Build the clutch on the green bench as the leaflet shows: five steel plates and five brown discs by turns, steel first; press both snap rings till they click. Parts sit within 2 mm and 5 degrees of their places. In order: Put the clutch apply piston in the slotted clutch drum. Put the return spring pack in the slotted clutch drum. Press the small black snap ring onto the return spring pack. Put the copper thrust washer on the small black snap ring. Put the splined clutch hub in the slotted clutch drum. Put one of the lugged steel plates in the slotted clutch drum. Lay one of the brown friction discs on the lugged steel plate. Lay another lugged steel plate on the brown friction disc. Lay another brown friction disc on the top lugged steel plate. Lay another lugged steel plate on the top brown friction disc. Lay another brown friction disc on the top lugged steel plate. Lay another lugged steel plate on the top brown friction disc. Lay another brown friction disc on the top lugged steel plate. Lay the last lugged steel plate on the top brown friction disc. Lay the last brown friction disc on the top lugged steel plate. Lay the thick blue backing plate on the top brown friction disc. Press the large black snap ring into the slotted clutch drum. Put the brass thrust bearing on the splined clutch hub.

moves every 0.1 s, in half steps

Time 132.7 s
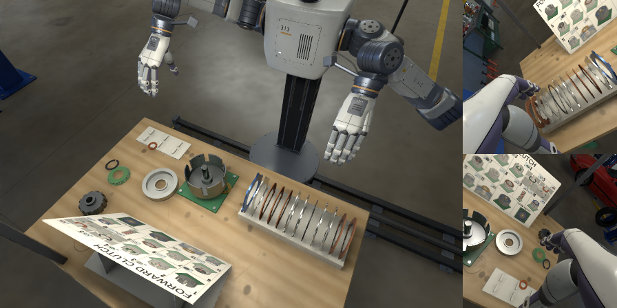C553 R441628422500600500451500413096t515488623i521606624m504606625r487607622l472604602e433595523 L563637362500600500549500587096t515512623i521394624m504394625r487393622l472396602e643636389

hold
B500498504
B500494514
B500488527
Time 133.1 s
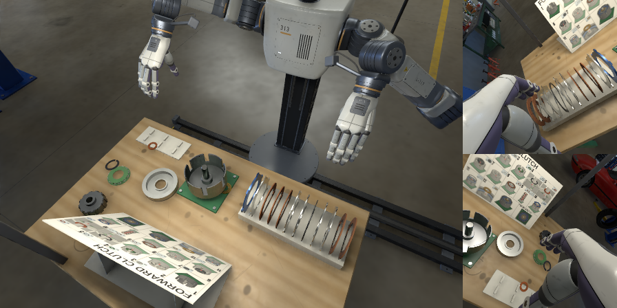C553 R442628419500600500453500412096t515488623i521606624m504606625r487607622l472604602e432595521 L566637363500600500547500588096t515512623i521394624m504394625r487393622l472396602e644636390

B500481541
B499476553
B498471564
B496468571
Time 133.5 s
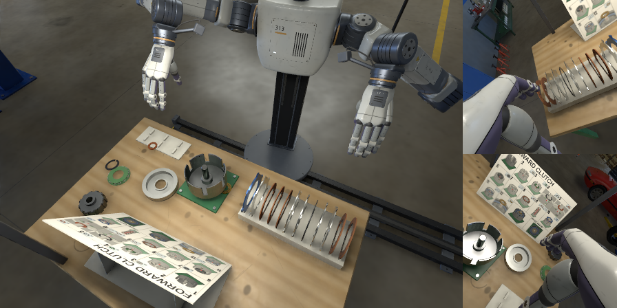C553 R449628405500600500467500405096t515488623i521606624m504606625r487607622l472604602e424595506 L580637369500600500533500595096t515512623i521394624m504394625r487393622l472396602e653636407

B494465577
B493464579
B491464579
B488467575
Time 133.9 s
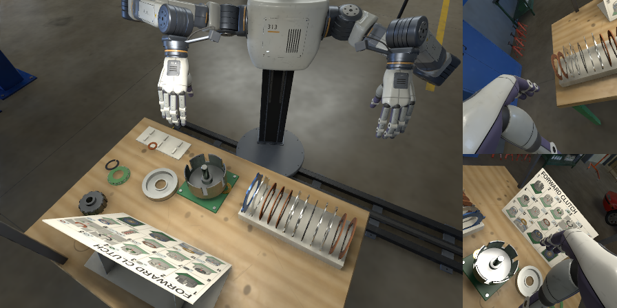C553 R463628391500600500489500401096t515488623i521606624m504606625r487607622l472604602e416595483 L599637385500600500511500599096t515512623i521394624m504394625r487393622l472396602e661636437

B488471569
B489475562
B490480550
B491486538
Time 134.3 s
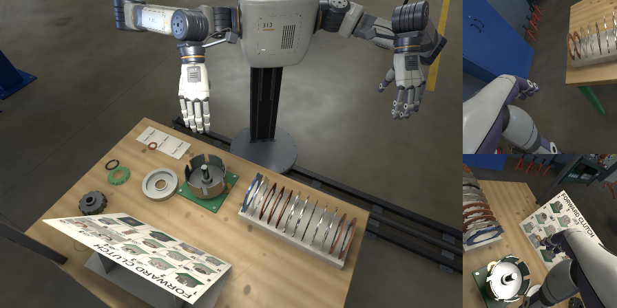C553 R477628384500600500506500400096t515488623i521606624m504606625r487607622l472604602e415595466 L612637401500600500494500600096t515512623i521394624m504394625r487393622l472396602e665636465

B494491525
hold
hold
hold
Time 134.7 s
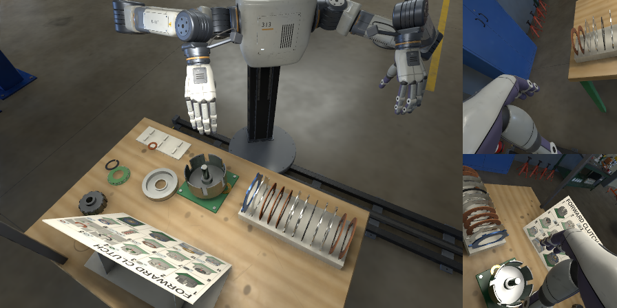C553 R480628383500600500509500400096t515488623i521606624m504606625r487607622l472604602e416595462 L614637404500600500491500600096t515512623i521394624m504394625r487393622l472396602e665636472

R501504498 L501504498 B500500501
R499514502e500514500 L499514502e500514500
R499530502e500532500 L499530502e500532500
R500548500e500546500 L500548500e502546501
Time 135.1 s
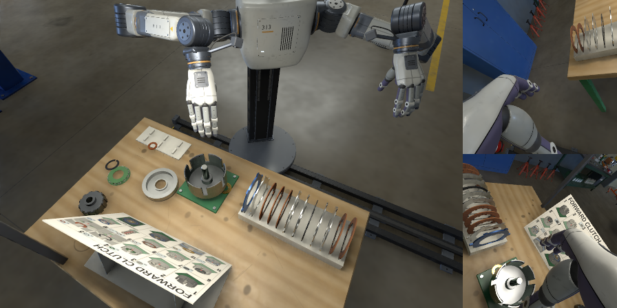C553 R480632384500600500509500400096t515488623i521606624m504606625r487607622l472604602e416598462 L614641404500600500491500600096t515512623i521394624m504394625r487393622l472396602e665638472

R499558497e498552499 L501558498e502552504
R501554498e498548499 L501554498e502550504
R500544500e500544500 L500544500e501544503
R501542503e500544500 L499542502e500544500
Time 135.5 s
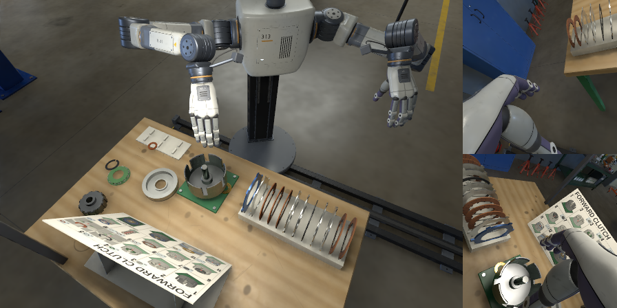C553 R480642383500600500509500400096t515488623i521606624m504606625r487607622l472604602e415608462 L614651404500600500491500600096t515512623i521394624m504394625r487393622l472396602e665648472

R499542502e500544500 L499544502e500544500
R500544500e500542500 L500544500e500544500
R501542498e500542500 L501542498e500542500
R500540500e500542500 L500540500e500542500
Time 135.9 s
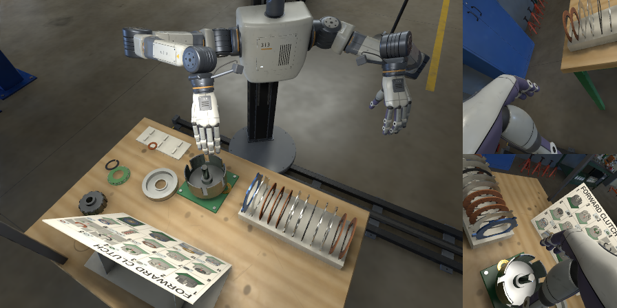C553 R480651383500600500509500400096t515488623i521606624m504606625r487607622l472604602e415616462 L614660404500600500491500600096t515512623i521394624m504394625r487393622l472396602e665657473

R500532500e502538501 L500532500e499538497
Re502526501 L500518500e499526495
R500506500
hold
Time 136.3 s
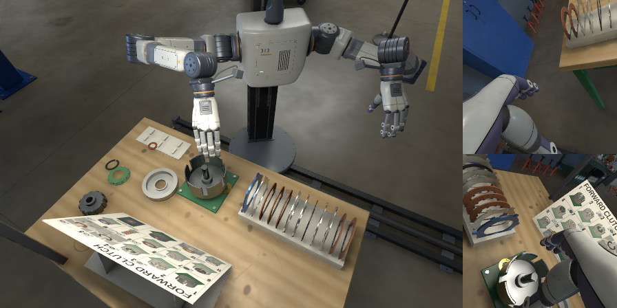C553 R480654383500600500509500400096t515488623i521606624m504606625r487607622l472604602e416622462 L614663404500600500491500600096t515512623i521394624m504394625r487393622l472396602e665662472

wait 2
L500502500
hold
R500500500i501500500r500495501
Rm501500500r500472499l501485506
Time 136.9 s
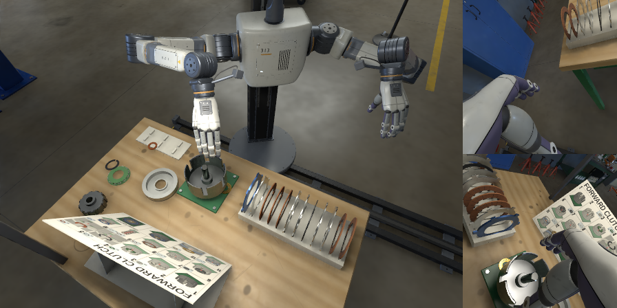C553 R480654383500600500509500400096t515488623i521606624m504606625r487606622l472604602e416622462 L614663404500600500491500600096t515512623i521394624m504394625r487393622l472396602e665662472

Ri502500500m502500500r501440477l505454502
Rr502441452l507437478
Rr505465447l506452454
Rr503492467l504480457
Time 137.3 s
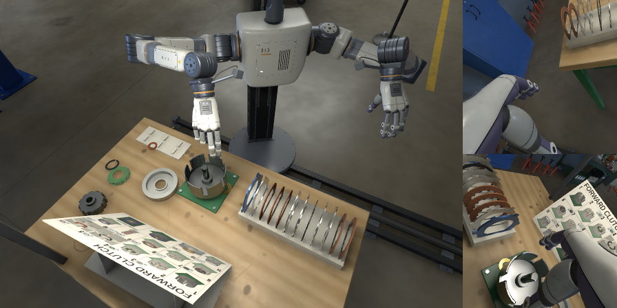C553 R480654383500600500509500400096t515488623i523606624m506606625r490540579l478540584e416622462 L614663404500600500491500600096t515512623i521394624m504394625r487393622l472396602e665662472

Rr500499491
Rr500500498l501500496
Rt500509501i501492501m500491500r499500498l501501497
R498498499t500512501m500488500
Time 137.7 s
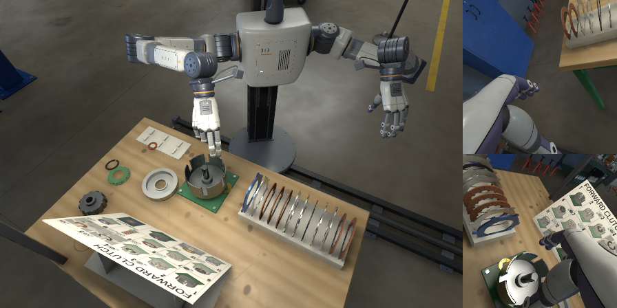C553 R480654383500600500509500400096t515489624i523604625m506604625r490540568l479538562e416622462 L614663404500600500491500600096t515512623i521394624m504394625r487393622l472396602e665662472

R497496501t500513501i500486501m500488500l500501498
R497494501t500512500i500488500m500488500
R495496501t500513500i500489500m500488500
R488496500497502501500t500513500i500489500m500488500
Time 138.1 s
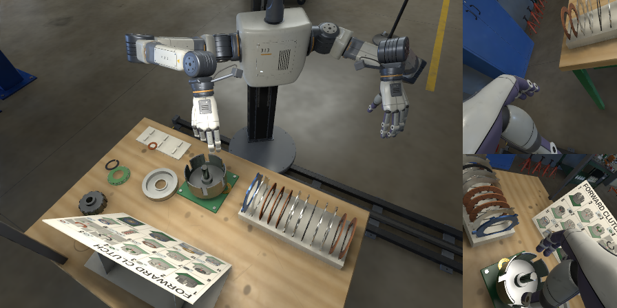C553 R479653383500600500509500400066t515506624i524587625m506588625r490540566l479539560e415622462 L614663404500600500491500600096t515512623i521394624m504394625r487393622l472396602e665662472

R475502504496502500500t500512500i500488500m500488500
R449514508491504499500t500511500i500488500m501488500
R422532511489504498500t500501500i500499500m500499500
R398554513489504498500t501513498i499494499m500493498r500501498l500500498
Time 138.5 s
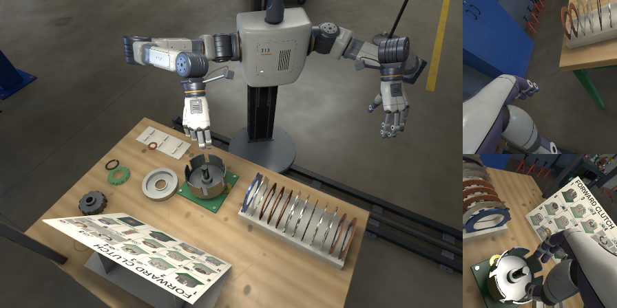C553 R471656384500600495507495400041t515519624i524575626m506575625r490540566l479539560e410627468 L614663404500600500491500600096t515512623i521394624m504394625r487393622l472396602e665662472

R388570514491504499500t500502500i500496500m500497500r500501500l501500500
R385580512491504499500t500503500l501500500
R389582512490504501500t500510498i500494499m500495499r500500499l501500500
R391586513488504500500t500499500i500499500m500499500r500499500l500500501
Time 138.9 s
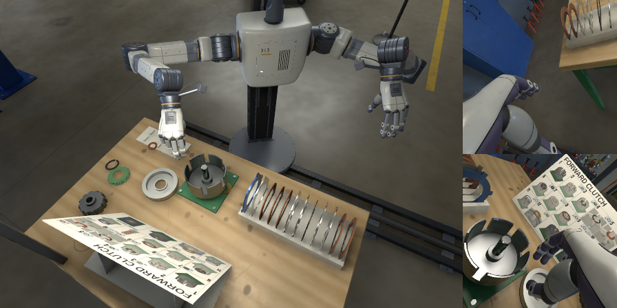C553 R448670387500599488504488401031t515524624i524570625m506571625r490541566l479539559e400643483 L614663404500600500491500600096t515512623i521394624m504394625r487393622l472396602e665662472

R395590513488504500500i500501500
R400596514489504498500m500502501r500500501
R413592510491504499500
R438576508493504500500e497532545
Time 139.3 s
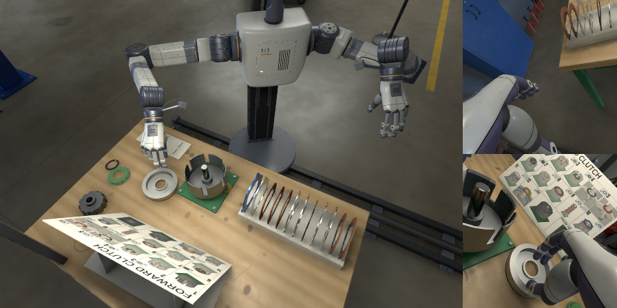C553 R429688389501598481502481402034t515522624i524571625m506571625r490540566l479539560e397654498 L614663404500600500491500600096t515512623i521394624m504394625r487393622l472396602e665662472

R465556505l500500499e500522528
R485528503
R496508500
hold
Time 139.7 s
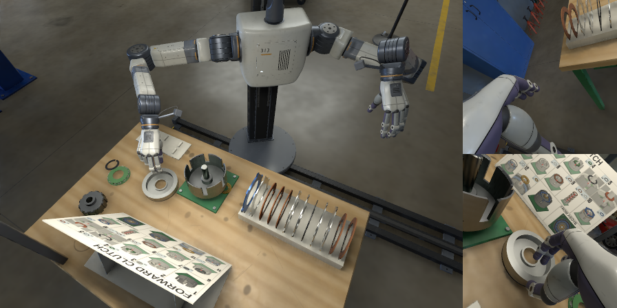C553 R424696389500598480501480402034t515522624i524571625m506571625r490540566l479539559e396656501 L614663404500600500491500600096t515512623i521394624m504394625r487393622l472396602e665662472

hold
R503518499
R504536500
R504546500
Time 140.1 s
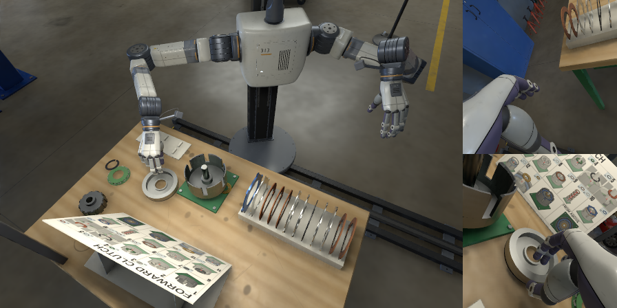C553 R424699389500598480501480402034t515522624i524571625m506571625r490540566l479539559e396656501 L614663404500600500491500600096t515512623i521394624m504394625r487393622l472396602e665662472

R503540499
R500526500
hold
hold
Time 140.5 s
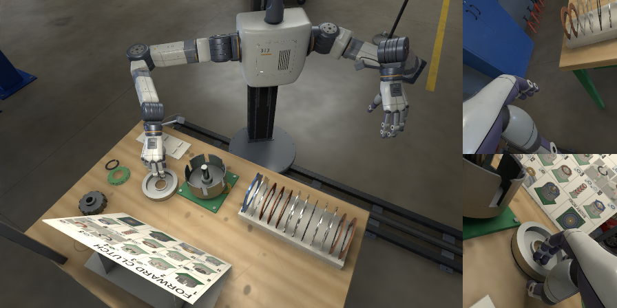C553 R425704389500598480501480402034t515522624i524571625m506571625r490540566l479539559e396656501 L614663404500600500491500600096t515512623i521394624m504394625r487393622l472396602e665662472

Rt500504500i500495500m500495500
hold
Rt500504500i500495500m500495500
Rt500504500i500495500m500495500
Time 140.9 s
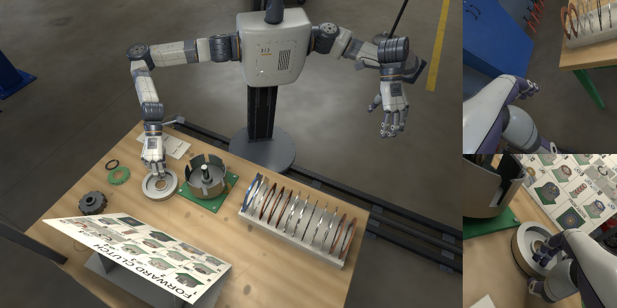C553 R425704389500598480501480402025t515526624i524566625m506566625r490540566l479539559e396656501 L614663404500600500491500600096t515512623i521394624m504394625r487393622l472396602e665662472

Ri500495500m500495500
Rt500503500i500495500m500495500
Rt500503500i500495500m500495500
Rt500504500i500495500m500495500
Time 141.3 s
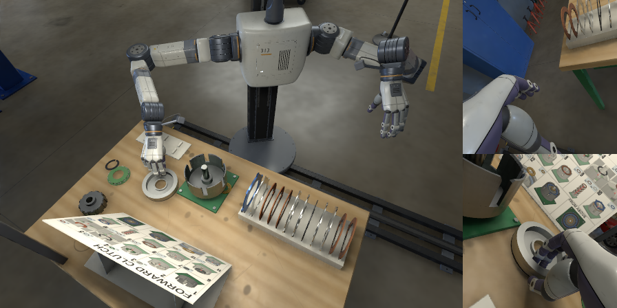C553 R425704389500598480501480402015t515530624i524560626m506560625r490540566l479539559e396656501 L614663404500600500491500600096t515512623i521394624m504394625r487393622l472396602e665662472

Ri500495500m500495500
Rt499504500i500495500m500499500
Rt499504500i500499499
Rt500502500i500500499
Rt501506498i499495498m500494498r500500499
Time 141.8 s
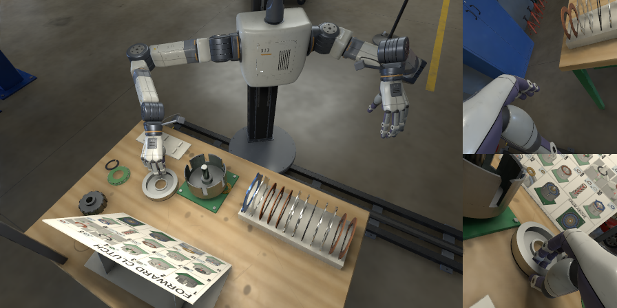C553 R425704389500598480501480402010t515533624i524558625m506559626r490540566l479539559e396656501 L614663404500600500491500600096t515512623i521394624m504394625r487393622l472396602e665662472

Rt502514495i498490497m499490496r500500497l501500497
Rt502520492i497487496m499488494
Rr500500497
Ri498489496m500489495r500500497l501500497
hold
Rr500500497
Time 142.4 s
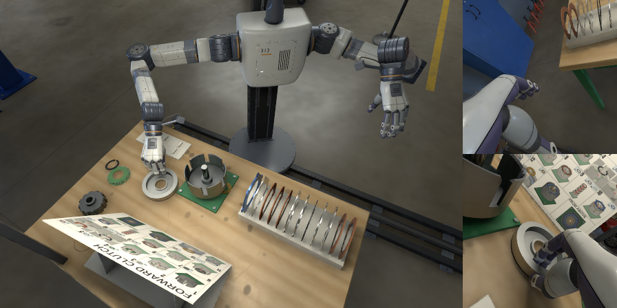C553 R425704389500598480501480402006t515534624i524555625m507556625r490540561l479539555e396656501 L614663404500600500491500600096t515512623i521394624m504394625r487393622l472396602e665662472

Rt502519493r500500497l500500498
R502488501
R502466501498500499500
R507430500r500501498l500501499
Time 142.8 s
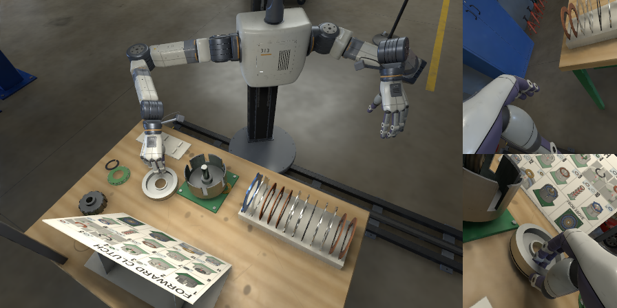C553 R425701389500598479501479402007t515534624i524556626m507557626r490540559l479539553e396656501 L614663404500600500491500600096t515512623i521394624m504394625r487393622l472396602e665662472

R512396500496500500500
R525374501493500500500
R538366501491500499500t502518494i497487495m498486492r500501499l500501499
R557374501490500501500
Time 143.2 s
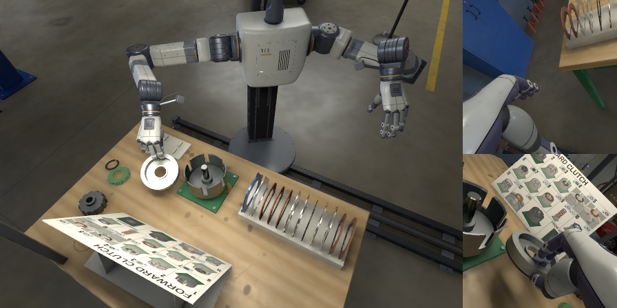C553 R430677389500597476500476403007t515535623i524557626m508558627r490541557l478541552e397654500 L614663404500600500491500600096t515512623i521394624m504394625r487393622l472396602e665662472

R576388500488500500500
R598412501487498499500r499501499l500501499
R616440502487498499500
R624476502486500501500e514456448
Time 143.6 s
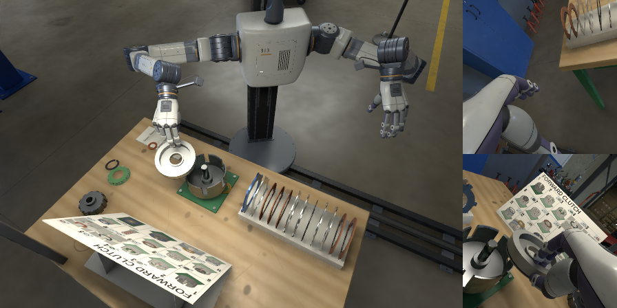C553 R450662389500595468501468405007t515535624i524557626m507558627r490542556l478542551e398648491 L614663404500600500491500600096t515512623i521394624m504394625r487393622l472396602e665662472

R623510499484500500500
R601534501484500500500
R568548502489500498500
R535540504494500499500
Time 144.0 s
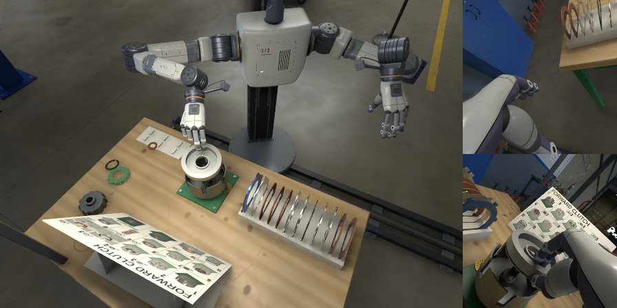C553 R468669389500592461501461408007t515535624i524556626m507558627r490542556l478542551e401642481 L614663404500600500491500600096t515512623i521394624m504394625r487393622l472396602e665662472

R512520503
hold
Rt504518494r500501500
R500498500497500501500
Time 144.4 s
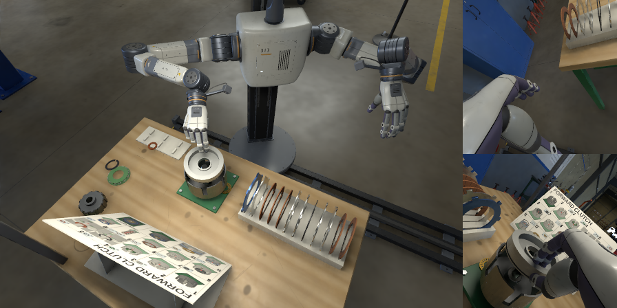C553 R469671389500592460501460408008t515535624i524557626m507558627r490542556l478542551e401642481 L614663404500600500491500600096t515512623i521394624m504394625r487393622l472396602e665662472

hold
R499498502
hold
hold
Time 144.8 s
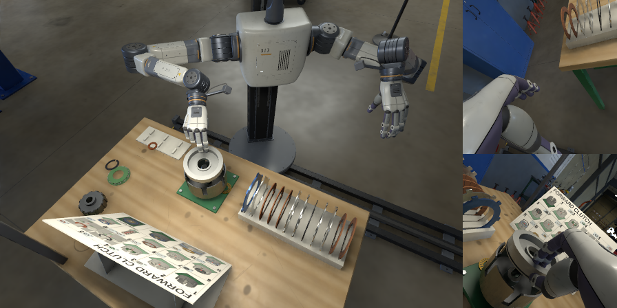C553 R469671389500592460501460408008t516535624i524557626m507558627r490543556l478542551e401642481 L614663404500600500491500600096t515512623i521394624m504394625r487393622l472396602e665662472

R499496502
hold
R499496502
hold
Rt504518494m498485492
R500496500
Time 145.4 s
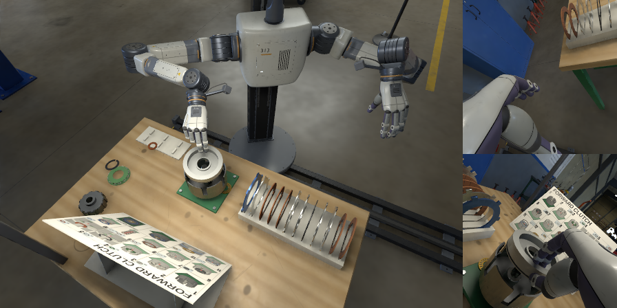C553 R468671389500592460501460408008t516534624i524557626m507558627r490543556l478542551e401642481 L614663404500600500491500600096t515512623i521394624m504394625r487393622l472396602e665662472

R500498500496500500500
R501514498494504499500
R503530499491506499500
R503540499491506499500
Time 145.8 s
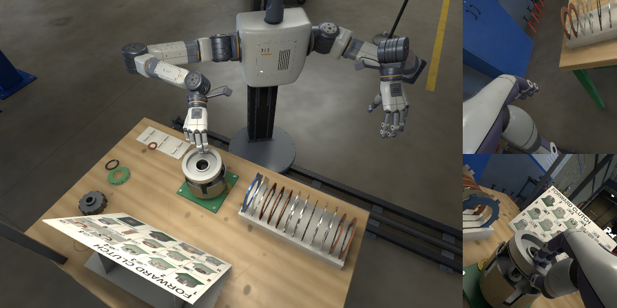C553 R468674389500591458499458409008t517534624i524557626m507557626r490543556l478542551e401643480 L614663404500600500491500600096t515512623i521394624m504394625r487393622l472396602e665662472

R503536499494504499500
R500534500
R500534500497502501500
R499540502
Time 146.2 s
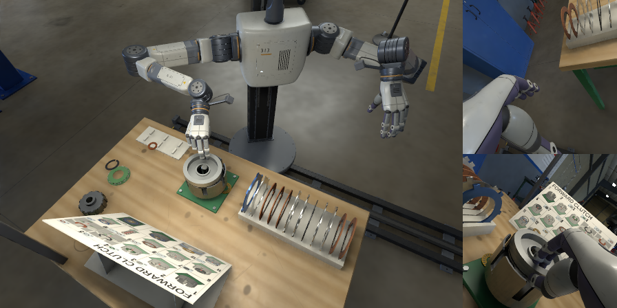C553 R469681388499589455497455411007t516534624i524556626m507556626r490543556l478542551e401645480 L614663404500600500491500600096t515512623i521394624m504394625r487393622l472396602e665662472

R501544503
R499548502e503502495
R500540500t505520493i498492497m498489494
R498524499
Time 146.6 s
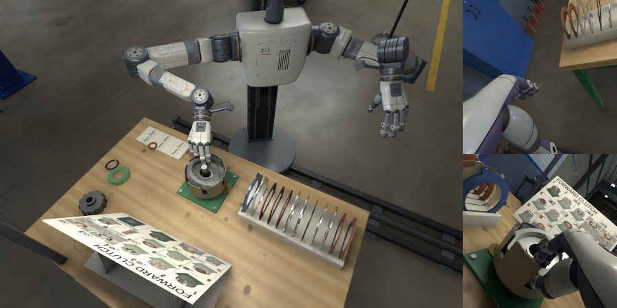C553 R469690389499589455497455411007t515532625i523553625m507555625r490543556l478542551e401646479 L614663404500600500491500600096t515512623i521394624m504394625r487393622l472396602e665662472

hold
R499500497
hold
hold
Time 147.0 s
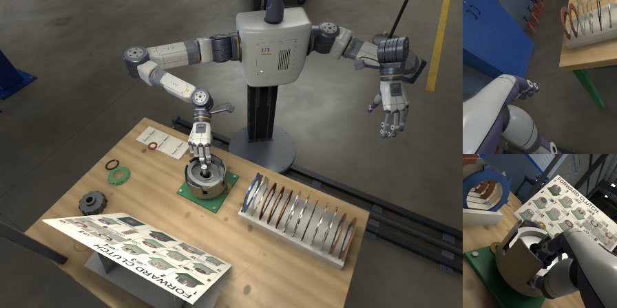C553 R469691389499589455497455411007t515532624i523554625m506555625r490543556l478542551e401646479 L614663404500600500491500600096t515512623i521394624m504394625r487393622l472396602e665662472

R499502497500500500500t502511497i500496499m500495497
Rt500499500i500499500m500499500
R499500497t500498500i500502500m500502500
R499498497t500496500i500504500m500504500
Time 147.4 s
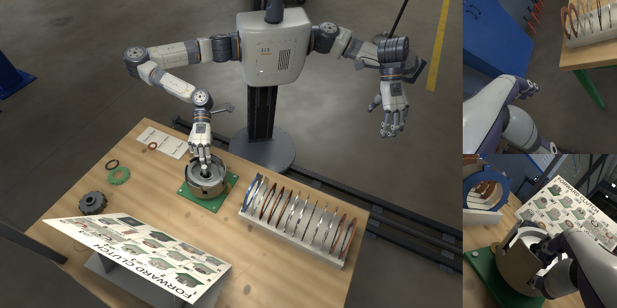C553 R469690389499589455497455411009t515531624i523554626m506556626r490543556l478542551e401646479 L614663404500600500491500600096t515512623i521394624m504394625r487393622l472396602e665662472

Rt500490500i500514500m500513500r500499502l500499501
Rt500490500i500513500r500497503l501497503
Rt501490500m500508500r500498506l500499504
Rt501492500i500503500l501499503
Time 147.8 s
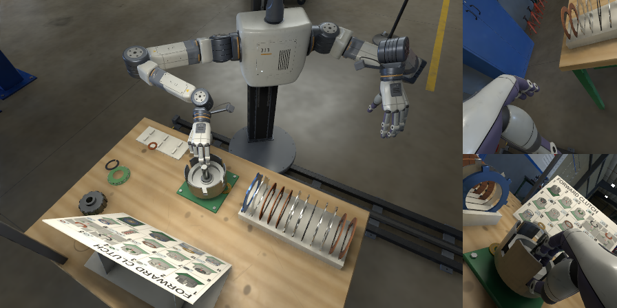C553 R469690388499589455497455411027t515525624i523568625m506568626r490540559l478540553e401646479 L614663404500600500491500600096t515512623i521394624m504394625r487393622l472396602e665662472

Rt501492501r500500503l501500506
Rr500500502
Rt501493501r500500502
R502490501r500500502
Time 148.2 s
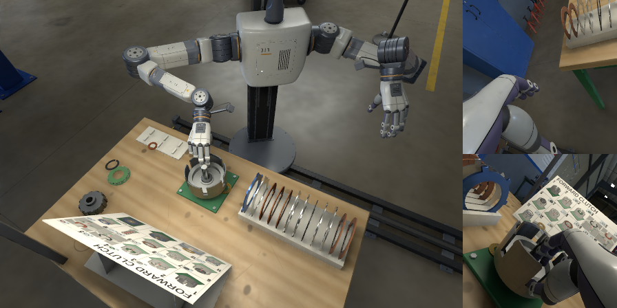C553 R469690388499589455497455411030t515524624i523568625m506568626r490540563l479539559e401646479 L614663404500600500491500600096t515512623i521394624m504394625r487393622l472396602e665662472

R502468501t501493501r500500502
R500446500t500489500i500508500m500508500r500500502
R497440501t499497500
R497452501503500499500t499494500i500513500m500513500
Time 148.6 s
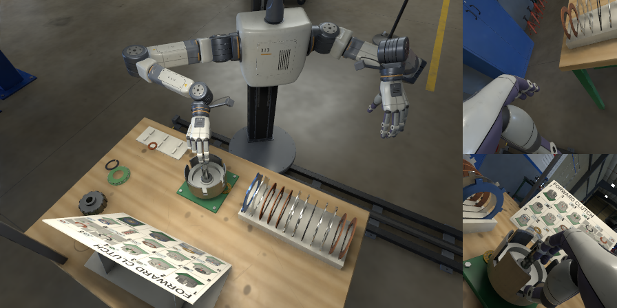C553 R468682388499589455497455411046t515513624i523574626m506574626r490540566l479540559e401645480 L614663404500600500491500600096t515512623i521394624m504394625r487393622l472396602e665662472

R496470500t500492500i500515500m500514500
R494486499t500493500i500511500m500510500
R494494499t500484500i500517500m500517500
R485496498504502500500t500493500i500507500m500507500
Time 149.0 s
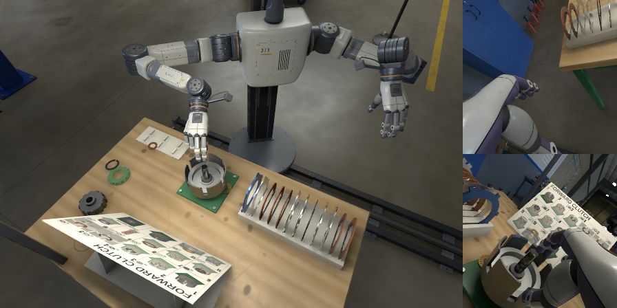C553 R468677388499590456497456410070t515504625i524590626m506589626r490540566l479540559e401644481 L614663404500600500491500600096t515512623i521394624m504394625r487393622l472396602e665662472

R469494498509502501500t500484499i500515499m500516500
R442496497514502499500t500489498i500511498m500512499
R410502496517504498500
R382508497520504498500
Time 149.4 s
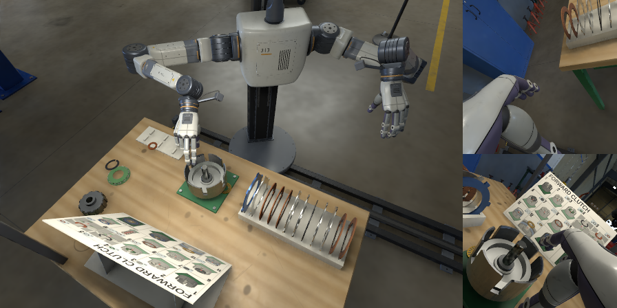C553 R457677388499593464495464407096t515489623i524604625m506605625r490540566l479540559e399647487 L614663404500600500491500600096t515512623i521394624m504394625r487393622l472396602e665662472

R369514496519504499500m500501500
R364518495517504498500
R364524495516504500500
R364526495516502500500
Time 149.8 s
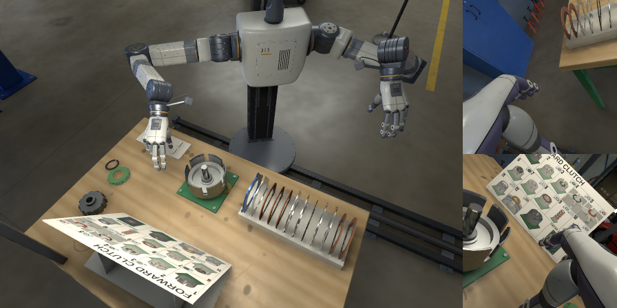C553 R431681388499597476492476403096t515488623i523604625m506607625r490540566l479540559e397652497 L614663404500600500491500600096t515512623i521394624m504394625r487393622l472396602e665662472

R363528497516502500500e501516519
R363530497517504498500e500510507
R364534495517504498500e503502495
R370538494518504501500
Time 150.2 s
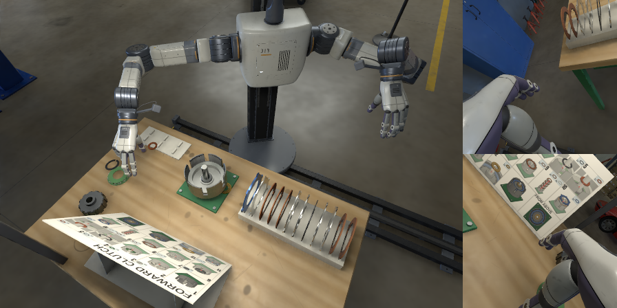C553 R404687388500599487490487401096t515488623i523604625m506607625r490540566l479540559e397654499 L614663404500600500491500600096t515512623i521394624m504394625r487393622l472396602e665662472

R371544495521504500500
R392546495518504501500
R420546498512502500500
R454536499506502501500
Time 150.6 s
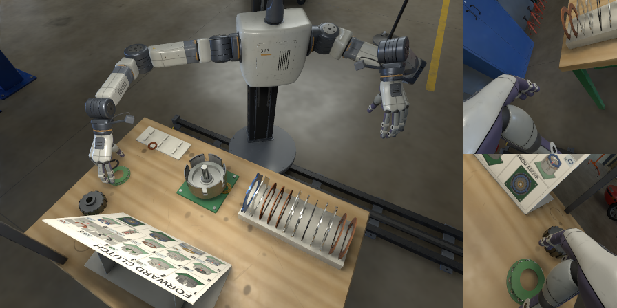C553 R383696387501600499488499401096t515488623i523604625m506607625r490540566l479540559e397651493 L614663404500600500491500600096t515512623i521394624m504394625r487393622l472396602e665662472

R481516501
R496502500
hold
hold
hold
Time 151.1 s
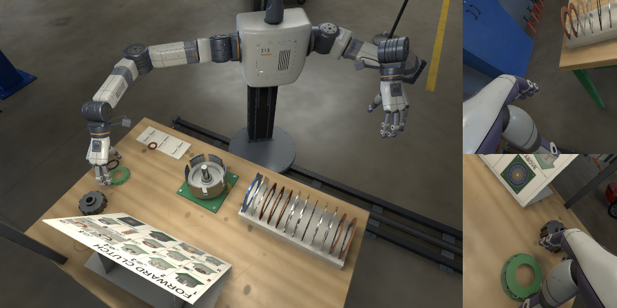C553 R380698387500600500487500401096t515488623i523604625m506607625r490540566l479540559e398651492 L614663404500600500491500600096t515512623i521394624m504394625r487393622l472396602e665662472

hold
R501502498
hold
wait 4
Ri499501499m500496500
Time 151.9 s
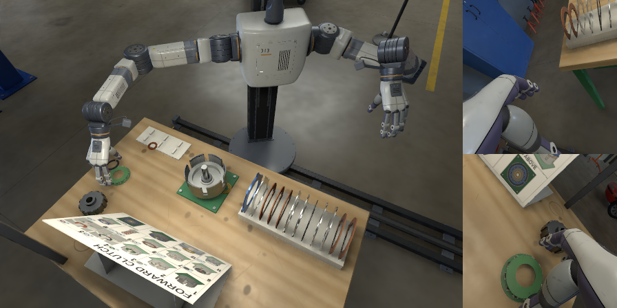C553 R380698387500600500487500401096t515488623i523604625m506606625r490540566l479540559e398651492 L614663404500600500491500600096t515512623i521394624m504394625r487393622l472396602e665662472

Ri497501499m499476497
Ri494502499m499449480
Ri493503498m500444456
Rm501465456
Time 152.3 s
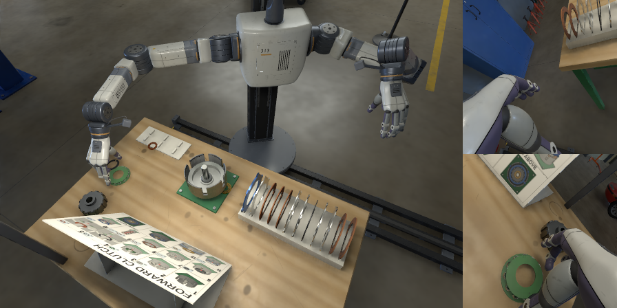C553 R380698387500600500487500401074t515488623i517604624m505549595r490540566l479540559e398651492 L614663404500600500491500600096t515512623i521394624m504394625r487393622l472396602e665662472

Rm501487473
hold
Rm500499495
hold
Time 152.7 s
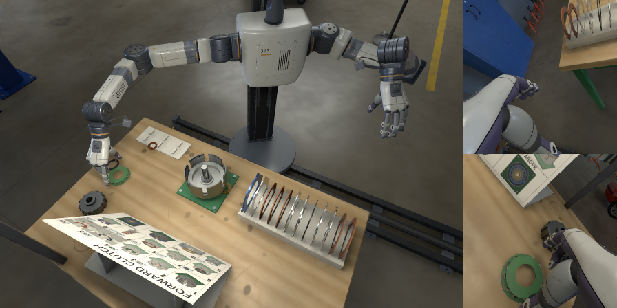C553 R380698387500600500487500401072t515488623i515605623m506544576r490540566l479540559e398651492 L614663404500600500491500600096t515512623i521394624m504394625r487393622l472396602e665662472

hold
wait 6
R500504500t500502501i500496502
R502520501t500504502
R502538504
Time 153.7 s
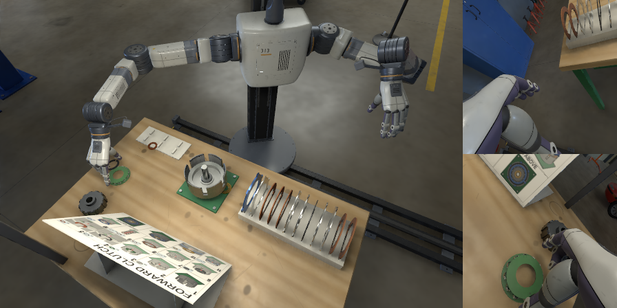C553 R380699387500600500487500401069t515489623i515603625m506544574r490540566l479540559e398651492 L614663404500600500491500600096t515512623i521394624m504394625r487393622l472396602e665662472

R502544504
R501536503
R500522500
R500508500
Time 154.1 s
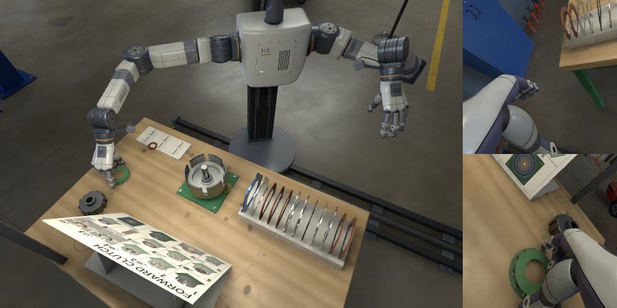C553 R381706388500600500487500401066t515492624i515601625m506544574r490540566l479540559e397652492 L614663404500600500491500600096t515512623i521394624m504394625r487393622l472396602e665662472

hold
hold
R500502500
R500506500
R500510500t500501500
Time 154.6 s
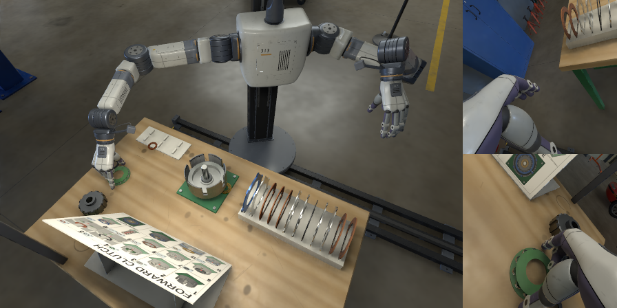C553 R381706388500600500487500401066t515492624i515601625m506544574r490540566l479540559e397652492 L614663404500600500491500600096t515512623i521394624m504394625r487393622l472396602e665662472

R500512500
hold
R497512501t501502501
Rt501513501i500489500
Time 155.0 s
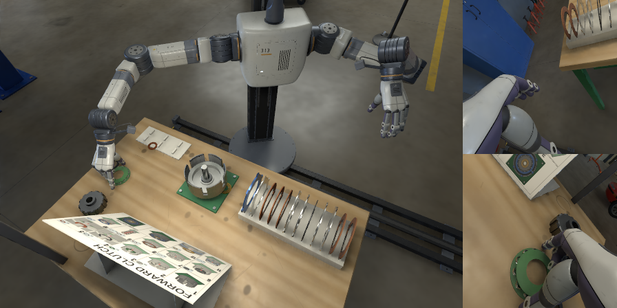C553 R381707387500600500487500401066t515491624i515601625m506544574r490540566l479540559e397652492 L614663404500600500491500600096t515512623i521394624m504394625r487393622l472396602e665662472

hold
R499512502t500511501i500490501
Rm500500499r500500499
Rt501513501i501489501m500500497r500500497l500500497
R497514501i501489501
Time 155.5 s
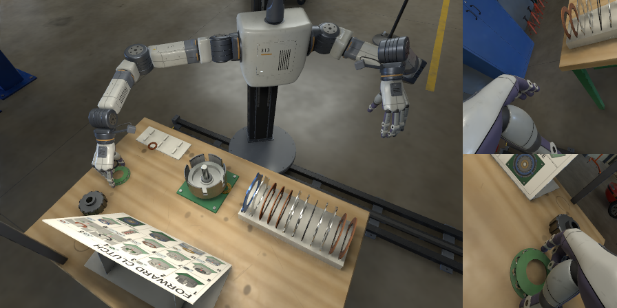C553 R381706387500600499487499401058t514496624i514595625m506544573r490540565l479540559e397652492 L614663404500600500491500600096t515512623i521394624m504394625r487393622l472396602e665662472

Rm500500497r500500497
Rt501512501m500500497r500500497l501501498
hold
Rm500500497r500500497l501501498
Rm500500497l500500498
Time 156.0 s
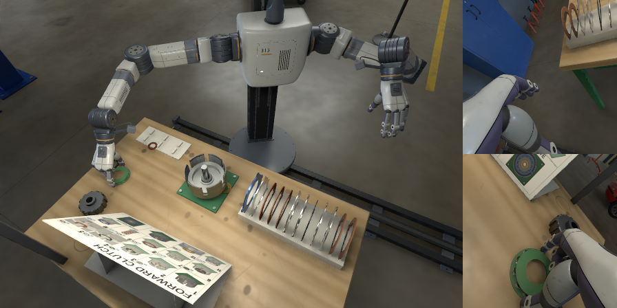C553 R381706387500600499487499401055t514498624i514593625m506544568r490540560l479541555e397652492 L614663404500600500491500600096t515512623i521394624m504394625r487393622l472396602e665662472

R497512501m500500497r500501497l500500498
R497510501
R497508501i501490501m500500497r500501498l500500498
R499506502
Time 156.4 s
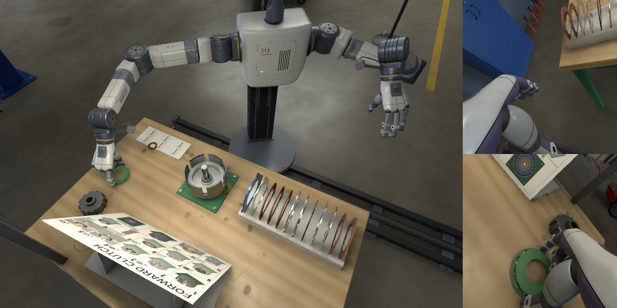C553 R381706387500600499487499401055t515499624i515593625m506544565r490541557l479541552e397652492 L614663404500600500491500600096t515512623i521394624m504394625r487393622l472396602e665662472

R499504502
R499502502m500501498r500501499l500501499
R498500499
R501498498
R505496491t500510501r499501499
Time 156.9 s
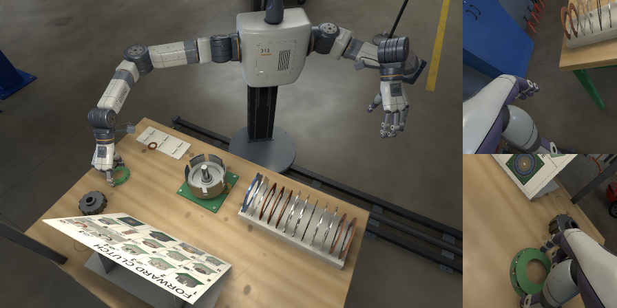C553 R381706387500600500487500401054t515500624i515593625m506545562r490542556l478542551e397652492 L614663404500600500491500600096t515512623i521394624m504394625r487393622l472396602e665662472

R512496484
R514490483
R517482487
R528464491
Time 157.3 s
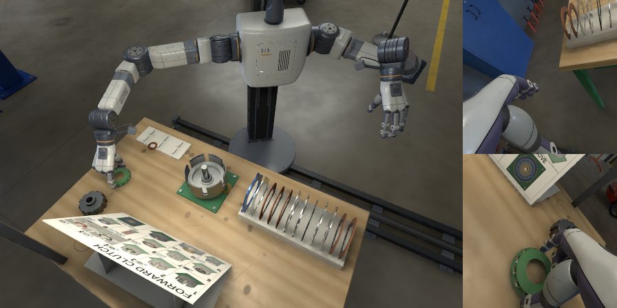C553 R383704385500600500487500401054t515500624i515593625m506545562r490543556l478542551e398651490 L614663404500600500491500600096t515512623i521394624m504394625r487393622l472396602e665662472

R546450492
R568444491
R581446491
R589450489
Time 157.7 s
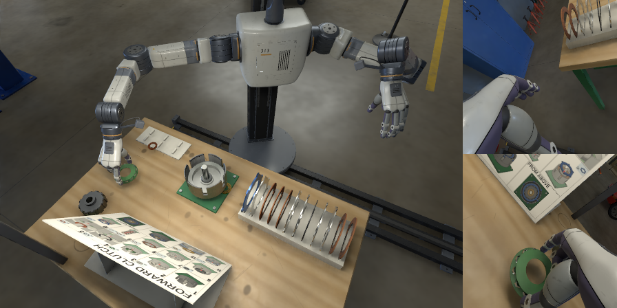C553 R395694383500600500487500401054t515500624i515593625m506545562r490543556l478542551e398650489 L614663404500600500491500600096t515512623i521394624m504394625r487393622l472396602e665662472

R589456489
R589458489
R591460490
R594462489503498499500
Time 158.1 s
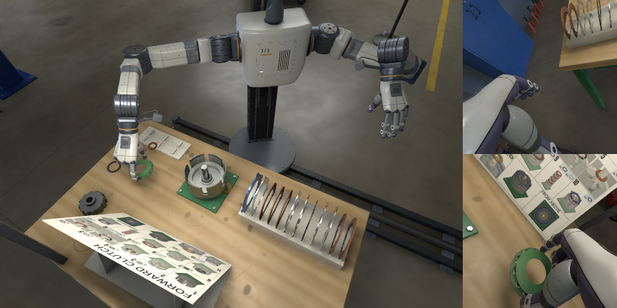C553 R413686381500600500487500401054t515500624i515593625m506545562r490543556l478542551e399648486 L614663404500600500491500600096t515512623i521394624m504394625r487393622l472396602e665662472

R595462488e513470466
R595464488
R594466489
R596470490
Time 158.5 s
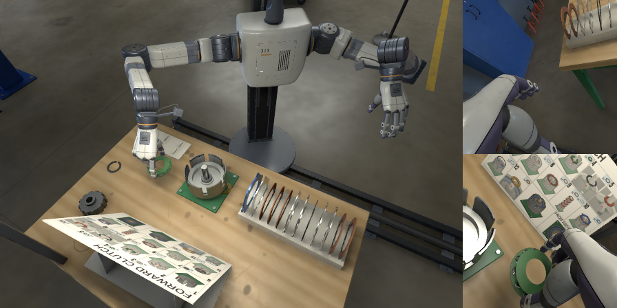C553 R432679379500600501488501401054t515500624i515593625m506545562r490543556l478542551e402642478 L614663404500600500491500600096t515512623i521394624m504394625r487393622l472396602e665662472

R596470490
R597472489
R597474489
R597478489e534466448
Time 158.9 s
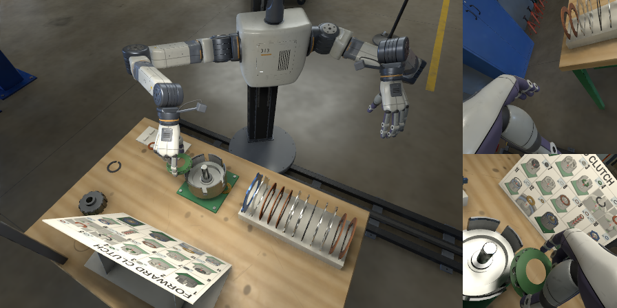C553 R450673377500600501488501401054t515500624i515593625m506545562r490543556l478542551e406637469 L614663404500600500491500600096t515512623i521394624m504394625r487393622l472396602e665662472

R598484490e535466451
R582498490e535472455
R564510493
R534512497
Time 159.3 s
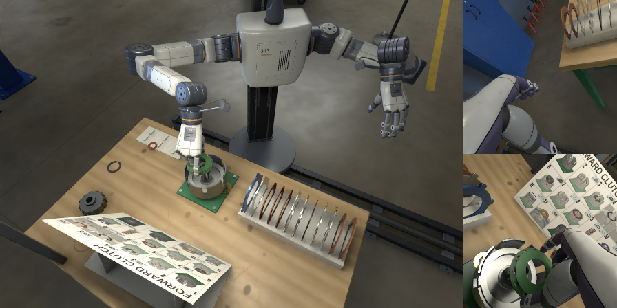C553 R467672375500600501488501401054t515500624i515593625m506545562r490543556l478542551e413632460 L614663404500600500491500600096t515512623i521394624m504394625r487393622l472396602e665662472

hold
R500500500
hold
hold
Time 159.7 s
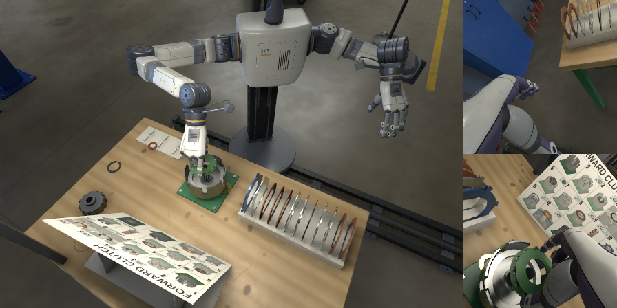C553 R468673374500600501488501401054t515500624i515593625m506545562r490543556l478542551e414632459 L614663404500600500491500600096t515512623i521394624m504394625r487393622l472396602e665662472

R500510500
R502522501
R502536501
R500544500
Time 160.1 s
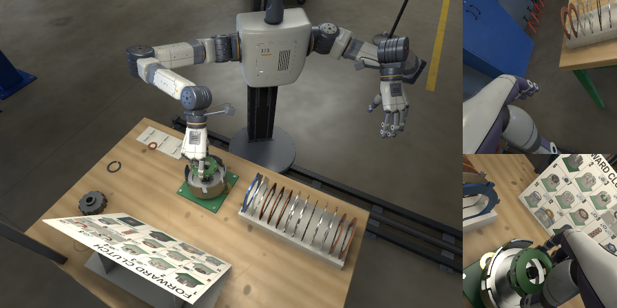C553 R469677374500600501488501401054t515500624i515593625m506545562r490543556l478542551e414633459 L614663404500600500491500600096t515512623i521394624m504394625r487393622l472396602e665662472

R500554500
R500556500
R500548500
R500536500
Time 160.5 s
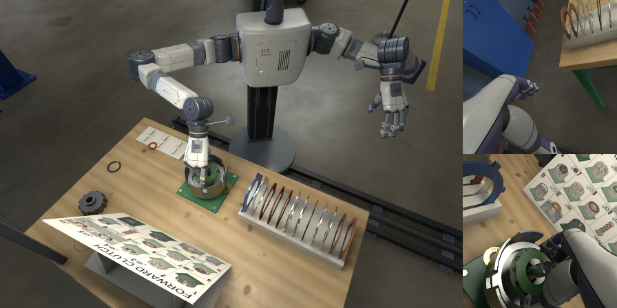C553 R469687374500600501488501401054t515500624i515593625m506545561r490543556l478542551e413637458 L614663404500600500491500600096t515512623i521394624m504394625r487393622l472396602e665662472

R501524503
hold
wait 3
Rt500505501i500495501m500500502
R500520504t500501500i500499500m500500501
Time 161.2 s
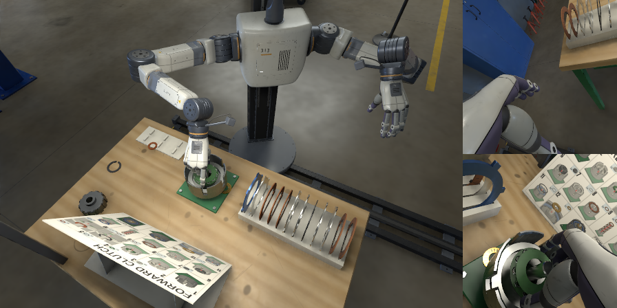C553 R469687374500600500488500401055t515499625i515593626m506546560r490543556l478542551e413637458 L614663404500600500491500600096t515512623i521394624m504394625r487393622l472396602e665662472

R500518504t500498500i500502500
R500516504t500497500i500503500
R501514505m500500501
Ri500502500r500500501
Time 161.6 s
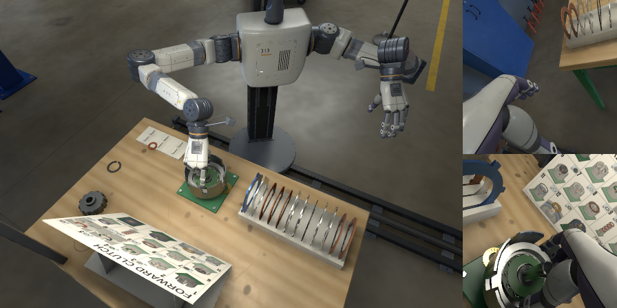C553 R469687374500600500488500401060t515496624i515597625m506546560r490542557l478542551e413637458 L614663404500600500491500600096t515512623i521394624m504394625r487393622l472396602e665662472

Rm500499502l500500501
R500512504
Rm500499503
hold
R501514503m500499503
R501500503m500499503e503490499
R501474503
R502446492500498500500t500498500i500502500m500499503
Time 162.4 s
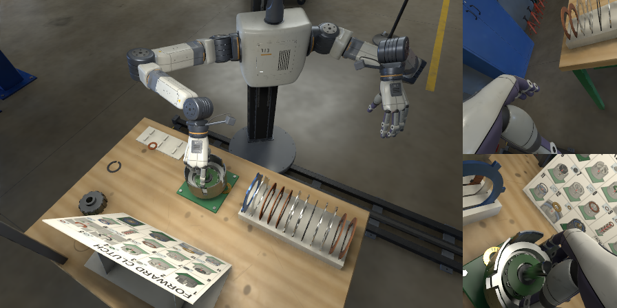C553 R469685374500600501488501401060t515496624i515597625m506545563r490542557l478542552e413635459 L614663404500600500491500600096t515512623i521394624m504394625r487393622l472396602e665662472

R506422473495496501500m500499504r500500502l500500501
R514432444490492501500t500495499i500505499m500499506l501498505
R519464414484486500500t500496499i500504499m500499507r500498506
R523492400483484502500t500494499i500506499m500500506l501499503e539494456
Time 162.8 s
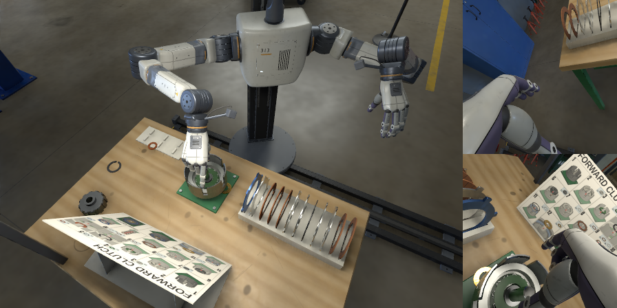C553 R471673364500600495494495400066t515492624i515602625m506544569r490542560l478540556e417632454 L614663404500600500491500600096t515512623i521394624m504394625r487393622l472396602e665662472

R520502410483486502500m500500505r500500504l500500502e536498461
R514500439487490502500r500500502l500500502
R504500472493496500500m500500502r500500502
R501500491
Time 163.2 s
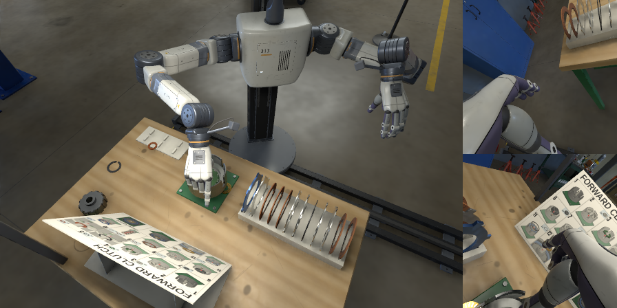C553 R474673351499599487501487401071t515488623i515604624m506544574r490541564l478540558e423632448 L614663404500600500491500600096t515512623i521394624m504394625r487393622l472396602e665662472

R498502499r500500502l501500501
hold
Rl501499501
hold
Rr500499500
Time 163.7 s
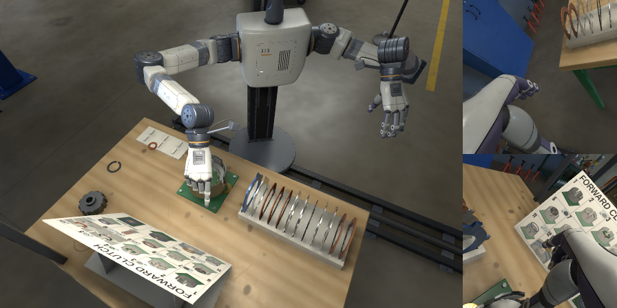C553 R474673351500599487501487401071t515488623i515604624m506544574r490540566l479539560e423632448 L614663404500600500491500600096t515512623i521394624m504394625r487393622l472396602e665662472

hold
Ri502502500m500500508
Ri505502500m499508528
Ri507501500m499535546
Ri507500500m500557541
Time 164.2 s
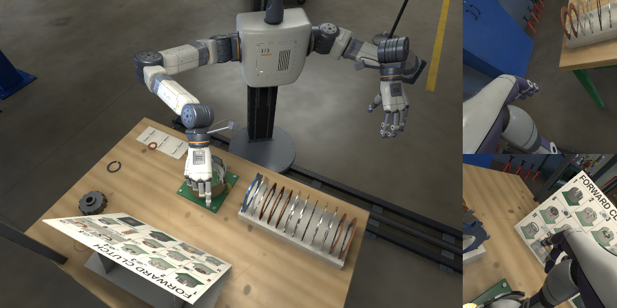C553 R474673351500599487501487401081t515488623i521605624m505561613r490540566l479539560e423632448 L614663404500600500491500600096t515512623i521394624m504394625r487393622l472396602e665662472

Ri504500500m501547523
Rm501530504
Rm501514500
hold
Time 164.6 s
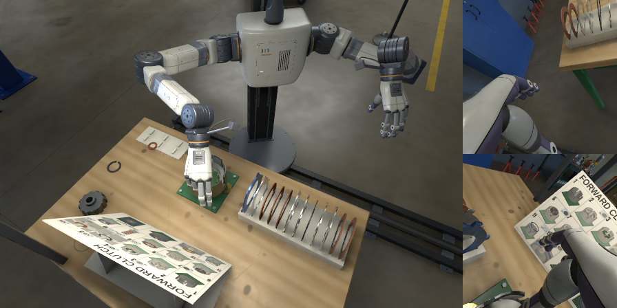C553 R474673351500599487501487401096t515488623i523606624m506604625r490540566l479539560e423632448 L614663404500600500491500600096t515512623i521394624m504394625r487393622l472396602e665662472

hold
R500526500
R500556500
R500584500
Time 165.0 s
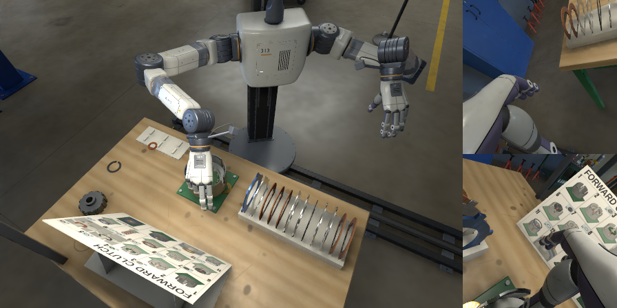C553 R474680351500599487500487401096t515488623i523606624m506606626r490540566l479539560e423634448 L614663404500600500491500600096t515512623i521394624m504394625r487393622l472396602e665662472

R500586500e495530497
R500570500e497522498
R500544500e498512499
R500524500
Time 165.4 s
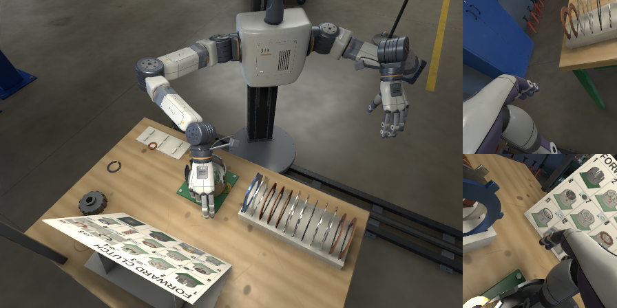C553 R474692351500599487501487401096t514487623i523606624m506606626r490540566l479539560e422639447 L614663404500600500491500600096t515512623i521394624m504394625r487393622l472396602e665662472

hold
hold
Rt502500500
Rt502501500
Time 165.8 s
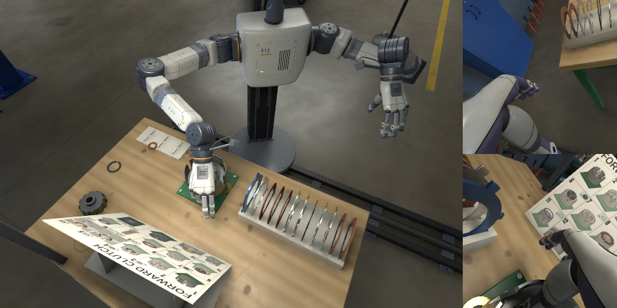C553 R474692351500599487501487401096t514487623i523606624m506606626r490540566l479539560e422639447 L614663404500600500491500600096t515512623i521394624m504394625r487393622l472396602e665662472

hold
hold
R500508500t502501501
hold
R499508502t503501500
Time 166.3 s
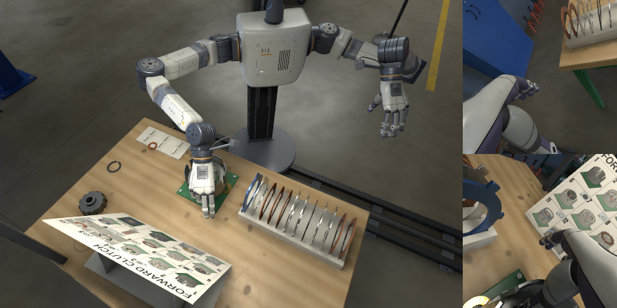C553 R474692351500599488501488401096t514488623i523606624m506606626r490540566l479539560e422639447 L614663404500600500491500600096t515512623i521394624m504394625r487393622l472396602e665662472

R497506505t503501500
hold
R497508505
R497508505
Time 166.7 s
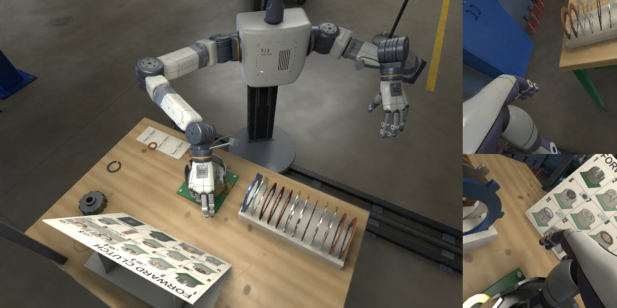C553 R474692352500599487501487401096t515490623i523606624m506606626r490540566l479539560e422639447 L614663404500600500491500600096t515512623i521394624m504394625r487393622l472396602e665662472

R496508507
Rt502499499
R497506505t502500499
R497506505t502502500
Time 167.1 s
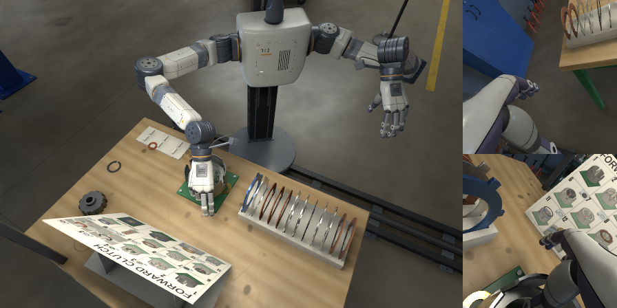C553 R473692353500599487501487401096t516490623i523606624m506606626r490540566l479539560e421639448 L614663404500600500491500600096t515512623i521394624m504394625r487393622l472396602e665662472

R497506505t504501500
R495506504t504501501
R495506504t503501501
R498508503t500501501
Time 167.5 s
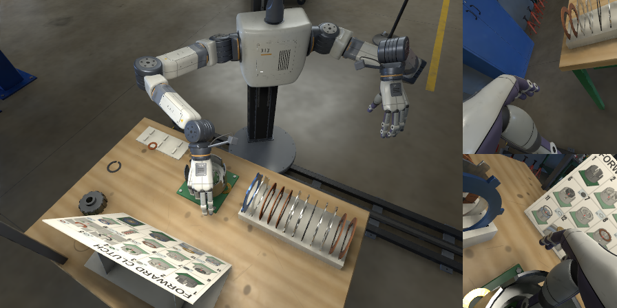C553 R472692354500599487501487401096t519493624i523606624m506606626r490540566l479539560e420639449 L614663404500600500491500600096t515512623i521394624m504394625r487393622l472396602e665662472

hold
Rt498499499
Rt498498499
Rt498498499
Rt497499500r500501500
Rt497500500
hold
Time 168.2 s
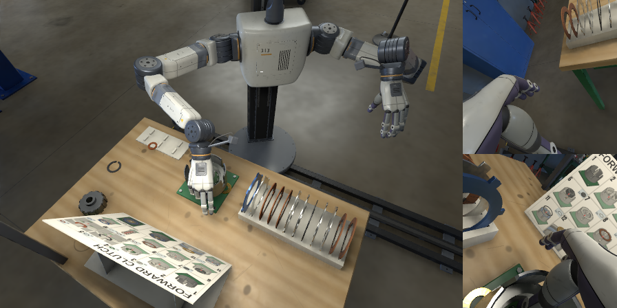C553 R473692354500599487500487401096t517494624i523606624m506606626r490541566l479539560e420639449 L614663404500600500491500600096t515512623i521394624m504394625r487393622l472396602e665662472

R498500499t497499500
R498486496t497499500
R499458495r500499500
R502428497t499497500
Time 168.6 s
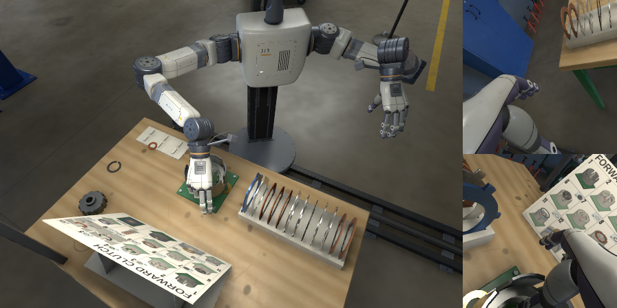C553 R472687353500599487500487401096t515493624i523606624m506606626r490540566l479539560e420638449 L614663404500600500491500600096t515512623i521394624m504394625r487393622l472396602e665662472

R500414512500502500500t500495499
R495420532504504500500e492468518
R488444557510510499500e480474530
R484474581515514497500e474482538
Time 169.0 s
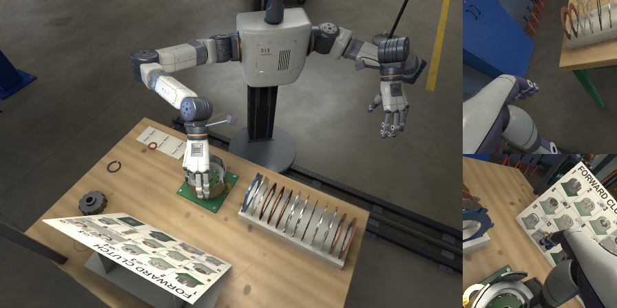C553 R471673361500600491496491401096t514488623i523606624m506607626r490540566l479539560e419633452 L614663404500600500491500600096t515512623i521394624m504394625r487393622l472396602e665662472

R482498587517514498500
R485506574514512499500
R490504550512508500500
R496502523
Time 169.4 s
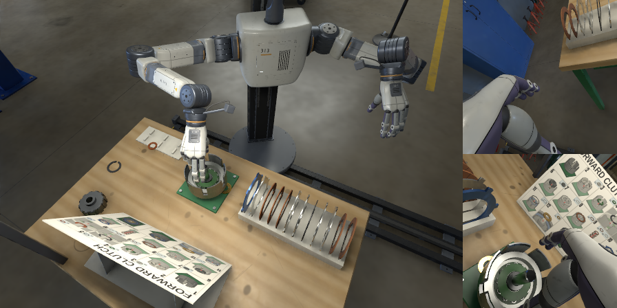C553 R469674374500600499489499401096t515488623i523606624m506607626r490540566l479539560e413633459 L614663404500600500491500600096t515512623i521394624m504394625r487393622l472396602e665662472

hold
R500502500
hold
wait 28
R497496501t500511502i500491502m500492500
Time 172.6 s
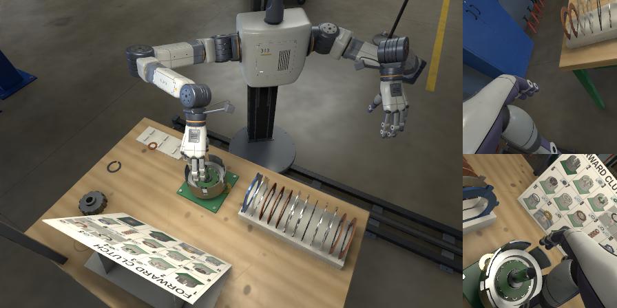C553 R469674375500600500489500401096t515488623i523606624m506606626r490540566l479539560e413633459 L614663404500600500491500600096t515512623i521394624m504394625r487393622l472396602e665662472

R495494501500502500500t500517502i500485502m500488500
R489490503500506500500t500517502i500485501m500489500
R478490506500508500500t500512500i500490500m500489500
R452492511500516500500t500510500i500491500m500489500
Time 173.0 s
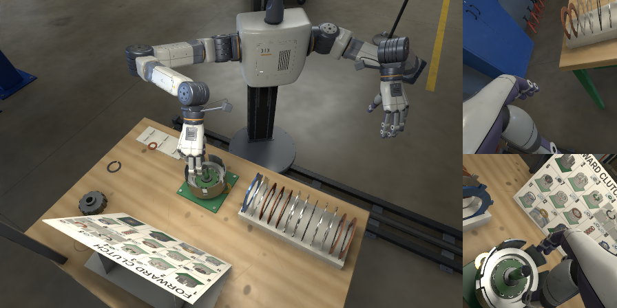C553 R466672375500600500485500401068t515507625i523588626m506592626r490540566l479539560e413632460 L614663404500600500491500600096t515512623i521394624m504394625r487393622l472396602e665662472

R423496518500522500500t500505500i500492500m500488500
R393504526500526500500t500504500i500497500m500495500
R371512532500528500500t500502500i500497500m500495500e457528570
R363520534500526500500t500505499i500499499m500498499
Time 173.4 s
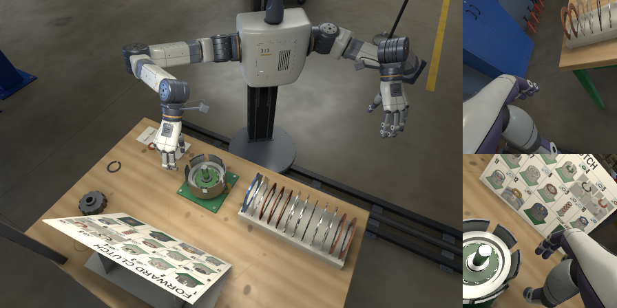C553 R444673381500600500467500406055t515512625i523582626m506583626r490540566l479539560e406637470 L614663404500600500491500600096t515512623i521394624m504394625r487393622l472396602e665662472

R363524534500524500500t500501500i500498500
R363530534500522500500t501507499i500496499m500495499r500500499l500500499
R363532534502522501500t500498500i500499500m500499500r500501500l500501500
R364534532501522503500
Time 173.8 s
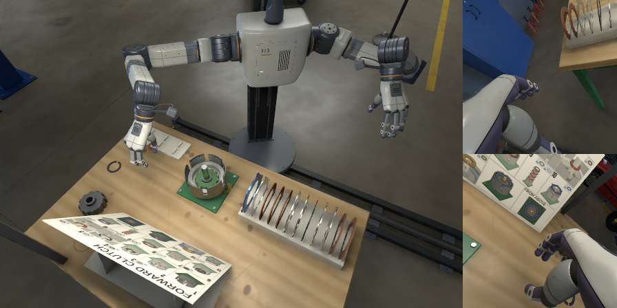C553 R417679387501600500453501412049t515515624i523579625m506579625r490540566l479539559e399646485 L614663404500600500491500600096t515512623i521394624m504394625r487393622l472396602e665662472

R366536531499522502500r500500501
R366540531499522502500i500501500
R368544532500524500500l500499500
R371548532500526500500m500501500
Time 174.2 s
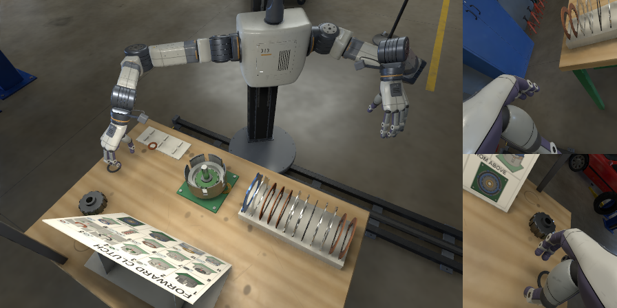C553 R391687394501600500440500420053t515513624i523581625m506580625r490540566l479539560e397652495 L614663404500600500491500600096t515512623i521394624m504394625r487393622l472396602e665662472

R379552529500528500500
R405550524501522503500
R435544516499514502500
R470528508
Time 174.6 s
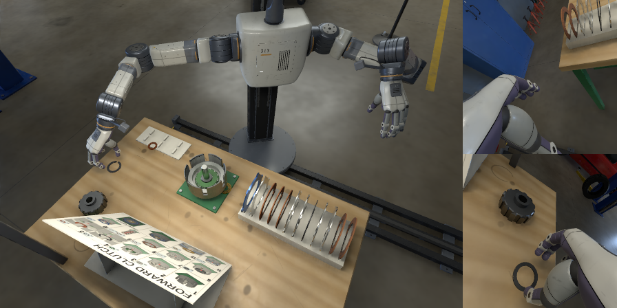C553 R373697398500600500430500429053t515513624i523581625m506581625r490540566l478539560e397654499 L614663404500600500491500600096t515512623i521394624m504394625r487393622l472396602e665662472

R489512503500502500500
hold
hold
R503518499
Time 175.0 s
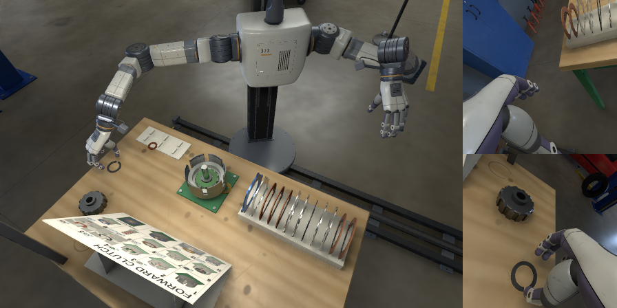C553 R373697398500600500430500429053t515513624i523581625m506581625r490540566l478539560e397654499 L614663404500600500491500600096t515512623i521394624m504394625r487393622l472396602e665662472

R503536499
R502544501
R500536500
R500522500
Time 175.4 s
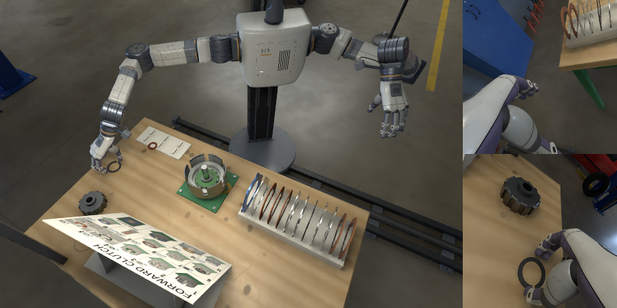C553 R373705398500600500430500429053t515513624i523581625m506581625r490540566l478539560e397654499 L614663404500600500491500600096t515512623i521394624m504394625r487393622l472396602e665662472

hold
hold
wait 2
R500502500
R500504500
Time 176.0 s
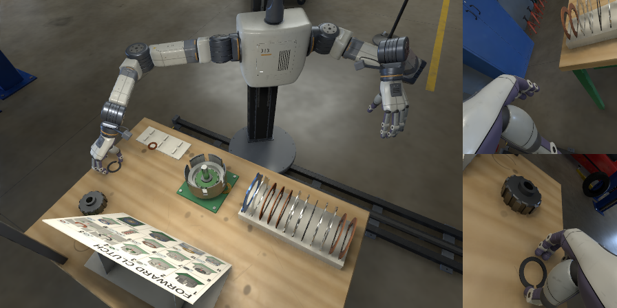C553 R373706398500600500430500429053t515513624i523581625m506581625r490540566l478539560e397654499 L614663404500600500491500600096t515512623i521394624m504394625r487393622l472396602e665662472

hold
R500504500
R500506500
Rt500505500i500495500m500496500
hold
Rm500496500
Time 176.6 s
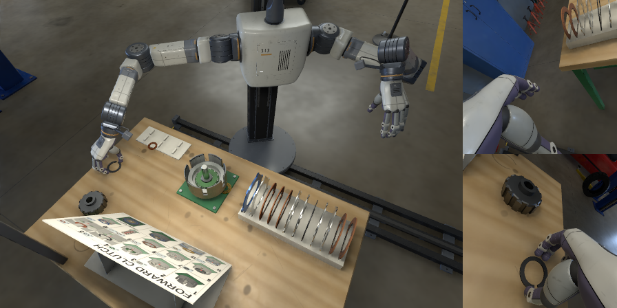C553 R373706398500600500430500429049t515514624i523578625m506578625r490540566l478539560e397654499 L614663404500600500491500600096t515512623i521394624m504394625r487393622l472396602e665662472

Rt500505500i500495500m500496500
Ri500495500m500496500
Rt501500500i500495500m500496500
Ri501500500m500496500
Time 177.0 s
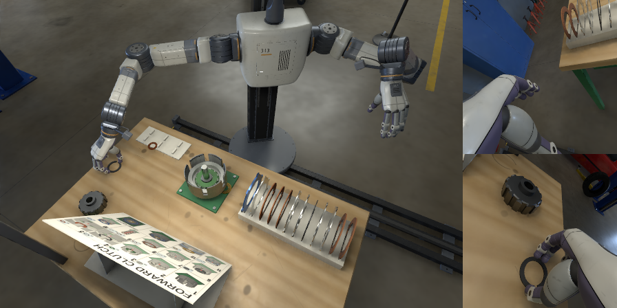C553 R373706398500600500430500429044t515515624i524574625m506575625r490540566l478539560e397654499 L614663404500600500491500600096t515512623i521394624m504394625r487393622l472396602e665662472

Ri500501500m500495500
hold
Rt500503500i500498500m500499500
R502504501t500508499i500496499m500498499r500500498l501501498
Rt500510499i500495499m500497499r500500497
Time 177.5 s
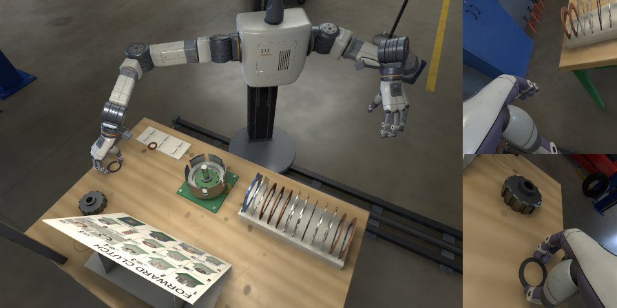C553 R373706398500600500430500429043t515515624i524573625m506574625r490540566l479539559e397654499 L614663404500600500491500600096t515512623i521394624m504394625r487393622l472396602e665662472

Rl501500497
Rr500500497l501500497
Rr500500497
R500502500r500500497l500500498
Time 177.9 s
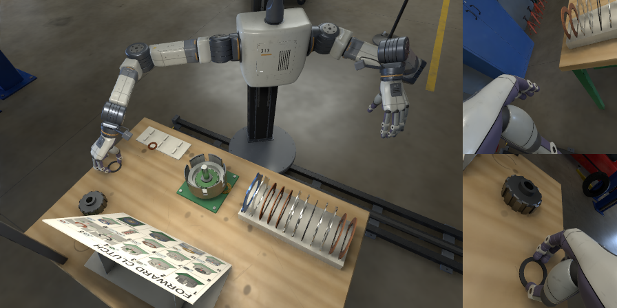C553 R373706398500600500430500429038t515519624i524571625m506574625r490540562l479539556e397654499 L614663404500600500491500600096t515512623i521394624m504394625r487393622l472396602e665662472

Rr500500497l500500498
hold
Rr500501497l500501498
hold
hold
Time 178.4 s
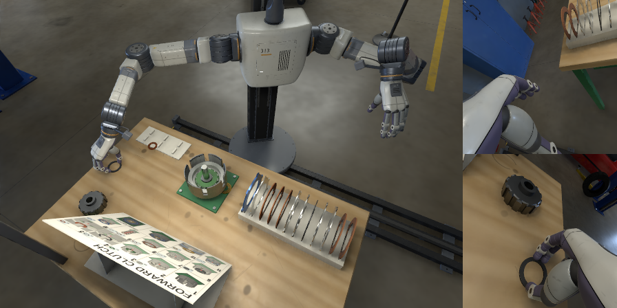C553 R374706398500600500430500429038t515519624i524571625m506574625r490541558l479540553e397654499 L614663404500600500491500600096t515512623i521394624m504394625r487393622l472396602e665662472

R500494500
R504482500r499501499l500501499
R522464494
R546452488t501503500m500497499r500501499
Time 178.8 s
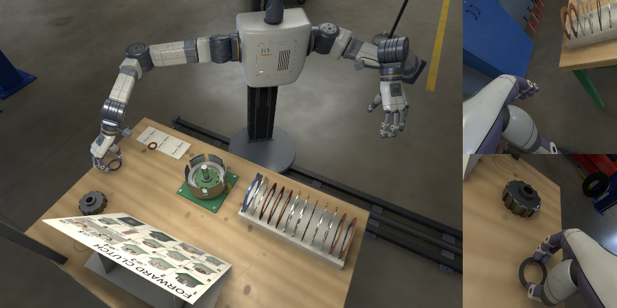C553 R376701398500600500430500429038t515519624i524570625m506574625r490541557l478541552e397654499 L614663404500600500491500600096t515512623i521394624m504394625r487393622l472396602e665662472

R568448482t500501500i500501500m500498499r500501500l500500501
R584452479m500498500r500500502
R589456478l501499502
R590460476t500501500r500500502
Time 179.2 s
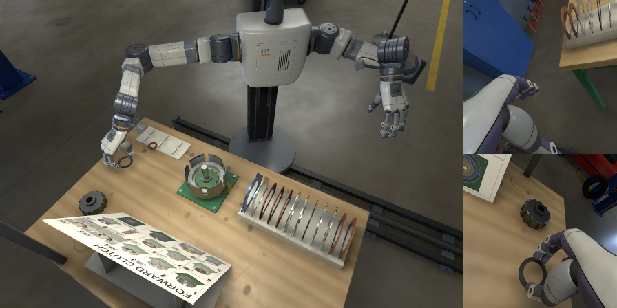C553 R392692393500600500430500429038t515519624i524571625m506574625r490541559l479541553e397652495 L614663404500600500491500600096t515512623i521394624m504394625r487393622l472396602e665662472

R592460477
R595464476l500500501
R595464476t500502499m500498499
R595468476t500503499i500499500
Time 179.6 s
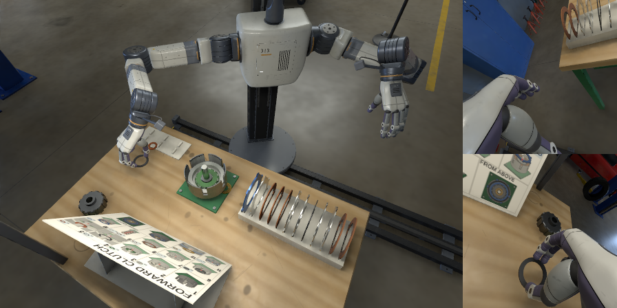C553 R410685389500600500430500429038t515519624i524571625m506573625r490542560l478540554e399649486 L614663404500600500491500600096t515512623i521394624m504394625r487393622l472396602e665662472

R592468477l500500499e520472442
R595468476t500503500r500500499e523468440
R595468476t500504500m500497499e526466439
R596472477t500505500i500499500r500501498l500501499e532466437
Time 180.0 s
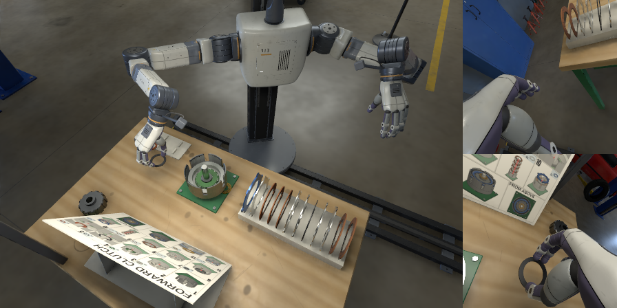C553 R429678384500600500430500429038t515519624i524570625m506574625r490542559l478540553e403643475 L614663404500600500491500600096t515512623i521394624m504394625r487393622l472396602e665662472

R595474476t500503500
R595474476t500501500i500501501m500498500
R596476474r500499501l501499501
R597478475r500499502
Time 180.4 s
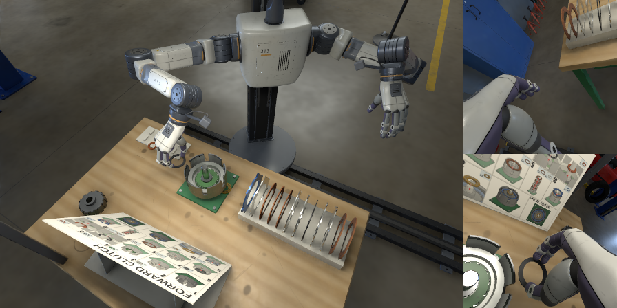C553 R448674379500600500430500429038t515519624i524571625m506574625r490542558l478541553e410637462 L614663404500600500491500600096t515512623i521394624m504394625r487393622l472396602e665662472

R599484476
R596488477t500501500l500500501e557472438
R581500480r500500501e551480448
R563510483e541486461
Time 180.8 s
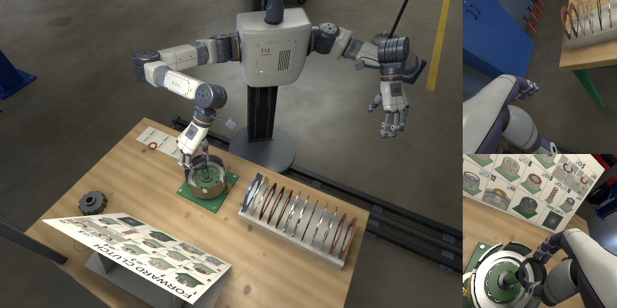C553 R466672375500600500430500429038t515519624i524571625m506573625r490542560l478540554e421632450 L614663404500600500491500600096t515512623i521394624m504394625r487393622l472396602e665662472

R536512490500500500500
hold
hold
hold
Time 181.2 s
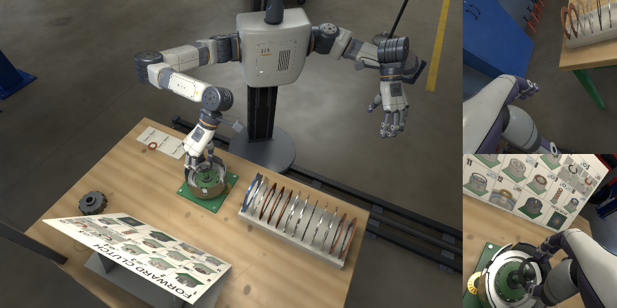C553 R468673374500600500430500429038t515519624i524571625m506573625r490542560l478540554e424632447 L614663404500600500491500600096t515512623i521394624m504394625r487393622l472396602e665662472

hold
R497520501499500497500
R496540500499500495500
R496564500
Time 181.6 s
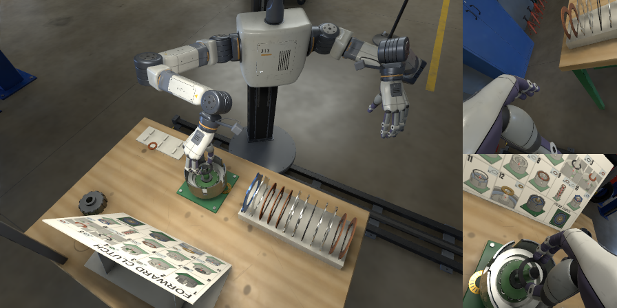C553 R468678374502600499430501429038t515519624i524571625m506573625r490542560l478540554e423633448 L614663404500600500491500600096t515512623i521394624m504394625r487393622l472396602e665662472

R497574501
R500572500
R502554501
R500530500
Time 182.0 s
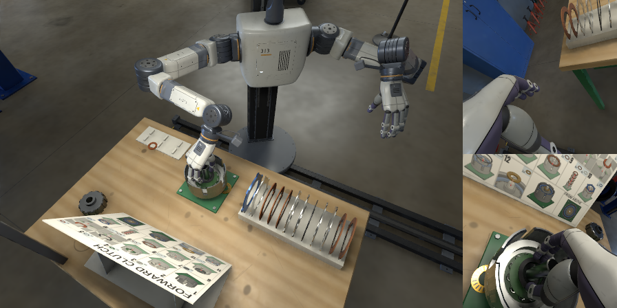C553 R468691374502600500430501429038t515519624i524571625m506573625r490542560l478540554e422639447 L614663404500600500491500600096t515512623i521394624m504394625r487393622l472396602e665662472

hold
hold
hold
R500502500
R500506500
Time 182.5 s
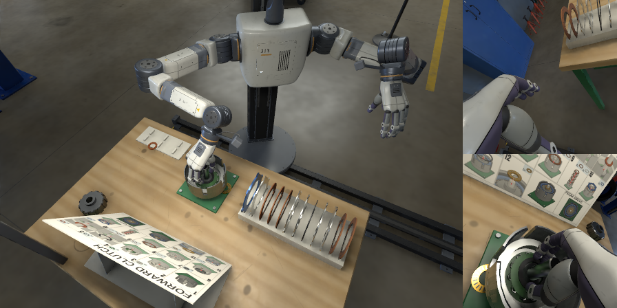C553 R468692374502600499430501429038t515519624i524571625m506573625r490542560l478540554e421640447 L614663404500600500491500600096t515512623i521394624m504394625r487393622l472396602e665662472

R500508500
R500508500
R500508500
R500510500
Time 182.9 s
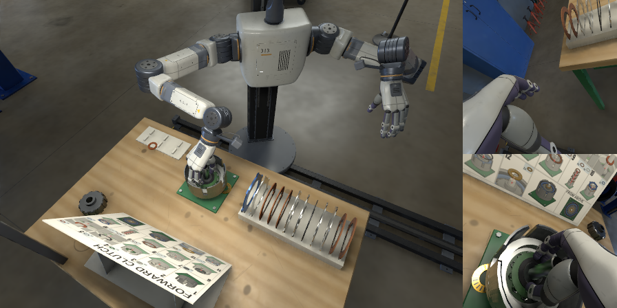C553 R468693374502600499430501429038t515519624i524571625m506573625r490542560l478540554e421640447 L614663404500600500491500600096t515512623i521394624m504394625r487393622l472396602e665662472

R500512500500500500500
Rt500503499
Ri500499499m500498499r500500499
Rt501504499r500500498l500500499
Rt501505499i500498499r500501498l500501498
Rr500501498
Rr500501498
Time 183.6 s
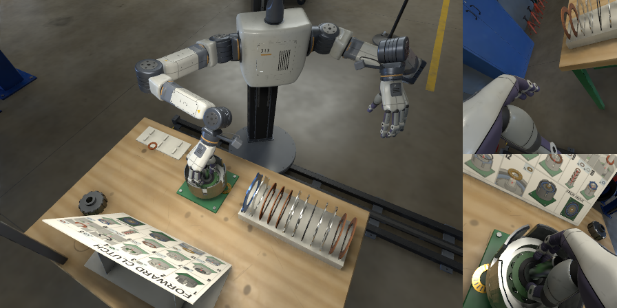C553 R468693374502600499430501429038t515519624i524571625m506573625r490542558l478541553e421641447 L614663404500600500491500600096t515512623i521394624m504394625r487393622l472396602e665662472

Rm500497500l501500499
hold
Rt501505500i499499500l500500499
R500508500t500503500i500501500m500499500r500499502l500500501
R500506500t500499501i500505501m500503501r500498504l500499502
R500504500t500496501i500508501m500506501r500498508l500499504
Rt500495501i500508501m500506501l500499503
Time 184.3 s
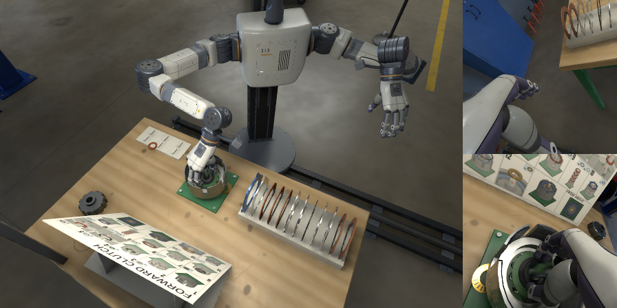C553 R468693374502600499430501429041t515519624i524575625m506575625r490541561l478540554e421641447 L614663404500600500491500600096t515512623i521394624m504394625r487393622l472396602e665662472

R500502500t500494500m500506500
Rr500500502l500500502
Rt500494500m500504500
R500500500
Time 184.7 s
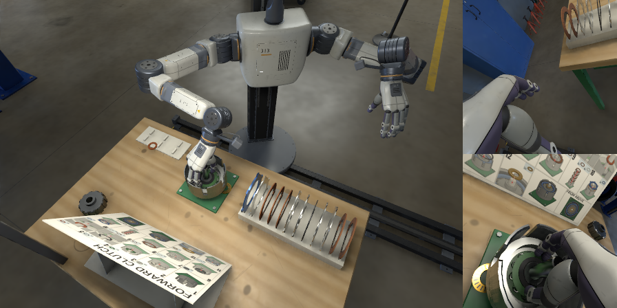C553 R468693374502600499430501429051t515513624i524579626m506579625r490540566l478540557e421641447 L614663404500600500491500600096t515512623i521394624m504394625r487393622l472396602e665662472

Rt500499500l500500502
Rt500502500l501499503
Rl501499502
R500488500
R498464499
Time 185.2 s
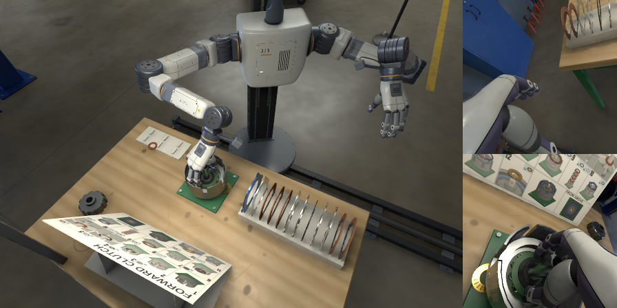C553 R468691374502600499430501429052t515514624i524579626m506581625r490540566l479539559e421640447 L614663404500600500491500600096t515512623i521394624m504394625r487393622l472396602e665662472

R500438500t500499500i500502500m500502500
R500420500m500501500
R499426502t500488500i500512500m500510500
R496448502t500487500i500512500m500511500e501476505
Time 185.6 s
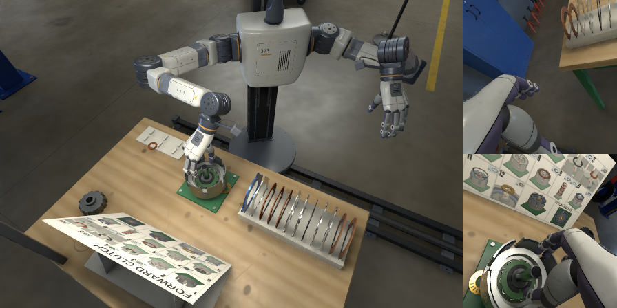C553 R468678374502600499430501429064t515508625i524587626m506587626r490540566l479539559e422636448 L614663404500600500491500600096t515512623i521394624m504394625r487393622l472396602e665662472

R495474504t500490500m500509500
R493488505498500499500t500484499i500515499m500515500
R479496516498500496500t500486499i500514499m500514500
R461500531494500494500
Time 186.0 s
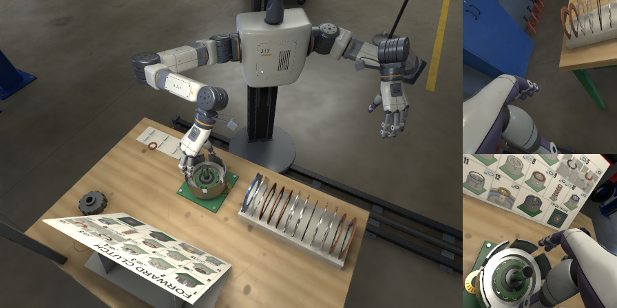C553 R465675376504600498430501429096t515490624i524605625m506604626r490540566l479539559e420635450 L614663404500600500491500600096t515512623i521394624m504394625r487393622l472396602e665662472

R436510551492500493500
R413518570491500492500
R398528580492500491500
R393534586492500491500
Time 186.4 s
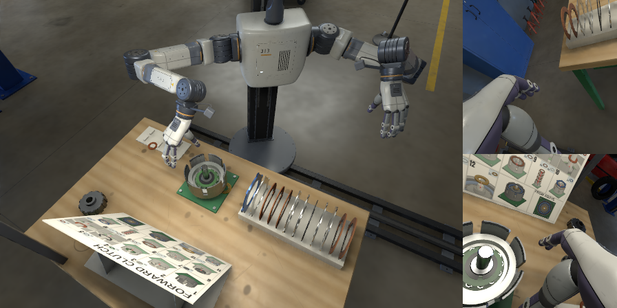C553 R448679390509599491430500429096t515488623i524604625m506606625r490540566l479539559e406642468 L614663404500600500491500600096t515512623i521394624m504394625r487393622l472396602e665662472

R394538584493500492500
R396540583492500493500
R396544583492500493500
R396548583493500492500
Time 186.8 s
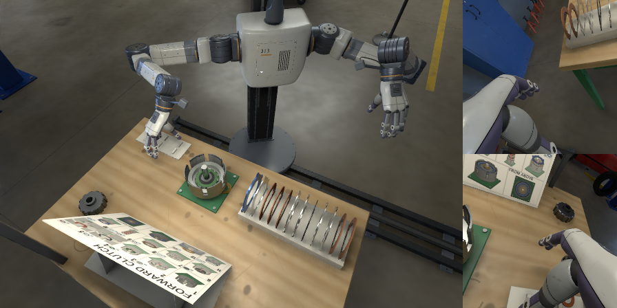C553 R428687406514598486430500429096t515488623i524604625m506606625r490540566l479539559e397653498 L614663404500600500491500600096t515512623i521394624m504394625r487393622l472396602e665662472

R400552581492500491500e505558651
R402558577492500491500e517556646
R419558564491500492500
R441554547
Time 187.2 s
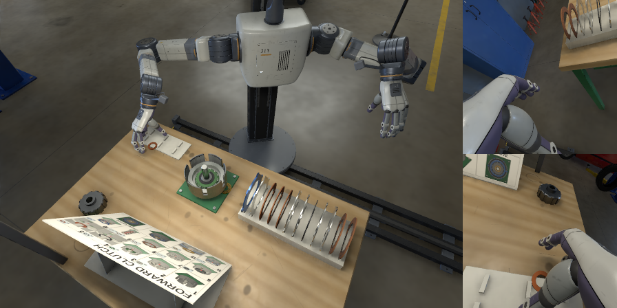C553 R411698420520596481430500429096t515488623i524604625m506606625r490540566l479539559e399663526 L614663404500600500491500600096t515512623i521394624m504394625r487393622l472396602e665662472

R469538526497500498500
R487522511
hold
hold
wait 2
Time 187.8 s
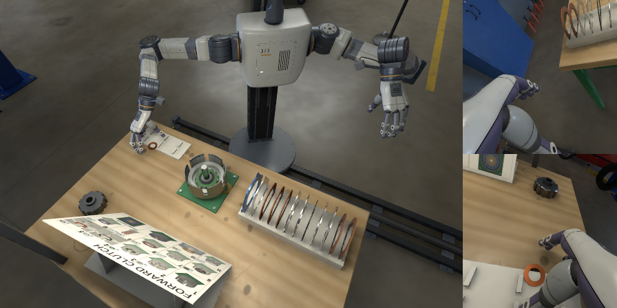C553 R408702422520596480430500429096t515488623i524604625m506606625r490540566l479539559e401664532 L614663404500600500491500600096t515512623i521394624m504394625r487393622l472396602e665662472

hold
Ri498502499m499490501
Ri495502499m498464491
Ri493502499m499445469
Ri494502499m501451455
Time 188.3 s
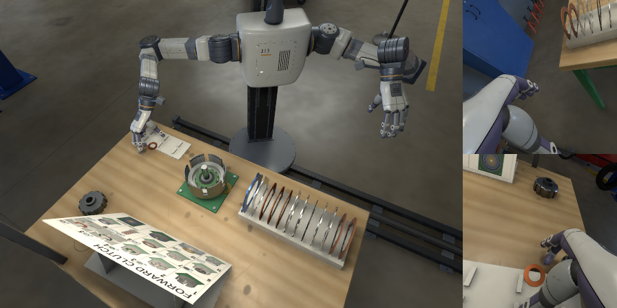C553 R408702422520596480430500429078t515488623i518604624m504559607r490540566l479539559e401664532 L614663404500600500491500600096t515512623i521394624m504394625r487393622l472396602e665662472

Ri496502499m502474463
hold
Rm500498493
Rm500500494
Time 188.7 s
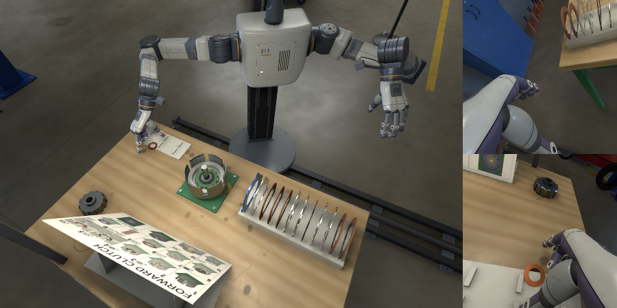C553 R408702422520596480430500429071t515488623i515606624m506543578r490540566l479539559e401664532 L614663404500600500491500600096t515512623i521394624m504394625r487393622l472396602e665662472

R499502502t500509502i500491502
R499510502i500489502
R501518503t500514500i500488501
R501522503t500511496i500489494
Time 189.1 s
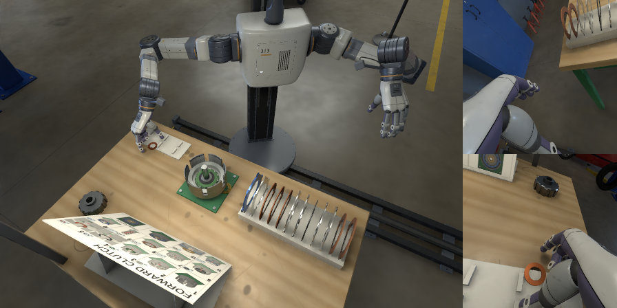C553 R408703422521596480430500428057t515496624i515593626m506544574r490540566l479539559e401664532 L614663404500600500491500600096t515512623i521394624m504394625r487393622l472396602e665662472

R501528503t500511494i500489490
R499542502t500515489i501488483
R499538497t501512486i500496493e502506501
R497532501t498508491i500497493
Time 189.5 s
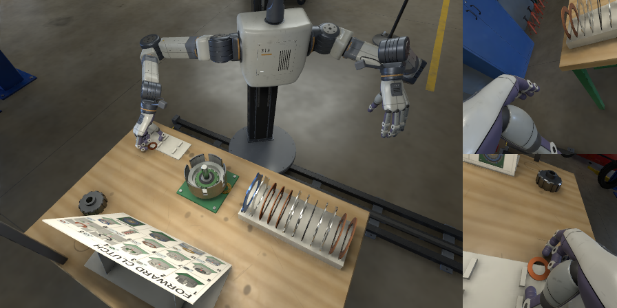C553 R409708423521596480430501428035t518513610i516580612m506544574r490540566l479539559e401664533 L615663404500600500491500600096t515512623i521394624m504394625r487393622l472396602e665662472

Rt497504497i499500500
Rt497503501i500496499m500500498r500500498l500500499
Rt498505500i501495498m500500497r500500497l500500497
Rm500500497l501500497
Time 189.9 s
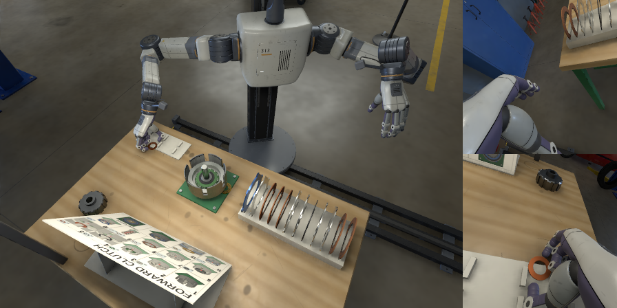C553 R409708423521596480430500428029t518516608i516576609m506544572r491540564l479539558e401664533 L615663404500600500491500600096t515512623i521394624m504394625r487393622l472396602e665662472

R496510500m500500497r500500497
R496506500t498499499i500503499m500500503r500500502l500500502
R496504500t497498500l500500502
Rt497497500
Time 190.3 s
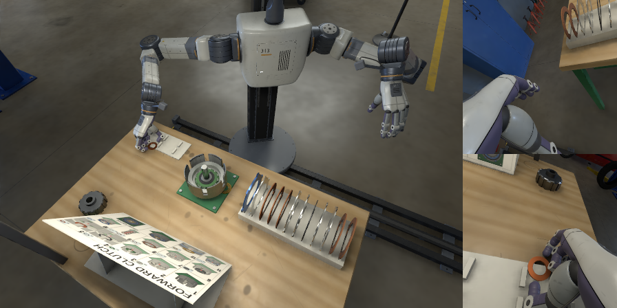C553 R408709423521596480430500428029t517516607i516577608m506544574r491540565l479539558e401664533 L614663404500600500491500600096t515512623i521394624m504394625r487393622l472396602e665662472

Rm500500501r499500502l500500501
Rt498501499i500496500l500500501
R498504503t499504499i500495500
hold
Rt500505500i501495500
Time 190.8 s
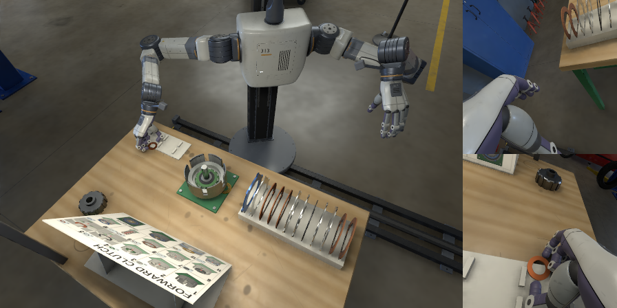C553 R408709423521596480430500429025t516519606i516573608m506544574r490540566l479539559e401664533 L614663404500600500491500600096t515512623i521394624m504394625r487393622l472396602e665662472

Rt500504500i500495500
Ri500495500
Ri500495500
Rt499500500i500498499r500500499
Rt500502499i501497498m500500497r500500497l500500498
Rl501500497
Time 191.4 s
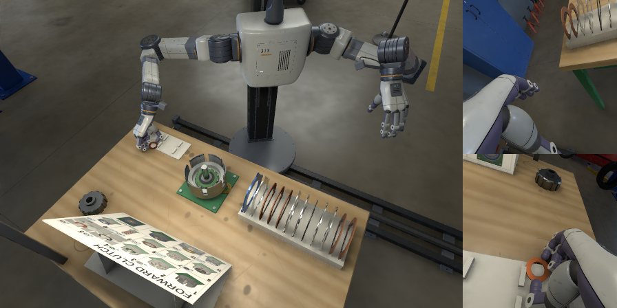C553 R408709423520596480430500429021t517521606i517570607m506544574r490540565l479539559e401664533 L614663404500600500491500600096t515512623i521394624m504394625r487393622l472396602e665662472

Rt500504499i501495499m500500497r500500497
Rm500500497r500500497l501501497
hold
Rm500500497r500500497l500500498
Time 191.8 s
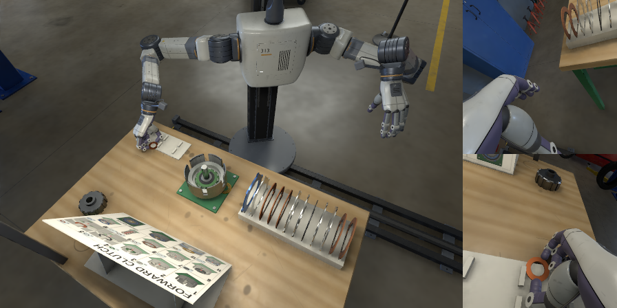C553 R408709423520596480430500429021t517521607i517570608m506544569r490540561l479540555e401664533 L614663404500600500491500600096t515512623i521394624m504394625r487393622l472396602e665662472

Rm500500497r500501497l500500498
hold
R499500497m500500497r500501498l500501498
R501490498
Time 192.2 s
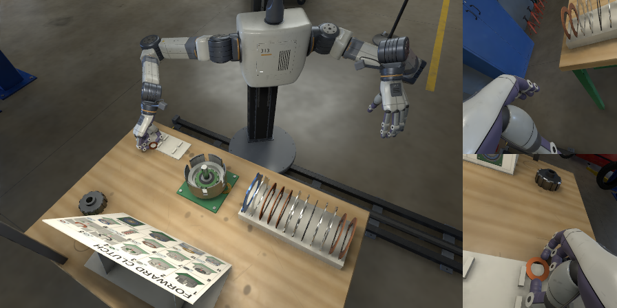C553 R408709423520596480430500429020t517521607i517570608m506544566r490541559l478540553e401664533 L614663404500600500491500600096t515512623i521394624m504394625r487393622l472396602e665662472

R506474494r500501499l500501499
R521454484t500501499i500496499
R540438467m500500501r500501501l501500501
R559436453m500500502l501499502
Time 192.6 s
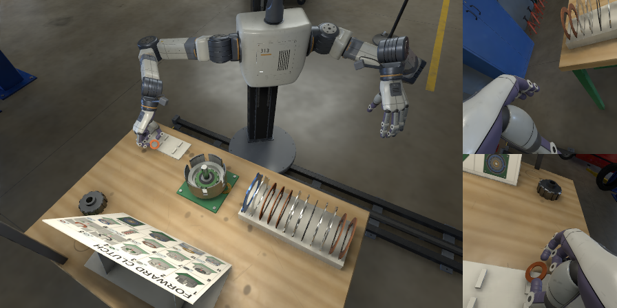C553 R413699419521596480430500429018t517522606i517567607m506544565r490542558l479541553e400663529 L614663404500600500491500600096t515512623i521394624m504394625r487393622l472396602e665662472

R568440447t500502499i500497499r500500502
R571444444t500502500i500498500m500500502
R572448443t501505501i501496501m500500508r500499507l500499506
R475520520t501504501i501496501r500499506
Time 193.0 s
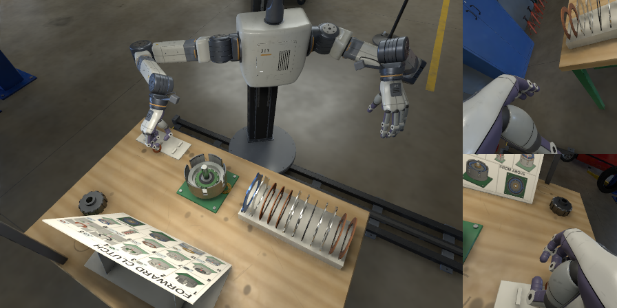C553 R426689408520596480430500428013t517526607i518564608m506544571r490541563l479539557e397657512 L614663404500600500491500600096t515512623i521394624m504394625r487393622l472396602e665662472

Rt501504500i501495500
Rt500504500i500495500
Rt500504500i500495500
Rt500504500i500495500
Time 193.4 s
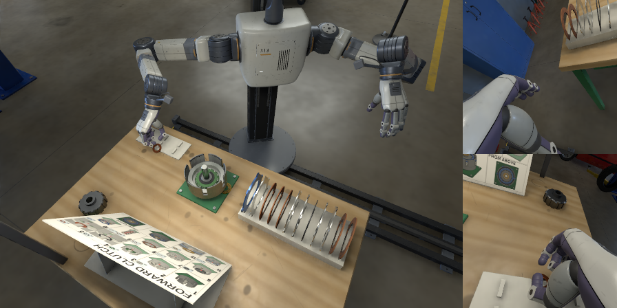C553 R418695415521596480430500429005t517530607i518558608m506544574r490540566l479539560e398659521 L614663404500600500491500600096t515512623i521394624m504394625r487393622l472396602e665662472

Rt500504500i501495500
R499500502t500504500i501495500
Rt500504500i501495500
Rt500504500
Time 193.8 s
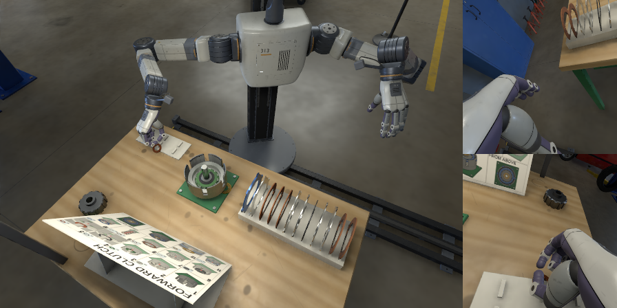C553 R418695415521596480430500429000t517535607i519552608m506544574r490540566l479539560e398659521 L614663404500600500491500600096t515512623i521394624m504394625r487393622l472396602e665662472

R501498498t500493501i498513500
R500494500500502500500
R499490502502504501500t500492499i498513499
R499488502503504499500t499486500i498517499
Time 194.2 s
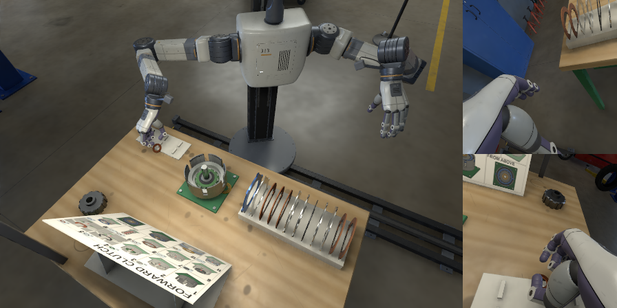C553 R418694415520596480429500430012t517528607i517566608m506544574r490540566l479539560e398659520 L614663404500600500491500600096t515512623i521394624m504394625r487393622l472396602e665662472

R500486500507510500500t498488501
R497480501513518498500t498489501
R496480502520530498500t499496500
R493484505527538497500
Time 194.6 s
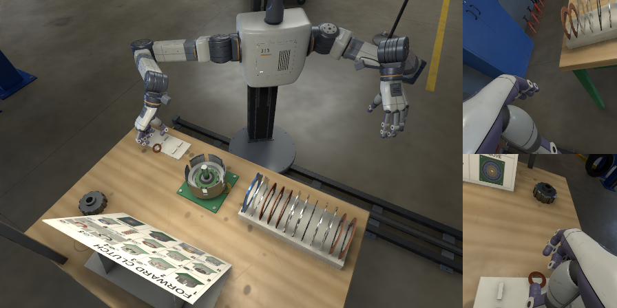C553 R418690416519597486419508441030t516516608i516579607m506544574r490540566l479539560e397657515 L614663404500600500491500600096t515512623i521394624m504394625r487393622l472396602e665662472

R489494507532544497500
R486506508532546497500
R485518510532546497500
R488530509532546497500
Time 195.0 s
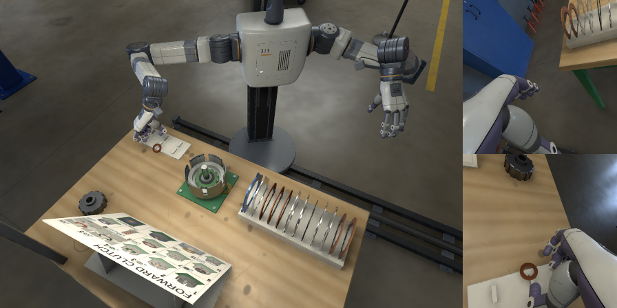C553 R415692418520598501406519471030t516516608i516579607m506544574r490540566l479539560e396653502 L614663404500600500491500600096t515512623i521394624m504394625r487393622l472396602e665662472

R492538507529538498500
R494544503522528499500
R495538501512516500500
R496520502
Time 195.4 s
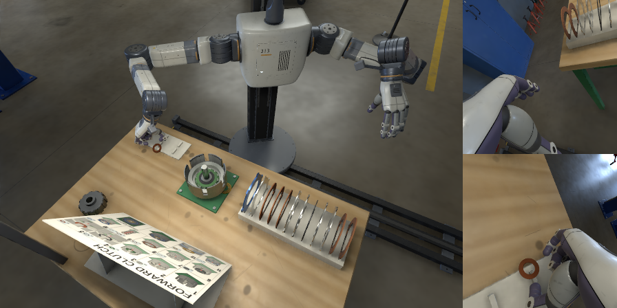C553 R414699419521597510403522491030t516516608i516579607m506544574r490540566l479539560e397652494 L614663404500600500491500600096t515512623i521394624m504394625r487393622l472396602e665662472

hold
R500500500500500500500
R500500500
R501504498
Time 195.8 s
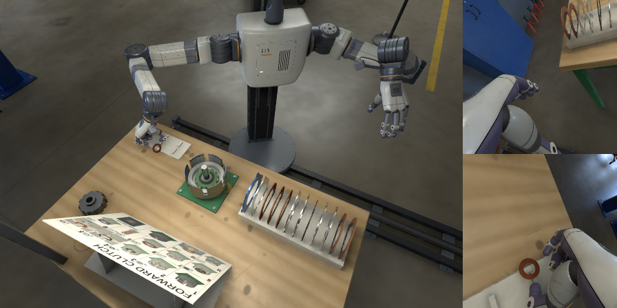C553 R414699419521597510403522491030t516516608i516579607m506544574r490540566l479539560e397652494 L614663404500600500491500600096t515512623i521394624m504394625r487393622l472396602e665662472

R500520496503500499500
R499538490
R500544496
R503536502501500498500
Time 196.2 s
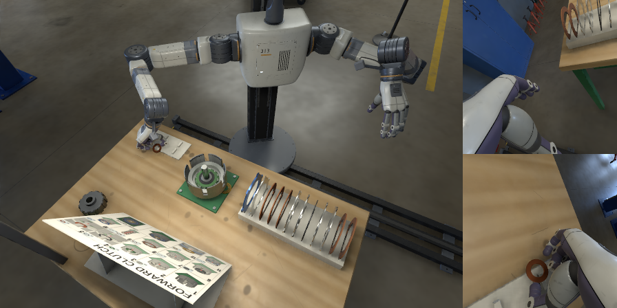C553 R414706418522597511403523491030t516516608i516579607m506544574r490540566l479539560e397652493 L614663404500600500491500600096t515512623i521394624m504394625r487393622l472396602e665662472

R505522507
hold
hold
hold
Rt500503499i500495500
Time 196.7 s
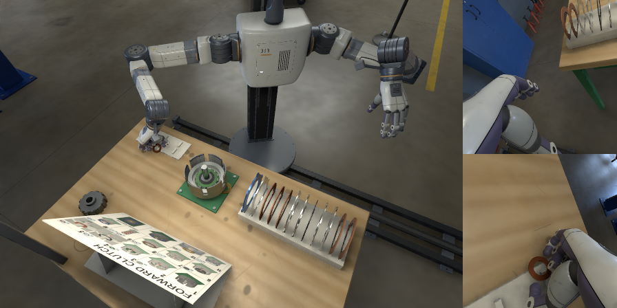C553 R414708419522597512403524491030t516516608i516579607m506544574r490540566l479539560e397652493 L614663404500600500491500600096t515512623i521394624m504394625r487393622l472396602e665662472

Rt501504499
hold
Rt501505499i501495500
Ri501495500
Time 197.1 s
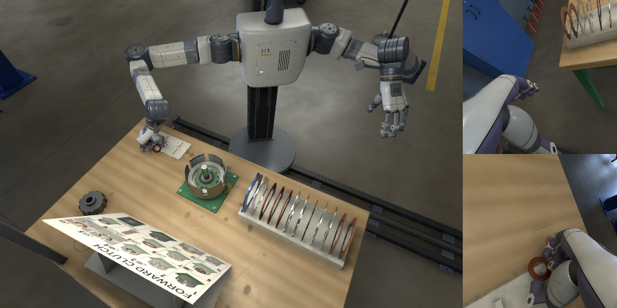C553 R414708419523597511403524491022t517521606i517572607m506544574r490540566l479539560e397652493 L614663404500600500491500600096t515512623i521394624m504394625r487393622l472396602e665662472

Rt500503500
Rt500500501i499500500
Rt500499500i500498499m500500499l500500499
Rt500501499i501496498m500500497r500500497l500500497
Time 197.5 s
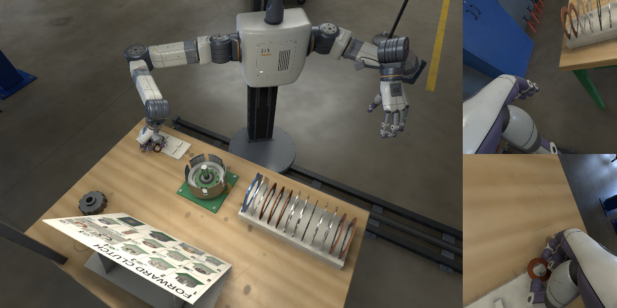C553 R414708419523597511403524491021t517521607i517571607m506544574r490540566l479539559e397652493 L614663404500600500491500600096t515512623i521394624m504394625r487393622l472396602e665662472

Rl501500497
Rt500504499i501495499m500500497r500500497
Rm500500497r500500497l501501498
Ri500495499m500500497l500500498
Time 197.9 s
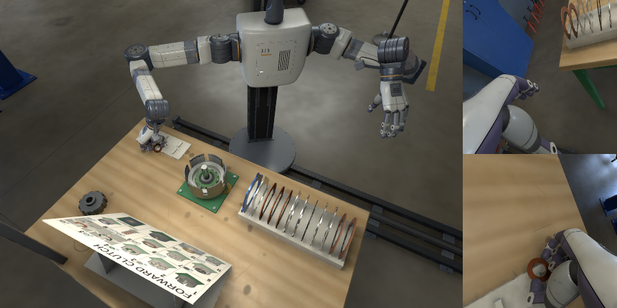C553 R414708419522597511403524491021t517521607i517570608m506544570r490540562l479540556e397652493 L614663404500600500491500600096t515512623i521394624m504394625r487393622l472396602e665662472

Rm500500497r500500497l500500498
Rm500500497r500500497l500500498
hold
Rm500500497r500501498l500501498
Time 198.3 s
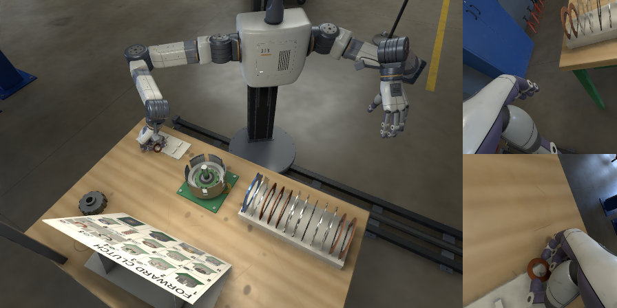C553 R414708419523597511403524491021t517522607i517570608m506544567r490540559l479540554e397652493 L614663404500600500491500600096t515512623i521394624m504394625r487393622l472396602e665662472

hold
R498496499
R499488495r499501499l500501499
R504472489497496501500
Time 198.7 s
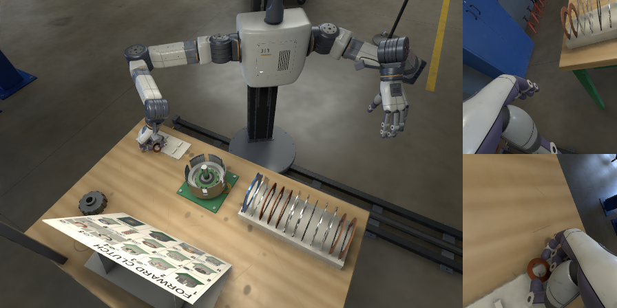C553 R414707418523597511403524491021t517522607i517570608m506544565r490542558l478541552e397652493 L614663404500600500491500600096t515512623i521394624m504394625r487393622l472396602e665662472

R517454482492490502500
R534442473485484503500
R550438462483480502500
R561442454483478502500
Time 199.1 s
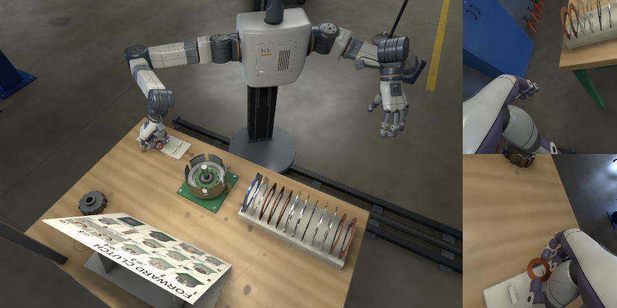C553 R421695412520598504405521478021t517522607i517570608m506544565r490542557l478541552e398651491 L614663404500600500491500600096t515512623i521394624m504394625r487393622l472396602e665662472

R566446450485480503500e514480452
R567452448486482504500e516476449
R570452446486482501500e519472444
R569458448486484501500
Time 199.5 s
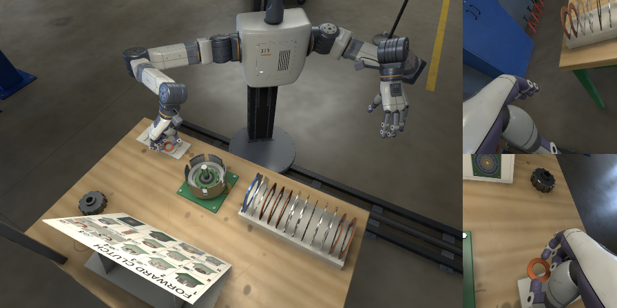C553 R435686402518598497408516464021t517522607i517570608m506544565r490542557l478541552e400647480 L614663404500600500491500600096t515512623i521394624m504394625r487393622l472396602e665662472

R570458446486484501500
R570464446487484502500
R571466444487482502500
R572470443486482501500
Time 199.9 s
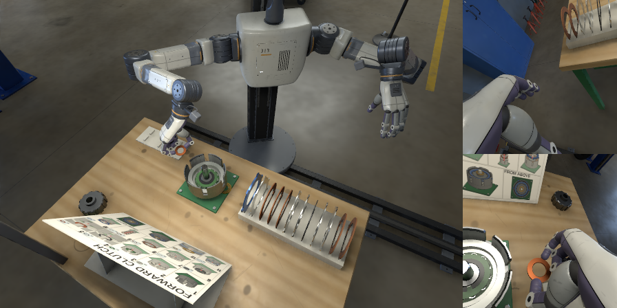C553 R449679390518598491413511453021t517522607i517570608m506544565r490542557l478541552e406643469 L614663404500600500491500600096t515512623i521394624m504394625r487393622l472396602e665662472

R572472443486482501500
R575478442483480502500
R575486442480478502500e533484454
R568500449480478502500
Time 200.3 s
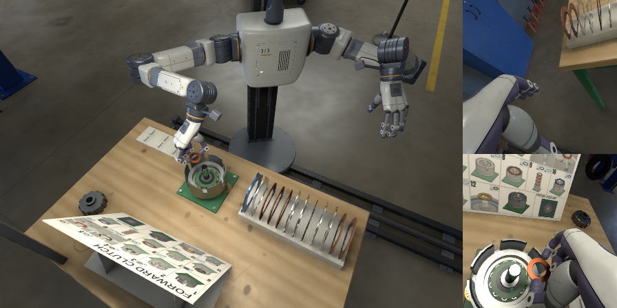C553 R463675379518597482420504440021t517522607i517570608m506544565r490542557l478541552e412640459 L614663404500600500491500600096t515512623i521394624m504394625r487393622l472396602e665662472

R553518461486484501500
R532526477493490500500
hold
hold
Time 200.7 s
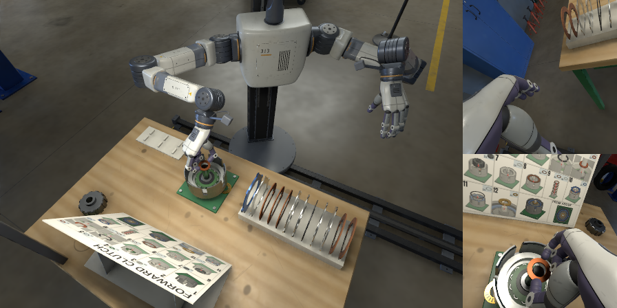C553 R469678374519596479424501435021t517522607i517570608m506544565r490542557l478541552e415640454 L614663404500600500491500600096t515512623i521394624m504394625r487393622l472396602e665662472

hold
hold
R497508501
R496516502
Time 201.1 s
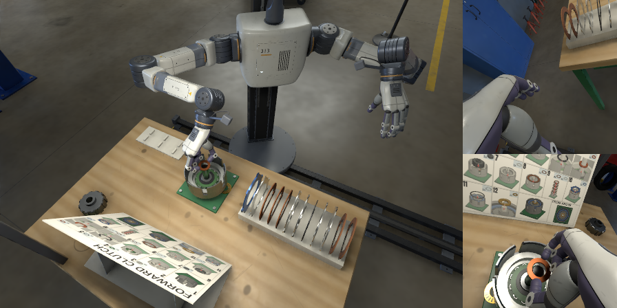C553 R469679374519596479424500435021t517522607i517570608m506544565r490542557l478541552e415640455 L614663404500600500491500600096t515512623i521394624m504394625r487393622l472396602e665662472

R496522502
R497522501
R500534500
R500546500
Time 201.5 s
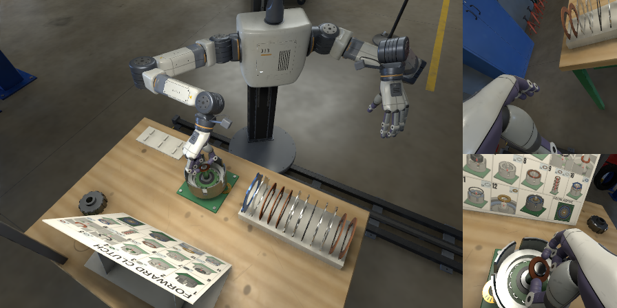C553 R469683375519596478424500435020t517522606i517570607m506544565r490542557l478541552e414642455 L614663404500600500491500600096t515512623i521394624m504394625r487393622l472396602e665662472

R500552500500500500500
R501540498t500503500i500497500r500501500
R503536495t500503500m500500501
R501492494500500500500t500504500i500498500
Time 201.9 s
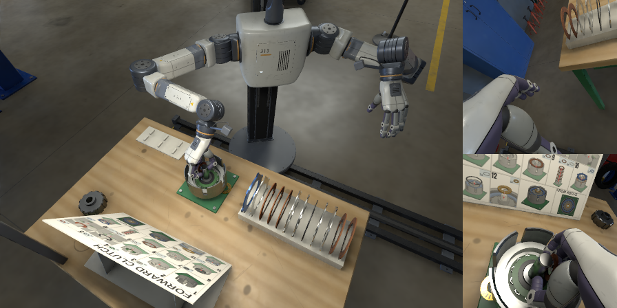C553 R468691374519596478424500435014t517526606i518565607m506544564r490542557l478541552e414645455 L614663404500600500491500600096t515512623i521394624m504394625r487393622l472396602e665662472

Ri500497500
R498476503t501503500
Ri501497500
Rt501503499i501496499
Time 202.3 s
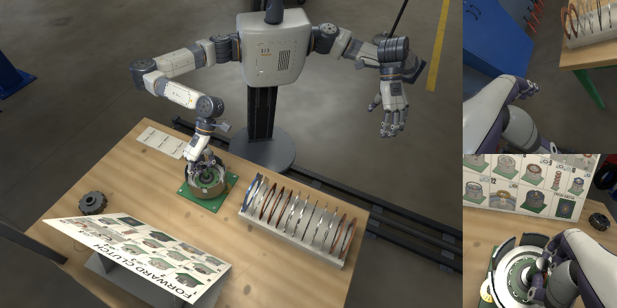C553 R468687375519596477424500435010t517528606i518562607m506545565r490543557l478541552e414644455 L614663404500600500491500600096t515512623i521394624m504394625r487393622l472396602e665662472

hold
Rt500502500i500498500m500500501r500500501l500500501
hold
Rm500499502r500499502l501499502
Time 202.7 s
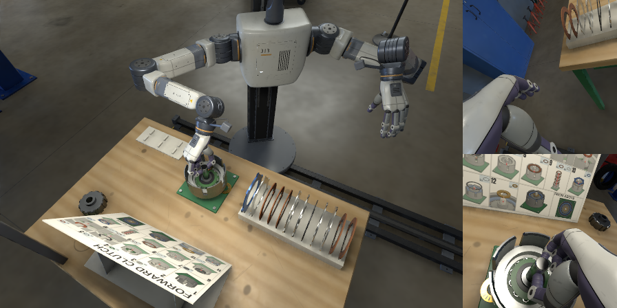C553 R468687375519596477424500435009t517530606i518562607m506545565r490542558l478541553e414644455 L614663404500600500491500600096t515512623i521394624m504394625r487393622l472396602e665662472

Rt500500499
Rm500500502
Rt500501499m500500501r500500501
Rt500501500i500499500
R500500500
R500498500t500499500i500501500m500500499r500500499
Rt500496500i500503500
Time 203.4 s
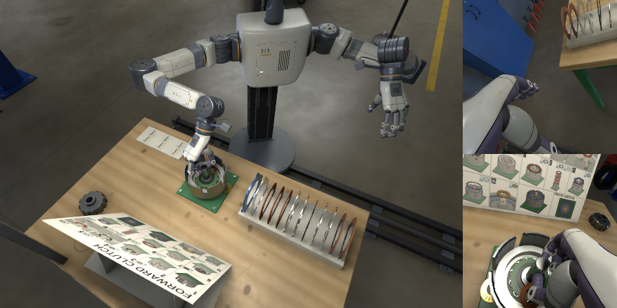C553 R468687375519596477424500435009t517529606i518562608m506544567r490542560l479540554e414644455 L614663404500600500491500600096t515512623i521394624m504394625r487393622l472396602e665662472

R499492497t499494500i499505500
R500474500t498488501i498515500m500500503r500500502l500500502
R500456500501500503500i498513500m500500505r500500503l500499504
R499446502503502511500t499494500m500500506r500500504
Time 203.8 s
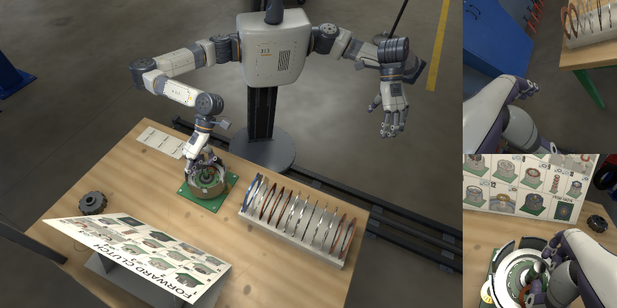C553 R468682375518596478424499436026t516518607i516575608m506544569r490541561l479540556e414643455 L614663404500600500491500600096t515512623i521394624m504394625r487393622l472396602e665662472

R497448501505504519500m500500504r500500502l500499503
R497460501508504526500m500500503r500500502e529466473
R497474501510506531500r500500502l500500502
R497484501510506531500
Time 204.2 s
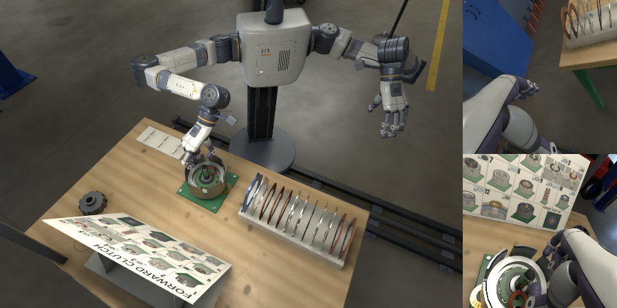C553 R467674375503598482423491437029t516517607i516578608m506544574r490541564l478539559e419637451 L614663404500600500491500600096t515512623i521394624m504394625r487393622l472396602e665662472

R496490502507504527500r500499501
R497494501504502516500r500499501
hold
hold
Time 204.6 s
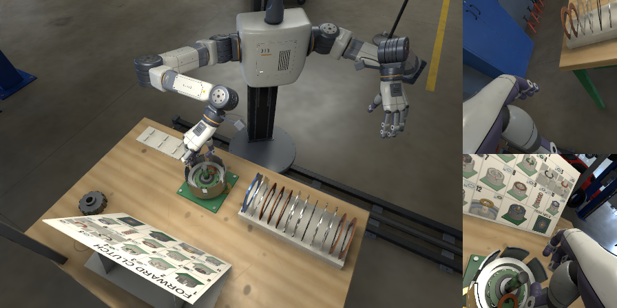C553 R466673376490598486423483439029t516517607i516578608m506544574r490540566l478539560e423635447 L614663404500600500491500600096t515512623i521394624m504394625r487393622l472396602e665662472

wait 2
Rt501499501i500501502
Rt502495508i499506510
Rt503487515i499517516
Rt498478515i499522513
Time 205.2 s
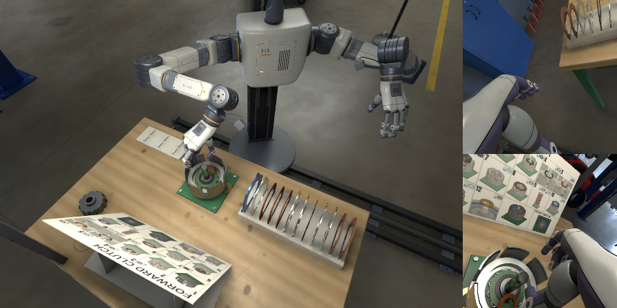C553 R466673376490598485423483439044t518508618i514591622m506544574r490540566l478539560e423635447 L614663404500600500491500600096t515512623i521394624m504394625r487393622l472396602e665662472

Rt498478508i500517506
Rt499485502i501507501
Rt500494500i501504500
Rt499497500
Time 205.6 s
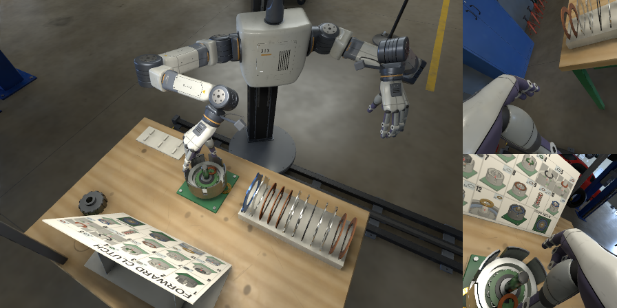C553 R466673376490598485423483439070t516489623i515604624m506544574r490540566l478539560e423635447 L614663404500600500491500600096t515512623i521394624m504394625r487393622l472396602e665662472

hold
Ri500501500
hold
hold
R500514500t500508501i500493501
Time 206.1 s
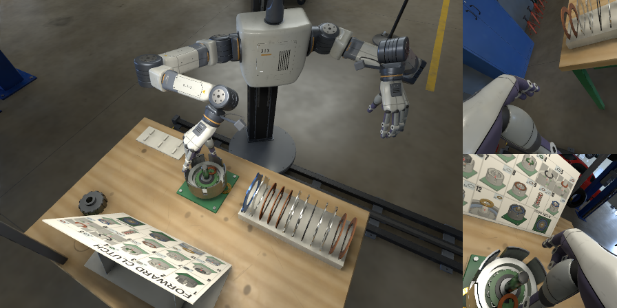C553 R466673376490598485423483439071t515488623i515605624m506544574r490540566l478539560e423635447 L614663404500600500491500600096t515512623i521394624m504394625r487393622l472396602e665662472

R500528500t500511501i500488501
R500542500t500515501i500488501
R500550500t500512500i500492499
R500560500t500511500i500491499
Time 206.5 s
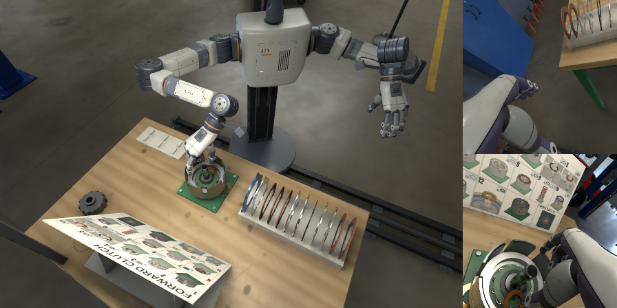C553 R466681376490598485423483439047t515505624i515590625m506544574r490540566l478539560e422638447 L614663404500600500491500600096t515512623i521394624m504394625r487393622l472396602e665662472

R499566502t500504500i500496500e499520497
R499558502t500512500i500488500m500500498r500500498l501500498
R500542500500498500500t500501500i500498500m500500501r500500501l501500500
R499522502502492504500t500507500i500493500m500500499r500500499l501500499
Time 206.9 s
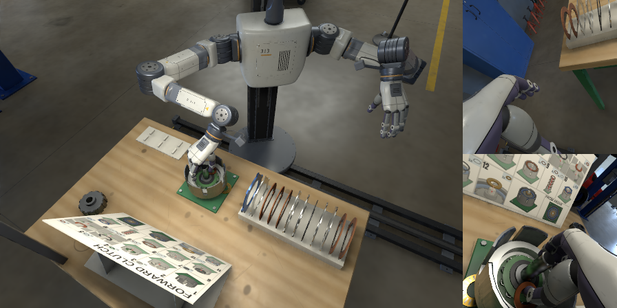C553 R466691376490598486424483438035t515513624i515581625m506544574r490540565l479539559e422642446 L614663404500600500491500600096t515512623i521394624m504394625r487393622l472396602e665662472

R496508502502482508500t500501500i500499500m500500501r500500501l500500501
R493504505503476511500t500504500i500493500
R489504503503476511500t499511499i501487499m500500497r500500497l500500498
R487504502504476514500t499518497i502480496r500500497
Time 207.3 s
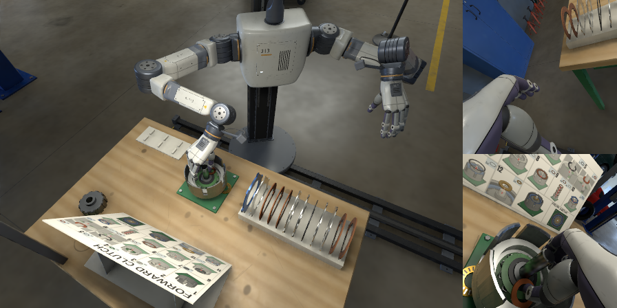C553 R465691376486598485435480427027t518516624i516571625m506544572r490540564l479539558e420642449 L614663404500600500491500600096t515512623i521394624m504394625r487393622l472396602e665662472

R487504499504476514500t498516497i501486497r500500497
R484504495502476513500t496502500i499508501m500500502r500500502l500500502
R482504492500476512500t493503500i498512503r500500502l500500502
R480506491499476513500t492505500e485496519
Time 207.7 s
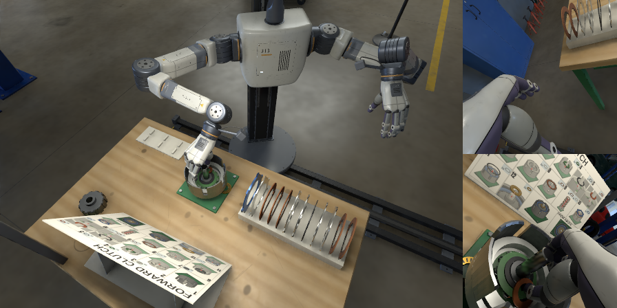C553 R463691376481597484449476417026t516517624i515573625m506544573r490540565l479539559e417642452 L614663404500600500491500600096t515512623i521394624m504394625r487393622l472396602e665662472

R488506493499476513500t497503500i499500500m500500502r500500502
R492504493499476513500t501507499i501492499m500499500r500500501
R493504492497476512500t502507499i501490498m500500498r500500498l500500498
R493504489497476512500t502508499i501490499m500500497
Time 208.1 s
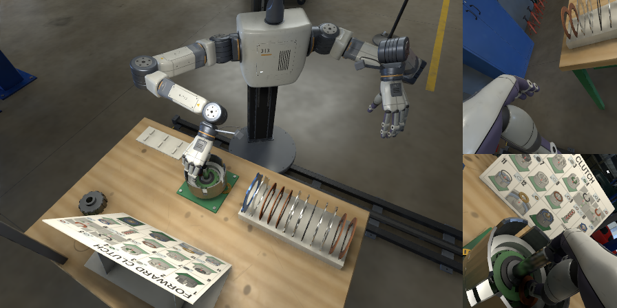C553 R461691374475595480466472410015t514525623i516565624m506543572r490540564l478539558e415642455 L614663404500600500491500600096t515512623i521394624m504394625r487393622l472396602e665662472

R495502488497478510500t502508499i501492499m500500497r500500497l501500497
R498502487497478510500i500495499m500500497r500500497l501501498
R500502488496478511500t501507499i500494499m500500497r500500497l501501498
R503502488496476511500t501507499i500494499m500500497l500500498
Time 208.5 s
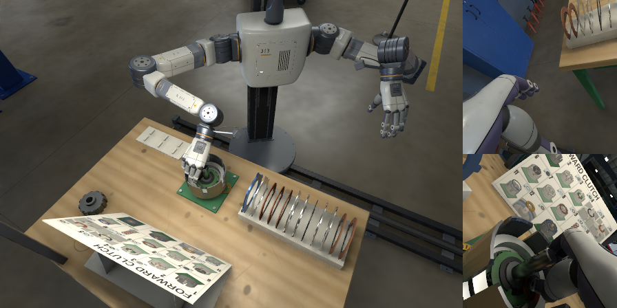C553 R461692372471592474482468407003t515532623i516558623m506543568r490540561l479540555e413643457 L614663404500600500491500600096t515512623i521394624m504394625r487393622l472396602e665662472

R503500488497478510500t501507499i501494499m500500497r500501498l500500498
R502500492497486505500t499494502i498509502m500500506r500500505l500499505
R501498498t499492502r499501505l500499505
R501488503i498510502
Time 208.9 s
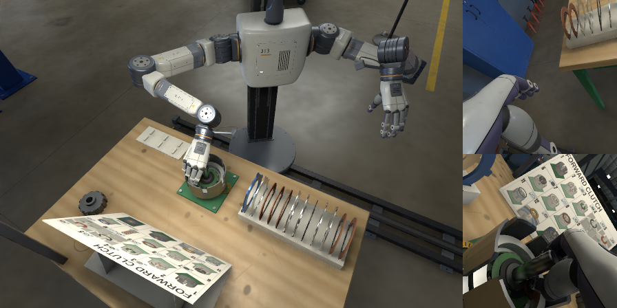C553 R461692370471591470491466406008t515530624i515564625m507543573r490541565l479539559e412644459 L614663404500600500491500600096t515512623i521394624m504394625r487393622l472396602e665662472

R501476503t500494501r500500502
R501466503t500497500
R500468504t500499500
R499478502
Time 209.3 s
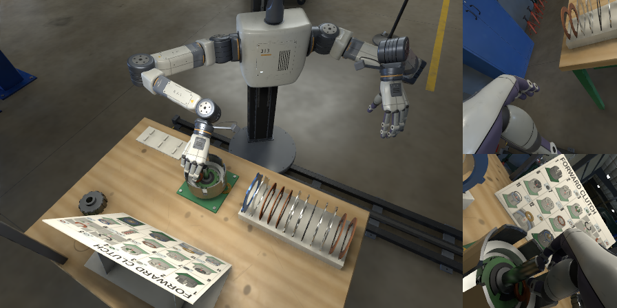C553 R461686371471591470491466406013t515527624i515566625m507543574r490540566l479539559e411642459 L614663404500600500491500600096t515512623i521394624m504394625r487393622l472396602e665662472

hold
R500500500
Re499492502
hold
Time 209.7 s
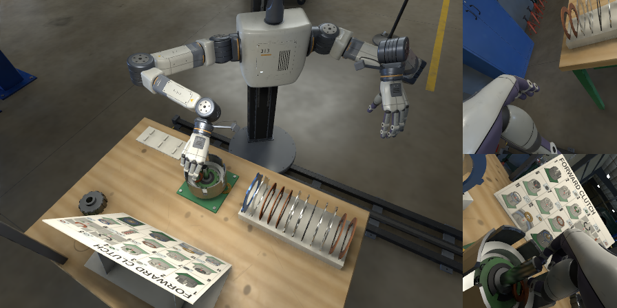C553 R461685371471591470491466406013t515527624i515566625m507543574r490540566l479539559e411642460 L614663404500600500491500600096t515512623i521394624m504394625r487393622l472396602e665662472

hold
hold
R501504503510498499500t500498500i500503500
R501508505520498498500t500494500i500507500
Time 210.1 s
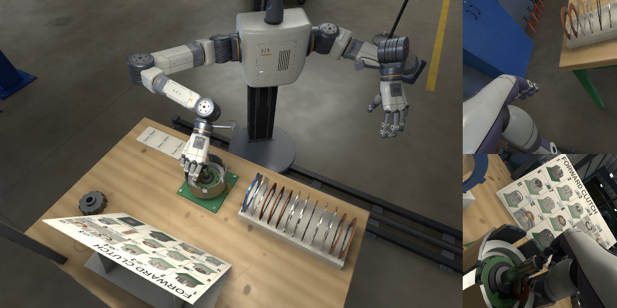C553 R461686371472592473491470405014t515526624i515567625m507543574r490540566l479539559e411641460 L614663404500600500491500600096t515512623i521394624m504394625r487393622l472396602e665662472

R502510508527496497500i500507500
R501512510532496497500t500495500i500506500
R501514510533496496500t500494500i500506500
R502514508531496495500
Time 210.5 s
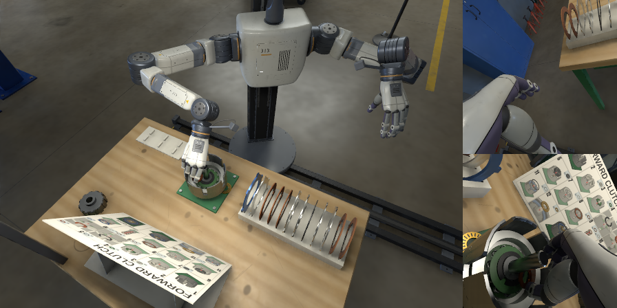C553 R461689374474596492493490401026t515519624i515576625m507543574r490540566l479539559e413639458 L614663404500600500491500600096t515512623i521394624m504394625r487393622l472396602e665662472

R501518505521498496500
R501520503510498499500
R501522503504500500500
R499520502
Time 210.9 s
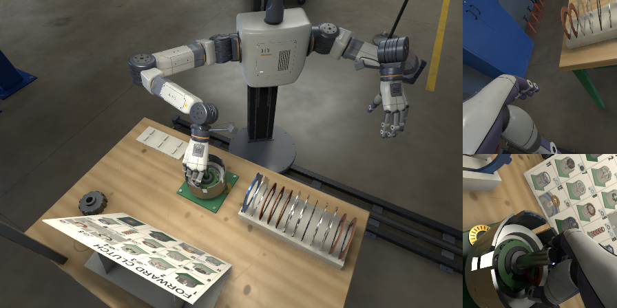C553 R462692375475597499494498400029t515517624i515577625m507543574r490540566l479539559e414640457 L614663404500600500491500600096t515512623i521394624m504394625r487393622l472396602e665662472

R500514500500500500500
hold
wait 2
Rt500506500i500495500
hold
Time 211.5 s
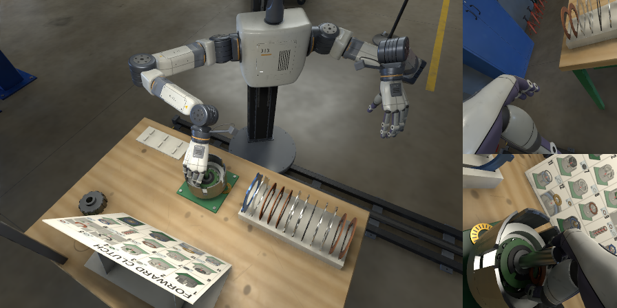C553 R462694375475597499494498400028t515517624i515576625m507543574r490540566l479539559e414640457 L614663404500600500491500600096t515512623i521394624m504394625r487393622l472396602e665662472

hold
Rt501504500i500501500
Rt501504500i500501500
Rt501500500i500499500
Rt501504499i501494499m500500499r500500499l500500499
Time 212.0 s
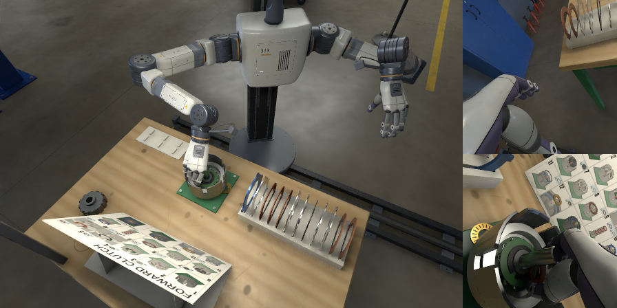C553 R462694375475597499494498400022t515521624i515574625m507543574r490540566l479539559e413640457 L614663404500600500491500600096t515512623i521394624m504394625r487393622l472396602e665662472

Rt501506499i501492499m500500497r500500497l501500497
Rt501504499i501495499
R500500500i500497500m500500497r500500497
Rt501503500m500500497r500500497l500501498
Rr500501498
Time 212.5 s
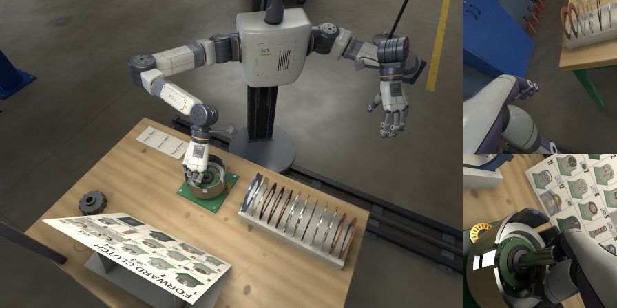C553 R462694375475597499494498400021t514521624i515572625m507543570r490540562l479539556e413640457 L614663404500600500491500600096t515512623i521394624m504394625r487393622l472396602e665662472

Rt501504500i500496500
hold
Rt501505499i501495499
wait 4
R500498500
R500496500
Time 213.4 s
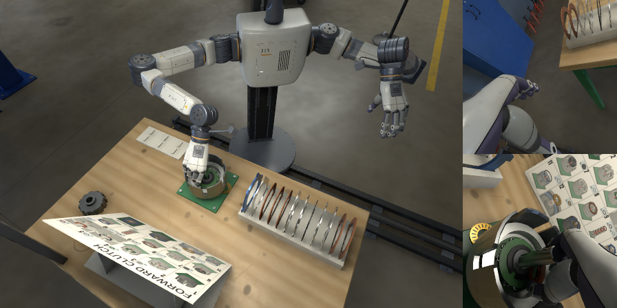C553 R462693375475597499494498400020t514522624i515571625m507543568r490541561l479540555e413640457 L614663404500600500491500600096t515512623i521394624m504394625r487393622l472396602e665662472

R500490500
R498486499
R496478500e500486504
R493470500t500502500
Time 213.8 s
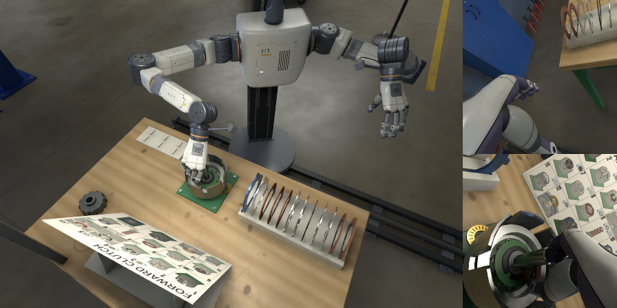C553 R461690375475597499494498400014t515526623i516567624m507543568r490541561l479540555e413639457 L614663404500600500491500600096t515512623i521394624m504394625r487393622l472396602e665662472

R496458500
R502510501t500502501i499499501m500500506r500499505l500499504
R503524499
Rt500498501i499500501
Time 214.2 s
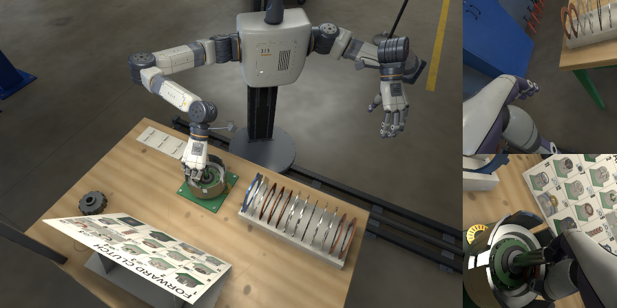C553 R461690375475597499494498400012t515528624i515567625m507543574r491540565l479539559e413639457 L614663404500600500491500600096t515512623i521394624m504394625r487393622l472396602e665662472

Rt500505499i500496499m500501500r499500500
Ri500495499m500500497r500500498l500501498
R502500501499500497500t500499500i500501500m499500500r500500501l500500501
R500502500501500491500r500500501
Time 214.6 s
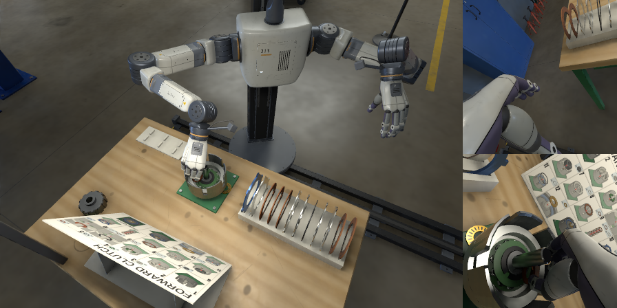C553 R461690375477597499494497400009t515530624i515565625m506543573r490540565l478539559e413639457 L614663404500600500491500600096t515512623i521394624m504394625r487393622l472396602e665662472

R500502500500500484500t500493501i500506501m500500502
R499502502499500481500i500503500
R501504503498502483500
R501508503500502488500
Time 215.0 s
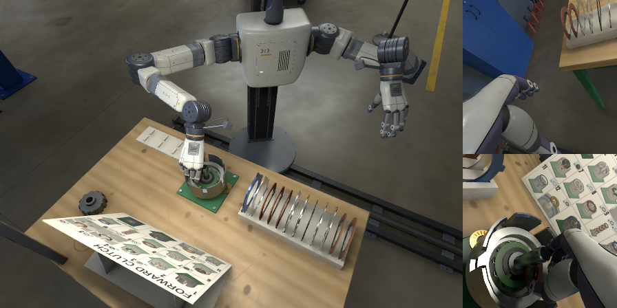C553 R462691375488599499493498400016t515524625i515569625m507543574r490540566l478539560e411641460 L614663404500600500491500600096t515512623i521394624m504394625r487393622l472396602e665662472

R500508500
R500506500
hold
hold
hold
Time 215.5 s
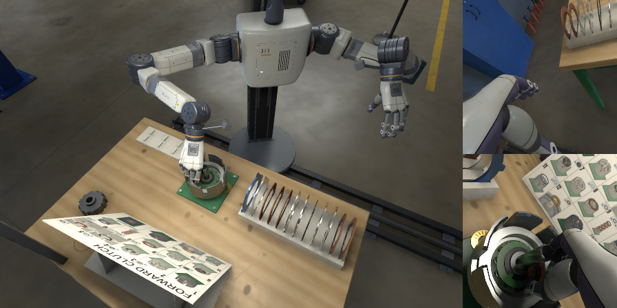C553 R462692375489599499493498400017t515524625i515569625m507543574r490540566l478539560e410641461 L614663404500600500491500600096t515512623i521394624m504394625r487393622l472396602e665662472

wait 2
R500502500
hold
Rt500507500i500496500
hold
Ri500495500
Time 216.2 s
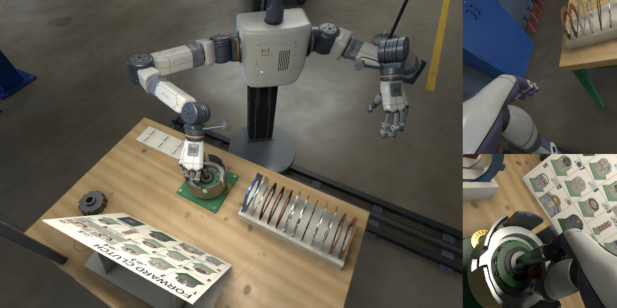C553 R462692375489599499493498400012t515528625i515567625m507543574r490540566l478539560e410642461 L614663404500600500491500600096t515512623i521394624m504394625r487393622l472396602e665662472

R500502500t500499500i500495500
Rt500503499i500497499l501500499
Rt501507498i501493498m500500497r500500497l501500497
Ri501494498
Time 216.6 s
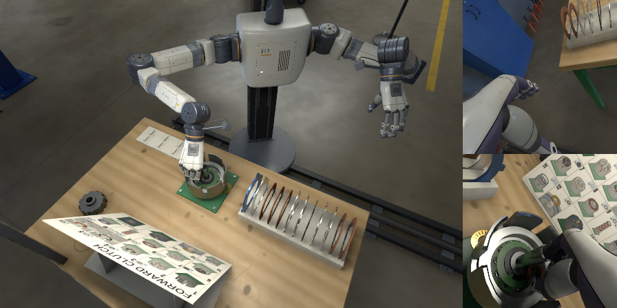C553 R462692375489599499493498400009t514530624i515565625m507543574r490540565l479539559e410642461 L614663404500600500491500600096t515512623i521394624m504394625r487393622l472396602e665662472

Rm500500497r500500497l501500497
Rm500500497r500500497l501500497
Rm500500497r500500497
Rm500500497r500500497l500501498
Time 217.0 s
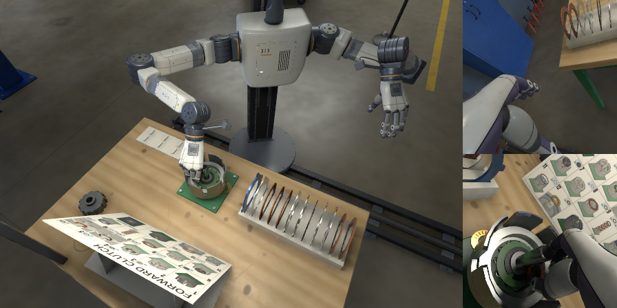C553 R462692375489599499493498400009t515531624i515565625m507544569r490540561l479539555e410642461 L614663404500600500491500600096t515512623i521394624m504394625r487393622l472396602e665662472

R500502500
Rm500500497r500501498l500501499
hold
hold
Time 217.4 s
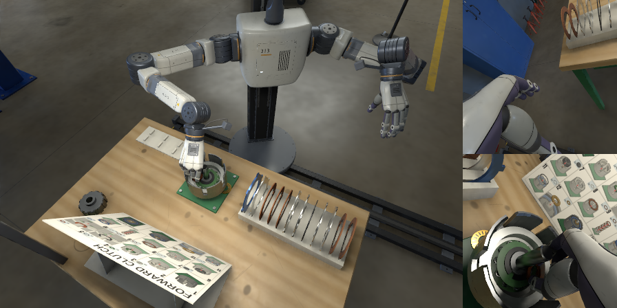C553 R462692375489599499493498400008t515531624i515565625m507544566r490540559l479540554e410641461 L614663404500600500491500600096t515512623i521394624m504394625r487393622l472396602e665662472

R498500499m500501499r499501499l500501499
R498496499
R500490500
R500484500t500505499r500501499
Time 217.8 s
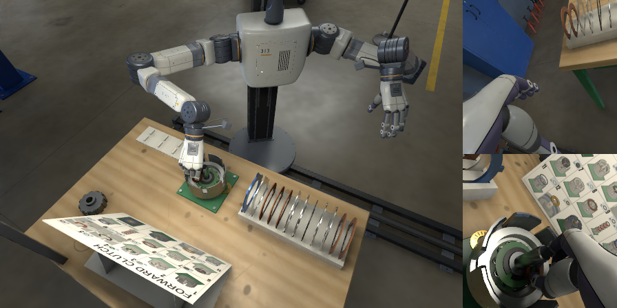C553 R462691375489599499493498400001t516536623i516559624m507544565r490541558l478541553e410641461 L614663404500600500491500600096t515512623i521394624m504394625r487393622l472396602e665662472

R500476500t500503499i500497499
R500500500m500500499r500501499l500500499
Rt500502500i500498500r500501499
Rt500501500
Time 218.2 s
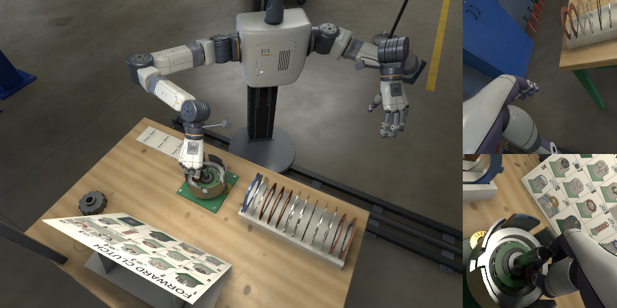C553 R462690375489599499493498400000t516539622i516557624m507544564r490542557l478541552e410641461 L614663404500600500491500600096t515512623i521394624m504394625r487393622l472396602e665662472

Rt500501500i500499500
Rt500502500i500498500
Rt499496502i499504502m499499505r500499504l501499504
Rt499499502i499501502m499499510r500498509l501498508
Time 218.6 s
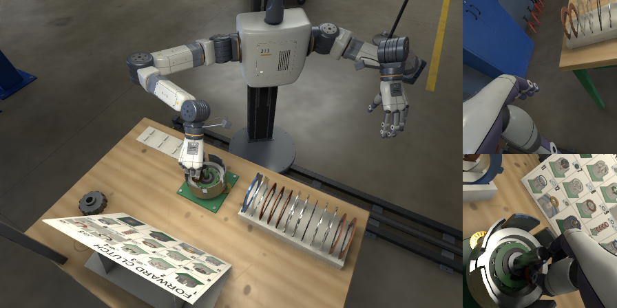C553 R462690375489599499493498400000t515538623i516559625m506543566r490542559l478540554e410641461 L614663404500600500491500600096t515512623i521394624m504394625r487393622l472396602e665662472

Rt500500501i500499501
Rt500504500i501495500
Rt500501500i500498500
R500500500500500507500t500492500i499506500
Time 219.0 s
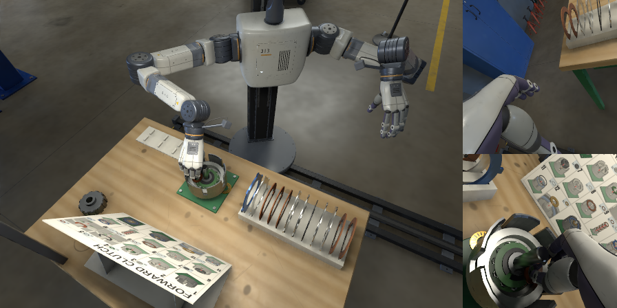C553 R462690375489599499493498400000t515540624i516556626m506543574r490540566l479539560e410641461 L614663404500600500491500600096t515512623i521394624m504394625r487393622l472396602e665662472

R503502499502500517500t500496500i500503500
R505502499503500527500t500485500i499513500
R504502498503500532500t500492500i499508500
R504506498501500526500t500487500i499513500
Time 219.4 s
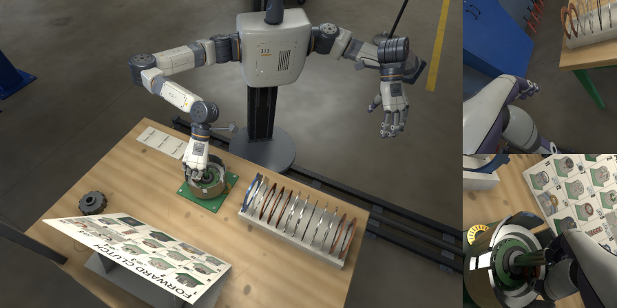C553 R462690375472596500493498400013t515527624i515567625m506543574r490540566l479539560e414640456 L614663404500600500491500600096t515512623i521394624m504394625r487393622l472396602e665662472

R503512499501500519500t500490500i500510500
R500516500501500510500
R500516500
R500512500
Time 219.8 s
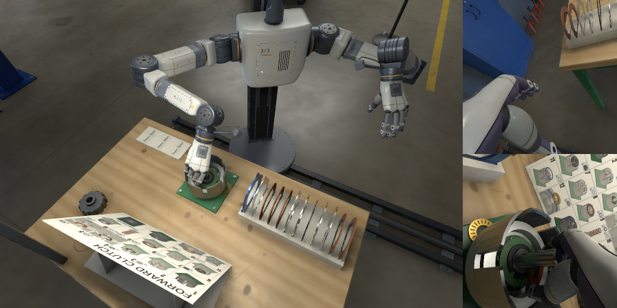C553 R461693375466594501493498400026t515518624i515576626m506543574r490540566l479539560e416639453 L614663404500600500491500600096t515512623i521394624m504394625r487393622l472396602e665662472

R500506500
hold
Rt500503500i499497500
Rt500506500i499495500
Ri500495500
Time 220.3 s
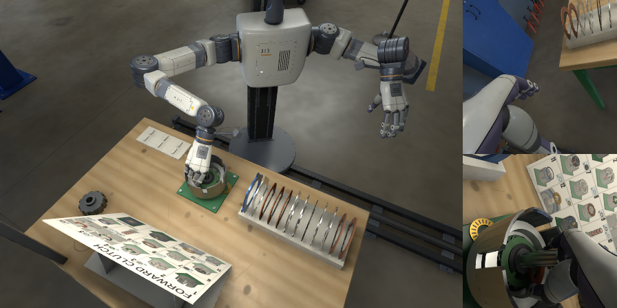C553 R461694375466594501493498400022t515521624i515573626m506543574r490540566l479539560e416640453 L614663404500600500491500600096t515512623i521394624m504394625r487393622l472396602e665662472

Rt500504500i500494500
Rt500501500i500496500
Rt501506499i501492498m500500498r500500498l500500498
Rm500500497r500500497
Rt501509498i501491498m500500497l501500497
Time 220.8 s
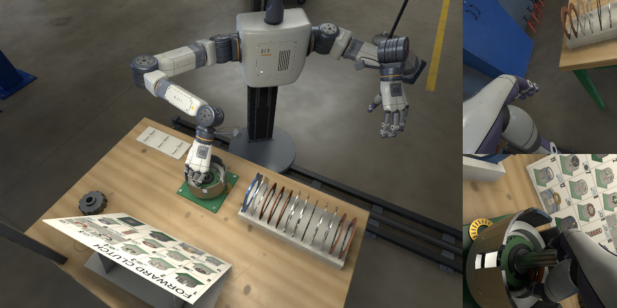C553 R461693375466594501493498400019t515523624i515570625m506543571r490540564l479539558e416640453 L614663404500600500491500600096t515512623i521394624m504394625r487393622l472396602e665662472

Rm500500497r500500497
Rm500500497r500500497l501501497
Rt501506499m500500497
Rm500500497r500500497l500500498
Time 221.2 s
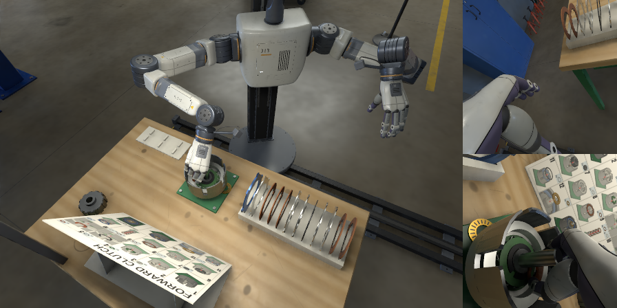C553 R461693375466594500493498400012t514528623i515566625m506543568r490540561l479540555e416640453 L614663404500600500491500600096t515512623i521394624m504394625r487393622l472396602e665662472

Rm500500497l500500498
hold
Rm500501498r500501498l500501498
R502508501
R502510501
hold
R500510500
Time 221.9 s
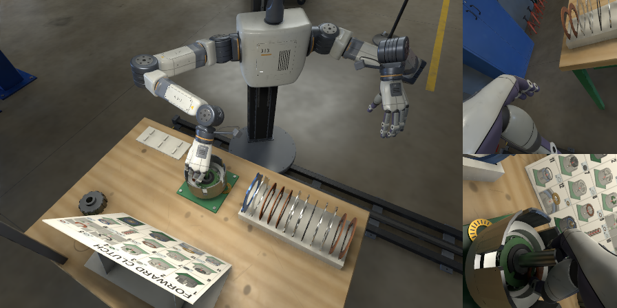C553 R461693375466594500493498400011t514529623i515566624m506544564r490541558l479541552e416640453 L614663404500600500491500600096t515512623i521394624m504394625r487393622l472396602e665662472

R500512500
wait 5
R502508501
hold
R500506500
hold
R500504500
hold
hold
R502504501r499501500l500501500
R502502501
R502500501
hold
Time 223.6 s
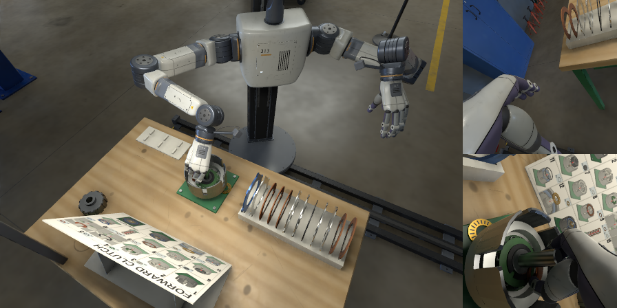C553 R461693375466594501493498400011t514529623i515566624m506544564r490542558l478542552e416640453 L614663404500600500491500600096t515512623i521394624m504394625r487393622l472396602e665662472

R502498501
hold
R500496500t501500500i501498500
R500496500t500499500i500500501m500500501r500500501l501499501
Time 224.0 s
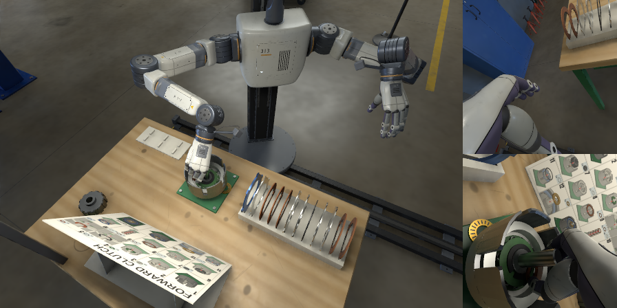C553 R462692375466594501494498400011t515528623i516565624m506544564r489542558l478542552e416640453 L614663404500600500491500600096t515512623i521394624m504394625r487393622l472396602e665662472

R500494500m500500502
R500494500t500501501i500498500m500500503r500500502l501499502
Rt500502500
R500500500t500498501i500501500m500500508r500498507l500498506
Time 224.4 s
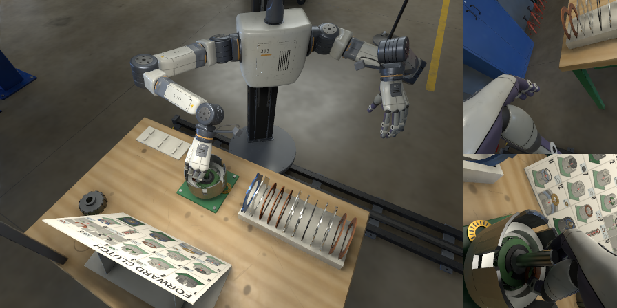C553 R462691375466594501493498400010t515529624i516564625m506544567r490542560l479541554e416639454 L614663404500600500491500600096t515512623i521394624m504394625r487393622l472396602e665662472

Rt500502500i500498500m500500506r500499505l500499504
Rm500500502r500500502l500500502
Ri500496499m500500498r500501498l500501498
Rt500503499i500498499m500500497r500500497
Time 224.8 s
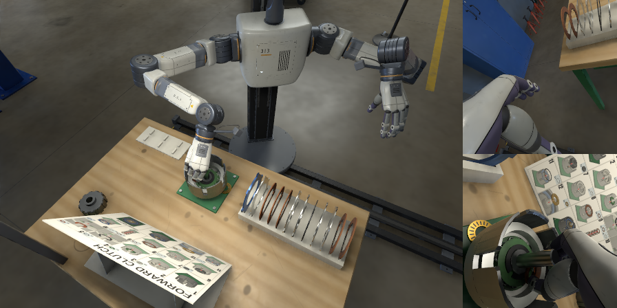C553 R462692375466594501493498400007t515530624i516562625m506544570r490541563l478540557e416639454 L614663404500600500491500600096t515512623i521394624m504394625r487393622l472396602e665662472

Rt499497501i499504501m500500504r500499503l501499502
R500500500500500493500i499505501m500499504r500499503
R497498501499500486500t499495501i499506501
R496496500498502476500t500495500i500505500m500500501r500500501l500500501
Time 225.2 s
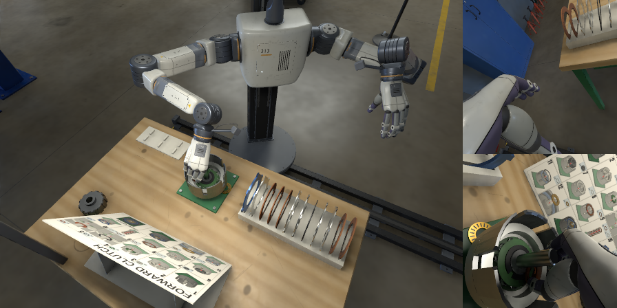C553 R462691375472596500493498400013t515527625i515567625m506543574r490540565l479539559e415640455 L614663404500600500491500600096t515512623i521394624m504394625r487393622l472396602e665662472

R496496500498502471500r500500501
R496498500499502474500
R497502501499502481500
R500506500t500499500
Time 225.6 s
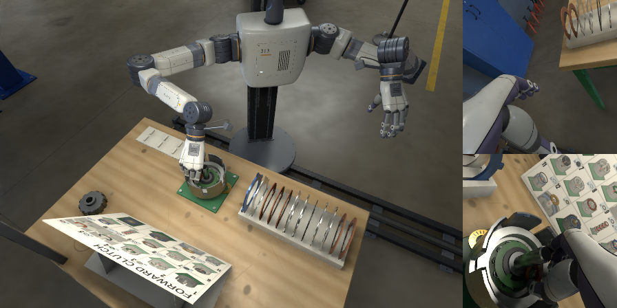C553 R462691375487599500491499400018t515524624i515570625m506543574r490540566l479539560e411642459 L614663404500600500491500600096t515512623i521394624m504394625r487393622l472396602e665662472

R500510500500500496500
R500508500
hold
hold
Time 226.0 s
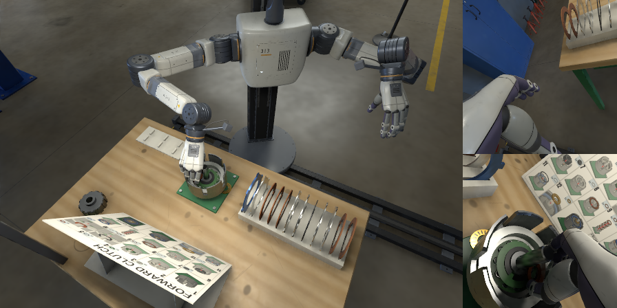C553 R462692375488599500492499400018t515523624i515570625m506543574r490540566l479539560e411643460 L614663404500600500491500600096t515512623i521394624m504394625r487393622l472396602e665662472

Rt500503500i499498500
Rt500505500i499495500
Rt500502500i500495500
Rt501502500i501498500
Rt501507498i501493498m500500499r500500499l500500499
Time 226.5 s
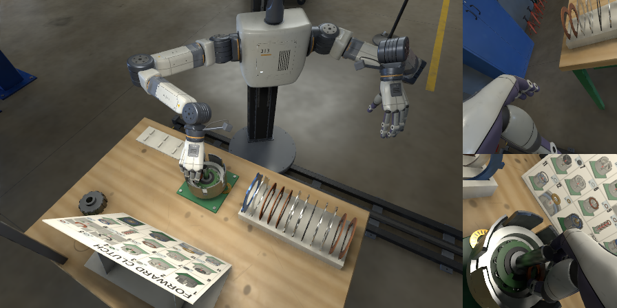C553 R462692375488599500492499400015t515526625i515567626m506543574r490540566l479539560e411643460 L614663404500600500491500600096t515512623i521394624m504394625r487393622l472396602e665662472

Rt501511498i501490498m500500497r500500497l501500497
Ri501490498
Rt501506499i501494499m500500497r500500497
Rm500500497r500500497l500500497
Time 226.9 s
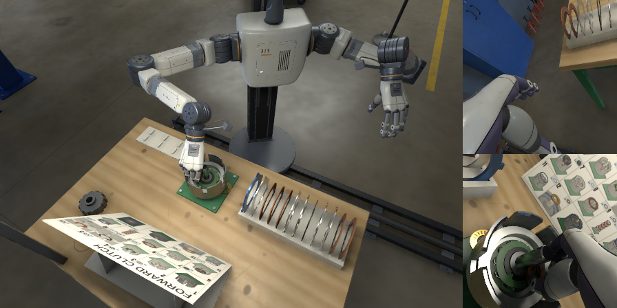C553 R462692375488599500492499400009t515530624i515564625m507543571r490540563l479539557e411643460 L614663404500600500491500600096t515512623i521394624m504394625r487393622l472396602e665662472

Rm500500497
Rm500500497r500501498l500501498
hold
Rr500501499
R500500500t500502499i500497499m500500501r500500501l500500501
R500496500501500503500t500501500m500500507r500500506l500499505
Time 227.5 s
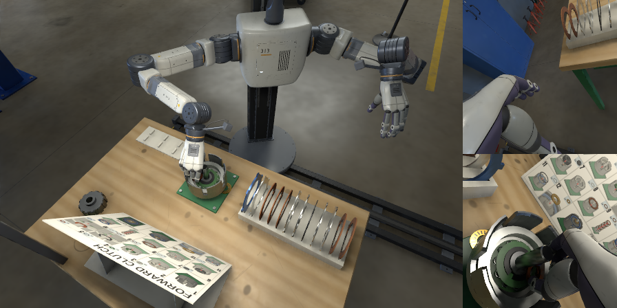C553 R462692375488599500492499400009t515530624i515564625m507543568r490541561l479540555e411643460 L614663404500600500491500600096t515512623i521394624m504394625r487393622l472396602e665662472

R500490500501500510500t501505499i501494498m500500504r500500504l500500503
R498488499501500519500t500503500i500497500m500501500r500501500l501500500
R497492501501500531500t500502500i500498500m500500497r500500497
R496502500501500538500t500497501i499504501m499500500r500499500l501500500
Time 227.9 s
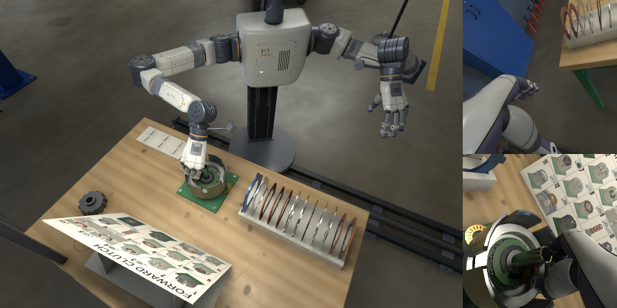C553 R460690375473596501492498400004t515533624i516560625m507544570r490541562l479539556e413641457 L614663404500600500491500600096t515512623i521394624m504394625r487393622l472396602e665662472

R496508500502500536500t500502501i500498501m499500504r500499504l500500503e527484469
R496510500502500529500e519486479
R497512501t500505500m500500503
R497514501t500505500i501494500
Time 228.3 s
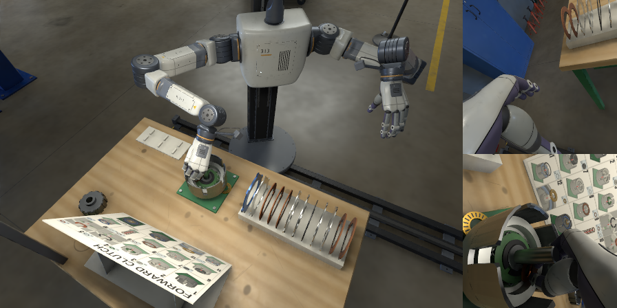C553 R459692375458591502492498400001t515535624i516558626m506543574r490540566l479539559e417639452 L614663404500600500491500600096t515512623i521394624m504394625r487393622l472396602e665662472

R497514501t500505500i501494500
R498510499t500504500i501494500
Rt500505500i500498499
R502506501t500501500i501496499
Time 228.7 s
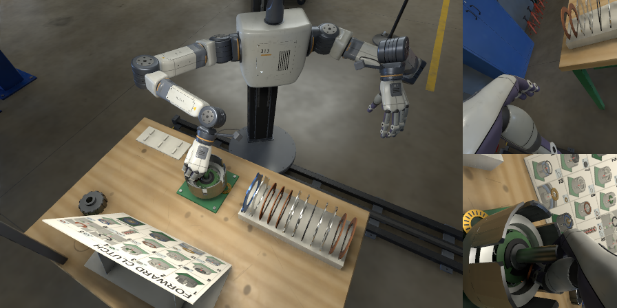C553 R459693375458591501492498400000t515540625i516553626m506543574r490540566l479539559e417640452 L614663404500600500491500600096t515512623i521394624m504394625r487393622l472396602e665662472

Rt501506498i502491497m500500499r500500498l500500499
Rt501508497i502490497m500500497r500500497l500500497
Ri501493498
Rt500506499i500496499m500500497r500500497
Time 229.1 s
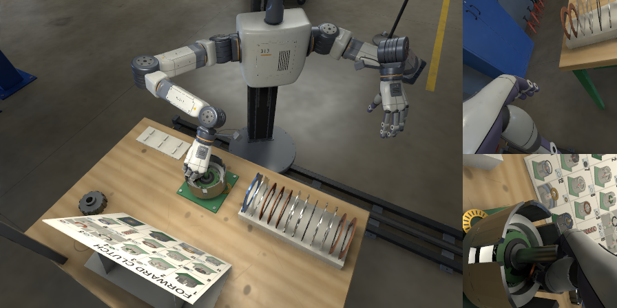C553 R459693375458591501492498400000t515540624i517551625m506543572r490540563l479540557e417640452 L614663404500600500491500600096t515512623i521394624m504394625r487393622l472396602e665662472

Rt500509497i501492497m500500497l500501498
R502502501m500500497r500500497l500501498
R502500501t501509497m500500497
R502494501t501506498i501493498m500500499
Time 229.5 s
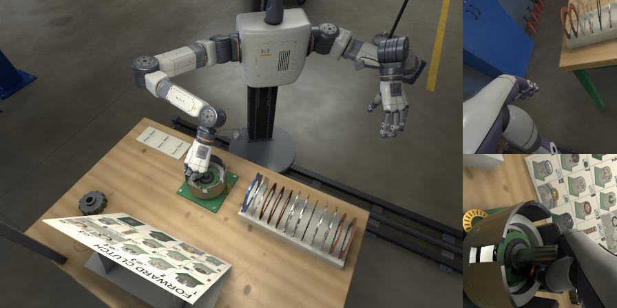C553 R459693376458591502492498400000t515542624i516552626m506543568r490540561l478540555e417640452 L614663404500600500491500600096t515512623i521394624m504394625r487393622l472396602e665662472

R502488501t501502499i501497499m500500503r500500502l501499502
R503484499t500488500i498513500m500500506r500499503l501498503
R504484498500500496500t500491500i499509500m500500506r500500502
R506488497500500493500t500488500i498513499r500500502l500499502
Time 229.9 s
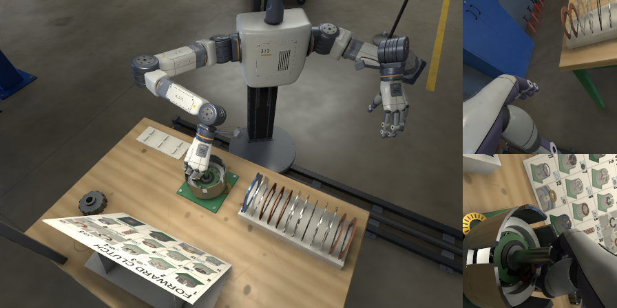C553 R460690375460591502492498400004t515533624i516560626m506543574r490539563l479539557e417639452 L614663404500600500491500600096t515512623i521394624m504394625r487393622l472396602e665662472

R508492498500500488500t500484500i499516499r500500502l500500502
R508498498499500490500
Ri500510500r500501501
R502500501r500501501
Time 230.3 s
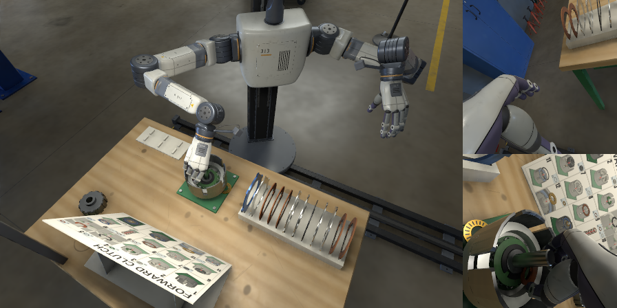C553 R461690375464593501492498400025t515519624i515575625m506543575r490540565l479539559e416639453 L614663404500600500491500600096t515512623i521394624m504394625r487393622l472396602e665662472

Rl500500501
hold
R500500500500496500500
R500500500499488497500
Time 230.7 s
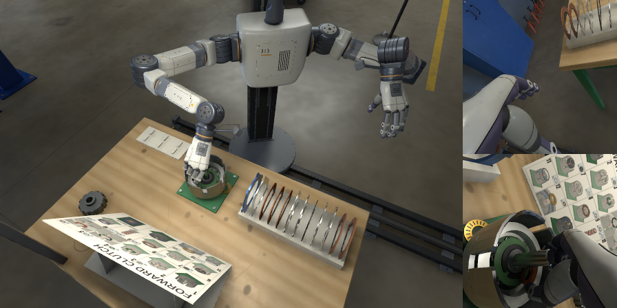C553 R461690375464593500494498400026t515518624i515575625m506543575r490540566l479539560e416639453 L614663404500600500491500600096t515512623i521394624m504394625r487393622l472396602e665662472

R498500499498476496500t500501500
R498498499497470494500t501505500i501496500m500500498r500500499l500501499
R500498500495466493500t501500500i500500501m500500499r499500500l500501500
R501498498495464493500t500504500i500496500l500500499
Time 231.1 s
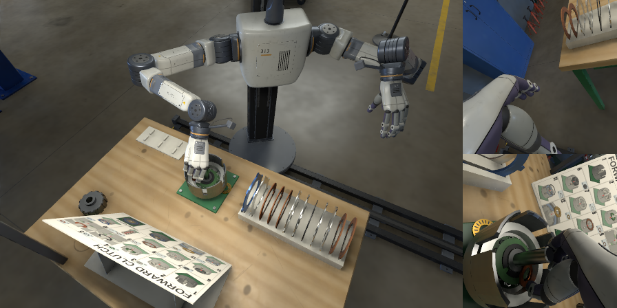C553 R461690375469595491514496401023t515521624i516574626m506543573r490540565l479539559e412641459 L614663404500600500491500600096t515512623i521394624m504394625r487393622l472396602e665662472

R499500497495462493500t500503500i499496500m500500501r500500501l500500501
R499500497495462493500i500496499m500500501r501500500l501500500e476506537
R498500499496464491500t500499500i500499500
R498500499496464491500t500499500
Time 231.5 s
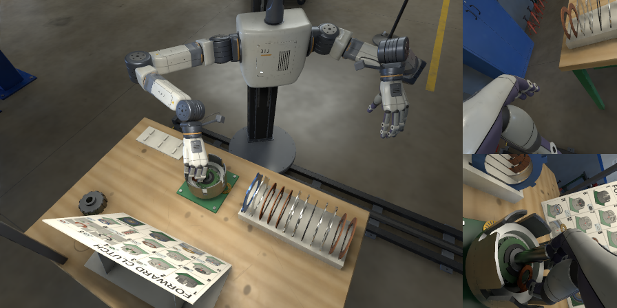C553 R461689374477596482538491408019t515523624i515571625m506543574r491540566l479539559e407643465 L614663404500600500491500600096t515512623i521394624m504394625r487393622l472396602e665662472

R498502499495466493500t500504500i500496500m500500499r499500499l500500499
R498506499497472494500t500507499i500493499m500500497r499500497l500500497
R500508500498482496500t500504500i500496500m500500501r499500501l500500501
R500512500499490497500t500502500i500497500m500500501r500500501l500500501
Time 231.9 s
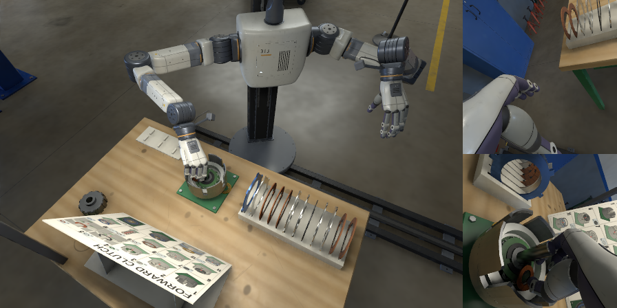C553 R462691373484596476553488416012t515528624i515566625m506543573r490540565l479539559e405645470 L614663404500600500491500600096t515512623i521394624m504394625r487393622l472396602e665662472

R500514500t500498501i500501501
R500514500t500501500i500498500
R500512500t500499500i499500500
hold
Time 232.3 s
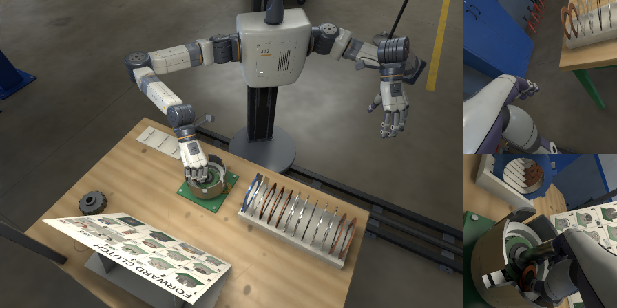C553 R462692373485596476553488416013t515527624i515567625m506543574r490540566l479539559e405646470 L614663404500600500491500600096t515512623i521394624m504394625r487393622l472396602e665662472

hold
hold
R497502501504498493500i500499500
R496502500507498483500
R494502499510496478500
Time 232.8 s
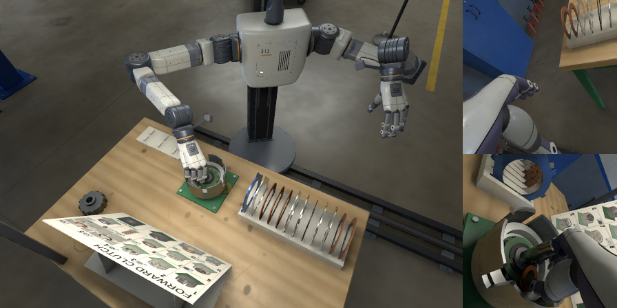C553 R462693373490597479553487416014t515526624i515567626m506543574r490540566l479539559e405646470 L614663404500600500491500600096t515512623i521394624m504394625r487393622l472396602e665662472

R494502499511496476500i501499500
R496500500508498482500
R497500498505498487500
hold
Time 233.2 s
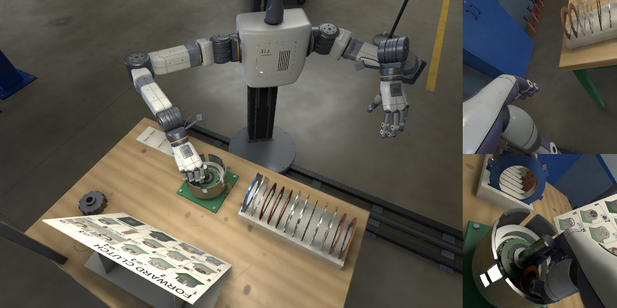C553 R461693373503599484553485417013t515527624i516567626m506543574r490540566l479539559e404647471 L614663404500600500491500600096t515512623i521394624m504394625r487393622l472396602e665662472

R500502500501500498500
Ri499500500
Rt499500501
R500500500
hold
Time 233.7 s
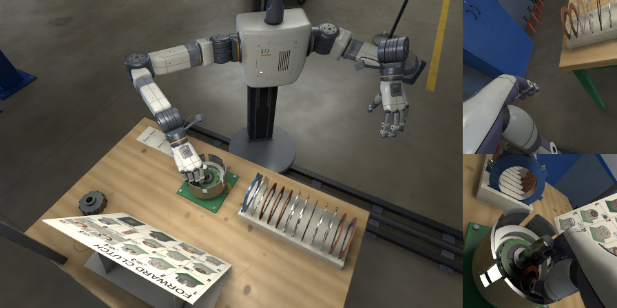C553 R461693373504599485553485417013t515527625i515567626m506543574r490540566l479539559e404647471 L614663404500600500491500600096t515512623i521394624m504394625r487393622l472396602e665662472

Rt500499500
Rt500504499i500496499
R498502503t501509498i501491498m500500498r500501498l500500498
R497502505m500500497r500500497
R497502505t501508498i501493498m500500497r500500497l501500497
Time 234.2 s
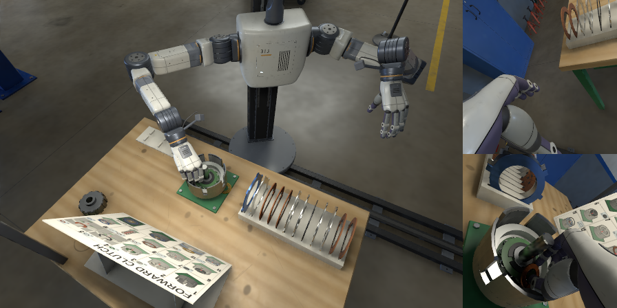C553 R461693374503599485553485416006t515532624i515563625m506543571r490540563l478539558e404647471 L614663404500600500491500600096t515512623i521394624m504394625r487393622l472396602e665662472

R500500504t501505499i501494499m500500497r500500497
R500500504t501505499i501496499m500500497r500500497l501501498
R499500506t501503499m500500497r500500497l500500498
Rt501503499m500500497r500500497l500500498
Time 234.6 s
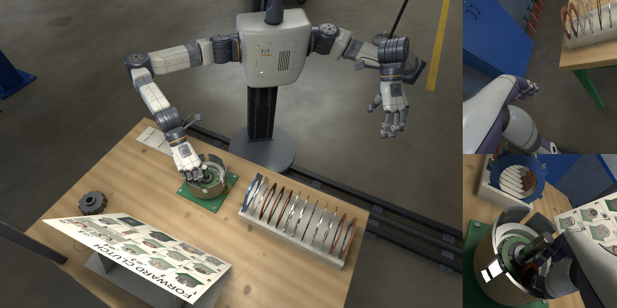C553 R460693374503599485553485417002t514535623i516561624m507543568r490540560l479540555e404647472 L614663404500600500491500600096t515512623i521394624m504394625r487393622l472396602e665662472

R500500504t501503499m500500497l500500498
Rm500500497r500501497l500501498
Rm500500497l500501498
R501500503t501502500i501495499m500501498
Rt501502500i501494499r499501499l500501499
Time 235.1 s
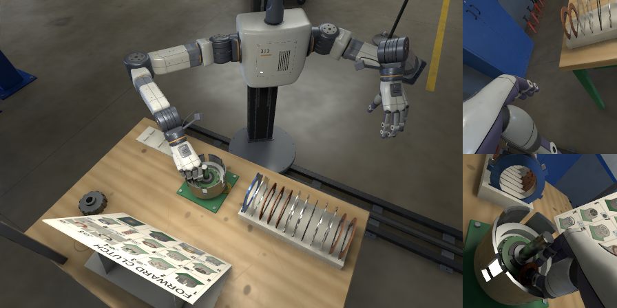C553 R460693374503599485553485417000t515538623i516561625m507544564r490541557l478541552e404647472 L614663404500600500491500600096t515512623i521394624m504394625r487393622l472396602e665662472

Rm500501499r499502499l500501499
Rt500502499i501493498m500501499
Rt500502499i501492498
hold
Rt500501500
R501500503
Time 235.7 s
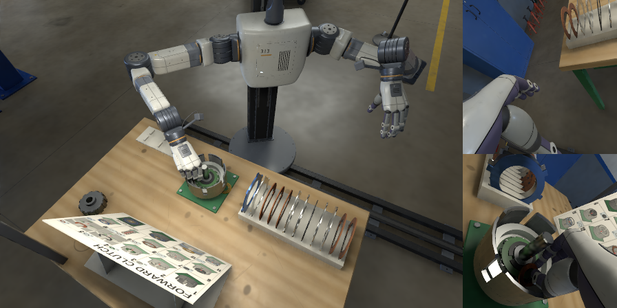C553 R460693374503599485553485417000t516540622i516559625m507545563r490543556l478542551e404647472 L614663404500600500491500600096t515512623i521394624m504394625r487393622l472396602e665662472

R502498504502504501500
R502496504503510502500t500501500
R504496505506520501500
R505498503506528501500t500500501i500497499
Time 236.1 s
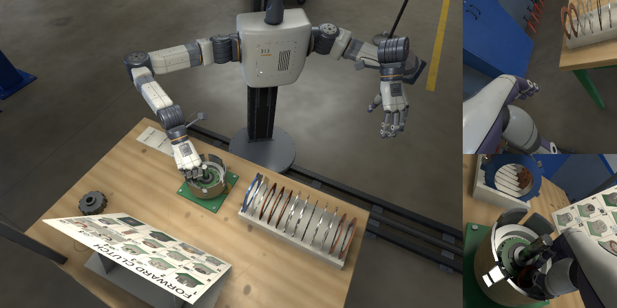C553 R461692375501599487545488412000t515540622i516558624m507545563r490543556l478542551e404647472 L614663404500600500491500600096t515512623i521394624m504394625r487393622l472396602e665662472

R506500501505530503500t500499501i500499500m500500502r500500501l501499501
R506500501505526503500t501500500i500498500m500499503r500500502e507484488
Rt501502499i500497499
R502498501502506501500m500500501
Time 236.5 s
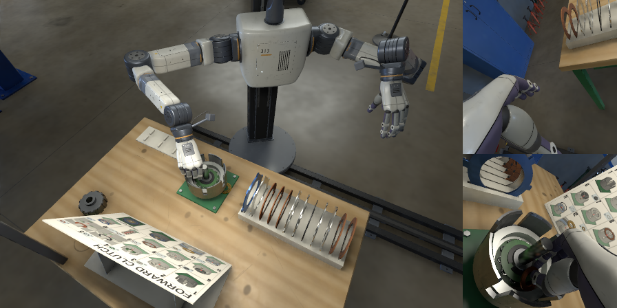C553 R461692375498599490532491406000t515539623i516558625m507544565r490543558l479541552e405645470 L614663404500600500491500600096t515512623i521394624m504394625r487393622l472396602e665662472

Rt501500500i500499500m500500501l500500501
Rt501500500i500498500m500500501r500499501
Rm500500502r500499502l500500502
Rt500501500
hold
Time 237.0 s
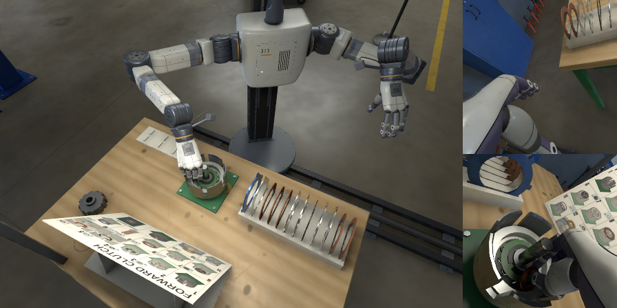C553 R461692375498599490532491406000t515539623i516558625m507544567r490542560l478541554e405645470 L614663404500600500491500600096t515512623i521394624m504394625r487393622l472396602e665662472

Rm500500501
Rt500502500
hold
hold
Rt501502499i500497499
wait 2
R500500500501498498500i500498500
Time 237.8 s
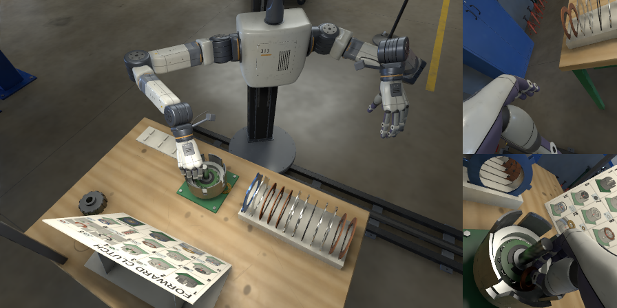C553 R461692375498599490532491406000t515539623i516558625m507544568r490542560l478541554e405645470 L614663404500600500491500600096t515512623i521394624m504394625r487393622l472396602e665662472

R503500499504498498500t500501500i500499500
R506500501503498495500t500498500i500502500
R507500504504500493500
R501500505501500498500
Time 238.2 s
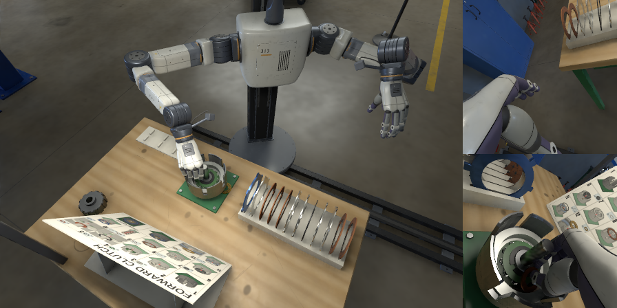C553 R462692376501600492533492406000t515538623i516559625m507544568r490542560l478541554e405645469 L614663404500600500491500600096t515512623i521394624m504394625r487393622l472396602e665662472

R495500504500500504500
R494500503497500510500t500499501m500500501r500500501l500500501
R493500500496502511500i500499500
R496500500495502509500
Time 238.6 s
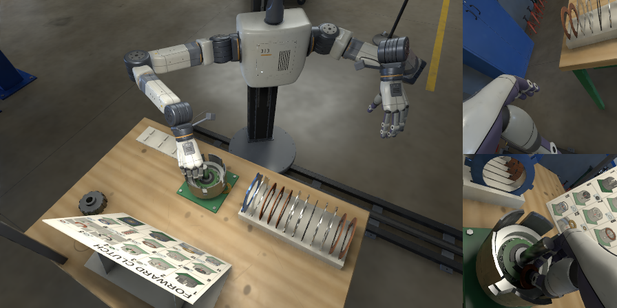C553 R461692376496599490533492406000t515537624i516560625m507544568r490542561l478541555e405645470 L614663404500600500491500600096t515512623i521394624m504394625r487393622l472396602e665662472

hold
hold
hold
R499494502501506503500
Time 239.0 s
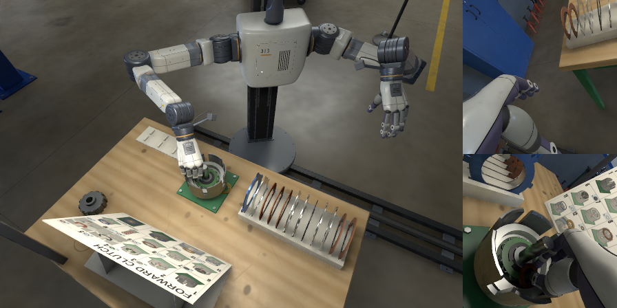C553 R461692376495599489532492406000t515537624i516559625m507544569r490542561l478541555e405645470 L614663404500600500491500600096t515512623i521394624m504394625r487393622l472396602e665662472

R501490503501514505500t500496500i499504500
R503490502504524509500
R506494501505532512500t500494500i499505500m500500502r500500502l500500501
R506498501505536512500t500494500i500504500r500498503l500500502
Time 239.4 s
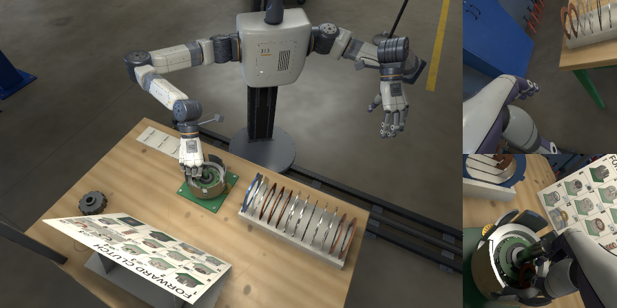C553 R461690377487599493516495401007t515532624i515564625m507544570r490542562l478541556e407643466 L614663404500600500491500600096t515512623i521394624m504394625r487393622l472396602e665662472

R504500500502538513500t500493500i500505500m499500502r500498503
R503502502502538513500t500494500i500504500m499500502r500499503
R503502502504538514500t500494500i500505500m499500502l501500501
R503502502504538514500m500500502
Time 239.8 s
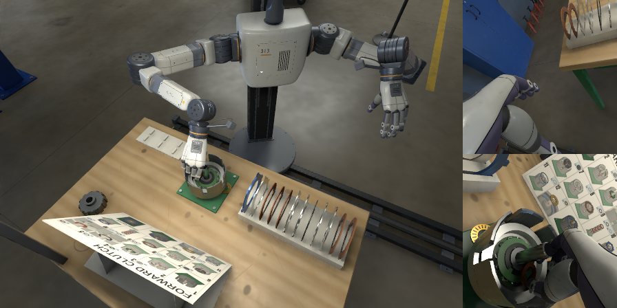C553 R461690377478598500490498401017t515525624i515569625m506544572r490540565l478541558e412640459 L614663404500600500491500600096t515512623i521394624m504394625r487393622l472396602e665662472

R503502502504538514500t500495500i500505500m500500502e537478456
R503502502504538514500l500499501
R503500502505538512500t500495500i499505500
R504502500503536511500
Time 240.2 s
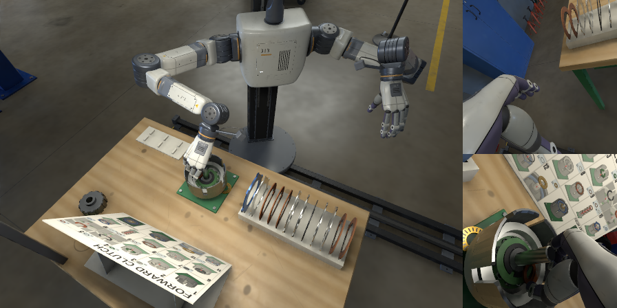C553 R462691378471595509465498406024t515520624i515574625m506544574r490540566l478540559e419637451 L614663404500600500491500600096t515512623i521394624m504394625r487393622l472396602e665662472

R503502499503530511500
R502502501502520508500l501500501
hold
Rl501499501
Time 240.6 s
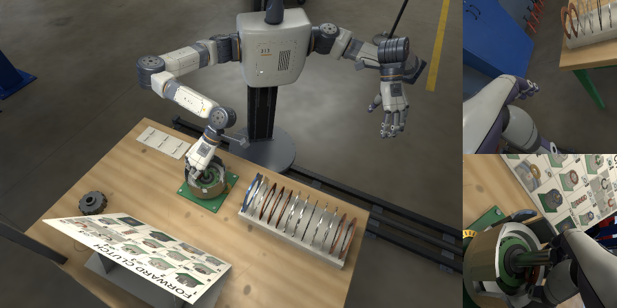C553 R462691378468594513454497411026t515518624i515576625m506544574r490540566l479540559e424636446 L614663404500600500491500600096t515512623i521394624m504394625r487393622l472396602e665662472

hold
hold
R499504497
R500508496
R499510497
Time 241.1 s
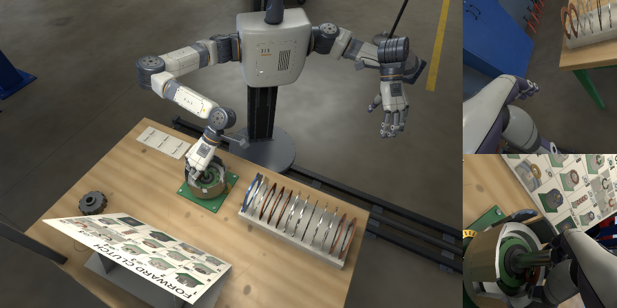C553 R462692378468594513454497411027t515518624i515576625m506544574r490540566l479539560e424636446 L614663404500600500491500600096t515512623i521394624m504394625r487393622l472396602e665662472

R501510498
R500508500
R500508500
hold
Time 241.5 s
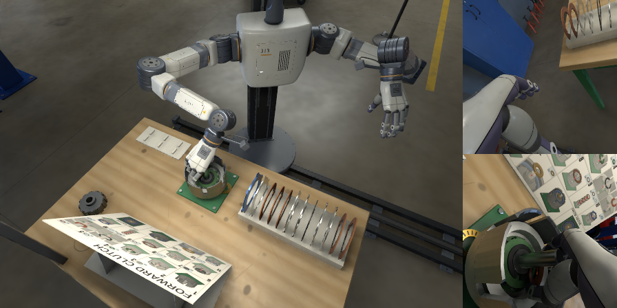C553 R462693378468594513455497411027t515518624i515576625m506544574r490540566l479539560e424637446 L614663404500600500491500600096t515512623i521394624m504394625r487393622l472396602e665662472

hold
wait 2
R500504500
R500508500
R500510500
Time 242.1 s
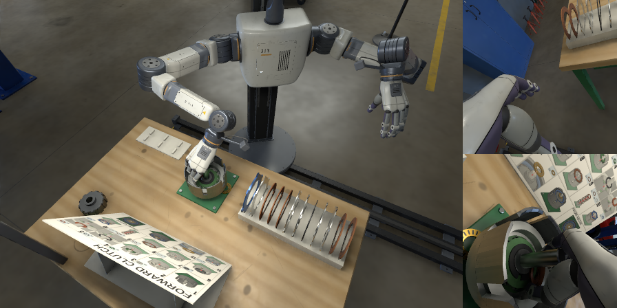C553 R462694378468594513455497411027t514518624i515576625m506544574r490540566l479539560e424637446 L614663404500600500491500600096t515512623i521394624m504394625r487393622l472396602e665662472

R500512500t501500501
hold
hold
R497512501t503499501
hold
Rt504499501i501499500
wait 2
Rt505498500
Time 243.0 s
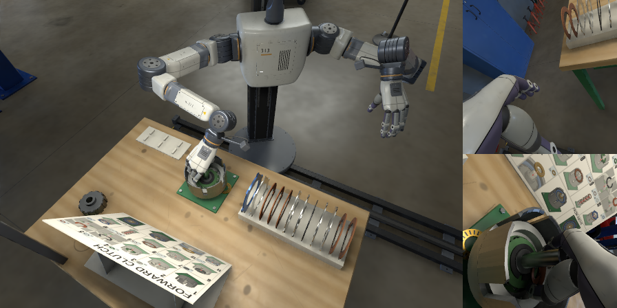C553 R462694378469594513455497411026t513519625i515576625m506544574r490540566l479539560e424638445 L614663404500600500491500600096t515512623i521394624m504394625r487393622l472396602e665662472

R495512501
R495510501500498500500t503502500i500498500
Rt502507499i500494499m500499499r500500499l500500499
R497512501t502512498i501489498m500500497r500500497l500500497
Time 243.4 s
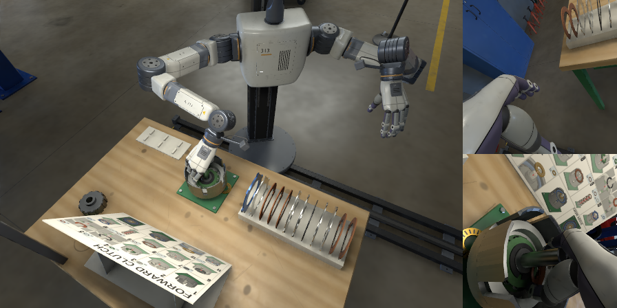C553 R462694378469594513455498411023t514520624i515573625m506544573r490540565l479539559e424638446 L614663404500600500491500600096t515512623i521394624m504394625r487393622l472396602e665662472

Rt502514498i501488498l501500497
Rm500500497r500500497
Rm500500497r500500497l501501497
Rt503513498i501489498m500500497
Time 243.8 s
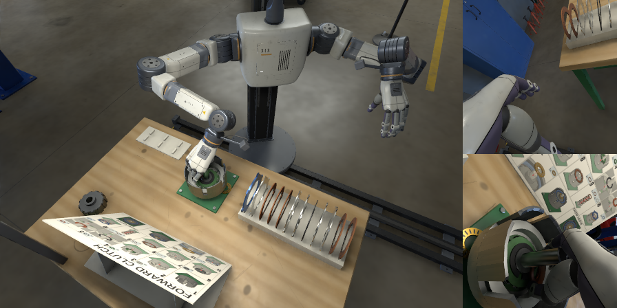C553 R462694378469594513455497411020t513522624i515571625m506544569r490540561l479539555e424638446 L614663404500600500491500600096t515512623i521394624m504394625r487393622l472396602e665662472

Rm500500497r500500497
Rm500500497r500501497l500500498
hold
Rm500500497r500501497l500500498
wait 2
R496508500m500501498r500501499l500501499
hold
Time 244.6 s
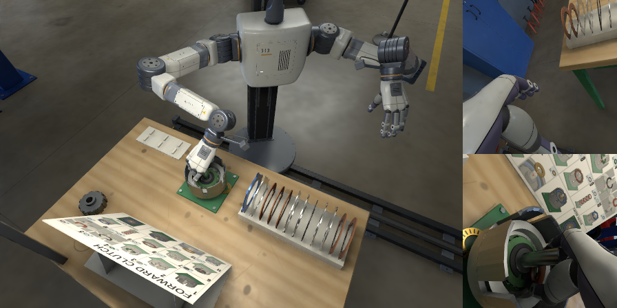C553 R462694378469594513455497411020t513522624i515571625m506544563r490541557l478540552e424638446 L614663404500600500491500600096t515512623i521394624m504394625r487393622l472396602e665662472

R496506500
R497504498r499502499l500501499
R497502498
R498500499
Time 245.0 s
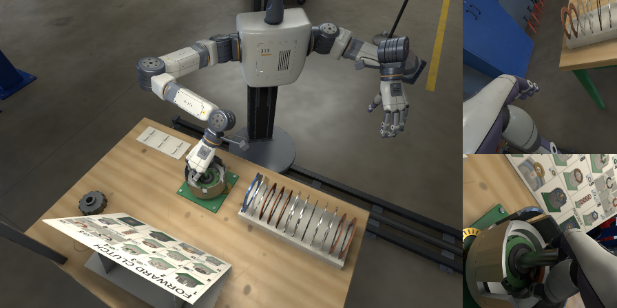C553 R462694378469594513455497411020t514523624i515570625m506545563r490543556l478542551e423638446 L614663404500600500491500600096t515512623i521394624m504394625r487393622l472396602e665662472

R498500499
R498500499
R498500499t501510498
Rt501507499i501495499
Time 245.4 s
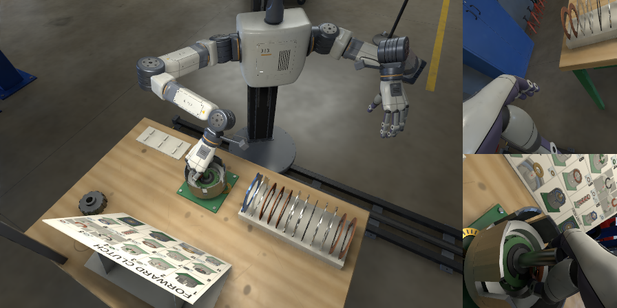C553 R462693378468594513455497411016t514525624i515568624m506545563r490543556l478542551e423637446 L614663404500600500491500600096t515512623i521394624m504394625r487393622l472396602e665662472

R500498500t501505500i501497500m500500501r500500501l501500501
R500496500t501502500i500499500m500500503r500499502l501499502
R500494500i500499500m500499504r500499503l501499503
R500494500t501500500i500499500m500499504r500499504l501499503
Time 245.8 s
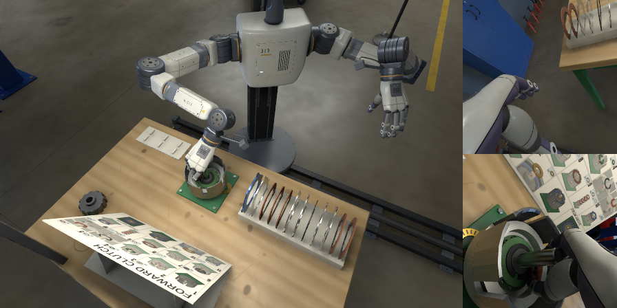C553 R462693378468594513455497411014t515527624i515568625m506544566r490542558l479541553e423637446 L614663404500600500491500600096t515512623i521394624m504394625r487393622l472396602e665662472

Rt500499500m500499504r500499504l500499503
Rt500496500i500503500m500500504r500499504l500499504
Ri500502500
Rm500500502r500500502l500500503
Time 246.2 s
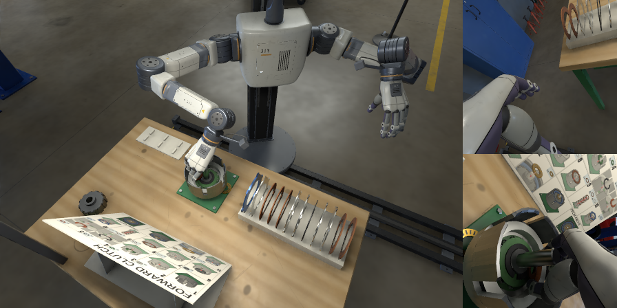C553 R462692378468594513455497411019t515523624i515571625m506544570r490541563l478540557e423637446 L614663404500600500491500600096t515512623i521394624m504394625r487393622l472396602e665662472

Rm500500502r500500502
Rm500500502r500500502
Rm500500502l501500501
Rm500500502r500500501
R500492500500498500500m500500502r500499501
R500482500499496497500m500500502l500499501
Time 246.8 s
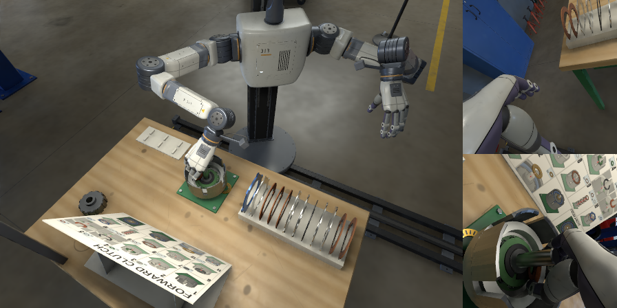C553 R462691378468594513456497410019t515523624i515571625m506543573r490541565l479540559e423637446 L614663404500600500491500600096t515512623i521394624m504394625r487393622l472396602e665662472

R500478500499486495500r500499501
R500484500496476491500
R498492499495466488500
R497496498495464485500
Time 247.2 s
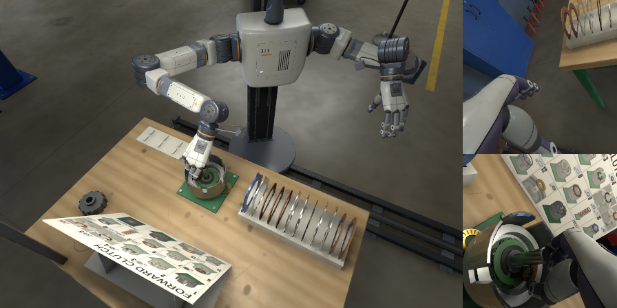C553 R462689377473596505472498404019t515523624i515571625m506543574r490540566l478539560e418637451 L614663404500600500491500600096t515512623i521394624m504394625r487393622l472396602e665662472

R497498498495464485500
R498498499495464485500t500501500
R498500499495462485500t500502500i500498500l500500499
R497500498495462485500t500500501i500501500
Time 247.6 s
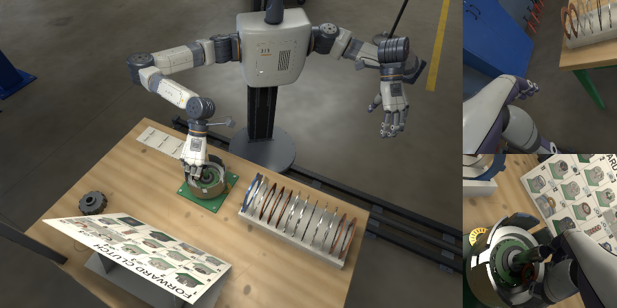C553 R462688377482598496497496400018t515524624i515570625m506543574r490540566l478539559e411641460 L614663404500600500491500600096t515512623i521394624m504394625r487393622l472396602e665662472

R497500498495462485500t500502500i500499500
R497500498495464485500t500500501i500501500l501500500
R498500496495464485500t500504500i500497500
R498500496495464485500e480510535
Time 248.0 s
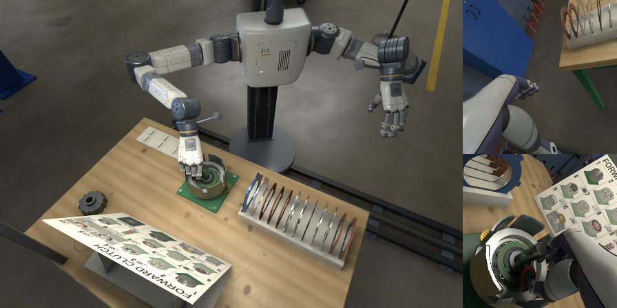C553 R462688376493599490521492403016t515526625i516569625m506543574r490540566l479539559e406644467 L614663404500600500491500600096t515512623i521394624m504394625r487393622l472396602e665662472

R498500496495464485500i500497500
R497500498495462485500t500503499i500499500
R497500498495462485500t500507498i500495499m500500499r500500499l500501499
R498500496495462485500t500501500i500501500m500501500r500501500l500501500
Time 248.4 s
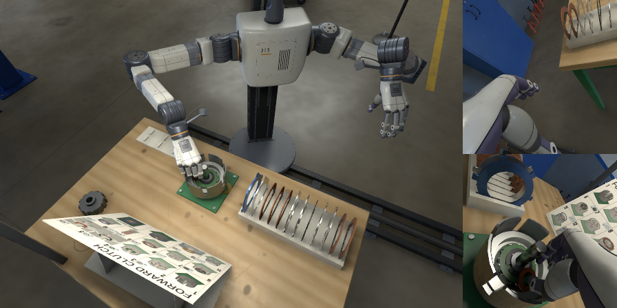C553 R462688375506599486544485411009t515531623i516566625m506543574r490540566l479539559e404646472 L614663404500600500491500600096t515512623i521394624m504394625r487393622l472396602e665662472

R498502496495464485500t500503500i500497500m500500499r500500499
R496504495496464486500t500505499i500494499m500500497r500500497l500500498
R498508496497472489500t500497500i499501500m500500499r500500499l500499500
R499512497497482494500i499501501m500500502r500500501l500499501
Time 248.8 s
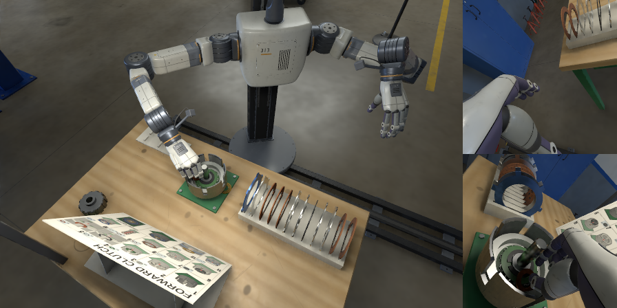C553 R462689375517598486560479423007t515532623i515564625m506544572r490540564l479539558e403648473 L614663404500600500491500600096t515512623i521394624m504394625r487393622l472396602e665662472

R500516500498492496500m500500502l500500502
R500516500t500497501m500500502
R500516500
R498514499
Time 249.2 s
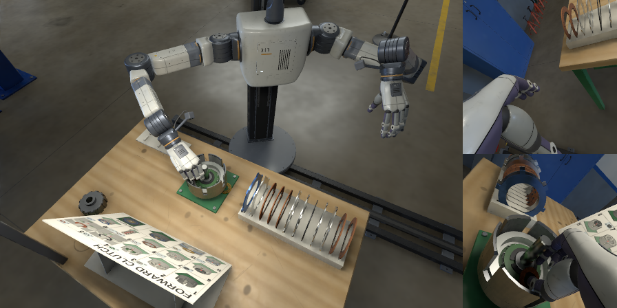C553 R462692374518597486561477424011t516528624i515566626m507543574r490540566l478539560e403649473 L614663404500600500491500600096t515512623i521394624m504394625r487393622l472396602e665662472

Rt499499500
R497508501t499498500
hold
Rt498497500
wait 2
R498504499499504506500
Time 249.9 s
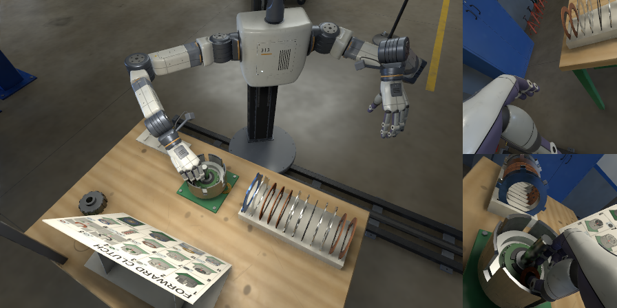C553 R462692374518597486561478424011t515529624i515566626m507543574r490540566l478539560e403649472 L614663404500600500491500600096t515512623i521394624m504394625r487393622l472396602e665662472

R499504497497510512500t498496501
R500502496495514516500
R501502494495514516500
R501502494496512514500
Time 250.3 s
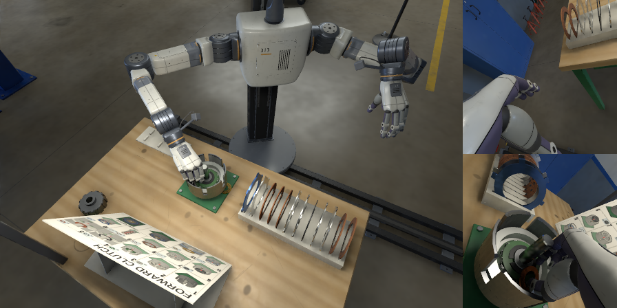C553 R461693373507598483557482420013t514526625i515566626m507543574r490540566l478539560e404648472 L614663404500600500491500600096t515512623i521394624m504394625r487393622l472396602e665662472

R500500496496510511500t500499500e504490493
R499502497
R498504499498502503500t500501499
Rt501502499
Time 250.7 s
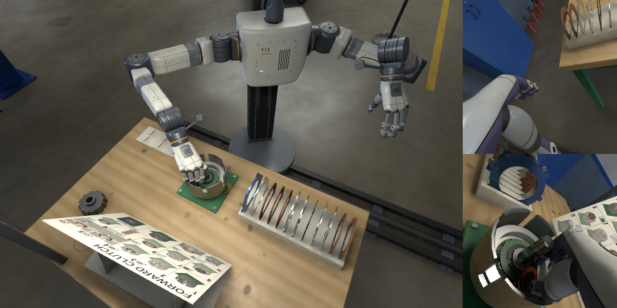C553 R461693373501598481554484418014t514526625i515566626m507543574r490540566l478539560e404647471 L614663404500600500491500600096t515512623i521394624m504394625r487393622l472396602e665662472

hold
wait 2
R499502502500498500500t501501500i501496499
R498502503498496499500t501506499i501491498m500500498r500500499l501500498
R496502507497496498500t501512497i502485496m500500497r500500497l501500497
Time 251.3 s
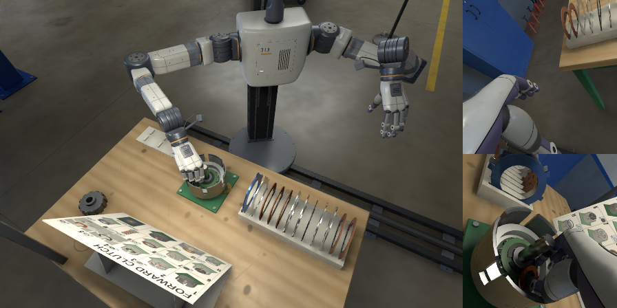C553 R461693373501598481555484418009t515529624i516562625m507543574r490540566l479539559e404647472 L614663404500600500491500600096t515512623i521394624m504394625r487393622l472396602e665662472

R496502507498496496500t502518495i503482494m500500497
R497502505498498496500m500500497r500500497l501500497
Rt502514496i502487495m500500497r500500497
Rt501509497i502486494m500500497l501500498
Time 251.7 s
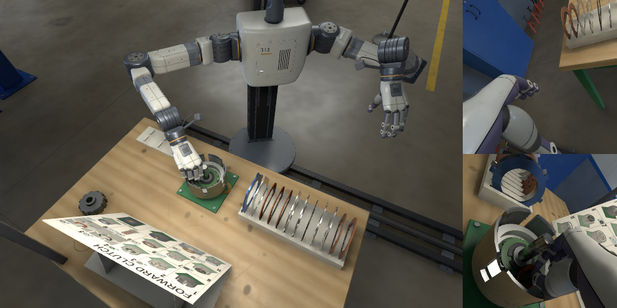C553 R461692374503598479556481419000t516541621i517554623m507544570r490540562l479539556e403648473 L614663404500600500491500600096t515512623i521394624m504394625r487393622l472396602e665662472

Rt501506498i502489496m500500497r500500497l500500498
Rt501500500i501495499m500500497l500500498
Rt500495502i500500501m500500497r500501498l500501499
Ri500499500m500500499r500502500l500501500
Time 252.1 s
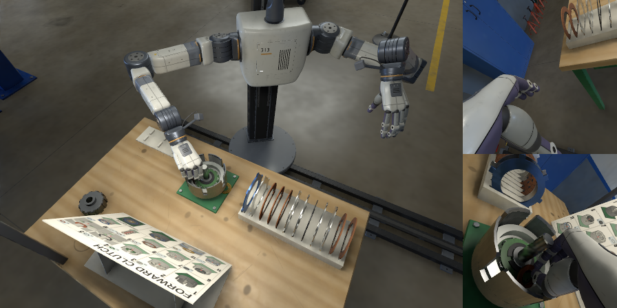C553 R461692373503598479556481419000t516540622i517555624m507544566r490540559l479540553e403648473 L614663404500600500491500600096t515512623i521394624m504394625r487393622l472396602e665662472

hold
R498504503t500500501i500496499r499501500l500501500
R496498502t500499501i500498500
R496492502i500499500m500500501
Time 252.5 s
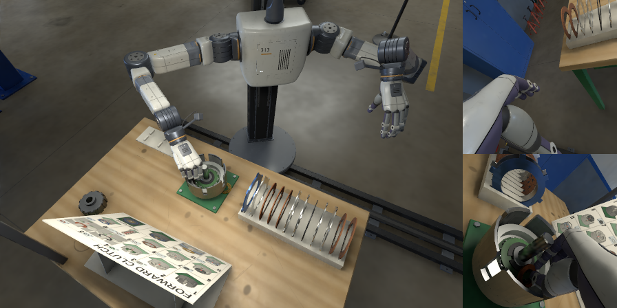C553 R460692374503598479556481419000t515537623i516556625m507544566r490542559l478541554e403648473 L614663404500600500491500600096t515512623i521394624m504394625r487393622l472396602e665662472

R497486501t500497501m500500502r500500501l500499501
R499484502501504503500i500499500r500500502
R502482501500512504500t500496500i500504500m500500502l501498503
R506486501503520506500t500493501i499510501m499501504r500501503l501499504
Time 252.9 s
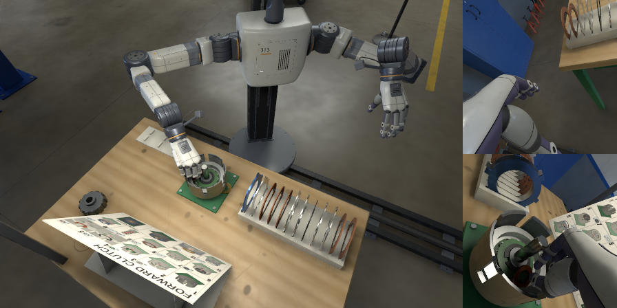C553 R460689374500598480552482417001t515534624i516557625m507544569r490541561l478539556e403647473 L614663404500600500491500600096t515512623i521394624m504394625r487393622l472396602e665662472

R508492502504530509500t500492501i499511501r500501503l501499504
R505496503506536510500m500501503r500500502l500500503
R504498505506538510500t500497500m500500502r500500502e513482477
R504498505506536510500t500496500i500504500r500499501
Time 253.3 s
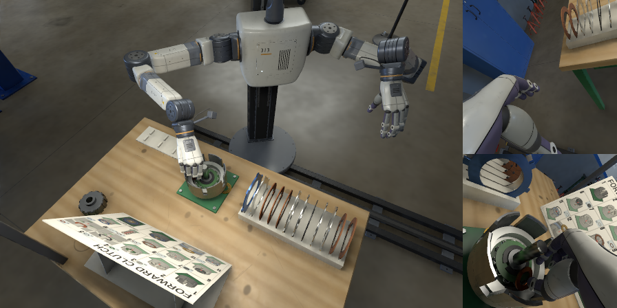C553 R461689375490598485532489406013t515527625i515567626m506545573r490542564l478539559e405645470 L614663404500600500491500600096t515512623i521394624m504394625r487393622l472396602e665662472

R505498503505536512500r500499501
R505500503505538512500m500499501r500499501
R503500502505538512500
R503500502505538512500t500497500i499503500r500499501
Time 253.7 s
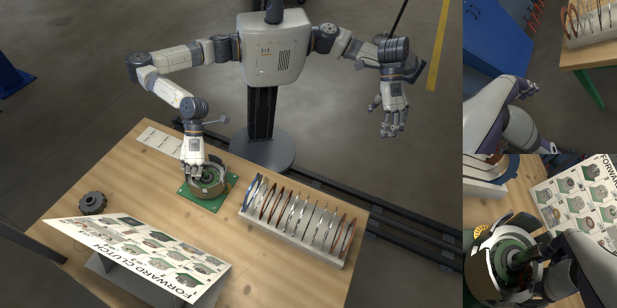C553 R461688376479597492508493401017t515524625i516569626m506544574r490541565l478539559e408642464 L614663404500600500491500600096t515512623i521394624m504394625r487393622l472396602e665662472

R503500502505538512500
R503500502506538510500
R503500502506536510500e536478458
R503502502506536510500t500496500i500503500
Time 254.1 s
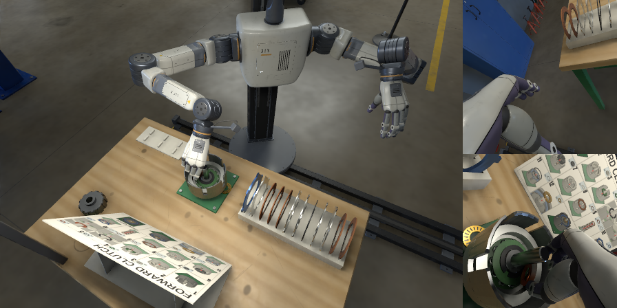C553 R461688377472596501483496401021t515522625i515572626m506544574r490540566l478539559e414639456 L614663404500600500491500600096t515512623i521394624m504394625r487393622l472396602e665662472

R502502504506536513500
R502508504506530510500
R502512501503520506500
R500514500502510504500
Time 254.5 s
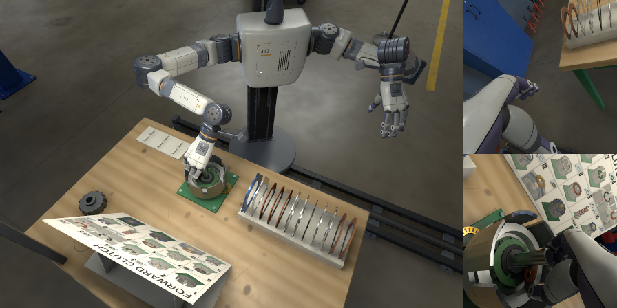C553 R461690377467594509466497406026t515518625i515575626m506544574r490540566l478539559e420637449 L614663404500600500491500600096t515512623i521394624m504394625r487393622l472396602e665662472

R500508500502504501500
hold
hold
hold
R501506498
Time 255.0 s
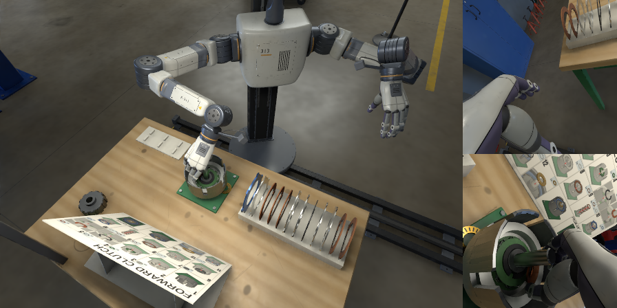C553 R462691377467594510465498406026t515518625i515575626m506544574r490540566l478539559e421637448 L614663404500600500491500600096t515512623i521394624m504394625r487393622l472396602e665662472

R502516497
R502522497
R501522498
R500520500
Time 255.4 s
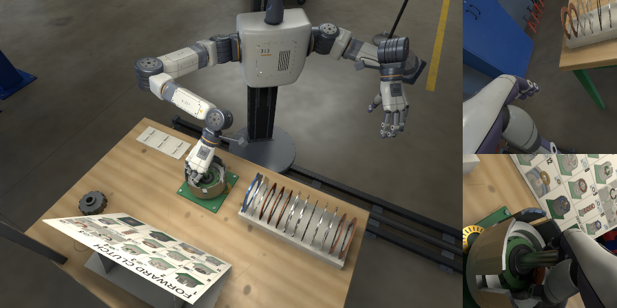C553 R462694377467594510465498406026t514518625i515575626m506544574r490540566l478539559e422639448 L614663404500600500491500600096t515512623i521394624m504394625r487393622l472396602e665662472

R500516500
R500514500
R498512499t502499500
Rt503499500
R497510501t504499500
R497508501i501500499
Rt504499500
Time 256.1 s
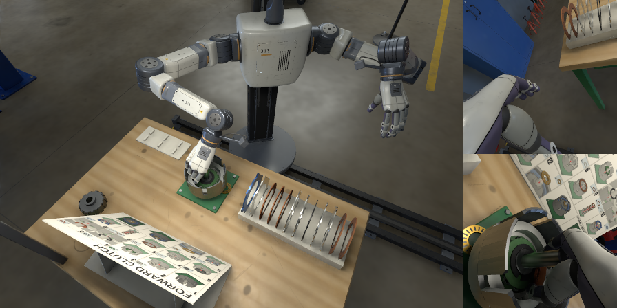C553 R462694377467594510465498406026t513519624i515575625m506544574r490540566l478539559e422639447 L614663404500600500491500600096t515512623i521394624m504394625r487393622l472396602e665662472

Rt504499501
Ri501500500
Rt503502500i501498500
Rt502507499i501493500m500500498r500500498l501500498
Rt502511498i501489499m500500497r500500497
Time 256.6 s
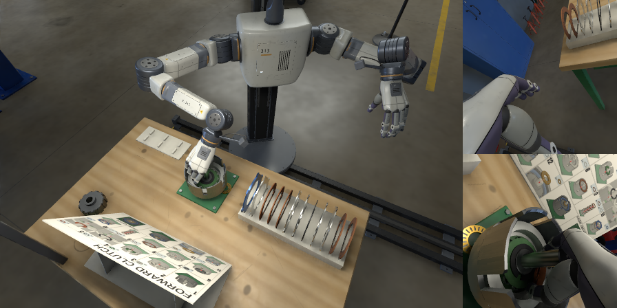C553 R462694377467594510465498406023t513520624i516573625m506544573r490540565l479539558e422639447 L614663404500600500491500600096t515512623i521394624m504394625r487393622l472396602e665662472

Rt502512498i501489498m500500497l501500497
Rt503510498i501489498m500500497r500500497
R500508500t503511498i501489498m500500497r500500497l501500497
Rm500500497
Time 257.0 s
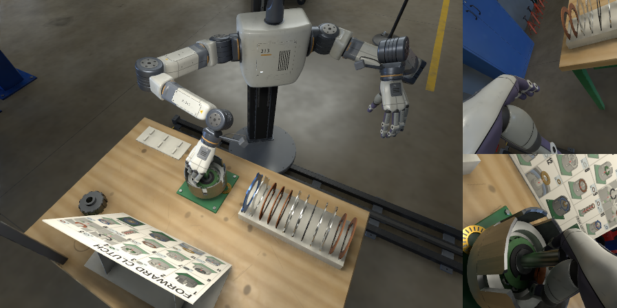C553 R462694377467594510465497406020t513522623i515572625m506544569r490540561l479539555e422639447 L614663404500600500491500600096t515512623i521394624m504394625r487393622l472396602e665662472

Rm500500497r500500497l500501498
Rm500500497l500500498
hold
Rt504512498i502489498m500500497r500501498l500501498
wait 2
R500500500m500501498r500501499l500501499
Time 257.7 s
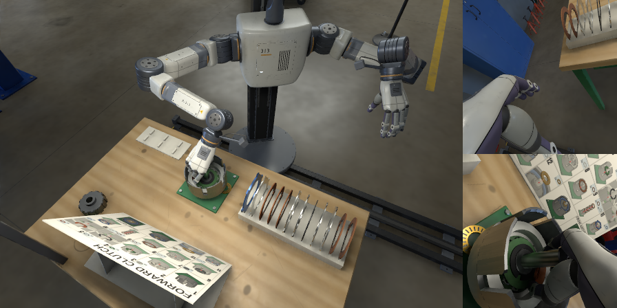C553 R462694377467594510465497406020t513523623i515572625m506544564r490541558l479541552e422639447 L614663404500600500491500600096t515512623i521394624m504394625r487393622l472396602e665662472

R500490500
R500478500
R500462500t502511498i501488498r499501499
R500444500t500506499i500494499
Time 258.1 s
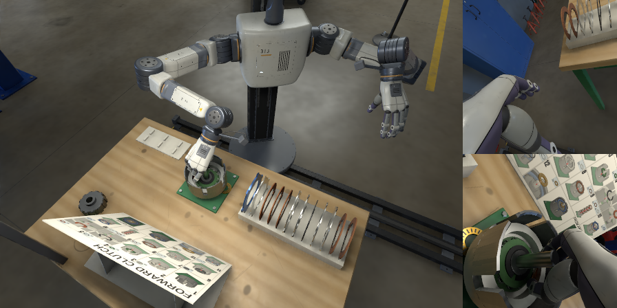C553 R462690377467594510465498406014t516527623i516567624m506545562r490542557l478541551e421638448 L614663404500600500491500600096t515512623i521394624m504394625r487393622l472396602e665662472

R495430501t498501500i499499500m500500501r500501499
R477430508499500495500t499493502i498507502m500499507r500499506l501498505e483476525
R452444516497500489500i499505502
R506516497501500503500i500503501m500499506r500499505l500499504
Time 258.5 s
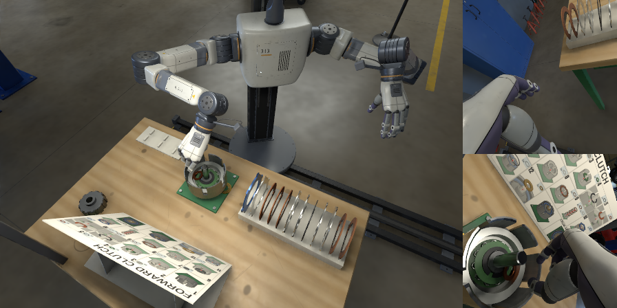C553 R458678378470595509465498406015t515526624i515569625m506544568r490541561l479540555e418634453 L614663404500600500491500600096t515512623i521394624m504394625r487393622l472396602e665662472

Rr500500502l500500502
Rm500500502r500500502l500500502
Rm500500502r500500502
Rm500500502r500500502l500500502
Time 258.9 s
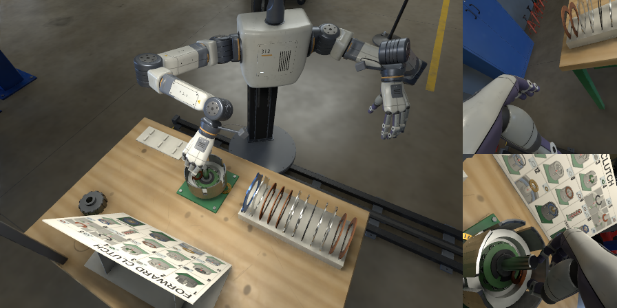C553 R462682376467594510465498406017t515524624i515569625m506543571r490541564l478539558e421635449 L615663404500600500491500600096t515512623i521394624m504394625r487393622l472396602e665662472

R497500505499498497500t501498500i500502500m500500502r500500502
R500506500499488495500m500500502
R501512498498478492500m500500502l501500501
R500514500494472490500
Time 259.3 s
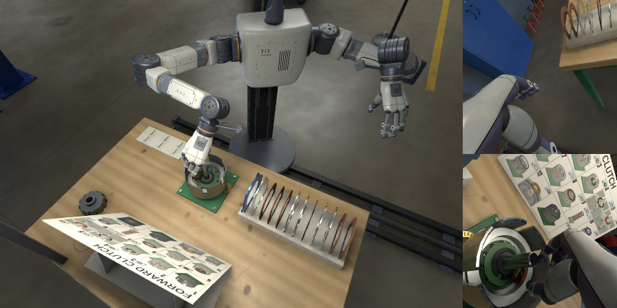C553 R462683377469595507472498404020t515523624i515571625m506543573r490541565l478539559e419636451 L614663404500600500491500600096t515512623i521394624m504394625r487393622l472396602e665662472

R498514503495468488500
R497514501496466486500
R497516501496466486500
R497516501495468485500
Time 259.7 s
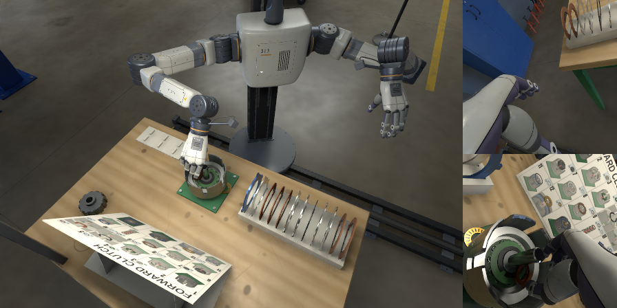C553 R461686377477597498493497400020t515522624i515572625m506543574r490541566l479539559e412640458 L614663404500600500491500600096t515512623i521394624m504394625r487393622l472396602e665662472

R499518502495470488500
R497520501496478491500
R500524500499486495500
R500522500
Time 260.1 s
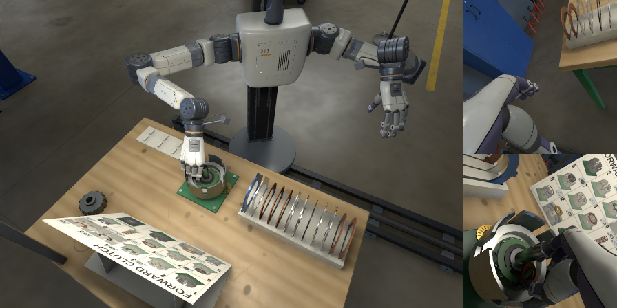C553 R461690377484598493509494401020t515522624i515572625m506543574r490541566l479539559e408644464 L614663404500600500491500600096t515512623i521394624m504394625r487393622l472396602e665662472

R500518500
R500516500
R500512500
Rt499499501
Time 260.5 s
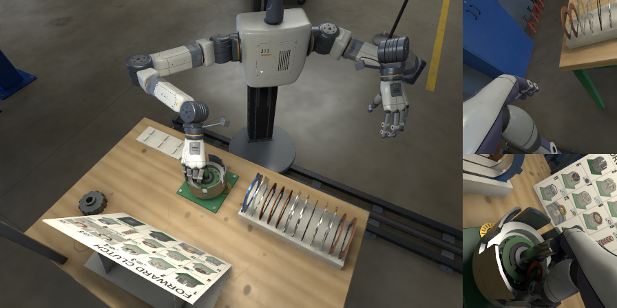C553 R462693377484598493510494401019t516524624i515572625m506543574r490541566l479539559e408645464 L614663404500600500491500600096t515512623i521394624m504394625r487393622l472396602e665662472

R497504501
hold
Rt499498500
hold
Rt499497500
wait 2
R498504499t499496500
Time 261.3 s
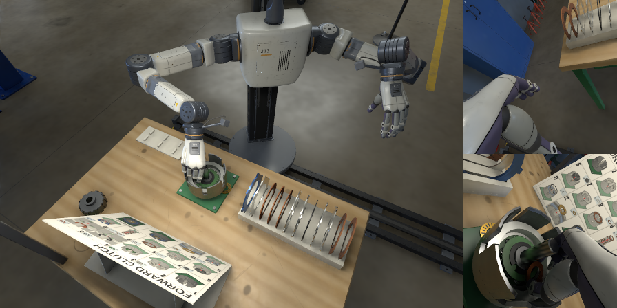C553 R462693377484598493510494401018t515524624i515572625m506543574r490541566l479539559e408645464 L614663404500600500491500600096t515512623i521394624m504394625r487393622l472396602e665662472

R501506498
R501508498
R500510500t499497501
Rt499497501
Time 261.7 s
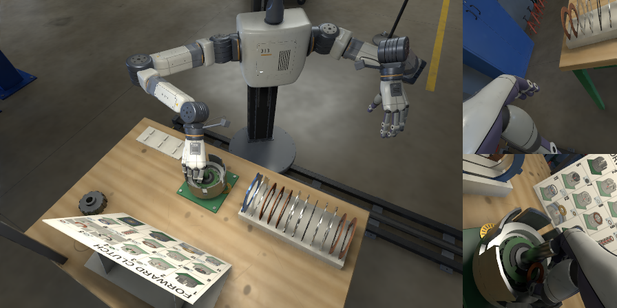C553 R462693376484598492510494401020t514523624i515571625m506543574r490541566l479539559e408645464 L614663404500600500491500600096t515512623i521394624m504394625r487393622l472396602e665662472

hold
Rt500497501i500499500
hold
hold
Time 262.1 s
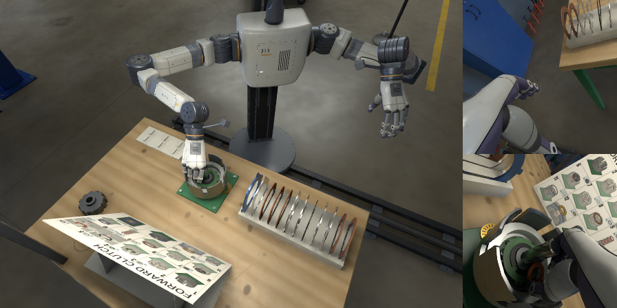C553 R462693376484598493510494401019t514523625i515571625m506543574r490541566l479539559e408645463 L614663404500600500491500600096t515512623i521394624m504394625r487393622l472396602e665662472

R497508501t501505500i500495500
R497506501t501506500
Ri500495500
Rt501506500i500494500
R497506498t501507500i500499500
hold
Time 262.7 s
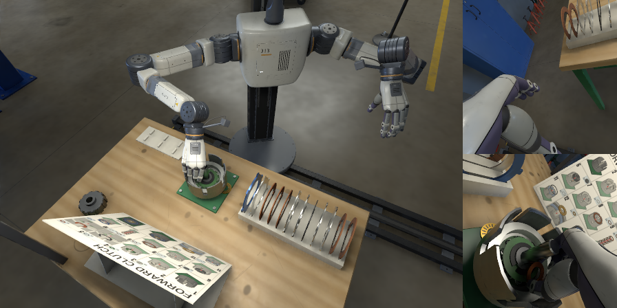C553 R462693377484598493510494401015t514526625i515569626m506543574r490541566l479539559e408645464 L614663404500600500491500600096t515512623i521394624m504394625r487393622l472396602e665662472

Rt501508499
R497506498t501510499
hold
Rt501507499
Rt503507498i501492498
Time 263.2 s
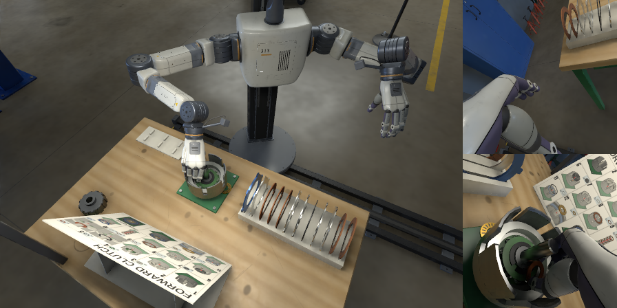C553 R462693377484598493510494401013t513529626i515570626m506543574r490541566l479539559e408645464 L614663404500600500491500600096t515512623i521394624m504394625r487393622l472396602e665662472

Rt503511497i501487497m500500497r500500497l500500497
hold
Rt503512497i501493499m500500497r500500497
Ri501495499m500500497r500500497l501501498
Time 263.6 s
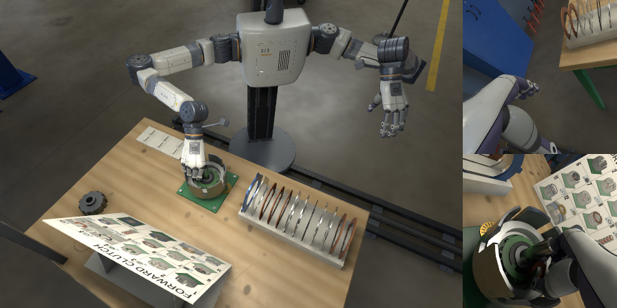C553 R461693377484598493510495401007t513530625i516562624m507543571r490541563l479540557e408645464 L614663404500600500491500600096t515512623i521394624m504394625r487393622l472396602e665662472

Rm500500497l501501498
Rt503511497m500500497r500500497l501501498
Rt504514496i501492497m500500497r500500497l500500498
R499502497i501491497m500500497l500500498
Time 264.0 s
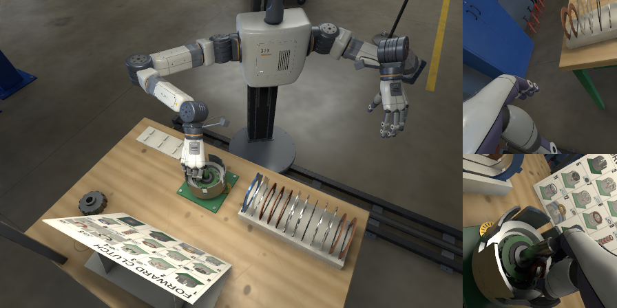C553 R461693377484598493510494401005t512532624i516562624m507543567r490541560l479541554e408645464 L614663404500600500491500600096t515512623i521394624m504394625r487393622l472396602e665662472

Rt504514496m500500497r500501497l500500498
R502498501t502503500i501497500m500501498
R502496501t501503499i500498500l500501499
Rt501504499i500496499m500501499r499501499l500501499
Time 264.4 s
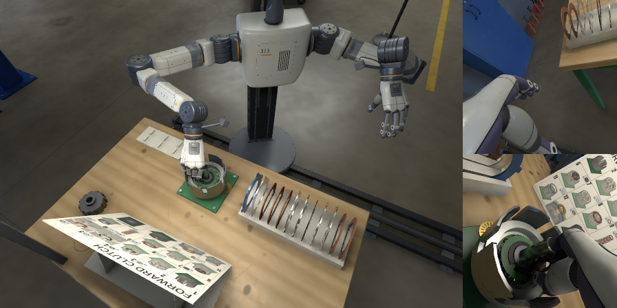C553 R461693377484598493510494401000t515542622i516557624m507544564r490542557l479541552e408645464 L614663404500600500491500600096t515512623i521394624m504394625r487393622l472396602e665662472

R501496498t501506498i501494498m500501499
R500496500r500501499
Ri501494498r500501499
hold
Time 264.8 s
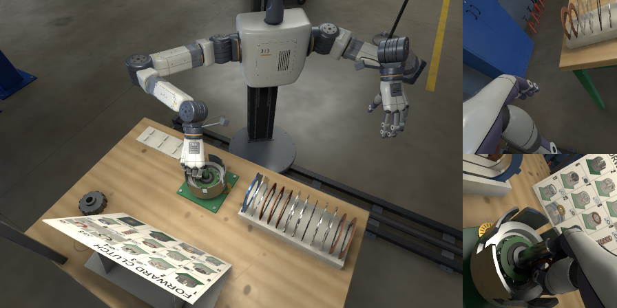C553 R461692376484598493510494401000t515544621i517555623m507545563r490542556l478542551e408645464 L614663404500600500491500600096t515512623i521394624m504394625r487393622l472396602e665662472

Rt500501500i500498499
Rt500498501i499502501m500500502r500500501l500500501
Rm500499503r500499502l500499502
Rr500499503
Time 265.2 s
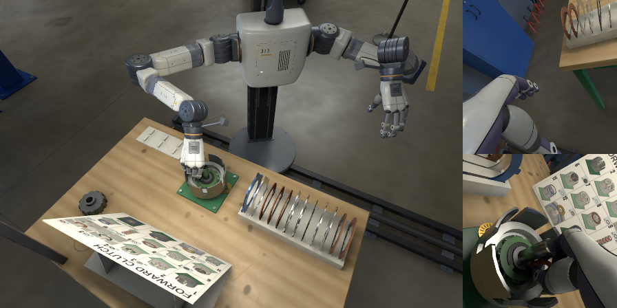C553 R461692377484598493510494401000t515544621i516556623m507544564r490542557l478541552e408645464 L614663404500600500491500600096t515512623i521394624m504394625r487393622l472396602e665662472

Rm500500502l501499502
Ri500499500
hold
R500500500
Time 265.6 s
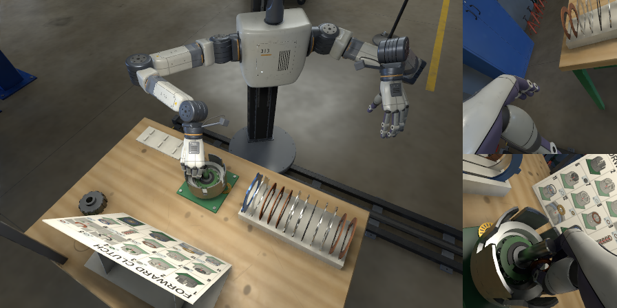C553 R461692377484598493510494401000t515543622i516557624m507544566r490542559l479540554e408645464 L614663404500600500491500600096t515512623i521394624m504394625r487393622l472396602e665662472

R497494501t501501500
R495490501
R495486501i500498499m500500501
R495484501t500502500i500497499
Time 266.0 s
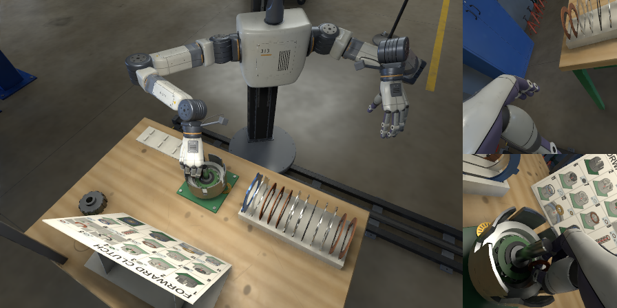C553 R460691377484598493510494401000t515543622i516556624m507544567r490542559l479540554e408645465 L614663404500600500491500600096t515512623i521394624m504394625r487393622l472396602e665662472

R495480501t501503499i501496499m499500500l500500499
R501504498t500498502i500501502m499499507r500498507l500499506
Rt500499502i500501502
Ri499500501
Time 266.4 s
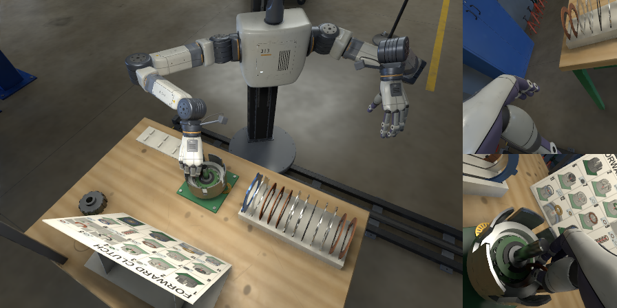C553 R460691377484598493510495401000t515542624i516556625m506543572r490540564l479539558e408645465 L614663404500600500491500600096t515512623i521394624m504394625r487393622l472396602e665662472

Rt500501501i500496500
Ri501495500
R501498503i501495500
R499494502t500506498i501495498r500501499l500500499
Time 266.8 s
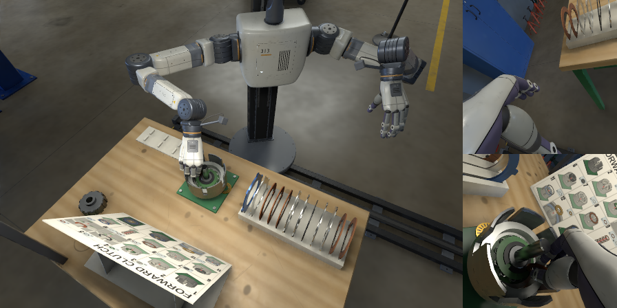C553 R460690377484598493510494401000t515541625i517554626m506543574r490540566l478539560e408645465 L614663404500600500491500600096t515512623i521394624m504394625r487393622l472396602e665662472

R497488501t500511496i501490496m500500498r500501498l500500498
R497482501t501515495i502487495m500500497r500500497l501500497
R497478501t501514495i502486495r500500497
R497474501t501514495m500500497r500500497l501501497
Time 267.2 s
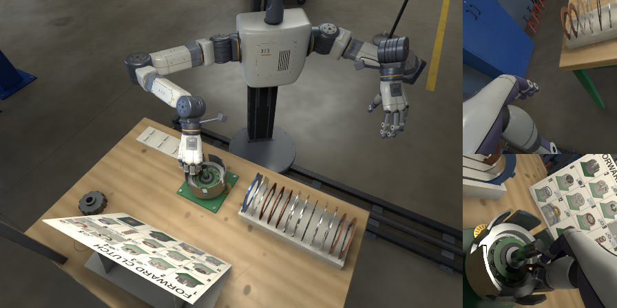C553 R460687377484598493510494401000t514544624i516552626m506543571r490540563l479539557e407644465 L614663404500600500491500600096t515512623i521394624m504394625r487393622l472396602e665662472

R497468501m500500497r500500497
R500460500m500500497r500500497l500500498
R500452500m500500497r500500497l500500498
R500450500m500500497l500500498
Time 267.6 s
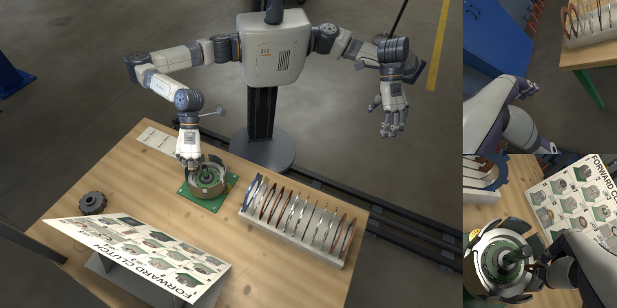C553 R460680377484598493510494401000t514545624i516553626m506543568r490540560l479540554e408642465 L614663404500600500491500600096t515512623i521394624m504394625r487393622l472396602e665662472

R500456500m500500497r500501497l500501498
R500474500m501500497l500501498
R500492500l500501498
Rm500501498r500501499
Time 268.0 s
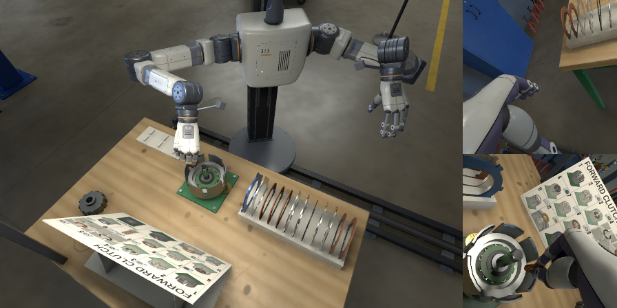C553 R460674377484598493510494401000t514545624i516553626m507543564r490541557l478541552e408641465 L614663404500600500491500600096t515512623i521394624m504394625r487393622l472396602e665662472

Rl500501499
Rm500501499r499501499
R484500507502506497500r499501499
R463500516502516492500
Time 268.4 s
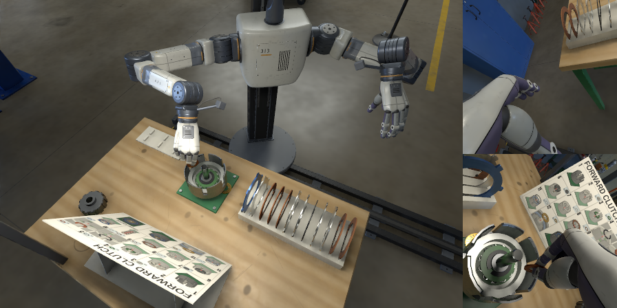C553 R459674377484599493509495401000t514545624i516553626m507545563r490542556l478542551e408641465 L614663404500600500491500600096t515512623i521394624m504394625r487393622l472396602e665662472

R441498526503526488500
R428498532503532483500r500501500
R422504536505534484500
R423514534505532484500
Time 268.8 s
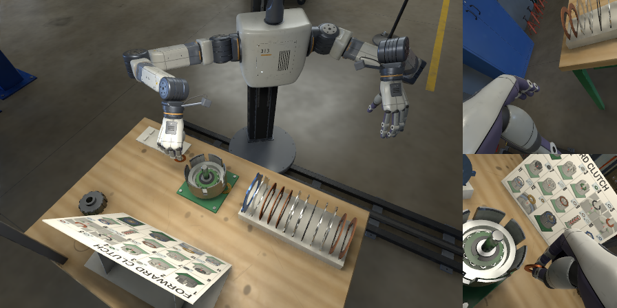C553 R446674383494600497488497401000t513545624i516553626m507545563r490543556l478542551e403644474 L614663404500600500491500600096t515512623i521394624m504394625r487393622l472396602e665662472

R433536528504526489500
R450558519502518492500
R465578512
R476584509501504498500
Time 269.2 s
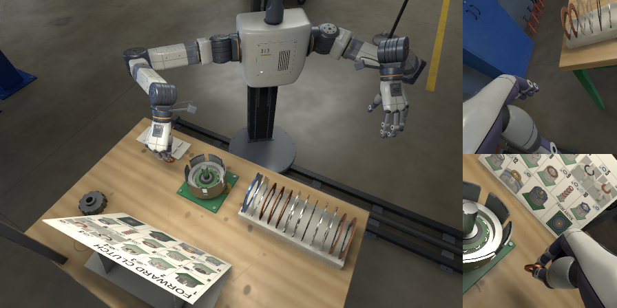C553 R436684388500600500475500403000t513545624i516553626m507545563r490543556l478542551e400649483 L614663404500600500491500600096t515512623i521394624m504394625r487393622l472396602e665662472

R485580505
R491568504
R493554500
R495538497
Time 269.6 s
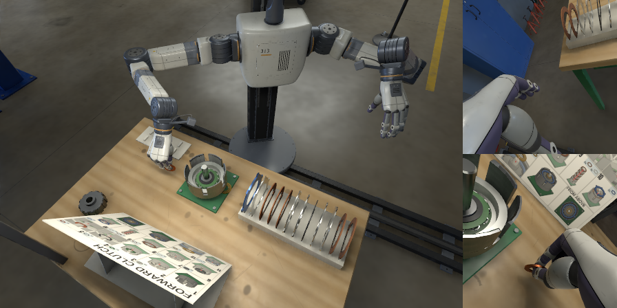C553 R433698389500600500475500403000t513545624i516553626m507545563r490543556l478542551e399651486 L614663404500600500491500600096t515512623i521394624m504394625r487393622l472396602e665662472

R496524491
R496516486
R497514485
R496514486e503492490 Le502500501
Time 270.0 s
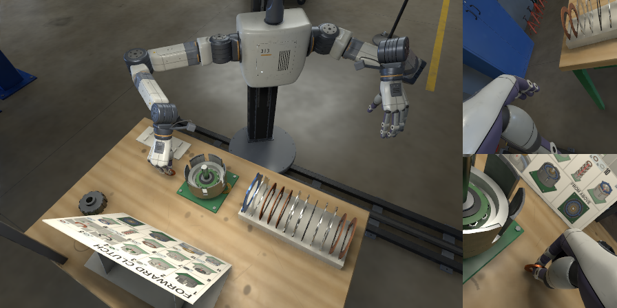C553 R433702387500600500475500403000t513545624i516553626m507545563r490543556l478542551e399651484 L614663404500600500491500600096t515512623i521394624m504394625r487393622l472396602e665662472

R498512487
R498512487t503512495
R498512492t503509497i502490496m500500501r500500501l501499501
Rt503499499i501499498m500499506r500498504l501498503
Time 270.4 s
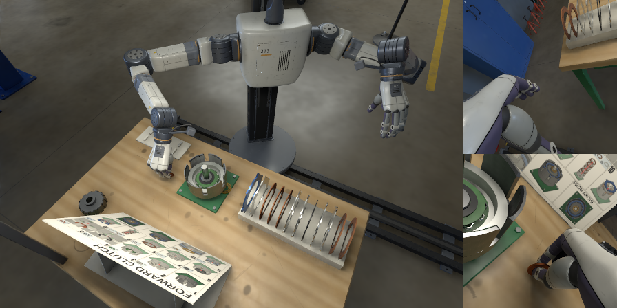C553 R432704384500600500475500403000t513544624i516553626m507545563r490543556l478542551e400650482 L614663404500600500491500600096t515512623i521394624m504394625r487393622l472396602e665662472

Rt502490500i499507499m499501508r500498508l501499505
Rt502488500i499509500m499499509r500499504l501498507
Rm500498504r500500502
Rt500494501m500499503r500500502
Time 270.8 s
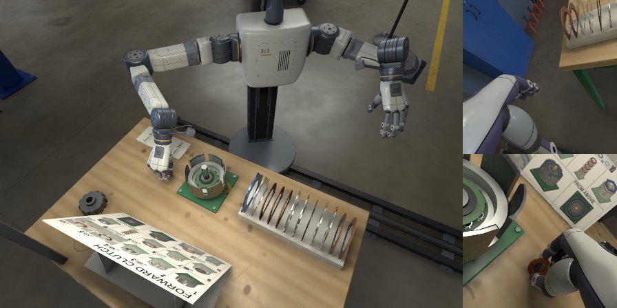C553 R432705384500600500475500403004t515533624i516561625m506544573r490541562l479539558e400650482 L614663404500600500491500600096t515512623i521394624m504394625r487393622l472396602e665662472

Rt500498500l500500502
Rt500498500i499502500r500500502l500500501
Rt500492500i499508500m500500501r500500502
hold
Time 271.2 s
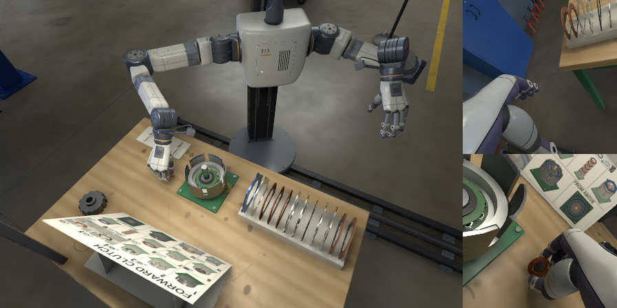C553 R432705384500600500475500403009t515530624i515564626m506544574r490541565l479539560e400650482 L614663404500600500491500600096t515512623i521394624m504394625r487393622l472396602e665662472

Rr500499501
hold
hold
Ri500501500
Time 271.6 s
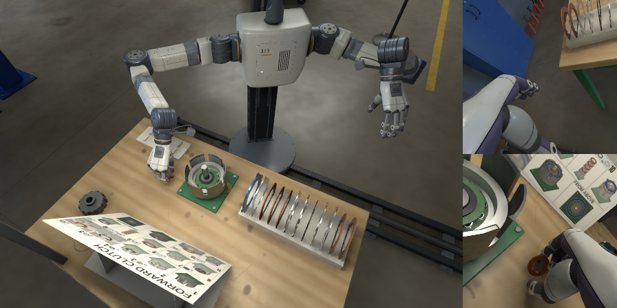C553 R432705384500600500475500403018t515524625i515570626m506543574r490540566l479539560e400650482 L614663404500600500491500600096t515512623i521394624m504394625r487393622l472396602e665662472

Rt500492500i500508500
Ri500508500
hold
hold
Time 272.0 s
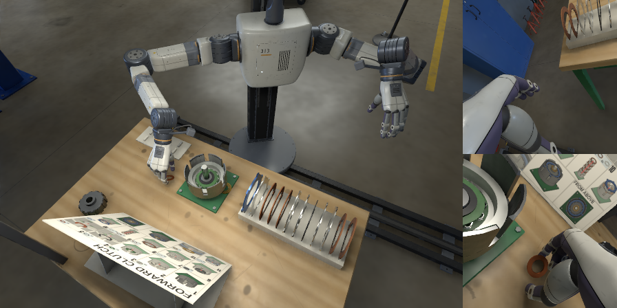C553 R432705384500600500475500403029t514517625i515578626m506543574r490540566l479539560e400650482 L614663404500600500491500600096t515512623i521394624m504394625r487393622l472396602e665662472

hold
hold
hold
hold
R501488503
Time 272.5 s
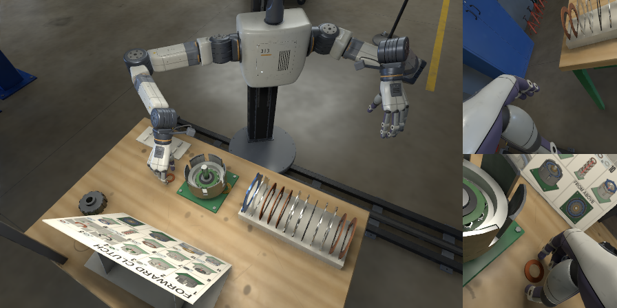C553 R432705384500600500475500403030t515516625i515578626m506543574r490540566l479539560e400650482 L614663404500600500491500600096t515512623i521394624m504394625r487393622l472396602e665662472

R501472505
R502460508
R502458508
R501470505
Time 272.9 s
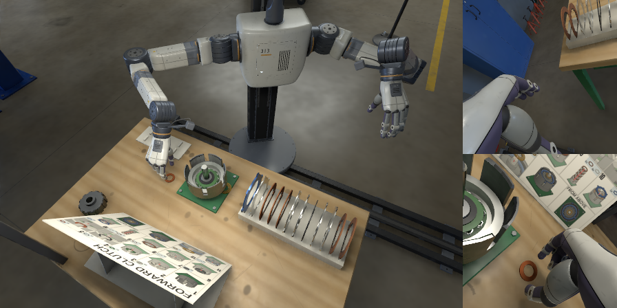C553 R432698386500600500474500403030t515516625i515578626m506543574r490540566l479539560e399650483 L614663404500600500491500600096t515512623i521394624m504394625r487393622l472396602e665662472

R501486503
hold
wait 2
Rt501498500i500503500
Rt501491501i500510501
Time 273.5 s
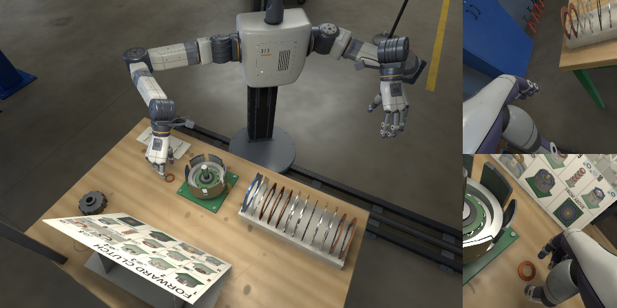C553 R432697386500600500475500403031t515515625i515580626m506543574r490540566l479539560e399650484 L614663404500600500491500600096t515512623i521394624m504394625r487393622l472396602e665662472

Rt500482501i500520500
Rt500476499i500521499
Rt500481497i500517497
hold
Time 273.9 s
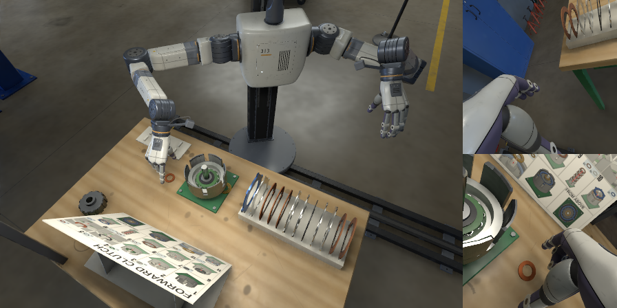C553 R432697386500600500475500403068t515490624i515603624m506543574r490540566l479539560e399650484 L614663404500600500491500600096t515512623i521394624m504394625r487393622l472396602e665662472

hold
hold
Rt500499500
hold
hold
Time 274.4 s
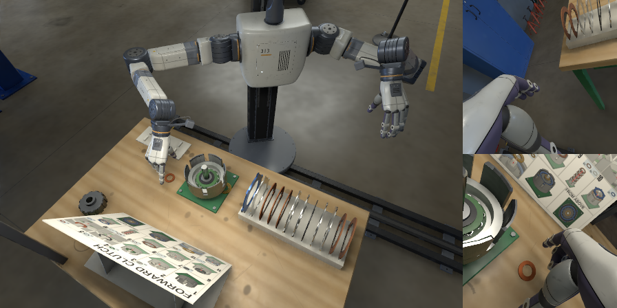C553 R432697386500600500475500403072t515488623i515605624m506543574r490540566l479539560e399650484 L614663404500600500491500600096t515512623i521394624m504394625r487393622l472396602e665662472

hold
hold
R497510498496500491500t500506502i500493502
R496522495495500481500t500511503i500488503m500500498r500500499l500500498
R491534495494500471500t500514501i500486501m500501500r500500501l501500500
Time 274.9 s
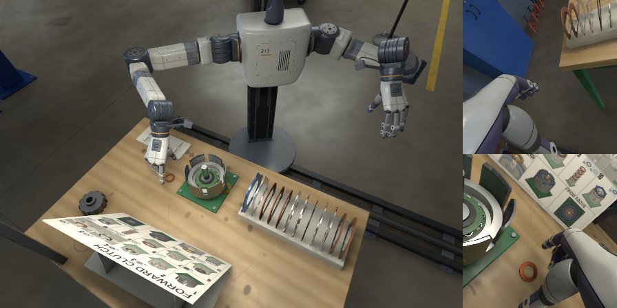C553 R432698385506600498475500403064t515493624i515599625m506543574r490540566l479539559e399650485 L614663404500600500491500600096t515512623i521394624m504394625r487393622l472396602e665662472

R490536494492500470500t500511500i500488496m500500501r500500501l500500501
R490538494492500470500t500506498i500492492m500500501r500500501l500500501
R491540495493500473500t500505494i501489483
R497536498496500484500t500509488i500494489
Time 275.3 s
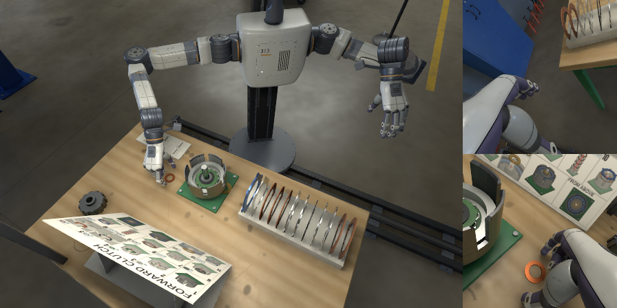C553 R431706384525597494475500403043t515505623i515583617m506544575r490540566l478539560e398652489 L614663404500600500491500600096t515512623i521394624m504394625r487393622l472396602e665662472

R498530499497500494500t500511484i500497493
R500524500t500509493i500499499
Rt499503502i501494496m500500497r500500497l501500498
R500504500500500500500t499501504l501500497
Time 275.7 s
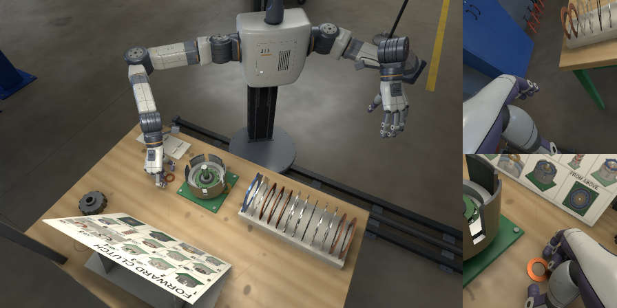C553 R431709384528596492475500403031t516515611i516578609m506544574r490540566l479539559e398653490 L614663404500600500491500600096t515512623i521394624m504394625r487393622l472396602e665662472

R500508500m500500497r500500497
Rt499499495i500503500m500500502r500500502l500500502
R498510499t499499494r500500502l500500502
R498506499t498499494
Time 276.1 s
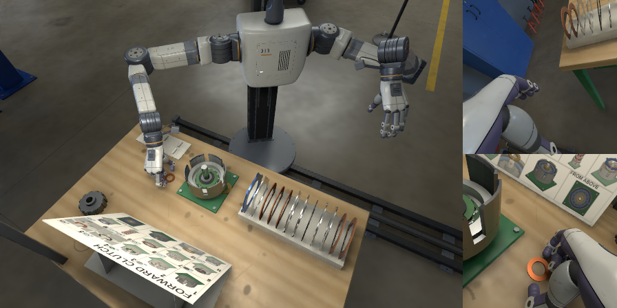C553 R431709384528596493475501403030t516515609i516577607m506544573r490540565l479539559e398653490 L614663404500600500491500600096t515512623i521394624m504394625r487393622l472396602e665662472

R498498499t499499496r500500501
R500498500t500500498
Rt501500500
R502502501
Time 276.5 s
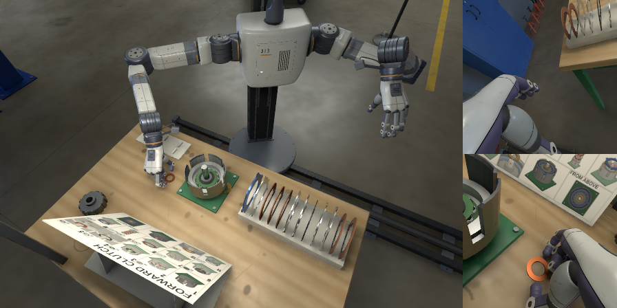C553 R431710384528596493475500403030t515516607i516578607m506544574r490540566l479539559e398653490 L614663404500600500491500600096t515512623i521394624m504394625r487393622l472396602e665662472

R502502501t501505499i500495500
Rt501505499
Ri500495500
Rt501503500i501495500
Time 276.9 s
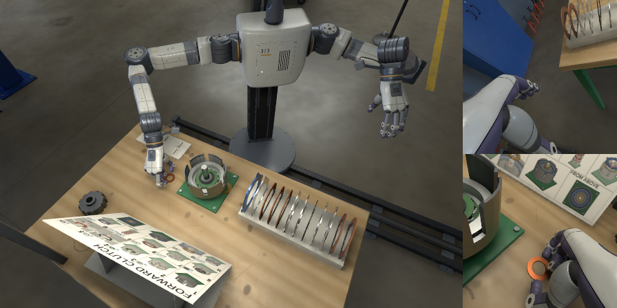C553 R431710384528596493475500403023t516520606i516573607m506544574r490540566l479539559e398653490 L614663404500600500491500600096t515512623i521394624m504394625r487393622l472396602e665662472

Ri501495500
Rt500502500i500495500
Rt500498500i500499500
R500502500t499501499i500498499m500500499r500500499l500500499
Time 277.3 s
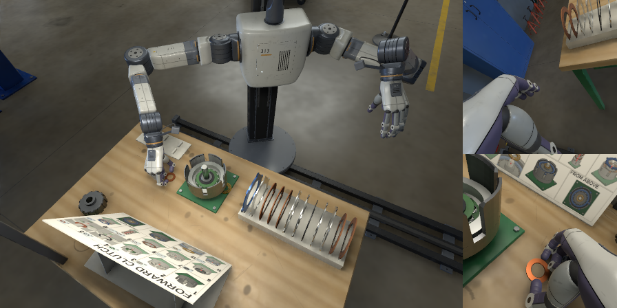C553 R431710384528596493475500403021t517520606i517570608m506544574r490540566l479539559e398653490 L614663404500600500491500600096t515512623i521394624m504394625r487393622l472396602e665662472

Rt500503499i501497498m500500497r500500497l500500497
R501504498i501496499
Rm500500497r500500497
Rm500500497r500500497l501501498
Rm500500497l501501498
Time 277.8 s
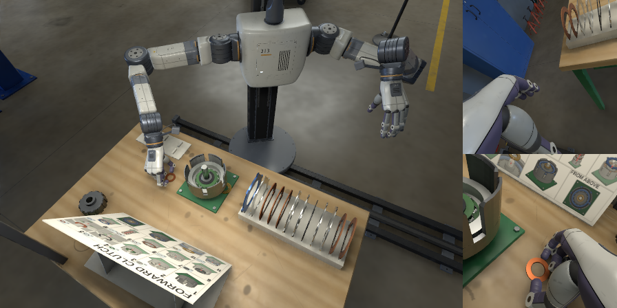C553 R431710384528596493475500403020t517522606i517570608m506544570r490540562l479539556e398653489 L614663404500600500491500600096t515512623i521394624m504394625r487393622l472396602e665662472

Rm500500497r500500497l501501498
Rm500500497l500500498
hold
Rm500500497r500501498l500501498
R500504500
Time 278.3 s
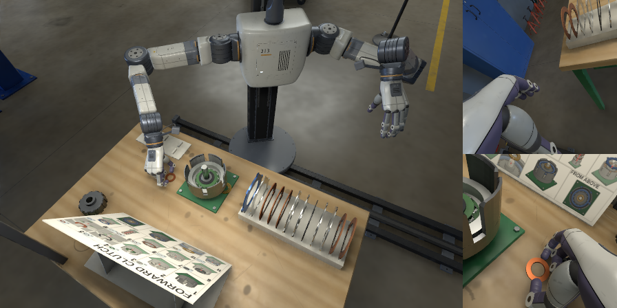C553 R431710384528596493475500403020t517522607i517570608m506544565r490540559l479541553e398653489 L614663404500600500491500600096t515512623i521394624m504394625r487393622l472396602e665662472

hold
Rm500501500r499502499
hold
R500502500
R500494500
R500482500
R504456498
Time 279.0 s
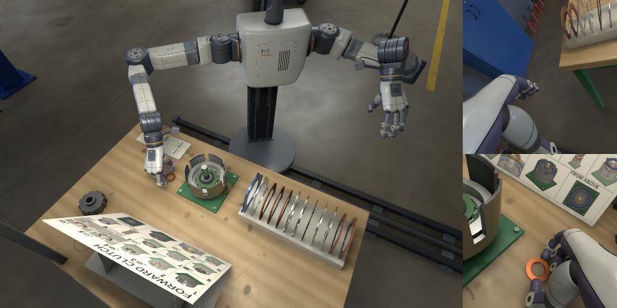C553 R431709384528596493475500403021t517522607i517570608m506545565r490542557l479541552e398653490 L614663404500600500491500600096t515512623i521394624m504394625r487393622l472396602e665662472

R510432499
R521416496
R530410492
R544412488
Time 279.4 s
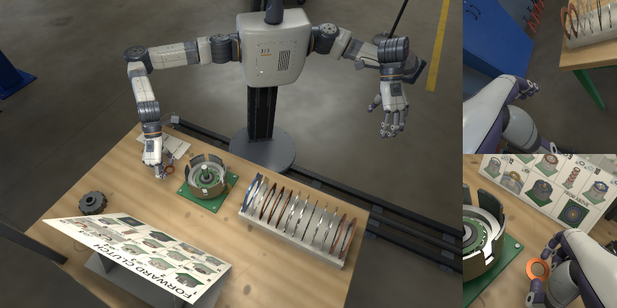C553 R435694383528596492475500403021t517522607i517570608m506545565r490542557l479541552e398651489 L614663404500600500491500600096t515512623i521394624m504394625r487393622l472396602e665662472

R552418486
R562424485
R570430483
R578440480e520474445
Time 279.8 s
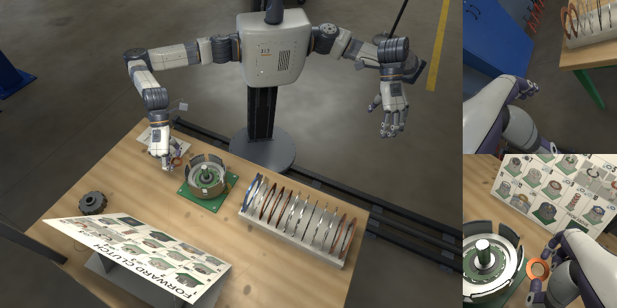C553 R446679380528596493475500403021t517522607i517570608m506545565r490542557l479541552e400648480 L614663404500600500491500600096t515512623i521394624m504394625r487393622l472396602e665662472

R584452479e524468442
R589472478
R588494479
R567522483
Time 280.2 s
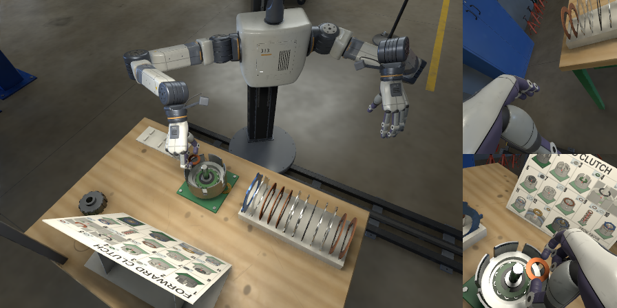C553 R463672376528596493475500403021t517522607i517570608m506545565r490542557l479541552e406643469 L614663404500600500491500600096t515512623i521394624m504394625r487393622l472396602e665662472

R541538489
R516534496
hold
hold
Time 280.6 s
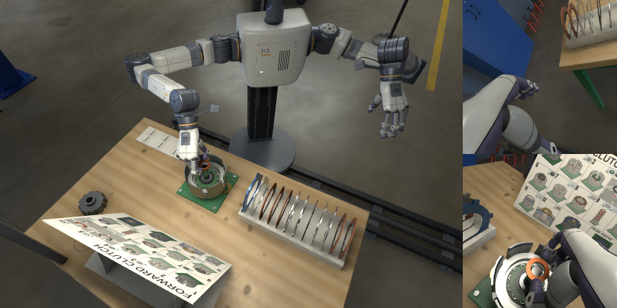C553 R469678375528596493475500403021t517522607i517570608m506545565r490542557l479541552e407644465 L614663404500600500491500600096t515512623i521394624m504394625r487393622l472396602e665662472

hold
hold
R498506499
R497514498
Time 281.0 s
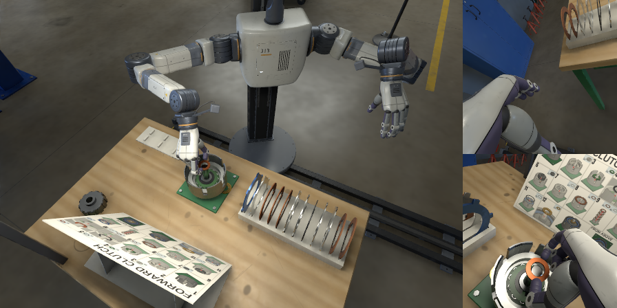C553 R468678375528596493475500403021t517522607i517570608m506545565r490542557l479541552e407644465 L614663404500600500491500600096t515512623i521394624m504394625r487393622l472396602e665662472

R497516498
R498512499
R500506500
hold
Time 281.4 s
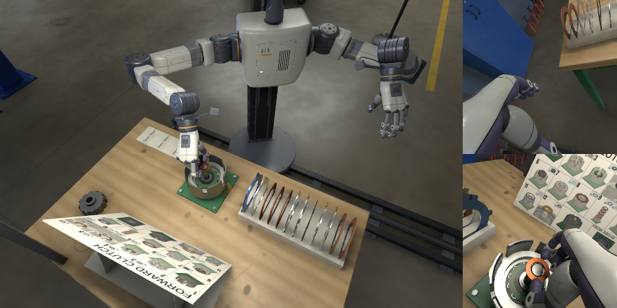C553 R468680374528596493475500403021t517522607i517570608m506545565r490542557l479541552e407644466 L614663404500600500491500600096t515512623i521394624m504394625r487393622l472396602e665662472

hold
hold
R500506500
R500514500
R500530500
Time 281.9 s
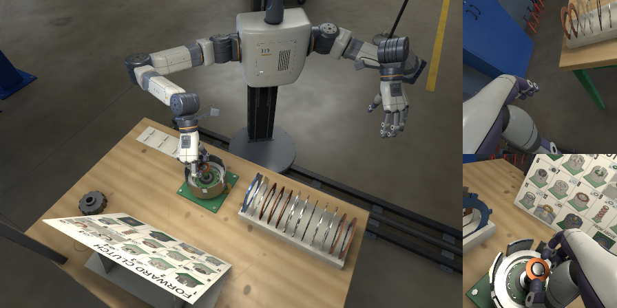C553 R468682374528596493475500403021t517522607i517570608m506545565r490542557l479541552e407645466 L614663404500600500491500600096t515512623i521394624m504394625r487393622l472396602e665662472

R500542500
R500544500
R500534500
R500518500
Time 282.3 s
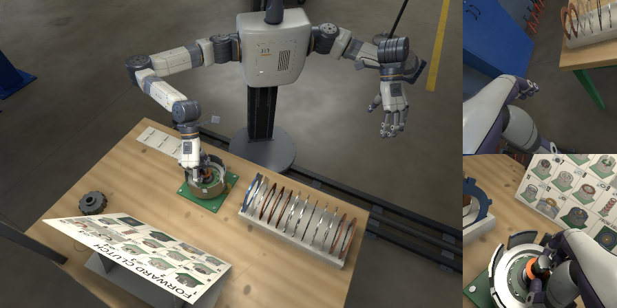C553 R468689374528596493475500403021t517522607i517570608m506545565r490542557l479541552e407647466 L614663404500600500491500600096t515512623i521394624m504394625r487393622l472396602e665662472

hold
hold
hold
R500500500t500501499i500497499
R500502500t499500500i500499500
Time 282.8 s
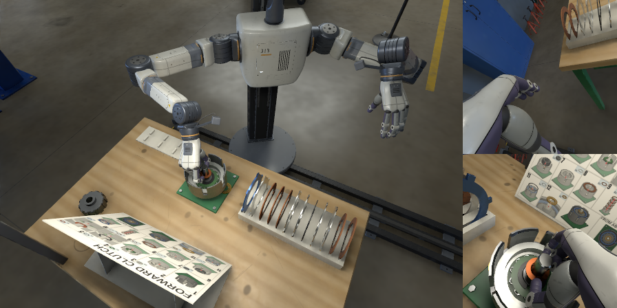C553 R468690374528596493475500403021t517522607i517570608m506545565r490542557l479541552e407647466 L614663404500600500491500600096t515512623i521394624m504394625r487393622l472396602e665662472

Rt500498500i500502500
R500500500t499496500i500505500
R500496500t499495500i499508499m500499502r500500502l500499502
Ri499506499m500499505r500500503
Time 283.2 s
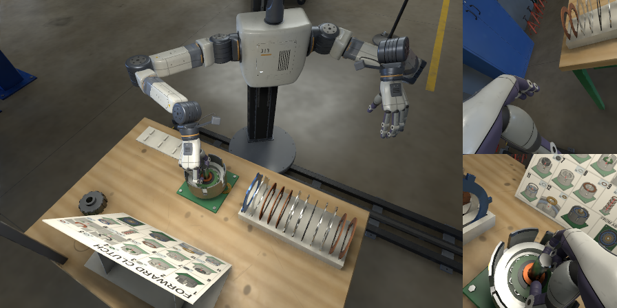C553 R468690374528596493475500403028t516517607i517576608m506544566r490542558l478541553e407647466 L614663404500600500491500600096t515512623i521394624m504394625r487393622l472396602e665662472

R500496500t500498500m500500506r500499504l500498505
Rm500500506r500500504
Ri500499500m500500505l501499504
Rr500500502
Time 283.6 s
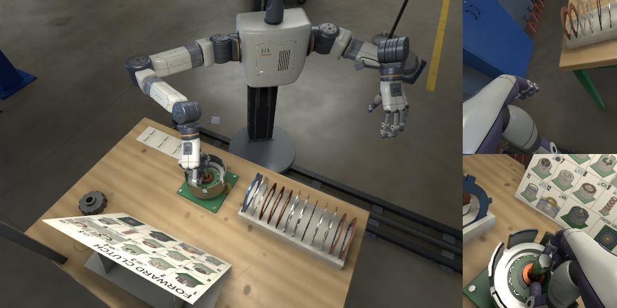C553 R468690374528596493475500403029t516516607i516578607m506544573r490542563l479539558e407647466 L614663404500600500491500600096t515512623i521394624m504394625r487393622l472396602e665662472

Rr500500502
R500486500l500500501
R500460500r500499501l500500501e503482499
R500436500t499495505i499505506r500499501
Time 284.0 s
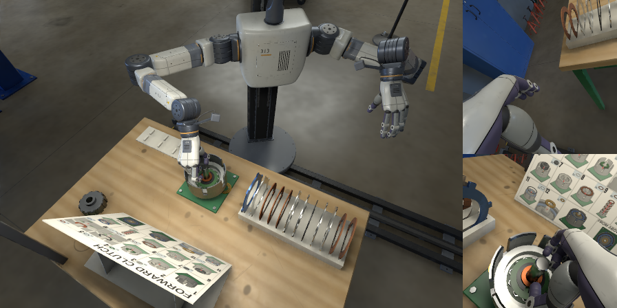C553 R468685374528596493475500403029t516516607i516577608m506544574r490541565l479539559e407646466 L614663404500600500491500600096t515512623i521394624m504394625r487393622l472396602e665662472

R500424500
R497434501500502500500t499495508i499509512r500499501
R494460499t500491512i500510513
R489482498502504501500i500509510
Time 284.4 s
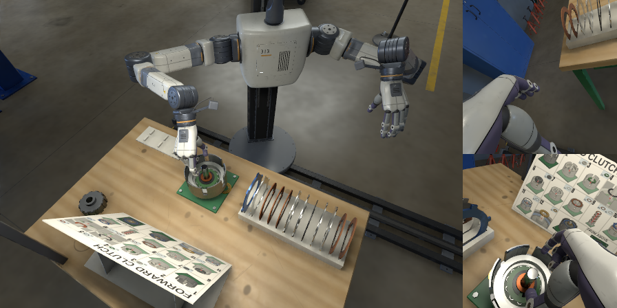C553 R467674375528596492474500403045t515507619i515590623m506544574r490540566l479539559e407643466 L614663404500600500491500600096t515512623i521394624m504394625r487393622l472396602e665662471

R482490494502508504500t501482508i501516504
R463492492504516505500t501484503i500514500
R431496488505524507500t502487500
R399500483506530510500t499494498
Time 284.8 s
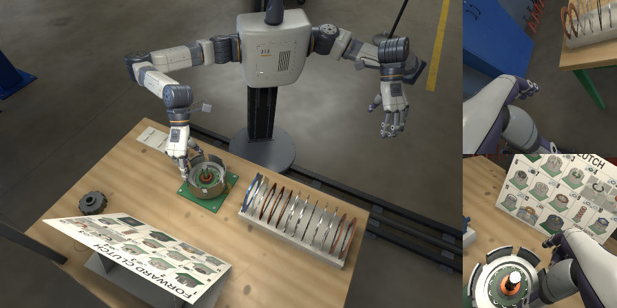C553 R458673373524597492462501407070t517489624i515605624m506544574r490540566l479539559e407642466 L614663404500600500491500600096t515512623i521394624m504394625r487393622l472396602e665662471

R375504476506532510500e491498516
R363510474506530510500e492500514
R358514474506528510500e494502510
R357518475506526510500e497504505
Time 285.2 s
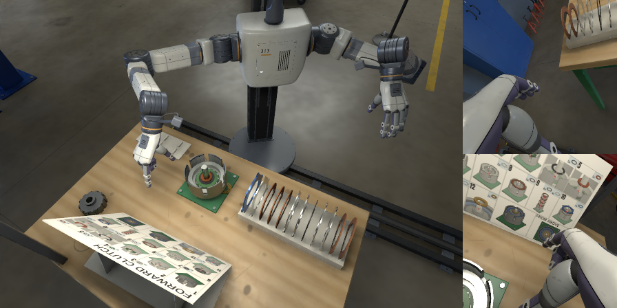C553 R431675368516598492445502417072t515488623i515605624m506544574r490540566l479539559e406643468 L614663404500600500491500600096t515512623i521394624m504394625r487393622l472396602e665662472

R360518475506526510500
R360518475503526511500
R363522474503526511500
R363526474504526509500
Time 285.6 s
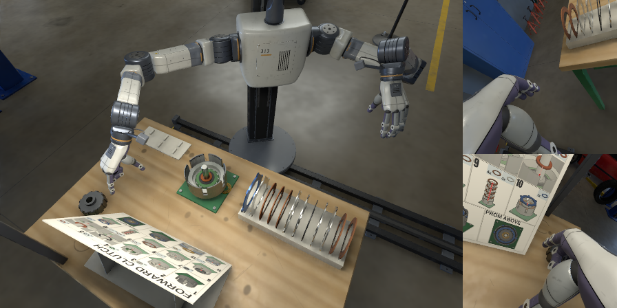C553 R403679363508599493431501428072t515488623i515605624m506544574r490540566l479539559e406643467 L614663404500600500491500600096t515512623i521394624m504394625r487393622l472396602e665662472

R364528472506528510500e523498460
R365532473505530512500e531496451
R374534474505530512500
R388538477505528512500
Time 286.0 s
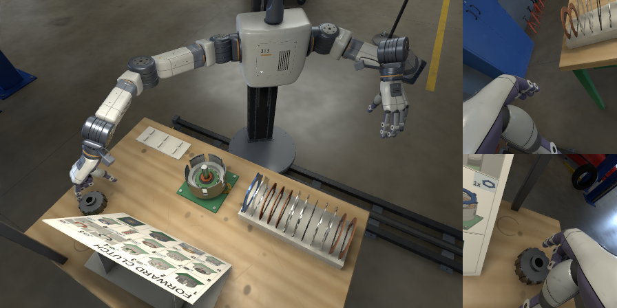C553 R377685359501600497418499443072t515488623i515605624m506544574r490540566l479539559e412643458 L614663404500600500491500600096t515512623i521394624m504394625r487393622l472396602e665662472

R414540481504522509500
R447536488500512507500
R476520493500506504500
hold
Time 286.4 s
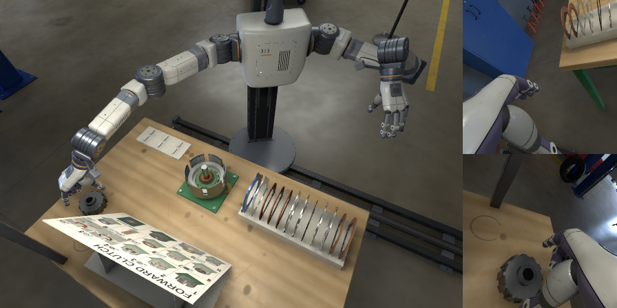C553 R367691357498600498414497450072t515488623i515605624m506544574r490540566l479539559e420646448 L614663404500600500491500600096t515512623i521394624m504394625r487393622l472396602e665662472

hold
hold
hold
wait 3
Ri502500500m500500508
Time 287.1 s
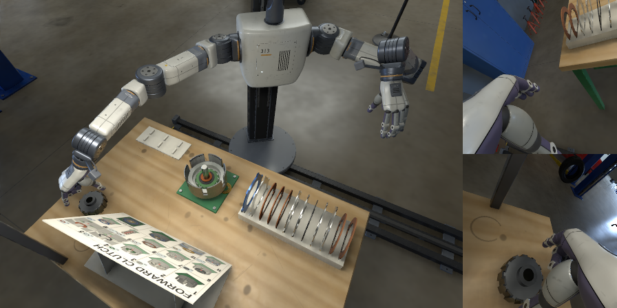C553 R367691357497600498414496450072t515488623i515605624m506544574r490540566l479539559e420646448 L614663404500600500491500600096t515512623i521394624m504394625r487393622l472396602e665662472

Ri505501500m499508528
Ri507501500m499534546
Ri507500500m500557541
Rm501547523
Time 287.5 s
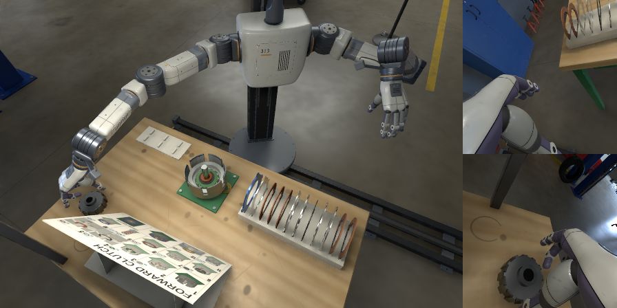C553 R367691357497600498414496450087t515488623i522606624m505573620r490540566l479539559e420646448 L614663404500600500491500600096t515512623i521394624m504394625r487393622l472396602e665662472

Rm501530504
Rm501514500
hold
Rm500504500
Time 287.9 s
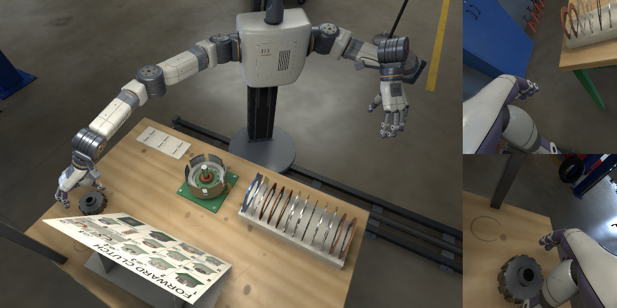C553 R367691357497600498414496450096t515487623i524605624m507605626r490540566l479539559e420646448 L614663404500600500491500600096t515512623i521394624m504394625r487393622l472396602e665662472

hold
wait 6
R500484500500494500500
R500468500500486500500
R502460501500474500500
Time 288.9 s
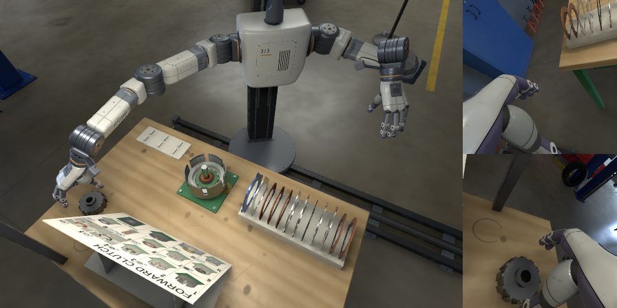C553 R367687356497600498417497445096t515488623i524605624m506606625r490540566l479539559e420645448 L614663404500600500491500600096t515512623i521394624m504394625r487393622l472396602e665662472

R502466501500462500500
R502490501500456500500
R502514501500458500500
R501534503500468500500
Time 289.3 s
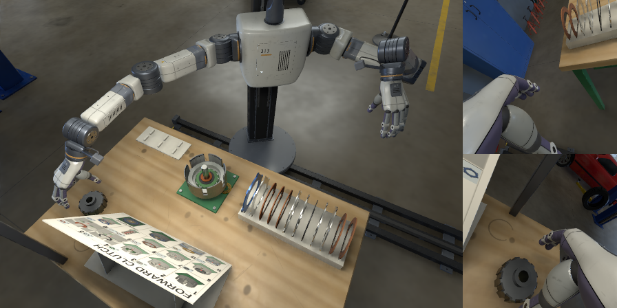C553 R368686357497600498435497424096t515488623i524605624m506606625r490540566l479539559e416645452 L614663404500600500491500600096t515512623i521394624m504394625r487393622l472396602e665662472

R502538501498480499500
R500526500
R500510500
hold
hold
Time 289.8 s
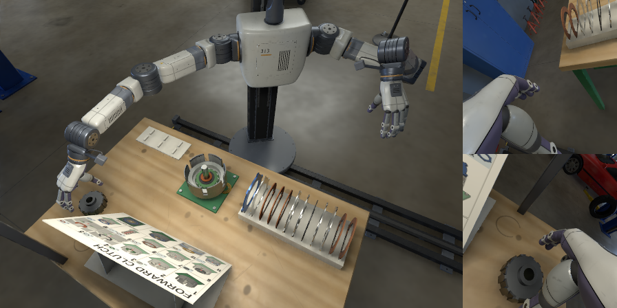C553 R368690357498600497440496420096t515488623i524605624m506606625r490540566l479539559e414648454 L614663404500600500491500600096t515512623i521394624m504394625r487393622l472396602e665662472

hold
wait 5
R500504500
R500518500
R500534500
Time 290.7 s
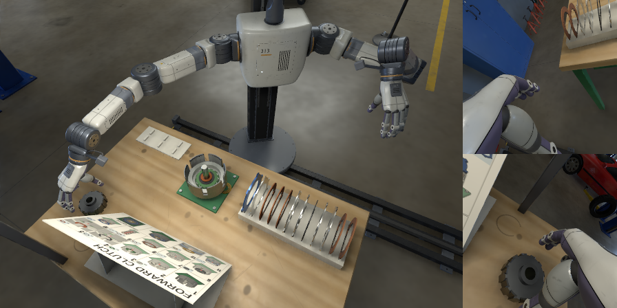C553 R368692357498600497440496420096t515488623i524605624m506606625r490540566l479539559e414649454 L614663404500600500491500600096t515512623i521394624m504394625r487393622l472396602e665662472

R500544500
R500548500e500512500
R500544500
R500538500
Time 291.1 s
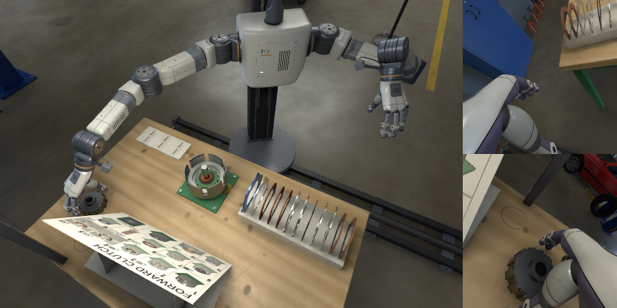C553 R368701357498600497440496420096t515488623i524605624m506606625r490540566l479539559e414651455 L614663404500600500491500600096t515512623i521394624m504394625r487393622l472396602e665662472

R500524500
hold
hold
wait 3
Rt500509502i500494502m500495500
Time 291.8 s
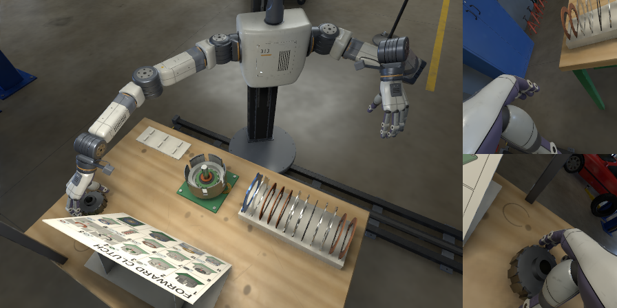C553 R368703357498600497440496420096t515488623i524605624m506606625r490540566l479539559e414653455 L614663404500600500491500600096t515512623i521394624m504394625r487393622l472396602e665662472

Rt500518502i500483502m500488500
Rm500488500
Rt500512500i500488500m500488500
Rt500504501i499502500m500498500
Rt501514502i499499501m500493501r500501498l500501498
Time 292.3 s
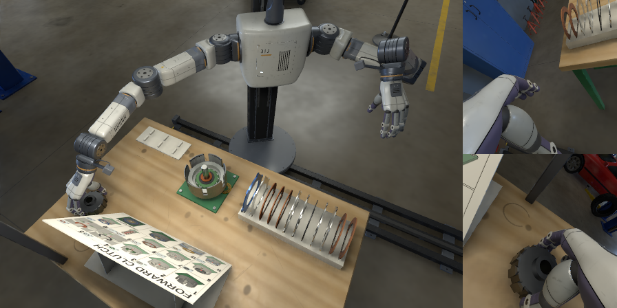C553 R368703357498600497440496420082t515498624i525593625m506598625r490540566l479539559e414653455 L614663404500600500491500600096t515512623i521394624m504394625r487393622l472396602e665662472

Rt501523501i498494501m500489500r500500497l501500497
Rt501526500i498491501m500487500l501501497
Rm500486500r500500497l501501498
Ri499491501r500500497l501500498
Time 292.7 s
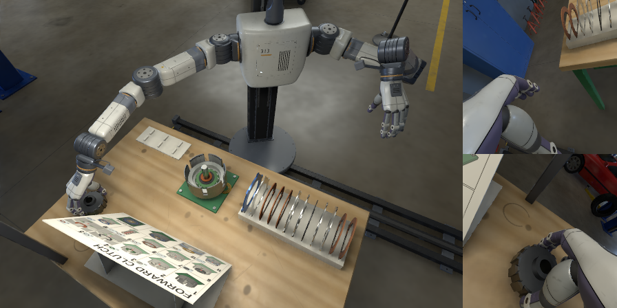C553 R368703357498600497440496420081t515500625i524593626m506598625r490540562l479540556e414653455 L614663404500600500491500600096t515512623i521394624m504394625r487393622l472396602e665662472

Rt500524500l500500498
Rr500500497l500500498
hold
Rr500501497l500501498
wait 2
R512480503502502501500t499524500r500501498l500501498
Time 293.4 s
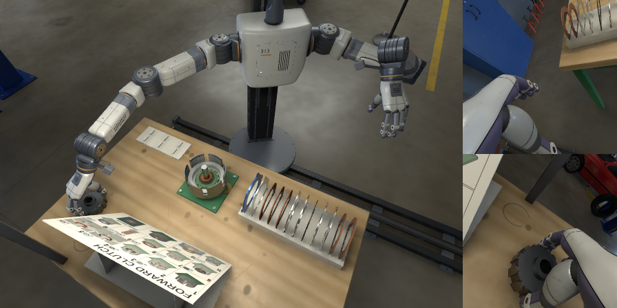C553 R368703357498600497440496420081t515500625i524593626m506598625r490541558l478541552e414653455 L614663404500600500491500600096t515512623i521394624m504394625r487393622l472396602e665662472

R528458504500506500500
R555436509500510500500
R576426516500512500500r500502499
R596428518500512500500
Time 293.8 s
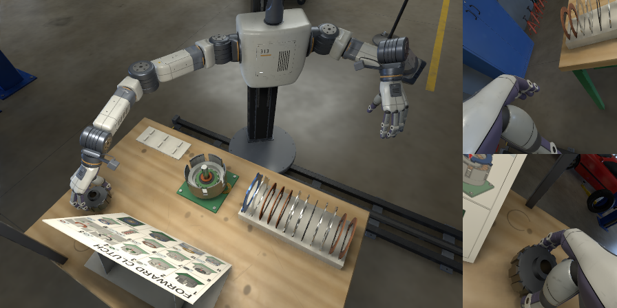C553 R377694358498600497435497424081t514500625i524593626m506599626r490542556l478542551e410648460 L614663404500600500491500600096t515512623i521394624m504394625r487393622l472396602e665662472

R600440519500512500500
R603450518500512500500e493478512
R606454517500512500500e499478506
R606456520501510498500e503480499
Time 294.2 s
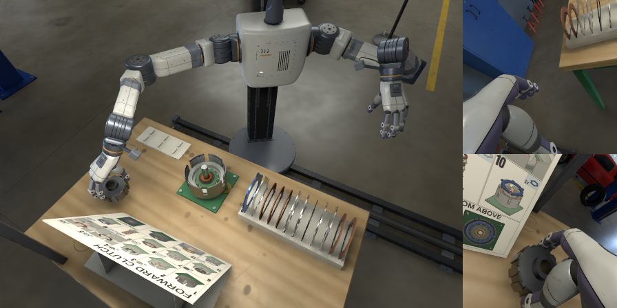C553 R396685362497600497429496430081t514500625i524593626m506599626r490543556l478542551e408644464 L614663404500600500491500600096t515512623i521394624m504394625r487393622l472396602e665662472

R609458519501508498500e507484492
R607460518501508498500e511484485
R609462519500510500500e516484477
R611464520500510500500e519482474
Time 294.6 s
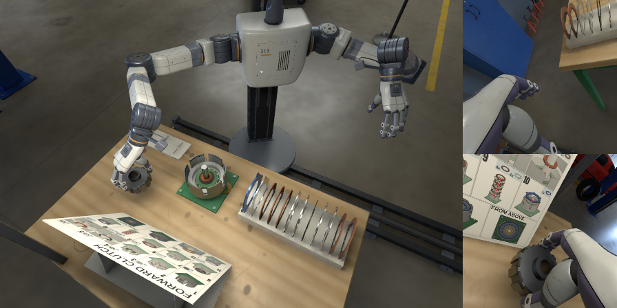C553 R417678366497600497425496434081t514500625i524593626m506599626r490543556l478542551e410642462 L614663404500600500491500600096t515512623i521394624m504394625r487393622l472396602e665662472

R611466520500508500500e524478470
R609470519503508499500e529476466
R611470520503510499500e535476460
R614472519501510498500e539476456
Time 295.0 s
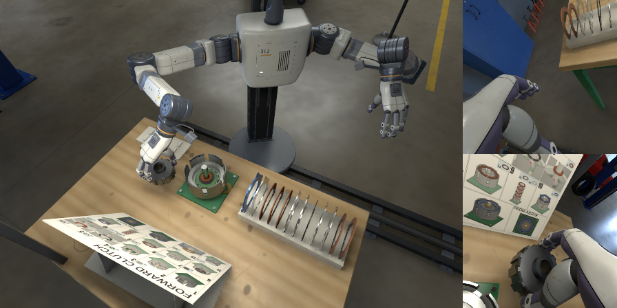C553 R438673369497600498421496439081t514500625i524593626m506599626r490543556l478542551e415638456 L614663404500600500491500600096t515512623i521394624m504394625r487393622l472396602e665662472

R611474520500512500500e545476454
R611480520500512500500e552478449
R606484520502514501500e556478451
R594494517503510499500e551476460
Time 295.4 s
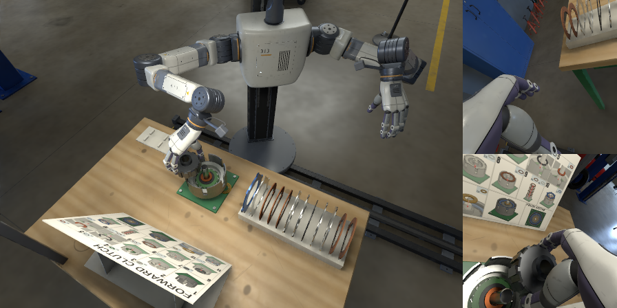C553 R459669373497600497416496446081t514500625i524593626m506599626r490543556l478542551e424634447 L614663404500600500491500600096t515512623i521394624m504394625r487393622l472396602e665662472

R571502513501508498500e542474471
R539504509e521482487
R514500504500502500500t502524500e509490496
Re503496499
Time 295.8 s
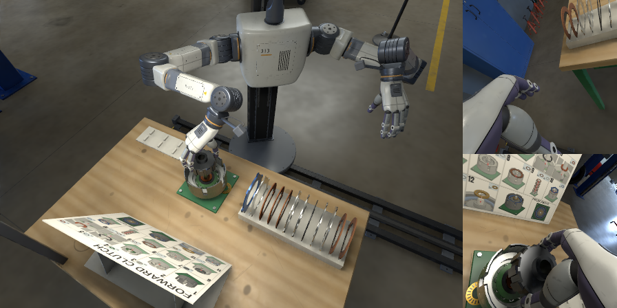C553 R469670375497600498414496449081t514500625i524593626m506599626r490543556l478542551e429630443 L614663404500600500491500600096t515512623i521394624m504394625r487393622l472396602e665662472

hold
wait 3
R501494503
hold
hold
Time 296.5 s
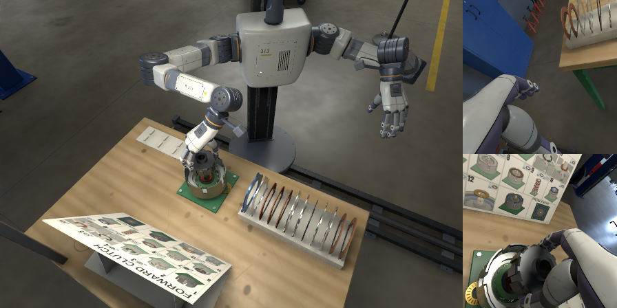C553 R469670375497600498414496449081t515500625i524593626m506598626r490543556l478542551e429630443 L614663404500600500491500600096t515512623i521394624m504394625r487393622l472396602e665662472

hold
R502504501499496502500
R502514501500494504500t500524500m501486499
R502518501
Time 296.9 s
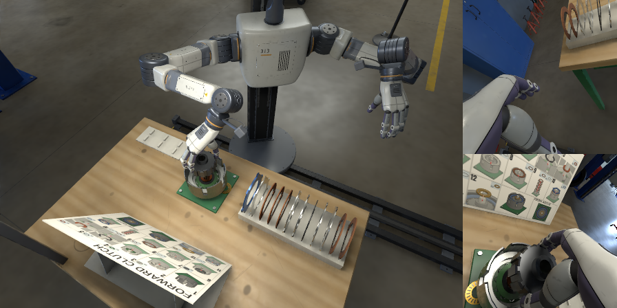C553 R469672375495600498415495447081t515500625i524593626m506598626r490543556l478542551e429631443 L614663404500600500491500600096t515512623i521394624m504394625r487393622l472396602e665662472

R502516501499498502500
R502526501
R499540502
R500552500
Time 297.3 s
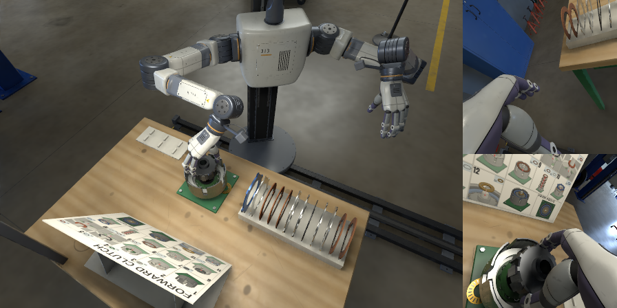C553 R469679375495600497416495447081t515500625i524593626m506598625r490543556l478542551e429633443 L614663404500600500491500600096t515512623i521394624m504394625r487393622l472396602e665662472

R500550500e500516496
R499544502e499514497
R500528500e502508497
R499514502
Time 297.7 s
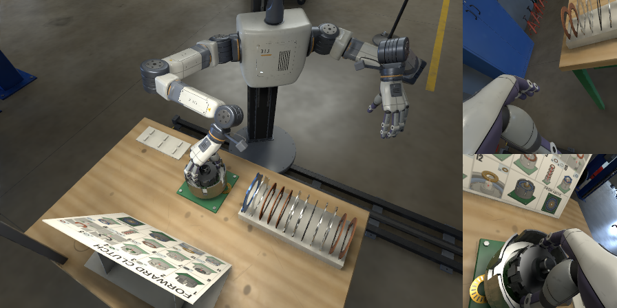C553 R469687375495600498415495447081t515500625i524593626m506598625r490543556l478542551e428637442 L614663404500600500491500600096t515512623i521394624m504394625r487393622l472396602e665662472

hold
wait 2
R500500500t499512501i499496500m500493500
R500502500t499500500i500499500m500499500
R500500500t500498500i500502500m500502500
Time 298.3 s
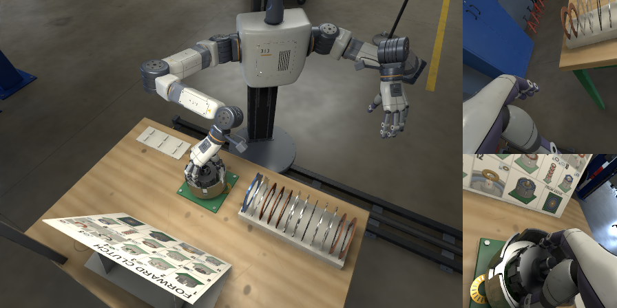C553 R469688375495600497415495447082t515498625i524593626m506598625r490543556l478542551e428637442 L614663404500600500491500600096t515512623i521394624m504394625r487393622l472396602e665662472

R499498502t500496500i500504500m500504500
R499496502t500493499i500506500m500507500r500499502l500499501
R499494502i499507500m500508500r500496504l501498505
Ri499506499m500509499r500499505l500499504
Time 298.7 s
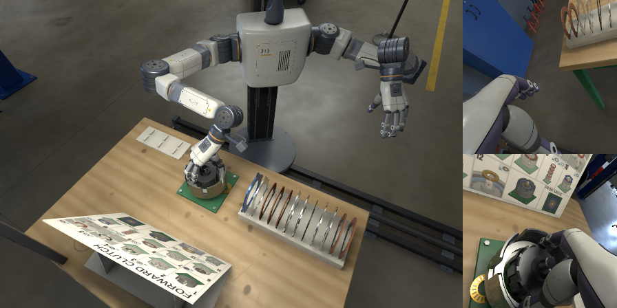C553 R469687375495600497416495447094t515492624i524599626m506602626r490542557l478541552e428637442 L614663404500600500491500600096t515512623i521394624m504394625r487393622l472396602e665662472

Ri499505499m500508499r500499503l501498504
Ri500503499m500506498r499501505l500499504
Rl501499504
R498504499
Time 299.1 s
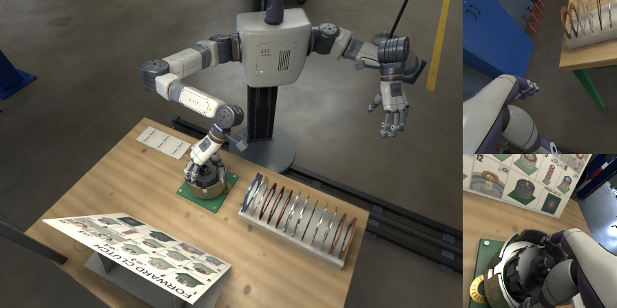C553 R469687375495600497416494447096t515490623i524604625m507606625r490541563l478539558e428637442 L614663404500600500491500600096t515512623i521394624m504394625r487393622l472396602e665662472

R498490499r500500502
R498466499l500500501
R498436499m499504499
R500412500r500499501e508458507
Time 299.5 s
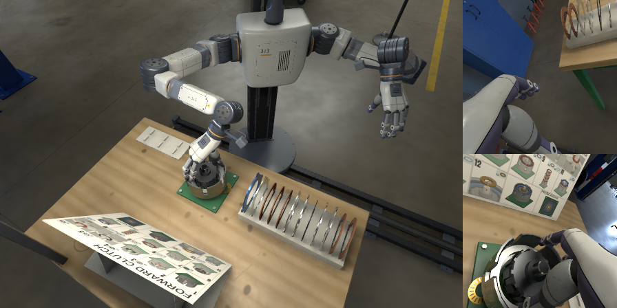C553 R469681375495600497415494447096t515490623i524604625m506609624r490541565l479539559e428635442 L614663404500600500491500600096t515512623i521394624m504394625r487393622l472396602e665662472

R502406501m500496501e513440510
R502418501m500494501e514430515
R500444500e511446513
R498472499e508470507
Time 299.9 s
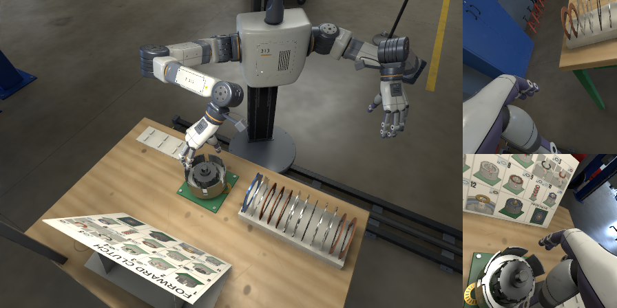C553 R469665375495600497415494447096t515490623i524604625m506605625r490540566l478539560e431623445 L614663404500600500491500600096t515512623i521394624m504394625r487393622l472396602e665662472

hold
hold
hold
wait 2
B501501496
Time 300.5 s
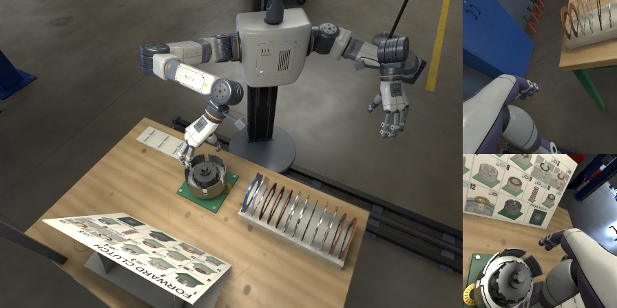C553 R469664375495600497415494447096t515490623i524604625m506604625r490540566l478539560e431622445 L614663404500600500491500600096t515512623i521394624m504394625r487393622l472396602e665662472

B503504484
R500500500 B505508468
B508513452
B510516439
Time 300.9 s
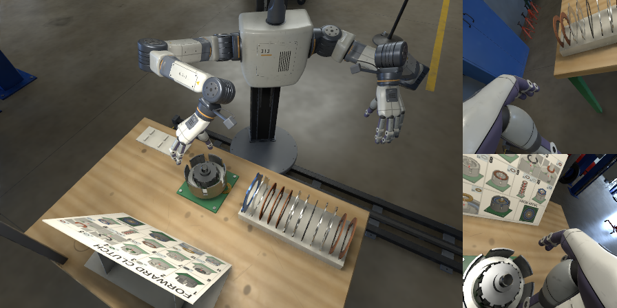C553 R460664379495600498412494454096t515490623i524604625m506604625r490540566l478539560e428622452 L607663397500600500499500600096t515512623i521394624m504394625r487393622l472396602e663662460

B511519430
B510519428
B509519432
B507517439
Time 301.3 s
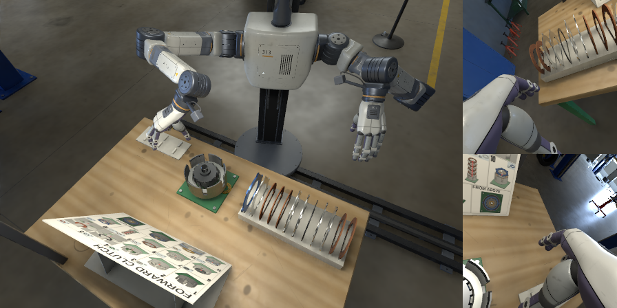C553 R440664393495600499404495472096t515490623i524604625m506604625r490540566l478539560e422622471 L587663381500600500519500598096t515512623i521394624m504394625r487393622l472396602e655662432

B505514450
B503510466
B501505483
hold
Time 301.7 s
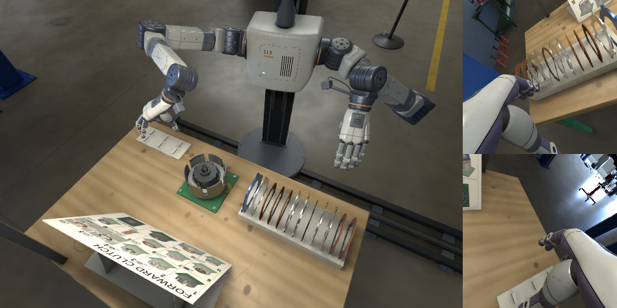C553 R431664403495600499402495483096t515490623i524604625m506604625r490540566l478539560e422622483 L576663375500600500529500596096t515512623i521394624m504394625r487393622l472396602e648662419

hold
hold
hold
hold
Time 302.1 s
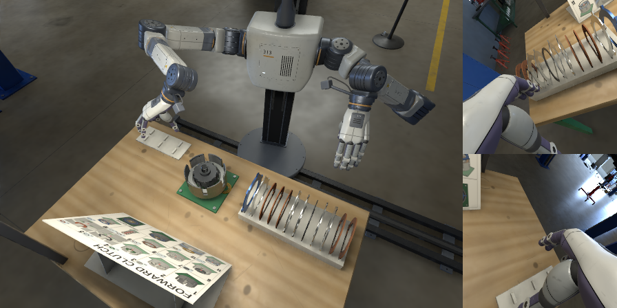C553 R431664403495600499402495483096t515490623i524604625m506604625r490540566l478539560e422622483 L576663375500600500529500596096t515512623i521394624m504394625r487393622l472396602e648662419

hold
Li499500500m500504500
Li498500500m500524497r500516501l500505502
Li496500500m501551480r500543492l502529507
Li495500500m502555456r502562465l506558491
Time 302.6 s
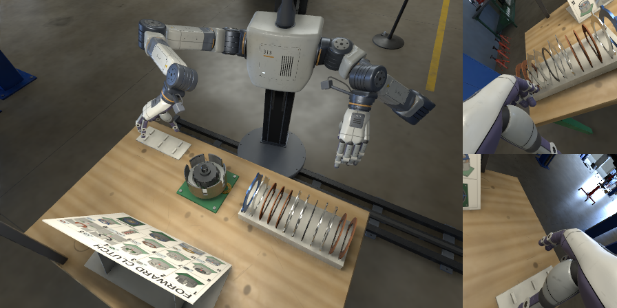C553 R431664403495600499402495483096t515490623i524604625m506604625r490540566l478539560e422622483 L576663375500600500529500596083t515512623i518395624m505433615r487424619l473414608e648662419

Lm502535456r503549448l507559464
Lm501513473r503523457l505534455
Ll501508466
Lm500501495r500500495l500500488
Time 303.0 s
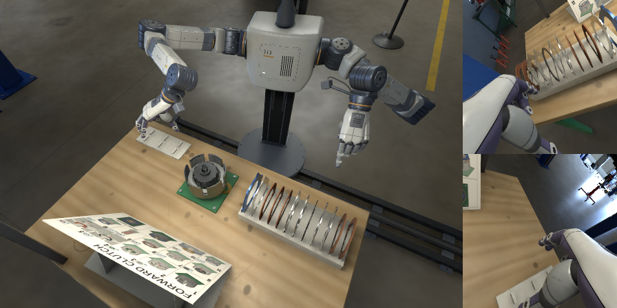C553 R431664403495600499402495483096t515490623i524604625m506604625r490540566l478539560e422622483 L576663375500600500529500596071t515512623i515396624m506456578r490460570l478461563e648662419

Rt500504501i500496501m500496500 Lt500497501i500503501r500500496l500499495
R501500498500498500500t500508501i500487501m500488500 L496500500501504498500t500489501i500505501
R502500497t500511501i500486500m500488500 L492500498501510498500t500489501i500508501
R503500495500496500500t500513500i500490499m500488500 L488500497502514497500t500487500i500510500
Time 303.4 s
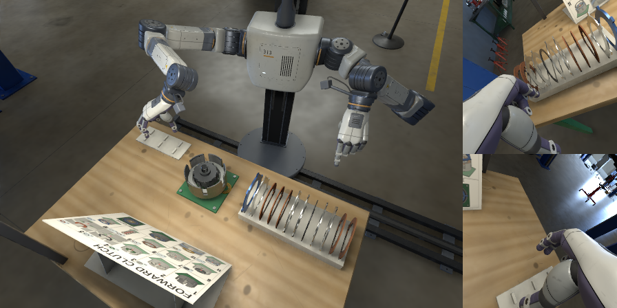C553 R431664403495600499402495482077t515500625i524590626m506593625r490540566l478539560e422622483 L575663375501600500533499594056t515502624i515406627m506456575r490460567l478461560e648662418

R504500493500494500500t500511500i500490500m500488500 L489502496502514497500t500489500
R505500491500488500500t500511500i500487500m500488500 L488502497500516496500t500487500
R507500488501480498500t500512500i500487500m500488500 L486502496500518496500t500486500i500506499
R507500483501466498500t500511500i500488500m500488500 L481500496500524496500t500488500i500511500
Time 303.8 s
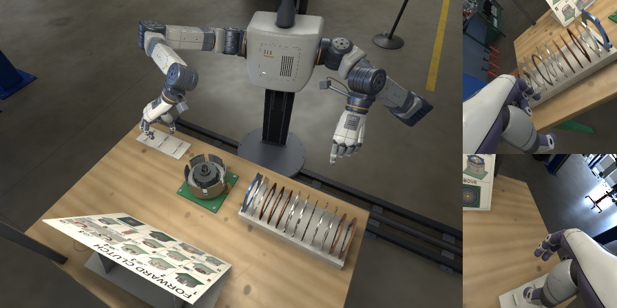C553 R432664401495600499404495472048t515514625i524577625m506578625r490540566l478539560e421622483 L572663375504600501544497590037t515486624i515413626m506456575r490460566l478461560e646662417

R510502478501452498500t500510500i500495500m500490500 L473500494503530495500t500490500i500511500
R512502475501442498500t500509500i500495500m500495500 L463502492502540492500t500491500i500511500
R513500473501438498500t500503500i500497500m500497500e484510523 L454502492501550491500t500492500i500512500
R513500473501438498500t500504500i500497500e485512522 L447500492498556492500t500492500i500512500
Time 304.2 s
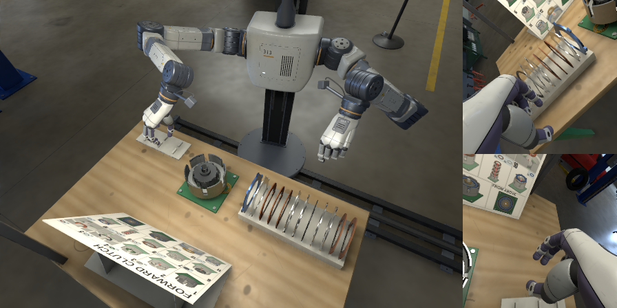C553 R434664395496600499422497437033t515522625i524570625m506570625r490540566l478539560e419625486 L565663373510600500567494574019t515476624i516428626m506456574r490460566l478461560e641662414

R513500473501438498500t500504499i500498499m500497499e486512520 L445498491497558494500t500491500i500513500
R513500473501438498500t500502500i500499500m500499500e488516516 L442500492496558495500t500498499i500504499
R512500472501436498500e490518510 L441500491495558497500t501485496i502516495m500500498r500499498l501500498
R513502473501438498500e492518507 L441500491492558498500t500497500i500504500m501500500r500499500l501500500
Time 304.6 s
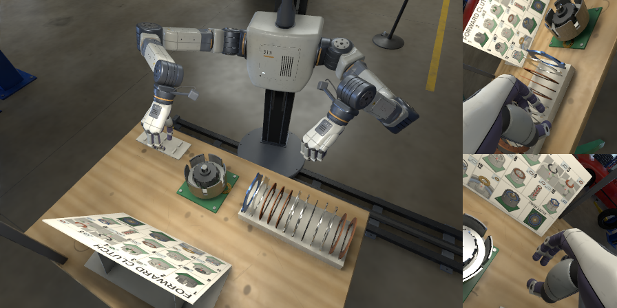C553 R437664390498600499456498410029t515525625i524569625m506569625r490540566l478539560e417627489 L554663371512599493590493542001t516465623i517442623m506456573r490460566l479460559e632662410

R513502473501438498500 L439498490490558501500i499501501m500500501
R513500473501438498500 L439500490487556502500t500503501i499497501m500500501
R513500473502438497500 L441500491485556505500t502483494i503516493m500500498r500500498l500500498
R515500470499448497500 L441500491483556506500t500500501i500499500m500500499r499500500l500501500
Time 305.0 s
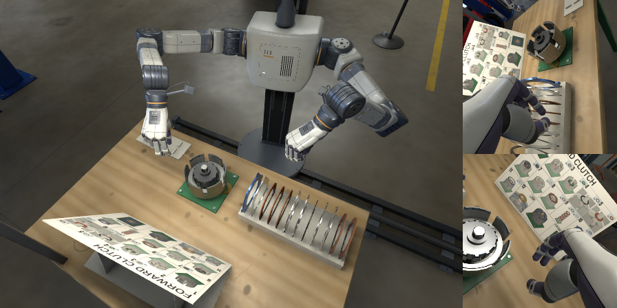C553 R440665385499600500496500400030t515524625i524569625m506569625r490540566l478539560e416631487 L541663369505598481600496505000t516459622i517448622m506456573r490459565l479460559e622662406

R516500468499460497500 L441502491480554507500t499503501
R513500477500478500500 L443506490476552509500m500500501r500500501l500500501
R506500490 L449508489475552511500i499497501
R503500499500498500500 L451512488471550514500
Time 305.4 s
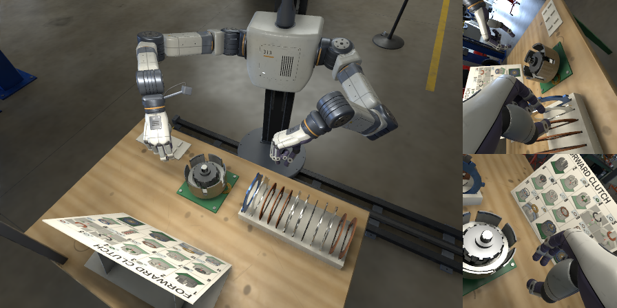C553 R442665381500600500509500400030t515524625i524569625m506569625r490540566l478539560e418632483 L530664366489594466595500469003t515466624i516440625m507456574r490460566l479461560e615665405

L454516487469546514500
L458526485475532511500
L463532481485518505500
L475526483495508501500
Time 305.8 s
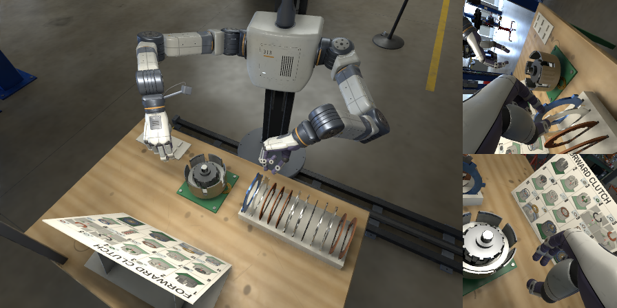C553 R442665381500600500510500400030t515524625i524569625m506569625r490540566l478539560e418633483 L521669363476587457587500451003t515466624i516440625m507456574r490460566l479461560e610669405

L489514491
L498502499499500502500
hold
hold
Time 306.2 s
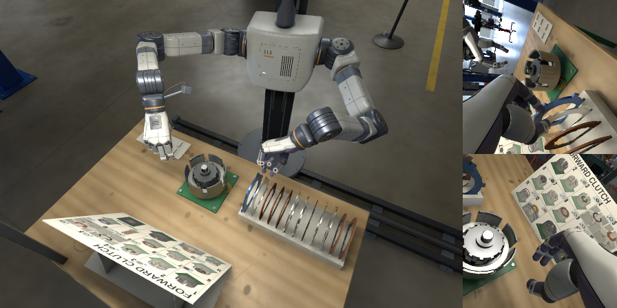C553 R442665381500600500510500400030t515524625i524569625m506569625r490540566l478539560e418633483 L520669362475586456587500451003t515466624i516440625m507456574r490460566l479461560e609670405

L495512493
L491526488499500497500
L487534486
L488530489498500496500
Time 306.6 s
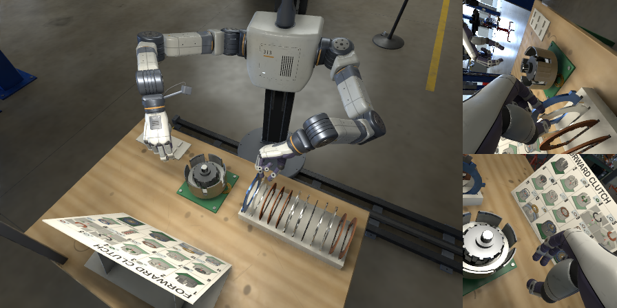C553 R442665381500600500510500400030t515524625i524569625m506569625r490540566l478539560e418633483 L519674360476587456587499451003t515466624i516440625m507456574r490460566l479461560e608671405

L493520492
hold
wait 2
Lt500496500i500503500
hold
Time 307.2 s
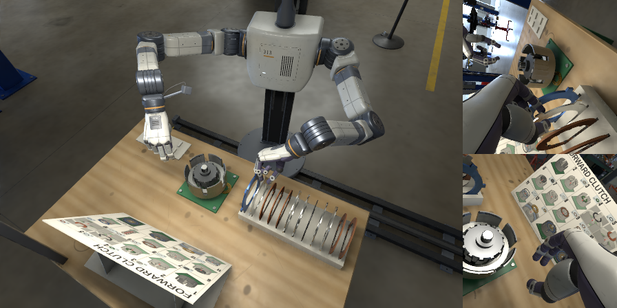C553 R442665381500600500510500400030t515524625i524569625m506569625r490540566l478539560e418633483 L518676359477586455587498451002t515466624i516441625m507456574r490460566l479461560e607672405

Li500504500
Lt500496500i500504500
Li500504500
Lt500497500i501504500
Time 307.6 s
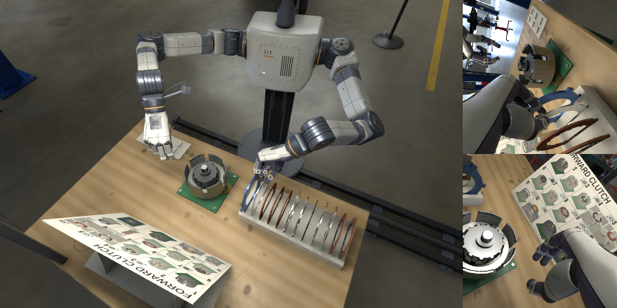C553 R442665381500600500510500400030t515524625i524569625m506569625r490540566l478539560e418633483 L518676359477586455587498451000t515461624i516445626m507456574r490460566l479461560e607672405

L498500499t500501500i500502500
Lt501492497i502508497m500500499r500500499l500500499
Lt502483494i503516493m500500497r500500497l500500497
Lt503477490i504520490
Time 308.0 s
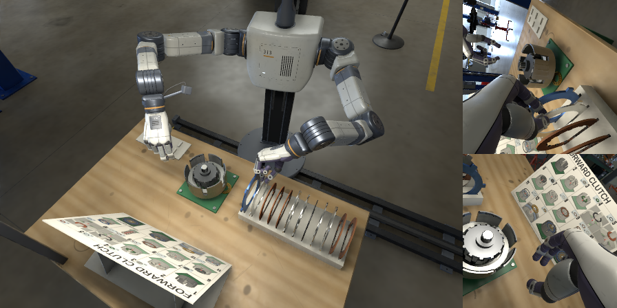C553 R442665381500600500510500400030t515524625i524569625m506569625r490540566l478539560e418633483 L518676359477586455587498451000t515460624i517447625m507456573r490460565l479461559e607672405

Lt502479491m500500497r500500497l501500497
Lt502479491i503521490m500500497r500500497l501499498
Lm500500497l501499498
Li504520490m500500497r500500497l500500498
Lm500500497r500500497l500500498
L502496501
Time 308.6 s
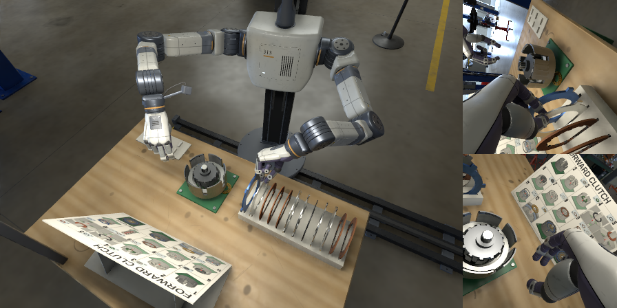C553 R442665381500600500510500400030t515524625i524569625m506569625r490540566l478539560e418633483 L518676359477586455587498451000t515459624i517448625m507456567r491460560l479460554e607672405

L502474501m500500497r500499497l500499498
L502446504
L508412518
L518392536t503479491m500499498r499499499l500499499e505444491
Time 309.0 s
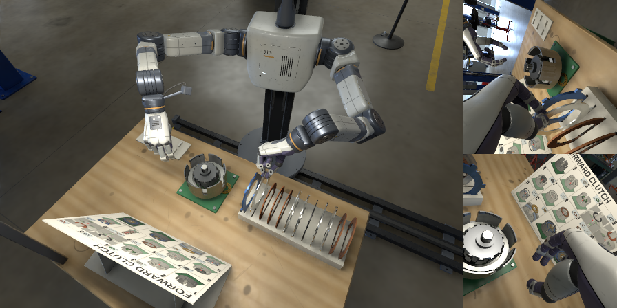C553 R442665381500600500510500400030t515524625i524569625m506569625r490540566l478539560e418633483 L519667360477587456587498451000t515459624i517448625m507456564r491459557l479459552e606667404

L525378549498502499500e511432493
L525380549498506496500
L515394539494516490500i504520491r500499499l500500499
L502414524489528480500
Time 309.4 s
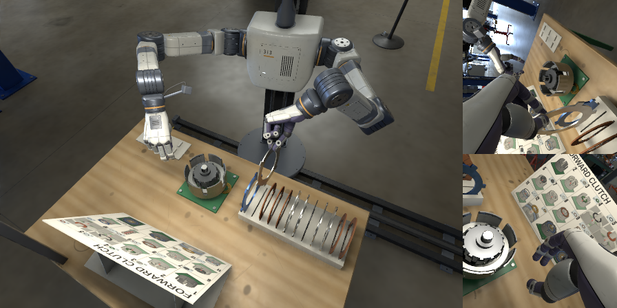C553 R442664381500600500510500400030t515524625i524569625m506569625r490540566l478539560e418633483 L523644369477586455585495447000t515459624i517448625m507455563r490458556l478458551e606653403

L490434513482538471500
L482448511478544466500
L477462512475546467500e445420512
L474474513472546468500e467418518
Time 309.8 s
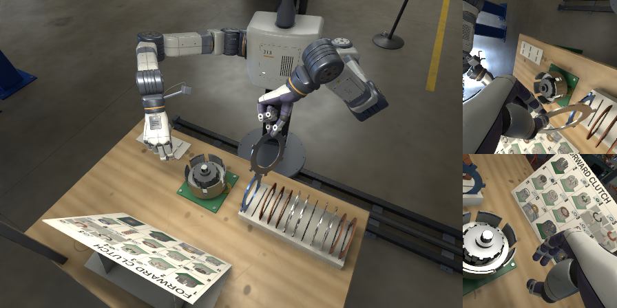C553 R442665381500600500510500400030t515524625i524569625m506569625r490540566l478539560e418633483 L520633372481584449563470428000t515459624i517448625m507455563r490457556l478458551e595637404

L471486514469544470500e476430518
R500500500 L469494514467544474500e478442518
L465504517465546477500e485460514
L460512516462544478500e490466513
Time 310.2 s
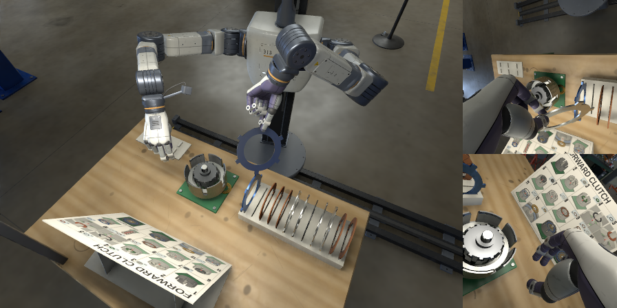C553 R442665381500600500510500400030t515524625i524569625m506569625r490540566l478539560e418633483 L514631374478575437532444423000t515459624i517448625m507455563r490457556l478458551e591625407

L459524518459544483500e496478507
L457532519457544487500e503494502
L458542517457542491500
L455548518456542496500
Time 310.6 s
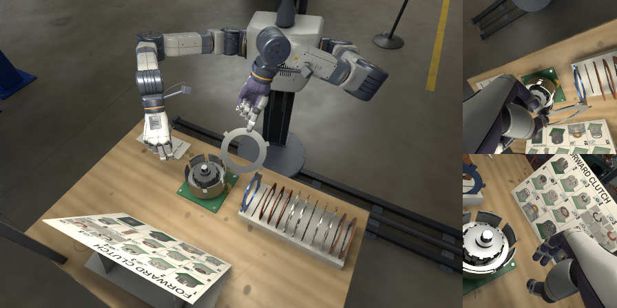C553 R442665381500600500510500400030t515524625i524569625m506569625r490540566l478539560e418632483 L505637377465557426504422438000t515459624i517448625m507455563r490457556l478458551e591624408

L456556516455542502500
L454562515454542508500e520560481
L458566513455542513500e527568481
L456574512457542519500e538574483
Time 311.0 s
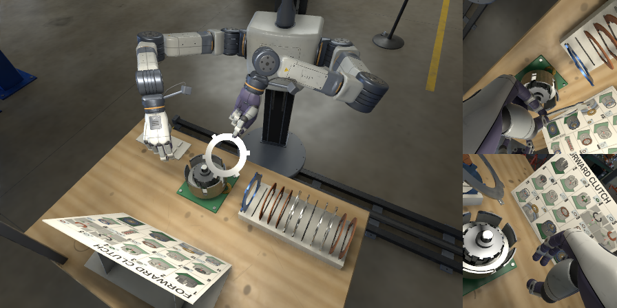C553 R442665381500600500510500400030t515524625i524569625m506569625r490540566l478539560e418633483 L495648380442532425493407465000t515459624i517448625m507455563r490457556l478458551e594634405

L460576509460540525500
L463580509463540532500
L466582506467540537500
L470584504472538537500
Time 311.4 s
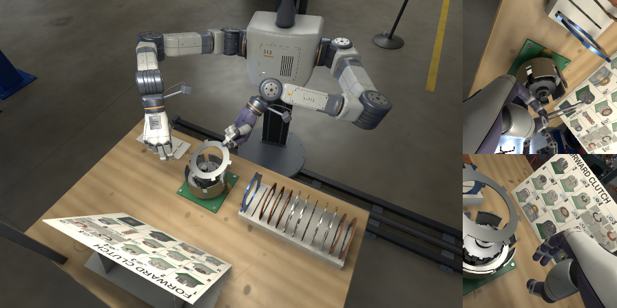C553 R442665381500600500510500400030t515524625i524569625m506569625r490540566l478539560e418633483 L487662382420501440506401490000t515460624i517448625m507455563r490457556l478458551e603651403

L476580502481528528500
L483570502490516517500
L488542500
L496518500498502503500t505478490
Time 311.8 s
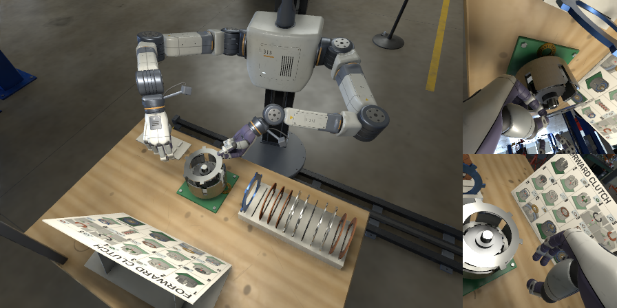C553 R442665381500600500510500400030t515524625i524569625m506569625r490540566l478539560e418633483 L483675383414485452519402498000t515460624i517448625m507455563r490457556l478458551e607665404

hold
hold
hold
L502514501502496504500
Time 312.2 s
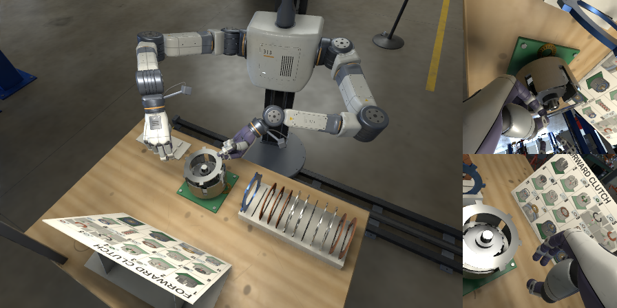C553 R442665381500600500510500400030t515524625i524569625m506569625r490540566l478539560e418633483 L482675383414484452519402498000t515460624i517448625m507455563r490457556l478458551e607665404

L503530502505494507500
L502540504503494506500
L502534501
L500532500
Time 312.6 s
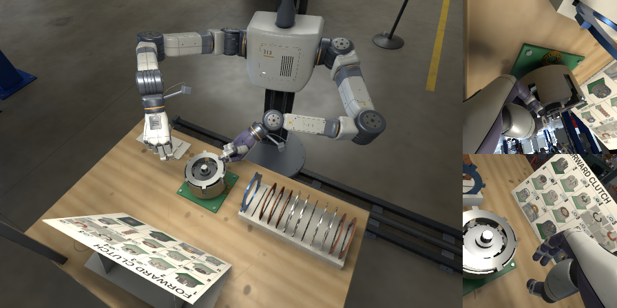C553 R442665381500600500510500400030t515524625i524569625m506569625r490540566l478539560e418633483 L483681383416482449522403497000t515460624i517448625m507455563r490457556l478458551e607672405

L500530500
L500526500502500497500
L500520500506500490500
L500510500512500479500
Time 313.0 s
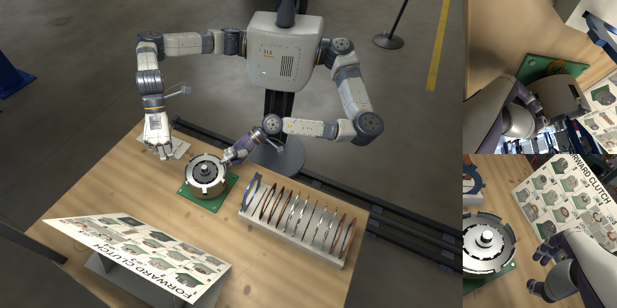C553 R442665381500600500510500400030t515524625i524569625m506569625r490540566l478539560e418633483 L483687383416486448520402495000t516460624i517448625m507455563r490457556l478458551e607673406

L500504500516500472500
L498502499518500469500
L498502499519500467500
L498500499521500468500
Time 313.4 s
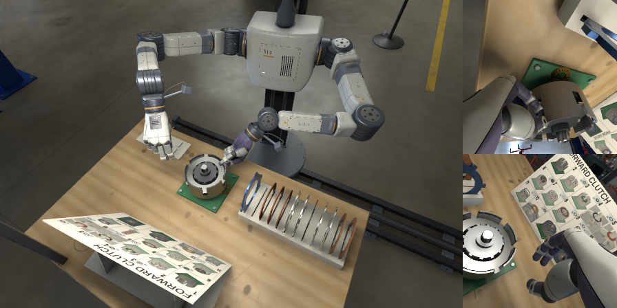C553 R442665381500600500510500400030t515524625i524569625m506569625r490540566l478539560e418633483 L483688383415508448500401484000t515459624i517448625m507455563r490457556l478458551e602662403

L498500499521500468500
L498500499519500472500
L498500499515500474500
L498500499509500484500
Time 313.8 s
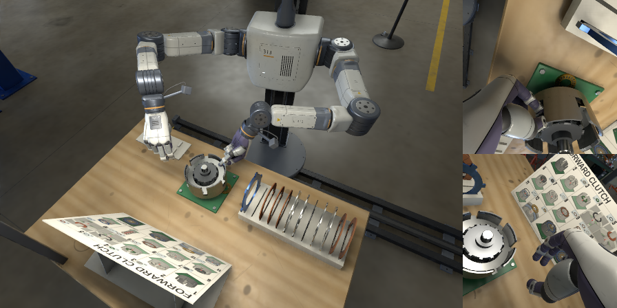C553 R442665381500600500510500400030t515524625i524569625m506569625r490540566l478539560e418633483 L483689383419530450481406473000t515459623i517448625m507455563r490457556l478458551e596655403

hold
L500502500503500499500
hold
hold
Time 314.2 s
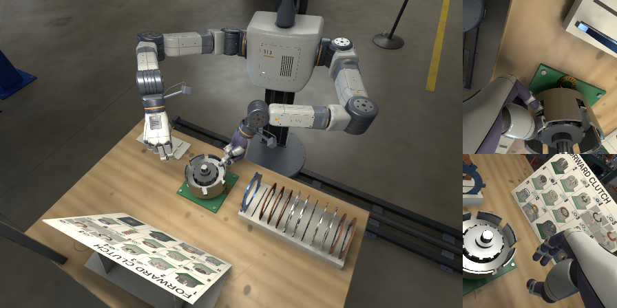C553 R442665381500600500510500400030t515524625i524569625m506569625r490540566l478539560e418633483 L483689383420534451479407471000t515459623i516447625m507455563r490457556l478458551e594654403

hold
L507498504t502489496i502510496
L516494509t499500500i500501500
L531492518503496502500t500502500i500498500
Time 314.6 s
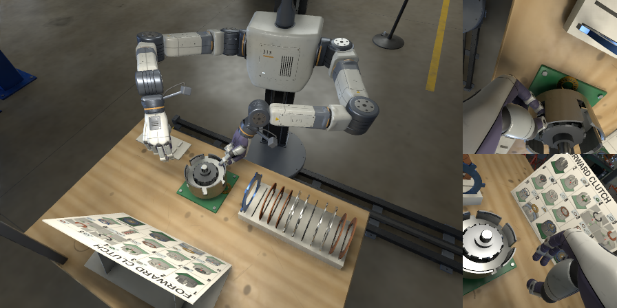C553 R442665381500600500510500400030t515524625i524569625m506569625r490540566l478539560e418633483 L484688384420534451478407470000t514460624i516446626m507455563r490457556l478458551e595654403

L547490527507492504500t501500500i500499500
L545484522517482510500t501502499i500498499
L537480508529470514500t500504500i499495500m500500502r500501502l500501501
L534476494536462518500t500505500i499494500m500502504r500501504l500501504
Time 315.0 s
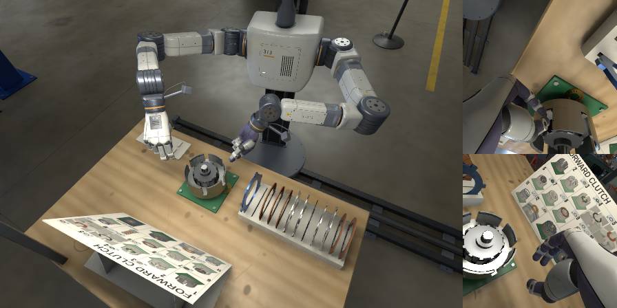C553 R442665381500600500510500400030t515524625i524569625m506569625r490540566l478539560e418633483 L493685387425536444491411455000t515463623i516443625m507455564r490458557l478459551e603654403

L542472487539460520500t500504501m500501504l500501503
L552468482539460520500t500503501m500501507r500501506l501501505
L558468476541458521500
L561470470539458520500m499499504r500500504l500500503
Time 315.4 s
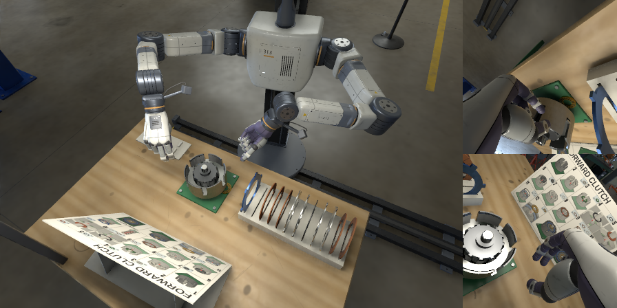C553 R442665381500600500510500400030t515524625i524569625m506569625r490540566l478539560e418633483 L504679383437543435518427434003t515467624i516440625m507457571r490459563l478460557e613656404

L562472464539458520500m499500502r500500502l500500502
L562472460539458520500m500500502r500500502l500500502
L563474458541458521500m500500502
L560476456539458520500m500500502e551500516
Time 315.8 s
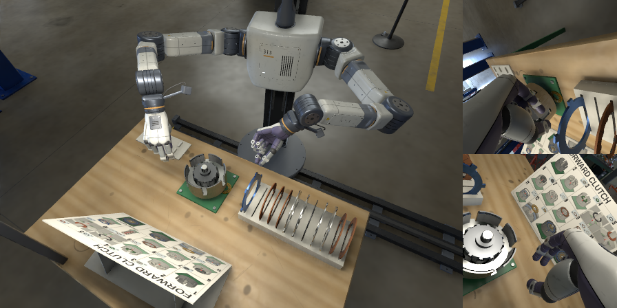C553 R442665381500600500510500400030t515524625i524569625m506569625r490540566l478539560e418633483 L517674375450553432547451427004t515467624i516440625m506456573r490459565l478460559e624658406

L555482458539458520500
L547488458539458520500l501501501
L540492458538458522500r500501501
L532498461539458520500
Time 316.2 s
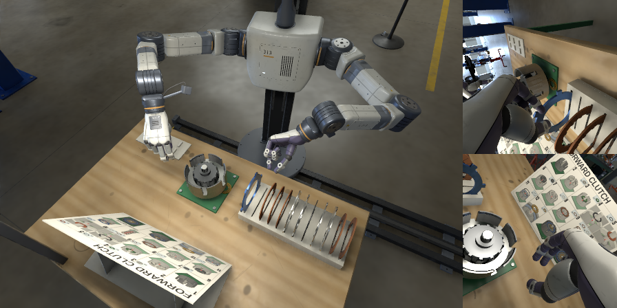C553 R442665381500600500510500400030t515524625i524569625m506569625r490540566l478539560e418633483 L526673367460565435572478435004t515467624i516440625m506457574r490460566l479461560e631659409

L520502465537460519500
L511508474532466516500
L502510480524474514500
L499506490514484508500
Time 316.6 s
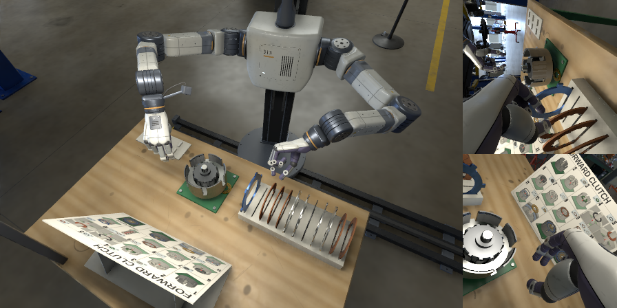C553 R442665381500600500510500400030t515524625i524569625m506569625r490540566l478539560e418633483 L528674362466574442586499450004t515467624i516440625m506457574r490460566l479461560e633661410

hold
L500500500
hold
hold
L495512493
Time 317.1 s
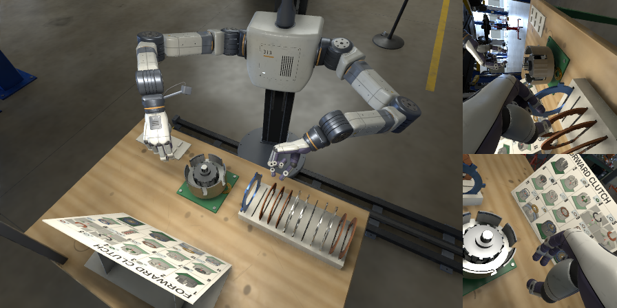C553 R442665381500600500510500400030t515524625i524569625m506569625r490540566l478539560e418633483 L528674362467574442587500451004t515467624i516440625m506457574r490460566l479461560e633662410

L493522484
L489530480
L490528481
L494518487
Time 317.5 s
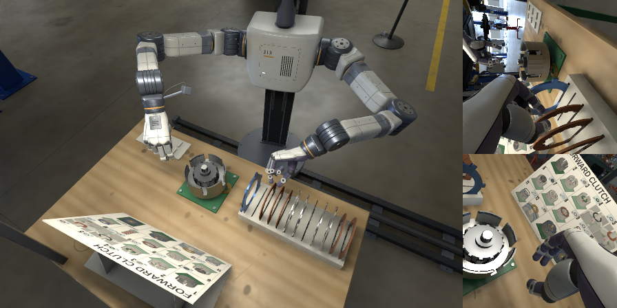C553 R442665381500600500510500400030t515524625i524569625m506569625r490540566l478539560e418633483 L526680358467574442587500451004t515467624i516440625m506457574r490460566l479461560e631664409

hold
hold
hold
Lt500495500i500504500
hold
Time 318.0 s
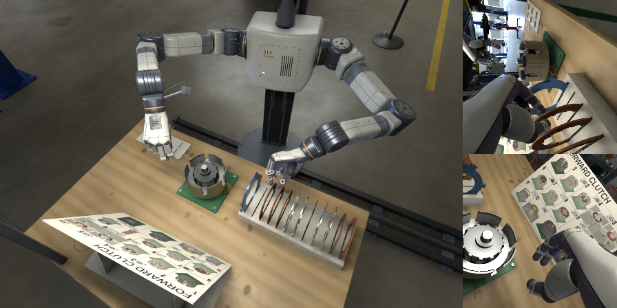C553 R442665381500600500510500400030t515524625i524569625m506569625r490540566l478539560e418633483 L526680358467574442587500451001t515465625i516441625m506457574r490460566l479461560e630664409

Lt500495500i500504500
Lt500495500i500505500
Lt500495500
Li501505500
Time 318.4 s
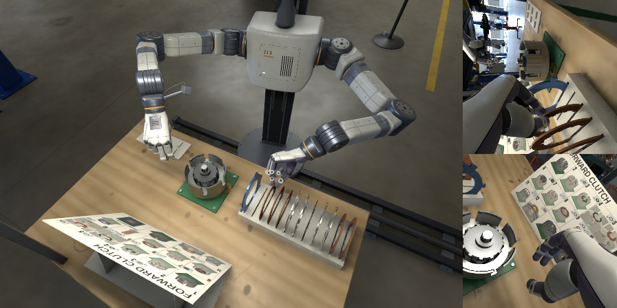C553 R442665381500600500510500400030t515524625i524569625m506569625r490540566l478539560e418633483 L526680358467574442587500451000t515460625i516445626m506457574r490460566l479461560e630664409

Lt501494498i501505498r500500499
Lt502487494i503513494m500500497r500500497l500500498
Lt503479491i504520490
Lt502479491i503521490m500500497r500500497l501500497
Lm500500497r500500497l501499497
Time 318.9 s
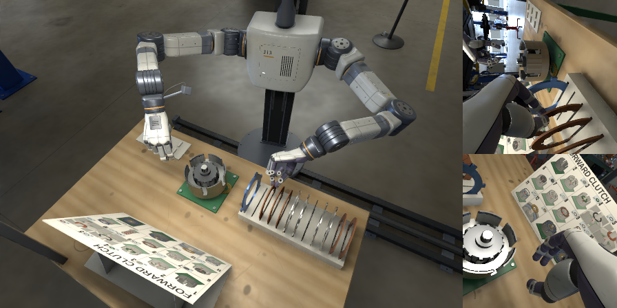C553 R442665381500600500510500400030t515524625i524569625m506569625r490540566l478539560e418633483 L526680358467574442587500451000t515459624i516446625m506456571r490460563l479461558e630664409

L500496500i504520491m500500497r500500497
L500476500m500500497r500500497l500500498
L502450504m500500497r500500497l500500498e499474497
L512418523e513456501
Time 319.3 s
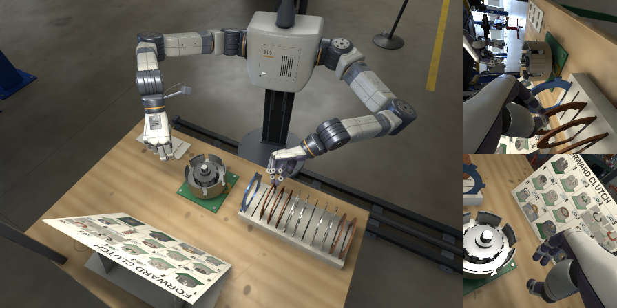C553 R442665381500600500510500400030t515524625i524569625m506569625r490540566l478539560e418632483 L526676358467574442587500451000t515458624i516446625m506456568r490460560l479461555e630662409

L526400547m500500497r500499497l500499498
L535394564500502500500
L535394564499506497500m500500497l500499498
L522406550494516490500
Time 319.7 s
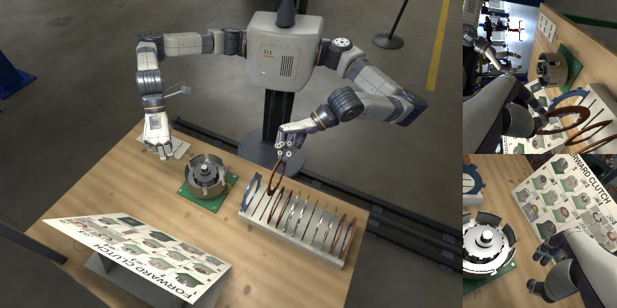C553 R442665381500600500510500400030t515524625i524569625m506569625r490540566l478539560e418633483 L532656369466574442586500450000t515458624i516446625m506456565r491459557l479460552e635653410

L506422529490528481500m500499498r499499499l500499499
L488440514486540471500
L477452508482546467500e429438480
L470464508478548466500t504480492r500498499
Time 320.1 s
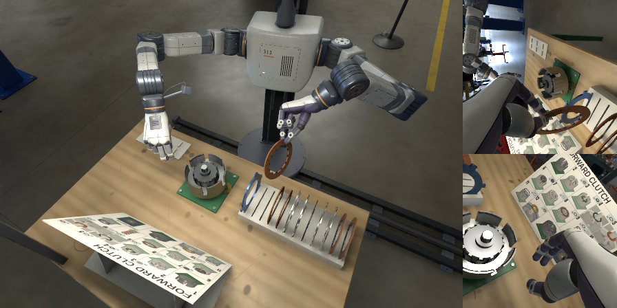C553 R442665381500600500510500400030t515524625i524569625m506569625r490540566l478539560e418633483 L531643373465575443571481432000t515458624i516446625m506455563r490459556l478459551e626643407

L466470511475548467500
L458482513474546469500
L452490511471544470500
L446500513468542472500
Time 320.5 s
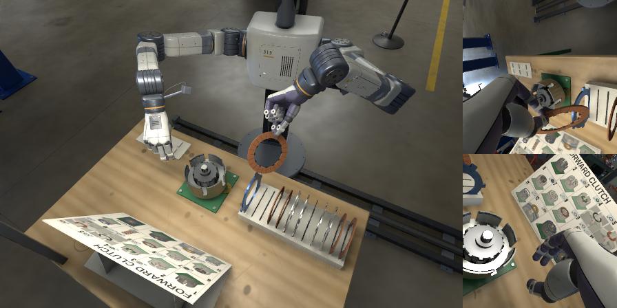C553 R442665381500600500510500400030t515524625i524569625m506569625r490540566l478539560e418633483 L524639375462572442540456419000t515458624i516446625m506455563r490457556l478459551e611634406

L443506515466544476500
L438516515463542481500
L435524516459542483500e458488501
L433534517456542488500
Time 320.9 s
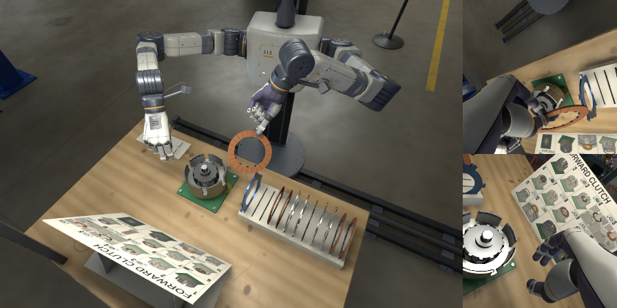C553 R442665381500600500510500400030t515524625i524569625m506569625r490540566l478539560e418633483 L511641378455563437508432427000t515458624i516446625m506455563r490457556l478459551e600631405

L434540515455540495500
L432554514453540501500
L433560512453538505500
L436572511454538512500
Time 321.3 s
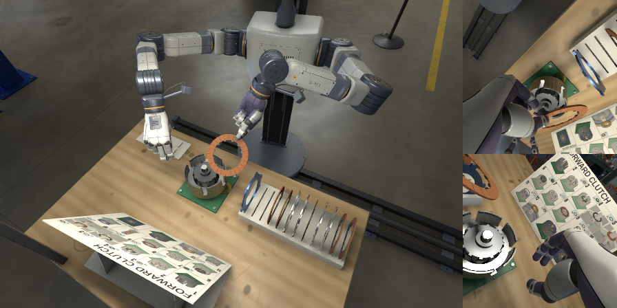C553 R442665381500600500510500400030t515524625i524569625m506569625r490540566l478539560e418633483 L497650380438543434490413452000t515459624i516446625m506455563r490457556l478459551e596635404

L438578511456538521500
L448588507461536531500
L455592506467534534500e536592493
L468586503479522525500
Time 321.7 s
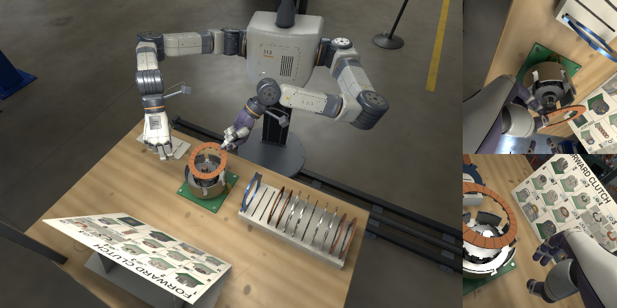C553 R442665381500600500510500400030t515524625i524569625m506569625r490540566l478539560e418633483 L485665382418513444498402479000t515459624i516447625m506455563r490457556l478459551e600650403

L478570501489512515500
L487542502
hold
hold
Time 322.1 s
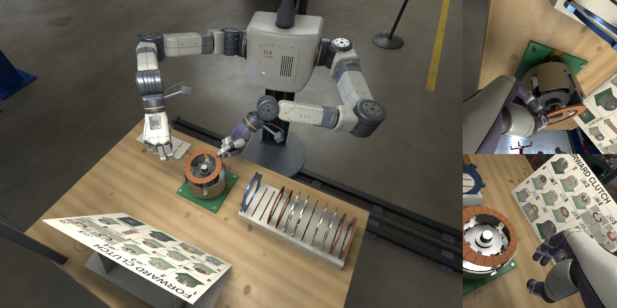C553 R442665381500600500510500400030t515524625i524569625m506569625r490540566l478539560e418633483 L482675383415506448503401484000t515459624i516447625m506455563r490457556l478459551e601658403

hold
hold
hold
L503516499494500503500
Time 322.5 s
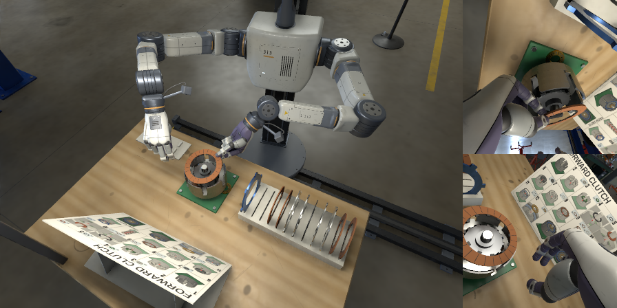C553 R442665381500600500510500400030t515524625i524569625m506569625r490540566l478539560e418633483 L482675383415506448503401484000t515459624i516447625m506455563r490457556l478459551e601658403

L506532501490500506500
L505542503
L502536501496500502500
L500534500
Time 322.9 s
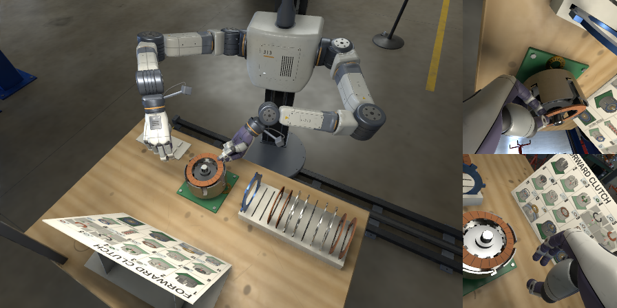C553 R442665381500600500510500400030t515524625i524569625m506569625r490540566l478539560e418633483 L483681383415501448506401488000t515459624i516447625m506455563r490457556l478459551e603663403

L500532500501500498500
L500526500506500490500
L500516500512500479500
L498508499516500472500
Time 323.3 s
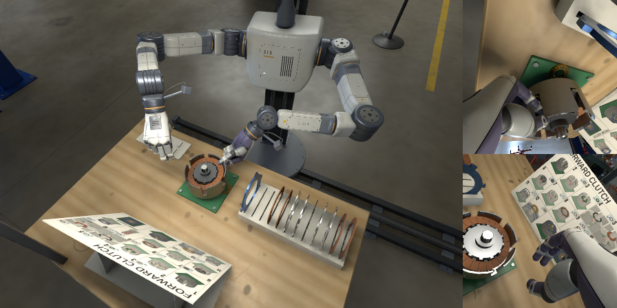C553 R442665381500600500510500400030t515524625i524569625m506569625r490540566l478539560e418633483 L483686383415508448500401485000t515459624i516447625m506455563r490457556l478459551e602663403

L498506499518500469500
L498504499518500469500t505479491i504519492
L498502499516500472500
L498502499510500483500
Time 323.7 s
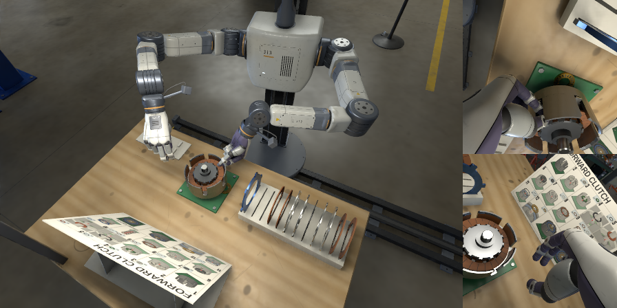C553 R442665381500600500510500400030t515524625i524569625m506569625r490540566l478539560e418633483 L482688383419531451480406474000t514458624i516446626m506455563r490457556l478459551e594656403

hold
hold
hold
L507496504t502490496i502511496
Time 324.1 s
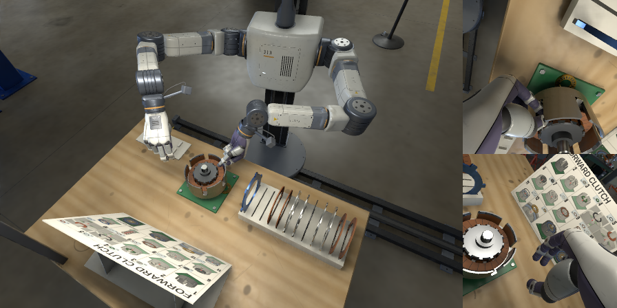C553 R442665381500600500510500400030t515524625i524569625m506569625r490540566l478539560e418633483 L482688383420534451477407472000t515458624i516446626m506455563r490457556l478459551e593655403

L516494509t501500500i500501500
L530492515502498501500t500502500i500498500
L544490523508492502500t500501500i500499500
L546484517518482506500t500502500i500497500
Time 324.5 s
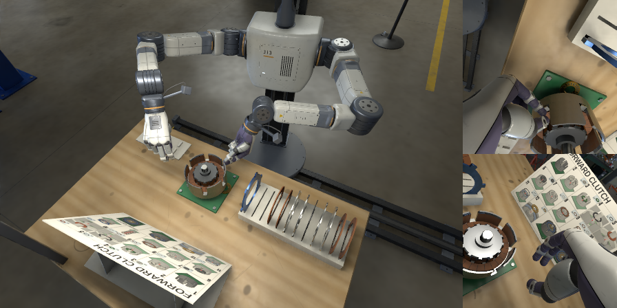C553 R442665381500600500510500400030t515524625i524569625m506569625r490540566l478539560e418633483 L489687386421535449479407469000t515460624i516445626m506455563r490457556l478459551e598654403

L538478506527472509500t500507500i499495500m500502503r500502504l500501502
L537472491532464512500m500503505r500501504l500502505
L545466482536460514500m500501507r500502507l500501504
L560462472539458513500
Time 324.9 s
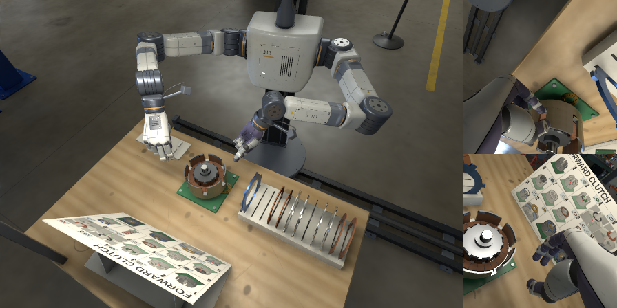C553 R442665381500600500510500400030t515524625i524569625m506569625r490540566l478539560e418633483 L498681384432542440497416446002t515466624i516440626m506457569r490459562l478460556e605654403

L567460465539458513500m500500504r500500504l501500502
L574460455539456513500m500500502r500500502
Re500498500 L576464452539458513500m500500502r500500502l500500502e558492511
L580464445539458513500m500500502l500500502
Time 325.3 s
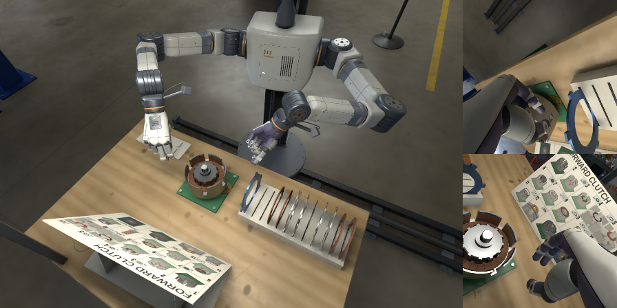C553 R442665381500600500510500400030t515524625i524569625m506569625r490540566l478539560e418633483 L513674375446553435522434428003t515466624i515440626m506457572r490459565l478460558e615654404

L581464443538458515500m500500502r500500502
L583468440538458515500m500499502
L581472440539458513500
L574476439539458513500l500501501
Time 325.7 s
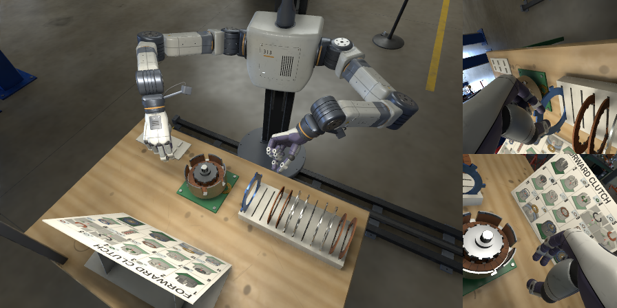C553 R442665381500600500510500400030t515524625i524569625m506569625r490540566l478539560e418632483 L530668364459566437549458424003t515466624i515440626m506456574r490459566l478460559e625653407

L568482442539458513500e527494509
L560488444537458512500
L552494449537458512500l501500500
L540502454539456513500
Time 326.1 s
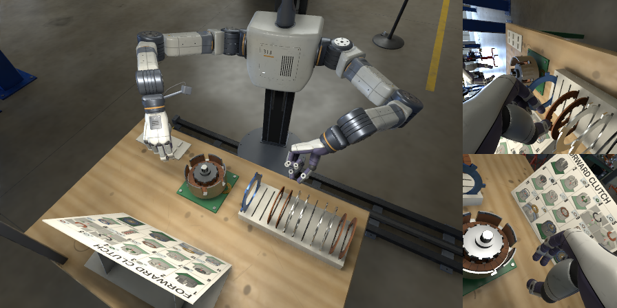C553 R442665381500600500510500400030t515524625i524569625m506569625r490540566l478539560e418632483 L541667353470578446573482434003t515466624i515440626m506456574r490459566l479461560e629653408

L529510461537458512500
L517512471531464511500
L508512482523474509500
L502510492513484505500
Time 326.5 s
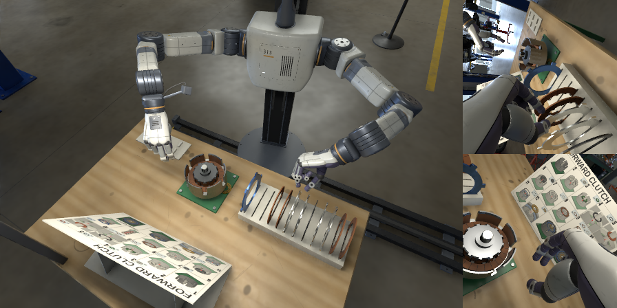C553 R442665381500600500510500400030t515524625i524569625m506569625r490540566l478539560e418632483 L545669348475586456586500450003t515466624i515440626m506456574r490459566l479461560e629654408

L499504497
hold
hold
L496512495
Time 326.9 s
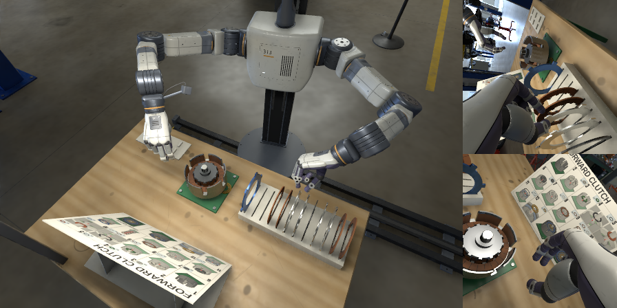C553 R442665381500600500510500400030t515524625i524569625m506569625r490540566l478539560e418632483 L545669348475587457587500451003t515466624i515440626m506456574r490459566l479461560e629655408

L491524488498500499500
L488534484498500496500
L487532486
L492520491
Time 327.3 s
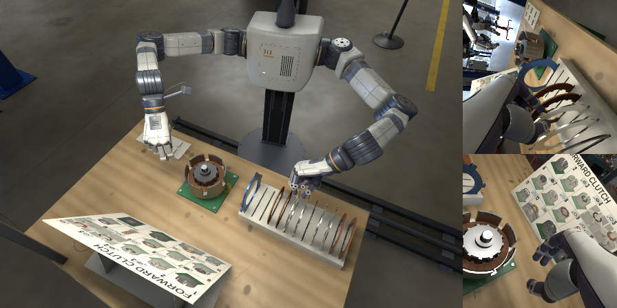C553 R442665381500600500510500400030t515524625i524569625m506569625r490540566l478539560e418632483 L542676346477587456587498451003t515466624i515440626m506456574r490459566l479461560e627657407

hold
hold
hold
Lt501496501i501506500
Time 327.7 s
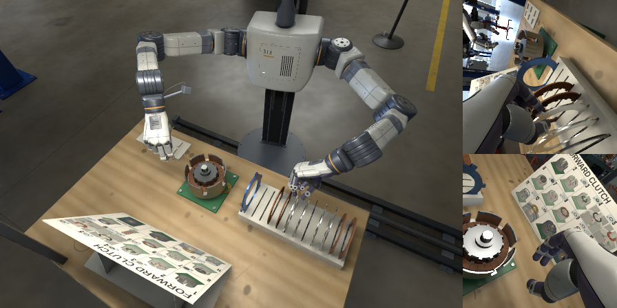C553 R442665381500600500510500400030t515524625i524569625m506569625r490540566l478539560e418632483 L542676345477587456587498451003t515466624i515440626m506456574r490459566l479461560e626657407

hold
Lt500496500i501507500
Lt500494499i501506499
Lt500496499i501504499
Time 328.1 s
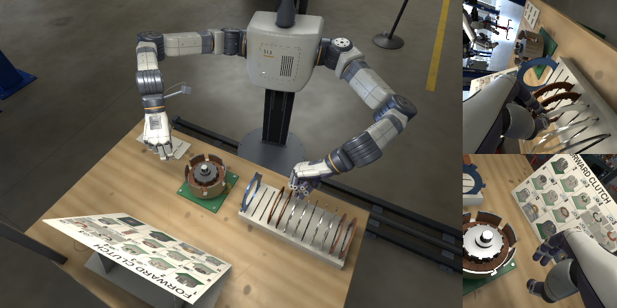C553 R442665381500600500510500400030t515524625i524569625m506569625r490540566l478539560e418632483 L542676345477586456587498451000t515462625i517447626m506456574r490459566l479461560e626657407

Lt501490497i502510496m500500499r500500498l500500499
Lt502482493i503518492m500500497r500500497l500500497
Lt503477490i504523489
Lm500500497r500500497l501500497
L499496502m500500497r500500497l501499498
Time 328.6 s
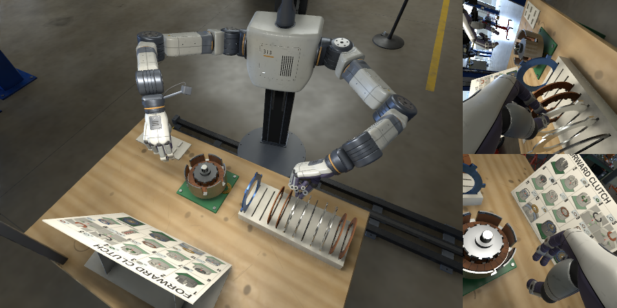C553 R442665381500600500510500400030t515524625i524569625m506569625r490540566l478539560e418632483 L542676345477587456587498451000t515460624i517448625m506456571r490460563l479461557e626657407

L499474502i504521490m500500497l501499498e500482500
L502446504m500500497r500500497l500500498e499466497
L510412519
L518392536m500500497r500500497l500500498
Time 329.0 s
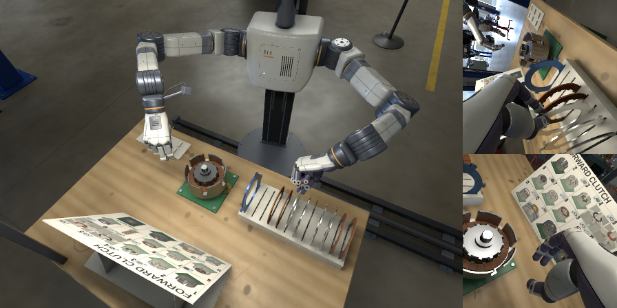C553 R442665381500600500510500400030t515524625i524569625m506569625r490540566l478539560e418633483 L543667346477587456587498451000t515460624i517448625m506456568r490460560l479461554e626652407

L525376549498502499500
L524380551498506496500
L511396541494518487500m500500497r500499498l500499499e483436502
L497422526488528477500e458432497
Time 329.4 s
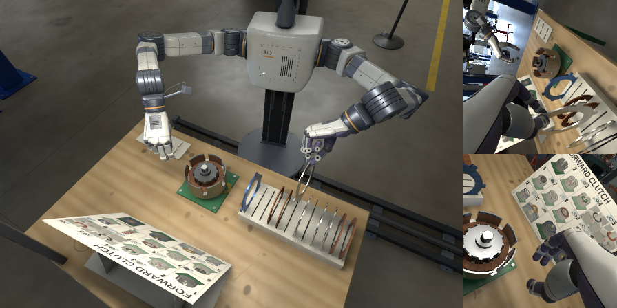C553 R442664381500600500510500400030t515524625i524569625m506569625r490540566l478539560e418633483 L547644355477586455585495447000t515459624i517448625m506456565r490459558l479460552e627642408

L481442517482540471500
L472458516478544466500m500499499r499499499l500499499
L464468518475546467500
L456474523471546467500
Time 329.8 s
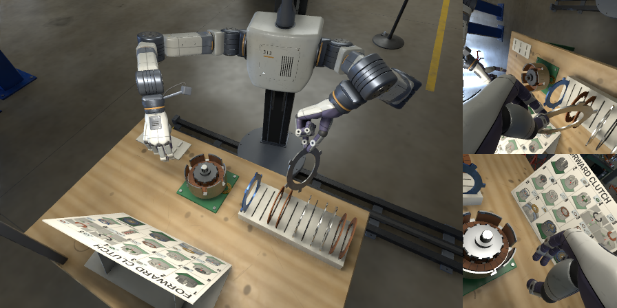C553 R442665381500600500510500400030t515524625i524569625m506569625r490540566l478539560e418633483 L543635359481584448563470428000t515459624i517448625m506455563r490458556l478459551e615630407

L450484527469546470500
L445492528465544473500
L438502531463544476500e466478503
L433508533461544480500
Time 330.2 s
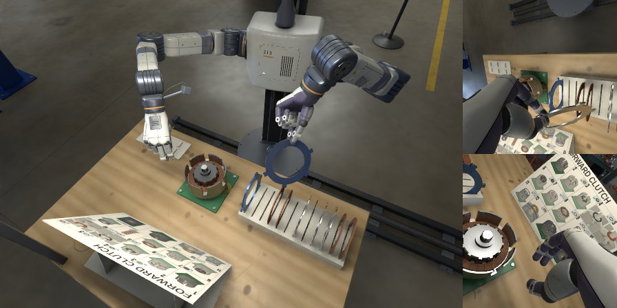C553 R442665381500600500510500400030t515524625i524569625m506569625r490540566l478539560e418633483 L532633364478574436531443424000t515460624i517448625m506455563r490458556l478459551e605624408

L429516535459544483500
L429524535457542487500
L423534537454544492500
L424540535454542499500
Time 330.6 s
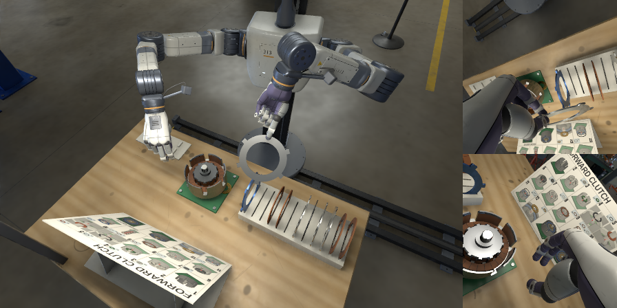C553 R442665381500600500510500400030t515524625i524569625m506569625r490540566l478539560e418633483 L517636370464556425504421439000t515460624i517448625m506455563r490458556l478459551e601625407

L424550535454542504500e501528491
L428556532456542509500e508534491
L426564531454542515500
L428570528456540521500
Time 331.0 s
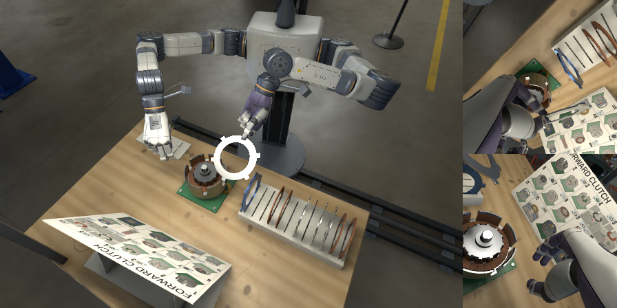C553 R442665381500600500510500400030t515524625i524569625m506569625r490540566l478539560e418633483 L501646376441530425494406467000t515460624i517448625m506455563r490458556l478459551e602632405

L436578523459540527500
L441582519465540533500
L450590515469540538500
L456594512474538538500
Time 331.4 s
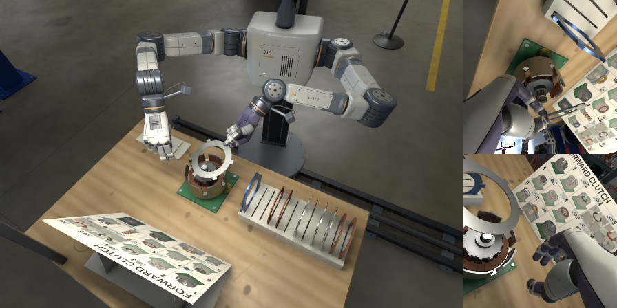C553 R442665381500600500510500400030t515524625i524569625m506569625r490540566l478539560e418633483 L488661381420498440509401491000t515460624i517448625m506455563r490458556l478459551e606649403

L468588507482526527500
L479574504492512514500
L488546500
hold
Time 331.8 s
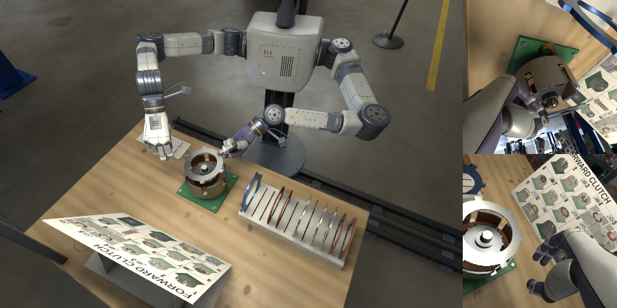C553 R442665381500600500510500400030t515524625i524569625m506569625r490540566l478539560e418633483 L483675383414484451520402497000t515460624i517448625m506455563r490458556l478459551e607663404

L500502500t505478490r500499499
hold
hold
L500514500508500502500
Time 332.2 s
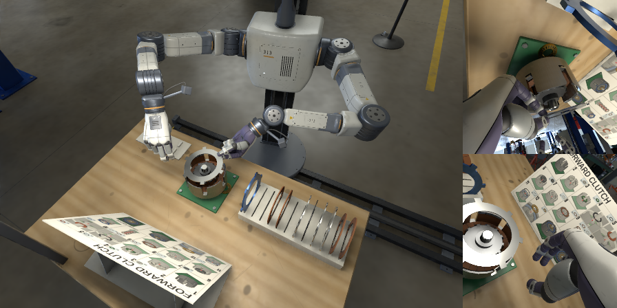C553 R442665381500600500510500400030t515524625i524569625m506569625r490540566l478539560e418633483 L483675383414484451520402497000t515460624i517448625m506455563r490457556l478458551e607664404

L502530501514500504500
L502538501
L502534501503500499500
L500534500496500495500
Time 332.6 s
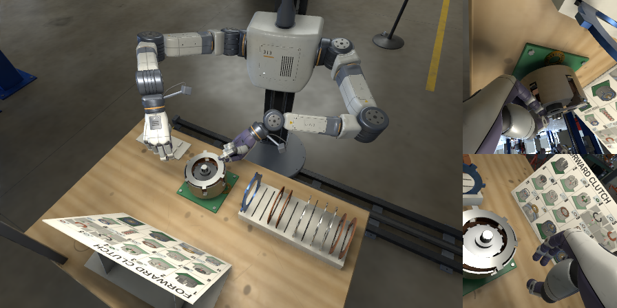C553 R442665381500600500510500400030t515524625i524569625m506569625r490540566l478539560e418633483 L483681383415486450521403491000t515460624i517448625m506455563r490457556l478458551e608667404

L500530500495500493500
L500522500502500485500
L500514500509500477500
L500504500514500471500
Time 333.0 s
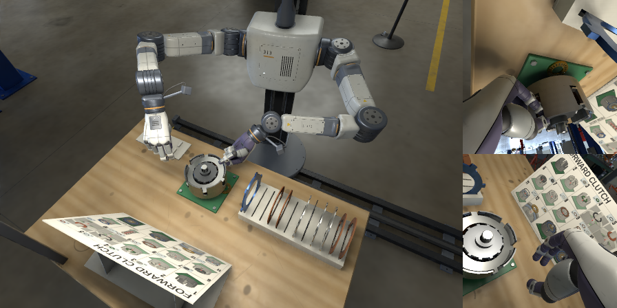C553 R442665381500600500510500400030t515524625i524569625m506569625r490540566l478539560e418633483 L483686383414495450511401490000t515460624i517448625m506455563r490457556l478458551e606665404

L500502500519500467500
L501502498522500466500
L500502500521500468500
L498502499519500472500
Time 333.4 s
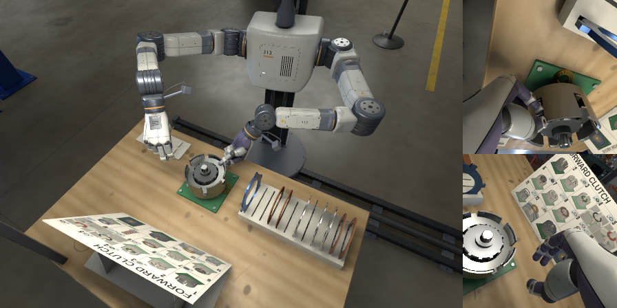C553 R442665381500600500510500400030t515524625i524569625m506569625r490540566l478539560e418633483 L483688383415520451490403477000t515459624i517448625m506455563r490457556l478458551e600655403

L498500499515500474500
L498500499510500483500
hold
hold
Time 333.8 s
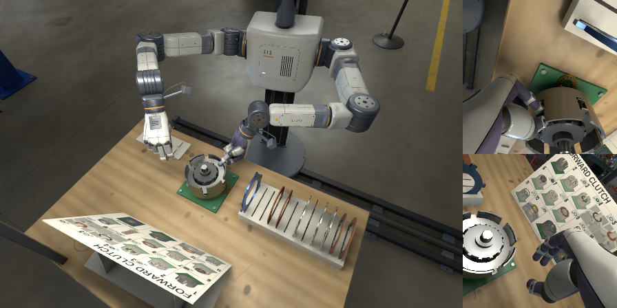C553 R442665381500600500510500400030t515524625i524569625m506569625r490540566l478539560e418633483 L483689383419534453478407470000t515459623i517448625m506455563r490457556l478458551e595651403

hold
L507498504t503489496i502511496
L516494509t501500500i500501500
L533492519504498500500t500502500i500498500
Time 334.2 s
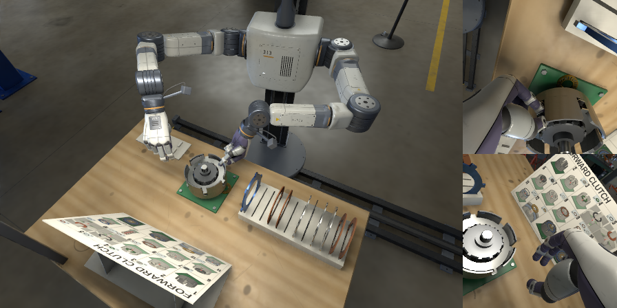C553 R442665381500600500510500400030t515524625i524569625m506569625r490540566l478539560e418633483 L483688384419534453478407470000t515459624i517447626m506455563r490457556l478458551e596651403

L548490525510492503500t500501500i500500499
L548484521519480511500t500502499i500499499
L538480506529470514500t500505500i499494500m500500502r500501502l500501501
L538476494536462518500m500502504r500501504l500501503
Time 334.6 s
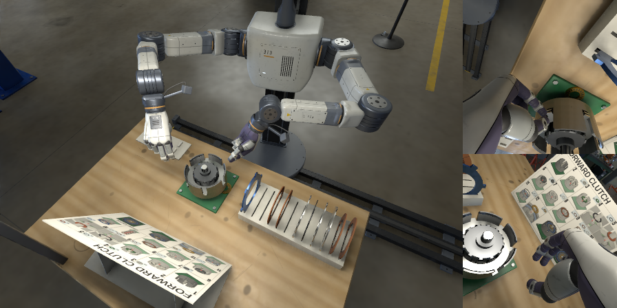C553 R442664381500600500510500400030t515524625i524569625m506569625r490540566l478539560e418633483 L492685387423535447488410458000t515462623i517445625m507455563r490458556l478459551e604651403

L547472486538460518500t500504501m500501507
L560470477539458520500t500502501i499498500m500501504r500501506l501501505
L566468469539458520500m500500502e566502510
L569470464539458520500m500500502r500500504l500500503
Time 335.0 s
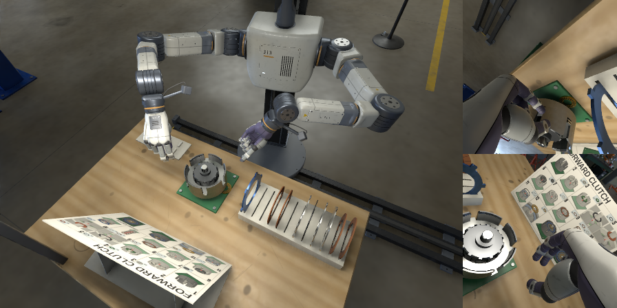C553 R442665381500600500510500400030t515524625i524569625m506569625r490540566l478539560e418633483 L504680383434541437514425436003t515466624i516440625m507457569r490459562l479460556e615653404

L572470459540458519500r500500502l500500502
L573472457542458520500m500500502r500500502l500500502
L574474452541456521500m500500502
L569478452539458520500m500500502
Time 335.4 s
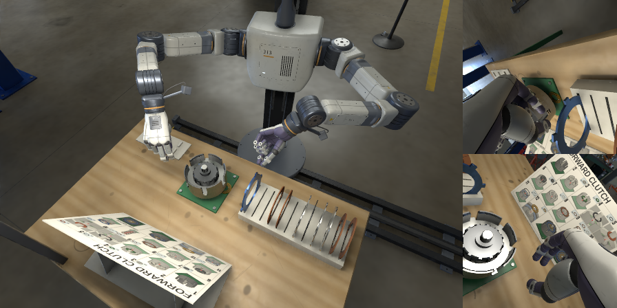C553 R442665381500600500510500400030t515524625i524569625m506569625r490540566l478539560e418633483 L518675374447552433543448426003t515466624i516440625m507457571r490459565l478460559e628654407

L566482450539458520500m500500502r500501501e549500519
Re502494501 L558488452540458519500m500500502l501501501e537502519
L548492454538456518500e529506514
Re499492502 L536498458537458519500e520508509
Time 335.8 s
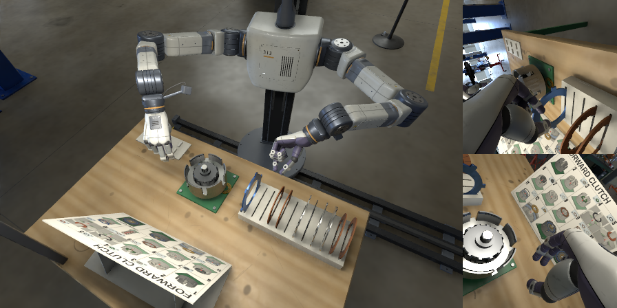C553 R442664381500600500510500400030t515524625i524569625m506569625r490540566l478539560e418631483 L530672365459564435569475432003t515466624i516440625m507457574r490460566l479461560e635655411

L526506462537458519500
L514510471532466516500
L503508479525472512500
L501506491514484508500
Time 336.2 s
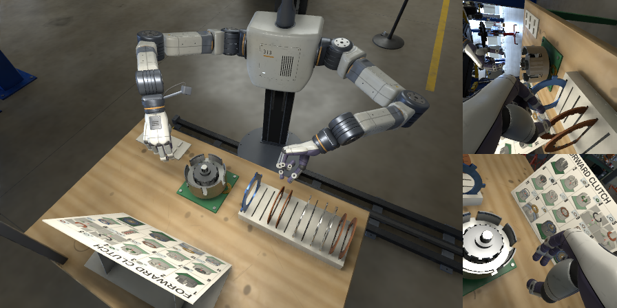C553 R442665381500600500510500400030t515524625i524569625m506569625r490540566l478539560e418632483 L534674359466574441586498448003t515466624i516440625m507457574r490460566l479461560e637657412

hold
L500500500
hold
hold
hold
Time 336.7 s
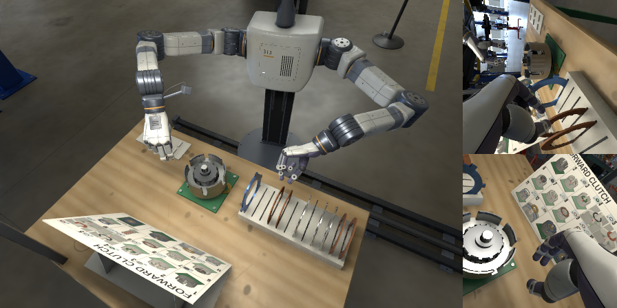C553 R442665381500600500510500400030t515524625i524569625m506569625r490540566l478539560e418632483 L534674358467574442587501451003t515466624i516440625m507457574r490460566l479461560e638657412

L496510491
L493522484
L489530480
L490528481
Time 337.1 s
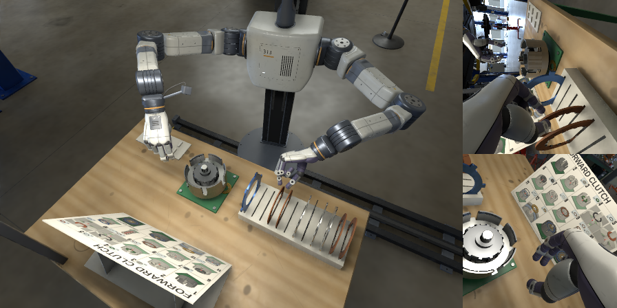C553 R442665381500600500510500400030t515524625i524569625m506569625r490540566l478539560e418632483 L533678355467574442587501451003t515466624i516440625m507457574r490460566l479461560e636659411

L494516487
hold
hold
Lt500495500i501505500
hold
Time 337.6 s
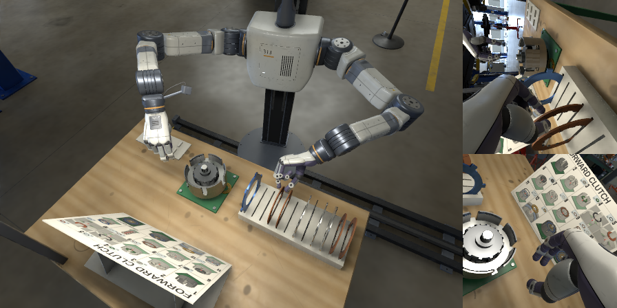C553 R442665381500600500510500400030t515524625i524569625m506569625r490540566l478539560e418632483 L532680354467574442587500451002t515466624i516441626m507457574r490460566l479461560e635660411

Lt500495500i501505500
Lt500495500i500505500
Lt500495500i500505500
Lt500497499i500504499
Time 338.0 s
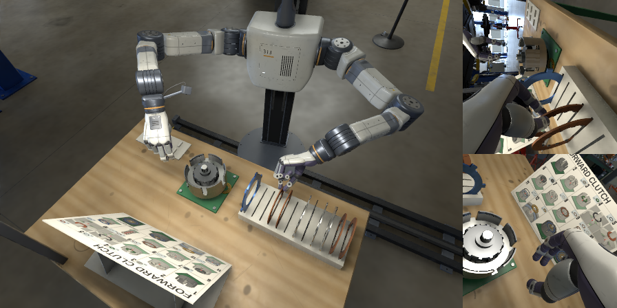C553 R442665381500600500510500400030t515524625i524569625m506569625r490540566l478539560e418632483 L532680355467574442587500451000t515461625i516445626m507457574r490460566l479461560e635660411

L500502500t501489496i502512495m500500498r500499498l500499498
Lt502481492i503518491m500500497r500500497l500500497
Lt503477490i504518491m500500497l501500497
Lt503474489i502520490m500500497r500500497l501500497
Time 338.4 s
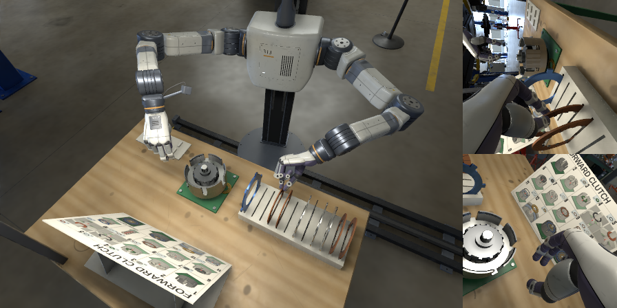C553 R442665381500600500510500400030t515524625i524569625m506569625r490540566l478539560e418632483 L532680355467574442587501451000t517460624i522448626m507457571r490460564l479461557e635660411

L501488498t501476490i499523489m500500497r500500497
L501462498t504477491i504523490m500500497l500500498
L508430514m500500497r500500497l500500498e504468500
L520408537e521456508
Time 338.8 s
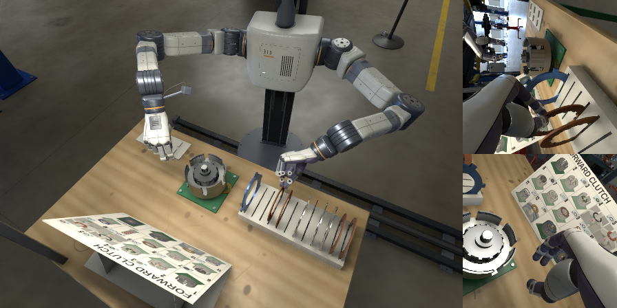C553 R442665381500600500510500400030t515524625i524569625m506569625r490540566l478539560e418632483 L533674355467575442587501451000t514459624i516447626m507457568r490460561l479461554e634657410

Re501500498 L532394557m500500497r500499497l500499498e533450515
L537392568499504497500e534454517
L528398555497512494500e515450511
L513416538493524484500t507477491m500499498r500499498l500499499e484450495
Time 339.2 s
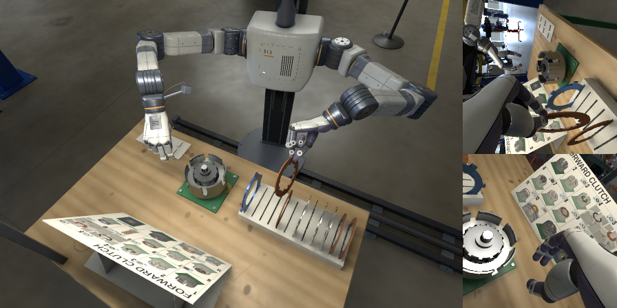C553 R442665381500600500510500400030t515524625i524569625m506569625r490540566l478539560e418632483 L539653366466574442586498448000t513459624i516448626m507457565r490459558l479460553e640648413

L492436521487536474500
L478446510483544469500
L469460510481546466500t507477490m500499499r499499499l500499499
L463468511478546466500
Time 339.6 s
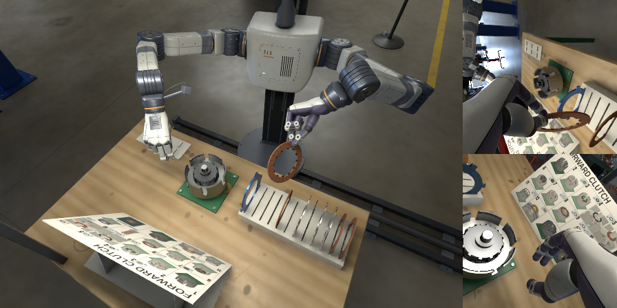C553 R442665381500600500510500400030t515524625i524569625m506569625r490540566l478539560e418632483 L536642370465575443566477429000t513459624i516447626m507455563r490458556l478459551e629638409

L454478515475546467500
L449484517471546470500
L442492517468546472500e430460494
L438500520464544475500
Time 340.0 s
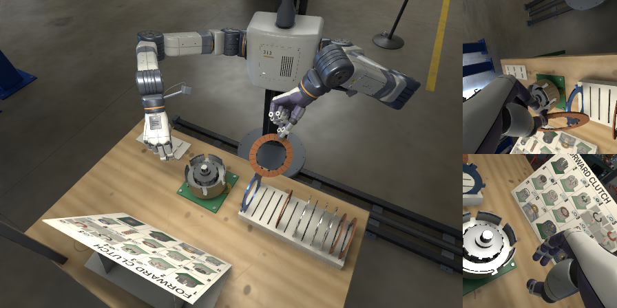C553 R442665381500600500510500400030t515524625i524569625m506569625r490540566l478539560e418632483 L526638373462571441535452419000t513458624i516447626m507455563r490458556l478458551e614631407

L433510519463544476500
L428518521460542481500t508477491r500499500
L426528520457540487500
L424536521454540492500
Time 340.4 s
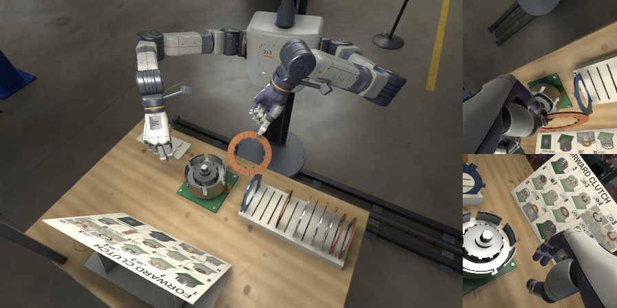C553 R442665381500600500510500400030t515524625i524569625m506569625r490540566l478539560e418632483 L512641376453560435504428430000t513458625i516447626m507455563r490457556l478458551e603628406

L424546521454540496500e477512496
L424554521452540503500
L427564518452538511500
L432574514454538520500t509477490
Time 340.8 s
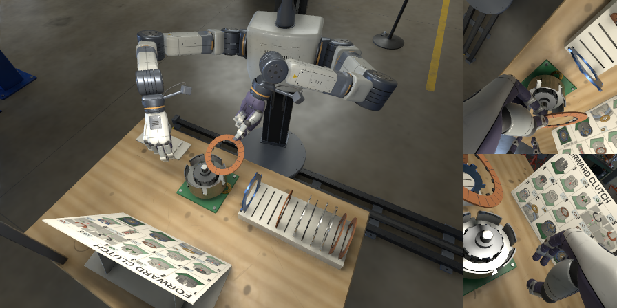C553 R442665381500600500510500400030t515524625i524569625m506569625r490540566l478539560e418632483 L496651380435538434490410458000t513459625i516447626m507455563r490457556l478458551e599632405

L438586511459536527500
L447594508465536533500
L458594508474528529500
L472582505485518519500
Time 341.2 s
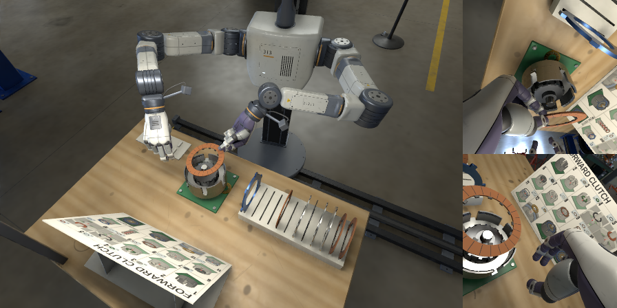C553 R442665381500600500510500400030t515524625i524569625m506569625r490540566l478539560e418632483 L484667382417509445501401483000t513459625i516447626m507455563r490457556l478458551e602648403

L482558503494508510500
L493528500
L500508500
hold
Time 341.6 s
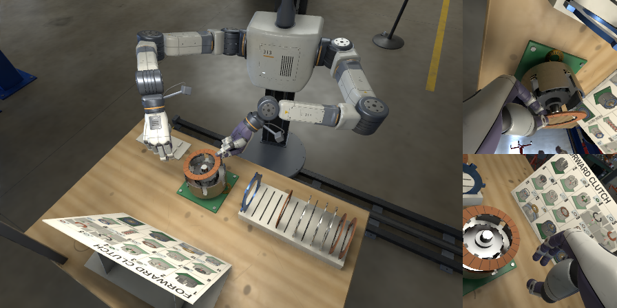C553 R442665381500600500510500400030t515524625i524569625m506569625r490540566l478539560e418632483 L482674383415504448504401486000t514459625i516447626m507455563r490457556l478458551e602654403

hold
hold
hold
L500508500506492501500
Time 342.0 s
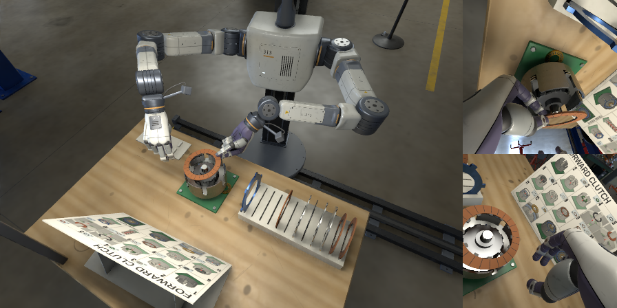C553 R442665381500600500510500400030t515524625i524569625m506569625r490540566l478539560e418632483 L482674383415504448504401485000t514459625i516447626m507455563r490457556l478458551e603654403

L501518503512486503500t509476489i504522490
L501528505512486503500
L502528504507490500500
L502532501498494496500
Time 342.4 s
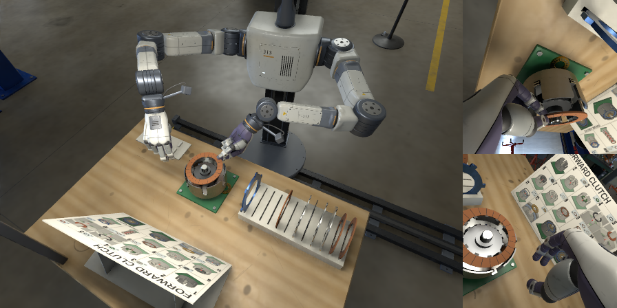C553 R442665381500600500510500400030t515524625i524569625m506569625r490540566l478539560e418632483 L483679383419507442507402479000t514458625i517447626m507455563r490457556l478458551e601657403

L500530500491498492500t509477490
L499528502492502486500
L500522500498502480500
L501514498506502473500
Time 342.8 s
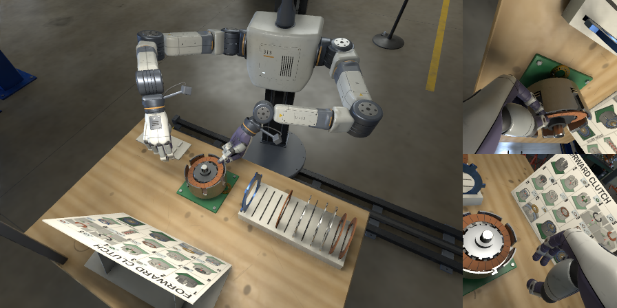C553 R442665381500600500510500400030t515524625i524569625m506569625r490540566l478539560e418632483 L483685383420512441498401483000t515459625i517447626m507455563r490457556l478458551e599657403

L498510499514500471500
L498508499516500472500
L498506499514500476500
L500504500509500484500
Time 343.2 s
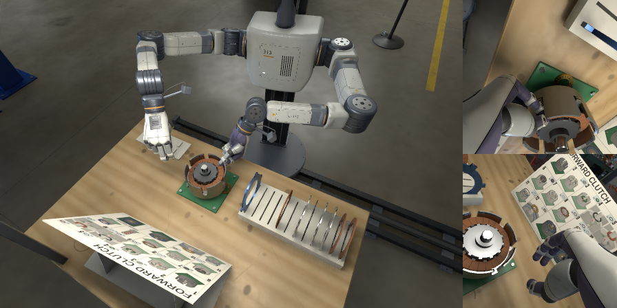C553 R442665381500600500510500400030t515524625i524569625m506569625r490540566l478539560e418632483 L483687383423531444480405475000t515458625i517447626m507455563r490457556l478458551e592652403

hold
hold
hold
L505496503t504488496i501512496
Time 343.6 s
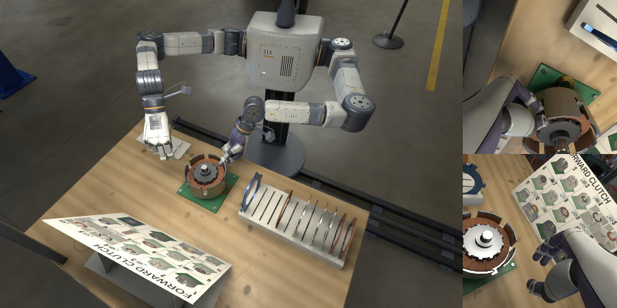C553 R442665381500600500510500400030t515524625i524569625m506569625r490540566l478539560e418632483 L483687383424534444478406473000t515458625i517447626m507455563r490457556l478458551e591651403

L515494506t501500500i500501500
L530492515502498501500t500502500i500498500e529490498
L545492522505494503500t500500499i501500500e538490499
L546484517515482506500t500502500i500497500
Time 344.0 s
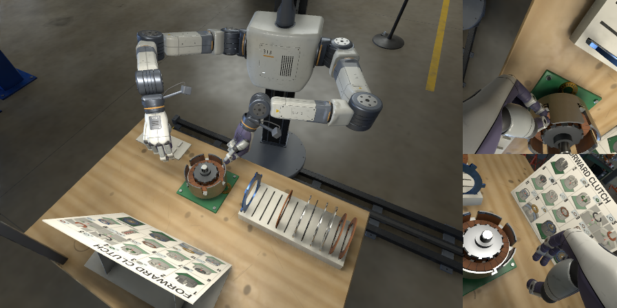C553 R442665381500600500510500400030t515524625i524569625m506569625r490540566l478539560e418632483 L489686386426534443480407470000t515460624i517447626m507455563r490457556l478458551e596649403

L539478504526472511500t500507500i499489501m500501504r500502502l500501501
L538470490533466515500t500506500i498489501m500501506r500501504l501502505
L550468481538462515500i498491500l500501503
L566464469538460515500m500500506r500501506l501502506
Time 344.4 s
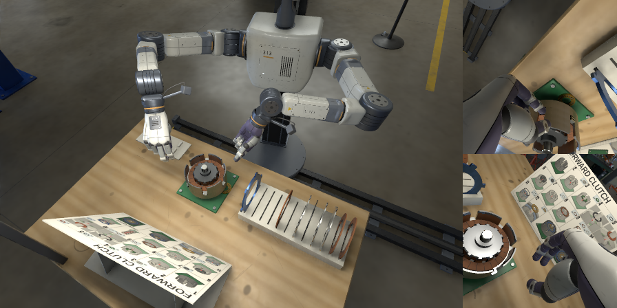C553 R442665381500600500510500400030t515524625i524569625m506569625r490540566l478539560e418632483 L498681384437542435498415447003t515466624i516440627m507456568r490458560l478460554e603650403

L574462460539458516500i500499498m500500505
L582462450538458518500i500500499m500501504r500501505
L586464443537460517500m499500502r500500502l500500502
L591464439537460517500m499500502r500500502e570500515
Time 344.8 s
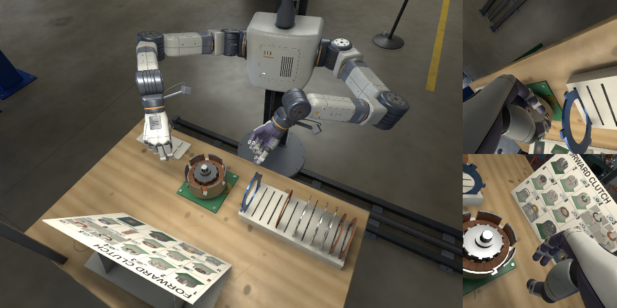C553 R442665381500600500510500400030t515524625i524569625m506569625r490540566l478539560e418632483 L515674374450553432524433430004t515466624i516440626m506456573r490460565l479461559e616651404

Re499492502 L593468436538460515500e563496515
L594470434539458516500m500500501e557498517
Re502500501 L589476434538460515500e545502514
L583476432538460515500e534502513
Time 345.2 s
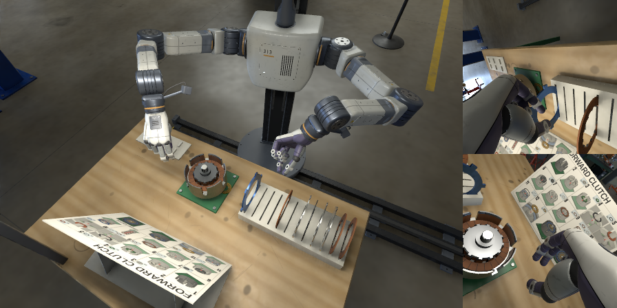C553 R442665381500600500510500400030t515524625i524569625m506569625r490540566l478539560e418631483 L534668361462567436550456426004t515466624i516439626m506456574r490460566l478461559e627650407

L579482435538460515500e530504513
L568488442537460517500e519500507
Re497500501 L560494444537458517500
L546504453538458515500
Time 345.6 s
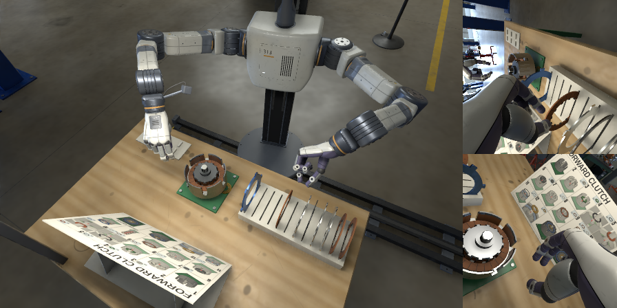C553 R442664381500600500510500400030t515524625i524569625m506569625r490540566l478539560e418631483 L547667350471579445574482435004t515467624i516439626m506456574r490460566l478461559e632651409

L533510459536460514500
L518512469530466513500
L509512480522474510500
L502508492513486505500
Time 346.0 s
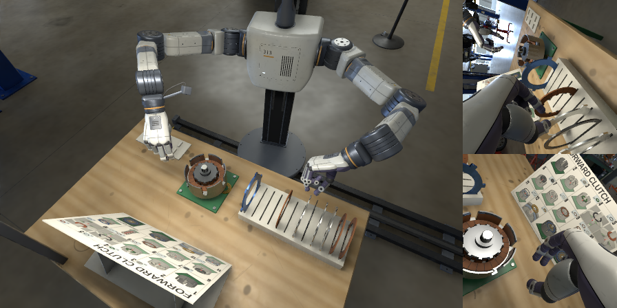C553 R442665381500600500510500400030t515524625i524569625m506569625r490540566l478539560e418632483 L551669345475586456587499450004t515466624i516439626m506456574r490460566l478461559e632652409

hold
hold
L500500500
hold
L500506496
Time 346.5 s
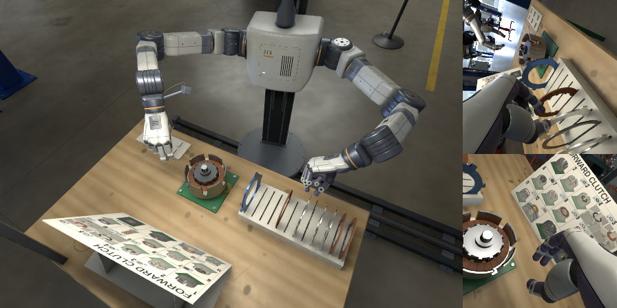C553 R442665381500600500510500400030t515524625i524569625m506569625r490540566l478539560e418632483 L551669345475587457587500451004t515466624i516439626m506456574r490460566l478461559e631653409

L495518488
L492528482501500503500
L490532481
L495526485
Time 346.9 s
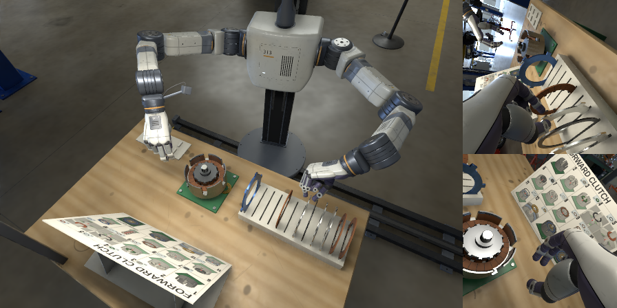C553 R442665381500600500510500400030t515524625i524569625m506569625r490540566l478539560e418632483 L550674342474587457587501451004t515466624i516439626m506456574r490460566l478461559e629655408

L497514494
hold
hold
hold
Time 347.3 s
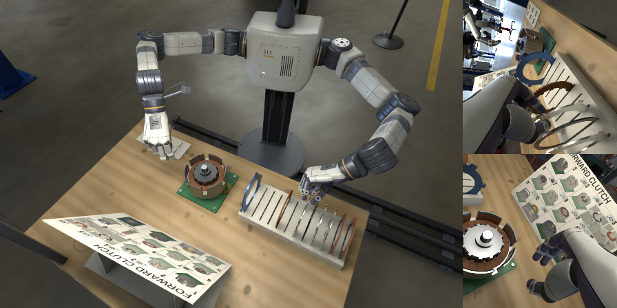C553 R442665381500600500510500400030t515524625i524569625m506569625r490540566l478539560e418632483 L549676341474586457587501451004t515466624i516439626m506456574r490460566l478461559e629656408

L501500498t500495500i501506500
hold
Lt500495500i501506500
Lt500495500i501506500
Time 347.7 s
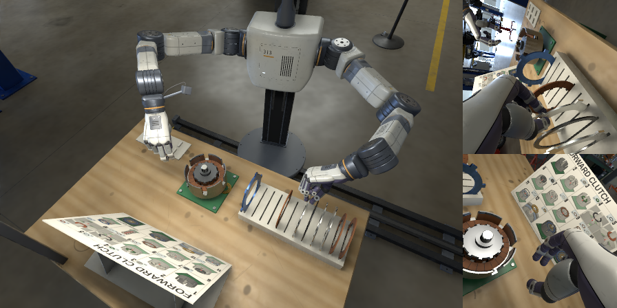C553 R442665381500600500510500400030t515524625i524569625m506569625r490540566l478539560e418632483 L549676341474586457587501451000t515462625i517445626m506456574r490460566l478461559e629656408

Lt500495500i500505500
Lt500497499
Lt501489495i502513495m500500498r500500498l501500499
Lt502480491i504520491m500500497r500500497l501500497
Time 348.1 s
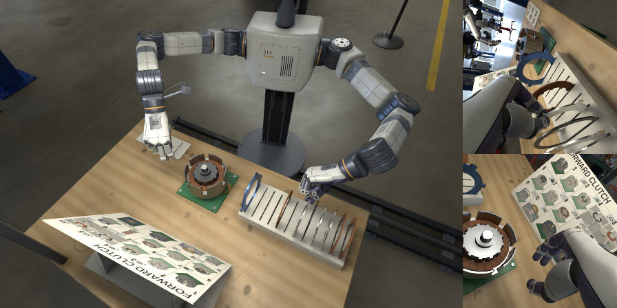C553 R442665381500600500510500400030t515524625i524569625m506569625r490540566l478539560e418632483 L549676341474586457587501451000t515461624i517448626m506456573r490460565l479461559e629656408

Lt503477489i504521489m500500497
L500496500t502476490i504521490m500500497r500500497
L499474502m500500497r500500497l501499497
L502446504t502478491i504522490m500500497
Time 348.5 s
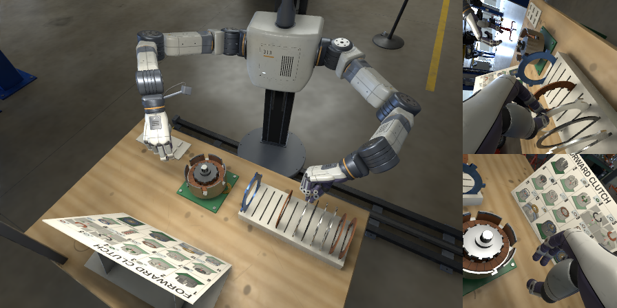C553 R442665381500600500510500400030t515524625i524569625m506569625r490540566l478539560e418632483 L549673341474586457587501451000t515459624i516448626m506456569r490460561l479460555e628655408

L511412518m500500497r500500497e507456504
L521390535i504523489m500500497r500499497l500500498e520444509
L528376548
L527376550498506496500m500500497r500499498l500500498
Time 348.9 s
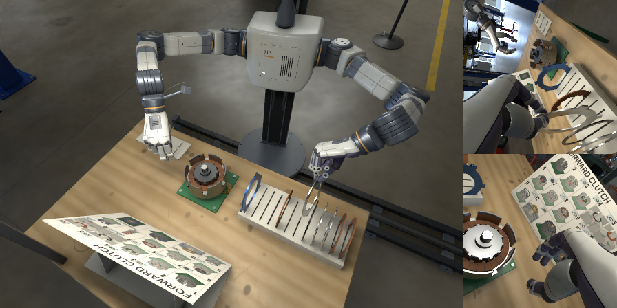C553 R442664381500600500510500400030t515524625i524569625m506569625r490540566l478539560e418632483 L553652348474586457587501451000t515459624i517448626m506456566r490459558l479460553e631646409

L514392540494516487500
L497410526490528478500
L478430518482538471500t504478490m500499498r500499499l500499499
L467446518478544466500
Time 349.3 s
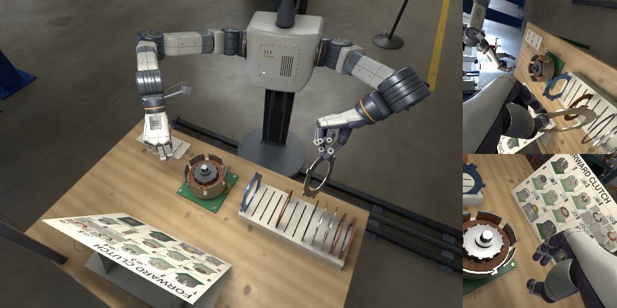C553 R442665381500600500510500400030t515524625i524569625m506569625r490540566l478539560e418632483 L552635353478586453574484435000t515459624i517448626m506455563r490458557l479460551e624634408

L459460523473546466500
L453472526472546468500r499499499l500499499e437450501
L444484530469546470500e450460503
L438492531466544471500
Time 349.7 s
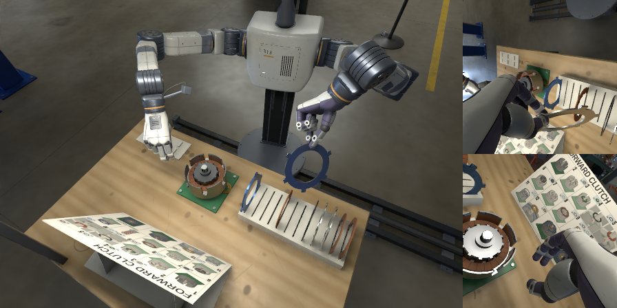C553 R442665381500600500510500400030t515524625i524569625m506569625r490540566l478539560e418632483 L543630358480580443545456422000t515459624i517448626m506455563r490457556l478458551e611624408

L432504534463544476500
L427514539459544479500
L421526540459542483500
L419532541457542487500e488508497
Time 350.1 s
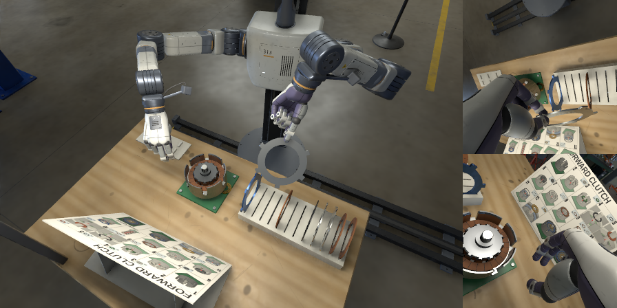C553 R442665381500600500510500400030t515524625i524569625m506569625r490540566l478539560e418632483 L528633365471566430515431429000t515459624i517448626m506455563r490457556l478458550e606623408

L416542542456542493500e491512495
L416548542455542497500e497520494
L414558541454542504500
L415564539454542508500
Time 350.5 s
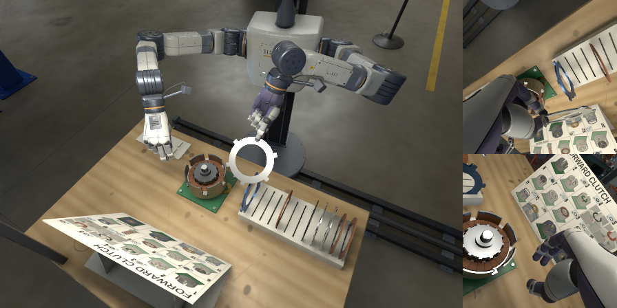C553 R442665381500600500510500400030t515524625i524569625m506569625r490540566l478539560e418632483 L510642372451543424497412452000t515459624i517448626m506455563r490457556l478458550e604626407

L419572536454542515500t505478490i503522489
L423576534456540521500
L427582530459540527500
L432584526463540532500
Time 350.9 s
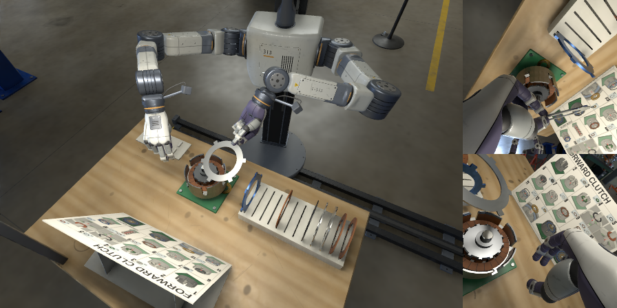C553 R442665381500600500510500400030t515524625i524569625m506569625r490540566l478539560e418632483 L494656379428513432501402480000t515460624i518449625m506455563r490457556l478458550e604638404

L441586519467540537500
L450588515474536538500
L463582509481526528500
L474570506490516517500t506477490i503520490
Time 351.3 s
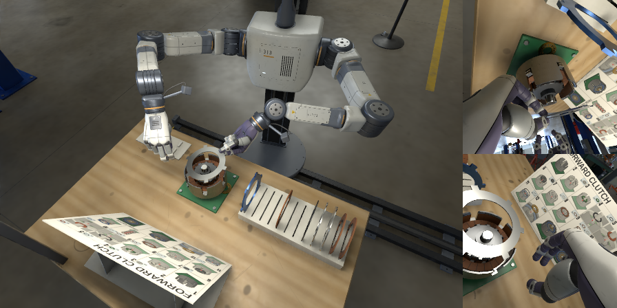C553 R442665381500600500510500400030t515524625i524569625m506569625r490540566l478539560e418632483 L484671383415487449519402494000t515461624i518449625m506455563r490457556l478458550e608658403

L486540501
hold
hold
hold
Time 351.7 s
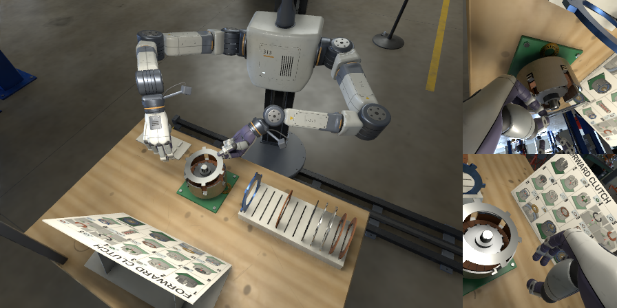C553 R442665381500600500510500400030t515524625i524569625m506569625r490540566l478539560e418632483 L483675383414485451521402494000t515461624i517449625m506455563r490457556l478458550e608663404

hold
L501500498
hold
L501500498
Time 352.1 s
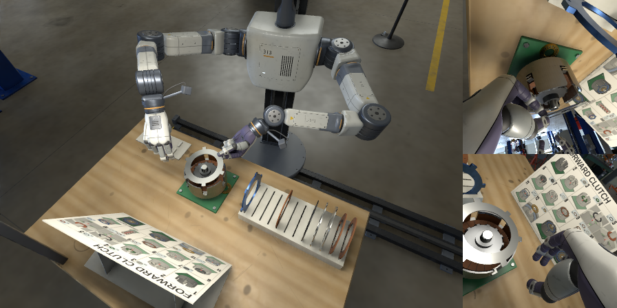C553 R442665381500600500510500400030t515524625i524569625m506569625r490540566l478539560e418632483 L483675383414485451520402494000t515461624i517449625m506455563r490457556l478458550e608663404

hold
hold
L500498500
L500498500499500502500
L500506500499502502500
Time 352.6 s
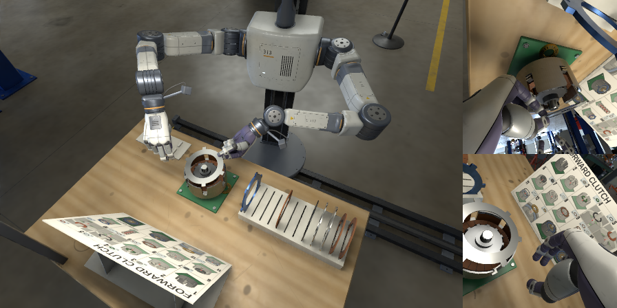C553 R442665381500600500510500400030t515524625i524569625m506569625r490540566l478539560e418632483 L483675383414485451521402494000t515461624i517449625m506455563r490457556l478458550e608663404

L501524503501504503500
L502536501501504503500
L500536500499504502500
L500530500498502499500
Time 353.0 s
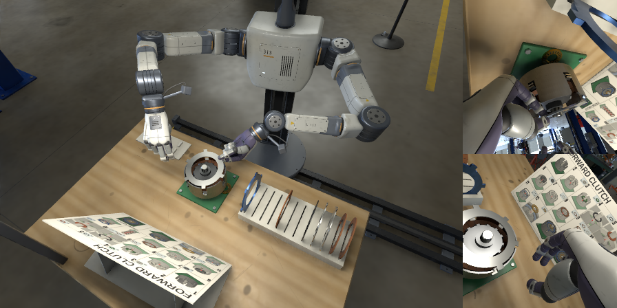C553 R442665381500600500510500400030t515524625i524569625m506569625r490540566l478539560e418632483 L483680383413484453522403494000t515461624i517449625m506455563r490457556l478458550e609666404

L500528500501502494500
L500520500505500487500
L501512498510500478500
L501504498515500470500
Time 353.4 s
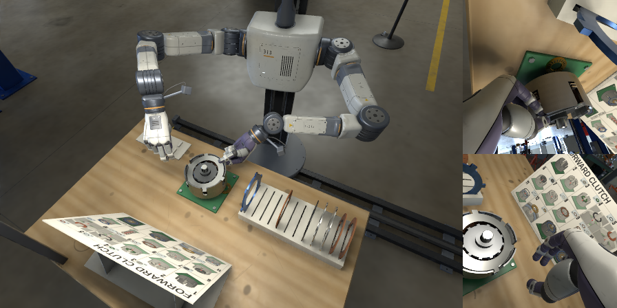C553 R442665381500600500510500400030t515524625i524569625m506569625r490540566l478539560e418632483 L483685383412492453514401491000t515461624i517449625m506455563r490457556l478458550e607664404

L499502497519500467500
L499500497519500467500t506475489i504519491
L499504497519500467500
L498502499520500470500
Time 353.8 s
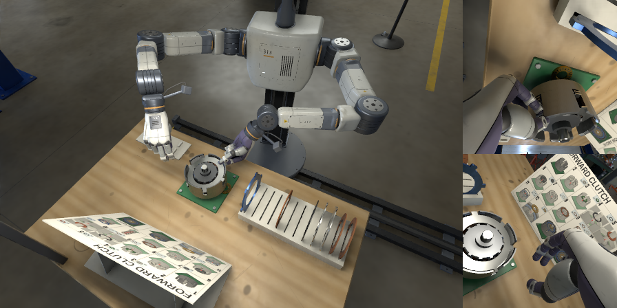C553 R442665381500600500510500400030t515524625i524569625m506569625r490540566l478539560e418632483 L483686383413517454492403479000t515460624i517448625m506455563r490457556l478458550e601653403

L498502499519498472500
L498500499512500479500t506478490i504521490
L498500499506500490500
L500500500502500497500
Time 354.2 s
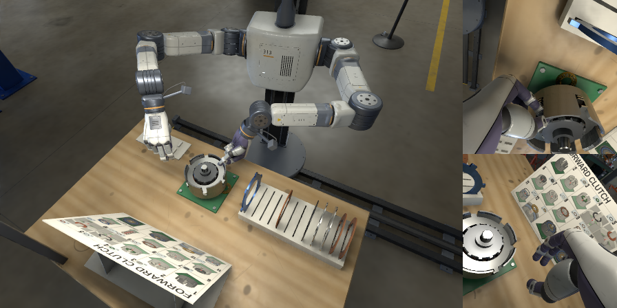C553 R442665381500600500510500400030t515524625i524569625m506569625r490540566l478539560e418632483 L483687383417533456478407470000t515459624i517448625m506455563r490457556l478458550e596649403

hold
hold
L507498504t504484494i502517493
L516494509t502494498i501506498
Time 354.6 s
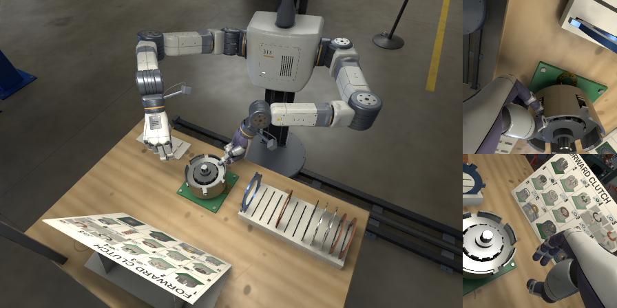C553 R442665381500600500510500400030t515524625i524569625m506569625r490540566l478539560e418632483 L483687384417534456478407470000t516459624i520447626m506455563r490457556l478458550e596648403

L533492515504496500500t499501500i498499500
L553490517510490503500
L555486518518480508500t499503500i498499499
L544480507529468514500t500506500i499494499m500500501r500500501l500500501e545496503
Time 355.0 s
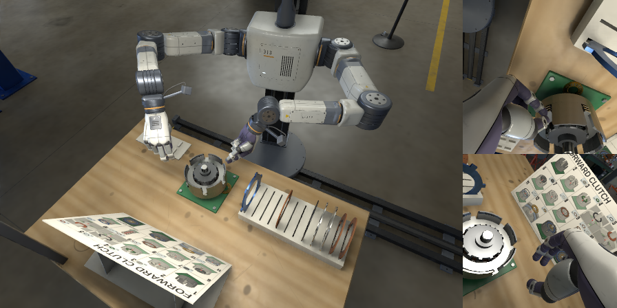C553 R442664381500600500510500400030t515524625i524569625m506569625r490540566l478539560e418632483 L491685387419535453483409463000t515460624i518446626m506455563r490457556l478458550e603648403

L541476493537460517500i499494500m500501505r500500503l500501503
L549474482538458518500m500500505r500501503l501503504
L566472473540458519500t500502500i499498500m500501504r500502507l500501504
L576470465539458520500i499499500m500502505r500501504l500501502
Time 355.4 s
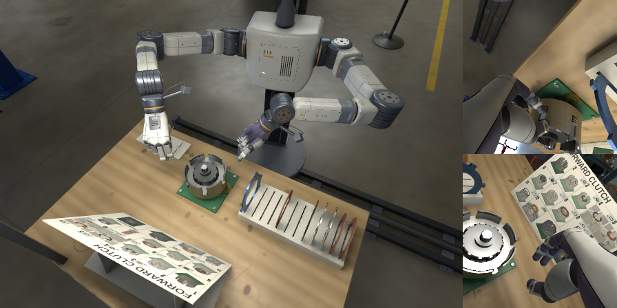C553 R442665381500600500510500400030t515524625i524569625m506569625r490540566l478539560e418632483 L501680383430539441507421439003t515465624i517440626m506455568r490459560l478461554e614649404

L581472459540458519500t500501501m500502504r500500504l500500502
L582474455540458519500i499500500m500501504r500500502
L583474449540458519500i499500500r500500502l501500502e568504523
L582478446540456519500m500499502r500500502e567504525
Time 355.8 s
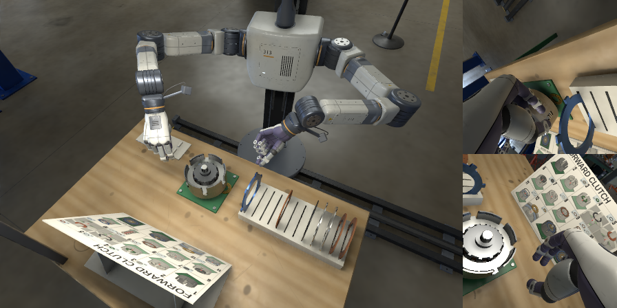C553 R442665381500600500510500400030t515524625i524569625m506569625r490540566l478539560e418632483 L518675375442549434535442426003t515466625i516440626m506458572r490459564l478461557e628651408

L580480445540456519500r500500502l501500502e559506525
L574486448538458518500m500499502e546510520
L566488446538456518500r500501501l500500502e538508518
L555492449540456519500e530506515
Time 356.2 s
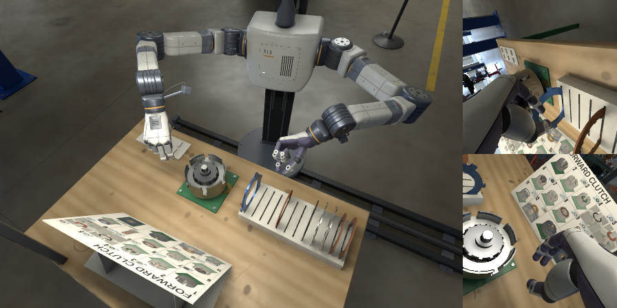C553 R442665381500600500510500400030t515524625i524569625m506569625r490540566l478539560e418632483 L533672364456560434563469429003t515466625i515440626m506457574r490459566l479461559e638652412

L542500455540456519500e522502510
L532506461537458519500
L517508471530466515500
L506508478525472512500
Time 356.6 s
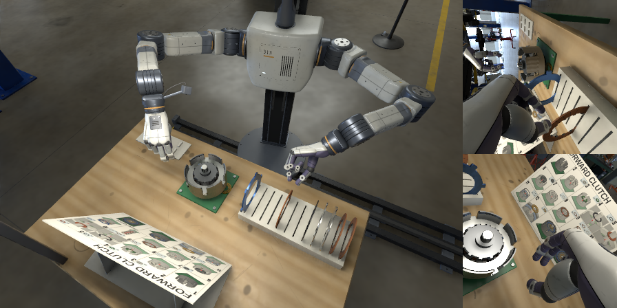C553 R442665381500600500510500400030t515524625i524569625m506569625r490540566l478539560e418632483 L540673356465572440583495445004t515466625i515440626m506456575r490460566l478461559e641653414

L500506488
L500502496505494503500
L500500500
hold
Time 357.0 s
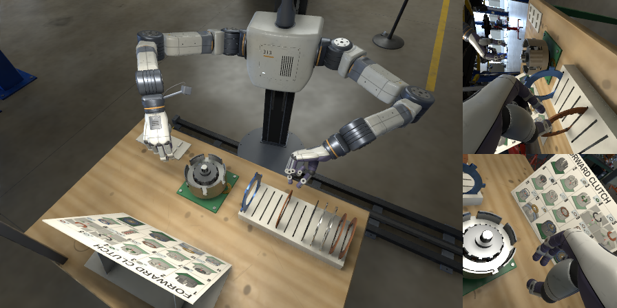C553 R442665381500600500510500400030t515524625i524569625m506569625r490540566l478539560e418632483 L541674355467575442587501451004t515466625i515440626m506456575r490460566l478461559e641654414

hold
hold
hold
L499500502
hold
L499500502
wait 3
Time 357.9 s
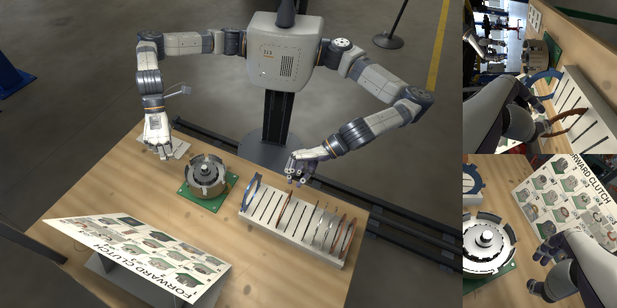C553 R442665381500600500510500400030t515524625i524569625m506569625r490540566l478539560e418632483 L540674355467575442587500450004t515466625i515440626m506456575r490460566l478461559e641654414

L498512492
L493522484
L489530480
L489528480
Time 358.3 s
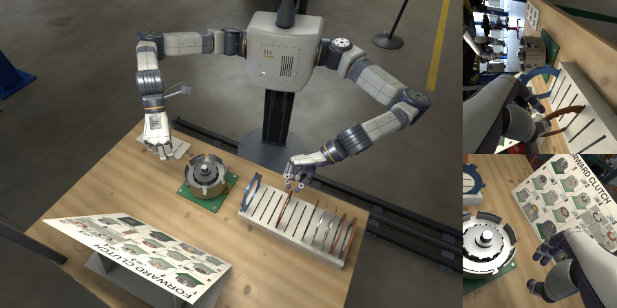C553 R442665381500600500510500400030t515524625i524569625m506569625r490540566l478539560e418632483 L539678352467575442587501450004t515466625i515440626m506456575r490460566l478461559e639655413

L494518487
L499508495
hold
hold
Lt500494500i501505500
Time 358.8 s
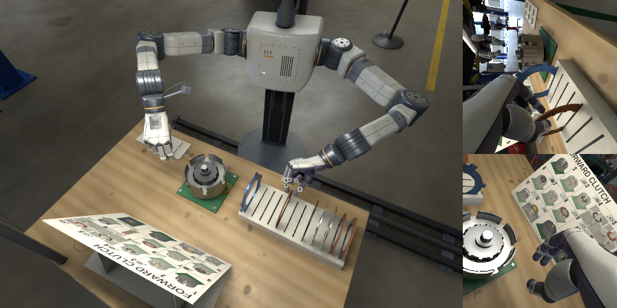C553 R442665381500600500510500400030t515524625i524569625m506569625r490540566l478539560e418632483 L538680351467575442587500450003t515466625i515440626m506456575r490460566l478461559e638657412

hold
Lt500494500i501506500
Lt500494500i501506500
Lt499497500
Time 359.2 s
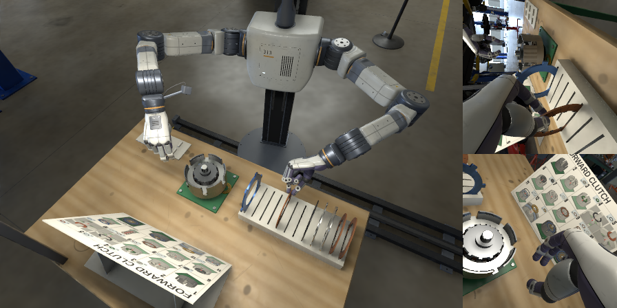C553 R442665381500600500510500400030t515524625i524569625m506569625r490540566l478539560e418632483 L538680351467575442587500451000t515460625i517445627m506456575r490460566l478461559e638657412

Lt500491497i501508497m500500499r500500499l501500499
Lt502483493i503516493m500500497r500500497l501500497
Lt503477489i504520489
Lt502479490m500500497r500500497
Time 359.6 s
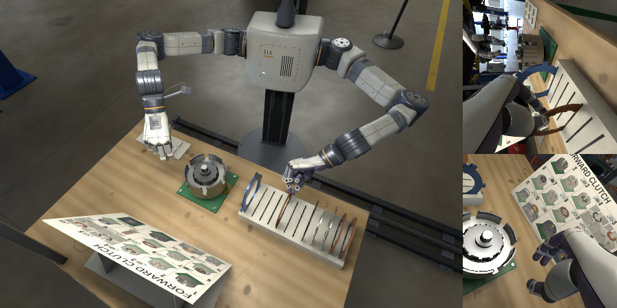C553 R442665381500600500510500400030t515524625i524569625m506569625r490540566l478539560e418632483 L538680351467575442587501451000t515458624i516446625m506456572r490460564l479461557e638657412

Lt502479491i503522490m500500497r500500497l500500498
L500486500m500500497l501500498
L500462500m500500497r500500497l501499498
L506432513m500500497r500500497l500499498
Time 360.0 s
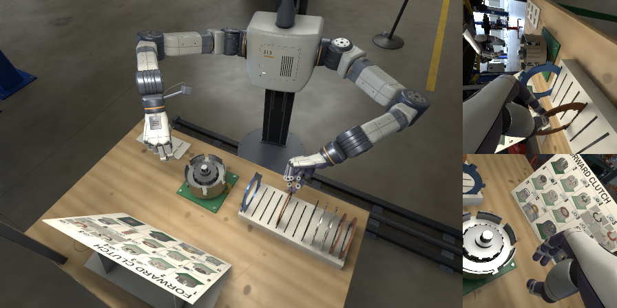C553 R442665381500600500510500400030t515524625i524569625m506569625r490540566l478539560e418632483 L538676351467575442587501450000t515459624i516447625m506456568r490460561l479460554e638656412

L518410536e523456513
L531396555t503478491m500500497r500499497l500500498
L536392565498502499500
L529400558497510494500m500500497l500499498
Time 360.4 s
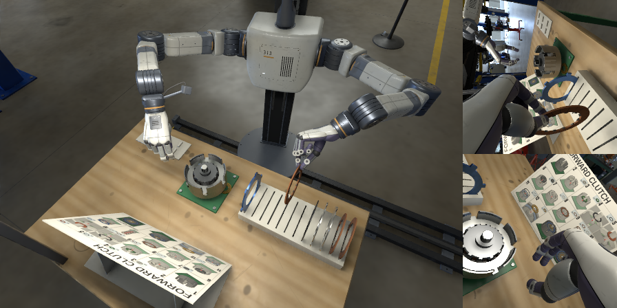C553 R442665381500600500510500400030t515524625i524569625m506569625r490540566l478539560e418632483 L544656361466574442586500450000t515458624i516447625m506456565r490459558l479460552e643647415

L514416540493522484500
L494434522489534475500m500499498r500499499
L479448513485542470500e437450473
L467460513482544467500e429444475
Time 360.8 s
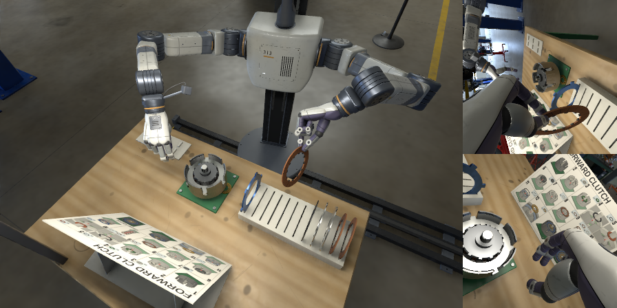C553 R442665381500600500510500400030t515524625i524569625m506569625r490540566l478539560e418632483 L543643366465575444571482432000t515458624i516446625m506455563r490459557l478459551e637639413

L460468514478546466500t504478491r499499499
L451478518475546467500
L443484518471544470500
L435492520468544472500
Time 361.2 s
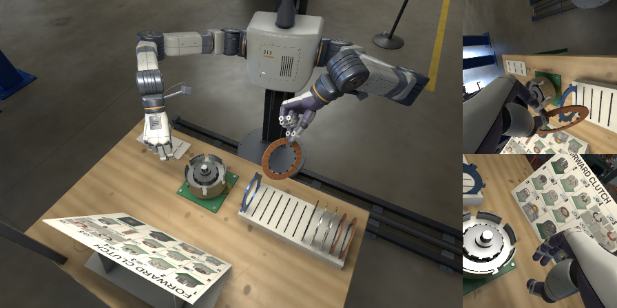C553 R442665381500600500510500400030t515524625i524569625m506569625r490540566l478539560e418632483 L533639369464572441541456420000t515458624i516446626m506455563r490458556l478458551e622630409

L431500523467542474500
L425508526463542476500e436474495
L421516526460542481500e444478498
L415526527457542487500
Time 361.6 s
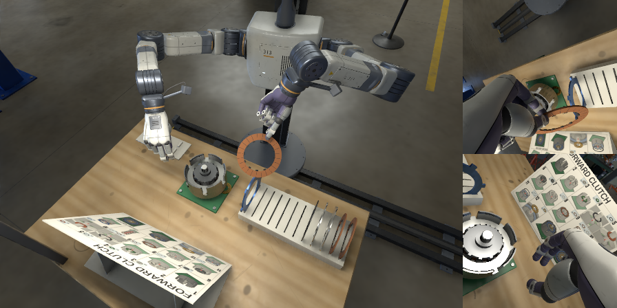C553 R442665381500600500510500400030t515524625i524569625m506569625r490540566l478539560e418632483 L517641374456562435510432428000t515458624i516446626m506455563r490458556l478458551e609625408

L415534527455540490500
L416544525454538496500
L417554524454538504500
L418566522455536511500e490534490
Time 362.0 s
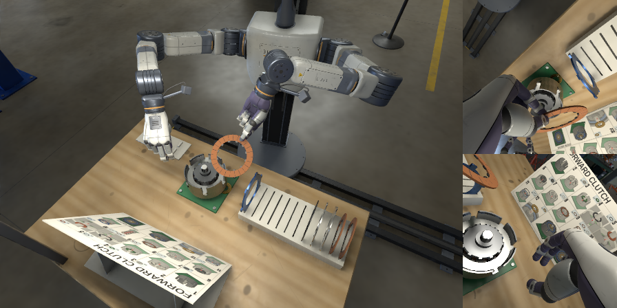C553 R442665381500600500510500400030t515524625i524569625m506569625r490540566l478539560e418632483 L500649379439542433492412452000t515458624i516446626m506455563r490458556l478458551e602628406

L422574520455536518500
L431584516459536527500
L442596513463534532500
L456596509474528529500
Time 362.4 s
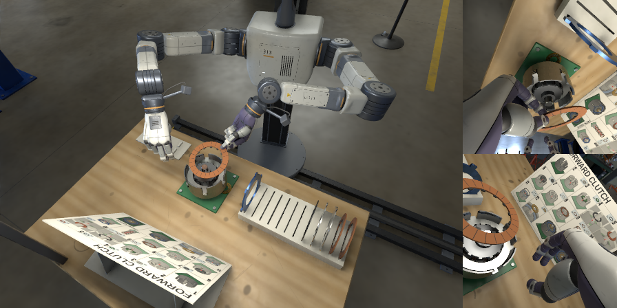C553 R442665381500600500510500400030t515524625i524569625m506569625r490540566l478539560e418632483 L486665382420512441501402479000t515458624i516446626m506455563r490458556l478458551e602639404

L468584507486516520500
L483556502495506509500
L495528501
hold
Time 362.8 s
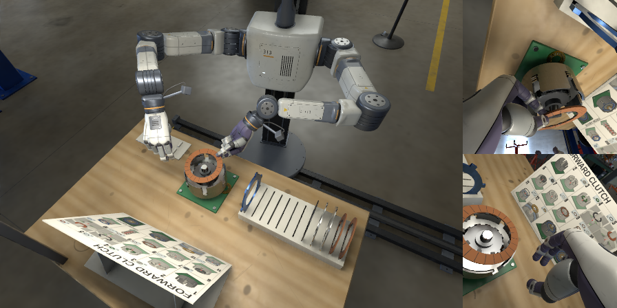C553 R442665381500600500510500400030t515524625i524569625m506569625r490540566l478539560e418632483 L482674383417505445505402483000t515458624i516446626m506455563r490458556l478458551e602649403

hold
hold
hold
hold
L501514498497504498500
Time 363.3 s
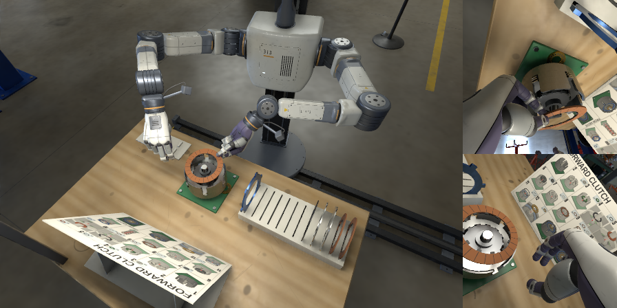C553 R442665381500600500510500400030t515524625i524569625m506569625r490540566l478539560e418632483 L482674383417505445505402482000t515458624i516446626m506455563r490458556l478458551e602650403

L501530498494506494500
L501538498494506494500t505478491r500499500
L498534499498502496500
L500528500502500492500
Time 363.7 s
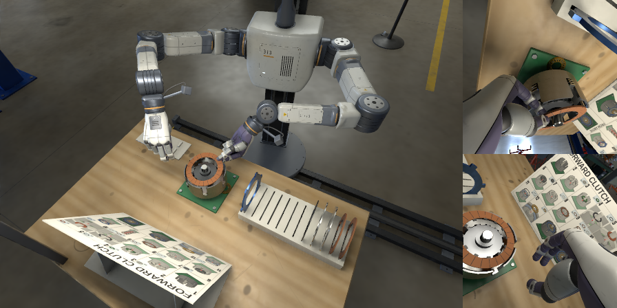C553 R442665381500600500510500400030t515524625i524569625m506569625r490540566l478539560e418632483 L482681383415506447502401485000t515458625i516447626m506455563r490457556l478458551e602652403

L500522500508500486500
L500514500512500479500
L498512499516500472500
L498508499516500472500
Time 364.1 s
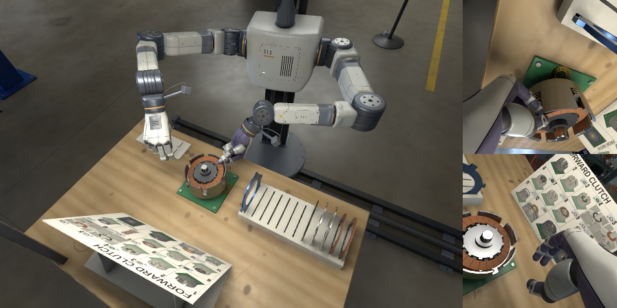C553 R442665381500600500510500400030t515524625i524569625m506569625r490540566l478539560e418632483 L482685383417521448489403478000t515458625i516447626m506455563r490457556l478458551e598649403

L498506499515500474500
L500504500509500484500
hold
hold
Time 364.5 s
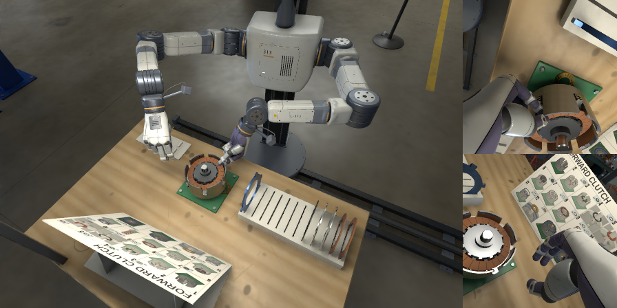C553 R442665381500600500510500400030t515524625i524569625m506569625r490540566l478539560e418632483 L482686383420534450478407472000t515458624i516446626m506455563r490457556l478458551e594646403

hold
L505496503t503489496i502511496
L514492508t500501500i500501500
L529490517503498499500t500502500i500498500
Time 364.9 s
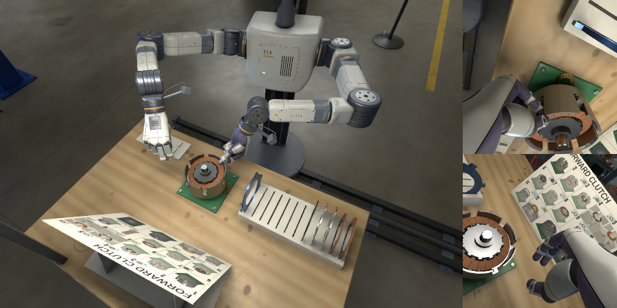C553 R442665381500600500510500400030t515524625i524569625m506569625r490540566l478539560e418632483 L484685384420534450478407472000t515459625i516445626m506455563r490457556l478458551e594646403

L546490524506492501500t500500499i500500499e544488500
L548484516518482506500t500503500i500497500m500500501e541490501
L543478502527470509500t500507500i499494500m500499504r500502504l500501504e538492501
L547470486535462511500i499495500m500502507r500501503l500501503
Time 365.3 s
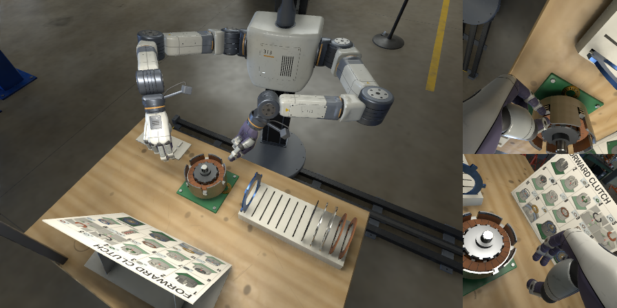C553 R442665381500600500510500400030t515524625i524569625m506569625r490540566l478539560e418632483 L493682386426538444486411457000t515463624i516442626m506455565r490458558l478459553e602644403

L562466473538458515500m500501504r500502507l501502506
L580464461538458515500m500503505l501501504
L591464451539458513500m500500505r500501505l500500503
L598464441539458513500l500500502e574500515
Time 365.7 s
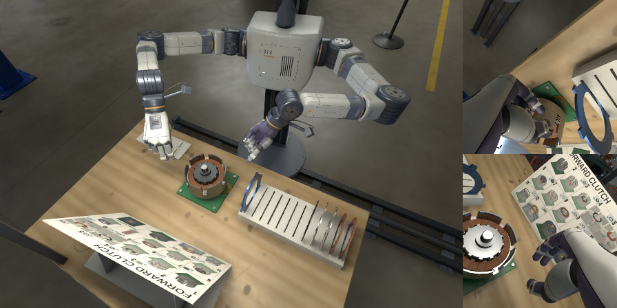C553 R442665381500600500510500400030t515524625i524569625m506569625r490540566l478539560e418632483 L509675377440547436510425435003t515466624i516440625m507457572r490460564l478460558e614645404

L602466434539458513500m500500502r500500502e577500519
L606468432538460515500m500500501e573500521
L604470431536460514500l501500501
L606474428536460514500
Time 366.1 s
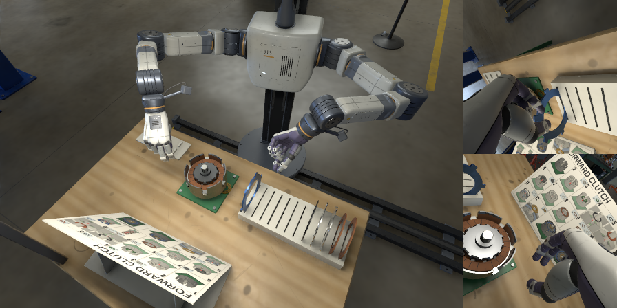C553 R442665381500600500510500400030t515524625i524569625m506569625r490540566l478539560e418632483 L531669364453559434536445425003t515466624i516440625m507457574r490460566l479461559e629645408

L603478426537460512500
L603482426539458513500
L595486428539458513500e522500510
L587492430539456513500e516496509
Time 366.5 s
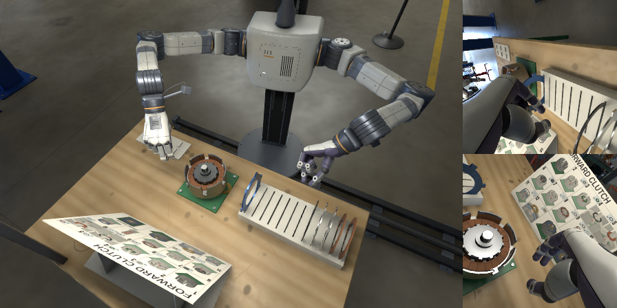C553 R442665381500600500510500400030t515524625i524569625m506569625r490540566l478539560e418632483 L551667350465572441562470427003t515466624i516440625m507457574r490460566l479461559e636646411

L574496436539456513500
L557504445537458512500
L543508453537460512500
L525514468531466511500
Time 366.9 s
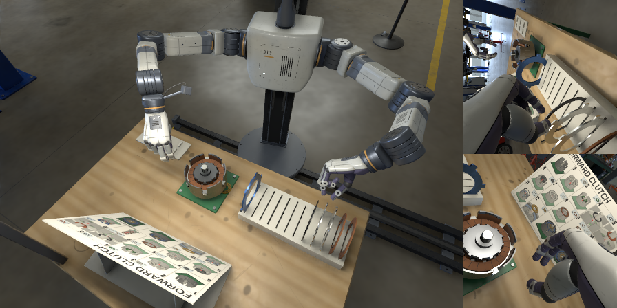C553 R442665381500600500510500400030t515524625i524569625m506569625r490540566l478539560e418632483 L562668340473584452582494443003t515466624i516440625m507457574r490460566l479461559e635646411

L512514479523472509500
L502510489511484504500
L500502496
hold
L500498500500500500500
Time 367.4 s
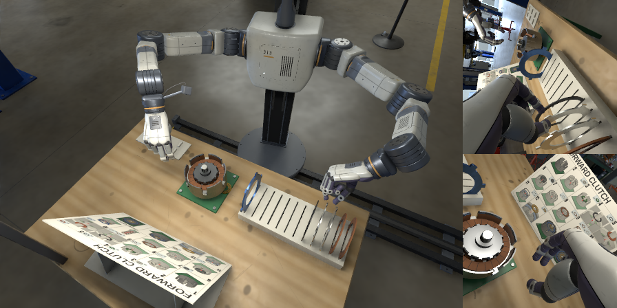C553 R442665381500600500510500400030t515524625i524569625m506569625r490540566l478539560e418632483 L563669338475586456587500451003t515466624i516440625m507457574r490460566l479461559e635648410

L500500500
hold
L497508498
L493518492499500497500
L487528486
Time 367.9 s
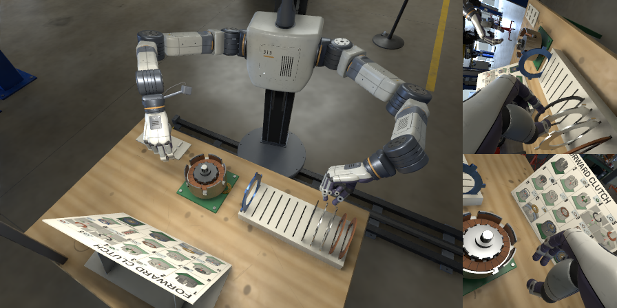C553 R442665381500600500510500400030t515524625i524569625m506569625r490540566l478539560e418632483 L562671337475587456587500451003t515466624i516440625m507457574r490460566l479461559e634648410

L487532483499500497500
L489526487498500499500
L495514493
hold
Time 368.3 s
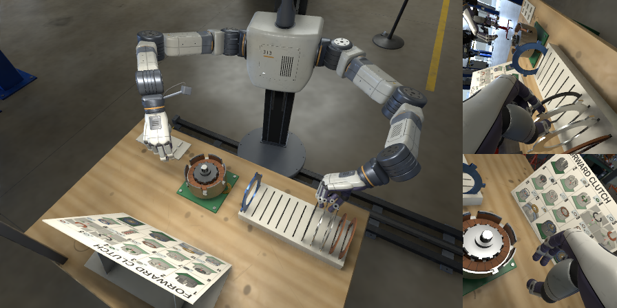C553 R442665381500600500510500400030t515524625i524569625m506569625r490540566l478539560e418632483 L560676335476587456587498451003t515466624i516440625m507457574r490460566l479461559e631650409

hold
Lt500495500i501505500
hold
Lt500495500i501505500
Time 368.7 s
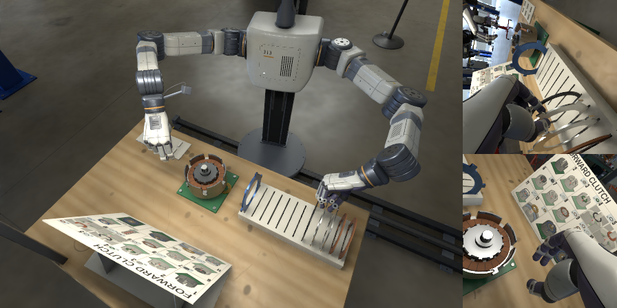C553 R442665381500600500510500400030t515524625i524569625m506569625r490540566l478539560e418632483 L560676335476586456587498451000t515463624i516443626m507457574r490460566l479461559e631650409

Lt500495500i500505500
Lt500496500i500505500
Lt500499499i500503499
Lt501492497i502509496m500500499r500500499l500500499
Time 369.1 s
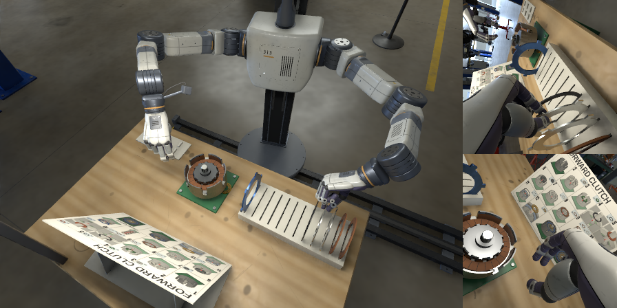C553 R442665381500600500510500400030t515524625i524569625m506569625r490540566l478539560e418632483 L560676335476586456587498451000t515461625i516446626m507457574r490460566l479461559e631650409

Lt502483493i503517492m500500497r500500497l500500497
Lt503475489i504518490
Lm500500497r500500497
L500486500t502475490i504521490m500500497r500500497l501499498
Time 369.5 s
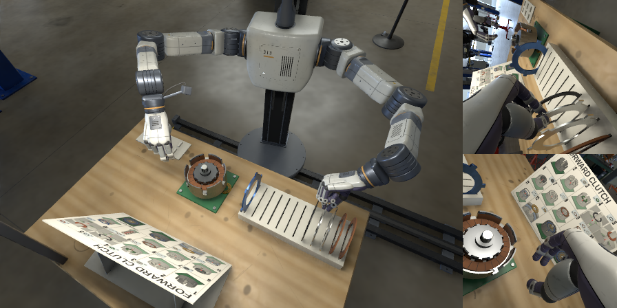C553 R442665381500600500510500400030t515524625i524569625m506569625r490540566l478539560e418632483 L560676335476586456587498451000t515459624i516447625m507457571r490460563l479461557e631650409

L500462500t502478491m500500497l501499498e496474500
L506428510i504523490m500500497r500500497l501499498
L514400529m500500497r500499497l500500498
L522382545
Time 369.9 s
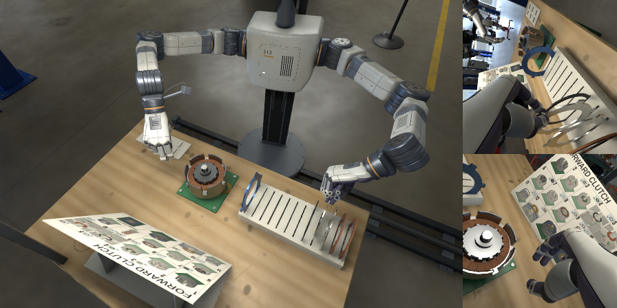C553 R442665381500600500510500400030t515524625i524569625m506569625r490540566l478539560e418632483 L561664337476586456587499451000t515458624i517447626m507457567r490460560l479459554e632644409

L526376552499502497500m500500497r500499497l500500498
L517388547496510491500e502442513
L502414533491522483500e476440502
L484438523484534475500t504478491m500499498r500499499l500499499
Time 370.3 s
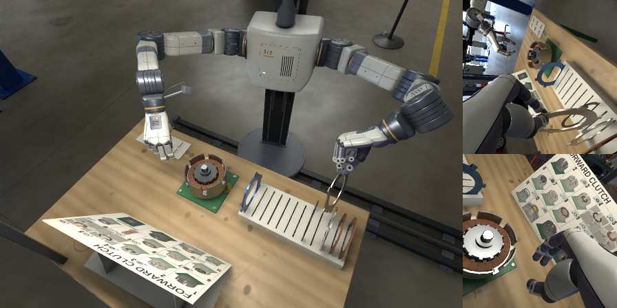C553 R442665381500600500510500400030t515524625i524569625m506569625r490540566l478539560e418632483 L565643345478586454583492445000t514458624i517447626m507457564r490459557l479459552e632634412

L470454520480542467500
L458466524476546465500
L449476528472546468500r499499499
L439482534469546470500
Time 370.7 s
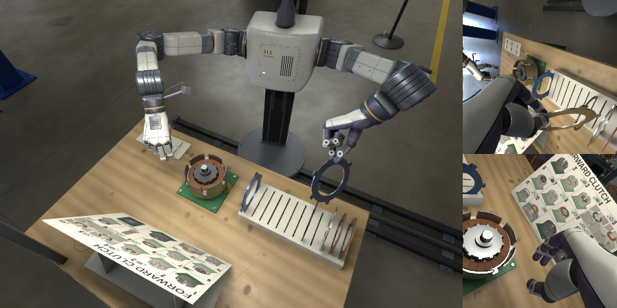C553 R442665381500600500510500400030t515524625i524569625m506569625r490540566l478539560e418632483 L558635350481583447560467427000t514458624i517447626m507456563r490458556l478458551e621625410

L431490536468546472500e462472501
L423496541467544474500
L417504544462544478500
L410510547459544483500
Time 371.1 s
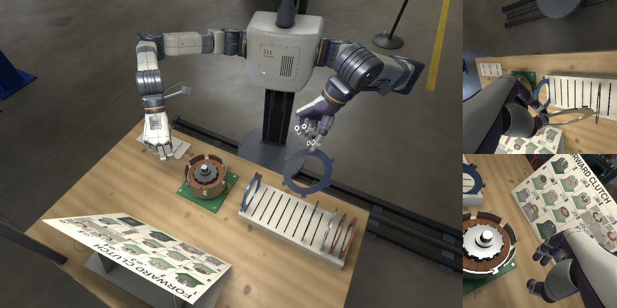C553 R442665381500600500510500400030t515524625i524569625m506569625r490540566l478539560e418632483 L543634357477572435528441425000t514459624i517447626m507456563r489457556l478458551e615621410

L406518547457544487500e480496498
L403528548457542491500t505477490m500499500e481502496
L402534550456542496500e484506495
L400542549455542502500e486516492
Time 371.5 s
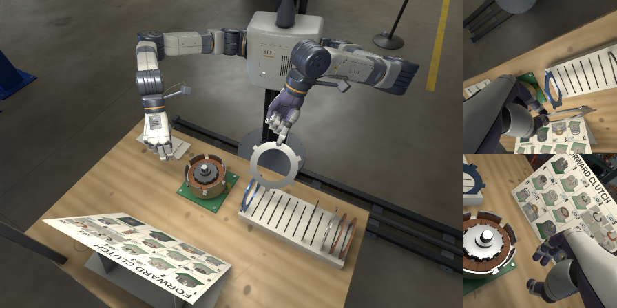C553 R442665381500600500510500400030t515524625i524569625m506569625r490540566l478539560e418632483 L523638366461553425503419441000t515459624i517447626m507455563r489457556l478458551e611621409

L401548547455542506500e487522490
L403558543455542513500e492536486
L407564541457542519500
L414570538460540525500
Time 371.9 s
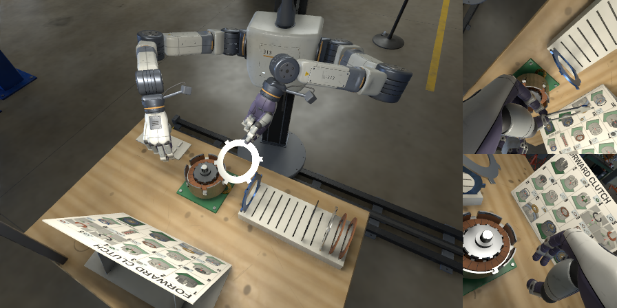C553 R442665381500600500510500400030t515524625i524569625m506569625r490540566l478539560e418632483 L503648375437526427496405469000t515459624i517447626m507455563r489457556l478458551e608627407

L420578535461540531500
L428586528467540537500
L438594520473540540500
L453594514481532533500t506477490
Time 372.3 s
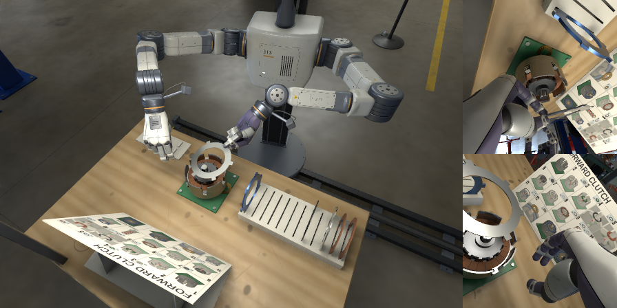C553 R442665381500600500510500400030t515524625i524569625m506569625r490540566l478539560e418632483 L487663382417495444513401490000t515459624i517447626m507455563r489457556l478458551e609644403

L470584508488518521500
L484560504
L493530500
hold
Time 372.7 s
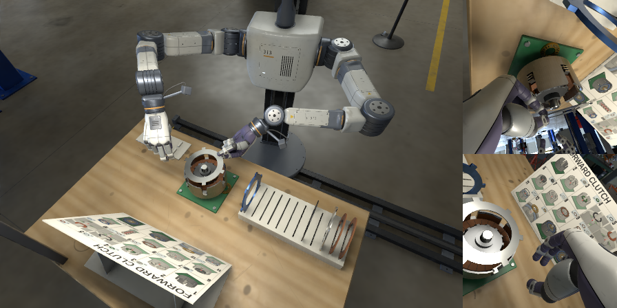C553 R442665381500600500510500400030t515524625i524569625m506569625r490540566l478539560e418632483 L482675383414484451521402494000t515459624i517447626m507455563r489457556l478458551e608657403

hold
hold
hold
hold
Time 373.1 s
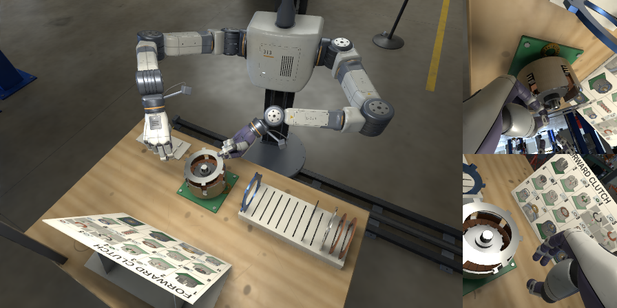C553 R442665381500600500510500400030t515524625i524569625m506569625r490540566l478539560e418632483 L483675383414485451521402494000t515459624i517448626m507455563r489457556l478458551e608657403

L502498497
hold
hold
hold
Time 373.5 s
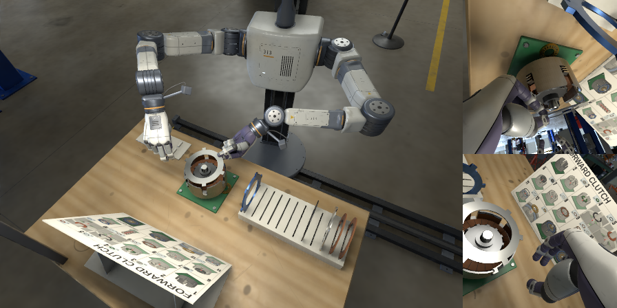C553 R442665381500600500510500400030t515524625i524569625m506569625r490540566l478539560e418632483 L483675383414484451521402494000t515459624i517448626m507455563r489457556l478458551e608657403

L502516501503504499500
L502530501505508499500
L502538501502508497500
L500534500499506495500
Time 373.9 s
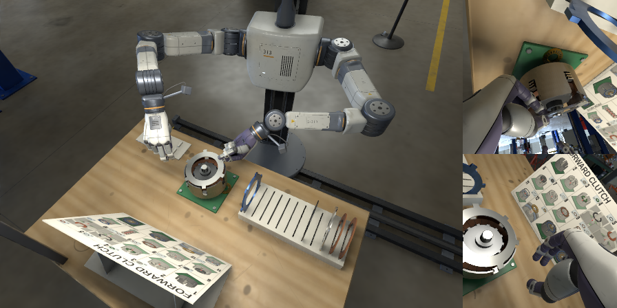C553 R442665381500600500510500400030t515524625i524569625m506569625r490540566l478539560e418632483 L483679383412487454520402491000t516459625i517448626m507455563r489457556l478458551e609658403

L500526500504502486500
L501516498509500477500
L501506498514500471500
L501504498518500469500
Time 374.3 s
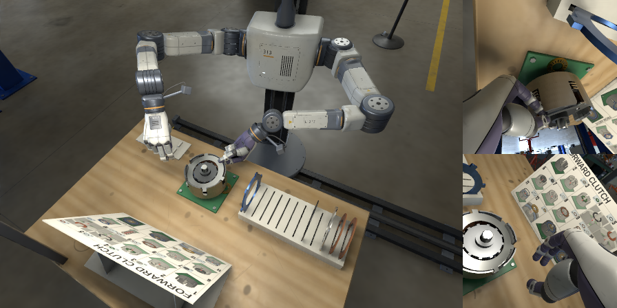C553 R442665381500600500510500400030t515524625i524569625m506569625r490540566l478539560e418632483 L483684383411500455506401486000t515459624i517448626m507455563r489457556l478458551e606651403

L501502498520500465500t506476489
L499502497520500465500
L499504497518500469500
L498502499517500475500
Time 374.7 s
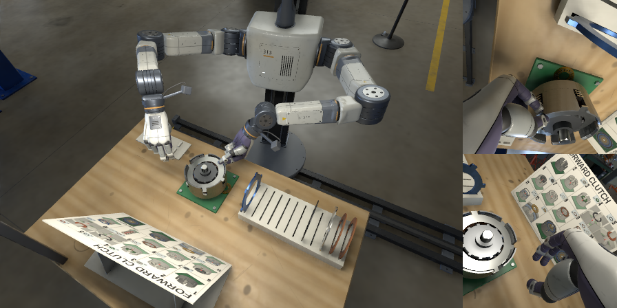C553 R442665381500600500510500400030t515524625i524569625m506569625r490540566l478539560e418632483 L483685383414526457485405474000t515458624i517447626m507455563r489457556l478458551e599642403

L500502500512500484500t507478490
hold
hold
hold
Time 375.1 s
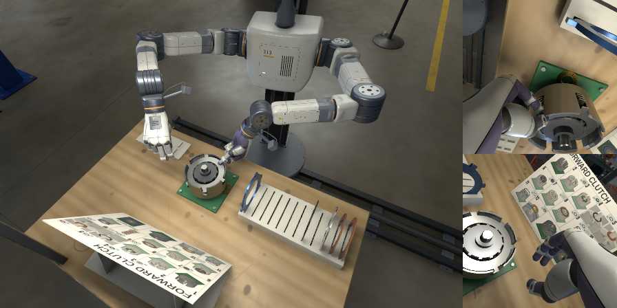C553 R442665381500600500510500400030t515524625i524569625m506569625r490540566l478539560e418632483 L483686383416534458478408469000t516458624i517447626m507455563r489457556l478458551e596641403

L507496504t505484493i502518492
L516492509t502494498i501506498
L534490517502496501500t499501500i499499500
L553488521508490502500t499501500i498499500e549486503
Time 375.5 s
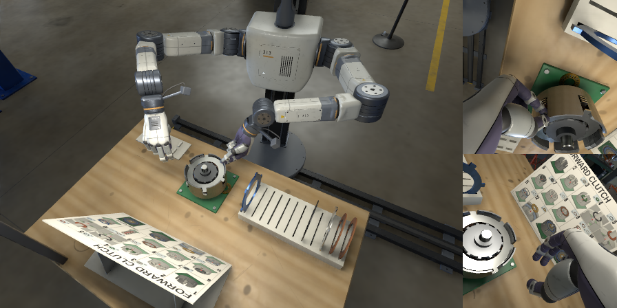C553 R442665381500600500510500400030t515524625i524569625m506569625r490540566l478539560e418632483 L487685385416534457479408468000t516459624i518445627m507455563r489457556l478458551e599641403

L558482515518480508500t499503500i499498500e555488504
L553478500528470512500t500507500i499494499m500501502r500501502l500501501
L562474480535462516500m500502506r500501504
L580472465538460518500t500505500i498496499m500502507l501502505
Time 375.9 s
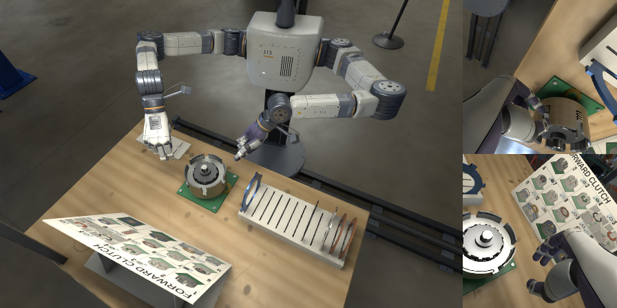C553 R442665381500600500510500400030t515524625i524569625m506569625r490540566l478539560e418632483 L499680384424537447495415448001t515465624i517440625m507456567r490458559l478459552e610639404

L603472453538458518500m500502505r500501506l500500504
L613472445537460517500m500500505l501501503e601512526
L617474438535462516500m500499504r500501505l500500502e598512531
L613476436533464515500r500500502e585510533
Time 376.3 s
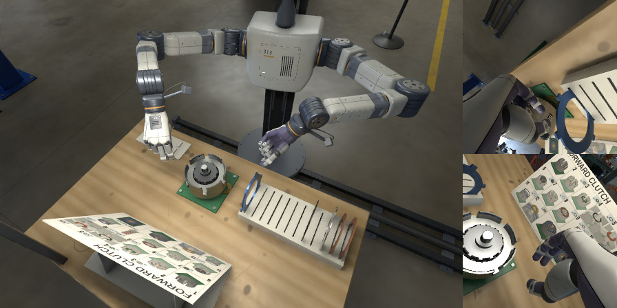C553 R442665381500600500510500400030t515524625i524569625m506569625r490540566l478539560e418632483 L521675373435543438521431431003t515466624i516439625m507457573r490460564l478460557e630642409

L614480434531466514500m499500502r500500502l500500502e578516533
L615482433531466514500e568512535
L614484430531466514500e556514530
L613488429531464514500l501500501e549510531
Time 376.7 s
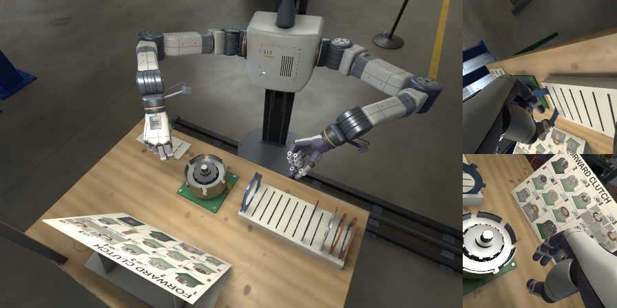C553 R442665381500600500510500400030t515524625i524569625m506569625r490540566l478539560e418632483 L544672359445551434543450425003t515466624i516440625m506457574r490460566l478460558e644645415

L612488426533464515500
L610492425533462515500
L606492425537460517500
L594500429537458517500e507502504
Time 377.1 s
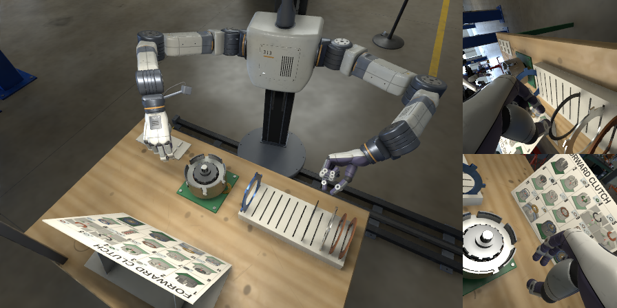C553 R442665381500600500510500400030t515524625i524569625m506569625r490540566l478539560e418632483 L566671345456562435567474430003t515466624i516440625m506457574r490460566l479460559e650647419

L576506436538458518500
L558510443538458515500
L535514460533464515500
L515512474525472510500
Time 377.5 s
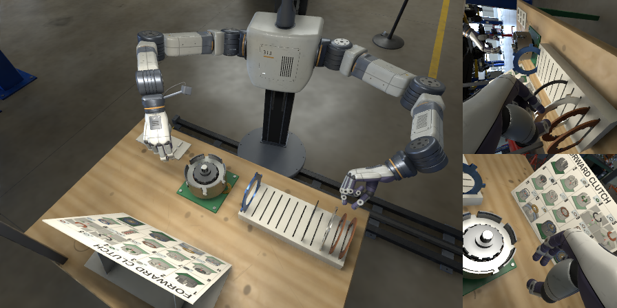C553 R442665381500600500510500400030t515524625i524569625m506569625r490540566l478539560e418632483 L577673335465573441584497447003t515466624i516440625m506457574r490460566l479460559e648648418

L504508489513484505500
L500504496
hold
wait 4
L499500502
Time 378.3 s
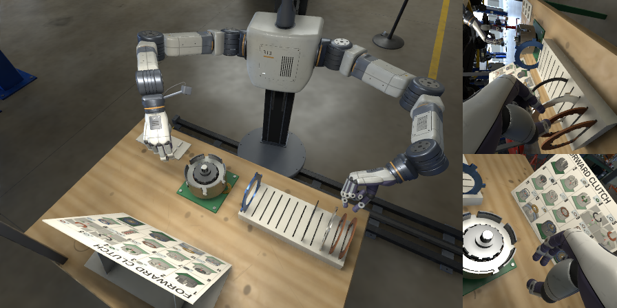C553 R442665381500600500510500400030t515524625i524569625m506569625r490540566l478539560e418632483 L577674334467575443587500450003t515466624i516440625m506457574r490460566l479460559e648648418

hold
hold
hold
L497510494
L493522484
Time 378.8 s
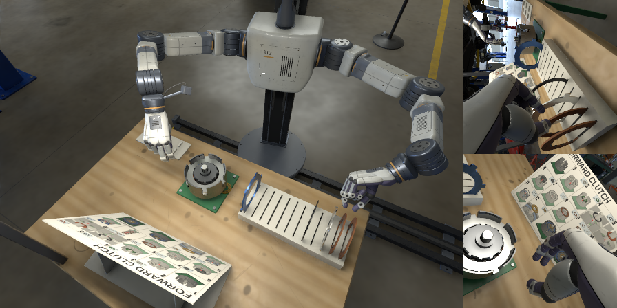C553 R442665381500600500510500400030t515524625i524569625m506569625r490540566l478539560e418632483 L577675334467575442587500450003t515466624i516440625m506457574r490460566l479460559e648649418

L489530480
L489528480
L492518486
hold
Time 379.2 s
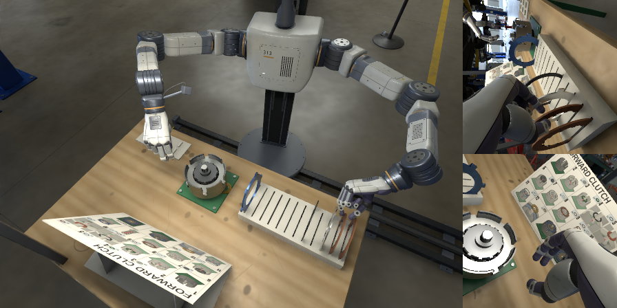C553 R442665381500600500510500400030t515524625i524569625m506569625r490540566l478539560e418632483 L575680330467575443587500450003t515466624i516440625m506457574r490460566l479460559e644651415

hold
hold
Lt499496500i500504500
hold
Lt500496500i501504500
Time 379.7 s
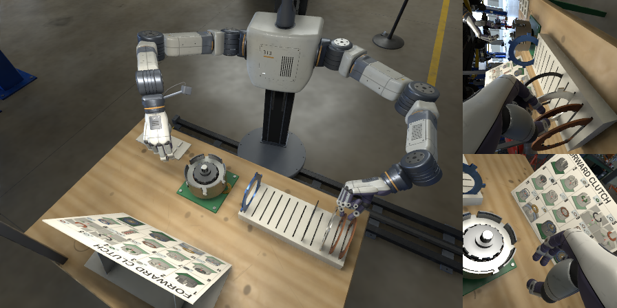C553 R442665381500600500510500400030t515524625i524569625m506569625r490540566l478539560e418632483 L575680330467575443587500450000t515464624i516442625m506457574r490460566l479460559e644651415

Lt500496500i500504500
Li500504500
Lt500497500i500504500
Lt501497499i501504499
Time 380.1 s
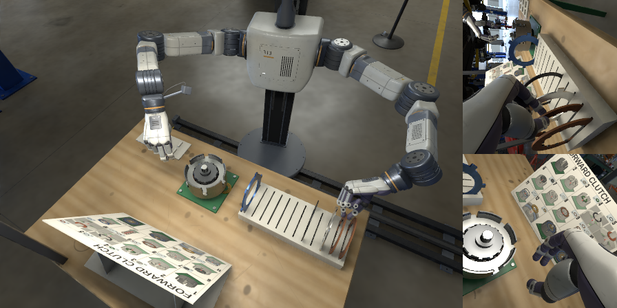C553 R442665381500600500510500400030t515524625i524569625m506569625r490540566l478539560e418632483 L575680330467575442587500450000t515461624i516445626m506457574r490460566l479460559e644651415

Lt501489496i502511496m501500498r500500498l500500499
Lt502482492i503518491m501500497r500500497l500500497
Lt502480491i503519490
Lt502480491i501520490m500500497r500500497
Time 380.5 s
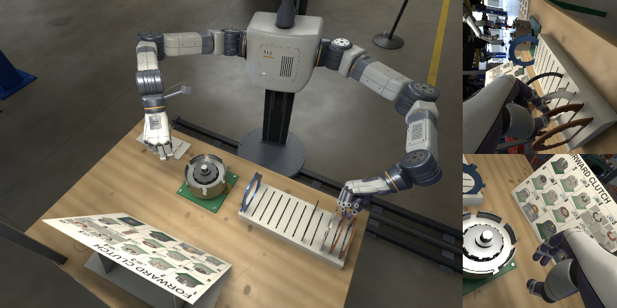C553 R442665381500600500510500400030t515524625i524569625m506569625r490540566l478539560e418632483 L575680330467575442587500450000t517459624i525447625m507457572r490460563l478460557e644651415

Lt500480492m500500497r500500497l501499498
Lm500500497l501499498
Lt504481492i502520491m500500497r500500497l501499498
hold
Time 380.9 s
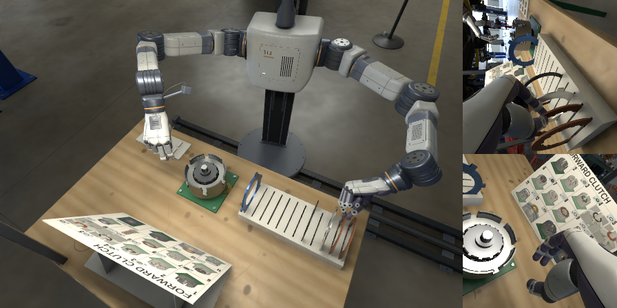C553 R442665381500600500510500400030t515524625i524569625m506569625r490540566l478539560e418632483 L575680330467575443587500450000t514459624i518447625m507457568r490460560l479459554e644651415

Lt505481492m500500497r500499497l500500498
hold
L500488500m500500497r500499498l500500498
L502466501e498482499
L507436511e508470507
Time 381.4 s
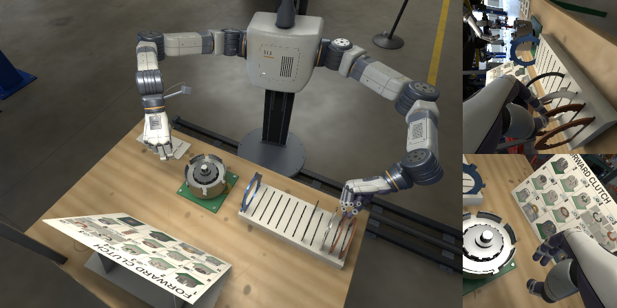C553 R442665381500600500510500400030t515524625i524569625m506569625r490540566l478539560e418632483 L575677330467575443587500450000t515459624i518447625m507457564r490459557l478459552e644650415

L519414532t505480492m500499499r500499499l500499499e526462522
L530400552e540466530
L535394564e545466538
L528398560498508496500e530462529
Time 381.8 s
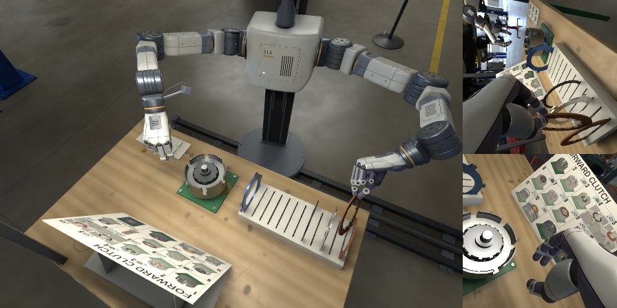C553 R442665381500600500510500400030t515524625i524569625m506569625r490540566l478539560e418632483 L580659338467575442587500451000t514458624i518447625m507456563r490458556l478458551e650643420

L512410544494518487500
L488424528490530478500t508481492m500499500r500499499
L467436520486540471500
L453450521483546469500
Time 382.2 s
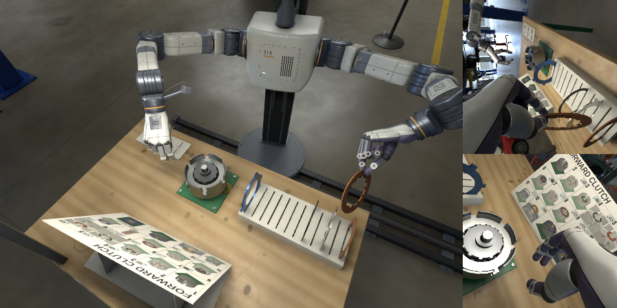C553 R442665381500600500510500400030t515524625i524569625m506569625r490540566l478539560e418632483 L579643346466575443576486437000t514458624i518447625m507455563r490457556l478458551e647634419

L439460525480546467500
L429472531477544468500e442456480
L415480536474544469500e445460484
L403490541472544472500e446468485
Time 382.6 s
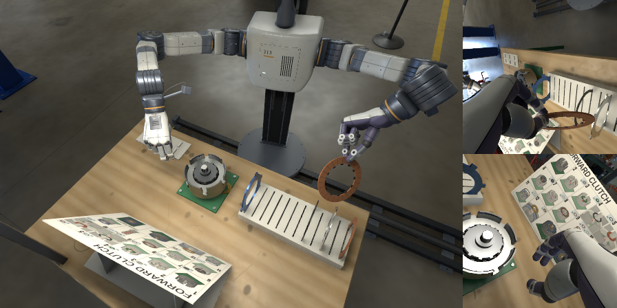C553 R442665381500600500510500400030t515524625i524569625m506569625r490540566l478539560e418632483 L566637351465574442548461421000t515459624i518447625m507455563r490457556l478458551e635626415

L393500545469542473500e446476485
L388510546467542477500t508480491e450478490
L384518549464540479500e450482490
L384524549462538485500e453488489
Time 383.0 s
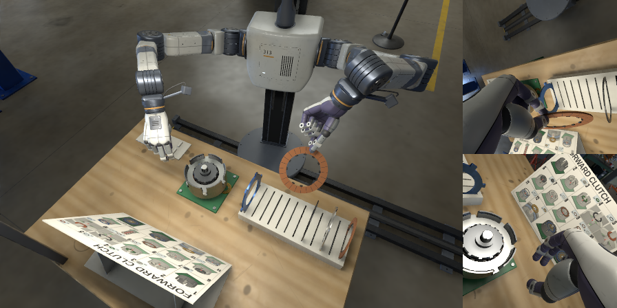C553 R442665381500600500510500400030t515524625i524569625m506569625r490540566l478539560e418632483 L544638360459567437517438423000t515459624i518447625m507455563r490457556l478458551e625621413

L381532549462536490500e453492489
L384538549463536492500
L385546547463534497500
L389550544462532501500
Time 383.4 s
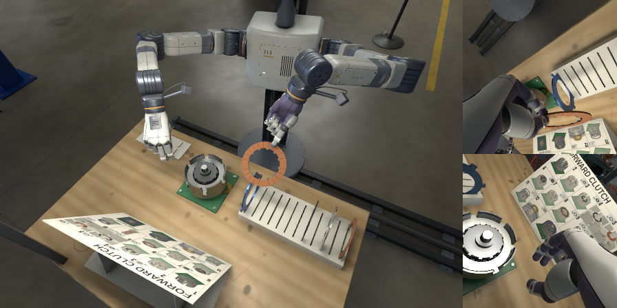C553 R442665381500600500510500400030t515524625i524569625m506569625r490540566l478539560e418632483 L520645369447552433496420440000t515459624i518447625m507455563r490457556l478458551e615621410

L389556544461532508500e459514488
L393564542461532512500e461520487
L396572539462532517500e468534484
L405582533463532525500t509480491e473554480
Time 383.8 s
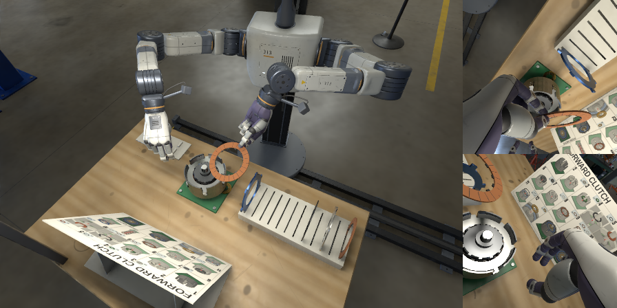C553 R442665381500600500510500400030t515524625i524569625m506569625r490540566l478539560e418632483 L498656378431531435492407465000t515459624i518447625m507455563r490457556l478458551e607625407

L415588527466532531500
L432586521474528529500
L455574513486516517500
L475552507493506508500
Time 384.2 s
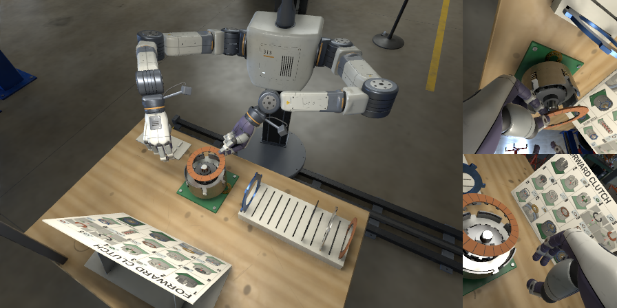C553 R442665381500600500510500400030t515524625i524569625m506569625r490540566l478539560e418632483 L484671383417507445503402483000t517459624i518447625m507455563r490457556l478458551e603638404

hold
hold
hold
hold
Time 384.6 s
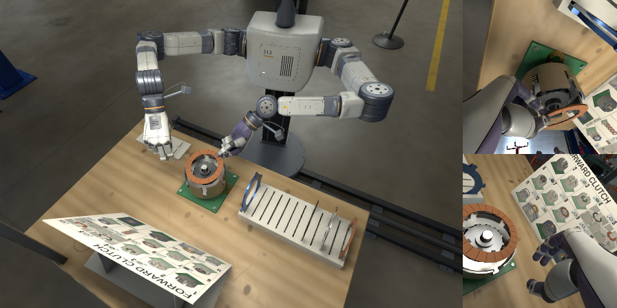C553 R442665381500600500510500400030t515524625i524569625m506569625r490540566l478539560e418632483 L482674383416505446504401484000t517459624i518447625m507455563r490457556l478458551e602640403

hold
hold
L501500498
hold
hold
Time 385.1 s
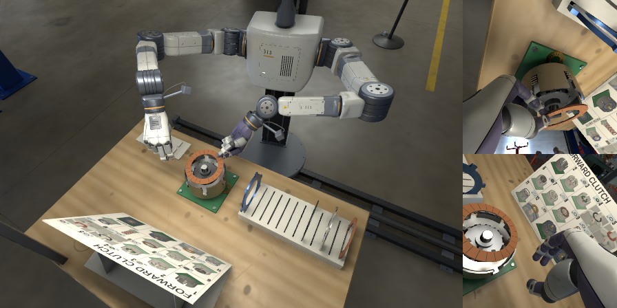C553 R442665381500600500510500400030t515524625i524569625m506569625r490540566l478539560e418632483 L482674383416506446504401484000t517459624i518447625m507455563r490457556l478458551e602640403

hold
L499514502496506500500
L499528502492510498500
L501536503
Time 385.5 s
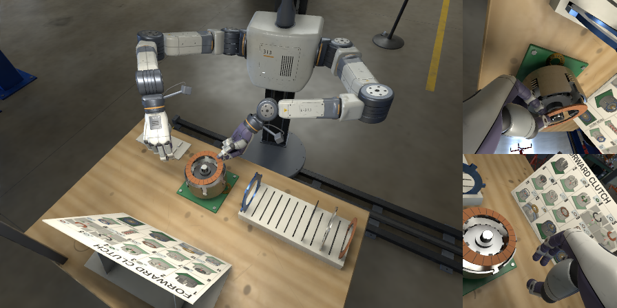C553 R442665381500600500510500400030t515524625i524569625m506569625r490540566l478539560e418632483 L482678383414505449502401487000t517459624i518447625m507455563r490457556l478458551e602642403

L500532500498504496500
L500526500503502490500
L500516500510500483500
L500508500516500477500
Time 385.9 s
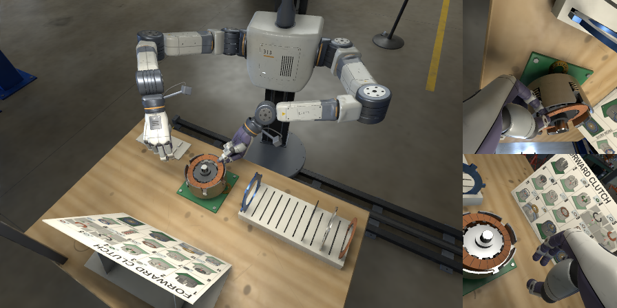C553 R442665381500600500510500400030t515524625i524569625m506569625r490540566l478539560e418632483 L482683383415513450494402483000t517459624i518447625m507455563r490457556l478458551e601642403

L498508499519500472500
L498506499518500473500
L497506501515500478500
L500502500508500486500
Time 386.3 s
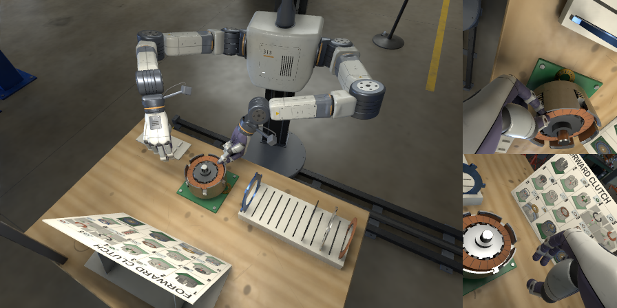C553 R442665381500600500510500400030t515524625i524569625m506569625r490540566l478539560e418632483 L482685383418533453478406473000t518459624i518447625m507455563r490457556l478458551e595638404

hold
L500500500
hold
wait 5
L507498504t503490497i500510496
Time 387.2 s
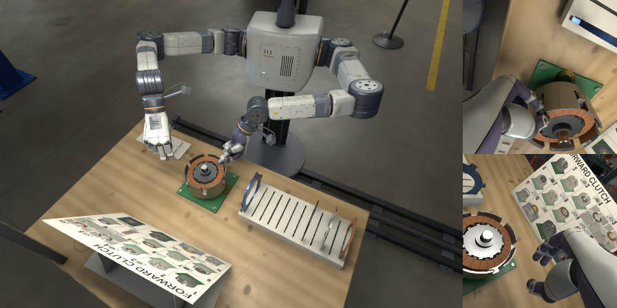C553 R442665381500600500510500400030t515524625i524569625m506569625r490540566l478539560e418632483 L482685383419534453477407472000t518458624i518447625m507455563r490457556l478458551e594637404

L516494509t500501500i500501500
L531492518504496500500t500502500i500498500e527486502
L545490526510492503500t500500499i501500500e540486502
L548486516519480507500t500504500i500495500m500501502r500501501l500501501
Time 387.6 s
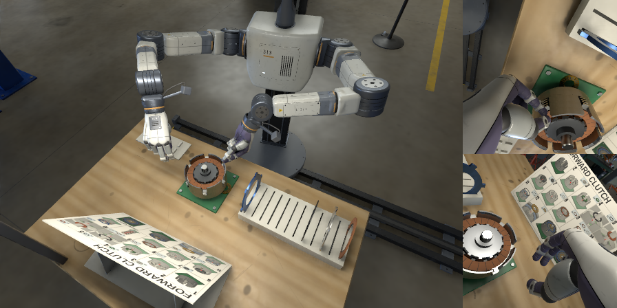C553 R442665381500600500510500400030t515524625i524569625m506569625r490540566l478539560e418632483 L487684386420535452478407469000t518460624i518445626m507455563r490457556l478458551e599635404

L546480501527470509500t498505500i498495500m500501505r500501502
L555476481535460511500t498506501i498495500m500502507r500502506l500501504
L569472468539458513500i498497500m500501507r500501504l501501504
L590468453540456514500m500500505l501501506e582506510
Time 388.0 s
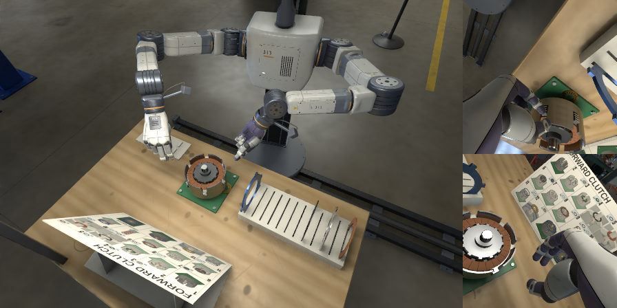C553 R442665381500600500510500400030t515524625i524569625m506569625r490540566l478539560e418632483 L499679384430541441495415447002t516466624i516440626m507457570r490459560l478460554e609636405

L601468445540456514500t499501500r500502503e586506515
L607468435539458513500m500500502r500502503l500501504e584508518
L608470433537460512500m500500502r500501503l500500502e580514521
L608472429535462511500r500500502e570512522
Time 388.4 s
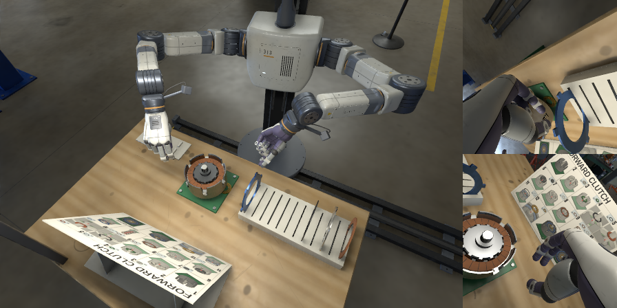C553 R442665381500600500510500400030t515524625i524569625m506569625r490540566l478539560e418632483 L520673372444552436520433429003t515467624i516440626m507457573r490461564l478461559e626637408

L612474426535460511500e563512523
L610476425535462511500r500499501e551510520
L609478422535460511500r500499501e544506521
L605482422537460512500e530506515
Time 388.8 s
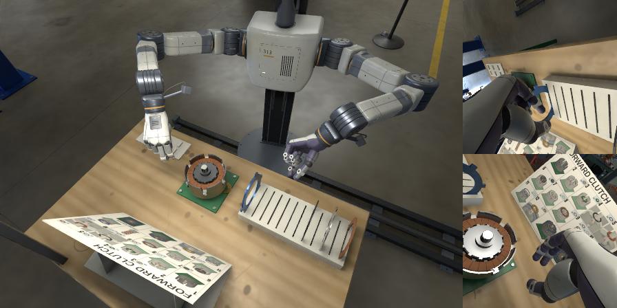C553 R442665381500600500510500400030t515524625i524569625m506569625r490540566l478539560e418632483 L542669357456564436545454423004t515467624i516440626m507457574r490460565l478461559e637639412

L603484421537456512500e518506508
L594488425539456513500e509504505
L584494431539456513500
L567502440539456513500
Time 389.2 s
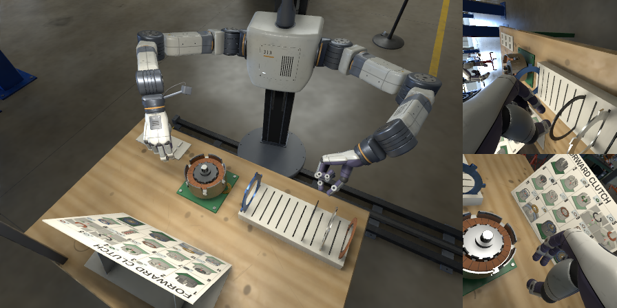C553 R442665381500600500510500400030t515524625i524569625m506569625r490540566l478539560e418632483 L562667342468576444570479431004t515467624i516440626m507457574r490460565l478460559e639640413

L548508449537458512500
L528512463532464509500
L514510476524472507500
L503508490514484504500
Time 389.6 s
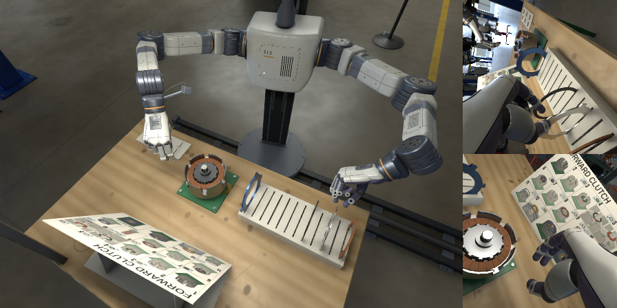C553 R442665381500600500510500400030t515524625i524569625m506569625r490540566l478539560e418632483 L569669335474586455586499448004t515467624i516440626m507457574r490460565l478460559e635642411

hold
hold
L500500500
hold
L498506496
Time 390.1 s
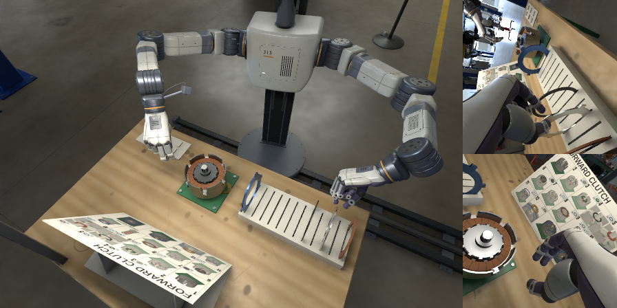C553 R442665381500600500510500400030t515524625i524569625m506569625r490540566l478539560e418632483 L569670335475587457587500451004t515467624i516440626m507457574r490460565l478460559e635642411

L493518489498500499500
L488528484
L488530481499500497500
L490524485
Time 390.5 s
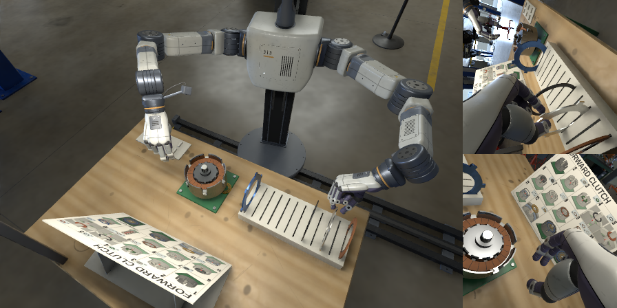C553 R442665381500600500510500400030t515524625i524569625m506569625r490540566l478539560e418632483 L567674332476587456587499451004t515467624i516440626m507457574r490460565l478460559e632644410

hold
L498504499
hold
Lt500495500i500505500
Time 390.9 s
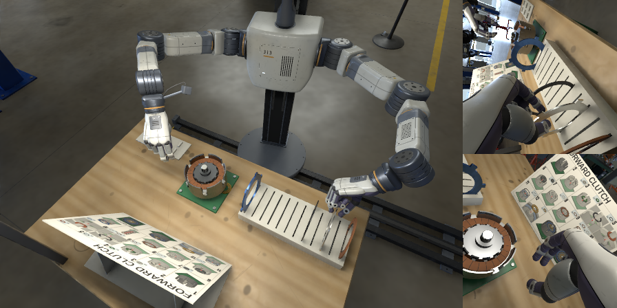C553 R442665381500600500510500400030t515524625i524569625m506569625r490540566l478539560e418632483 L567676331476587456587499451004t515467624i516440626m507457574r490460565l478460559e631645409

hold
Li501505500
Lt500496500i501506500
Lt500496500i501505500
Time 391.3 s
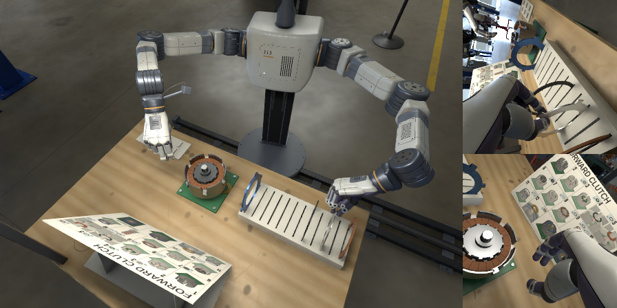C553 R442665381500600500510500400030t515524625i524569625m506569625r490540566l478539560e418632483 L567676331476587456587499451000t515462624i517445626m507457574r490460565l478460559e631645409

Lt500496500
Lt500496498i501506498
Lt501487495i502515494m500500497r500500498l500500498
Lt502479491i504522490r500500497
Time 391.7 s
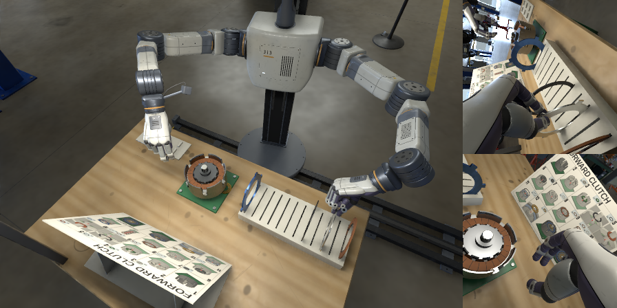C553 R442665381500600500510500400030t515524625i524569625m506569625r490540566l478539560e418632483 L567676331476587456587499451000t515461624i517448626m507456574r490460565l478460559e631645409

Lt502477490i504522489m500500497l501500497
Li504522490m500500497r500500497
Lm500500497r500500497l501499498
Lm500500497l500500498
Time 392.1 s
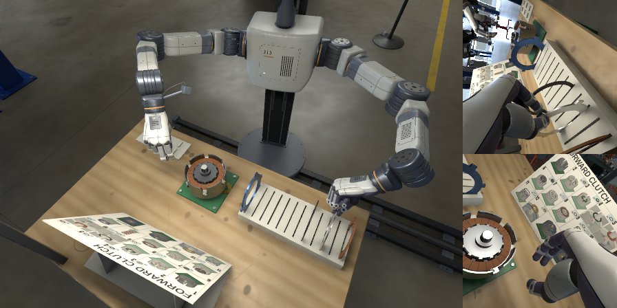C553 R442665381500600500510500400030t515524625i524569625m506569625r490540566l478539560e418632483 L566676331476587456587499451000t515460624i517448626m507456568r491460561l479460555e631645409

L500498500m500500497r500500497l500500498
hold
Li504522489m500500497r499499497l500499498
L502498501
Lt503478490m500500497l500499498
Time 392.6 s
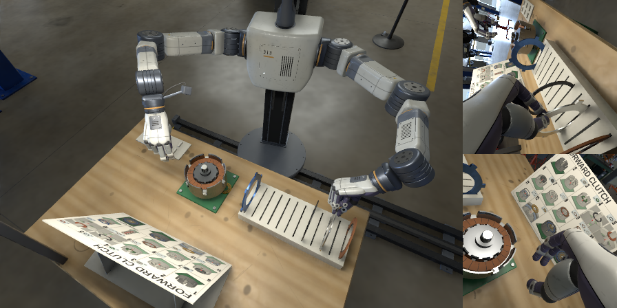C553 R442665381500600500510500400030t515524625i524569625m506569625r490540566l478539560e418632483 L567676331476587456587499451000t515460624i517449625m507456565r490459557l478459553e631645409

hold
L500494500i504522490m500499498r500499499l500499498
L500474500e498478503
L501446503e495468504
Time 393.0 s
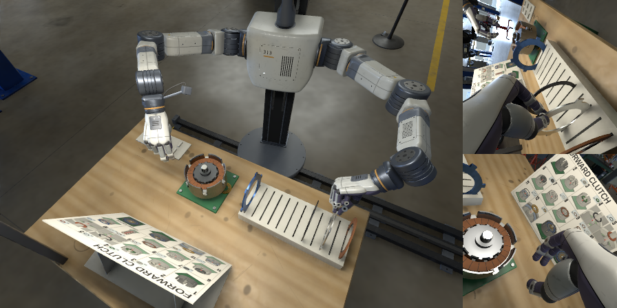C553 R442665381500600500510500400030t515524625i524569625m506569625r490540566l478539560e418632483 L567673331476587456587499451000t516460624i517448626m507455563r490458556l478458551e631643409

L510414519r500498499e508458509
L518394536e522458517
L526378547498500499500e529452521
L524376551498504496500e519446523
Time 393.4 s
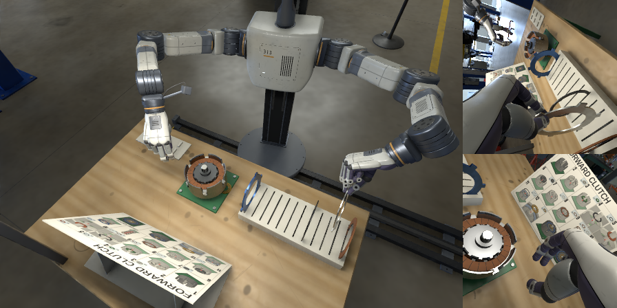C553 R442665381500600500510500400030t515524625i524569625m506569625r490540566l478539560e418632483 L570652338477586456587498450000t515459624i517448626m507455563r490457556l478458550e634635412

L511388541493516489500e487442511
L495402529489528480500e452436500
L475420520484538472500
L460436521480542467500
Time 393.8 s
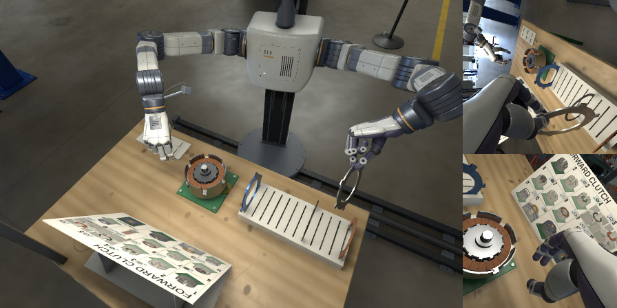C553 R442665381500600500510500400030t515524625i524569625m506569625r490540566l478539560e418632483 L569634344479585452574482435000t515459624i517448626m507455563r490457556l478458550e628623413

L447454527475546467500
L440468532472546468500
L432482537469546470500
L423494541465546473500e482476508
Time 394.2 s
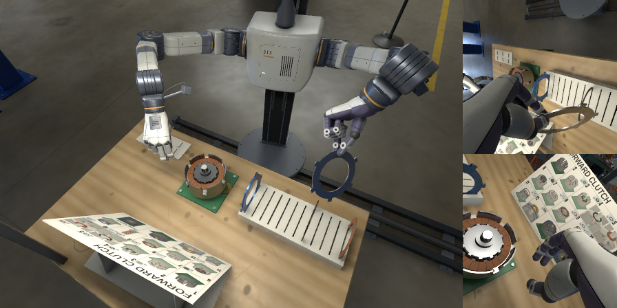C553 R442665381500600500510500400030t515524625i524569625m506569625r490540566l478539560e418632483 L557628350481579442545455423000t515459624i517448626m507455563r490457556l478458550e617616413

L414506545463546476500e491480508
L408518548463544481500e493488505
L404528551461542484500e496498500
L400540553459542488500e495504497
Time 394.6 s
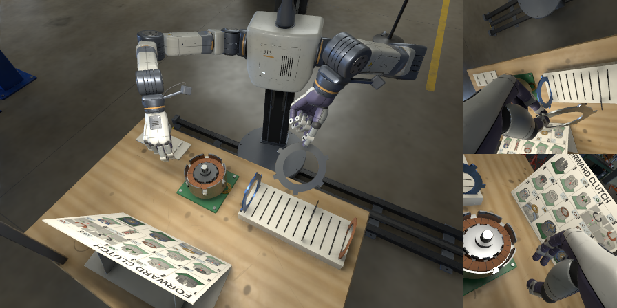C553 R442665381500600500510500400030t515524625i524569625m506569625r490540566l478539560e418632483 L538631359471565430515431430000t515459624i517448626m507455563r490457556l478458550e615613414

L396550553456544493500e496508495
L395558555455544497500e493514492
L393564554456542505500e491520488
L394570552456542509500e490526485
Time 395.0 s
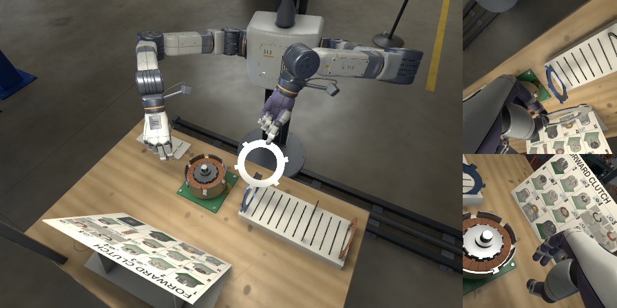C553 R442665381500600500510500400030t515524625i524569625m506569625r490540566l478539560e418632483 L517642369451543424497412452000t515460624i517448626m507455563r490457556l478458550e613615412

L399576548456540516500e489536482
L403580543458540520500e489544480
L408584539462540526500e491558476
L416586534463542532500
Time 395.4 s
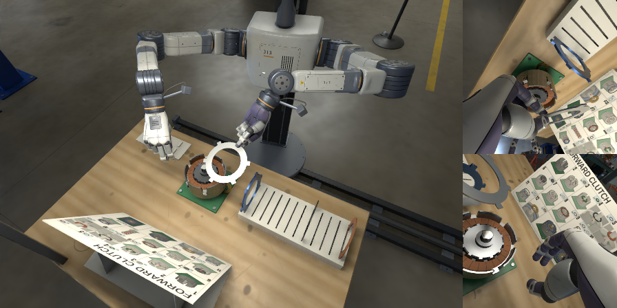C553 R442665381500600500510500400030t515524625i524569625m506569625r490540566l478539560e418632483 L496657378427514433501402479000t515460624i517448626m507455563r490457556l478458550e610623409

L427586527469540538500
L440584521475538539500
L454576515483528529500t505478490
L467566509490516517500
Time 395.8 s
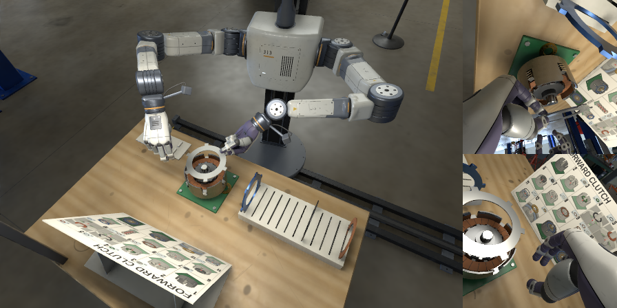C553 R442665381500600500510500400030t515524625i524569625m506569625r490540566l478539560e418632483 L484671383414487451519402492000t515460624i517448626m507455563r490457556l478458550e610642404

L482540503
hold
hold
hold
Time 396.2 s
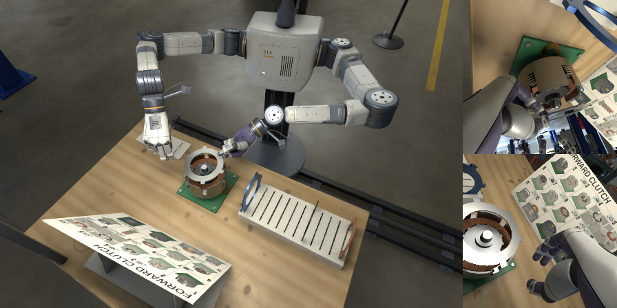C553 R442665381500600500510500400030t515524625i524569625m506569625r490540566l478539560e418632483 L483675383413486452520402493000t515460624i517448626m507455563r490457556l478458550e608648403

hold
hold
L499500497499500502500
hold
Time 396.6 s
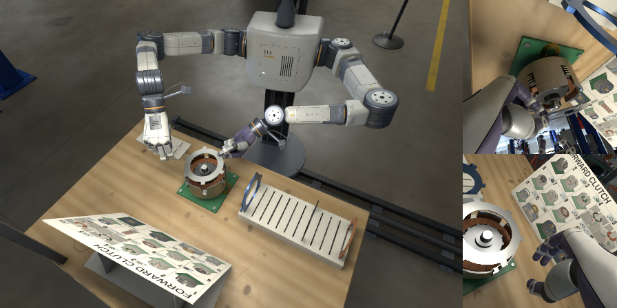C553 R442665381500600500510500400030t515524625i524569625m506569625r490540566l478539560e418632483 L483675383413485452521402493000t515460624i517448626m507455563r490457556l478458550e608648403

L501500498
hold
hold
L500500500
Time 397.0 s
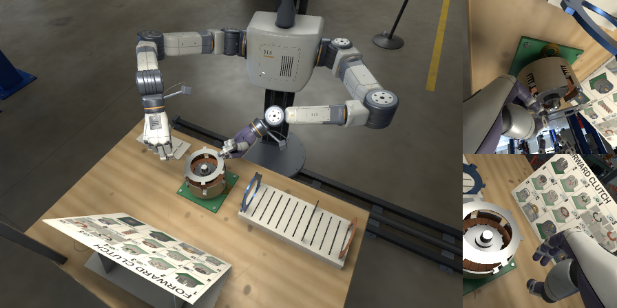C553 R442665381500600500510500400030t515524625i524569625m506569625r490540566l478539560e418632483 L483675383413485452521402493000t515460624i517448626m507455563r490457556l478458550e608648403

L500508500502502497500
L500522500508502491500
L498530499508504486500
L498530499505502484500
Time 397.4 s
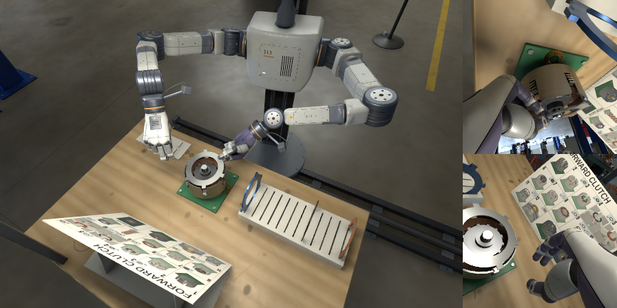C553 R442665381500600500510500400030t515524625i524569625m506569625r490540566l478539560e418632483 L483680383412493453514402489000t515460624i517449626m507455563r490457556l478458550e607645403

L500524500505502480500
L500514500511502474500
L501506498516500468500
L499504497520500465500t506477490i504521490
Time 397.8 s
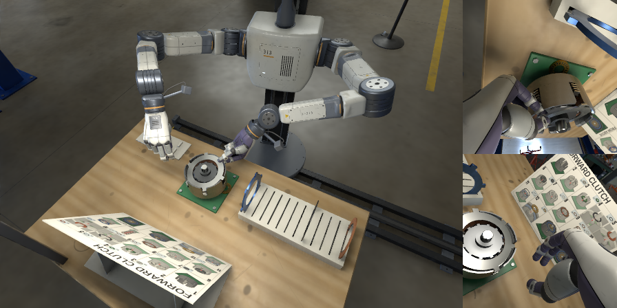C553 R442665381500600500510500400030t515524625i524569625m506569625r490540566l478539560e418632483 L483683383412513454496402481000t515460624i517449626m507455563r490457556l478458550e602636404

L499504497520500465500
L499504497518500469500
L498504499513500477500
L500502500
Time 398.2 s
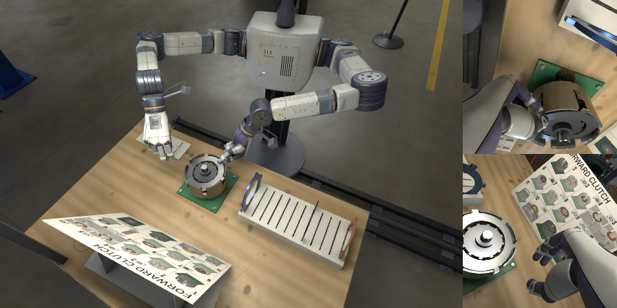C553 R442665381500600500510500400030t515524625i524569625m506569625r490540566l478539560e418632483 L483684383416533457478407471000t515459624i517448626m507455563r490457556l478458550e595631405

L500500500502500497500
hold
hold
L507498504t505484494i503517493
L516494509502498501500t502494498i501506498
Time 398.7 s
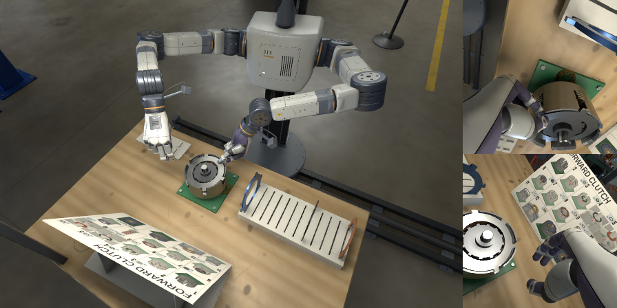C553 R442665381500600500510500400030t515524625i524569625m506569625r490540566l478539560e418632483 L483684383416534457478407470000t515459624i517448626m507455563r490457556l478458550e595631405

L534492517504496500500t500501500i500499500
L552488523510490503500
L561482514520480509500t499502500i499498500e560488504
L560478496529468514500t500506500i499493500m500500502r500501501l500501501
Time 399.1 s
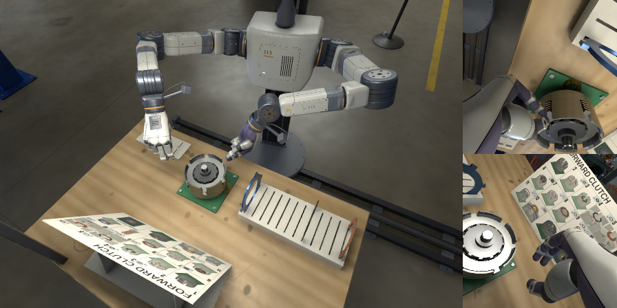C553 R442664381500600500510500400030t515524625i524569625m506569625r490540566l478539560e418632483 L491682386419535453482409463000t515461624i517447626m507455563r490457556l478458550e603629406

L575476474537460517500t500505500r500501502l501503503
L592476461540458519500m500501507r500502506l500501504
L613476448540460519500m500501504r500501504l501502504e611522520
L619476442536462518500m499501507r500501506l501501505e607520527
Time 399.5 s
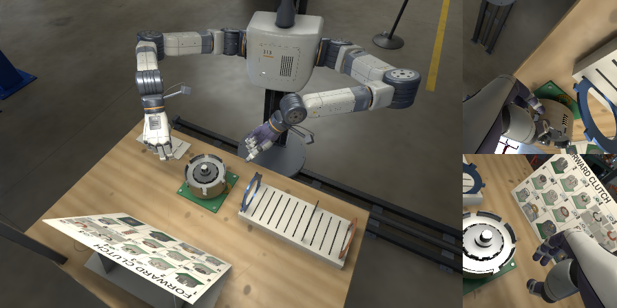C553 R442665381500600500510500400030t515524625i524569625m506569625r490540566l478539560e418632483 L509678379429539442506421439002t515466624i516440626m507456568r490459560l478460554e621632408

L619478437532464516500t500501501m499500505r500501505l501501504e598520531
L619480435530466515500m500500505l500500503e588526532
L618484432530468513500e578528533
L619486430531468514500r500500501l500500501e567528532
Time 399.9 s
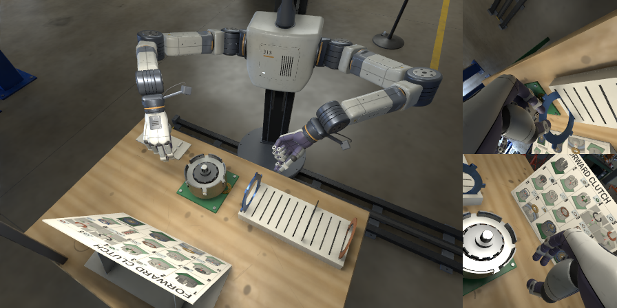C553 R442665381500600500510500400030t515524625i524569625m506569625r490540566l478539560e418632483 L533674366439546435530437428003t515467625i516440626m506457574r490460565l478461558e640637415

L618486427530466515500e558522531
L618488427529466514500e547520527
L616492426531466514500e535516523
L613494424533466515500e523514516
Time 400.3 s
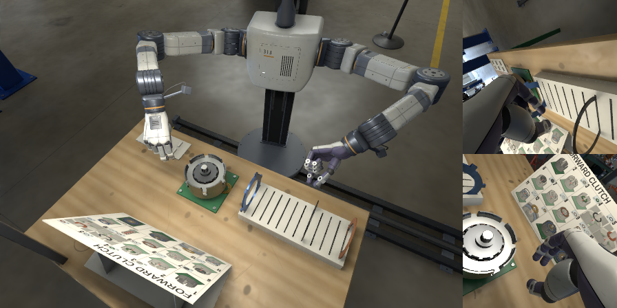C553 R442665381500600500510500400030t515524625i524569625m506569625r490540566l478539560e418632483 L556672352449554433551457426003t515467625i516440626m507457574r490460566l479461559e650641420

L612496422535460516500e516510512
L607498423537458517500e505510503
L586504432538456518500e494508494
L565508440537458519500e489508491
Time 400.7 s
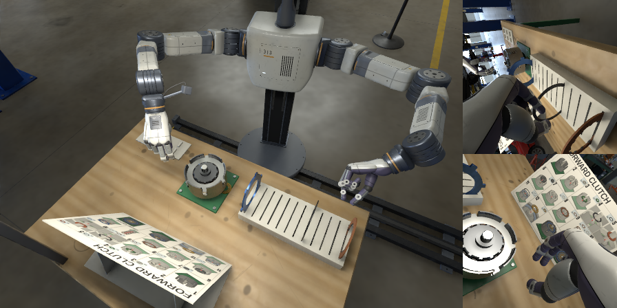C553 R442665381500600500510500400030t515524625i524569625m506569625r490540566l478539560e418632483 L578672337460565436575483436003t515467625i516440626m507457574r490460566l479461559e651643421

L537512456532464516500
L520512470525472512500
L506508485515484506500
hold
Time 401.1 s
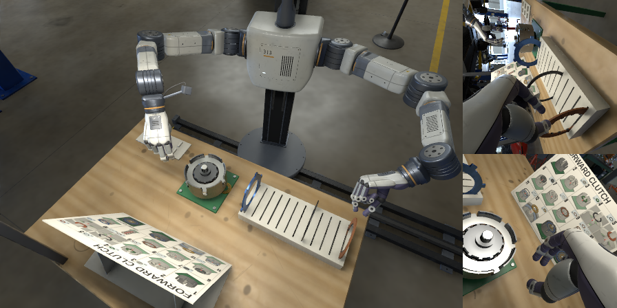C553 R442665381500600500510500400030t515524625i524569625m506569625r490540566l478539560e418632483 L583674331466574442587501450003t515467625i516440626m507457574r490460566l479461559e648644419

hold
hold
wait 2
L499500502
hold
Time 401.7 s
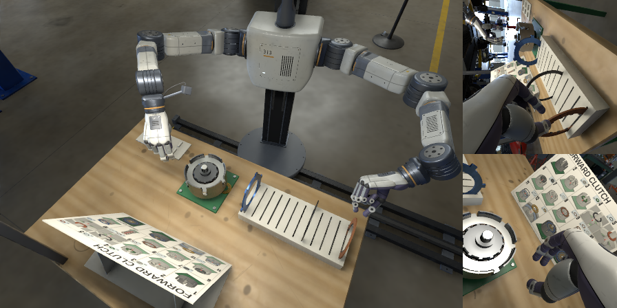C553 R442665381500600500510500400030t515524625i524569625m506569625r490540566l478539560e418632483 L583674331466574441587500450003t515467625i516440626m507457574r490460566l479461559e648644419

hold
hold
L495510493
L491522483
L487530479
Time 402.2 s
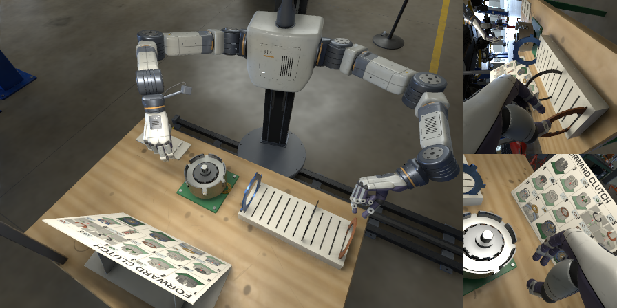C553 R442665381500600500510500400030t515524625i524569625m506569625r490540566l478539560e418632483 L582676330466574442587500450003t515467625i516440626m507457574r490460566l479461559e647645418

L487528479498498499500
L491518488
hold
hold
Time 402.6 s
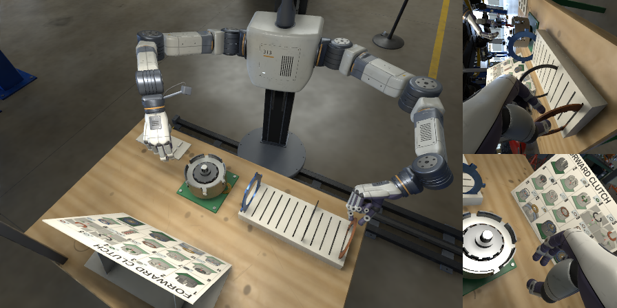C553 R442665381500600500510500400030t515524625i524569625m506569625r490540566l478539560e418632483 L581680327467573441587500451003t515467625i516440626m507457574r490460566l479461559e645646416

L500500500t500494500i500506500
hold
Lt500494500i501507500
Lt500494499i501506499
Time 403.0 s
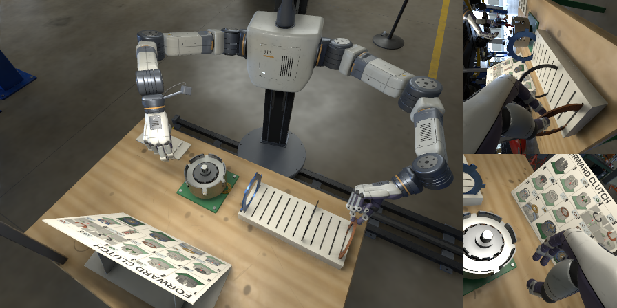C553 R442665381500600500510500400030t515524625i524569625m506569625r490540566l478539560e418632483 L581680327467573441587500451000t515462625i516445626m507457574r490460566l479461559e645646416

Lt501493497i502508497
Lt502485494i503516493m500500497r500500497l500499498
Lt503478491i504522490l501500497
Lm500500497r500500497l501499497
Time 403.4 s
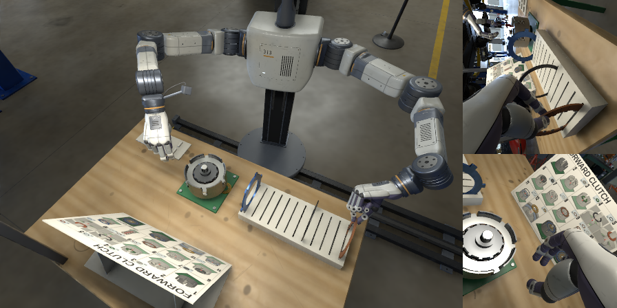C553 R442665381500600500510500400030t515524625i524569625m506569625r490540566l478539560e418632483 L581680327467573441587500451000t515460624i517447625m507457572r490460564l479461557e645646416

Lt502479491m500500497r500500497l501499498
Lm500500497r500500497l501499498
L500486500m500500497l500500498
L502464501m500500497r500500497l500500498
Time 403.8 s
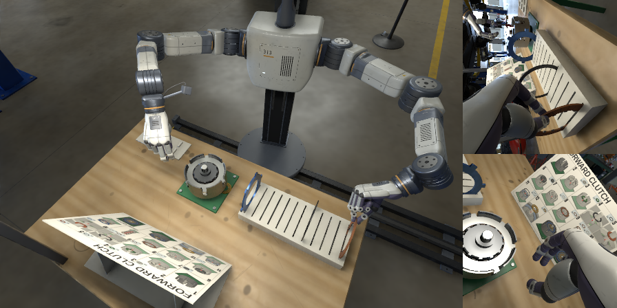C553 R442665381500600500510500400030t515524625i524569625m506569625r490540566l478539560e418632483 L581680327467574441587500451000t515459624i516447626m507456568r490460560l479460555e645646416

L506434513e508466509
L519410534i504521490m500500497r500499497l500499498
L531398555501502498500
L538396566499502497500
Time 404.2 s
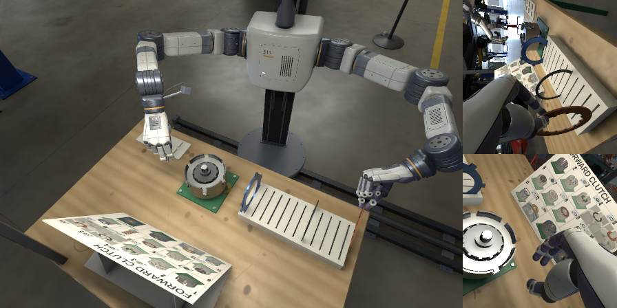C553 R442665381500600500510500400030t515524625i524569625m506569625r490540566l478539560e418632483 L584664332467574441587499451000t515459624i517448626m507456565r490459557l479459552e649640420

L528406560497510494500m500499498r499499499l500499499
L509422544494520487500e504462514
L485442530490534478500
L464456523485542470500r500499499
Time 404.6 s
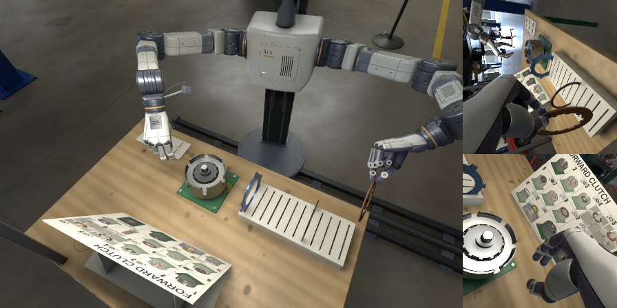C553 R442665381500600500510500400030t515524625i524569625m506569625r490540566l478539560e418632483 L587648342466574442580490441000t515459624i517448626m507455563r490458557l478458551e651633423

L448466523482546467500
L433472528480546467500
L418476534477546468500e446460481
L405484540474546469500e450462487
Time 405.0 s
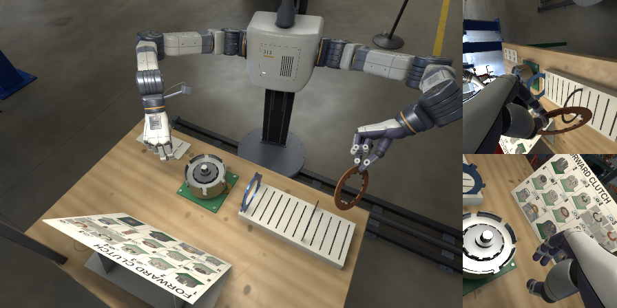C553 R442665381500600500510500400030t515524625i524569625m506569625r490540566l478539560e418632483 L574642348464573442553466423000t515459624i517448626m507455563r490458556l478458551e641626418

L396490544470544471500e450464487
L386494550467544474500e450470487
L380500551466542478500e450474487
L378506552464540482500e449474489
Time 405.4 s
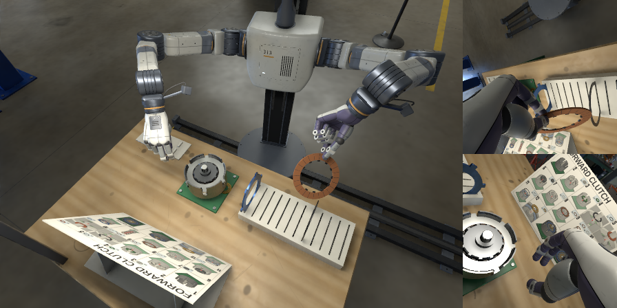C553 R442665381500600500510500400030t515524625i524569625m506569625r490540566l478539560e418632483 L552641357459567438521441422000t514459624i517448626m507455563r490458556l478458551e631619416

L379514550464538486500e449480489
L379518550463536488500t505480491e448482491
L379524550463534492500e448486491
L379530550462534499500e449490492
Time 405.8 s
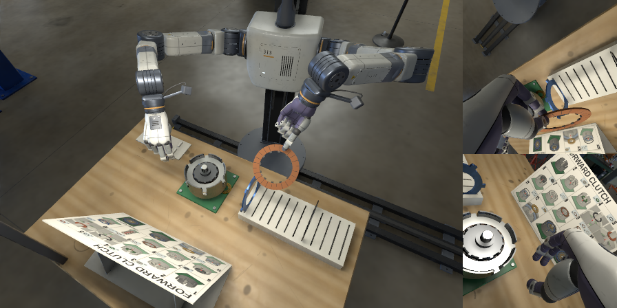C553 R442665381500600500510500400030t515524625i524569625m506569625r490540566l478539560e418632483 L528644366449555434497423437000t515460624i517448625m507455563r490458556l478458551e620615414

L381538549461534503500e453498489
L383544546461532508500e452506486
L387554543461532515500e456516484
L392566539463532520500e462528482
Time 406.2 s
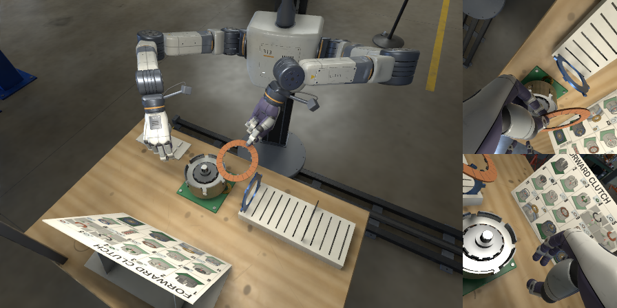C553 R442665381500600500510500400030t515524625i524569625m506569625r490540566l478539560e418632483 L504651376432535435489408461000t515460624i517448625m507455563r490458556l478458551e610616412

L401580535464532526500
L412594528469532530500
L434594522477526528500
L458582513487514518500
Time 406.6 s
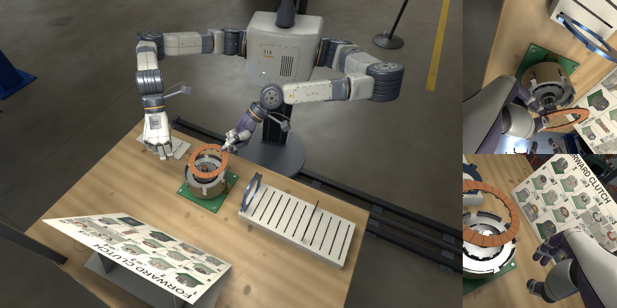C553 R442665381500600500510500400030t515524625i524569625m506569625r490540566l478539560e418632483 L485667382416509446500401483000t515460624i517448625m507455563r490458556l478458551e604626407

L478554506
L492528502499502502500
hold
hold
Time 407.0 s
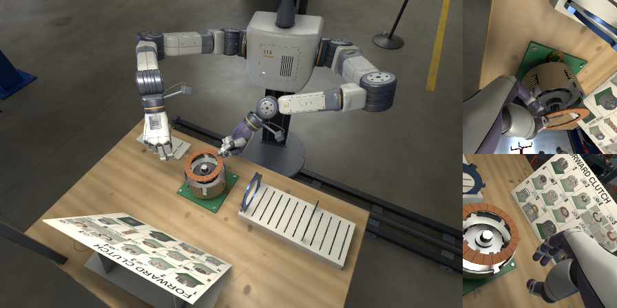C553 R442665381500600500510500400030t515524625i524569625m506569625r490540566l478539560e418632483 L482674383414505448503401485000t515460624i517448625m507455563r490458556l478458551e602632405

hold
L501500498
hold
L501500498
hold
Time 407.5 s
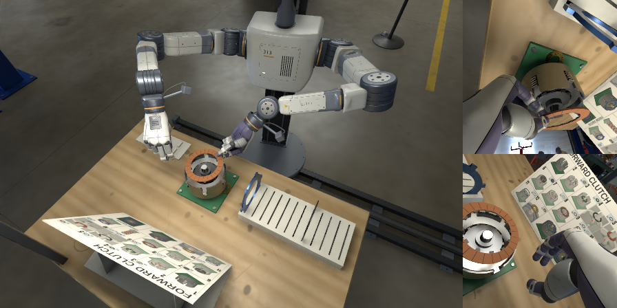C553 R442665381500600500510500400030t515524625i524569625m506569625r490540566l478539560e418632483 L483674383415505448503401485000t515460624i517448625m507455563r490458556l478458551e602632405

hold
hold
R515504481489500498500 L498512499505500499500
R533510463476498498500t500497500i500503500m500503500 L497526501509502496500
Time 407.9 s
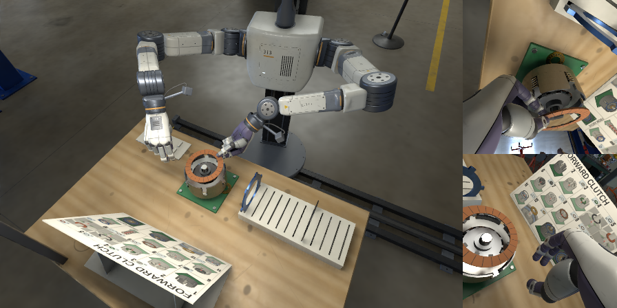C553 R444665379500600496510496401030t515524625i524569625m506569625r490540566l478539560e418632483 L482676383415507449502402483000t515460624i517448625m507455563r490458556l478458551e602632405

R550518446467498497500 L497532501508502491500
R555522437461498496500t500495500i500505500m500505500 L498530499503502483500
R559530435461498496500 L498520499506502478500t505479491
R553538440462496494500 L498514499512502475500
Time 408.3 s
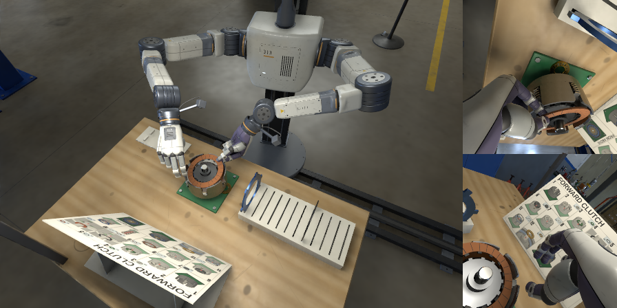C553 R454670366503596471511471405039t515520625i524574625m506574625r490540566l478539560e418637480 L482682383415519450491403478000t515460624i517448625m507455563r490458556l478458551e598632405

R537554459474498497500e504534481 L498508499515500474500
R517562482488498497500e500528493 L498508499514500476500
R505556496496500500500 L499504502509500484500
R500538500
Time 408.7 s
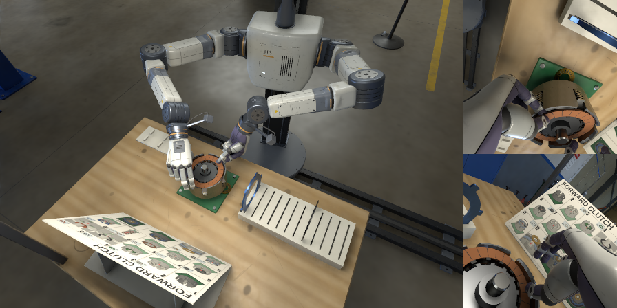C553 R458680362505593463511463408040t515519625i524574625m506575625r490540566l478539560e419643477 L482683383419534453478407471000t515459624i517448625m507455563r490458556l478458551e593630406

R500520500
hold
hold
hold
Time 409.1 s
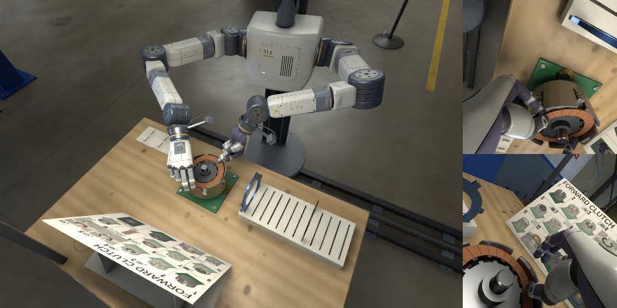C553 R458681362504593463511463408039t515521624i524574625m506575625r490540566l478539560e419644477 L482683383419534453478407471000t515459624i517448625m507455563r490458556l478458551e593629406

Rt501498500
hold
Rt501497500 L502498501t503490497i502511496
L509496505t500501500i500501500e508490502
L523492513502498501500t500502500i500498500e521484503
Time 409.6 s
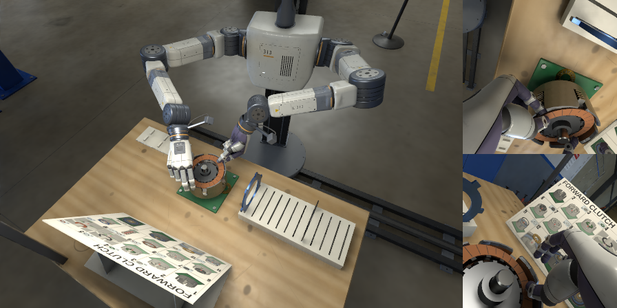C553 R458681362505593463511463408039t516520624i524574625m506575625r490540566l478539560e419644477 L483683384419534453478407471000t515461624i517446626m507455563r490458556l478458551e593629406

Rt500497501 L538492522504494500500t500504500i499496500e535484504
L542490524512486503500t500500499i500500499e537486503
L533486515523476504500t500504500i499494500m500500502r500501502l500501502e526490503
R498494499t500497500 L523480504533466507500m500500504r500501504l501502503
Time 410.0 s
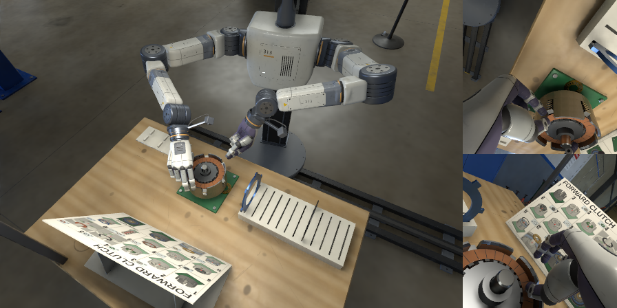C553 R458681362504593463511463408040t515520625i524574625m506575625r490540566l478539560e419644477 L490680387424538447484410459000t515463624i517443625m507455564r490458557l478459552e600626407

R498476499 L522476494537458508500t500504501m500501504r500503505l501502506
R494454506503500499500 L527472490539456509500i499498500m500501507r500501506
R486440517509500501500t500501500 L531470486539456509500m500500504r500500504l500500503
R472444532520502502500t500504500i500498500m500499500 L534470481539456509500m499499504r500499503l500500502e524496502
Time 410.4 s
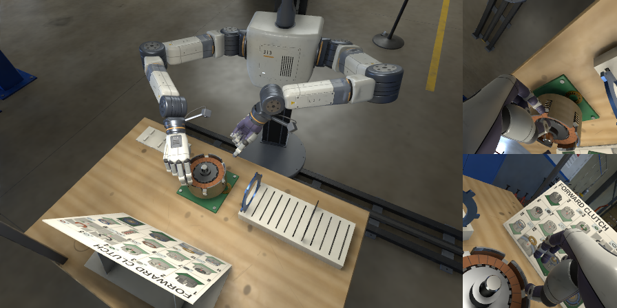C553 R456673364504594466511466407042t515518624i524574625m506575625r490540566l478539560e419641478 L496676385439549438505424435003t515466625i516440626m507456571r490460563l479460557e604626407

R459456543528502504500t501511499i499495499m500496499r500500498l500500498 L533472475539456509500m499500502r500500502l500500502e523492504
R450468554535502504500t500505500i500495500m500495500r500500501l501500500 L534472469541454510500m500500502r500500502
R449476556535502504500i500499500m500499500r500500501 L534474469541456510500m500500502
R453478554533502503500t500508498i500496499m500496499r500500499l501501499e499472513 L535474467539456509500m500500502r500500501
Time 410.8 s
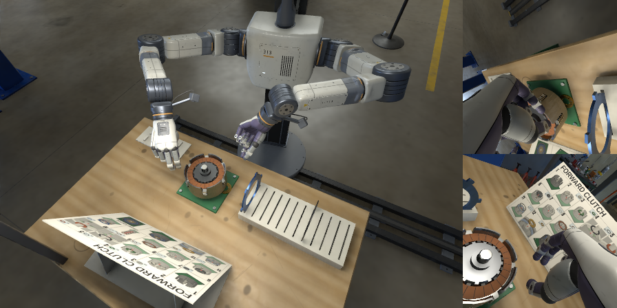C553 R447667375501599488510488401032t515524624i524570625m506571625r490540566l479539559e418635482 L504671379455563437532446422004t515467625i516440625m506456573r490459565l479460559e609625408

R460482546530502504500t500503500i500499500m500499500r501500500l500501500 L534478464539456509500
R471484534521502503500t501510498i500495499m500495499r500500498l500500498 L533482463539454509500
R487492515511500502500t500500501i500500501m500499500r500500501l500500501 L530486464539456509500
Rt499495501i500501501m500501501 L525490464539456509500e509504501
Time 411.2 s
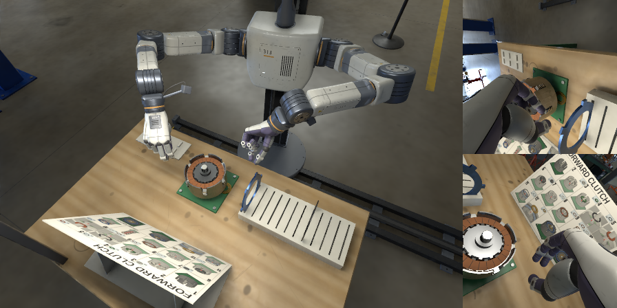C553 R442664381500600500510500400021t516531623i524567625m506567624r490540565l479539559e418632483 L511668373469577445557469424004t515467625i516440625m506456574r490460566l479460559e612627408

Rt499493501 L521494464539456509500e504502500
L516500468539454509500
L510504471539456509500
L505510475536460509500
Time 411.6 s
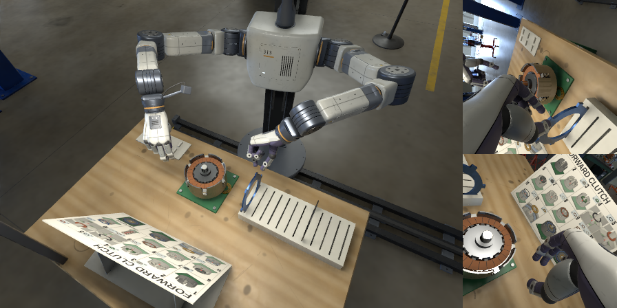C553 R442664381500600500510500400029t515525624i524569626m506569626r490540566l479539559e418632483 L514668367479589459580492440004t515467625i516440625m506456574r490460566l479460559e613628407

L502510480530468508500
L500510488519478504500
hold
hold
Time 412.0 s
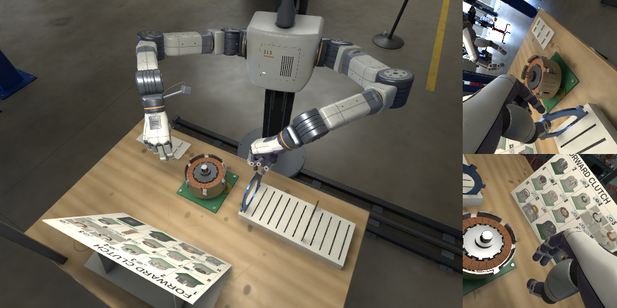C553 R442664381500600500510500400029t515525624i524569626m506569626r490540566l479539559e418632483 L514670365481593467587500451004t515467625i516440625m506456574r490460566l479460559e612630407

L500500500500500500500
hold
hold
hold
L501500503
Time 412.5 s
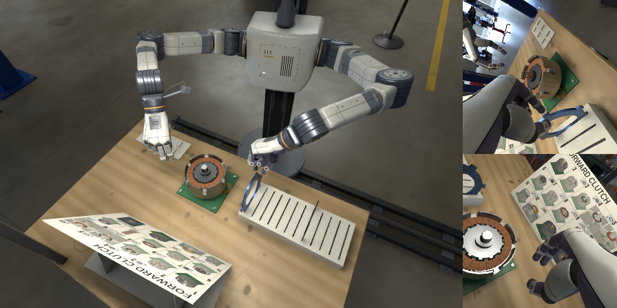C553 R442664381500600500510500400029t515525624i524569626m506569626r490540566l479539559e418632483 L514670365481593468587500451004t515467625i516440625m506456574r490460566l479460559e612630407

R498502499
hold
hold
hold
L494512494
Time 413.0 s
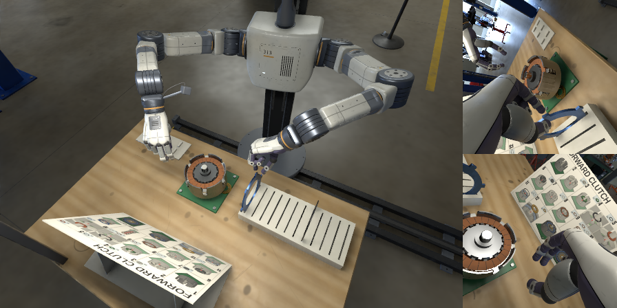C553 R442665381500600500510500400029t515525624i524569626m506569626r490540566l479539559e418632483 L514670365481593467587500451004t515467625i516440625m506456574r490460566l479460559e613630407

L489524487
L488534481498500499500e481510493
L490530481
L493518489
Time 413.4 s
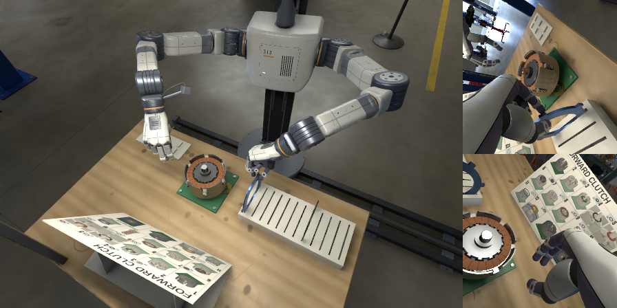C553 R442665381500600500510500400029t515525624i524569626m506569626r490540566l479539559e418632483 L512675362482593467587500451004t515467625i516440625m506456574r490460566l479460559e610632406

hold
hold
hold
Lt500494500i501505500
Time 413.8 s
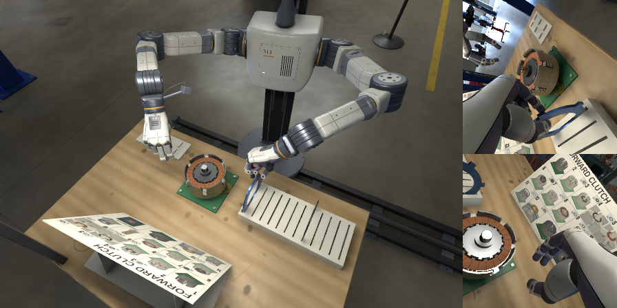C553 R442665381500600500510500400029t515525624i524569626m506569626r490540566l479539559e418632483 L512676362482592467587500451004t515467625i516440625m506456574r490460566l479460559e609633405

hold
Li501505500
Lt500495500i501505500
Lt500496499i500504499
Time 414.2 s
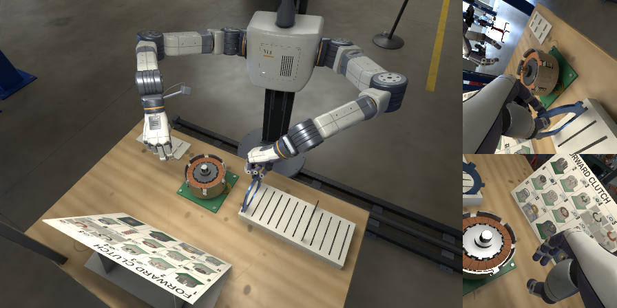C553 R442665381500600500510500400029t515525624i524569626m506569626r490540566l479539559e418632483 L512676362482592467587500451000t515462625i516444626m506456574r490460566l479460559e609633405

Lt501487495i502512495m500500498r500500498l500500498
L500502500501500498500t502479491i503520490m500500497r500500497
Lt502477490i504522490m500500497l501500497
Li503522489m500500497r500500497
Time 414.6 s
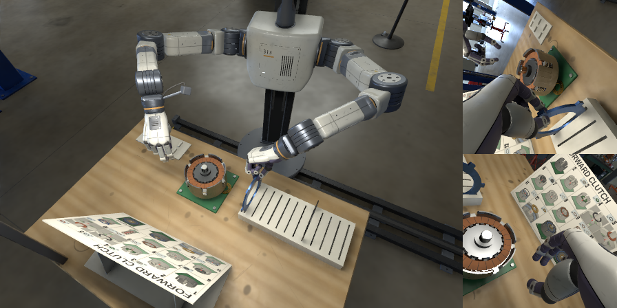C553 R442665381500600500510500400029t515525624i524569626m506569626r490540566l479539559e418632483 L512676362482593467587499451000t516460624i519445625m506456571r490460563l479460557e609633405

L500496500m500500497r500500497l501499498
L500476500i504522490m500500497l500500498
L502448504t503478490m500500497r500500497l500500498
L510414519
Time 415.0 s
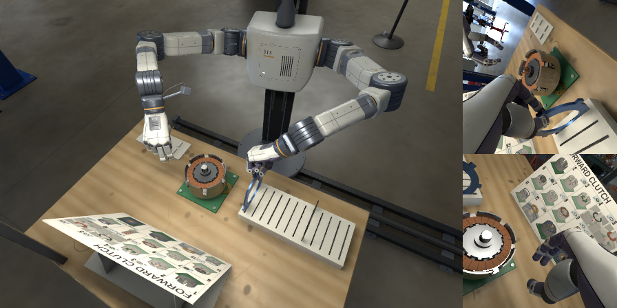C553 R442665381500600500510500400029t515525624i524569626m506569626r490540566l479539559e418632483 L512672362482593467587499451000t515460624i516446625m506456568r490460560l479460555e608631406

L518388536m500500497r500499497l500499498e520442521
L526378547498502499500e526436527
L527384550498504496500e522440526
L515418539494516490500m500500497r499499498l500499498e496454519
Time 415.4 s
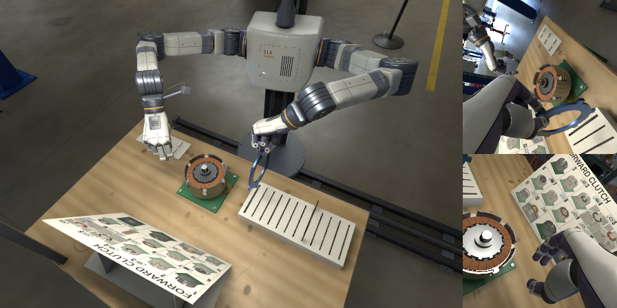C553 R442665381500600500510500400029t515525624i524569626m506569626r490540566l479539559e418632483 L516650370483593466586498450000t515460624i516446625m506456565r490459558l479459553e613620410

L503454523488528481500
L493484512483540474500
L488496509479544469500m500499499r500498499
L482502511476546470500
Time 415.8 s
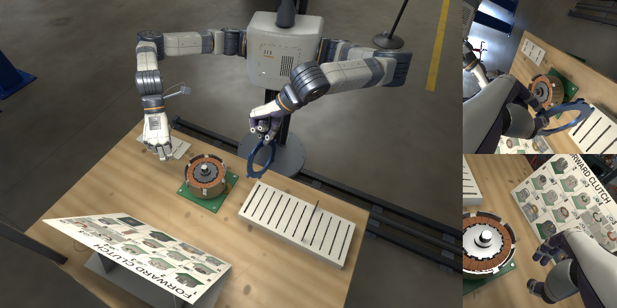C553 R442665381500600500510500400029t515525624i524569626m506569626r490540566l479539559e418632483 L516645373488591460570479432000t515460624i516446625m506456563r490458556l478458551e604615411

L481504512473546471500
L479508513471546474500e448480509
L477512512468546475500e456480512
L474516513466546478500e465482512
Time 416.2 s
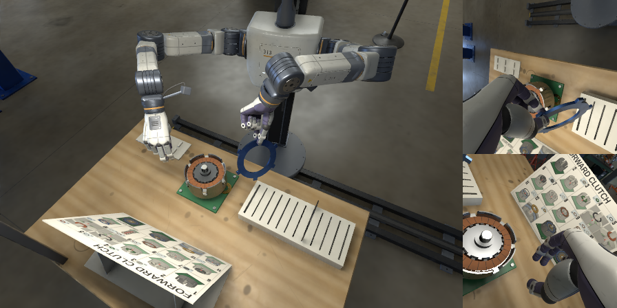C553 R442665381500600500510500400029t515525624i524569626m506569626r490540566l479539559e418632483 L512646374490584446541454421000t515460624i516446625m506455562r490457556l478458551e594612413

L472518516464546479500
L470520515462546482500
L468522516460546486500
L469528514459544490500
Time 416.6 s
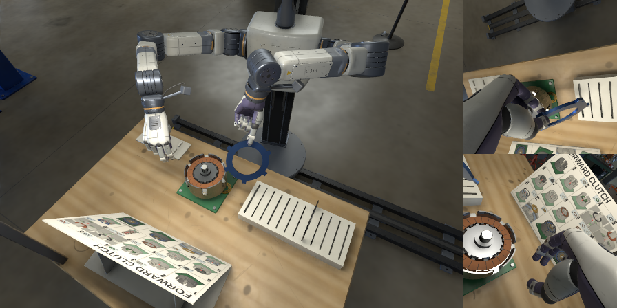C553 R442665381500600500510500400029t515525624i524569626m506569626r490540566l479539559e418632483 L506650377480570431509432428000t515460624i516446625m506455562r490457556l478458551e590610415

L469530514459544495500e505492503
L469532514459544499500e513494501
L469532514459544504500e517498498
L468534512457544507500
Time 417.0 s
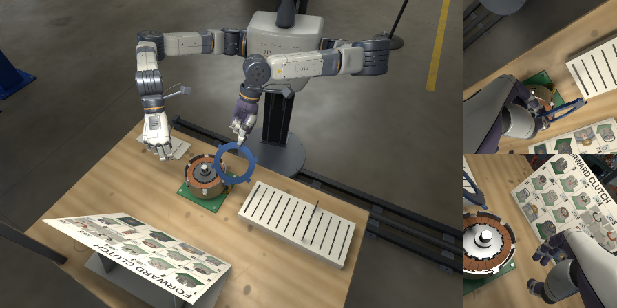C553 R442665381500600500510500400029t515525624i524569626m506569626r490540566l479539559e418632483 L498656379459550423489414450000t515460624i516446625m506455562r490457556l478458551e592609415

L468536512457544510500
L469540510459544515500
L470540508462542522500
L472542505464542526500
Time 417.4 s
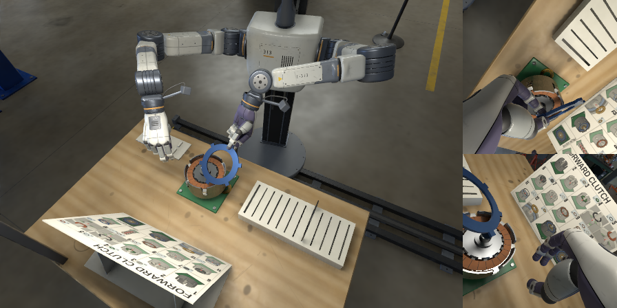C553 R442665381500600500510500400029t515525624i524569626m506569626r490540566l479539559e418632483 L491662381433523429488403480000t515460624i516446625m506455562r490457556l478458551e597613412

L473540503467542529500
L474542501469542533500
L477542500475542536500
L479544500480534530500
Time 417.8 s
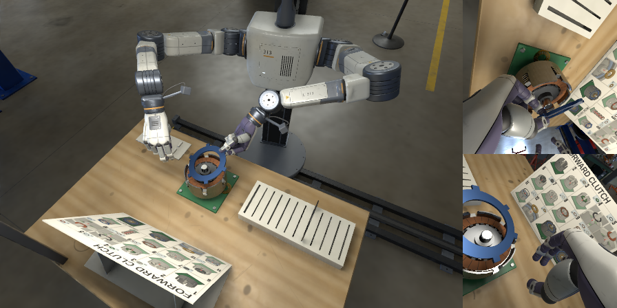C553 R442665381500600500510500400029t515525624i524569626m506569626r490540566l479539559e418632483 L485669382414494449506400501000t515460624i516446625m506455562r490457556l478458551e604626407

L482542499487522523500
L487528499493510512500
R499500502
hold
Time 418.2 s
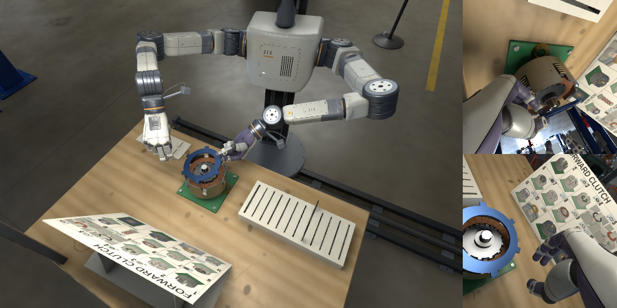C553 R442665381500600500510500400029t515525624i524569626m506569626r490540566l479539559e418632483 L482675383410483459516401506000t515460624i516446625m506455562r490457556l478458551e606638404

hold
L501500498501500503500
L501500498
hold
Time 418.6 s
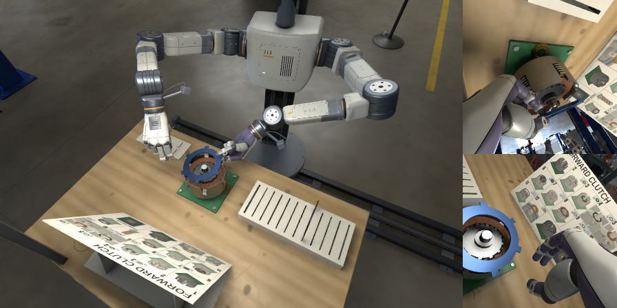C553 R442665381500600500510500400029t515525624i524569626m506569626r490540566l479539559e418632483 L482675382410483459516402505000t515461624i516446625m506455562r490457556l478458551e606639404

hold
L500504504501490503500
L499512506504480505500
L498518508509476501500t504477490i504521490
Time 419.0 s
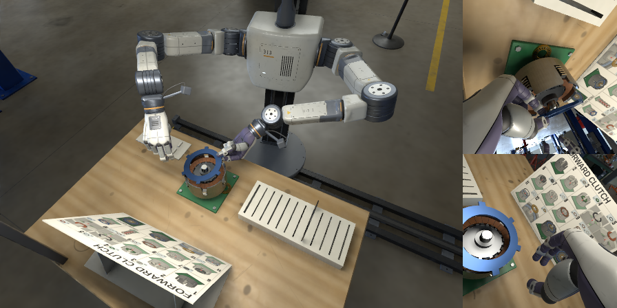C553 R442665381500600500510500400029t515525624i524569626m506569626r490540566l479539559e418632483 L482676383413483453517402505000t515461624i516446625m506455562r490457556l478458551e605642403

R502500497 L499516506513478494500
R516504484489500498500 L500510504514486483500
R532508465478500499500t500496501i500504500m500503500 L501506503517492475500
R548512449467502497500t500496501 L500504500517498471500
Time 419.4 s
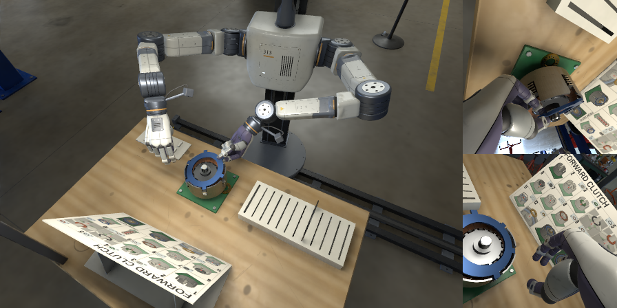C553 R444666377501600493510493401031t515524624i524570626m506570626r490540566l479539559e418633482 L482679383418496443507400497000t515461624i517446625m506455562r490457556l478458551e599637404

R554514439461502496500t500495500i500505500m500504500 L500506500518500469500
R558526436458500497500e505518484 L501506498519500467500
R552534442463500497500e506522482 L500504500518500469500
R538550462474500497500 L500504500517500471500
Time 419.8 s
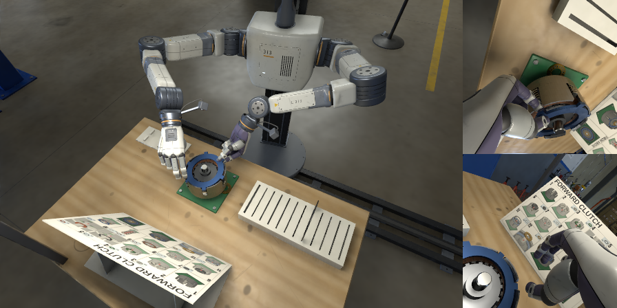C553 R455670364503595468509468406040t515519624i524574626m506574626r490540566l479539559e419637479 L482681383420520444486402485000t516459624i517446625m506455562r490457556l478458551e593626407

R517560482488500497500 L500504500517500475500
R505556496496500500500 L499502502512500484500
R500538500 Lt504480492
R502520501
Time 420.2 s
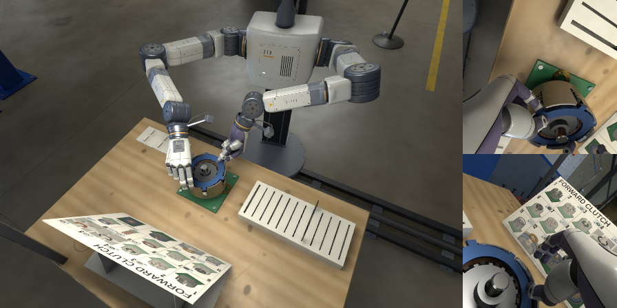C553 R457680362503593463508463408040t515519624i524575626m506574626r490540566l479539559e419642478 L482683383423534446474406477000t516458623i517445626m506455562r490457556l478458551e589625408

R500508500 L500500500
hold
hold
Rt502498501
L504498500t502490496i502512495
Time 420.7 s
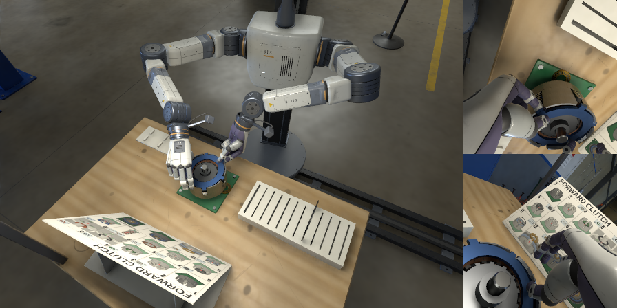C553 R457680362503593463508463408039t514520624i524575626m506574626r490540566l479539559e419643478 L482683383423534446474406478000t516458624i517445626m506455562r490457556l478458551e589625408

L510494506t500499500i500501500
L524492514502498501500t500502500i500498500
Rt501497500 L543492522505494503500t500504500i499497500e537482503
L552490518514486508500t500501500i500500499
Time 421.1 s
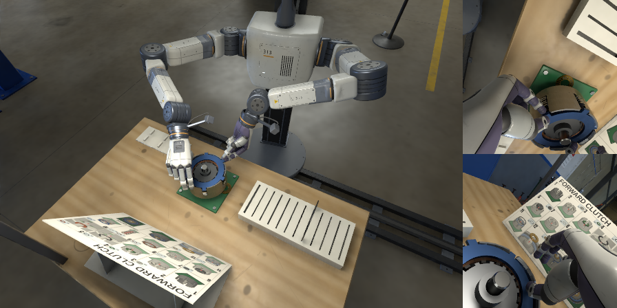C553 R457680362503593463508463408039t515520624i524575626m506574626r490540566l479539559e419643478 L488681386424534445476406475000t516461624i517441626m506455562r490457556l478458551e593623408

L549486507524476514500t500503500i500499499
R498494499 L552482493534466522500t500504500m500500502r500501502l500501501
R498476499 L563480479539462525500t499505500i499498500m500502507r500502506l501502505
R495454504503500499500 L583478465541460526500m500501505r500502504l500501504e596518505
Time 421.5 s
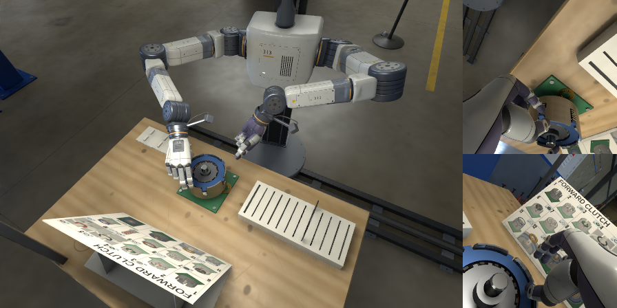C553 R457678362503593463508463407041t516518624i524575626m506574626r490540566l479539559e419642478 L499678384432537437498413451002t515465624i516440625m506456567r490458559l478460554e606625408

R488440516509500501500t500501500 L597478457541460526500m500501507r500502507l500501503
R473446531520500502500t500503499i500497499m500498499 L607476451539460525500m500500505l501502503
R459460543528500504500t500510499i500494499m500495499r500500498l500500499e496464519 L614480443539460525500m500500505r500501505l501502503e611534525
R451474553533500503500t499505500i500495500m500496500r500500501l500499500e495468520 L616484435539460525500r500500502e605536530
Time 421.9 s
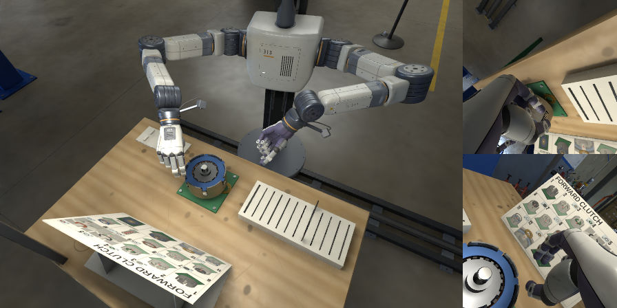C553 R451668369502597476509476403032t516523624i524571625m506571625r490540565l479539559e418636480 L521674373444545430528431433003t515466624i516439625m506456573r490460565l479462558e628630411

R451480557535500504500r500500501e497474517 L616486431538460526500m500500502r500500501e596536534
R456482553535498504500t500503500i500498500m500498500r500500501e500480512 L613488432540460527500l500499501e582538534
R462484545530498504500t500499500i500499500m501500500e501482505 L608490433539460525500e566532534
R472488532522498501500t500500501i500501500 L602494432539460525500e553530528
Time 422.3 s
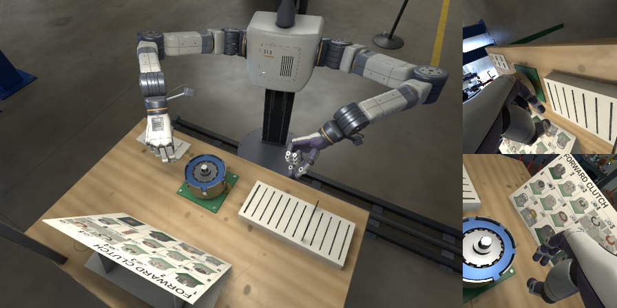C553 R443665380500600497510497401029t515525624i524568625m506569625r490540566l479539559e418632483 L544672360454555430557457430003t515466624i516439625m506457574r490460566l479461559e645637417

Rt500499500i500501500 L591498435541458526500l500500501e542526524
R495498504 L573502441541460526500
Rm499500500 L556506447539460525500
L537508456535464523500
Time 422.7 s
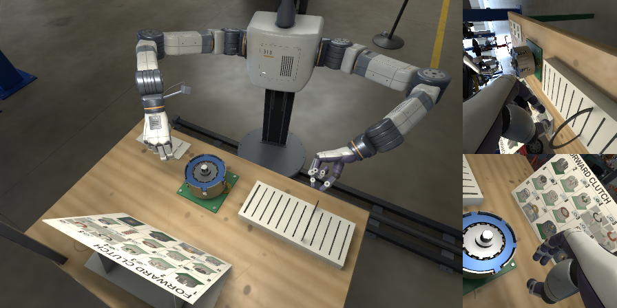C553 R442665381500600500510500401030t515525624i524569625m506570625r490540566l479539559e418631483 L558673349462566435580488441003t515466624i516439625m506457574r490460566l478461559e651642421

L520510470528468519500
L506508482520478514500
hold
hold
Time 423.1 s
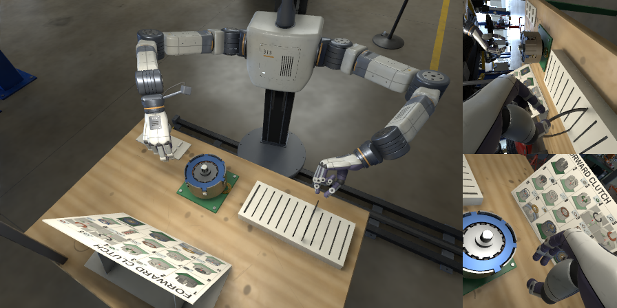C553 R442665381500600500510500401030t515525624i524569625m506570625r490540566l479539559e418631483 L559674346465571439587501451003t515466624i516439625m506457574r490460566l478461559e651644421

hold
hold
Lt500506501i500493501m500500504
Lt500519503i499479503m499496521
Lt500534502i502467502m498475543
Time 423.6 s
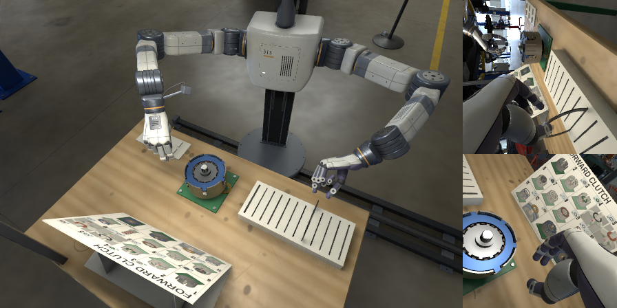C553 R442665381500600500510500401030t515525624i524569625m506570625r490540566l479539559e418631483 L559674346465571438587500451021t515477626i515426628m506456587r490460566l478461559e651644421

Lt500537499i504464498m499446545
Lt500529496i506475495m500447528
Li506487496m502461508
Lm502482500
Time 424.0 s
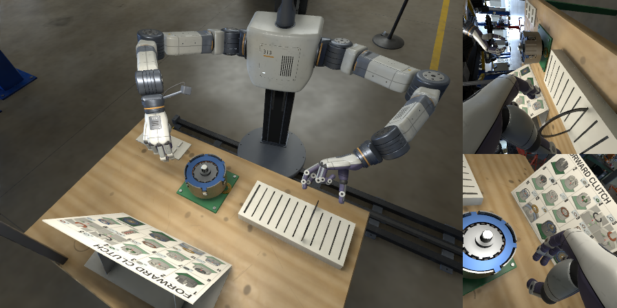C553 R442665381500600500510500401030t515525624i524569625m506570625r490540566l479539559e418631483 L559674346465570438587500451096t515511623i522399626m506399625r490460566l478461559e651644421

Lm501492500
hold
hold
L499506495t500492502i501501500m500505500
L496510491t500485502i501508500m500512500
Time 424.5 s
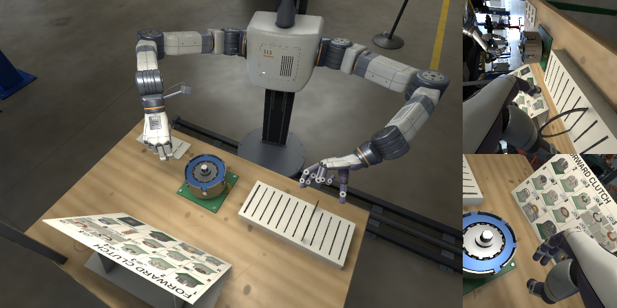C553 R442665381500600500510500401030t515525624i524569625m506570625r490540566l479539559e418631483 L559674346465570438587500451096t515511623i523400626m506395625r490460566l478461559e651644420

L495514488t500485501i501508499
L493514489t500489500m500512500
L495514488t500492499i500507499m500512500
L494514490t500489500i500512500m500512500
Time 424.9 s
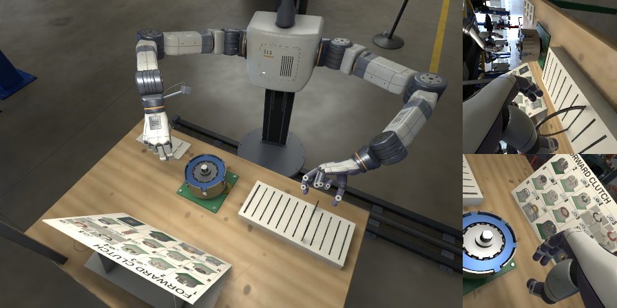C553 R442665381500600500510500401030t515525624i524569625m506570625r490540566l479539559e418631483 L558677343465570438587500451070t515494625i524409625m506410625r490460566l478461559e649645419

L494514490t500488500i500513500m500512500
L494514490t500488500i500512500m500512500
L498508492t500491500i500512500m500512500
Lt500491500i500512500m500512500
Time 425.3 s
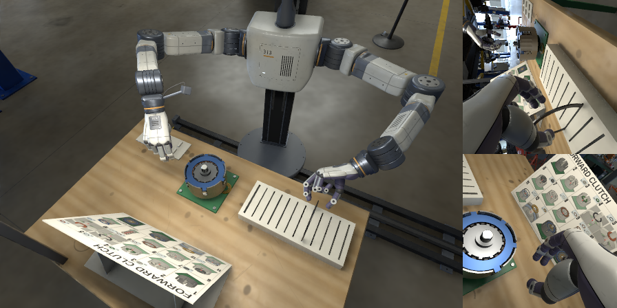C553 R442665381500600500510500401030t515525624i524569625m506570625r490540566l479539559e418631483 L557680341465571438587500451040t515481624i524425625m506426626r490460566l478461559e647646418

Lt500491500i500512500m500513500
Lt500497500i500505500m500506500
Lt500496500i500505500m500506500
Lt500496500i500505500m500506500
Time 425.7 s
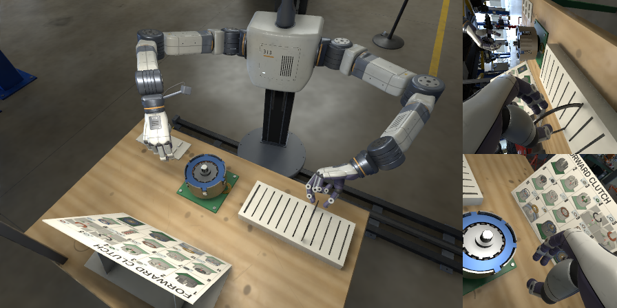C553 R442665381500600500510500401030t515525624i524569625m506570625r490540566l479539559e418631483 L557680341465570438587500451023t515474625i524435625m506436626r490460566l478461559e647646418

Lt500495500i500505500
Lt500494500i500506500m500506500
Lt500494500i500506500m500506500
Lt500494500i500506500m500506500
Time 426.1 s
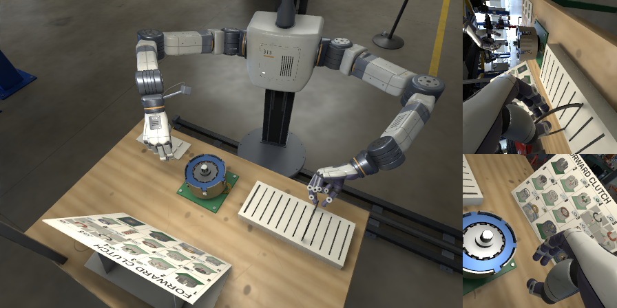C553 R442665381500600500510500401030t515525624i524569625m506570625r490540566l479539559e418631483 L557679341465570438587500451009t515468625i524442626m506444626r490460566l478461559e647646418

Lt500494500i500506500m500506500
Lt500494500i500505500
Lt500494499m500502499
Lt501494498i499503499m500504498
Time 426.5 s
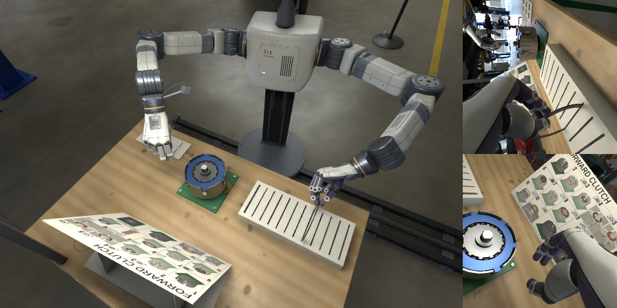C553 R442665381500600500510500401030t515525624i524569625m506570625r490540566l479539559e418631483 L557679341465570438587500451000t515463625i524448626m506448626r490460566l478461559e647646418

Lt501486495i498507497m499508496r500499498l501499498
Lt502479491i497511495m499512493r500500497
Lt503477490i497511495l501499497
Lt503476490i497511495m498512493r500500497
L500500500r500500497l500500498
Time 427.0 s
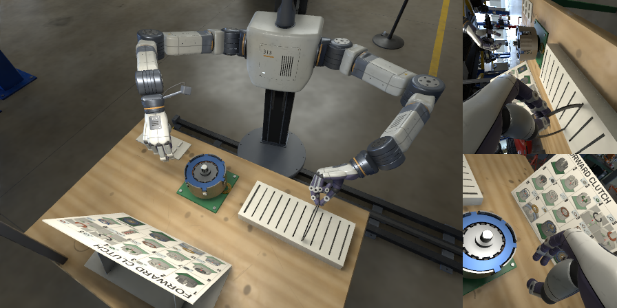C553 R442665381500600500510500401030t515525624i524569625m506570625r490540566l479539559e418631483 L557680341465570438587500451000t515462624i524449625m508450625r490460563l479460556e647646418

Ll500500498
Lr500500497l500500498
hold
Lr500499497l500499498
L500486500e501488503
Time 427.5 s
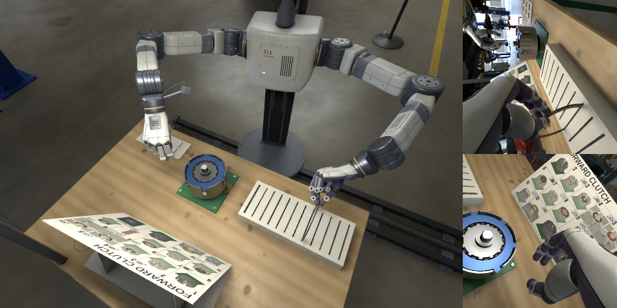C553 R442665381500600500510500401030t515525624i524569625m506570625r490540566l479539559e418631483 L557680341465571438587500451000t515462624i524449625m507450625r490459558l479460553e647646418

L500462500e497476501
L508432514r499499498l500499498
L521410540
L536400562
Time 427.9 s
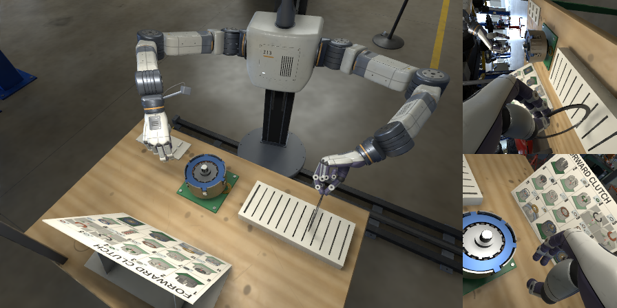C553 R442665381500600500510500401030t515525624i524569625m506570625r490540566l479539559e418631483 L560666346465570438587500451000t515461624i524450625m507450626r490458556l478458551e649641420

L540396571498502499500r500498499e547464546
L530416561497512494500
L509450540494526483500
L488480521490540473500
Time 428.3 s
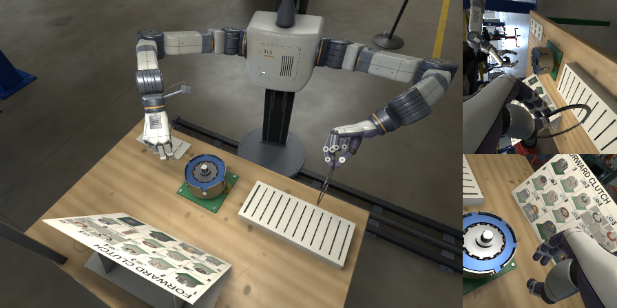C553 R442665381500600500510500401030t515525624i524569625m506570625r490540566l479539559e418631483 L564652357463571440581492442000t515461624i524450625m507450626r490457556l478458551e655636425

L471494514486548469500
L457500514482550467500
L448500518480548467500e438468467
L439504522477548468500e436466470
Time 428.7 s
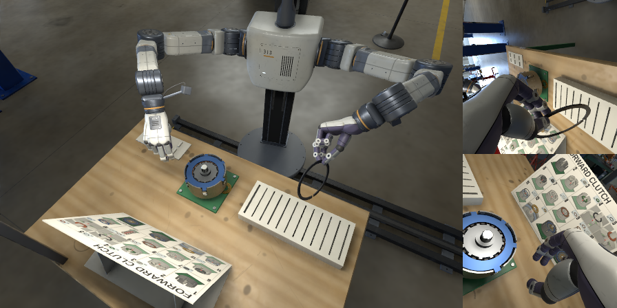C553 R442665381500600500510500401030t515525624i524569625m506570625r490540566l479539559e418631483 L556652360459572444553469421000t515461624i524450625m507450626r490457556l478458551e644631419

L429506526474548469500e433466473
L420510527471548470500e428472472
L413512531469546473500e428472477
L407516534466546476500e429474480
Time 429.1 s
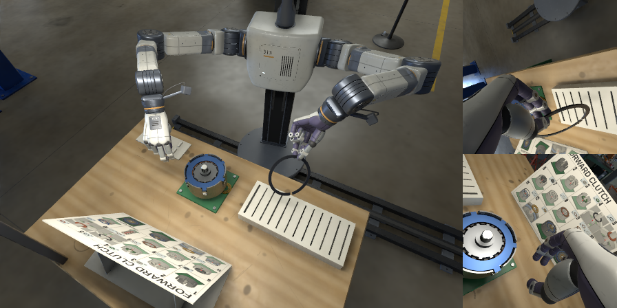C553 R442665381500600500510500401030t515525624i524569625m506570625r490540566l479539559e418631483 L540654366455569444518445418000t515461624i524450625m507450626r490457556l478458551e631625414

L404518535462544478500e428474484
L397520535460544481500e427478486
L394524536457542487500e430480490
L391528536455540490500
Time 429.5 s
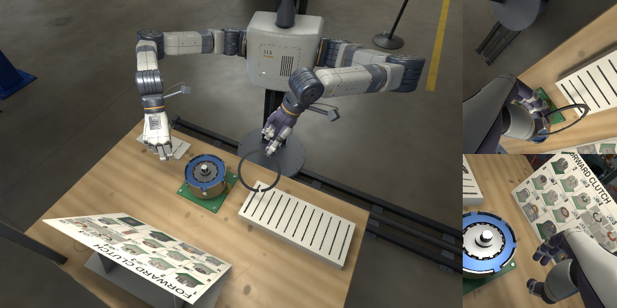C553 R442665381500600500510500401030t515525624i524569625m506570625r490540566l479539559e418631483 L519658372446559440488424436000t515461624i524450625m507450625r490457556l478458551e617620411

L390532538454540496500
R500500500 L394536536452540503500e445502491
L400540533452538511500e456508493
L409544526452536519500e468518491
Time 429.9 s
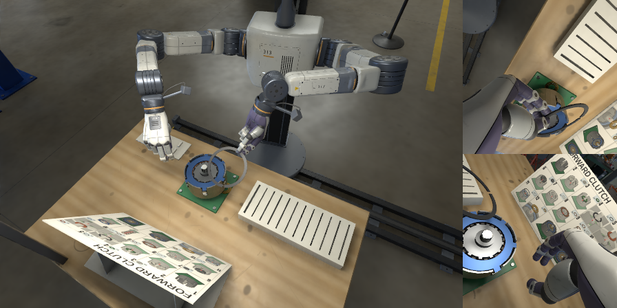C553 R442665381500600500510500401030t515525624i524569625m506570625r490540566l479539559e418631483 L497664379428537441478407469000t515462624i524450625m507450625r490457556l478458551e605620409

L417548524457536526500e480534486
L432550518466532527500e484542484
L446552513477522524500
L466540506487512515500
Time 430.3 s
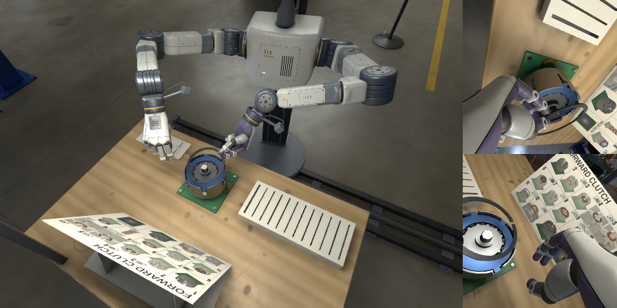C553 R442665381500600500510500401030t515525624i524569625m506570625r490540566l479539559e418631483 L484673383414513450489401493000t515462624i524450625m507450625r490457556l478458551e600627406

L485524503i497509496
hold
hold
hold
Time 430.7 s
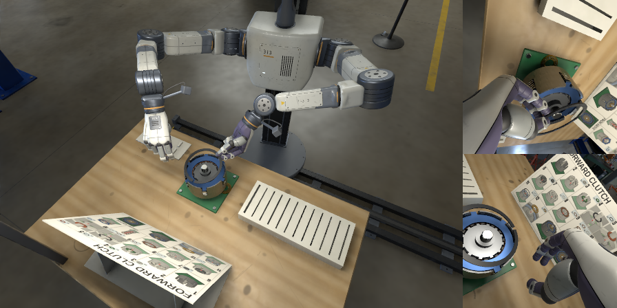C553 R442665381500600500510500401030t515525624i524569625m506570625r490540566l479539559e418631483 L483674383414511451491401494000t515462624i524449625m507450625r490457556l478458551e599629406

hold
hold
hold
hold
L501506498504502493500
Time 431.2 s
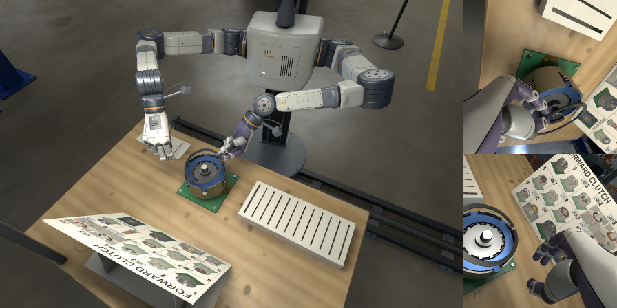C553 R442665381500600500510500401030t515525624i524569625m506570625r490540566l479539559e418631483 L483675383414511451490401494000t515461624i524449625m507450625r490457556l478458551e599629406

R502500497498500499500 L503512499506502485500
R512504484491502499500 L500512500511500476500
R523508467480502498500t500497500i500503500m500503500 L498508499515500474500
R540512451471500497500 L498504499517500471500
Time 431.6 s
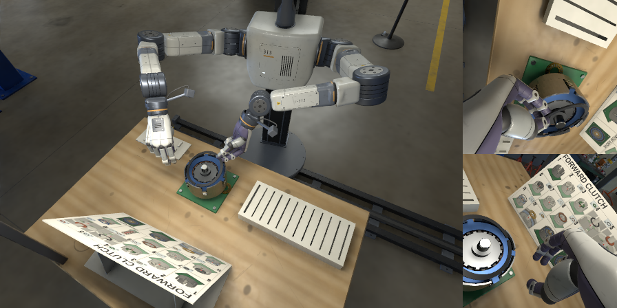C553 R445666376501600492509491401032t515523624i524571625m506571625r490540566l479539559e418632483 L483677383416528453475404486000t515461624i524449625m507450625r490457556l478458551e595627407

R545514443465500496500t500495500i500504500m500504500 L498504499517500471500
R550518437463500497500i500503500 L496504500517500471500
R548524440463500497500 L497504498516500472500
R538540455471500497500e505522484 L497504498515500474500
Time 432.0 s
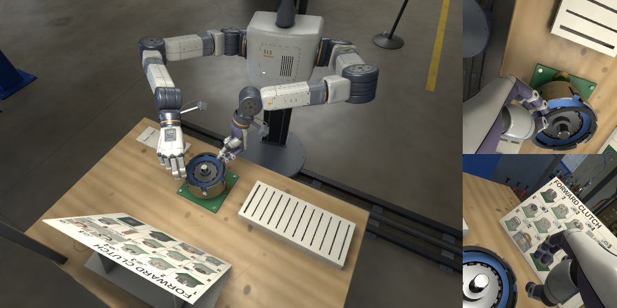C553 R454669364503595468509468406039t515520624i524574625m506574625r490540566l479539559e419636479 L483679383424549458457413476000t515461624i525449625m507449626r490457556l478458551e587626408

R522554474480500498500 L498502499513500477500
R510552487 L498502499508500486500
R502542497 L498502499
R500528500
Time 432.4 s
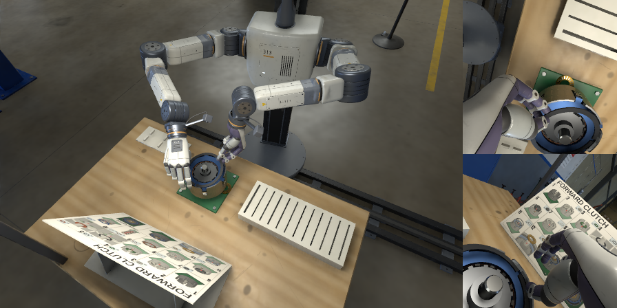C553 R456678361503593463509462408040t515519624i524574625m506574625r490540566l479539559e419641477 L483679383428557460450418472000t515460624i525448626m507449626r490457556l478458551e582626409

R500520500 Li496512495m498514492
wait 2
Rt500499501
hold
Rt500498501
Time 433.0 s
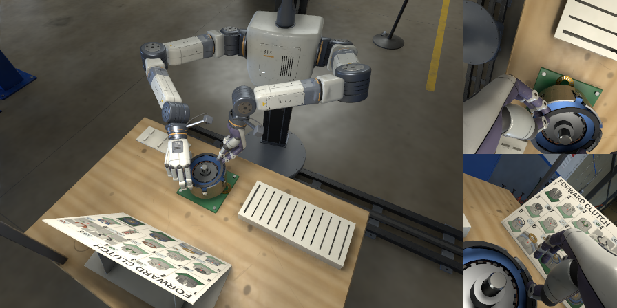C553 R456679361503593463509462408039t515520624i524574625m506574625r490540566l479539559e419642477 L483679383428557460450418472000t515460624i524448626m508449626r490457556l478458551e582626409

L499502497501500498500
L501500498t501483494i497509497m497511494
L503496502t500494498i499503499m499504498
Rt500497500 L510490506t500501500i500499500m501499500
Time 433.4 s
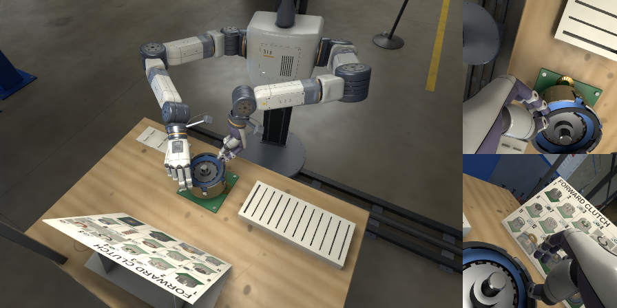C553 R456679361504593463509462408039t515520624i524574625m506574625r490540566l479539559e419642477 L483679383428557460450418472000t515461624i524447626m507448626r490457556l478458551e582626409

L523490513t500503500i501496500m501497500e525484501
L532494516t500505500i500494500m501495500e534482501
L524500511t500509500i500489500m500486499r500502504l500502504
L509502505m499490499l500501503
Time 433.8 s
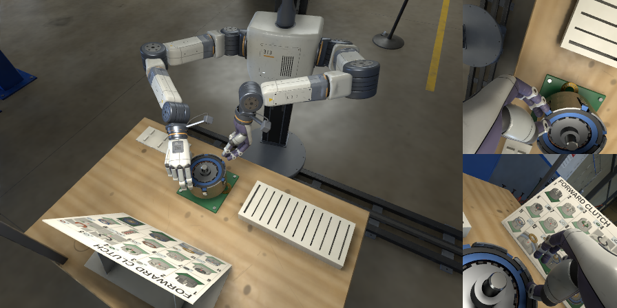C553 R457679361503593463509462408040t514520624i524574625m506574625r490540566l479539559e419642477 L488678386428557460450418472013t515467624i524440626m508439626r490458558l478459553e587623409

Lt500504500r500502507l501502506
R498508499 Li500499500r500500504
Lm499501500r500500503l500500503
Rt500497501 Lr500500502l500500502
Lr500500502l500500502
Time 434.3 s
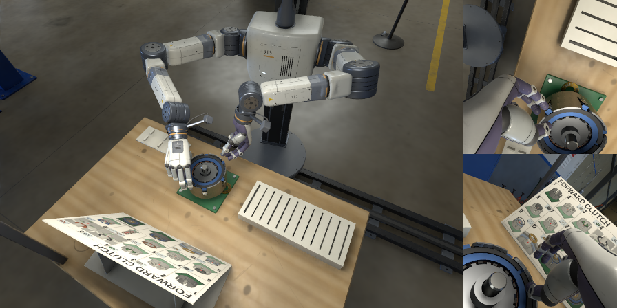C553 R457679361503593462509462408039t515520624i524574625m506574625r490540566l479539559e419642477 L488678386428558460450418472018t515470624i524437626m506437625r490459564l478460558e587623409

L498502499r500500502
Rt501497501 Lr500500502
hold
Lr500501501
hold
Rt501496500
R498496499 L509498505502496501500
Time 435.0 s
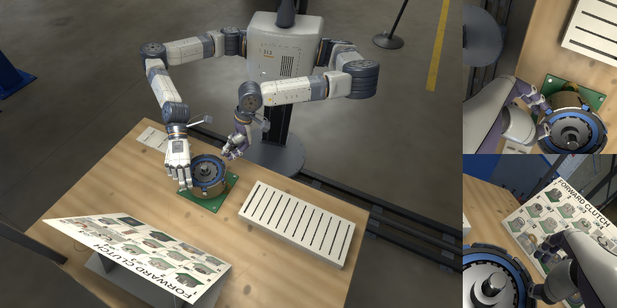C553 R457679361503593462509462408039t515520625i524574625m506574625r490540566l479539559e419642477 L488678386428558460450418472018t515470624i524437626m506437625r490460566l478461559e587623409

R498474499 L526490515504490505500
R493444505504502500500 L534486517508476509500
R483420522512506500500t500501500e501452514 L530488515517454514500
R461420547521508500500t499502500 L519496511523436520500
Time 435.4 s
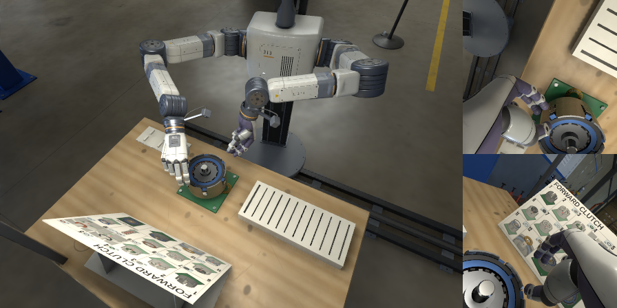C553 R455670363503594466507466406043t516517625i524574625m506574625r490540566l479539559e419637478 L493676388432556452460418460018t515470624i524437626m506437625r490460566l478461559e593621409

R437442572525510501500t499503500 L510500506528428523500e513494501
R420464590528512500500 L508502502530424524500e512492503
R415472599525512501500 L507500500533422523500e512492503
R416476602523510500500 L507502500535424523500
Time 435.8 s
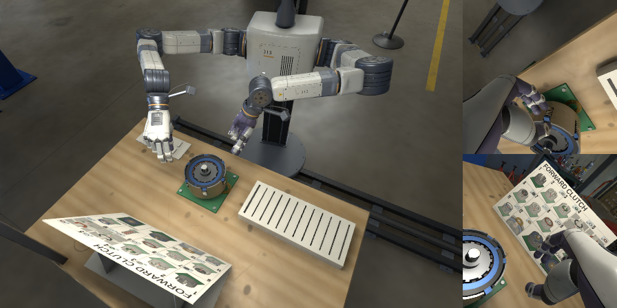C553 R441661380501598482500482402040t515519625i524574625m506574625r490540566l479539559e415632490 L496676389453558434501425433018t515470624i524437626m506437625r490460566l478461559e596620409

R416478602522510501500 L508504498535426523500e512498500
R417480600522508501500 L507506495537426524500
R419480596521508500500 L508506493537426524500
R428482585516506500500 L509506492540426523500e513500501
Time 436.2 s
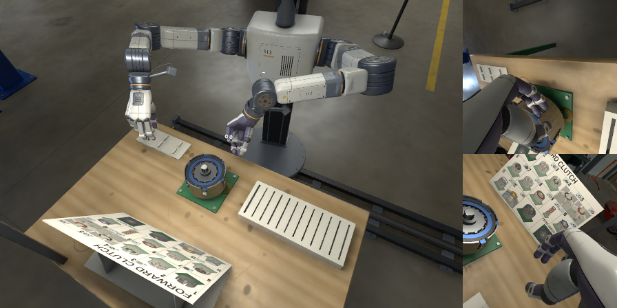C553 R425657400500600495494495400040t515519625i524574625m506574625r490540566l479539559e410633504 L498677388478570432547447430018t515470624i524437626m506437625r490460566l478461559e598620409

R443484566510504499500 L508508491541426521500e512496503
R464490542504502500500 L506508490541426521500e513498501
R484494521 L507510488543428522500e517502498
L508510486543428522500
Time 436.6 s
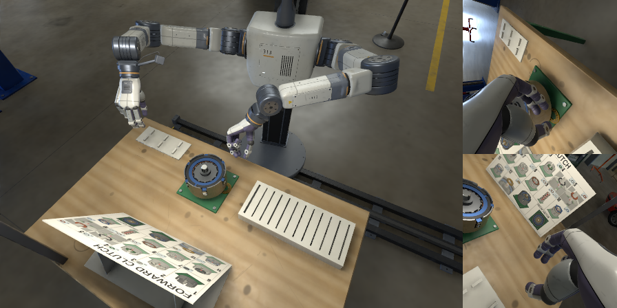C553 R417655410500600499492499400040t515519625i524574625m506574625r490540566l479539559e409634511 L500679386497586448584474452018t515470624i524437626m506437625r490460566l478461559e601620409

L508512486543430522500
L507514488545430522500
L508514486547430523500e521504500
L508514486547430523500e520500502
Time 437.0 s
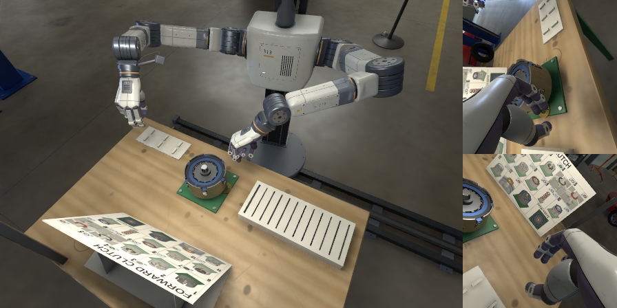C553 R417655410500600500492500400040t515519625i524574625m506574625r490540566l479539559e409634511 L502682385502597477600497493018t515470624i524437626m506437625r490460566l478461559e604621409

L506514485547430523500e521500503
L508518486549432524500e522502501
L508520486551434525500e520500502
L508520486551434525500e520498502
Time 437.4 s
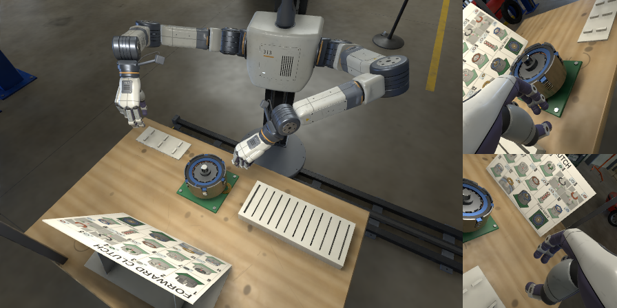C553 R417655410500600500492500400040t515519625i524574625m506574625r490540566l479539559e409634511 L503686383489599508592507539018t515470624i524437626m506437625r490460566l478461559e608621409

L505520487551434525500
L503520490551434525500
L505522491551434525500
L505522491551436525500
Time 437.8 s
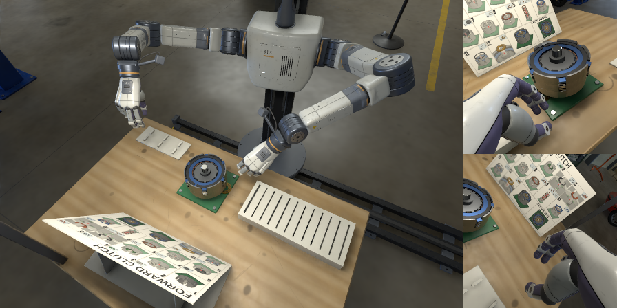C553 R417655410500600500492500400040t515519625i524574625m506574625r490540566l479539559e409634511 L503689382464588531565499576018t515470624i524437626m506437625r490460566l478461559e611620410

L502524492551440525500e503498502
L499524495543450522500e502510497
L493526496532462516500e497516494
L492518498519478511500e496510495
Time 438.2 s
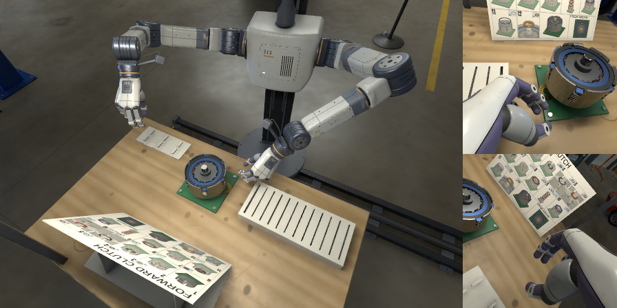C553 R417655410500600500492500400040t515519625i524574625m506574625r490540566l479539559e409634511 L502693381440571538537482591018t515470624i524437626m506437625r490460566l478461559e611621409

L496512500
hold
L500500500501498498500
hold
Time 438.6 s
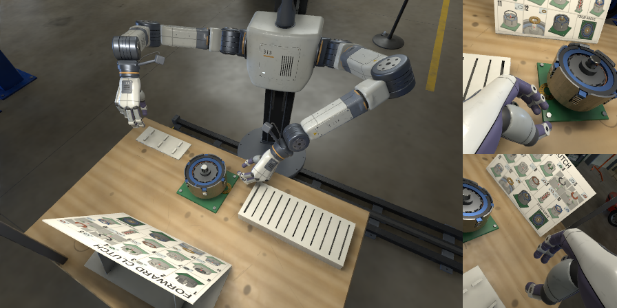C553 R417655410500600500492500400040t515519625i524574625m506574625r490540566l479539559e409634511 L502695381437568538533479592018t515470624i524437626m506437625r490460566l478461559e611622409

L498500499500500500500
hold
hold
Li500499500
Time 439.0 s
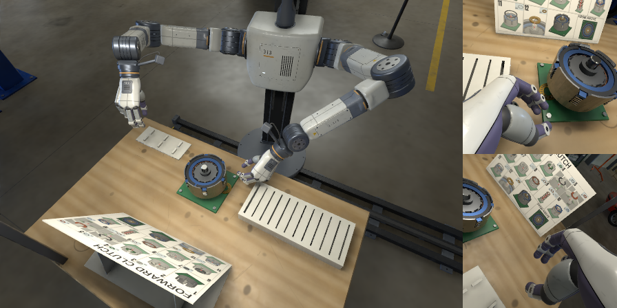C553 R417655410500600500492500400040t515519625i524574625m506574625r490540566l479539559e409634511 L501695381437568538533479592018t515470624i524437626m506437625r490460566l478461559e610622409

Lt514495500i501487501m500494502r500500501
Lt538478492i503458497m500472505r500500517l501501506
Lt549460477i503439486m500442499r496473548l497492530
Lt536446462i501437472m498429484r493421546l487458544
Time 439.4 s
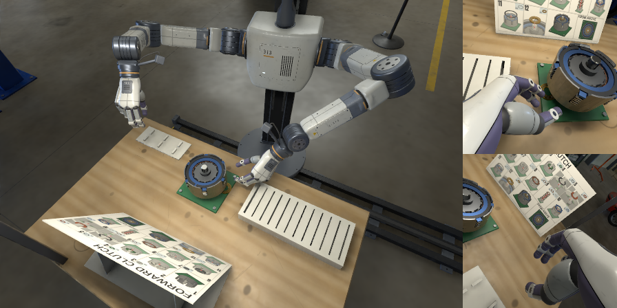C553 R417655410500600500492500400040t515519625i524574625m506574625r490540566l479539559e409634511 L501695381437568538533479592033t551452618i527398624m507409631r490459587l480461569e610622409

Lt505444456i499464479m498441474r493402517l479424524
Li499483487r496425488l483425497
Lt491484487i500493493m499491493l488459490
Lt495498500i501500500m500510508r500490491l492488492
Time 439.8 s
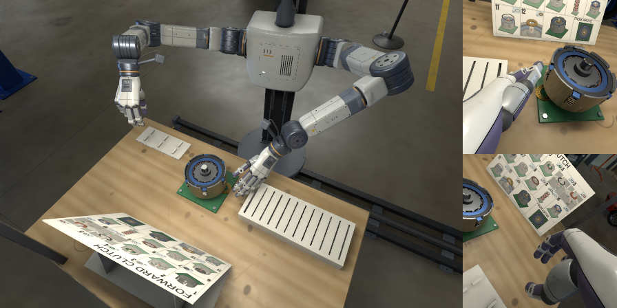C553 R416655411500600499492499400040t515519625i524574625m506574625r490540566l479539559e409634511 L500693382437568537534481592028t559398575i526359600m505351606r482362604l469389596e610621409

Lt497508510i502509508m500551521r501520512l494500500
L510514494t489514516i502521516m500595498r505576512l498531508
Lt479519516i502524515m501594452r507601475l505564492
Lt475515510i501518509m502557441r506575442l507569462
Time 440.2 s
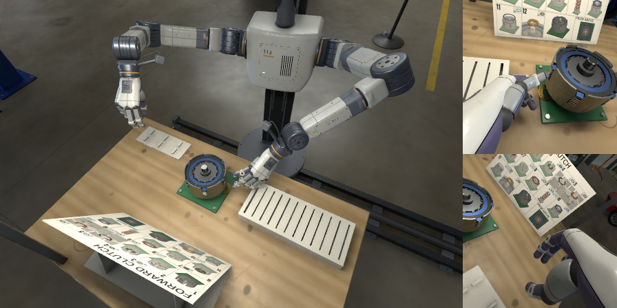C553 R417655410500600500492500400040t515519625i524574625m506574625r490540566l479539559e409634511 L501694381438569537533481592000t553414591i528382619m504446608r487434614l474421604e610621409

Lt479507504i500510504r502529445l504543453
Li501501500l505509464
Lt489506499i502499499m500499494r500499494l503499490
L497502501t494505496i502498498l501499496
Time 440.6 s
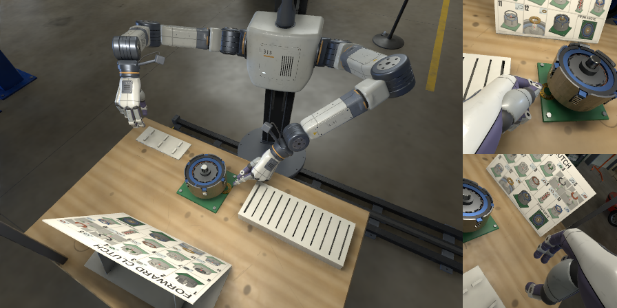C553 R417655410500600500492500400040t515519625i524574625m506574625r490540566l479539559e409634511 L501695381437568538533479592000t535414599i527392624m506461567r490462560l478463556e610622409

L489516503t497507496e490512494
L479528504t500503499r500500499e481524489
L471536506t500501498e481538485
L472534505t500501499e484544484
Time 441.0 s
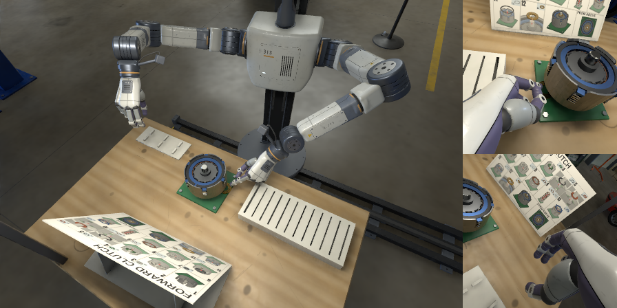C553 R417655410500600500492500400040t515519625i524574625m506574625r490540566l479539559e409634511 L498698382437568538533479592000t533421595i528394624m506460564r490462559l479463554e608625407

L476532505502498501500e492544486
L485526503l499499500e494536490
L493520500e497524494
Li502496497e500518496
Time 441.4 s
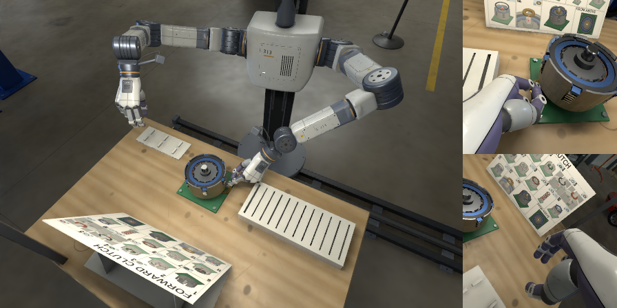C553 R417655410500600500492500400040t515519625i524574625m506574625r490540566l479539559e409634511 L494701383438570536532480593000t533422594i527394624m506460564r490462558l478462554e606630406

Li502496497
Li502495496l500500501
Li503495496
L503510499i503496495
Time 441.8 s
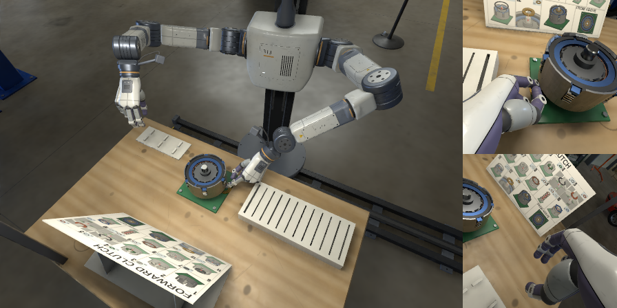C553 R417655410500600500492500400040t515519625i524574625m506574625r490540566l479539559e409634511 L494701383438570536532480593000t533422594i527391622m506460564r490462559l478462554e605630406

L503508499i503496496l500500501
L501504498i503499497
Li503499498
L504504498501502503500
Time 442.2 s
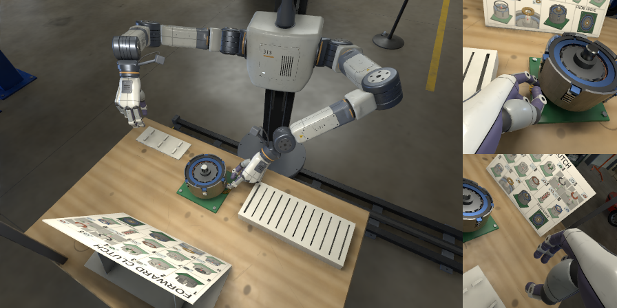C553 R417655410500600500492500400040t515519625i524574625m506574625r490540566l479539559e409634511 L494701383438570537532479593000t533422594i529389618m506460564r490462559l478462554e605630406

L506506497497506498500
L510506494491510492500i502500501
L517504491484512488500
L520504489479514484500i501501502
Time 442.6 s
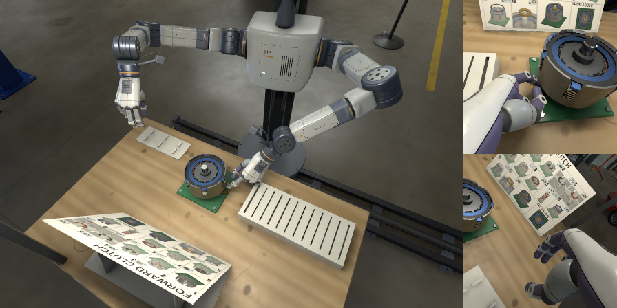C553 R417655410500600500492500400040t515519625i524574625m506574625r490540566l479539559e409634511 L495702382444575535536484592000t533422594i530389618m506460564r490462559l478462554e605628406

L523504488479516481500i500501502
L525508489477518480500i498503502
L528512488475518479500i498502502
L530512485475516479500i499500501
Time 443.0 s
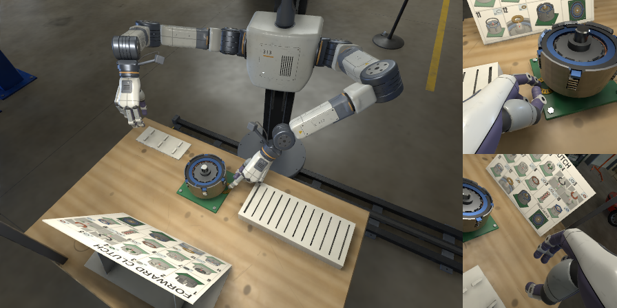C553 R417655410500600500492500400040t515519625i524574625m506574625r490540566l479539559e409634511 L499703381459587528545493589000t533422594i529391621m506460564r490462559l479462554e603624407

L534506481476516477500l499500501
R502500497 L538502478476516477500
L532502484477516480500
L526500487477516480500
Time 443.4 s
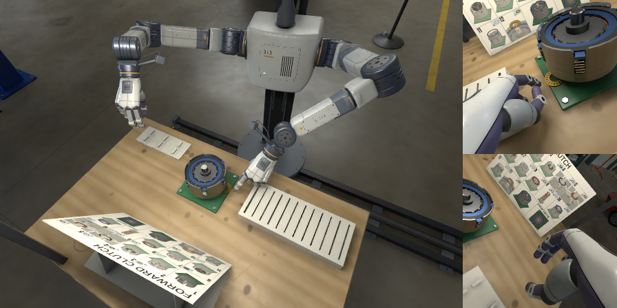C553 R417655410500600500492500400040t515519625i524574625m506574625r490540566l479539559e409634511 L506704377475596516554500584000t533422594i529390621m506460564r490462559l478462555e603620409

L524500491477516480500
L518498492482512483500l501500499
hold
hold
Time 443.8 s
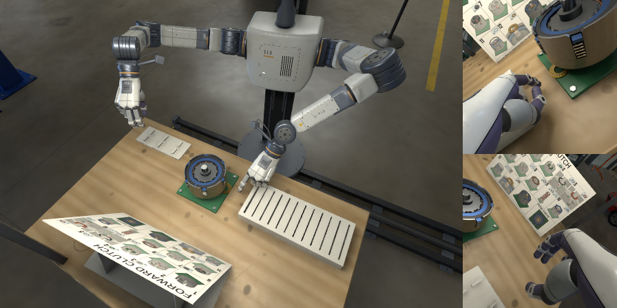C553 R417655410500600500492500400040t515519625i524574625m506574625r490540566l479539559e409634511 L510704375487599506560503580000t533422594i529390621m506460564r490462559l478462554e602617410

hold
L491494504506492506500e507510495
L483488509512480511500e512522491
L473482515520468518500
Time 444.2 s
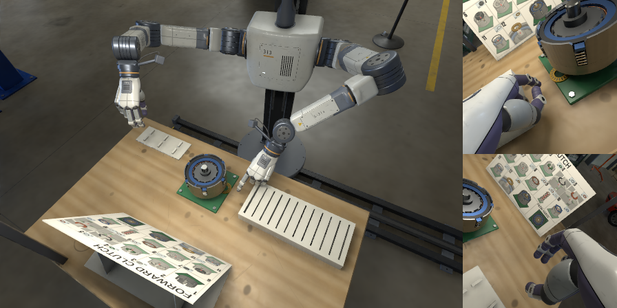C553 R417655410500600500492500400040t515519625i524574625m506574625r490540566l479539559e409634511 L508703377482598509553502585000t533422594i529390621m506460564r490462558l478462554e603619409

L468478519525462521500
L464478518528458523500
L464484518530458524500
L465494517529456526500
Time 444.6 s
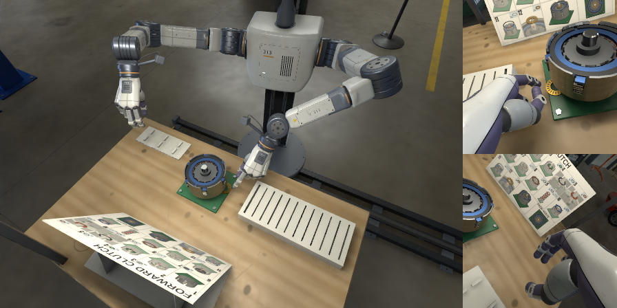C553 R417655410500600500492500400040t515519625i524574625m506574625r490540566l479539559e409634511 L500698381462590520528491596000t533422594i529390621m506460564r490462558l478462554e602622408

L467502513527458525500e485516494
L467508513526458522500
L469510510525462521500
L473512510521470516500
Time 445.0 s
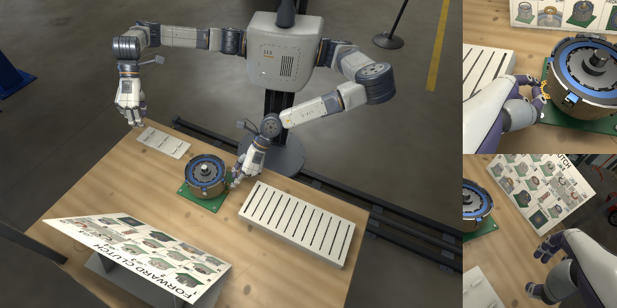C553 R417655410500600500492500400040t515519625i524574625m506574625r490540566l479539559e409634511 L493700383443580522504477597000t533422594i529390621m506460564r490462558l478462554e599626407

L477510508512482511500
L482510508506492506500
L483508506
hold
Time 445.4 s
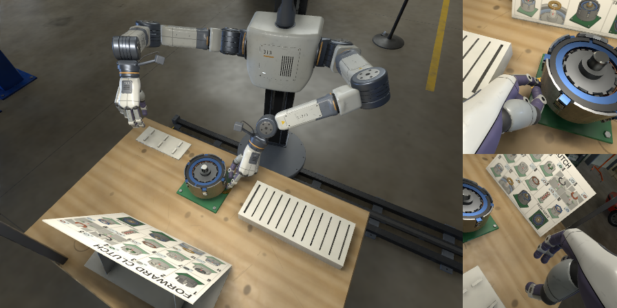C553 R417655410500600500492500400040t515519625i524574625m506574625r490540566l479539559e409634511 L489701385439576522500473596000t533422594i529390621m506460564r490462558l478462554e596629406

hold
hold
L500500500
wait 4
L502502501
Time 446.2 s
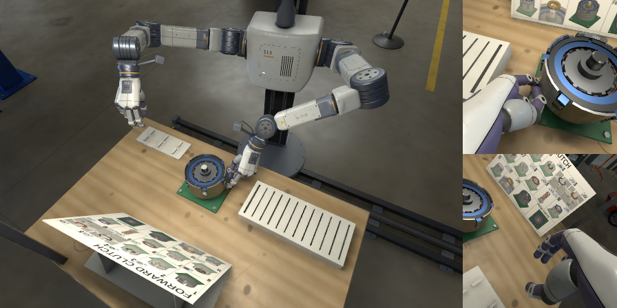C553 R417655410500600500492500400040t515519625i524574625m506574625r490540566l479539559e409634511 L489701385439576522500473596000t533422594i529390621m506460564r490462558l478462554e596629406

L502504501
L500506500
L500506500
hold
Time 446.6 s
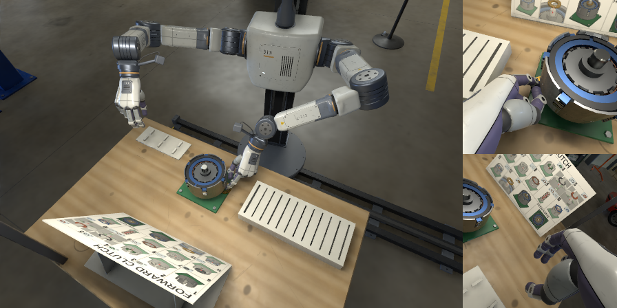C553 R417655410500600500492500400040t515519625i524574625m506574625r490540566l479539559e409634511 L489702385439576522500473596000t533422594i529390621m506460564r490462558l478462554e596630406

L500502500
L501502498497502494500
L504502498494508483500
L508502498490514473500
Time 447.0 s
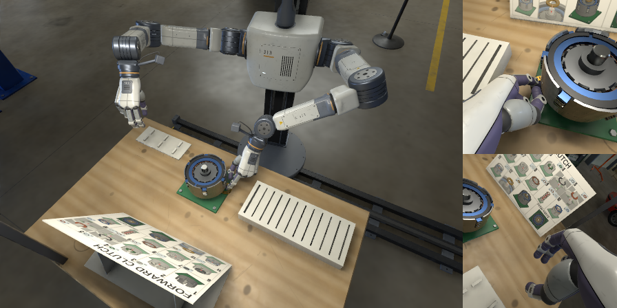C553 R417655410500600500492500400040t515519625i524574625m506574625r490540566l479539559e409634511 L490703384446581521501475597000t533422594i529390621m506460564r490462558l478462554e594629406

L511502497488518468500
L514502496488520465500
L515502495489520463500
L517506494489520463500
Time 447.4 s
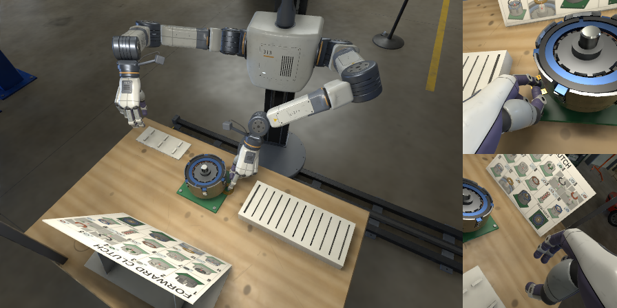C553 R417655410500600500492500400040t515519625i524574625m506574625r490540566l479539559e409634511 L494704383469593520509482598000t533422594i530390621m506460564r490462558l478462554e589624408

L520512493488518465500i498501500
L521512491488518465500
L523508492488518465500i498502501
L521498491489518466500
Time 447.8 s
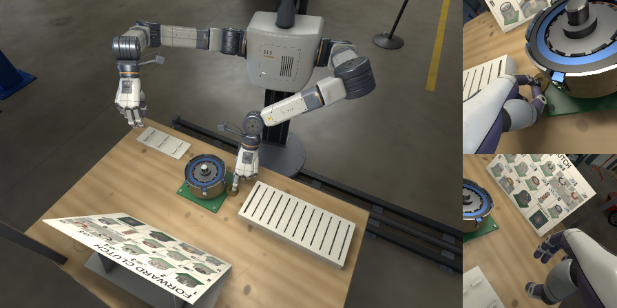C553 R417655410500600500492500400040t515519625i524574625m506574625r490540566l479539559e409634511 L499705382493599514518487598000t533422594i528390621m506460564r490462558l478462554e584622410

L524496491488518468500
L523498492489516471500i501500500
L524502491492514474500
L518502492495510481500i500499500
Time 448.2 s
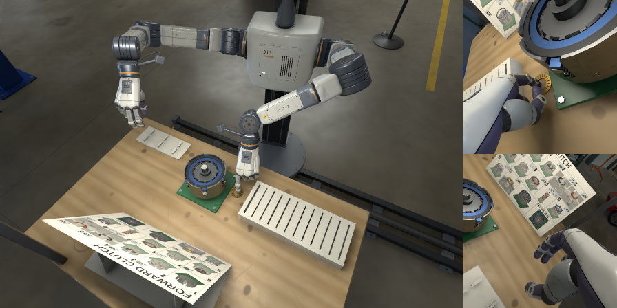C553 R417655410500600500492500400040t515519625i524574625m506574625r490540566l479539559e409634511 L504705380513599507526490596000t533422594i529390621m506460564r490462558l478462554e580620411

hold
L504500500
hold
hold
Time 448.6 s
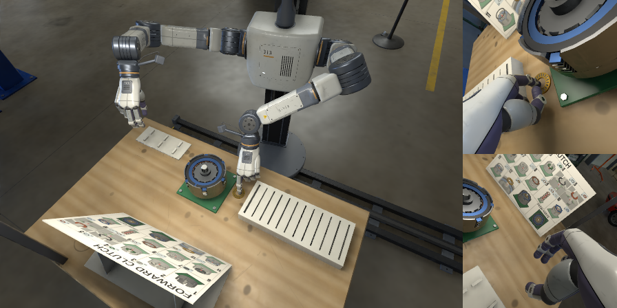C553 R417655410500600500492500400040t515519625i524574625m506574625r490540566l479539559e409634511 L505705379516599506527490596000t533422594i529389621m506460564r490462558l478462554e580620412

hold
L497484498498502499500i500500499e505500499
L494468494497506501500e518508492
L490468481495520504500e533526482
L487484467494536506500i500500501e540536479
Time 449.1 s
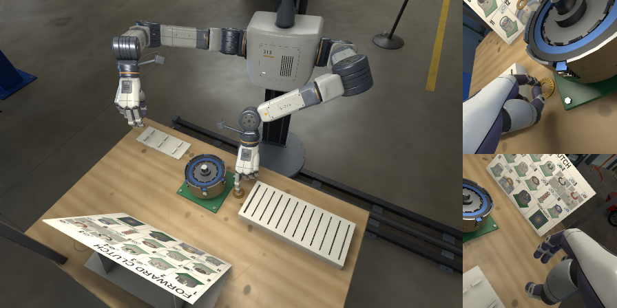C553 R417655410500600500492500400040t515519625i524574625m506574625r490540566l479539559e409634511 L504700378515599504532491594000t533422594i529390621m506460564r490462558l478462554e583622410

L483496453493546508500
L481498452492550509500i500501501
L484498456492546509500i500501500
L487498467493536508500
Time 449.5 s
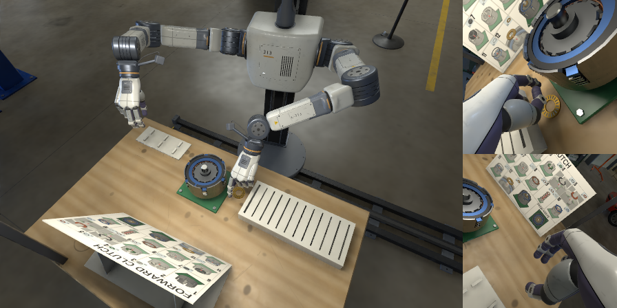C553 R417655410500600500492500400040t515519625i524574625m506574625r490540566l479539559e409634511 L501700369510599495561498580000t533422594i529390622m506460564r490462558l478462554e590628407

L493500480495520504500
hold
hold
hold
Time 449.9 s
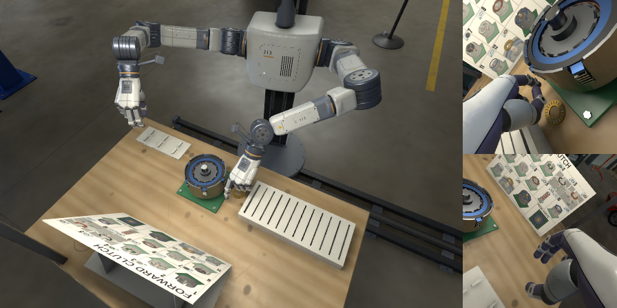C553 R417655410500600500492500400040t515519625i524574625m506574625r490540566l479539559e409634511 L500700366508599492567501574000t533422594i529390621m506460564r490462558l478462554e591630406

hold
Lt500502502i499500500
Lt499516516i496501501m500500501r500500501
Lt494543530i491502502m500499505r500500502l500500501
Lt489569528i491504502m501499506r500499505
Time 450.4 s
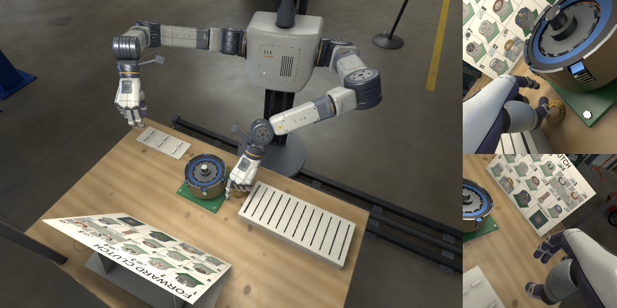C553 R417655410500600500492500400040t515519625i524574625m506574625r490540566l479539559e409634511 L500700366508599492567501574007t530447617i522391623m506460567r490462560l478462555e591630406

Lt486572514i492504501m501497508l500499504
Lt487552501i494503501m500497506l501499503
Lt492528496
Lr500499501l501500501
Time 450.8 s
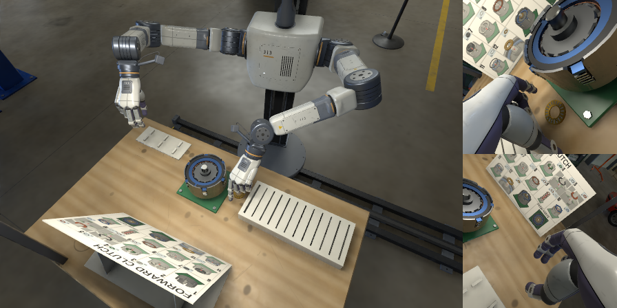C553 R417655410500600500492500400040t515519625i524574625m506574625r490540566l479539559e409634511 L500700366508599492567501574070t516510624i515394624m506456574r490461564l479462558e591630406

Lr500499501l500500501
Lr500499501l500500501
L497504498t499491502i500509502r500499502l500499501
L492514498
L489522498t500485500i500515498
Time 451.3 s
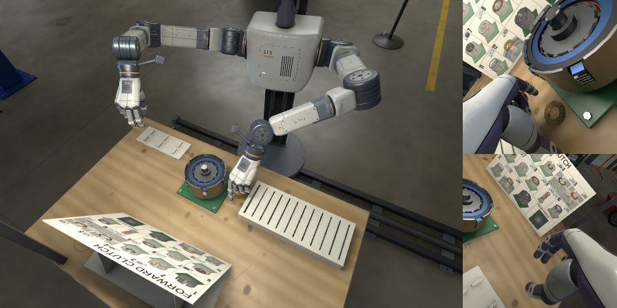C553 R417655410500600500492500400040t515519625i524574625m506574625r490540566l479539559e409634511 L499701366508599492567501574062t515506625i515402625m506456574r490460566l478461559e590630406

L489524498t500489497i500512494
L490526497t500491494i500511489e485512498
L492528498t500491489i501510485e485512498
L494530499t501490485i500504492e489512498
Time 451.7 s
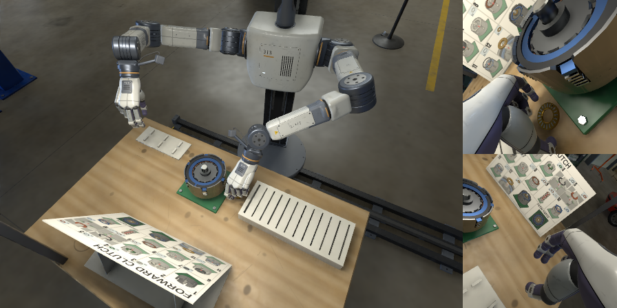C553 R417655410500600500492500400040t515519625i524574625m506574625r490540566l479539559e409634511 L497706365508599492567501574040t515492619i515418614m506456574r490460566l478461559e588633406

L497530501t500495491i501503493e494512499
L500522500t500497495i500501499
Lt499498502i500504498m500500499r500500499l501500499
Lt500496501i500505498m500500497r500500497l501500497
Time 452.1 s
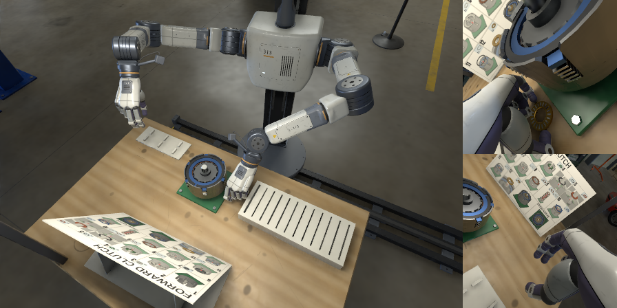C553 R417655410500600500492500400040t515519625i524574625m506574625r490540566l479539559e409634511 L497710366508599492567501574032t515486609i516422609m506456574r490460566l479461559e587635405

Lt501499498i500500499m500500501r500500501l500500501
Lt501499496m500500501r500500501l500500501
hold
hold
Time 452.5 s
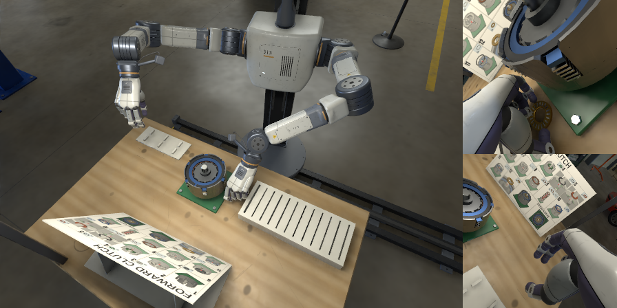C553 R417655410500600500492500400040t515519625i524574625m506574625r490540566l479539559e409634511 L497710365508599492567501574029t516484607i516423608m506456574r490460566l479461559e587635405

L500500500t500501500i500499500
L500502500
hold
L500504500
Lt500496499i500505500
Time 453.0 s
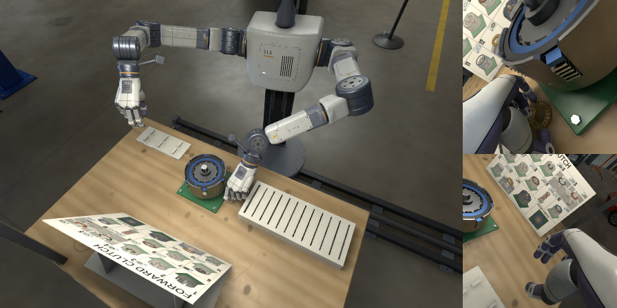C553 R417655410500600500492500400040t515519625i524574625m506574625r490540566l479539559e409634511 L497710365507599492567501574030t516484607i516422607m506456574r490460566l479461559e587635405

Lt500495499
Li501505500
Lt500499500i500502500
Lt500499500
Lt500497499i500504499m500500497r500500497l500500497
Ll501500497
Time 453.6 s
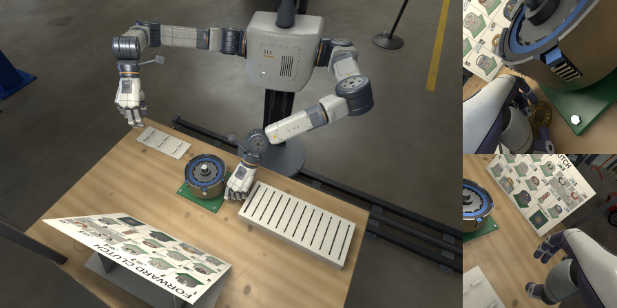C553 R417655410500600500492500400040t515519625i524574625m506574625r490540566l479539559e409634511 L497710365507599492567501574025t516481606i516425607m506456573r490460565l479461559e587635405

Lt501496499m500500497r500500497
Lm500500497r500500497l501499498
Lm500500497l500500498
L500498500m500500497r500500497l500500498
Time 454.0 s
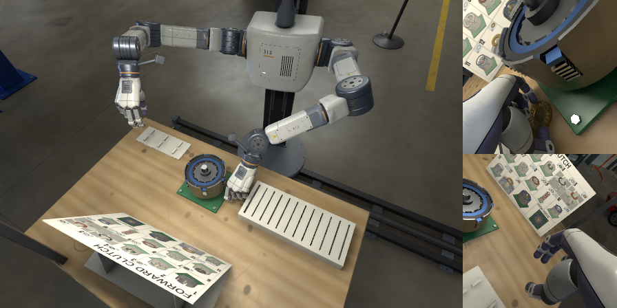C553 R417655410500600500492500400040t515519625i524574625m506574625r490540566l479539559e409634511 L497710365507599492567501574025t516481606i516425607m506456569r490460561l479460555e587635405

L500490500m500500497r500500497l500500498
L500474500
L500452500t500497499i501504499m500500497r500499498l500499498
L500432500
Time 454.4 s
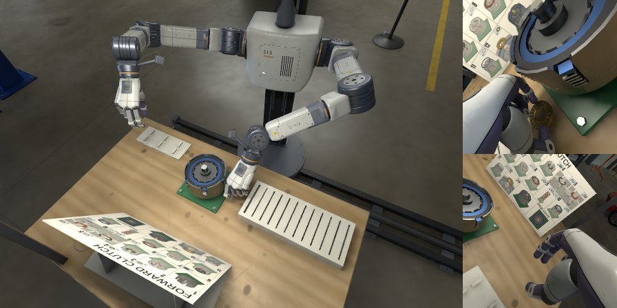C553 R417655410500600500492500400040t515519625i524574625m506574625r490540566l479539559e409634511 L497704365508599492567501574025t517481606i516425607m506456565r490460558l478460553e588633406

L500418500e508460509
L498408499m500499499r500498499l500499500e506454513
L498402499e505454515
L485406505501504498500e492462514
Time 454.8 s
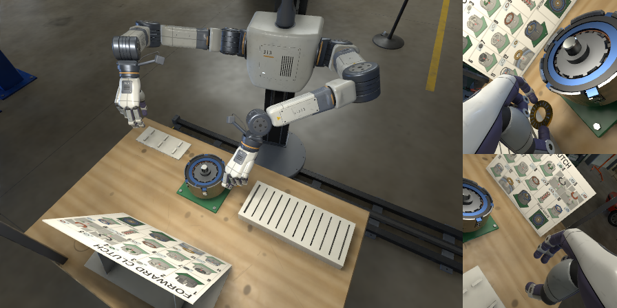C553 R417655410500600500492500400040t515519625i524574625m506574625r490540566l479539559e409634511 L497686365508599492567501574025t517480606i517425607m506455564r490458557l478459552e589625408

L463416511503508499500e471472514
L438442520503512499500
L420470523500516500500
L411492527500518500500
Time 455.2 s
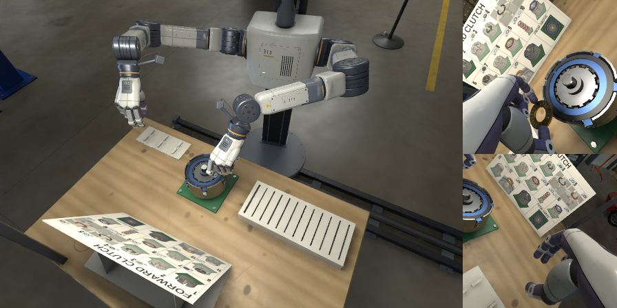C553 R417655410500600500492500400040t515519625i524574625m506574625r490540566l479539559e409634511 L484676369507599492574500567025t517480606i517425607m506455564r490458557l478459552e581622410

L413500526500516500500
L423504525500512500500
L439508522
L460508516e464522507
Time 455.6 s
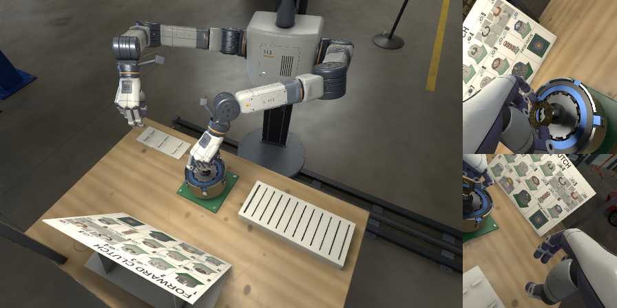C553 R417655410500600500492500400040t515519625i524574625m506574625r490540566l479539559e409634511 L470677374507599492578499562025t517480606i517425607m506455564r490458557l478459552e567626413

L482506508
hold
hold
hold
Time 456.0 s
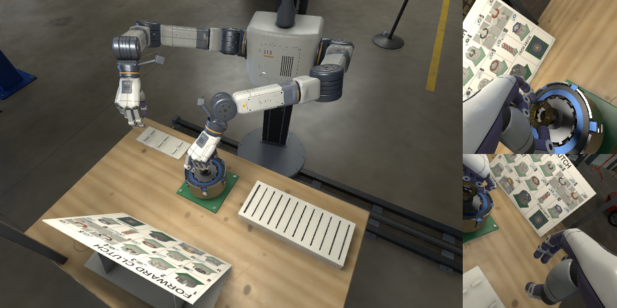C553 R417655410500600500492500400040t515519625i524574625m506574625r490540566l479539559e409634511 L469677375507599492578500562025t517480606i517425607m506455564r490458557l478459552e565628413

L501506498
L502512497e504518493
L502516497
L501514498
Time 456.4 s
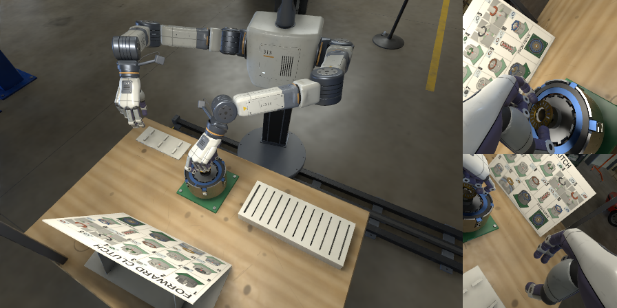C553 R417655410500600500492500400040t515519625i524574625m506574625r490540566l479539559e409634511 L469680374507599492578500562025t517480606i517425607m506455564r490458557l478459552e566631412

hold
hold
hold
hold
L500506500e500514496
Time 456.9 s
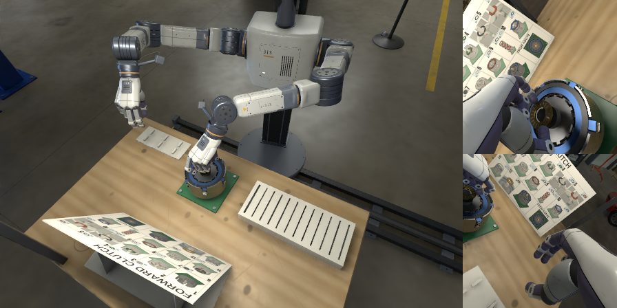C553 R417655410500600500492500400040t515519625i524574625m506574625r490540566l479539559e409634511 L469680374507599492578500562025t517480606i517425607m506455564r490458557l478459552e566631412

L500512500e504524493
L500520500e504526493
L500520500e499520495
L500514500
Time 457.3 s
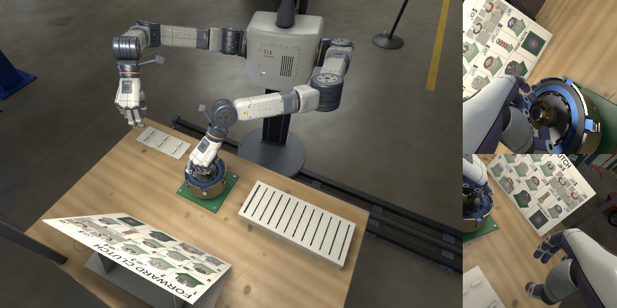C553 R417655410500600500492500400040t515519625i524574625m506574625r490540566l479539559e409634511 L469684374507599492578500562025t517480606i517426607m506455564r490458557l478459552e566636411

hold
L500500500
hold
hold
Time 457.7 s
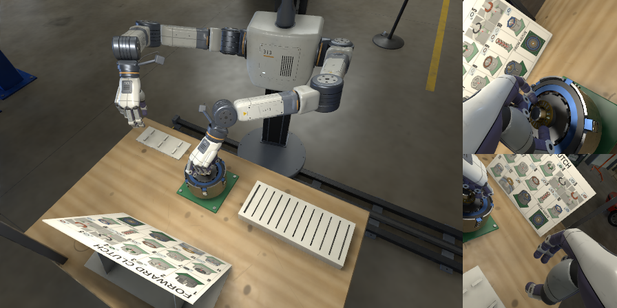C553 R417655410500600500492500400040t515519625i524574625m506574625r490540566l479539559e409634511 L469684374507599492578500562025t517480606i517426607m506455564r490458557l478459552e566636411

L500502500t500498500i500502500
Lt500499500i500501500e499512497
Lt499502501i500498500
Lt499503501i500496500e502518497
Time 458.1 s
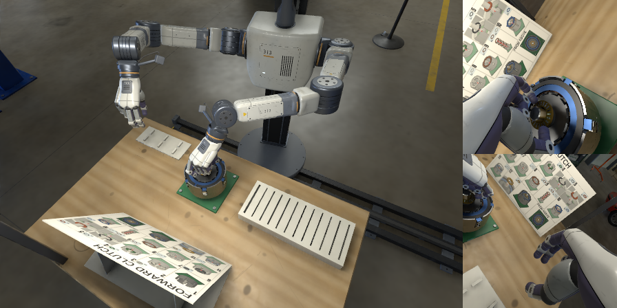C553 R417655410500600500492500400040t515519625i524574625m506574625r490540566l479539559e409634511 L469684374507599492578500562026t516481607i517425607m506455564r490458557l478459552e566638411

L500496500t500503501
L500496500t500502500m500501504r500502502l500500502
Li499499500m500501507r500501504l500500503
Lm500501507l501502505
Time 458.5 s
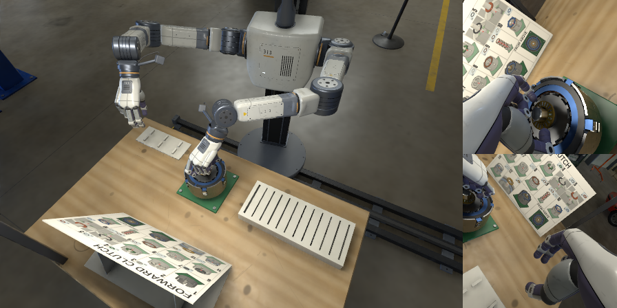C553 R417655410500600500492500400040t515519625i524574625m506574625r490540566l479539559e409634511 L469684374507599492578500562030t516484607i516422608m506456569r490459560l478459555e566639410

Lt500501500m500500506r500500502l500501503
Lr500500502
Ll500500502
L500488500m500500501r500500502
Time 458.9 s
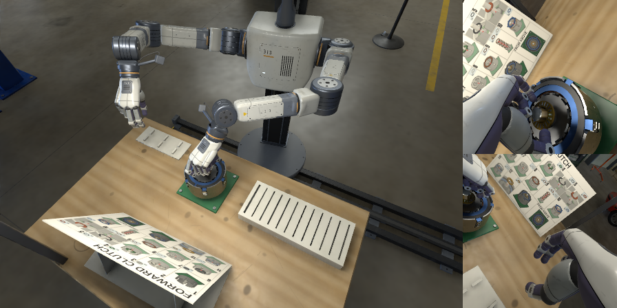C553 R417655410500600500492500400040t515519625i524574625m506574625r490540566l479539559e409634511 L469684374507599492578500562031t516485607i516422608m506456573r490459562l478460558e566639410

L500466500r500500502
L508442498
L519426495r500500502l501501501
L542426487t499505507i499495508
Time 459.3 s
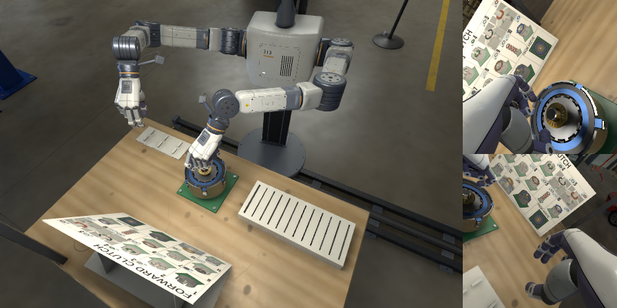C553 R417655410500600500492500400040t515519625i524574625m506574625r490540566l479539559e409634511 L471672374507599492578500562031t516485607i516421608m506456574r490459565l479461559e567635411

L570440478e564468486
L589456473t499505508i500495510r500501501e583476481
L598462471t499505507i500496506e589482482
L588466475t500505508i500496507e580488486
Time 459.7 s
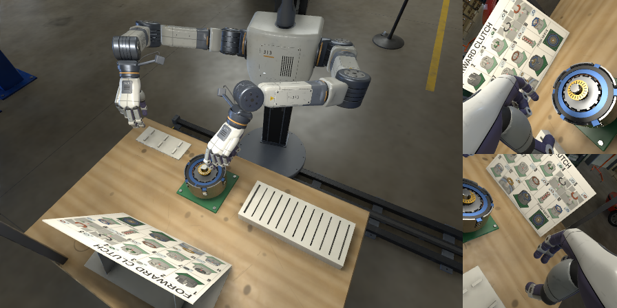C553 R417655410500600500492500400040t515519625i524574625m506574625r490540566l479539559e409634511 L488663368507599492578500562042t515492618i515414620m506456574r491460566l479461560e582630408

L572470479t500505507i500496505e567492492
L549478487e541494496
Le519498499
hold
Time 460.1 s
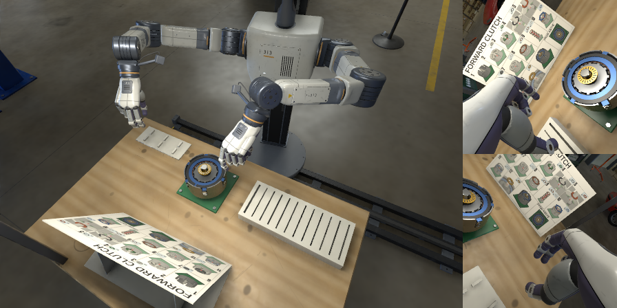C553 R417655410500600500492500400040t515519625i524574625m506574625r490540566l479539559e409635511 L497659366507599492578500562047t515496624i515410624m506456574r491460566l479461560e591628407

L498502499
hold
hold
hold
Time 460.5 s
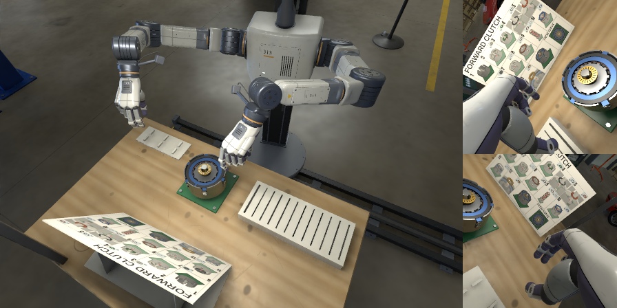C553 R417655410500600500492500400040t515519625i524574625m506574625r490540566l479539559e409634511 L497660366507599492578500562048t515496624i515410624m506456574r491460566l479461560e591628406

hold
hold
hold
hold
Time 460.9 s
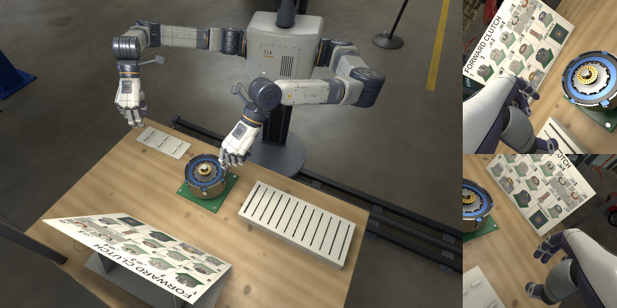C553 R417655410500600500492500400040t515519625i524574625m506574625r490540566l479539559e409634511 L497660366507599492578500562048t515496624i515410624m506456574r491460566l479461560e591628407

done
